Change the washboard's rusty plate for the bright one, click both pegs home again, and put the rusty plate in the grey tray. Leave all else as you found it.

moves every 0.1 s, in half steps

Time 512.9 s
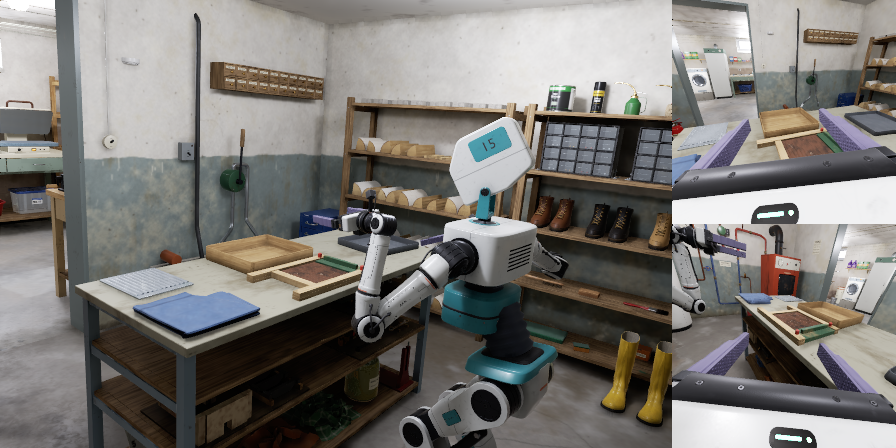C512 R601625734406522473473503596128e731635728 L500581650444509582581486557128e532649585

hold
R500496500 L500496500
R500482500e500482500 L500482500e500482500
R500466500e500464500 L500466500e502466501
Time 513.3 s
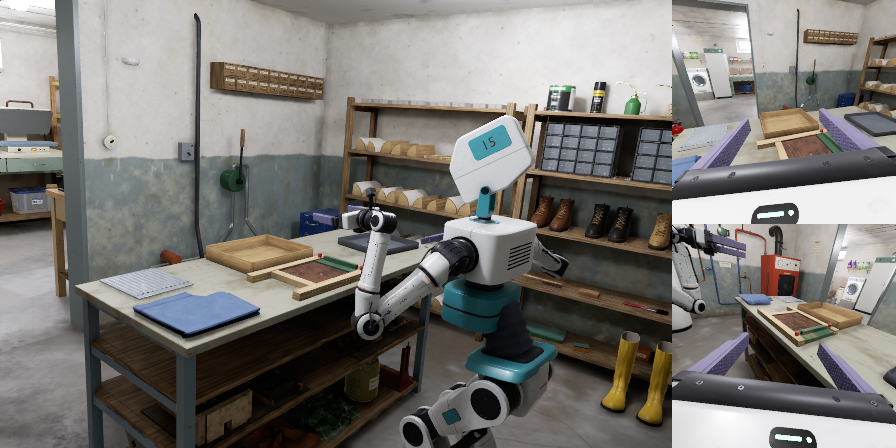C512 R601623734406522473473504596128e731634728 L500579650444509582581486557128e532648585

R500454500e500456500 L500454500e498454499
R500448500e500454504 L500448500e491446496
R500452500e499456504 L500452500e494450498
R500460500e500460500 L500460500e500458500
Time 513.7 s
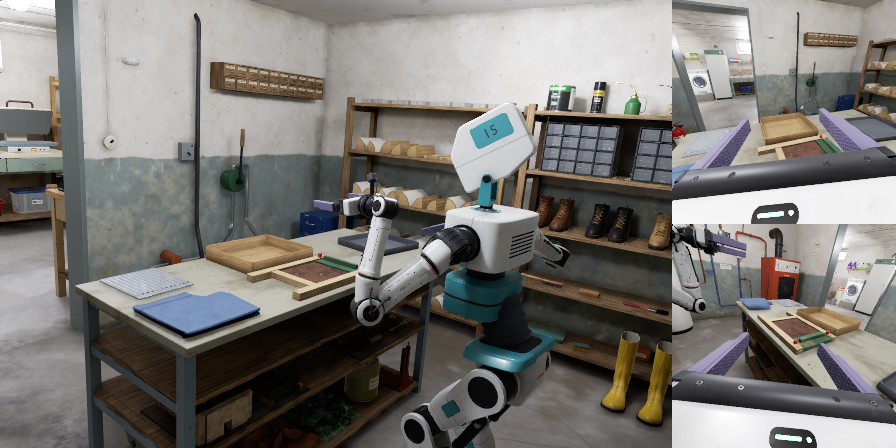C512 R601612734406522473473503596128e730624729 L500569650444509582581486557128e531637584

R500462500e501462498 L500462500e502464501
R500460500e501460498 L500460500e500462500
R500464500e501462498 L500462500e504464501
R500474500e500466494 L500474500e511476504
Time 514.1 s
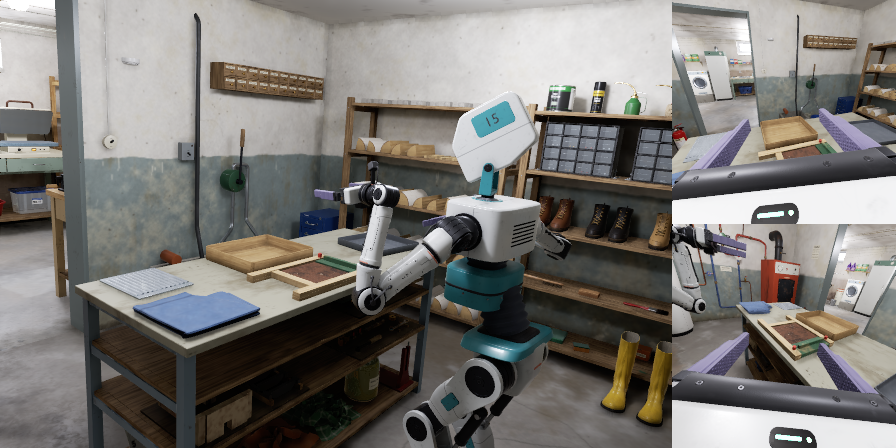C512 R601603734406522473473503596128e730615729 L500559650444509582581486557128e531628584

L500490500
hold
hold
hold
hold
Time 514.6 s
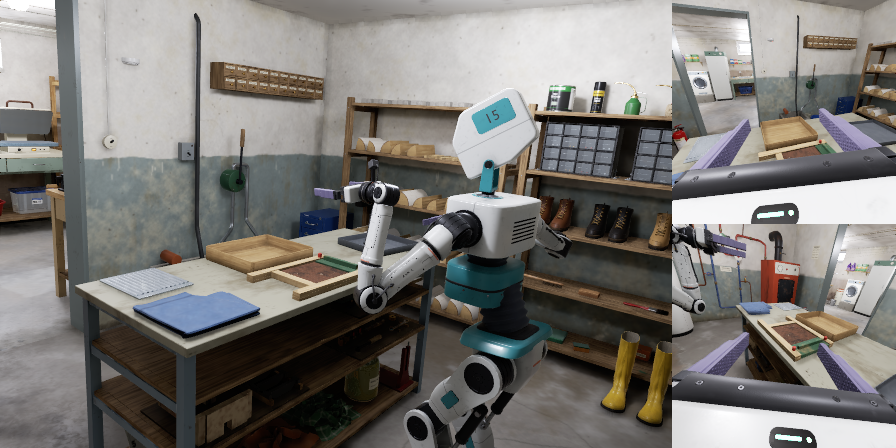C512 R601603734406522473473504596128e731613728 L500559650444509582581486557128e532627585

hold
Le504498480
Le509494461
Le512492455
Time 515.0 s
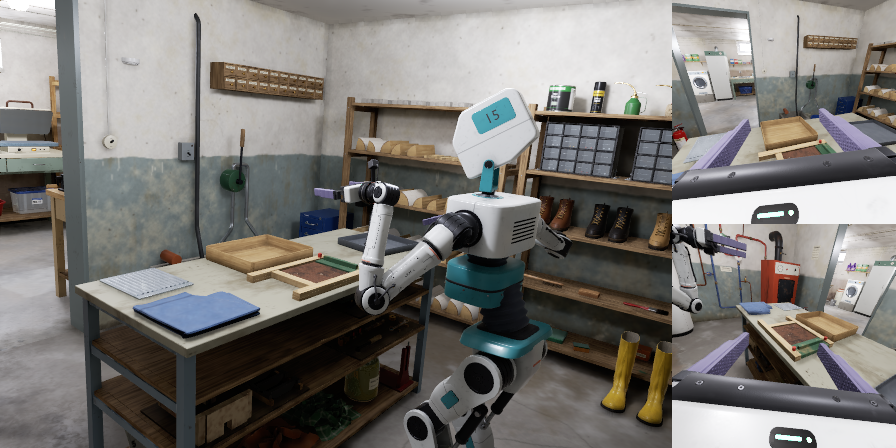C512 R601602734406522473473503596128e731613728 L500559650444509582581486557128e533627581

R494498493494500504500 L500492506497504512500
R483494484486500507500 L501484518493508527500
R473488476478498513500 L506474533491514544500
R466484471472498517500 L514464545492518557500
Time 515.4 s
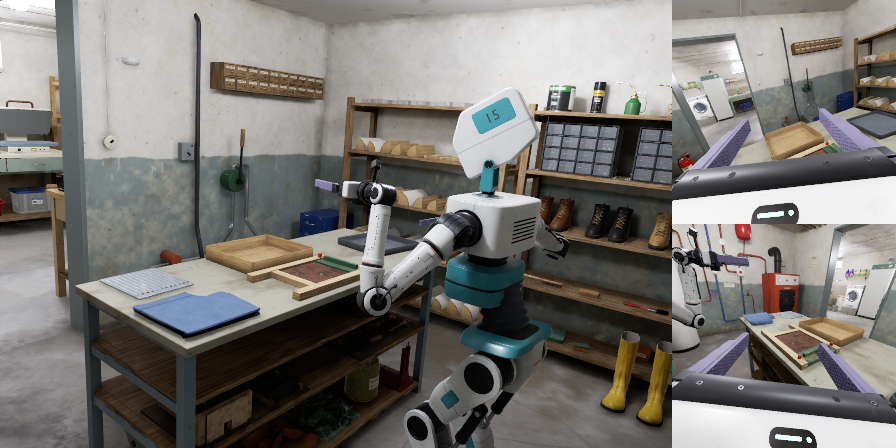C512 R596601730405512470472514595128e729615729 L501555655449501586586510551128e534627578

R468472478470502520500 L525460555498520564500
R471458491472506521500 L535458564506522565500
R474446500472508521500 L546458568516524562500
R475440507471508523500 L554458569524524559500
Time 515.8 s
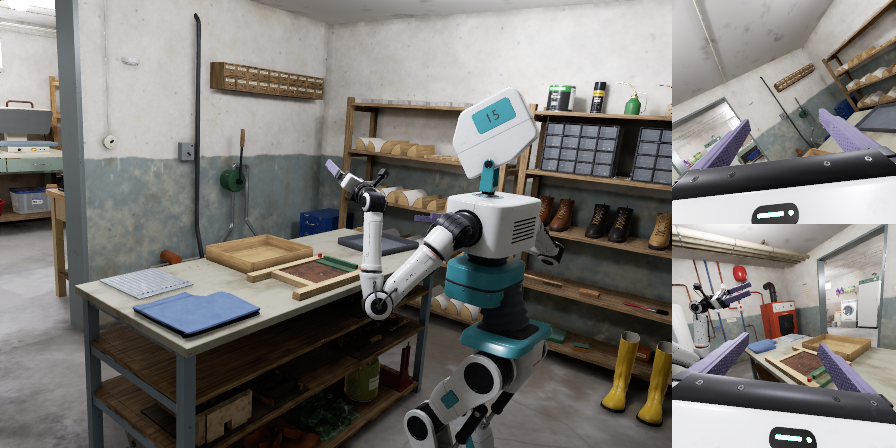C512 R591593728404493473472528592128e725621729 L508547667467479592581544540128e538633586

R478436517471510523500 L556456564538522550500
R481436527473514519500 L556454553552518538500
R481442537474518516500 L543458532560514518500
R481454548474520511500 L523462512563510499500
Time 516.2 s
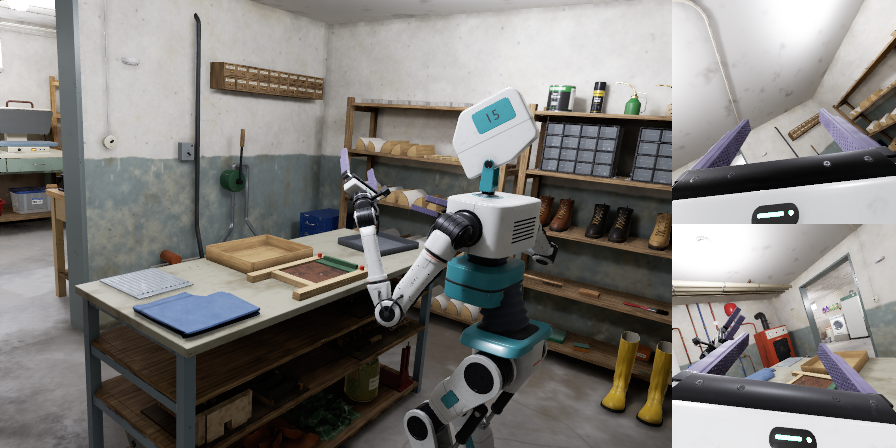C512 R585578735404474488477545587128e720622733 L520536679489437577573548549128e550645602

R481478557476524501500 L500468494563506482500
R484506567480526492500 L483470483561506471500
R488524568486528486500 L469472470558506463500
R489534569488528482500 L457474461555504460500
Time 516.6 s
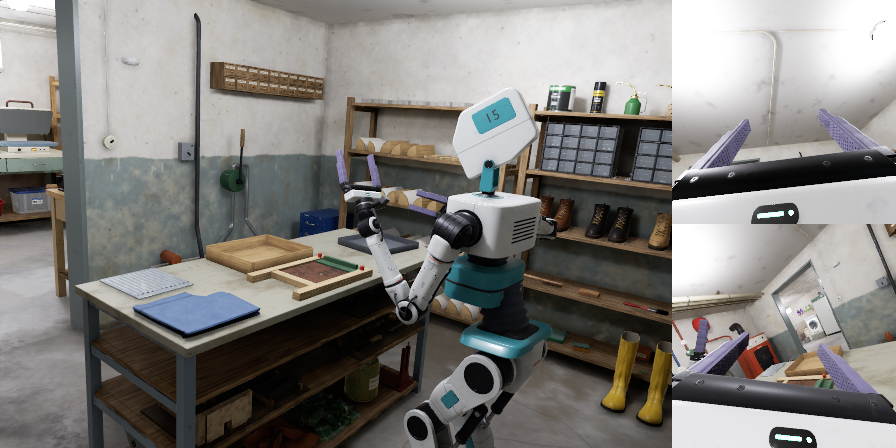C512 R582580749403480510497557582128e723600745 L515530674474413542581504558128e570650625

R488528556490524483500 L454482464545504464500e558484580
R485518537491518485500 L459490473534504470500e526486543
R482510523493514486500 L462496476526504474500e513490527
R483510517491510485500 L463500481523504475500e512488529
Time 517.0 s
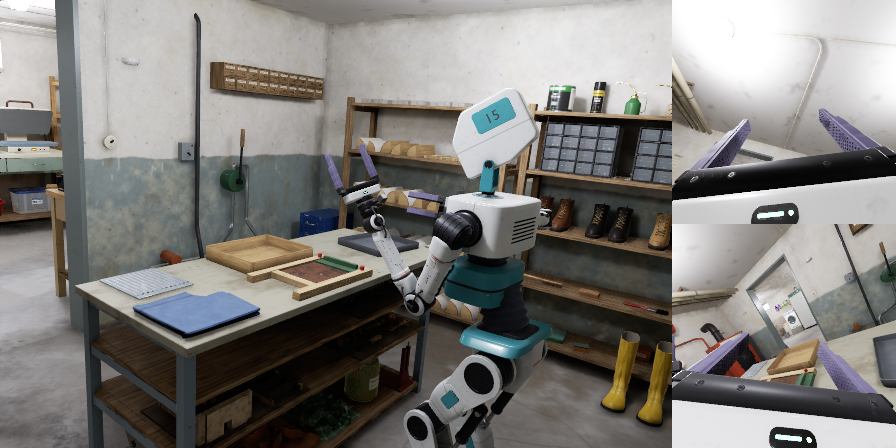C512 R579583756403491523513561578128e719590751 L507528669457413523580475554128e579647637

R490516526490514483500 L457524504516508466500e493502495
R498522542494520478500 L448558537508516454500e470516458
R505526545498522473500 L444588568488518450500e435520420
R512528546499522471500 L449610596466518450500
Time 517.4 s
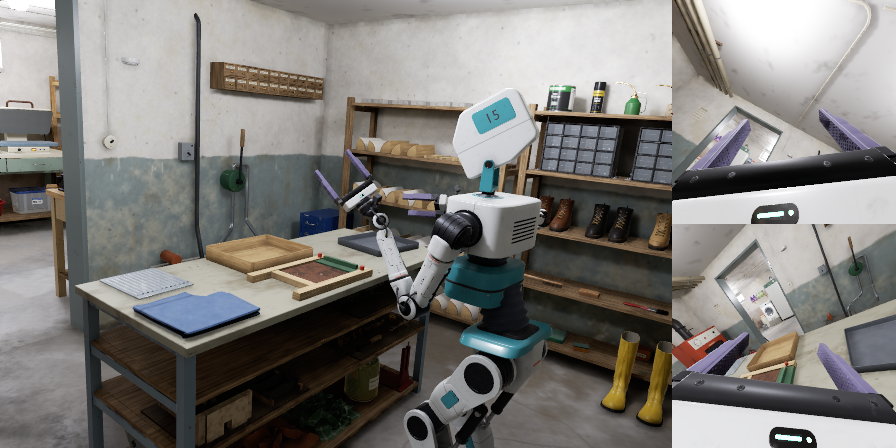C512 R578588766408510538536560571128e714590754 L495542678431433528571447546128e573649630

R513528542502520468500 L458622604452518453500
R515526538505516467500 L471626598446518457500
R511522530507512466500 L486624587444520462500
R509518525510508465500 L498620575443522466500e431472463
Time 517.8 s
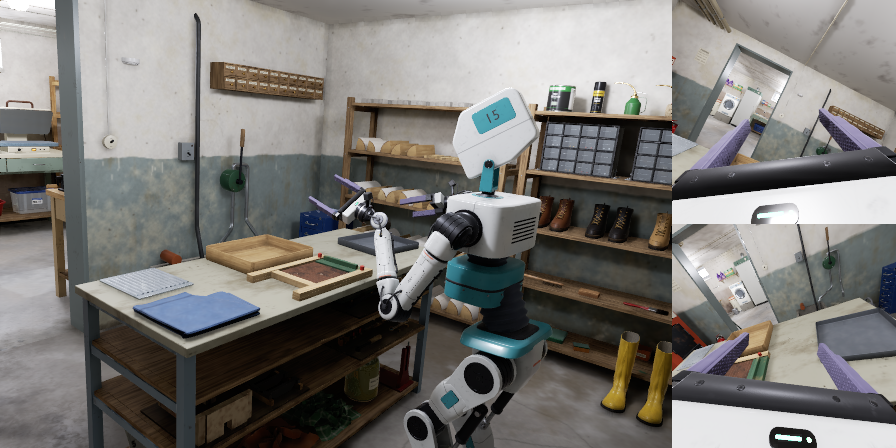C512 R581594773418530549557545568128e709591757 L490569699422473557561447558128e555646616

R504512517510504465500 L509612558442522468500e434466476
R501506509512500466500 L520604542440522472500e435460485
R496500500515494467500 L528590522438524477500e432452488
R490494494515490469500 L532574502437526481500e432446492
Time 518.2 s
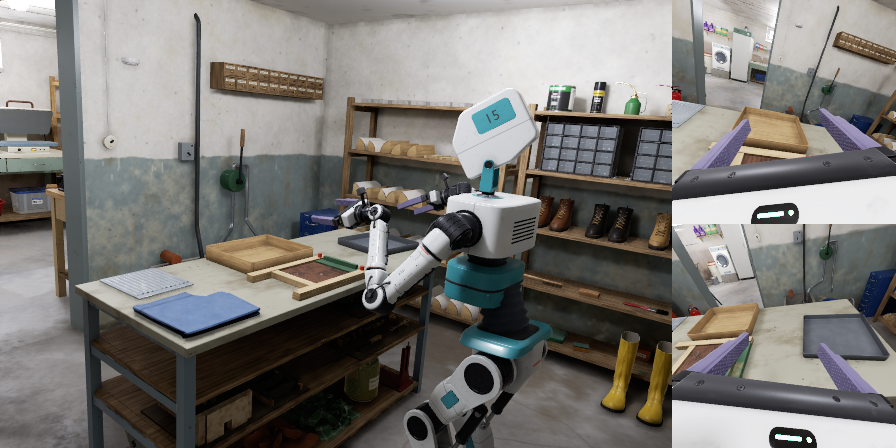C512 R581595775426544551564523573128e699591762 L494590706432517571563464569128e542639611

R485490490516488470500 L531554476435526485500e432438492
R483486484518486473500 L528538451435526489500e433430490
R494498493510490474500 L521518433444522495500e433424473
R513512505502496479500 L510500426455516499500e436416455
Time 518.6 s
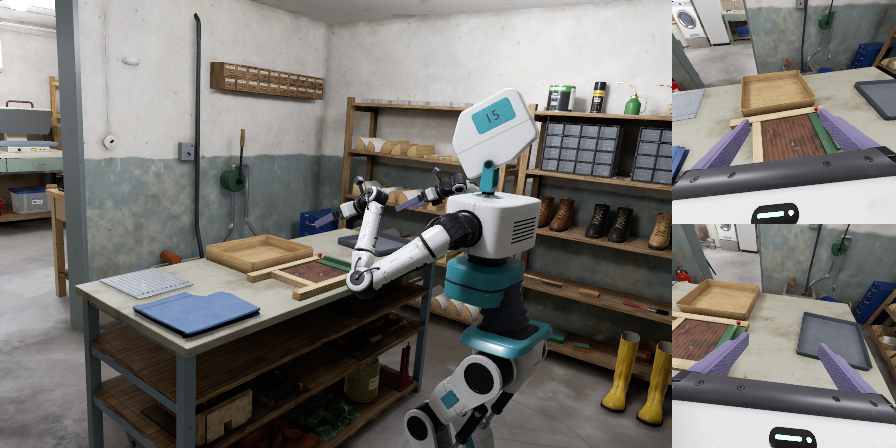C512 R579594773432554550560502580128e688589765 L500597695445551566574491567128e528624607

R517514511497500486500 L504494441470508501500e454430458
R513510510497500490500 L503494465482504501500e476456475
L502498486492502499500e489478489
hold
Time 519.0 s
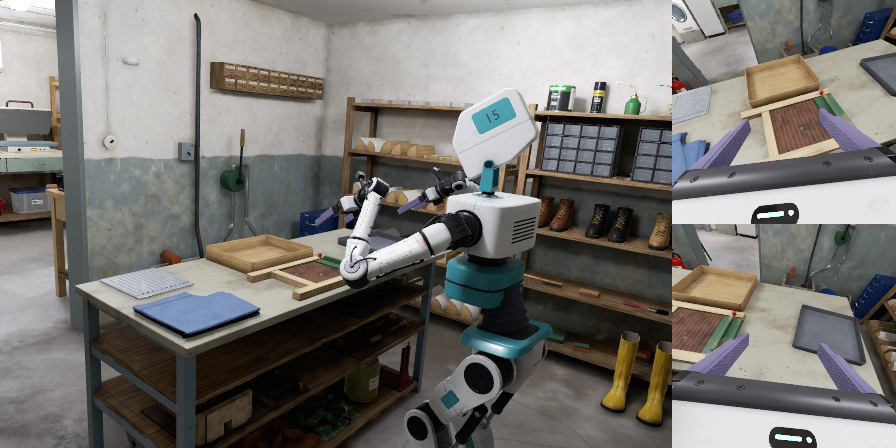C512 R581596774436559549560500580128e688588765 L500596688447559561576500565128e521614600

hold
L499500502500500500500
hold
B500500493
B501500480
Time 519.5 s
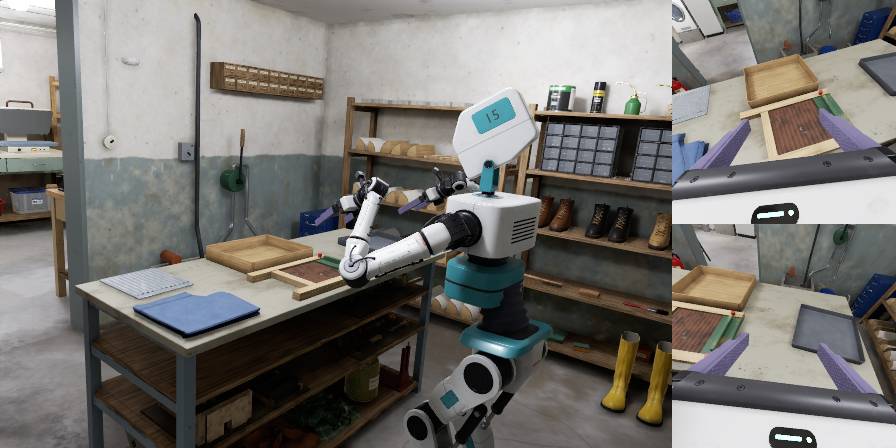C512 R583596775436559550562500579128e689588765 L501596690448559562577500564128e521614601

R504500501 B502500464
L501500503 B503500450
L501500503 B504500439
R502500501 B504500433
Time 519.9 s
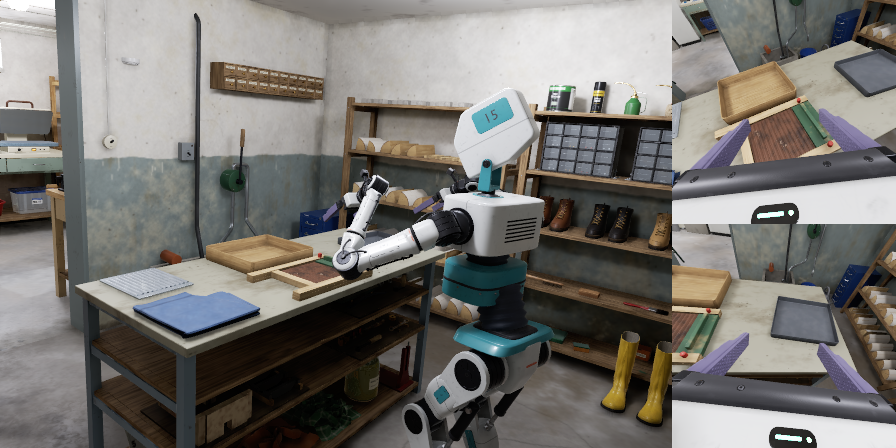C512 R602596782444559558572500570128e706588757 L508596709457559568584500554128e516614620

R502502501500502500500 B504500432
L502500501 B504499436
R498500499 B503499443
L500500500 B502500455
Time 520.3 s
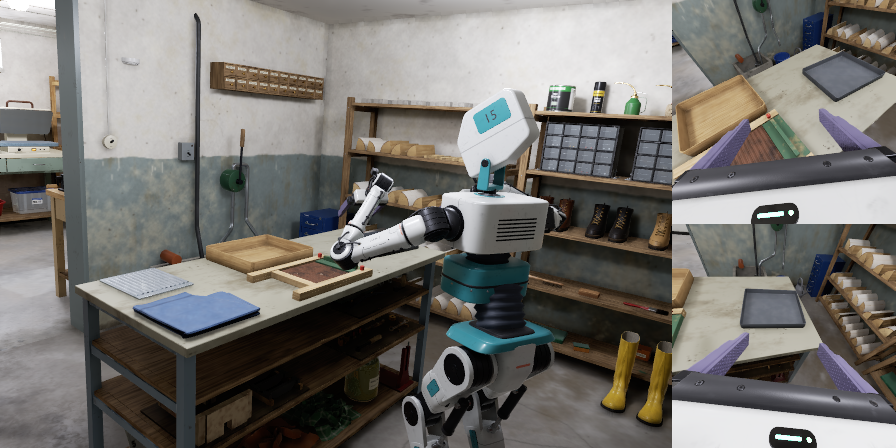C512 R633596789458559569585500552128e727588744 L526596737472559576594500535128e514614646

L499498497 B502500469
R496498499 B502500486
R496500500500498500500 L496500499 B508500502
B521501515
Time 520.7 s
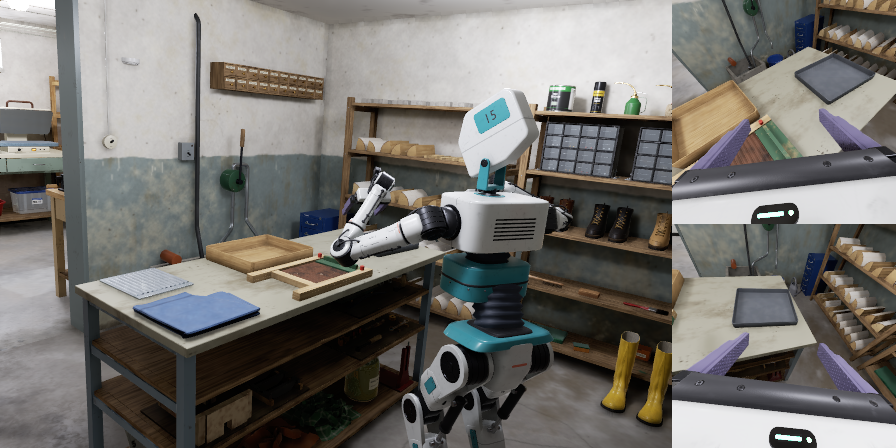C512 R637595790459558570587500550128e732588740 L529595742475559577595500531128e514613653

B536501524
B545501529
L499504502 B543501527
B531501520
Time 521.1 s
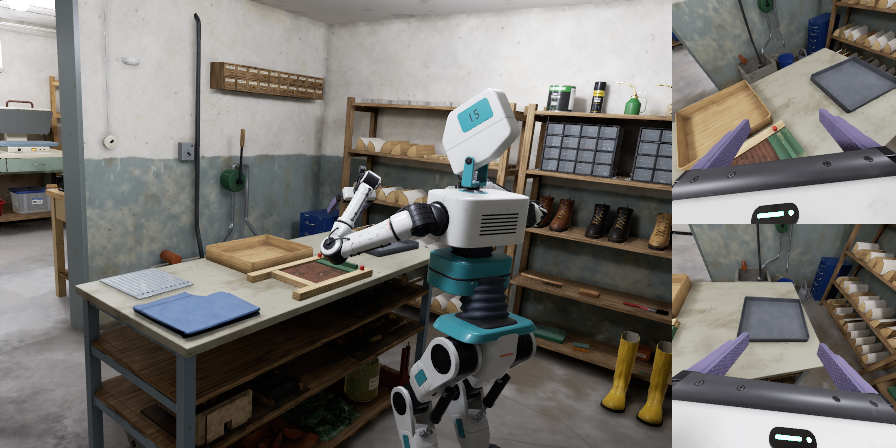C512 R615596807454559566582500557128e716588763 L511596749468559574592500539128e505614659

L501496496 B514500510
B502500510
L503496497 B498500522
B498500540
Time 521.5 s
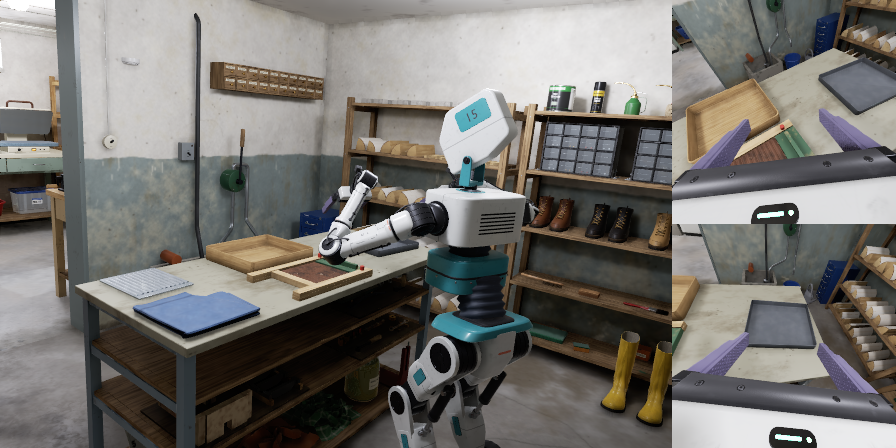C512 R606596807450559564579500562128e709588770 L506595744464559573590500544128e504613656

R496502500 L496502499 B500500554
R496500499 B500500562
B500500565
B500500563
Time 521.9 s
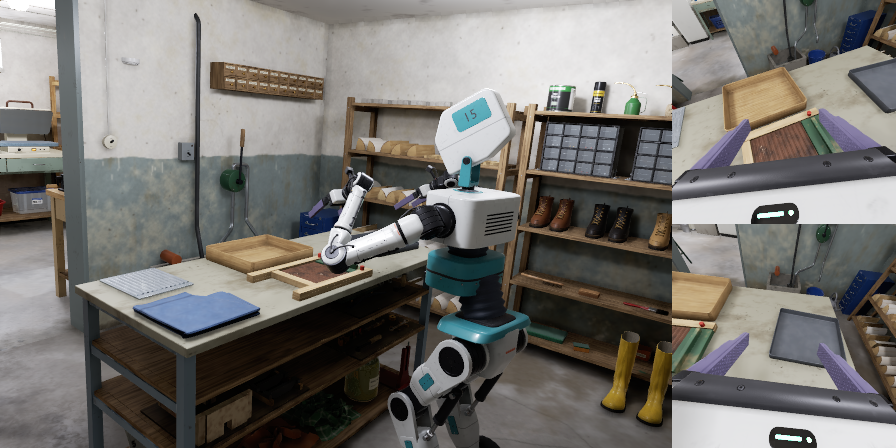C512 R579596800439559553566500576128e688588782 L492596719451559565580500560128e506614633

B501500554
B501500541
R501500503 B500500524
hold
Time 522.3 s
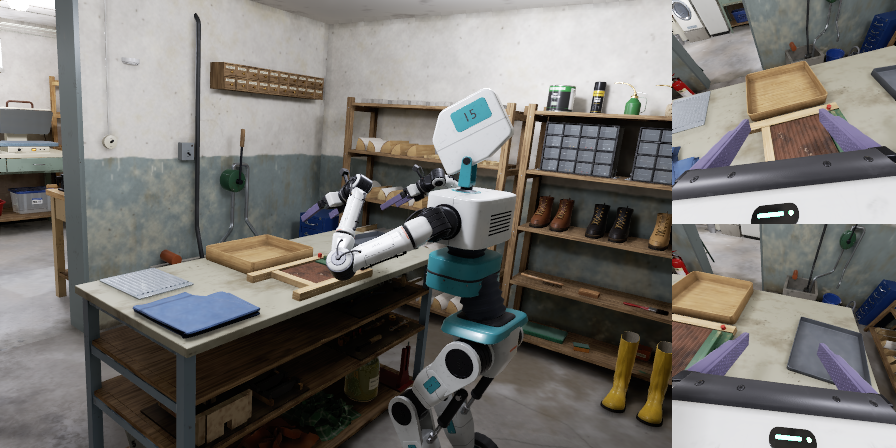C512 R564596794434559546557500582128e671588789 L486596704445559559573500568128e511614618

R504500501 L501500503
hold
hold
hold
hold
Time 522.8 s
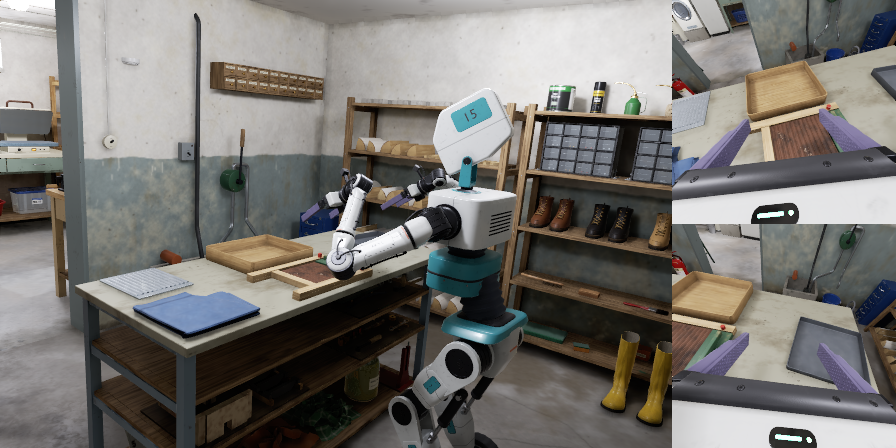C512 R565596794434559546557500582128e672588789 L487596705445559559573500568128e511614618

hold
R478528474494496504460 L502526538498498499460e495494507
R456554448488494508460 L503554572498498499460e500502528
R447566440485492509460 L503566588499498497460
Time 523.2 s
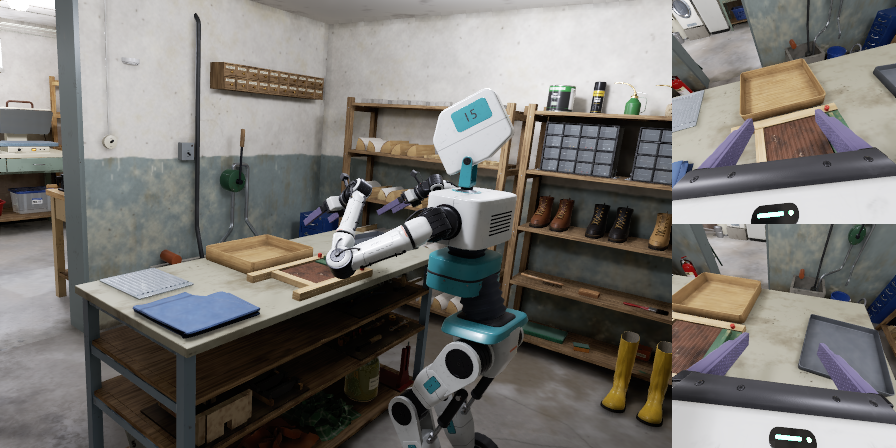C512 R559603787430559541555507583127e669591789 L487603715445560558572500569103e510613621

R447564438485492511500 L505564588499498497460
R450562437485492511460 L506562587499498497460
R450562437485492511460 L506564587498498499463
R450562437485492511460 L505564588498498499500
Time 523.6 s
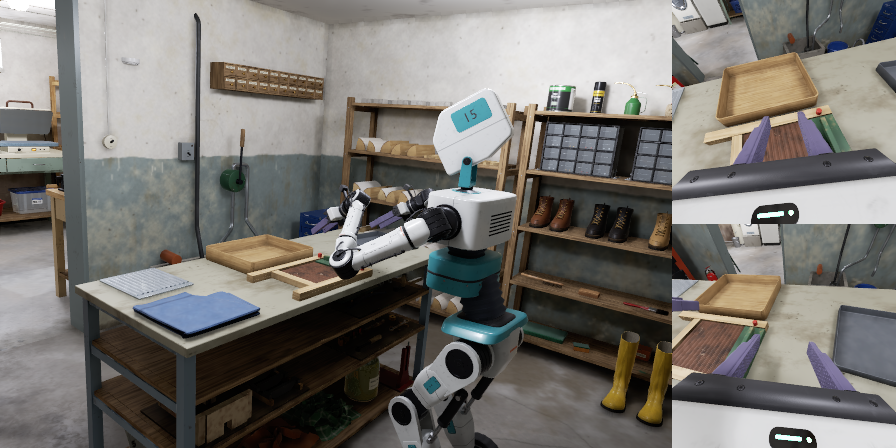C512 R547617773424557530549521585088e662601787 L488617734444562556571500570051e514618634

R450562437485492509460 L505564588501498498500
R449562439485492509460 L506564587501498498500
R449562439485492511460 L504564586499498497500e535516564
R451562439487492512460 L505564588498498499500
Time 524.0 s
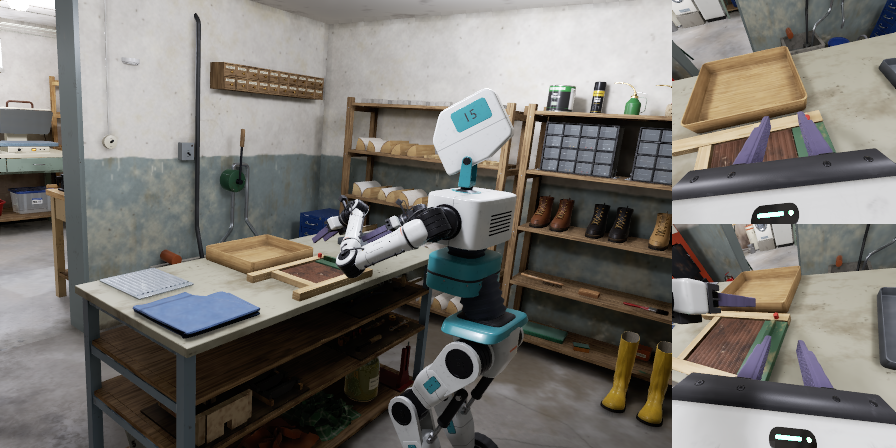C512 R536631760418554520542533584048e656612783 L489631753444563554569500572051e519621647

R453562440487492510460 L507564585498498499500
R458552449488492508460 L504552571501498498500
R469538459491494507500 L503540557501498498500
R482524475494496504469 L505526536
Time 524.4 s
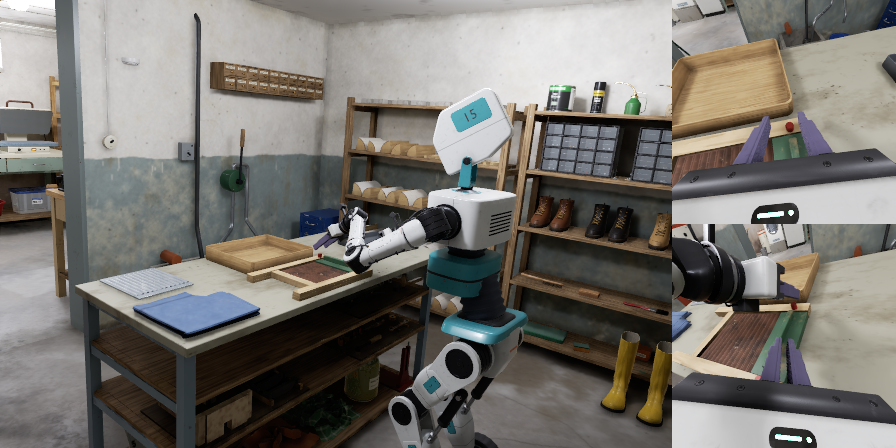C512 R528641749414550511536542583000e651622777 L490641767444564552568500573051e526620659

R492512488497498503500 L503514519
R495504496
R498502499
hold
hold
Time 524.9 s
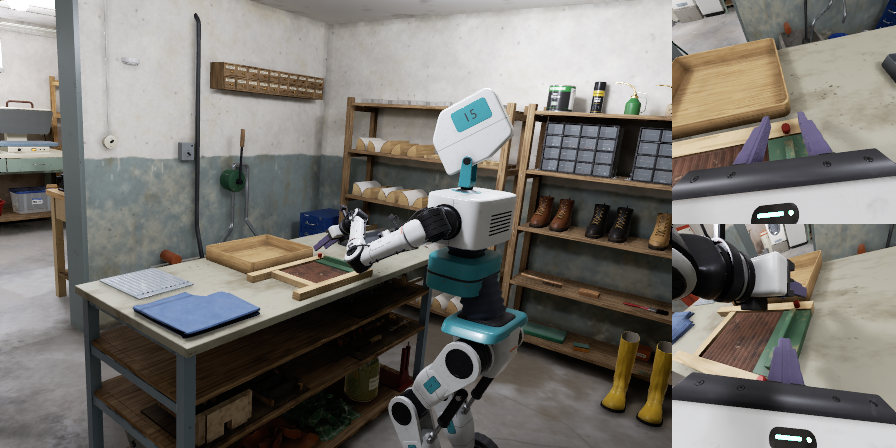C512 R527642749414550511535543583000e651623776 L490642768444564552568500573051e527620661

R500518500 L500518500
R500536500 L498536499
R500538500 L499540497
R500530500 L501528498
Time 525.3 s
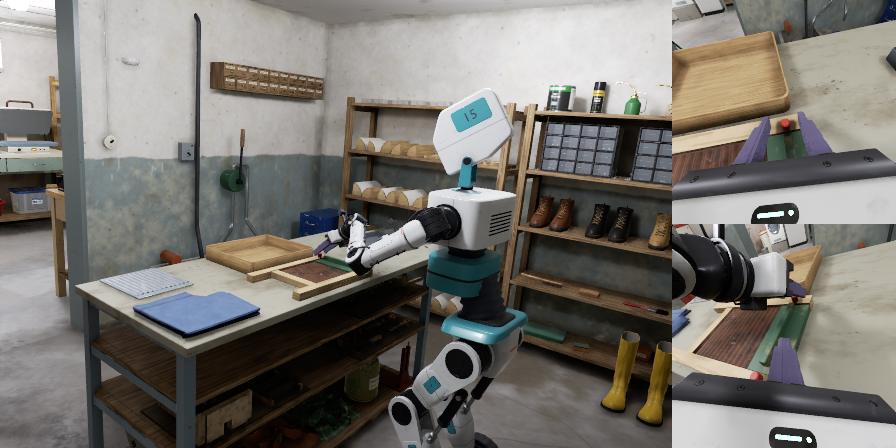C512 R527647749414550511535543583000e652625775 L489647768444564552568500573051e528622660

R501524498 L500522500
R500520500 L500520500
R500512500 L500512500
hold
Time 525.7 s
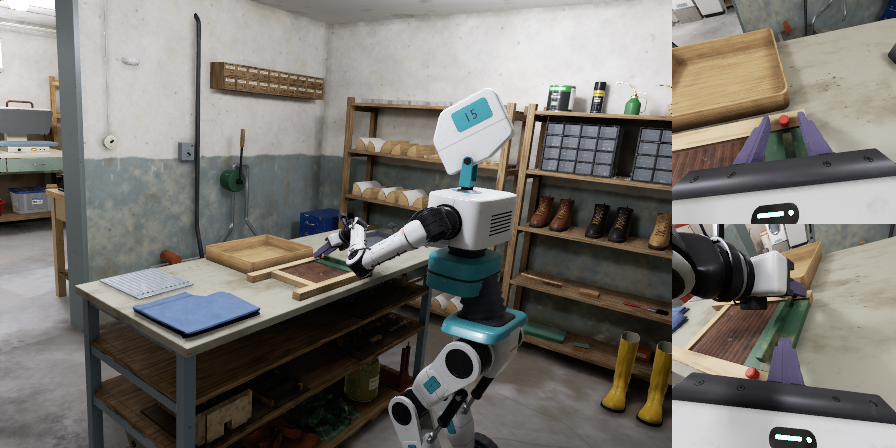C512 R528651748413549511535543583000e653627773 L490650768444563553569500573051e528624659

hold
L501506498
L503500499499500497460
L502498501499500497460
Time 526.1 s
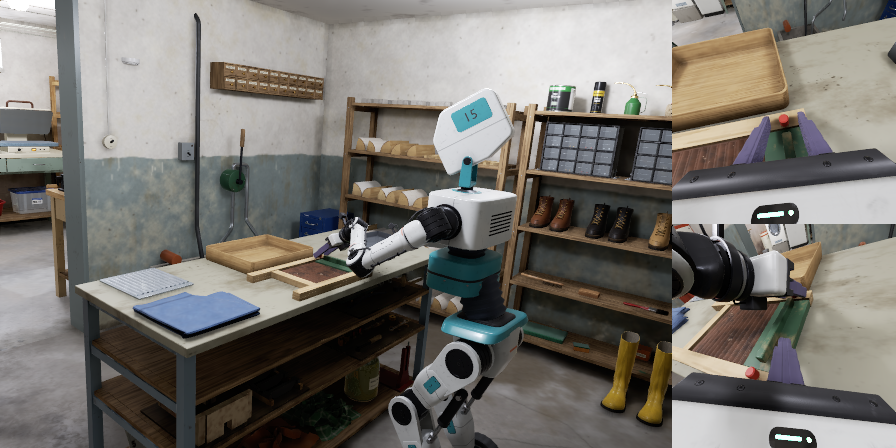C512 R528651748413549511535543583000e653627773 L490650768444564553569500573051e528624659

L499498502498500499460
L499500502500500500500
L500500500500500500468
hold
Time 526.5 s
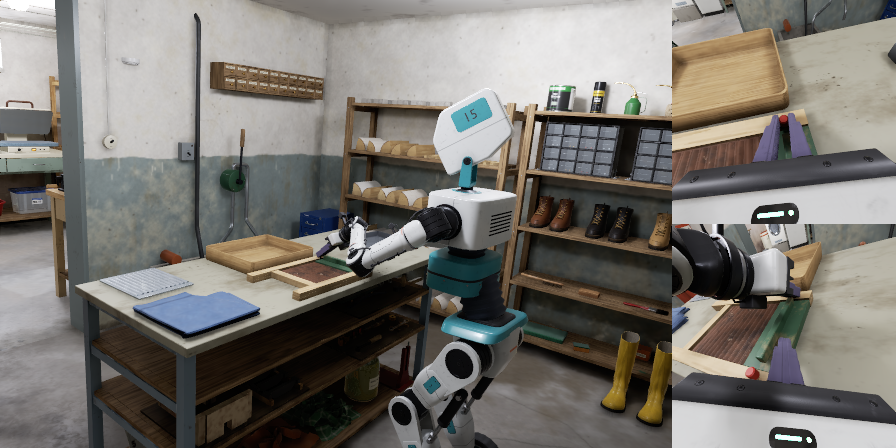C512 R528651748413549511535543583000e653627773 L490650768444564552568500573016e528623659

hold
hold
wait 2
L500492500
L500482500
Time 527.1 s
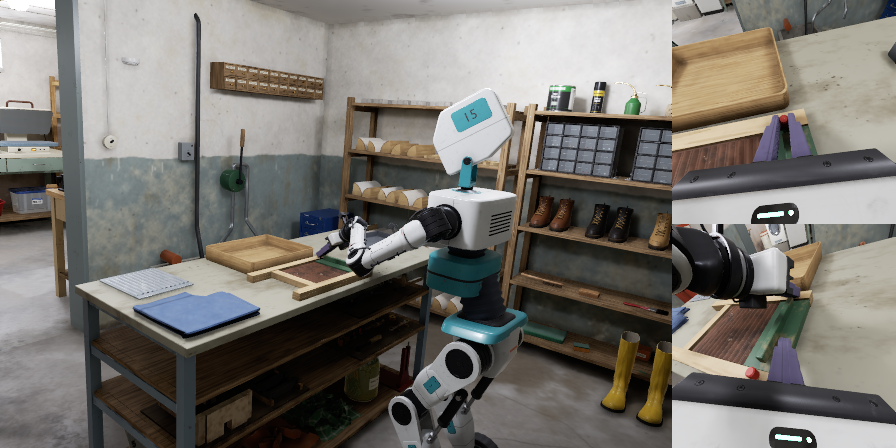C512 R528651748413549511535543583000e653627773 L490650768444564552568500573016e528623659

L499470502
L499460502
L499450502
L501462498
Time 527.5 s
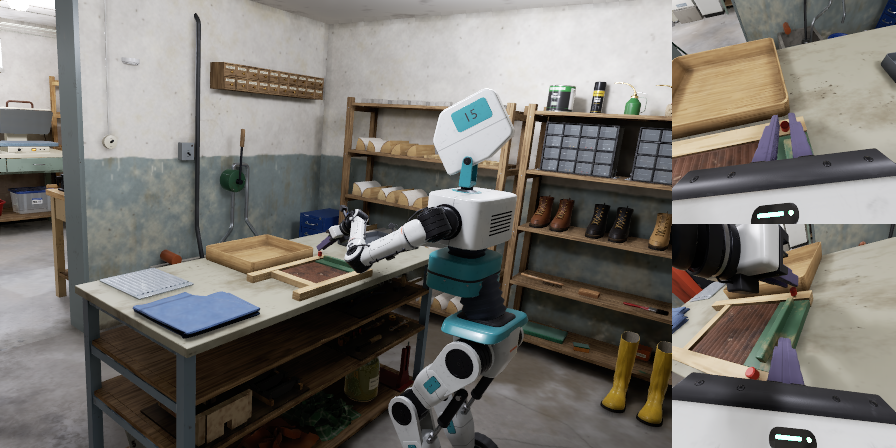C512 R528651748413549511535543583000e653627773 L490641768444564553569500573018e527620661

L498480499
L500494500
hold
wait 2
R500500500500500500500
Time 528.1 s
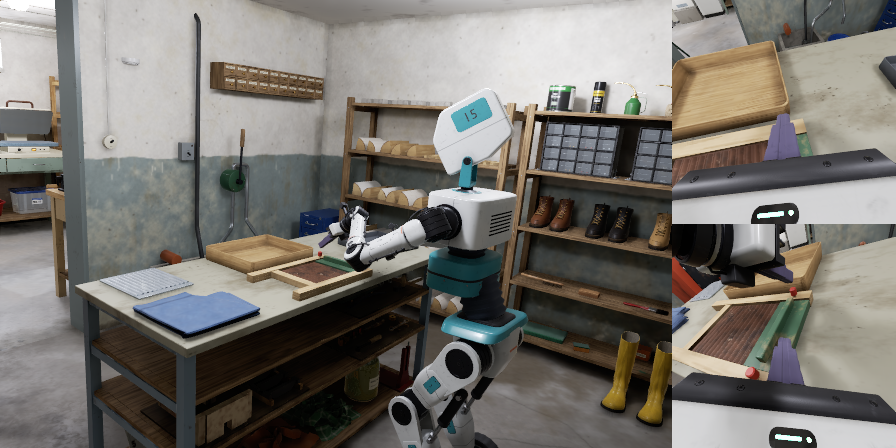C512 R528651748413549511535543583000e653627774 L490640768444564552569500573000e526619661

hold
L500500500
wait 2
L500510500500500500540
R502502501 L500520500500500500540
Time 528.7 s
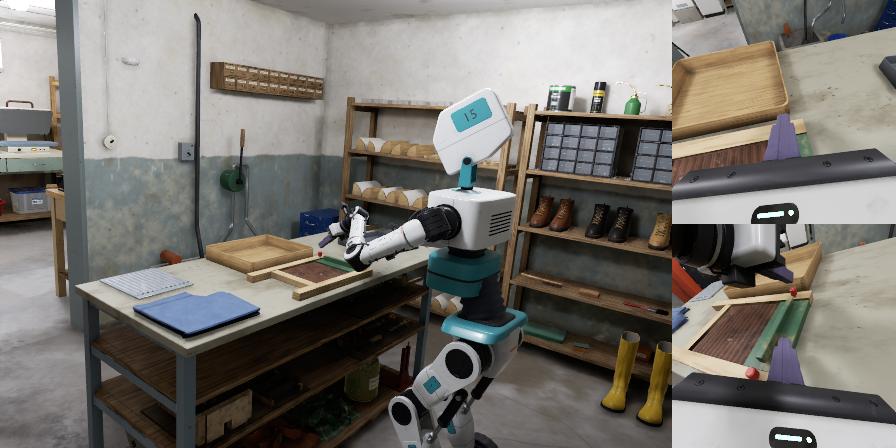C512 R528651748413549511535543583000e653627774 L490640768444564553569500573000e526619661

L498526499500500500540
L497528501500500500540
L500532500500500500540
L502530501500500500535
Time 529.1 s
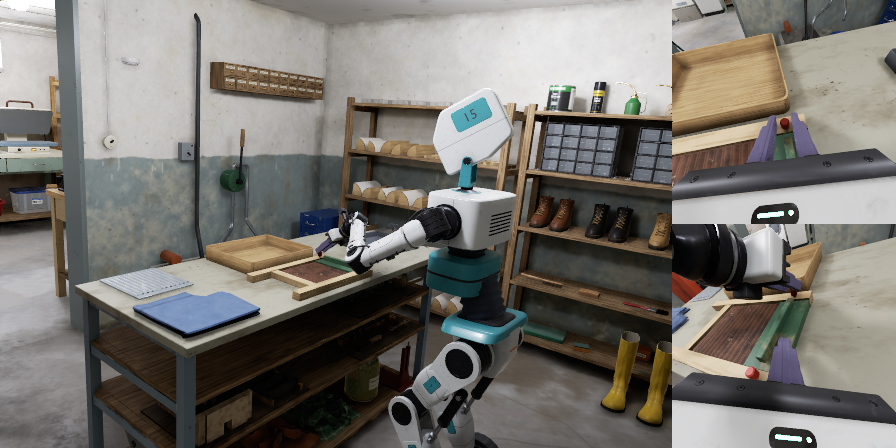C512 R528651748413549510534543583000e653627773 L490647768444564552568500573038e527622660

L500516500
L500504500
hold
L500500500500500500460
L500500500500500500460
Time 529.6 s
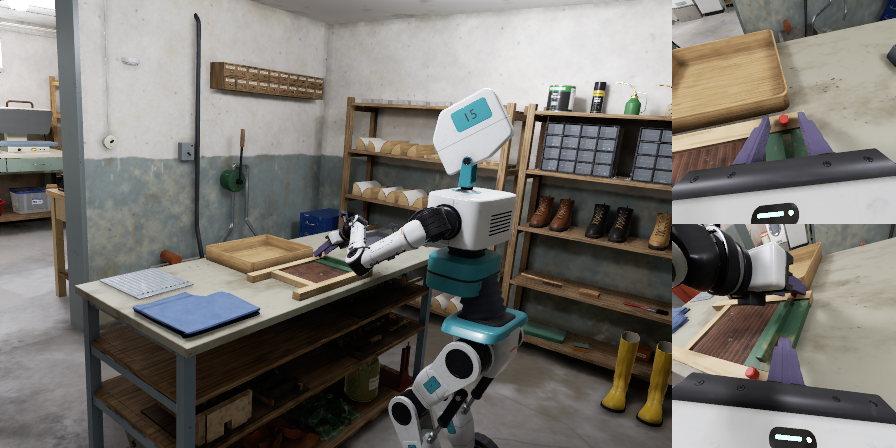C512 R528651748413549510534543583000e653627773 L490649768444564552568500573051e528622660

L500500500500500500460
L500500500500500500460
L500500500500500500478
hold
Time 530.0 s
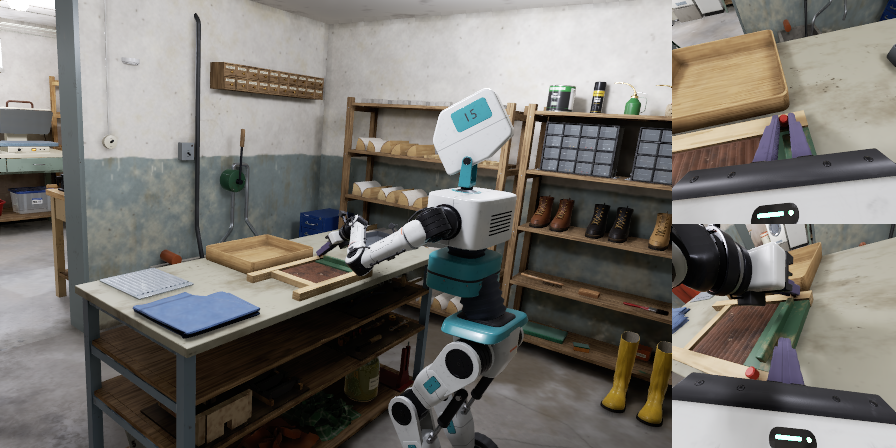C512 R528651748413549510534544583000e654627773 L490649768444564552568500573016e528622660

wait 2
L500492500
L500484500
L499474502
L501464503
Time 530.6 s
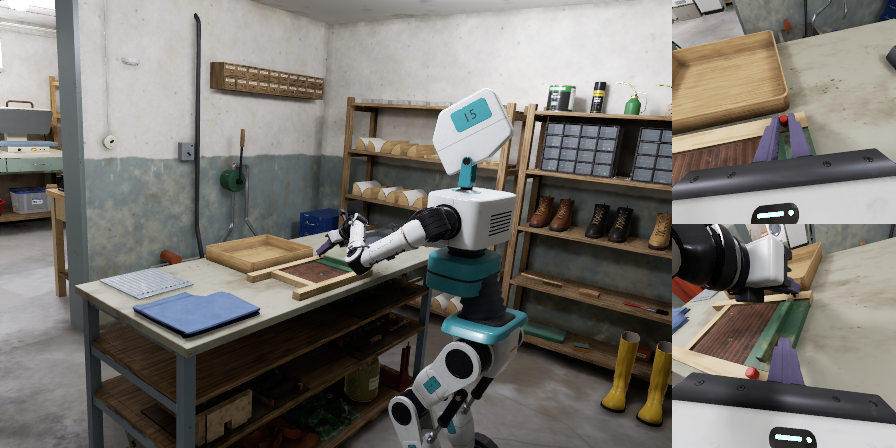C512 R528651748413549510534544583000e654627774 L490646768444565552568500573016e527621660

L502464501
R502502501 L501470498
L498480499
hold
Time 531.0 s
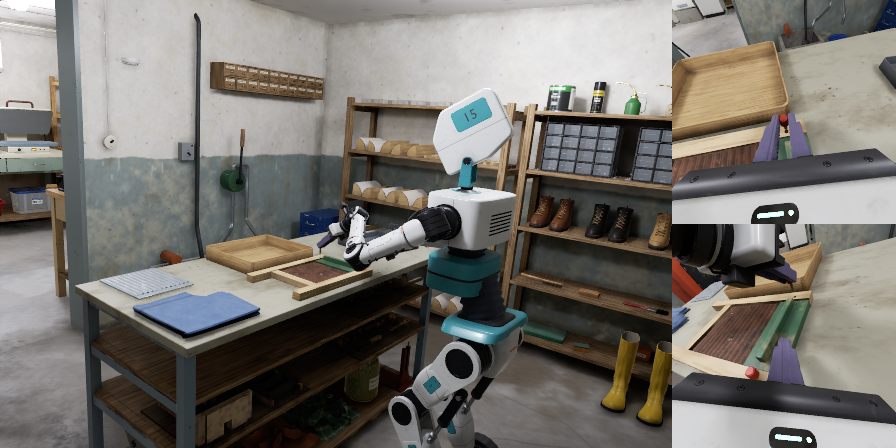C512 R528651748413549510534543583000e654627774 L490639768444564553568500573016e526619661

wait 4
L500502500
hold
hold
hold
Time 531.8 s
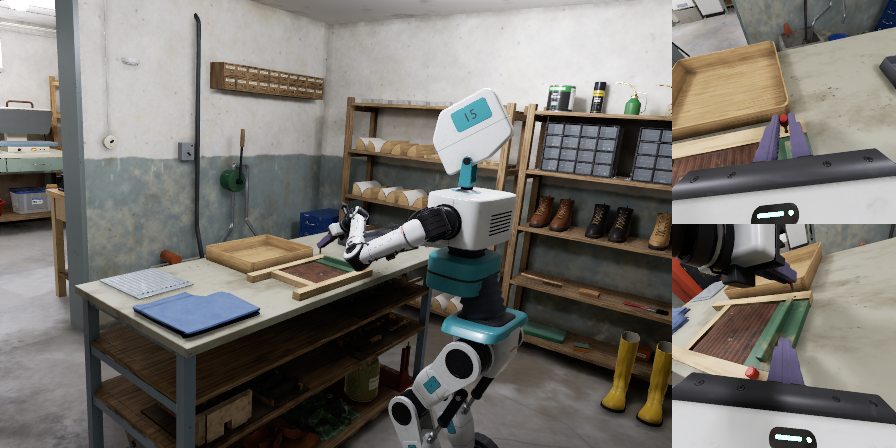C512 R528651748413549510534544583000e654627773 L490640768444564552568500573016e526619661

L486498475518478481500
L473494450537454461500
L465492438543446453500
L465494436542446454500e515538469
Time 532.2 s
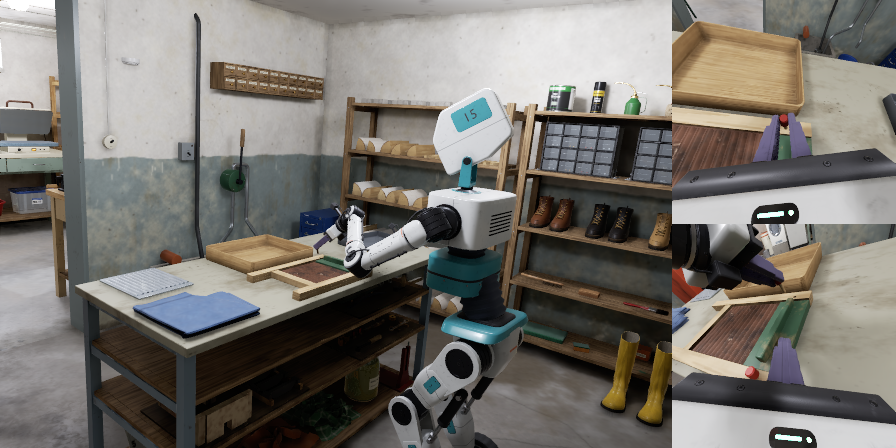C512 R528651748413549510534543583000e654627774 L485639759446566552543469585016e527624656

L464496434541444456500e520540471
L462498429539442456500e519536473
L456498422540442454500e518532473
L454502417540444454500e518530471
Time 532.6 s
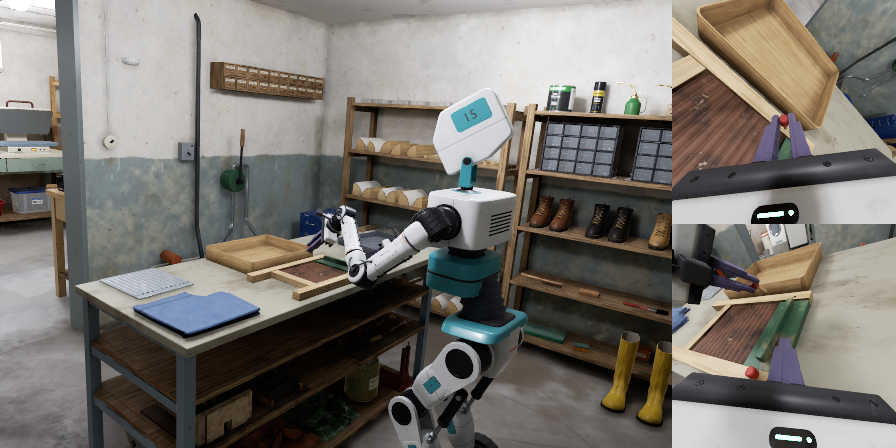C512 R528651748413549510534544583000e654627774 L477638744447568550491436576016e531632649

L453504412538444455500e519528473
L452504410538442455500
L452510410537440457500
L450514409535440456500
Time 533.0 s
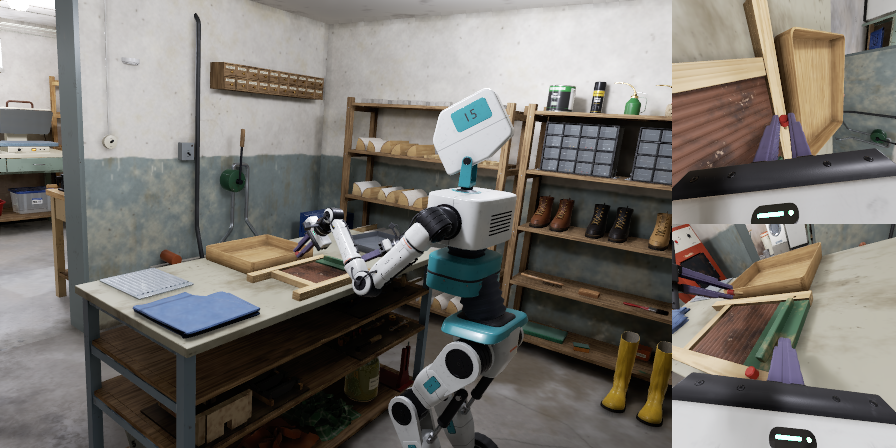C512 R528651748413549510534543583000e654627774 L467639724449571549441430540016e535638643

L450516409535440456500
L453518412535440456500e518510503
L457518420536438458500e518508514
L462518429536438458500
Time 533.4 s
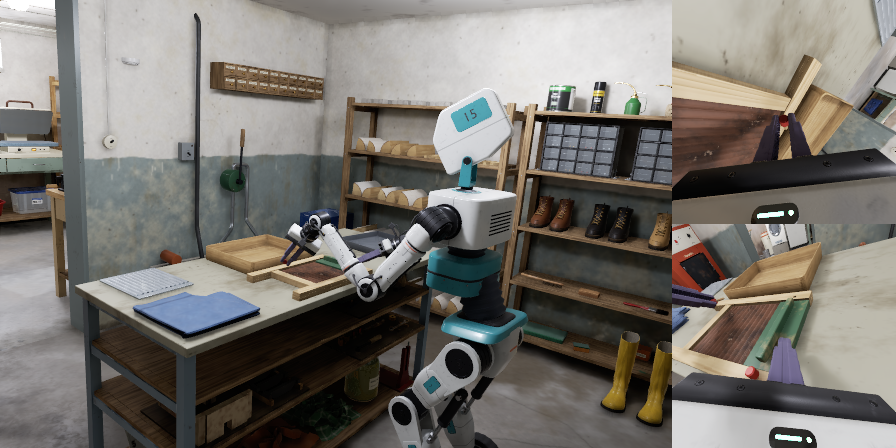C512 R528651748413549510534543583000e654627774 L457643705452574547413451488016e539641643

L465518436534438460500
L469518442534438460500
L473524450533440461500
L478532459531446465500
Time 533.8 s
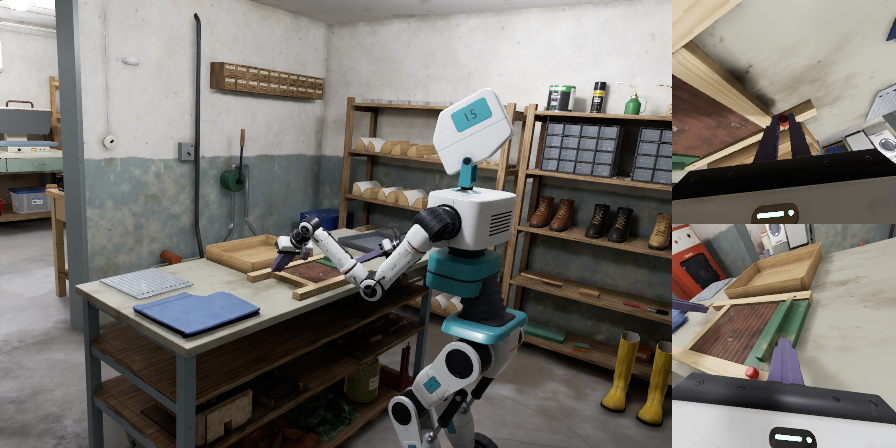C512 R528651748413549510534543583000e654627774 L450647692454576546421488440016e540640648

L486544475519466480500
L494548489
L499542497
L500528500500500500526
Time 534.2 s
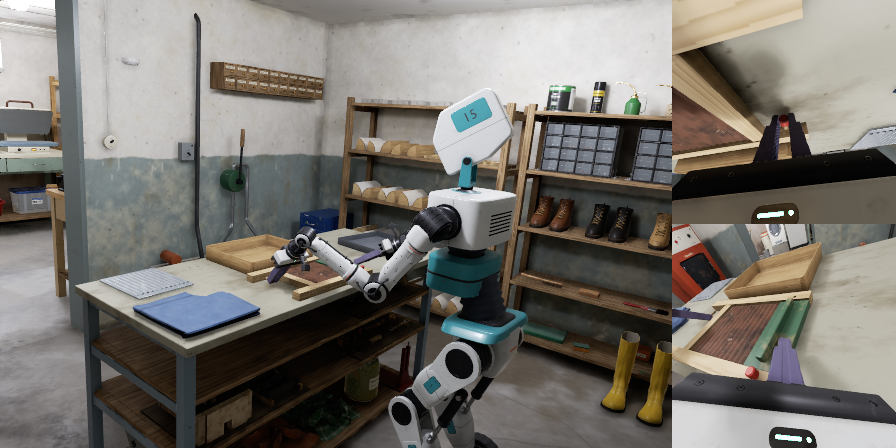C512 R528651748413549511534543583000e654627774 L448657688454576545430500428016e544642648

L500514500
hold
hold
hold
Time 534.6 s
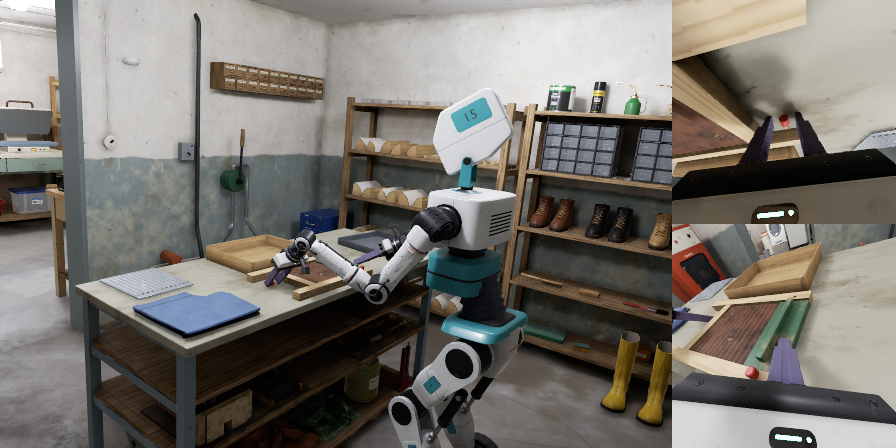C512 R528651748413549510534543583000e654627774 L448658688454576545430500428042e544643647

hold
hold
hold
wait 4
L501458503e487486516
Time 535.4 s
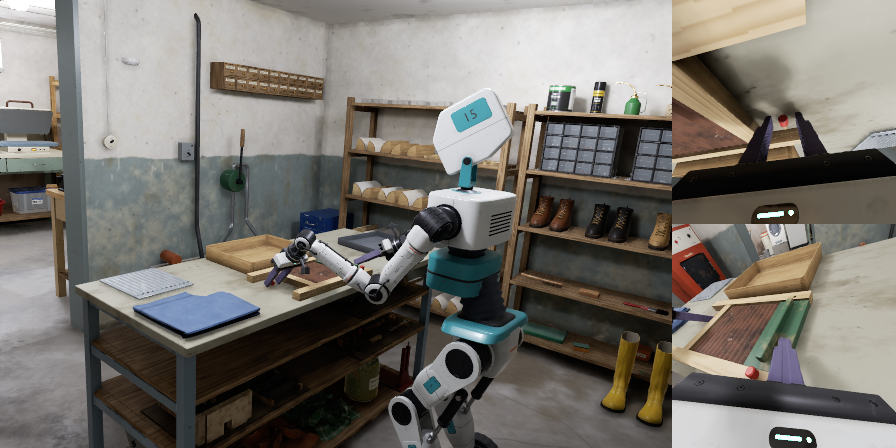C512 R528651748413549511534543583000e654627774 L448658688454576545430500428042e544643647

L501422503e472476517
L502440501e467486485
L501482498498500499500e472502448
L500500500e475508429
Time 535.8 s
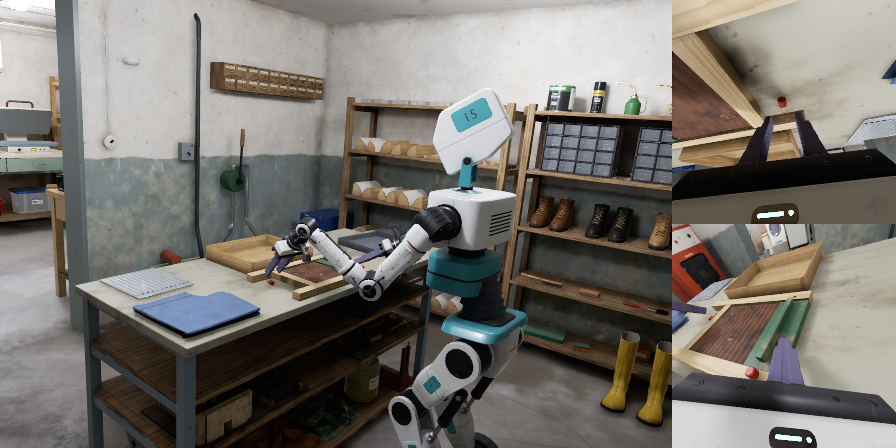C512 R528651748413549510534543583000e654627774 L448647688454577545430500428042e538640644

Le475502428
Le475498428
Le473492427
Le473486429
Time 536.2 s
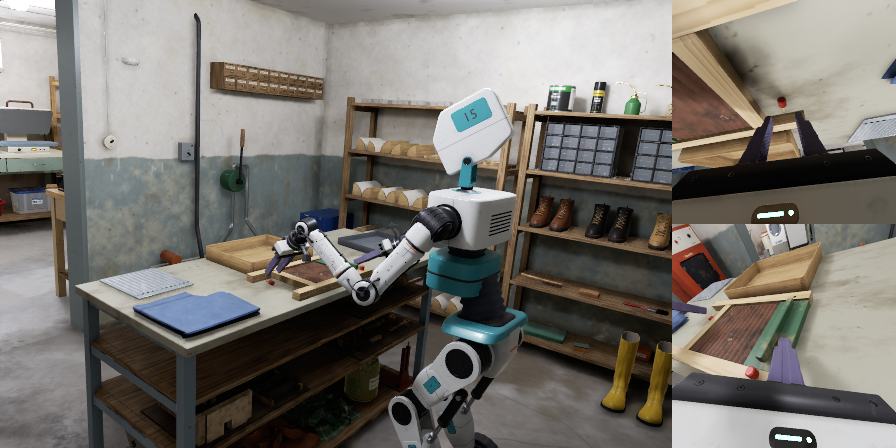C512 R528651748413549510534543583000e654627774 L448647688454577544430499428042e532640629

L502500501502502501509e474480431
L518486509502504501500e482486454
L541470521504506501500e495496485
L566472533504510501500
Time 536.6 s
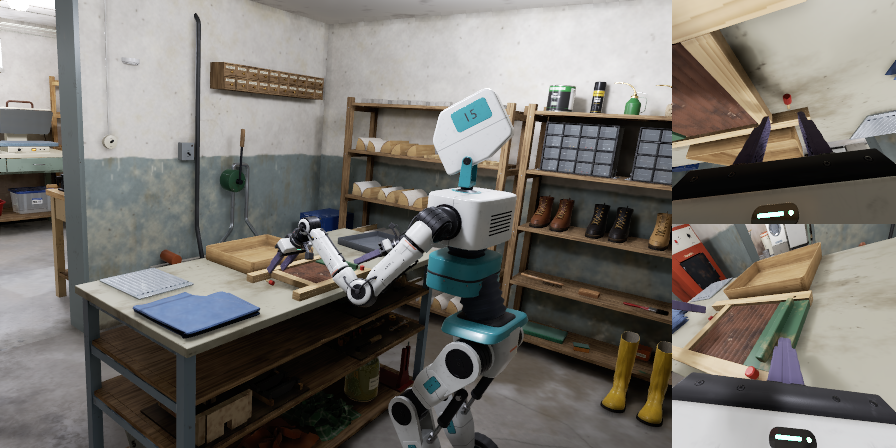C512 R528651748413549511534543583000e654627774 L452644690454576546429500430051e529637619

L584488543504512501500
L593498548504512501500
L595500549506512502500
L595500547506514502500
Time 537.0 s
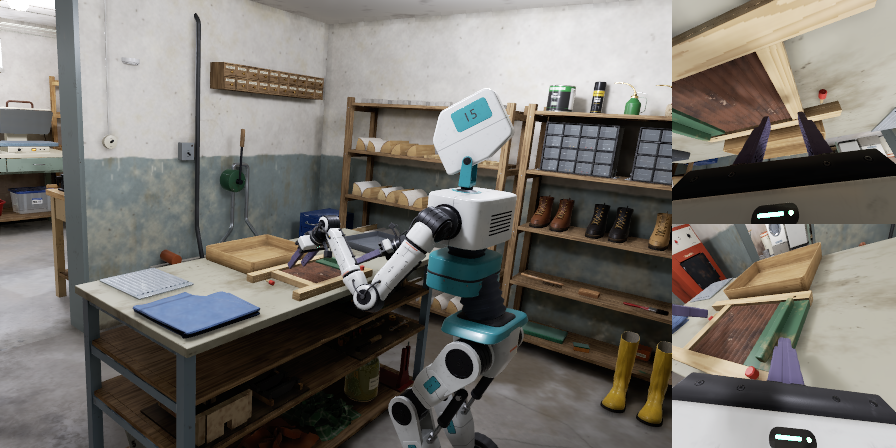C512 R528651748413549510534543583000e654627774 L472642700457573552423500436051e536642620

L593498546506514502500
L593498548504514501500
L595500549504514501500
L595500547506514502500
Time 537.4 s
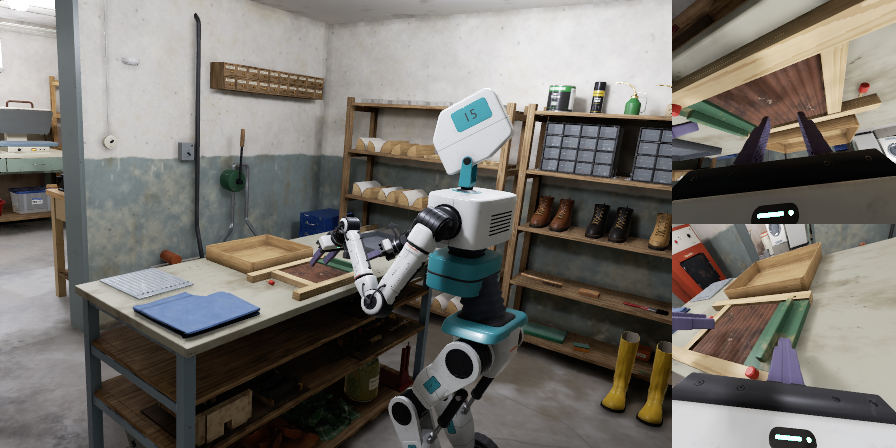C512 R528651748413549511534543583000e654627773 L493642711461571559417501444051e543646622

L595500547506512502500
L595500547505512504500e538518524
L595500547503514503500e538516524
L595498547504514501500
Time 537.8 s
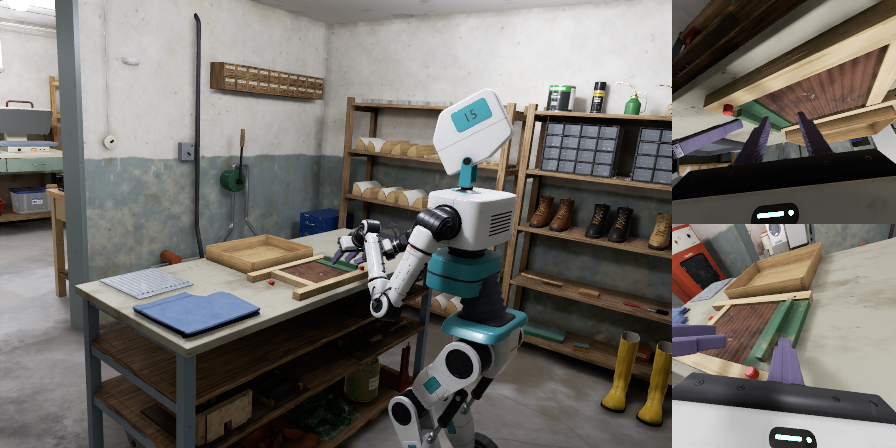C512 R528651748413549511534543583000e654627774 L511642720464568564413500451051e551650627

L595498547506514502500
L585500541504512501500
L566500533504510501500
L545500522
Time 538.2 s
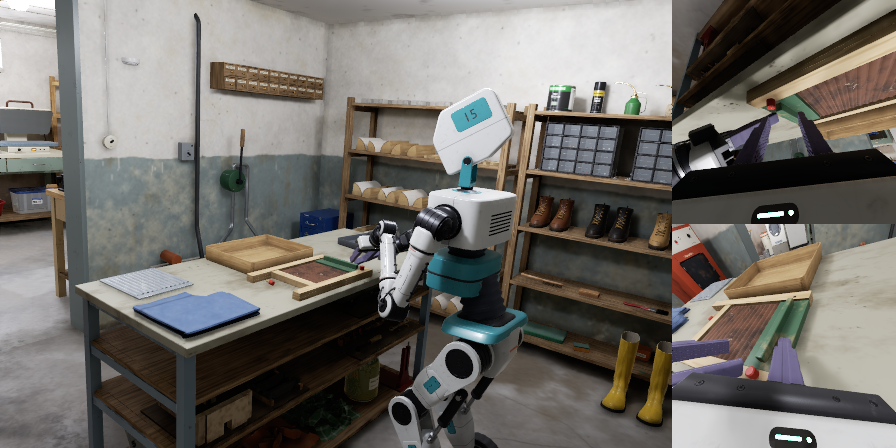C512 R528651748413549511534543583000e654627773 L530642729469565569409500459051e557652631

L523500512502504501500
L509500506
hold
hold
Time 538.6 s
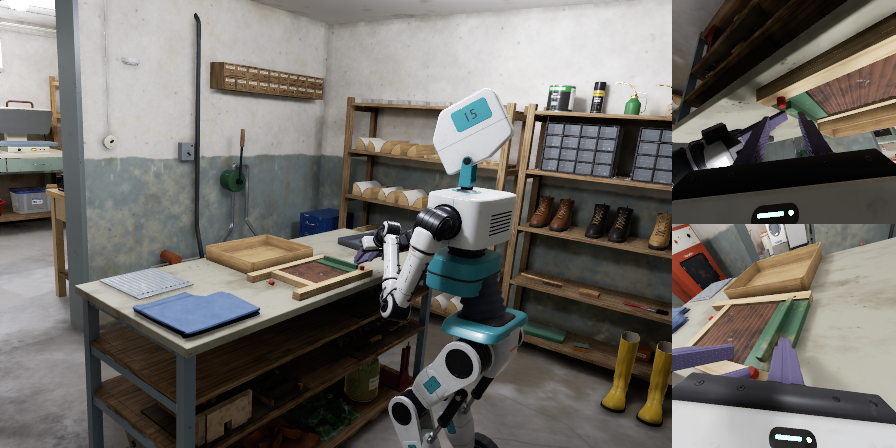C512 R528651748413549511534543583000e654627774 L535642732470564571408500461051e558652632

L500500500
hold
L500514500
L503534499
L503542499
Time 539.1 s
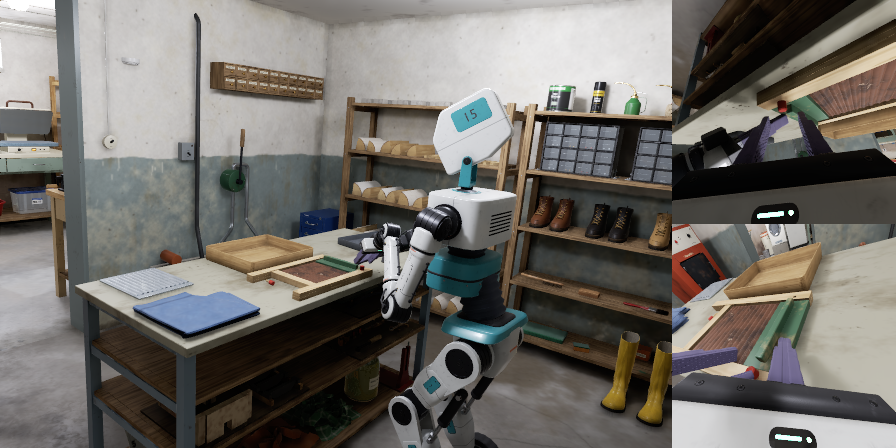C512 R528651748413549511534543583000e654627774 L535645732470564571408500461051e559653629

L500536500
L500524500
L500510500
hold
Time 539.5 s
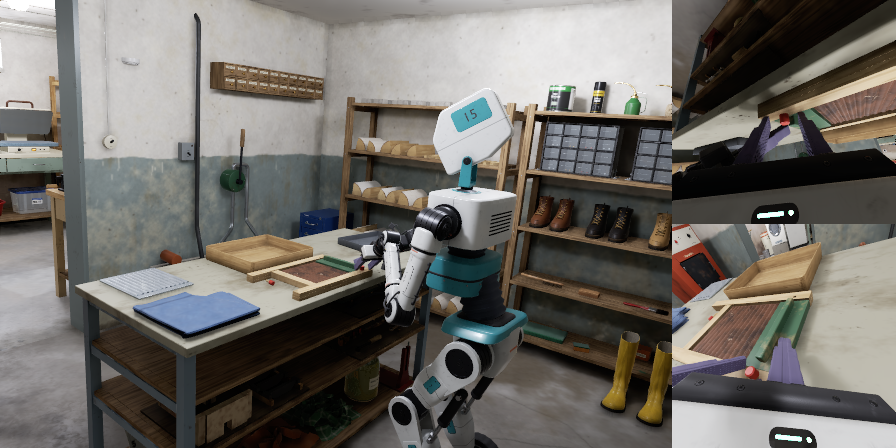C512 R528651748413549511534543583000e654627774 L535650731470564571408500461051e561654625

L498500499500500500460
L500500500500500500460
L500500500500500500460
hold
hold
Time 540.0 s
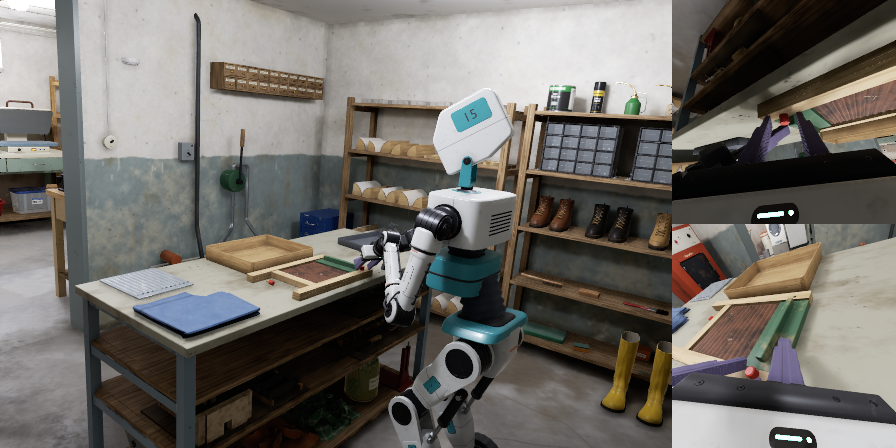C512 R528651748413549511534543583000e654627774 L535650731470564571408500461035e561654625

L500500500500500500465
hold
hold
hold
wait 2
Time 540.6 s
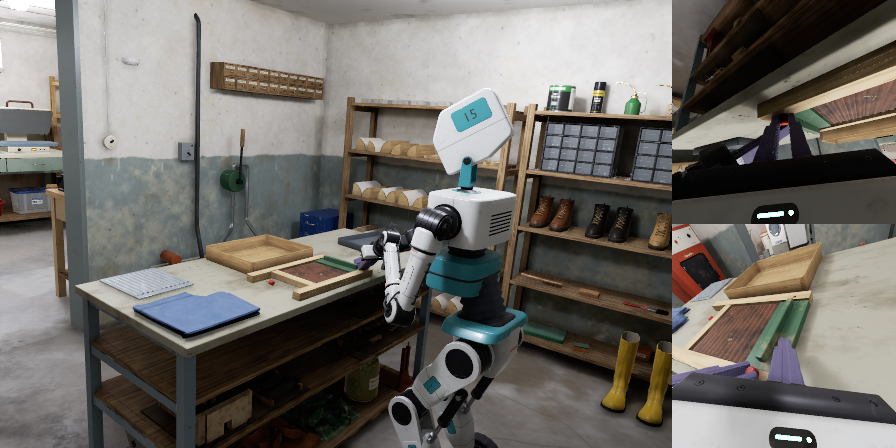C512 R528651748413549511534543583000e654627774 L535650731470564571408500461016e561654625

hold
hold
hold
L500490500
L500480500
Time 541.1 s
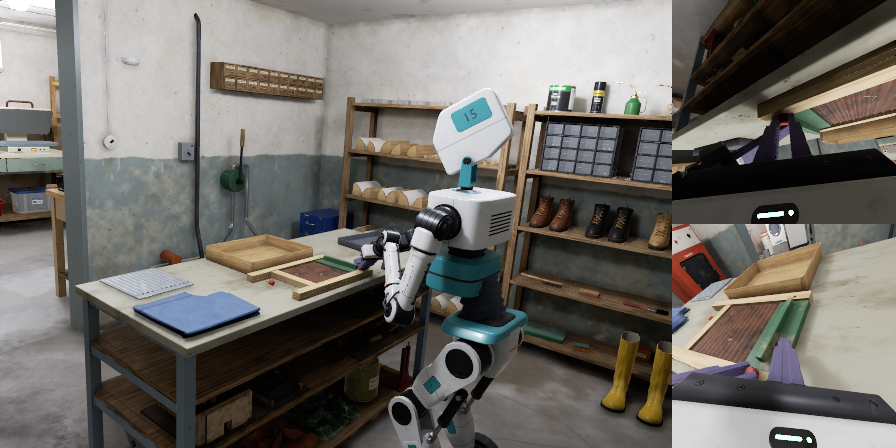C512 R528651748413549510534543583000e654627774 L535650731470565570408500461016e561653625

L499470502
L499462502
L500454500
L501462498
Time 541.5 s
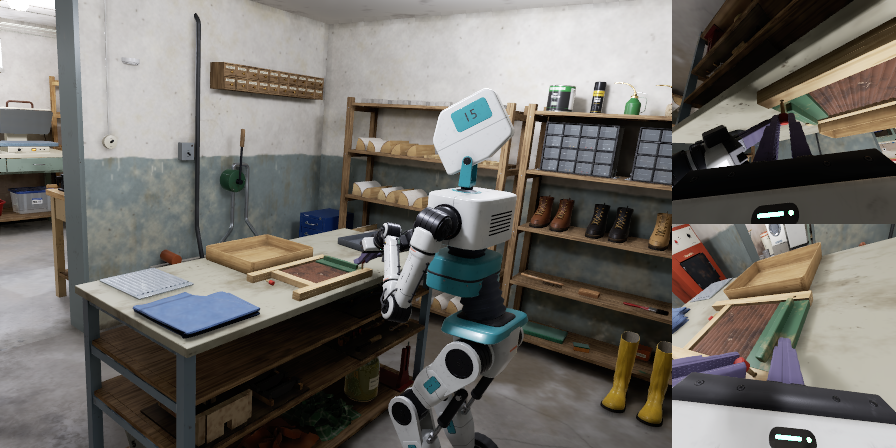C512 R528651748413549511534543583000e654627773 L535643731470564571408500461016e559653630

L500478500
hold
L500500500
hold
R500498500 L496500499497504503500
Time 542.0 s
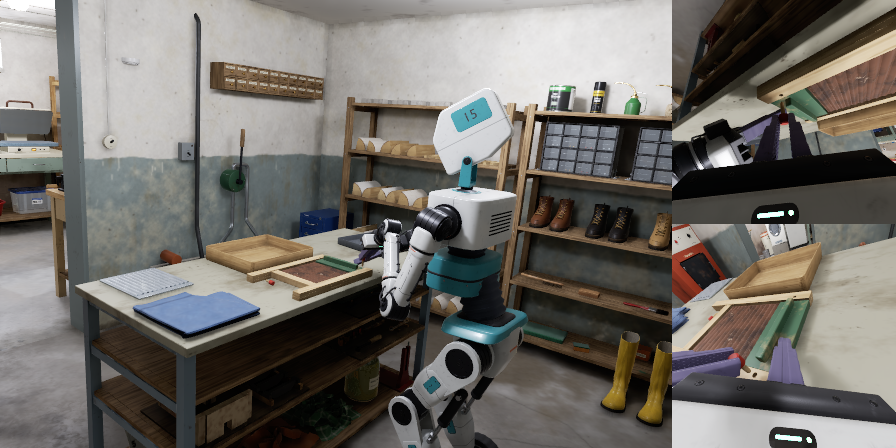C512 R528651748413549511534543583000e654627774 L535640731470564571408500461016e558652633

R502478501 L474498483486522524500
R503454503 L454496464474540548500
R509450516503502497500 L441492455470548559500
R518462531507504494500 L435492452467550560500
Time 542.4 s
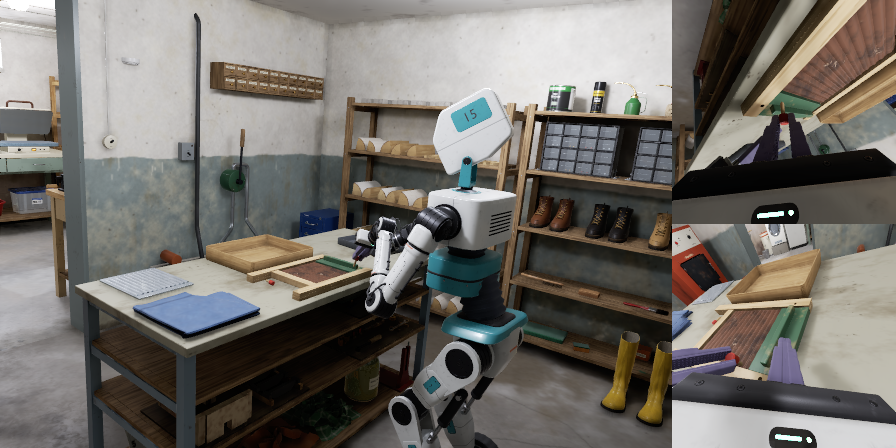C512 R529644750414550511536542583000e653623776 L527639725468566568406467488016e543646625

R532476554511508489500 L432494449466552557500
R544486574514512486500 L427498445462552556500
R549490582515512484500 L419500439462550556500
R550492585515512484500 L412502434461550553500
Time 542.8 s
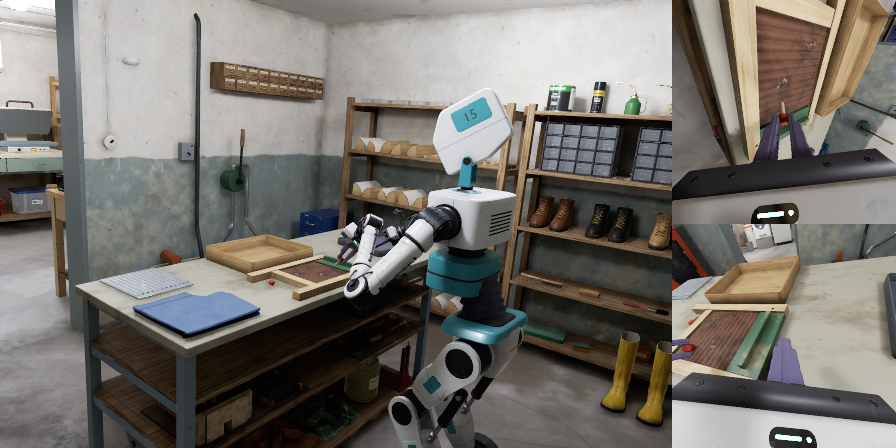C512 R538640765420556523545531584000e658615781 L510638713464569562433434534016e525632608

R548492584515512484500 L409504431459552553500e461418404
R549492582516512483500 L405510430459552553500e476418409
R553492584517514483500 L404514429458554550500e488416413
R552492586517514485500 L404518427457554547500
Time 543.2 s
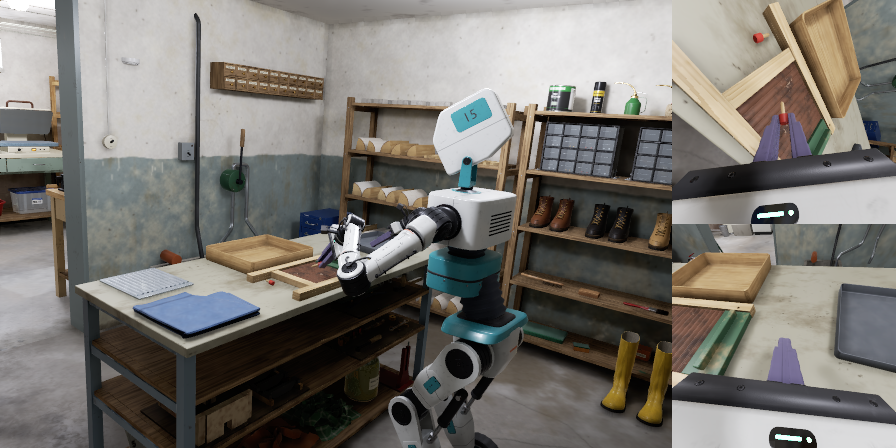C512 R548638783430561537556514582000e665607785 L490640697459573555482434573016e519613588

R551492583515512484500 L413518433455554547500
R547490577515512484500 L423520441455556547500
R530494549511508489500 L428518447456558545500
R510498517 L437520453457560543500
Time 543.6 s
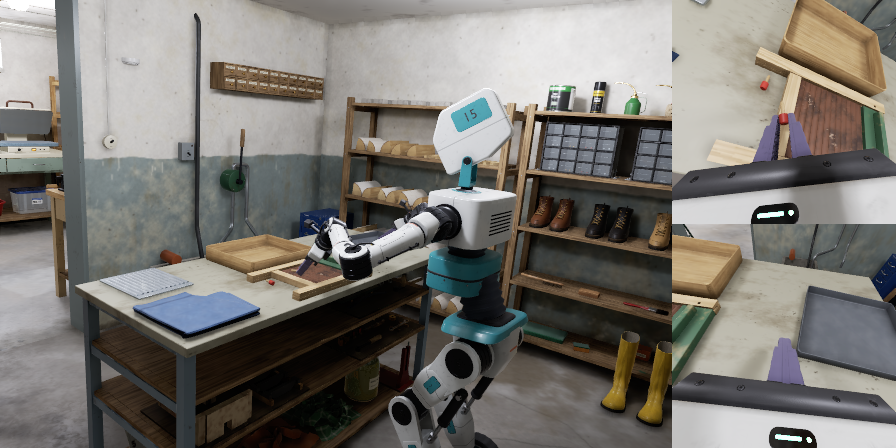C512 R558636798439563548562501578000e670602786 L473644684456576548535465587016e519599578

L446526459458560541500
L456532465462554536500
L472542478476532523500
L489550491493512508500
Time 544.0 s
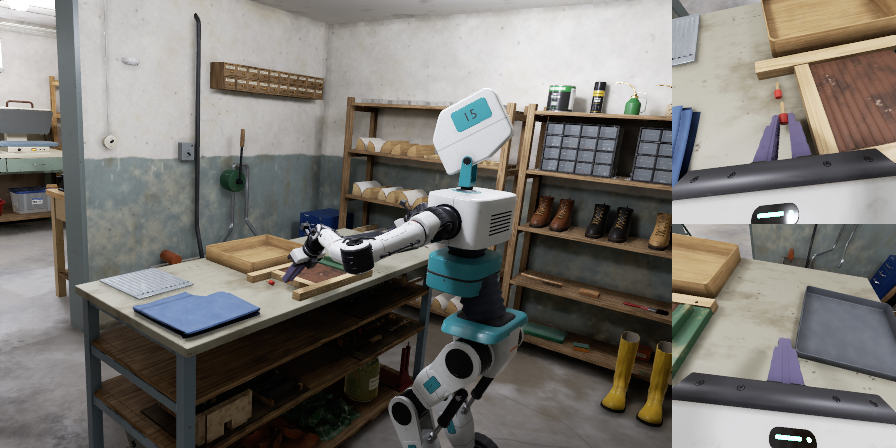C512 R558636798440563548563500578000e670602786 L463651676454577545569499572016e520596576

L498546499499502502500
L498530499500500500526
L501514498
L502504501500500500500
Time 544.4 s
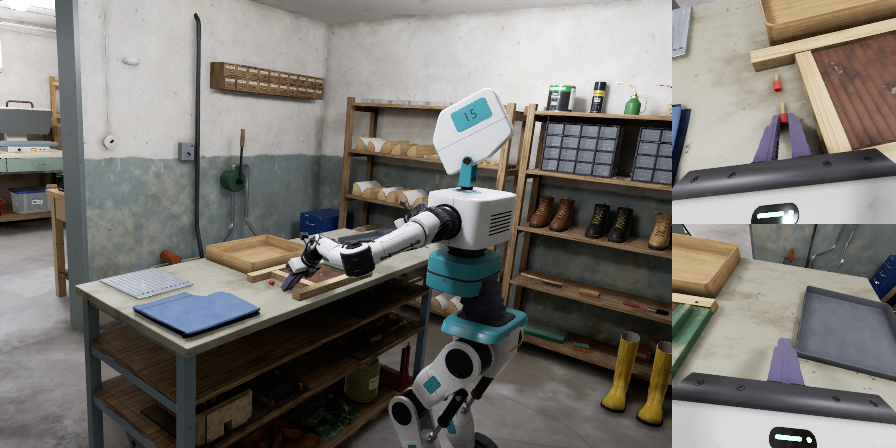C512 R558636798440563548563500578000e670602786 L462658676454577545570500571016e520598576

hold
hold
L500500500
hold
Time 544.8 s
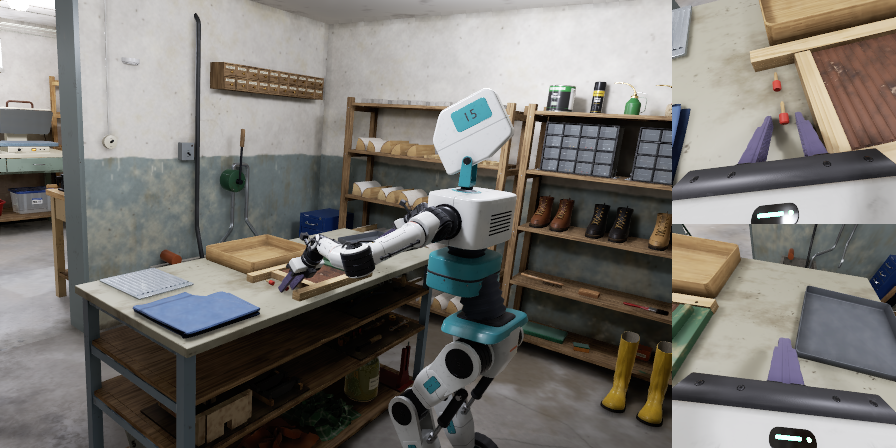C512 R558637798440563548563500578000e670602786 L463658676454577545570500571042e520598576

hold
L500460500
L502422501500500500504
L506416507
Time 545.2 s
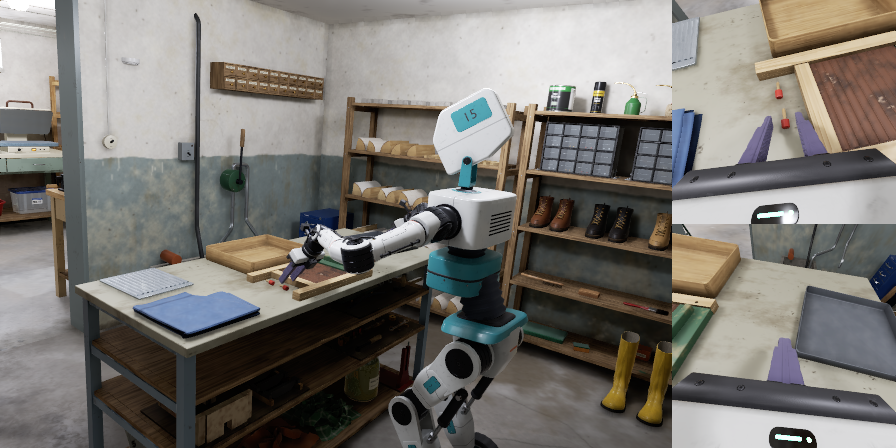C512 R558636798440563548563500578000e670602786 L463648677454576545570500572042e520595575

L513434520500500500500
L530464549501498503500
L548488573503498503500
L554500584503496503500
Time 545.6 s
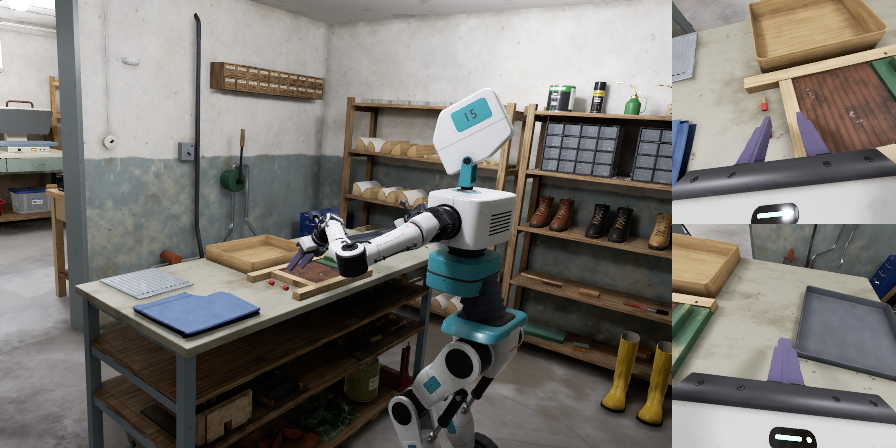C512 R558637798440563549563500578000e670602786 L469641686453575545569500572046e517600582

L554502586503496503500
L555502587503498503500
L558502586503498503500
L558500586505496504500
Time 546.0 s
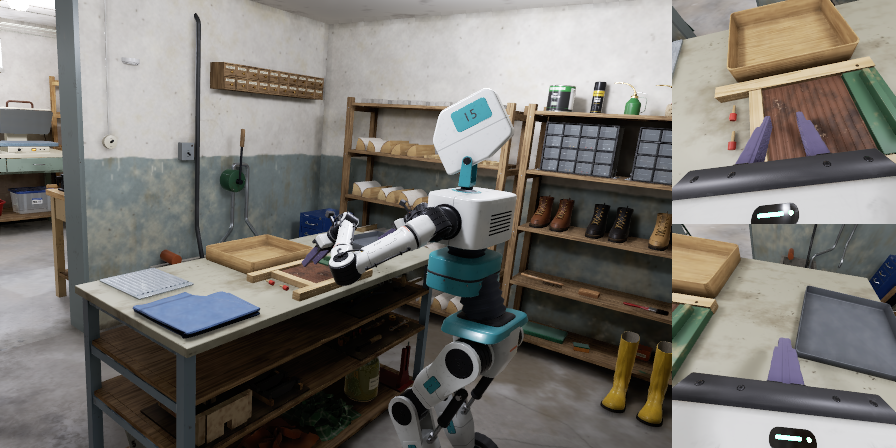C512 R558636798440563549563500578000e670602786 L483641707449573546567500574046e513612602

L556500585
L556502585503498503500e509538601
L556502585503498503500
L556502585505498504500
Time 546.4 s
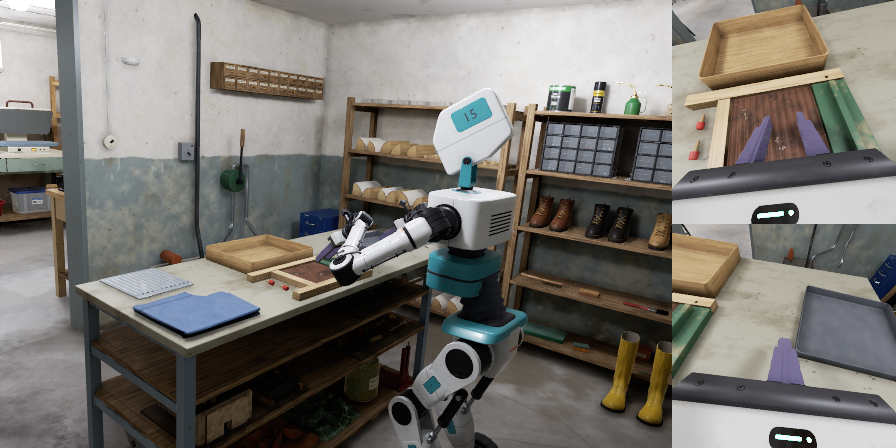C512 R558637798440563549563500578000e670602786 L495641726446571546566500575046e514620624

L556502585505498504500
L556502585503496503500
L554500584503496503500
L547500571503498503500
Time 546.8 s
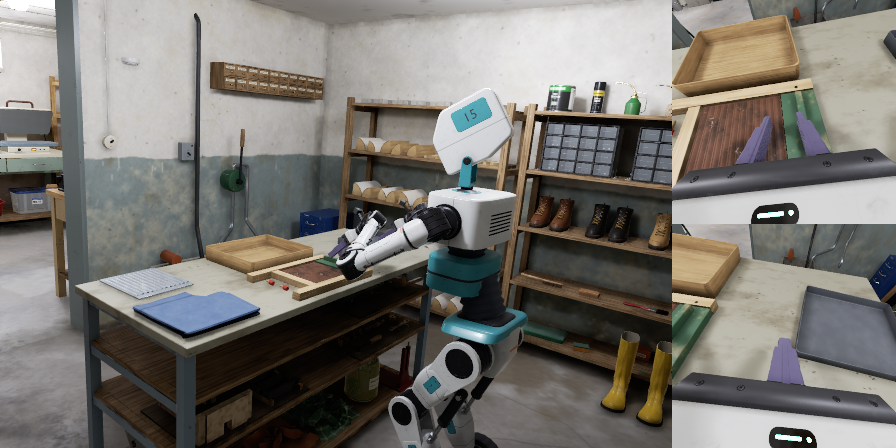C512 R558637798440563549563500578000e670602786 L507642745443568546564500577046e520622645

L537500554
R500500500 L523500533502500501500
L510502517
L504500506
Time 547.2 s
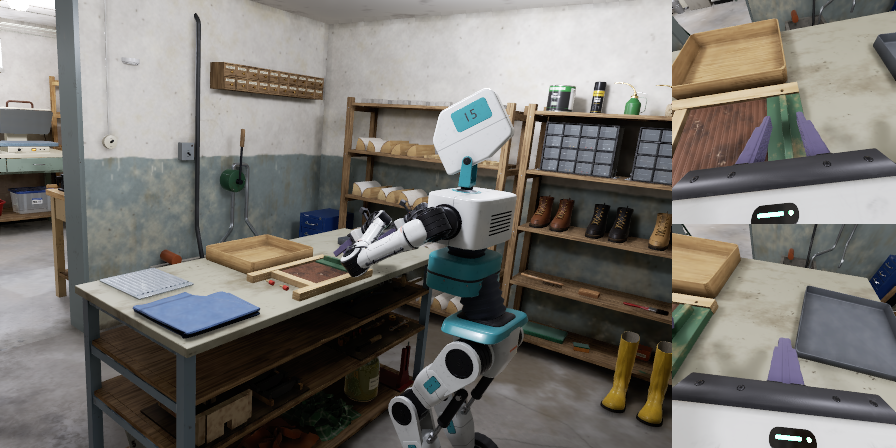C512 R558637798440563548563500578000e670602786 L511642751442567546563500578046e524622654

hold
hold
hold
L498522499
L498540499
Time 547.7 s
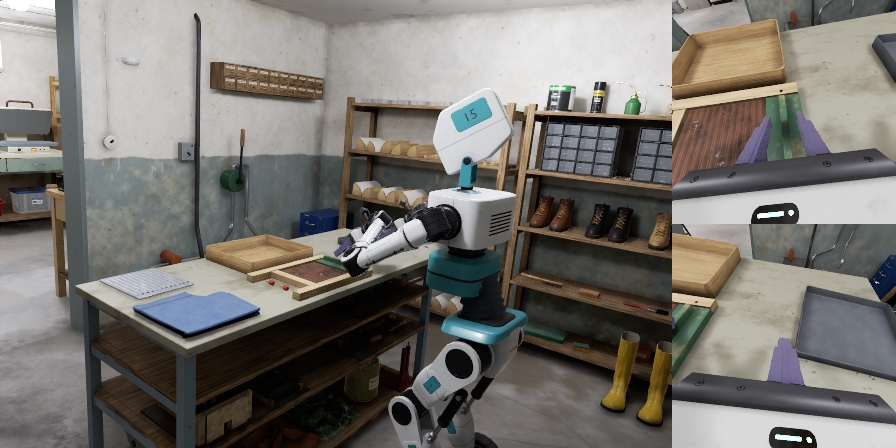C512 R558637798440563548563500578000e670602786 L511644751443567547563500577046e524622653

L498544499e512522487
L500536500
L500520500
hold
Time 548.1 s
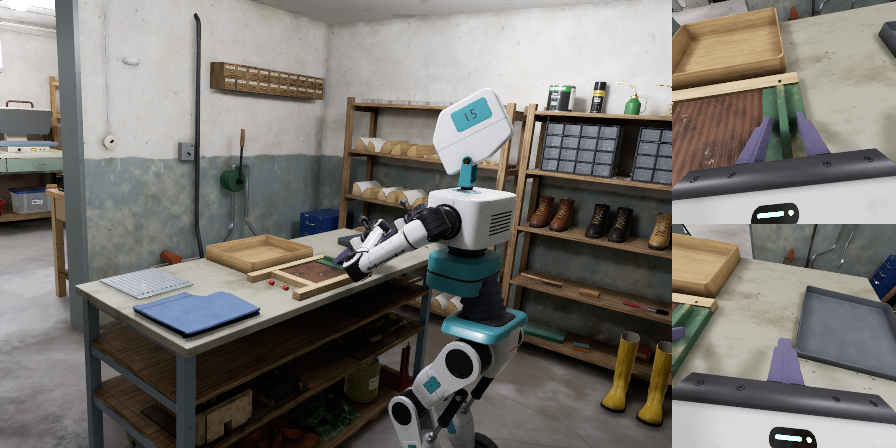C512 R558637798440563548563500578000e670602786 L511651751443567547563500577046e526626651

L500500500
L500500500500500500460
L500500500500500500460
L500500500500500500460
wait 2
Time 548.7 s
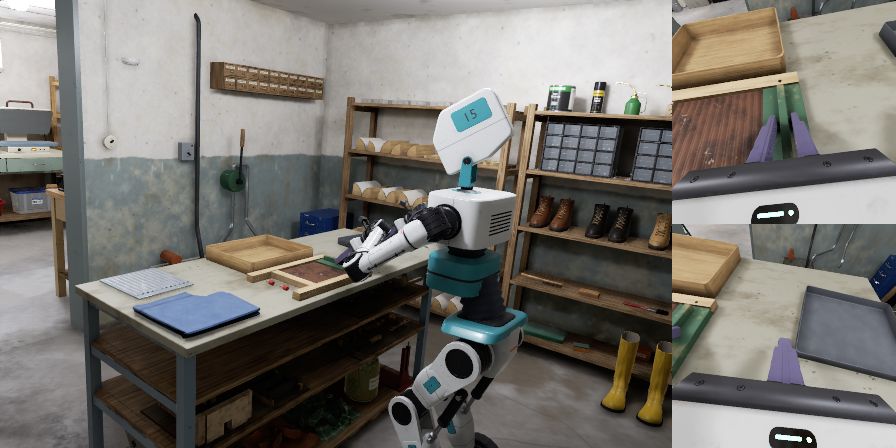C512 R558637798440563548563500578000e670602786 L511651751443567547563500577017e525626651

L500500500500500500472
hold
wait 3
L507500509
L517500522
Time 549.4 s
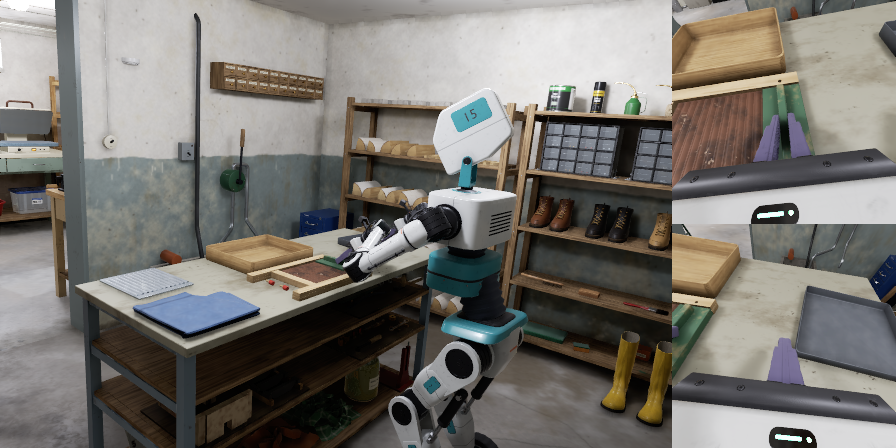C512 R558636798440563548563500578000e670602786 L511651751442567547563500578015e526626652

L531500536
L540498546
L544498550
L544498552
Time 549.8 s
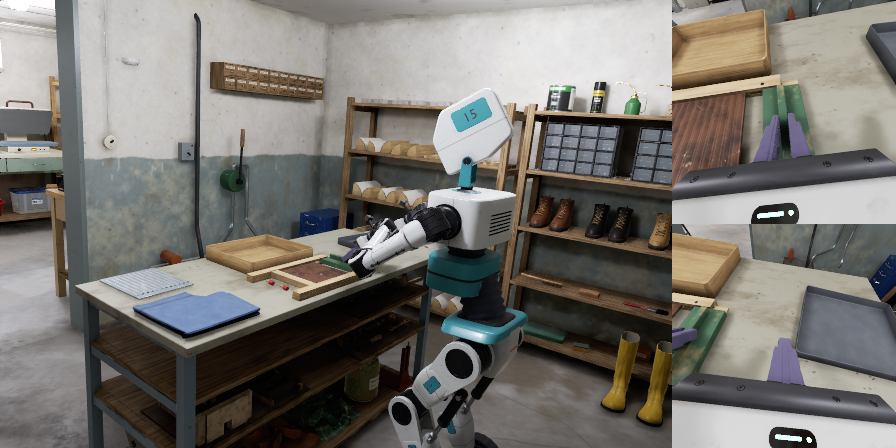C512 R558637798440563548563500578000e670602786 L519651761442567546563501578015e531625662

L544498552
L541492549
L527464530
L505436504
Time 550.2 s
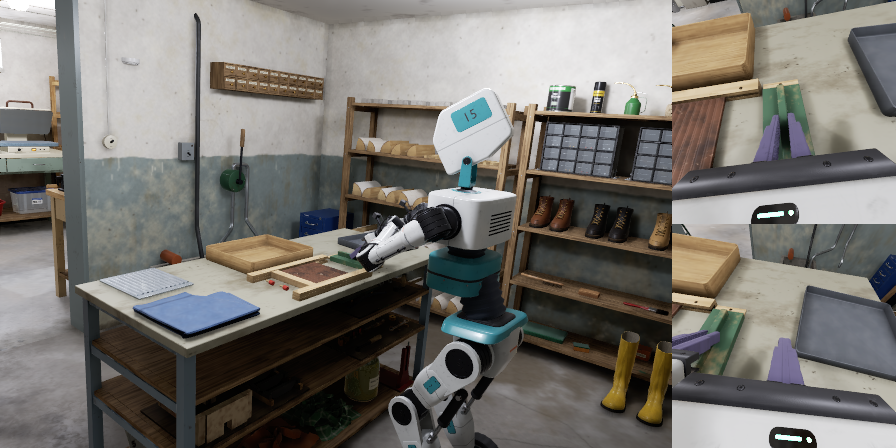C512 R558637798440563548563500578000e670602786 L527648770442567546563501578015e538621672

L474438468
L446460437
L431482418
L429496413e450520415
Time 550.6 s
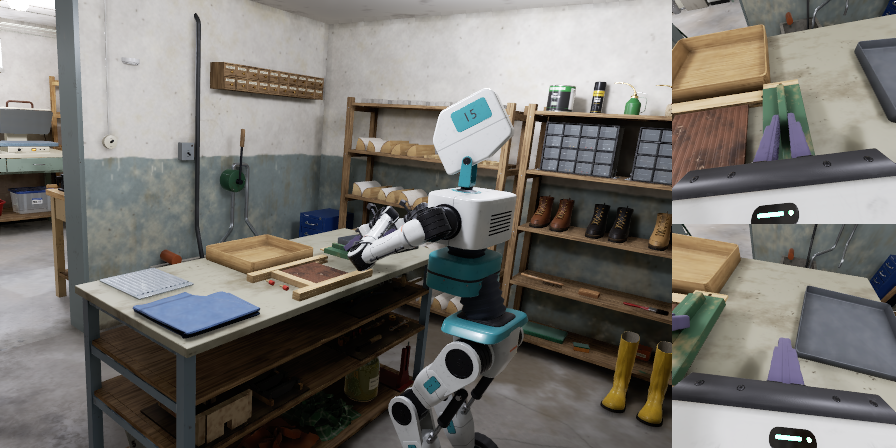C512 R558637798440563548563500578000e670602786 L518639759443567547564500577015e528620662

L429500413
L429502413
L427500414
L427500414
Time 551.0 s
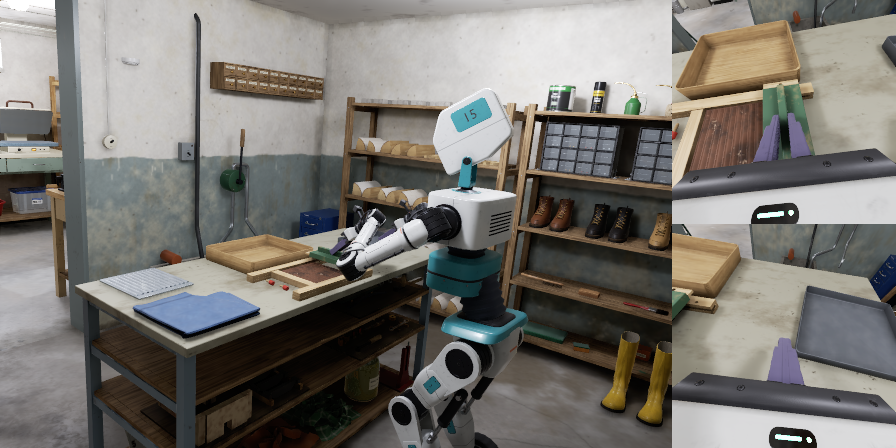C512 R558637798440563548563500578000e670602786 L502639740443567547564500577015e519622642

L429500413
L431500414
L431500414
L429498415
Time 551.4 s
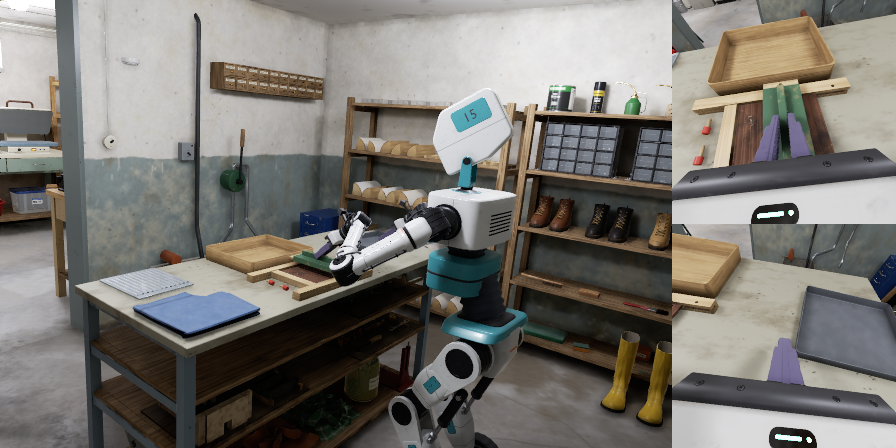C512 R558637798440563548563500578000e670602786 L487640722443567547564500577015e514619620

L429500415e497476400
L430498416
L431498414499498502500
L431498414
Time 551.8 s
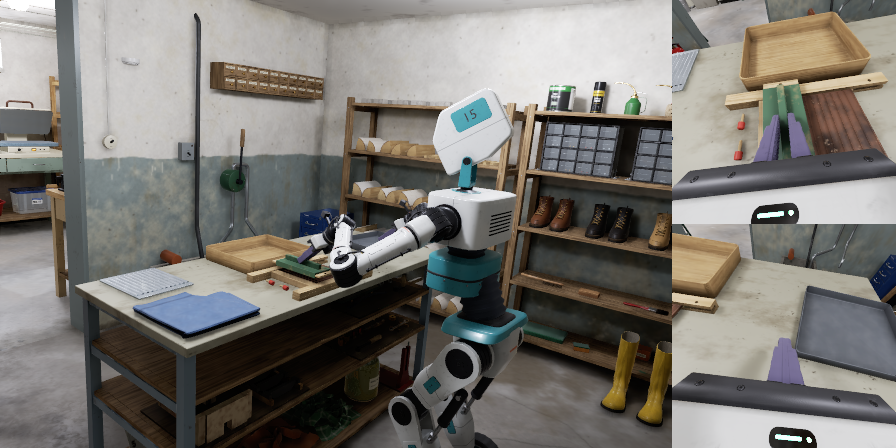C512 R558637798440563548563500578000e670602786 L472640703443567547563500577015e514612598

L430500416
L431502418
L442508429
L457518446
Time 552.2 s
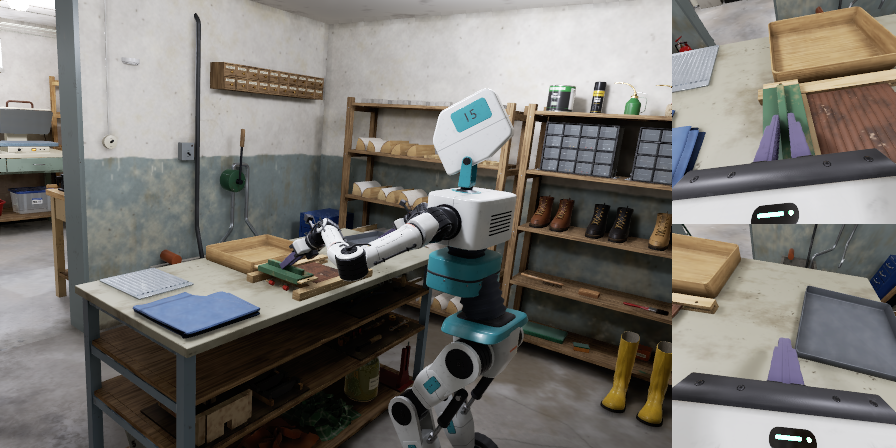C512 R558637798440563548563500578000e670602786 L459640687443567547563500577015e517601582

L477520471
L493518491
L499516497
L502514501
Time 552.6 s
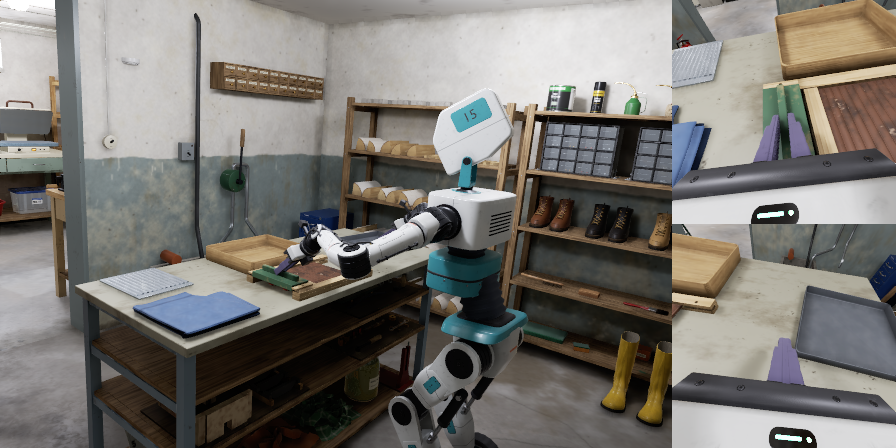C512 R558637798440563548563500578000e670602786 L455645682442567546563500578015e518600580

hold
hold
L501498498
hold
L500500500502502501530
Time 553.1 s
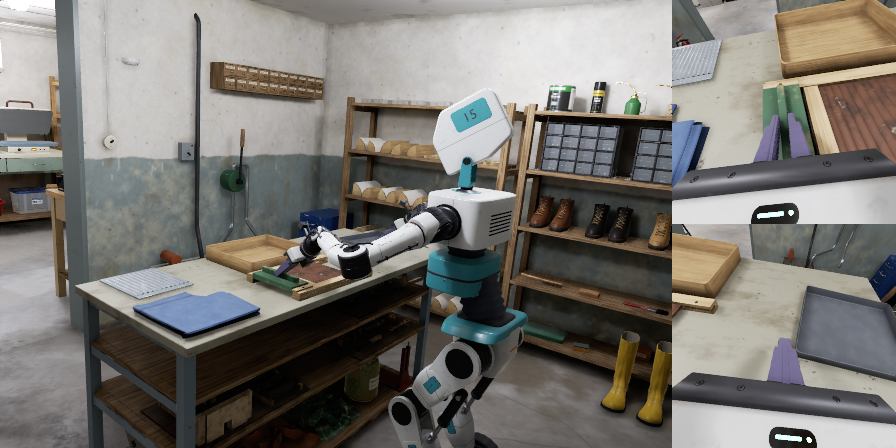C512 R558637798440563548563500578000e670602786 L455646682442567546563500578015e519600580

hold
L498500499500500500500
hold
hold
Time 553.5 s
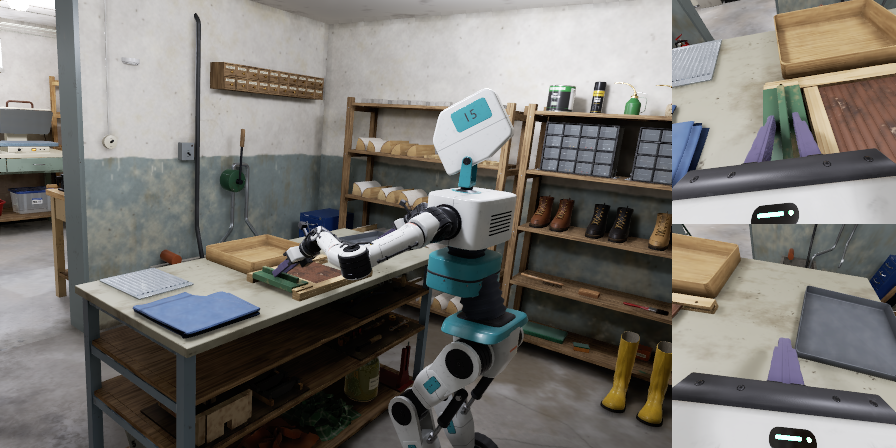C512 R558637798440563548563500578000e670602786 L454646682443567547563500577043e519600579

hold
L503496499
L502472501
L504452506500500500460
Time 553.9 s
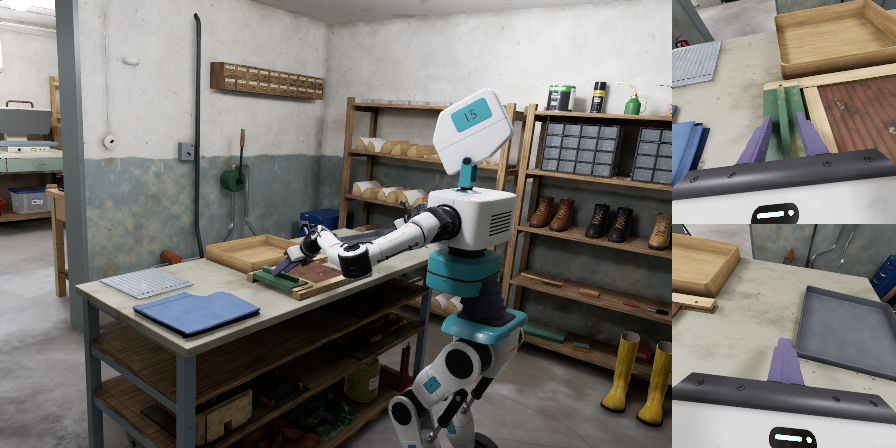C512 R558637798440563548563500578000e670602786 L455644682442567547563500577045e518599579

L526472532500500500460
L551504561500500500460
L562520577500500500460
L563520575500500500480
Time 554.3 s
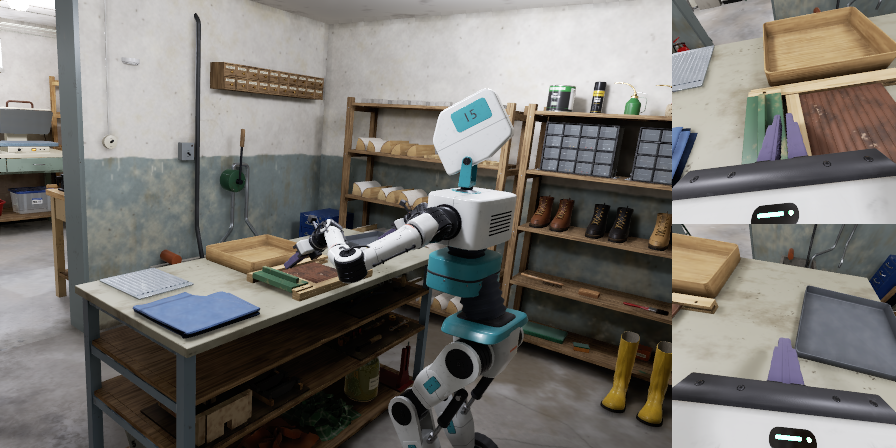C512 R558637798440563549563500578000e670602786 L462641691443567547564500577009e516606588

L554518563
L541512549
L524508531
L513506516e503518519
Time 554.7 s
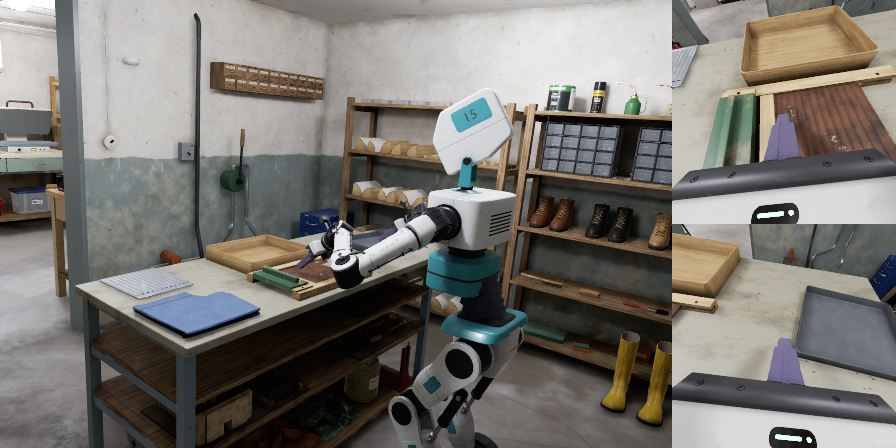C512 R558637798440563548563500578000e670602786 L473645704442567547563500577000e515614598

hold
hold
L500500500
hold
R498500499 L502504501
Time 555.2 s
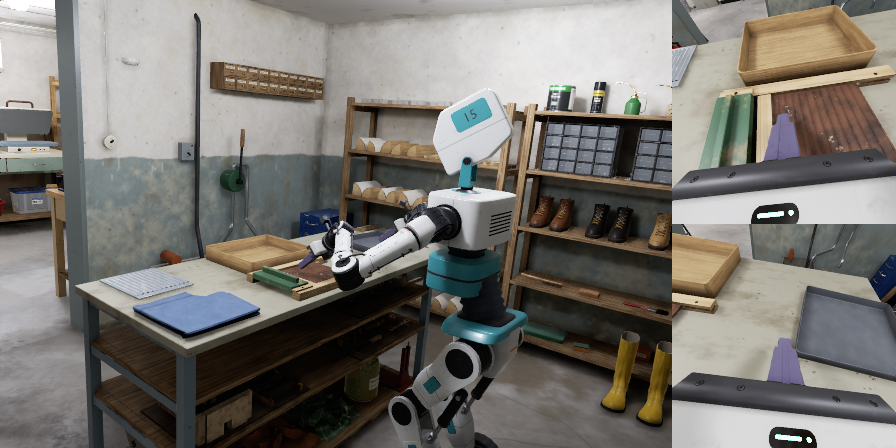C512 R558637798440563548563500578000e670602786 L473645705443567547564500577000e515615599

R491504496498500499500 L503524499
R483506495 L503544499
R479506494 L503540503
R479506494498500499500 L508526507
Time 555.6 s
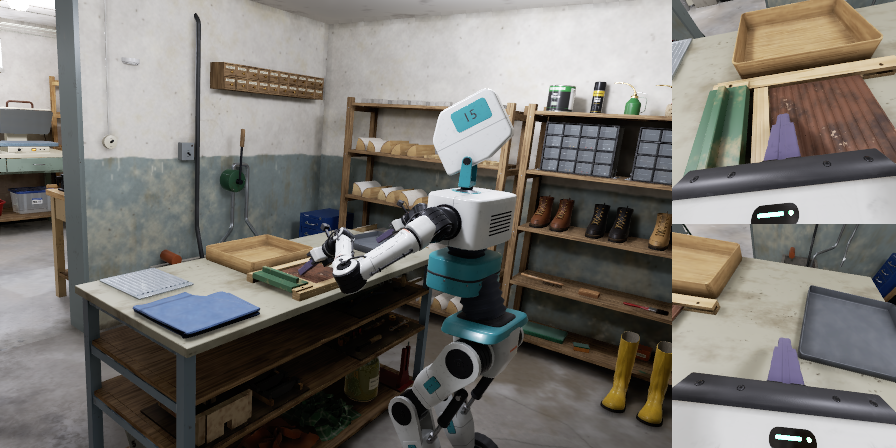C512 R555638797440564548563500578000e667604786 L474652705443567547564500577000e517618599

R479508494499500497500 L518512520
R480508492 L530508534
R479506494498500499500 L543508550
R479506494498500499500 L549506556498498499500
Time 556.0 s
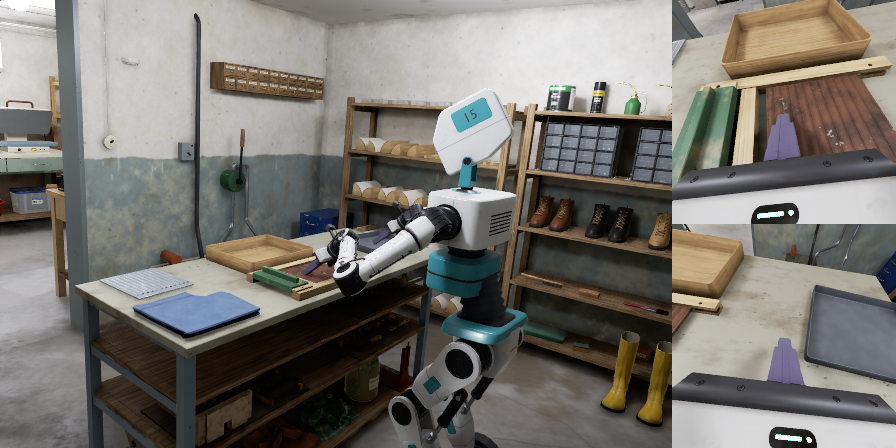C512 R550639796441565547563500578000e661605786 L479653712442566548564500577000e517622606

R479506494 L550506559
R481508494 L551506561
R488504497498500499500 L551506561
R496502500 L551506561
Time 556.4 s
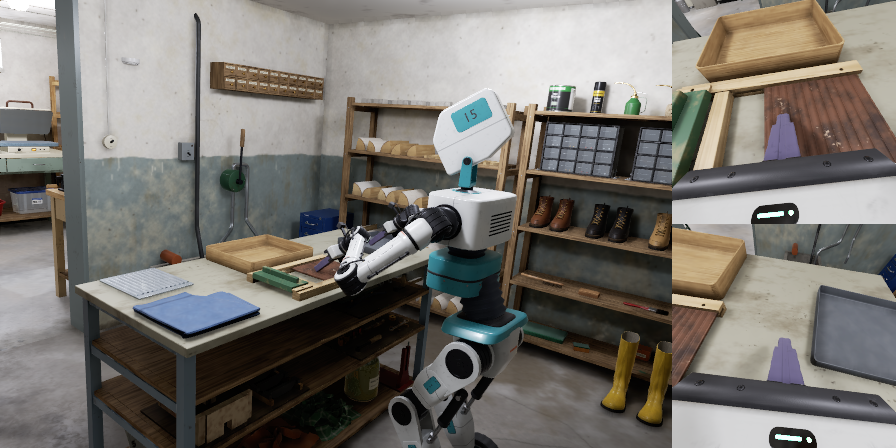C512 R547640795441566547563500578000e657606786 L490653724441567546563501578000e519627621

L553506562
L551506561e524518568
L553508562
R497504497 L550506559
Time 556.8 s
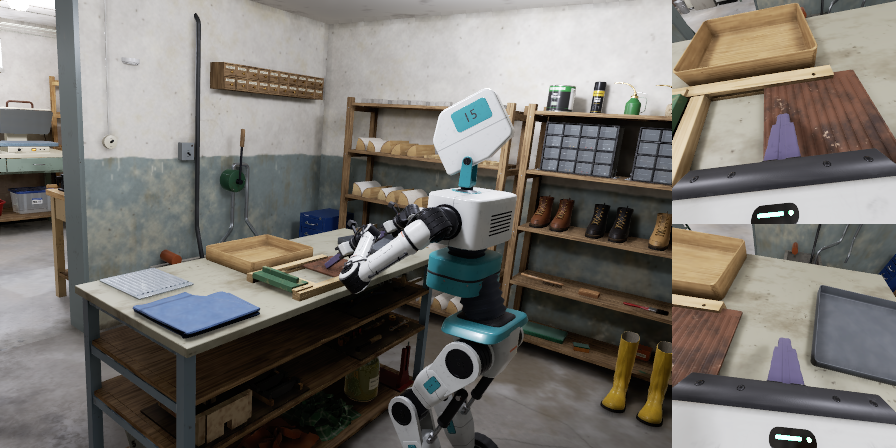C512 R546640794441566547563501578000e657606786 L500652737441566546562501578000e523630636

R479520477 L523492524
R463536457 L490478487
R461536452 L467478463
R470528462 L466490461
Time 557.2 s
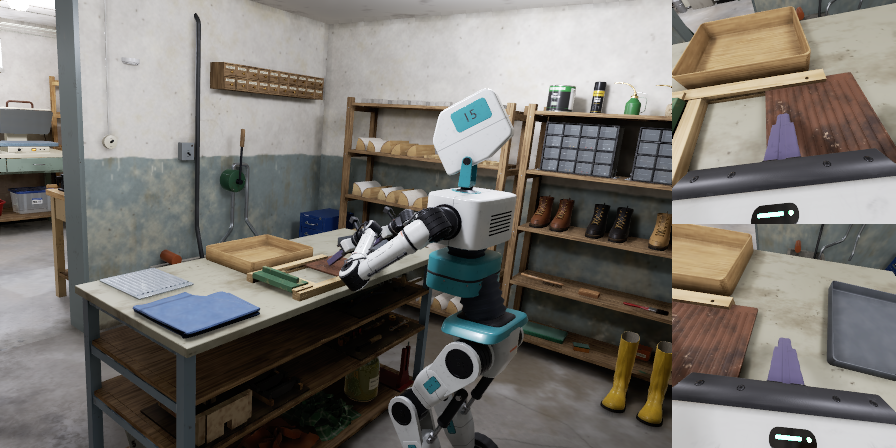C512 R541645788441566546563501578000e649611783 L501650738442567546563501578000e522629637

R483518478 L478498474
R491510490 L488500487
hold
hold
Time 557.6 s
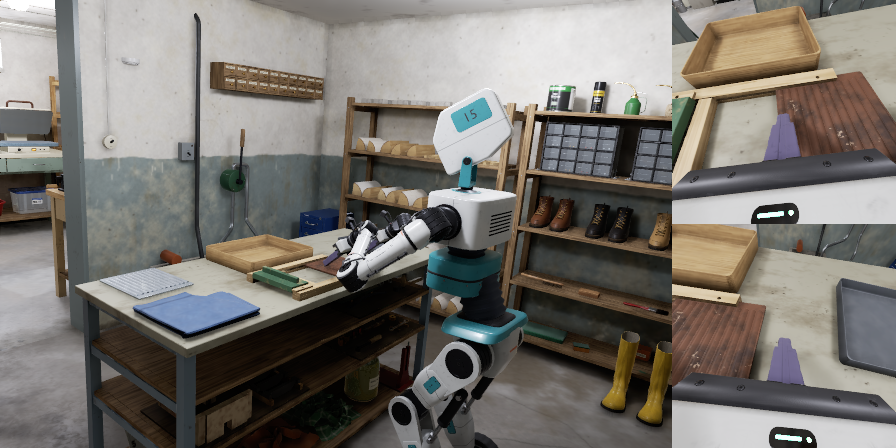C512 R538649784441566547563501578000e646613782 L497649733442567547563500578000e521628632

R500500500
hold
R497502497 L499500497
R487506484 L487504484
R477512471 L476510473
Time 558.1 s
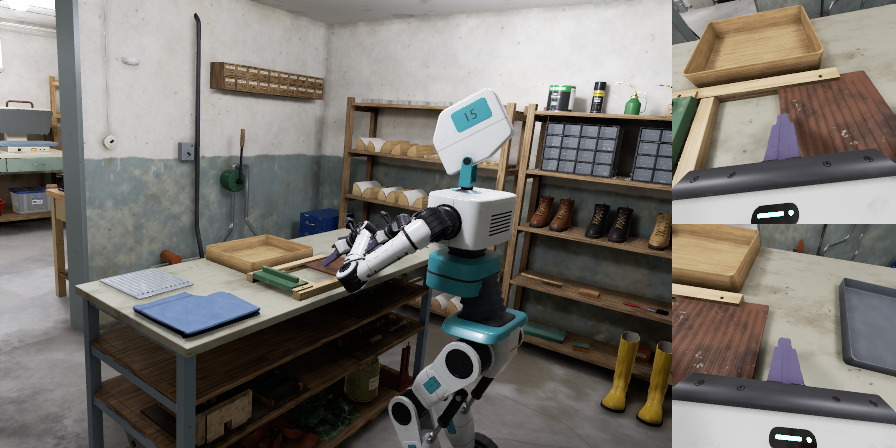C512 R536650782441566547563501578000e645613781 L495650731442567546563500578000e520628630

R473516470 L475514471
R478518474 L481514477
R487522484 L489518489
R493524491 L498522499
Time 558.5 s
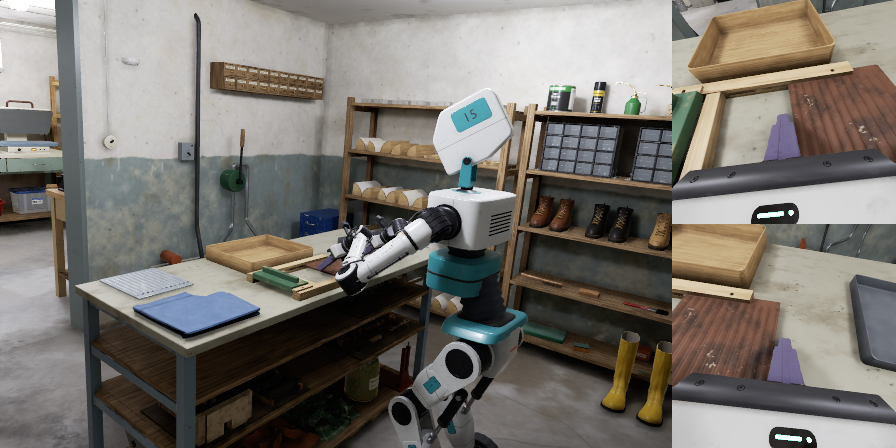C512 R532654777441566547563500578000e639616778 L492654727442567547563500578000e520628624

R493514491 L506516507
R490504487 L512504513
R488500487 L514500514
R488500487 L512500513
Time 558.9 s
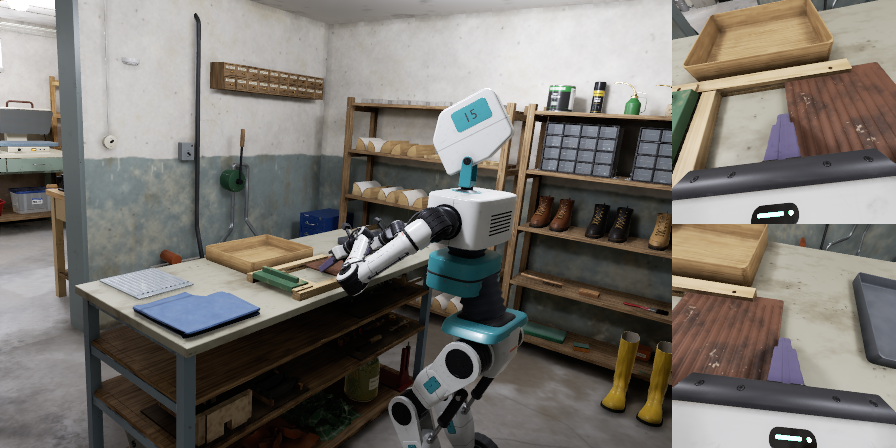C512 R531655775442566547563500577000e637617777 L493655729442567546562501578000e521629626

R486500486 L512500513
hold
L512500513
hold
R490500487 L513500516
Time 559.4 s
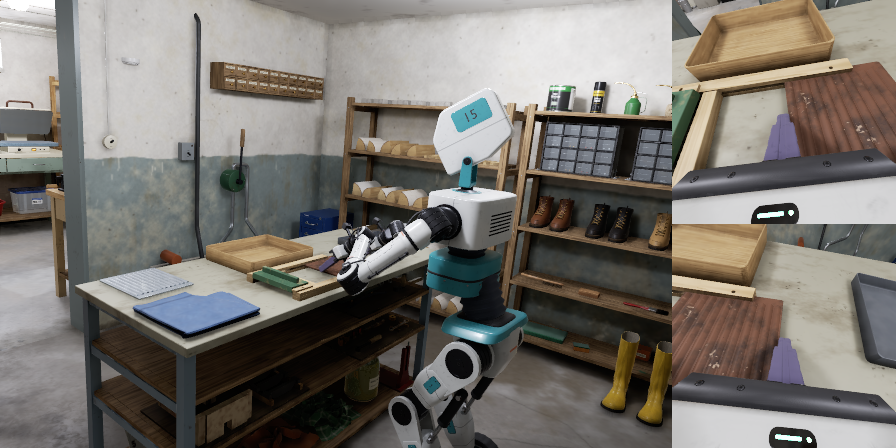C512 R530655775443566549564499577000e636617776 L493655729440567544561502579000e521629627

R497500497 L521500523
R507498509 L531498536
R520498525 L544498552
R529498535 L551498561
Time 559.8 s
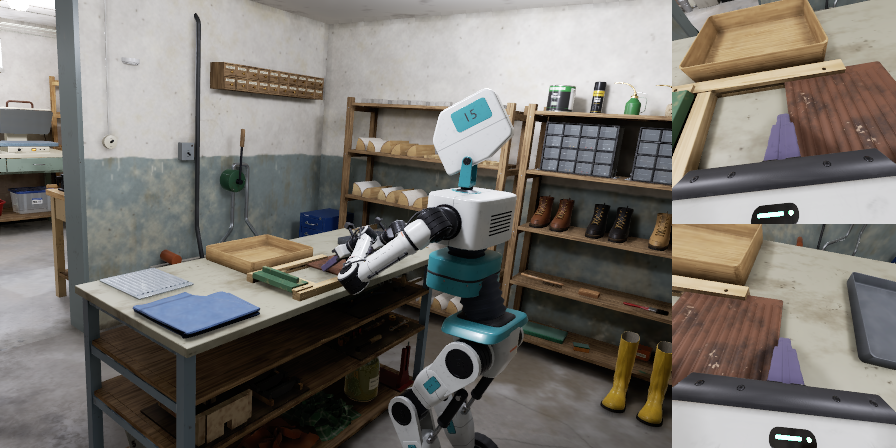C512 R533655778443566549564499577000e640616778 L495655732440567544561503579000e522629632

R534498539 L557498566e528512559
R534496539 L557498566
R534496539 L557496566
R533496537 L556496564
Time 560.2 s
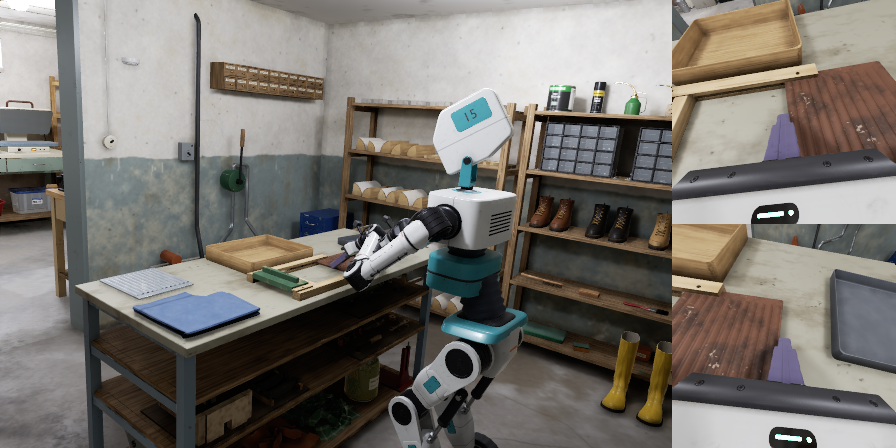C512 R543655791443566549564499577000e653613782 L506655745440567544561503579000e527631645

R533496537 L556496564
R534494538 L558496564
R534494539 L558496564
R530490534 L555490561
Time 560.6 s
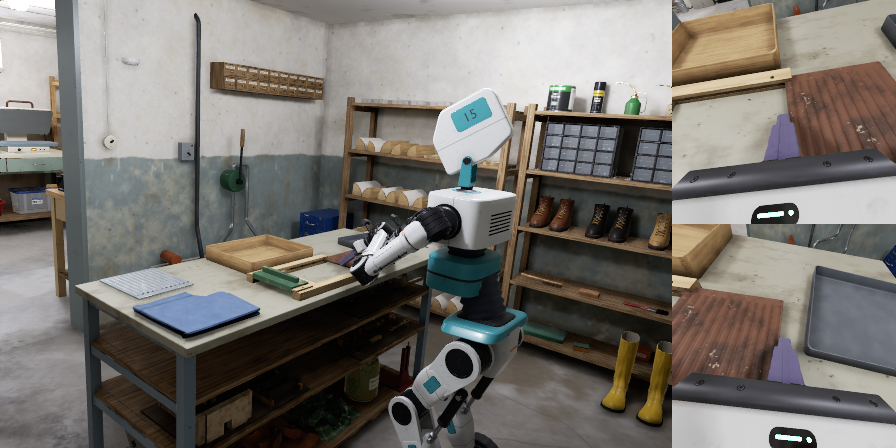C512 R551655801443566549564499577000e664608784 L514655755440567544561503579000e533630657

R515466517 L539466542
R498438495 L521438522
R489422485 L513424510
R485426479 L509426506
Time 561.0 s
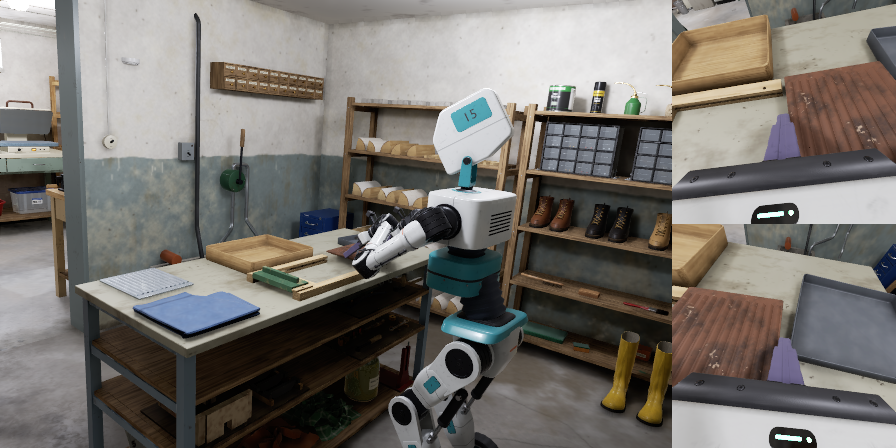C512 R556645807443567548564499577000e668603786 L518645760440567544561503579000e534625664

R474440464 L497438492
R460454445499496504500 L480454475505506498500
R445468428 L463470457505508498500e467506452
R437478416496498505500 L454476447e465510438
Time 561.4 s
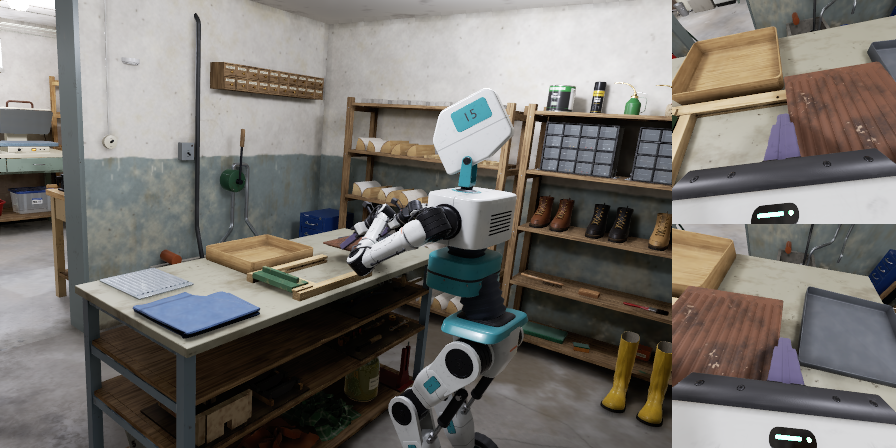C512 R550636799444567549565498576000e659602787 L512636753441567545562502578000e528623659

R434480413 L454480443503508497500e464508434
R436480414498498506500 L455480445
R444482424499498504500 L462484455505506498500
R454484436 L472488467505506498500
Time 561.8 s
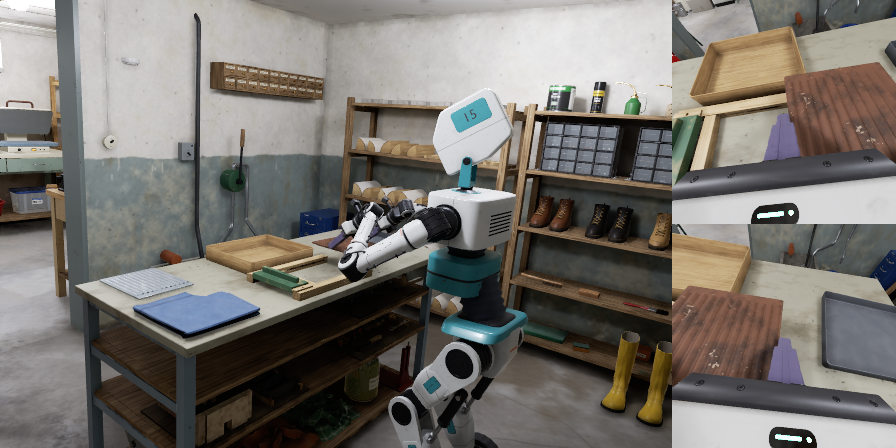C512 R539633785445567551567498575000e641605784 L500633739442567546564502577000e521624645

R469488455 L490490483
R478492469 L501492496
L509494506
hold
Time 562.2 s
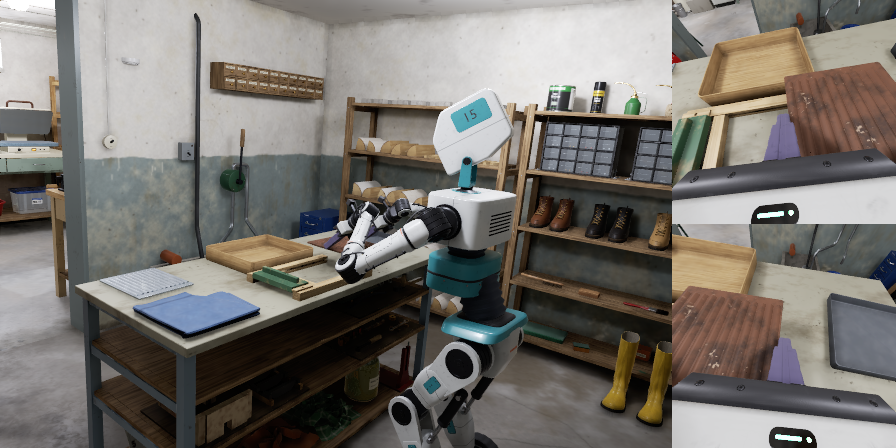C512 R536632780445567551567498574000e636605783 L496632735442567546564502577000e519624640

hold
hold
B500500496
B501500485
B503500470
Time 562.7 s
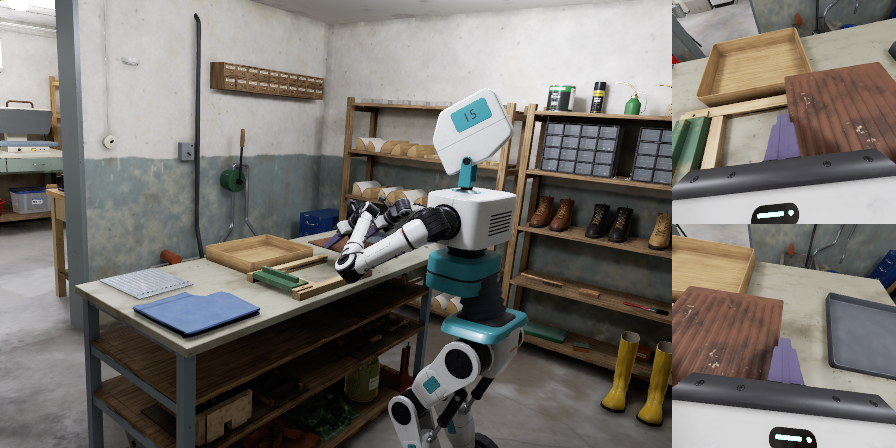C512 R538632782446567552568498573000e638605782 L498632738443567548565502576000e519624642

R493496486496496505500 L516496515 B505500456
R492496488 B506500444
R492496488 B507499435
L517494511503506497500 B507499431
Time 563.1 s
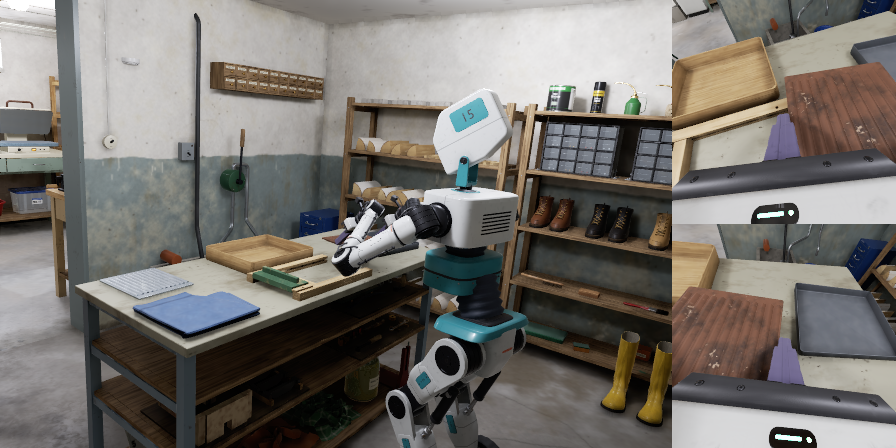C512 R554633795454567558577498563000e656605781 L508632756450567555575502566000e516623663

B507500431
R488494487 B506500434
B506500441
B505500451
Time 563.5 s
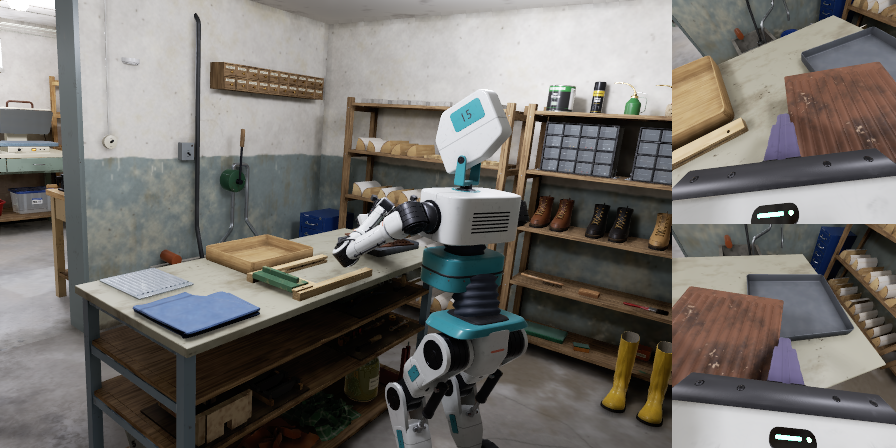C512 R584633811468567567590499544000e678605775 L531632784464568564588502547000e517623687

L516494504 B504500465
R483494489 B502500481
R481494488 L514494502 B502500491
L512496503 B505499485
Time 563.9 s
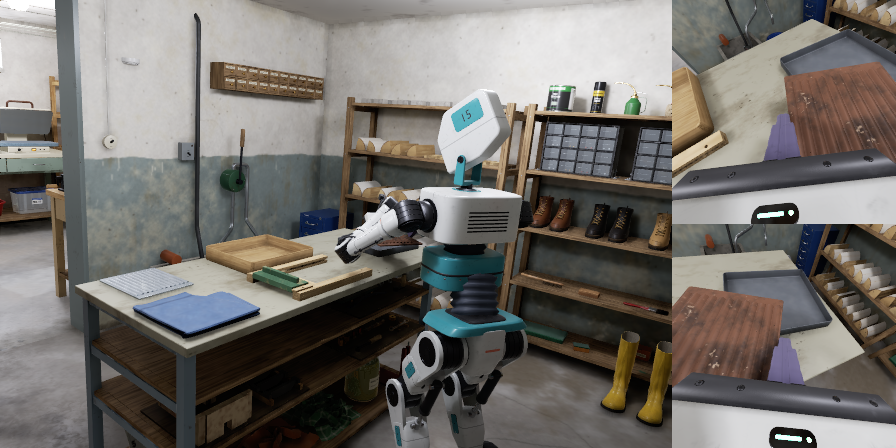C512 R594633814473567570593499538000e686605772 L539632791469568567591502541000e518623696

L516496504 B512499469
R488496493 B519499453
R487496495 L520496508 B524499441
B526499435
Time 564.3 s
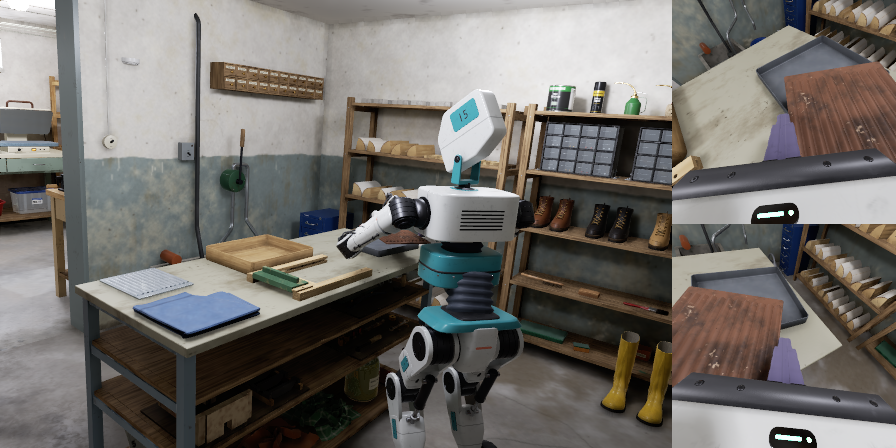C512 R608633822480567572596498528000e696605770 L551632805476568570595502531000e521623716

B525499435
B523499440
R483494493 L518494499 B520499450
B514499464
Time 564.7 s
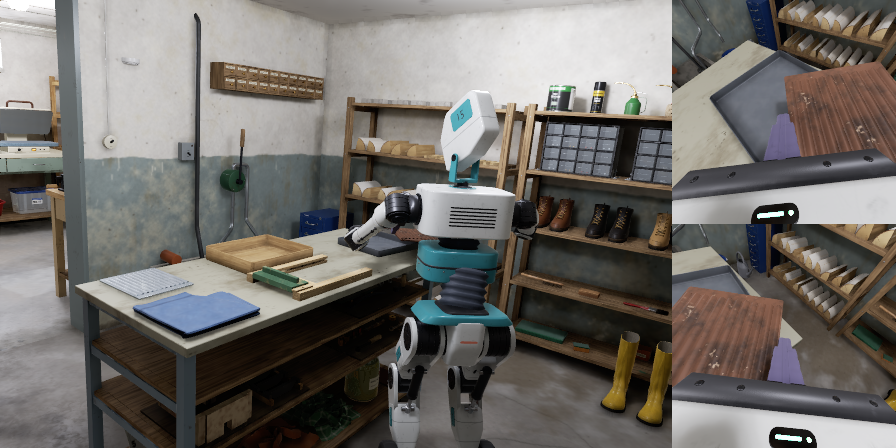C512 R637633834495567574600499507000e711605765 L578632829491568573599502511000e529623744

R481494494 L516494498 B507499481
L515492495 B503500490
R479494494 L512492496 B506500483
L516496498 B513500466
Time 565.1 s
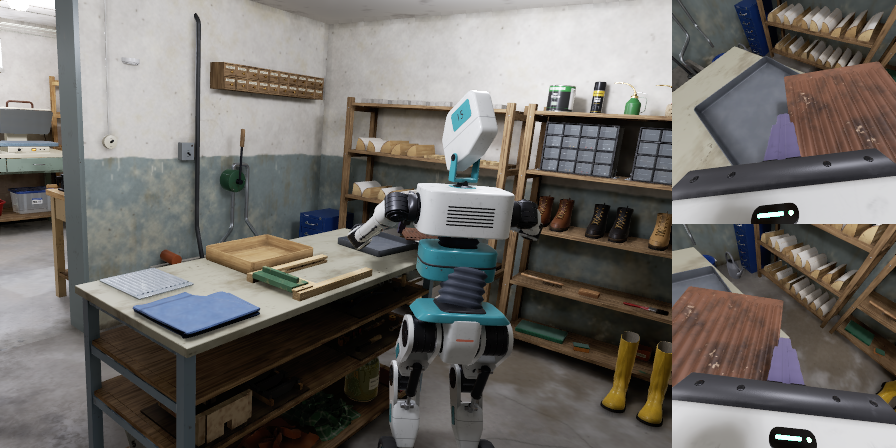C512 R645632835500566575600498502000e715605763 L585632833495568574600502505000e532623752

R486498498 B520499450
R487496499 L522496500 B525499440
B527499435
L519496497 B527498435
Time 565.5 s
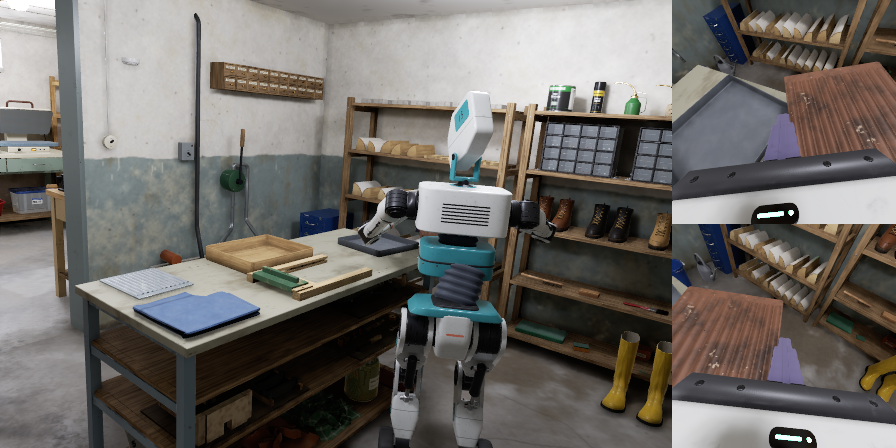C512 R671633839512567574599498485000e728605756 L612632847507568573599502488000e545623776

B524498440
B519499450
B514500464
L512492492 B507500482
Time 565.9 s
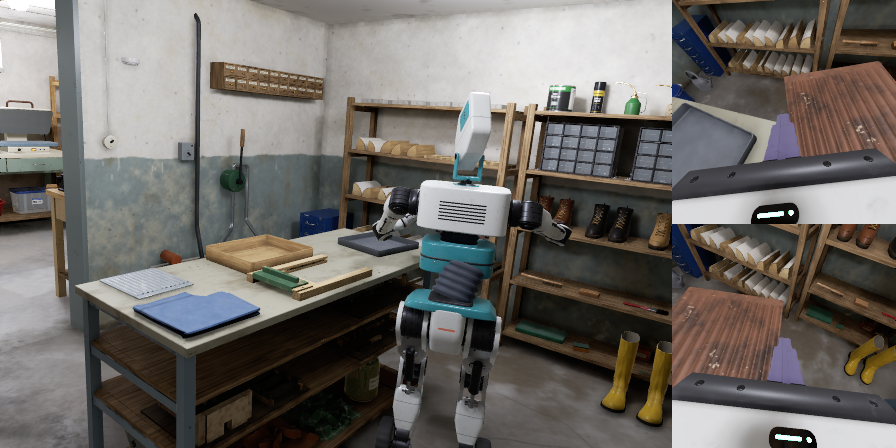C512 R695633838523567571595499470000e738605747 L638632855518568571596502473000e561623796

R478494502 B502500500
L510492491 B499500518
L512494492 B499500535
R479496504 L511496494 B500500550
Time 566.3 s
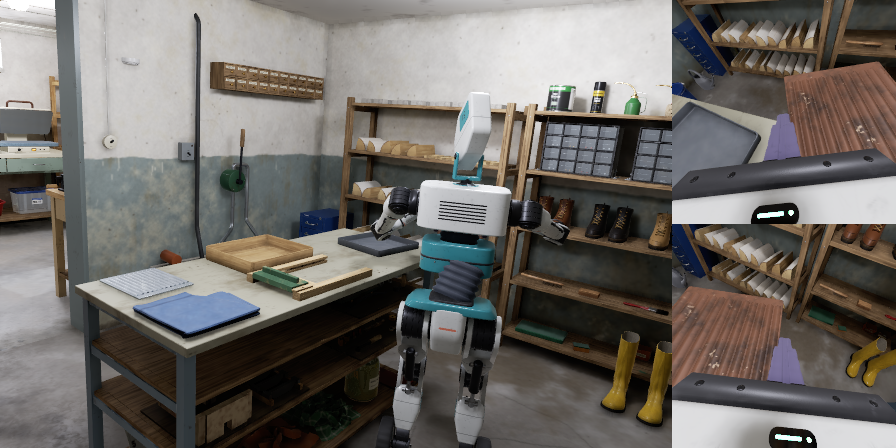C512 R689632841520567572597499474000e736605753 L631632856515568572597502477000e556623793

R479496504 B501500560
L512496496 B500500566
R480494501 B500500566
B500500562
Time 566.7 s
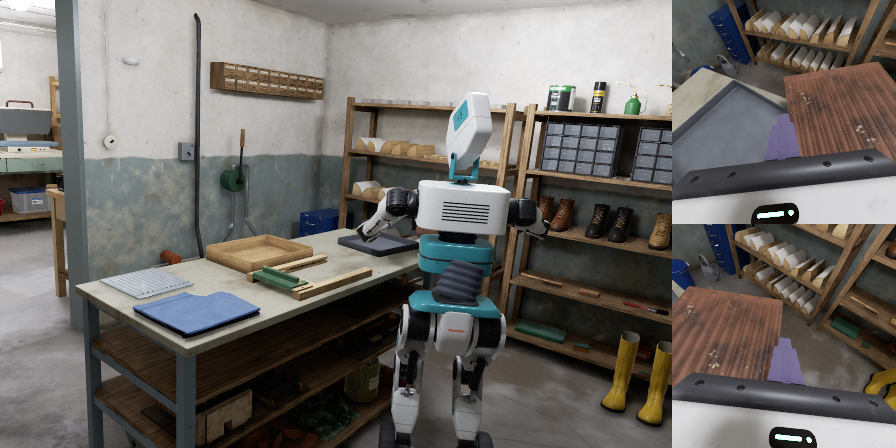C512 R660633852506567574600498493000e724605774 L601632855501568574600502496000e540623778

B500500552
B500500539
R484492496 L519494497 B500500523
L520494497 B500500511
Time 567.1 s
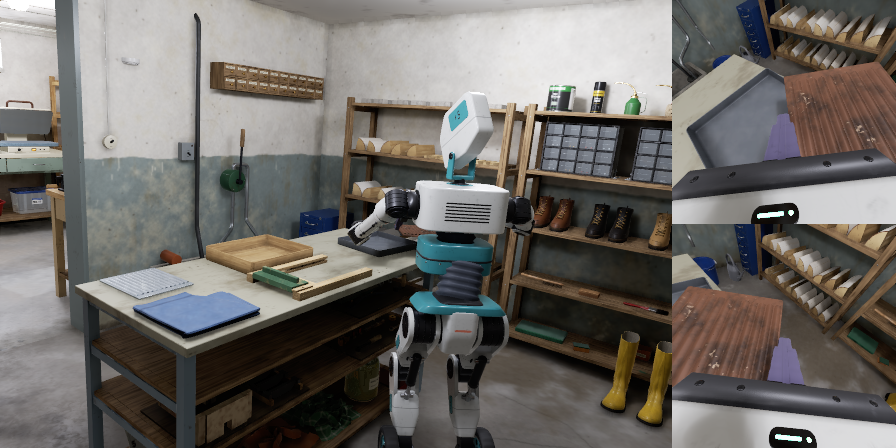C512 R642633855497567574600498505000e714605786 L582632851492568573600502509000e531623767

R487494495 L522494498 B500500514
L520494499 B500500528
R480494496 L513496499 B500500545
R478494495 B500500558
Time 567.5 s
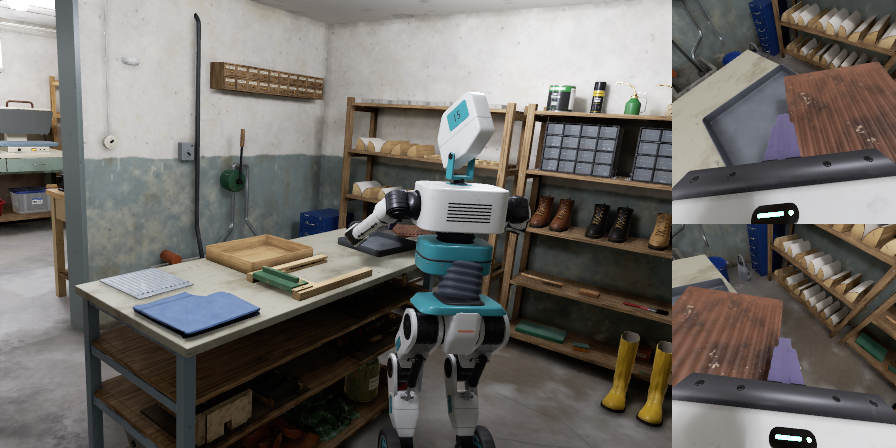C512 R630633856491567574599499513000e708605793 L571632847486568572599502517000e527623760

R479494494 B500500565
B500500566
B500500562
B500500553
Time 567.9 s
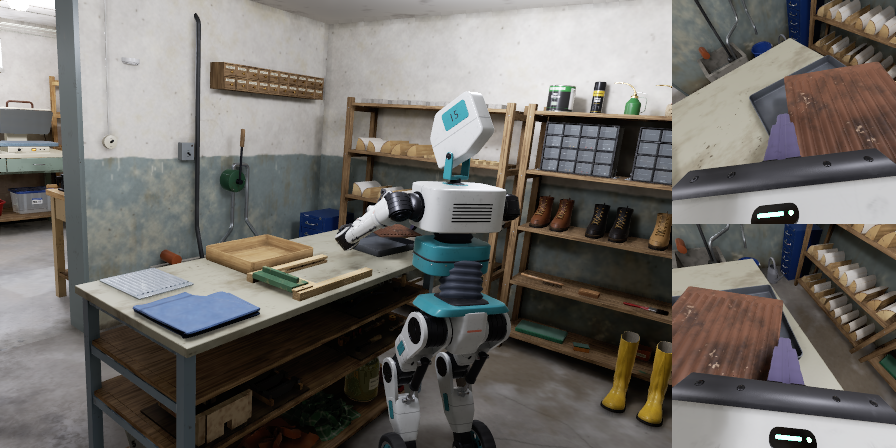C512 R600633854477567571595498532000e688605808 L544632834472568568593502536000e517623740

L518494503503504497500 B500500539
R486494492 B500500522
L519496506
R490494492 L520496508
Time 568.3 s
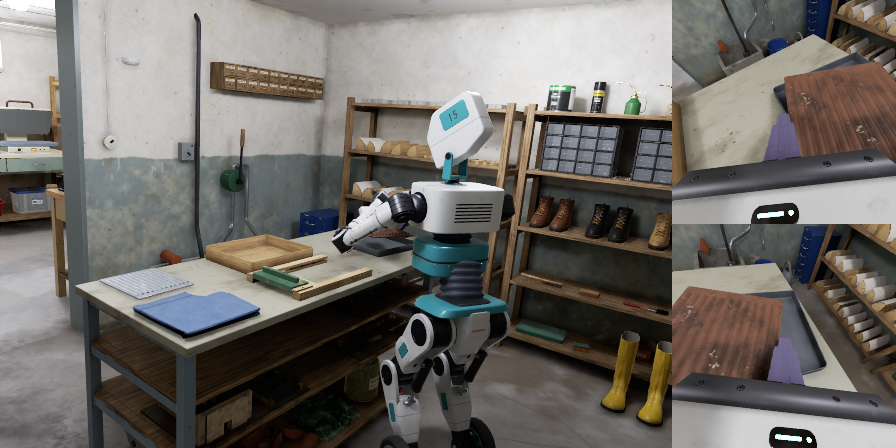C512 R588633852471567569592498540000e680605813 L534632827467567566590502543000e515623732

hold
hold
hold
R477504532500482504500 L521504523504492495500
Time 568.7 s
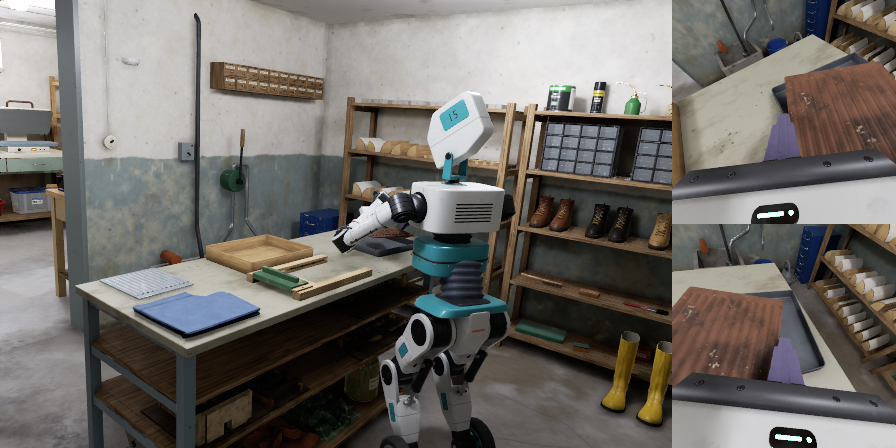C512 R589632852471567569592498540000e681605812 L534632828467567566590503543000e515623732

R470512574500468504500 L527512541504478495500
R467514592498462506500 L536516551503472497500
R465512587498462506500 L534514550503472497500
R464514574500464504500 L531518545503474497500
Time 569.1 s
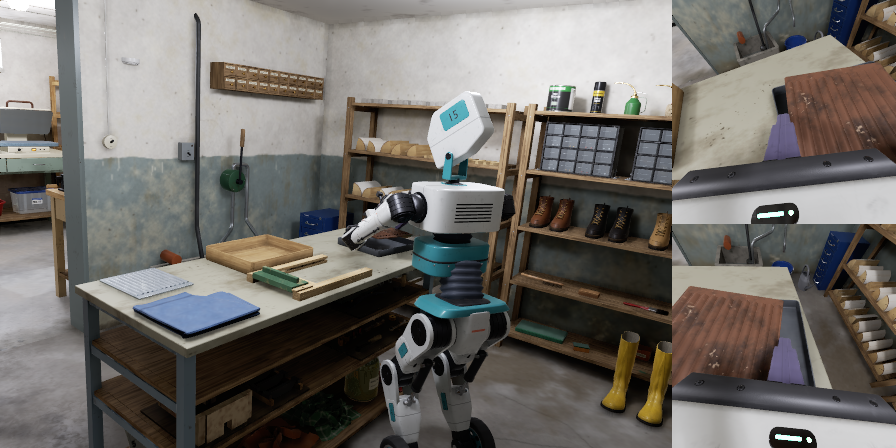C512 R586636870459567562583498556000e686602813 L537636835455567559581502559000e527622743

R465522559502468505500 L531526541504478495500
R471536536501478507500 L527538530503488497500
R478548511 L520550521
R483552493 L514554512
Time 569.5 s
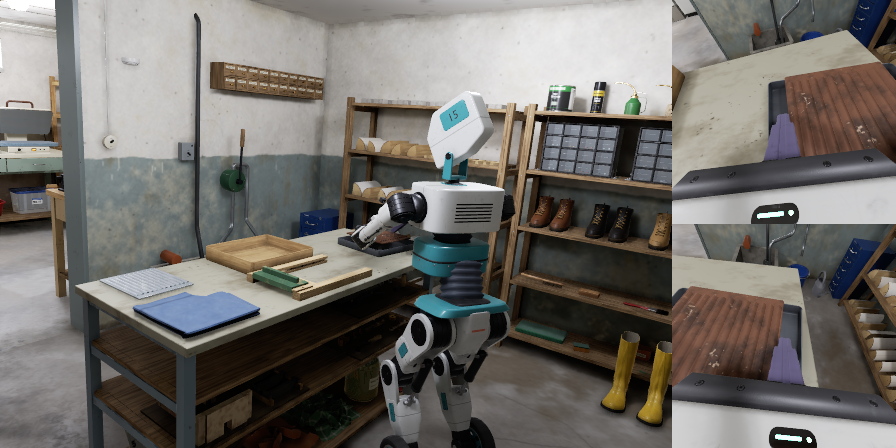C512 R582646883449567555572498569000e684603813 L539646842446567551570503571000e535623748

R484550487 L513550510
R484538487 L514540508
R482526486 L514526508
R482510486 L514510508
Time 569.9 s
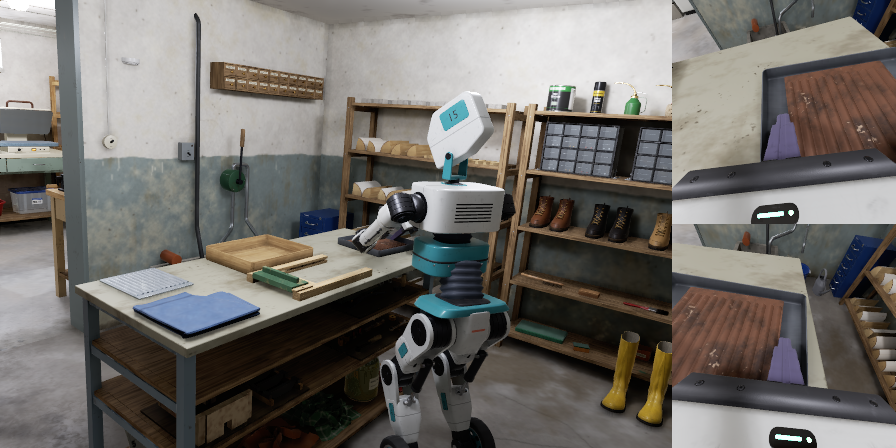C512 R582655883449566555572498569000e683607811 L539655842446567551570503571000e536626746

hold
L513502505504504495500
hold
hold
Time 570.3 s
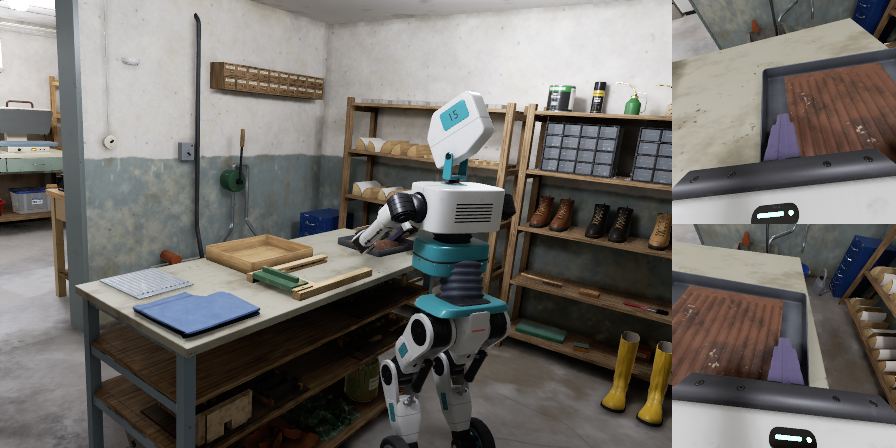C512 R582656883449566555572498569000e683608811 L539655842446567552570502571000e536626745

R489498491 L507502503
R493498495 L503502497
R497498501 L499502493
R504492506 L495494491
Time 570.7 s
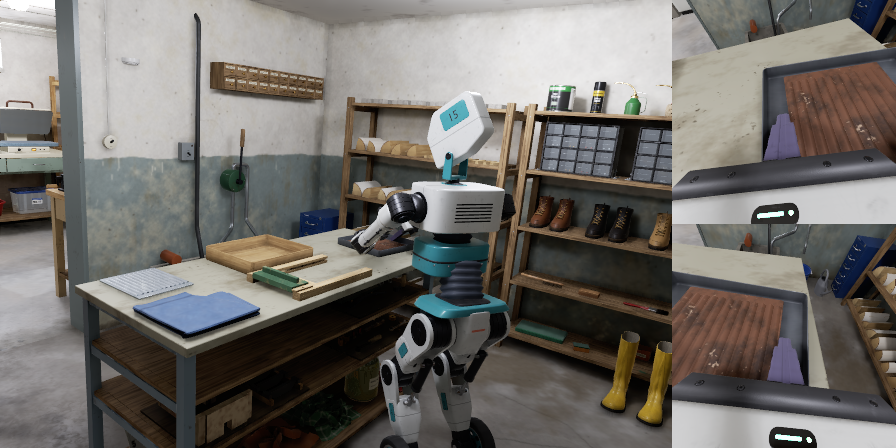C512 R582656883448566554571499570000e683608811 L539655841448567553571500570000e534627744

R507458505 L493460495
R504424500 L495426496
R507416483502506501500 L496418494502506501500
R514430465502514501500 L489430489503512503500
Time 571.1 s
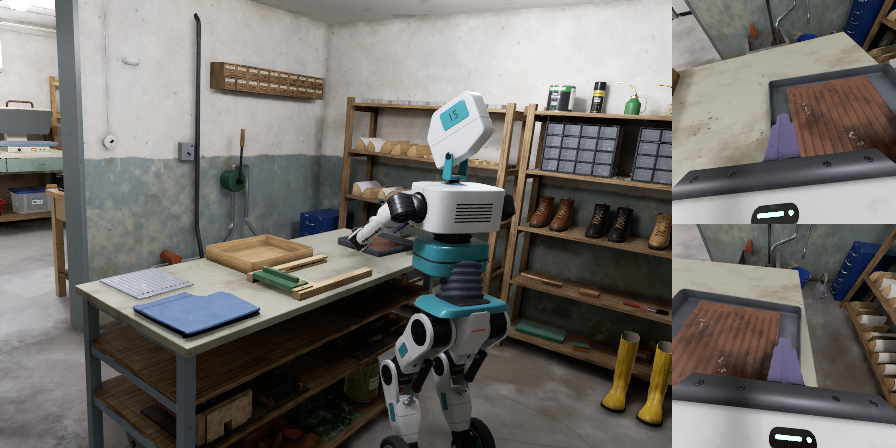C512 R583643883448565555572500569000e686603812 L538643840449566555573499568000e531623745

R523446438505522504500 L480444479505522504500e454498471
R532458416506530507500 L474454472509532506500
R536464406508536507500 L472460467510534506500
R533464414509534506500 L473464470509532506500
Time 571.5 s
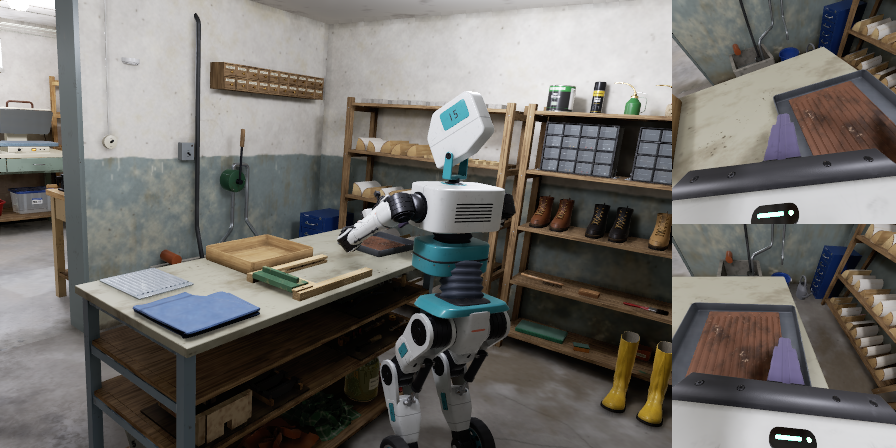C512 R590632866458560568585500553000e692603811 L533632834460561568586499552000e518623735

R522478446505522504500 L486478481505520504500
R507494481
R503504499500502500500
hold
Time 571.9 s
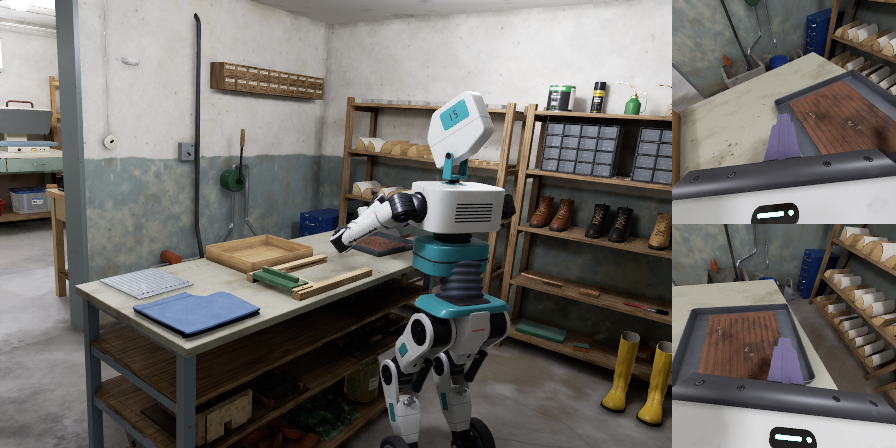C512 R593629859464558573590501544000e691605811 L532629832465559573590500544000e513623730

R498500499 L498500499
hold
B499500496
B496500490
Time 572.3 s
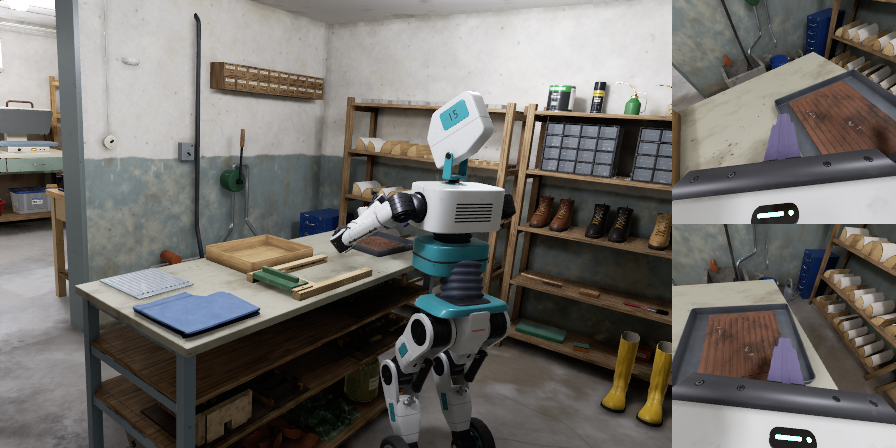C512 R593630859464558573590501544000e691605810 L532629832465559573590500543000e513623730

B493500483
B491500476
R502500501 L502500501 B488500469
B486501462
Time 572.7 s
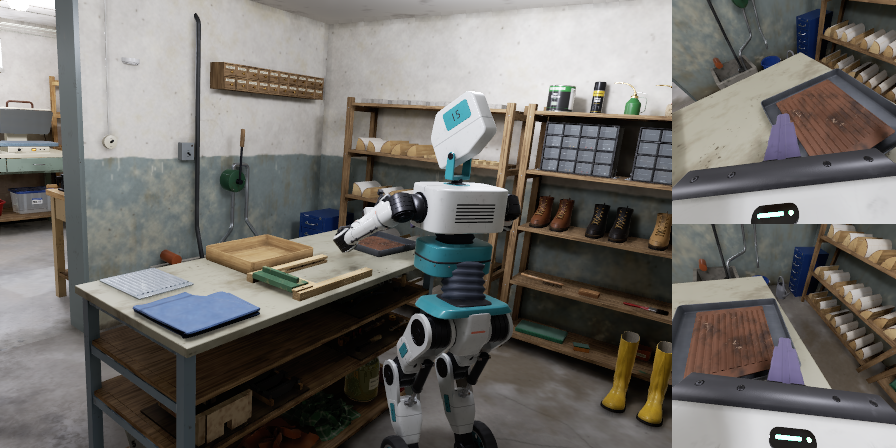C512 R606630858469558575593500538000e700605802 L542629835470559575593500537000e517623734

R503500499 B483501456
B481501450
L502500501 B479501445
B477501440
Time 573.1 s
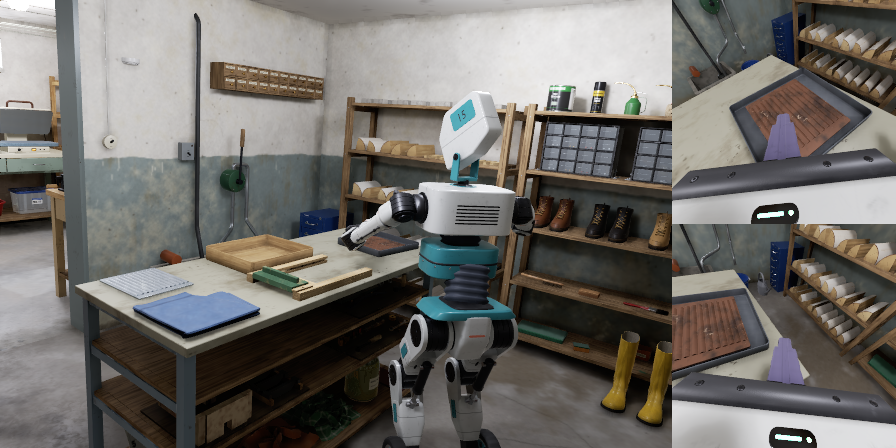C512 R632630851481558579597501523000e717605781 L566629838481559579597500523000e526623742

L500500500500502500500 B475501435
R503498499 L501498498 B474502430
B472502426
B471502424
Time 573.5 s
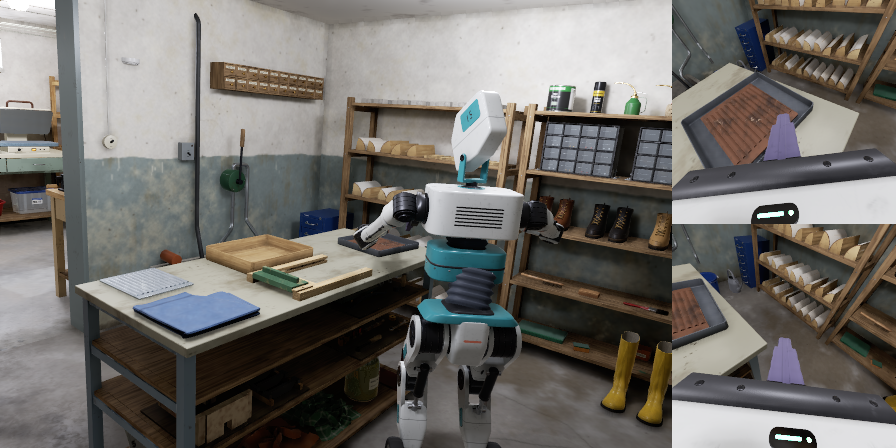C512 R666630835498558582600501503000e735605749 L599629836499559581600500501000e539623751

B470502421
L500500500 B469502419
B469502417
B468503417
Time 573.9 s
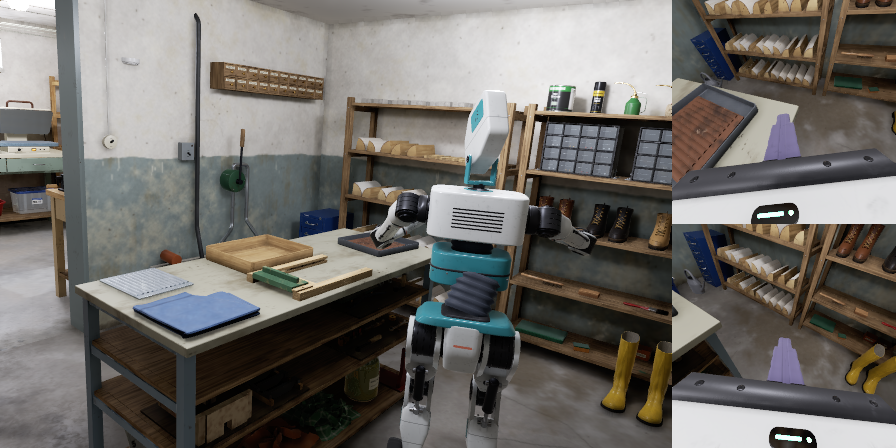C512 R701629807517558580598501478000e747605707 L636629825519559579597500477000e558623757

B468503416
B468503417
B469502418
B470502419
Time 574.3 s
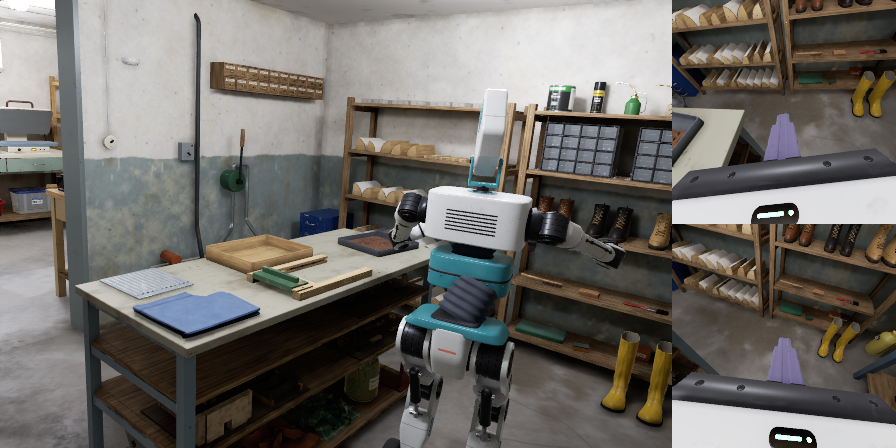C512 R728629771537558573589501454000e747605663 L670629804538559571588500453000e577623758

B470502421
B471502424
B473502428
B474502431
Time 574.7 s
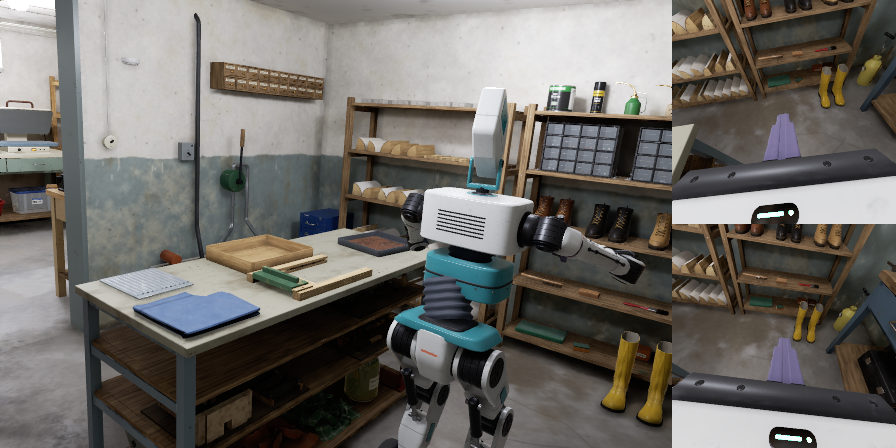C512 R745629732553558562576501435000e738605623 L696629778553559561575500434000e595623755

B475501436
B477501441
B480501446
R499502502 L499500502500500500500 B482501451
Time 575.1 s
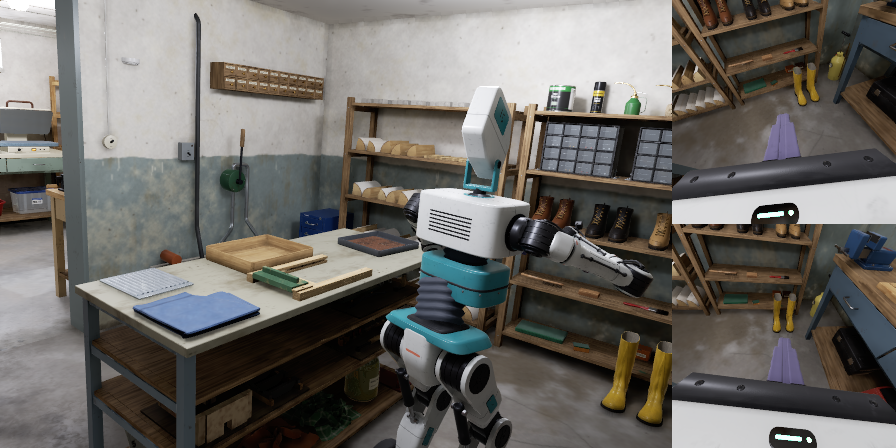C512 R751629703562558553564501423000e725605593 L710629757563559551563500423000e608623750

B484501457
R499500502 B486501464
B489500471
L499502502 B492500477
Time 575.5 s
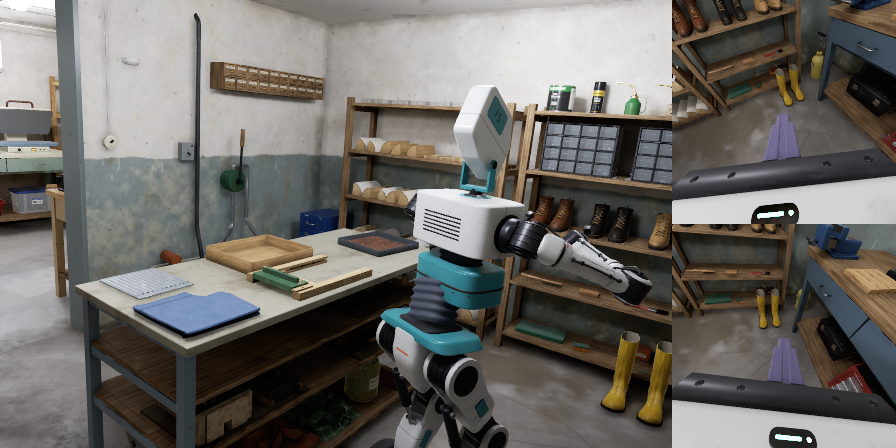C512 R752629680569558544553501416000e714605577 L718629738569559543553500415000e616623746

B494500484
R500500504 L499502504 B496500491
R499500504 B497500498
L500500500 B494500504
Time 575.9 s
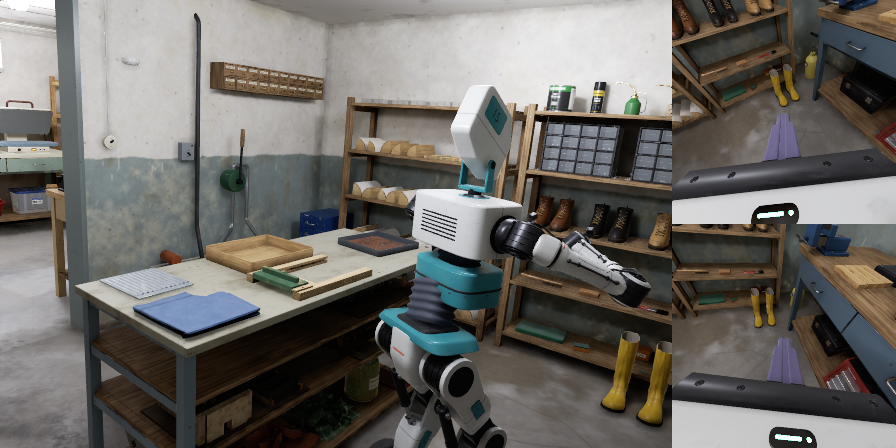C512 R752629675570558542551501414000e710605573 L720629734570559540550500413000e617623745

B487500508
B478500511
B470499515
B463499519
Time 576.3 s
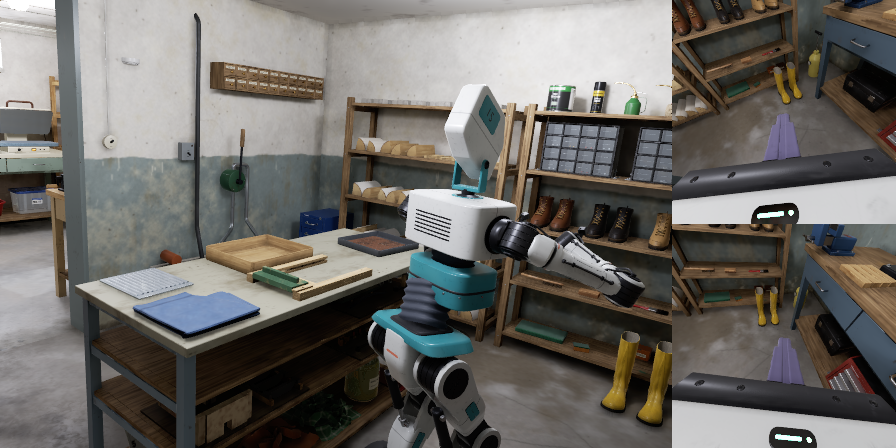C512 R743630676569558544554501416000e705605573 L709629734569559543553500415000e606623741

B457499522
L497500501 B451499525
B446499528
B441499531
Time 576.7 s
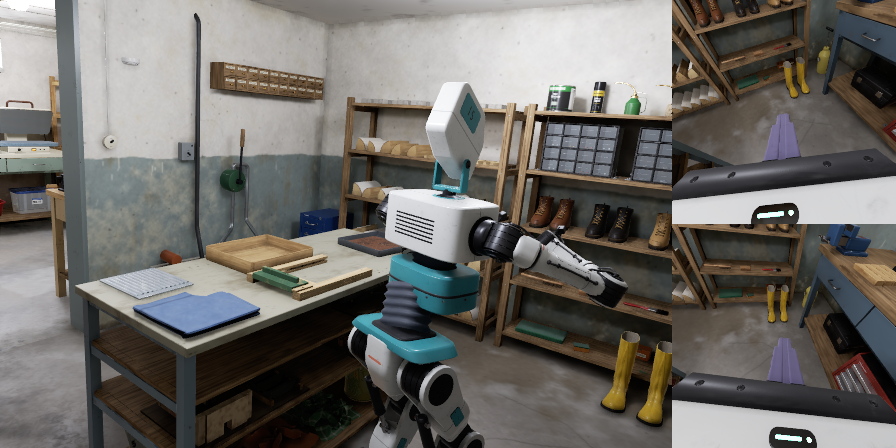C512 R721630676565558549560501420000e691605570 L683629731565559548559500419000e579623731

R499500502 L500498500500498500500 B437498533
B434498534
B432498535
B430497536
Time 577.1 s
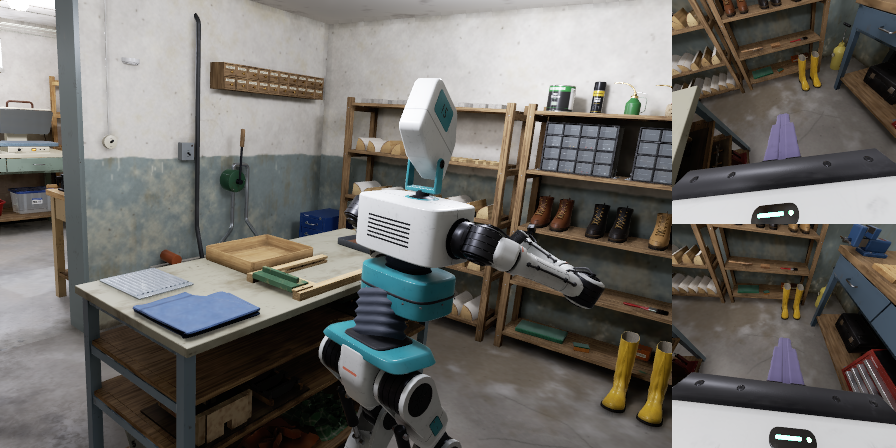C512 R691630674560558555568500426000e672605566 L648629724560559555567500426000e545623713

B429497537
L498500499 B429497537
B431498537
B433498536
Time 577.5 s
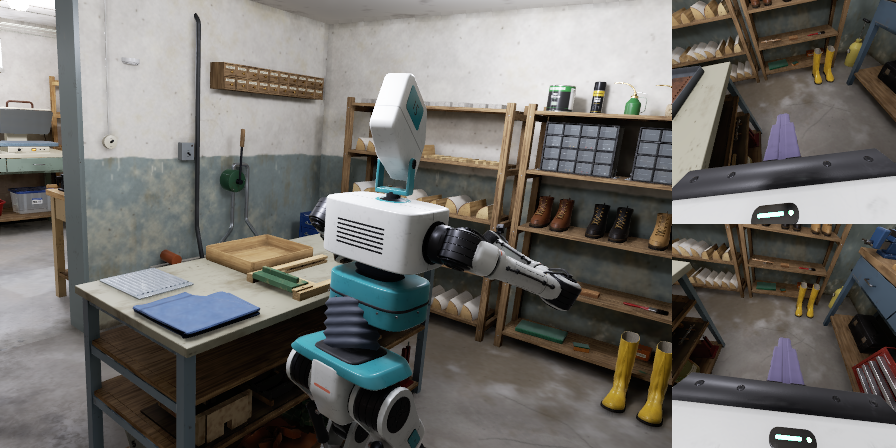C512 R660630667553558562576500434000e653605558 L611629713553559561575500434000e510623690

B435498534
B438498532
B442499529
L502500501 B448499527
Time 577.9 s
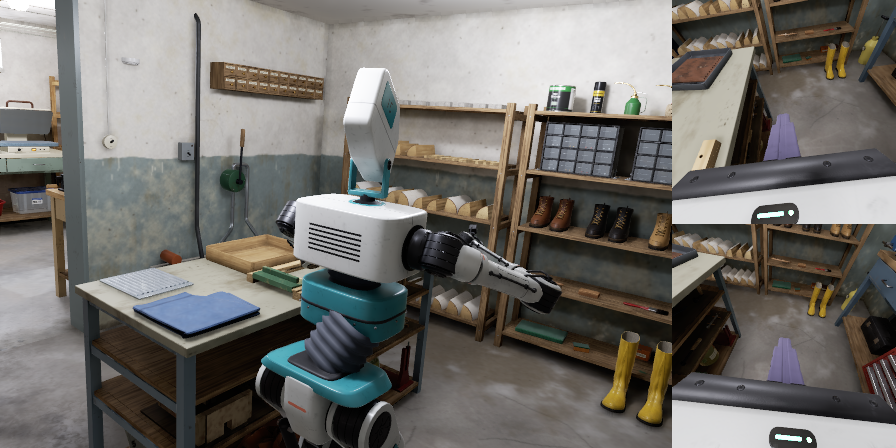C512 R633629659547558567582500442000e637605549 L579629699547559566581500442000e481623667

B454499524
B460499521
R503500499 L502502501 B466499518
L503502499 B473500514
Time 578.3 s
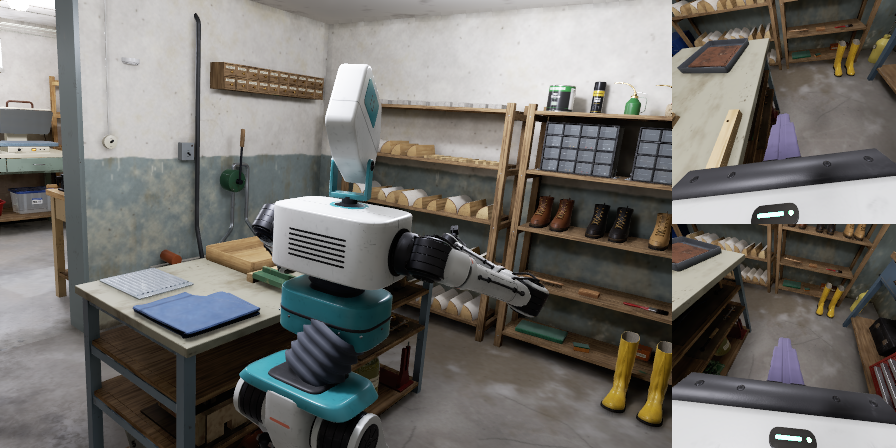C512 R616629652542558570585500448000e627605543 L560629689542559569585500448000e464623650

B480500510
B488500506
B496500503
B500500505
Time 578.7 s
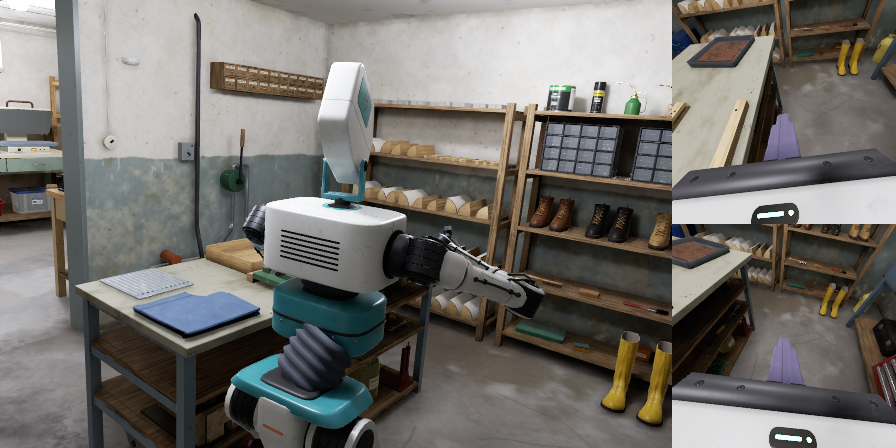C512 R610629649541558571586501450000e624605541 L553629685541559570586500449000e459623644

B501500510
B500500518
B499500525
L497500501 B499500532
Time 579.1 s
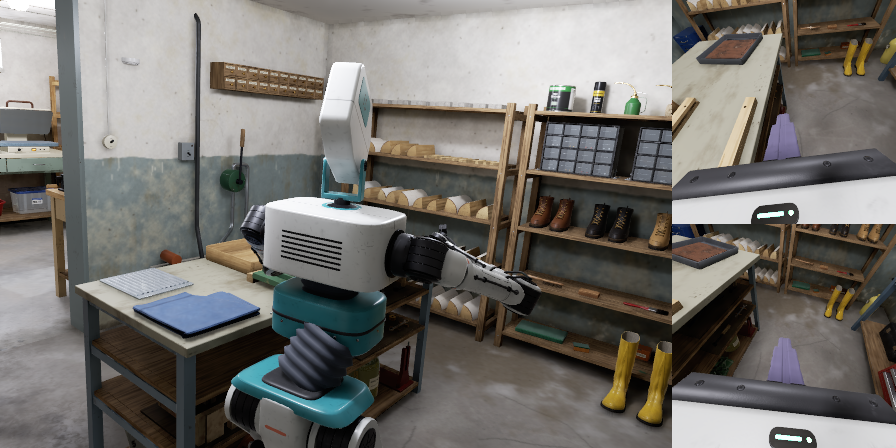C512 R605629655537558573589501454000e624605547 L546629688537559572589500454000e454623642

R497500501 B500500539
B500500545
L499500502 B500500551
R500500500 B500500556
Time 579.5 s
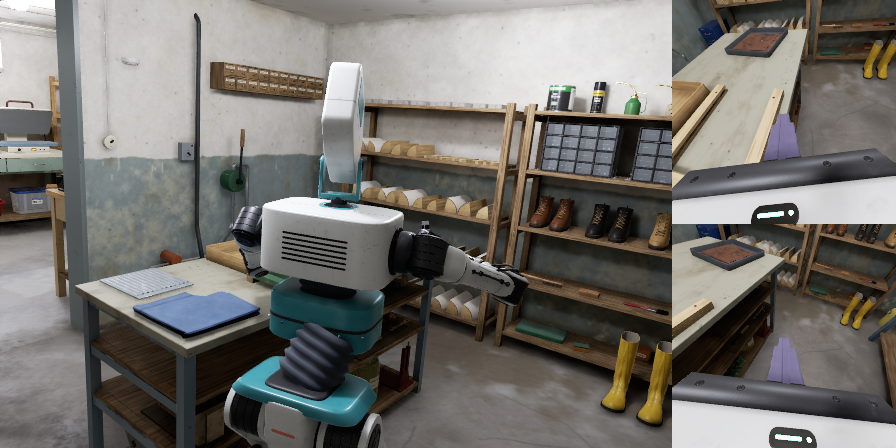C512 R591630667529558576593501464000e621605564 L529629693529559575593500464000e440623636

B500500561
B500500566
L498500499 B500500570
B500500574
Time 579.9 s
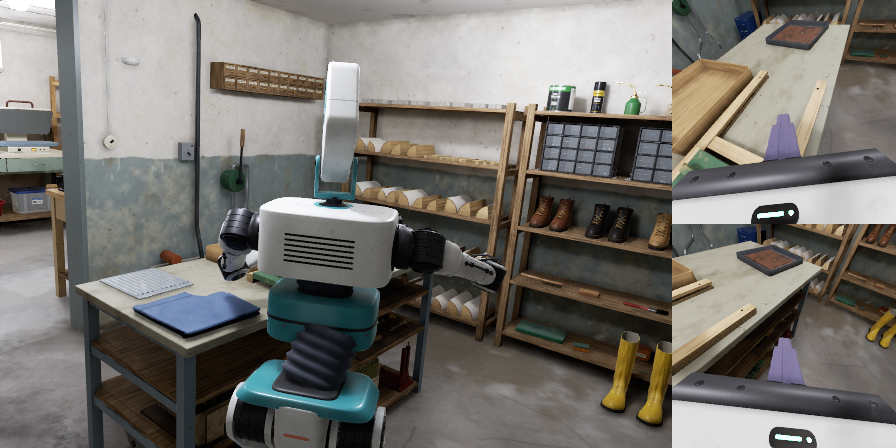C512 R560630684511558581599501486000e614605588 L494629696512559580599500485000e422623622

R498500499 B500500577
R498500499500498500500 B500500580
B500500581
B500500583
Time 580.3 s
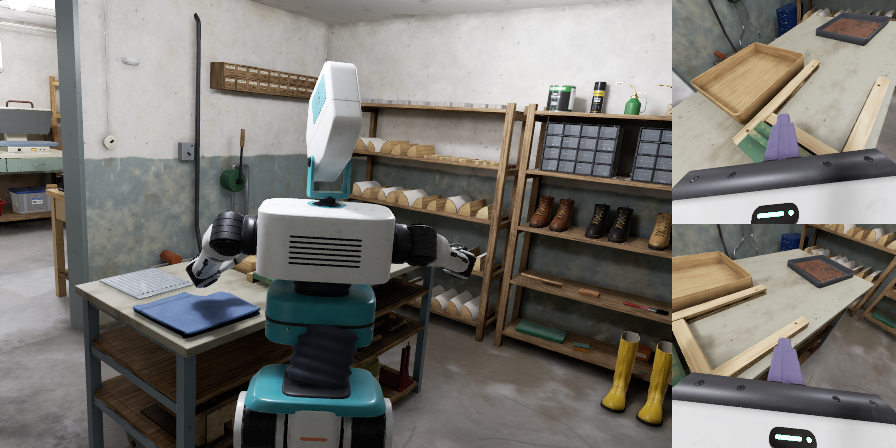C512 R528630694494558581600500507000e599605614 L461629692495559581600500506000e404623602

B500500584
B500500584
B500500583
B500500582
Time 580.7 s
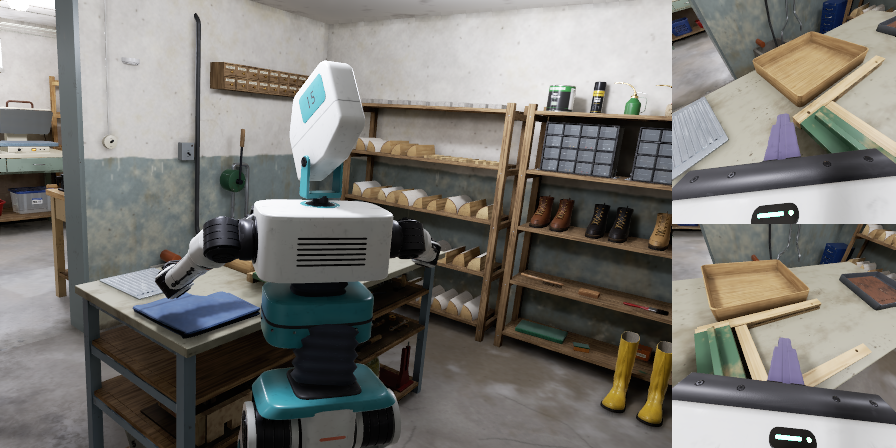C512 R483630696471558576594500535000e576605638 L419629675472559576594500534000e391623576

B500500580
B500500578
B500500575
B500500571
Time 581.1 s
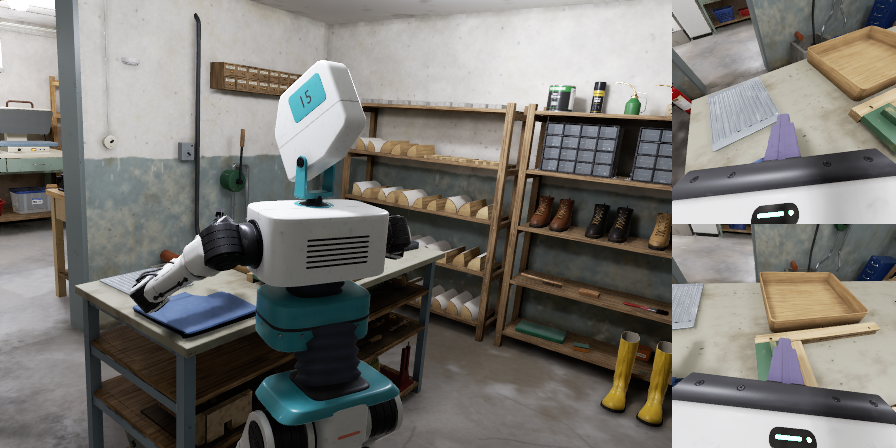C512 R446630688454558567583500556000e550605653 L389629653455559567583500556000e385623549

B500500567
B500500563
B500500558
B500500552
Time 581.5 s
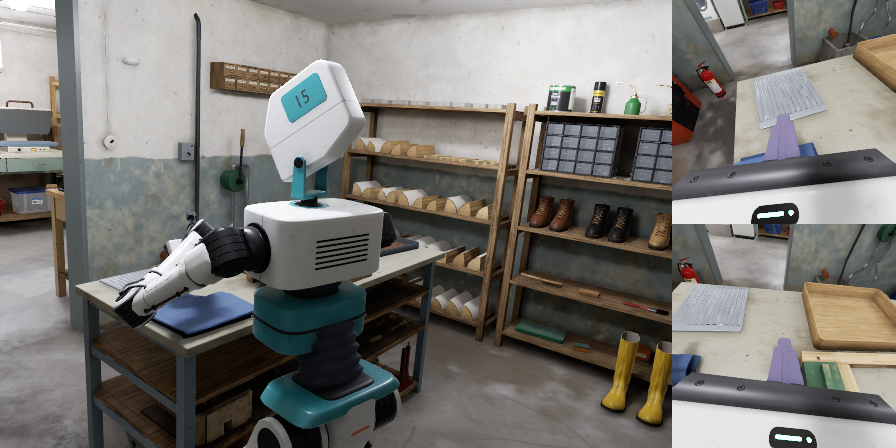C512 R418630675442558557570500571000e527605661 L369629629443559557571500571000e385623527

B500500546
R501500503 L501500503 B500500540
B500500534
R502500501 B500500527
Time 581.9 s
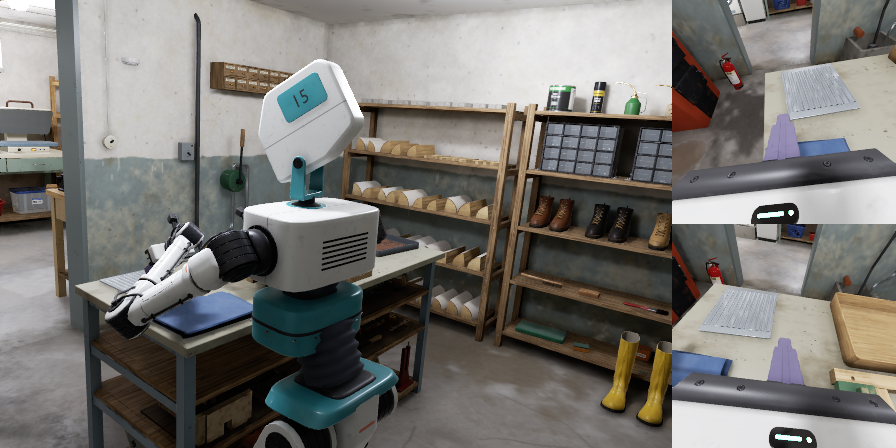C512 R401630665435558549561500580000e511605664 L359629613436559550561500579000e387623514

B500500520
R502500501 B500500513
R501500503500502500500 L501500503 B500500506
hold
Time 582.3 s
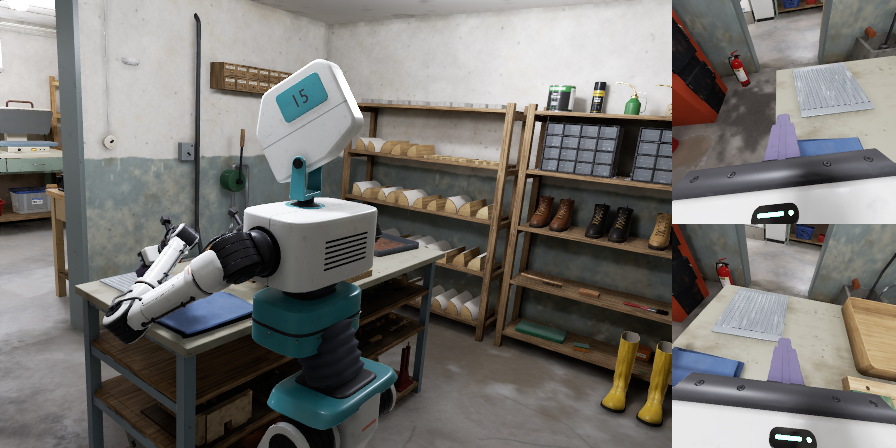C512 R396630661433558547558500582000e506605665 L356629607434559547558500582000e388623509

hold
hold
hold
R466512530 L469514529
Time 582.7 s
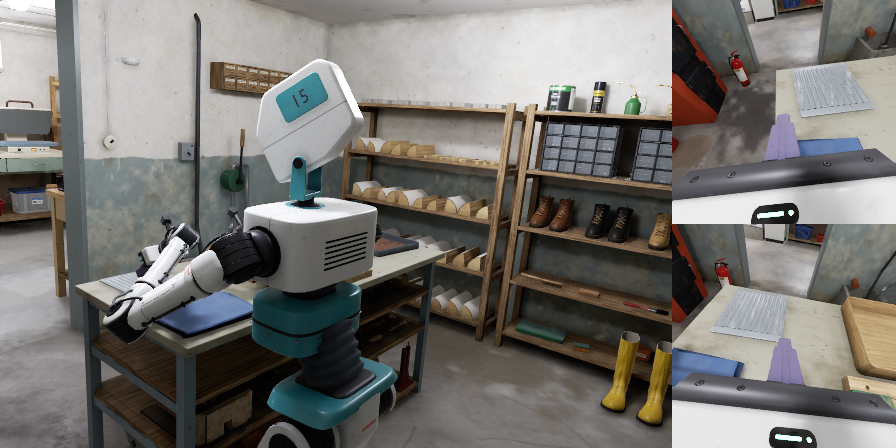C512 R396630661433558547558500582000e506605665 L355629608434559547558500582000e388623509

R436526558 L436526558
R422534570 L422534570
R422530570 L425532569500502500500
R423528568 L426528567
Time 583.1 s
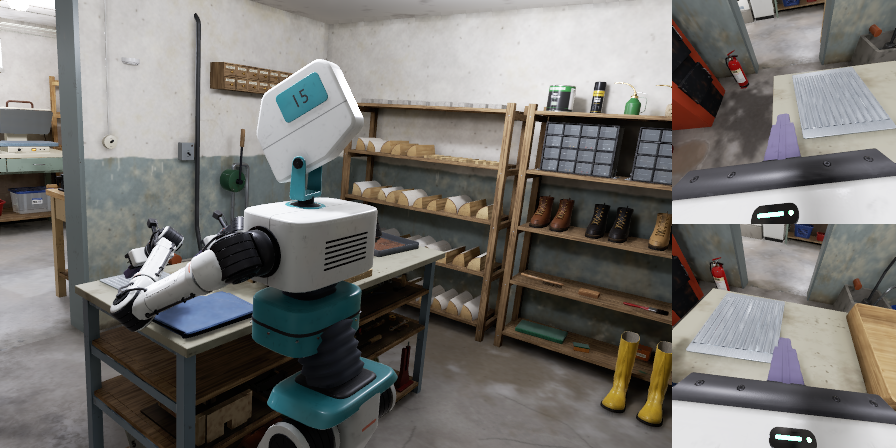C512 R379636676434558547558500581000e498605662 L339636622434560546558501582000e388619518

R423530568500502500500 L426530567502502501500
R423530568 L425530569
R424528566 L427528568502502501500
R436524558501500503500 L438524557
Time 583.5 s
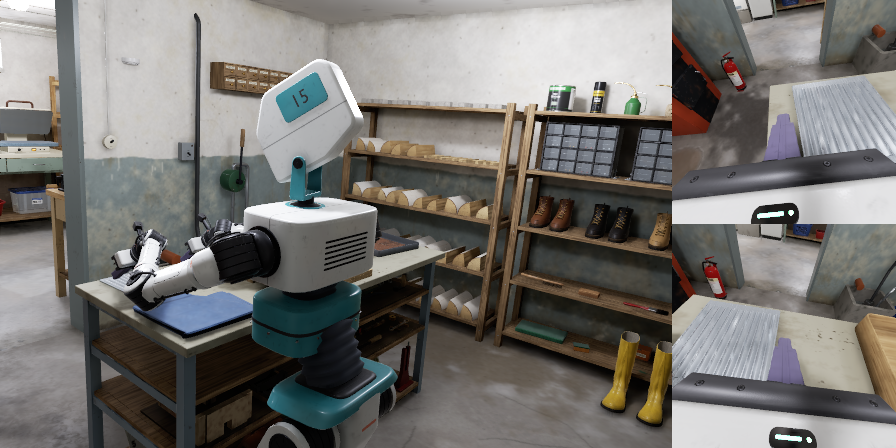C512 R364643689435559547559500581000e483603655 L324642635435560547558500581000e390612532

R450516544 L452520543
R470508527 L470510527
R484504513 L486504514
R493502506
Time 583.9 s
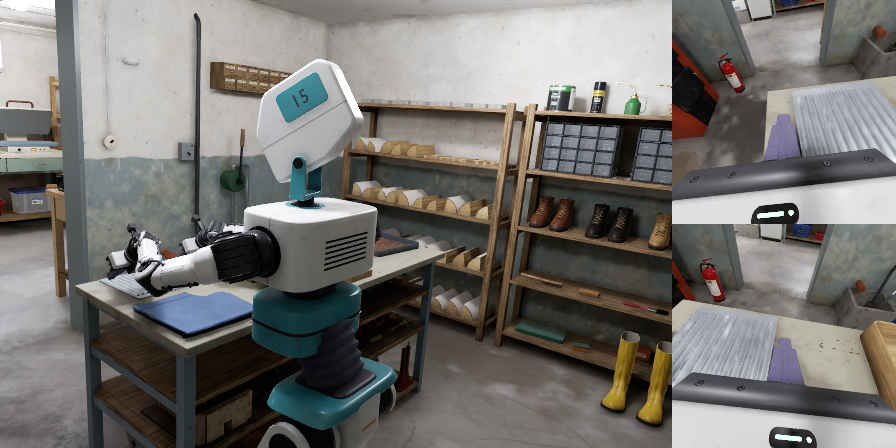C512 R357645696434558548559501581000e475601650 L317645642435559547559500581000e393607542

L497500501
hold
hold
R498528499 L504524506
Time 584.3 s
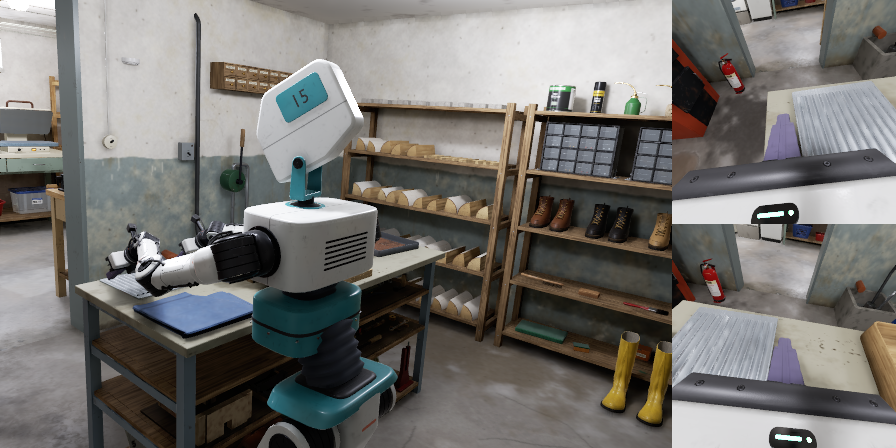C512 R356645696434558548559501581000e475601649 L317646642435559548559500581000e394607542

R495554496 L504548510
R496558494 L505554509
R496540494 L504540506
R493522491 L509524510
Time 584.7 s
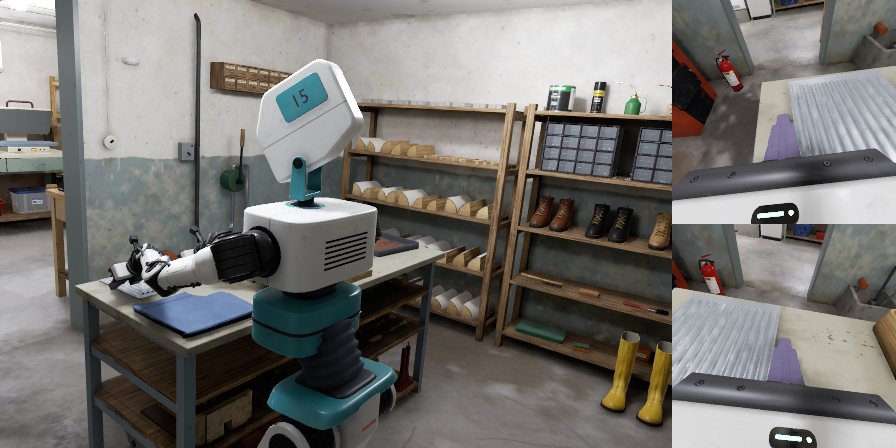C512 R355656695434558548559500581000e472605645 L318656644435559547559500581000e397608545

R491508485 L510508513
R489500485 L511500515
R489498485 L511498515
hold
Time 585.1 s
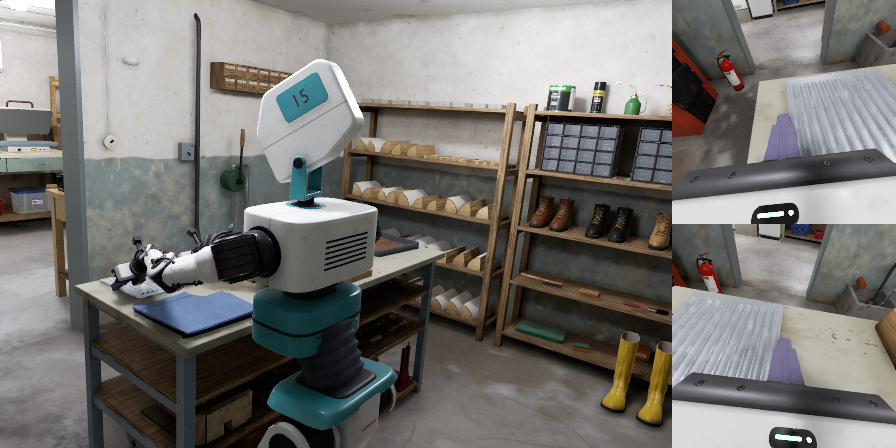C512 R354657694435558549560499580000e470605643 L319656645434559546558501582000e399606549

hold
hold
R489482485 L511482515
R489464485 L511464515
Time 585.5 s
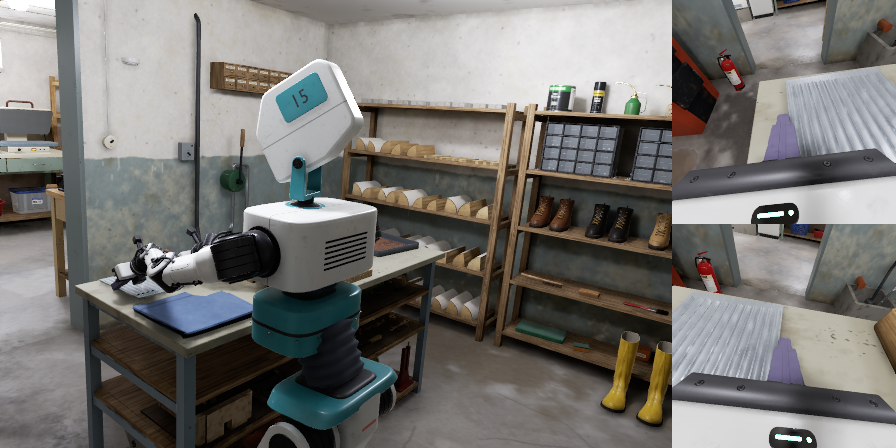C512 R354655694436558549560499580000e470605643 L319655645434559545558502582000e399606549

R489438485 L511438515
R492424482 L513424512
R496422479 L516422509
R501432470 L523428501
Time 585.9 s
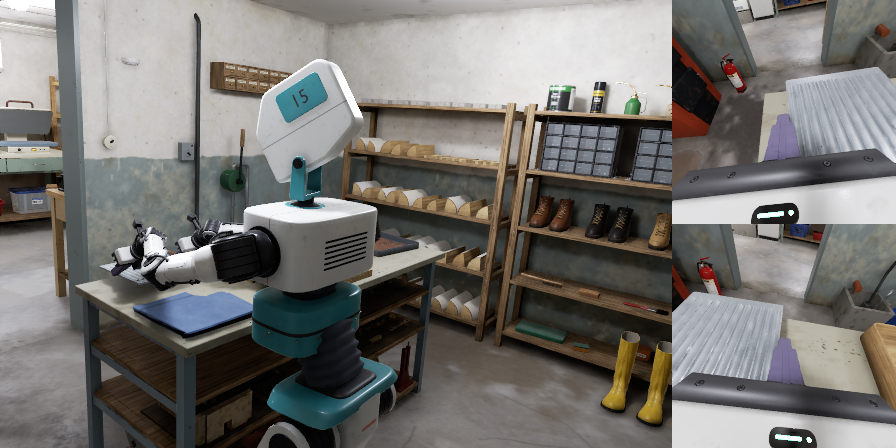C512 R355642693436558550560499580000e473601648 L320641645434560545557502582000e396604546

R518448455 L540446486
R538466438 L558464469
R550480425 L570478455504506500500
R556484421497496503500 L577484449e487552430
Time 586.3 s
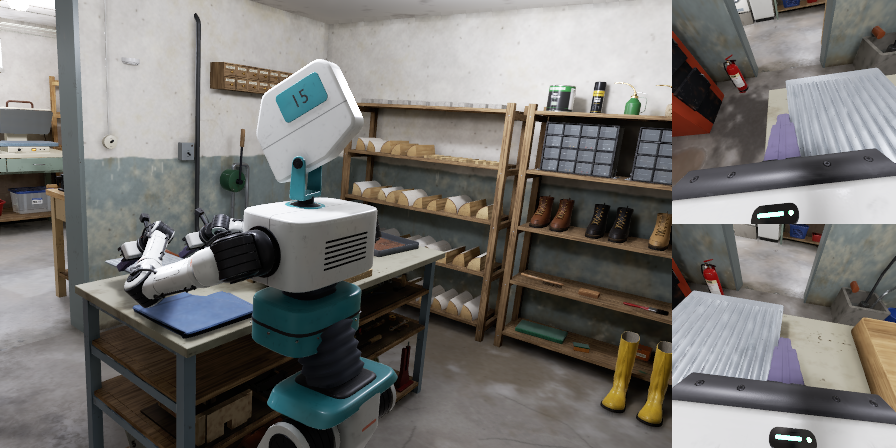C512 R366636683436558550560499580000e483602655 L330635634434559546558502582000e390611534

R557486417 L579488448e495546438
R559486418497498503500 L579486448e495536442
R560488416 L579486448e496532445
R560488416 L579486448503506497500e499528448
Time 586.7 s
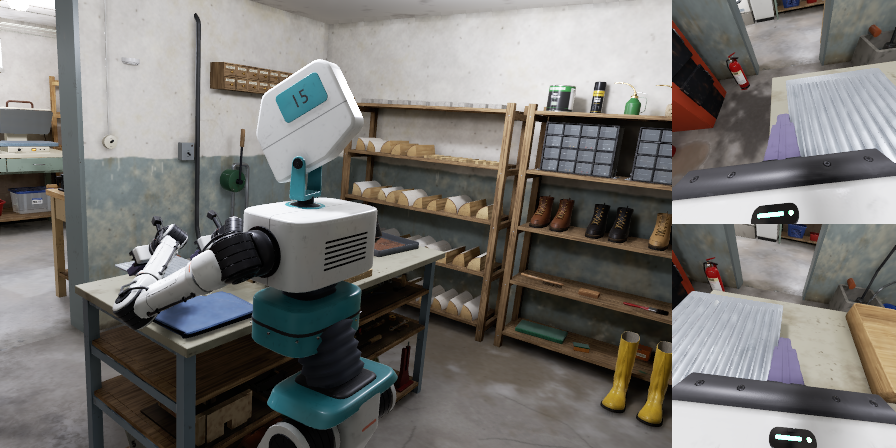C512 R381634668436558551562499579000e492605660 L345634621433559546558502581000e389619520

R559488418 L579486448e502524451
R556488419 L579488448
R548492429 L569490457
R535492441 L555492470
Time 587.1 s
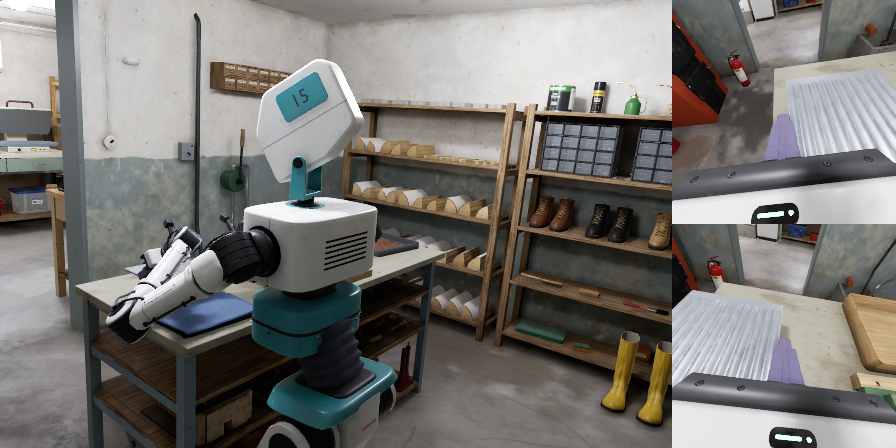C512 R394633656436558551562499579000e498607661 L358632608434559546558502581000e389623511

R520494456 L540494486
R506494470 L527494498
L519496506
R494494483
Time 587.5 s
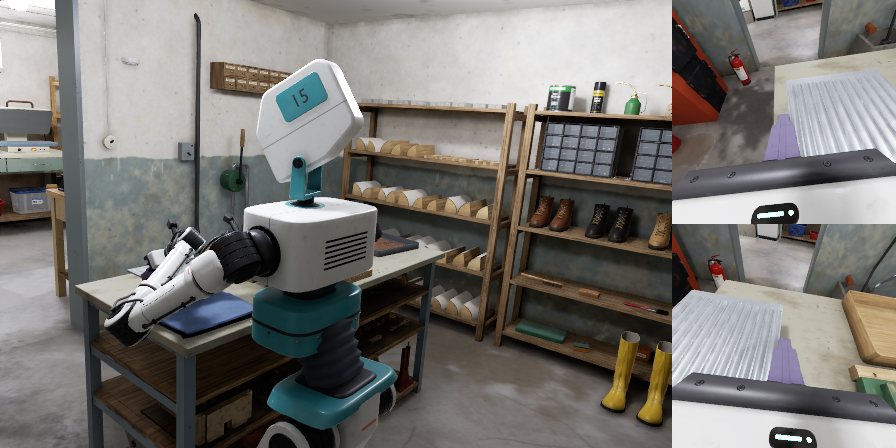C512 R397633653437558551562499579000e499608661 L360632606434559546558502581000e389624509

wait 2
R491494484
hold
L513494512 B500500502
B500500504
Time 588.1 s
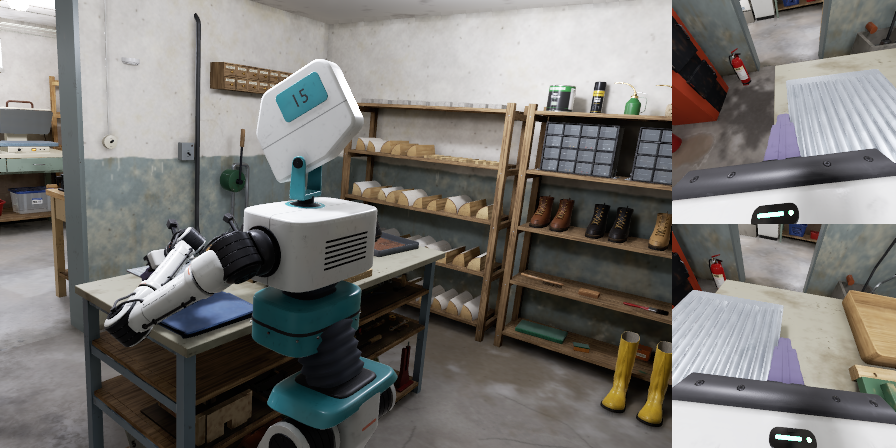C512 R396633653436558551561499579000e499607662 L360631605434559546558502582000e389624508

B500500505
B500500506
B500500508
B500500510
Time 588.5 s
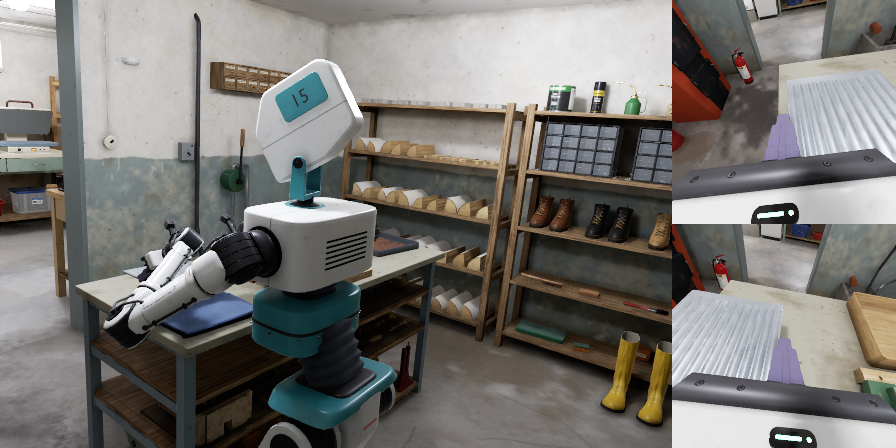C512 R394633650435558549560499580000e497607662 L359631602433559544556502583000e390624506

B500500511
B500500511
B500500512
B500500514
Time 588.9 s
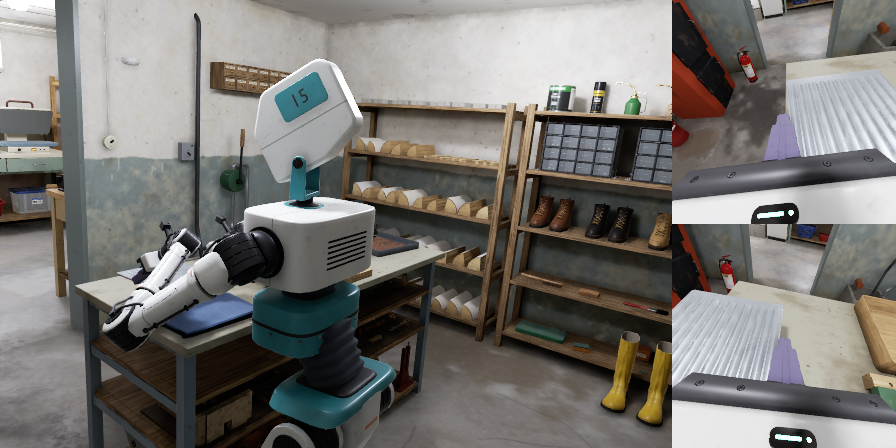C512 R390633647434558547557499582000e493607661 L356631597431559542553502585000e391624503

B500500515
B500500516
B500500516
B500500516
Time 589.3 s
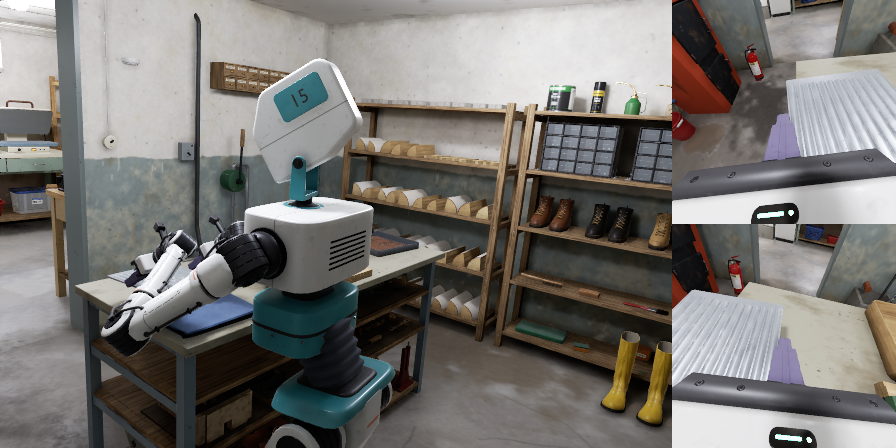C512 R385633641432558544553499585000e487607661 L354631590429559538549502587000e393624498

B500500517
B500500518
B500500518
B500500517
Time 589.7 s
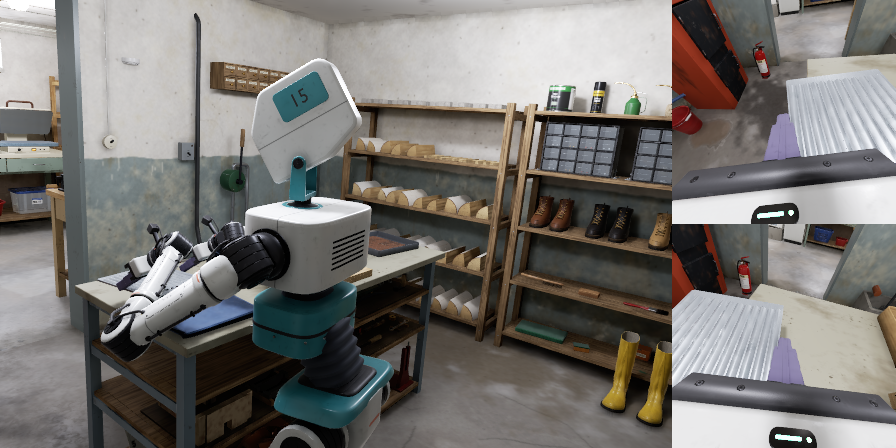C512 R379633635429558540548499588000e480607660 L351631582427559534544502590000e395624492

B500500517
B500500517
B500500517
L512496513504506500500 B500500517
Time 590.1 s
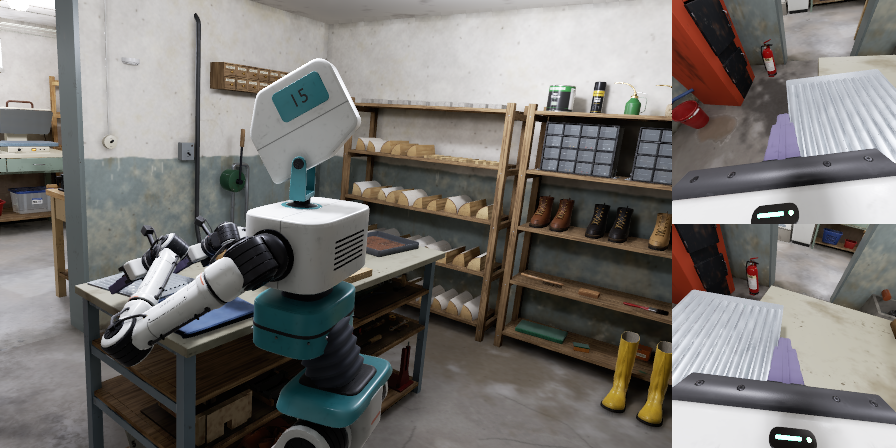C512 R374633629427558536544499590000e474607659 L349631575426559531539502592000e398624487

B500500516
B500500515
L509496515 B500500514
B500500514
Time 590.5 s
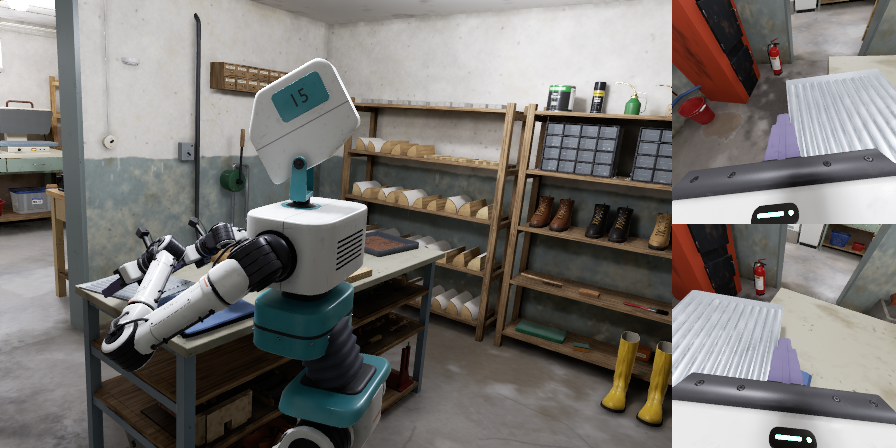C512 R371633624426558533540499592000e468607658 L348632569424559528536502593000e401624482

B500500513
B500500511
B500500510
B500500509
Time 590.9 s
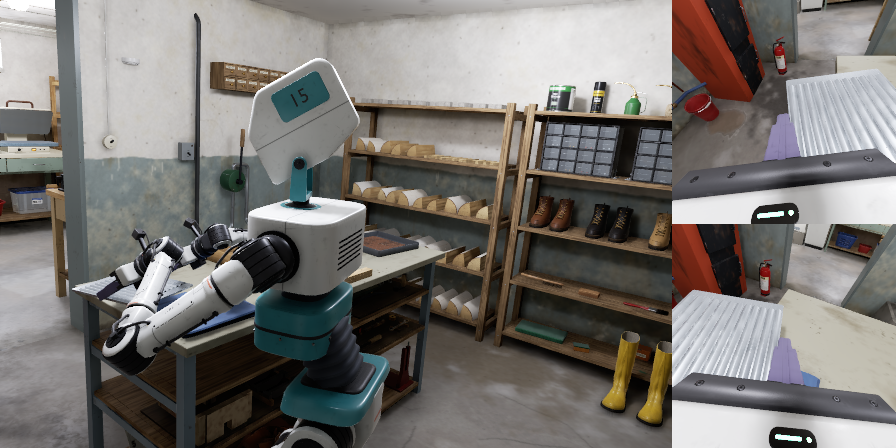C512 R368633619425558530537499593000e464607657 L347632563423559525533502595000e403624479

B500500507
B500500506
B500500505
hold
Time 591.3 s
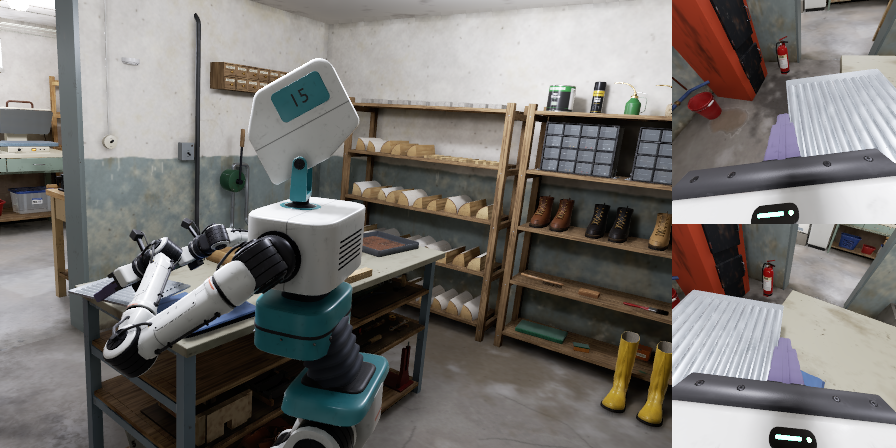C512 R366633616424558529535499594000e462607656 L346632560423559524531502595000e404624477

B500500501
B500500506
B500500520
B500500537
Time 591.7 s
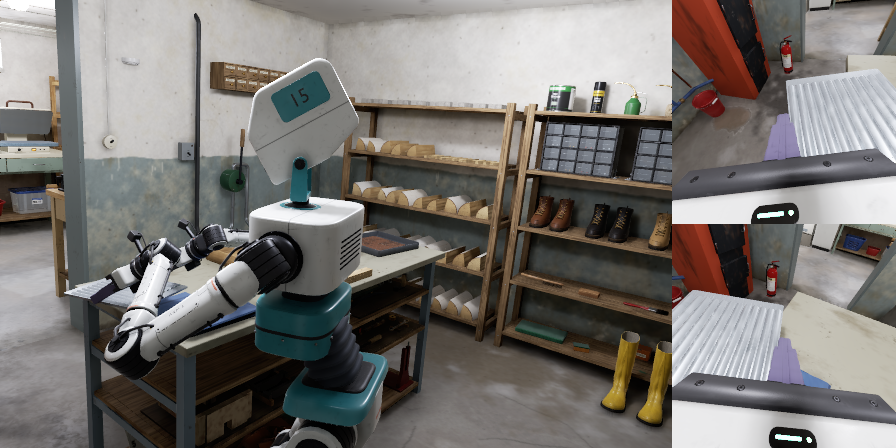C512 R363633611423558526531499595000e459607655 L346632554422559520527502596000e405624474

R496494479 L508496512 B500500548
L508496512 B500500547
B500500536
B500500518
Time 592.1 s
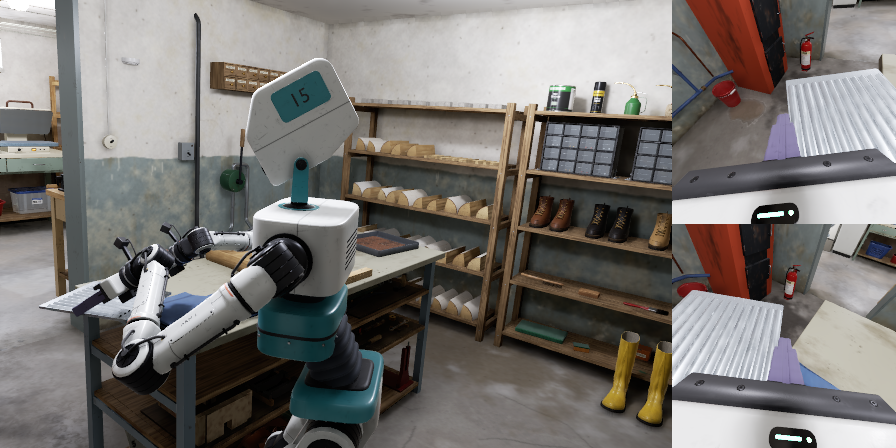C512 R355633594420558516519499598000e443607649 L345632535420559511515502599000e415624462

B500500510
R502494486 L507494520 B500500518
R500494483 B500500534
R500494478 L506496513 B500500549
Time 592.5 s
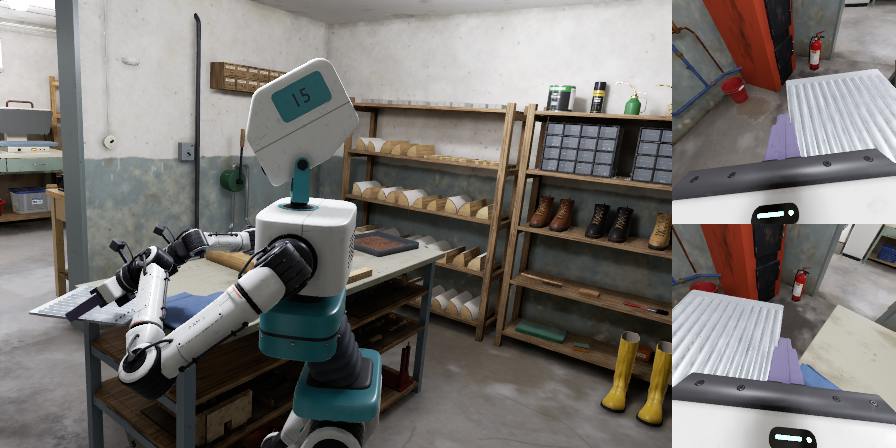C512 R351633583420558510512499599000e437607646 L345631524419559505507502600000e419624458

B500500560
R502494479 L506496513 B500500567
B500500571
B500500571
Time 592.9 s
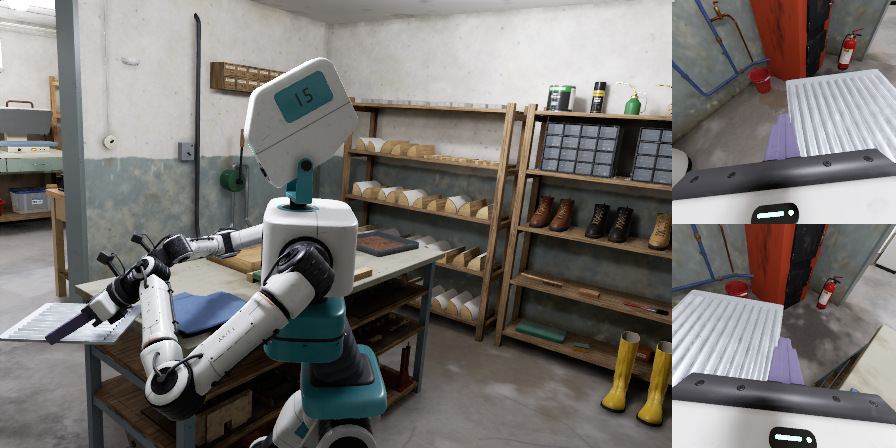C512 R345633552419559493491499600000e417608631 L352631492420559488487502599000e437624444

B500500568
B500500561
B500500551
L501496520 B500500538
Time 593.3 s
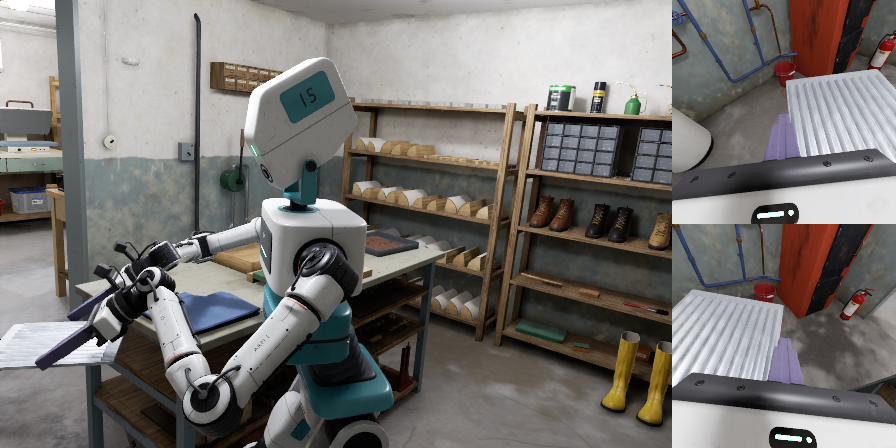C512 R345633525422559480474499597000e401608614 L362631468423559475470502595000e456624434

B500500524
R507494488 L498496521 B500500511
L497496523 B500500510
R507494488 B500500521
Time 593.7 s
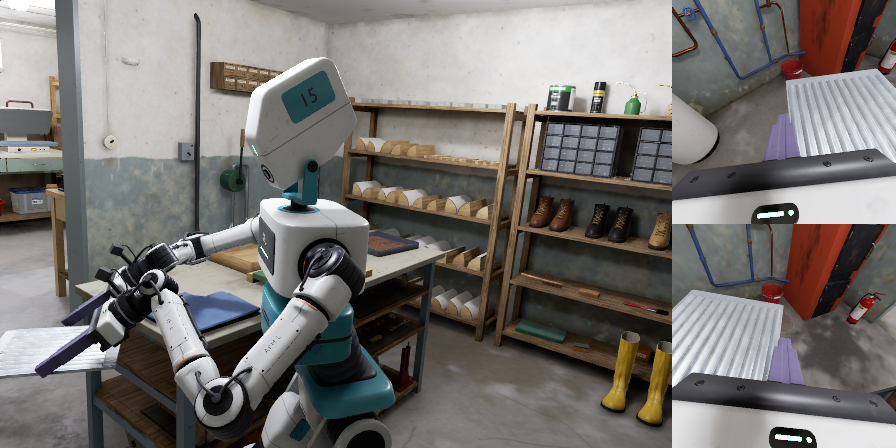C512 R346633519423559476469499595000e397607609 L365632462425559471465502594000e461624432

R509494482 L498496516 B500500538
L499496513 B500500552
B500500562
R511494483 B500500569
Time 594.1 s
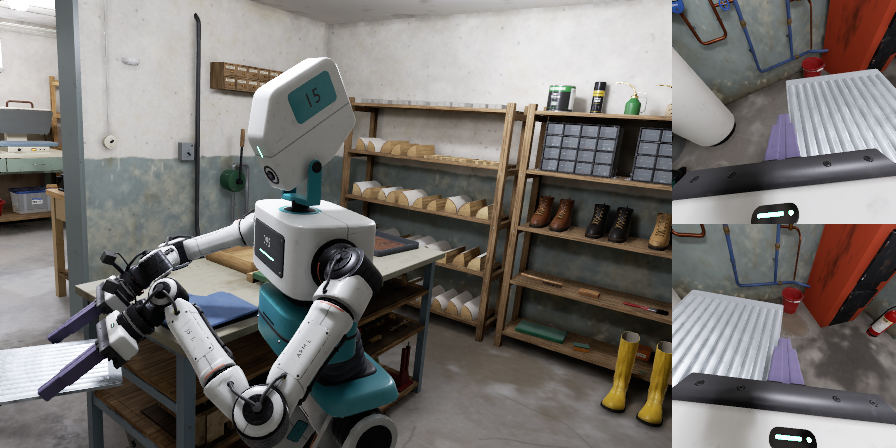C512 R351633494428559463454499589000e388608594 L379632441430559459450502587000e477624428

B500500571
L496496516 B500500570
B500500565
B500500557
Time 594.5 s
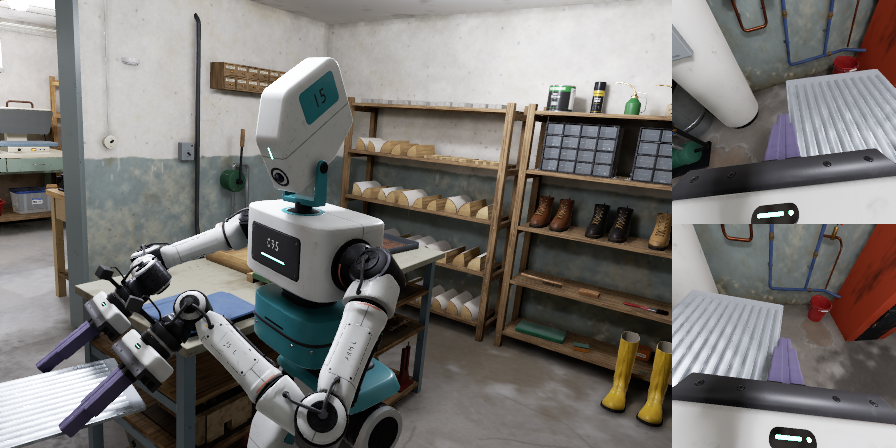C512 R364633465437559450437499578000e378608569 L402632419440559446434502575000e501624426

B500500545
L491494518 B500500531
R512494492 B500500516
R511494494 L486496518 B498500505
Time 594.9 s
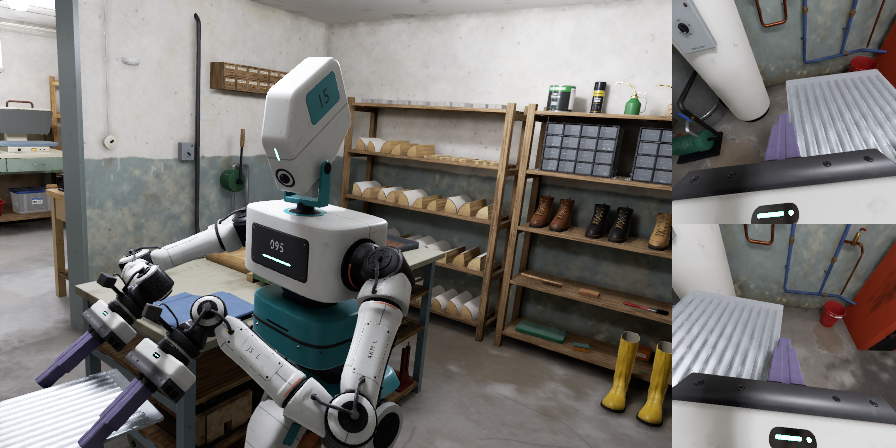C512 R370633454441559445431499572000e376608557 L412631412445559441428502569000e512624427

B494500500
B487500499
L493494517 B481500500
B474500500
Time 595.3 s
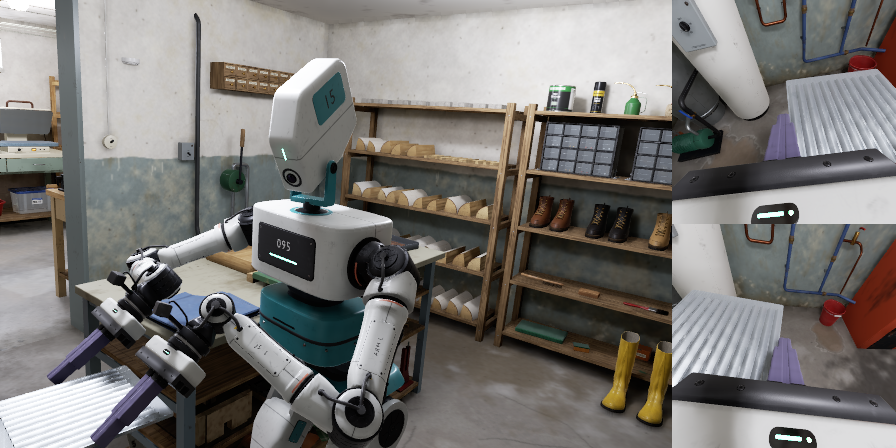C512 R373633458441559445431499572000e379607561 L415632416445559441428502569000e515624431

L491494516 B468500500
B463500500
B458500500
B453500500
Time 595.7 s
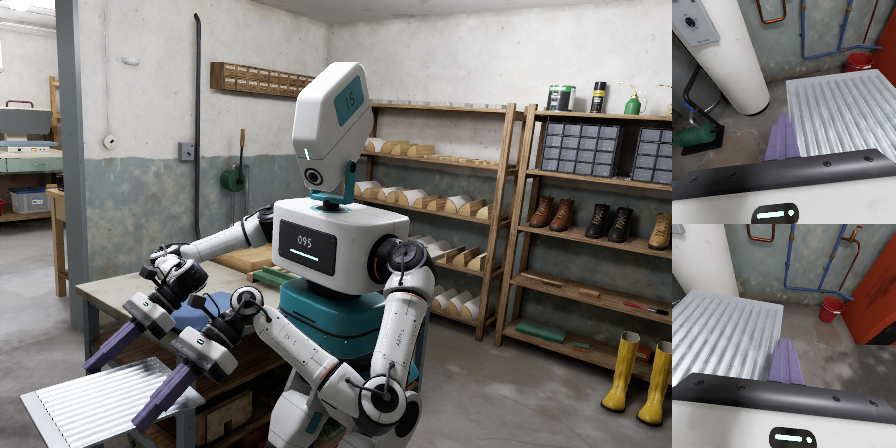C512 R386633471441559445431499572000e391607572 L428632428445559441428502569000e527624442

B448500501
B443500501
B439500500
B436500500
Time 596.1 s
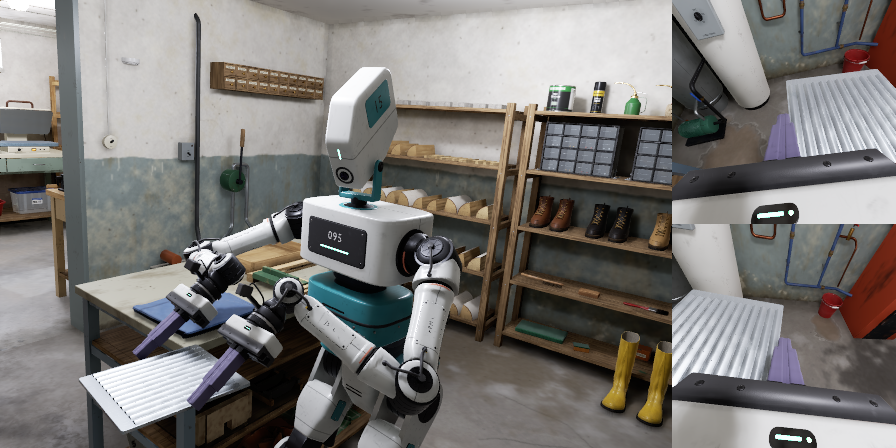C512 R404633489441558444431499572000e408608590 L446632446445559441428502569000e544624459

B434500500
B432500500
B429500500
B428500500
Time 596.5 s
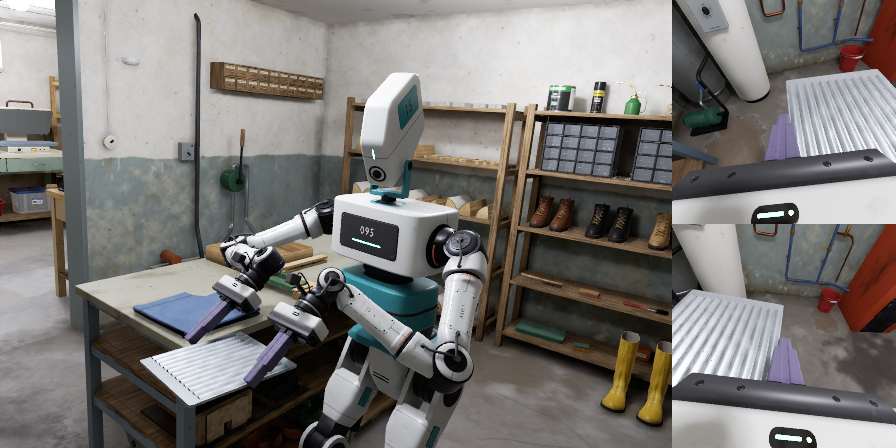C512 R426633510441558444431499572000e429608611 L468632468445559441428502569000e566624480

B427500500
B427500500
B428500500
B429500501
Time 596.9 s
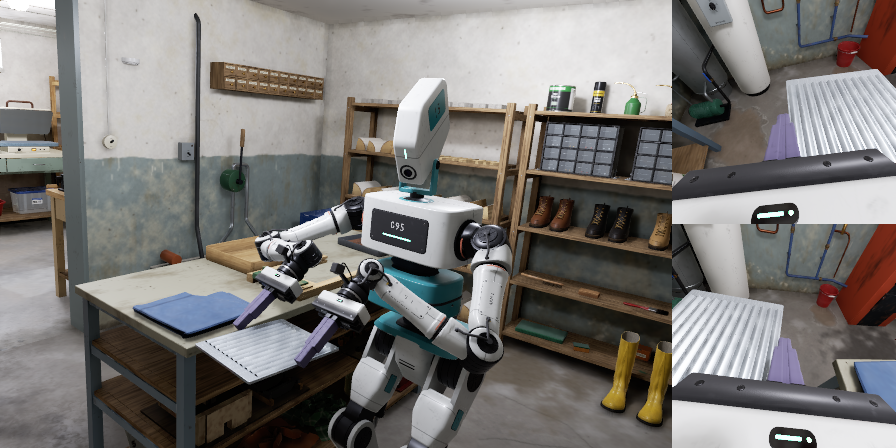C512 R449633533441558444431499572000e452608633 L491631490445559441428502569000e588624503

B431500501
B433500500
B435500500
B438500500
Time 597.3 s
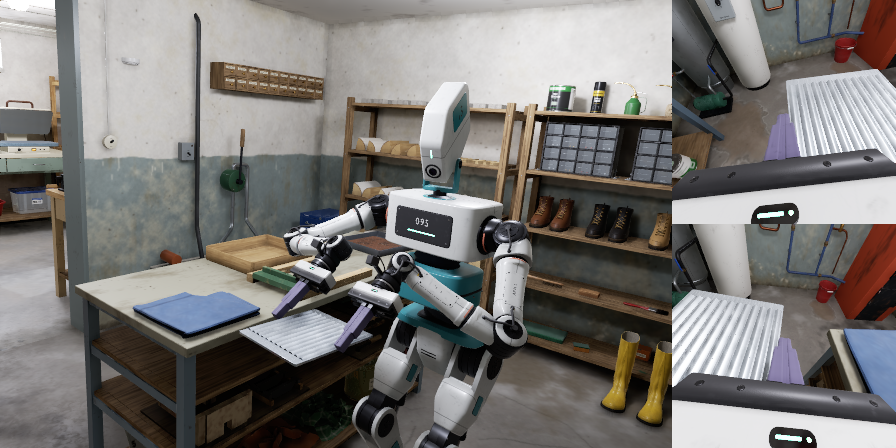C512 R470633553441558444431499572000e473608654 L512631511445559441428502569000e609624523

B442500500
B446500500
B451500500
B456500500
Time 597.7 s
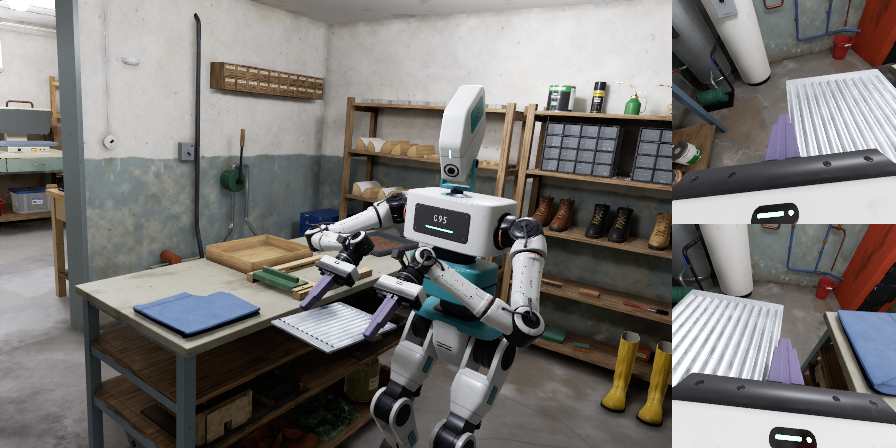C512 R484633568441558444431499572000e490608671 L526631525445559441428502569000e627624540

B461500500
B466500500
B472500500
B479500500
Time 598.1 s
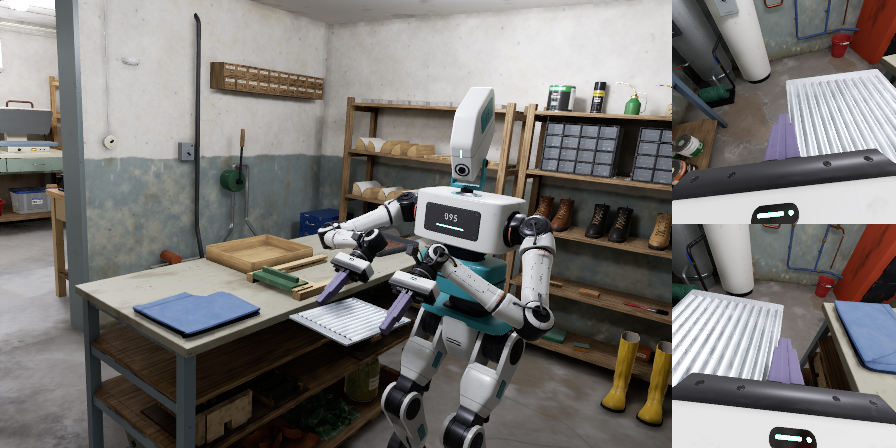C512 R496633579441558444431499572000e501608681 L538631537445559441428502569000e637624551

B485500500
B491500500
hold
hold
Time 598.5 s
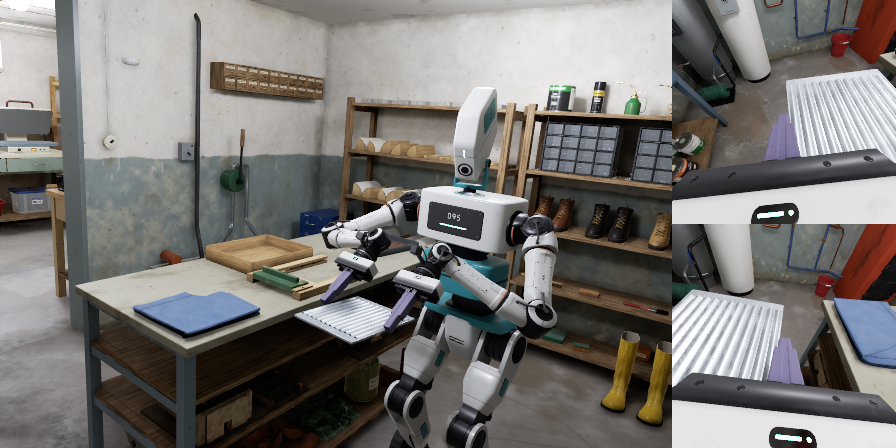C512 R498633582441558444431499572000e504608685 L540631539445559441428502569000e640624554

R500500500500500500500 L500500500500500500500
hold
B499500498
B499500495
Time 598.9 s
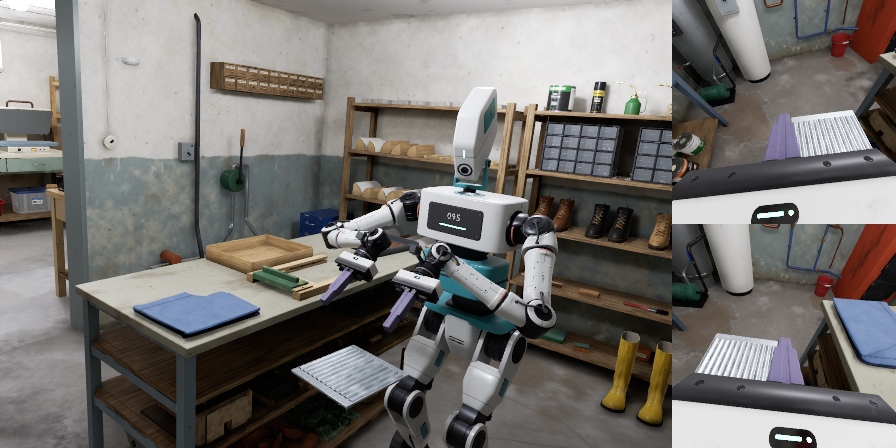C512 R498633582441558445431498572000e504607684 L540631539445559441428502569000e640624554

B499500492
B500500490
B500500488
B500500486
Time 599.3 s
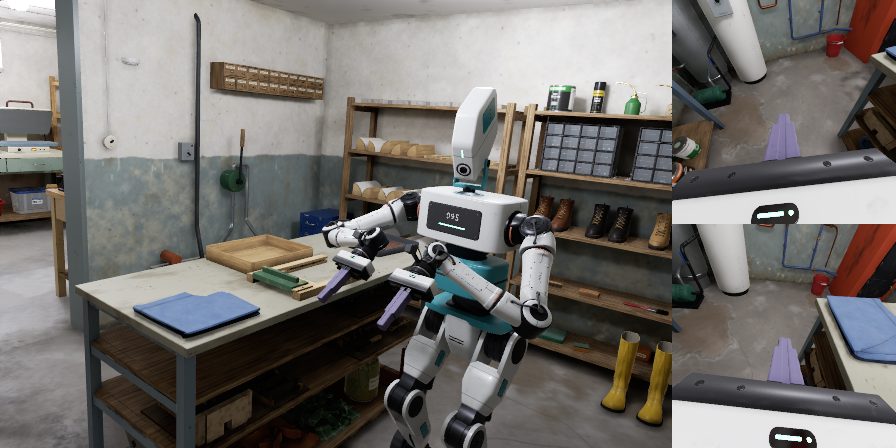C512 R496633586439558446433499574000e505607688 L536631542443559442430502571000e637624554

B500500484
L500500500 B500500484
B500500484
B500500484
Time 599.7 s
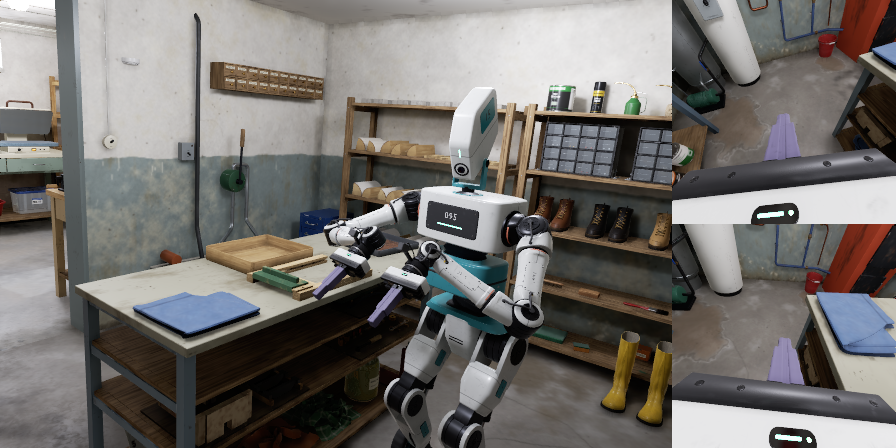C512 R492633593436558450437499578000e506607694 L530631547440559446434502575000e632624553

B500500484
B500500484
B500500486
B500500488
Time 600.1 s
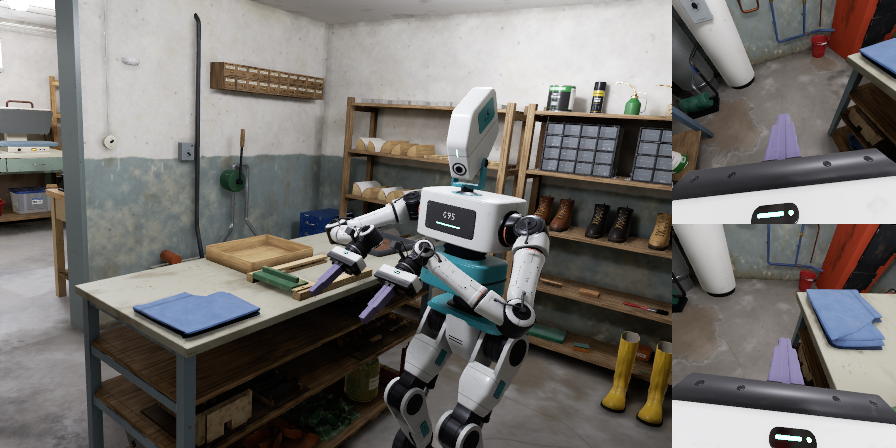C512 R488633599434558452441499581000e507607700 L524631551438559448437502578000e626624553

B500500490
B500500492
B500500494
hold
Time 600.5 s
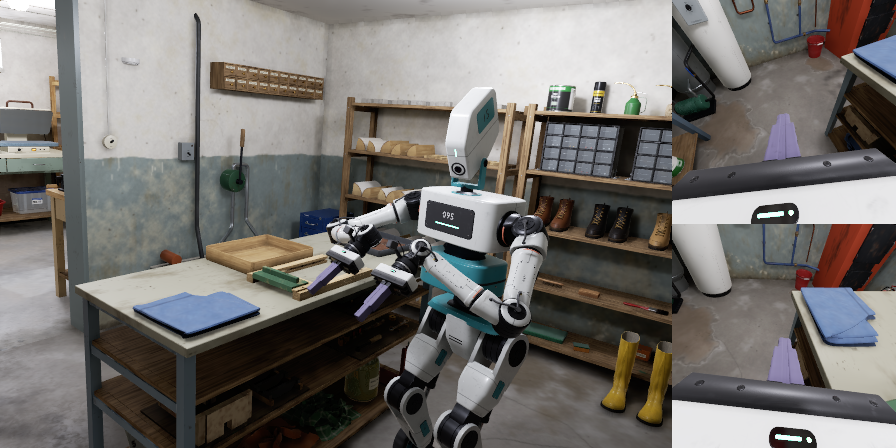C512 R487633602433558454443499582000e508607703 L522631554437559450439502579000e623624553

B500500494
B500500482
L499500502 B500500465
R497500503 L497500503 B500500449
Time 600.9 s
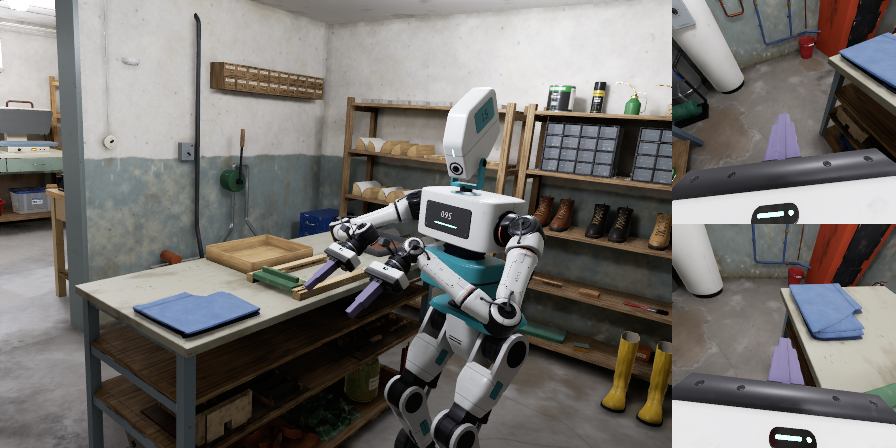C512 R483633612430558459449499586000e511607709 L514631562433559455445502584000e617624553

B500500439
R499500502 B500500436
L500500500 B500500438
B500500446
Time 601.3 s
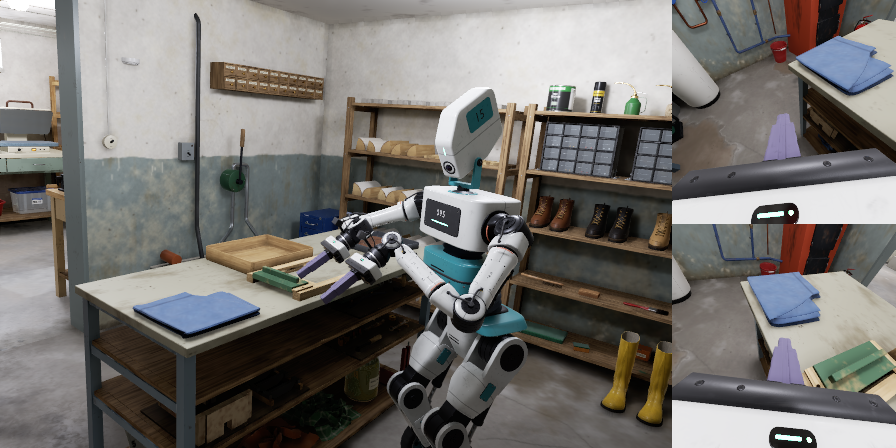C512 R475633641423558473466499594000e521607730 L496631585426559468462502592000e596624557

B500500459
L501500498 B500500476
R501500498 L501500496 B500500489
R501500496 L501500496 B500500489
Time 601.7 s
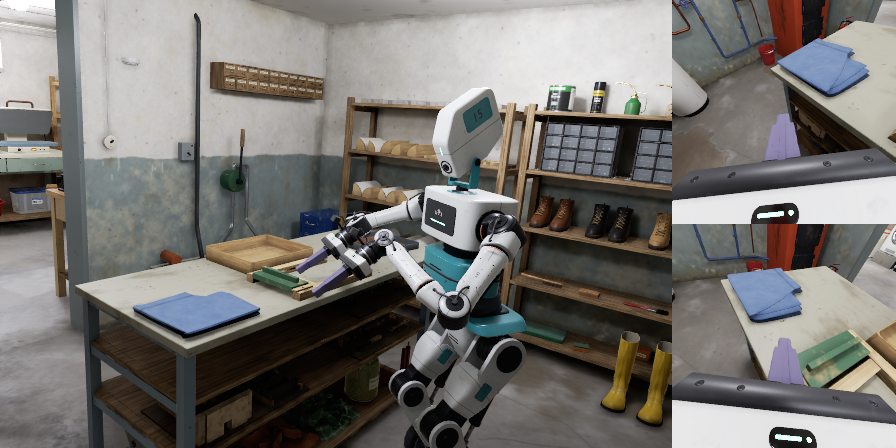C512 R474633651422558478472499596000e527607739 L491631593424559473468502595000e587624560

B500500476
R499500502 B500500460
L500500504 B500500446
R499500504 B500500437
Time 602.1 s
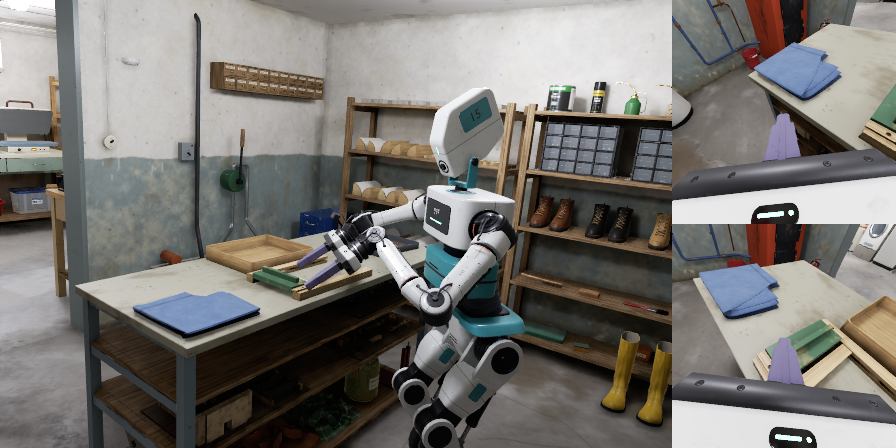C512 R473633667420558487483499599000e536607749 L484631608421559482479502598000e576624565

L499500502 B500500431
B500500428
B500500429
B500500434
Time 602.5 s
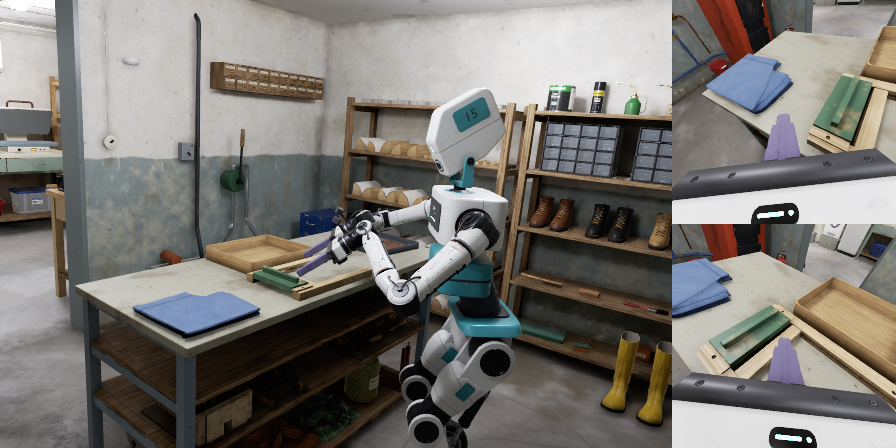C512 R478633704419558506507499600000e556607767 L475632644419559501502502600000e555624578

B500500442
B500500452
B500500464
R499500497 B500500479
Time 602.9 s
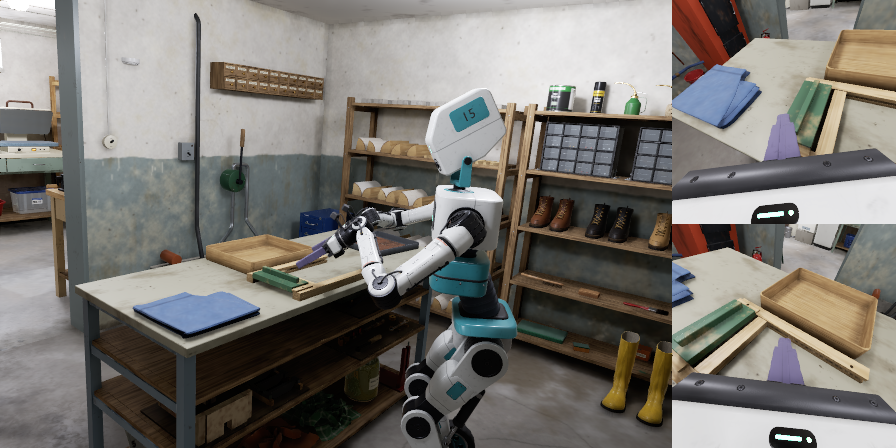C512 R484633723421558517520499598000e572607776 L473632664420559511516502599000e543624590

L501500498 B500500491
R499500497 L500500496 B500500489
B500500476
R501500503 L501500503 B500500460
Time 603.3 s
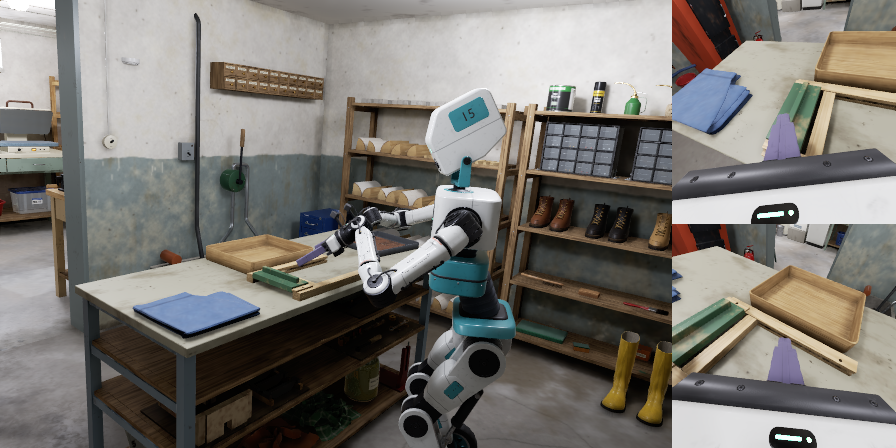C512 R488633730422558521525499597000e577607778 L473631672421559516521502598000e540624593

B500500447
R501500503 L501500503 B500500438
B500500432
L499498502 B500500429
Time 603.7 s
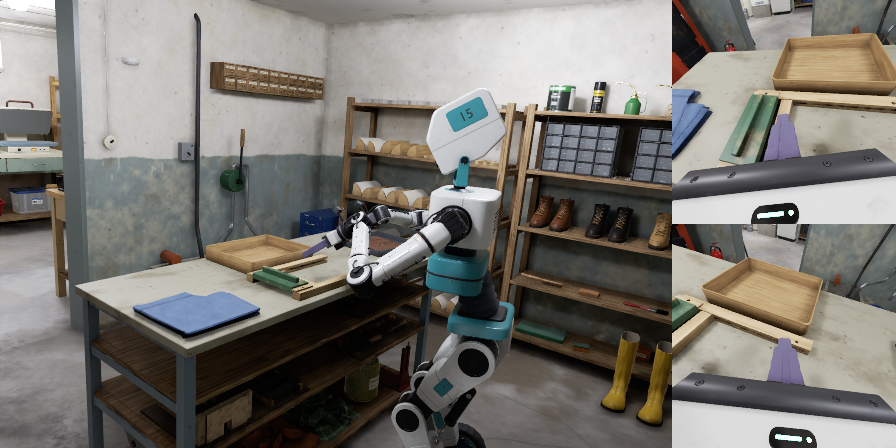C512 R503633756427558536543499590000e598607786 L477632702425559531539502592000e528624610

B500500429
B500500433
B500500440
B500500450
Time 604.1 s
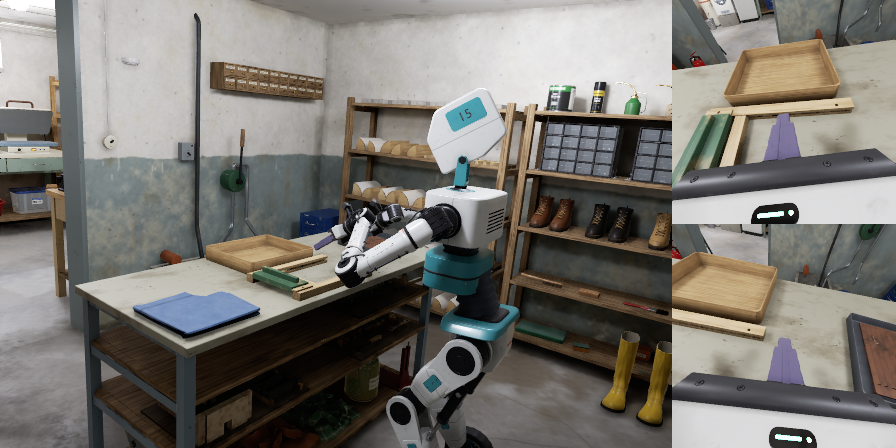C512 R521633776435558548558499581000e623607789 L486631727432559543555502584000e519624631

B500500462
L499500497 B500500477
R499500497 B500500491
R497500497 L499502497
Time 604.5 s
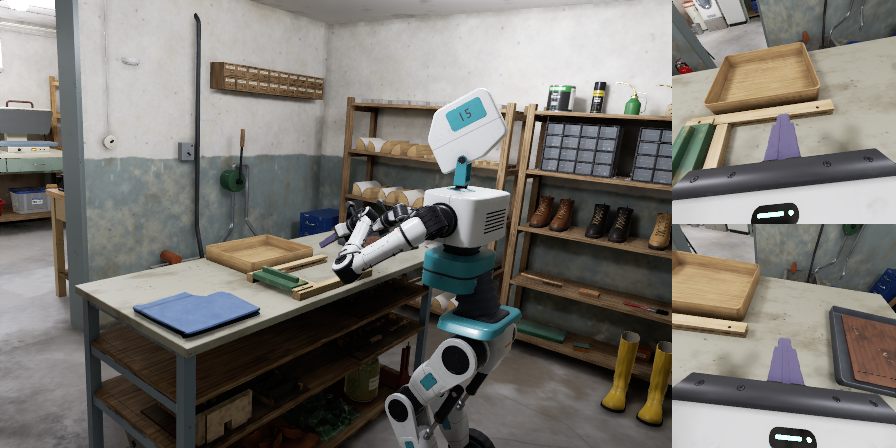C512 R530633784438558553565499576000e633607788 L491631738435559549561502579000e516624640

hold
hold
hold
R532502485495498491500 L515502463496492490500
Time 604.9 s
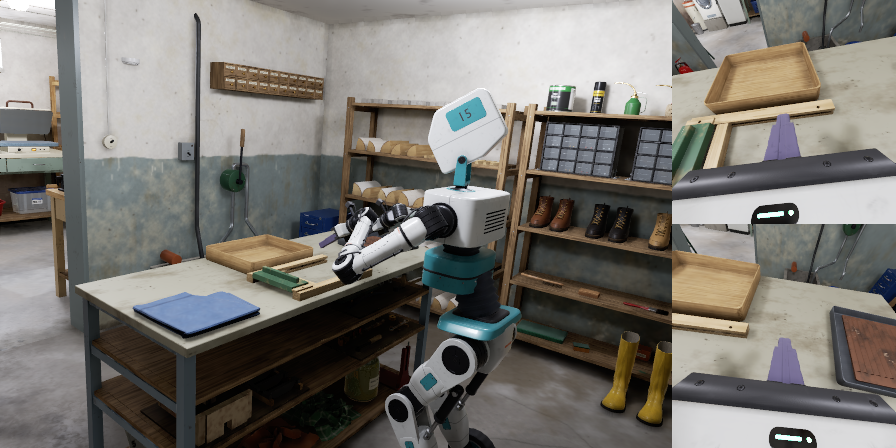C512 R530633783439559553565499576000e632607788 L492632737436560548561502579000e516624639

R564504470487496484500 L531502424490482481500
R577502464484496481500 L538502410489480478500
R576504466484498481500 L538504410488480476500
R571506468486498481500 L535504417488482476500e474468483
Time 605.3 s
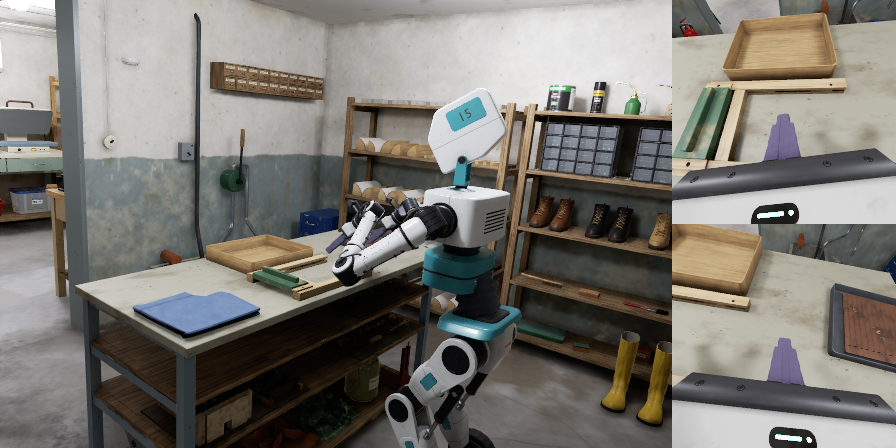C512 R546634776446572544562498578000e638605791 L500632718441573535549498587000e517625637

R568506471488498482500 L535502424489482480500e438410466
R568504469486496481500 L535502419489480480500e431382457
R574504467484496481500 L536504411488478476500e450392454
R577504464484498481500e526480510 L539504408487478473500e467412454
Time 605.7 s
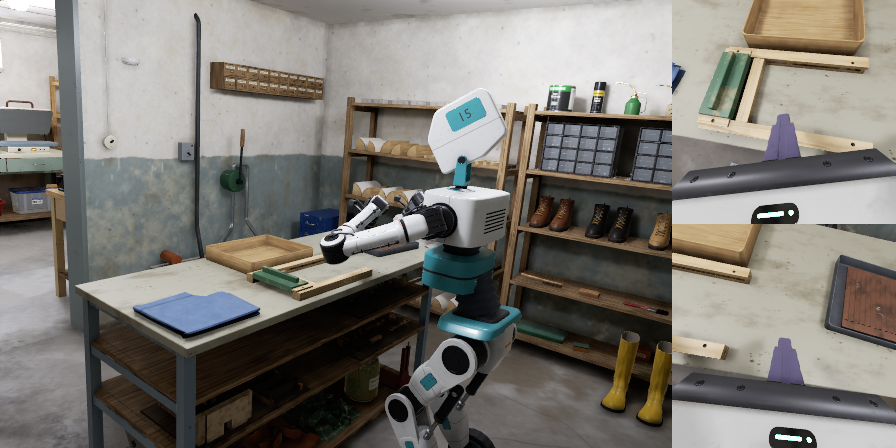C512 R562634769455583535560499580000e644603793 L508633700449583521536499593000e505604628

R579504465485498479500e526462515 L542502407487478473500e479428455
R571502468487496480500e528454516 L538500416487482478500e489444459
R558502474489498485500e524464510 L531500433490486481500e493458463
R540504482491498490500 L521502454493488486500e496470473
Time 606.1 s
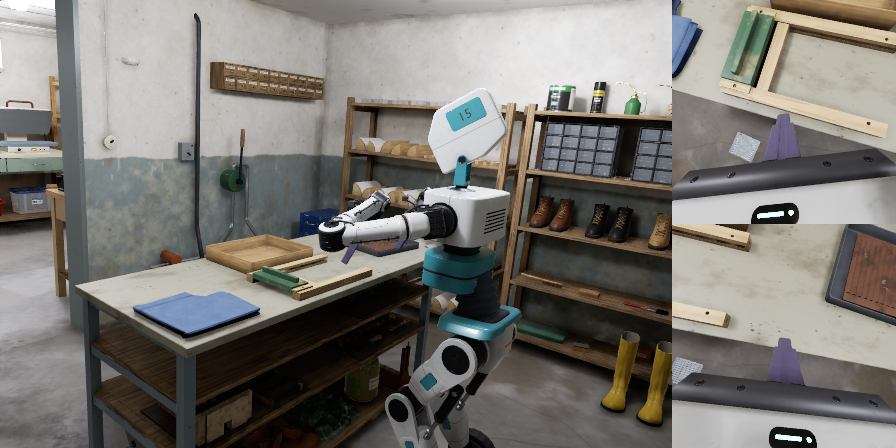C512 R576635763465590526558499581000e650595795 L515633684460591509524501597000e502592618

R522502489494500493500 L510502474495492491500e498478484
L506500490e499486493
R503500499
hold
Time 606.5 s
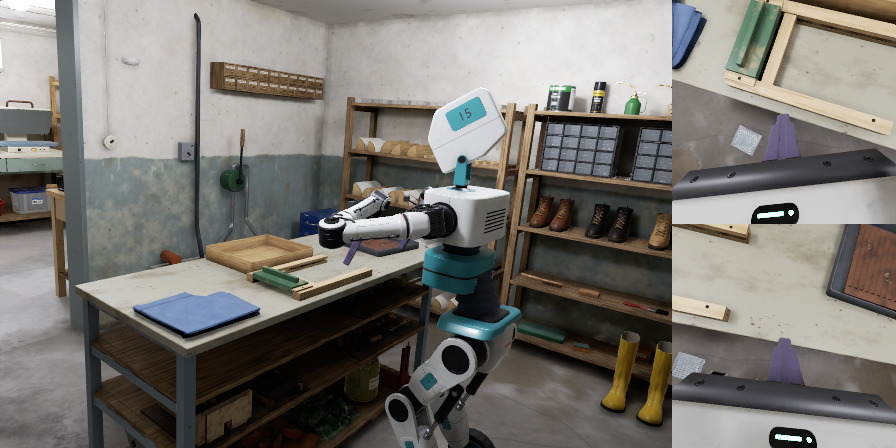C512 R577635762467591525558499581000e651595796 L516633682462592507522502597000e502589616

hold
hold
B500500502
B500500507
B500500515
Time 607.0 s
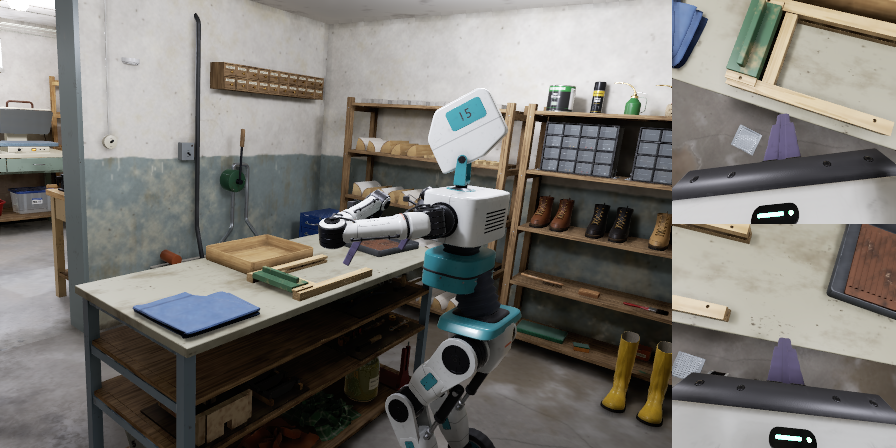C512 R577635761467591524557499582000e650595796 L516633681462592507521502598000e502589615

B500500522
R498500499 L499500497 B500500529
B500500535
R498500499500498500500 B500500542
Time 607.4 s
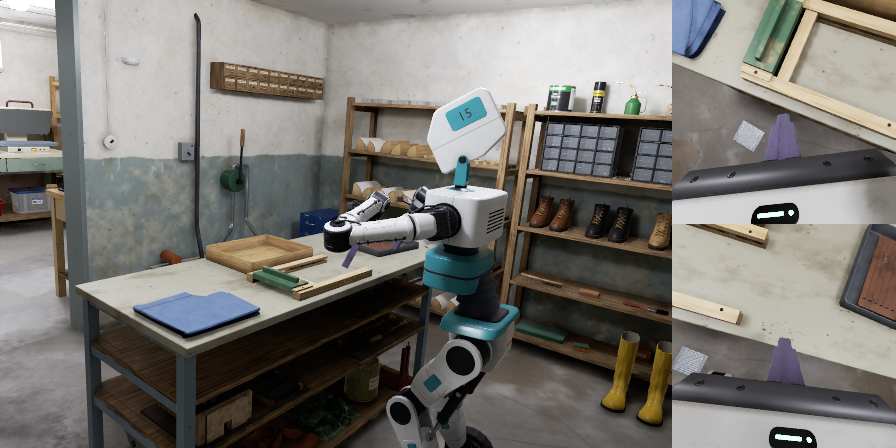C512 R568635757465591522550499586000e639595797 L515633672461592503513502599000e507589605

B500500548
B500500554
B500500560
L501502498 B500500565
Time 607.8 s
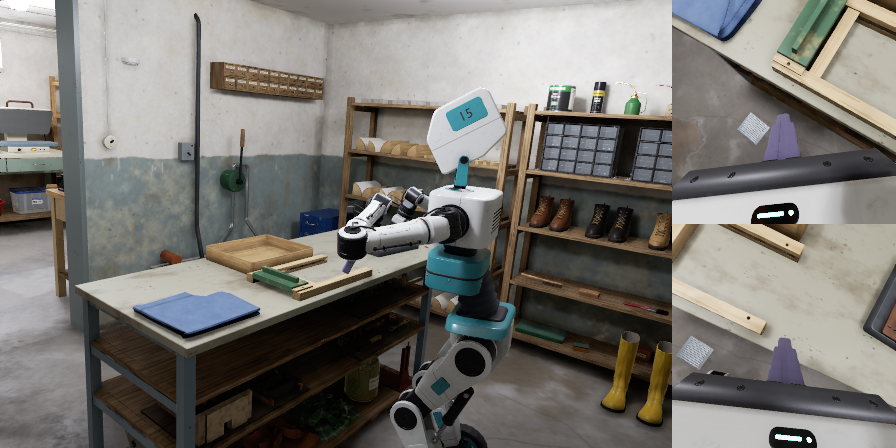C512 R556635748462591516537499593000e617595798 L515633656461592498499502600000e518589586

B500500569
B500500572
B500500576
B500500579
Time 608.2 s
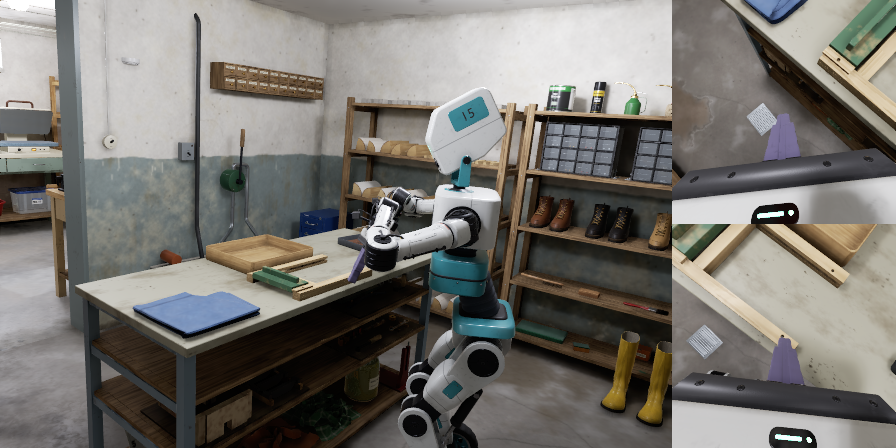C512 R538635729459591507514499599000e589595793 L521633630463592489475502597000e538589564

B500500581
R501498498 B500500582
L500498500501498498500 B500500583
B500500584
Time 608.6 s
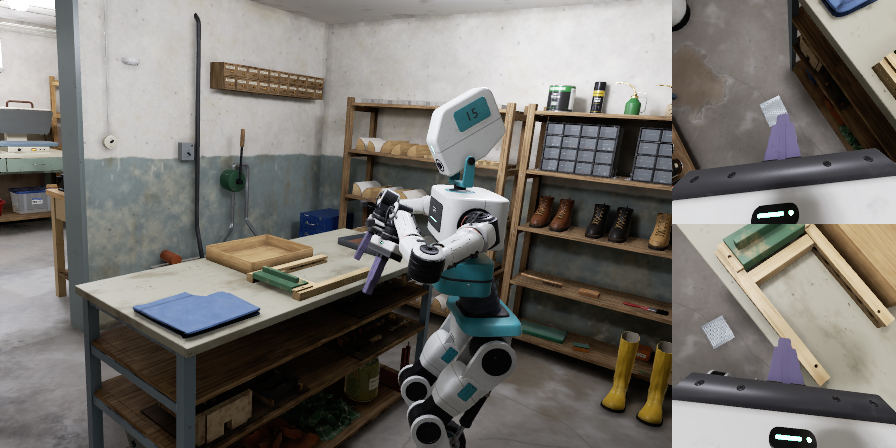C512 R525635705459591496488499599000e558595779 L533633605467592480451502587000e566589546

R500500500 B500500584
B500500582
B500500580
B500500578
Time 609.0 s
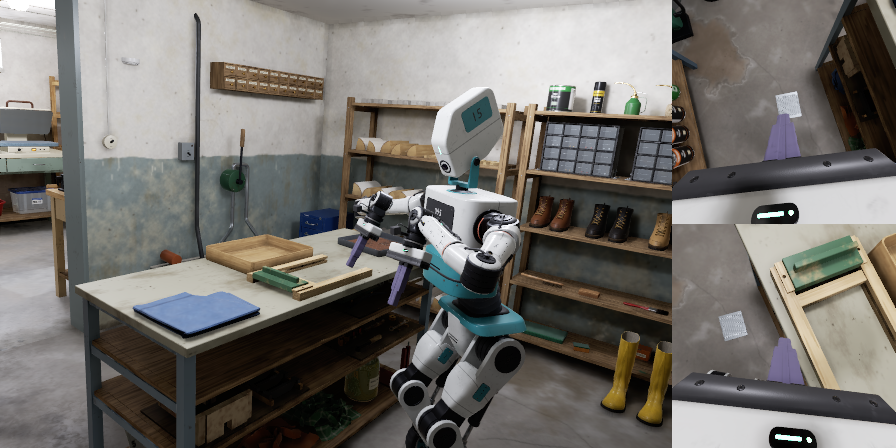C512 R519635679461591486464499593000e532595759 L551633583474593473431501572000e598589535

B500500576
B500500572
B500500568
B500500563
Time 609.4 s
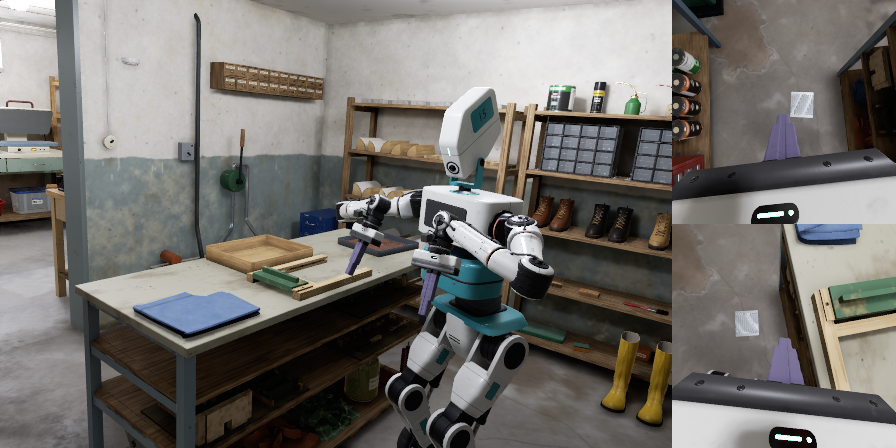C512 R518635655465591478444499583000e513595736 L571633569480593468417501555000e627589532

B500500558
B500500553
R499500502 B500500547
B500500541
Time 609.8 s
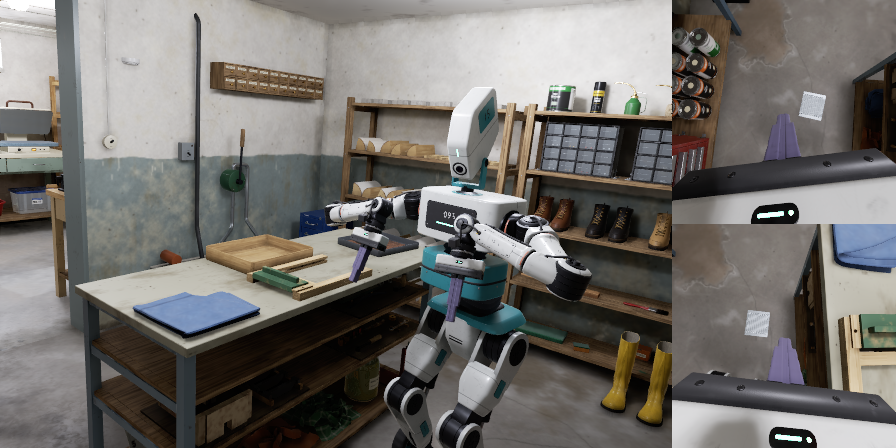C512 R521635637469591473432499573000e503595717 L587633561486593465409501541000e649589534

B500500534
B500500527
L497500501498502499500 B500500520
B500500513
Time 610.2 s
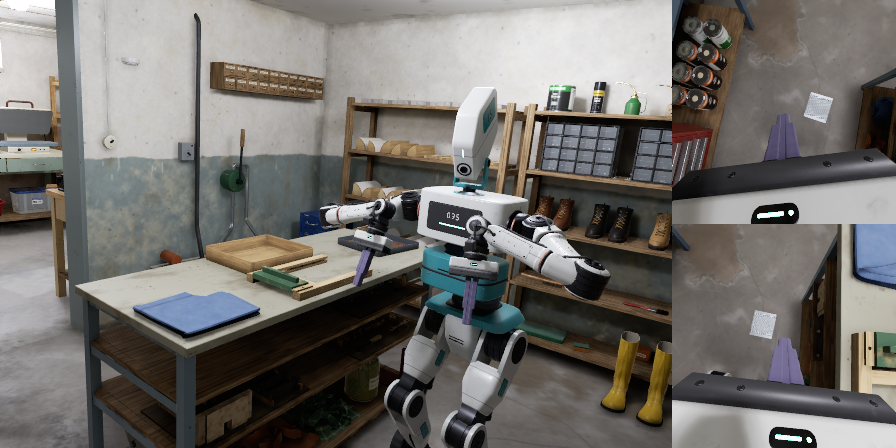C512 R524635629472591470425499567000e499595706 L596633558489592463406502533000e660589536

R499500502 B500500506
B506500501
B518500499
B533500499
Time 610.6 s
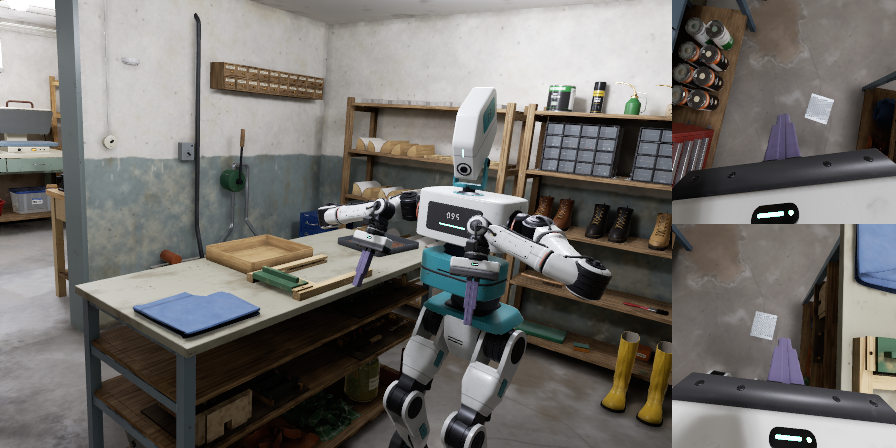C512 R523635626472591469425499566000e497594703 L595632556489592463406502533000e659589534

L497504497 B546500499
B554500498
B558500498
B558500498
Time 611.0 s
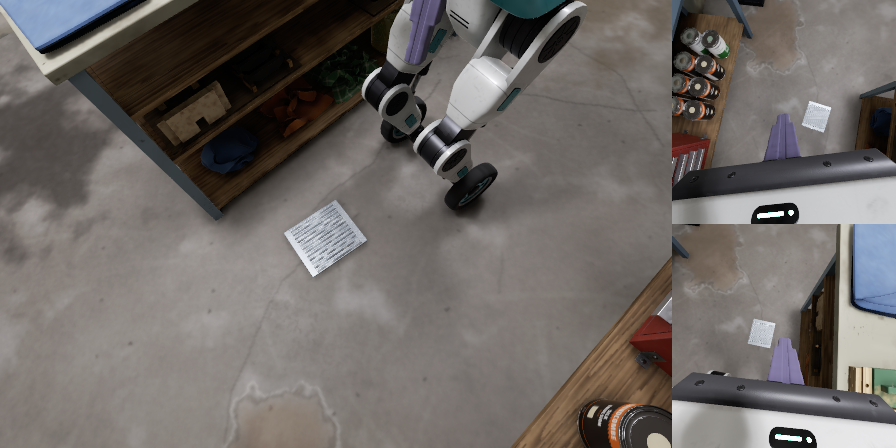C566 R459581416467591475438499578000e448540497 L518579335483592466413502549000e577535302

B554500498
B546500499
B534500499
B520500499
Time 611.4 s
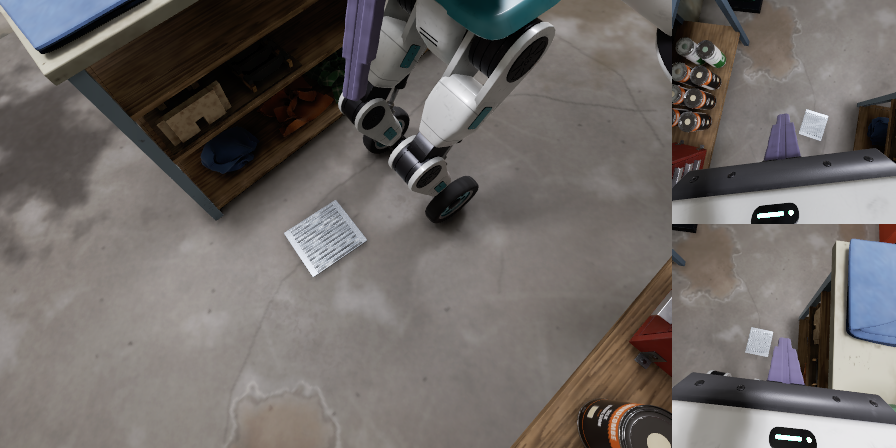C566 R442581405467591475438499579000e431540486 L500579323483592466413502549000e559535290

hold
hold
hold
hold
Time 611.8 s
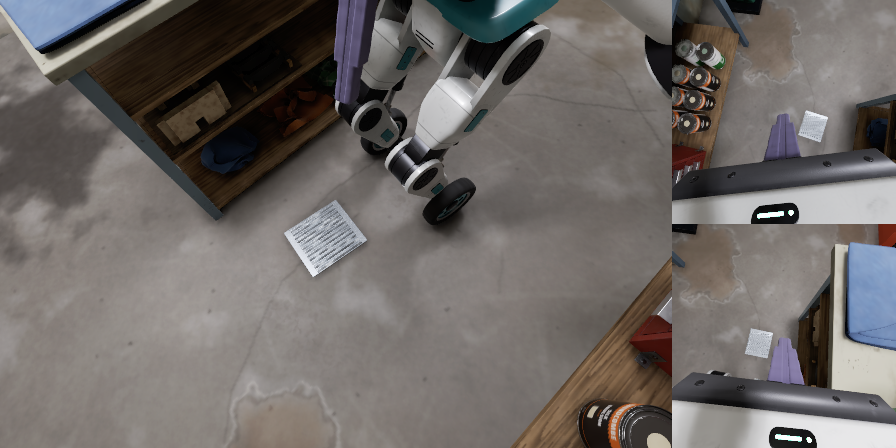C566 R441581404467591475438499579000e430540485 L500579323483592466413502550000e558535290

hold
hold
R483540486 L477540493500506500500e504496499
R465580472500502500500 L454580486500510500500e502496500
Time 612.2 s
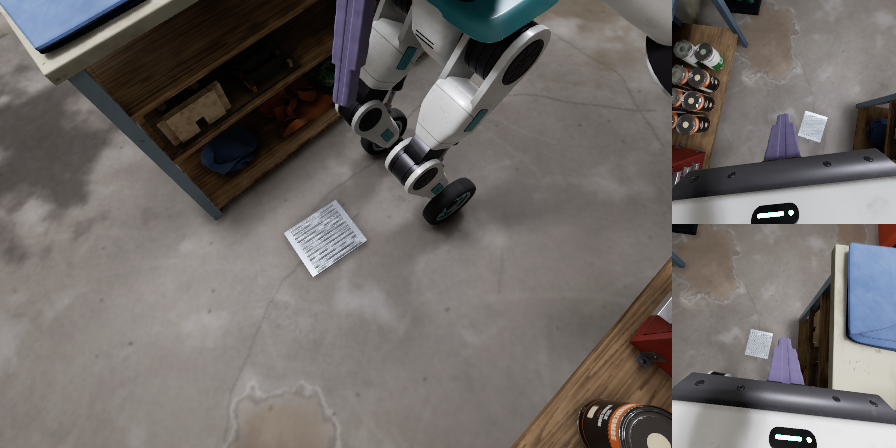C566 R439584403467591475438499579000e430542485 L498582322482592466414502551000e558535289

R460596467 L444596482500512500500e495508503
R460594467500502500500 L444594484500512502500
R460596467 L446594485500512502500
R458596465498502502500 L444596484500512502500
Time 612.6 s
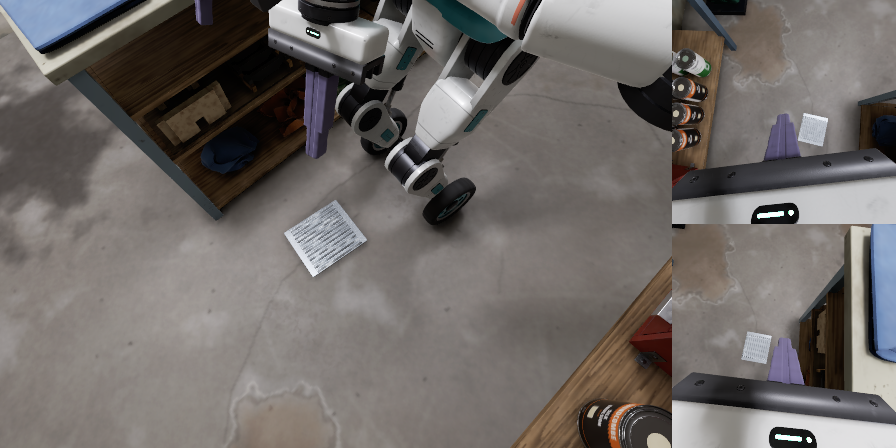C566 R431605396467592477440499580000e432551483 L486603318480592467419503558000e556539291

R460596467498504502500 L444596484500514502500e486548516
R460594467 L444596486499514504500
R458594467 L444596486499512504500
R458596467498502502500 L444594484500512502500
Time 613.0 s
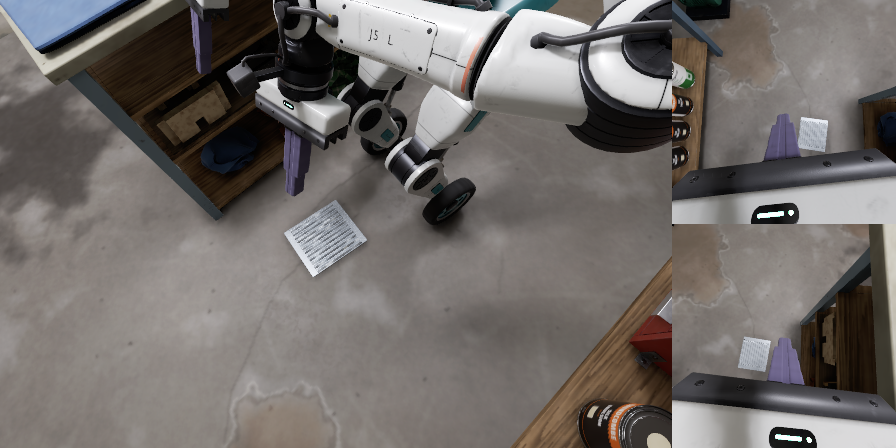C566 R422626389466591477441499581000e435558478 L474624315476592469424503565000e551549294

R460596467 L444594484500514502500
R460594465500502500500 L446596485500514502500
R460594465500502500500 L446596485500512502500
R460594465498502502500 L444596484500512502500
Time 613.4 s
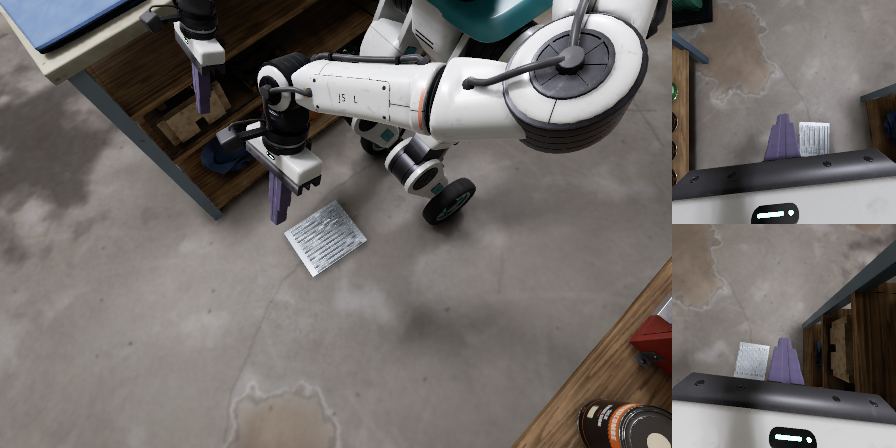C566 R413646381466592478443499582000e438566469 L462644311474592471430503572000e544557300

R460596467498502502500 L444594486499514504500
R460594467 L446594486499514504500
R463594470500502502500 L450594485500512502500
R470592475500504500540 L455592489500512502540
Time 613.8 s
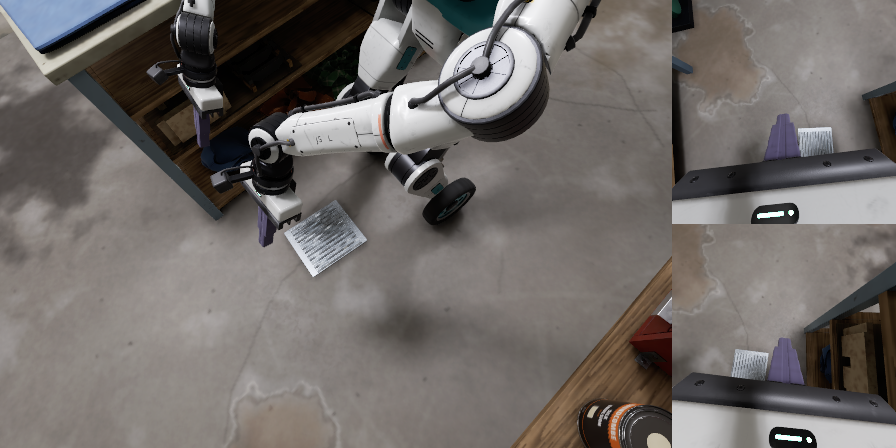C566 R405665375466591478444499583000e444573455 L452662308471592473437502577000e534566311

R488588489498502500540 L476588499500510502540
R505584503500502498540 L498586510500508500540
R528580522503502497540 L524582519503506497540
R544574536503500495540 L547578528505502495540
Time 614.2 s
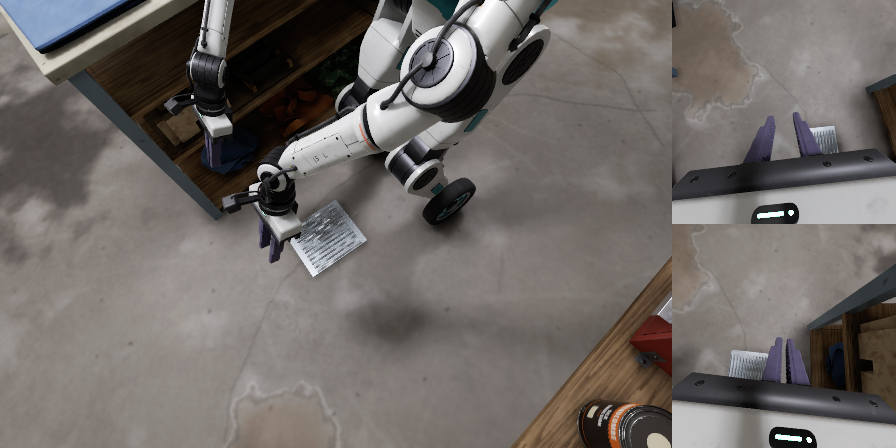C566 R405686375467592480446499584019e453578443 L450684309470592476442502582041e528574324

R557574549504500493540 L564574536506500493540
R563572550504500493540 L573572540504500493540
R566570553506500493540 L577570541504500493540
R566570555506500493540 L577570541506500493526
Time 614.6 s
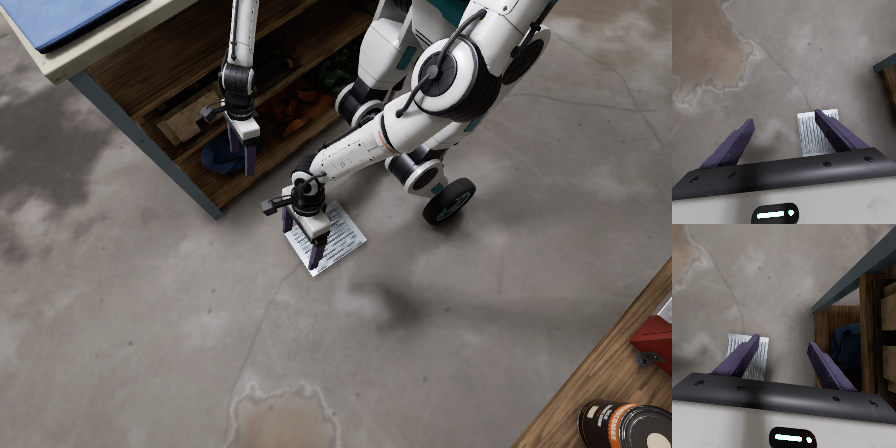C566 R419701386472595483445499584099e460585446 L465699318475595480443503582122e534581329

R566570555506500493529 L575570540506500493500
R565568552504500493500 L573570540506500493500
R554558542503500495500 L564558534503498495500
R542546533503500495500 L550544525503498495500
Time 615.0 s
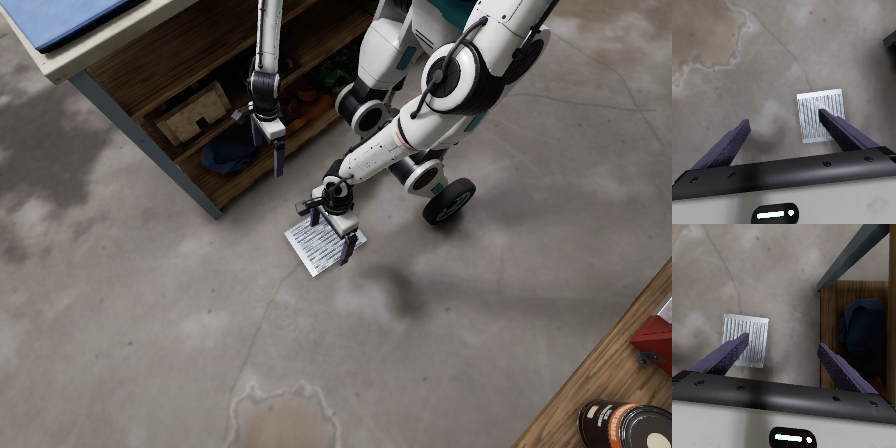C566 R431714396477596486445499584128e469590446 L479713325479596483443502582128e538588336

R526528522503500497500 L531528517
R512514513 L517514508
R505504503 L505506503
hold
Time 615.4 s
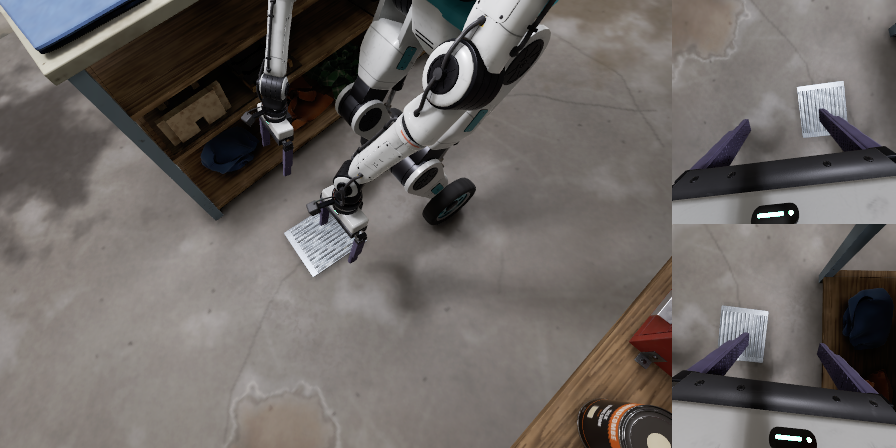C566 R436720400478597487445499584128e473591443 L485718328481597484442502582128e539590340

hold
hold
R500500500
Re498500502
R500504500e498504502 L500504500e497502493
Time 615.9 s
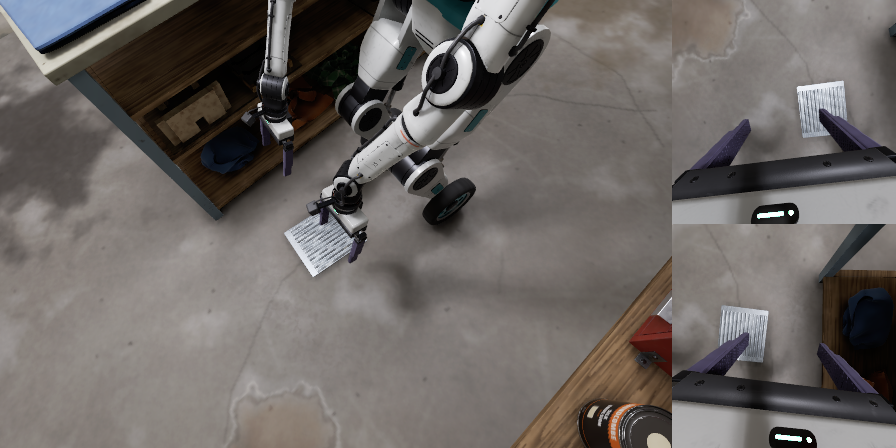C566 R436720400478597487445499584128e472591443 L485718328481597484442502581128e539590340

R500512500e498512502 L500512500e497510495
R500522500e500522500 L500520500e498520498
R498530500e500530500 L500528500e500530498
R500538500e500538500 L500536498e500538500
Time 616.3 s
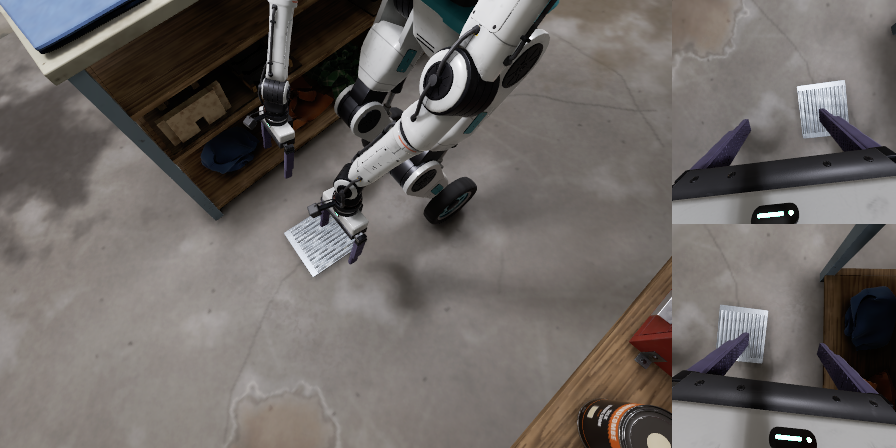C566 R436724400478597487445499584128e472595443 L485722328481597484442502581128e538594340

R500544500e510540484 L500546500e496542509
R500552500e528538457 L500552502e488546526
R500552498e524540466 L498552500e491546525
R498548500e508542490 L500546500e498546512
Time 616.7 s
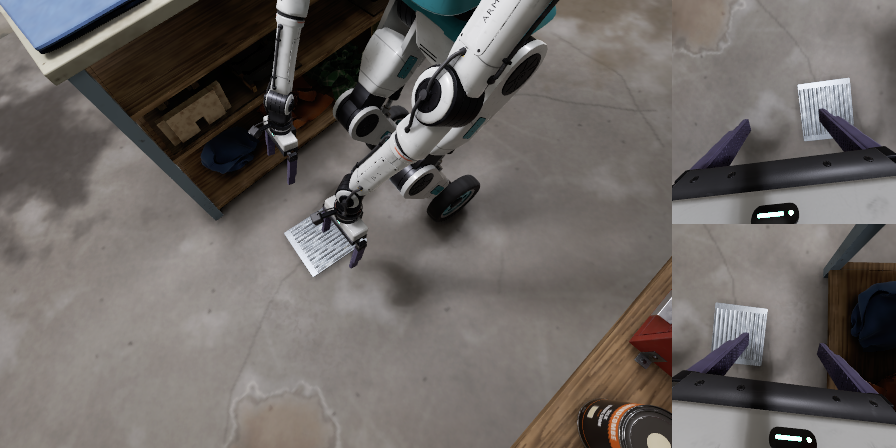C566 R436733400478597487445499584128e476604437 L485732329481597484442502581128e537604343

R498548502e500544498 L500544500e499544504
R498550498e502544500 L500546498e496546509
R500548498e502544500 L500546500e498544508
R498548500e500544500 L500544500e500544500
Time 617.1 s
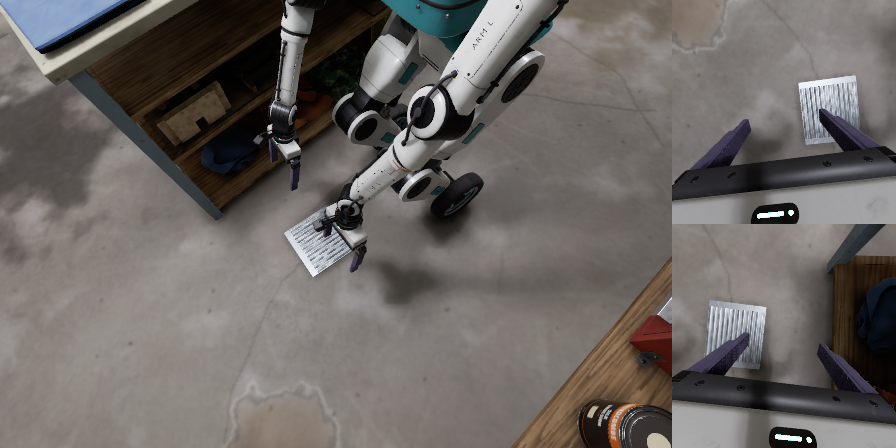C566 R436745401478597487445499584128e476614437 L485743328481597484442502581128e536614344

R498546498e500544500 L500544500e502544498
R498546498e500544502 L500544500e500544500
R498548500e500544502 L502544500e500544500
R498548500e500544500 L500544498e500544502
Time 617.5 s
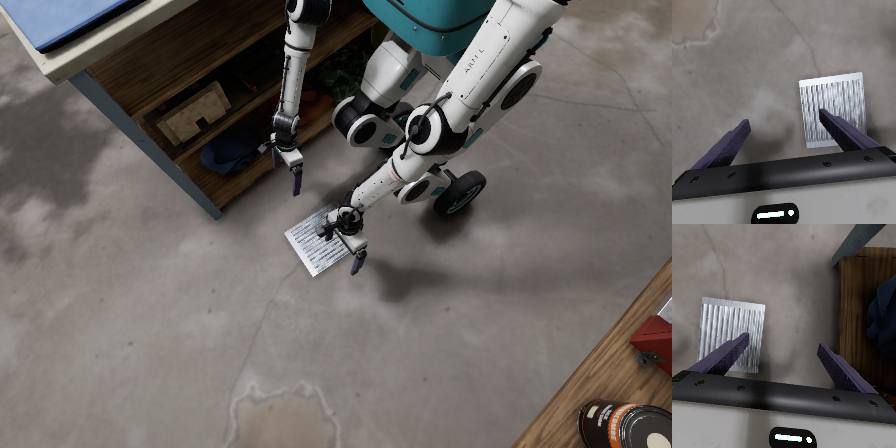C566 R436753400478597487445499584128e476624437 L485752329482597484442502581128e537624344

R500548500e500544500 L500544498e500544502
R500548498e500544500 L500544502e500544502
R498550500e502544500 L500546500e498546512
R498548500e500544500 L500546500e498544508
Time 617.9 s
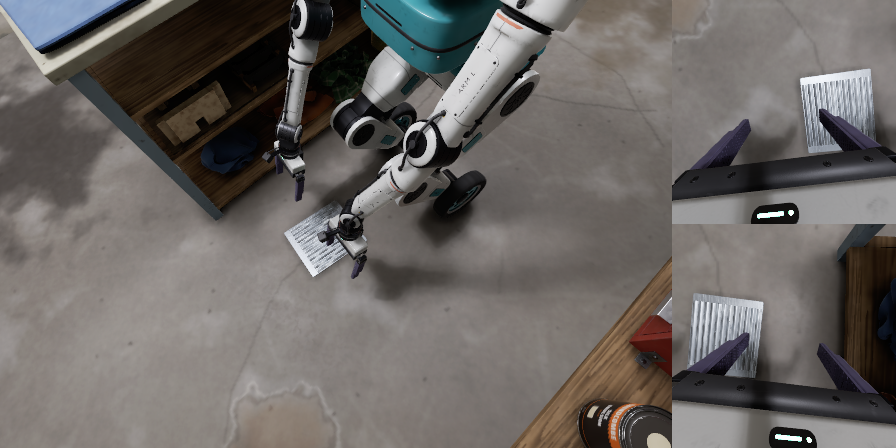C566 R436763400478597487445499584128e476634437 L485762328482597484442503581128e536634344

R500546498e500544502 L502544500e503544497
R498548498e500544502 L500544500e501544496
R498548500e500544500 L500544500e500544502
R500550500e502544500 L498546500e499544506
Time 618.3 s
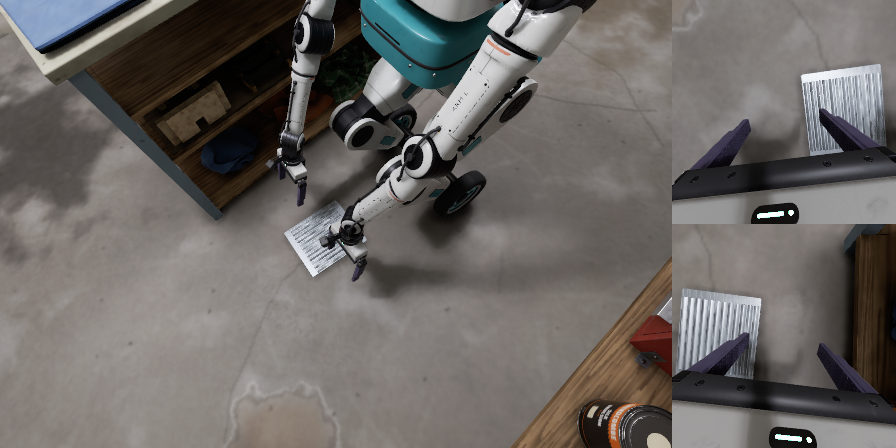C566 R436775400478597487445499584128e476644437 L485773328481597484442502581128e536644344

R500548498e500544500 L500546498e499544504
R498548498e500544500 L502544500e500544502
R498546500e500544500 L500544500e502544498
R498544500e494544507 L500540500e505542487
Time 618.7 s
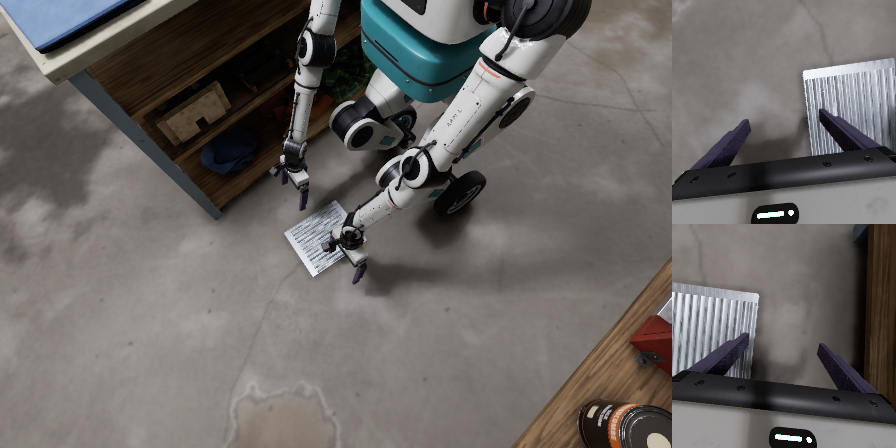C566 R436785400478597487445499584128e476654437 L485783328481597484442502581128e536654344

R498536498e471546543 L502532500e512538470
R498526500e471538543 L500524500e510528473
R500516502e488520518 L498516500e504518491
Re500508502 Le500508502
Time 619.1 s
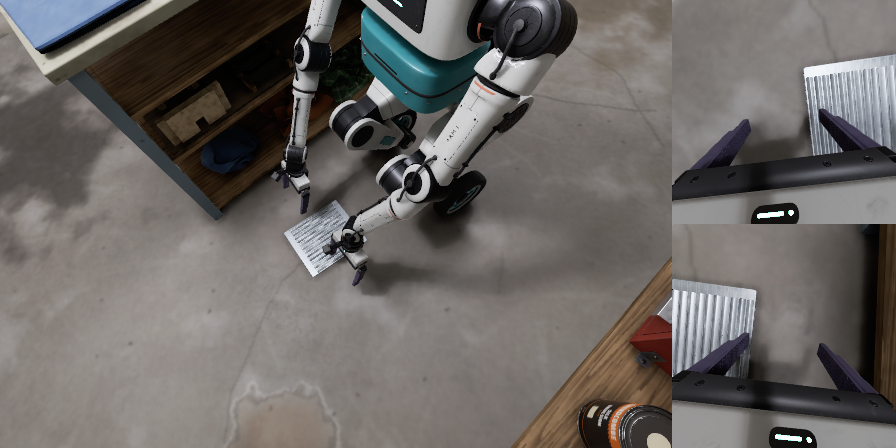C566 R436790400478597487445499584128e472662443 L485789328481597484442502582128e538660339

hold
hold
hold
hold
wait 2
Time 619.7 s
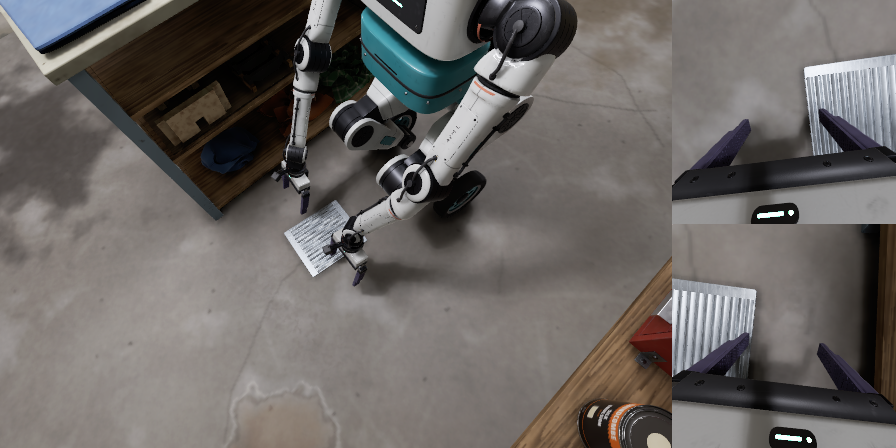C566 R436791400478597487445499584128e472662443 L485789328481597484442502581128e538660339

Re495496495
hold
Re491494494
hold
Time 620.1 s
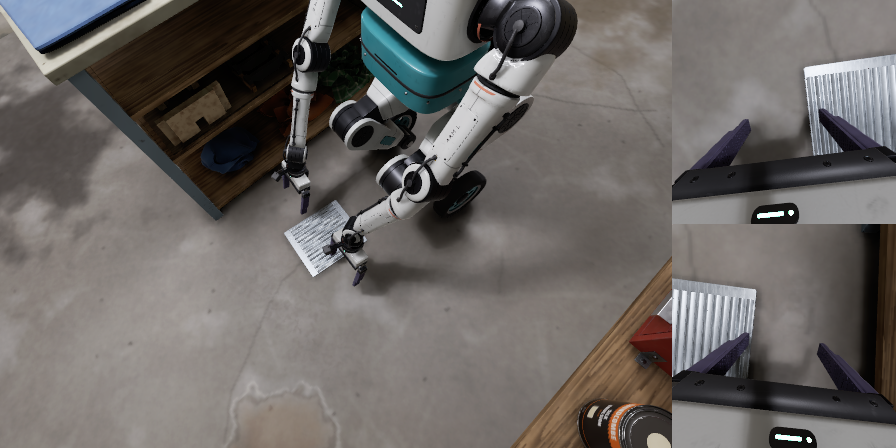C566 R436791400478597487445499584128e471661442 L485789328481597484442502581128e538660340

R500500500e493496492
Re493494492
hold
hold
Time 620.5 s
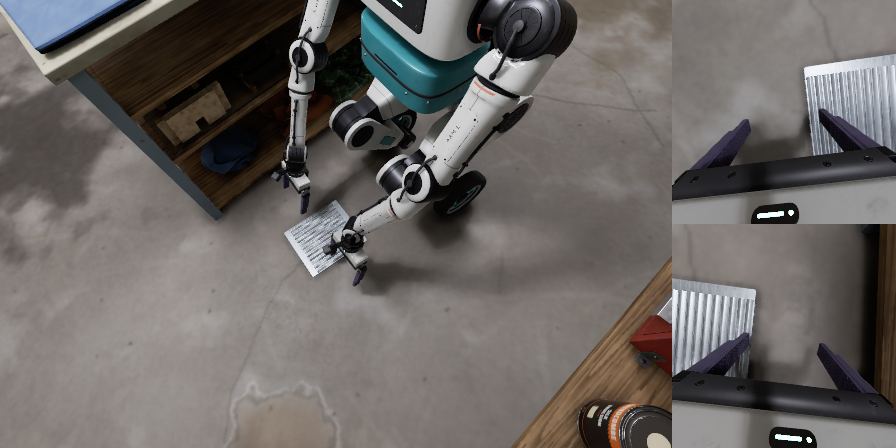C566 R436791400478597487445499584128e470660441 L485789328481597484442502581128e538660340

hold
B499500500
B494500500
B481500500
B466500500
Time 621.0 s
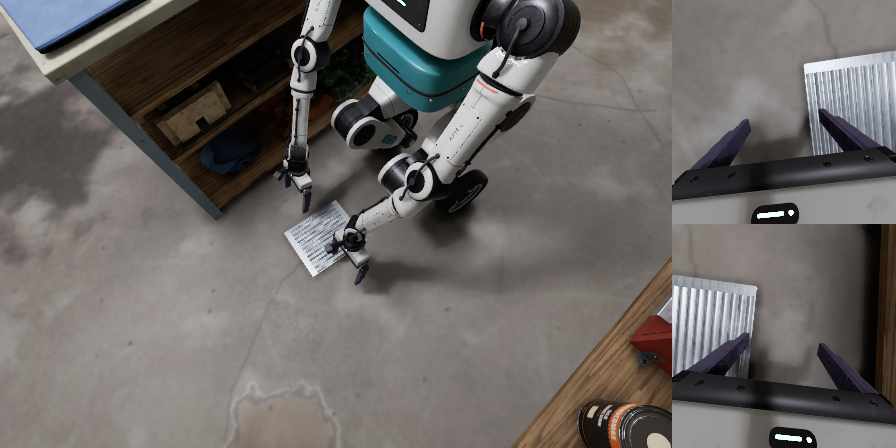C566 R439791402479597487445499584128e473660443 L487789330481597484442502581128e541660341

B453500500
B447500500
B447500499
B453500499
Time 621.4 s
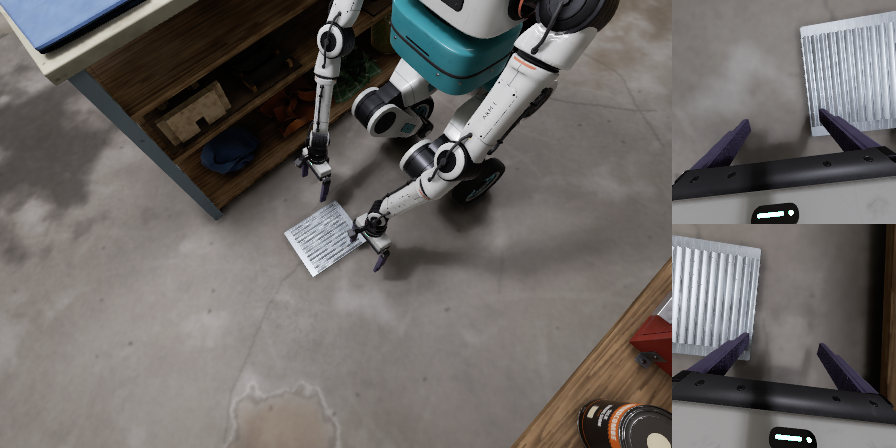C566 R457791414478597487445499584128e491660455 L505789342481597484442502582128e559660354

B465500500
B481500500
B496500502
B502500508
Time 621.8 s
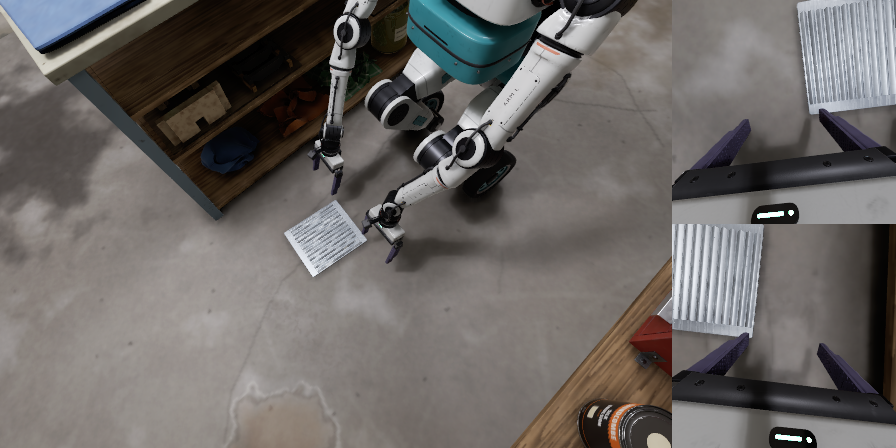C566 R465791420478597487445499584128e499660461 L514789348481597484442502582128e567660359

B502500516
B500500525
L502500500 B500500534
R500500498 B500500542
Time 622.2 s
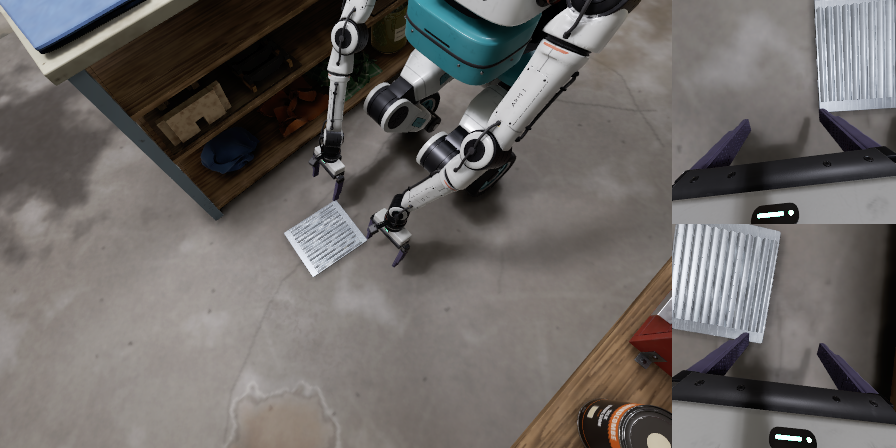C566 R466791412479597486439499580128e498660455 L520789343482597483436502577128e573660358

L502500498 B499500548
B499500555
B500500561
B500500567
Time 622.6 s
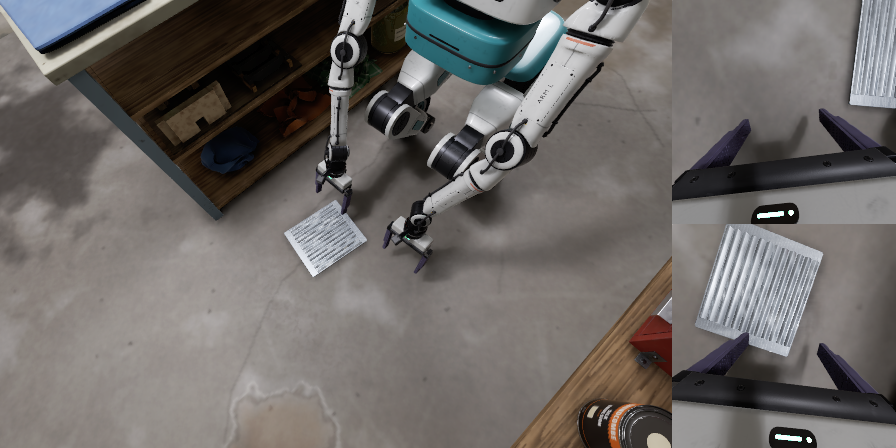C566 R472791397482597483429499570128e497660441 L535789337485597480426502567128e587660359

B500500572
R500500498 B500500576
B500500578
B500500580
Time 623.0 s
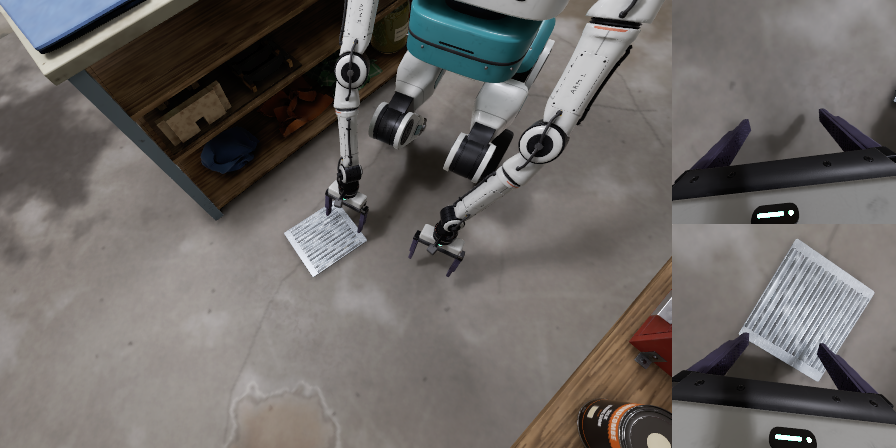C566 R487791372487597479414499550128e500660423 L563789330490597477412502547128e606660363

L502500500 B500500582
R500500500 B500500582
B500500581
B500500579
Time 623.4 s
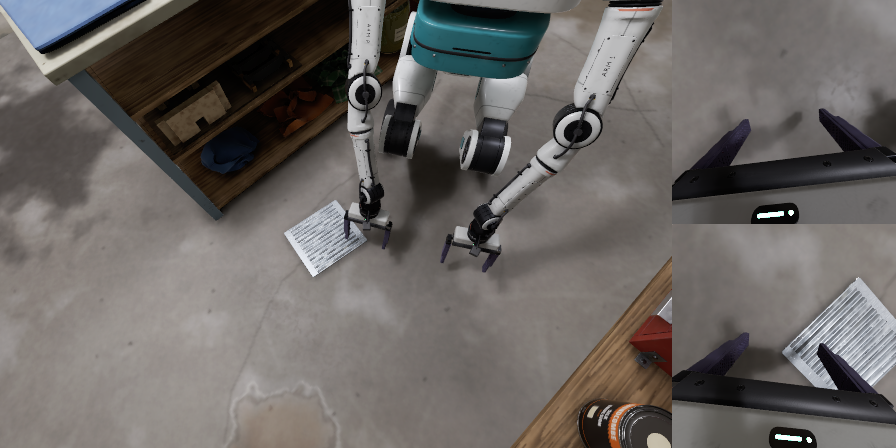C566 R504791354491597476405499530128e507660405 L588789330496597476404502526128e625660373

B500500577
B500500574
B500500570
B500500564
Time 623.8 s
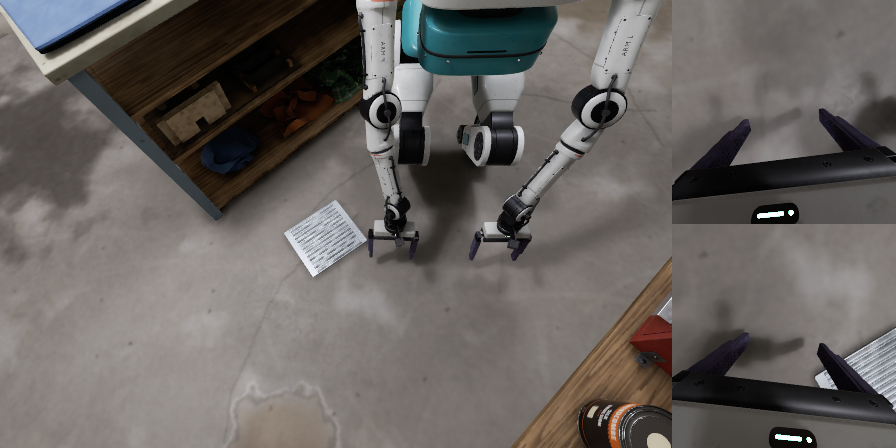C566 R529791339498597475400499505128e517660391 L616789336502597475400502501128e639660386

L498500500 B500500558
R498500500 B500500552
B500500545
B500500537
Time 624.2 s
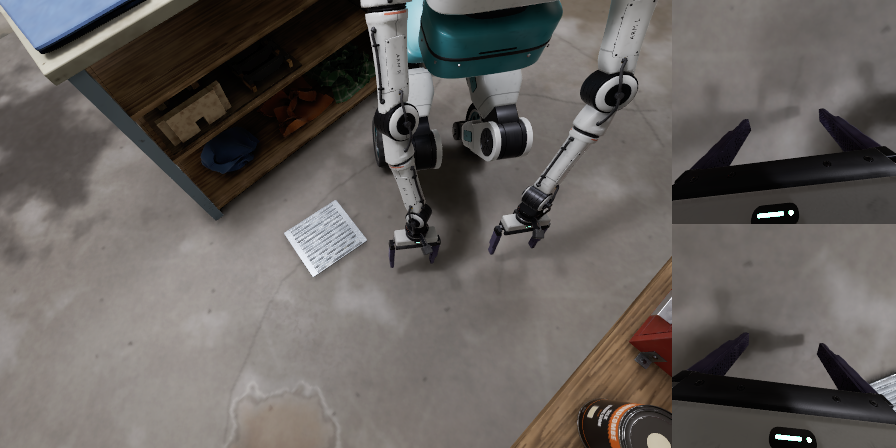C566 R546791332502597475401499489128e525660382 L632789344506597476401502485128e647660397

B500500529
R500500502 L500500498 B500500521
B500500512
R498500500 L498500500
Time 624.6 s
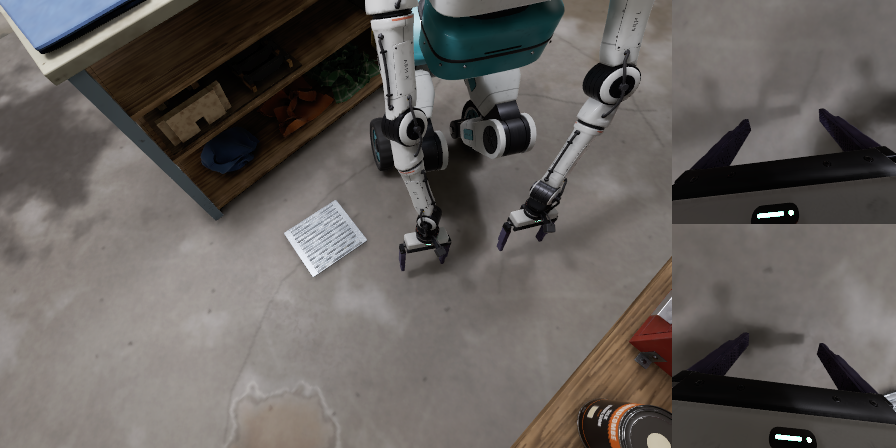C566 R553791331503597475402499482128e529660378 L638789348507597476402502478128e649660402

hold
hold
hold
R476498507500520498500 L500500500
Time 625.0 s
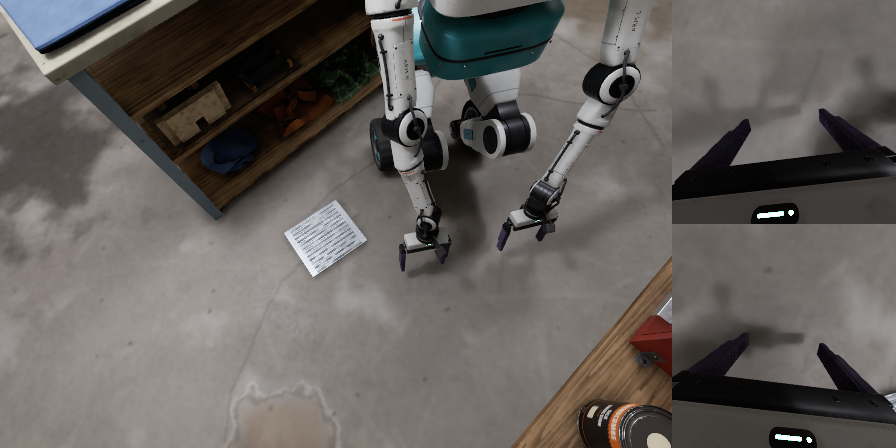C566 R553791331503597475402499482128e529660378 L638789348508597476402502478128e649660401

R452494514499540494500e426494482
R439492516500548492500e415494488
R435492519500556490500
R426490519500562490500
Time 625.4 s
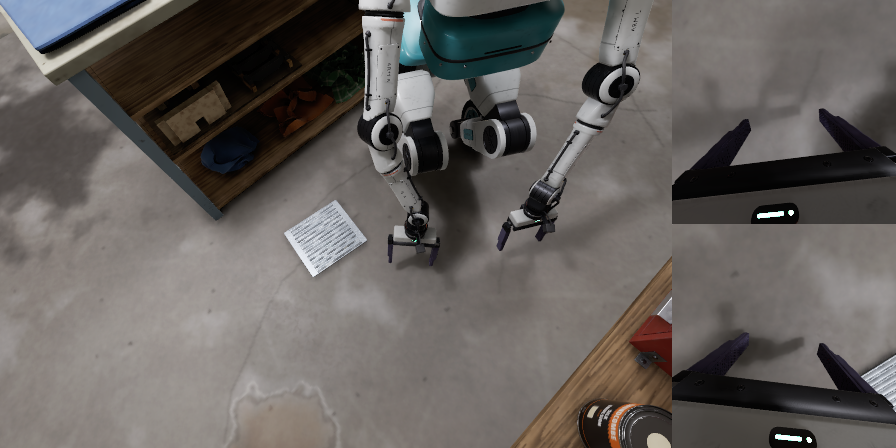C566 R541789334500597474402504517128e512659375 L638789348508597477402502478128e649660402

R424490521498566489500
R424492523498566491500
R428492524500566490500
R431494526500564490500
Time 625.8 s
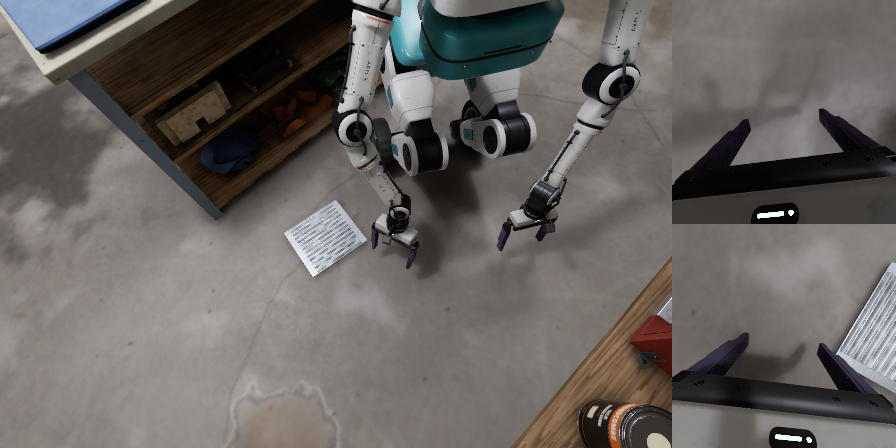C566 R525787339494597475422511562128e497658379 L638789348508597476402502478128e649660401

R435498529500564490500
R438500534498564489500
R439500536498564491500
R443502539498564491500
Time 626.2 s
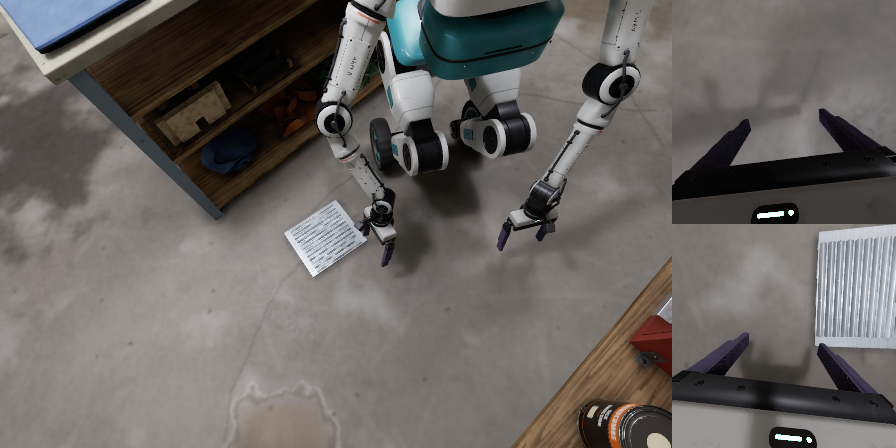C566 R512787345490597477456516588128e487658387 L638789348508597476402502478128e649660401

R444506541496564491500
R445508548495566493500
R450508551495566493500
R450510551496564491500
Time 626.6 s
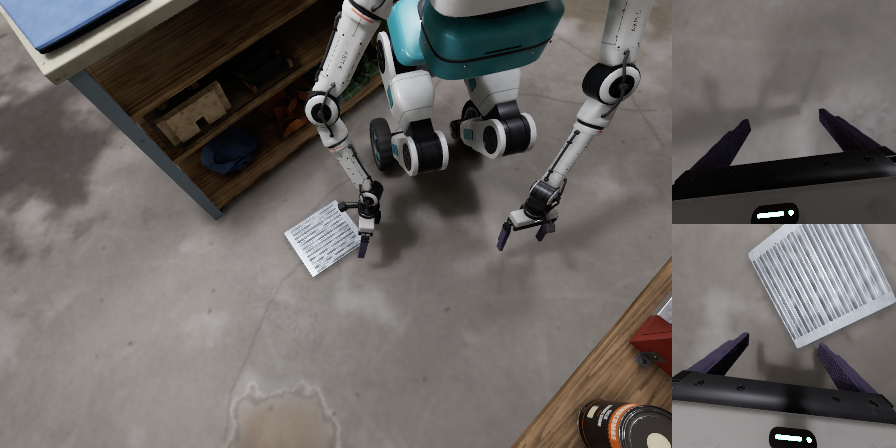C566 R499788356485597481511521597128e481658396 L638789348507597476402502478128e649660401

R454512552494564491500
R456512552493564492500e486502538
R458512552495564493500
R459512549496562491500
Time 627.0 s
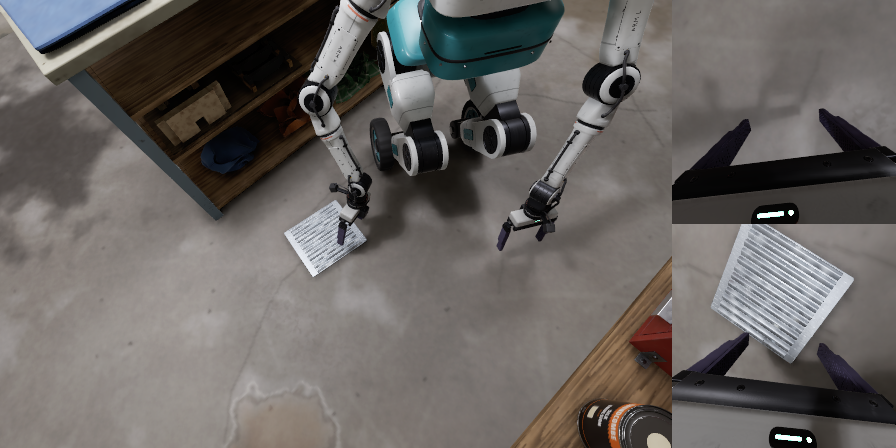C566 R490790366483597484551523583128e477659405 L638789348507597476402502478128e649660401

R466510544497552493500
R475506531497538495500
R488504518499522496500
R492502509500510498500
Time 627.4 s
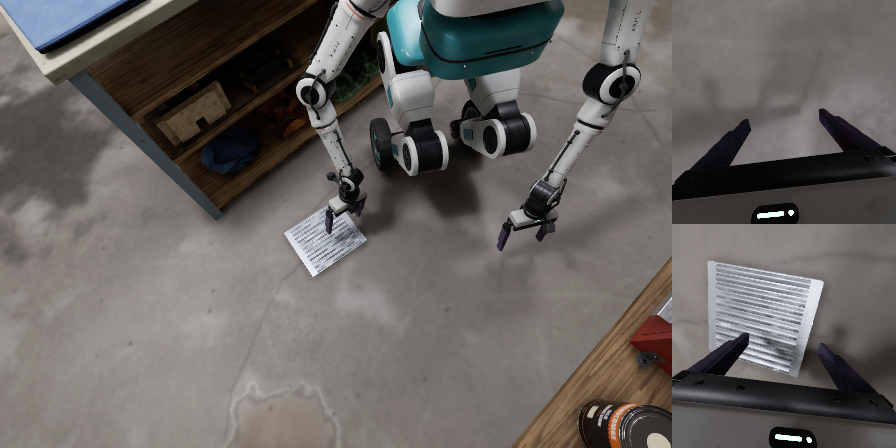C566 R483792374484598488578521559128e476659410 L638789348508597476402502478128e649660401

hold
R500500502
hold
hold
R495518503500502500500
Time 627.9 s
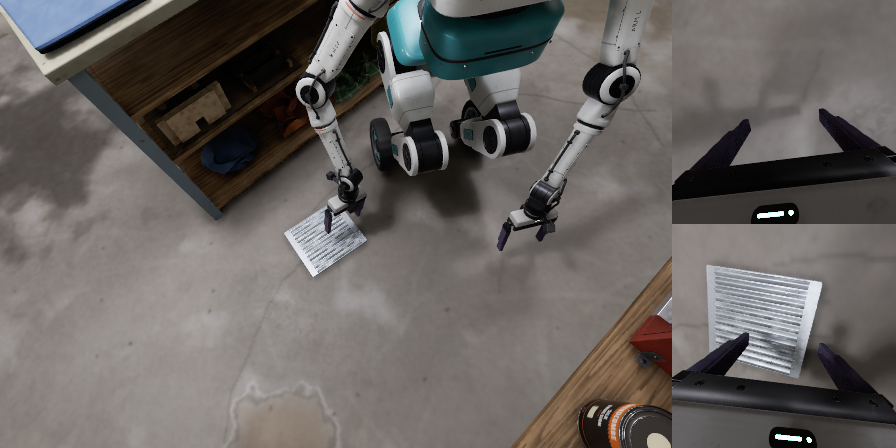C566 R483792374483598488579521558128e476659411 L638789348508597476402502478128e649660401

R489536506
R489540506500502500500
R489534502
R493526503500502500500
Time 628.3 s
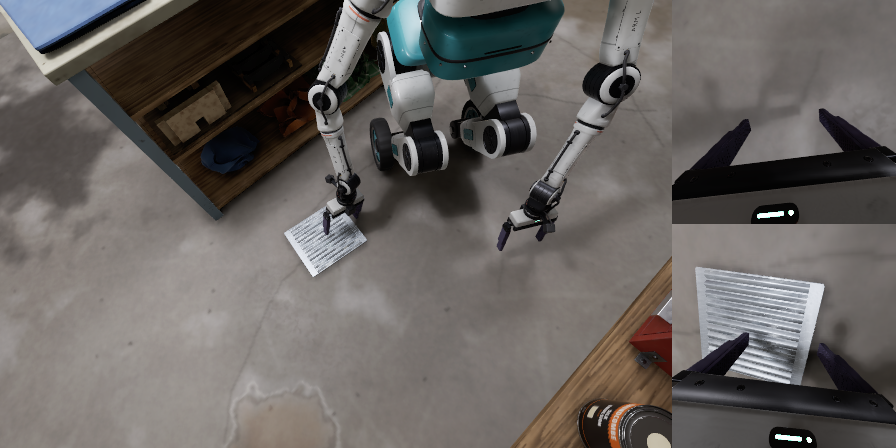C566 R481800376483598488580520556128e484663408 L638789348508597477402502478128e649660401

R498518502
R500514500
R500512498
R500508500
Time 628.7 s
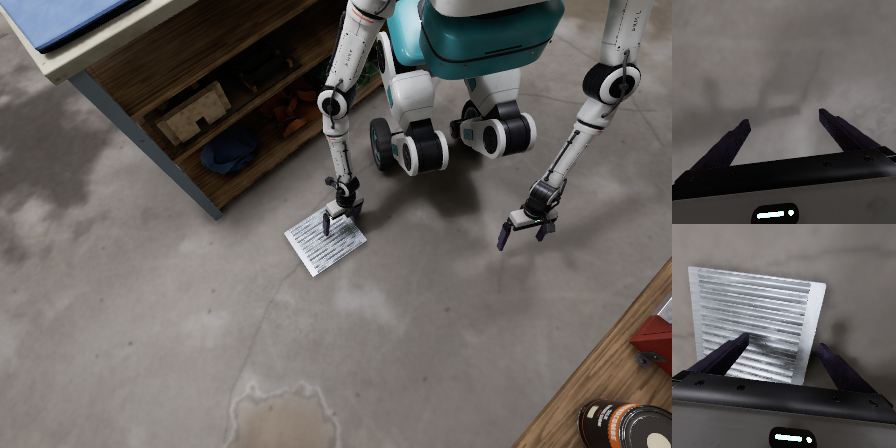C566 R480803376484598489581520556128e489665406 L638789348508597476402502478128e649660401

R500508500
R500508500497500503500
hold
hold
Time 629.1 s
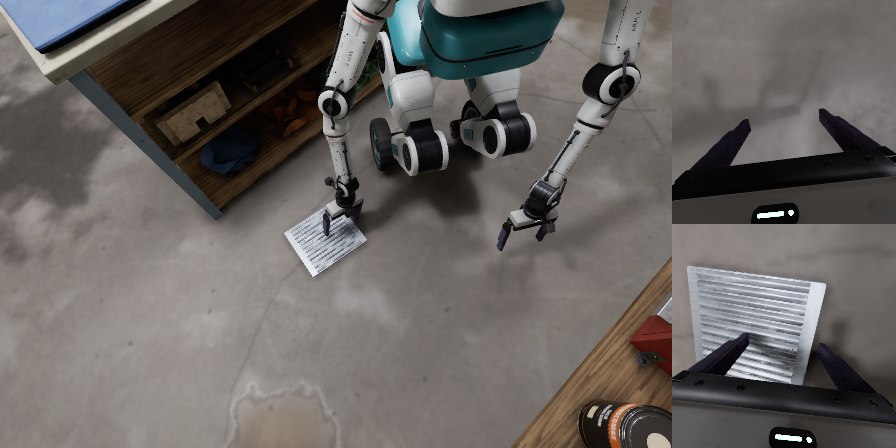C566 R480803376484598489581519556127e489665406 L638789348507597476402502478128e649660401

R497504497
R491502494
R488502491
R482502488
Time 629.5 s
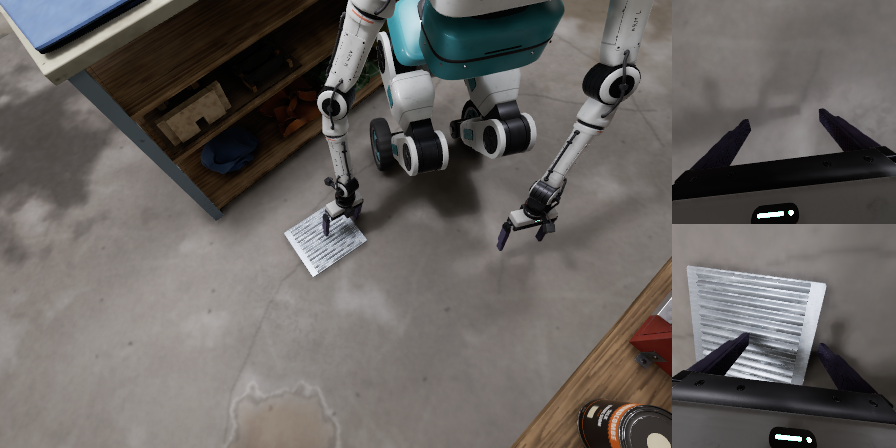C566 R480803376485598489581519556128e489665406 L638789348508597477402502478128e649660401

R479500485
R481500486497500505500
R491498494494500509500
R490494492488500516500
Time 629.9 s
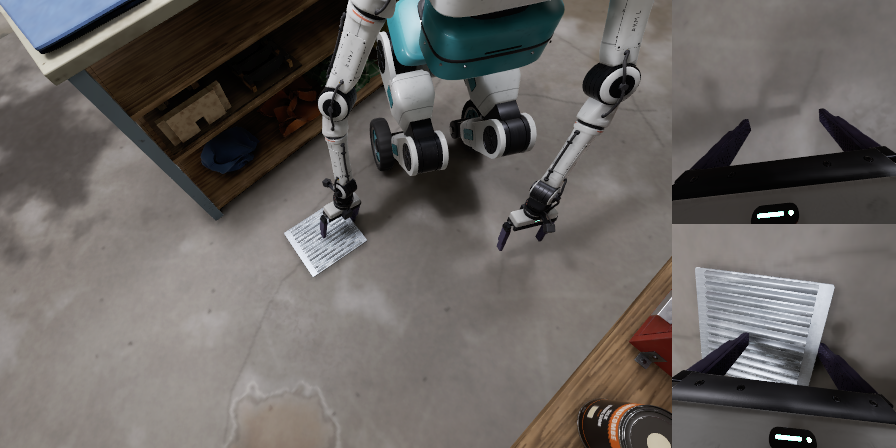C566 R478802374482598488580522556128e489665405 L638789348508597476402502478128e649660401

R486490491486500519500
R480490488485500521500
R477490485485502523500
R473490484482502525500
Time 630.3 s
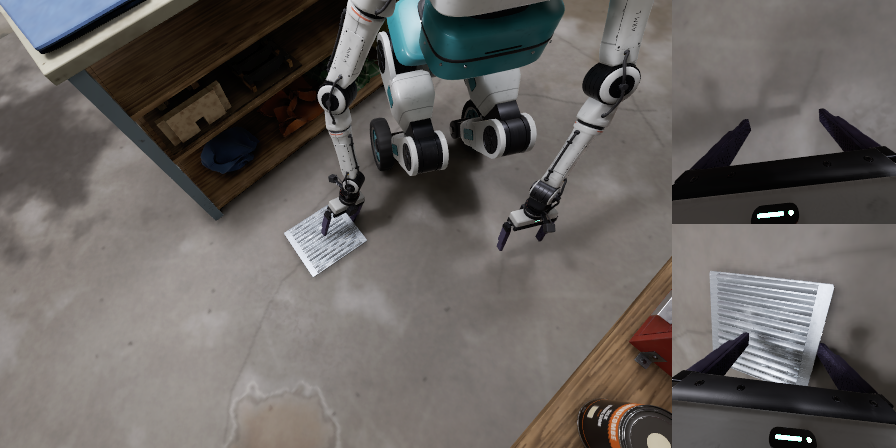C566 R478800374472594481577533554128e489666411 L638789348507597476402502478128e649660402

R469488481480502526500
R466486478480502528500
R462482476481502531500
R457474472481502531500
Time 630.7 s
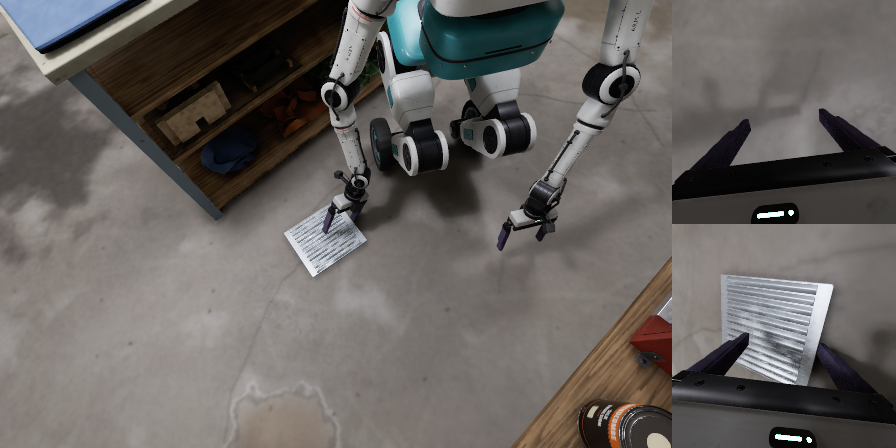C566 R479798374464590475574544552128e491667415 L638789348507597476402502478128e649660402

R455464472480502526500
R490464492486500516500
R489464494
R491468494
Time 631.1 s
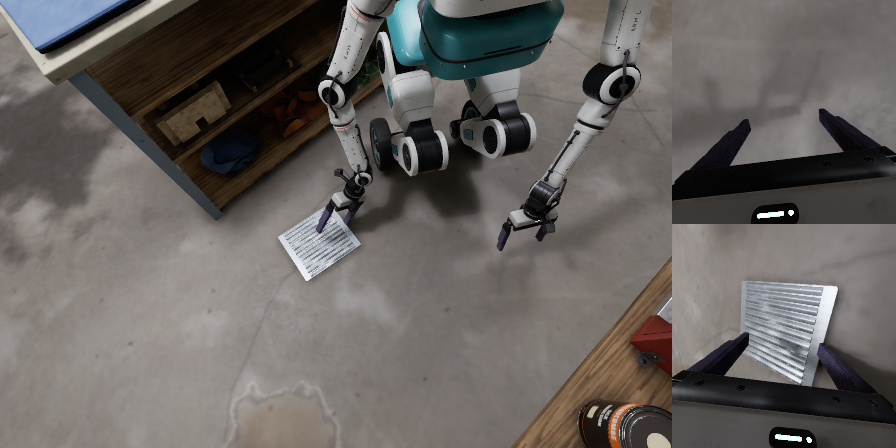C566 R473791370454582468568557547128e488666417 L638789348508597476402502478128e649660401

R491470494
R491470496
R489466494e463480502
R488466491
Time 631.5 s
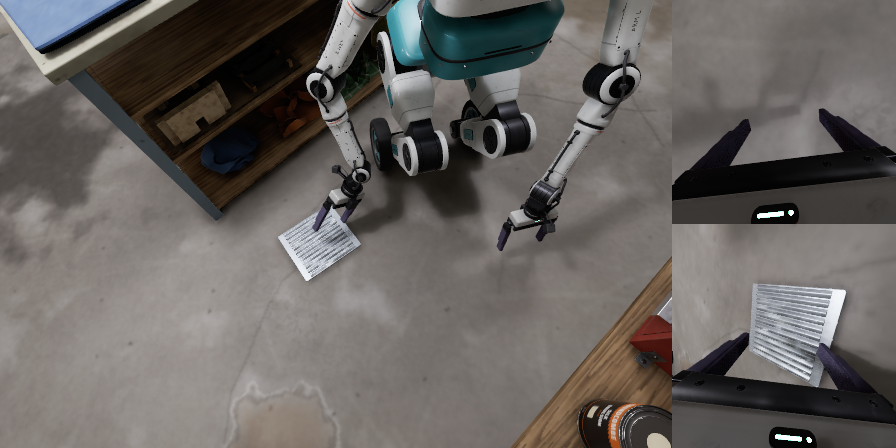C566 R471785369453582467568557546128e481662419 L638789348508597476402502478128e649660401

R486464489
R486464491
R484464490
R484464488
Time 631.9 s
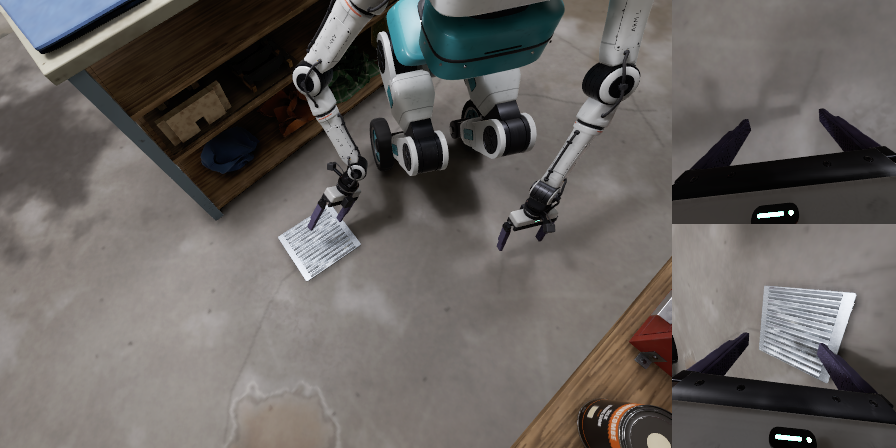C566 R467776367453582467568557546128e473657420 L638789348508597476402502478128e649660401

R482464488
R480466488
R477466485502500498500
R477468485503500497500
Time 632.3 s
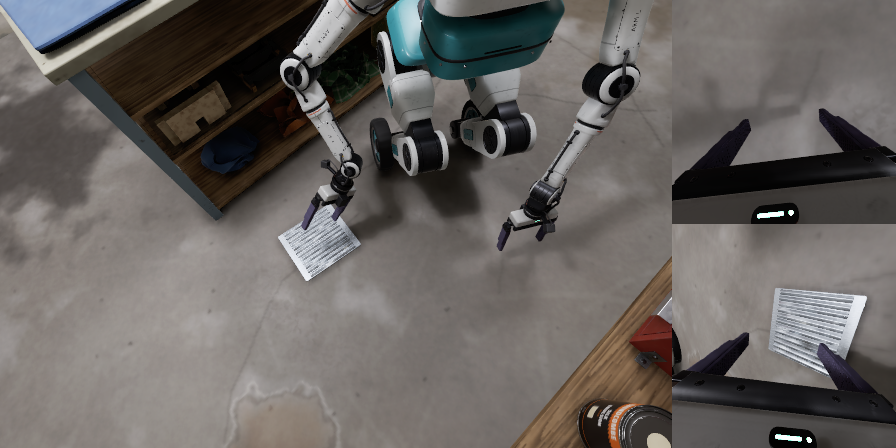C566 R463768364453582468568557547128e466651419 L638789348508597476402502478128e649660401

R475470482504500493500
R475474482506500489500
R474476480508500490500
R474478480509500488500
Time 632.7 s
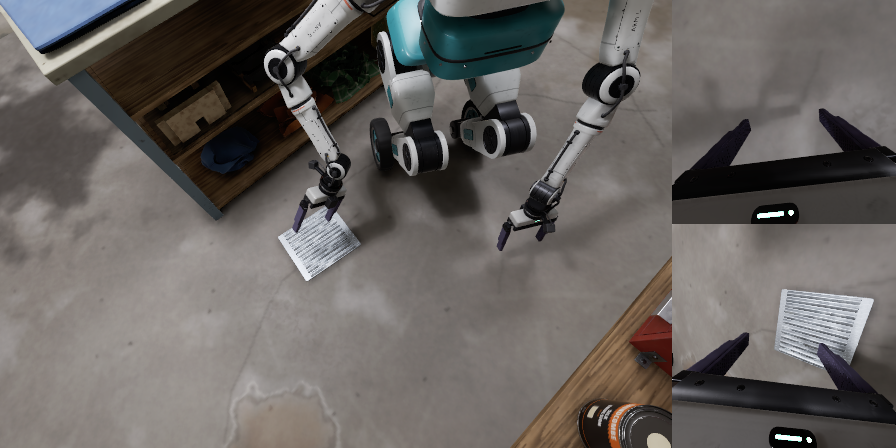C566 R458762360459587472571550549128e459643416 L638789348508597476402502478128e649660401

R474478480509500486500
R471480482509500486500
R471482482511500486500
R471482482511500486500
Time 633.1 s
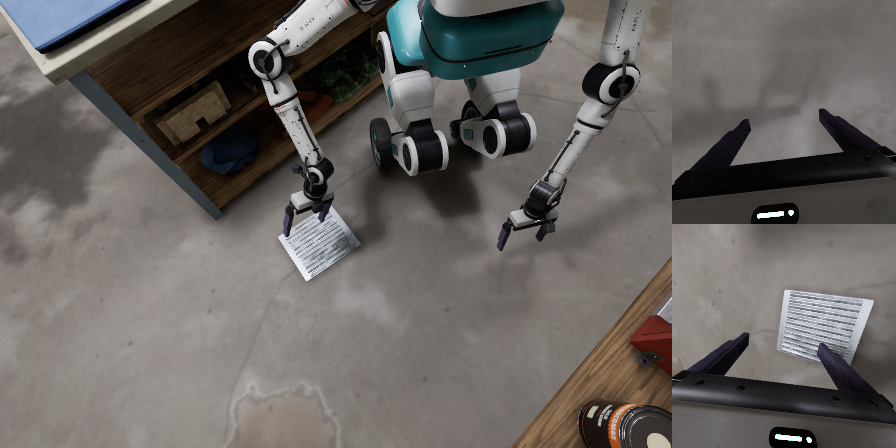C566 R452758357467592477576540552128e453635410 L638789348508597476402502478128e649660401

R472482480509500486500
R472484480509500486500
R469486481509500486500
R471488482509500488500
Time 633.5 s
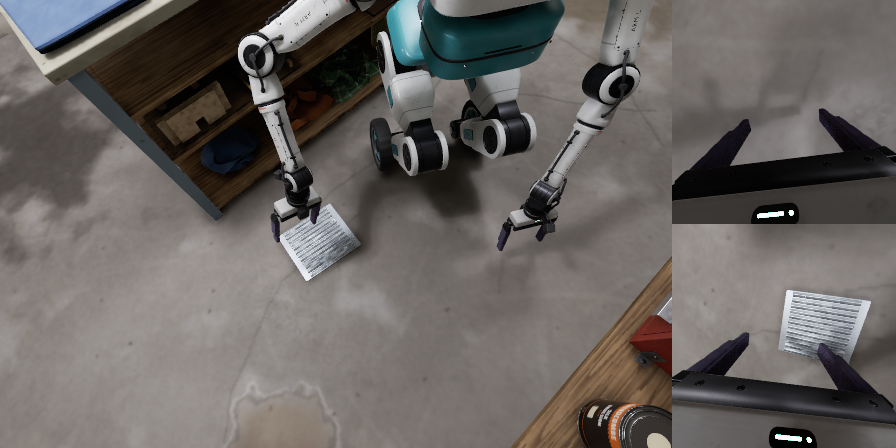C566 R446754352478596484579527555128e450628405 L638789348508597477402502478128e649660401

R479496485508500490500
R484502488506500491500
R488506491506500493500
R491504494503500495500
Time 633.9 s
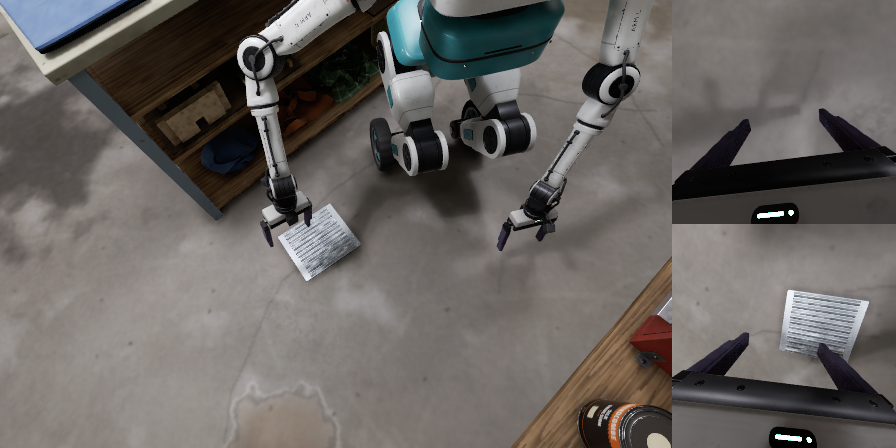C566 R441754349485598489581518556128e451628402 L638789348508597477402502478128e649660401

R495504497
hold
hold
hold
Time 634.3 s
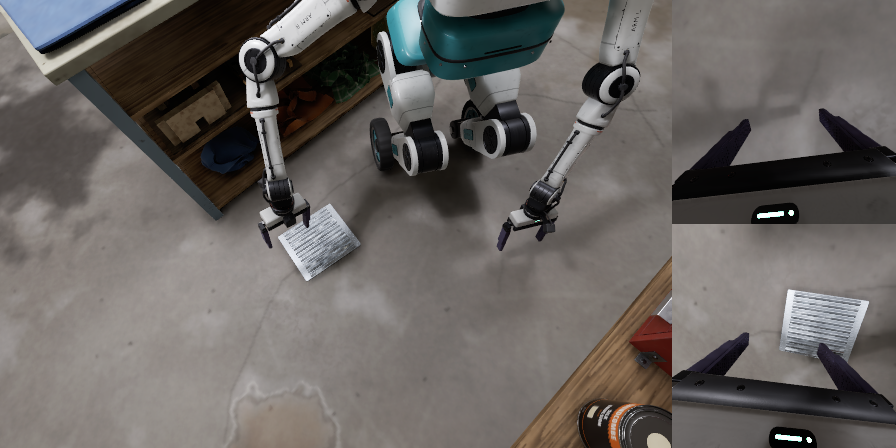C566 R440754348487599490581516556128e451629402 L638789348508597476402502478128e649660401

R520510529508508491500
R539518555516516483500
R549522566518520481500
R548522565518520481500
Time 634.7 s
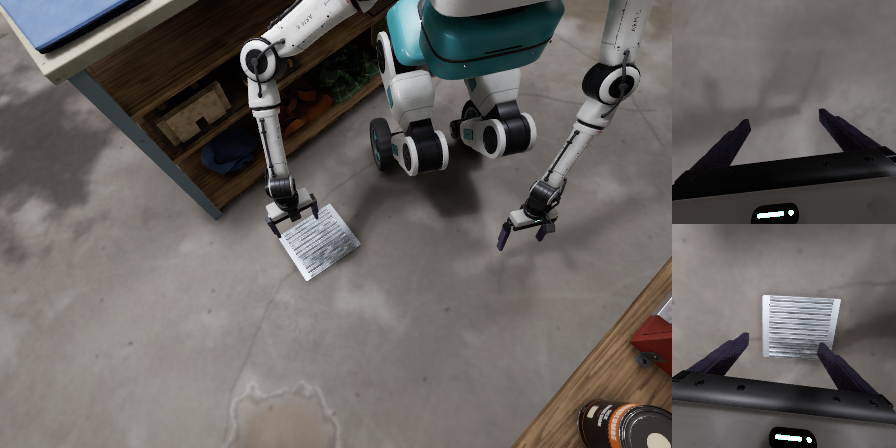C566 R449758360498600502588501547128e452630403 L638789348508597476402502478128e649660401

R549522568518520481500
R549522566518520481500
R549522566516518481500
R550520564516520481500
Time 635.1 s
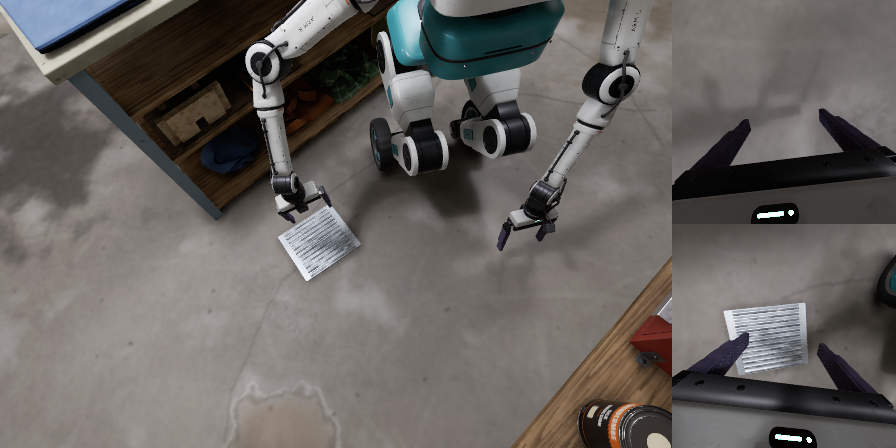C566 R459763374513598514593483532128e453633406 L638789348508597476402502478128e649660401

R549520566518520481500
R548520563518520481500
R549520566518518481500
R548518561516518481500e516526510
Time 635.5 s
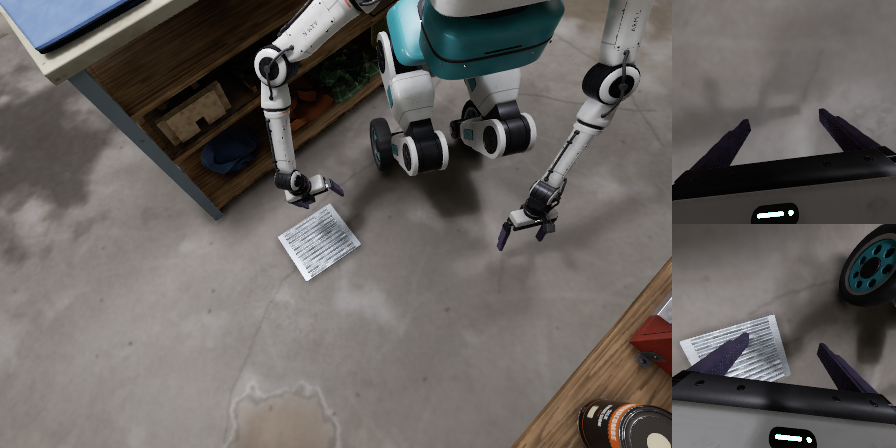C566 R470767388529593524593467515128e456639409 L638789348508597476402502478128e649660401

R540516551514516484500
R531512539511514488500
R521506527508508491500
R509504514505504497500
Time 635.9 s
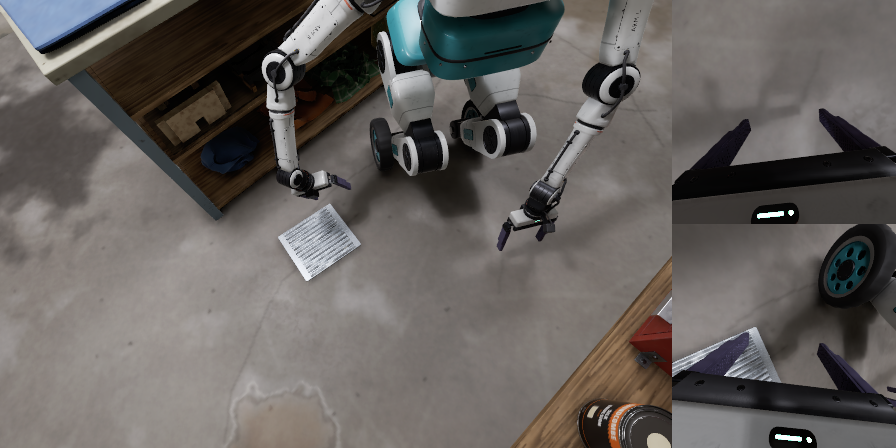C566 R476769396539588527591459504128e459643411 L638789348508597476402502478128e649660401

hold
hold
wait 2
B500500499
B500500489
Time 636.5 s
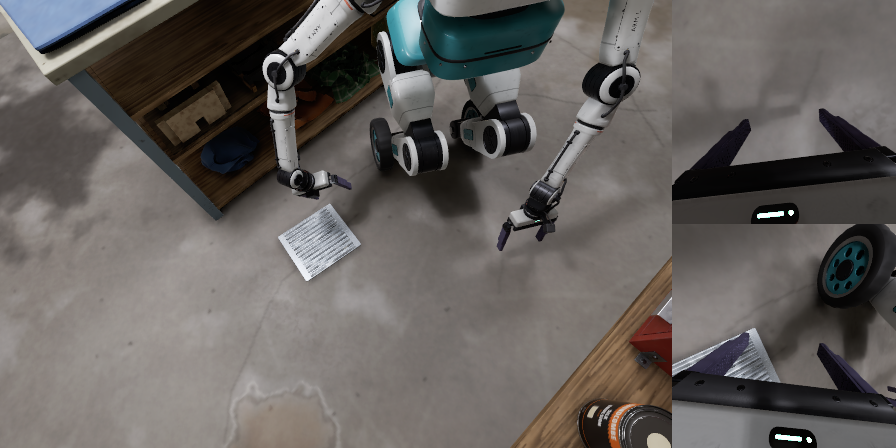C566 R476769396539588528591459503128e459644411 L638789348508597476402502478128e649660401

B500500472
R500500502 L498500500 B500500458
B500500455
R500500502 B500500463
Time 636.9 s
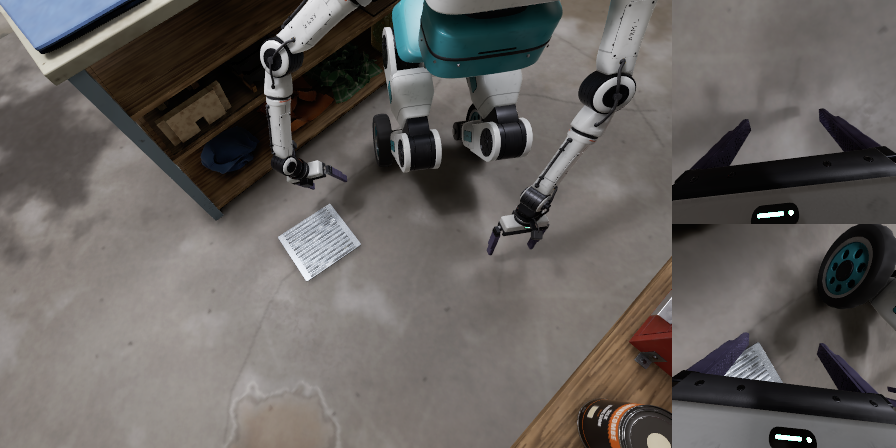C566 R472769407542588524591459494128e457644424 L628789342505597476401502489128e644660394

R500500500 B500500481
B500500495
R501500496 L502500500 B500500500
B500500498
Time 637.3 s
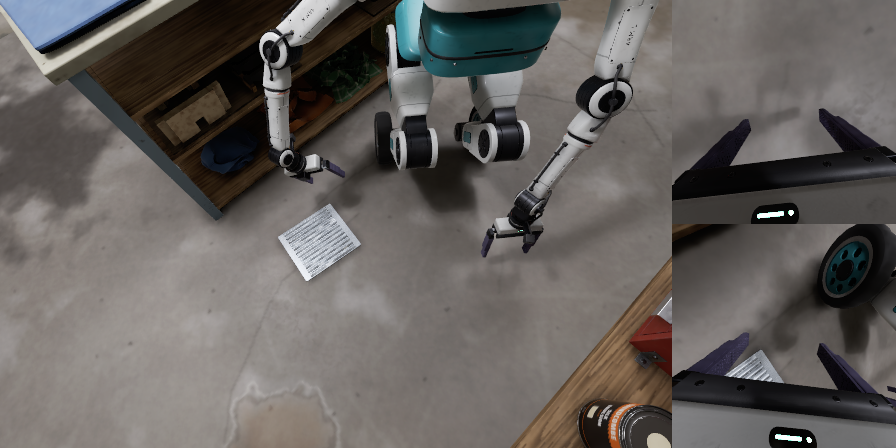C566 R471769411543588522590459490128e456644428 L624789340504597476400502493128e642660391

B500500495
R500500502 B500500493
B500500492
B500500491
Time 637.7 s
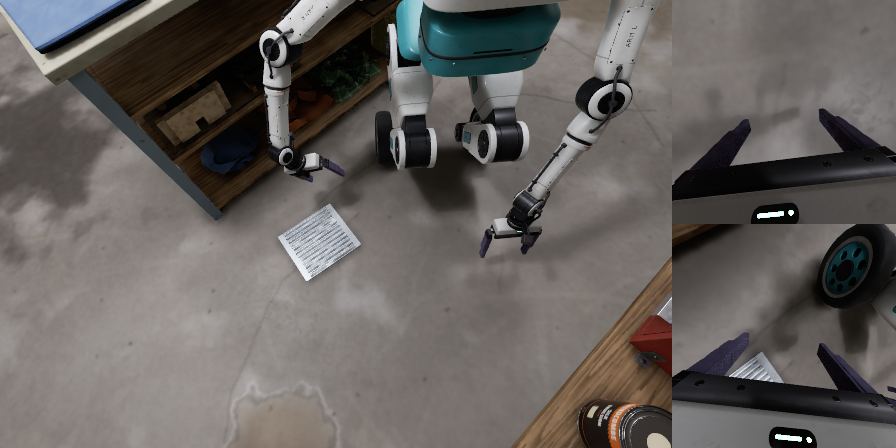C566 R470769413543588521590459489128e456644430 L623789339504597476400502494128e641660390

B500500489
B500500488
B500500487
B500500487
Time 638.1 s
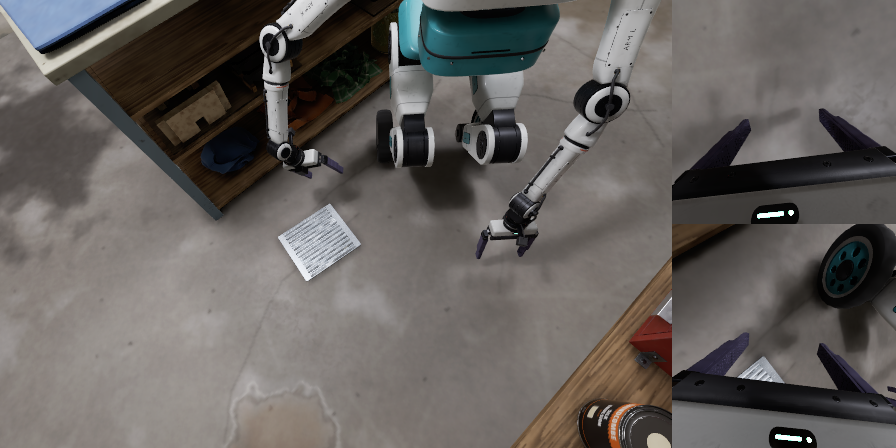C566 R469769417544588520590459486128e456644435 L619789337503597475400502498128e640660388

B500500486
B500500484
B500500483
B500500483
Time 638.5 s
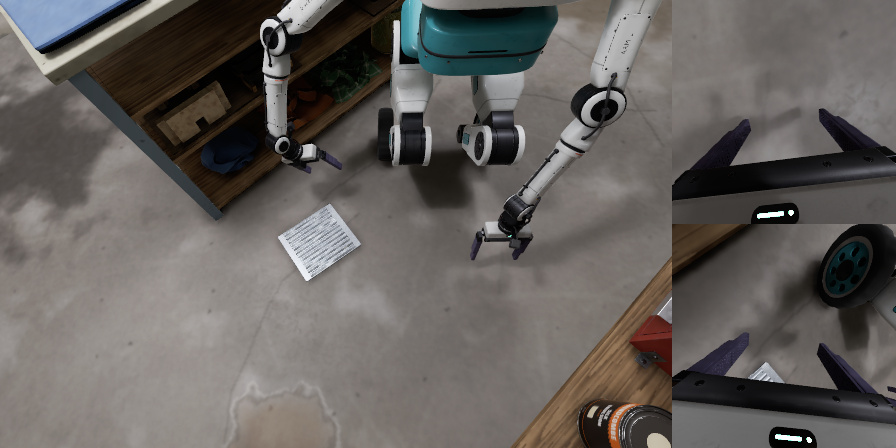C566 R468769422545588517589459481128e455644440 L614789336502597475400502503128e637660385

B500500483
B500500483
B500500483
B500500483
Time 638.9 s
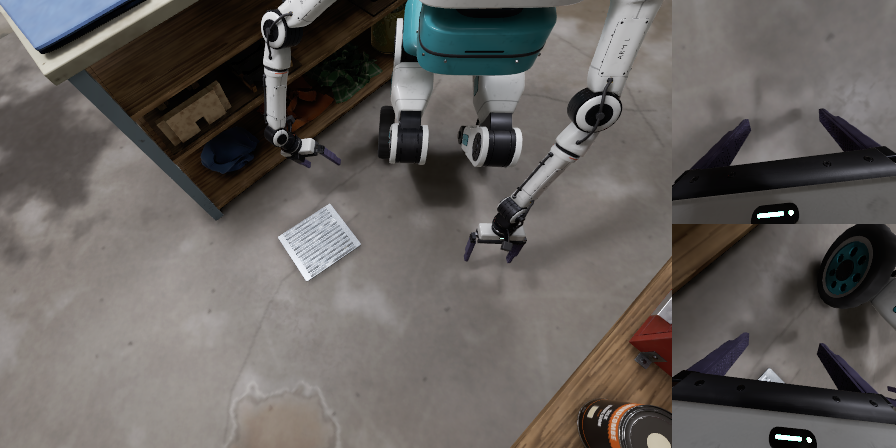C566 R467769427545588515588459477128e455644447 L608789334500597475400502508128e634660382

B500500482
B500500482
B500500483
B500500484
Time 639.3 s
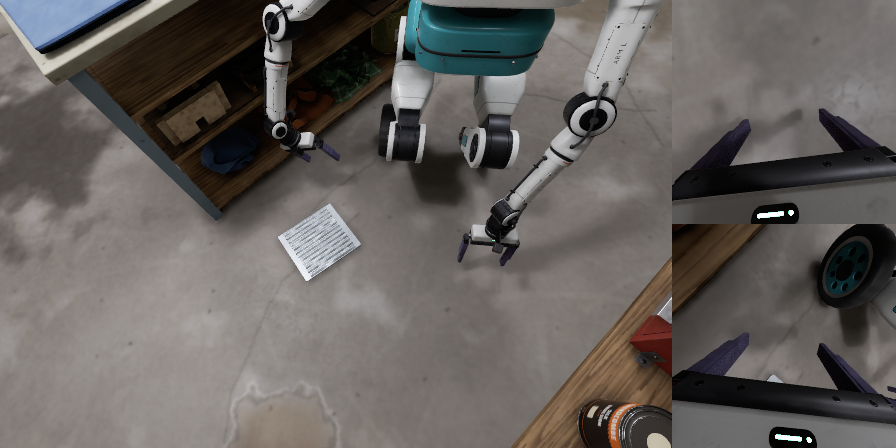C566 R466769433546588513587459472128e456644453 L602789332499597475401502513128e631660379

B500500485
B500500485
B500500486
B500500487
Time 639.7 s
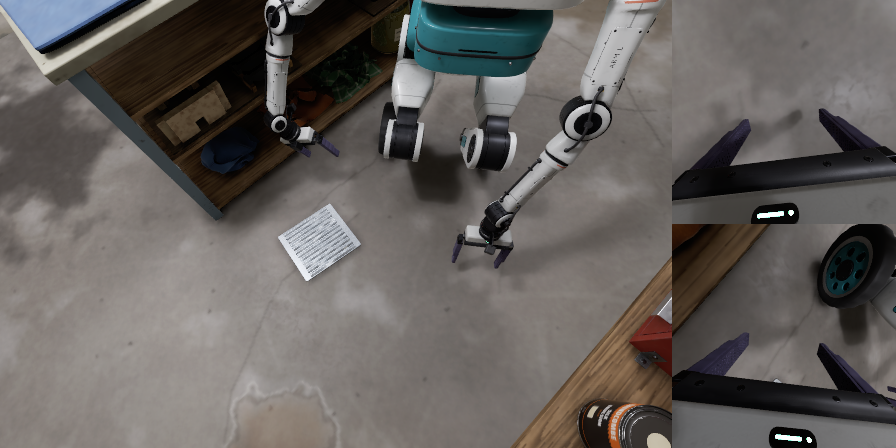C566 R466769438547588511585459469128e456644458 L598789331498597475402502517128e628660376

B500500488
B500500489
B500500491
B500500492
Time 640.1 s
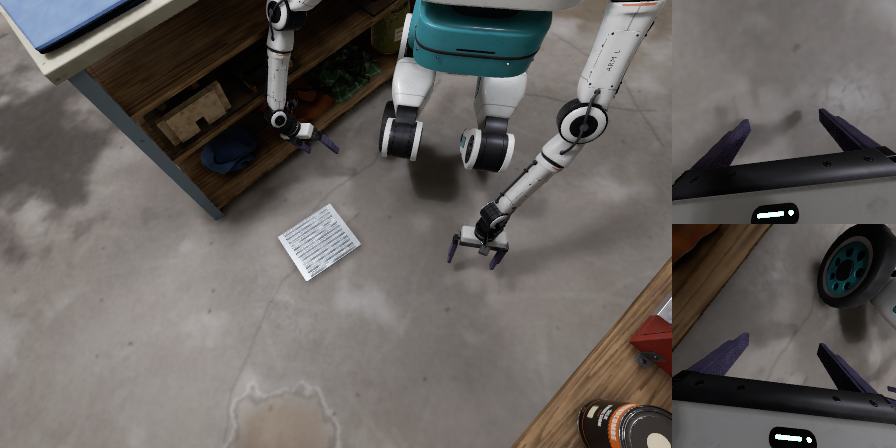C566 R466769441547588509584459466128e457644462 L594789331497597475402502521128e625660375

B500500493
B500500495
B500500497
B500500498
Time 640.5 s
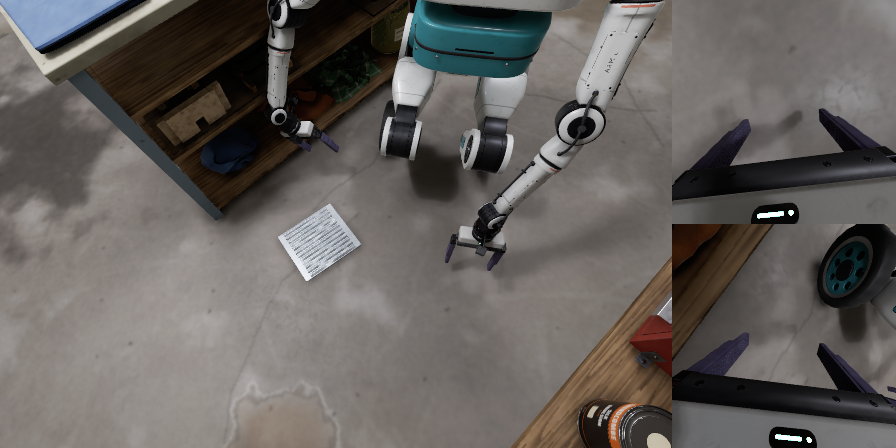C566 R466769444547588508584459464128e457644464 L592789330497597476403502522128e624660374

hold
hold
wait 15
R505518477496490511500
R508534451490480520500
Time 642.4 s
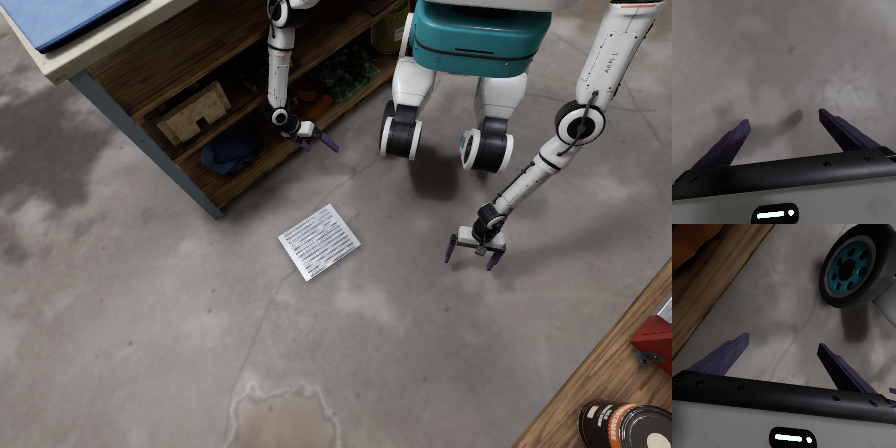C566 R466771442544589508586461467128e458644464 L591789330497597476403502523128e624660374

R513540437487478524500
R511540437486478526500
R514538435486478526500
R513536431487478524500
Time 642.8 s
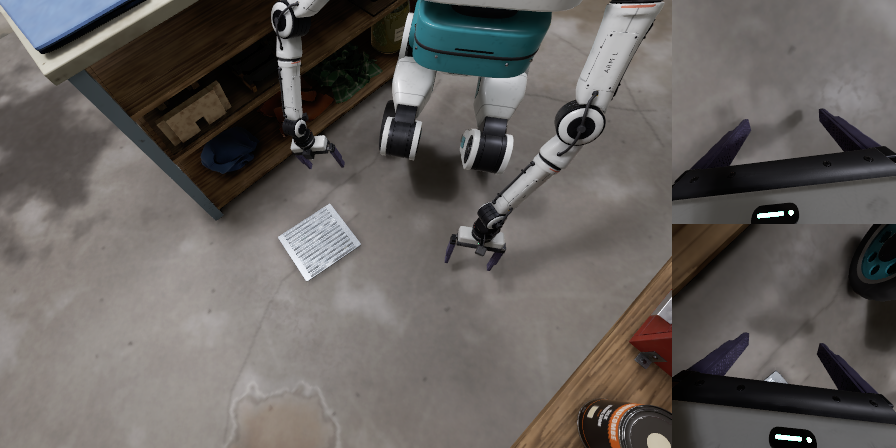C566 R469780428526597505596475486128e460648459 L591789330497597476403502523128e624660374

R516534426487478524500
R517530422489476524500
R519524418491474523500
R522518417493472521500
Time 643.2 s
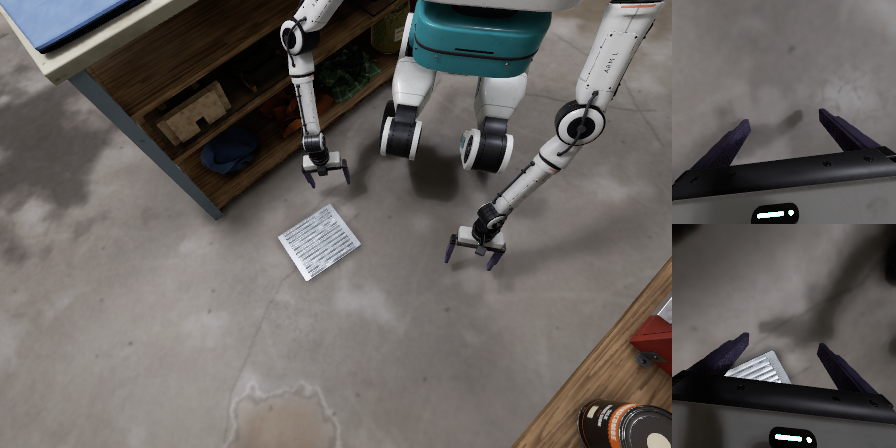C566 R473786411508600500600492505128e466655451 L591789330497597476403502523128e624660374

R525514411495470522500
R526512405495470522500
R527510403496470520500
R527510403496472520500
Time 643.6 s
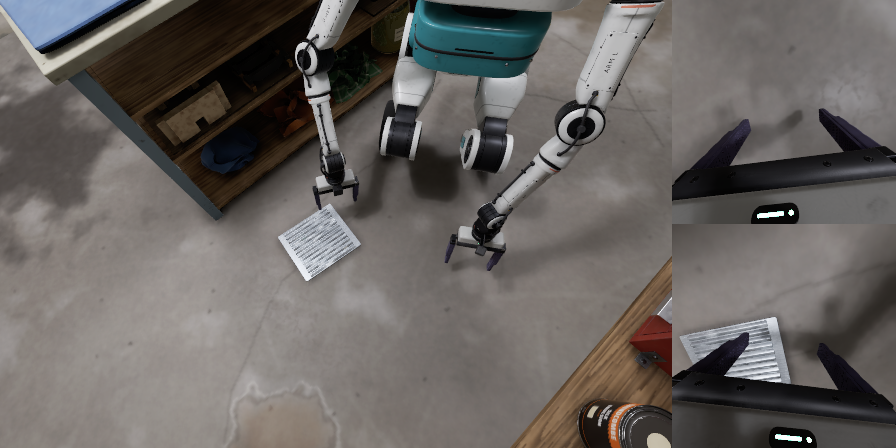C566 R479789391494600497596507528128e476661438 L591789330497597476403502523128e624660374

R526508416497476516500
R520504435498480512500
R511502459498488508500
R507502479497494505500
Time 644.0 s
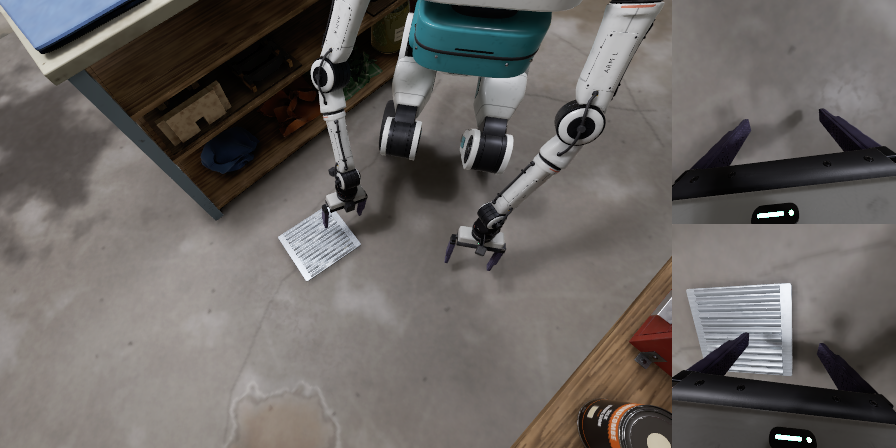C566 R483790377486599493590516541128e485664426 L591789330497597476403502523128e624660374

hold
R500502500500500500500
R500500500
hold
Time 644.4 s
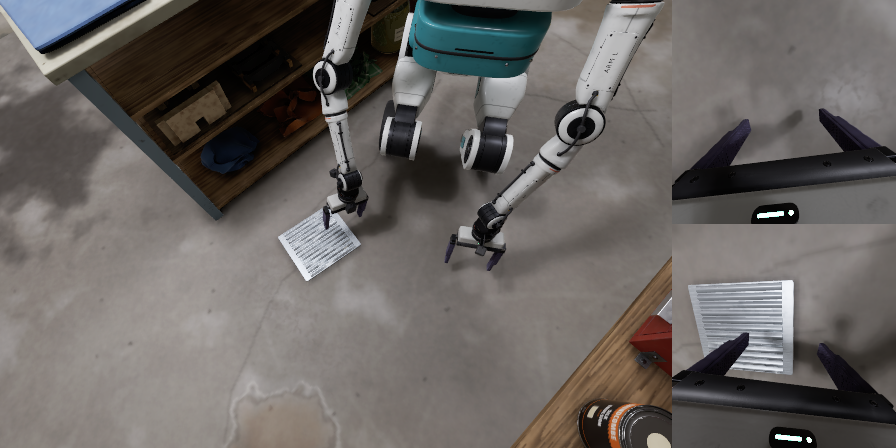C566 R483790376484598493589517542128e486664425 L591789330497597476403502523128e624660374

B500500499
B500500489
B500500472
L498500500 B500500455
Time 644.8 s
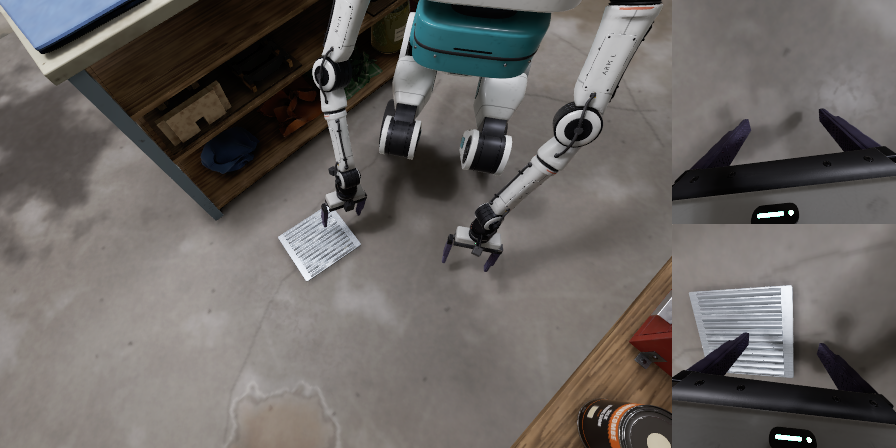C566 R481790379484598493591517539128e485664429 L587789330496597476404502526128e622660372

R500500502 B500500445
B500500442
B500500448
B500500461
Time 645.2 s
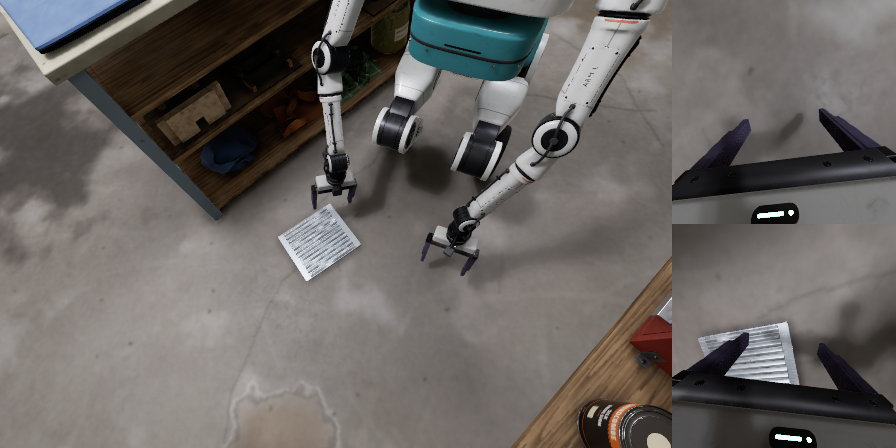C566 R472790396483599496596517523128e484664444 L568789329492597477409502542128e609660366

L500500500 B500500479
B504500494
R500500498 L502500500 B513500501
B526500501
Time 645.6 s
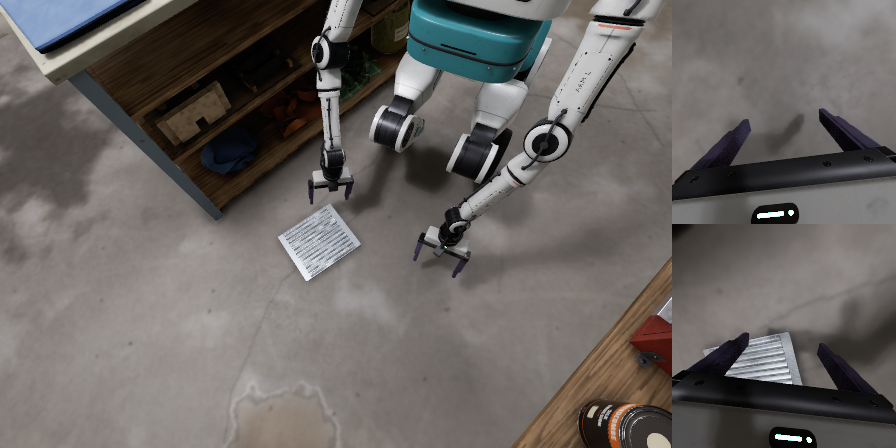C566 R469790398483598496597517519128e484664446 L563789328491597477411502545128e605660362

B538500500
B548500500
B556500500
B561500500
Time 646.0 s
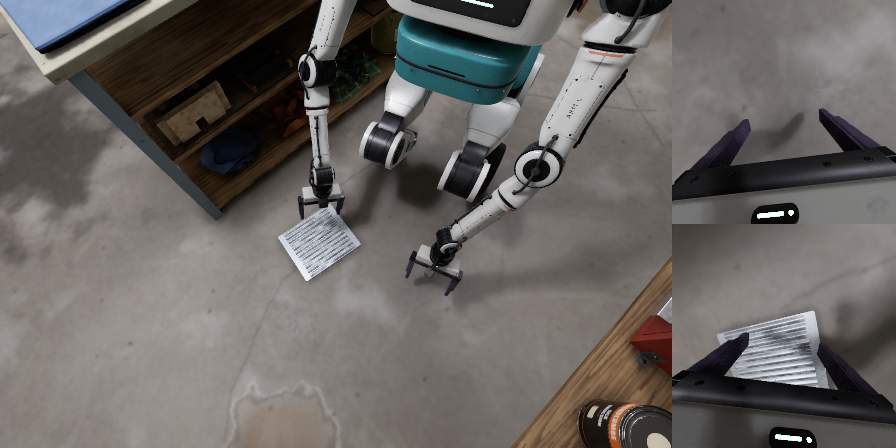C566 R460790380483598496597517519128e474664428 L554789310491597477411502545128e596660345

B563500500
B563500501
B559500501
B553500500
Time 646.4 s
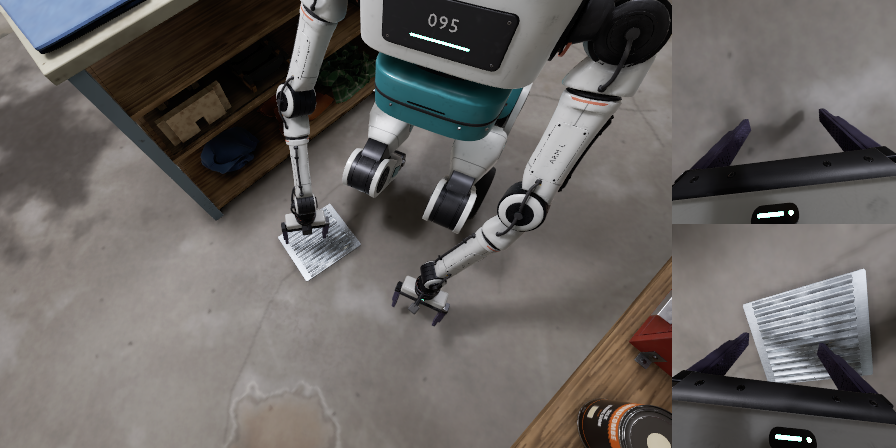C566 R447790356483599497597517520128e461664404 L541789286491597477411502545128e583660321

B544500500
B534500500
B522500500
B509500500
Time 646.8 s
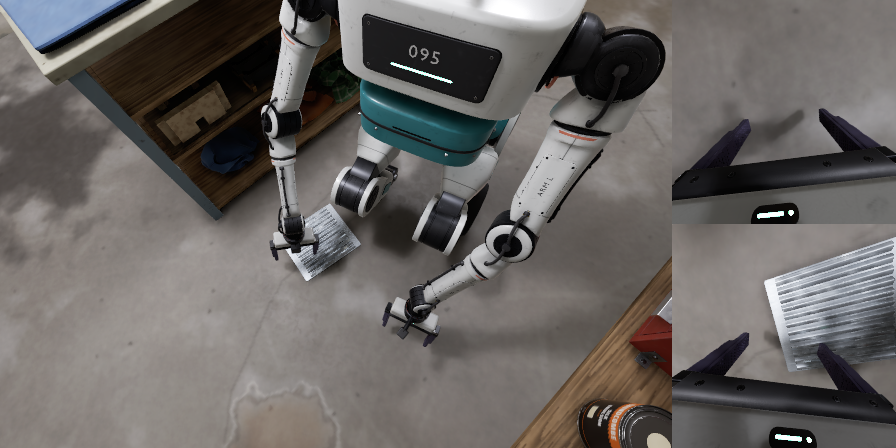C566 R439790342483599497597517520128e454664390 L534789273491597477411502545128e576660307

B501500505
B499500514
B500500526
R500500498 B500500537
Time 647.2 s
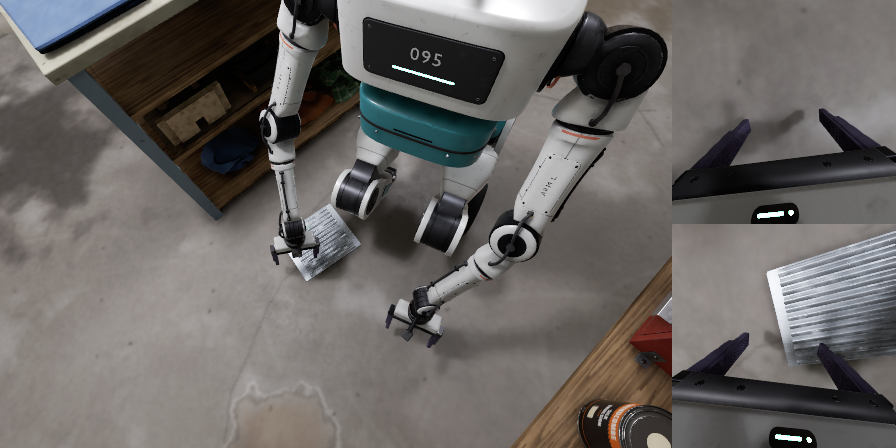C566 R441790338483599496596517524128e453664386 L538789272492597477409502541128e579660308

B500500546
R500500498 L502500498 B501500555
B501500562
B500500569
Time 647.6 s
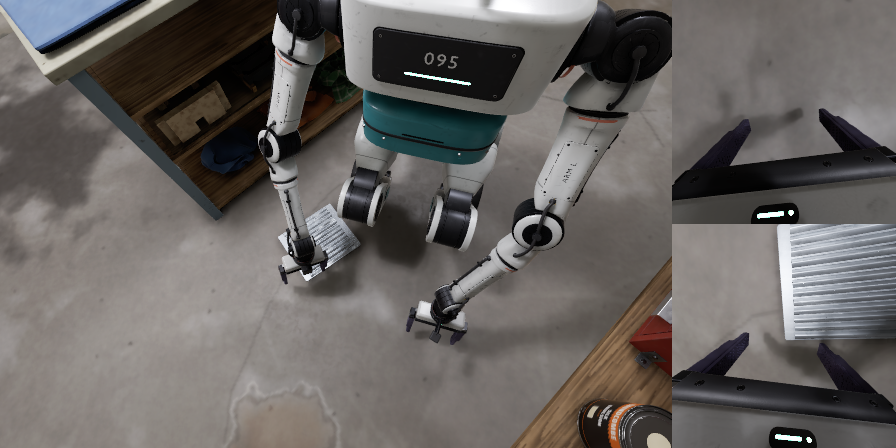C566 R450790321484599493591517539128e454664371 L557789272496597476404502526128e591660315

B500500573
B500500576
B500500578
R500500498 B500500578
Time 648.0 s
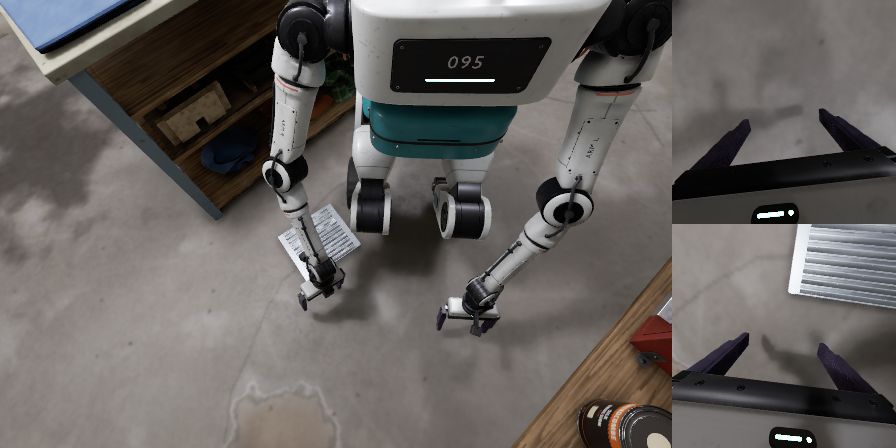C566 R467790302486599490579517558128e460664351 L582789278501597475400502503128e606660327

B500500576
B500500573
B500500568
R500500502 B500500562
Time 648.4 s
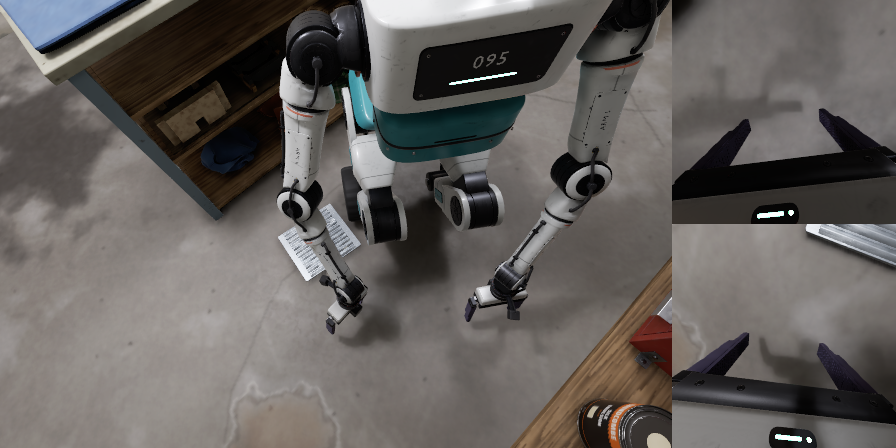C566 R488790286489599487564517575128e470664333 L605789289507597476402502481128e617660342

B500500554
B500500545
B500500535
L498500500 B500500524
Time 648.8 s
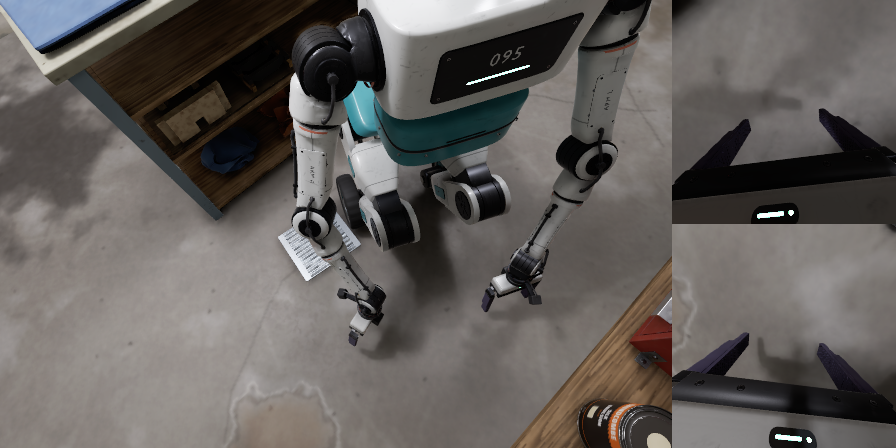C566 R502790279491598485553517583128e478664323 L618789298510597477405502467128e622660353

R498500500 B500500513
L498500500
hold
hold
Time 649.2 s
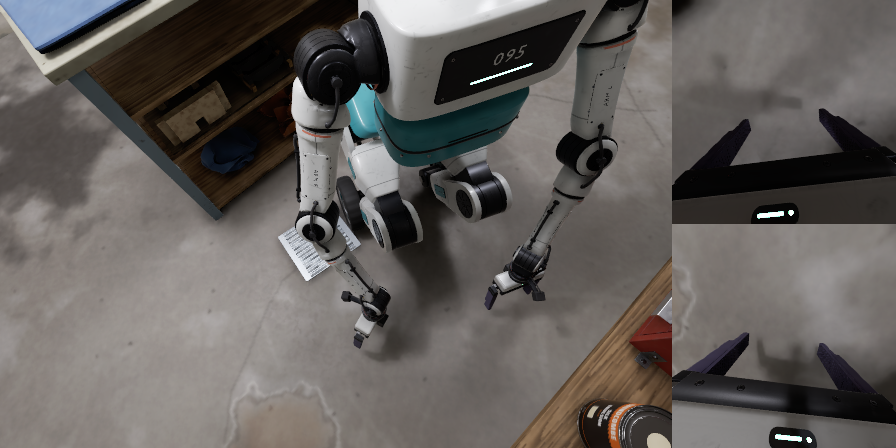C566 R504790278491599485551517584128e479664321 L619789300511597478406502465128e623660354

hold
R466494527503506497500
R429490555507514495500
R411488565508516493500
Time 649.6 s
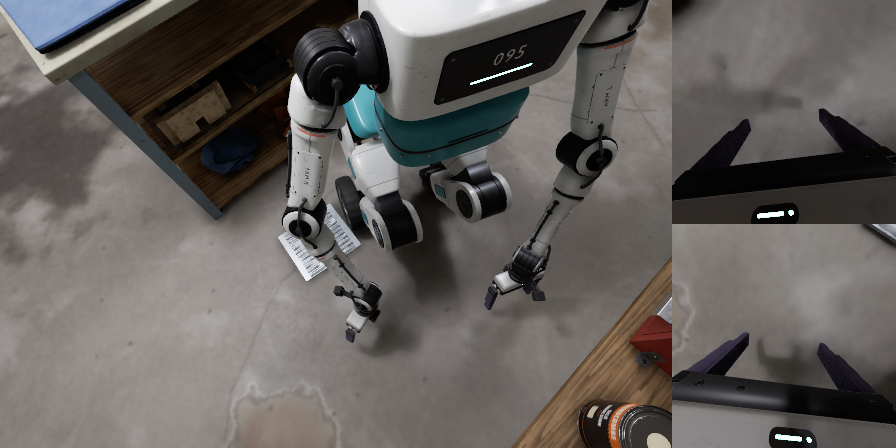C566 R496789284492599488556514582128e469663324 L619789300511597478406502465128e623660354

R417488564508516493500
R415488564508516493500
R419488565508514493500
R418490567508514493500
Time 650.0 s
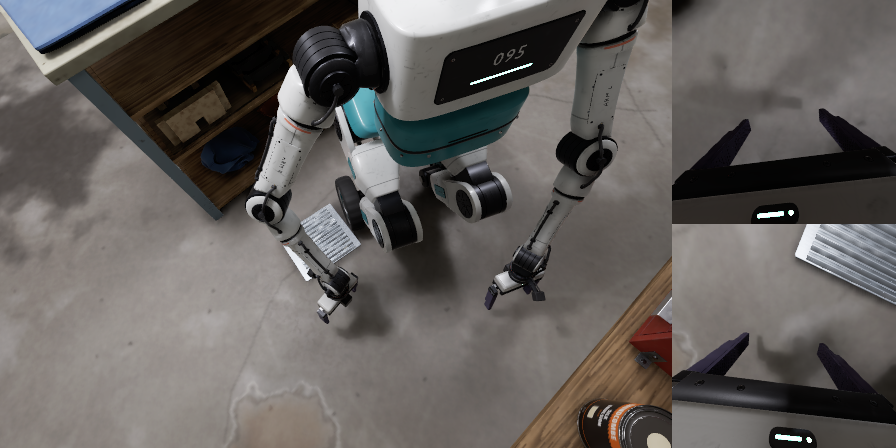C566 R478786298496600494565507575128e451657331 L619789300511597478406502465128e623660354

R424494570509516494500
R429496573509516494500
R435500576508514493500
R442504582508512491500
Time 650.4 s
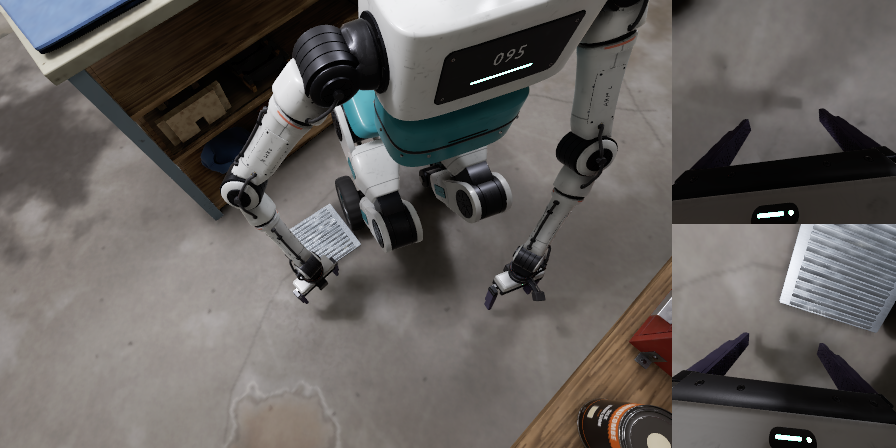C566 R463785314500600500574500568128e440650337 L619789300511597478406502465128e623660354

R449508587508510491500
R454512592508510491500
R460516594508510491500e492494507
R467514577506508493500e498498500
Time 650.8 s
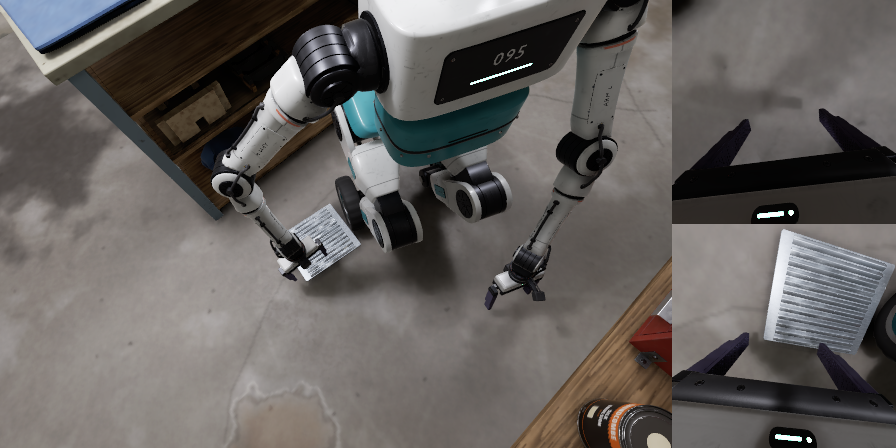C566 R453788334507600506579491561128e436648341 L619789300511597478406502465128e622660354

R475510558503506495500e501502504
R478510555505504495500e501506523
R478512555505504495500
R478512557505506495500
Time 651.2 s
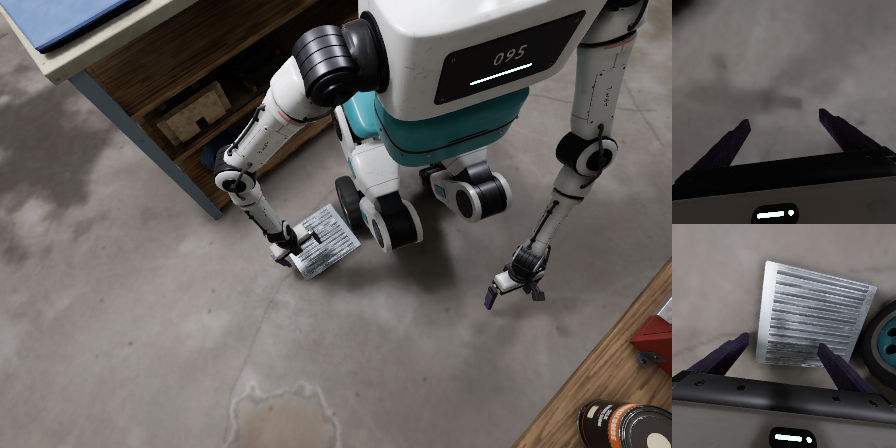C566 R447790346512599508581486557128e436649347 L619789300511597478406502465128e623660354

R481508551503506495500
R487504532
R495502515
hold
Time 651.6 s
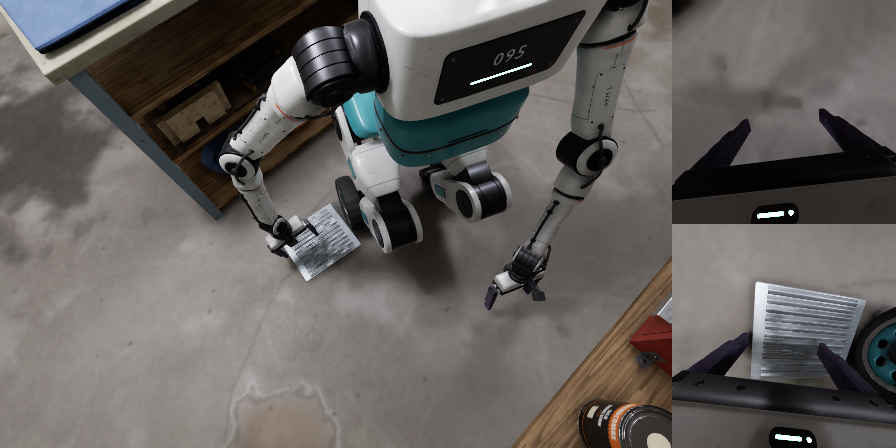C566 R444791353514598509582483555128e438650356 L619789300511597478406502465128e623660354

hold
hold
R498524489
R499544484500498500500
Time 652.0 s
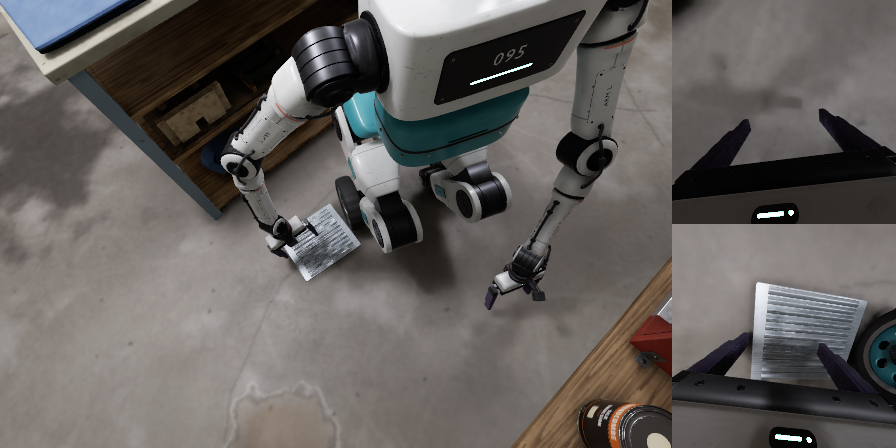C566 R444793352514599509582483555128e440653356 L619789300511597478406502465128e623660354

R504548489
R502540492
R502528498
R507518506
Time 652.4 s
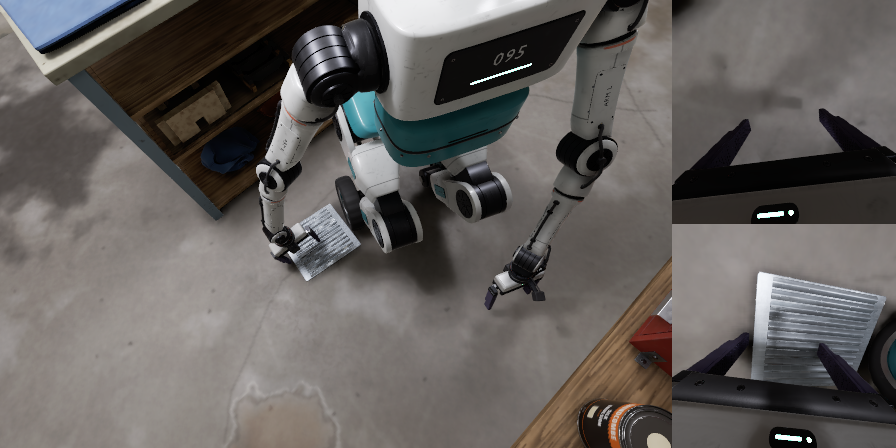C566 R445802351515598509581482556128e457664353 L619789300511597478406502465128e623660354

R512510509
R516504512
R517500514
R521500515
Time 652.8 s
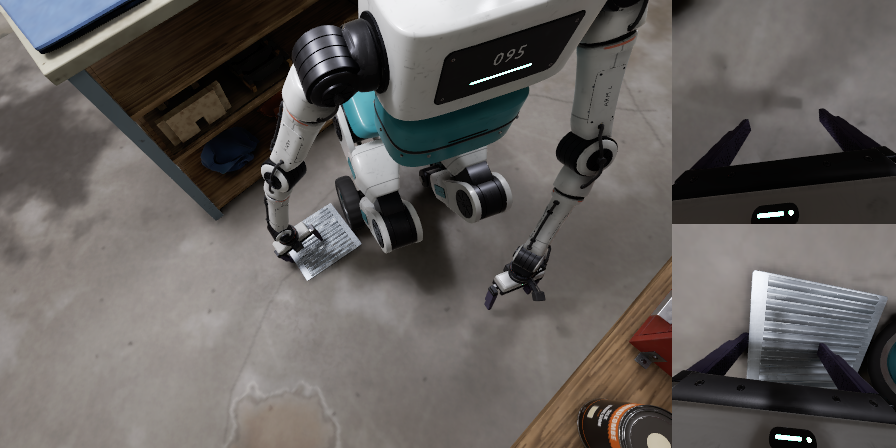C566 R447803353514599509581483556128e457664355 L619789300511597478406502465128e623660354

R521500515
R521498515
R521498515
R520500512
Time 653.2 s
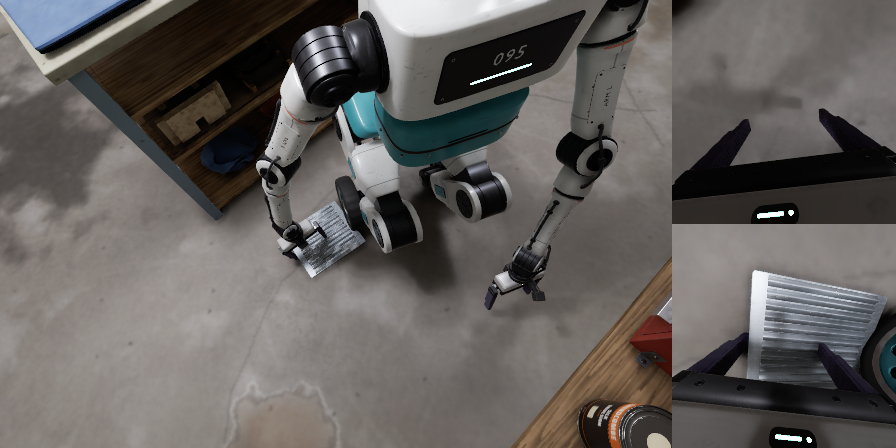C566 R451803355514599509581483556128e455663357 L619789300511597478406502465128e623660354

R512500509
hold
hold
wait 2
R505500503
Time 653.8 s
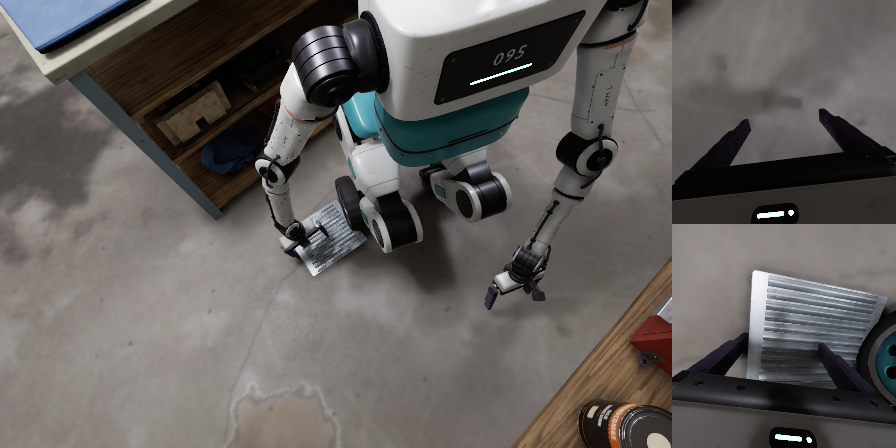C566 R453803356514599509581483556128e455663358 L619789300511597478406502465128e623660354

R507500506
R509500506
R509500506
R509498506
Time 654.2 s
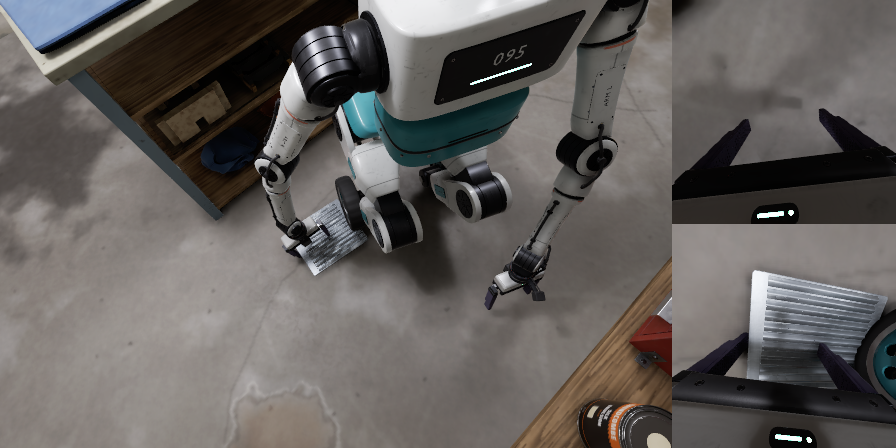C566 R454803357514599509581483556128e454662359 L619789300511597478406502465128e623660354

R509498506
R507500506
R509500506
R509500506
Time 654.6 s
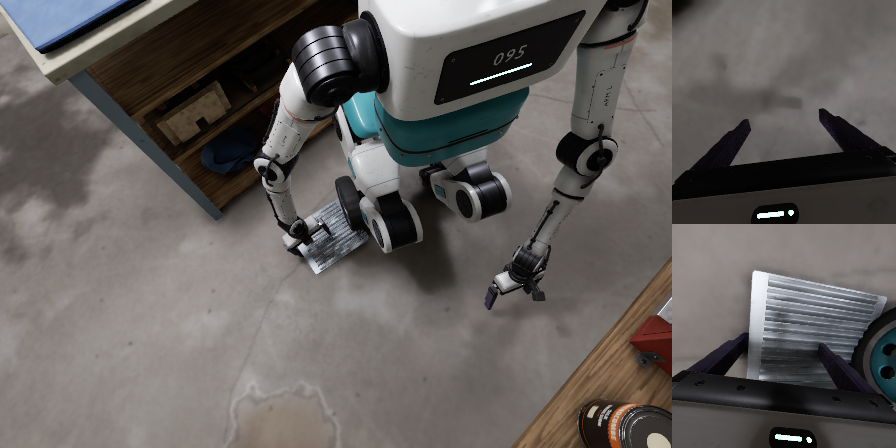C566 R455803358514599509581483556128e453662359 L619789300511597478406502465128e623660354

R507500504
R507500506
R507500506
hold
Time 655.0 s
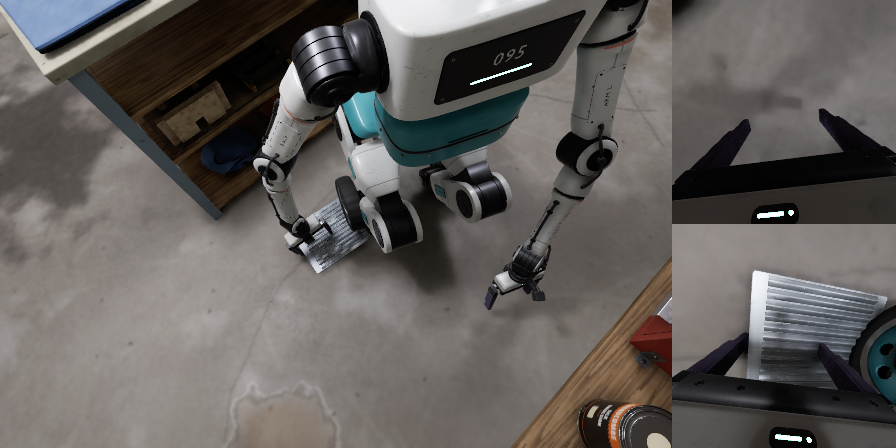C566 R457803359514599509581483556128e453662359 L619789300511597478406502465128e623660354

hold
R502500500
hold
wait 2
Re506502509
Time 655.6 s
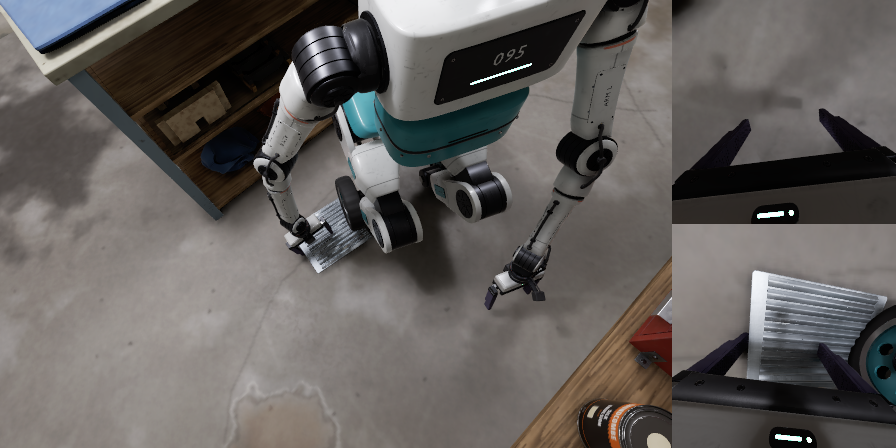C566 R457803359514599509581483556128e453662360 L619789300511597478406502465128e623660354

Re509502516
Re510504519
Re510504519
Re513504517
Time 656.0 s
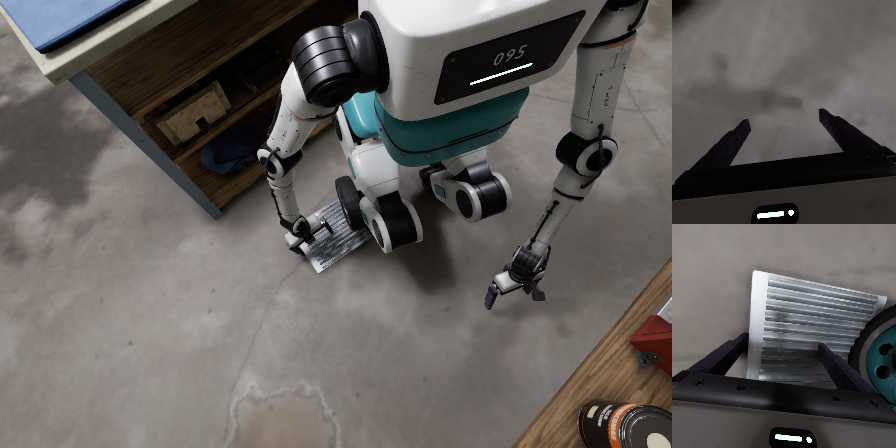C566 R457803359514599510581483556128e455662363 L619789300511597478406502465128e623660354

Re515504515
Re517506516
Re517506516
Re517506514
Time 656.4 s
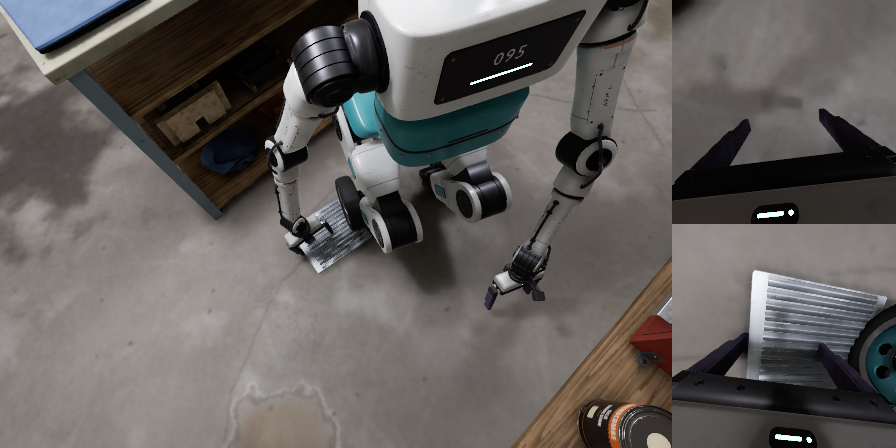C566 R457803359514599510581483556128e459664367 L619789300511597478406502465128e622660354

R500500500500500502500e517504516
R496500499494500509500e508498528
R495500497488500518500
R497506497488500518500
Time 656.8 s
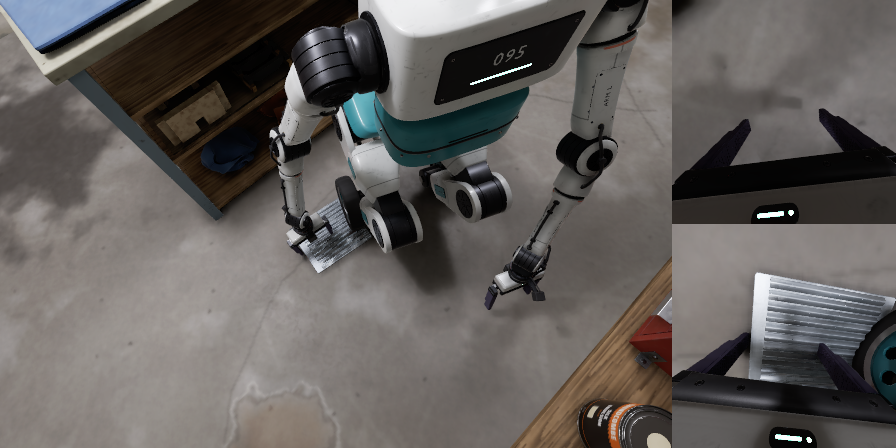C566 R457803359506600504582493557128e461663373 L619789300511597478406502465128e623660354

R499512496491500512500
R490512492494500507500
R481514484
R470514477
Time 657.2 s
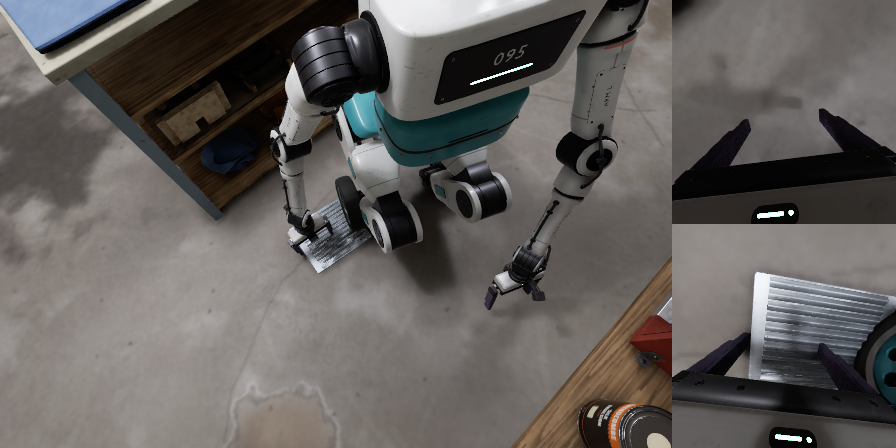C566 R456803359506600504582493556128e461663373 L619789300511597478406502465128e623660354

R458512469
R507502508502500498500
hold
R501502504
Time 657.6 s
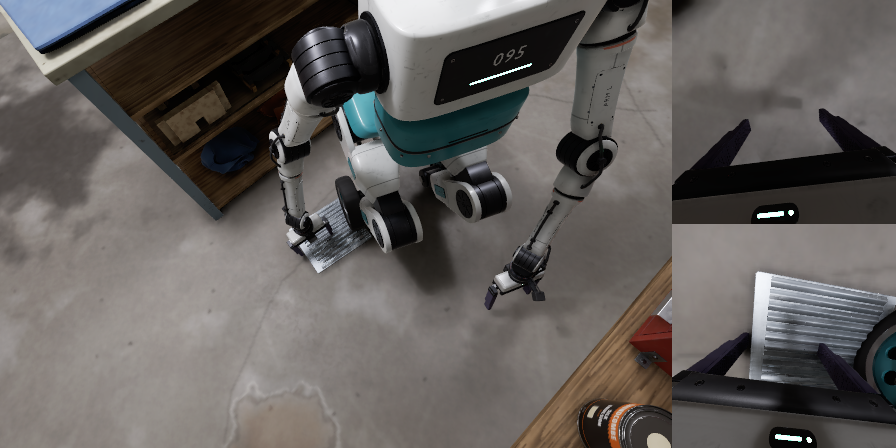C566 R456803359507600506582491556128e461663372 L619789300511597478406502465128e623660354

hold
hold
R498500500497500503500
R494500499494500507500
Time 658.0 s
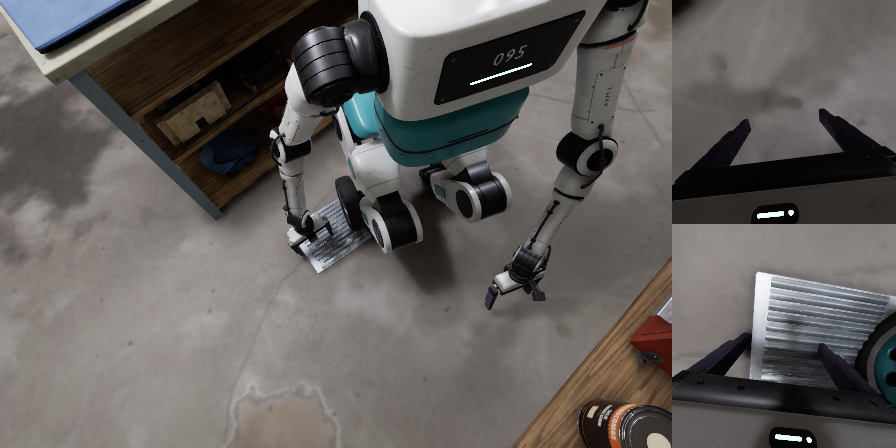C566 R456803359505600504582494556128e461663373 L619789300511597478406502465128e623660354

R492500498492500510500
R493504496
R493508496
R493508496
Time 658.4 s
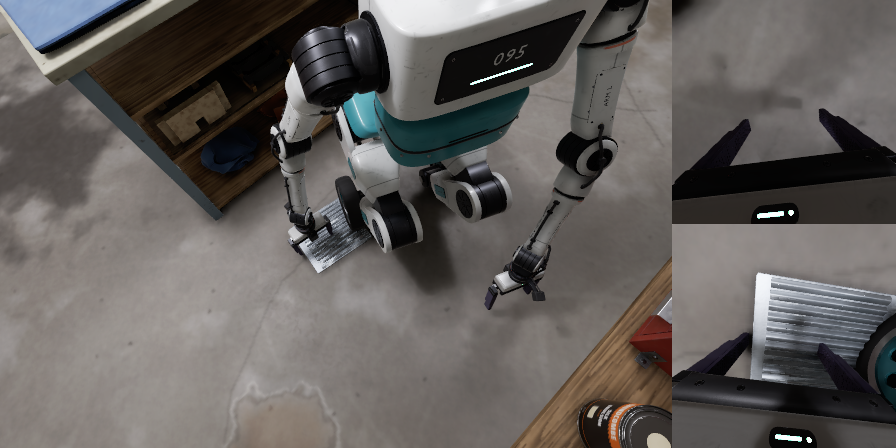C566 R456803359503600502583496556128e462663375 L619789300511597478406502465128e623660354

R491506496
R484506490
R475506484
R468508479
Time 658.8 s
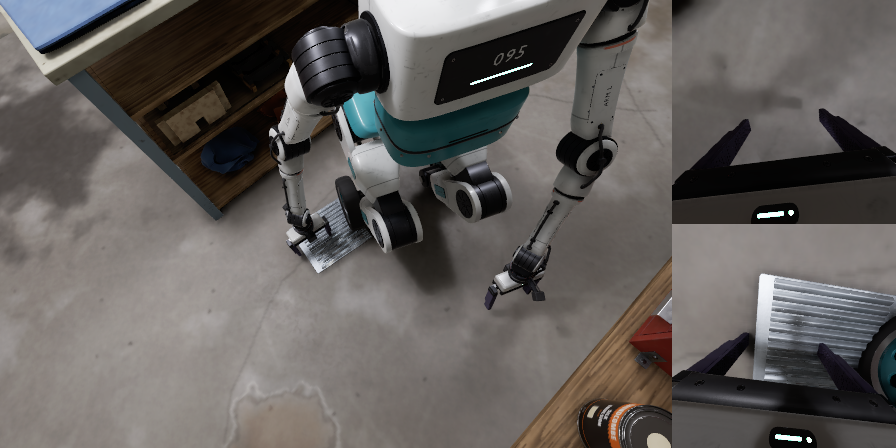C566 R454803358504600503583496556128e461663374 L619789300511597478406502465128e623660354

R466508478
R464506476494498507500
R472506480
R468506477
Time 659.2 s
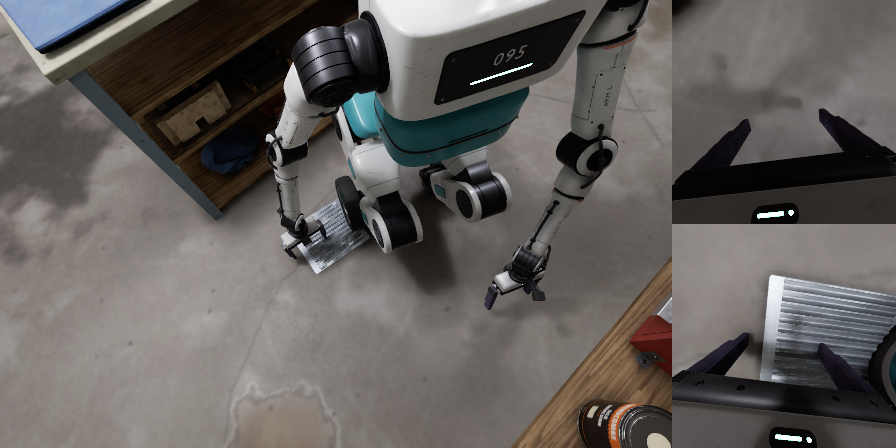C566 R449803354503600502582496556128e459663370 L619789300511597478406502465128e623660354

R468508477
R472508480
R468506477
R465506474
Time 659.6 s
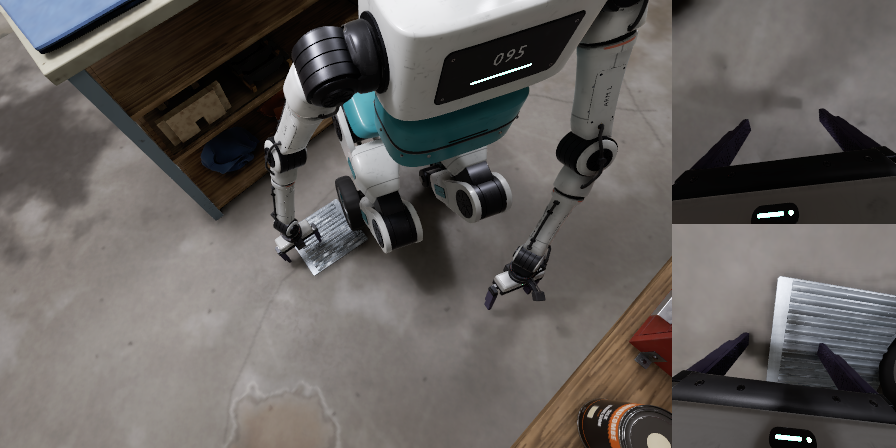C566 R445803352504600503582495556128e458664366 L619789300511597478406502465128e623660354

R472506480
R470506477
R472506480
R483506484
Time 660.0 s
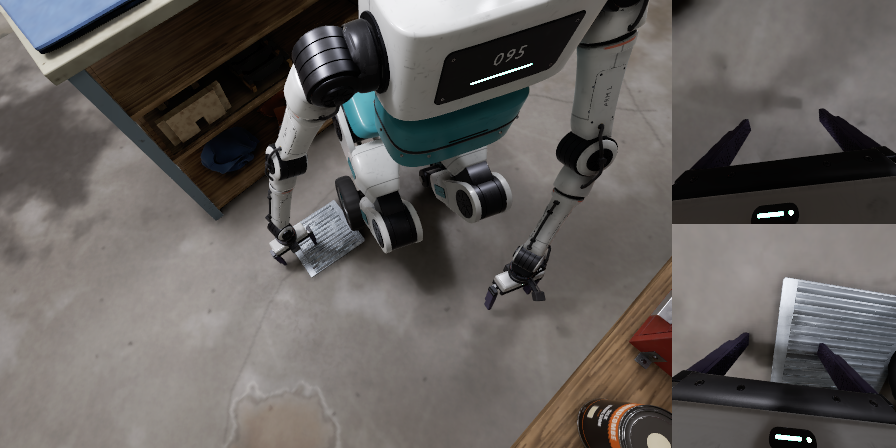C566 R440803349504600503582495556128e459665361 L619789300511597478406502465128e623660354

hold
R492506490
hold
hold
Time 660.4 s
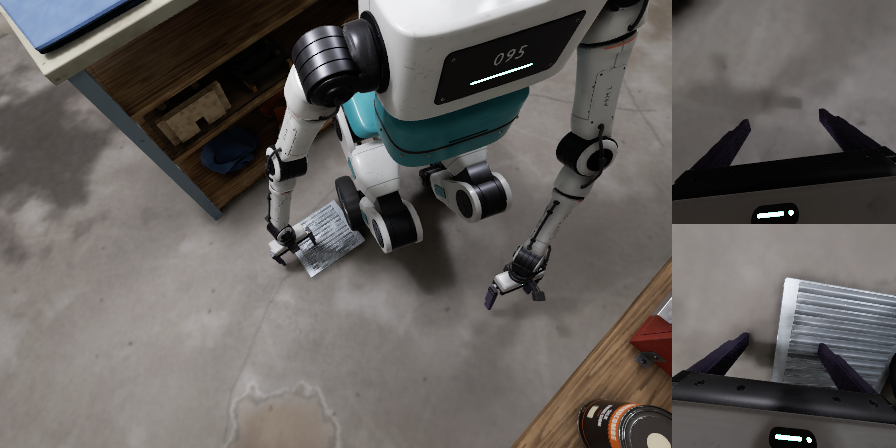C566 R440803349504600503582495557128e459665360 L619789300511597478406502465128e623660354

R492486488 L503500507
R495466487 L505502515
R507456495497498503500 L506502518502500500500
R515456479498492502500e468468544 L506502520502500502500
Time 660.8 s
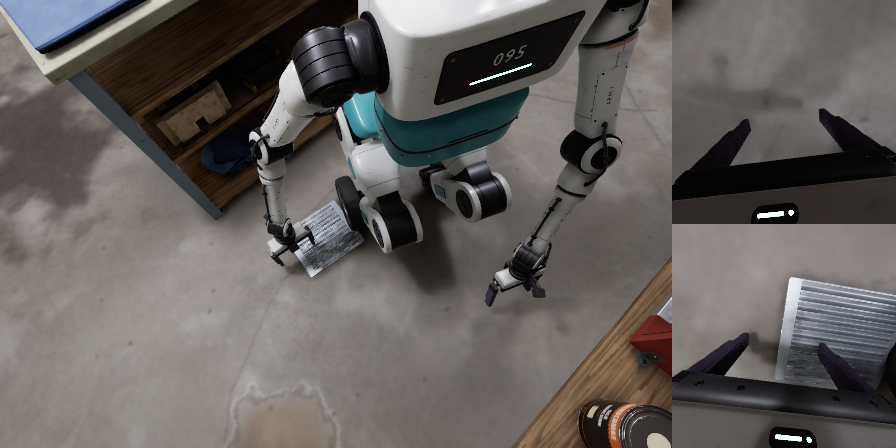C566 R440796346501600501581499558128e451659369 L620789303510597478406502465128e625661356

R525458458498482502500 L508502522502502502500
R537466432497470505500 L509504524
R546476416497460505500 L509504524502500500500
R551482415495456505500 L509504526502500502500
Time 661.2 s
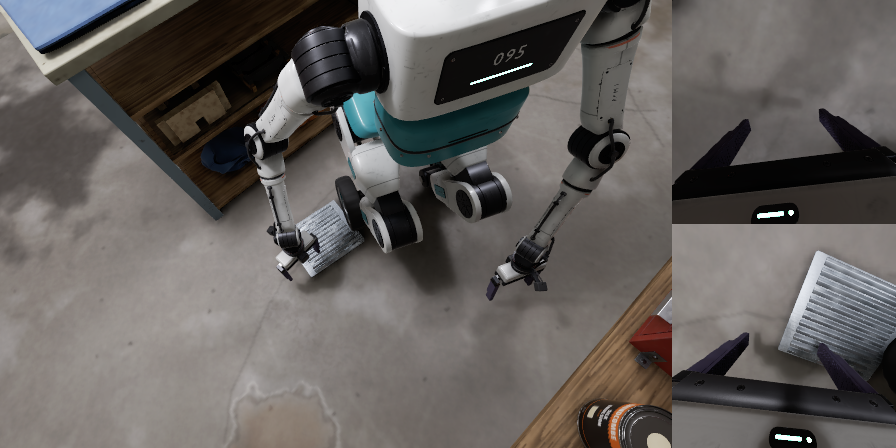C566 R449789331498600498565503576128e448656371 L622790308509597479406502466128e630660359

R547484422495454505500 L509504524502500502500
R544486429497454505500 L509504524502500500500
R542490437497454505500 L507504524502500500500
R545494444497446505500 L509504526502500502500
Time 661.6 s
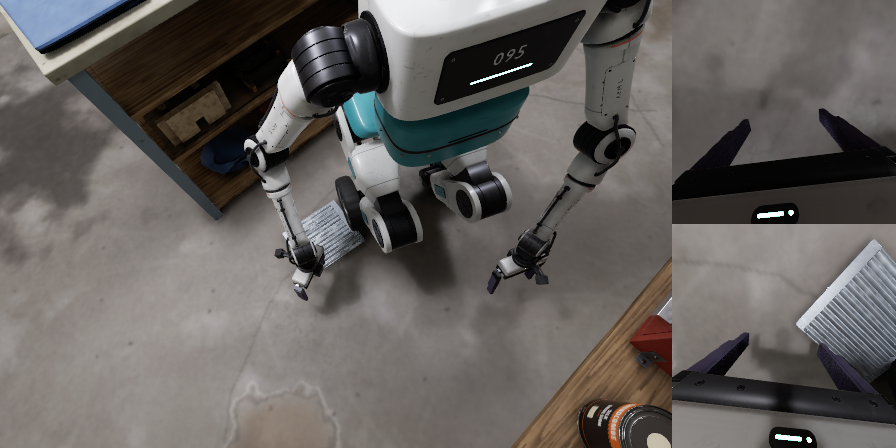C566 R458786318495600494539507592128e449658364 L624791313509598480406502466128e634660362

R544498448497436505500 L509502524502502502500
R545500450499432504500 L509502524
R548504455499434504500 L509504524502500500500
R548506459499434506500 L509504524504500501500
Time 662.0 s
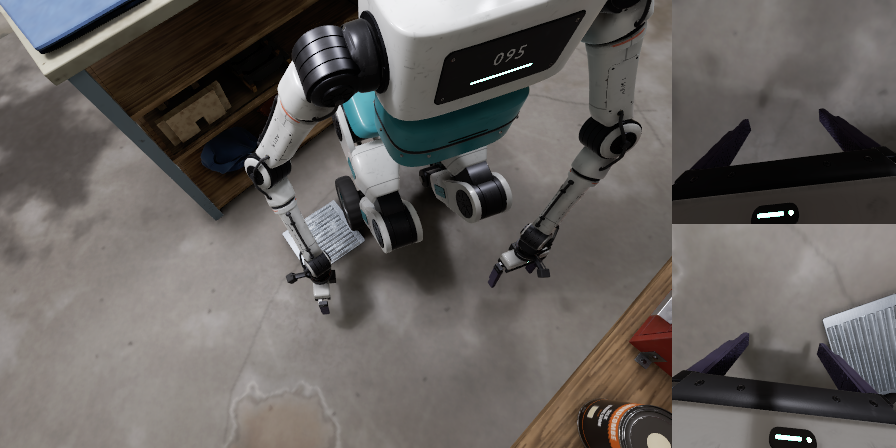C566 R468786307495599491490509599128e450660354 L626791318507598481406501467128e637660365

R551508464499432506500 L509504524
R552508466499432506500 L509504524502500502500
R551510470499434504500e524510464 L509504526502500502500
R550512474499434504500 L511504525
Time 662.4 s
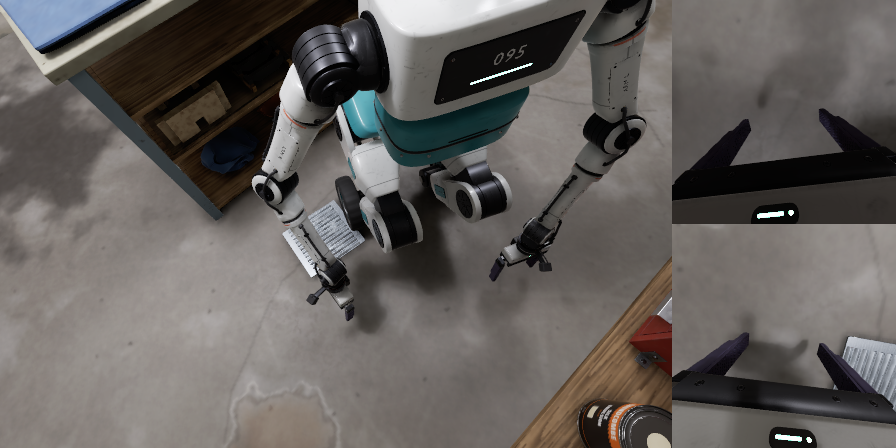C566 R480789299497599487437508577128e454662345 L628792325506598483406500467128e640660367

R548512477499432506500 L509504524502502502500
R545510481499432506500 L509502524
R544508485499432504500 L509502524502500500500
R543508489499432504500 L507504524502500500500
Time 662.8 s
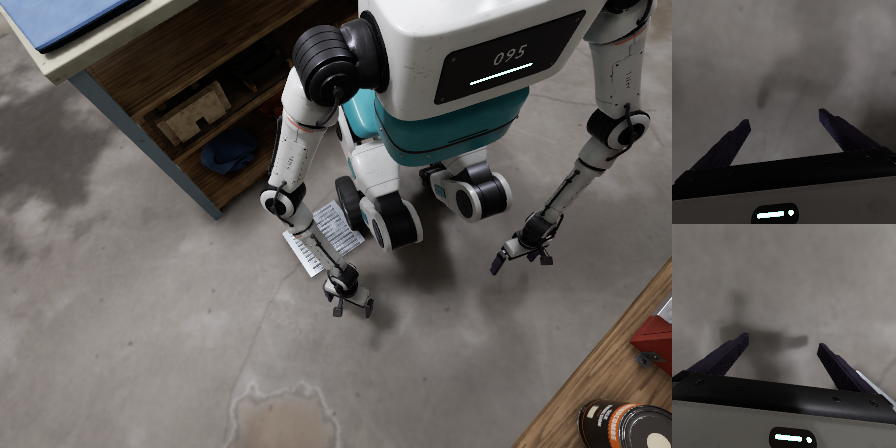C566 R489791295499599485409505541128e459663337 L630793329505599484405500467128e642659370

R542510493499434504500 L511504525502500500500
R544512495499434504500 L509504526502500502500
R546510495499434506500 L507504524502500502500
R542510497501444504500 L508502520502502500500
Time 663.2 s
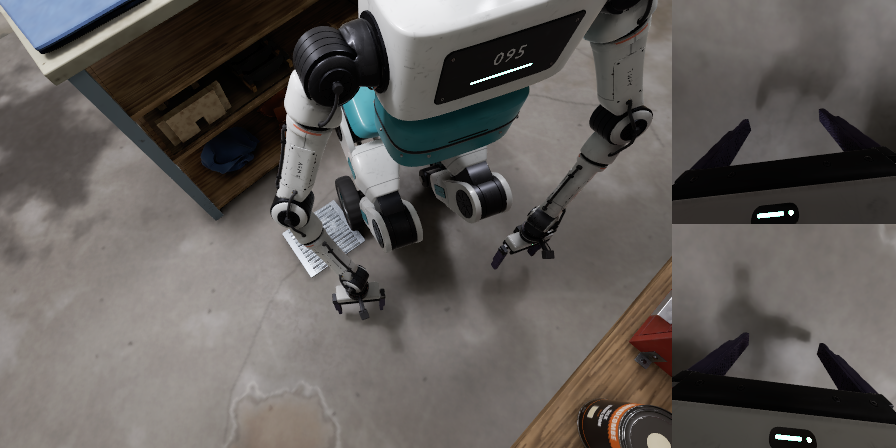C566 R500793294503599485401501486128e465663330 L632794335504599485405499468128e644659373

R535508499502456502500 L507502516502502500500
R520504500500474502500 L504502511
R512502501500488500500
R502502500500494500500
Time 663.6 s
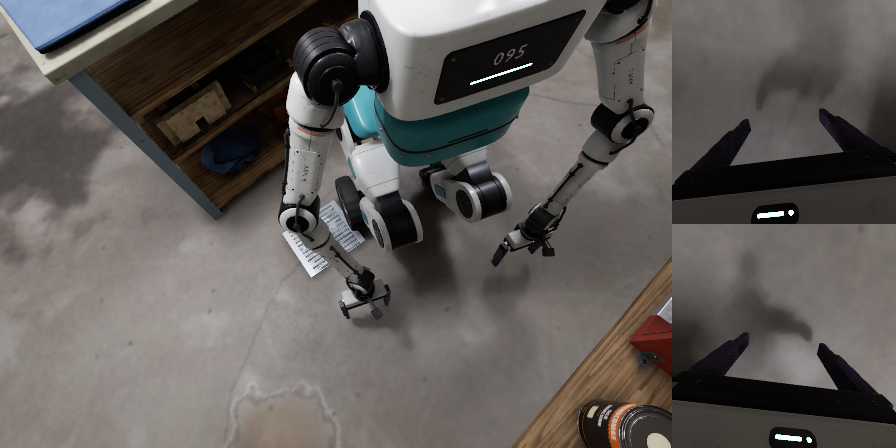C566 R504794293505599486405500468128e469664327 L633794337504599486405499468128e645659374

R500500500500498500500
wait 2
L500500500
B501500495
B503500488
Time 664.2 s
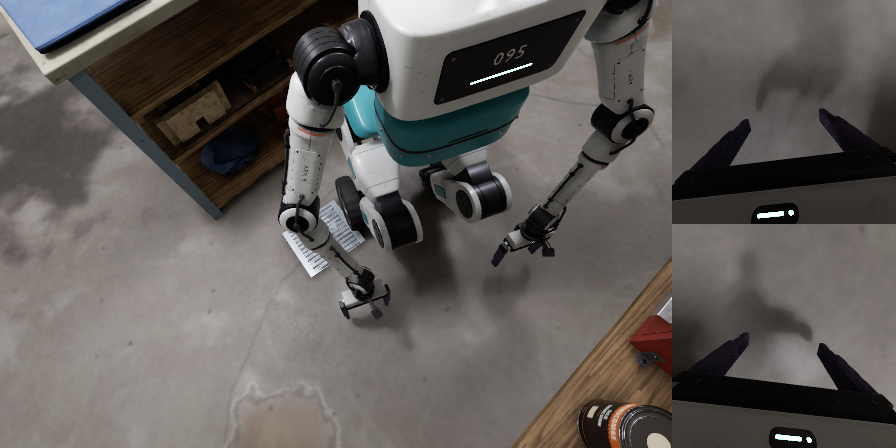C566 R503794294505599486405500468128e469664327 L632794336504599486405499469128e645659373

B505500479
B508500470
B510500461
B512499454
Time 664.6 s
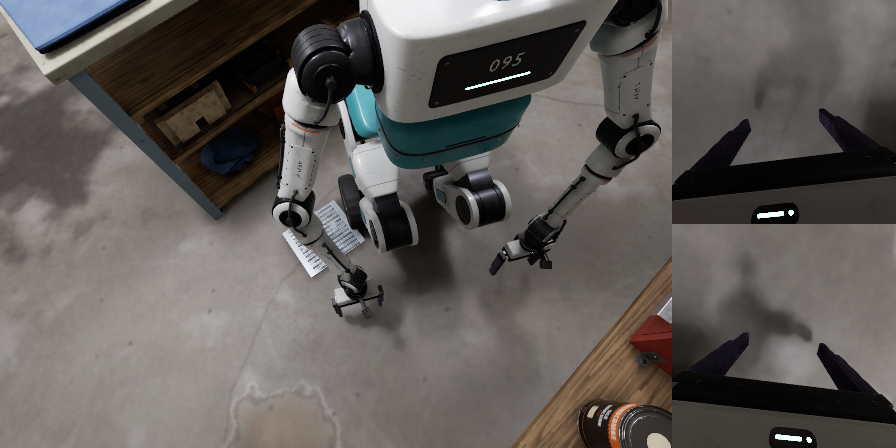C566 R497794295503599486403500477128e465664331 L629794326503599486403499477128e645659361

B513499447
B515499441
R498500502 L498500498 B516499435
B518499430
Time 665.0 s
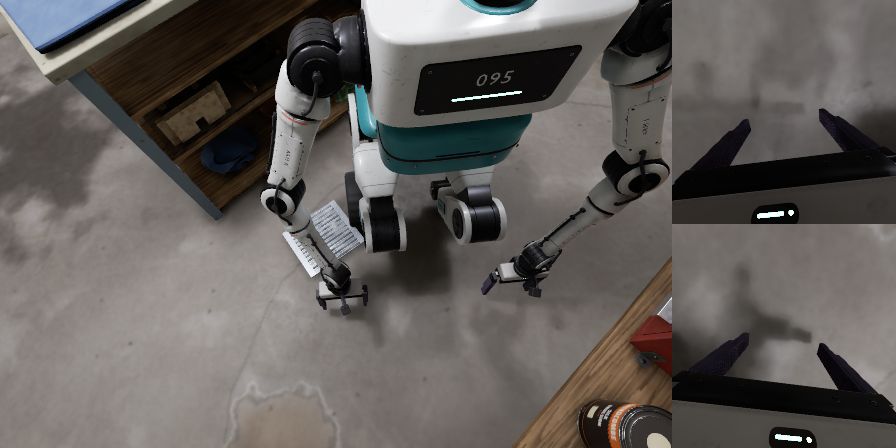C566 R483794298501599486400500494128e458664339 L619794306500599486400499494128e640659338

B519499425
B519499422
B520499420
B520498419
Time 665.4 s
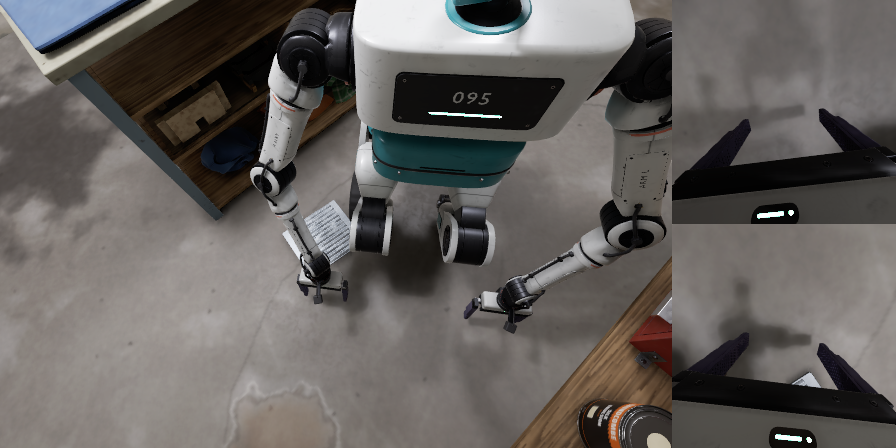C566 R466794307498599486402500518128e452664353 L600794282497599486402499518128e629659308

B521498419
R500500500500502500500 B520498419
B520499421
B519499423
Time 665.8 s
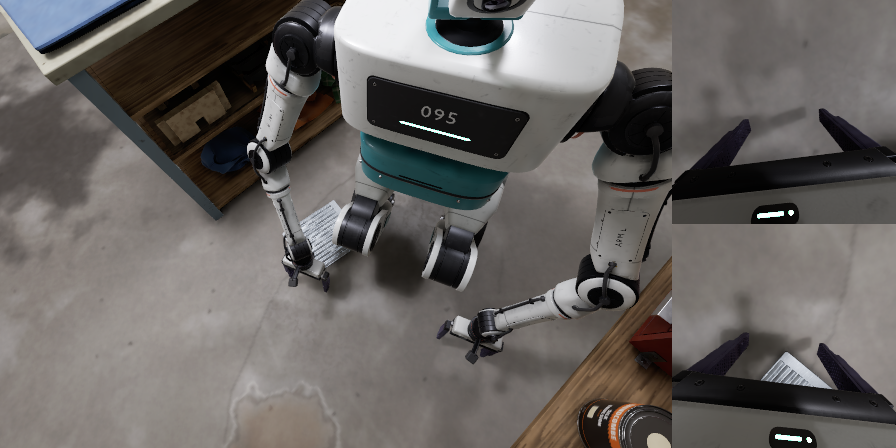C566 R453794318495599487408500539128e448664368 L578794265494599487408499539128e609659281

B518499427
B517499431
B516499437
B515499443
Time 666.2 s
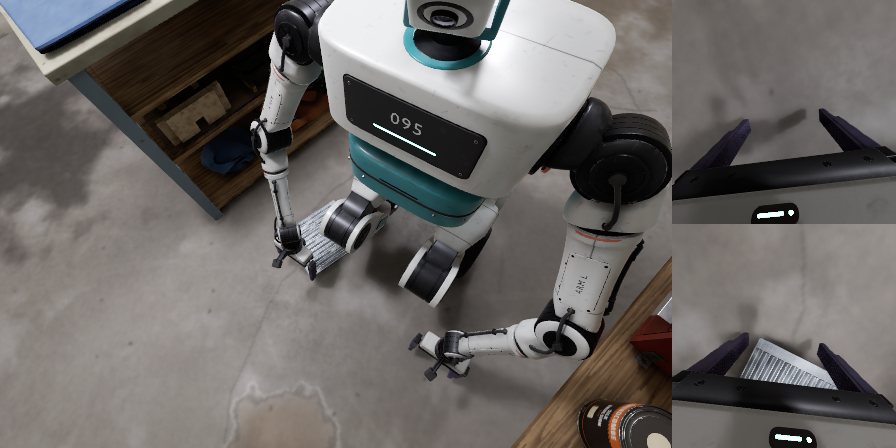C566 R441794334492599488420500560128e449664381 L550794252491599489420499560128e588659263

B513499449
R500500498 L502500500 B511500456
B509500464
B507500473
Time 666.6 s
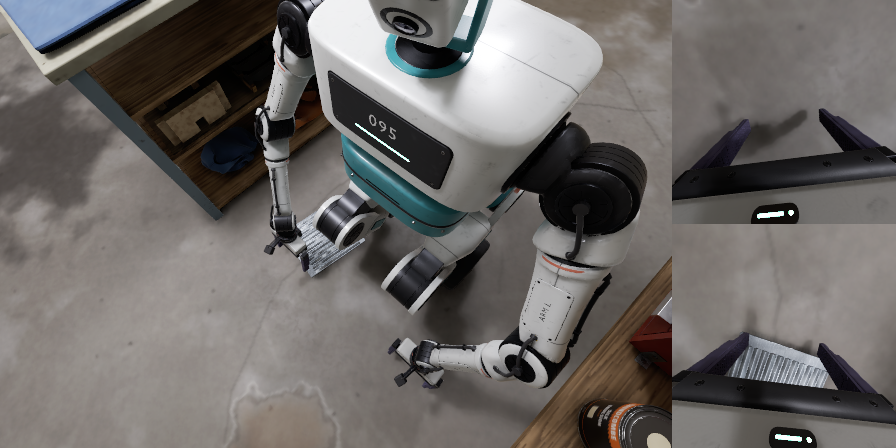C566 R437794343490599490429500571128e450664389 L534794248489599490429499570128e572659253

B504500482
R500500500500498500500 B502500490
R500500498 B501500495
B500500491
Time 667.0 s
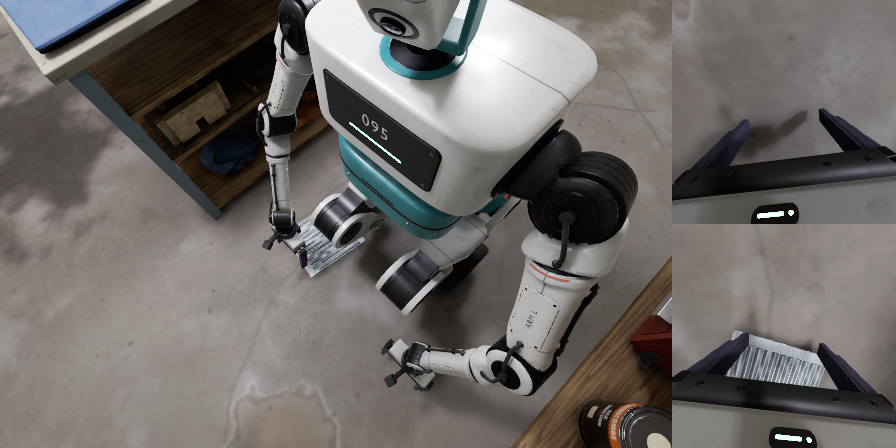C566 R436794346490599490431500573128e451664391 L529794247489599491431499573128e567659251

B500500482
R500500502 B500500471
B500500461
R500500502 B500500452
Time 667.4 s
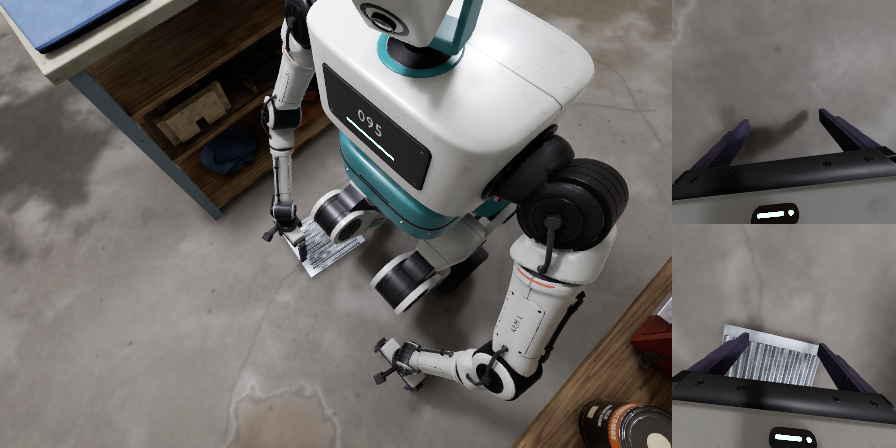C566 R436794354489599491437500578128e455664398 L521794248488599492438499578128e560659248

B500500445
B500500438
B500500432
L498500500 B500500427
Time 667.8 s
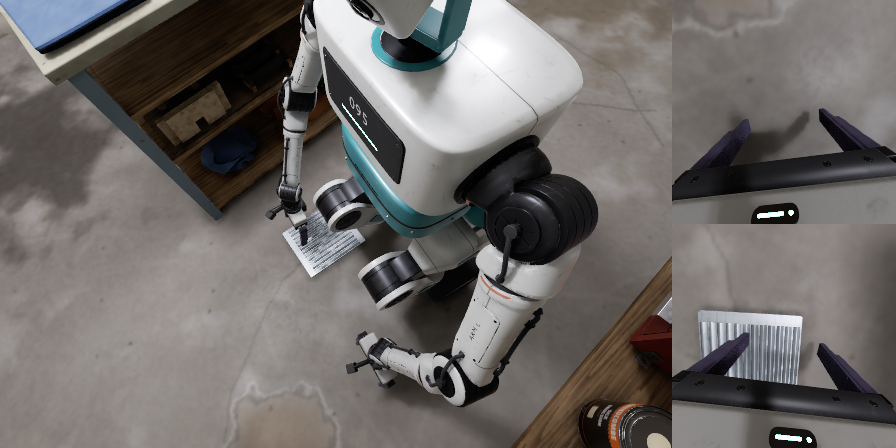C566 R439794372488599493453500588128e466664412 L503794252487599494453499588128e541659246

B500500424
B500500422
R500502502 B500500420
B500500420
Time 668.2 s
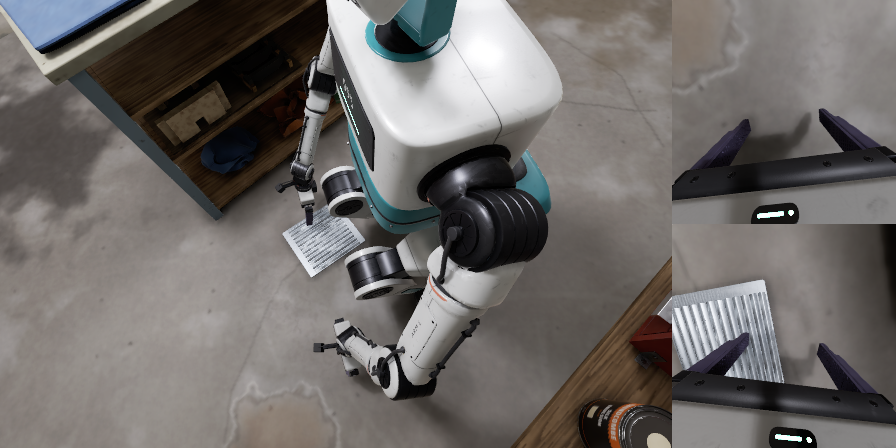C566 R448794394486599496475500597128e483664427 L481794262486599497475499597128e517659247

R500500500 B500500422
B500500425
B500500429
B500500434
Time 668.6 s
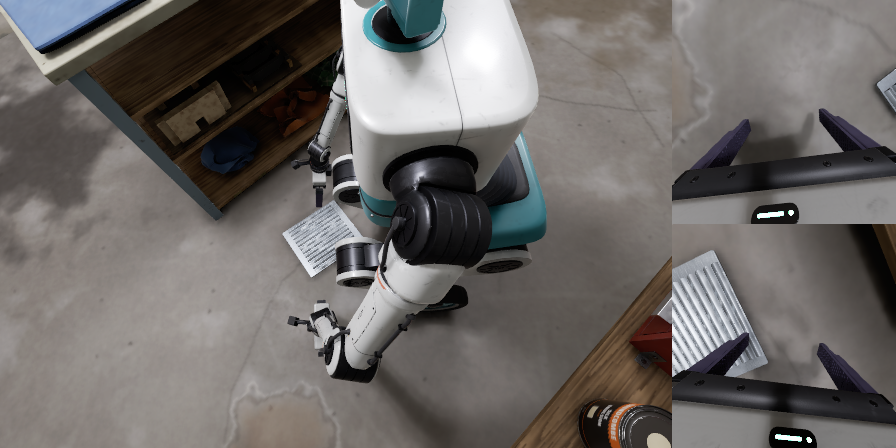C566 R461794413486599499498500600128e503664436 L463794277486599500498499600128e495659254

B500500440
B500500447
B500500456
R500500498 B500500465
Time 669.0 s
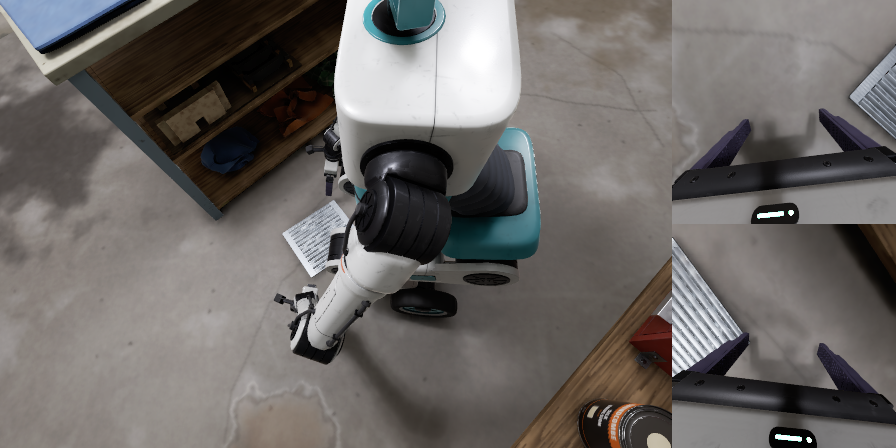C566 R473794424486599502514500599128e518664441 L453794290486599503514499599128e480659262

L502500498 B500500474
B500500484
R498500500 B500500493
hold
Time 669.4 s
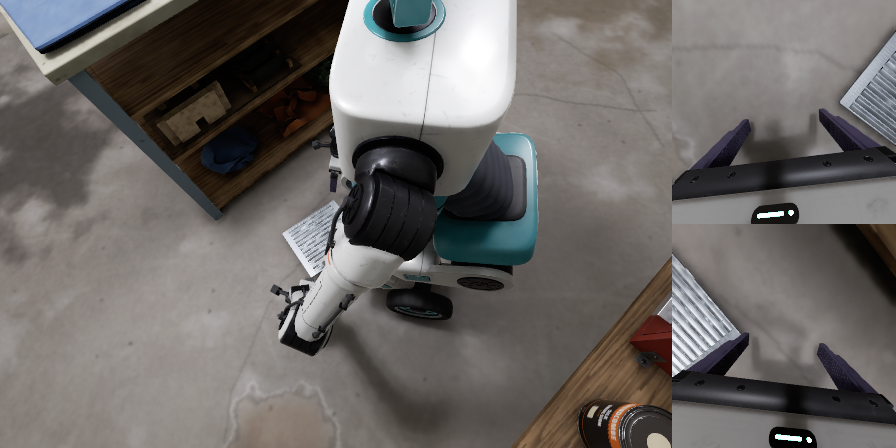C566 R477794427486599502520500598128e523664441 L450794294486599504520499598128e476659265

hold
hold
hold
B502500496
B505500486
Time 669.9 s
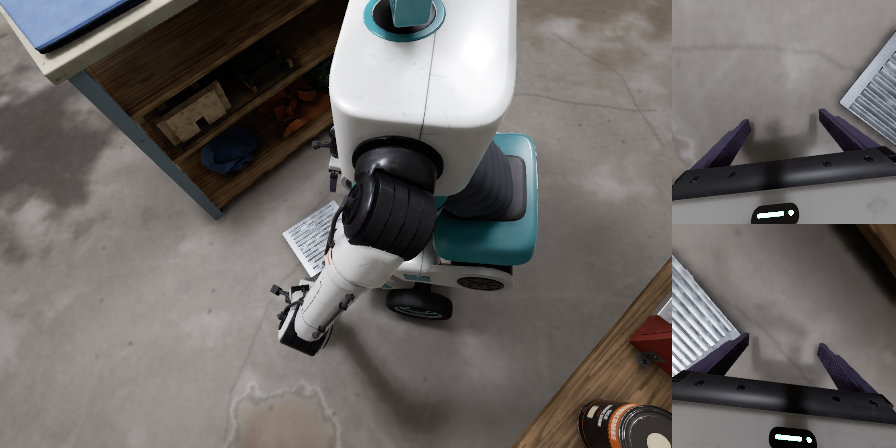C566 R477794428486599503520500598128e523664441 L450794294486599504520499598128e475659265

B508500477
B507500479
hold
hold
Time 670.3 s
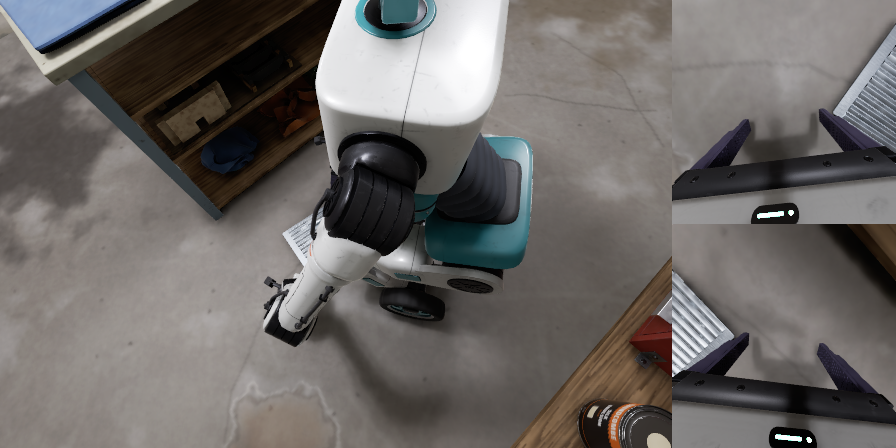C566 R479794431486599503525500597128e526664442 L445794300486599504525499597128e468659269

hold
hold
hold
R501520488 L509520508
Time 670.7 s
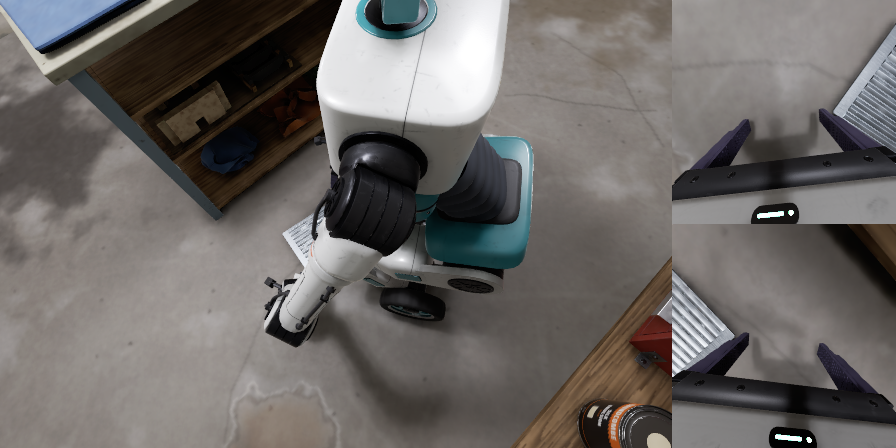C566 R479795431486599503525500597128e526664442 L445794299486599504525499597128e469659269

R501538476498500500500 L515538515
R500540473 L516540520
R499534484 L510534512500500498500
R501530486498500500500 L512534509
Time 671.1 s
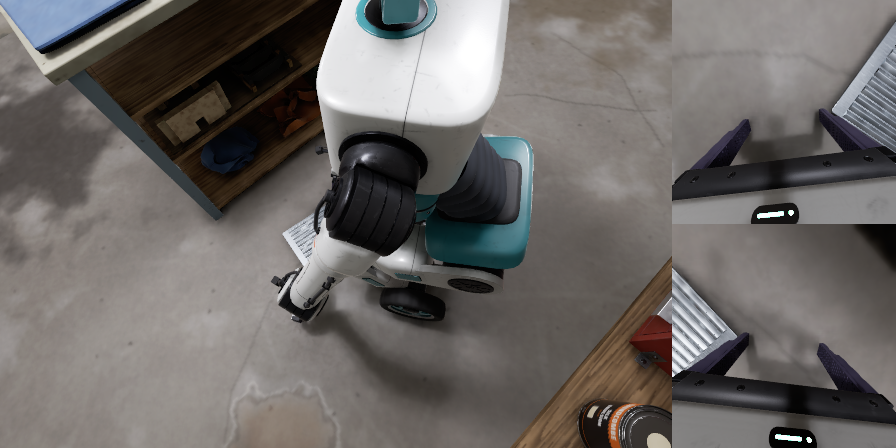C566 R479803426486599502525502597128e519667430 L448803303487599505525498597128e473664281

R498522491 L502524511
R495512497502500500500 L495512513500500502500
L497504514
hold
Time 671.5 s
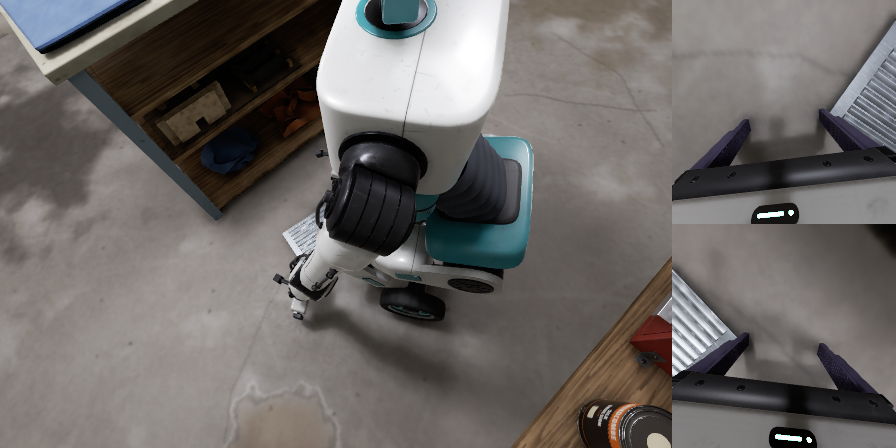C566 R479805425486599502525501597128e513668420 L448805305487599505525499597128e478667291

hold
hold
hold
R499500496 L501500504
R498500491 L503500507
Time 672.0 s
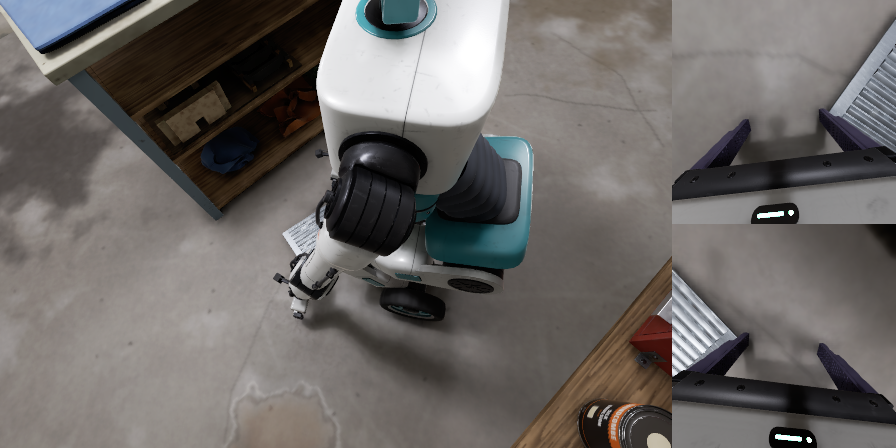C566 R479805425486599502525501597128e513668420 L449805306487599505525499597128e478667292

R498500489 L503500507
R500500490 L503498507
R499500484 L503498507
R501500488 L503498507
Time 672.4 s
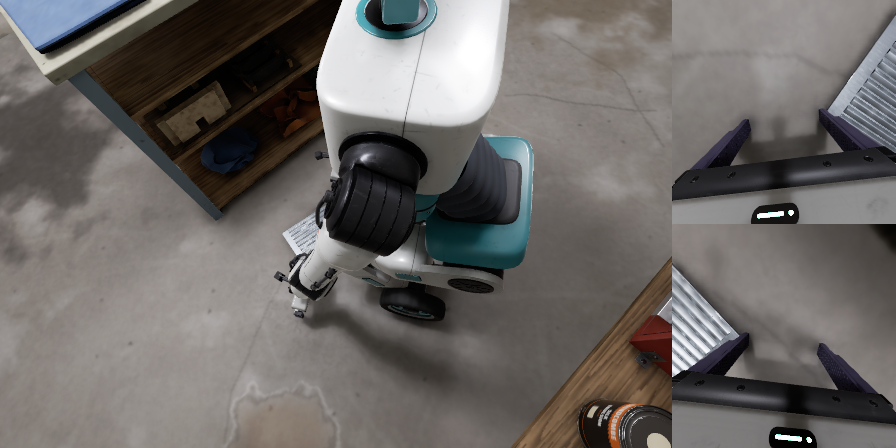C566 R478805423486599503525501597127e513668419 L449805307487599504525500597127e477667291

R499500487 L504500509
R497500483 L505500513
R498500479498500502500 L507500516
R500500500500500500500 L500500500500500500500
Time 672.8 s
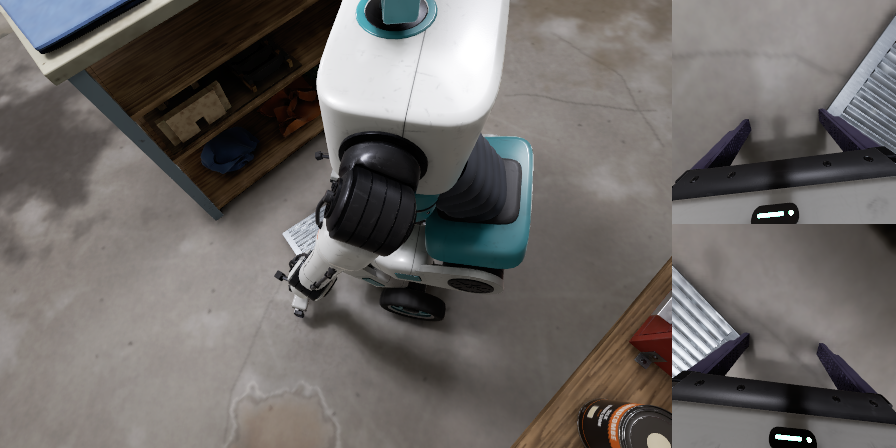C566 R479805423486599503526500597126e514668420 L449805307486599503525500597126e477667291

hold
hold
hold
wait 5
R499500494 L501500504
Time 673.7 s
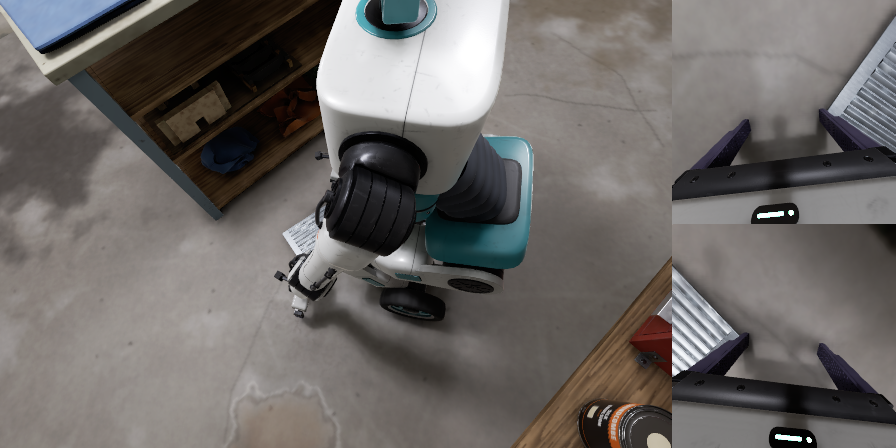C566 R478805423487599503525500597128e514668420 L449805307486599503525500597127e477667291

R498500491 L502500509
R500500500500500500500 L500500500
hold
hold
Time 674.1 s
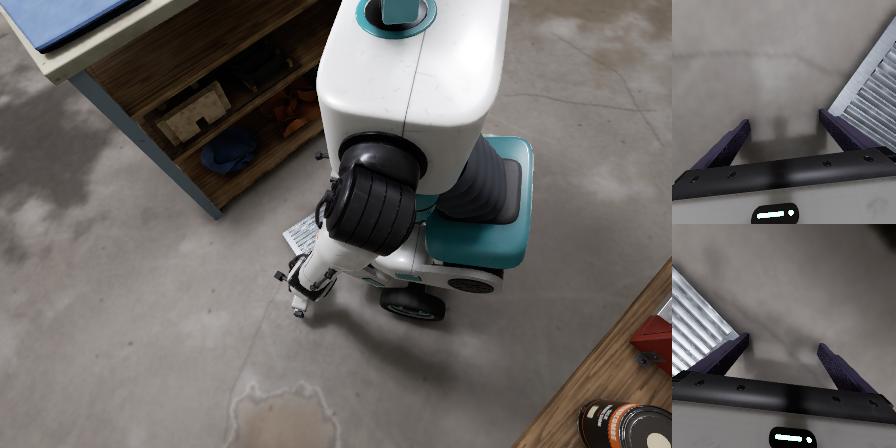C566 R478805423487599504525500597128e514668420 L449805307486599503525500597128e477667291

hold
hold
L500502500
R499500496 L501502504
R498500491 L502500509
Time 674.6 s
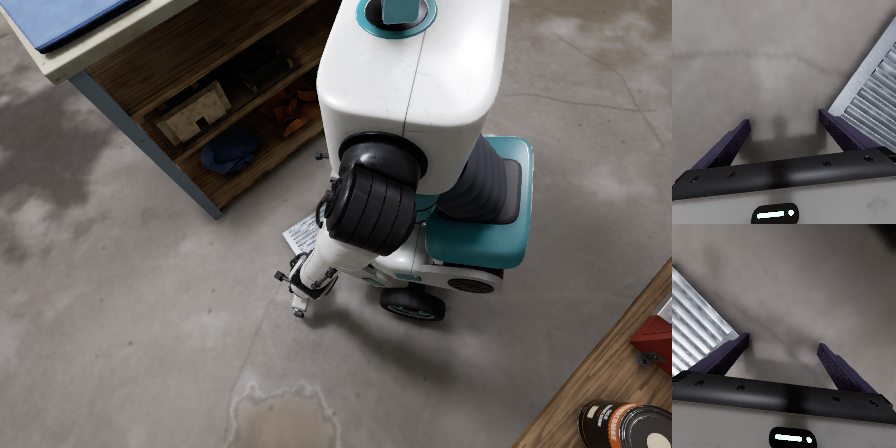C566 R478805423487599504525500597127e514668420 L449805307486599504525500597127e478667292

R497500487 L503500513
R495500483 L505500515
R494500480 L506500520
R494502478 L506502522
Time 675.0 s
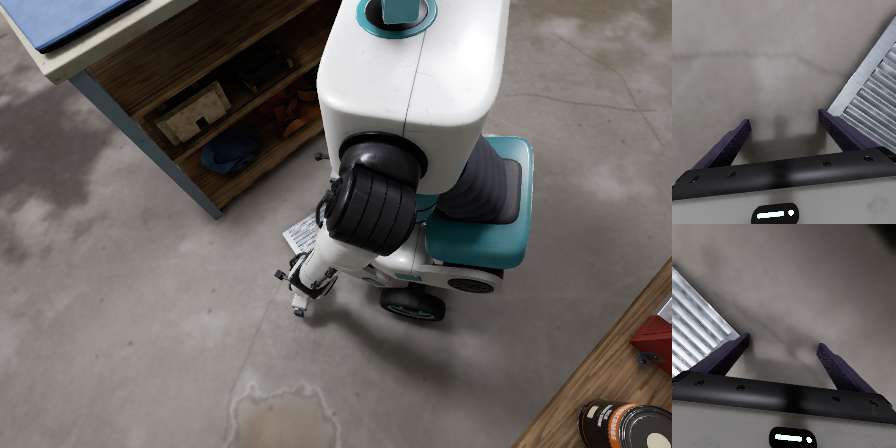C566 R478805423487599505526499597126e514668420 L449805307486599502525501597126e477667292

R494502478 L506502522
hold
R495500476 L508502522
hold
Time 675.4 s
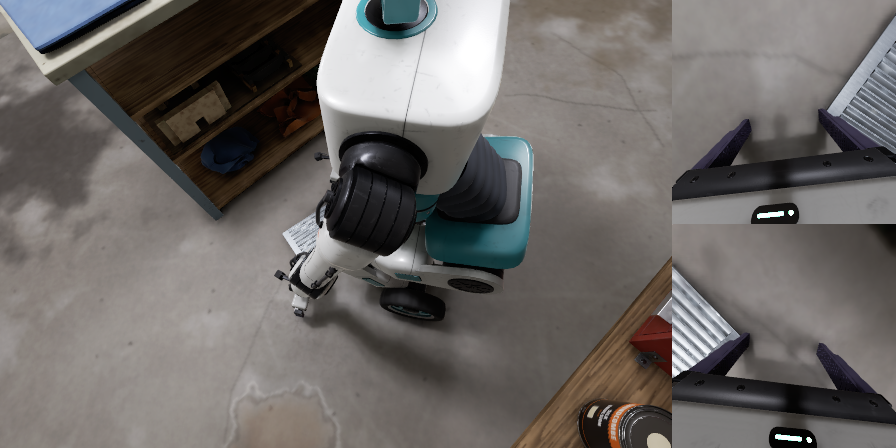C566 R478805423487599505526499597126e514668420 L449805307486599503525501597126e477667292

hold
hold
L507500524
R493498476 L507498524
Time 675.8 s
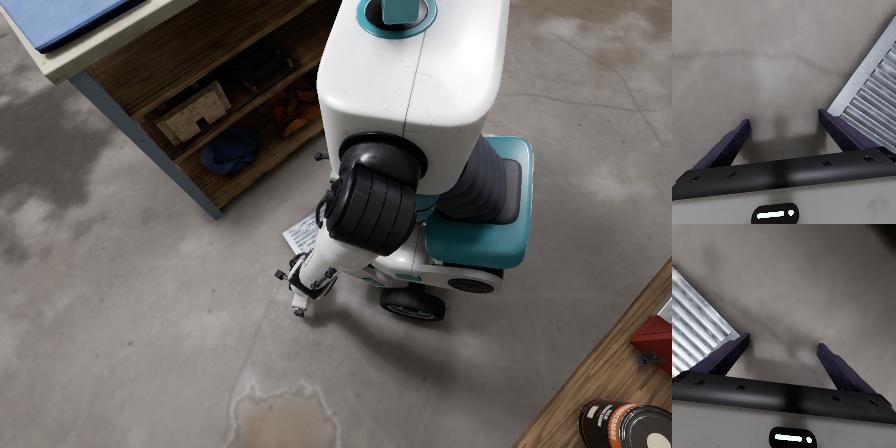C566 R478805423487599505526499597126e514668420 L449805307486599502525501597126e477667292

R493496476 L507496526
R491492474 L505492526
R489488473 L504488528
R485484474 L500484529
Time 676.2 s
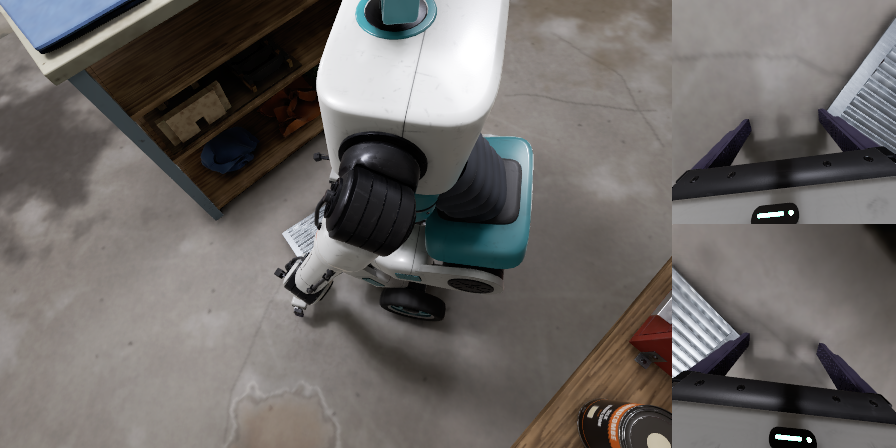C566 R478804423488599507526496597126e516668423 L449803307486599500525503597126e475666289

R481482475 L497482532
R475478474 L493478533
R470474477 L488476536
R466474478 L484474537
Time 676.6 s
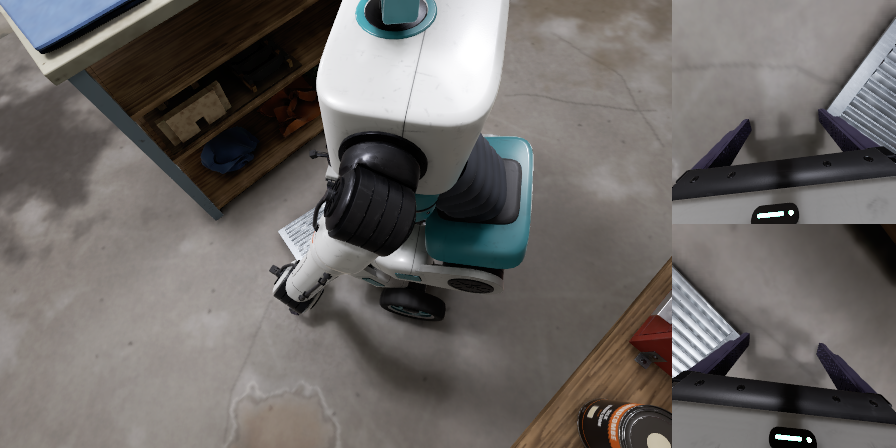C566 R475800424489599508526496597126e517667429 L445799308486599499525504597125e471663285

R464476478 L484476537
R460474477 L479476541
R462476476 L482476539
R465478474 L486478538
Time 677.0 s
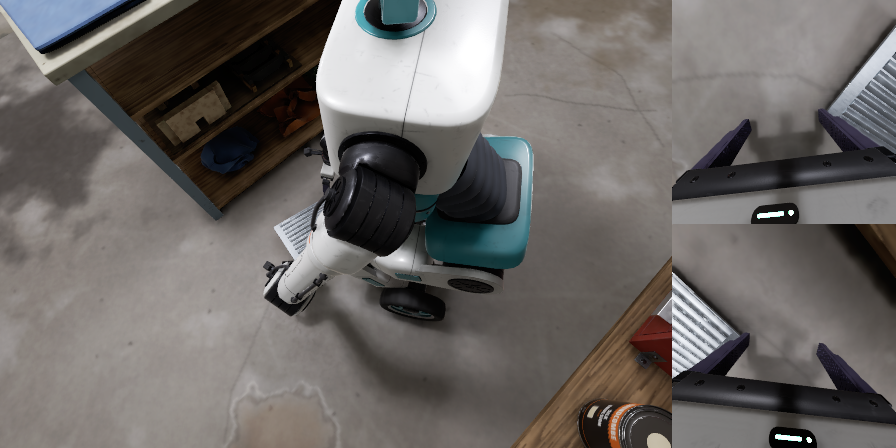C566 R472797425490599509525494597126e516666432 L442796309486599498526506596125e467661283

R473484472 L493486535
hold
hold
hold
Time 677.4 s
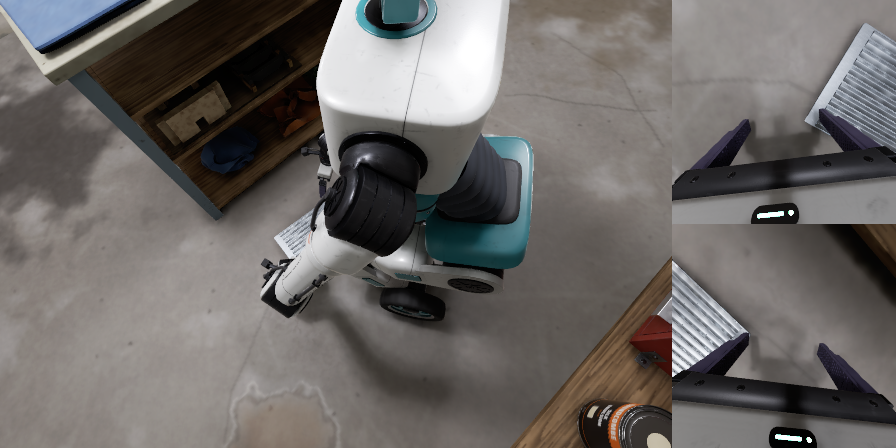C566 R468795421487599504525499597128e516665433 L441795313486599503525500597128e466660282

L500498500
B505500505
L498500500 B515500516
B524501526
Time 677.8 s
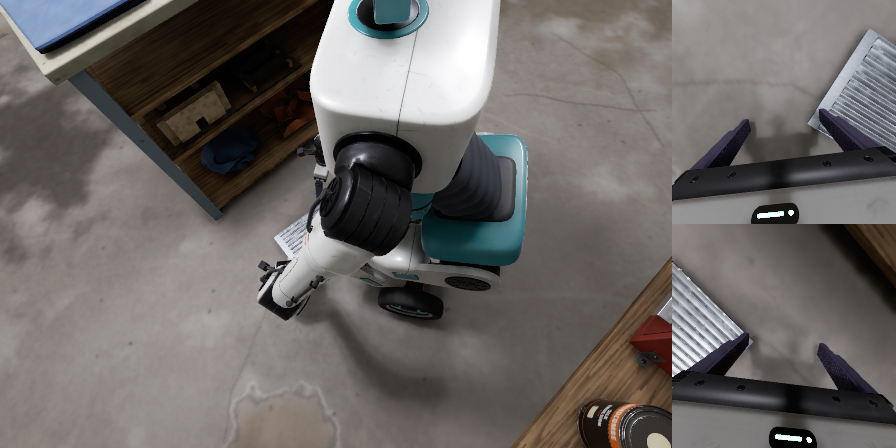C566 R462795420486599503522500597128e512665434 L438794311486599503522500598128e464660281

R498500500 B522501524
B511500512
hold
hold
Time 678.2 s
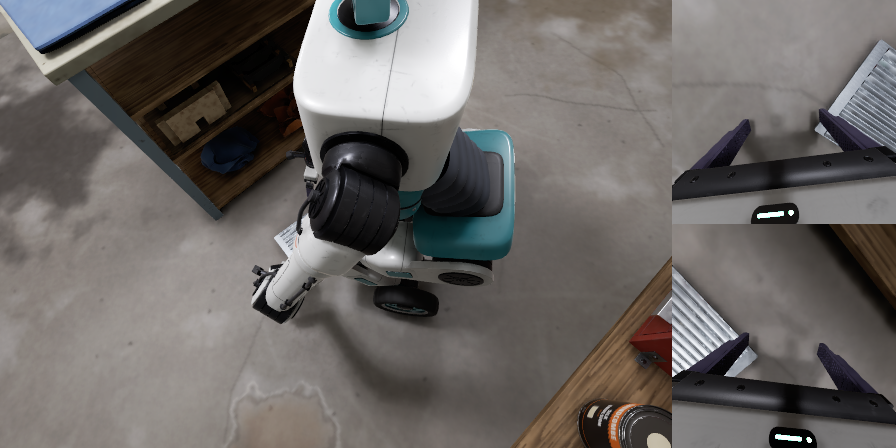C566 R455795419487599503519500598128e502665434 L435794309486599503519500598128e462660279

hold
hold
R503502503 L503502497
R516508514 L510508484
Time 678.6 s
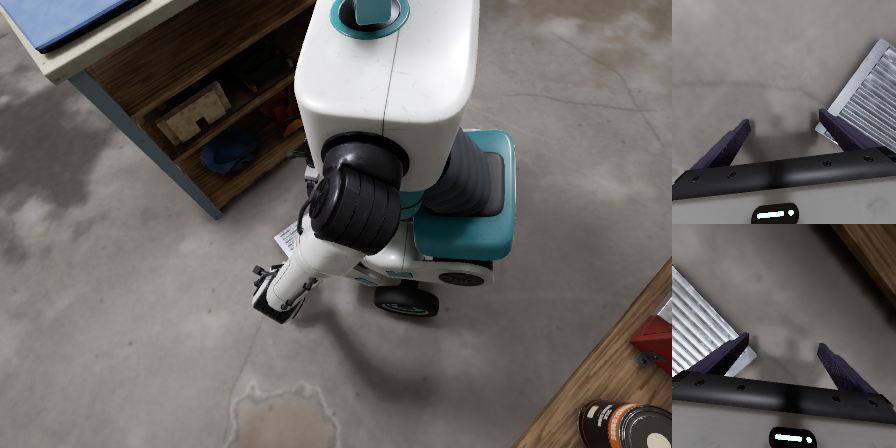C566 R456795419486599503519500598128e502665434 L436795309486599503519500598128e462660279

R529514527 L519516467
R536516532 L524520464
R535518530 L523520470
R529522516 L520522482
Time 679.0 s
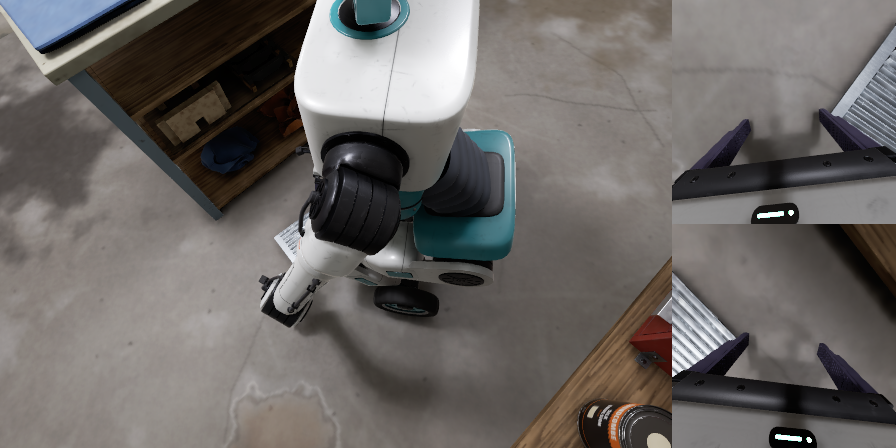C566 R463799426486599503519500598128e505665436 L440799302486599503519500598128e465662278

R524526501500498500500 L522526494
R522526494 L518524500
R515524495500500500500 L514520501
R509520494 L508516502
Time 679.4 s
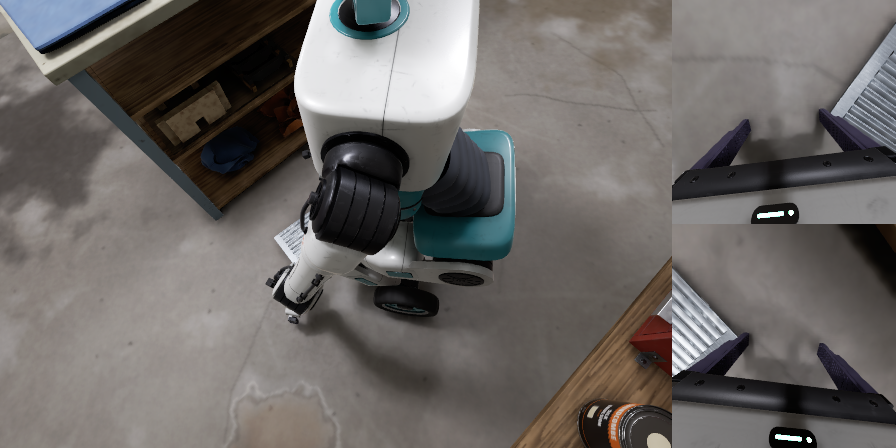C566 R467804424486599502519500598128e504667429 L444804302486599503519500598128e470665284

R503514495 L505512505
R501508494 L501508506
R499504494 L501504506
R499502494 L503502505
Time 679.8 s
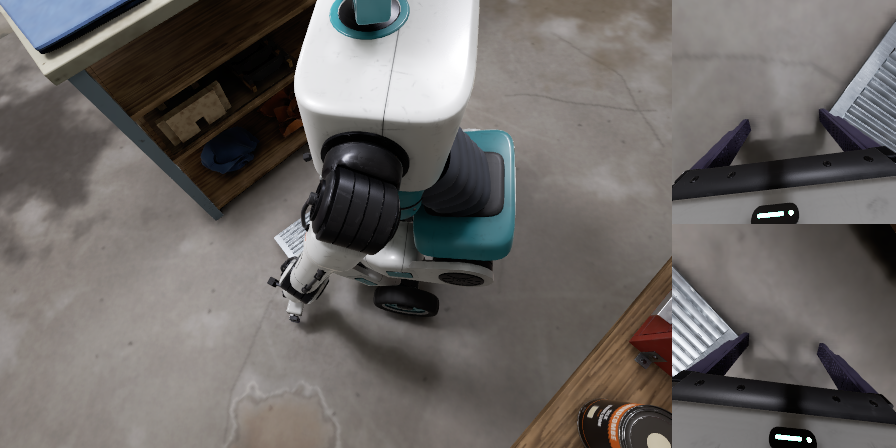C566 R468806423486599502519500598128e502668422 L444805303486599503519500598128e473667290

R499502496 L501502504
hold
hold
hold
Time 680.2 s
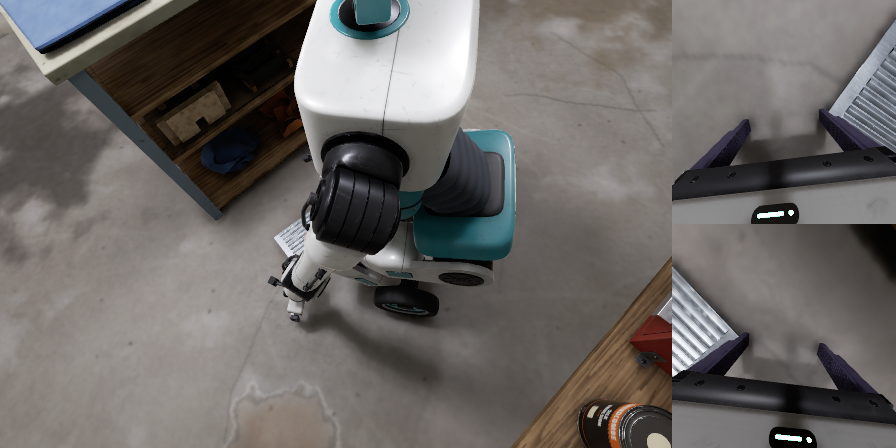C566 R467806423487599503519500598128e501668420 L444805303486599503519500598128e474667291

R499500494 L500502502
R498500489 L500502508
R499500487 L501500513
R497500485 L503500513
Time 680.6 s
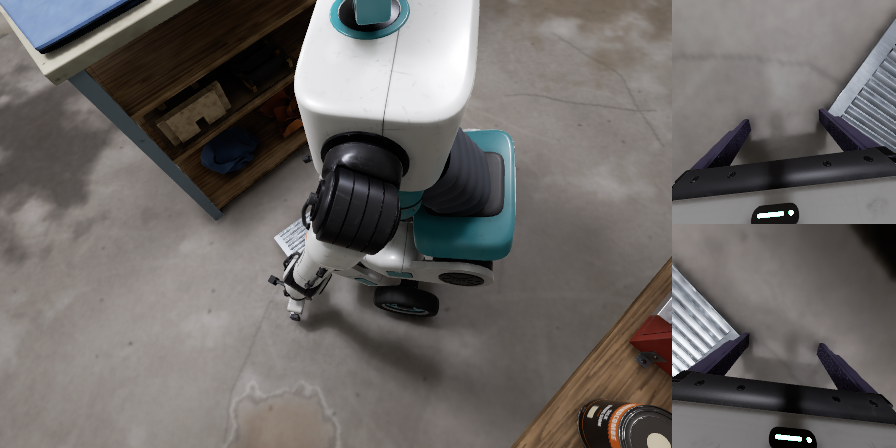C566 R467806422487599503519500598127e501668420 L444806304486599502519500598127e474667293

R497500483 L503500515
R496500479 L504500519
R497502477 L504500521
R495502476 L505500524
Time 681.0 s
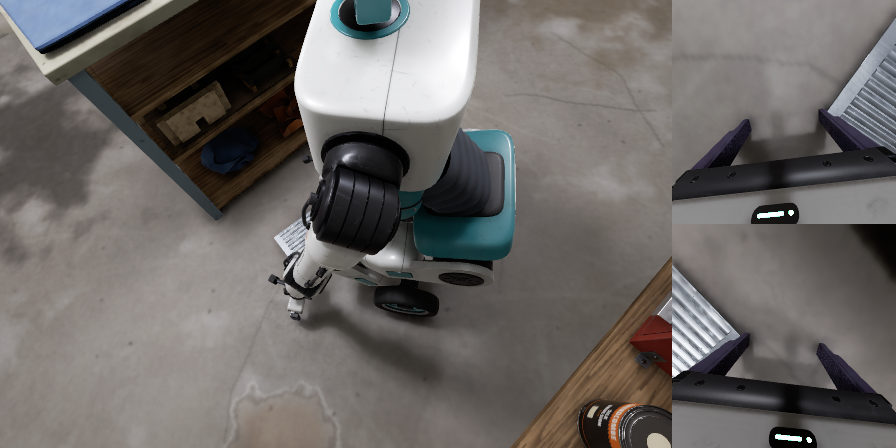C566 R467806422487599503519499598126e501668420 L444806304486599502519501598126e474667293

R495502474
L505502526
hold
hold
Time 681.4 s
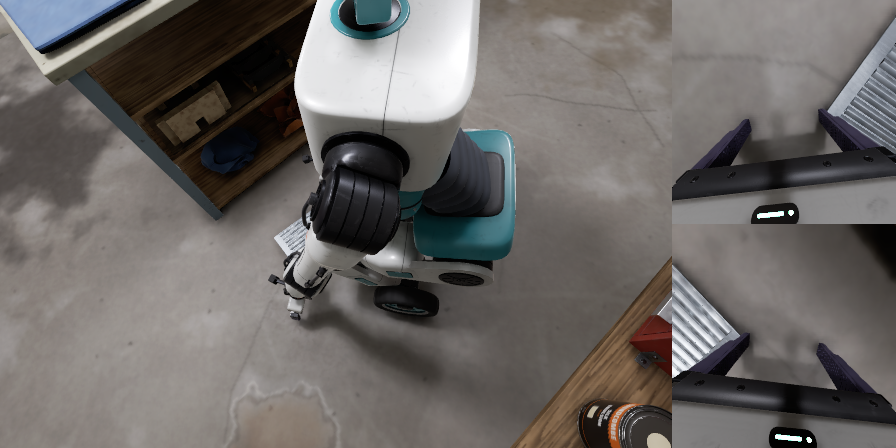C566 R467806422487599503519499598126e501668420 L444806304486599502519501598126e474667293

hold
R493498474 L505498526
R493494474 L505494526
R491490474 L505490526
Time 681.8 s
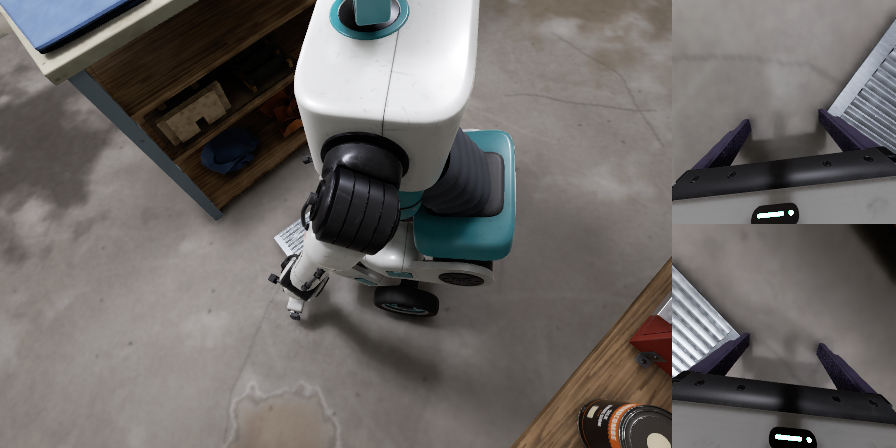C566 R467805422487599505519498598126e502668422 L444805304486599500519502598126e473667291

R489486475 L502486527
R487484475 L500484529
R487484477 L498484530
R487486477 L500486529
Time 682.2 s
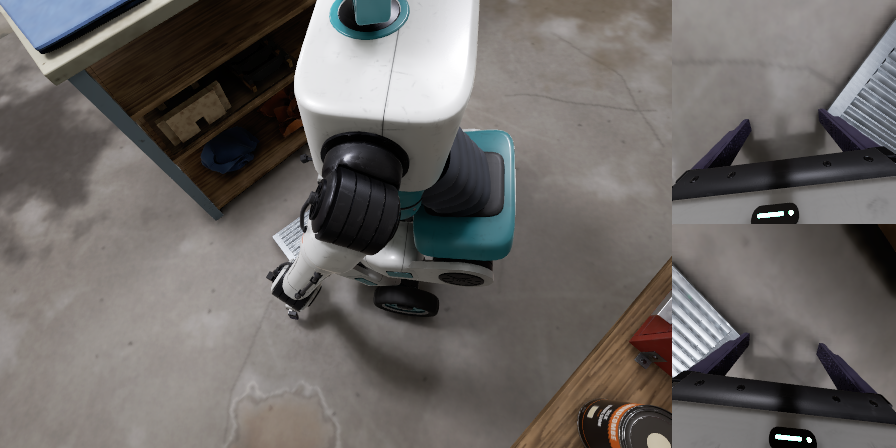C566 R466803422488599506519497598126e504668427 L443802305486599499518503598126e469665286

R487488475 L500488527
R489490475 L502492527
R491494476
L506496528
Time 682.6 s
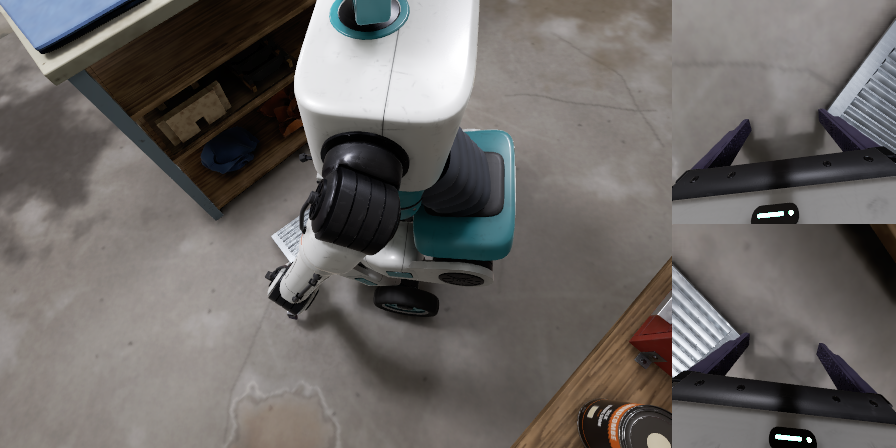C566 R466802422488599506519497598126e504667430 L443801305486599499518504598126e468664284

hold
hold
R489492475 L502494527
R485486476489498504500 L498488528511500498500
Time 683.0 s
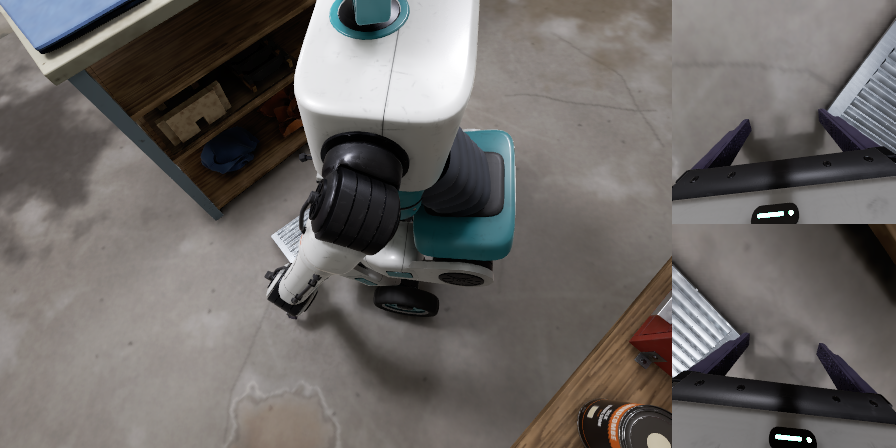C566 R465801422488599505519497598126e505667430 L442801305486599499518503598126e468664283

R478482477487498503500 L491484531513500497500
R474480476487500503500 L489482532515502497500
R466476478487500505500 L480476535517502497500
R457472481484500509500 L474472537519500498500
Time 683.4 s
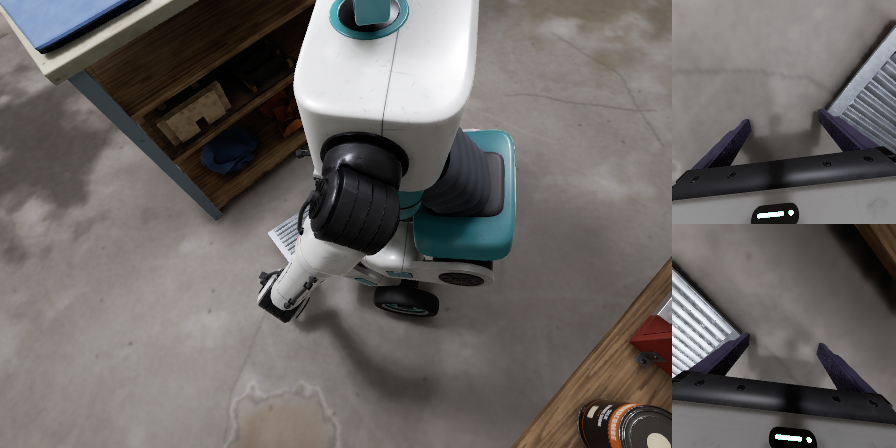C566 R463799422488599502518500598126e504666435 L440798305487599502519500598126e464662280

R457472479484500507500 L474474537
R477484503491500502500 L477484503508498500500e478484489
R481490502 L483490505
R489494504 L489494502504500499500
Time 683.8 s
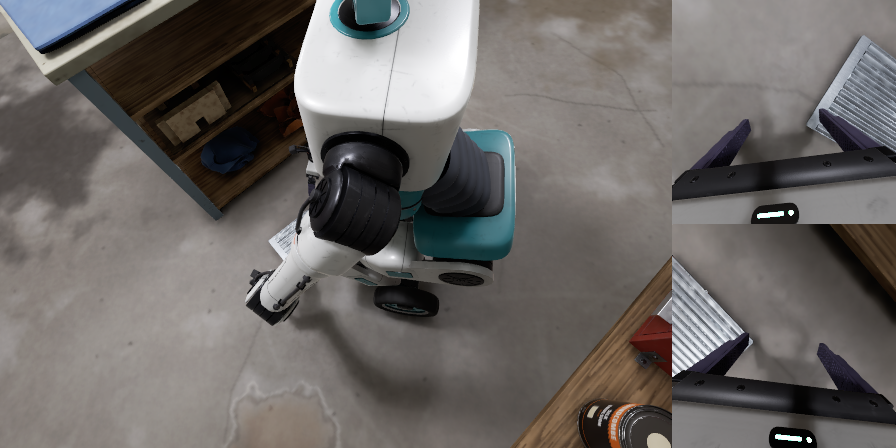C566 R456794420485599495518508598128e502664438 L435794310488599510519492598128e459658278

R495498503498500500500 L496498501
hold
R500500500
hold
B501500501
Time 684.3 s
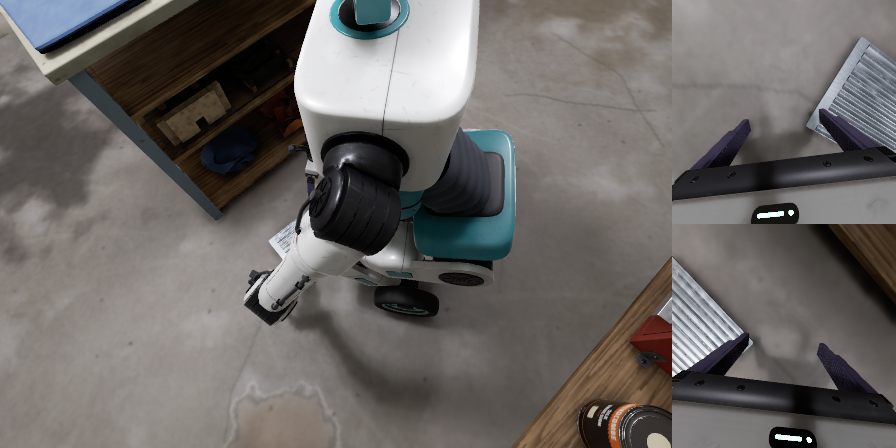C566 R456794420485599494518509598128e502663439 L434794310488599511519491598128e459658278

B507500507
B514500514
B517500516
B510500510
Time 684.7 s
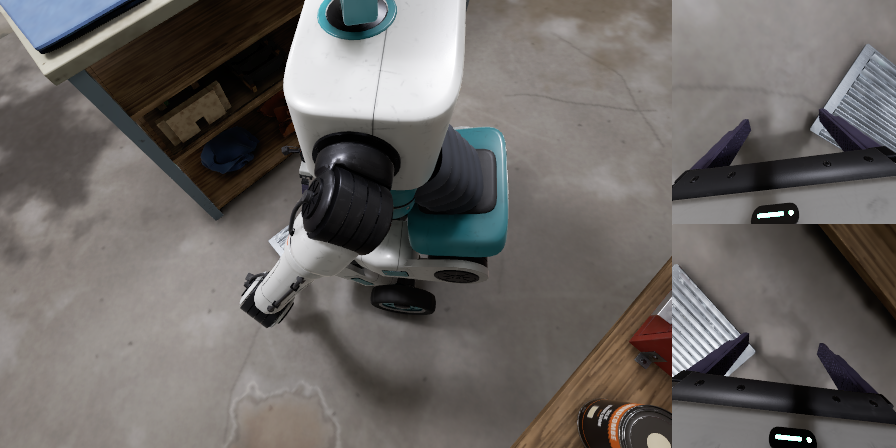C566 R449794419485599494515509598128e494663439 L431794308488599511515491598128e456658277

hold
hold
hold
hold
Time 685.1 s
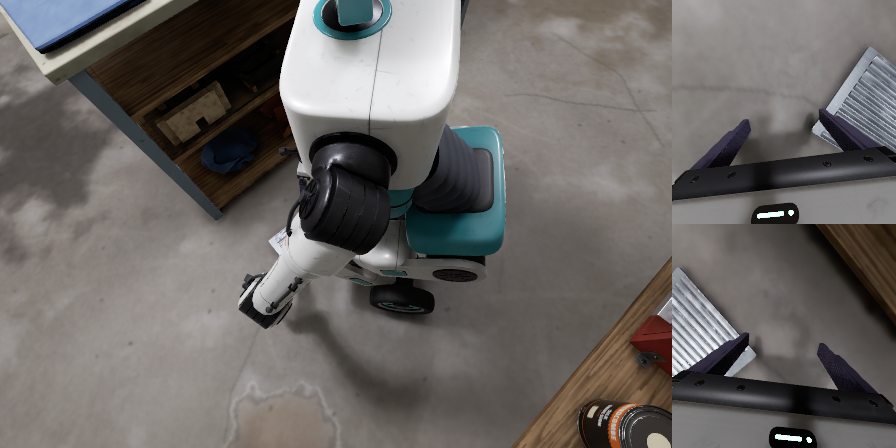C566 R448794419485599494514509599128e493663439 L431794308488599511515491598128e456658277

hold
R517508514506500499500 L512508482494500501500
R533516525511500498500 L524516466489500502500
R539520527511502498500 L527520461489500502500
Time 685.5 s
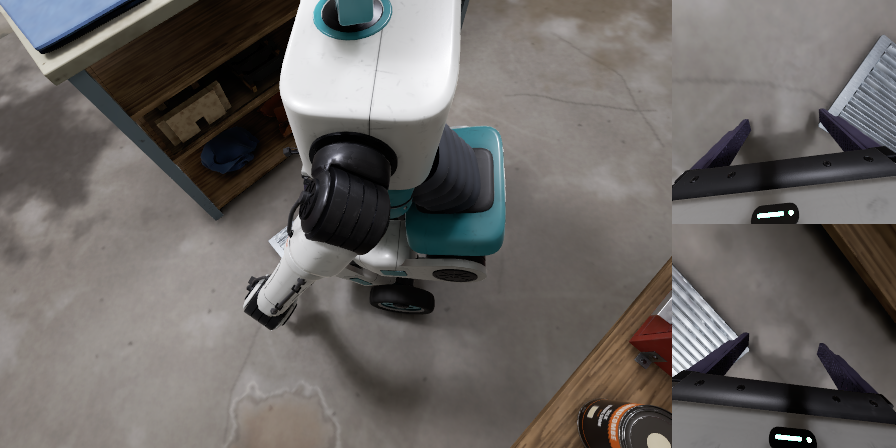C566 R452797422486599498515504599128e495664438 L434796303487599506515496599128e458659276

R532520521508502500500 L523520468491500502500
R529524510506500499500 L524524483494500501500
R520526500 L522528494
R518526494 L518526500
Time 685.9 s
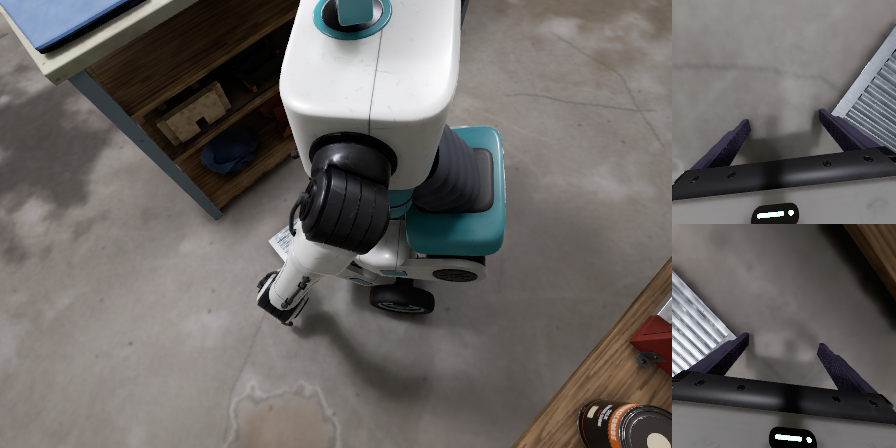C566 R458802424486599502515500599128e496666434 L439802299487599502515500599128e463663280

R513524495 L514522501
R508518493 L509518504
R503512495 L505514505
R501508496 L501508504
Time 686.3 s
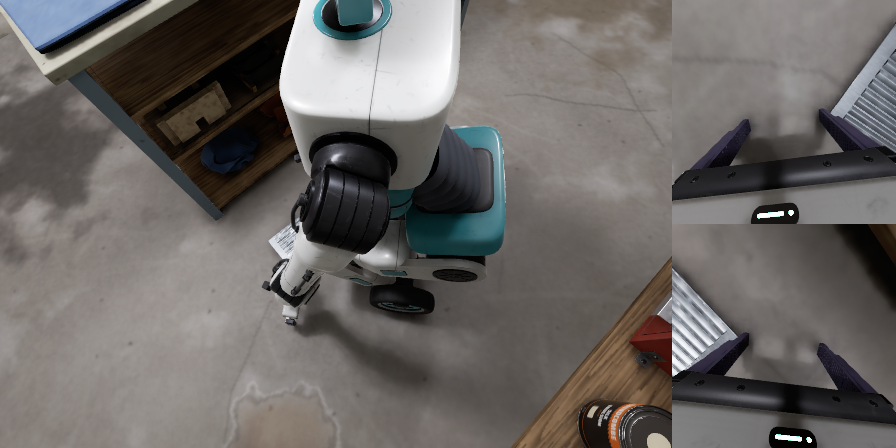C566 R460805422486599502515500599128e495668425 L441805300487599502515500599128e468666288

R499504496 L501504504
R497502493 L500502508
R499502496 L501502506
hold
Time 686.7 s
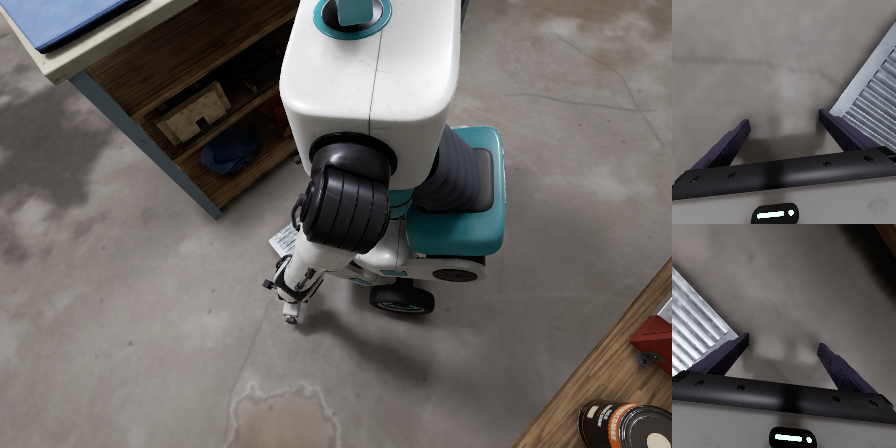C566 R459806422486599502515500599128e494668421 L441805301487599502515500599128e470667291

hold
R500500498
hold
hold
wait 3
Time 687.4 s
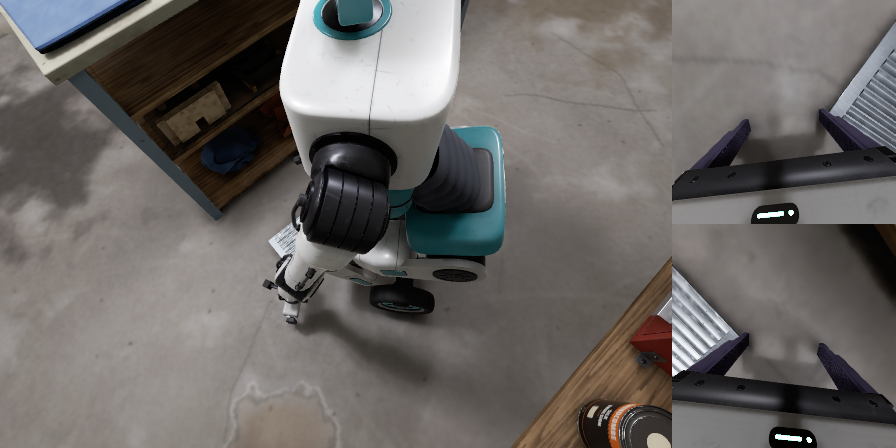C566 R459806421486599502515500599128e493668421 L441806301487599502515500599128e470667291

R502502500
hold
hold
hold
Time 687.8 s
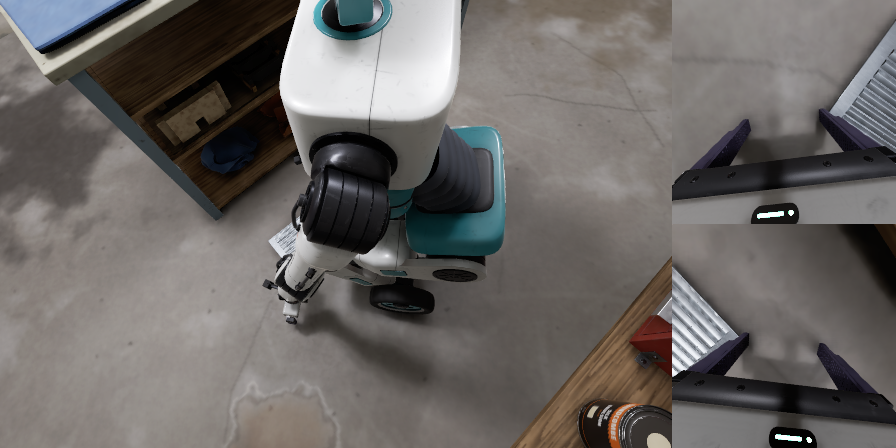C566 R459806421486599502515500599128e493668420 L441805301487599502515500599128e470667291

R500500498 L499500504
R500500492 L500500508
R499500487 L502500511
R499502485 L501500513
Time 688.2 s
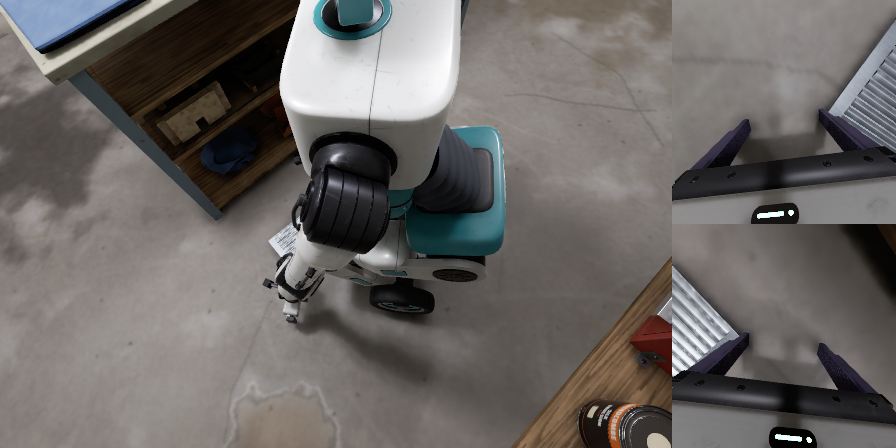C566 R459806421486599503515500599127e493668420 L441805302487599502515500599127e470667292

R497502483 L503500517
R498500479 L504502519
R496500479 L504502521
R497502477
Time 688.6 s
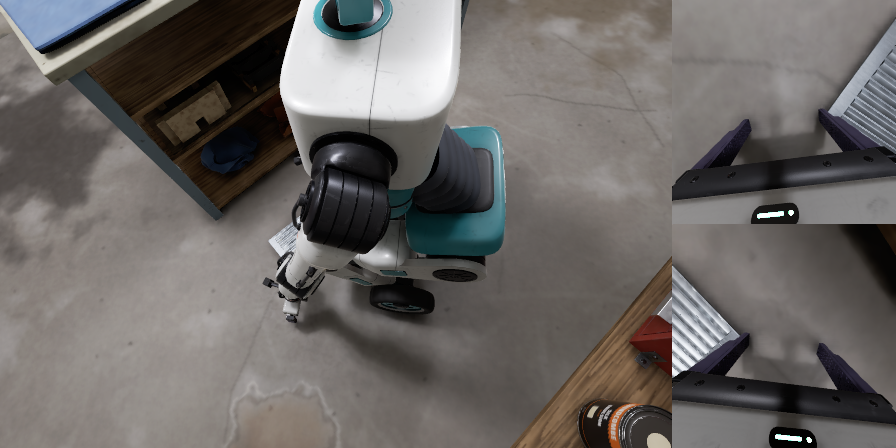C566 R459806421487599503515499599126e493668420 L441805302487599501515501599126e471667292

R497502477 L505502524
R497502475
hold
hold
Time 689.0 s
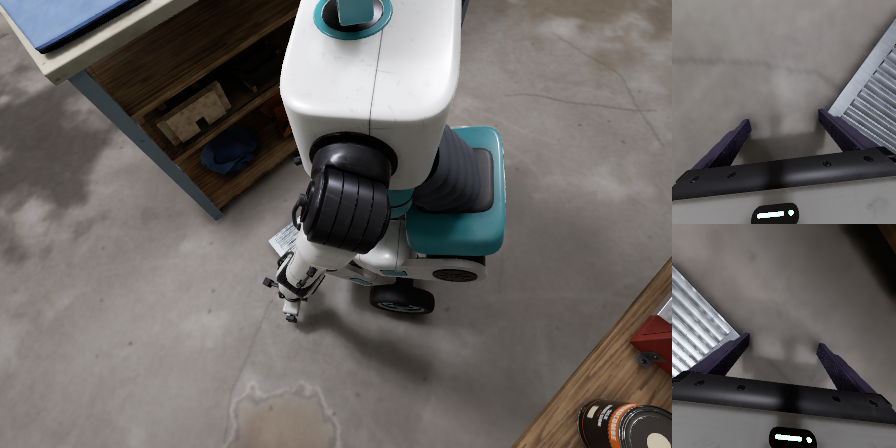C566 R459806421486599503515499599126e493668420 L441805302487599501515501599126e471667293

R495498474 L503498523
R493496476 L503494523
R489492475 L499490524502500502500
R485488476497498503500 L493488525
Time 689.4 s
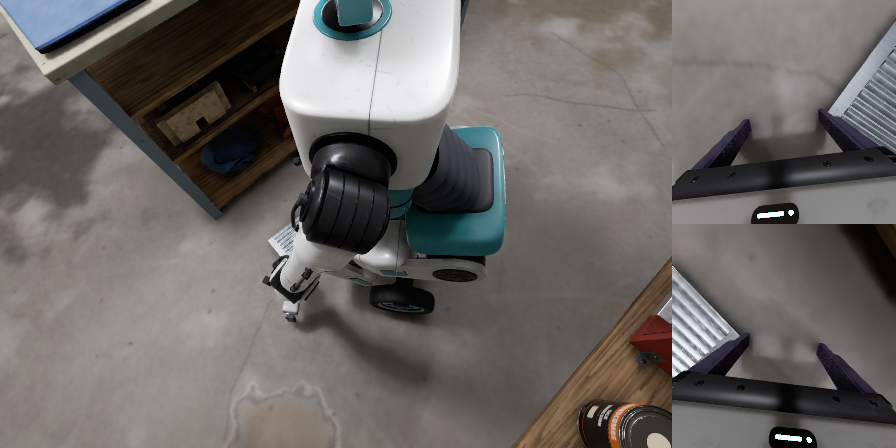C566 R459805421487599505515497599126e494668422 L440804303485599499515503599126e468666290

R474484478494498507500 L486486526505500503500
R470484479494500507500 L482486527507500504500
R466486478494500507500 L480488528509500504500
R466490478494498509500 L476492528509500506500
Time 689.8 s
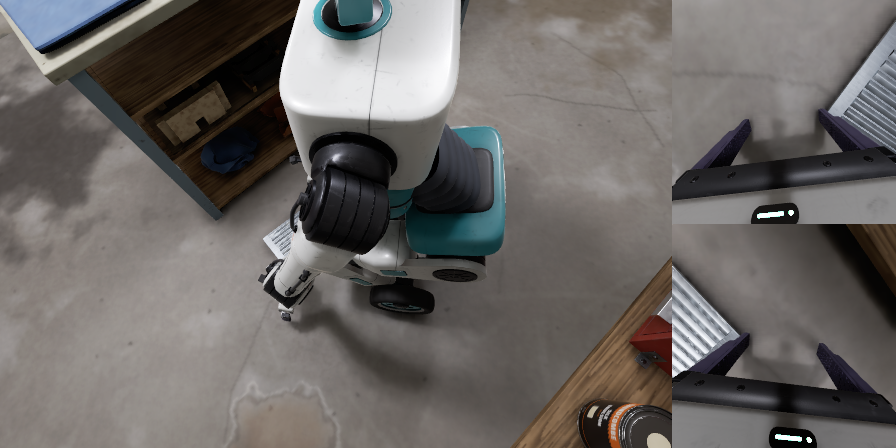C566 R454803421484598506515497599126e494667426 L435802303482598499514503599126e465665287

R459492481494498511500 L471494529509502506500
R457494481494500509500 L471496529509502506500
R459496479494500509500 L474498527
R468498479494498507500 L480500528507500504500
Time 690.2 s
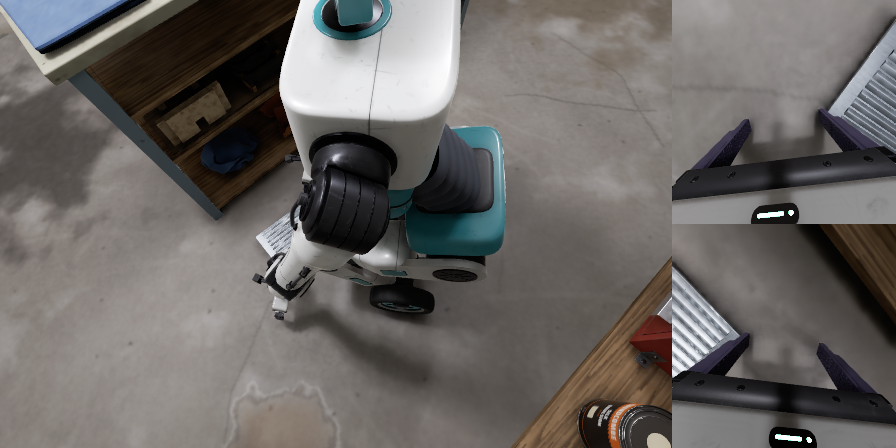C566 R448802422479598506516497599126e491667422 L429802304478598500514503599126e466665291

R476496477 L488498526
L499500524
R491498476
hold
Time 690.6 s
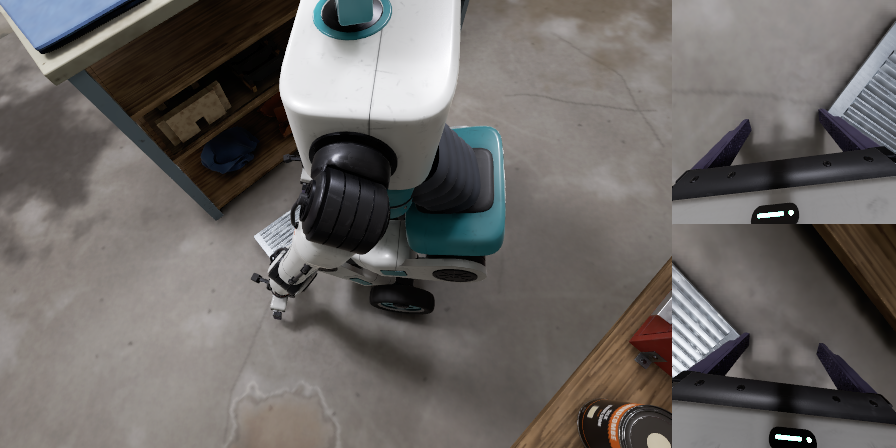C566 R446802423478597506516497599126e489667419 L427802305477597500514503599126e467665294

hold
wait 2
B500500502
B500500505
B500500507
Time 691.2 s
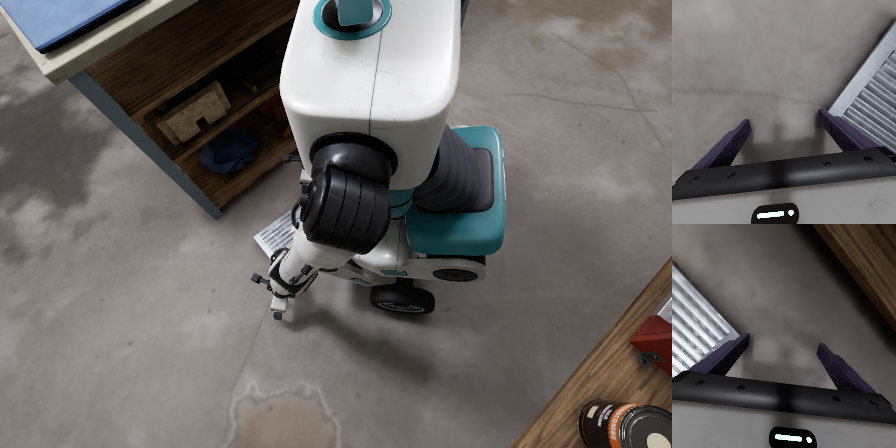C566 R446802422478597506515497599126e489667419 L428802304477597500513503599126e467666294

B500500508
B500500510
B500500512
B500500514
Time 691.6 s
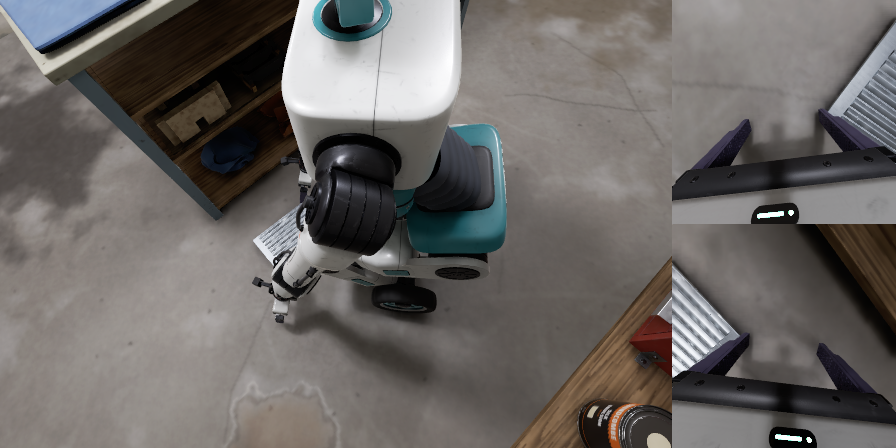C566 R444802420478597506512497599126e487667418 L429802301477597499510503599126e469666292

B500500515
B500500516
B500500517
B500500517
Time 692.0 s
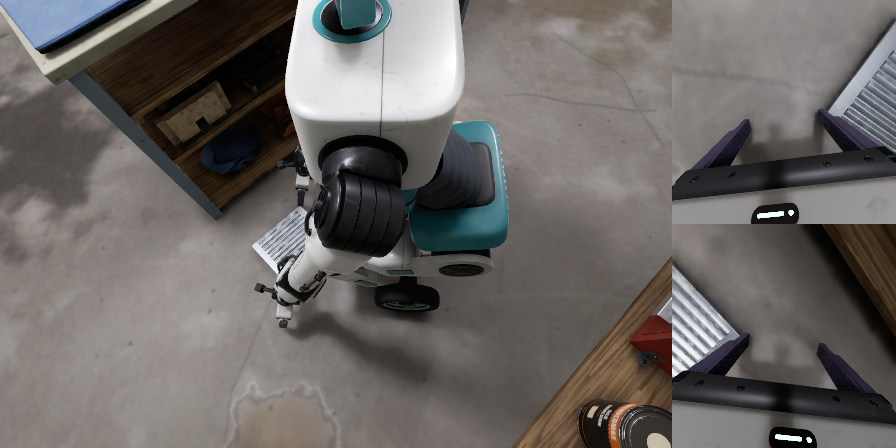C566 R440802416478597504507497600126e483667416 L432802297477597498506503600126e472666290

B500500517
B500500517
B500500516
B500500515
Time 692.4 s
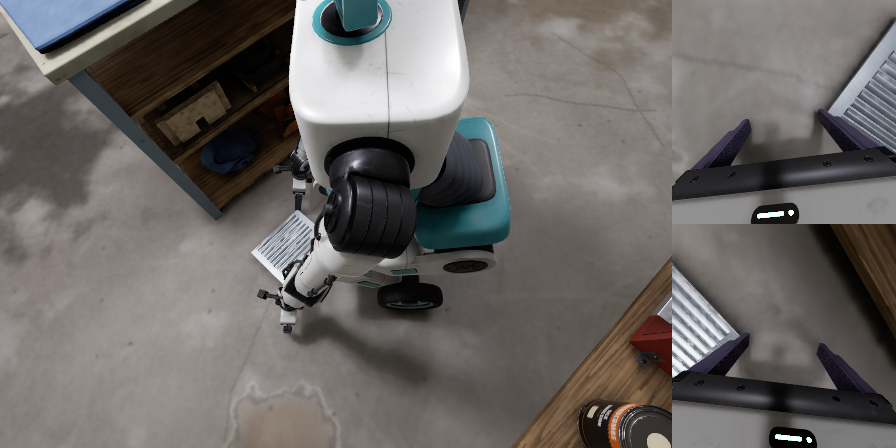C566 R437802412478597503502497600126e480667414 L434802292477597497500503600126e475666288

B500500514
B500500512
B500500511
B500500509
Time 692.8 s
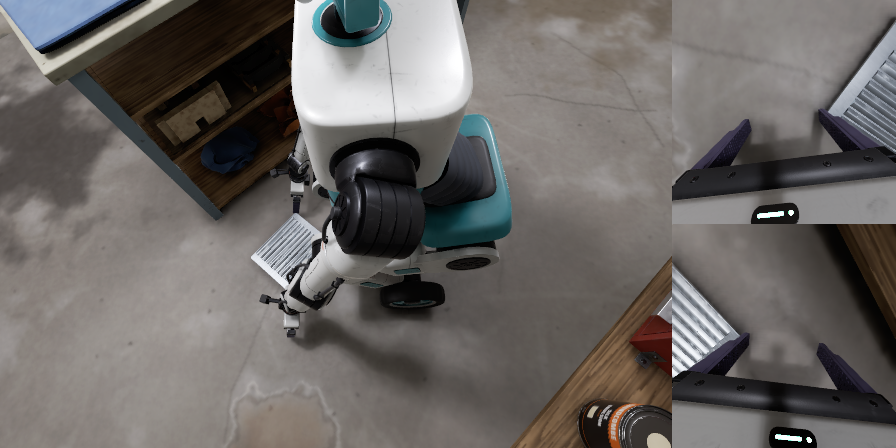C566 R435802409478597503498497600126e478667413 L437802289477597496497503600126e478666286

B500500507
B500500505
hold
hold
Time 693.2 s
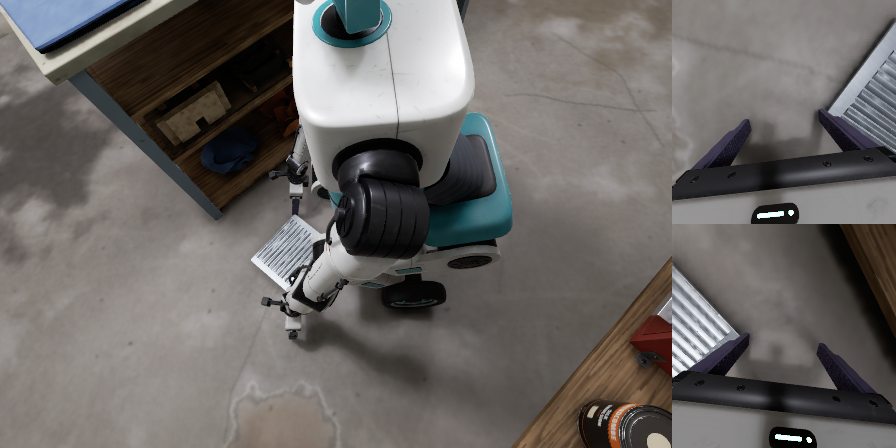C566 R434802407478597502496497600126e477667412 L438802288477597496495503600126e479666285

B500500502
B500500505
B500500507
B500500509
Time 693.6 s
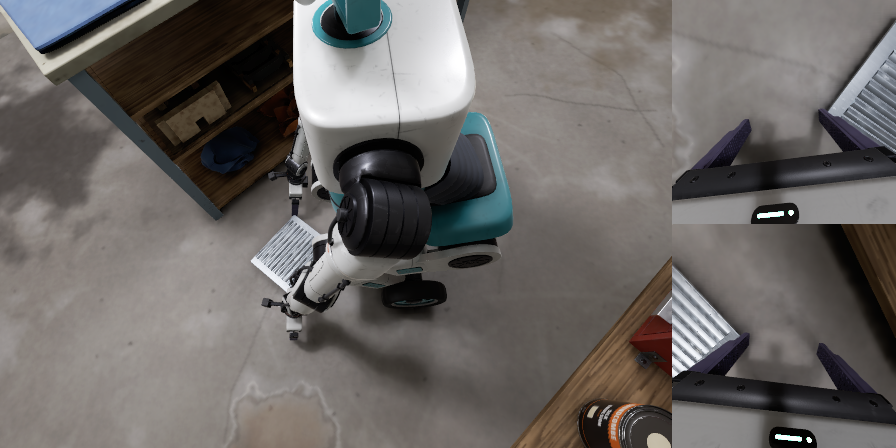C566 R433802406478597502495497600126e476667411 L438802287477597495494503600126e480666285

B500500511
B500500512
B500500513
B500500515
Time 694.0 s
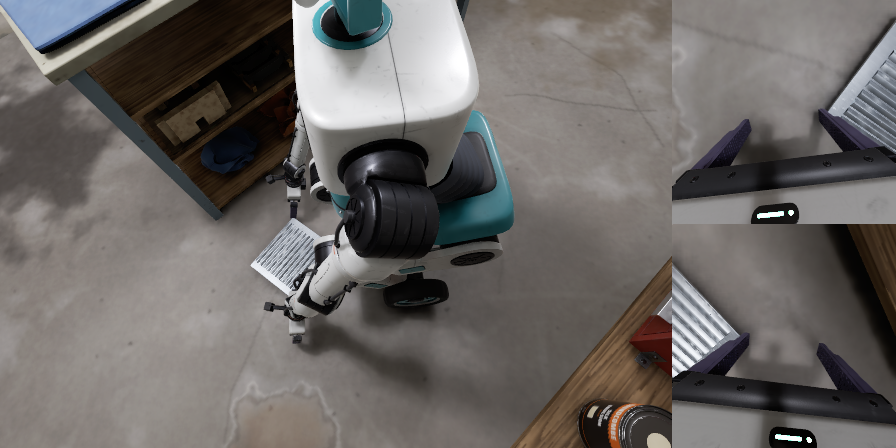C566 R431802403478597501492497600126e474667410 L441802284477597495490503599126e482666284

B500500516
B500500517
B500500517
B500500517
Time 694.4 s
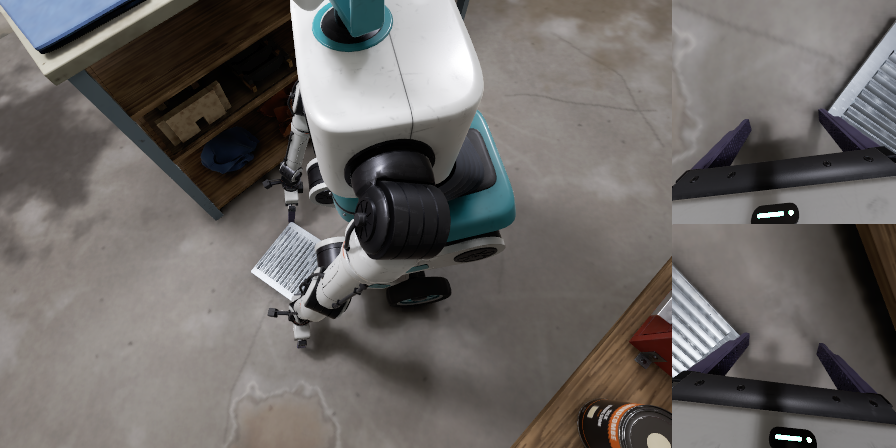C566 R429802399478597500487497599126e471667407 L444802281478597494486503599126e485666282

B500500516
B500500516
B500500515
B500500514
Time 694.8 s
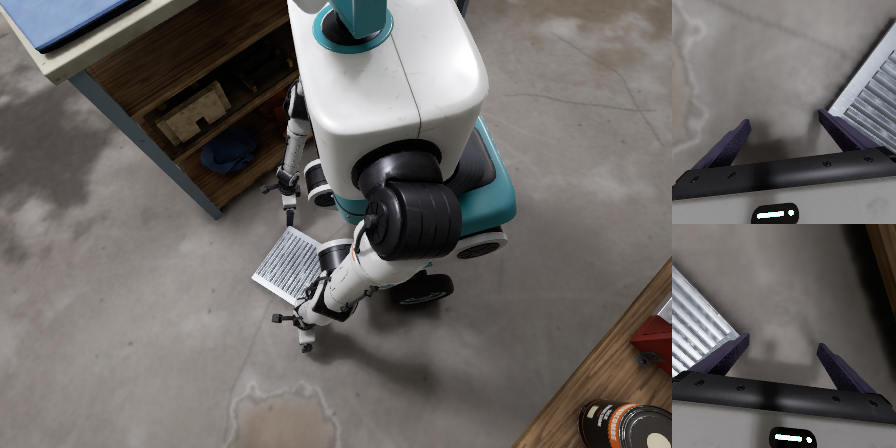C566 R426802394478597499482497598126e468667405 L448802277478597492480503598126e489666280

B500500512
B500500510
B500500508
B500500506
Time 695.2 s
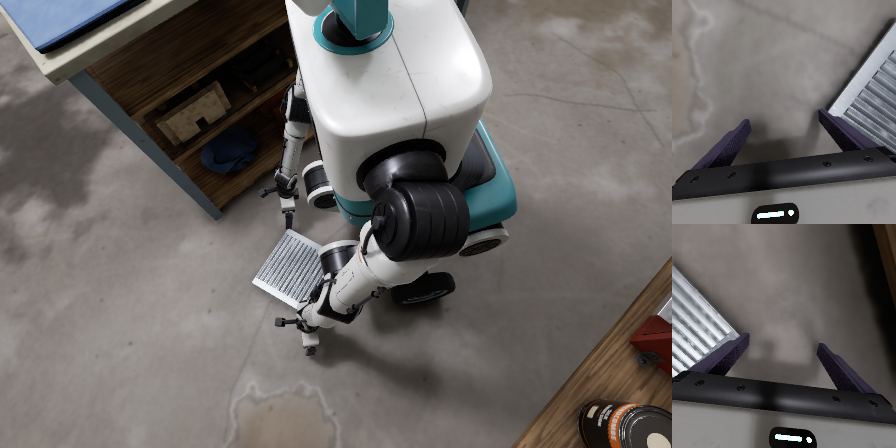C566 R425802391478597498479497598126e466667403 L450802274478597492477503597126e491666279

B500500504
hold
B500500501
B500500503
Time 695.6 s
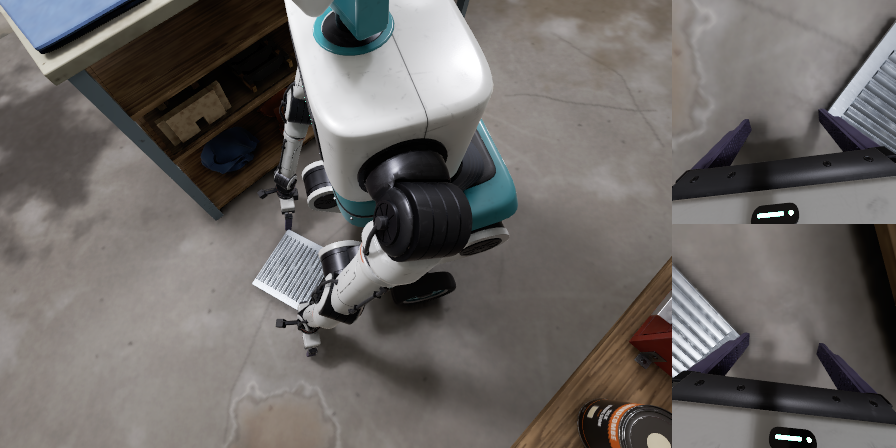C566 R425802391478597498478497597126e466667403 L451802274478597492476503597126e491666279

B500500506
B500500508
B500500510
B500500511
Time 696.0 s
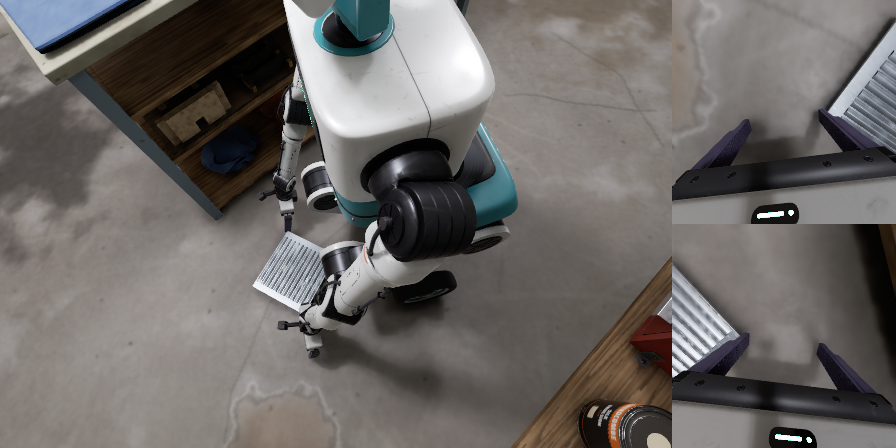C566 R424802388478597497476497597126e465667402 L452802272479597491474503597126e493666278

B500500513
B500500515
B500500516
B500500516
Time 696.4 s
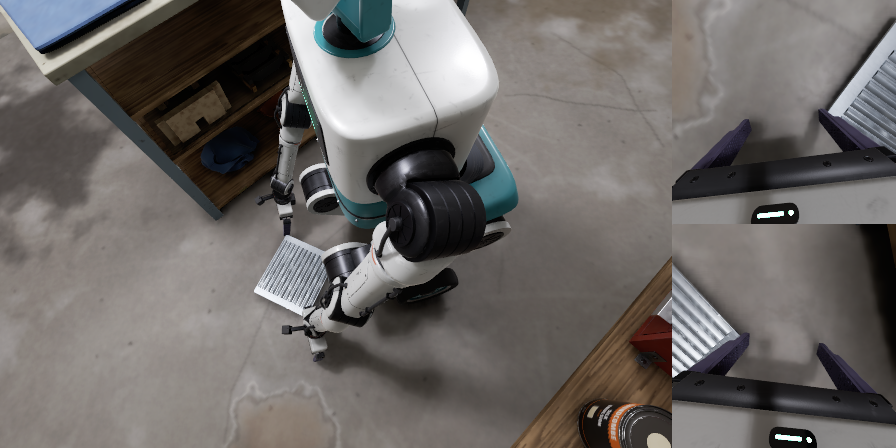C566 R422802384478597496471497596126e462667399 L456802269479597490470503595126e496666277

B500500517
B500500517
B500500517
B500500516
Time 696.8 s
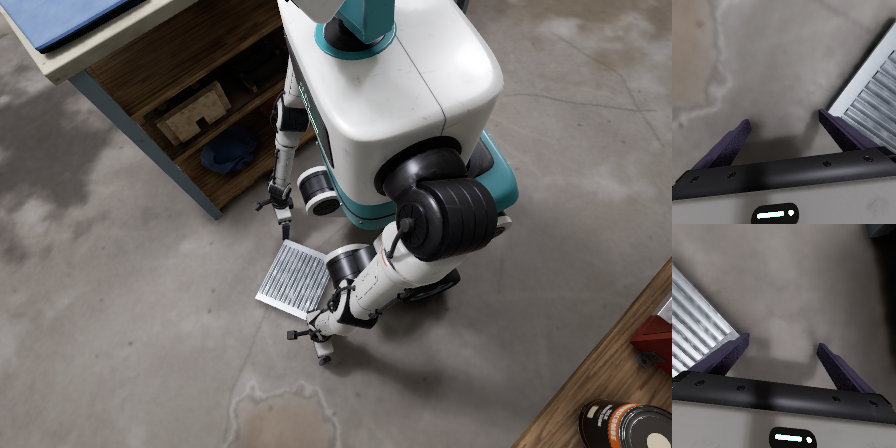C566 R421802380478597496467497594126e460667396 L460802267479597489466503594126e500666276

B500500515
B500500514
B500500512
B500500510
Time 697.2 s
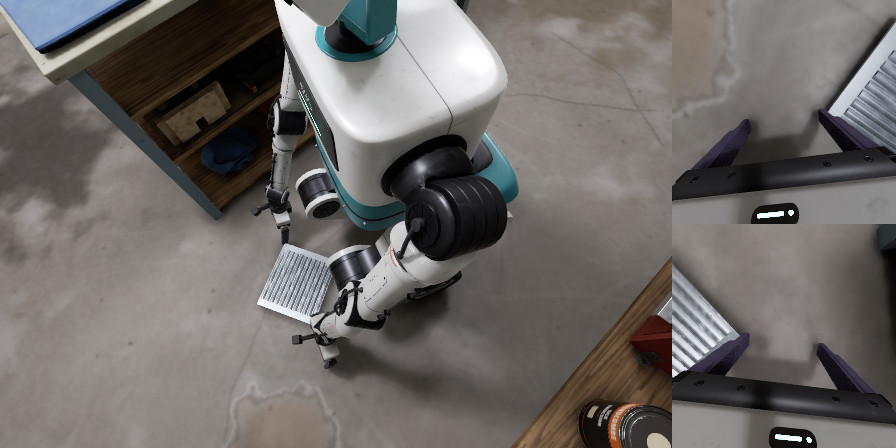C566 R419802375478597494463497593126e458667394 L464802264480597488461503592126e503666275

B500500509
B500500507
B500500504
hold
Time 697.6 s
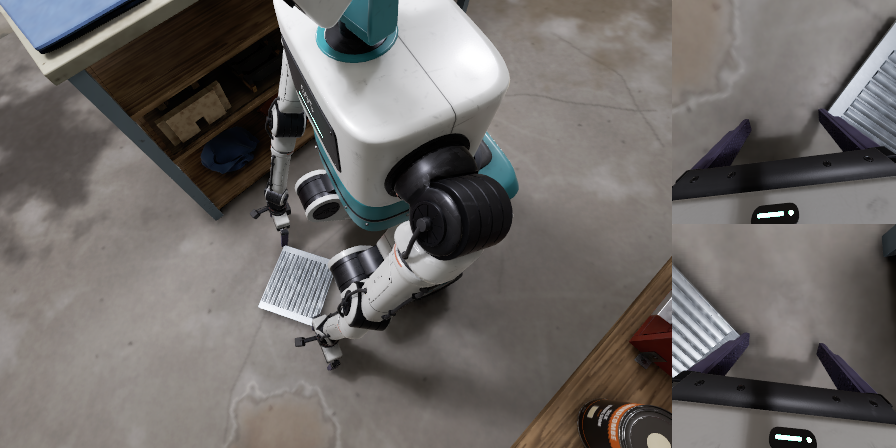C566 R419802373478597494461497592126e457667392 L466802263480597488459503591126e505666275

B500500501
B500500503
B500500505
B500500508
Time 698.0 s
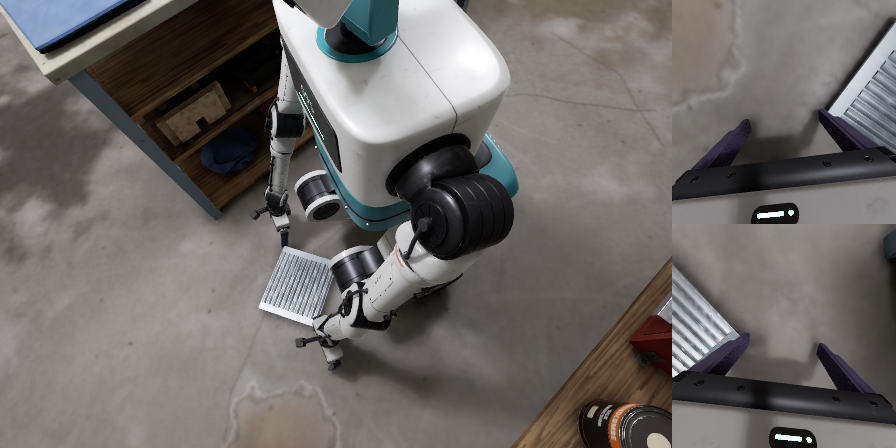C566 R419802372478597494460497592126e457667392 L466802262480597488459503591126e505666275

B500500510
B500500511
B500500513
B500500514
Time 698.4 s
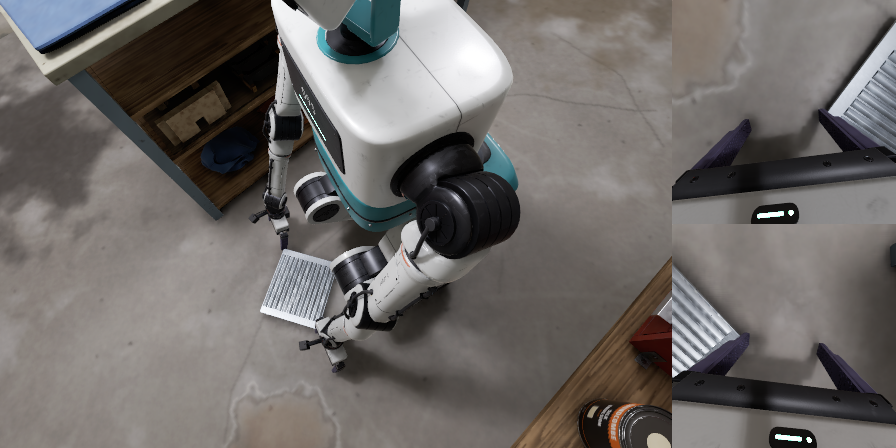C566 R418802369479597493457497590126e455667390 L469802261481597487455503589126e508666275

B500500516
B500500516
B500500517
B500500517
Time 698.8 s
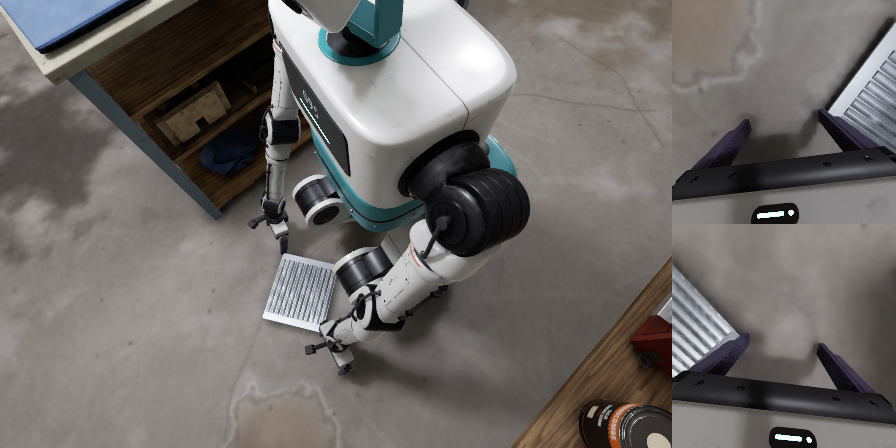C566 R417802364479597492452497588126e453667387 L474802258481597486451503587126e512666274

B500500517
B500500516
B500500515
B500500514
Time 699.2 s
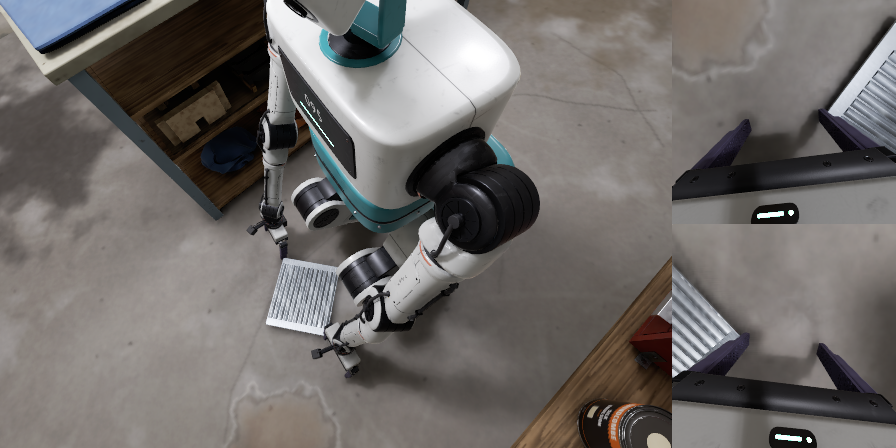C566 R417802359479597491449497586126e452667383 L478802256482597485447503585126e515666274

B500500513
B500500511
B500500509
L488498520505502505500 B500500507
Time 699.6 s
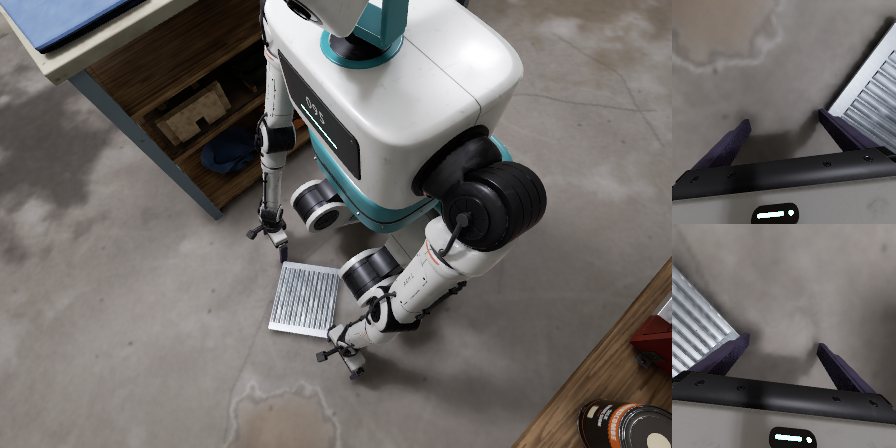C566 R417802355480597490445497584126e451667381 L481802255483597485444503583126e518666274

R511498476492498498500 B500500505
B500500503
hold
B500500502
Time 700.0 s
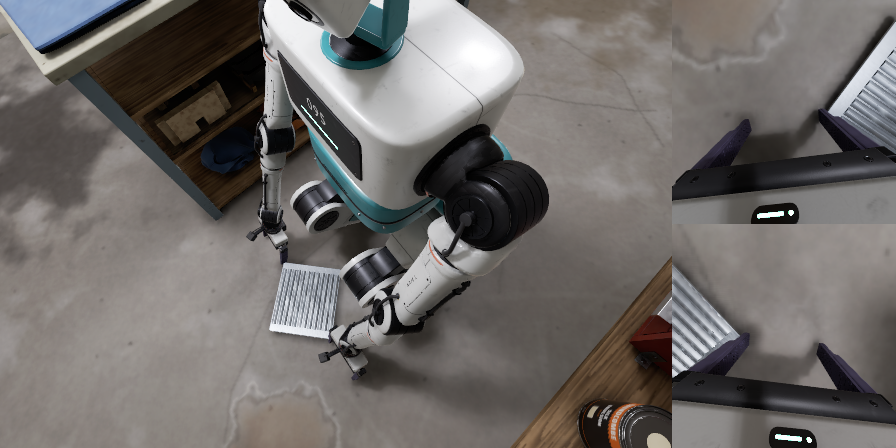C566 R417802354480597490444497583126e450667380 L483802254482597484443503582126e519665273

B500500504
B500500507
B500500509
B500500511
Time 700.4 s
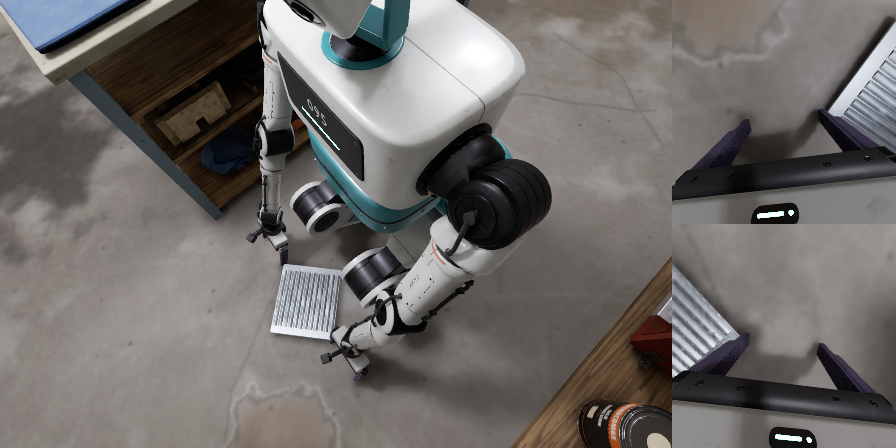C566 R416802352480597489443497582126e450667379 L484802254483597484442503581126e521665273

B500500513
B500500514
B500500515
B500500516
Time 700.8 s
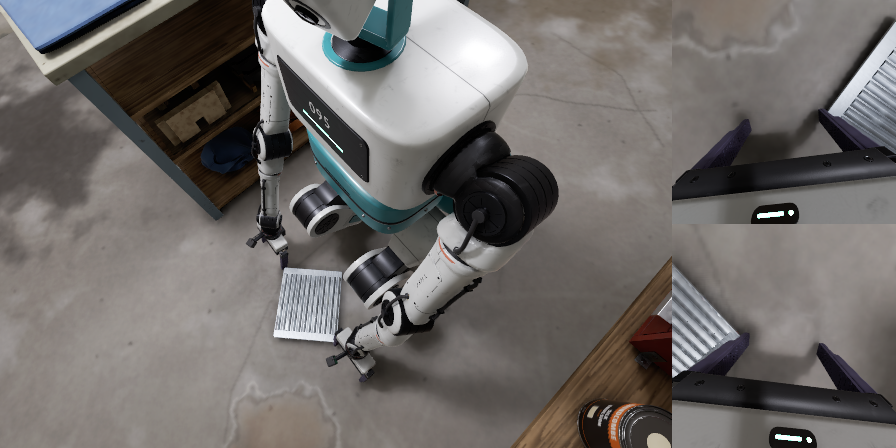C566 R416802348480597489440497580126e449667376 L488802252483597483439503579126e524665273

B500500517
B500500517
B500500517
B500500516
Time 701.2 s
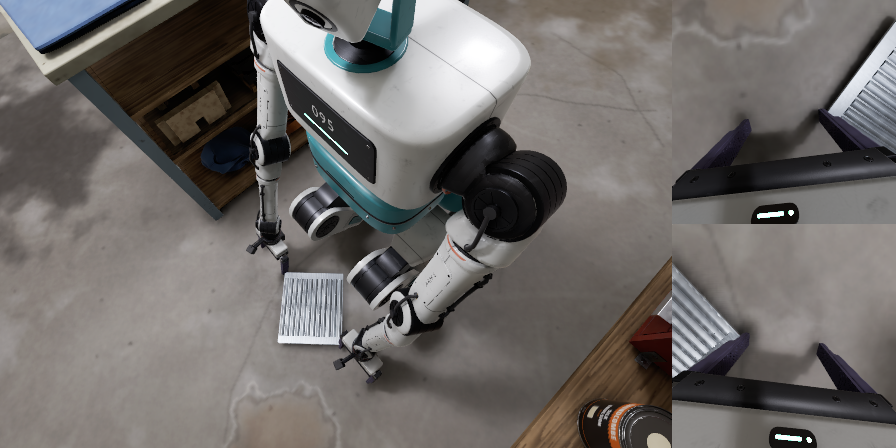C566 R417802342481597487435497576126e447667372 L494802251484597482435503576126e528665273

B500500515
B500500514
B500500513
B500500512
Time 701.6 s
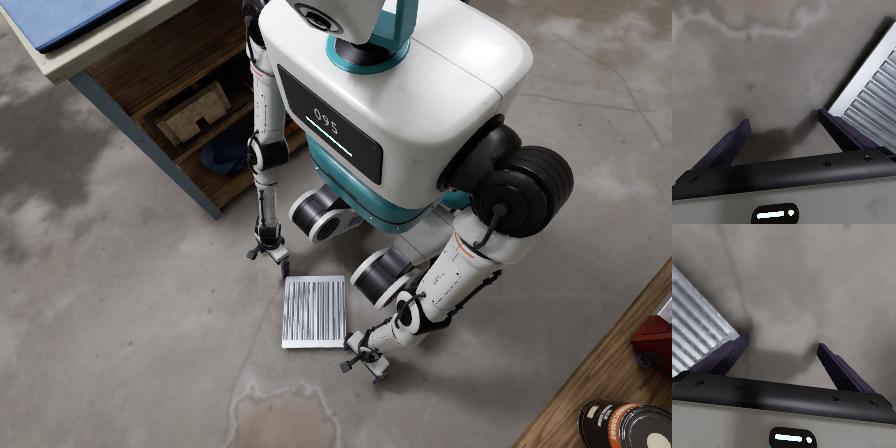C566 R417802338482597487432497573126e447667369 L498802250485597482431503573126e531665274

B500500510
B500500508
B500500505
B500500503
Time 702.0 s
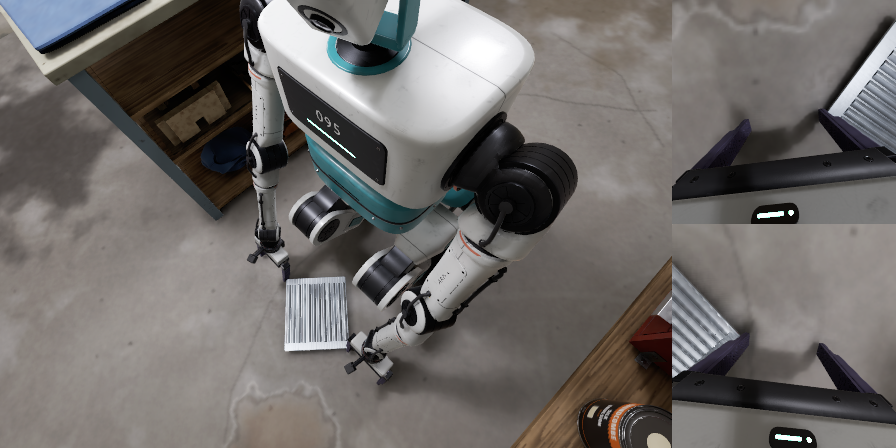C566 R418802335482597486430497571126e446667367 L500802249485597481429503571126e533665274

hold
B500500503
B500500506
B500500509
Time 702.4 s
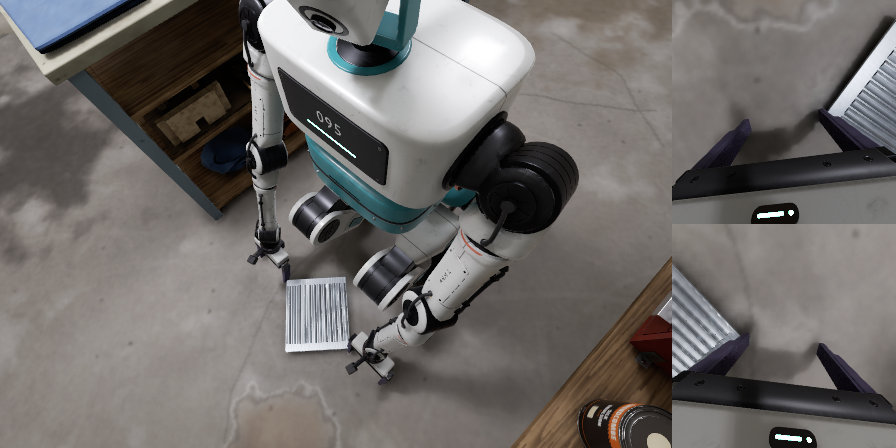C566 R418802334482597486429497571126e446667367 L502802249486597481429503570126e534665274

B500500511
B500500514
B500500515
B500500516
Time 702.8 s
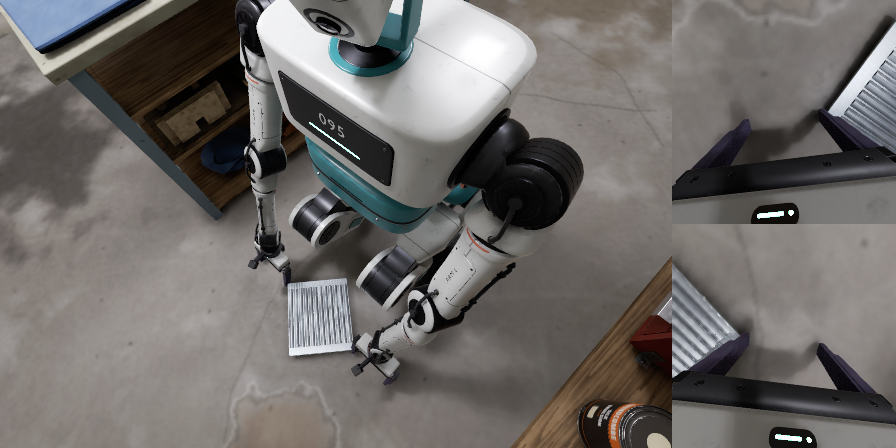C566 R418802330483597485427497568126e445667364 L506802248486597481426503567126e537665275

B500500516
B500500515
B500500513
B500500511
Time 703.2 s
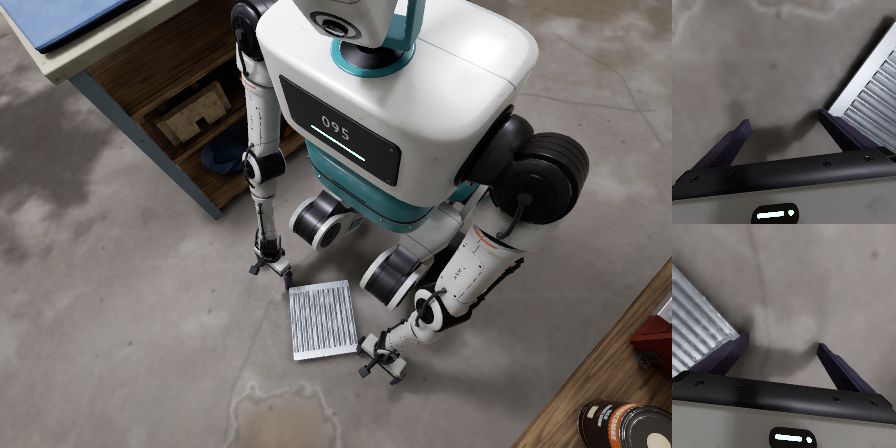C566 R419802326483597485424497564126e445667360 L510802248487597480423503564126e540665276

B500500508
B500500505
hold
hold
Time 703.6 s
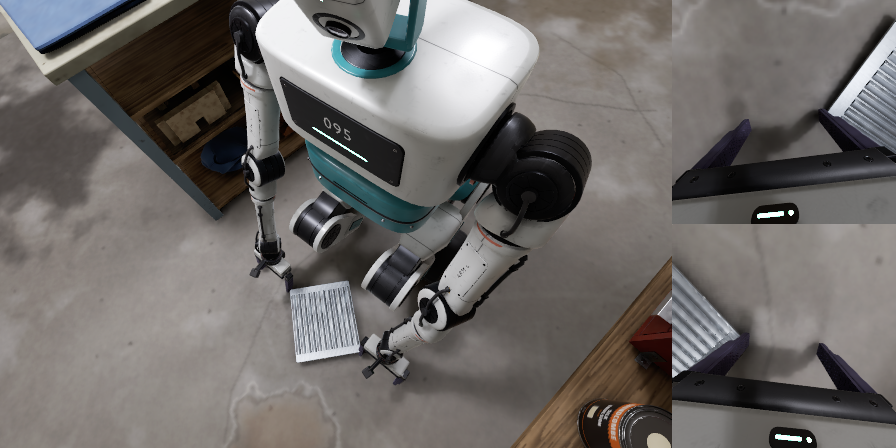C566 R420802324484597484423497563126e445667359 L512802248488597480422503562126e542665276

R510494471492500498500 L474496507502502509500
R504490464487500501500 L468494497498502510500
R503490458487498501500 L466492495498500510500
R502490464490498500500 L467492499500502510500
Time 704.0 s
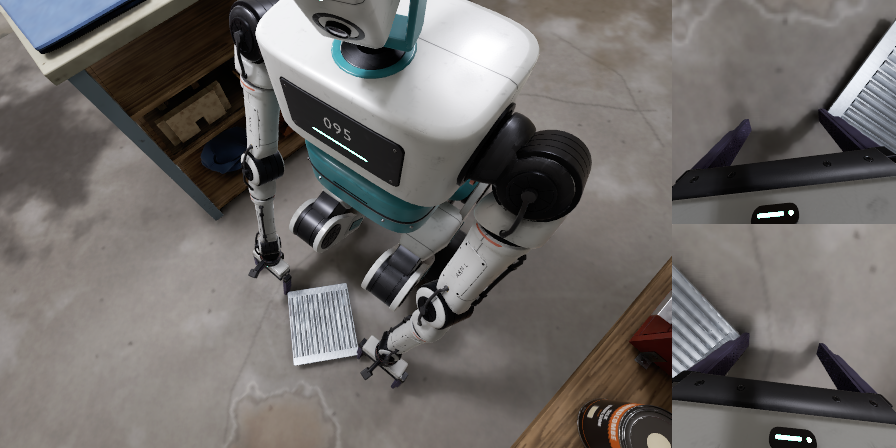C566 R418801321481596481423497564126e444667359 L510801245486596477422503562126e541665276

R504490462490498500500 L468492497500502510500
R504490462490498500500 L468492497500502510500
R504490464490498498500 L467492499500502510500
R507490458488498498500 L472494498500500508500
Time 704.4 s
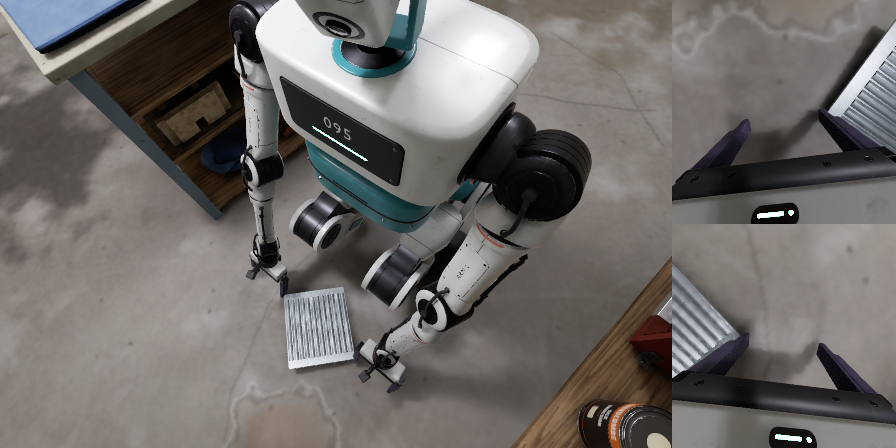C566 R415800318478595478423497564127e444666358 L506799242482595474422503563126e541665276

R504490462488498499500 L471494500500500508500
R506490460 L472494498498502508500
R511492466492498498500 L479496504
hold
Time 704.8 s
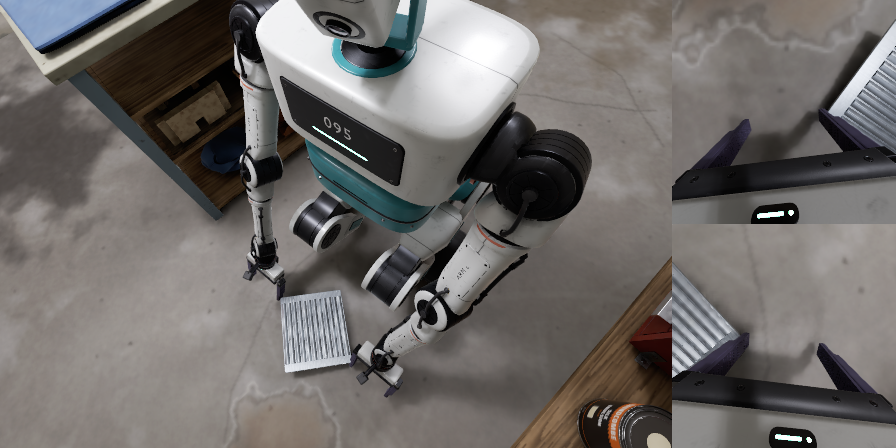C566 R412799316476594476423497563127e444666358 L504798239481594471422503563126e540665276

R519496476
hold
hold
hold
hold
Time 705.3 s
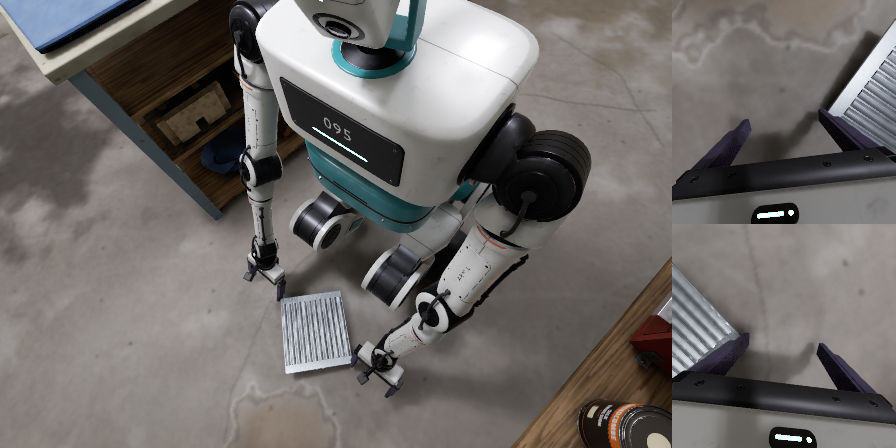C566 R412798315476594476423497563126e443666358 L505798239481594471422503562126e541665275

Re495496495
hold
R518498481
Re493498496
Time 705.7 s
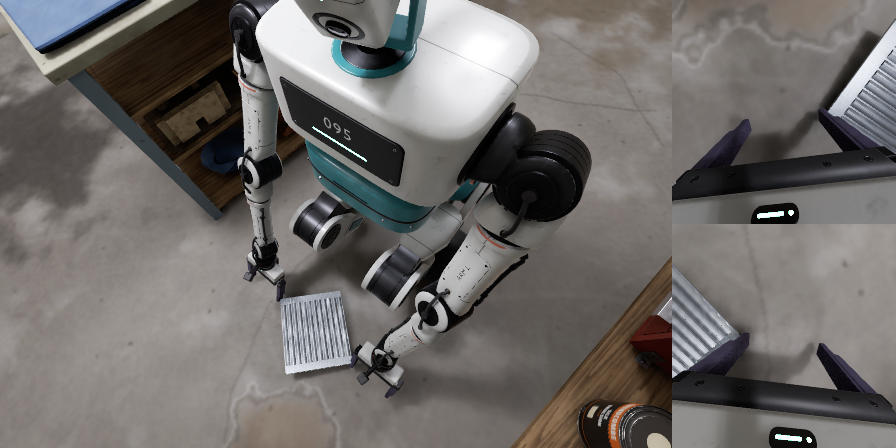C566 R412798315476594475423497564126e443666357 L505798239481594471422504562126e540665276

hold
R516498481 L477498513505502507500
R512494474493498496500 L472494506502502509500
R507490467490498498500 L467490499500502510500
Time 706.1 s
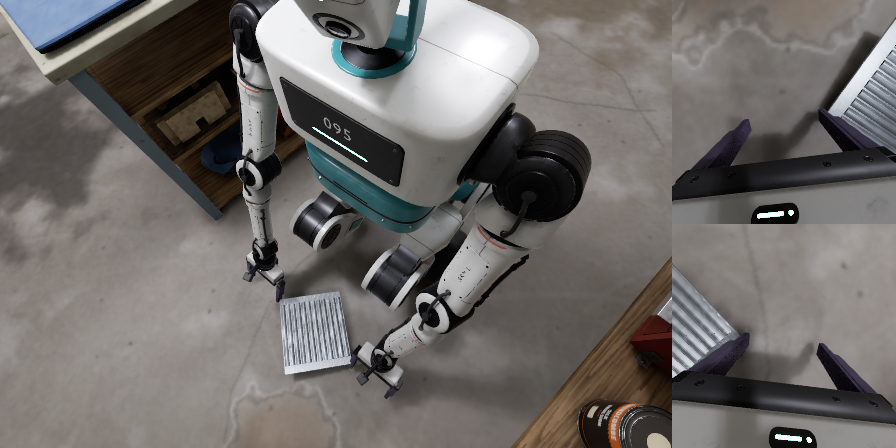C566 R411798314475593475423497564126e442665357 L504797238480593470422503562126e541665275

R505490466488498499500 L466490497500502510500
R505490464488498499500 L466490497498502510500
R505488464488498499500 L466490497498502512500
R504486462487496501500 L466488495498502512500
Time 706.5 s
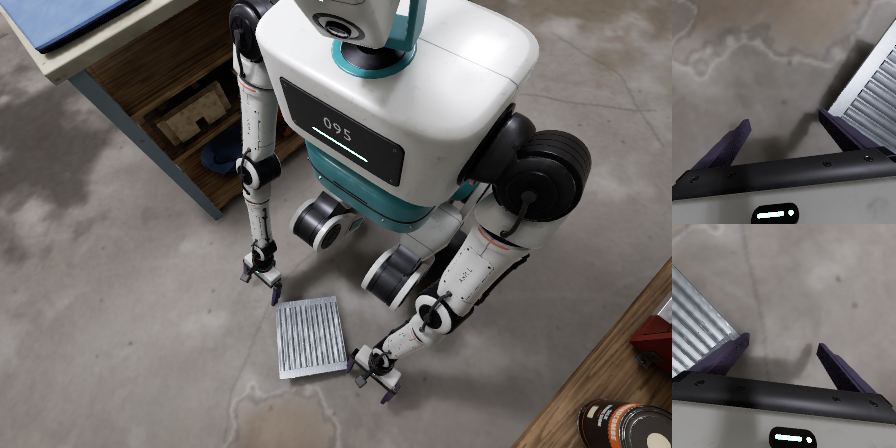C566 R408796310471591470423497564126e442665357 L501795234476591466422503562126e540665275

R502486462487496501500 L462486494496502511500
R498484459487498501500 L461484492495502513500
R497482456485498503500 L461482492495504513500
R499480457485498503500 L461480490495504513500
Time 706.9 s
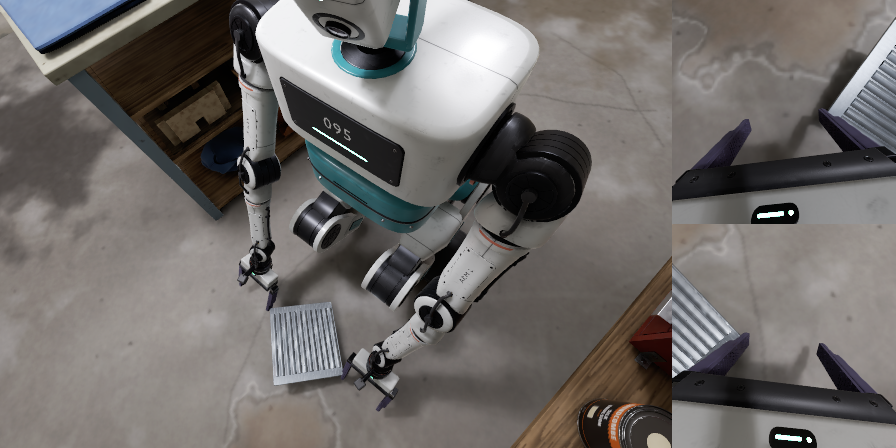C566 R404793305467587464423497564126e443666356 L497792229472587460422503562126e540665276

R500480461487498503500e485496503 L461480492496502511500
R498478459489496502500 L459478489498502510500
R493476454 L454476484
R491474447 L452474478
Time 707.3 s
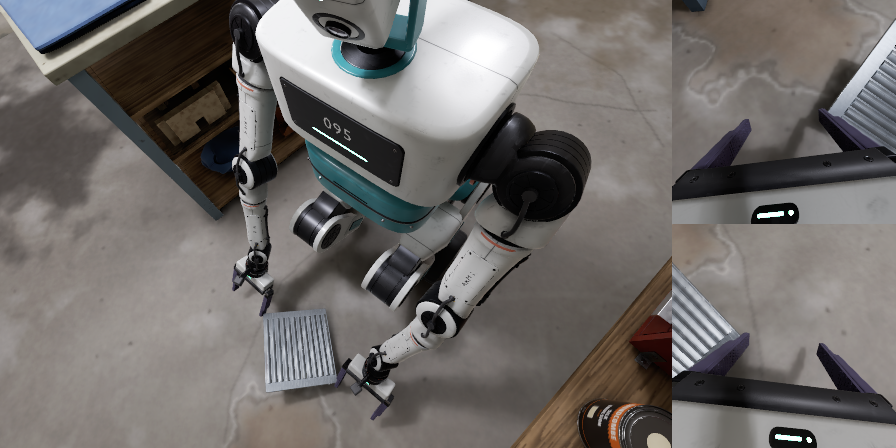C566 R400789299463584460423497564126e440664356 L492788223469584456422503562126e540664273

R488472442 L448472475
R486470442 L446470474
R482470439 L445470470
R483470437e512484451 L443468470
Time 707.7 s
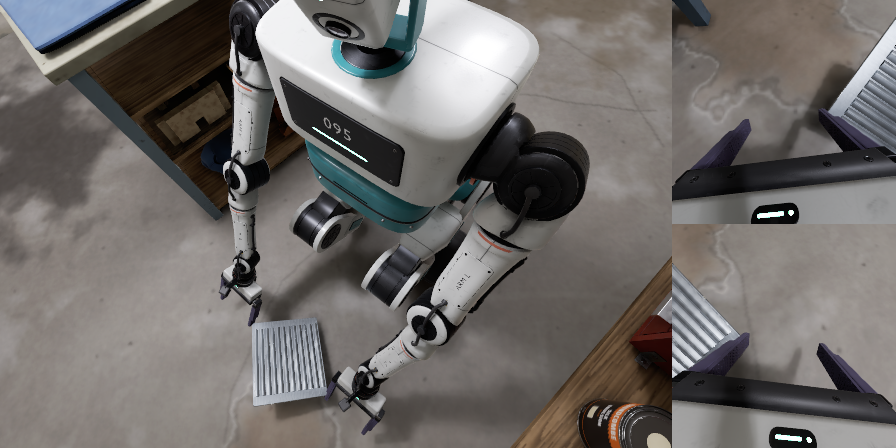C566 R392783291463584460423497564126e438661349 L485782215468584457422503562126e534661271

R486468442e506484460 L448466475e471484494
R491468447e493484474 L451468479e483484484
R499478457e491488484 L461478490e485490493
R509488469e498494489 L471490504e489496502
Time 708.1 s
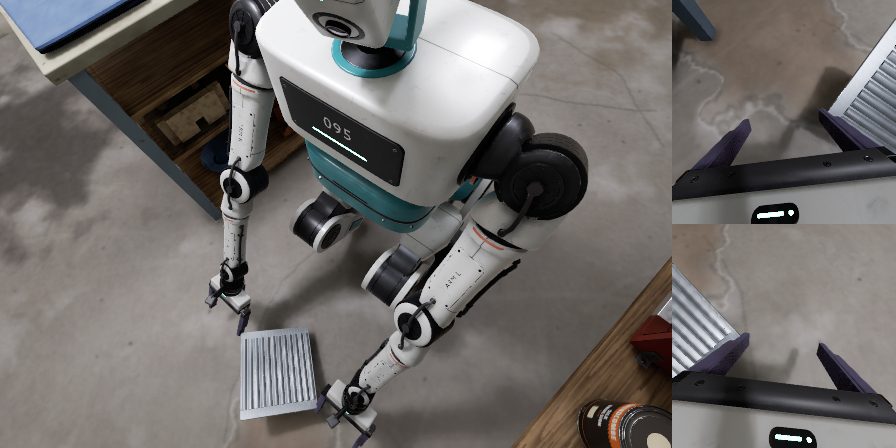C566 R387777283463584460423497564126e437658344 L479777207469584456421503562126e529658269

Re503498495 Le495500503
R518498481 L479498512503504507500
L479498514
hold
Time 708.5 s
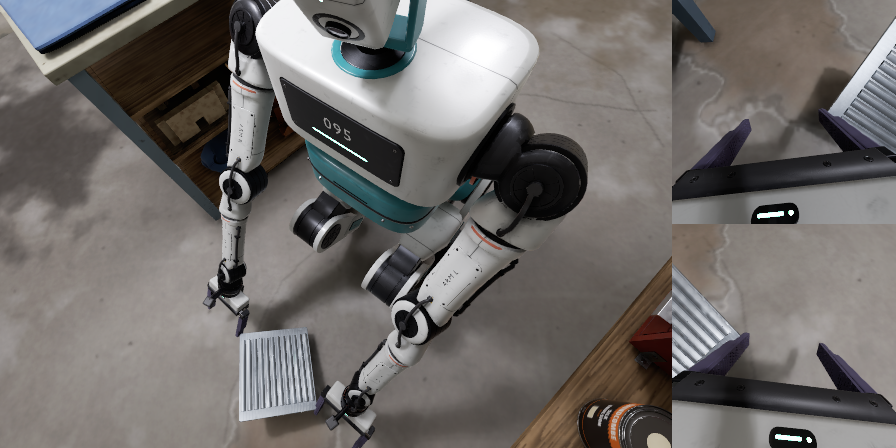C566 R386777283463584460423497564126e437658343 L479776207468584456422503562126e528658270

hold
Re489498506
Re489498506
hold
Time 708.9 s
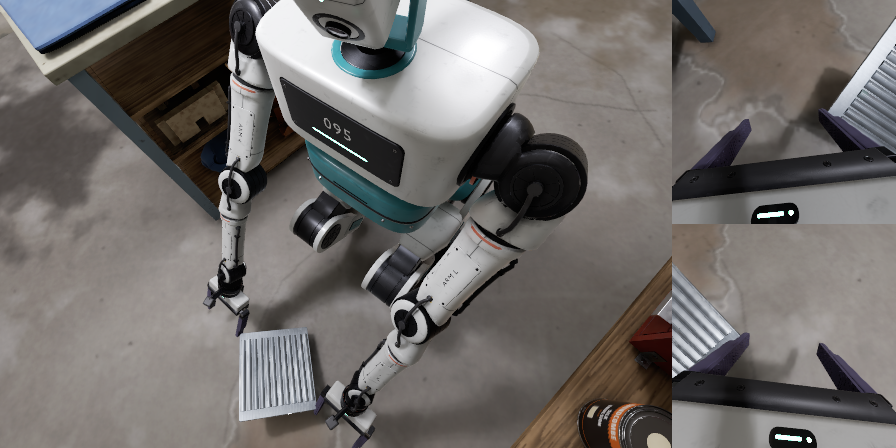C566 R386777283463584460423497564126e436658344 L479776207468584456422503562126e528658270

hold
R520498482 L483500515505502505500e512496480
R520494482 L481496514e526492463
R518490481 L479490512e529490461
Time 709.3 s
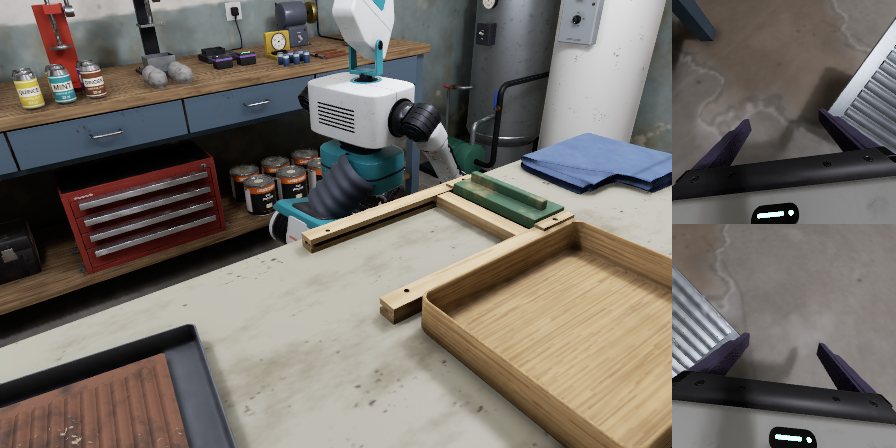C529 R647791677542584534567497426126e591672622 L566791766537584539569503428126e507672714

R487488521 L521488485496504494500e480492537
R485486521 L521486485e480492535
R485482521 L521480485
R486468523 L521468487
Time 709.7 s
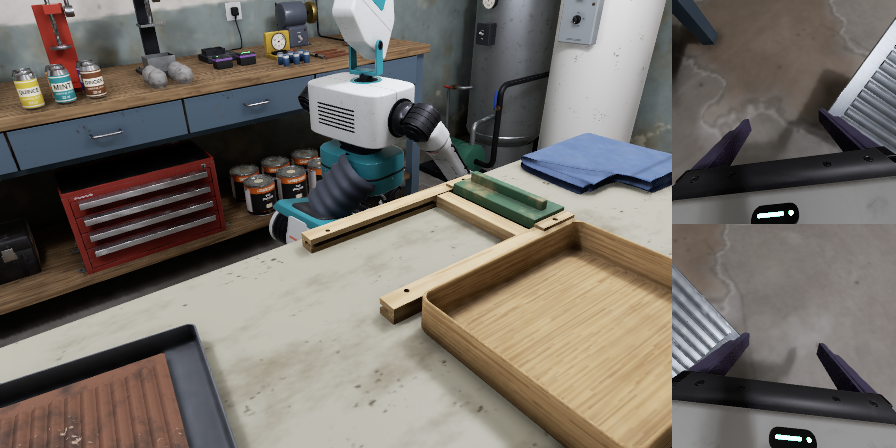C529 R648788678542584534567497426126e598670617 L567788766537584539569503428126e502670722

R486456523 L521456485
R486448523 L523446485
R486446523 L521444485
R485452521 L519452485
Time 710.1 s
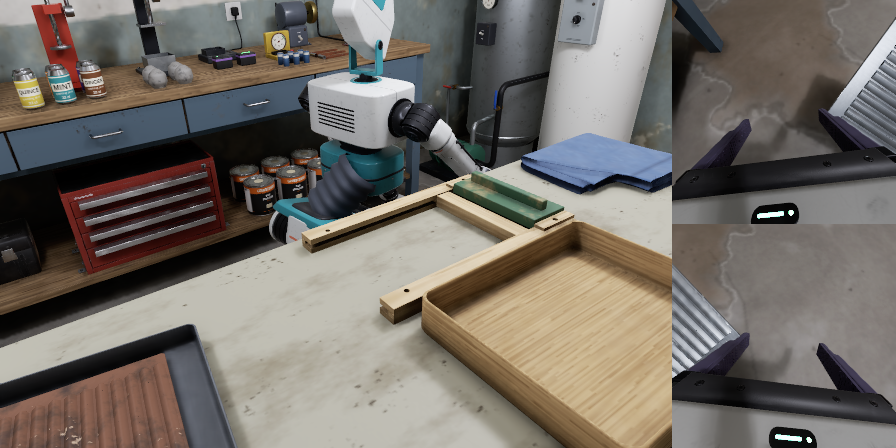C529 R648778678542584534567497426126e609664609 L568778767537584539569503428126e495663734

R485464521 L519464483
R485480521 L519480483
hold
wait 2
R483494519 L517494483
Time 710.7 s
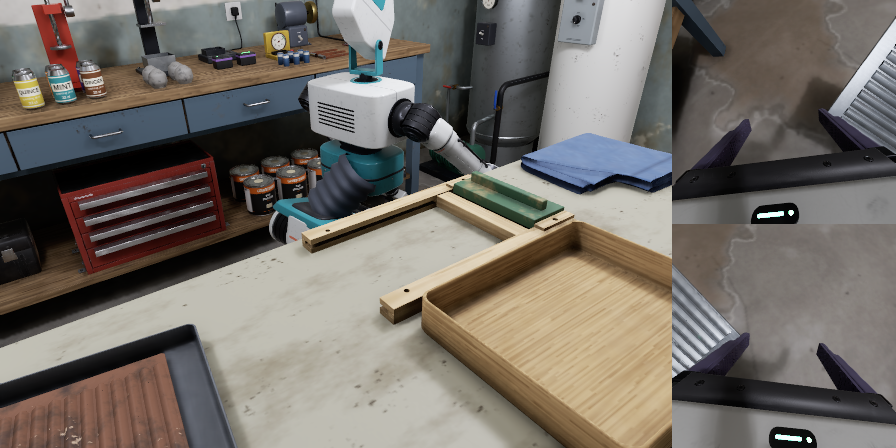C529 R649774679542584534567497426126e612661606 L568774767537584539569503428126e493661737

R483488519e502490502 L517488483e500492500
R483480521e500480502 L517478483e500482500
R483470521e500474502 L517470483e502474500
R481464519e500466502 L517464483e502466500
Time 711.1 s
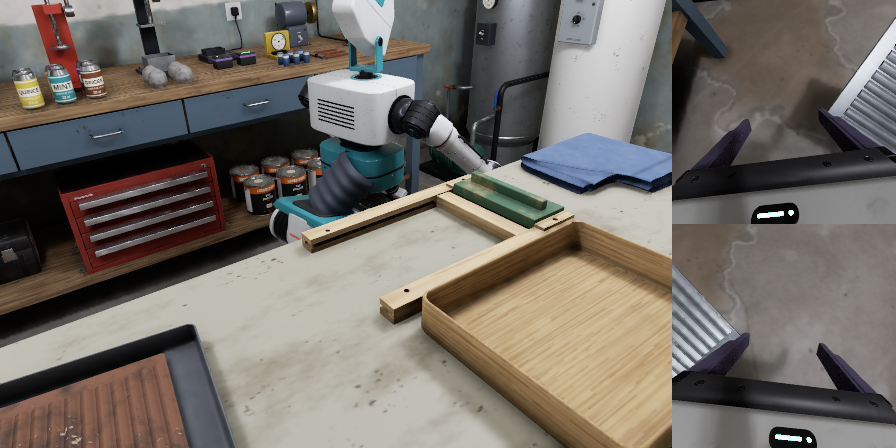C529 R649772679542584534567497426126e612658606 L568771767537584539569503428126e493657737

R483456519e502460500 L517454483e500460502
R483448521e504454496 L517448483e496456506
R483446521e506454496 L517448483e496456506
R485450519e504456496 L517450481e498456504
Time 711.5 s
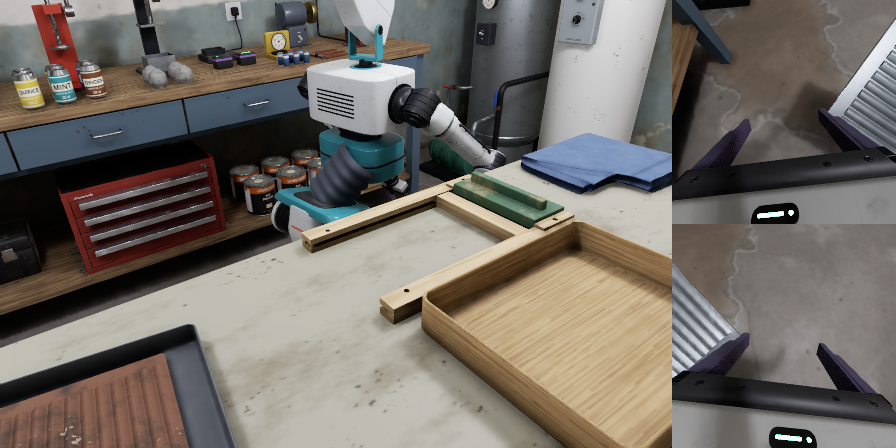C529 R648762679542584534567497426126e613648606 L568762767537584539569503428126e492648738

R483456519e500460498 L517454481e500458502
R483456519e500460500 L517456481e500460500
R481460519e498460502 L517458483e502462498
R483458519e500460502 L517458481e502460498
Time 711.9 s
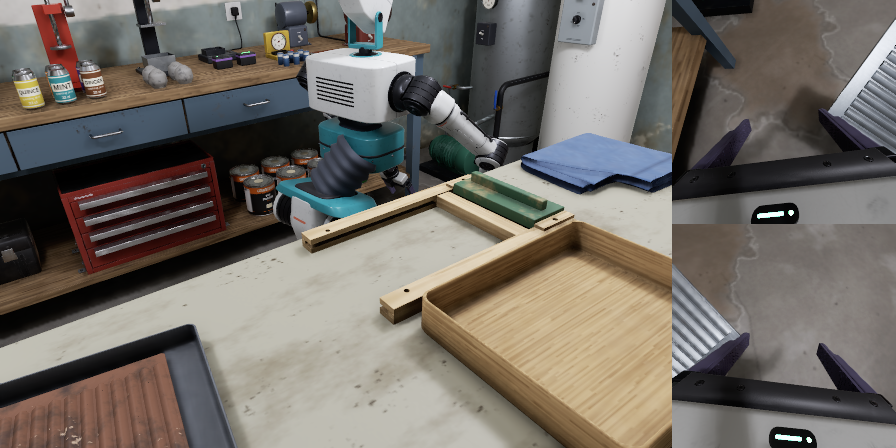C529 R649752679542584534567497426126e613639606 L568751767538584539569503428126e492639738

R483458519e498460502 L515458481e502460498
R483454519e500458500 L517454481e500458498
R481454519e500458500 L517452483e500458500
R483456519e500458500 L515456481e500458500
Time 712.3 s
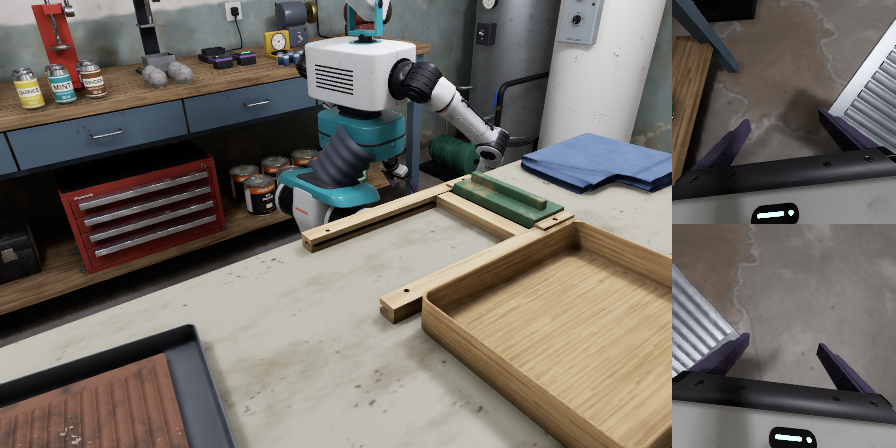C529 R649743679542584534567497426126e613630606 L568742767537584539569503428126e492630738

R483454519e500458500 L517454481e500458500
R483456519e500458502 L517456481e502460498
R483454519e500458500 L517454483e500458500
R483456519e500460502 L515456481e500460500
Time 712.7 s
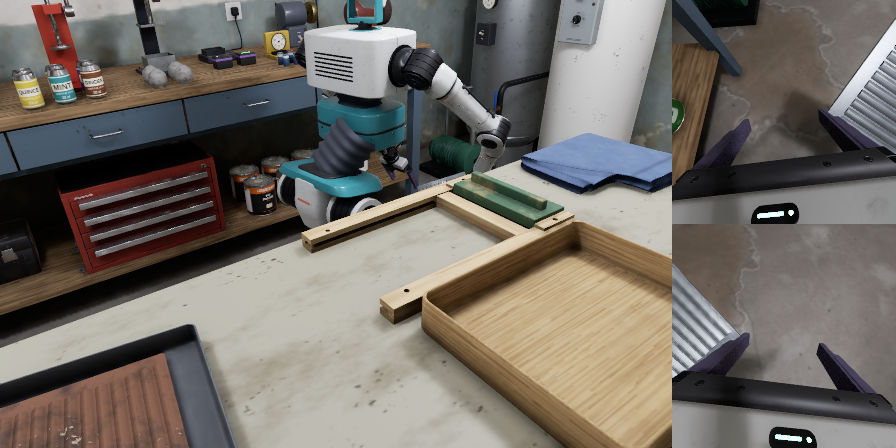C529 R649733679542584534567497426126e613621606 L568733767538584539569503428126e492621738

R483456519e500460500 L515454481e500458500
R483456519e500458500 L517454483e500458500
R483454519e500458500 L517454483e502458500
R483454519e500458500 L517456483e502458500
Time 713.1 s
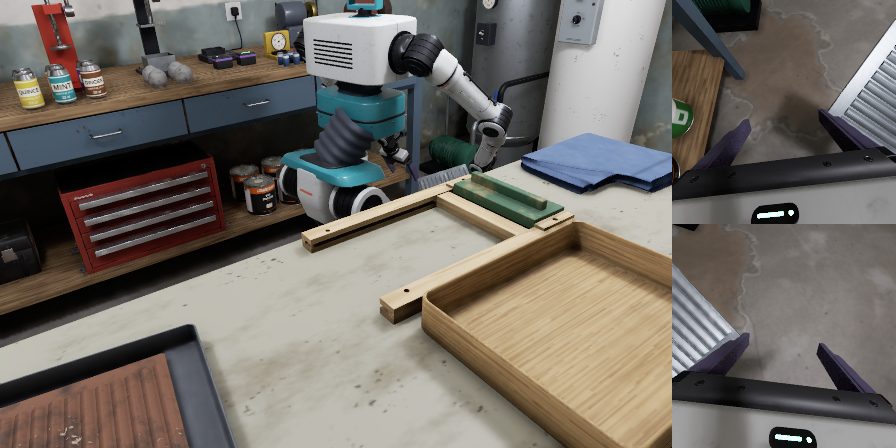C529 R649724679542584534567497426126e613612606 L568724767538584539569503428126e492612738

R483456519e500460502 L517456481e502460498
R483456519e500460502 L517454481e500460500
R483456519e500460502 L515456481e500460500
R483458519e500460502 L515458483e502460498
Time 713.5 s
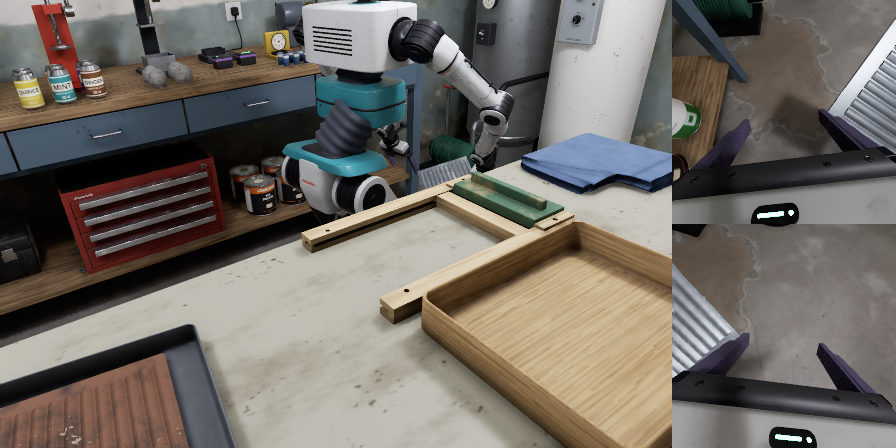C529 R649715679542584534567497426126e613603606 L568715767538584539569503428126e492603738

R483456519e500460502 L517456483e502460498
R483456519e500458500 L517454481e500458500
R483460519e498462502 L515458481e502462498
R483466519e494466506 L515466483e505466492
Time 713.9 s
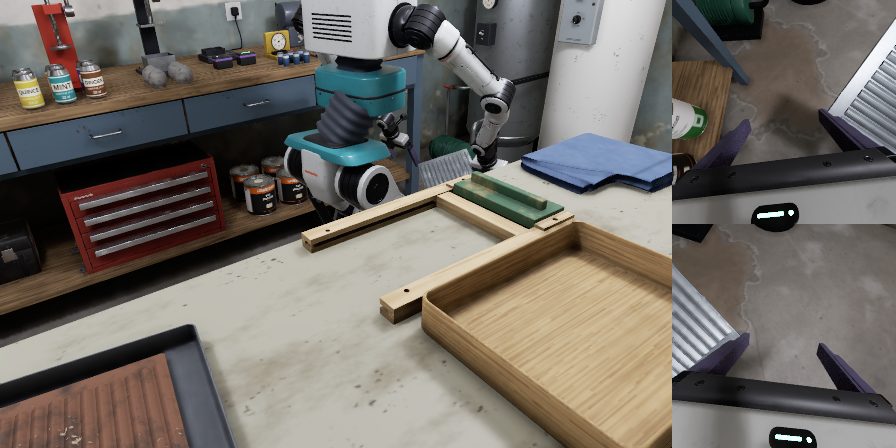C529 R649707679542584534567497426126e613594606 L568706767538584539569503428126e492594738

R481476519e492474505 L517476481e507474490
R483484519e496484504 L517484481e504486494
hold
hold
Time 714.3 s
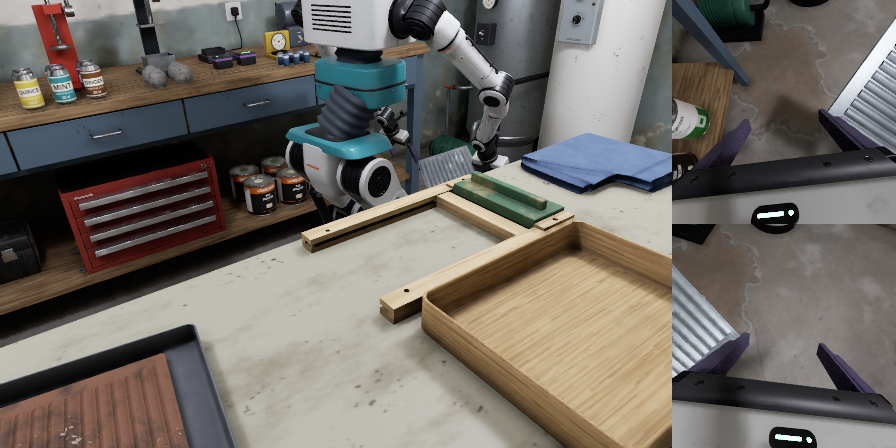C529 R649704679542584534567497426126e612590607 L568704767538584539569503428126e493590737

hold
hold
R488484525 L525484490
R496472532 L530472496
R505458540 L540458503
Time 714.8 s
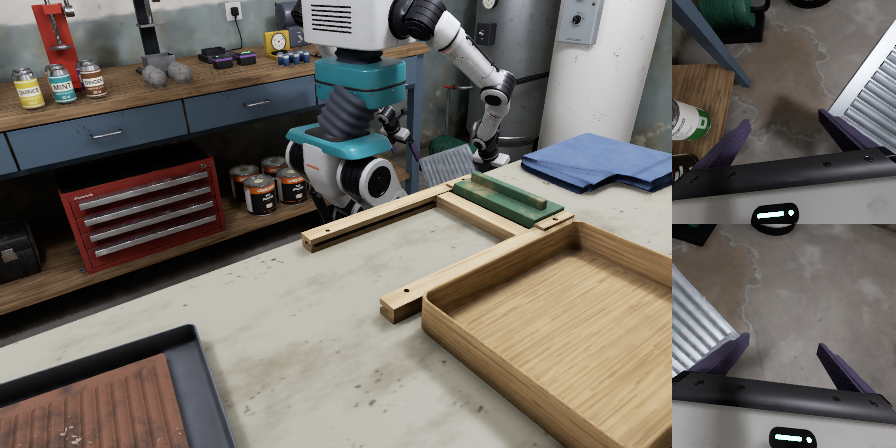C529 R650701680542584534567497426126e613589607 L569701768538584539569503428126e493589738

R511448545 L546446507
R517434549 L551434513
R519428551 L553428516
R519424551 L553422516
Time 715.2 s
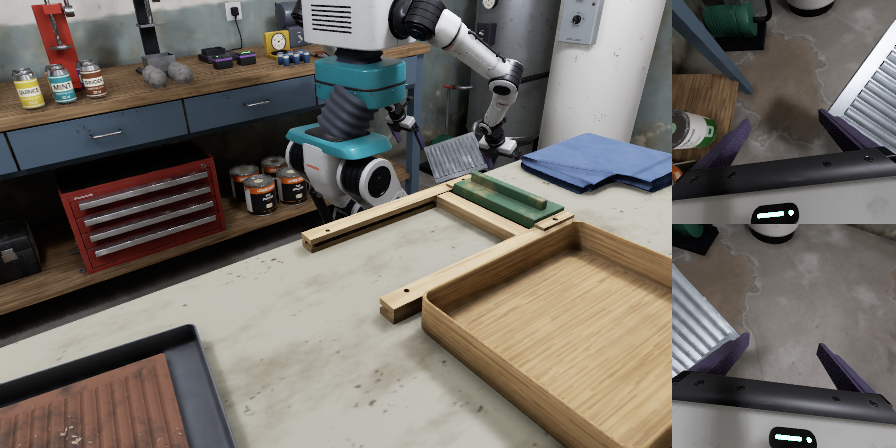C529 R657689686542584534567497426126e619581609 L576689774537584539569503428126e495581743

R515422549 L549420511
R511420545 L546420509
R507420543 L542420507
R505420538 L538420503
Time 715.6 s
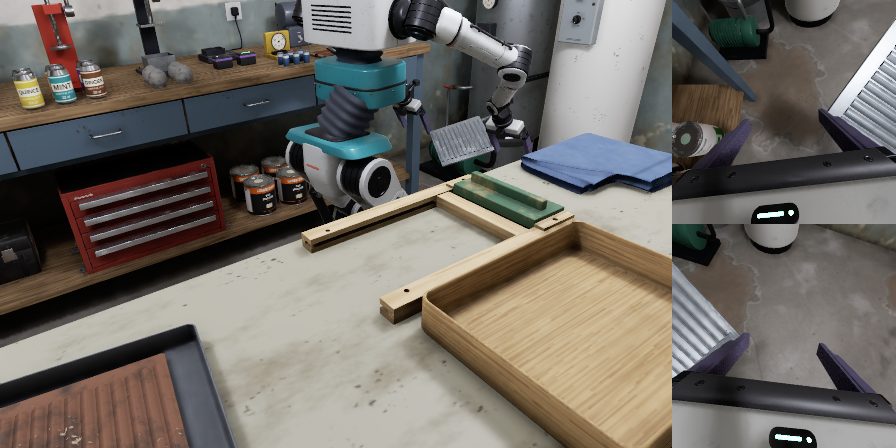C529 R662675691542584534567497425126e624572609 L582675780537584539569503428126e496572749

R502418534 L534420498
R496418530 L528418494
R492418528 L525416490
R486416523 L521416487
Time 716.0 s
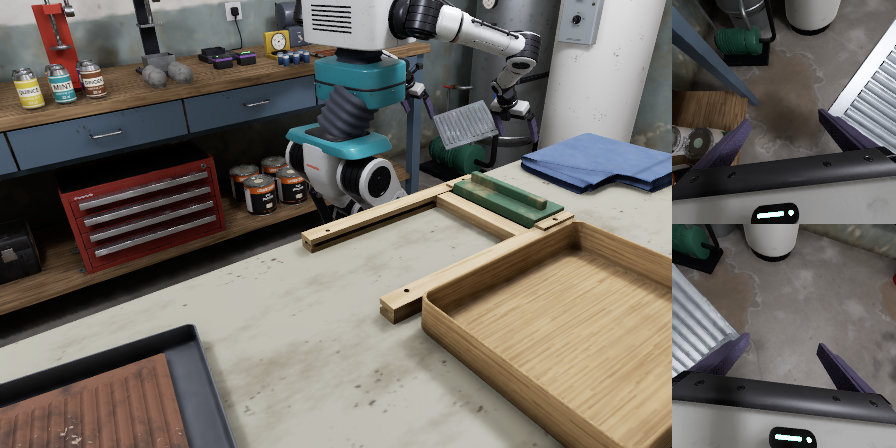C529 R666657694542584534567497425126e629563607 L585657783537584539569503428126e494563753

R483414519 L517414483494504496500
R481414517506496504500 L515412479
R479412515504496506500e513450483 L513412479494504496500
R477412513 L510412477494504498500
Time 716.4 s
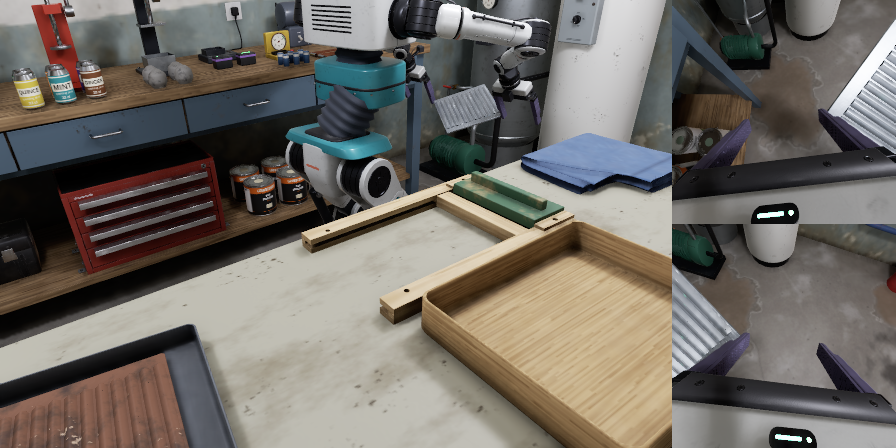C529 R665640694541585533566497425126e632554603 L585640782536585539569503428126e490554757

R475410510504496506500 L508410474492504497500
R473412508501496508500 L506410472492504497500e487454509
R471412508501494508500 L506410472492504497500e487454507
R470414506503494508500 L504414472492504497500e484456507
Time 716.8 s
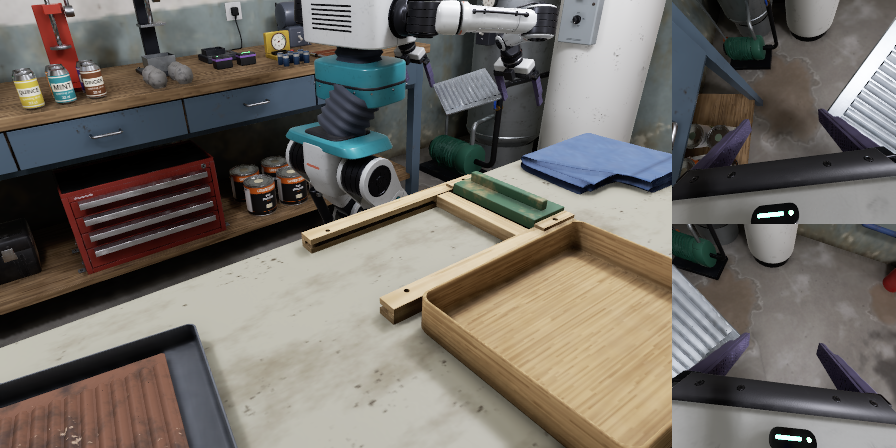C529 R663622692539587531567497425126e633544599 L583622780534586537569503428125e487544759

R470416504503496508500 L502416470492504497500
R468418502501496508500e503464486 L498418468492504499500
R466418502501496508500e501456488 L496418466492504499500e494474500
R458422495501496508500 L491422459490504499500e482470501
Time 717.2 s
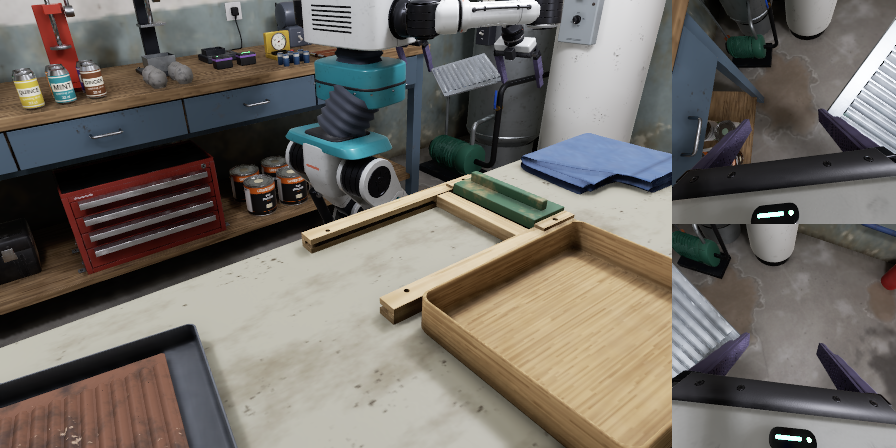C529 R660606689536589529566497425125e634537595 L579605777532588534569503428125e483537760

R454424491501496508500 L485426457490504499500
R451424487501494508500 L481424453490504499500
R447428482499494510500 L479428449490504499500
R451438487499496510500 L481438453490504499500
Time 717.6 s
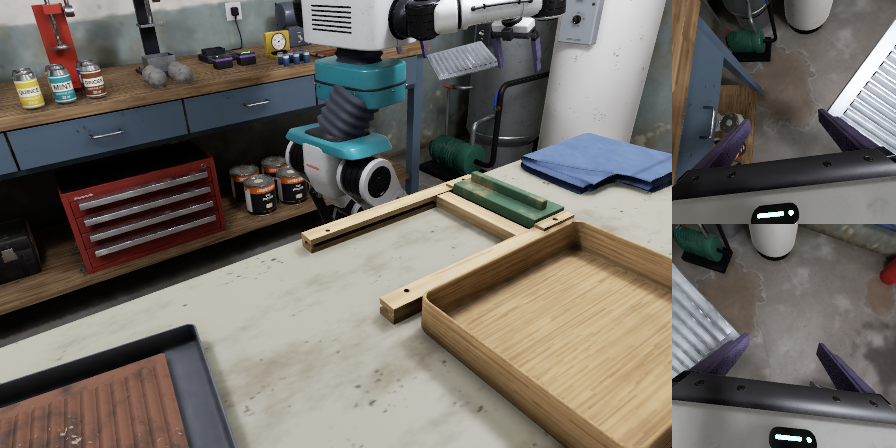C529 R653591683533591526567497425125e633530590 L572591771528591531569503428125e479530760

R456452491501496508500 L487450459492502499500
R466468500 L496466466492502497500
R474478504504496506500 L504478472
L507486478494504496500
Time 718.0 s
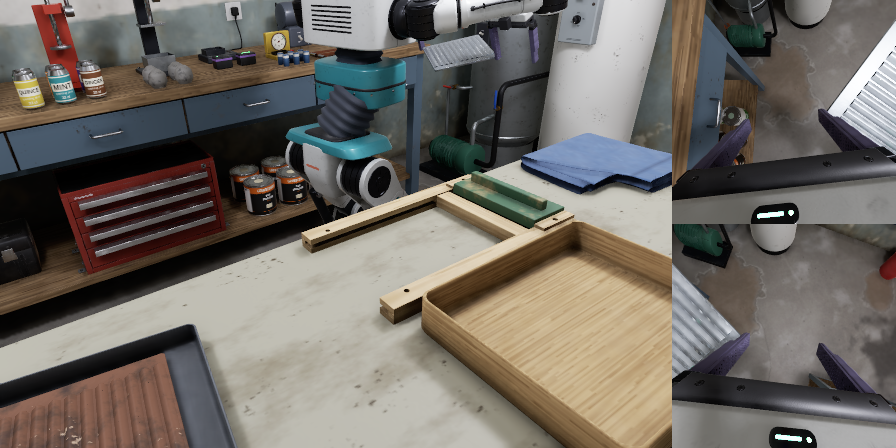C529 R648584679531592523566497425125e633528588 L568584767526592529569503428125e477527759

R481492515
hold
hold
R485494517
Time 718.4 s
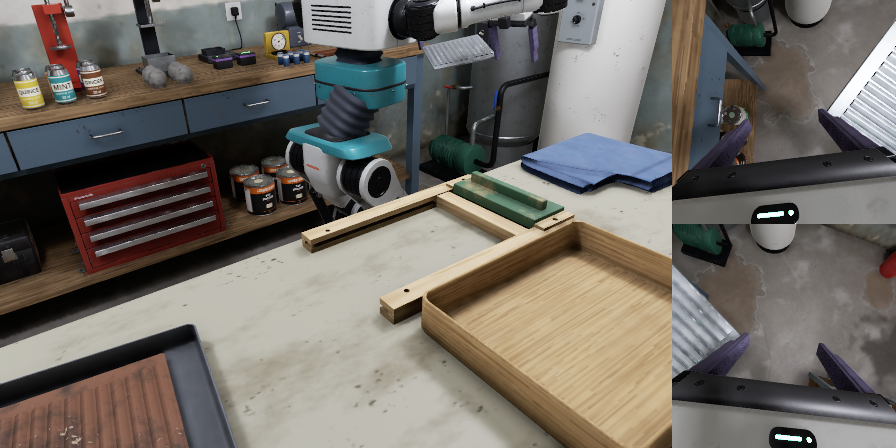C529 R648584679531592523566496425125e633527588 L568584766525592529569504428125e477527759

B496500500
B488500500
B479500499
B471500498
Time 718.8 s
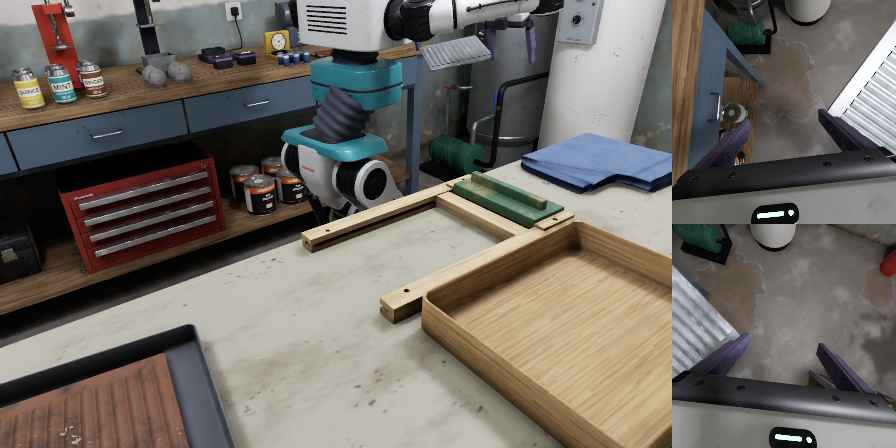C529 R644584674531592523566496425125e629527585 L564584762525592529569504428125e473527756

R483492515 B464500497
B457500497
B450500497
B444500497
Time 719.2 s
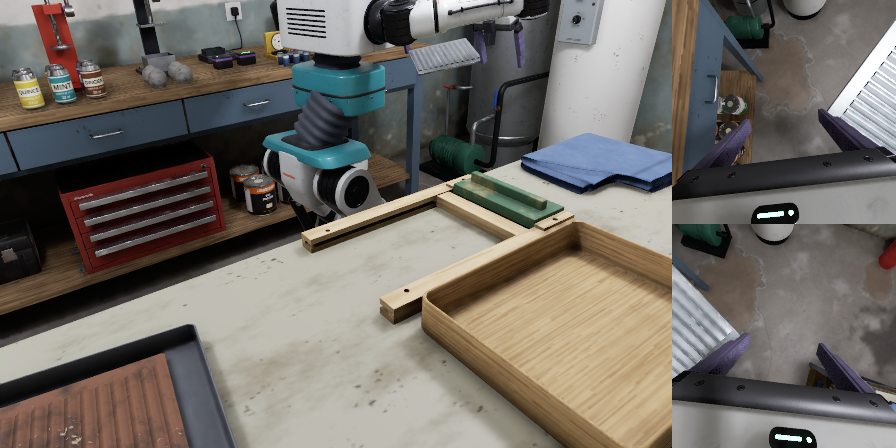C529 R630584660531592522565496424125e616527572 L550584748526592529569504427125e461527744

B440500496
B436500496
B433501496
B431501496
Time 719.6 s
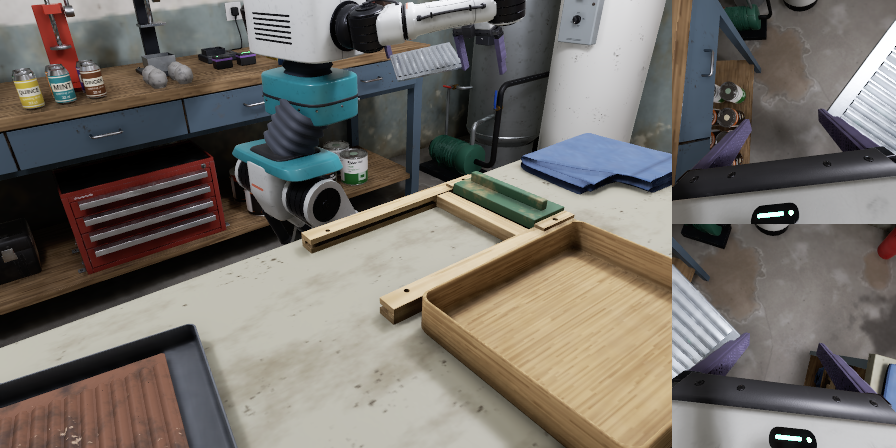C529 R609584639531592522564496424125e594527552 L531584728526592529568504426125e442527726

L513494483 B430500496
B430500496
B432500495
B434500495
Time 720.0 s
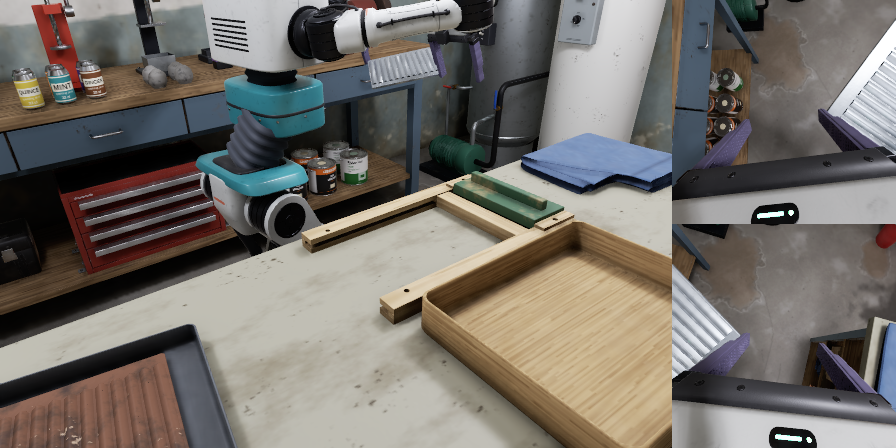C529 R589584619532592522564496423125e571527530 L512584710526592528567504426125e421527706

B437500496
B441501497
B446501497
B452500497
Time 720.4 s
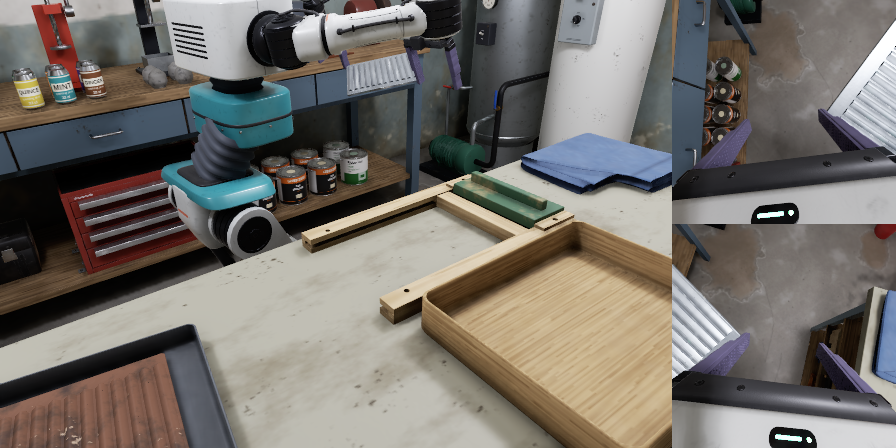C529 R568584599532592521563496422125e550527512 L491584691527592528566504425125e402527689

B458500497
B466500498
B473500498
B482500499
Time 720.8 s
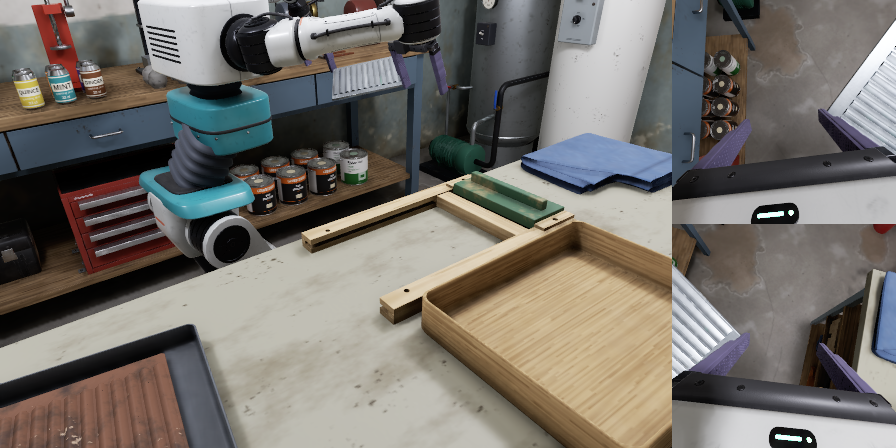C529 R558584590532592521562496422125e538527500 L482584682527592528565504424125e391527679

B490500499
hold
B500500498
B500500496
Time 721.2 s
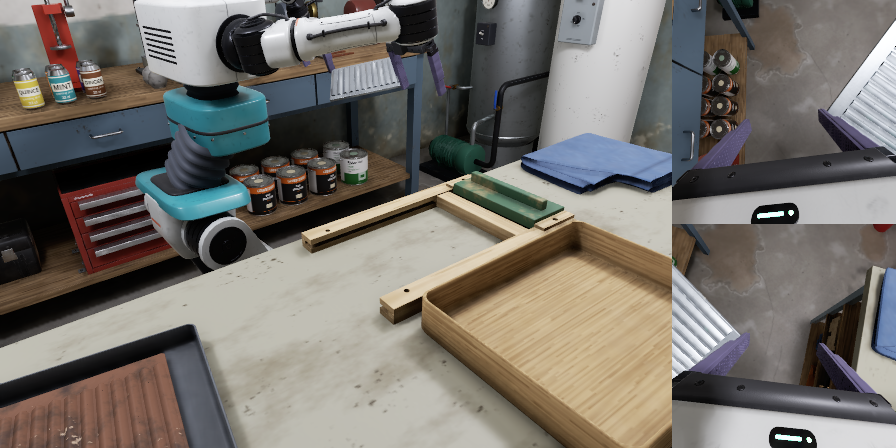C529 R556584588532592521562496421125e536527499 L481584680527592528565504424125e390527678

B500500493
B500500491
B500500489
B499500487
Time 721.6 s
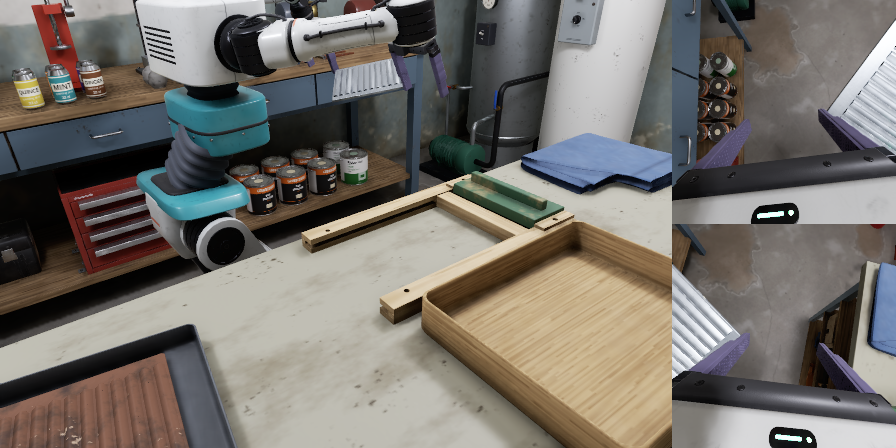C529 R558584583533592520559496420125e535527495 L485584678528592527563504422125e393527679

B499500485
B500500484
B500500484
B500500483
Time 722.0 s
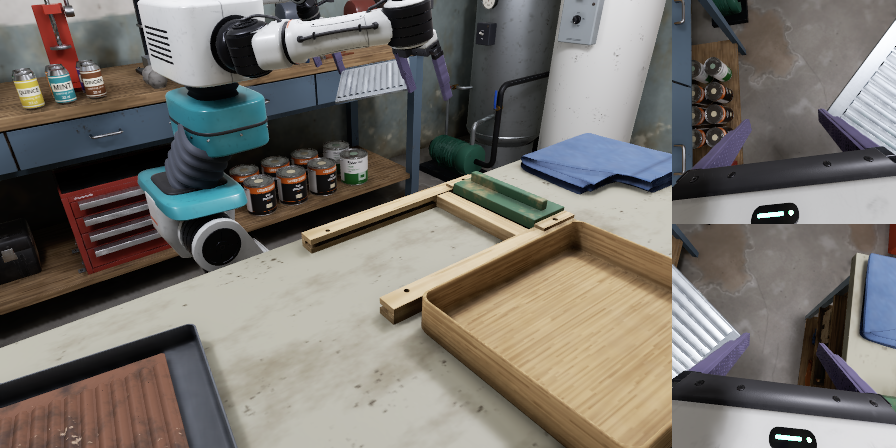C529 R559584576534592518555496417125e532527490 L491584674529592525559504419125e399527679

B500500483
B500500484
B500500485
B500500485
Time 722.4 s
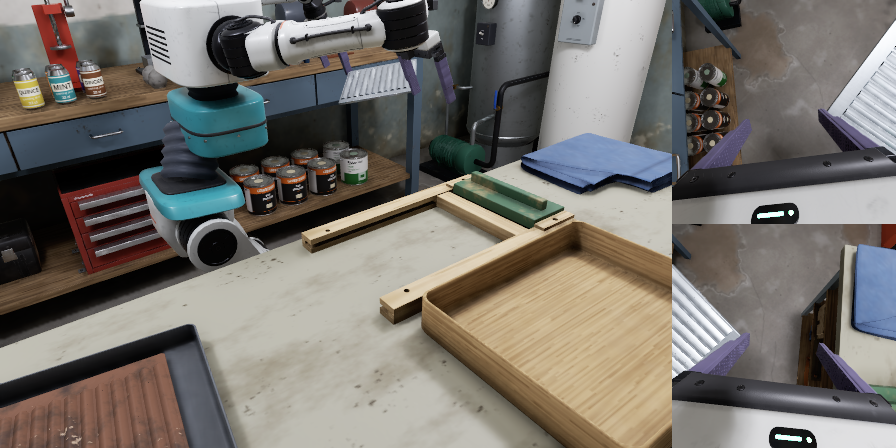C529 R560584569535592517551496414125e529527484 L497584670530592524555504417125e406527680

B500500487
B500500489
B500500491
B500500492
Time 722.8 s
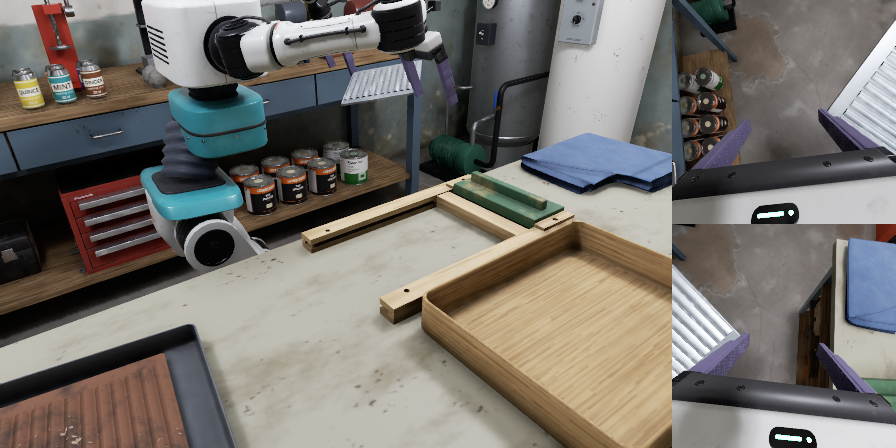C529 R561584564535592516548496413125e527527479 L501584667531592523552504415125e411527680

B500500495
hold
B500500499
B500500497
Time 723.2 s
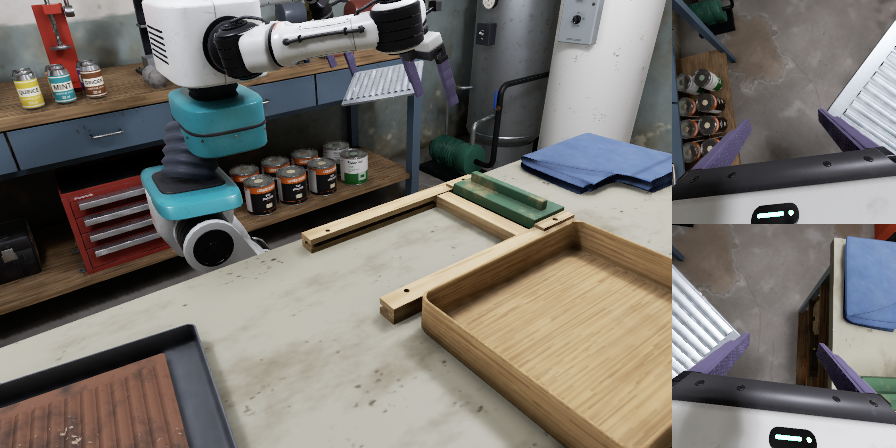C529 R561584563535592515548496412125e526527478 L502584666531592523551504414125e412527680

B500500495
B500500493
B500500491
B500500489
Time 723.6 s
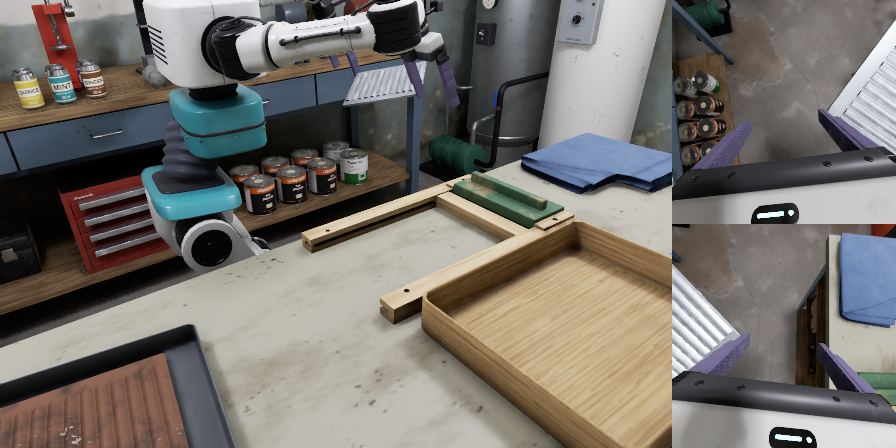C529 R561584559536592515546496411125e525527476 L505584664532592522549504413125e415527680

B500500487
B500500485
B500500484
B500500484
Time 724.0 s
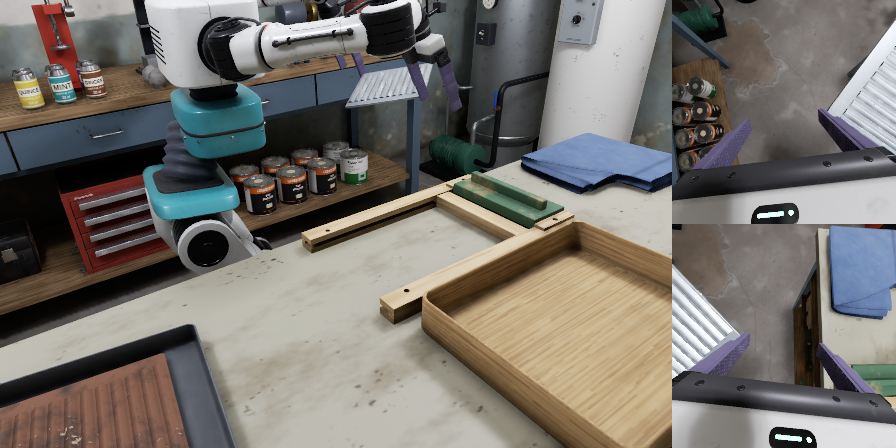C529 R562584552536592513542496409125e521527471 L510584660533592521545504411125e420527679

B500500484
B500500483
B500500483
B500500484
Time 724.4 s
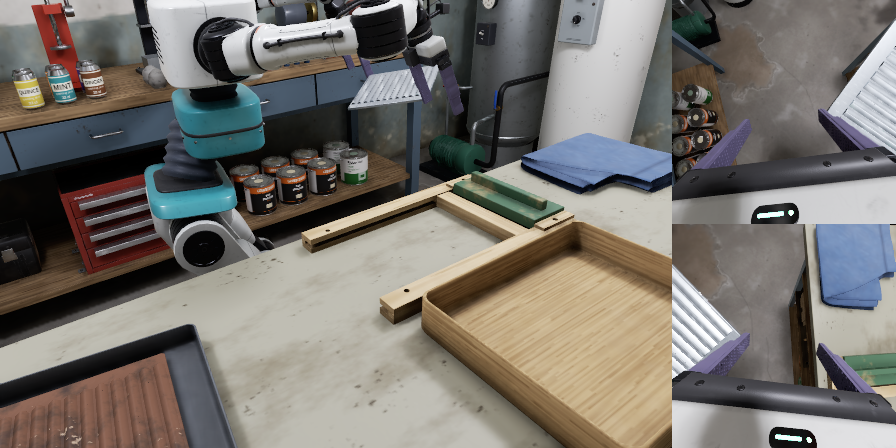C529 R562584545537592511537497407125e517527466 L516584654534592519541504409125e427527679

B500500485
B500500485
B500500487
B500500489
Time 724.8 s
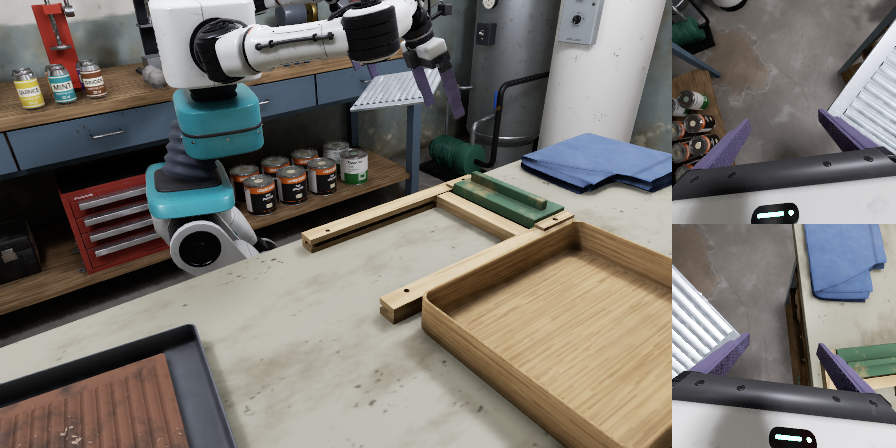C529 R562584538537592510533497406125e514527461 L521584650534592517537504407125e433527678

B500500491
B500500493
B500500495
hold
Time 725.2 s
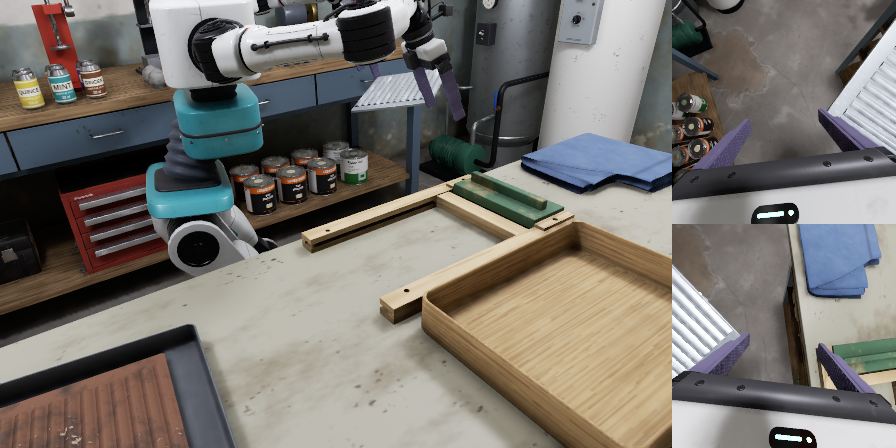C529 R561584535537592509531496405125e512527459 L523584648535592517535504406125e436527677

B500500499
B500500498
B500500495
B500500493
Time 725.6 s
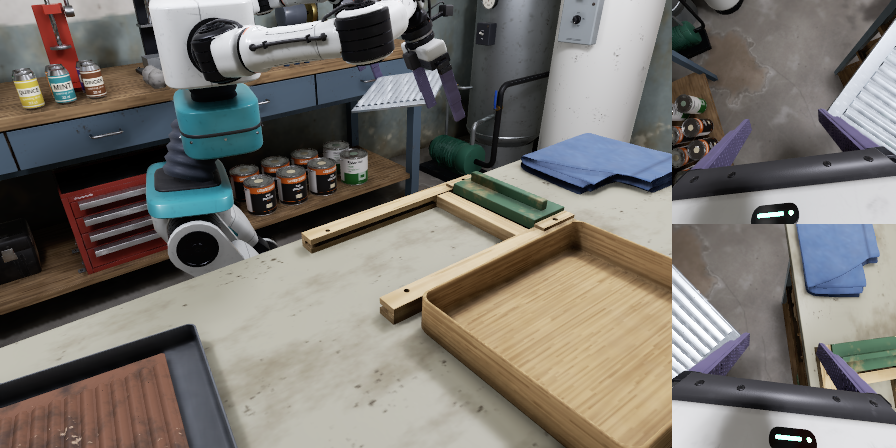C529 R561584534537592508530496405125e511527458 L523584647535592516534504406125e437527677

B500500491
B500500489
B500500487
B500500486
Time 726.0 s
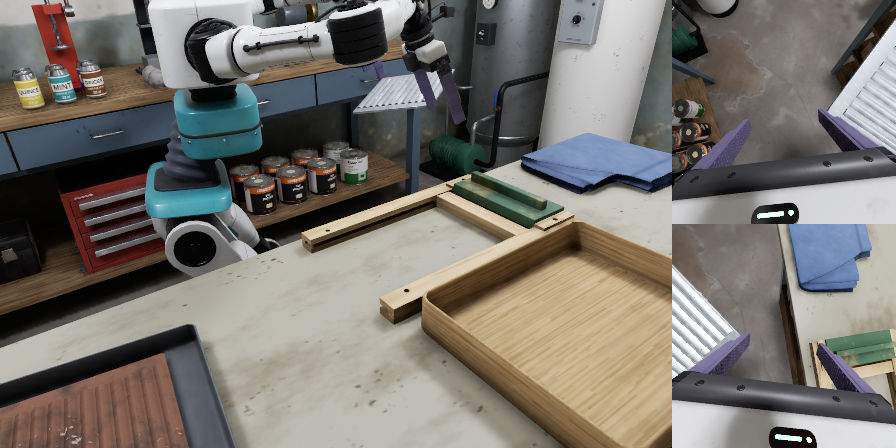C529 R561584529538592507527496404125e508527455 L527584643536592515531504405125e441527676

B500500485
B500500484
B500500483
B500500483
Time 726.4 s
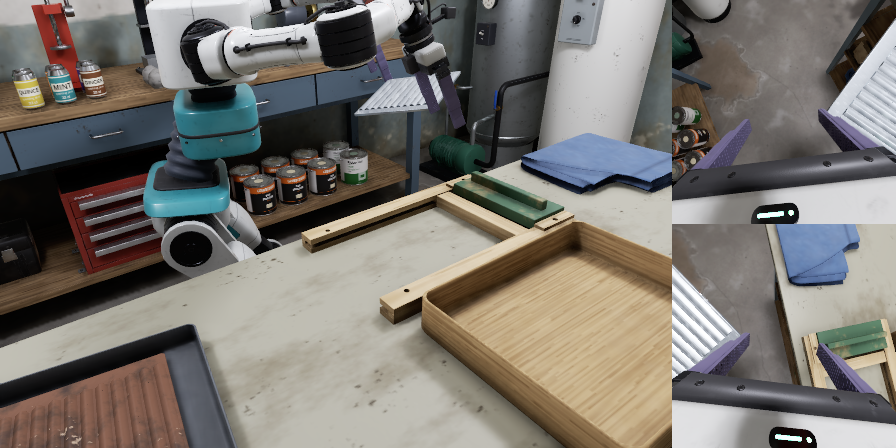C529 R560584521538592505522496403125e503527450 L532584637536592513526504404125e447527675

B500500484
B500500484
B500500484
B500500485
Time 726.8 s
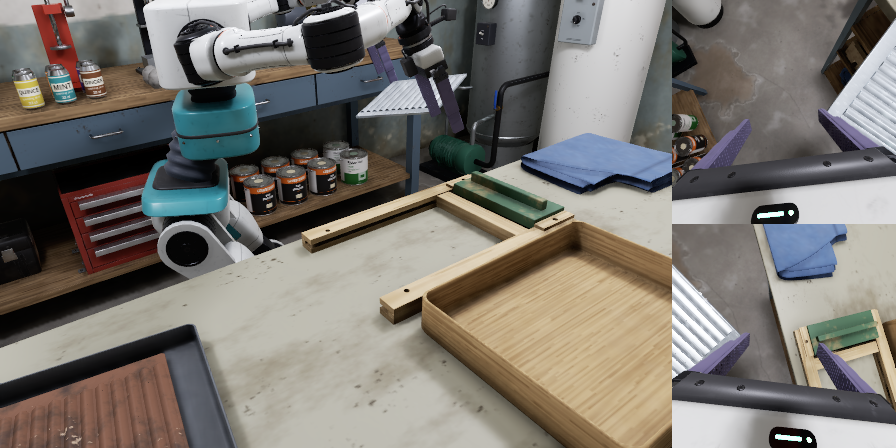C529 R558584514538592503517496402125e499527446 L536584631537592512521504402125e454527673

B500500487
B500500489
B500500490
B500500492
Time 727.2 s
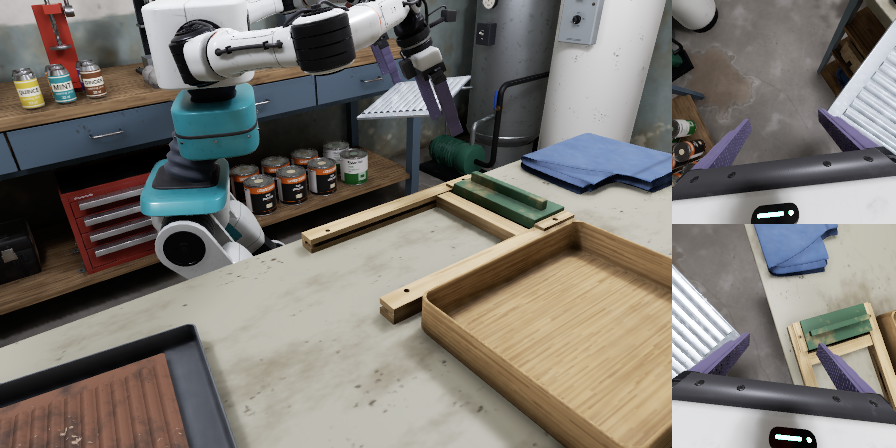C529 R557584509538592502514496401125e495527443 L539584627537592510518504402125e458527671

B500500494
hold
B500500497
B500500492
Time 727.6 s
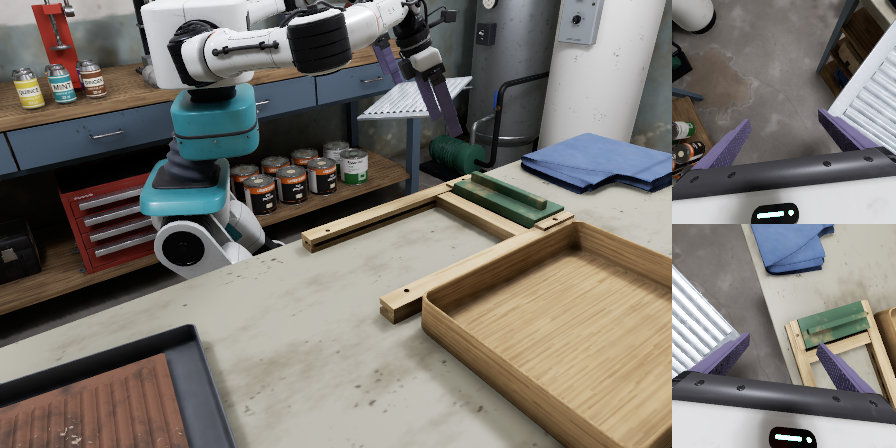C529 R557584507538592502513496401125e493527442 L540584625537592510517504402125e460527671

B500500486
B500500487
hold
hold
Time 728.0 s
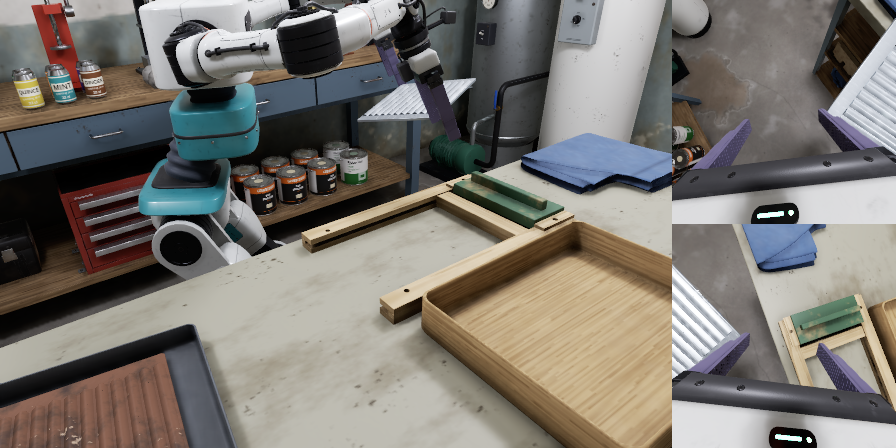C529 R555584503538592501510497401125e490527439 L542584621538592509514504401125e464527669

hold
B500500499
hold
hold
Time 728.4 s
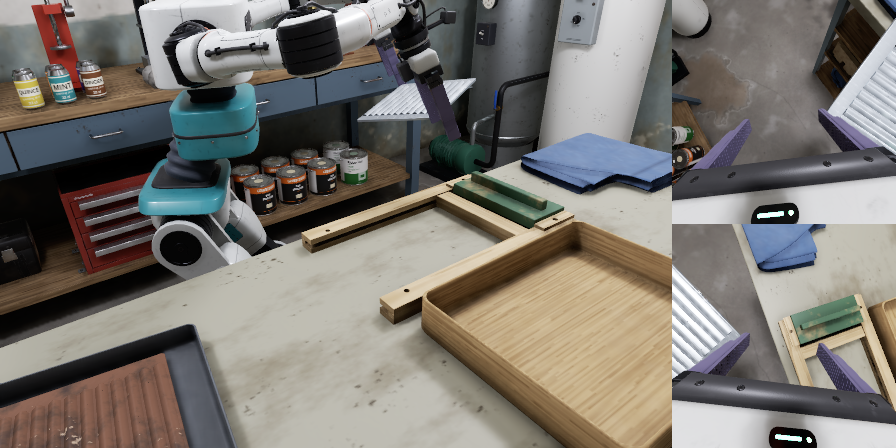C529 R555584503538592500510496401125e490527439 L542584621538592509514504401125e464527669

B500500498
B500500495
B501500492
B501500491
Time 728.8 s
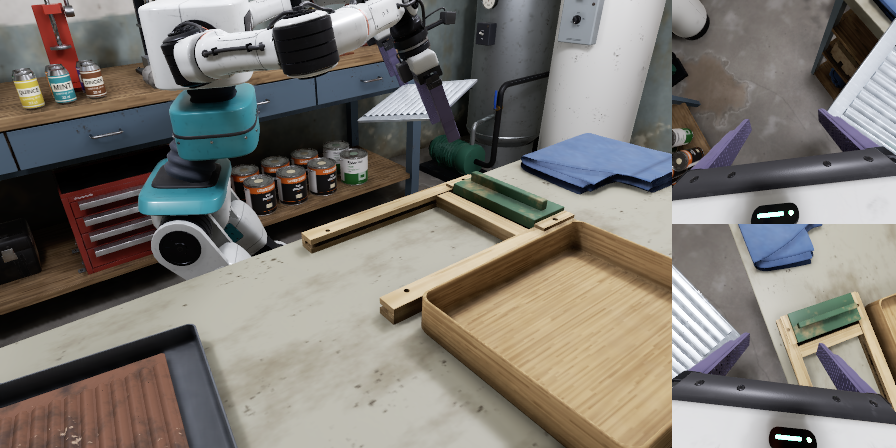C529 R555584501538592500508496400125e489527438 L543584619538592508512504401125e466527668

B501500489
B501500487
B501500486
B501500485
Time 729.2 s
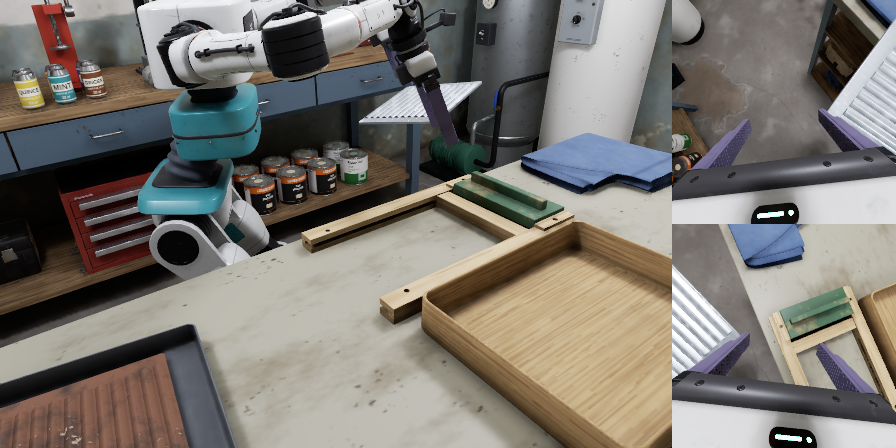C529 R553584495538592498504496400125e485527435 L546584614538592507508504400125e471527666

B502500484
B502500483
B501500483
B501500483
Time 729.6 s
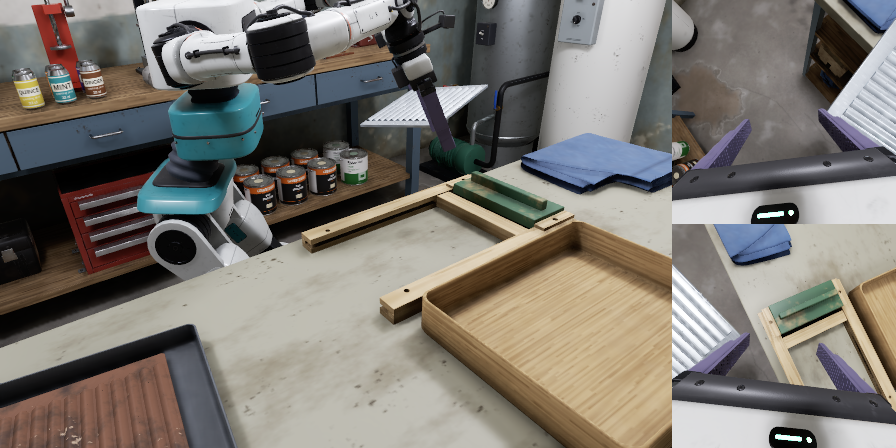C529 R551584488538592496499496400125e480527432 L550584607538592505503504400125e477527663

B501500484
B501500484
B501500485
B502500486
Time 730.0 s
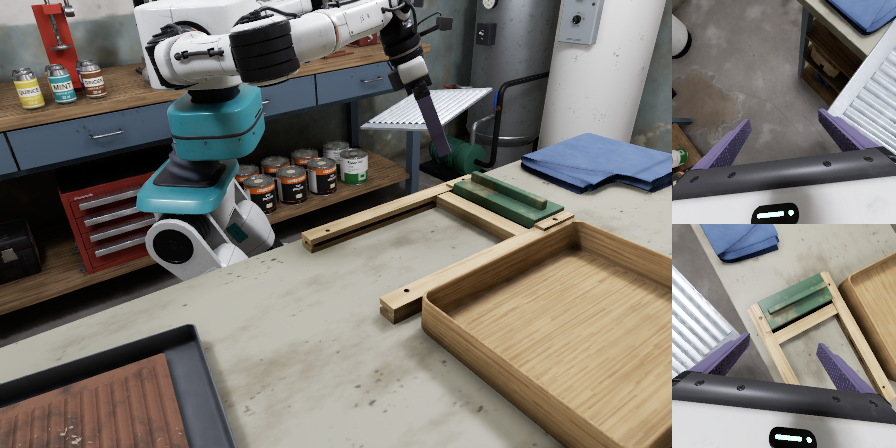C529 R549584481538592495494497400125e475527429 L554584600539592503498504400125e483527660

B502500488
B501500490
B500500492
B500500493
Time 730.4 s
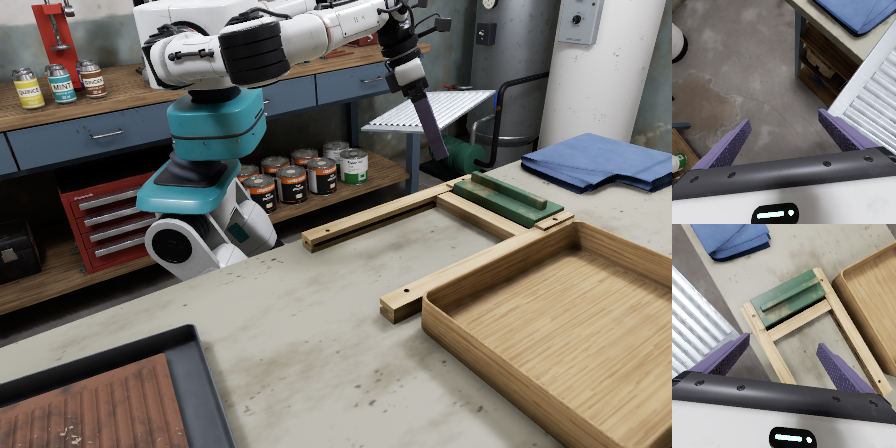C529 R547584477538592493491496400125e471527427 L555584596539592502496504400125e487527658

B500500495
hold
B500500499
B501500498
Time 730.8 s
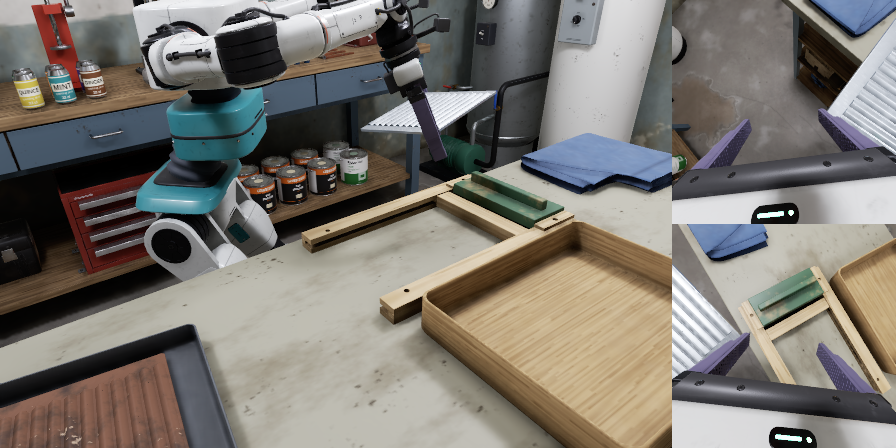C529 R546584476538592493490496401125e470527426 L556584595539592501495504400125e488527657

B501500495
B501500493
B500500491
B501500489
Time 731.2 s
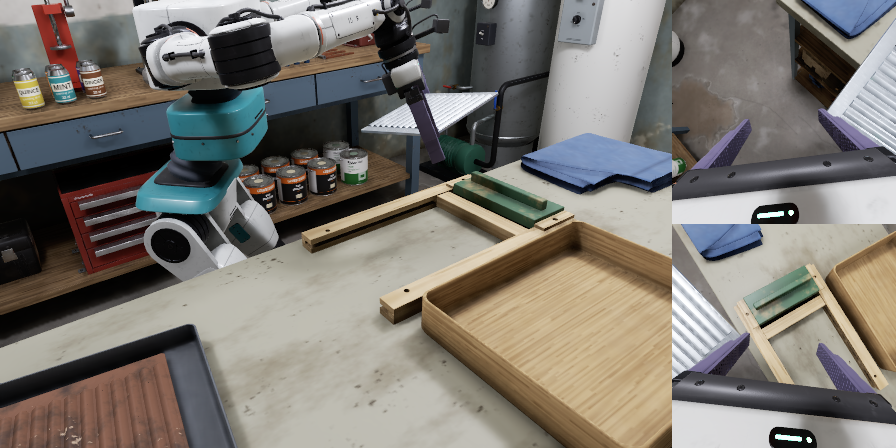C529 R545584473538592492488496401125e468527425 L557584592539592500492504400125e491527655

B501500487
B501500486
B501500485
B502500484
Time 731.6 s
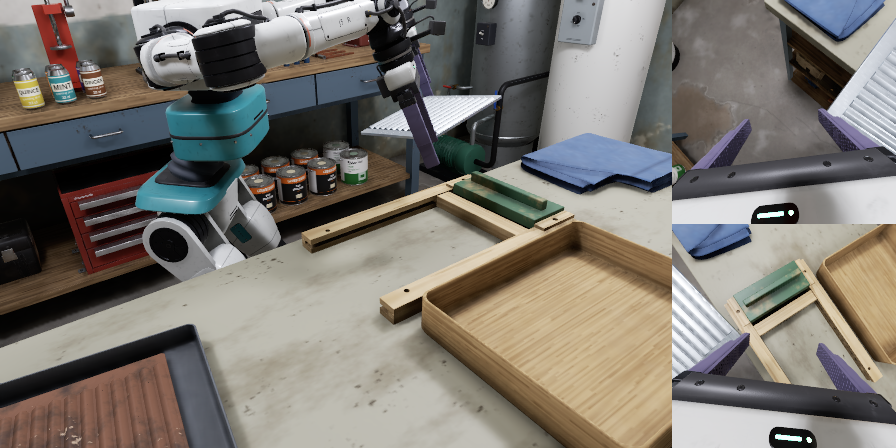C529 R542584468537592491484496401125e463527423 L560584585539592499488504401125e496527652

B502500484
B501500483
B501500483
B501500483
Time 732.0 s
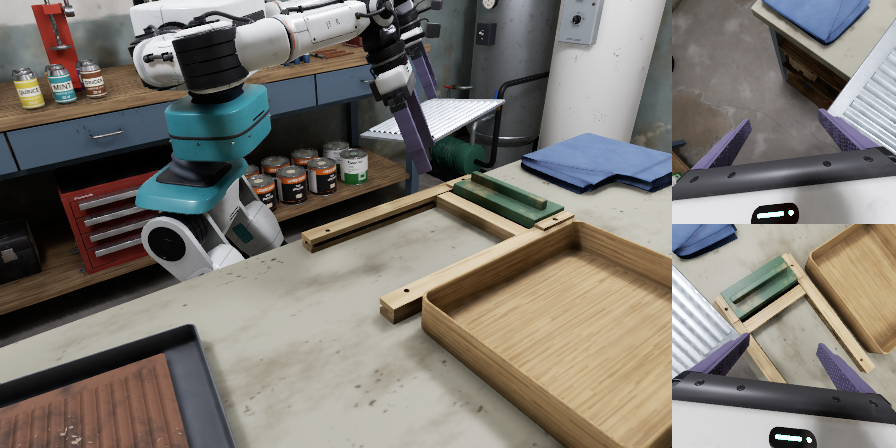C529 R539584461537592489479496402125e458527420 L562584578539592497483504402125e502527648

B501500484
B501500485
B502500486
B502500488
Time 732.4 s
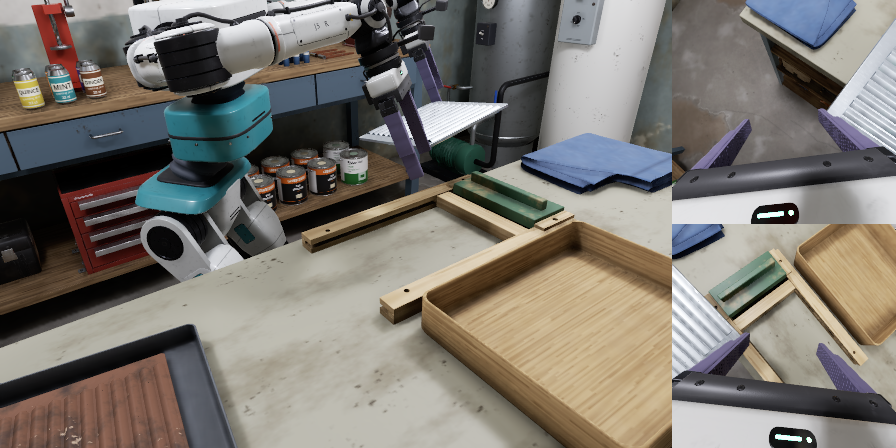C529 R535584455536592487474496403125e452527418 L564584571538592495479504402125e507527643

B501500490
B500500491
B500500493
B500500495
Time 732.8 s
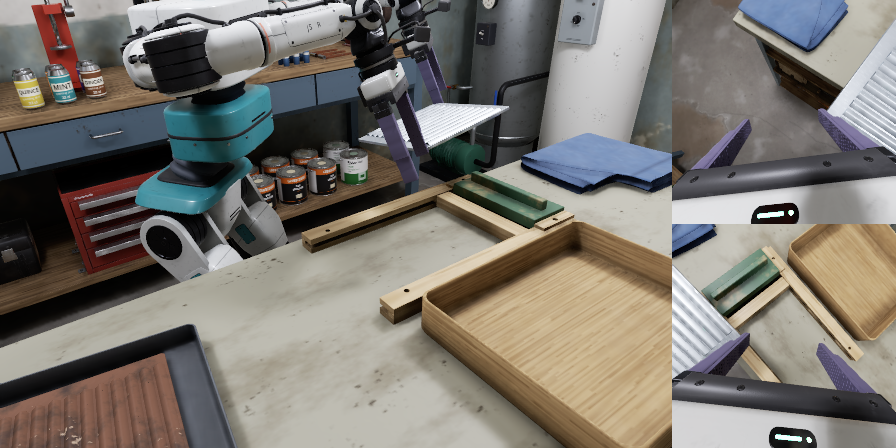C529 R533584452536592486472497404125e449527417 L565584567538592494476504403125e510527641

hold
B500500499
B501500498
B501500495
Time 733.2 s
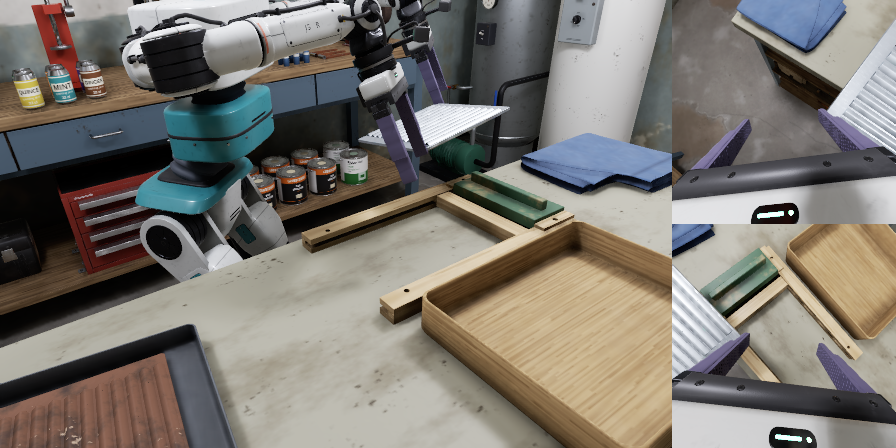C529 R533584452536592486471496404125e448527417 L565584566538592494475504403125e511527640

B501500493
B500500492
B501500490
B501500488
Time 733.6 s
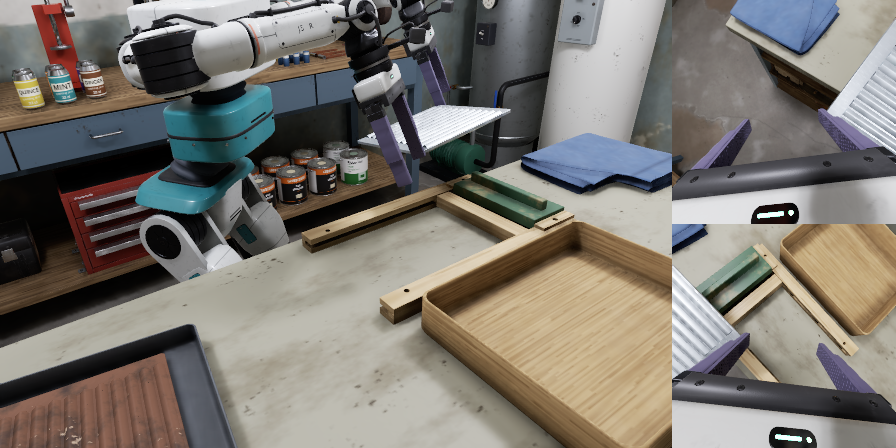C529 R530584448535592485469496405125e445527416 L566584562538592493473504404125e513527638

B501500486
B501500485
B501500484
B502500483
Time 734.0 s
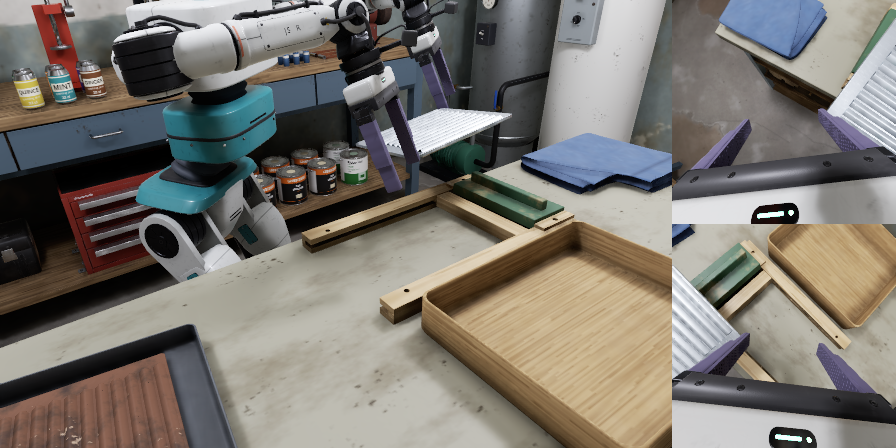C529 R526584443535592483464496407125e440527415 L567584555538592491468504405125e518527633

B502500483
B501500483
B501500484
B501500484
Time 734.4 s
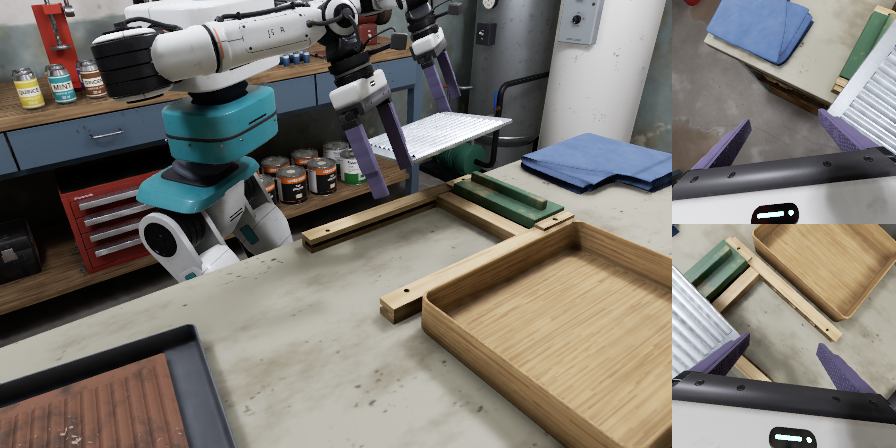C529 R521584437534592482460497409125e434527414 L568584547537592489464504407125e523527628

B502500485
B501500486
B501500487
B501500488
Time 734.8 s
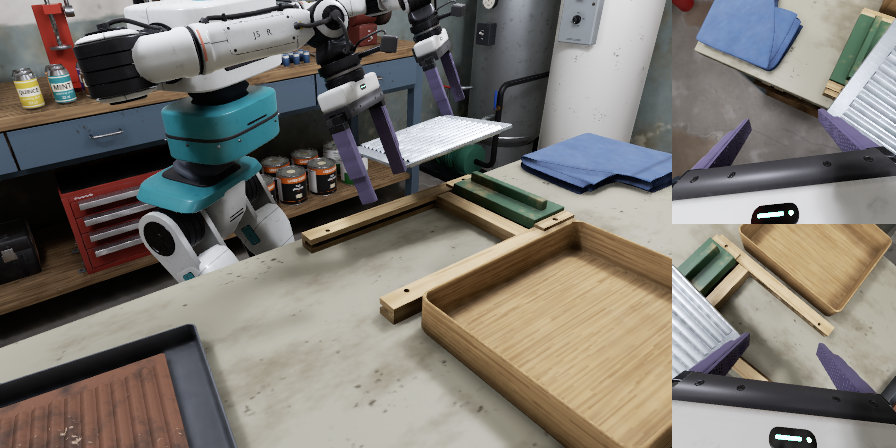C529 R517584433533592480456496410125e428527413 L568584540537592488460504409125e526527623

B501500490
B501500493
B500500495
hold
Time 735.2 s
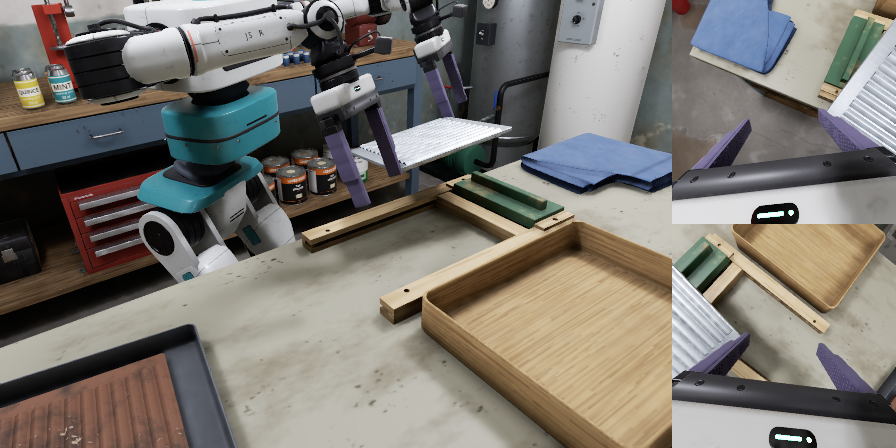C529 R515584431532592479454496411125e425527413 L568584537536592487458504409125e529527620

B500500499
B501500498
B501500495
B501500492
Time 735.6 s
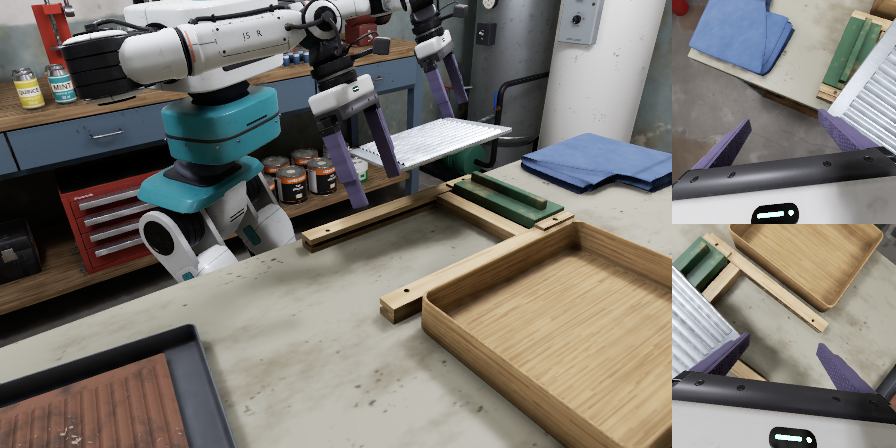C529 R514584430532592479453496412125e425527412 L568584536536592486457504410125e529527619

B501500489
B501500487
B501500485
B501500484
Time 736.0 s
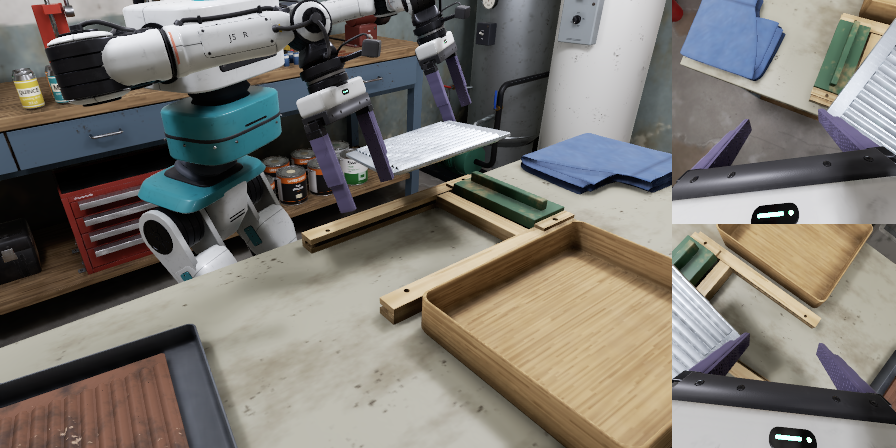C529 R510584426531592478449496414125e420527412 L568584529536592485453504412125e532527614

B501500484
B501500484
B501500484
B501500485
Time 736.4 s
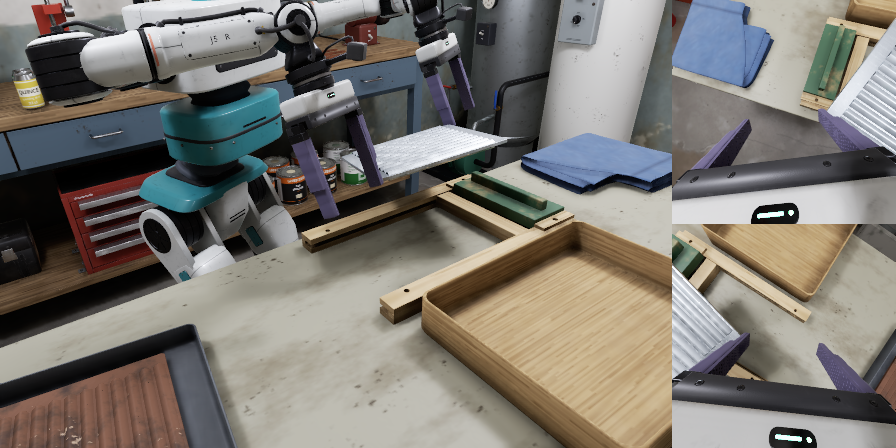C529 R504584421530592476445496416125e414527412 L567584522535592483449504414125e536527609

B501500487
B501500490
B501500492
B501500495
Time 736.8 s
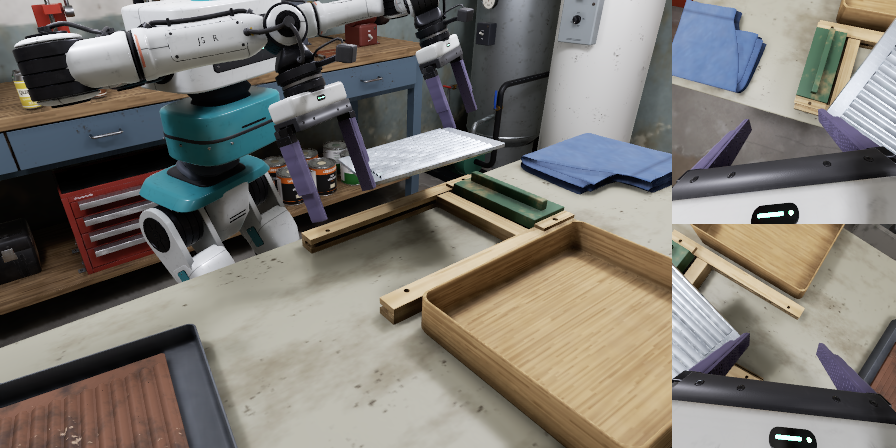C529 R501584418530592475443496418125e410527412 L567584517534592482446504416125e539527604

hold
hold
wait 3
B500500499
B500500497
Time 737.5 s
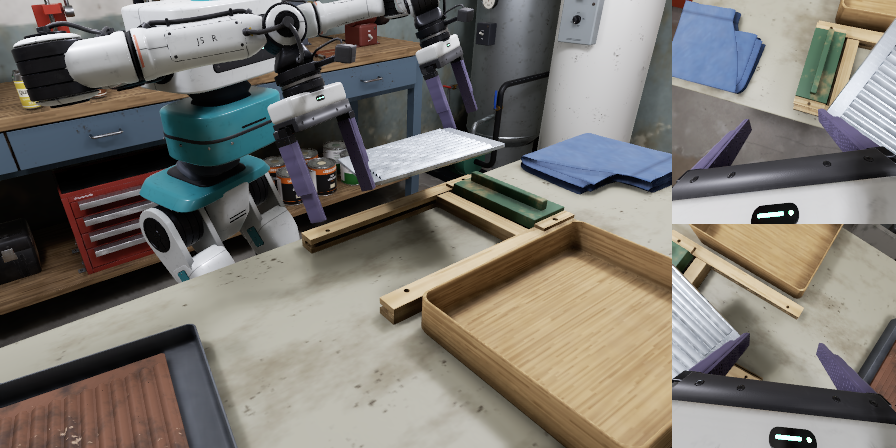C529 R500584418529592475443496418125e409527412 L567584517534592482446504416125e539527604

B500500495
B500500493
B500500490
B500500488
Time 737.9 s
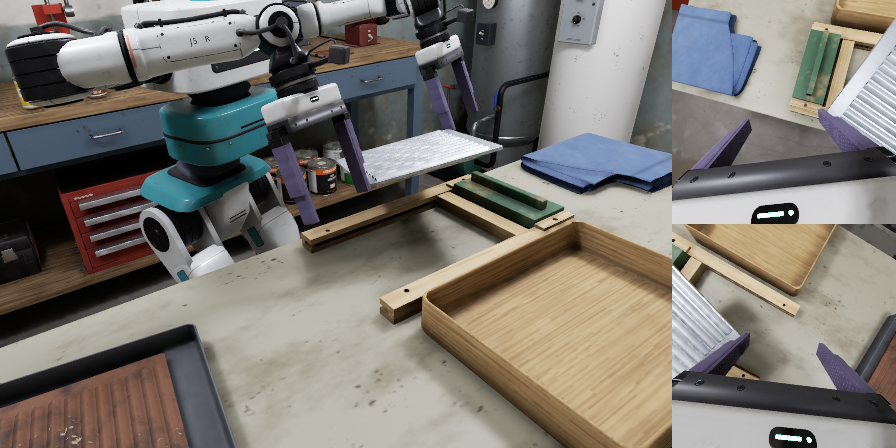C529 R498584417529592475441496419125e406527412 L567584514534592482445504417125e540527601

B500500487
B500500486
B500500485
B500500484
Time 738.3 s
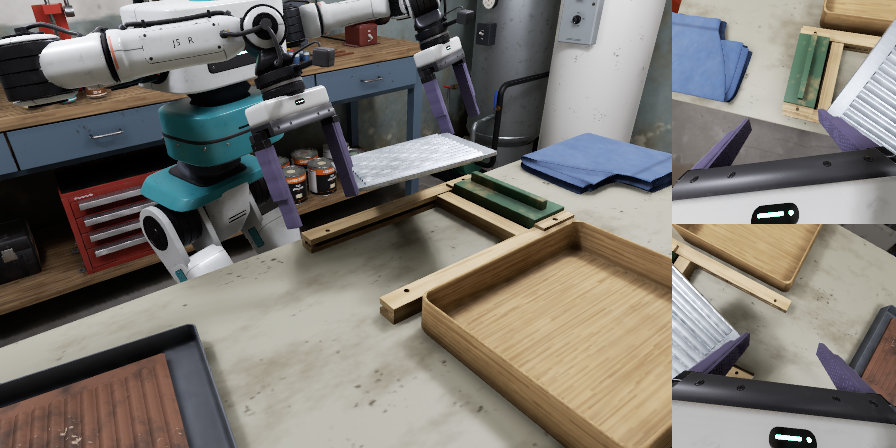C529 R493584414528592474438496422125e401527413 L565584508533592480441504419125e542527596

B500500483
B500500483
B500500483
B500500484
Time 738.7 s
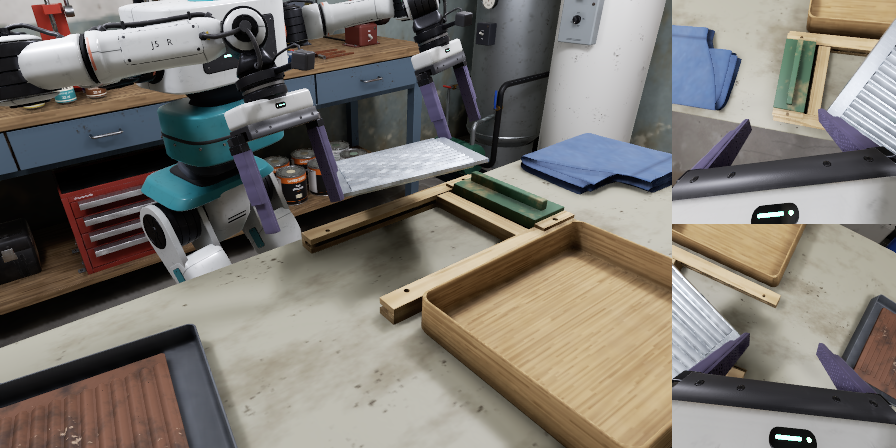C529 R485584410526592472434496425125e394527414 L563584500532592478437504423125e545527590

B500500484
B500500485
B500500486
B500500488
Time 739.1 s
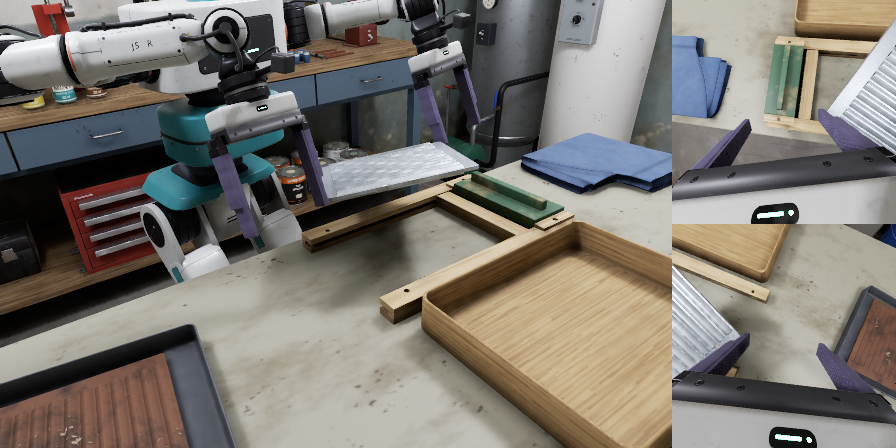C529 R479584407525592471430496428125e388527415 L561584493531592477433504426125e547527584

B500500490
B500500492
B500500493
B500500495
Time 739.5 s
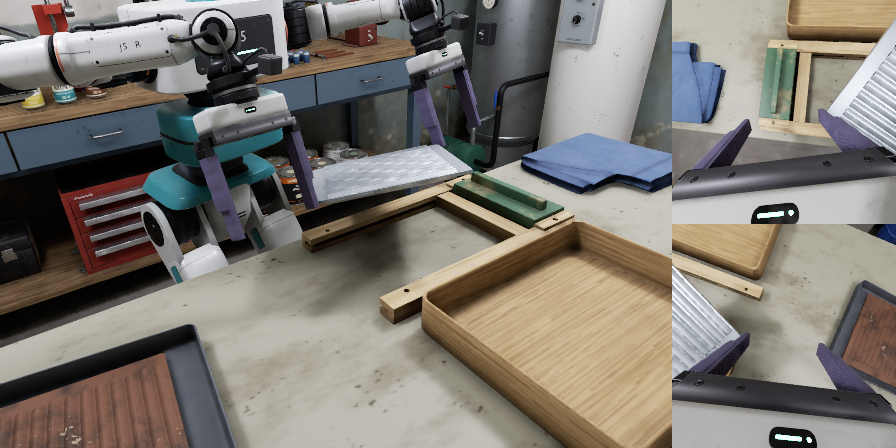C529 R475584405524592470428496430125e384527416 L559584490530592476431504427125e548527580

hold
B500500499
B500500498
B500500495
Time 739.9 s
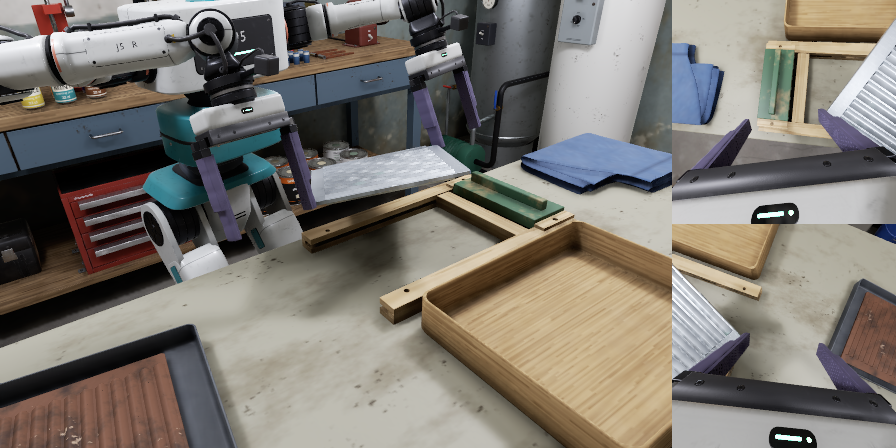C529 R474584405524592470428496431125e384527417 L559584489530592476431504428125e548527580

B500500493
B500500491
B500500489
B500500487
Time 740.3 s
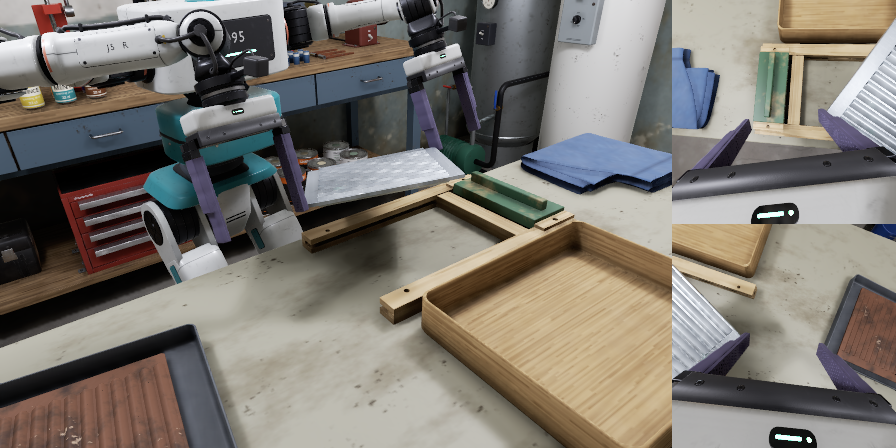C529 R471584404523592469426496433125e380527418 L557584485529592475429504430125e549527576

B500500486
B500500485
B500500484
B500500483
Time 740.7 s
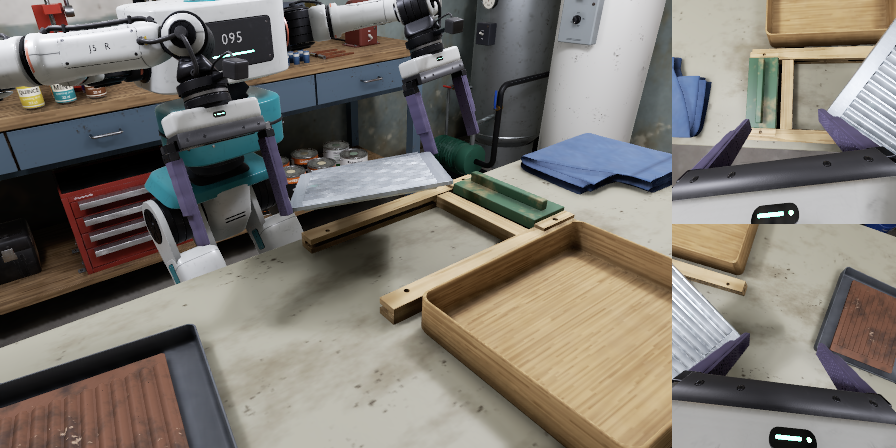C529 R464584401522592468423496436125e374527420 L554584479528592474426504433125e550527570

B500500483
B500500483
B500500483
B500500484
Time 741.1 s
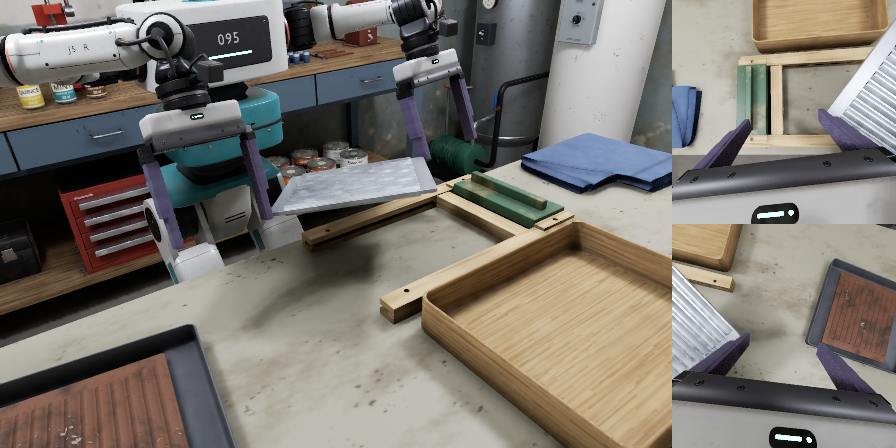C529 R457584399520592467420496440125e368527422 L551584472527592472422504437125e551527563

B500500485
B500500487
B500500488
B500500490
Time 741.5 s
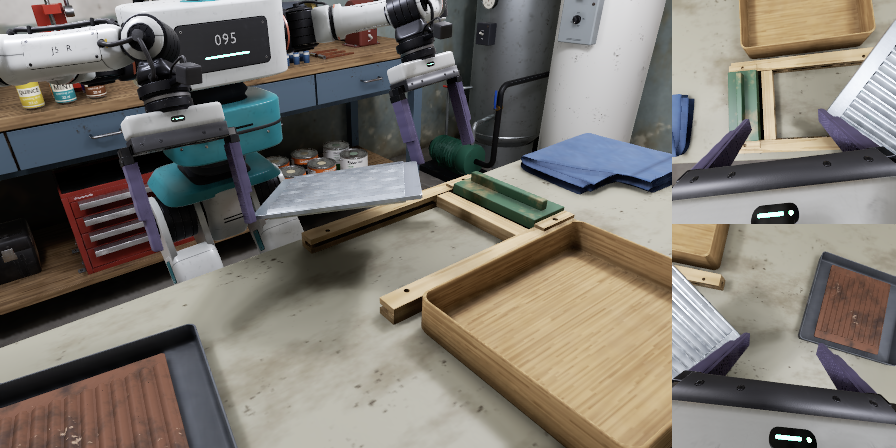C529 R450584398519592467417496444125e363527424 L548584467526592471420504440125e552527558

B500500492
B500500494
hold
B500500499
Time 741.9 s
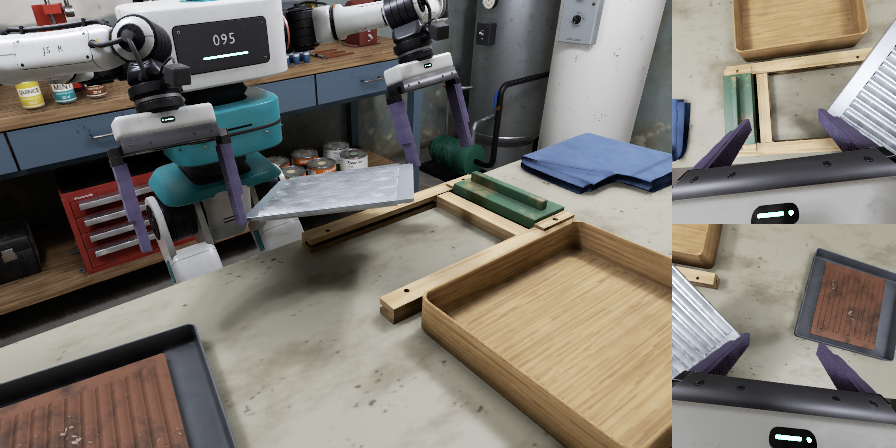C529 R448584397518592466416496445125e361527425 L546584464525592471419504442125e552527555

B500500498
B500500496
B500500494
B500500493
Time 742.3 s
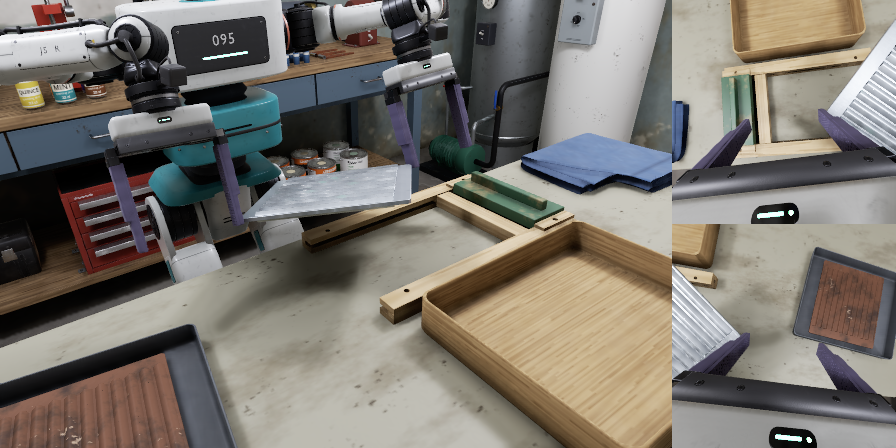C529 R446584397518592466416496446125e359527426 L545584463525592470418504443125e552527554

B500500490
B500500488
B500500487
B500500486
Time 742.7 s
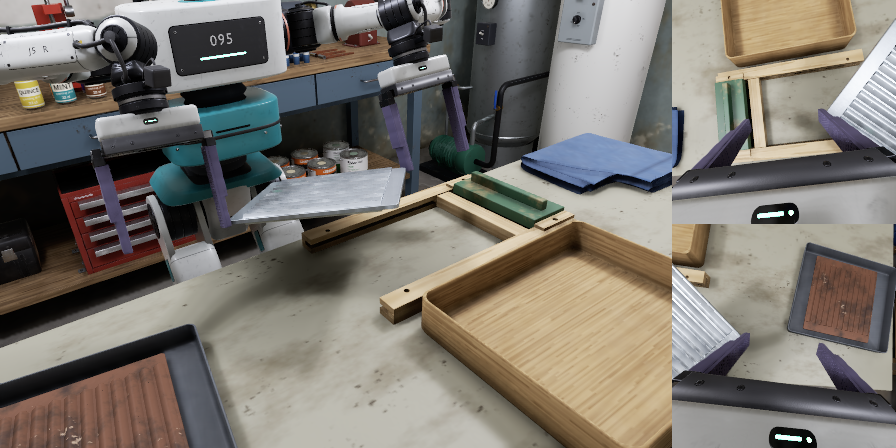C529 R441584396517592465414496449125e355527428 L542584459524592470416504445125e553527550

B500500484
B500500483
B500500483
B500500483
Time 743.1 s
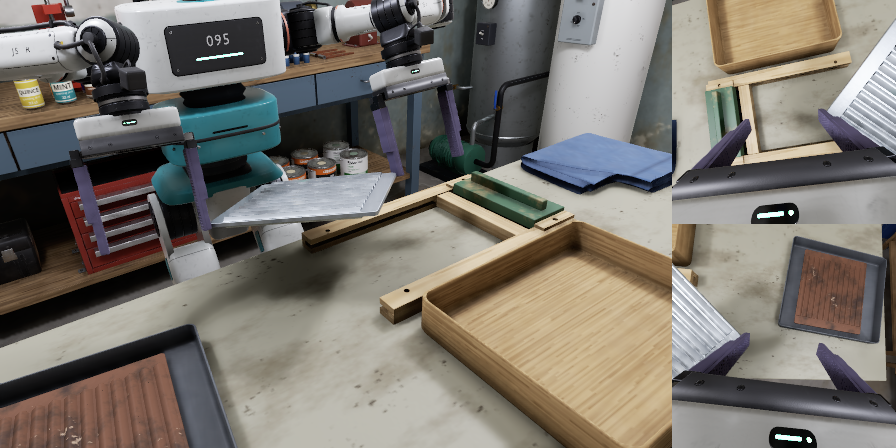C529 R435584395515592465412496453125e350527432 L539584453523592469414504449125e553527543

B500500484
B500500484
B500500485
B500500486
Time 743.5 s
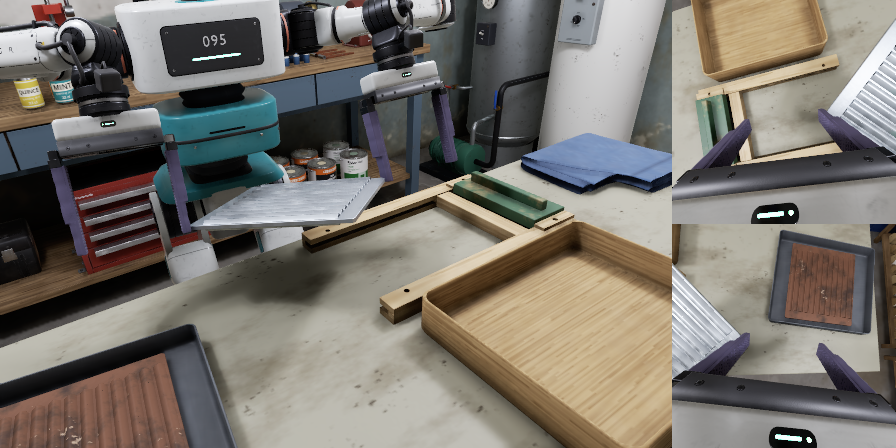C529 R426584395513592464409496458125e344527435 L533584447521592467411504454125e552527536

B500500488
B500500489
B500500491
B500500493
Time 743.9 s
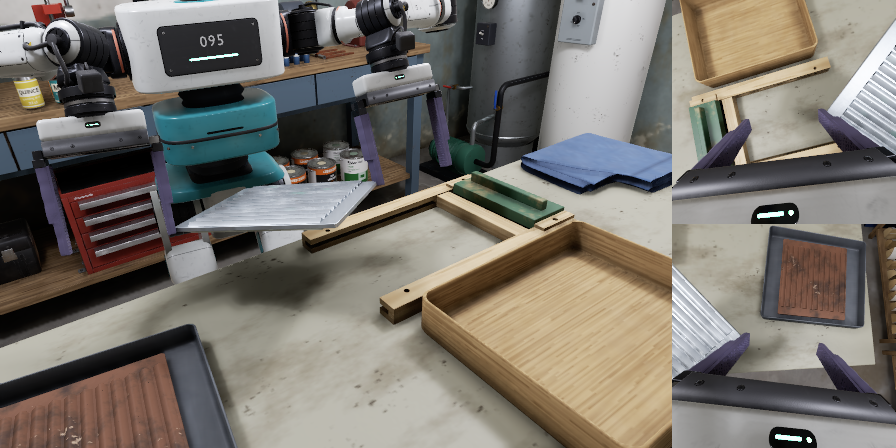C529 R421584395512592463408496461125e340527438 L530584443520592467410504457125e552527532

B500500496
B500500498
B500500498
B500500497
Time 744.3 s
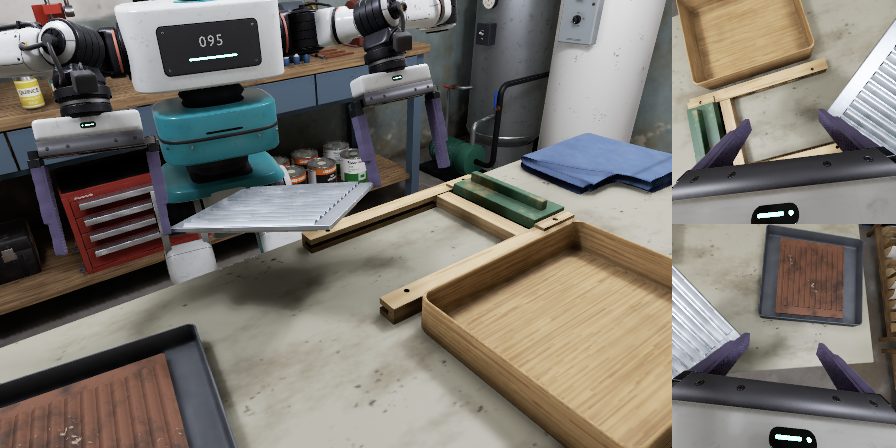C529 R420584395512592463408496462125e339527439 L529584442519592467409504458125e552527531

B500500495
B500500492
B500500489
B500500487
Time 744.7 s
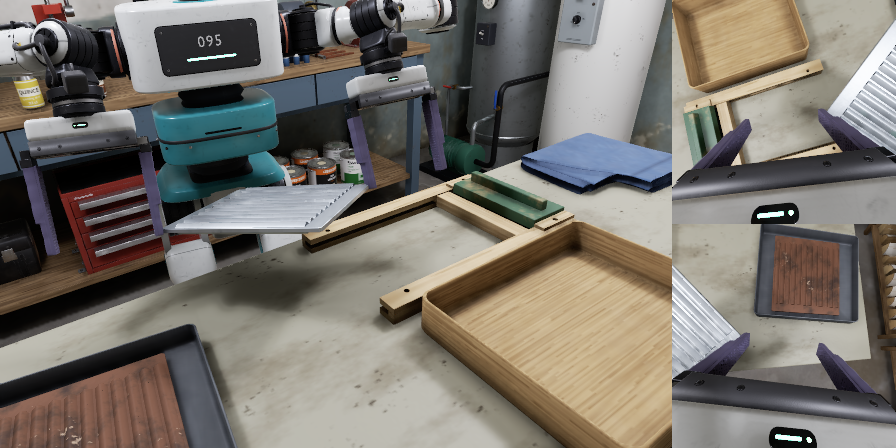C529 R416584395511592463407496464125e337527440 L527584440519592466408504460125e551527528

B500500486
B500500485
B500500484
B500500483
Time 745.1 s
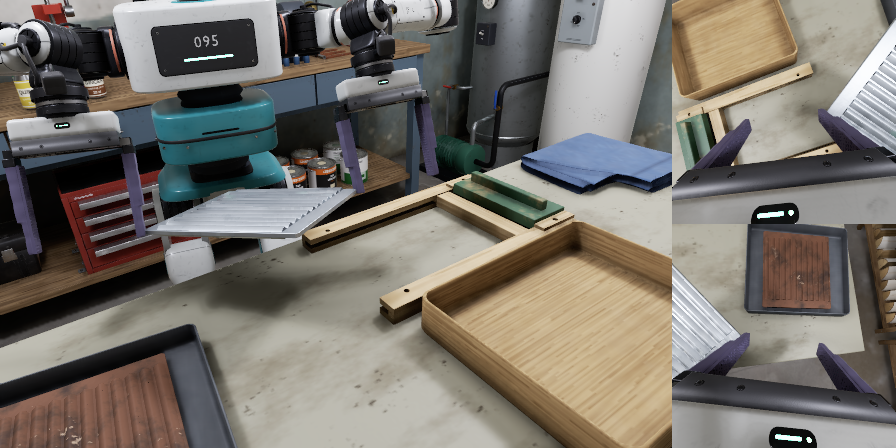C529 R409584395509592463405496468125e332527444 L522584435517592465407504464125e551527522

B500500483
B500500484
B500500485
B500500487
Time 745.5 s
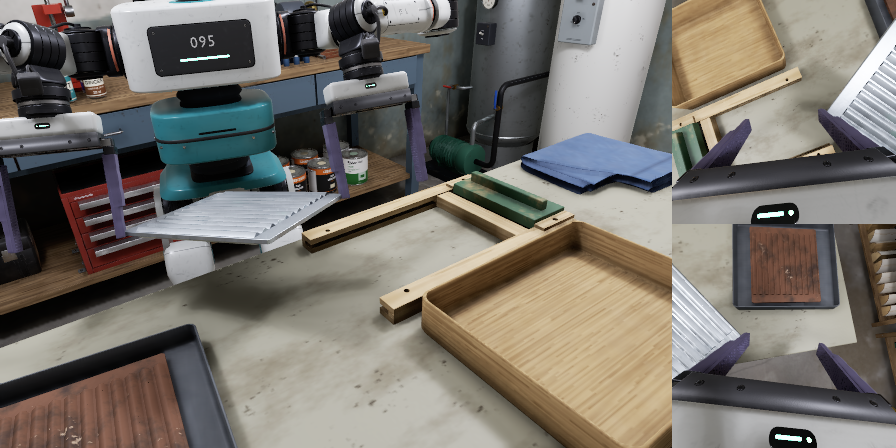C529 R402584396507592462404496473125e327527449 L516584430515592465405504469125e549527515

B500500488
B500500490
B500500492
B500500495
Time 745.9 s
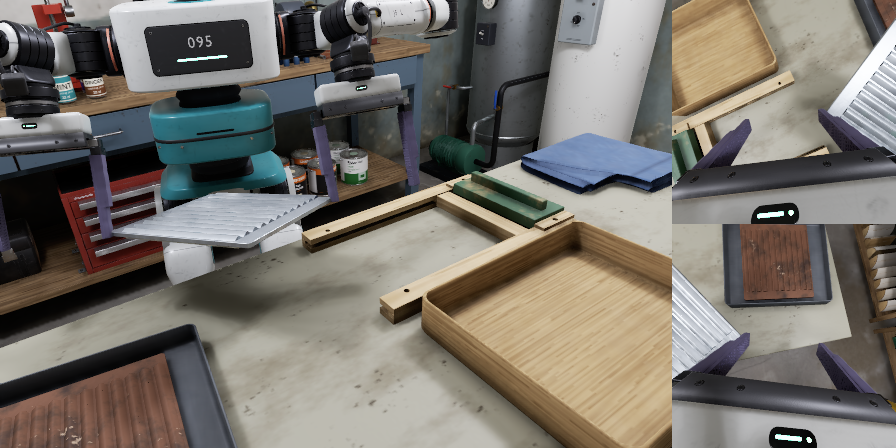C529 R397584396506592462403497476125e324527452 L512584427514592464404504472125e548527511

hold
hold
R519496513503498492500 L478496493499508508500
R517500523507500492500 L479498491501510510500
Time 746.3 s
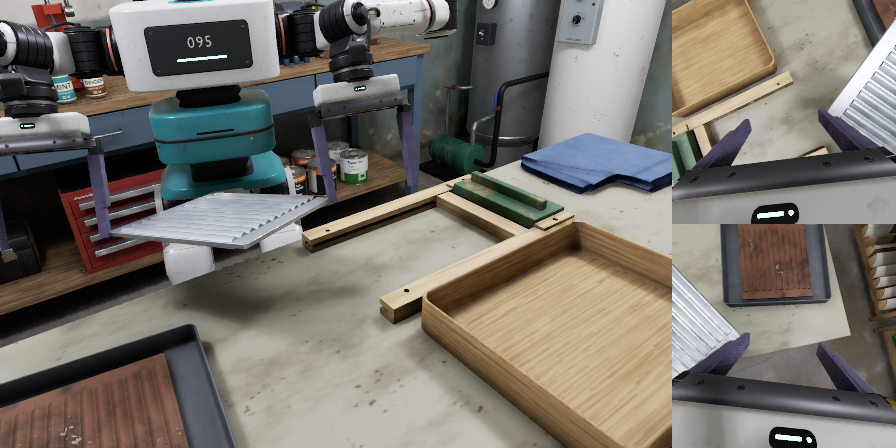C529 R397584397506593463403497477125e324527452 L512584427514593465404504473125e548527511

R514506535508504495500 L479504487505512510500
R511512545512508495500 L479512485509516511500
R511520551514510495500 L477522482511520511500
R508526555516512495500 L475528480511520509500
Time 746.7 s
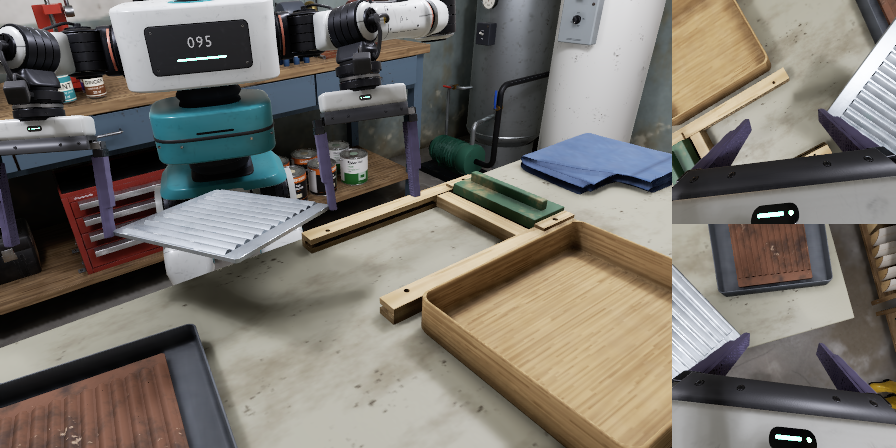C529 R395587403502595468401497484125e324528452 L512587425509595471402503480125e546528507

R510534555516512495500 L473532482513520509500
R511538553516512493500 L473538484513520509500
R513540551514512493500 L473540484511518509500
R513542545514510493500 L471542486509516509500
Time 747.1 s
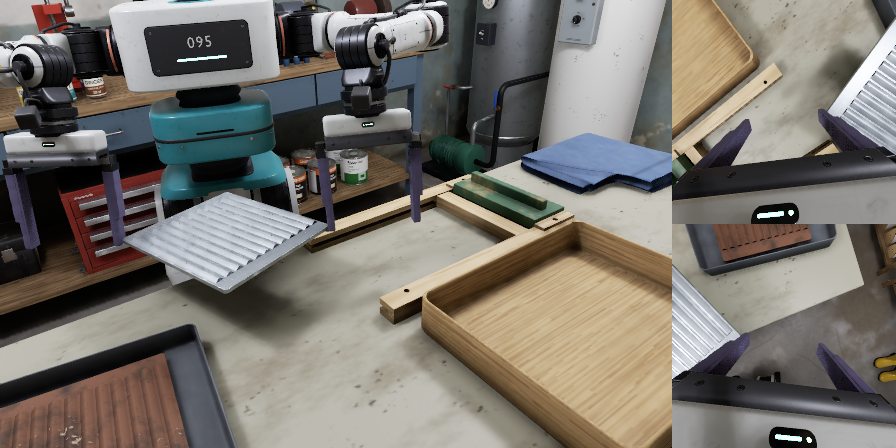C529 R393597415497598480400496497125e323531452 L512596421505598482400504494125e542532500

R516544537511508491500 L473544488507514509500
R518546527509506491500e494516502 L473546490505512508500
R519542515e498514500 L472546494
R520540505e498514500 L474542496
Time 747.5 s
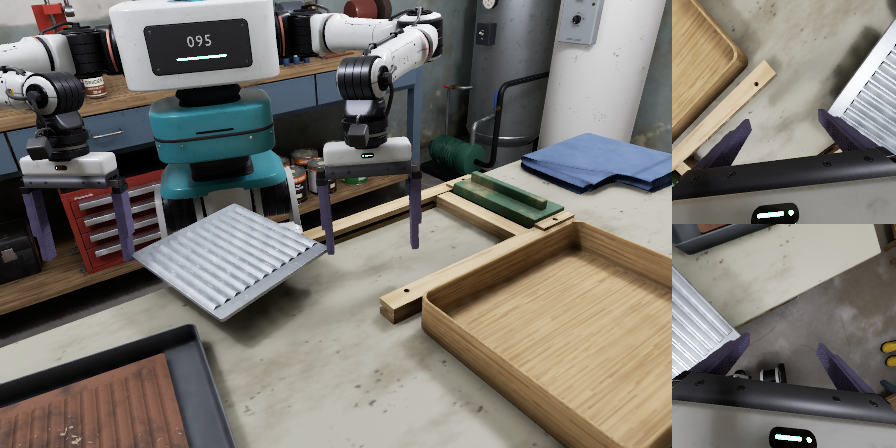C529 R392607421496599487400496502125e323535452 L511607419504599488400504500125e539536497

R522536501 L476538498
R520528501 L476530498
R520516501 L474520498
R520508499 L474508498
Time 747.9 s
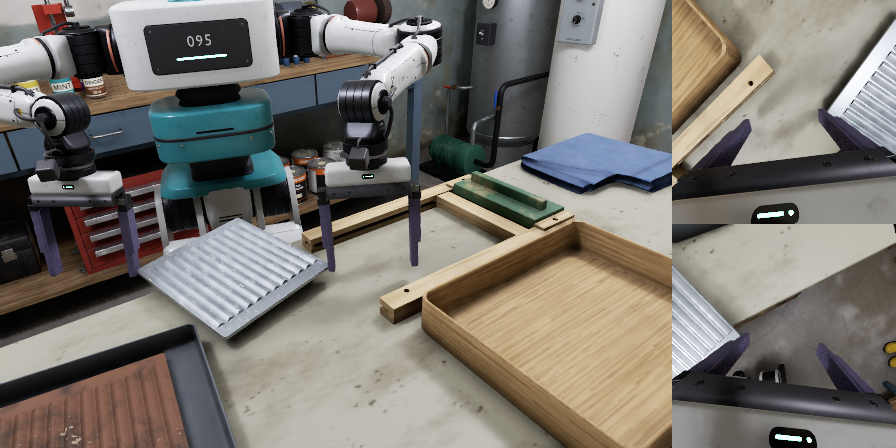C529 R392614421496599487400496502125e323537452 L511614419504599487400504501125e539539496

hold
hold
hold
R522502501 L476506498
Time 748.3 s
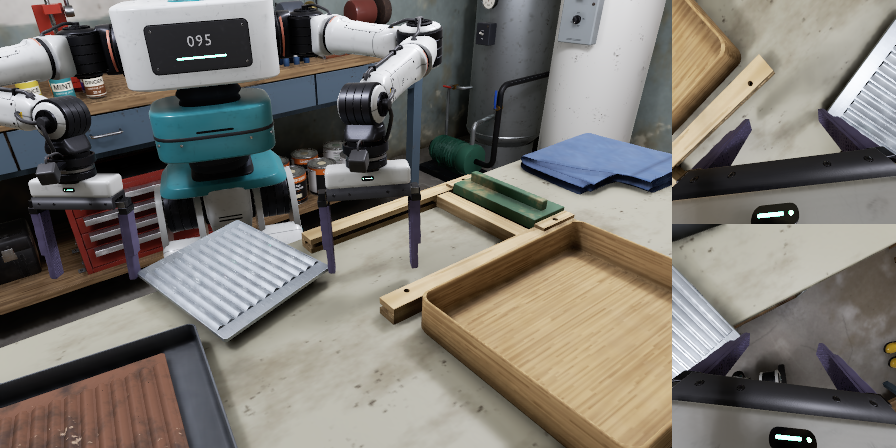C529 R392615421496599487400496502125e323538452 L511615419504599487400504500125e539539496

R522510501 L476512498
R520512499 L476514500
R520510499 L474512500
R520508499 L474510498
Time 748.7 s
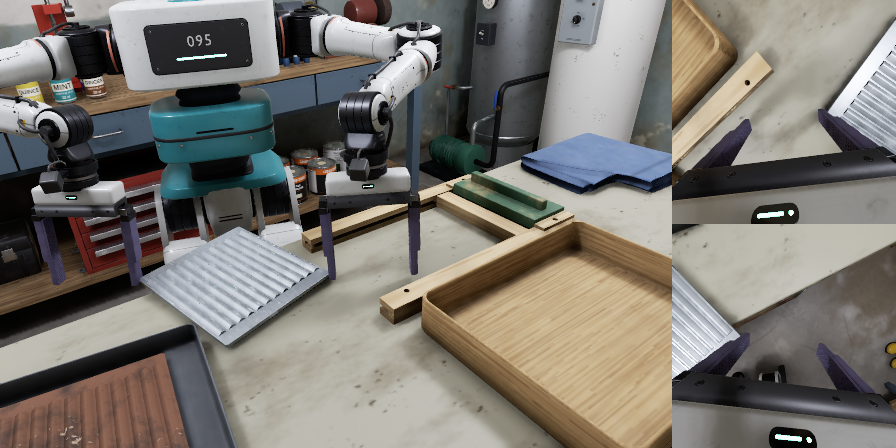C529 R392619421496599487400496502125e324539451 L511618419504599487400504500125e539541496

R522506499 L476508498
R522502499 L476506498
R522502501 L476504500
hold
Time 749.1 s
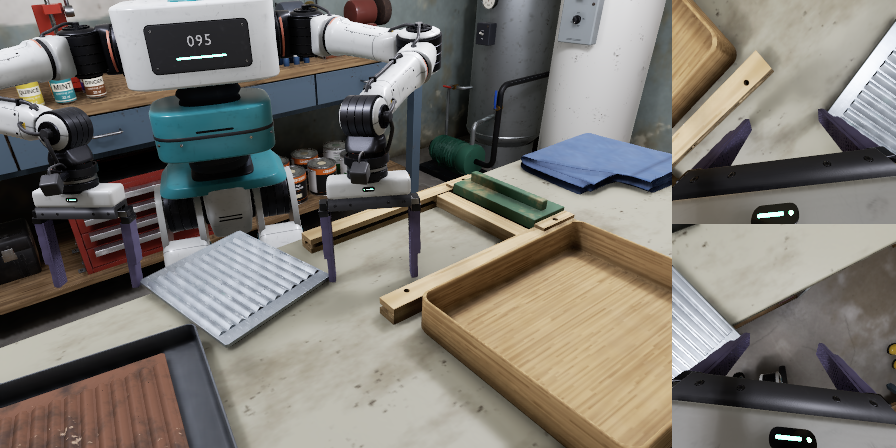C529 R392620421497599487400497502125e323540452 L511619419503599487400503500125e539542497

hold
R514500501 L482502499
R508500503 L488502499
R502498502 L494500500
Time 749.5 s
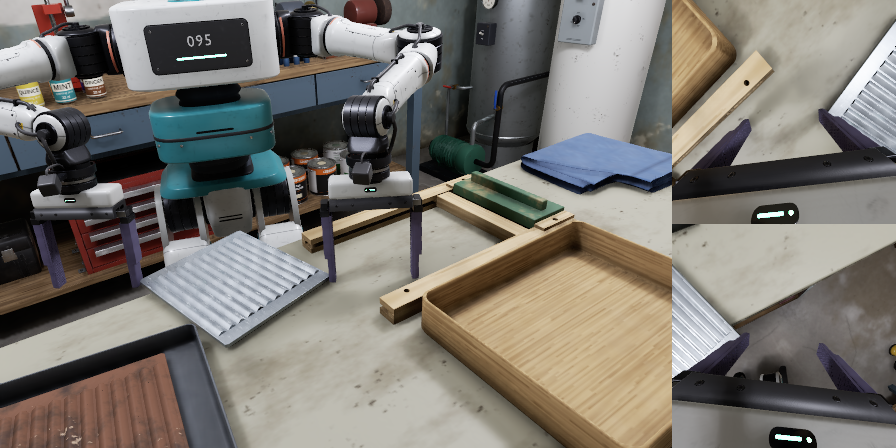C529 R391620421498599487400498502127e322540452 L511619419502599487400502501126e539542497

R498496502500498496460 L498498500502502504460
R498494500500500496460 L502494500500500504460
R498486500500500498460 L502486498500500502460
R498456500500500498460 L502456500e504474502
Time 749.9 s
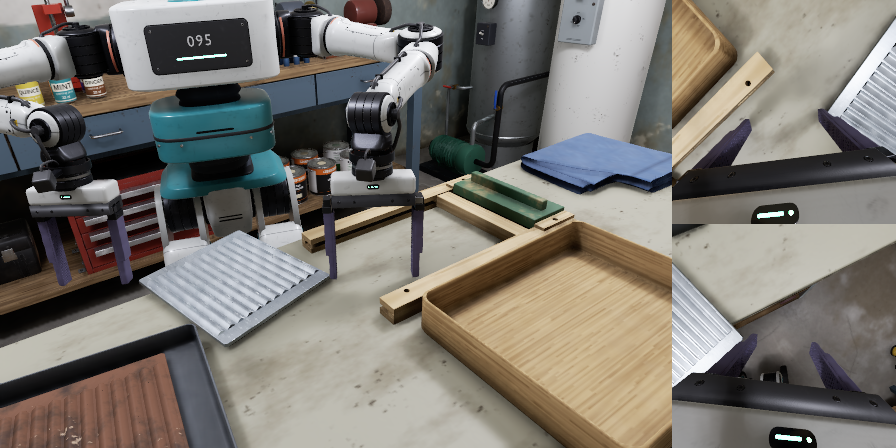C529 R391618421499599487400500502098e321539453 L511618419500599487400500501125e539542497

R498426498498498498460e491468507 L498426500500500500460e506462502
R495428486494494498460 L476428500494494500460e502466502
R492450471488490497460 L448448499486488497460
R487472459482484497460 L422468497482484495460
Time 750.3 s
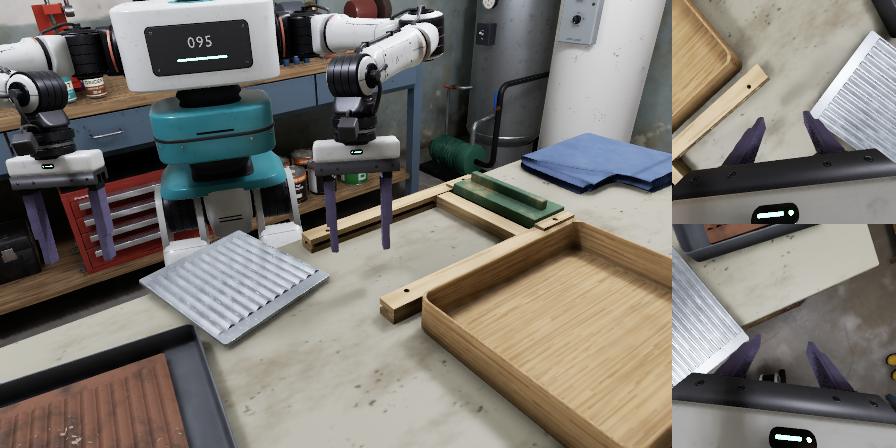C529 R390604417503598480400502496074e318535456 L504604419502598480400502496060e540535498

R487478449476480494460 L406476496478482495460
R485482447474480494460 L402482496476480494460
R485482447474480494460 L402482496474480494460
R485480447474480494460 L400482495474480494460e449482457
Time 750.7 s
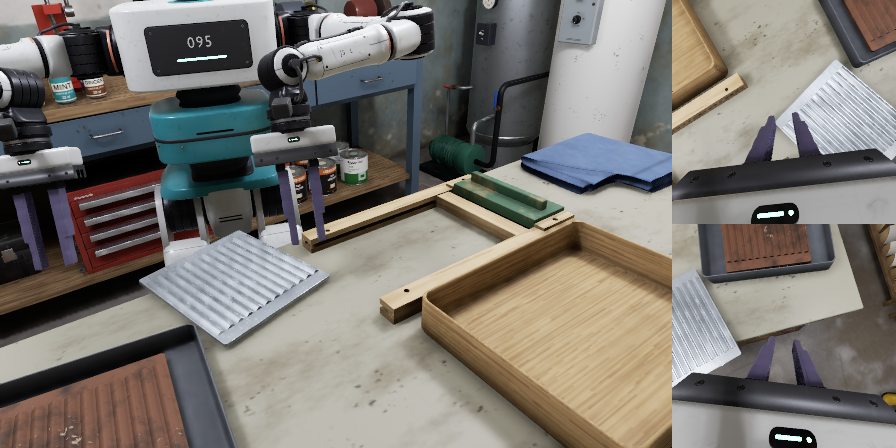C529 R387600406511592464402504480021e312535461 L482599418511592463402504480020e534533492

R485480447474480494468 L400482497476480494469
R487480447474480492500 L402480498476480494500
R487480447474480492500 L402480498474478494500
R487480449474480492500 L402480498474478494500
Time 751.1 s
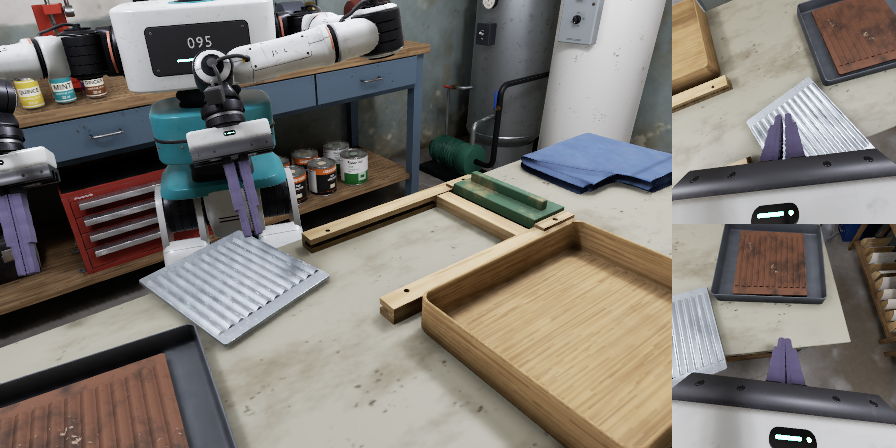C529 R384595394523583450407504464000e306537467 L461595417522583449407504465000e518530481

R487480449474480494500 L402480498476480494500
R487478449474480494500 L404480500476480494500
R487480455476482494500 L410480500476482494500
R490488471486490495500 L444486500484488497500
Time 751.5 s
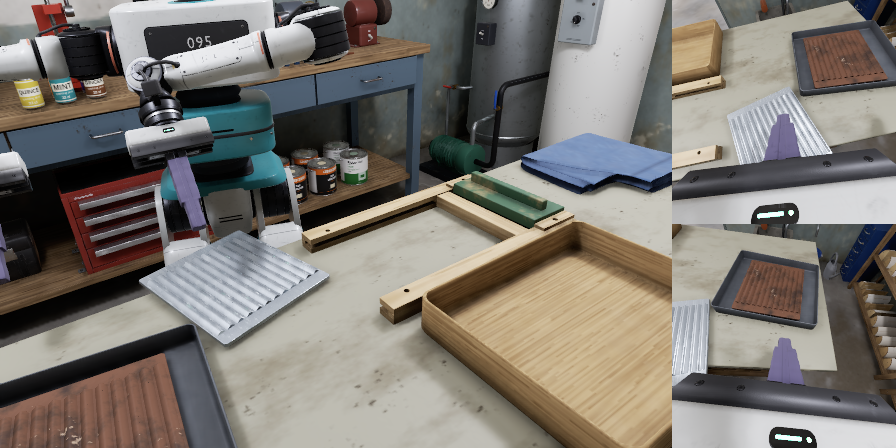C529 R381591384533573440413500451000e301538472 L441591417534573440413500452000e493529472

L480496501
hold
hold
L500500500 B499500500
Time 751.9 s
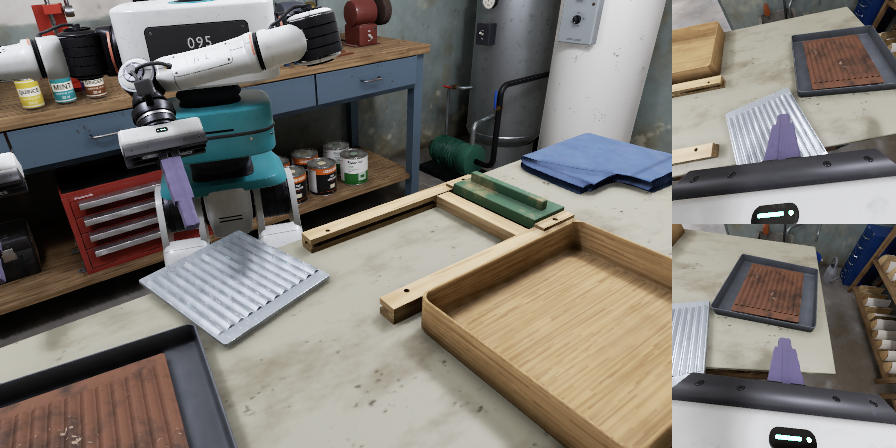C529 R381591383534572440413500451000e301538473 L440590417534572439413500450000e490529472

B490500500
B476500500
R500496504 B465500500
B464500500
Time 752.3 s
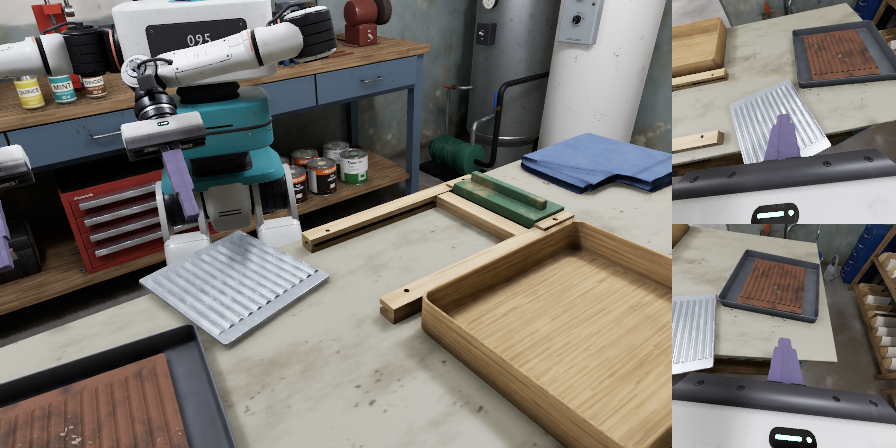C529 R378591394534572440413500451000e299538481 L437590428534572439413500451000e488529480

B474500500
B490500503
B501500513
B503500530
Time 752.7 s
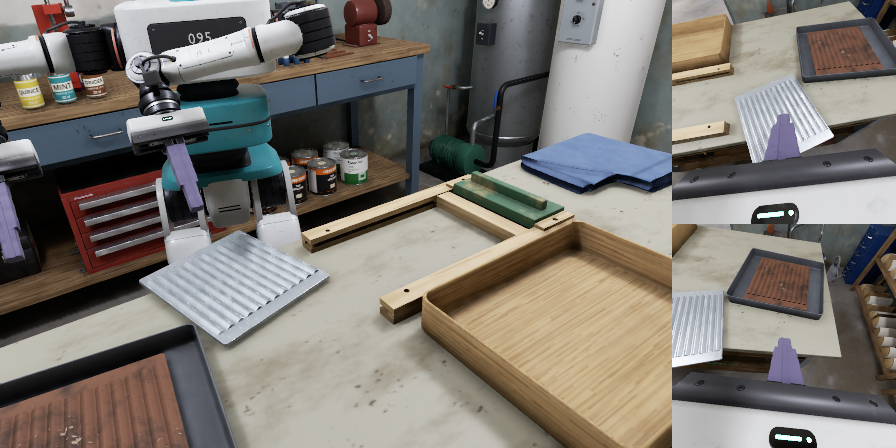C529 R381591397536572441414500449000e298538486 L439590432536572440414500448000e487529488

R504500500 L504500500 B501500547
R504498502 B500500558
L502500500 B500500563
R502502498500498500500 B500500563
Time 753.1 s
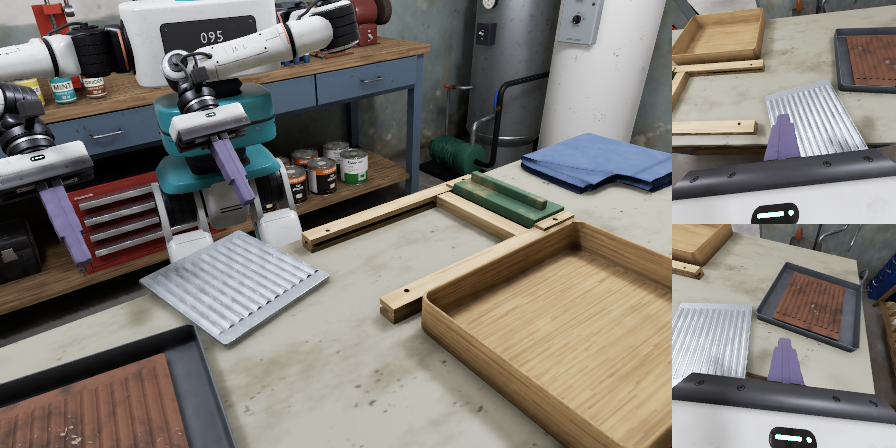C529 R411591393546572448425500434000e312538467 L462590438546572448425500434000e498529500

R500500500 B500500557
B499500545
B499500529
L498500500 B500500512
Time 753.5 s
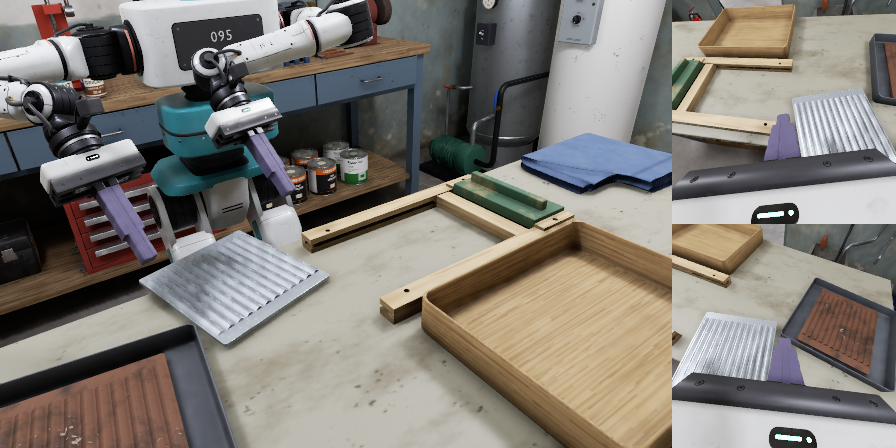C529 R431591394552572454434500425000e326538454 L476590445551572453433499426000e506529513

R496500500 L496500498
R496500500500502500500
R498500500
hold
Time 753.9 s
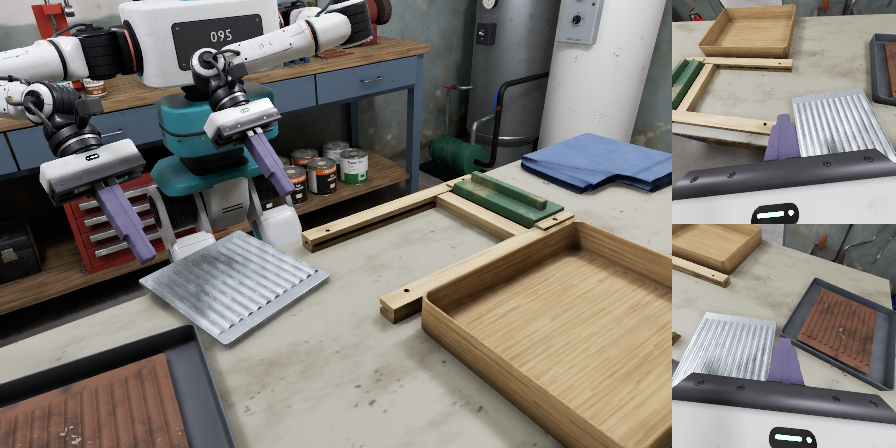C529 R430591394551572453433500426000e326538454 L476590444551572453433500426000e505529513

hold
hold
R500534500 L498534500
R500568500 L496568500
R500572500 L496570498
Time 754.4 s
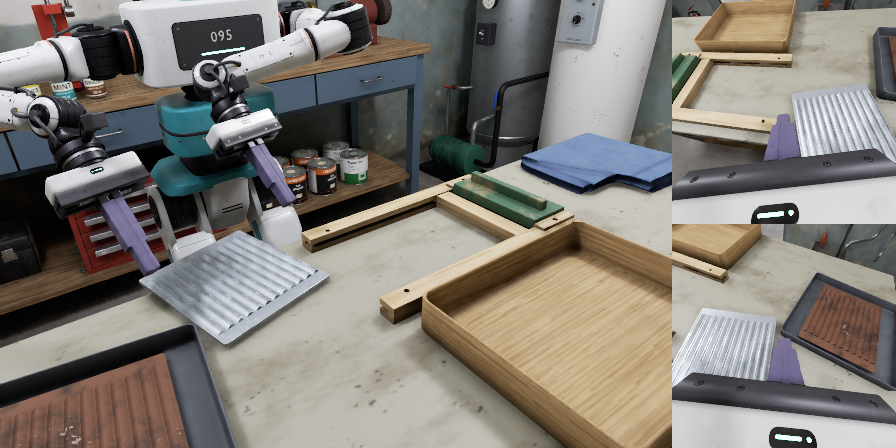C529 R430598394551572454433500426000e327540453 L475598444551572453433500426000e505534512

R500552500 L498552498
R500530500 L500532500
R500516500 L500516500
R498506500 L500506500
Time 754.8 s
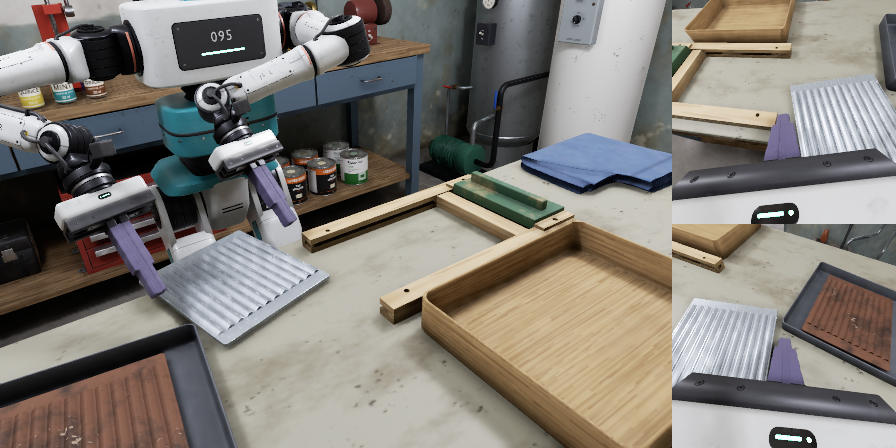C529 R430606394551572453433500426000e327542453 L475606444552572453433500426000e504538511

hold
R500500500
hold
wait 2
R502526504 L496526498
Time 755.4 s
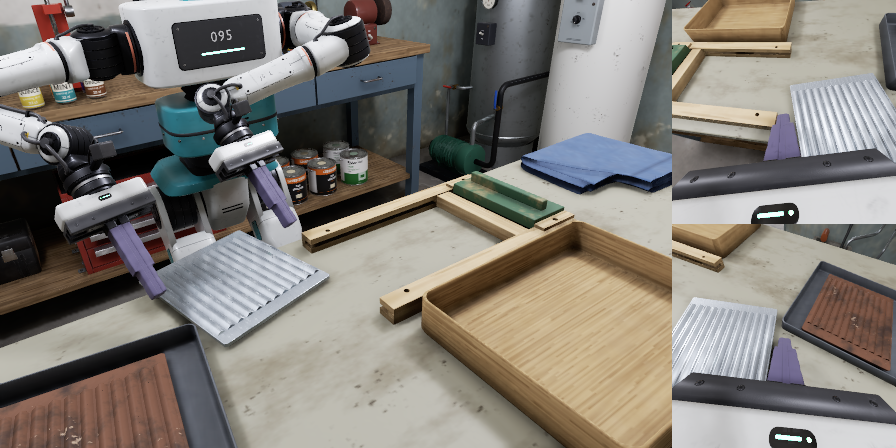C529 R430606394551572453433500426000e327542453 L475606444551572453433500426000e504538511

R506552506 L494550496
R506554506 L492554493
R506540506 L494540494
R505522508 L493522491
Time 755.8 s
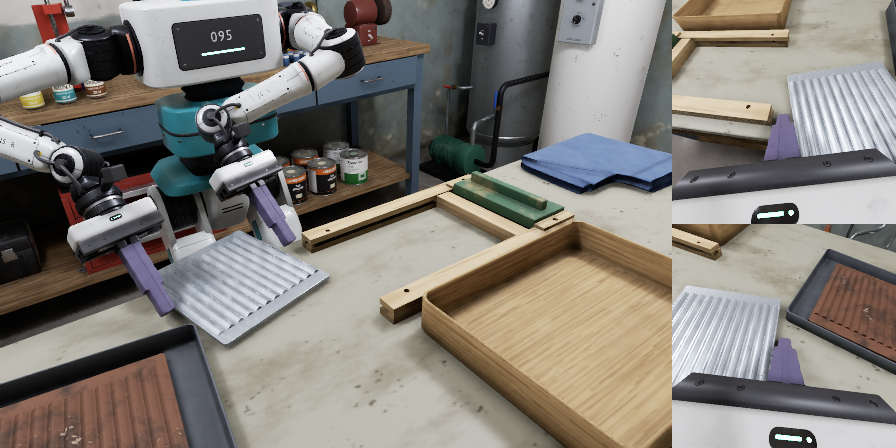C529 R431617395551572454433500426000e329546452 L474616443552572454433500426000e501544510

R511506511 L489506489
R513498513 L487500487
R511500513 L489500487
R513500515 L487500489
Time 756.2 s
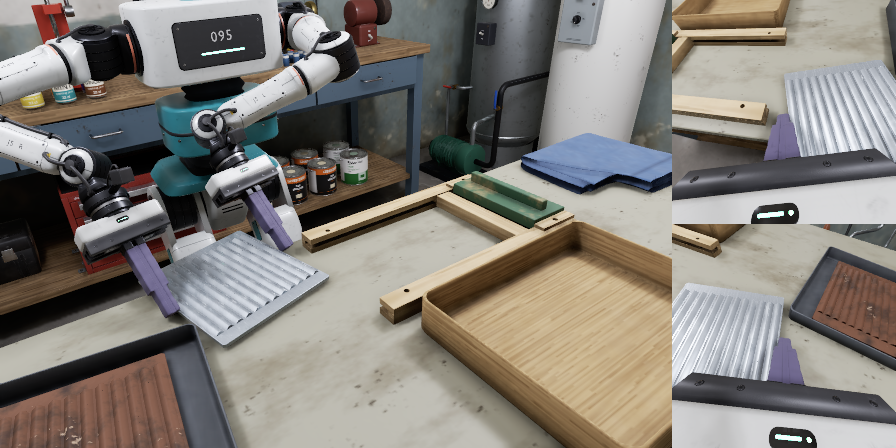C529 R432617397550572452432499427000e330546451 L473617441552572454434501425000e498545509

R515500515
L489500491
hold
R515498515 L489498491
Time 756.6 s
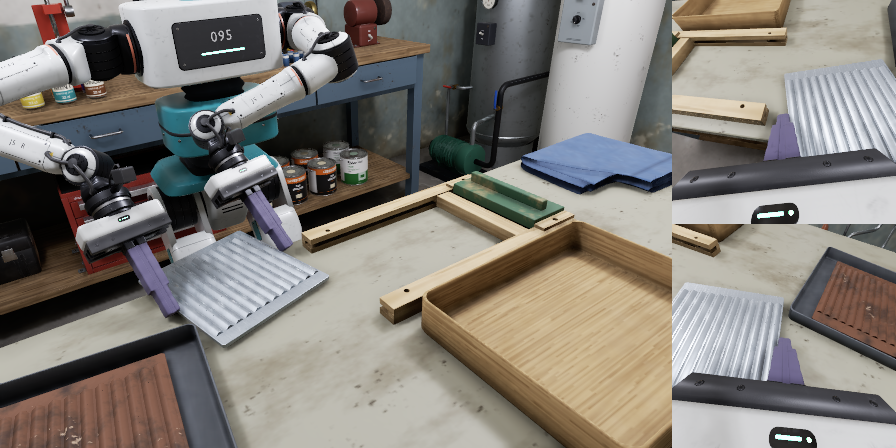C529 R432617397549572451431498427000e330547451 L473617441553572455434502425000e497545509

R515486515 L489484491
R515470515 L489468489
R517450513 L489450489496502504500
R519442511 L493444487496504504500
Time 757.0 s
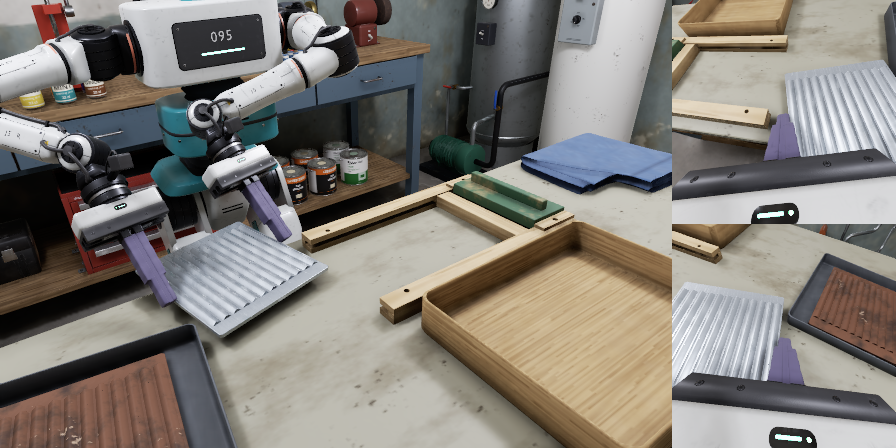C529 R432611396549572451431498427000e330545451 L473610441553572456435502424000e498542509

R530456502502502496500 L512456469496510504500
R541476491502508496500 L531476450496518504500
R551490483502512494500e550500471 L546490437496522504500e541482515
R553496481502514494500 L551494431496524504500
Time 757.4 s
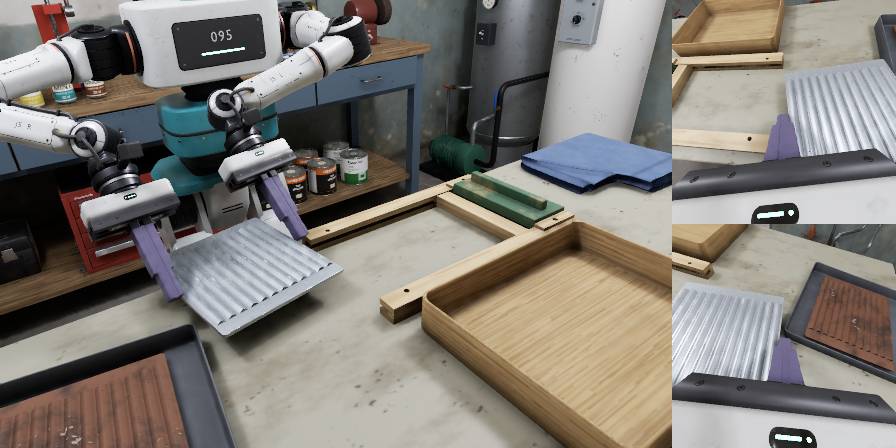C529 R438607391544572447425498434000e336544448 L483607431548572451427502432000e504538511

R553496481502516494500 L551494431496524504500
R555496480502516496500 L547496431496524504500
R549496483502512496500 L538496440496520504500
R543496491502508494500 L525496452496518504500
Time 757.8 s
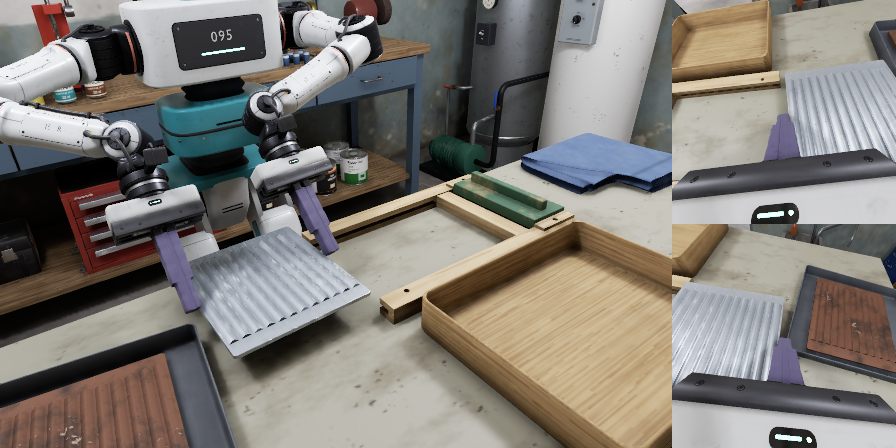C529 R446608385537573442417498445000e348545443 L495607419541573445419502441000e510538514

R530496498500504494500 L508494466
R524494504500500496500 L497494480496508504500
hold
hold
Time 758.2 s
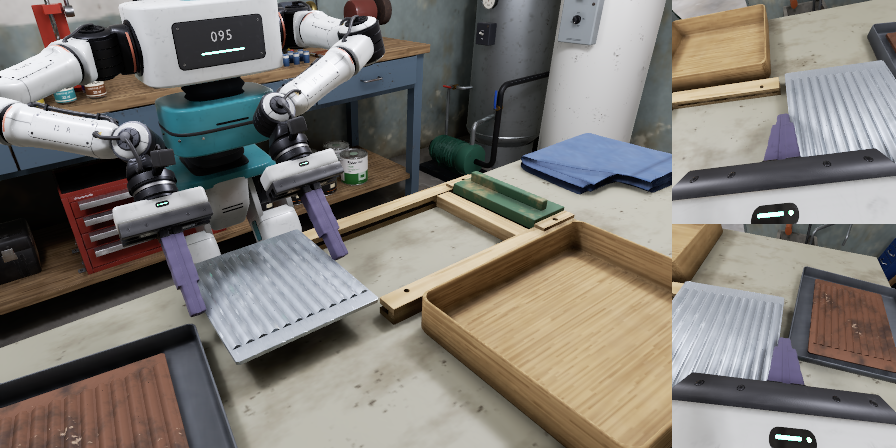C529 R447608384535572441415498447000e352546442 L498607416540572443417501444000e512539515

hold
R521516515 L488518501
R527536520 L491538507496502502500
R527538520502494496500 L494540506
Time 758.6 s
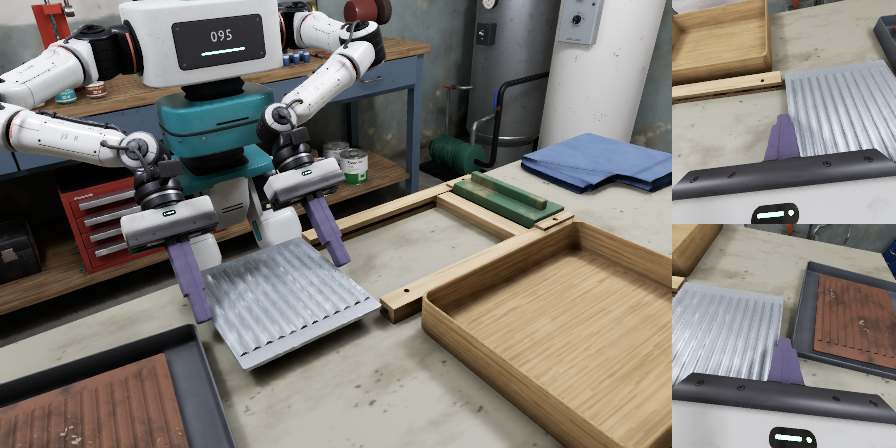C529 R449613385535572441415498447000e353548441 L499613418541572444418502443000e512541516

R525524518 L492524501
R523510516 L490508499
R521498515 L490498499
R521494515 L488494497
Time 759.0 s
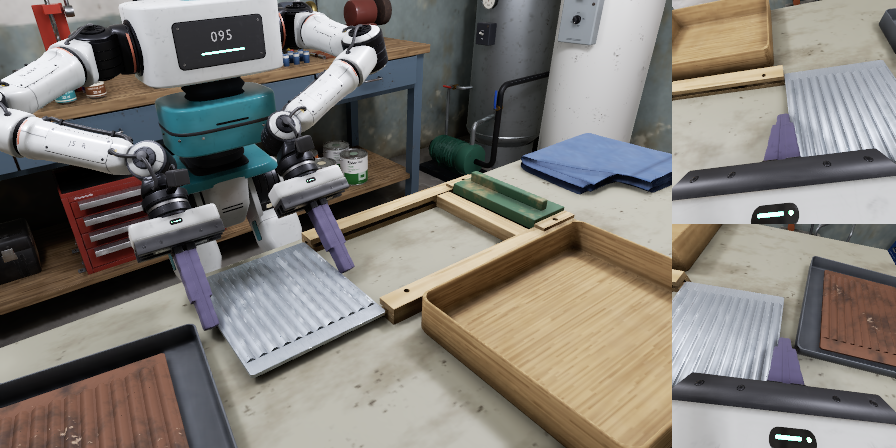C529 R450616386535572441415498447000e355550441 L500615419540572443418502443000e513543516

R521492515 L488494497
R521492513 L488494497
R521492513 L488494497
R519494513 L488492497
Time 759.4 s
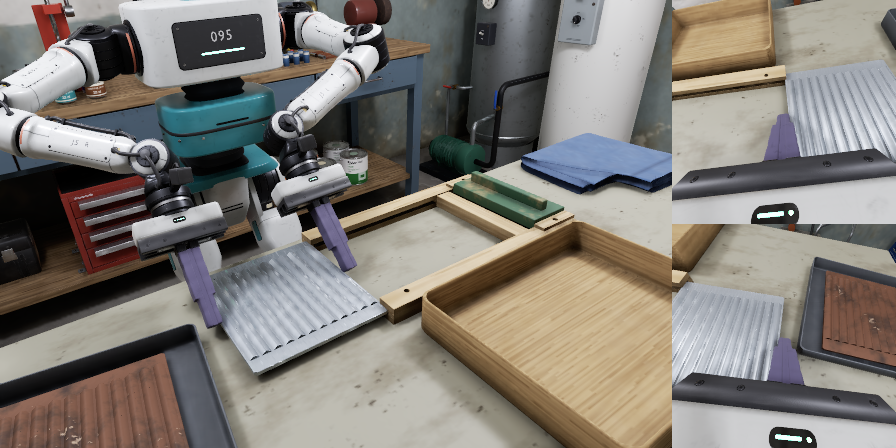C529 R451616387535572441415498447000e355550441 L501615420541572443418502443000e514543517

R519494513 L488492497
R519494515 L488492497
R521492515 L490494499
R527494518 L496494502
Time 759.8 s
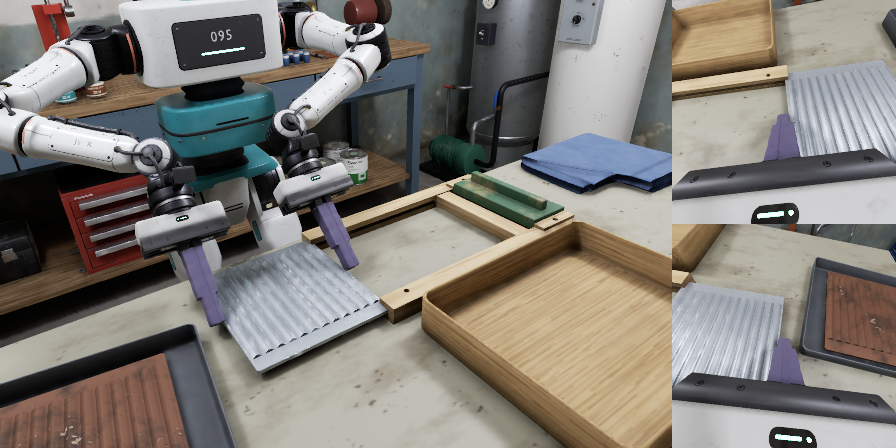C529 R452615388535573441415498447000e356550441 L503615420541572443418502443000e515543518

R535494522 L502494506
R535496522 L502496506
R529496520 L498496504
R523496518 L492494499
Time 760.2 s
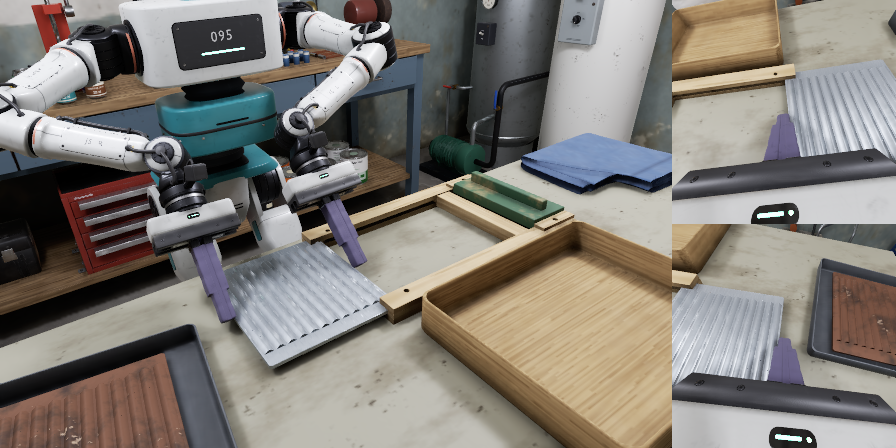C529 R456616389535572441415498447000e359551440 L506615423541572443418502443000e519543520

R519494515 L488494497
R517494513
hold
hold
R529494522 L498494502e511488509
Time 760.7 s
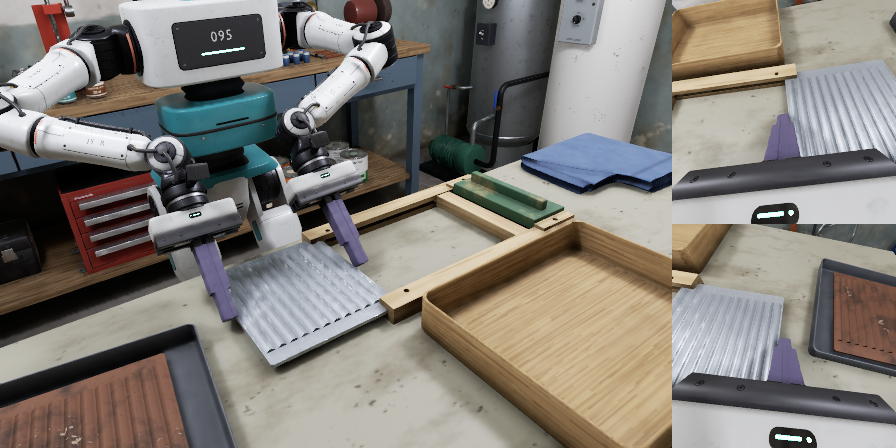C529 R456616390535572441415498447000e360551440 L506615423541572443418502443000e519543520

R544496533500496494500 L513494513
R563496544 L532494526
R577496551 L546496533
R585494554502496496500 L552496537
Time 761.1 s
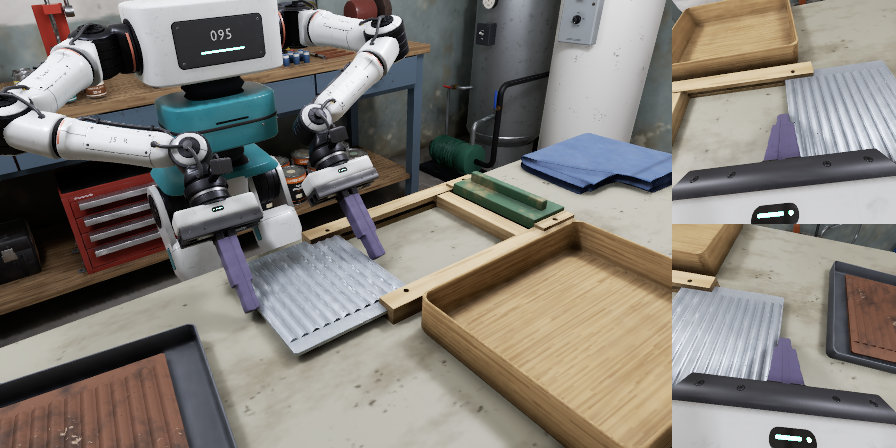C529 R465616396536572441415498447000e368552440 L516615429541572443418502443000e527540527

R583494554 L552494537
R583494556 L552494537
R583494556e570500505 L552496537
R583494556e570500509 L552496537
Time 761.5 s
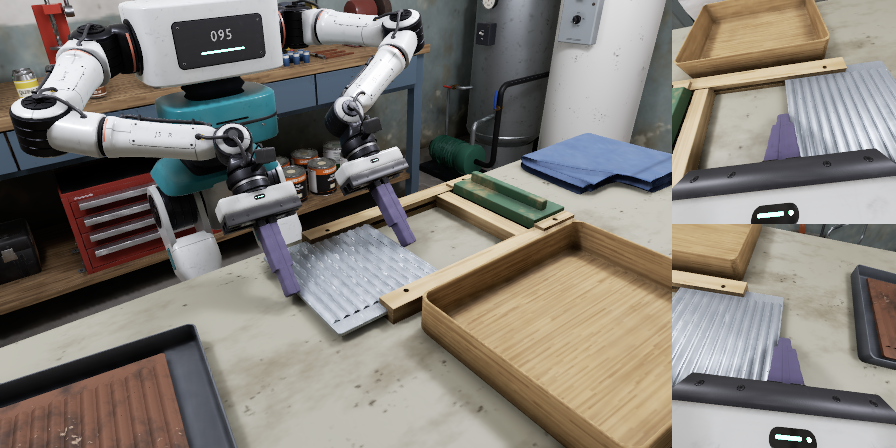C529 R478616404535572441415498447000e383553440 L528615437541572443418502443000e537539538

R583494556 L552496537
R582494558 L552496537
R582494558 L552496537
R583496556 L552496537e524484556
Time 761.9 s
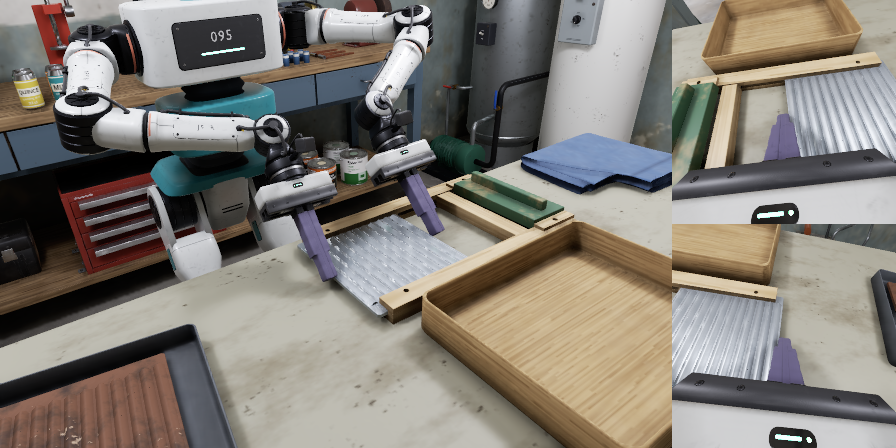C529 R495616415535572440415498447000e398555444 L545615448541572443418502443000e544538551

R581496555 L550496535e521486551
R571496549 L540496531
R557496540 L528496524
R531498522 L517498515
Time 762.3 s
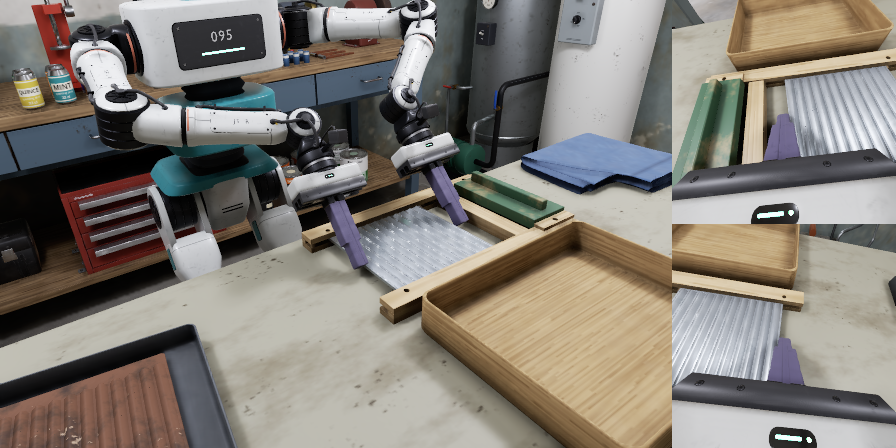C529 R507616422535572440415498447000e410556450 L557615456540572443418501443000e548536561

R508500507 L509494511
R500500502502498496500 L504474506
R502500502 L502452502500502502500
R514500507 L500430500
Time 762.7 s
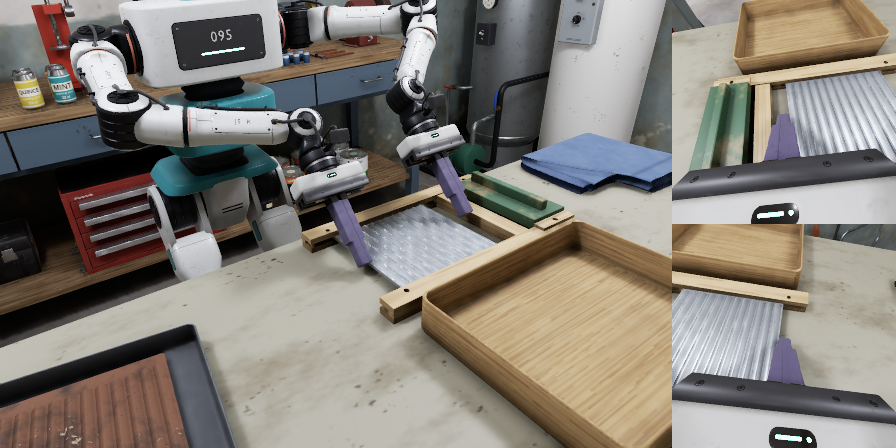C529 R508616423537572441416500446000e410556450 L558610457538572442417500445000e548534565

R525500516 L500420502
R529500520 L500446502
R525500516 L502482500
R521500511
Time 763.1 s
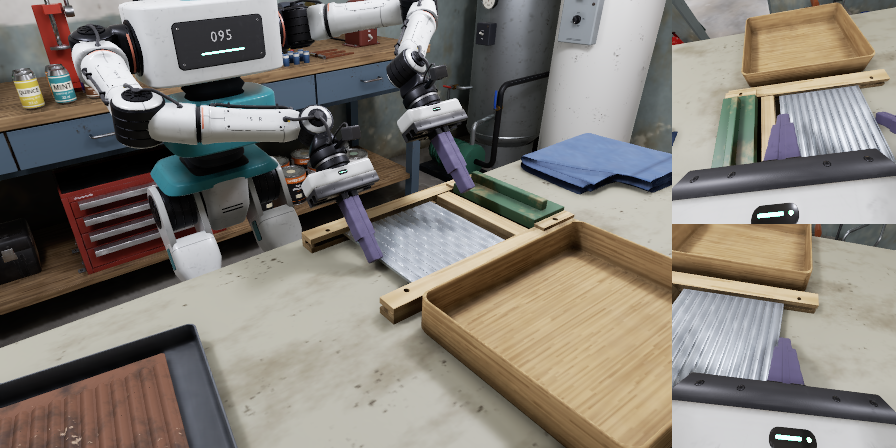C529 R513616426537572442416500446000e415556453 L558599458538572442416500445000e548529567

R515500511
R508500507
R504500502
hold
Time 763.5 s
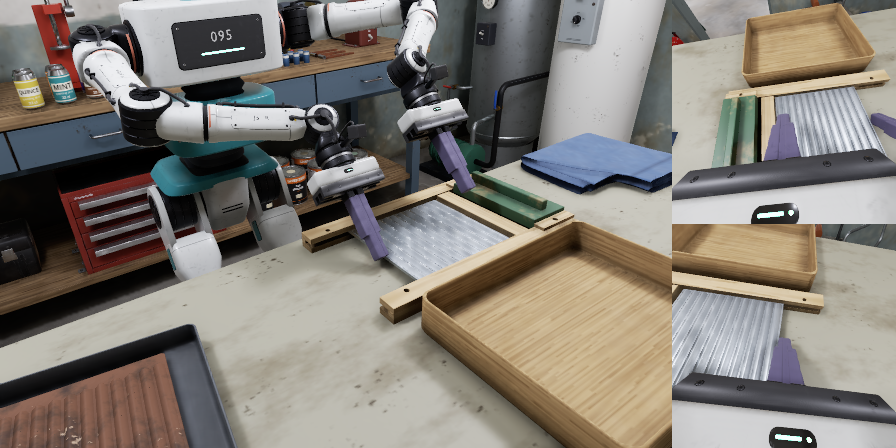C529 R515616428537572442416500446000e417556455 L558599457538572442416500445000e548529567

hold
R496490498 L500496500
R494476496 L506490504500500500540
R498454498 L535492520498500498540
R500442500 L565498540496500498540
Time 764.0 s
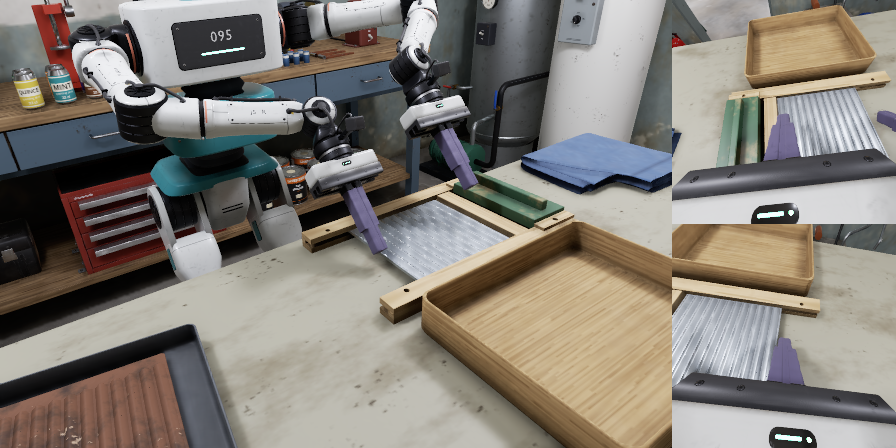C529 R515611428538572442416500446000e416554453 L561597459538571441416500445000e549529570

R475450488 L581502549494500498540
R444468470498500500500 L581502549494502496540
R423482457496500498500 L567502541496502496525e503506552
R415490454 L552500532496500498500e500498534
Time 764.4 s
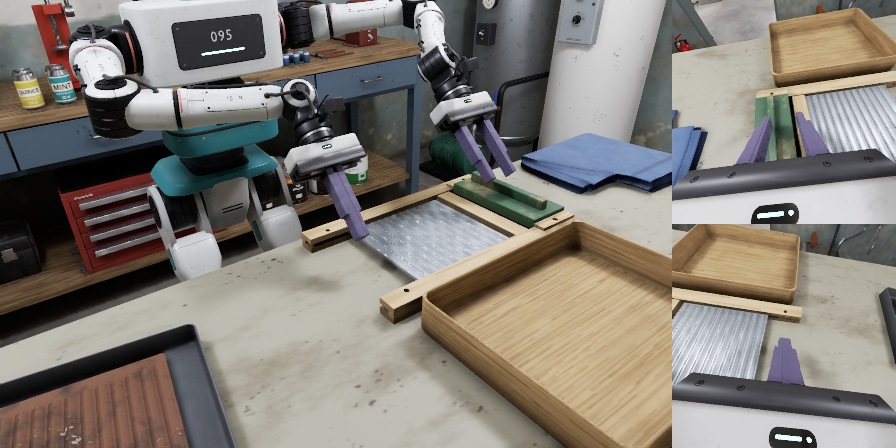C529 R505602422538571441416500446000e405550447 L578598469539568438416500446046e550531583

R411494452498500498500 L533498520e499498520
R409494452496500498500e408492472 L517500511
R409492452e405484478 L506500502
R411492452496502500500
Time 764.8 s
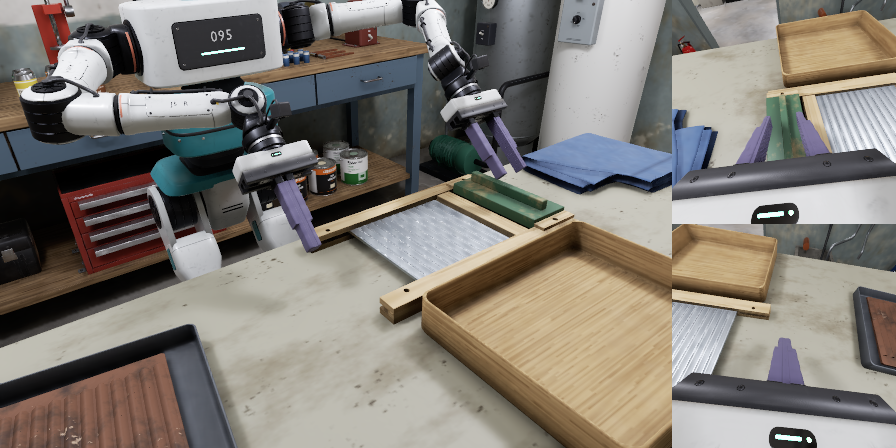C529 R485600412540568439416500445000e384548440 L583597472540567438416500446046e550530586

R411494452496502498500 L500502500500500500500
R411492454
R409492454498500498500
R411492452496500498500
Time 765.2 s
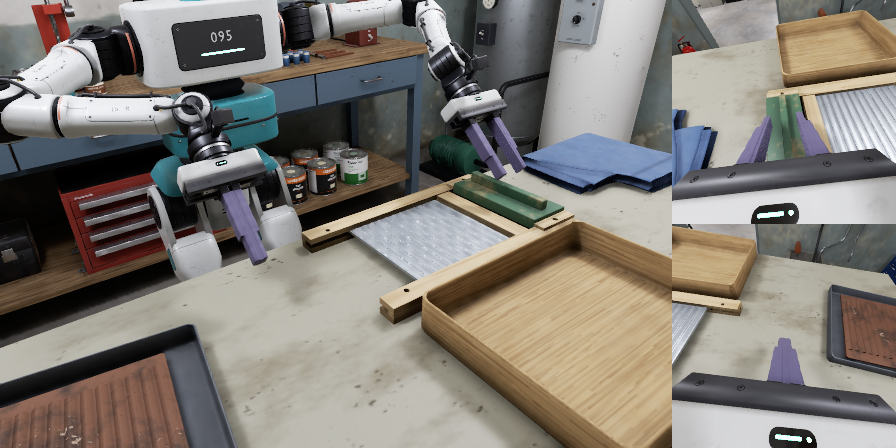C529 R465599402541566437416501446000e363547439 L583598472540567437416499446046e550530586

R411494452
R417494456496500500500
R448496472
R483498491
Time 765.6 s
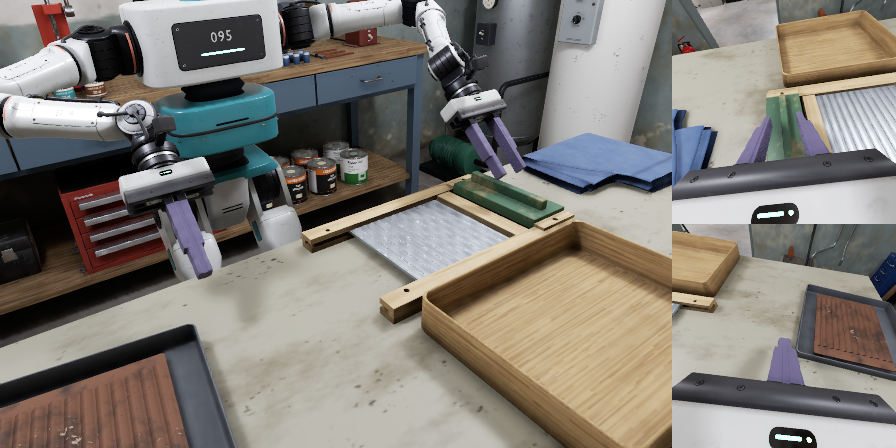C529 R449598393542564436416500446000e347546443 L583597472540567437416500446046e550530586

hold
hold
hold
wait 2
R500500498
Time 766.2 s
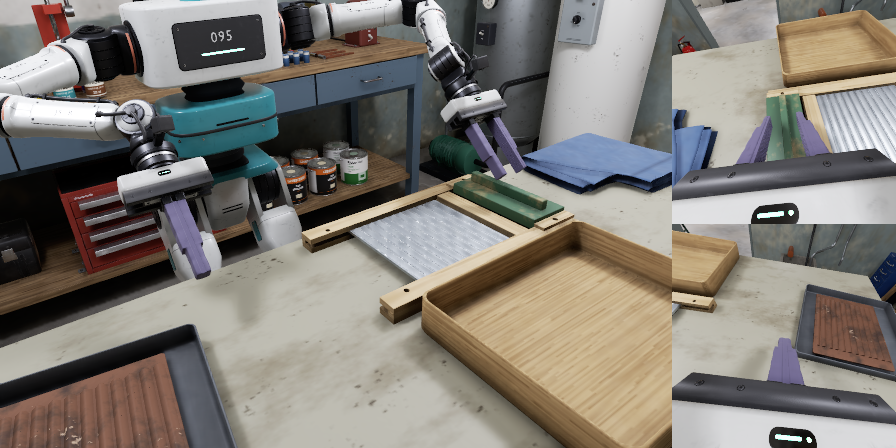C529 R449597393541564436416500446000e347546443 L583598472540567438416500446046e550530586

hold
hold
hold
L500520500
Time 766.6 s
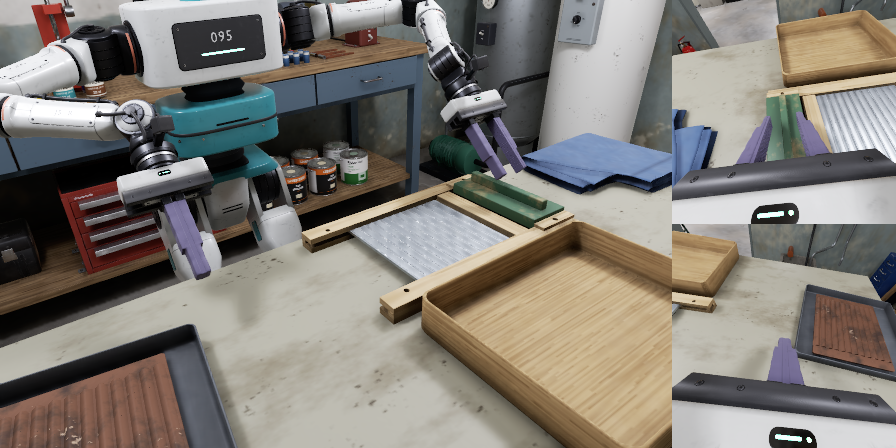C529 R449597393541564436416500446000e347546443 L583598472540567438416500446046e550530586

L500538500
L500542500
L500534500
L500520500
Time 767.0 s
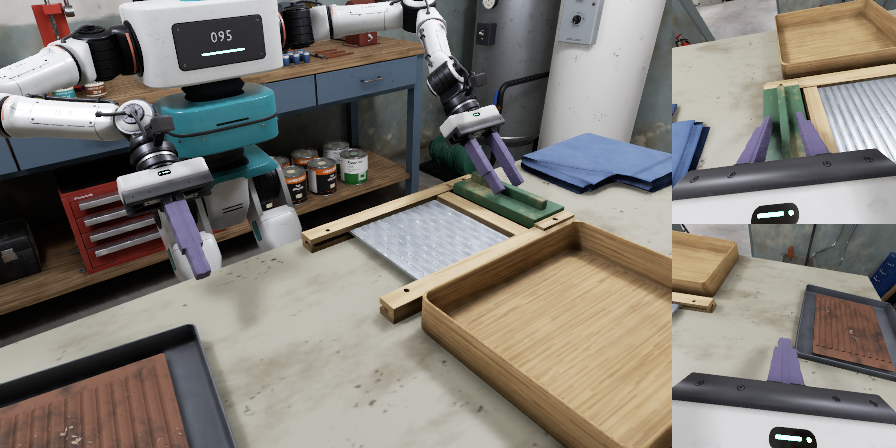C529 R449597393541564436416500446000e347546443 L583606472540567438416500446046e550534584

hold
hold
L500500500500500500460
L500500500500500500460
L500500500500500500460
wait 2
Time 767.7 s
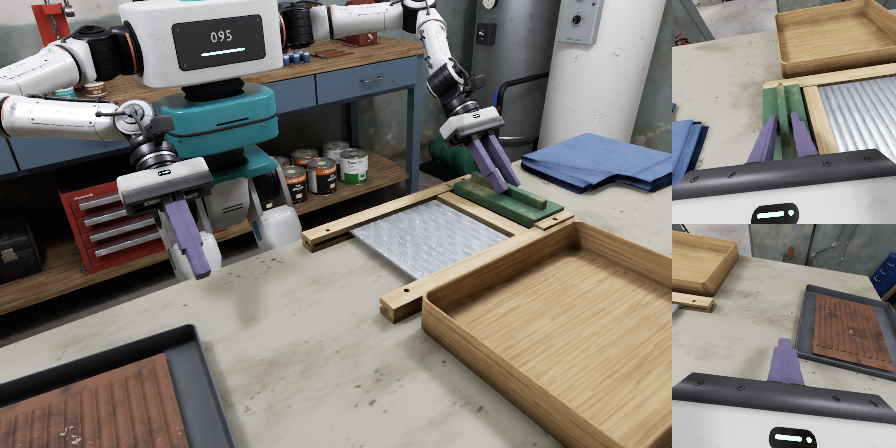C529 R449597393541564436416500446000e347546443 L583606472540567438416500446017e550534584

L500500500500500500473
hold
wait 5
L500478500
L494460496
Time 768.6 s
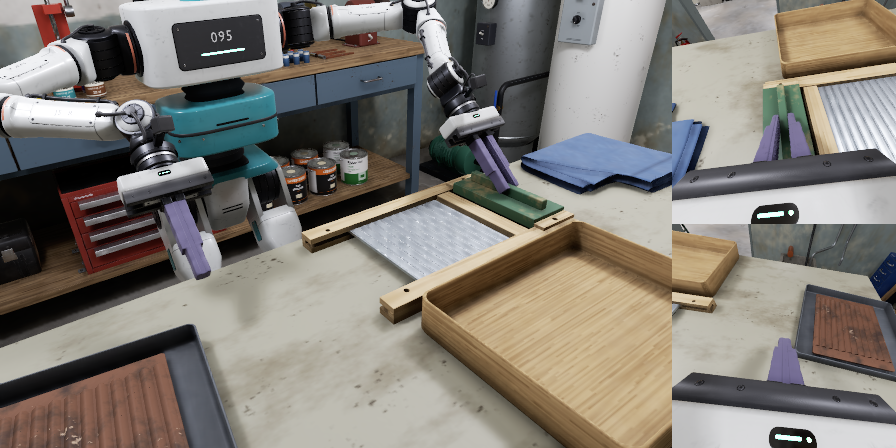C529 R449598393541564436416500446000e347546443 L583606472540567438416500446015e550534585

L464456476
L431470455
L413484444498500500500
L410492442496500502500
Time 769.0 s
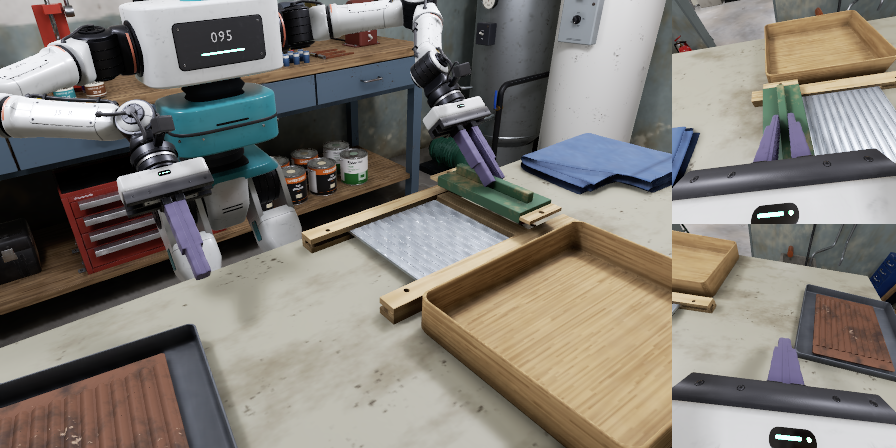C529 R449598393541564436416500446000e347546443 L570599464540567438416499445015e550531578

L412496444496500504500
L412498444498502504500
L412496444498502504500e485496431
L412498444e479498424
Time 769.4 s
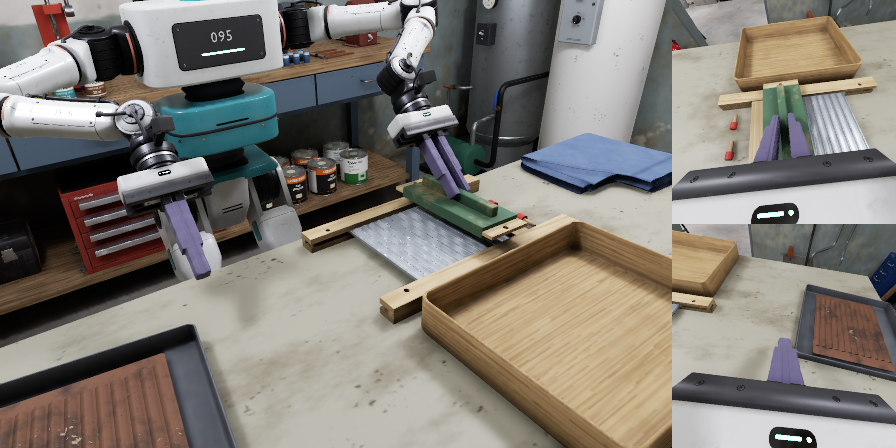C529 R449597393541564436416500446000e347546443 L551599452538567436416496446015e548531563

L412496444498500502500e473498422
L411498446496500504500
L411496446
L413496444498502502500
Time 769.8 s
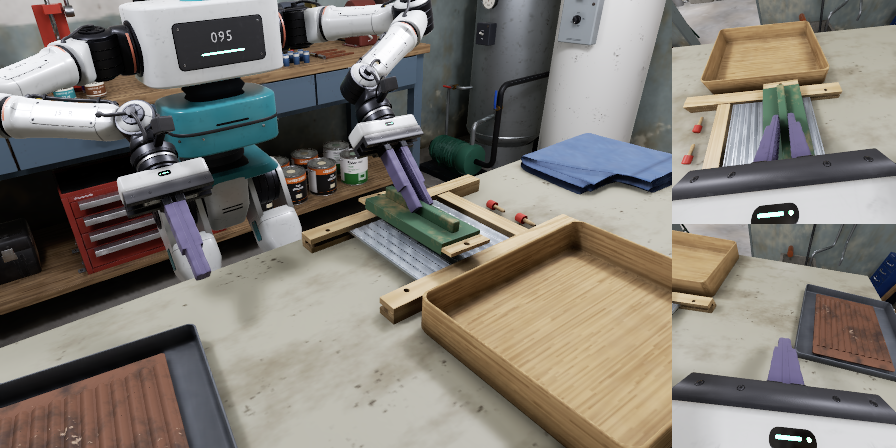C529 R449598393541564436416500446000e347546443 L532599439537567435416494445015e541532546

L412496444498502504500
L412496444
L411498446498500502500
L412496444496500502500e438502434
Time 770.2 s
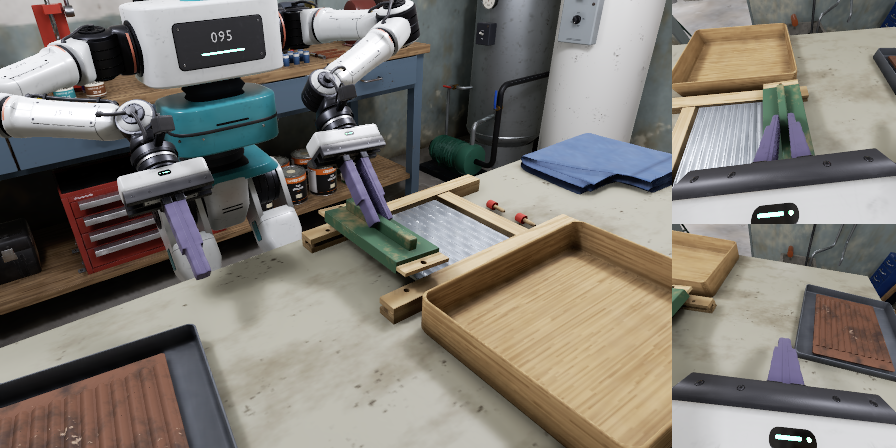C529 R449597393541564436416500446000e347546443 L513598427536567435416492446015e530534530

L412496444496500504500
L413496446
L417500450498502504500
L427508455
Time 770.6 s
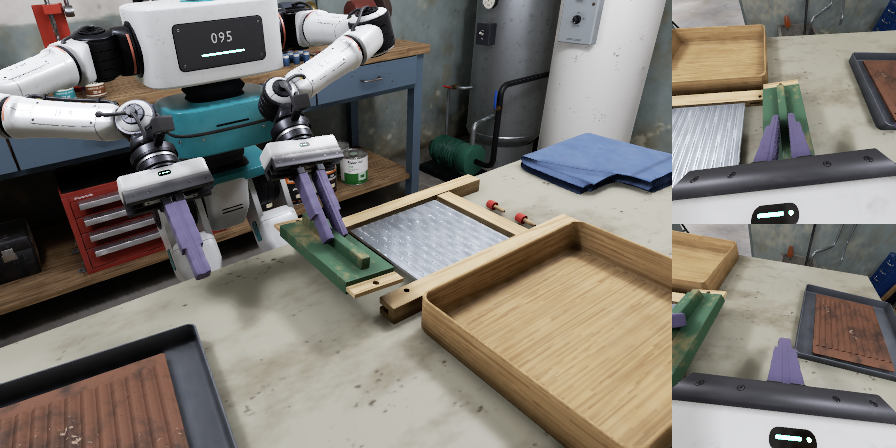C529 R449597393541564436416500446000e347546443 L494598415534567434417489446015e516536518

L456528471
L483546489
L500544500498500500500
L504528504
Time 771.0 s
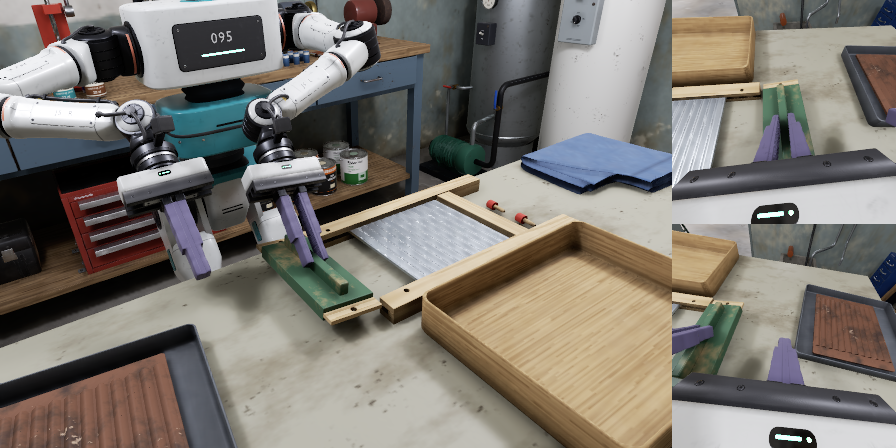C529 R449598393541564436416500446000e347546443 L488606411534566433417488446015e509542514

L504516504
L504512502
L502508502
hold
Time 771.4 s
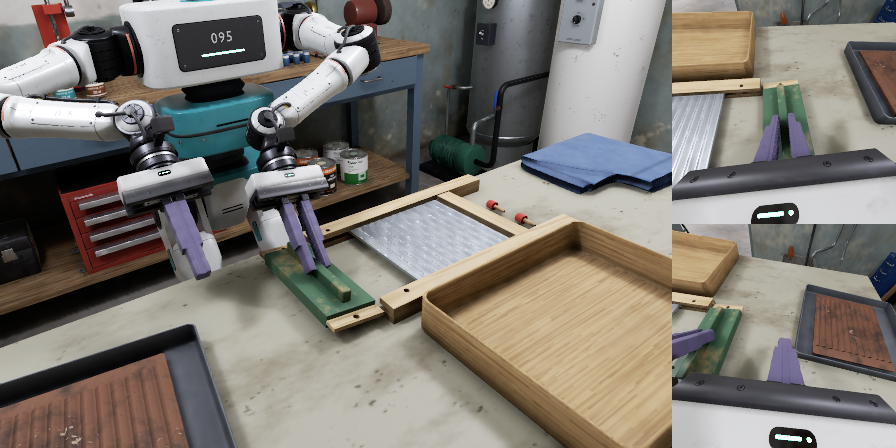C529 R449597393541564436416500446000e347546443 L489609411533566433417488446015e510543514

hold
L502498500
hold
L500498500
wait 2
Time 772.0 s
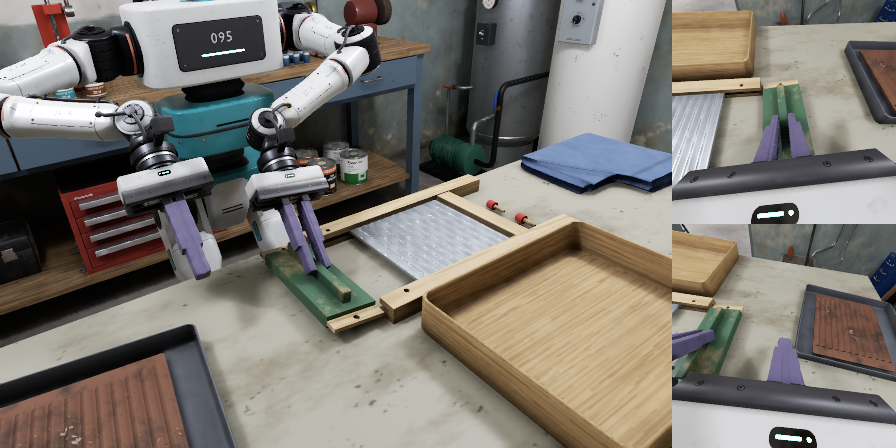C529 R449598393541564436416500446000e347546443 L489610411533566433417488446015e510543514

hold
L498498502
hold
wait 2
L504500502
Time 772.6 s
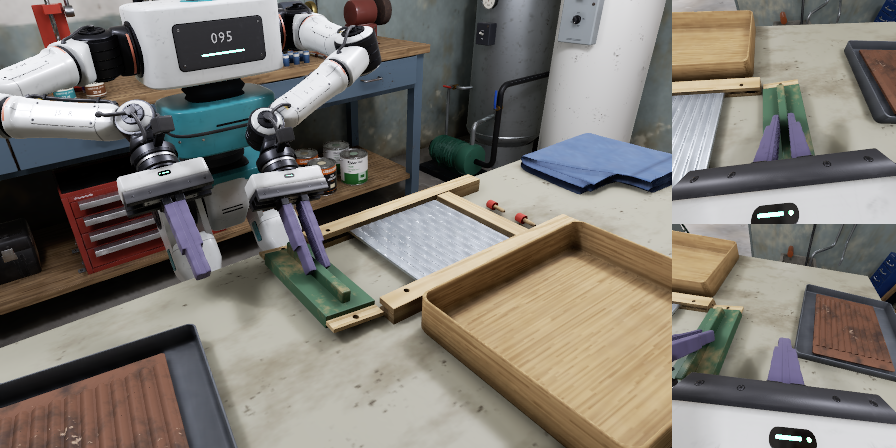C529 R449598393541564436416500446000e347546443 L489610412533566433417488446015e510543514

L508502503
L508502505
L508502505
L506498504
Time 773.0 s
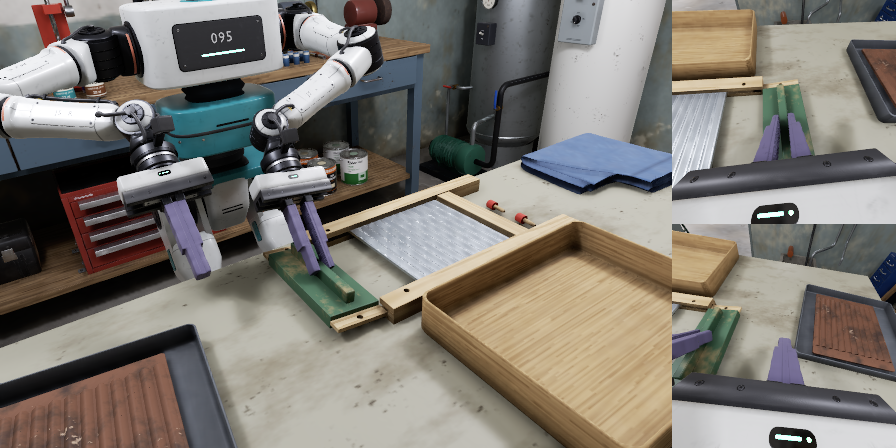C529 R449597393541564436416500446000e347546443 L490611412533566433417488446015e511544515

L504496502
L506492502500498500500
L506492502
L506492504
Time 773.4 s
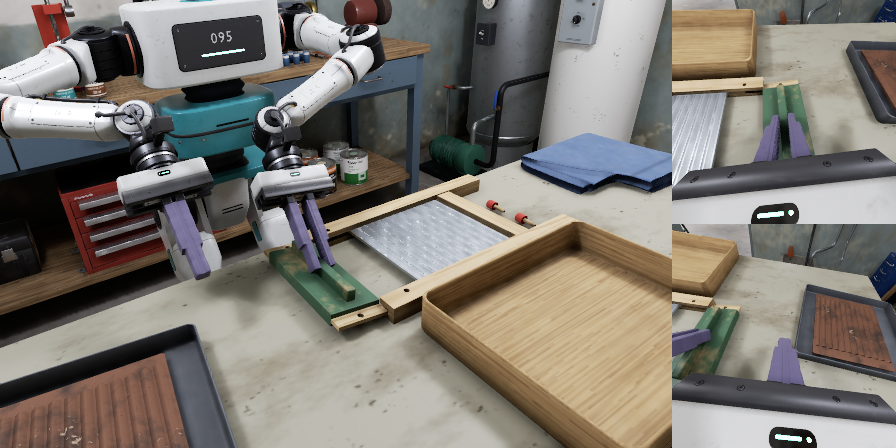C529 R449598393541564436416500446000e347546443 L491610413532567433417487446015e512543516

L506492504500498498500
L506490502
L504490502
L506494504504500494500
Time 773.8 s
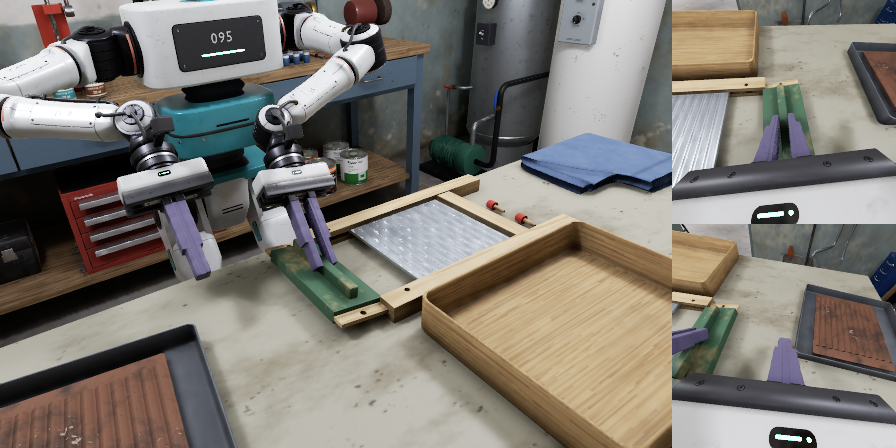C529 R449598393541564436416500446000e347546443 L491609413533567433417487446015e513543516

L506500504507500488500
L504502502507500486500
L502502502505500486500
L504502504505500490500
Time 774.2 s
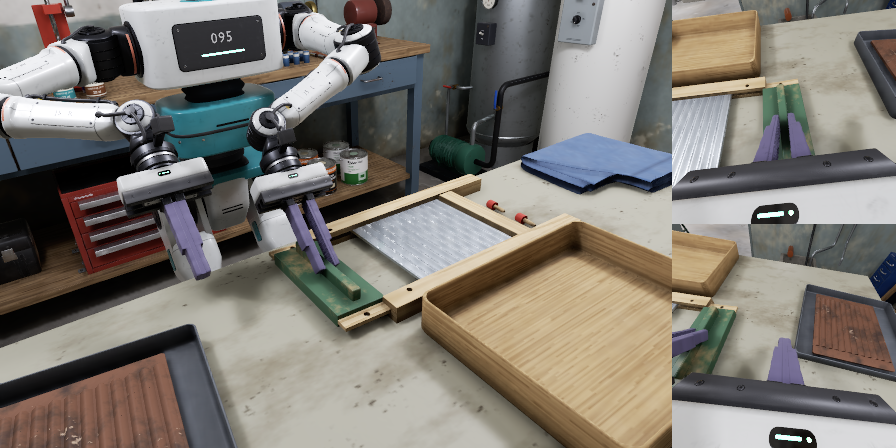C529 R449598393541564436416500446000e347546443 L492610414539568437416497446015e509543514

L506500506502500494500
L506500504
hold
L500500502
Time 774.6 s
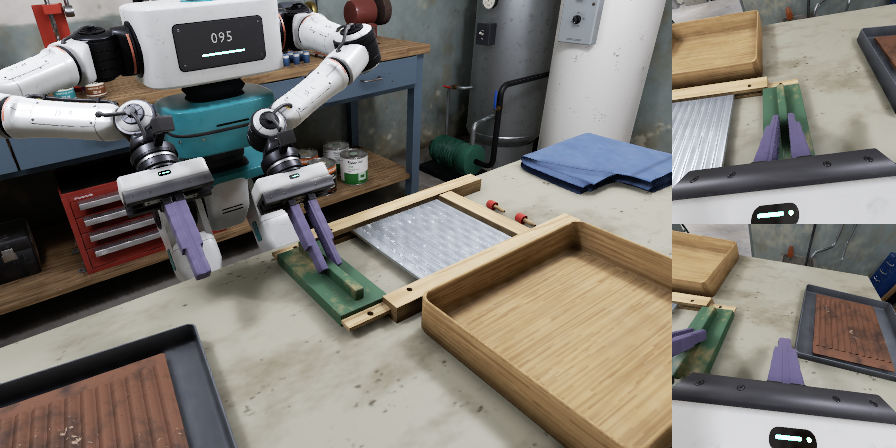C529 R449598393541564436416500446000e347546443 L494611414540568438416499445015e509542514

hold
L498498502500500498500
hold
L502498502
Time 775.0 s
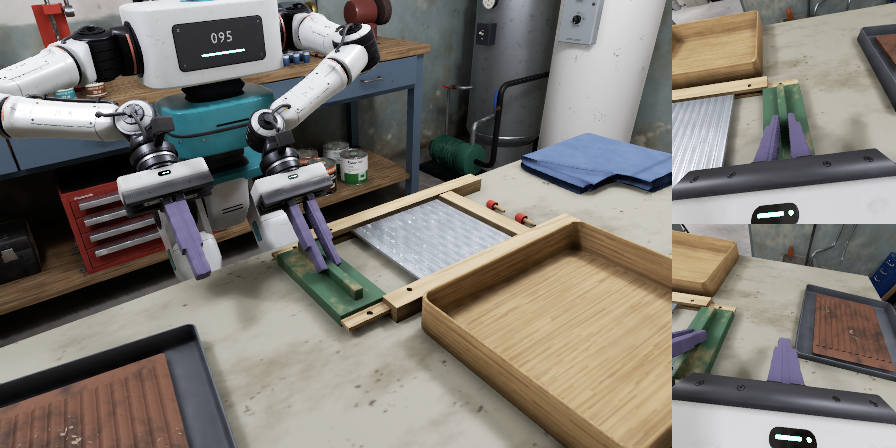C529 R449598393541564436416500446000e347546443 L493611414540567438416500445015e509542514

L519498513e517488509
L538498525
L548498531
L548498531
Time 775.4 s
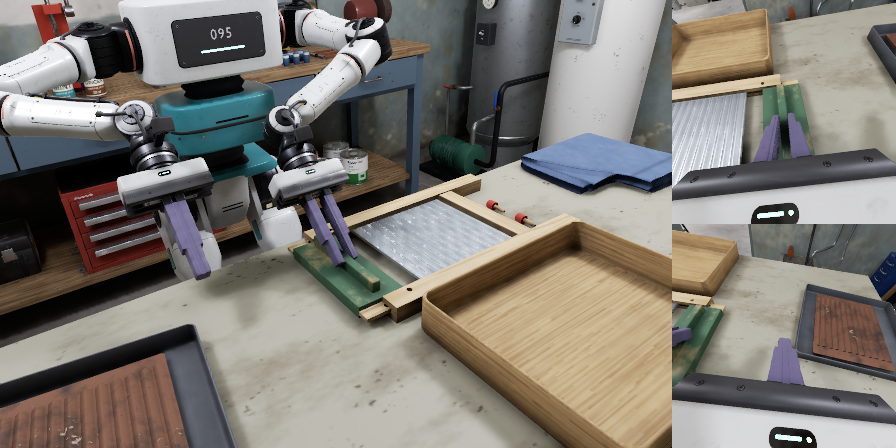C529 R449598393541565436416500446000e347545443 L501611420540567438416499446015e516540518

L542498527
L537498522
L529498518
L521500511498500500530
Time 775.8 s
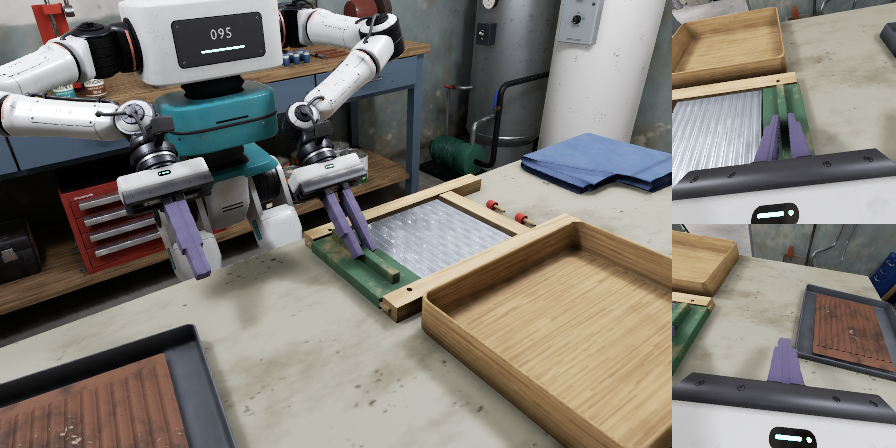C529 R449598393541564436416500446000e347545443 L509611424540568438416499446015e523539523

R500500500 L510500507
hold
hold
hold
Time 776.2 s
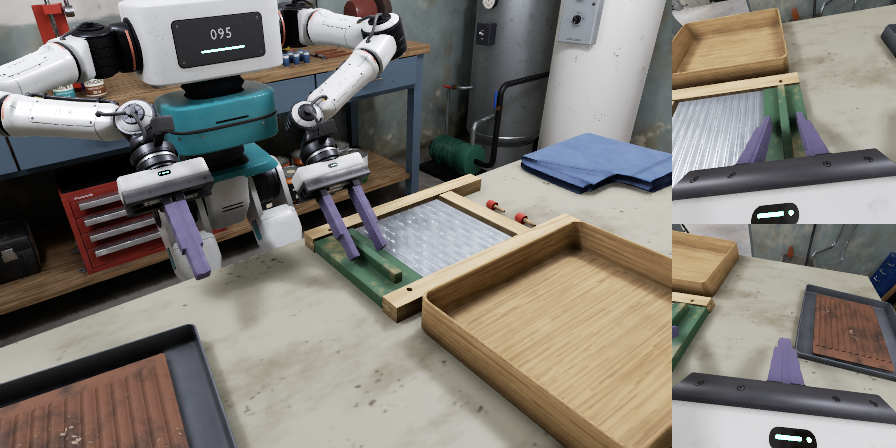C529 R449598393541564436416500446000e347545443 L510611425540567437416499446045e524539524

hold
hold
L500500500
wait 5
L502500500
hold
hold
hold
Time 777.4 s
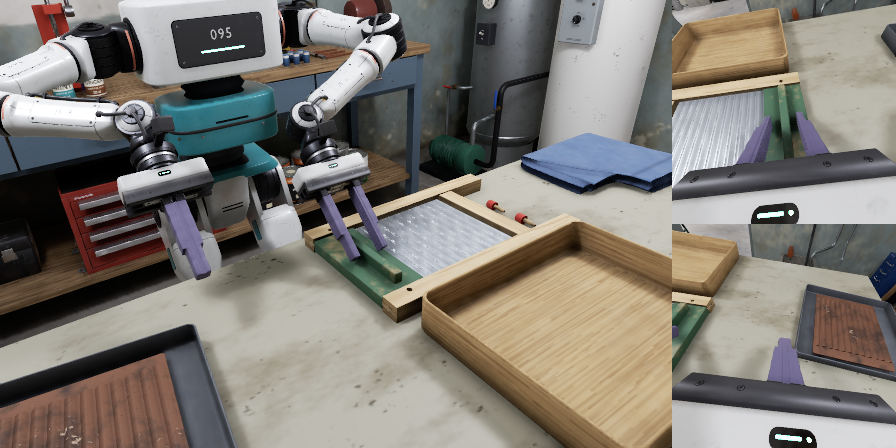C529 R449598393541564436416500446000e347545443 L510611425540567437416499446045e524539524

L500460500
L504426502502500500497
L528442524
L557482548502502502500
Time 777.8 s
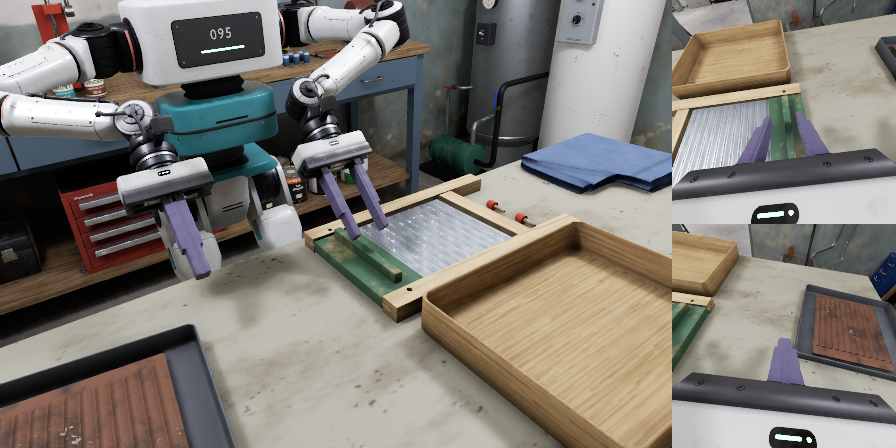C529 R449597393541564436416500446000e347545443 L512600427540568438416500446042e527533527

L576504561504504502500
L582508564504504502500
L580510565504502502500
L582512568506502502500e547490583
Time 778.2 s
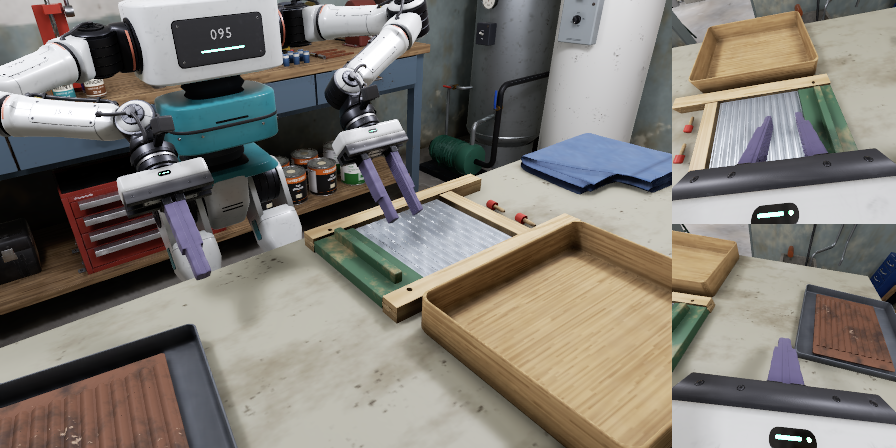C529 R449598393541564436416500446000e347545443 L529602441537570439415499448042e540532544

L582512568506504502500e540490585
L582512566504504502500e534492586
L582512566504502502500e527496582
L580512565506502502500
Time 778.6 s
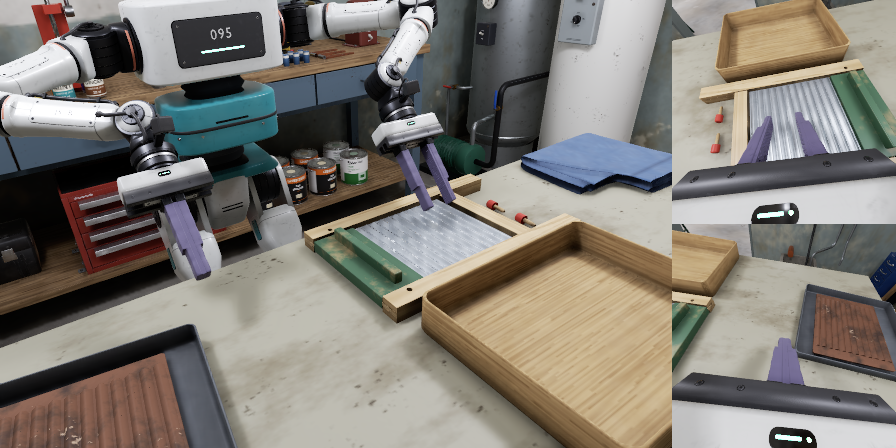C529 R449598393541564436416500446000e347545443 L547604455534572440413499450042e548531563

L580510565506502502500
L582512568504502502500
L582512568504504502500
L580510565504504502500
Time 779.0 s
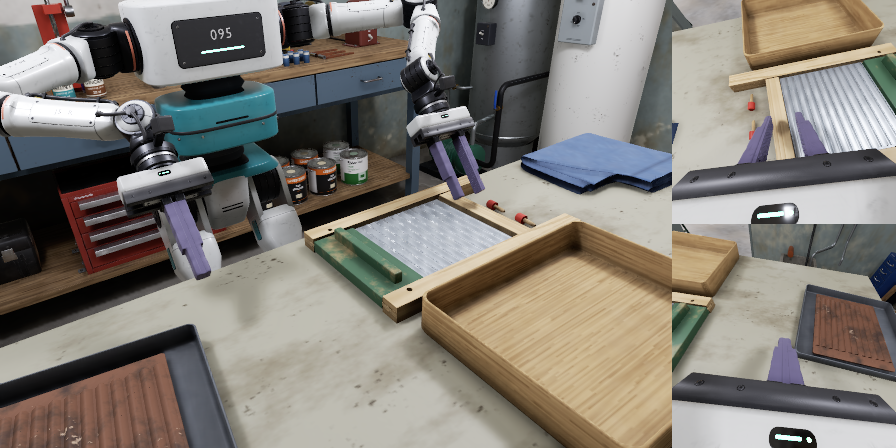C529 R449597393541564436416500446000e347545443 L564607470531575442412499452042e550531580

L569508555504502500500
L553508542504502500500
L532504526
L515502513
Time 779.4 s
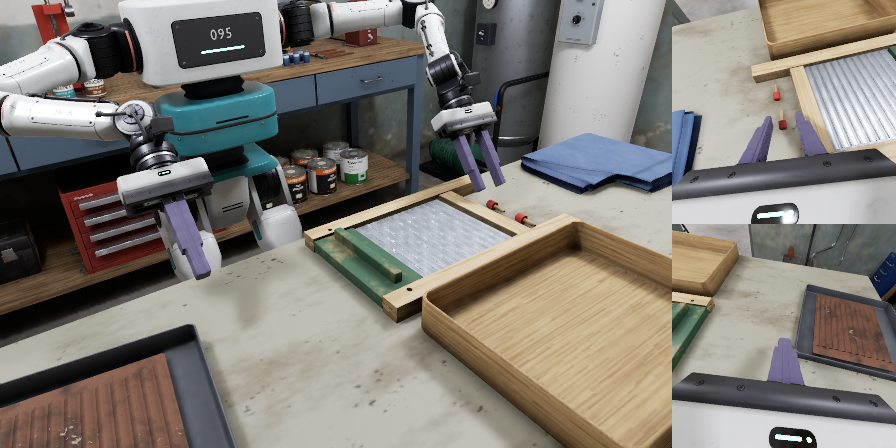C529 R449598393541564436416500446000e347545443 L576608480530576442411500454042e550532589

L506502504
hold
L500500500
hold
L500502500
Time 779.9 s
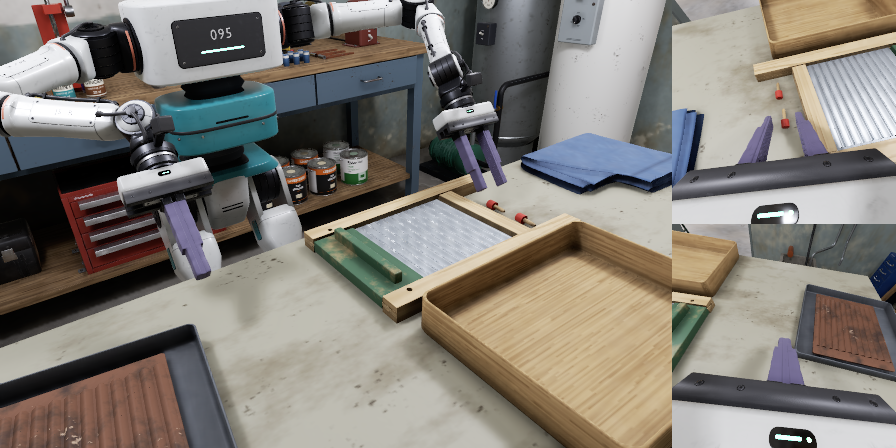C529 R449598393541564436416500446000e347545443 L577609480530576443411500454042e550532590

L500522498500498500500
L502542498
L502546500
L500538500e501506486
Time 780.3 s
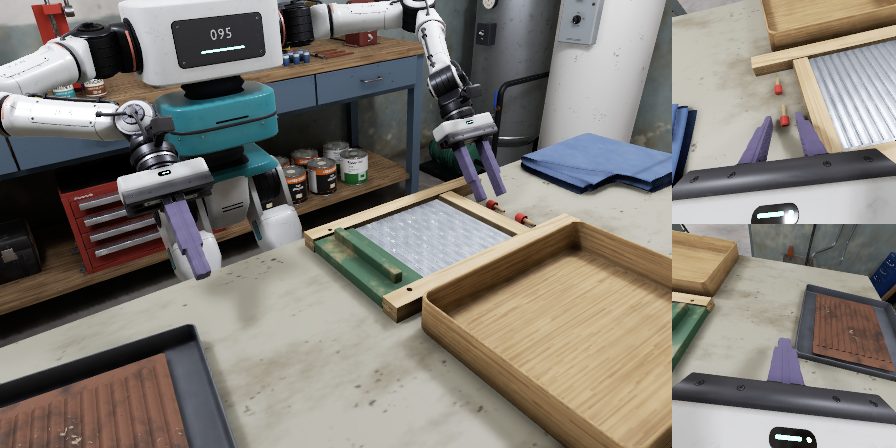C529 R449598393541564436416500446000e347545443 L577616480530576443412500453042e550534588

L498520500
L500506500
hold
L500500500500498500460
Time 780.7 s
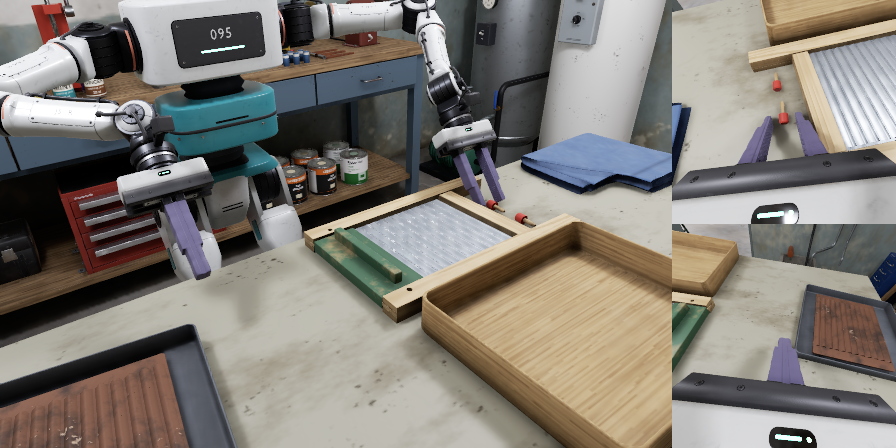C529 R449598393541564436416500446000e347545443 L577618480530576443412500453042e550534586

L500500500500500500460
L500500500500500500460
hold
L500500500500500500461
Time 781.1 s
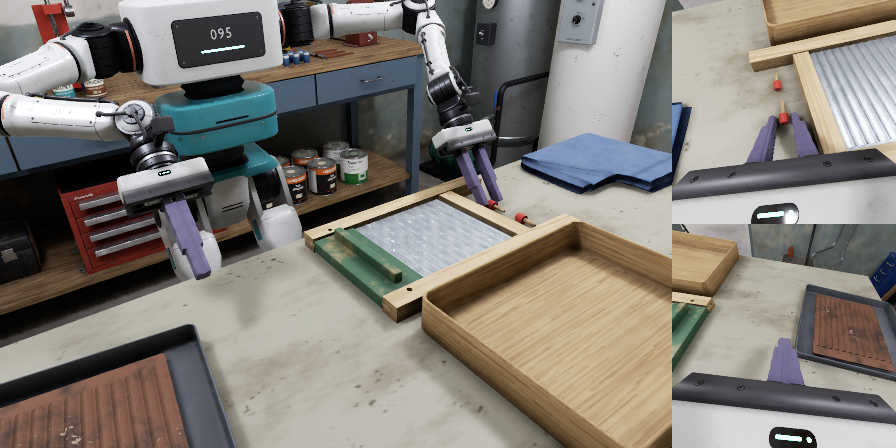C529 R449598393541564436416500446000e347545443 L577618480531576443412500452017e550534586

hold
hold
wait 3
L500468500
L496438500500498504500
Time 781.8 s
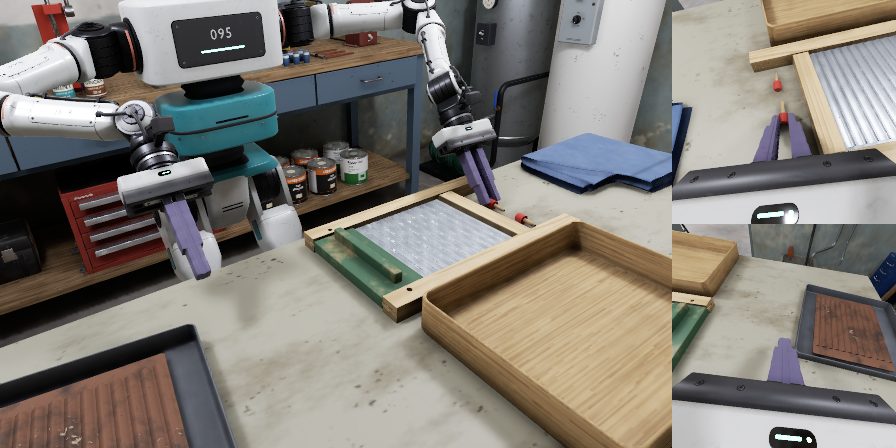C529 R449598393541564436416500446000e347545443 L577618480530576443412500453016e550534587

L480436493493482516500
L459454485484466529500
L443468480477452543500
L429476475472442552500
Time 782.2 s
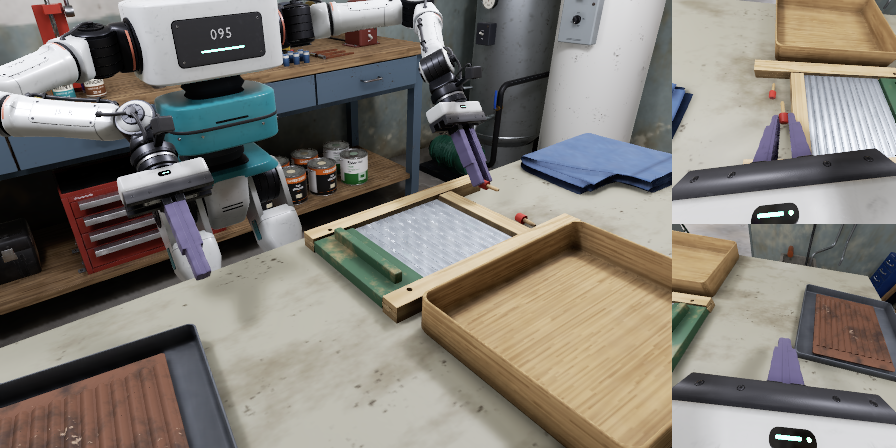C529 R449598393541564436416500446000e347545443 L571605478529576442423482439016e550532589

L420480473470440556500
L414482470470440556500
L402482465470442560500
L392482463472442562500e502510466
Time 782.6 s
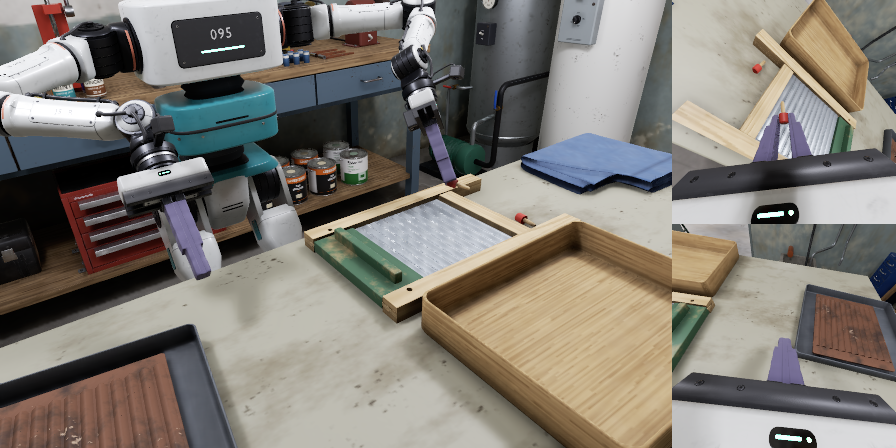C529 R449598393541564436416500446000e347545443 L550600471524573436479440423016e551535585

L388482461474444562500e501512454
Re500500500 L386484460474446564500e497520448
L386490460476446567500
L386492460477446569500
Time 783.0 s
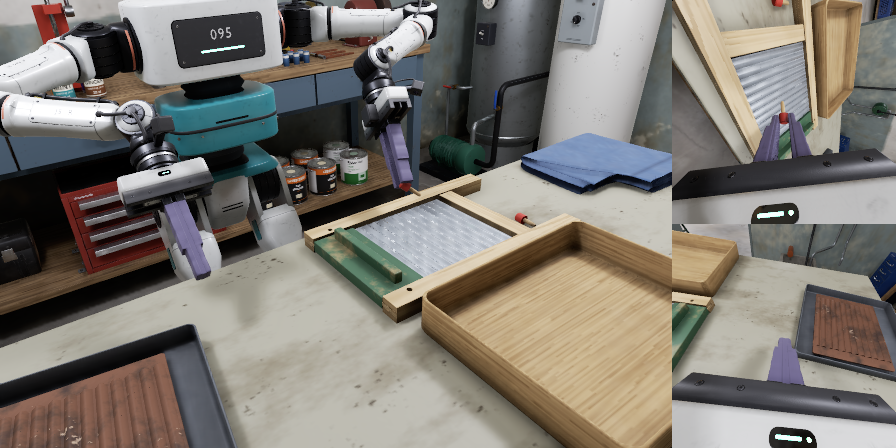C529 R449598393541564436416500446000e347545443 L526597462517570431541431440016e550539574

L394496463479448569500
L406498468479448569500
L416500472483448569500
L426502473485448569500e477552454
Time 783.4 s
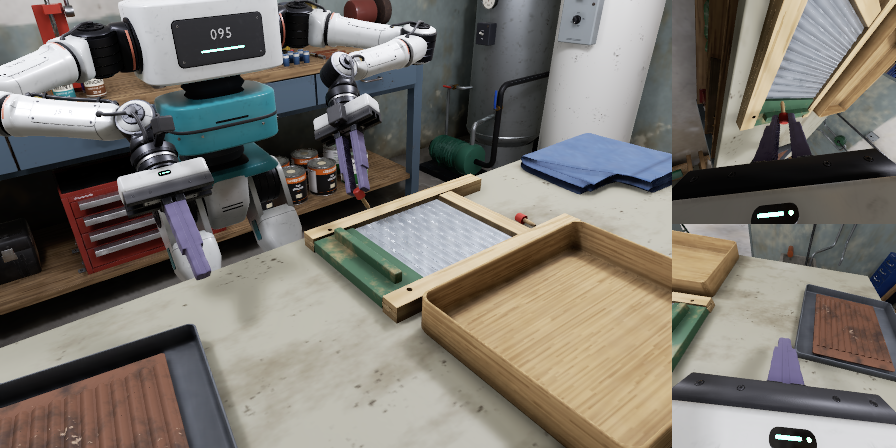C529 R449598393541564436416500446000e347545443 L504596455510566426588459475016e547550562

L435508476487448569500e475552460
L445512480490452563500
L467516490493472540500
L486518497497490514500
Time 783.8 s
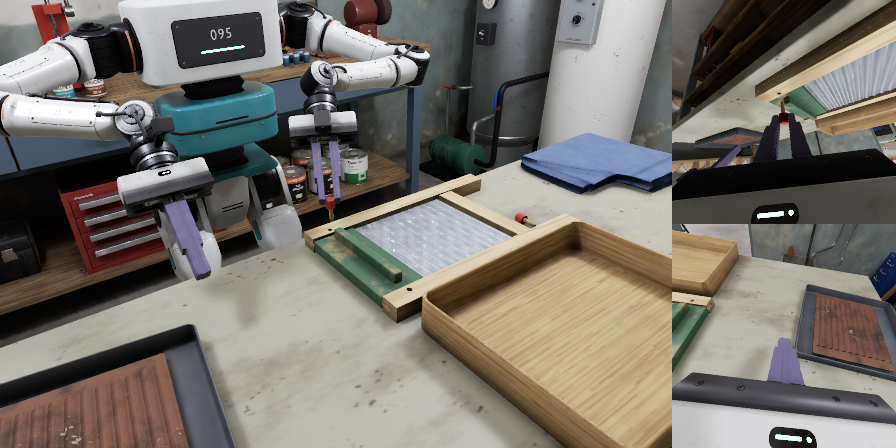C529 R449598393541564436416500446000e347545443 L493599451506564424600500508016e542561555

L496516500
L500510500
L500504500
hold
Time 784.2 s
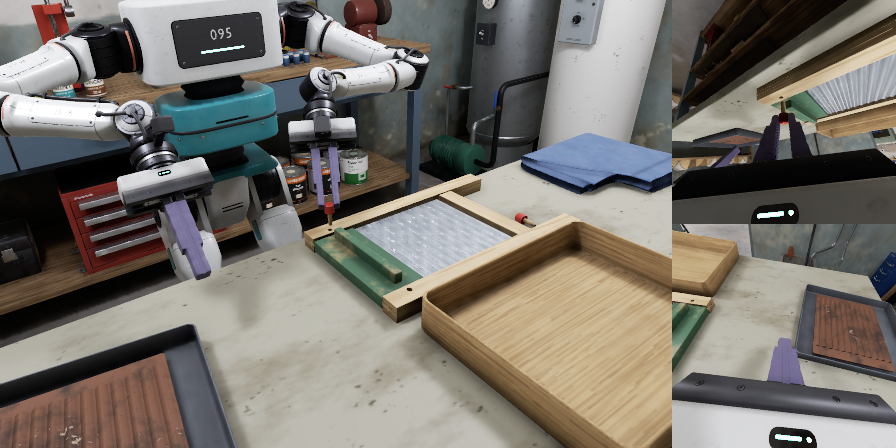C529 R449597393541564436416500446000e347545443 L492601450507564424600500509016e541563555

hold
L500506500
L498510500
L498512500
L500510500
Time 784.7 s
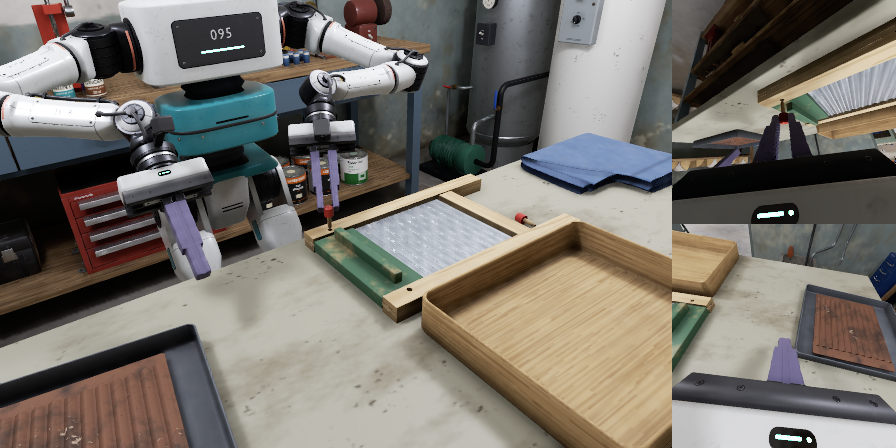C529 R449598393541564436416500446000e347545443 L492603450506564424600500509016e541564555

L500510500
L500510500
L500508500
hold
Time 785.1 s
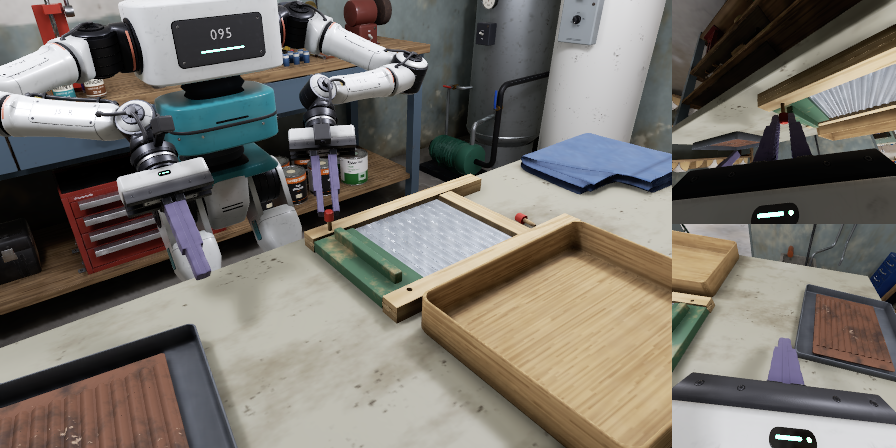C529 R449598393541564436416500446000e347545443 L492605450507564424600500509016e541565556

hold
hold
L500512500
L500526500
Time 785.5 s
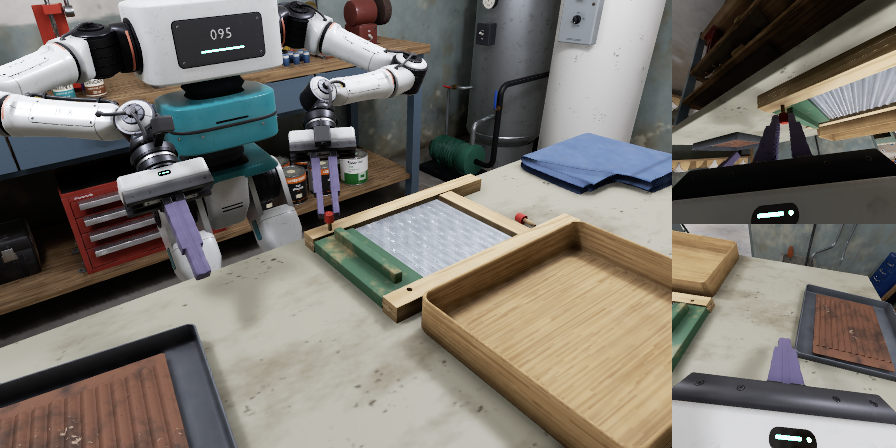C529 R449597393541564436416500446000e347545443 L492606450507564423600500509016e540565556

L500526502
L500526502
L500522502
L500526502
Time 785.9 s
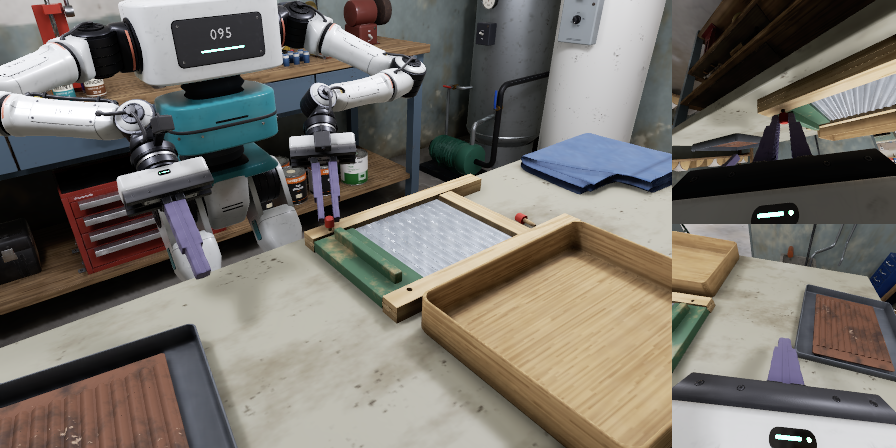C529 R449597393541564436416500446000e347545443 L492608450507562422600500509016e540567557

L500530502
L500532504
hold
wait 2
L500502498500500500500
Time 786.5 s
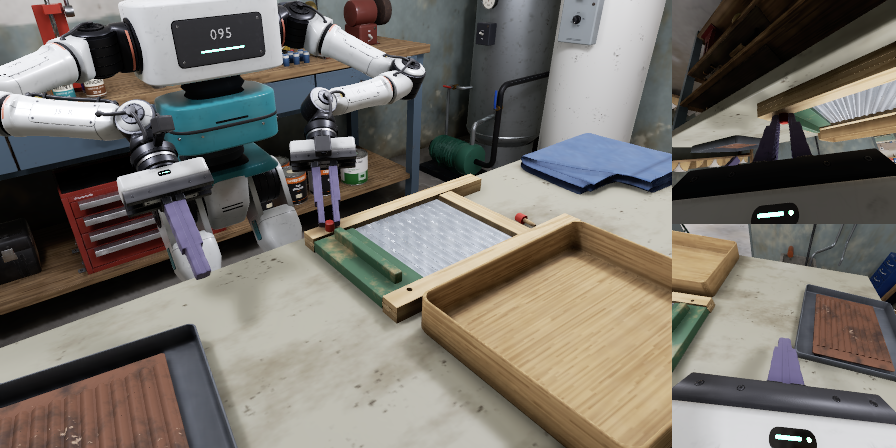C529 R449597393541564436416500446000e347545443 L492610450507563422600500509016e539568557

hold
hold
hold
L500500500
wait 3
L500500500500500500517
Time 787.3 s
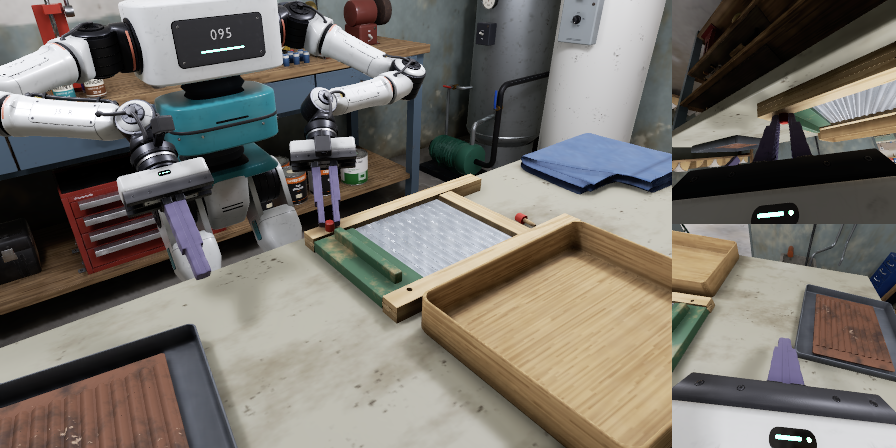C529 R449597393541564436416500446000e347545443 L492610450507562422600500509016e539568557

hold
hold
hold
L500494500502500500500
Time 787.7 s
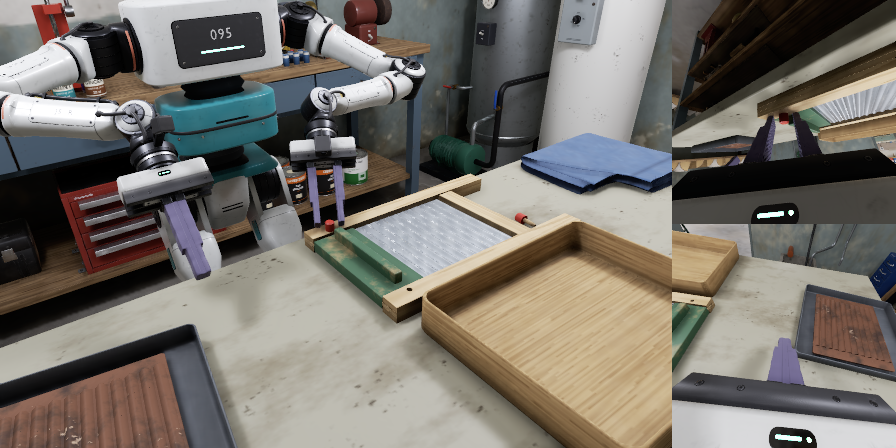C529 R449598393541564436416500446000e347545443 L492610450507563422600500509033e539569557

L500466502504500500500
L506442502504500500509
L536452506504496500500
L565476510504492502500
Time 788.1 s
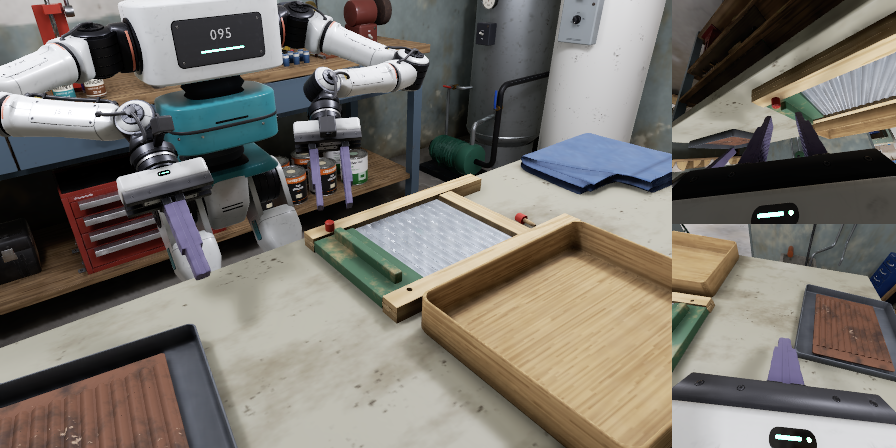C529 R449598393541564436416500446000e347545443 L497601451508565424599500511042e542563557

L589496512504488502500
L599506513506488502500e521476547
L601510515506488500500e519476545
L603510515506488500500e515480543
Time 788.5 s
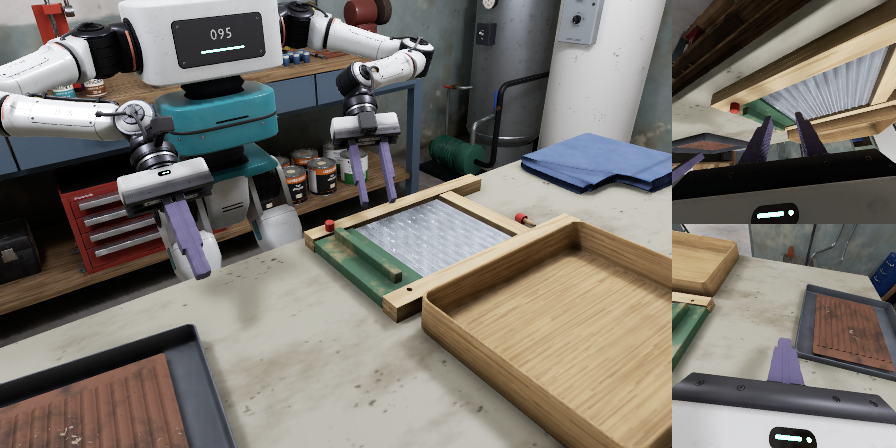C529 R449598393541564436416500446000e347545443 L519602454514568428598501520042e546558567

L601512515506486502500e511484539
L603510513504486502500e510482535
L603510515504488500500
L601510515506488500500
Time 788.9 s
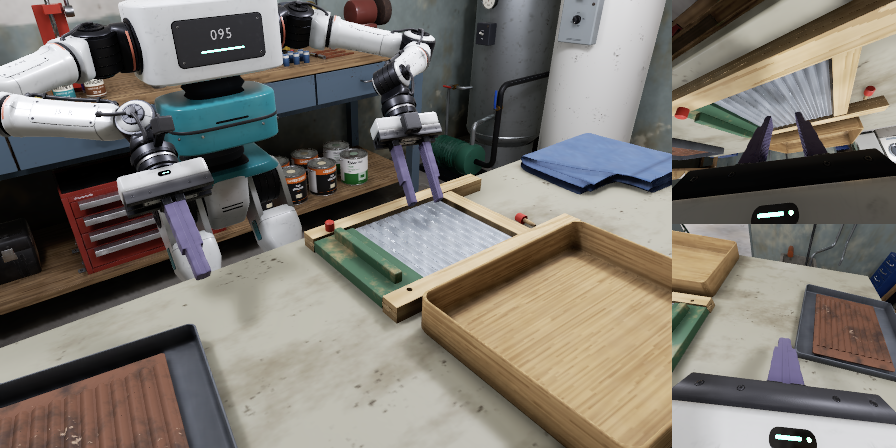C529 R449598393541564436416500446000e347545443 L541604458520571432596501529042e548555575

L601510515506486500500
L601510515506486500500
L601510517506488502500
L603508515504488502500
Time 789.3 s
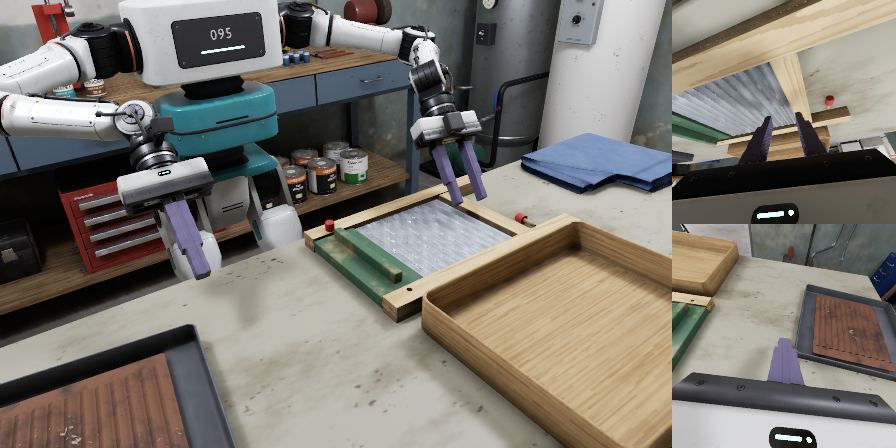C529 R449598393541564436416500446000e347545443 L563607461524574437593501538042e549553578

L603508515504486500500
L597510514506486500500
L581508511504490500500e501492490
L563506510502492500500
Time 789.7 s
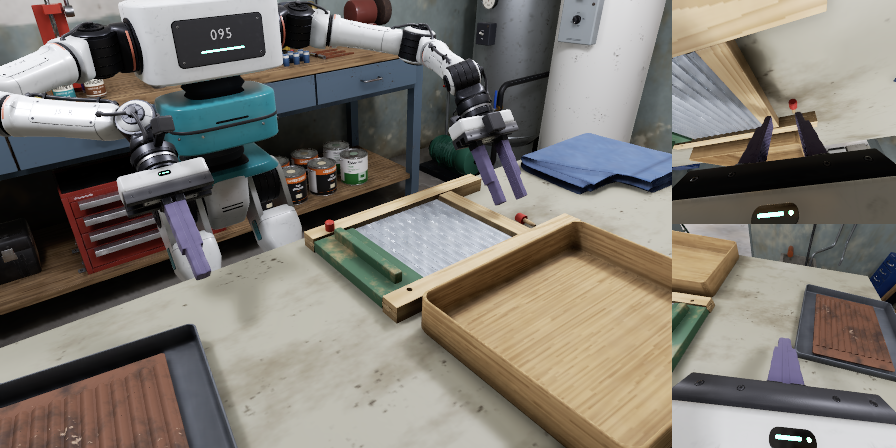C529 R449598393541564436416500446000e347545443 L583608464529576442589501546042e549552577

L540504507
L518500501
L506500500502498500500
hold
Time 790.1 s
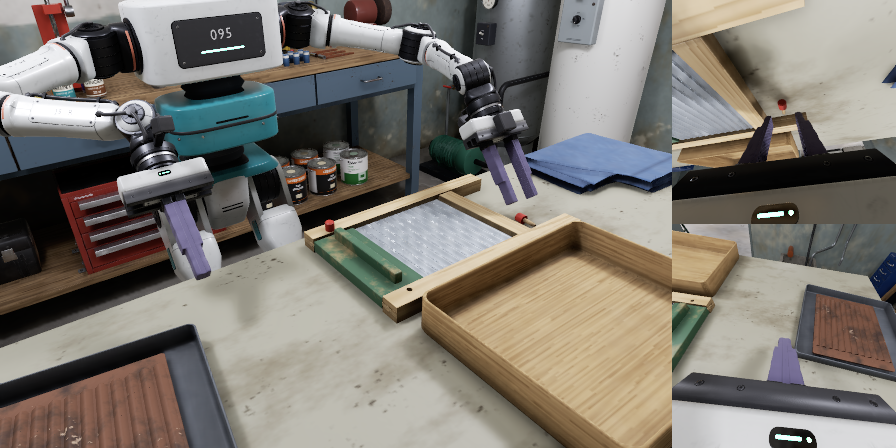C529 R449598393541564436416500446000e347545443 L587609465530577443588501547042e549552576

hold
hold
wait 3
L500502502
hold
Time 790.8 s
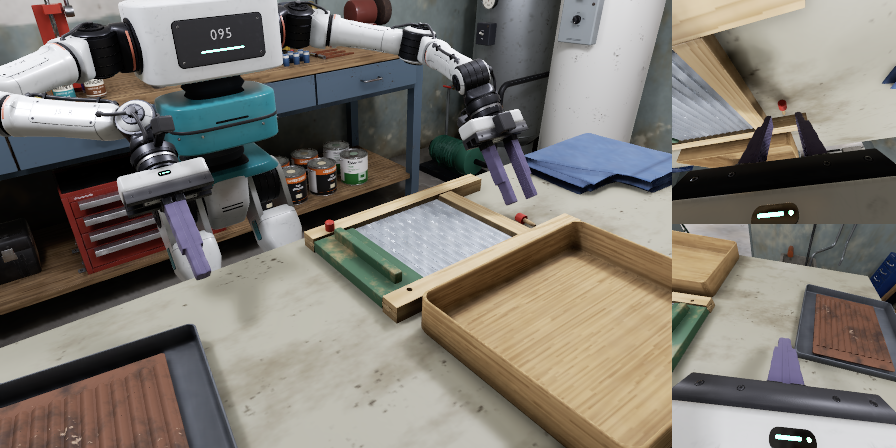C529 R449598393541564436416500446000e347545443 L587609465530577444588500547042e549552576

L500500500
hold
L500504500
L500524498
L502542496
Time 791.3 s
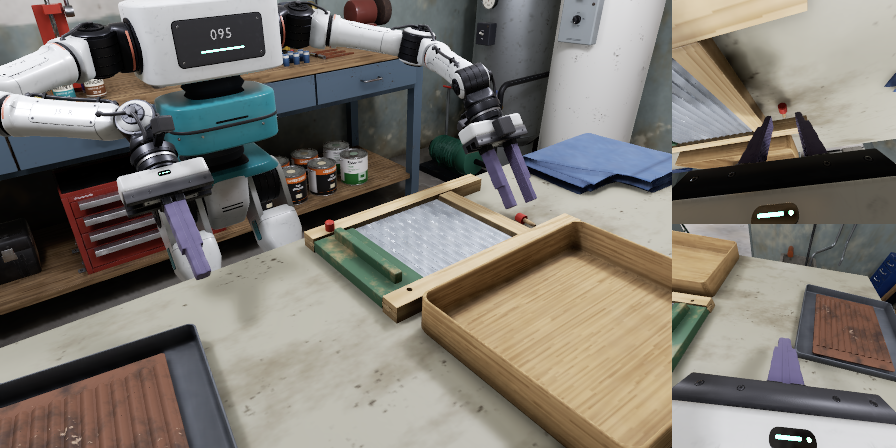C529 R449597393541564436416500446000e347545443 L587611465530577444588501548042e549553575

L502544498
L502534500
L498518500
hold
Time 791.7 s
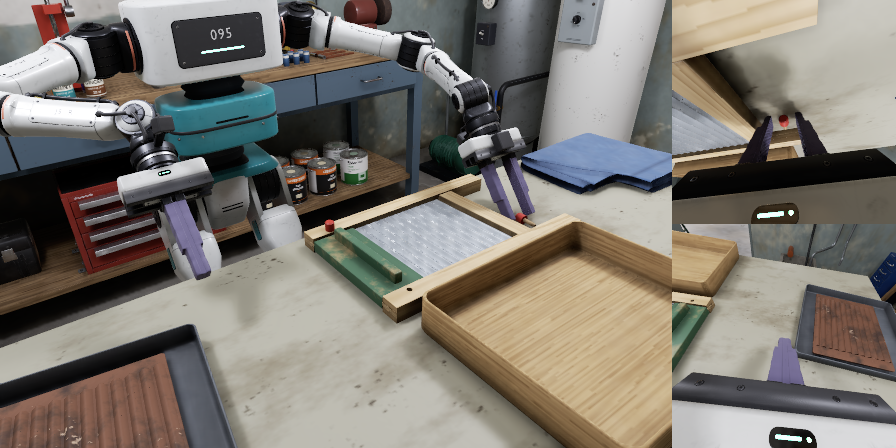C529 R449598393541564436416500446000e347545443 L587618464530577444588501547042e548556574

hold
L502498500498500500460
L500498500498500500460
L500500500500500500460
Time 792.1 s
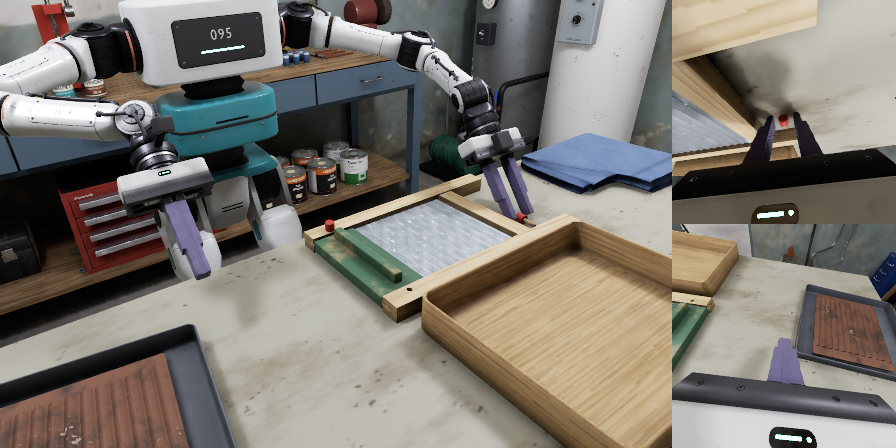C529 R449598393541564436416500446000e347545443 L587618464530576443588501547024e548556575

L500500500502500500465
hold
hold
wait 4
L500468500
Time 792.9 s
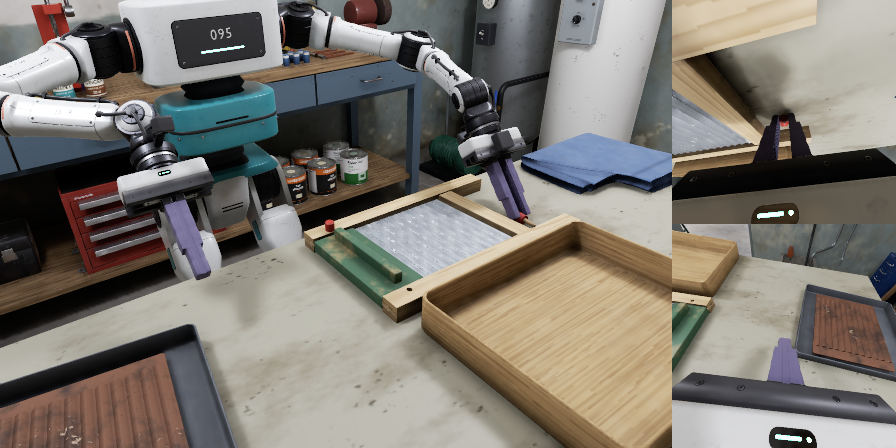C529 R449598393541564436416500446000e347545443 L587618464530577444588500547016e548556575

L498440498500502496500
L487438487505518486500
L476456474512534473500
L462470463519550459500e502476474
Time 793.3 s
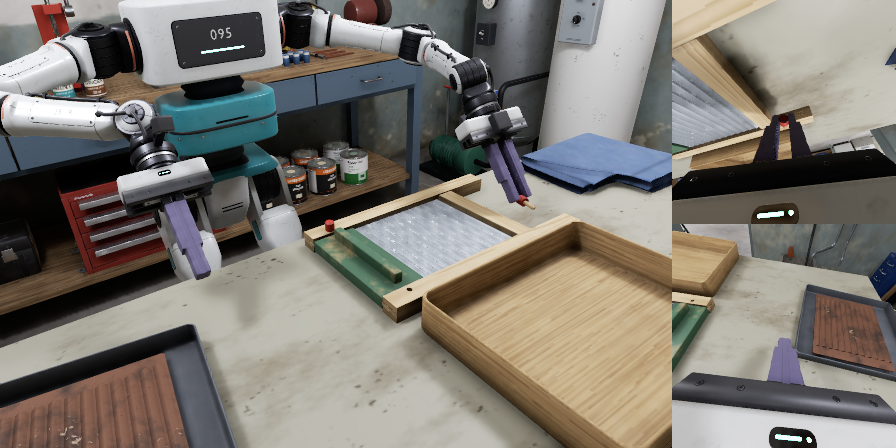C529 R449598393541564436416500446000e347545443 L584606462531576443593489535016e549552574

L453478455523560451500
L447480448523564449500
L444482444523564449500
L440484440524564447500
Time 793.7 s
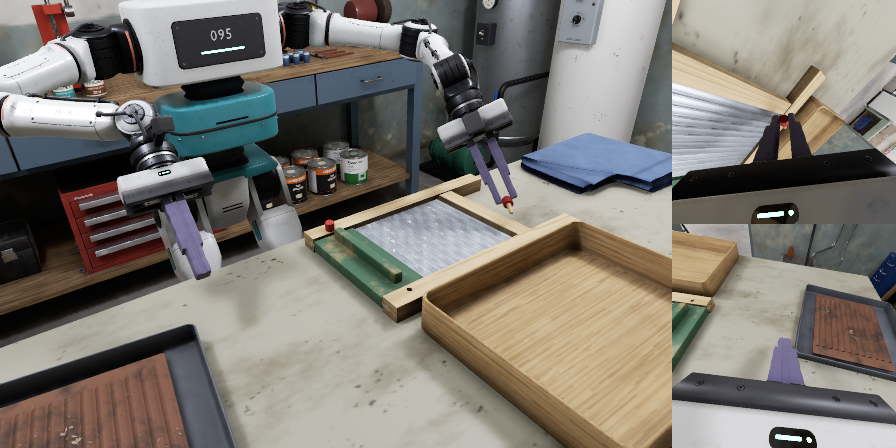C529 R449597393541564436416500446000e347545443 L575602452532575441590456493016e548548565

L434484434522562445500
L430484431522562445500
L427482429522562445500e476474432
L427486427524560443500
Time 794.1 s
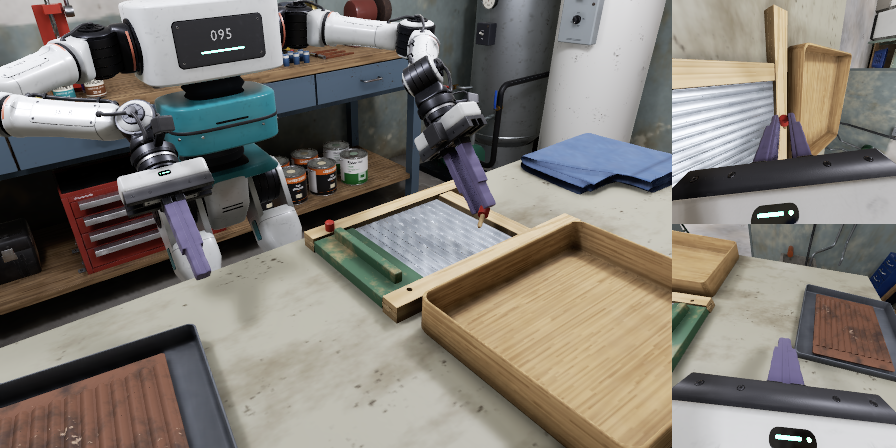C529 R449597393541564436416500446000e347545443 L558598436533571438544430443016e544544552

L425490425524560441500
L423494425524560443500
L425494427524558443500
L430494433524558441500
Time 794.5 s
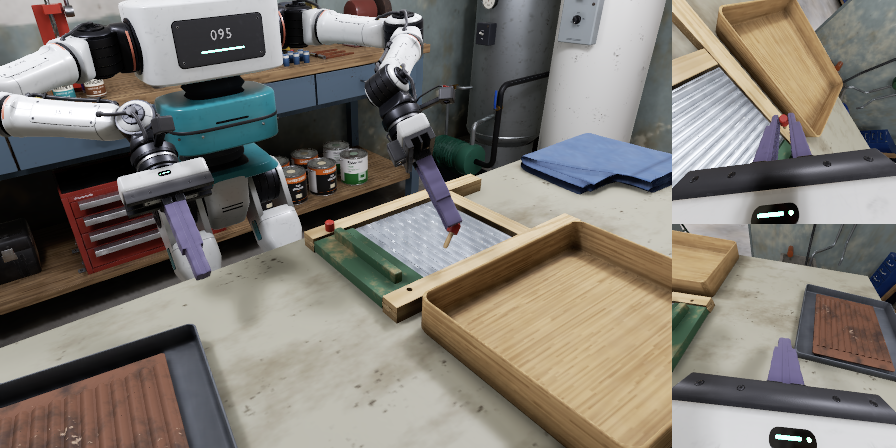C529 R449598393541564436416500446000e347545443 L542597419536568436483438424016e534539535

L438498442526558442500
L445500448526558442500e447476448
L449504453526556442500
L455506455526556444500
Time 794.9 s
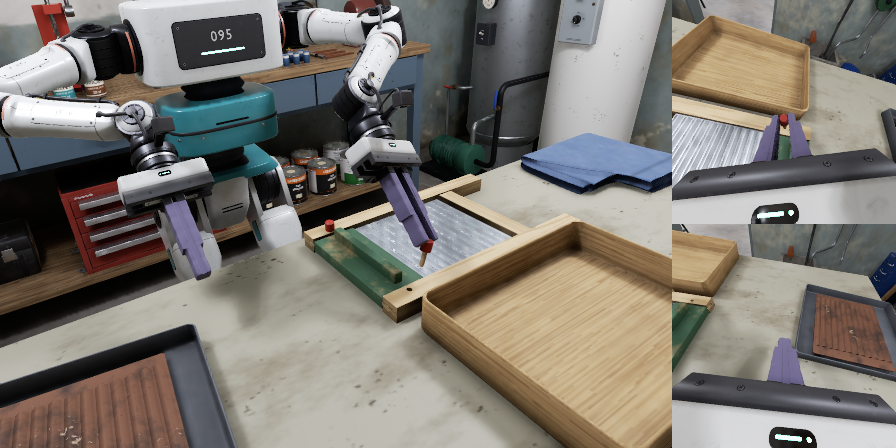C529 R449598393541564436416500446000e347545443 L530597407537565434430473434016e523535523

L462510461525550450500
L477516478516530469500
L489520491505510488500
L498516500500502498500
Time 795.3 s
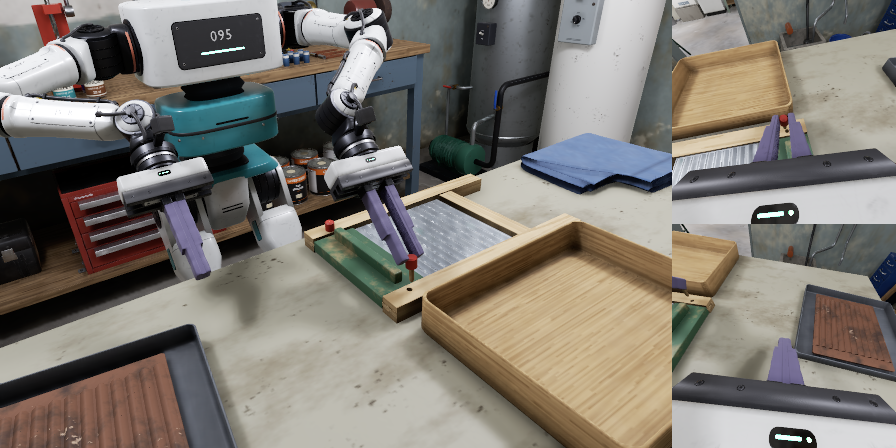C529 R449597393541564436416500446000e347545443 L524600402537564433413500451016e515536517

L500508500
hold
L500502500
hold
hold
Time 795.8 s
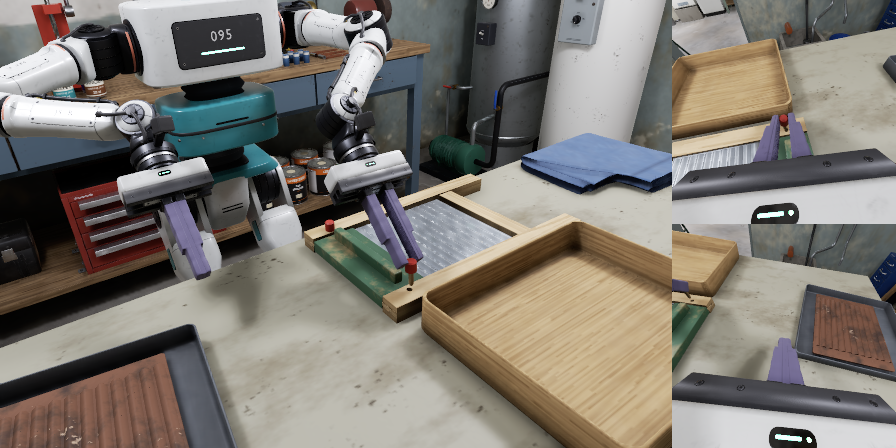C529 R449598393541564436416500446000e347545443 L524601402537564433413500451016e515537517

L502502500
L504504500
L506506498
L506506498
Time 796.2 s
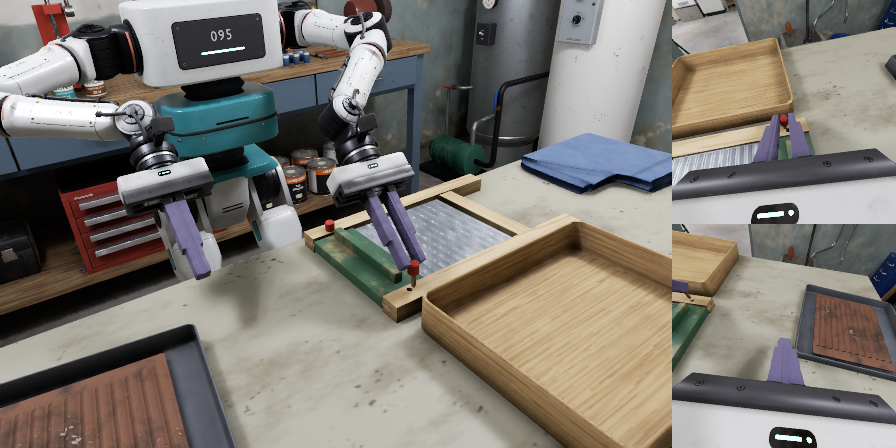C529 R449598393541564436416500446000e347545443 L525602402537564433413500451016e515538517

L502508500
L500508500
L500510500
L500510500
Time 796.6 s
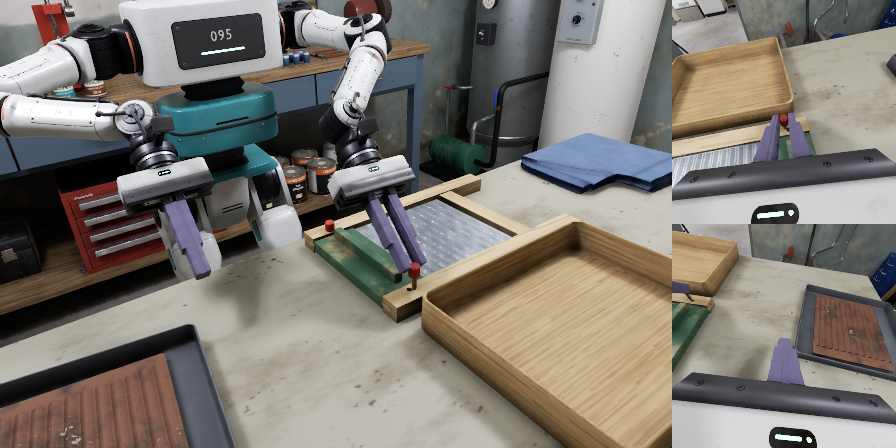C529 R449597393541564436416500446000e347545443 L525603402537564433413500451016e515539517

L500512500
hold
hold
L498506502
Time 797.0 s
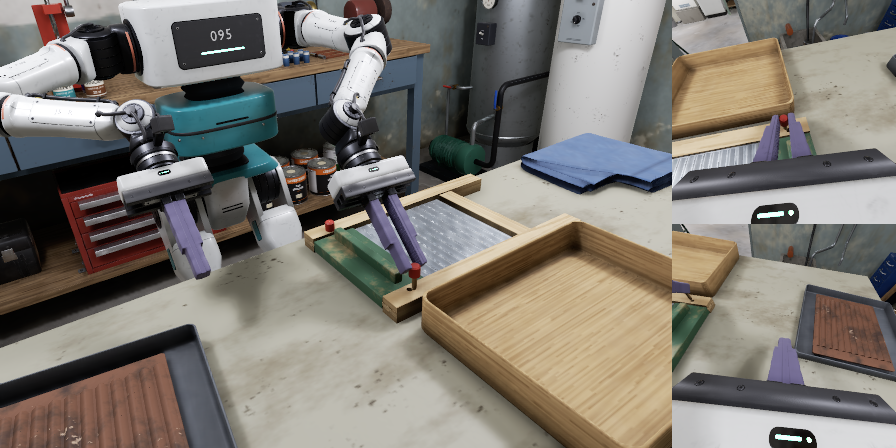C529 R449597393541564436416500446000e347545443 L525603401537563432413499451016e515539517

L498498502
L498494502
L500490500
hold
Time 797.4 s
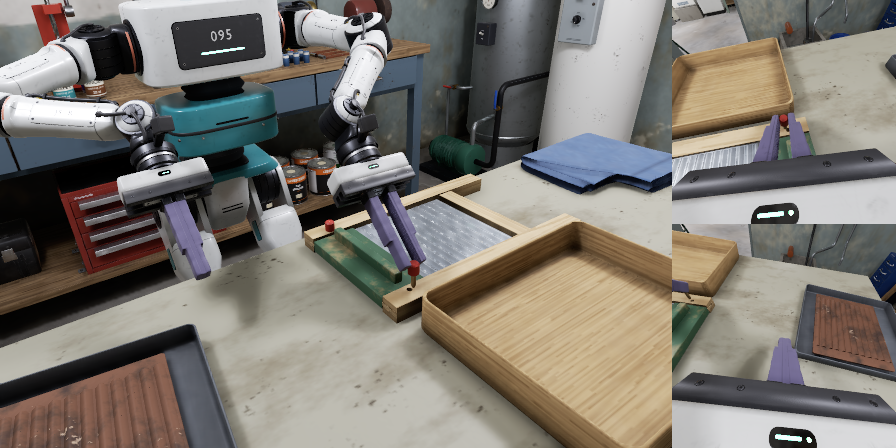C529 R449598393541564436416500446000e347545443 L525602402537564433413500451016e516538518

L500496500
L500498500
hold
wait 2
L500502498
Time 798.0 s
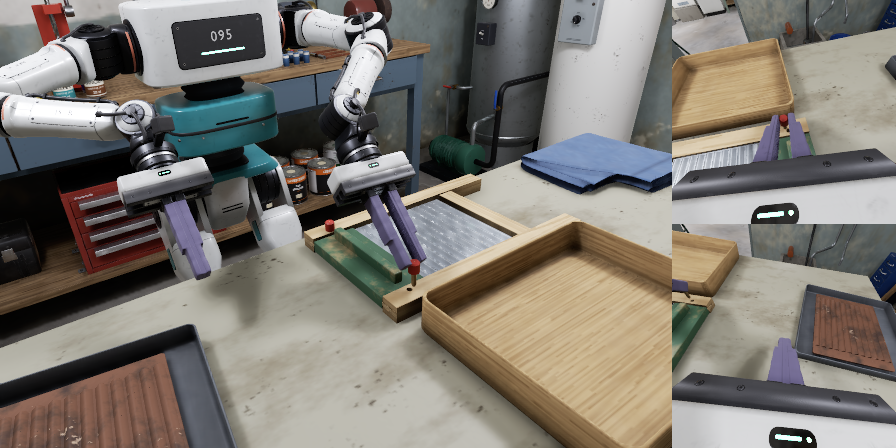C529 R449598393541564436416500446000e347545443 L525602402537564433413500451016e516538518

L498506498
L498508498
L500510500
L500512500
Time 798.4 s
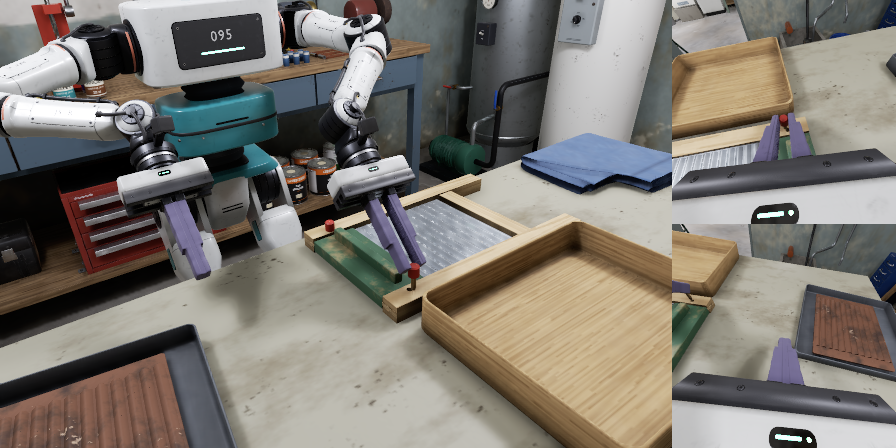C529 R449598393541564436416500446000e347545443 L525603401537564433413500451016e515539517

L500512500
hold
hold
L498506502
L498498502
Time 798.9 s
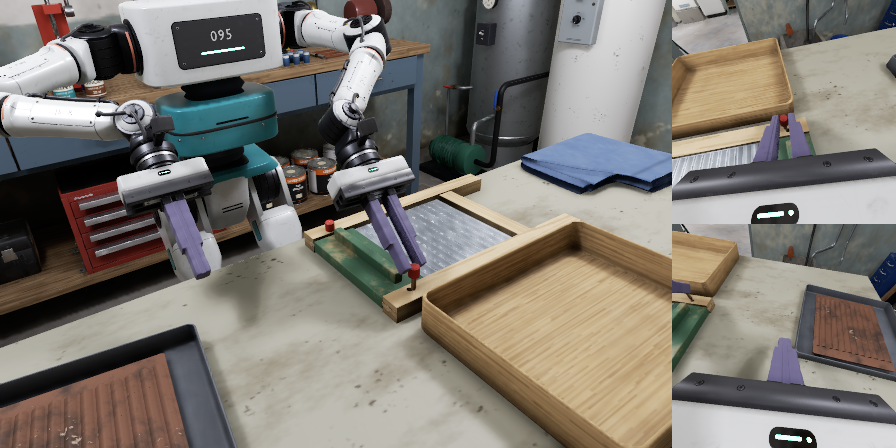C529 R449597393541564436416500446000e347545443 L525603401537563432413500451016e515539517

L500494500
L500490500
L500492500
hold
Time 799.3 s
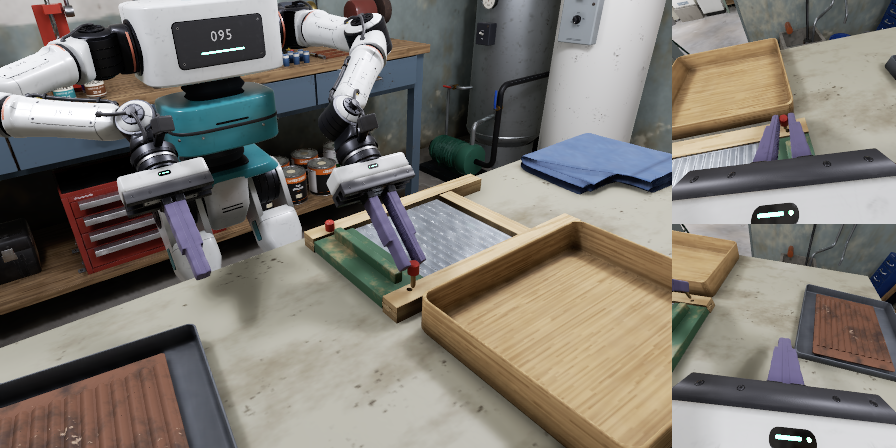C529 R449598393541564436416500446000e347545443 L525602401537564433413500451016e515538517

hold
hold
L496500500
L492504501
L494508502
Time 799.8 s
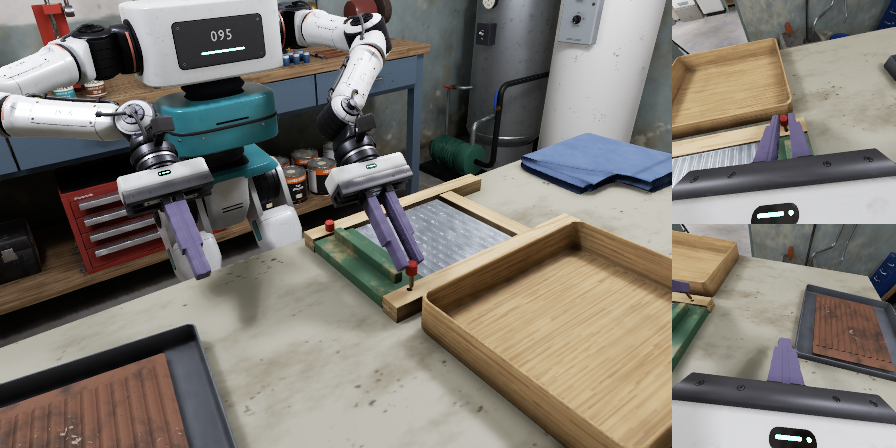C529 R449597393541564436416500446000e347545443 L524602401537564433413500451016e515538517

L498510500
L500510500
L500510500
L500508500
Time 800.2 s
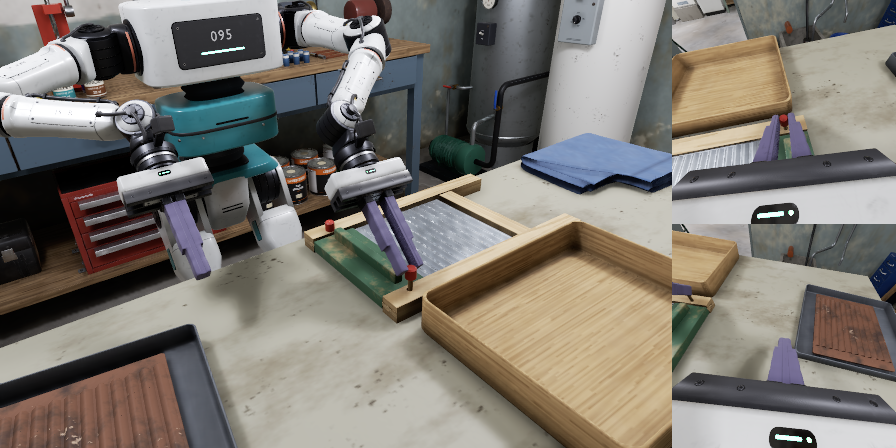C529 R449598393541564436416500446000e347545443 L524604401537564433413500451016e515539517

hold
hold
hold
L500514500
L500526500
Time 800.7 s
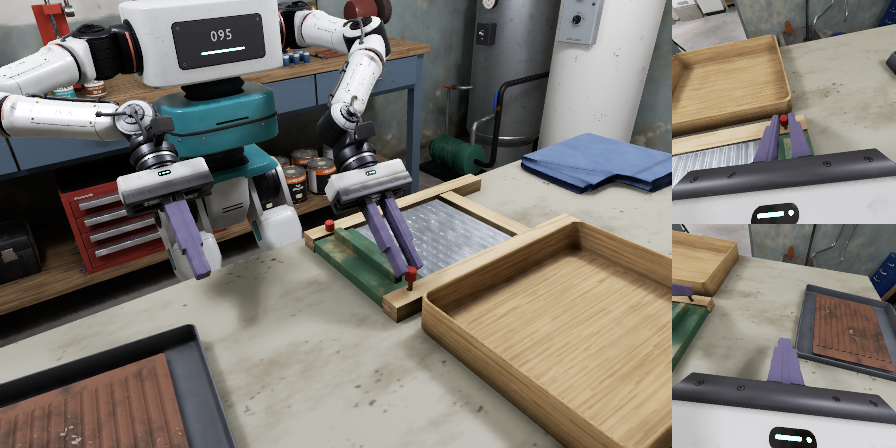C529 R449597393541564436416500446000e347545443 L524605401537564433413499451016e515540517

L500526500
L500526500
L500522502
L500528502
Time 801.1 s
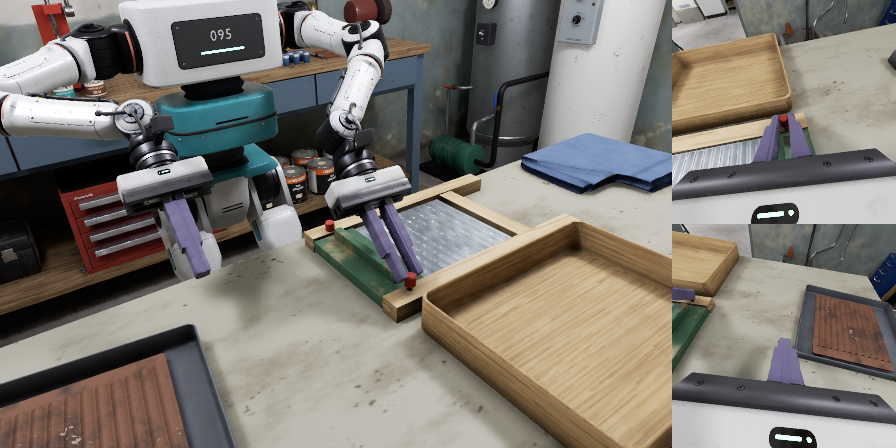C529 R449597393541564435416500446000e347545443 L524607401538563432413500451016e514542517

L500534502
L498538502
hold
L498526502
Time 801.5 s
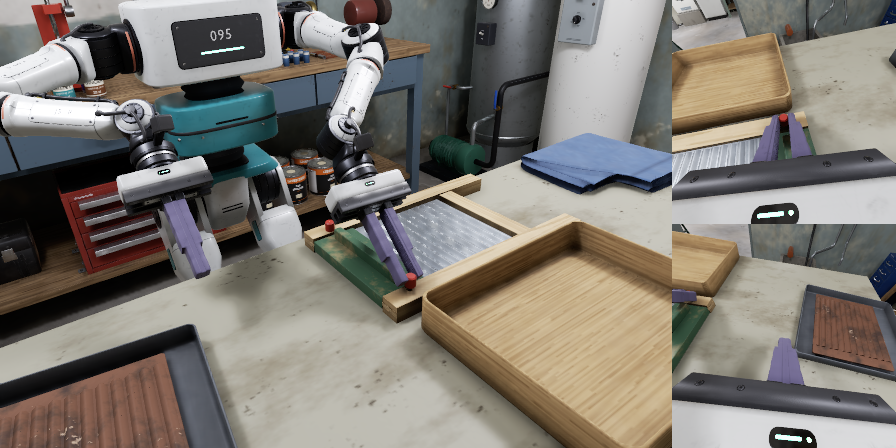C529 R449597393541564435416500446000e347545443 L524609401538562431413500451016e514543517

hold
hold
L502504498500500500500
hold
hold
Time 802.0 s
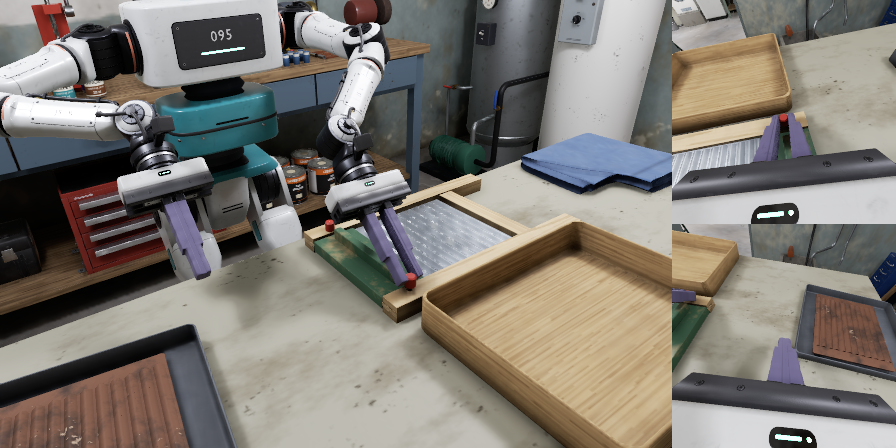C529 R449598393541564436416500446000e347545443 L524609401538562431413500451016e514543517

hold
L500500500500500500500
hold
hold
hold
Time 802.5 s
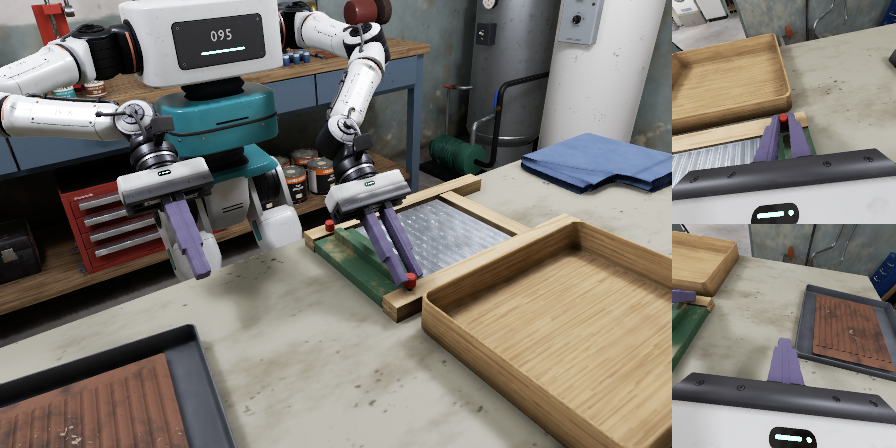C529 R449597393541564436416500446000e347545443 L524609401538562431413500451016e514543517

L500500500500500500516
hold
hold
hold
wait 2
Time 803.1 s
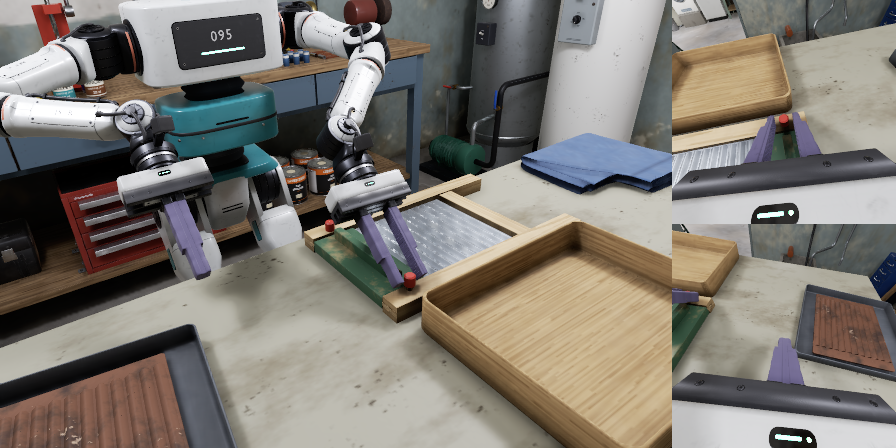C529 R449597393541564436416500446000e347545443 L524609401538562431413500451032e514543517

L500498500502500502500
L500482500506500504500
L498470502
L498478502
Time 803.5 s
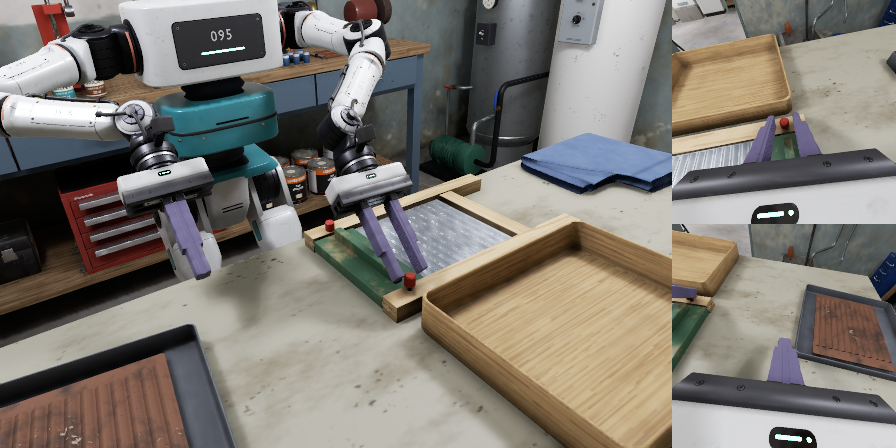C529 R449598393541564436416500446000e347545443 L524605401537564433413499451032e515540517

hold
hold
L500500500500500500468
hold
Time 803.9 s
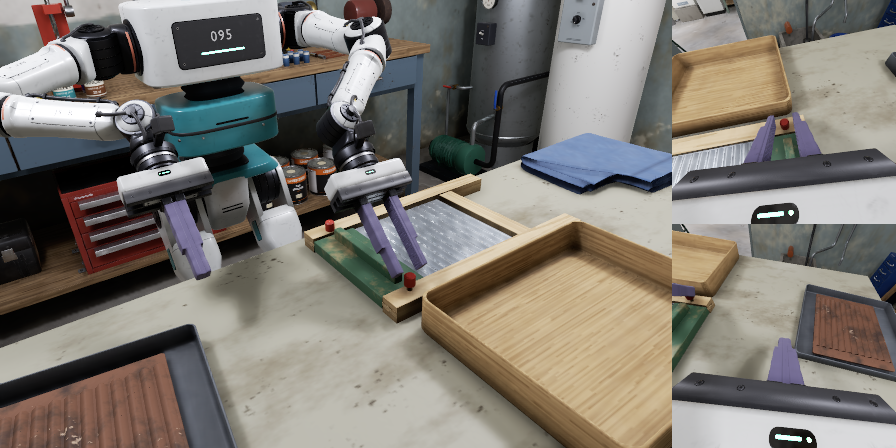C529 R449598393541564436416500446000e347545443 L524604401537564433413499451032e515540517

hold
hold
hold
hold
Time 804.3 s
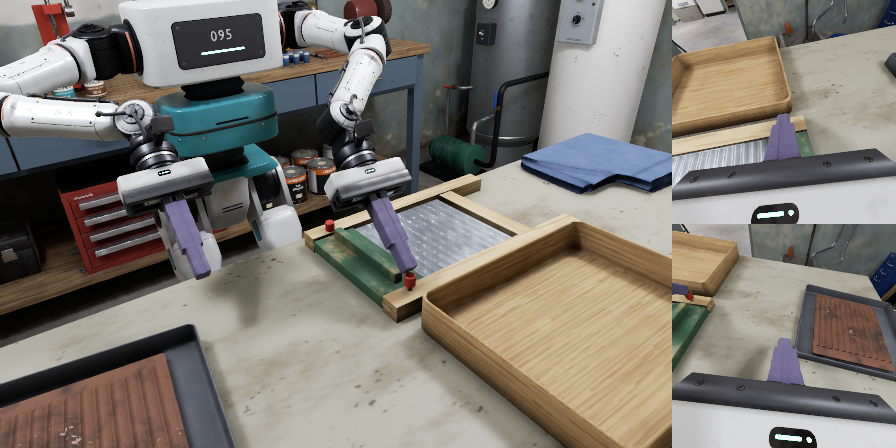C529 R449597393541564436416500446000e347545443 L524604402537564433413499451000e515540517

L502502498
L507496492
L509492489
L507498490500502500500
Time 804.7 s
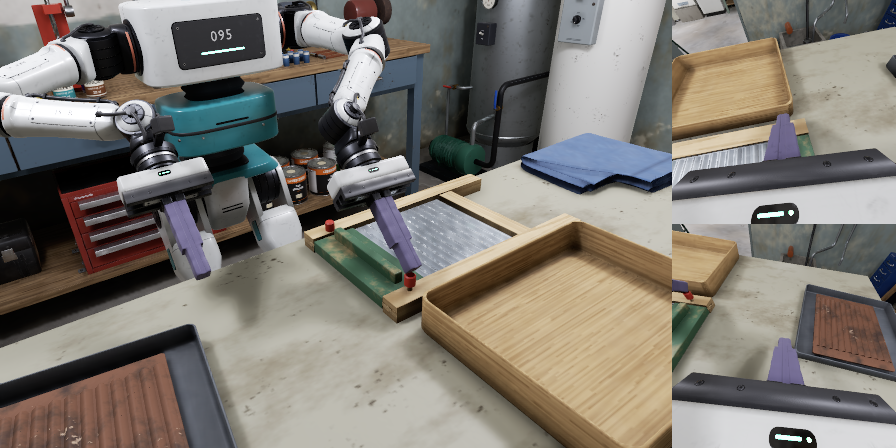C529 R449598393541564436416500446000e347545443 L525603400537564433413499452000e514540517

L500510496
L500516498
L500520500
L498526502
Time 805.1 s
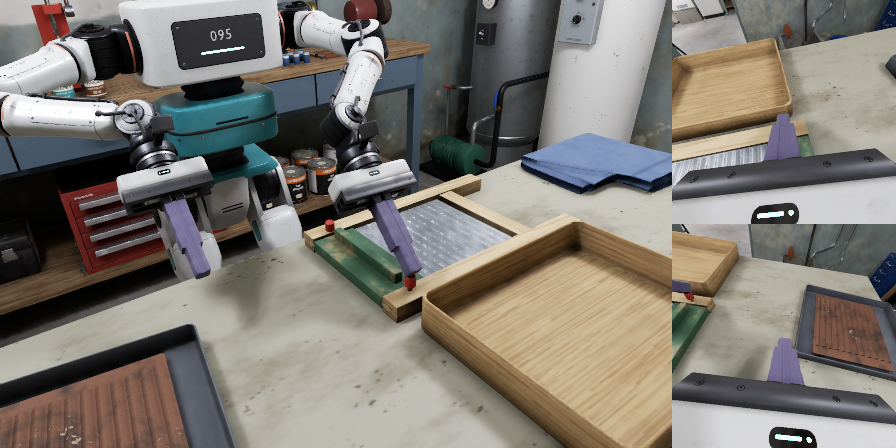C529 R449597393541564436416500446000e347545443 L525604399537563432412499452000e514541516

L500532502
L498538504
hold
L500498504
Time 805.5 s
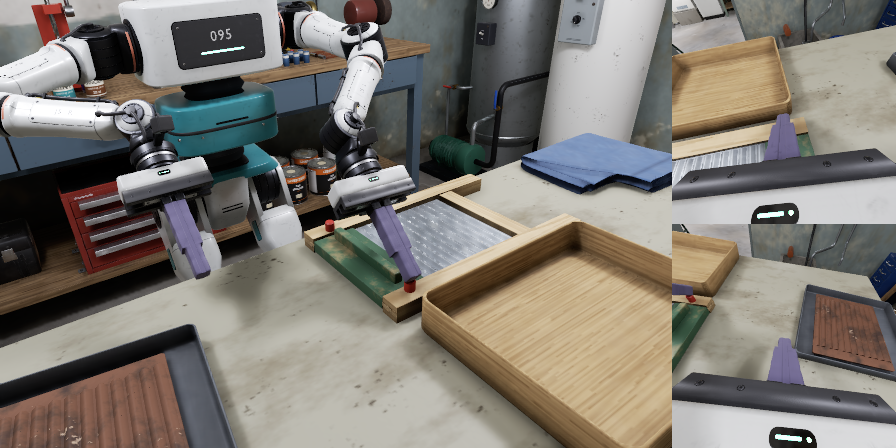C529 R449597393541564436416500446000e347545443 L525606399537563431412499452000e513543516

L502476504
L502472500
hold
L500498500
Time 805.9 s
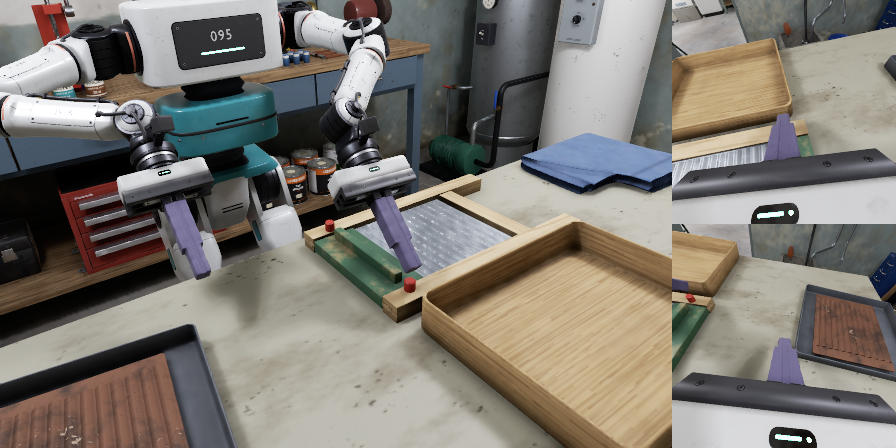C529 R449597393541564436416500446000e347545443 L525603400536564432412499452000e514540517

hold
hold
R500498502500500500540 L500498500
R499492516500498500540 L500492500
R498482530500496498540 L500484506500500500540
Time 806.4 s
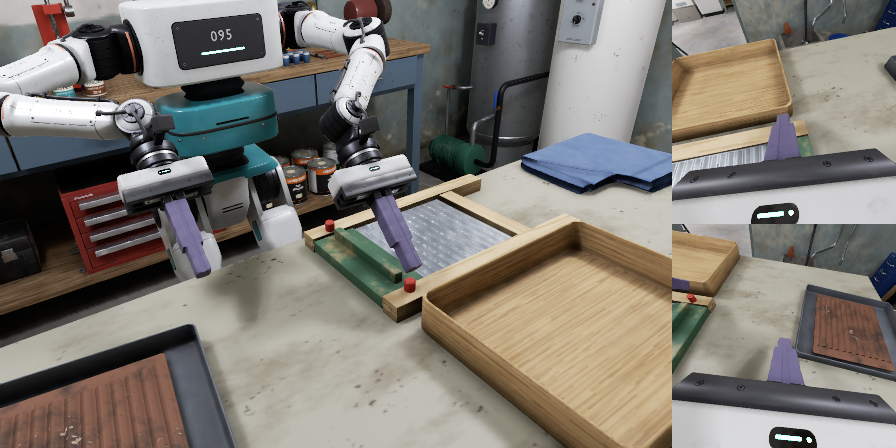C529 R449597394542564436416500445000e346545443 L525602400536564432412499452000e514540517

R496478536500496498540 L499476540500500500540
R498478536500496500540 L501472578500500500540e571452555
R499476538498496500540 L504470594498502500540e578450569
R497476538498496500540 L502472596500502500540
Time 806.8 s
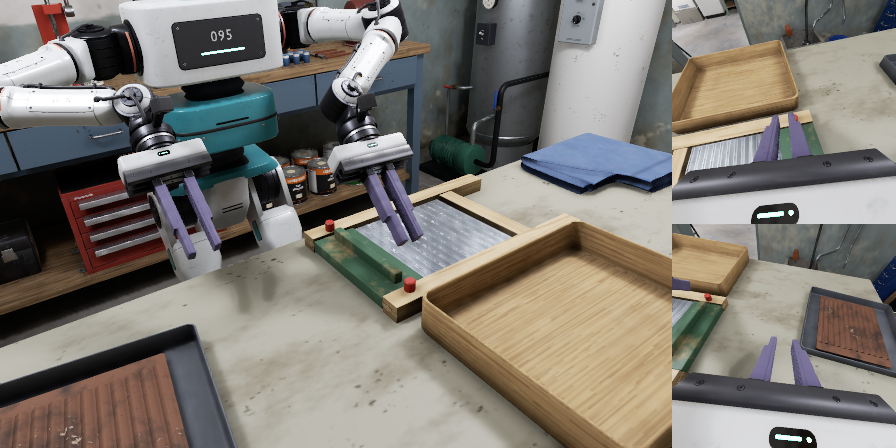C529 R448592401544564437418500443027e343544444 L525597411536564432412499452016e527531527

R498478536500494500540 L502472596500502500540
R500480536500494500540 L502472596500502500540
R498478536498496500540 L502472596500502500540
R498478536500496500531 L502472596502500498540
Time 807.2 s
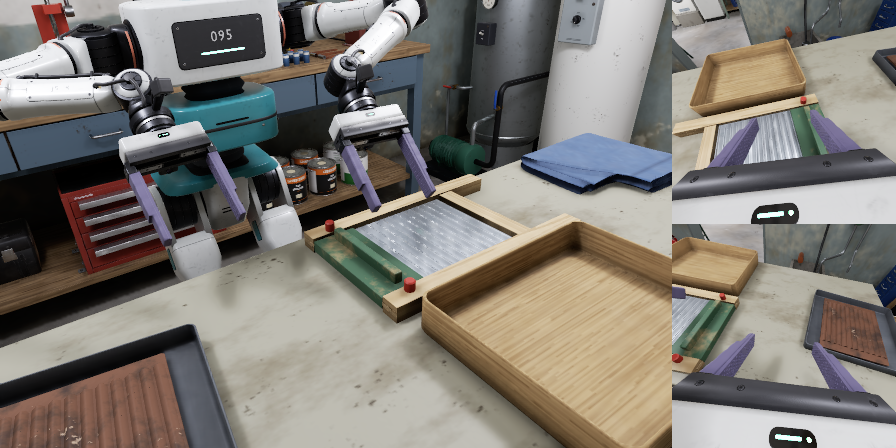C529 R448587410547563438420500440117e341542445 L525589434535562430411499454106e539525543

R498478536500496500500 L502472596502500498521
R498480536500496500500 L502472596500502500500
R498478536500496500500 L504472596e528480586
R498476536500496498500 L502472596500502500500
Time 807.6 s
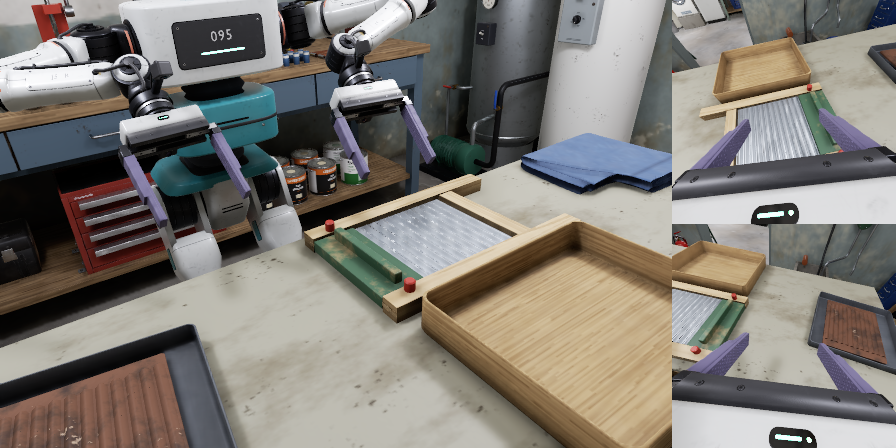C529 R447583417549563439422500438128e340540445 L525584453535562430411499455127e546521561

R498478536498496498500 L502472596
R498480536498494500500 L502474594
R498482530 L503478580500500500500
R499486522500498500500 L500484562500502498500
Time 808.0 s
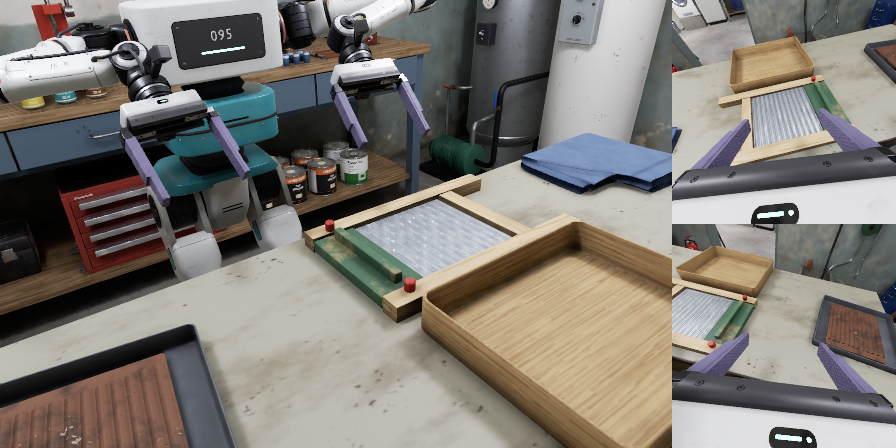C529 R446577425551562440424500435128e339539446 L525577475534561429410499456127e549521580

R501492514500498500500 L501490538
L501496518
R500500502 L500498506
hold
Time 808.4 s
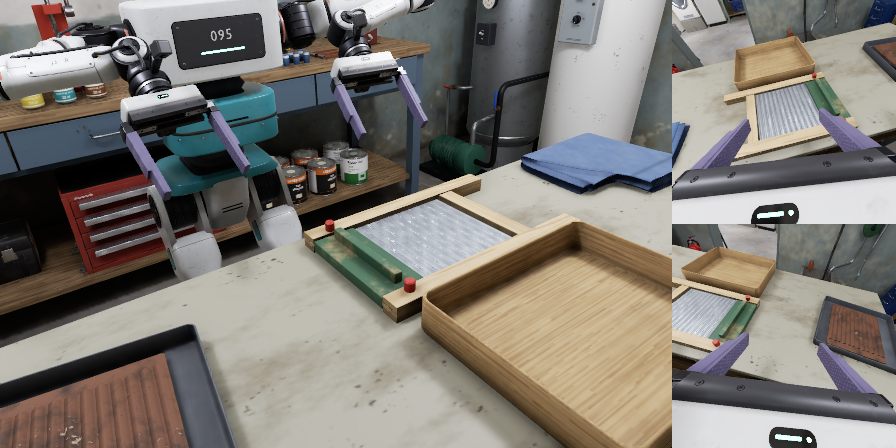C529 R446576427552562441425500434128e339538446 L525576480534561429410500457127e549522586

hold
hold
hold
hold
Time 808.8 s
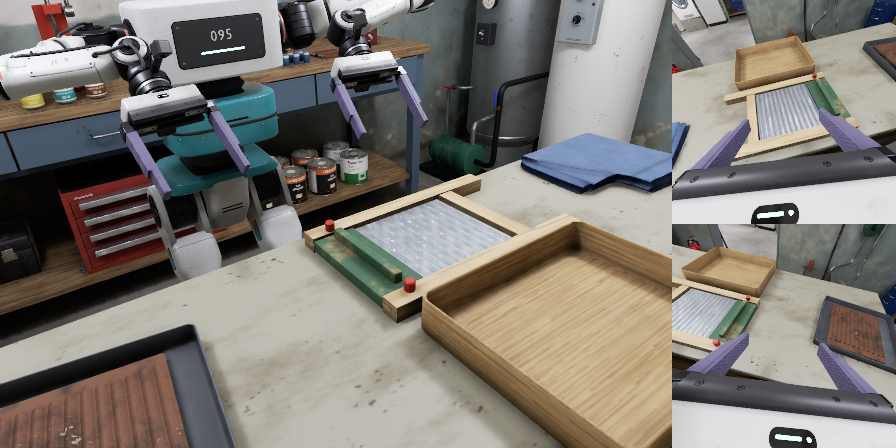C529 R446576427552562441425500434128e340538446 L525576480534561429410500457127e549521586

hold
hold
hold
hold
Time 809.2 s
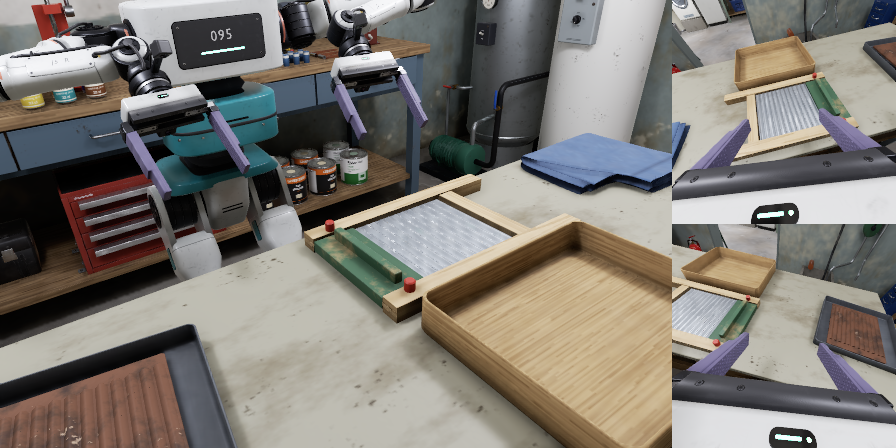C529 R446576427552562441425500434128e340538446 L525576480534561429410500457127e549521586

done
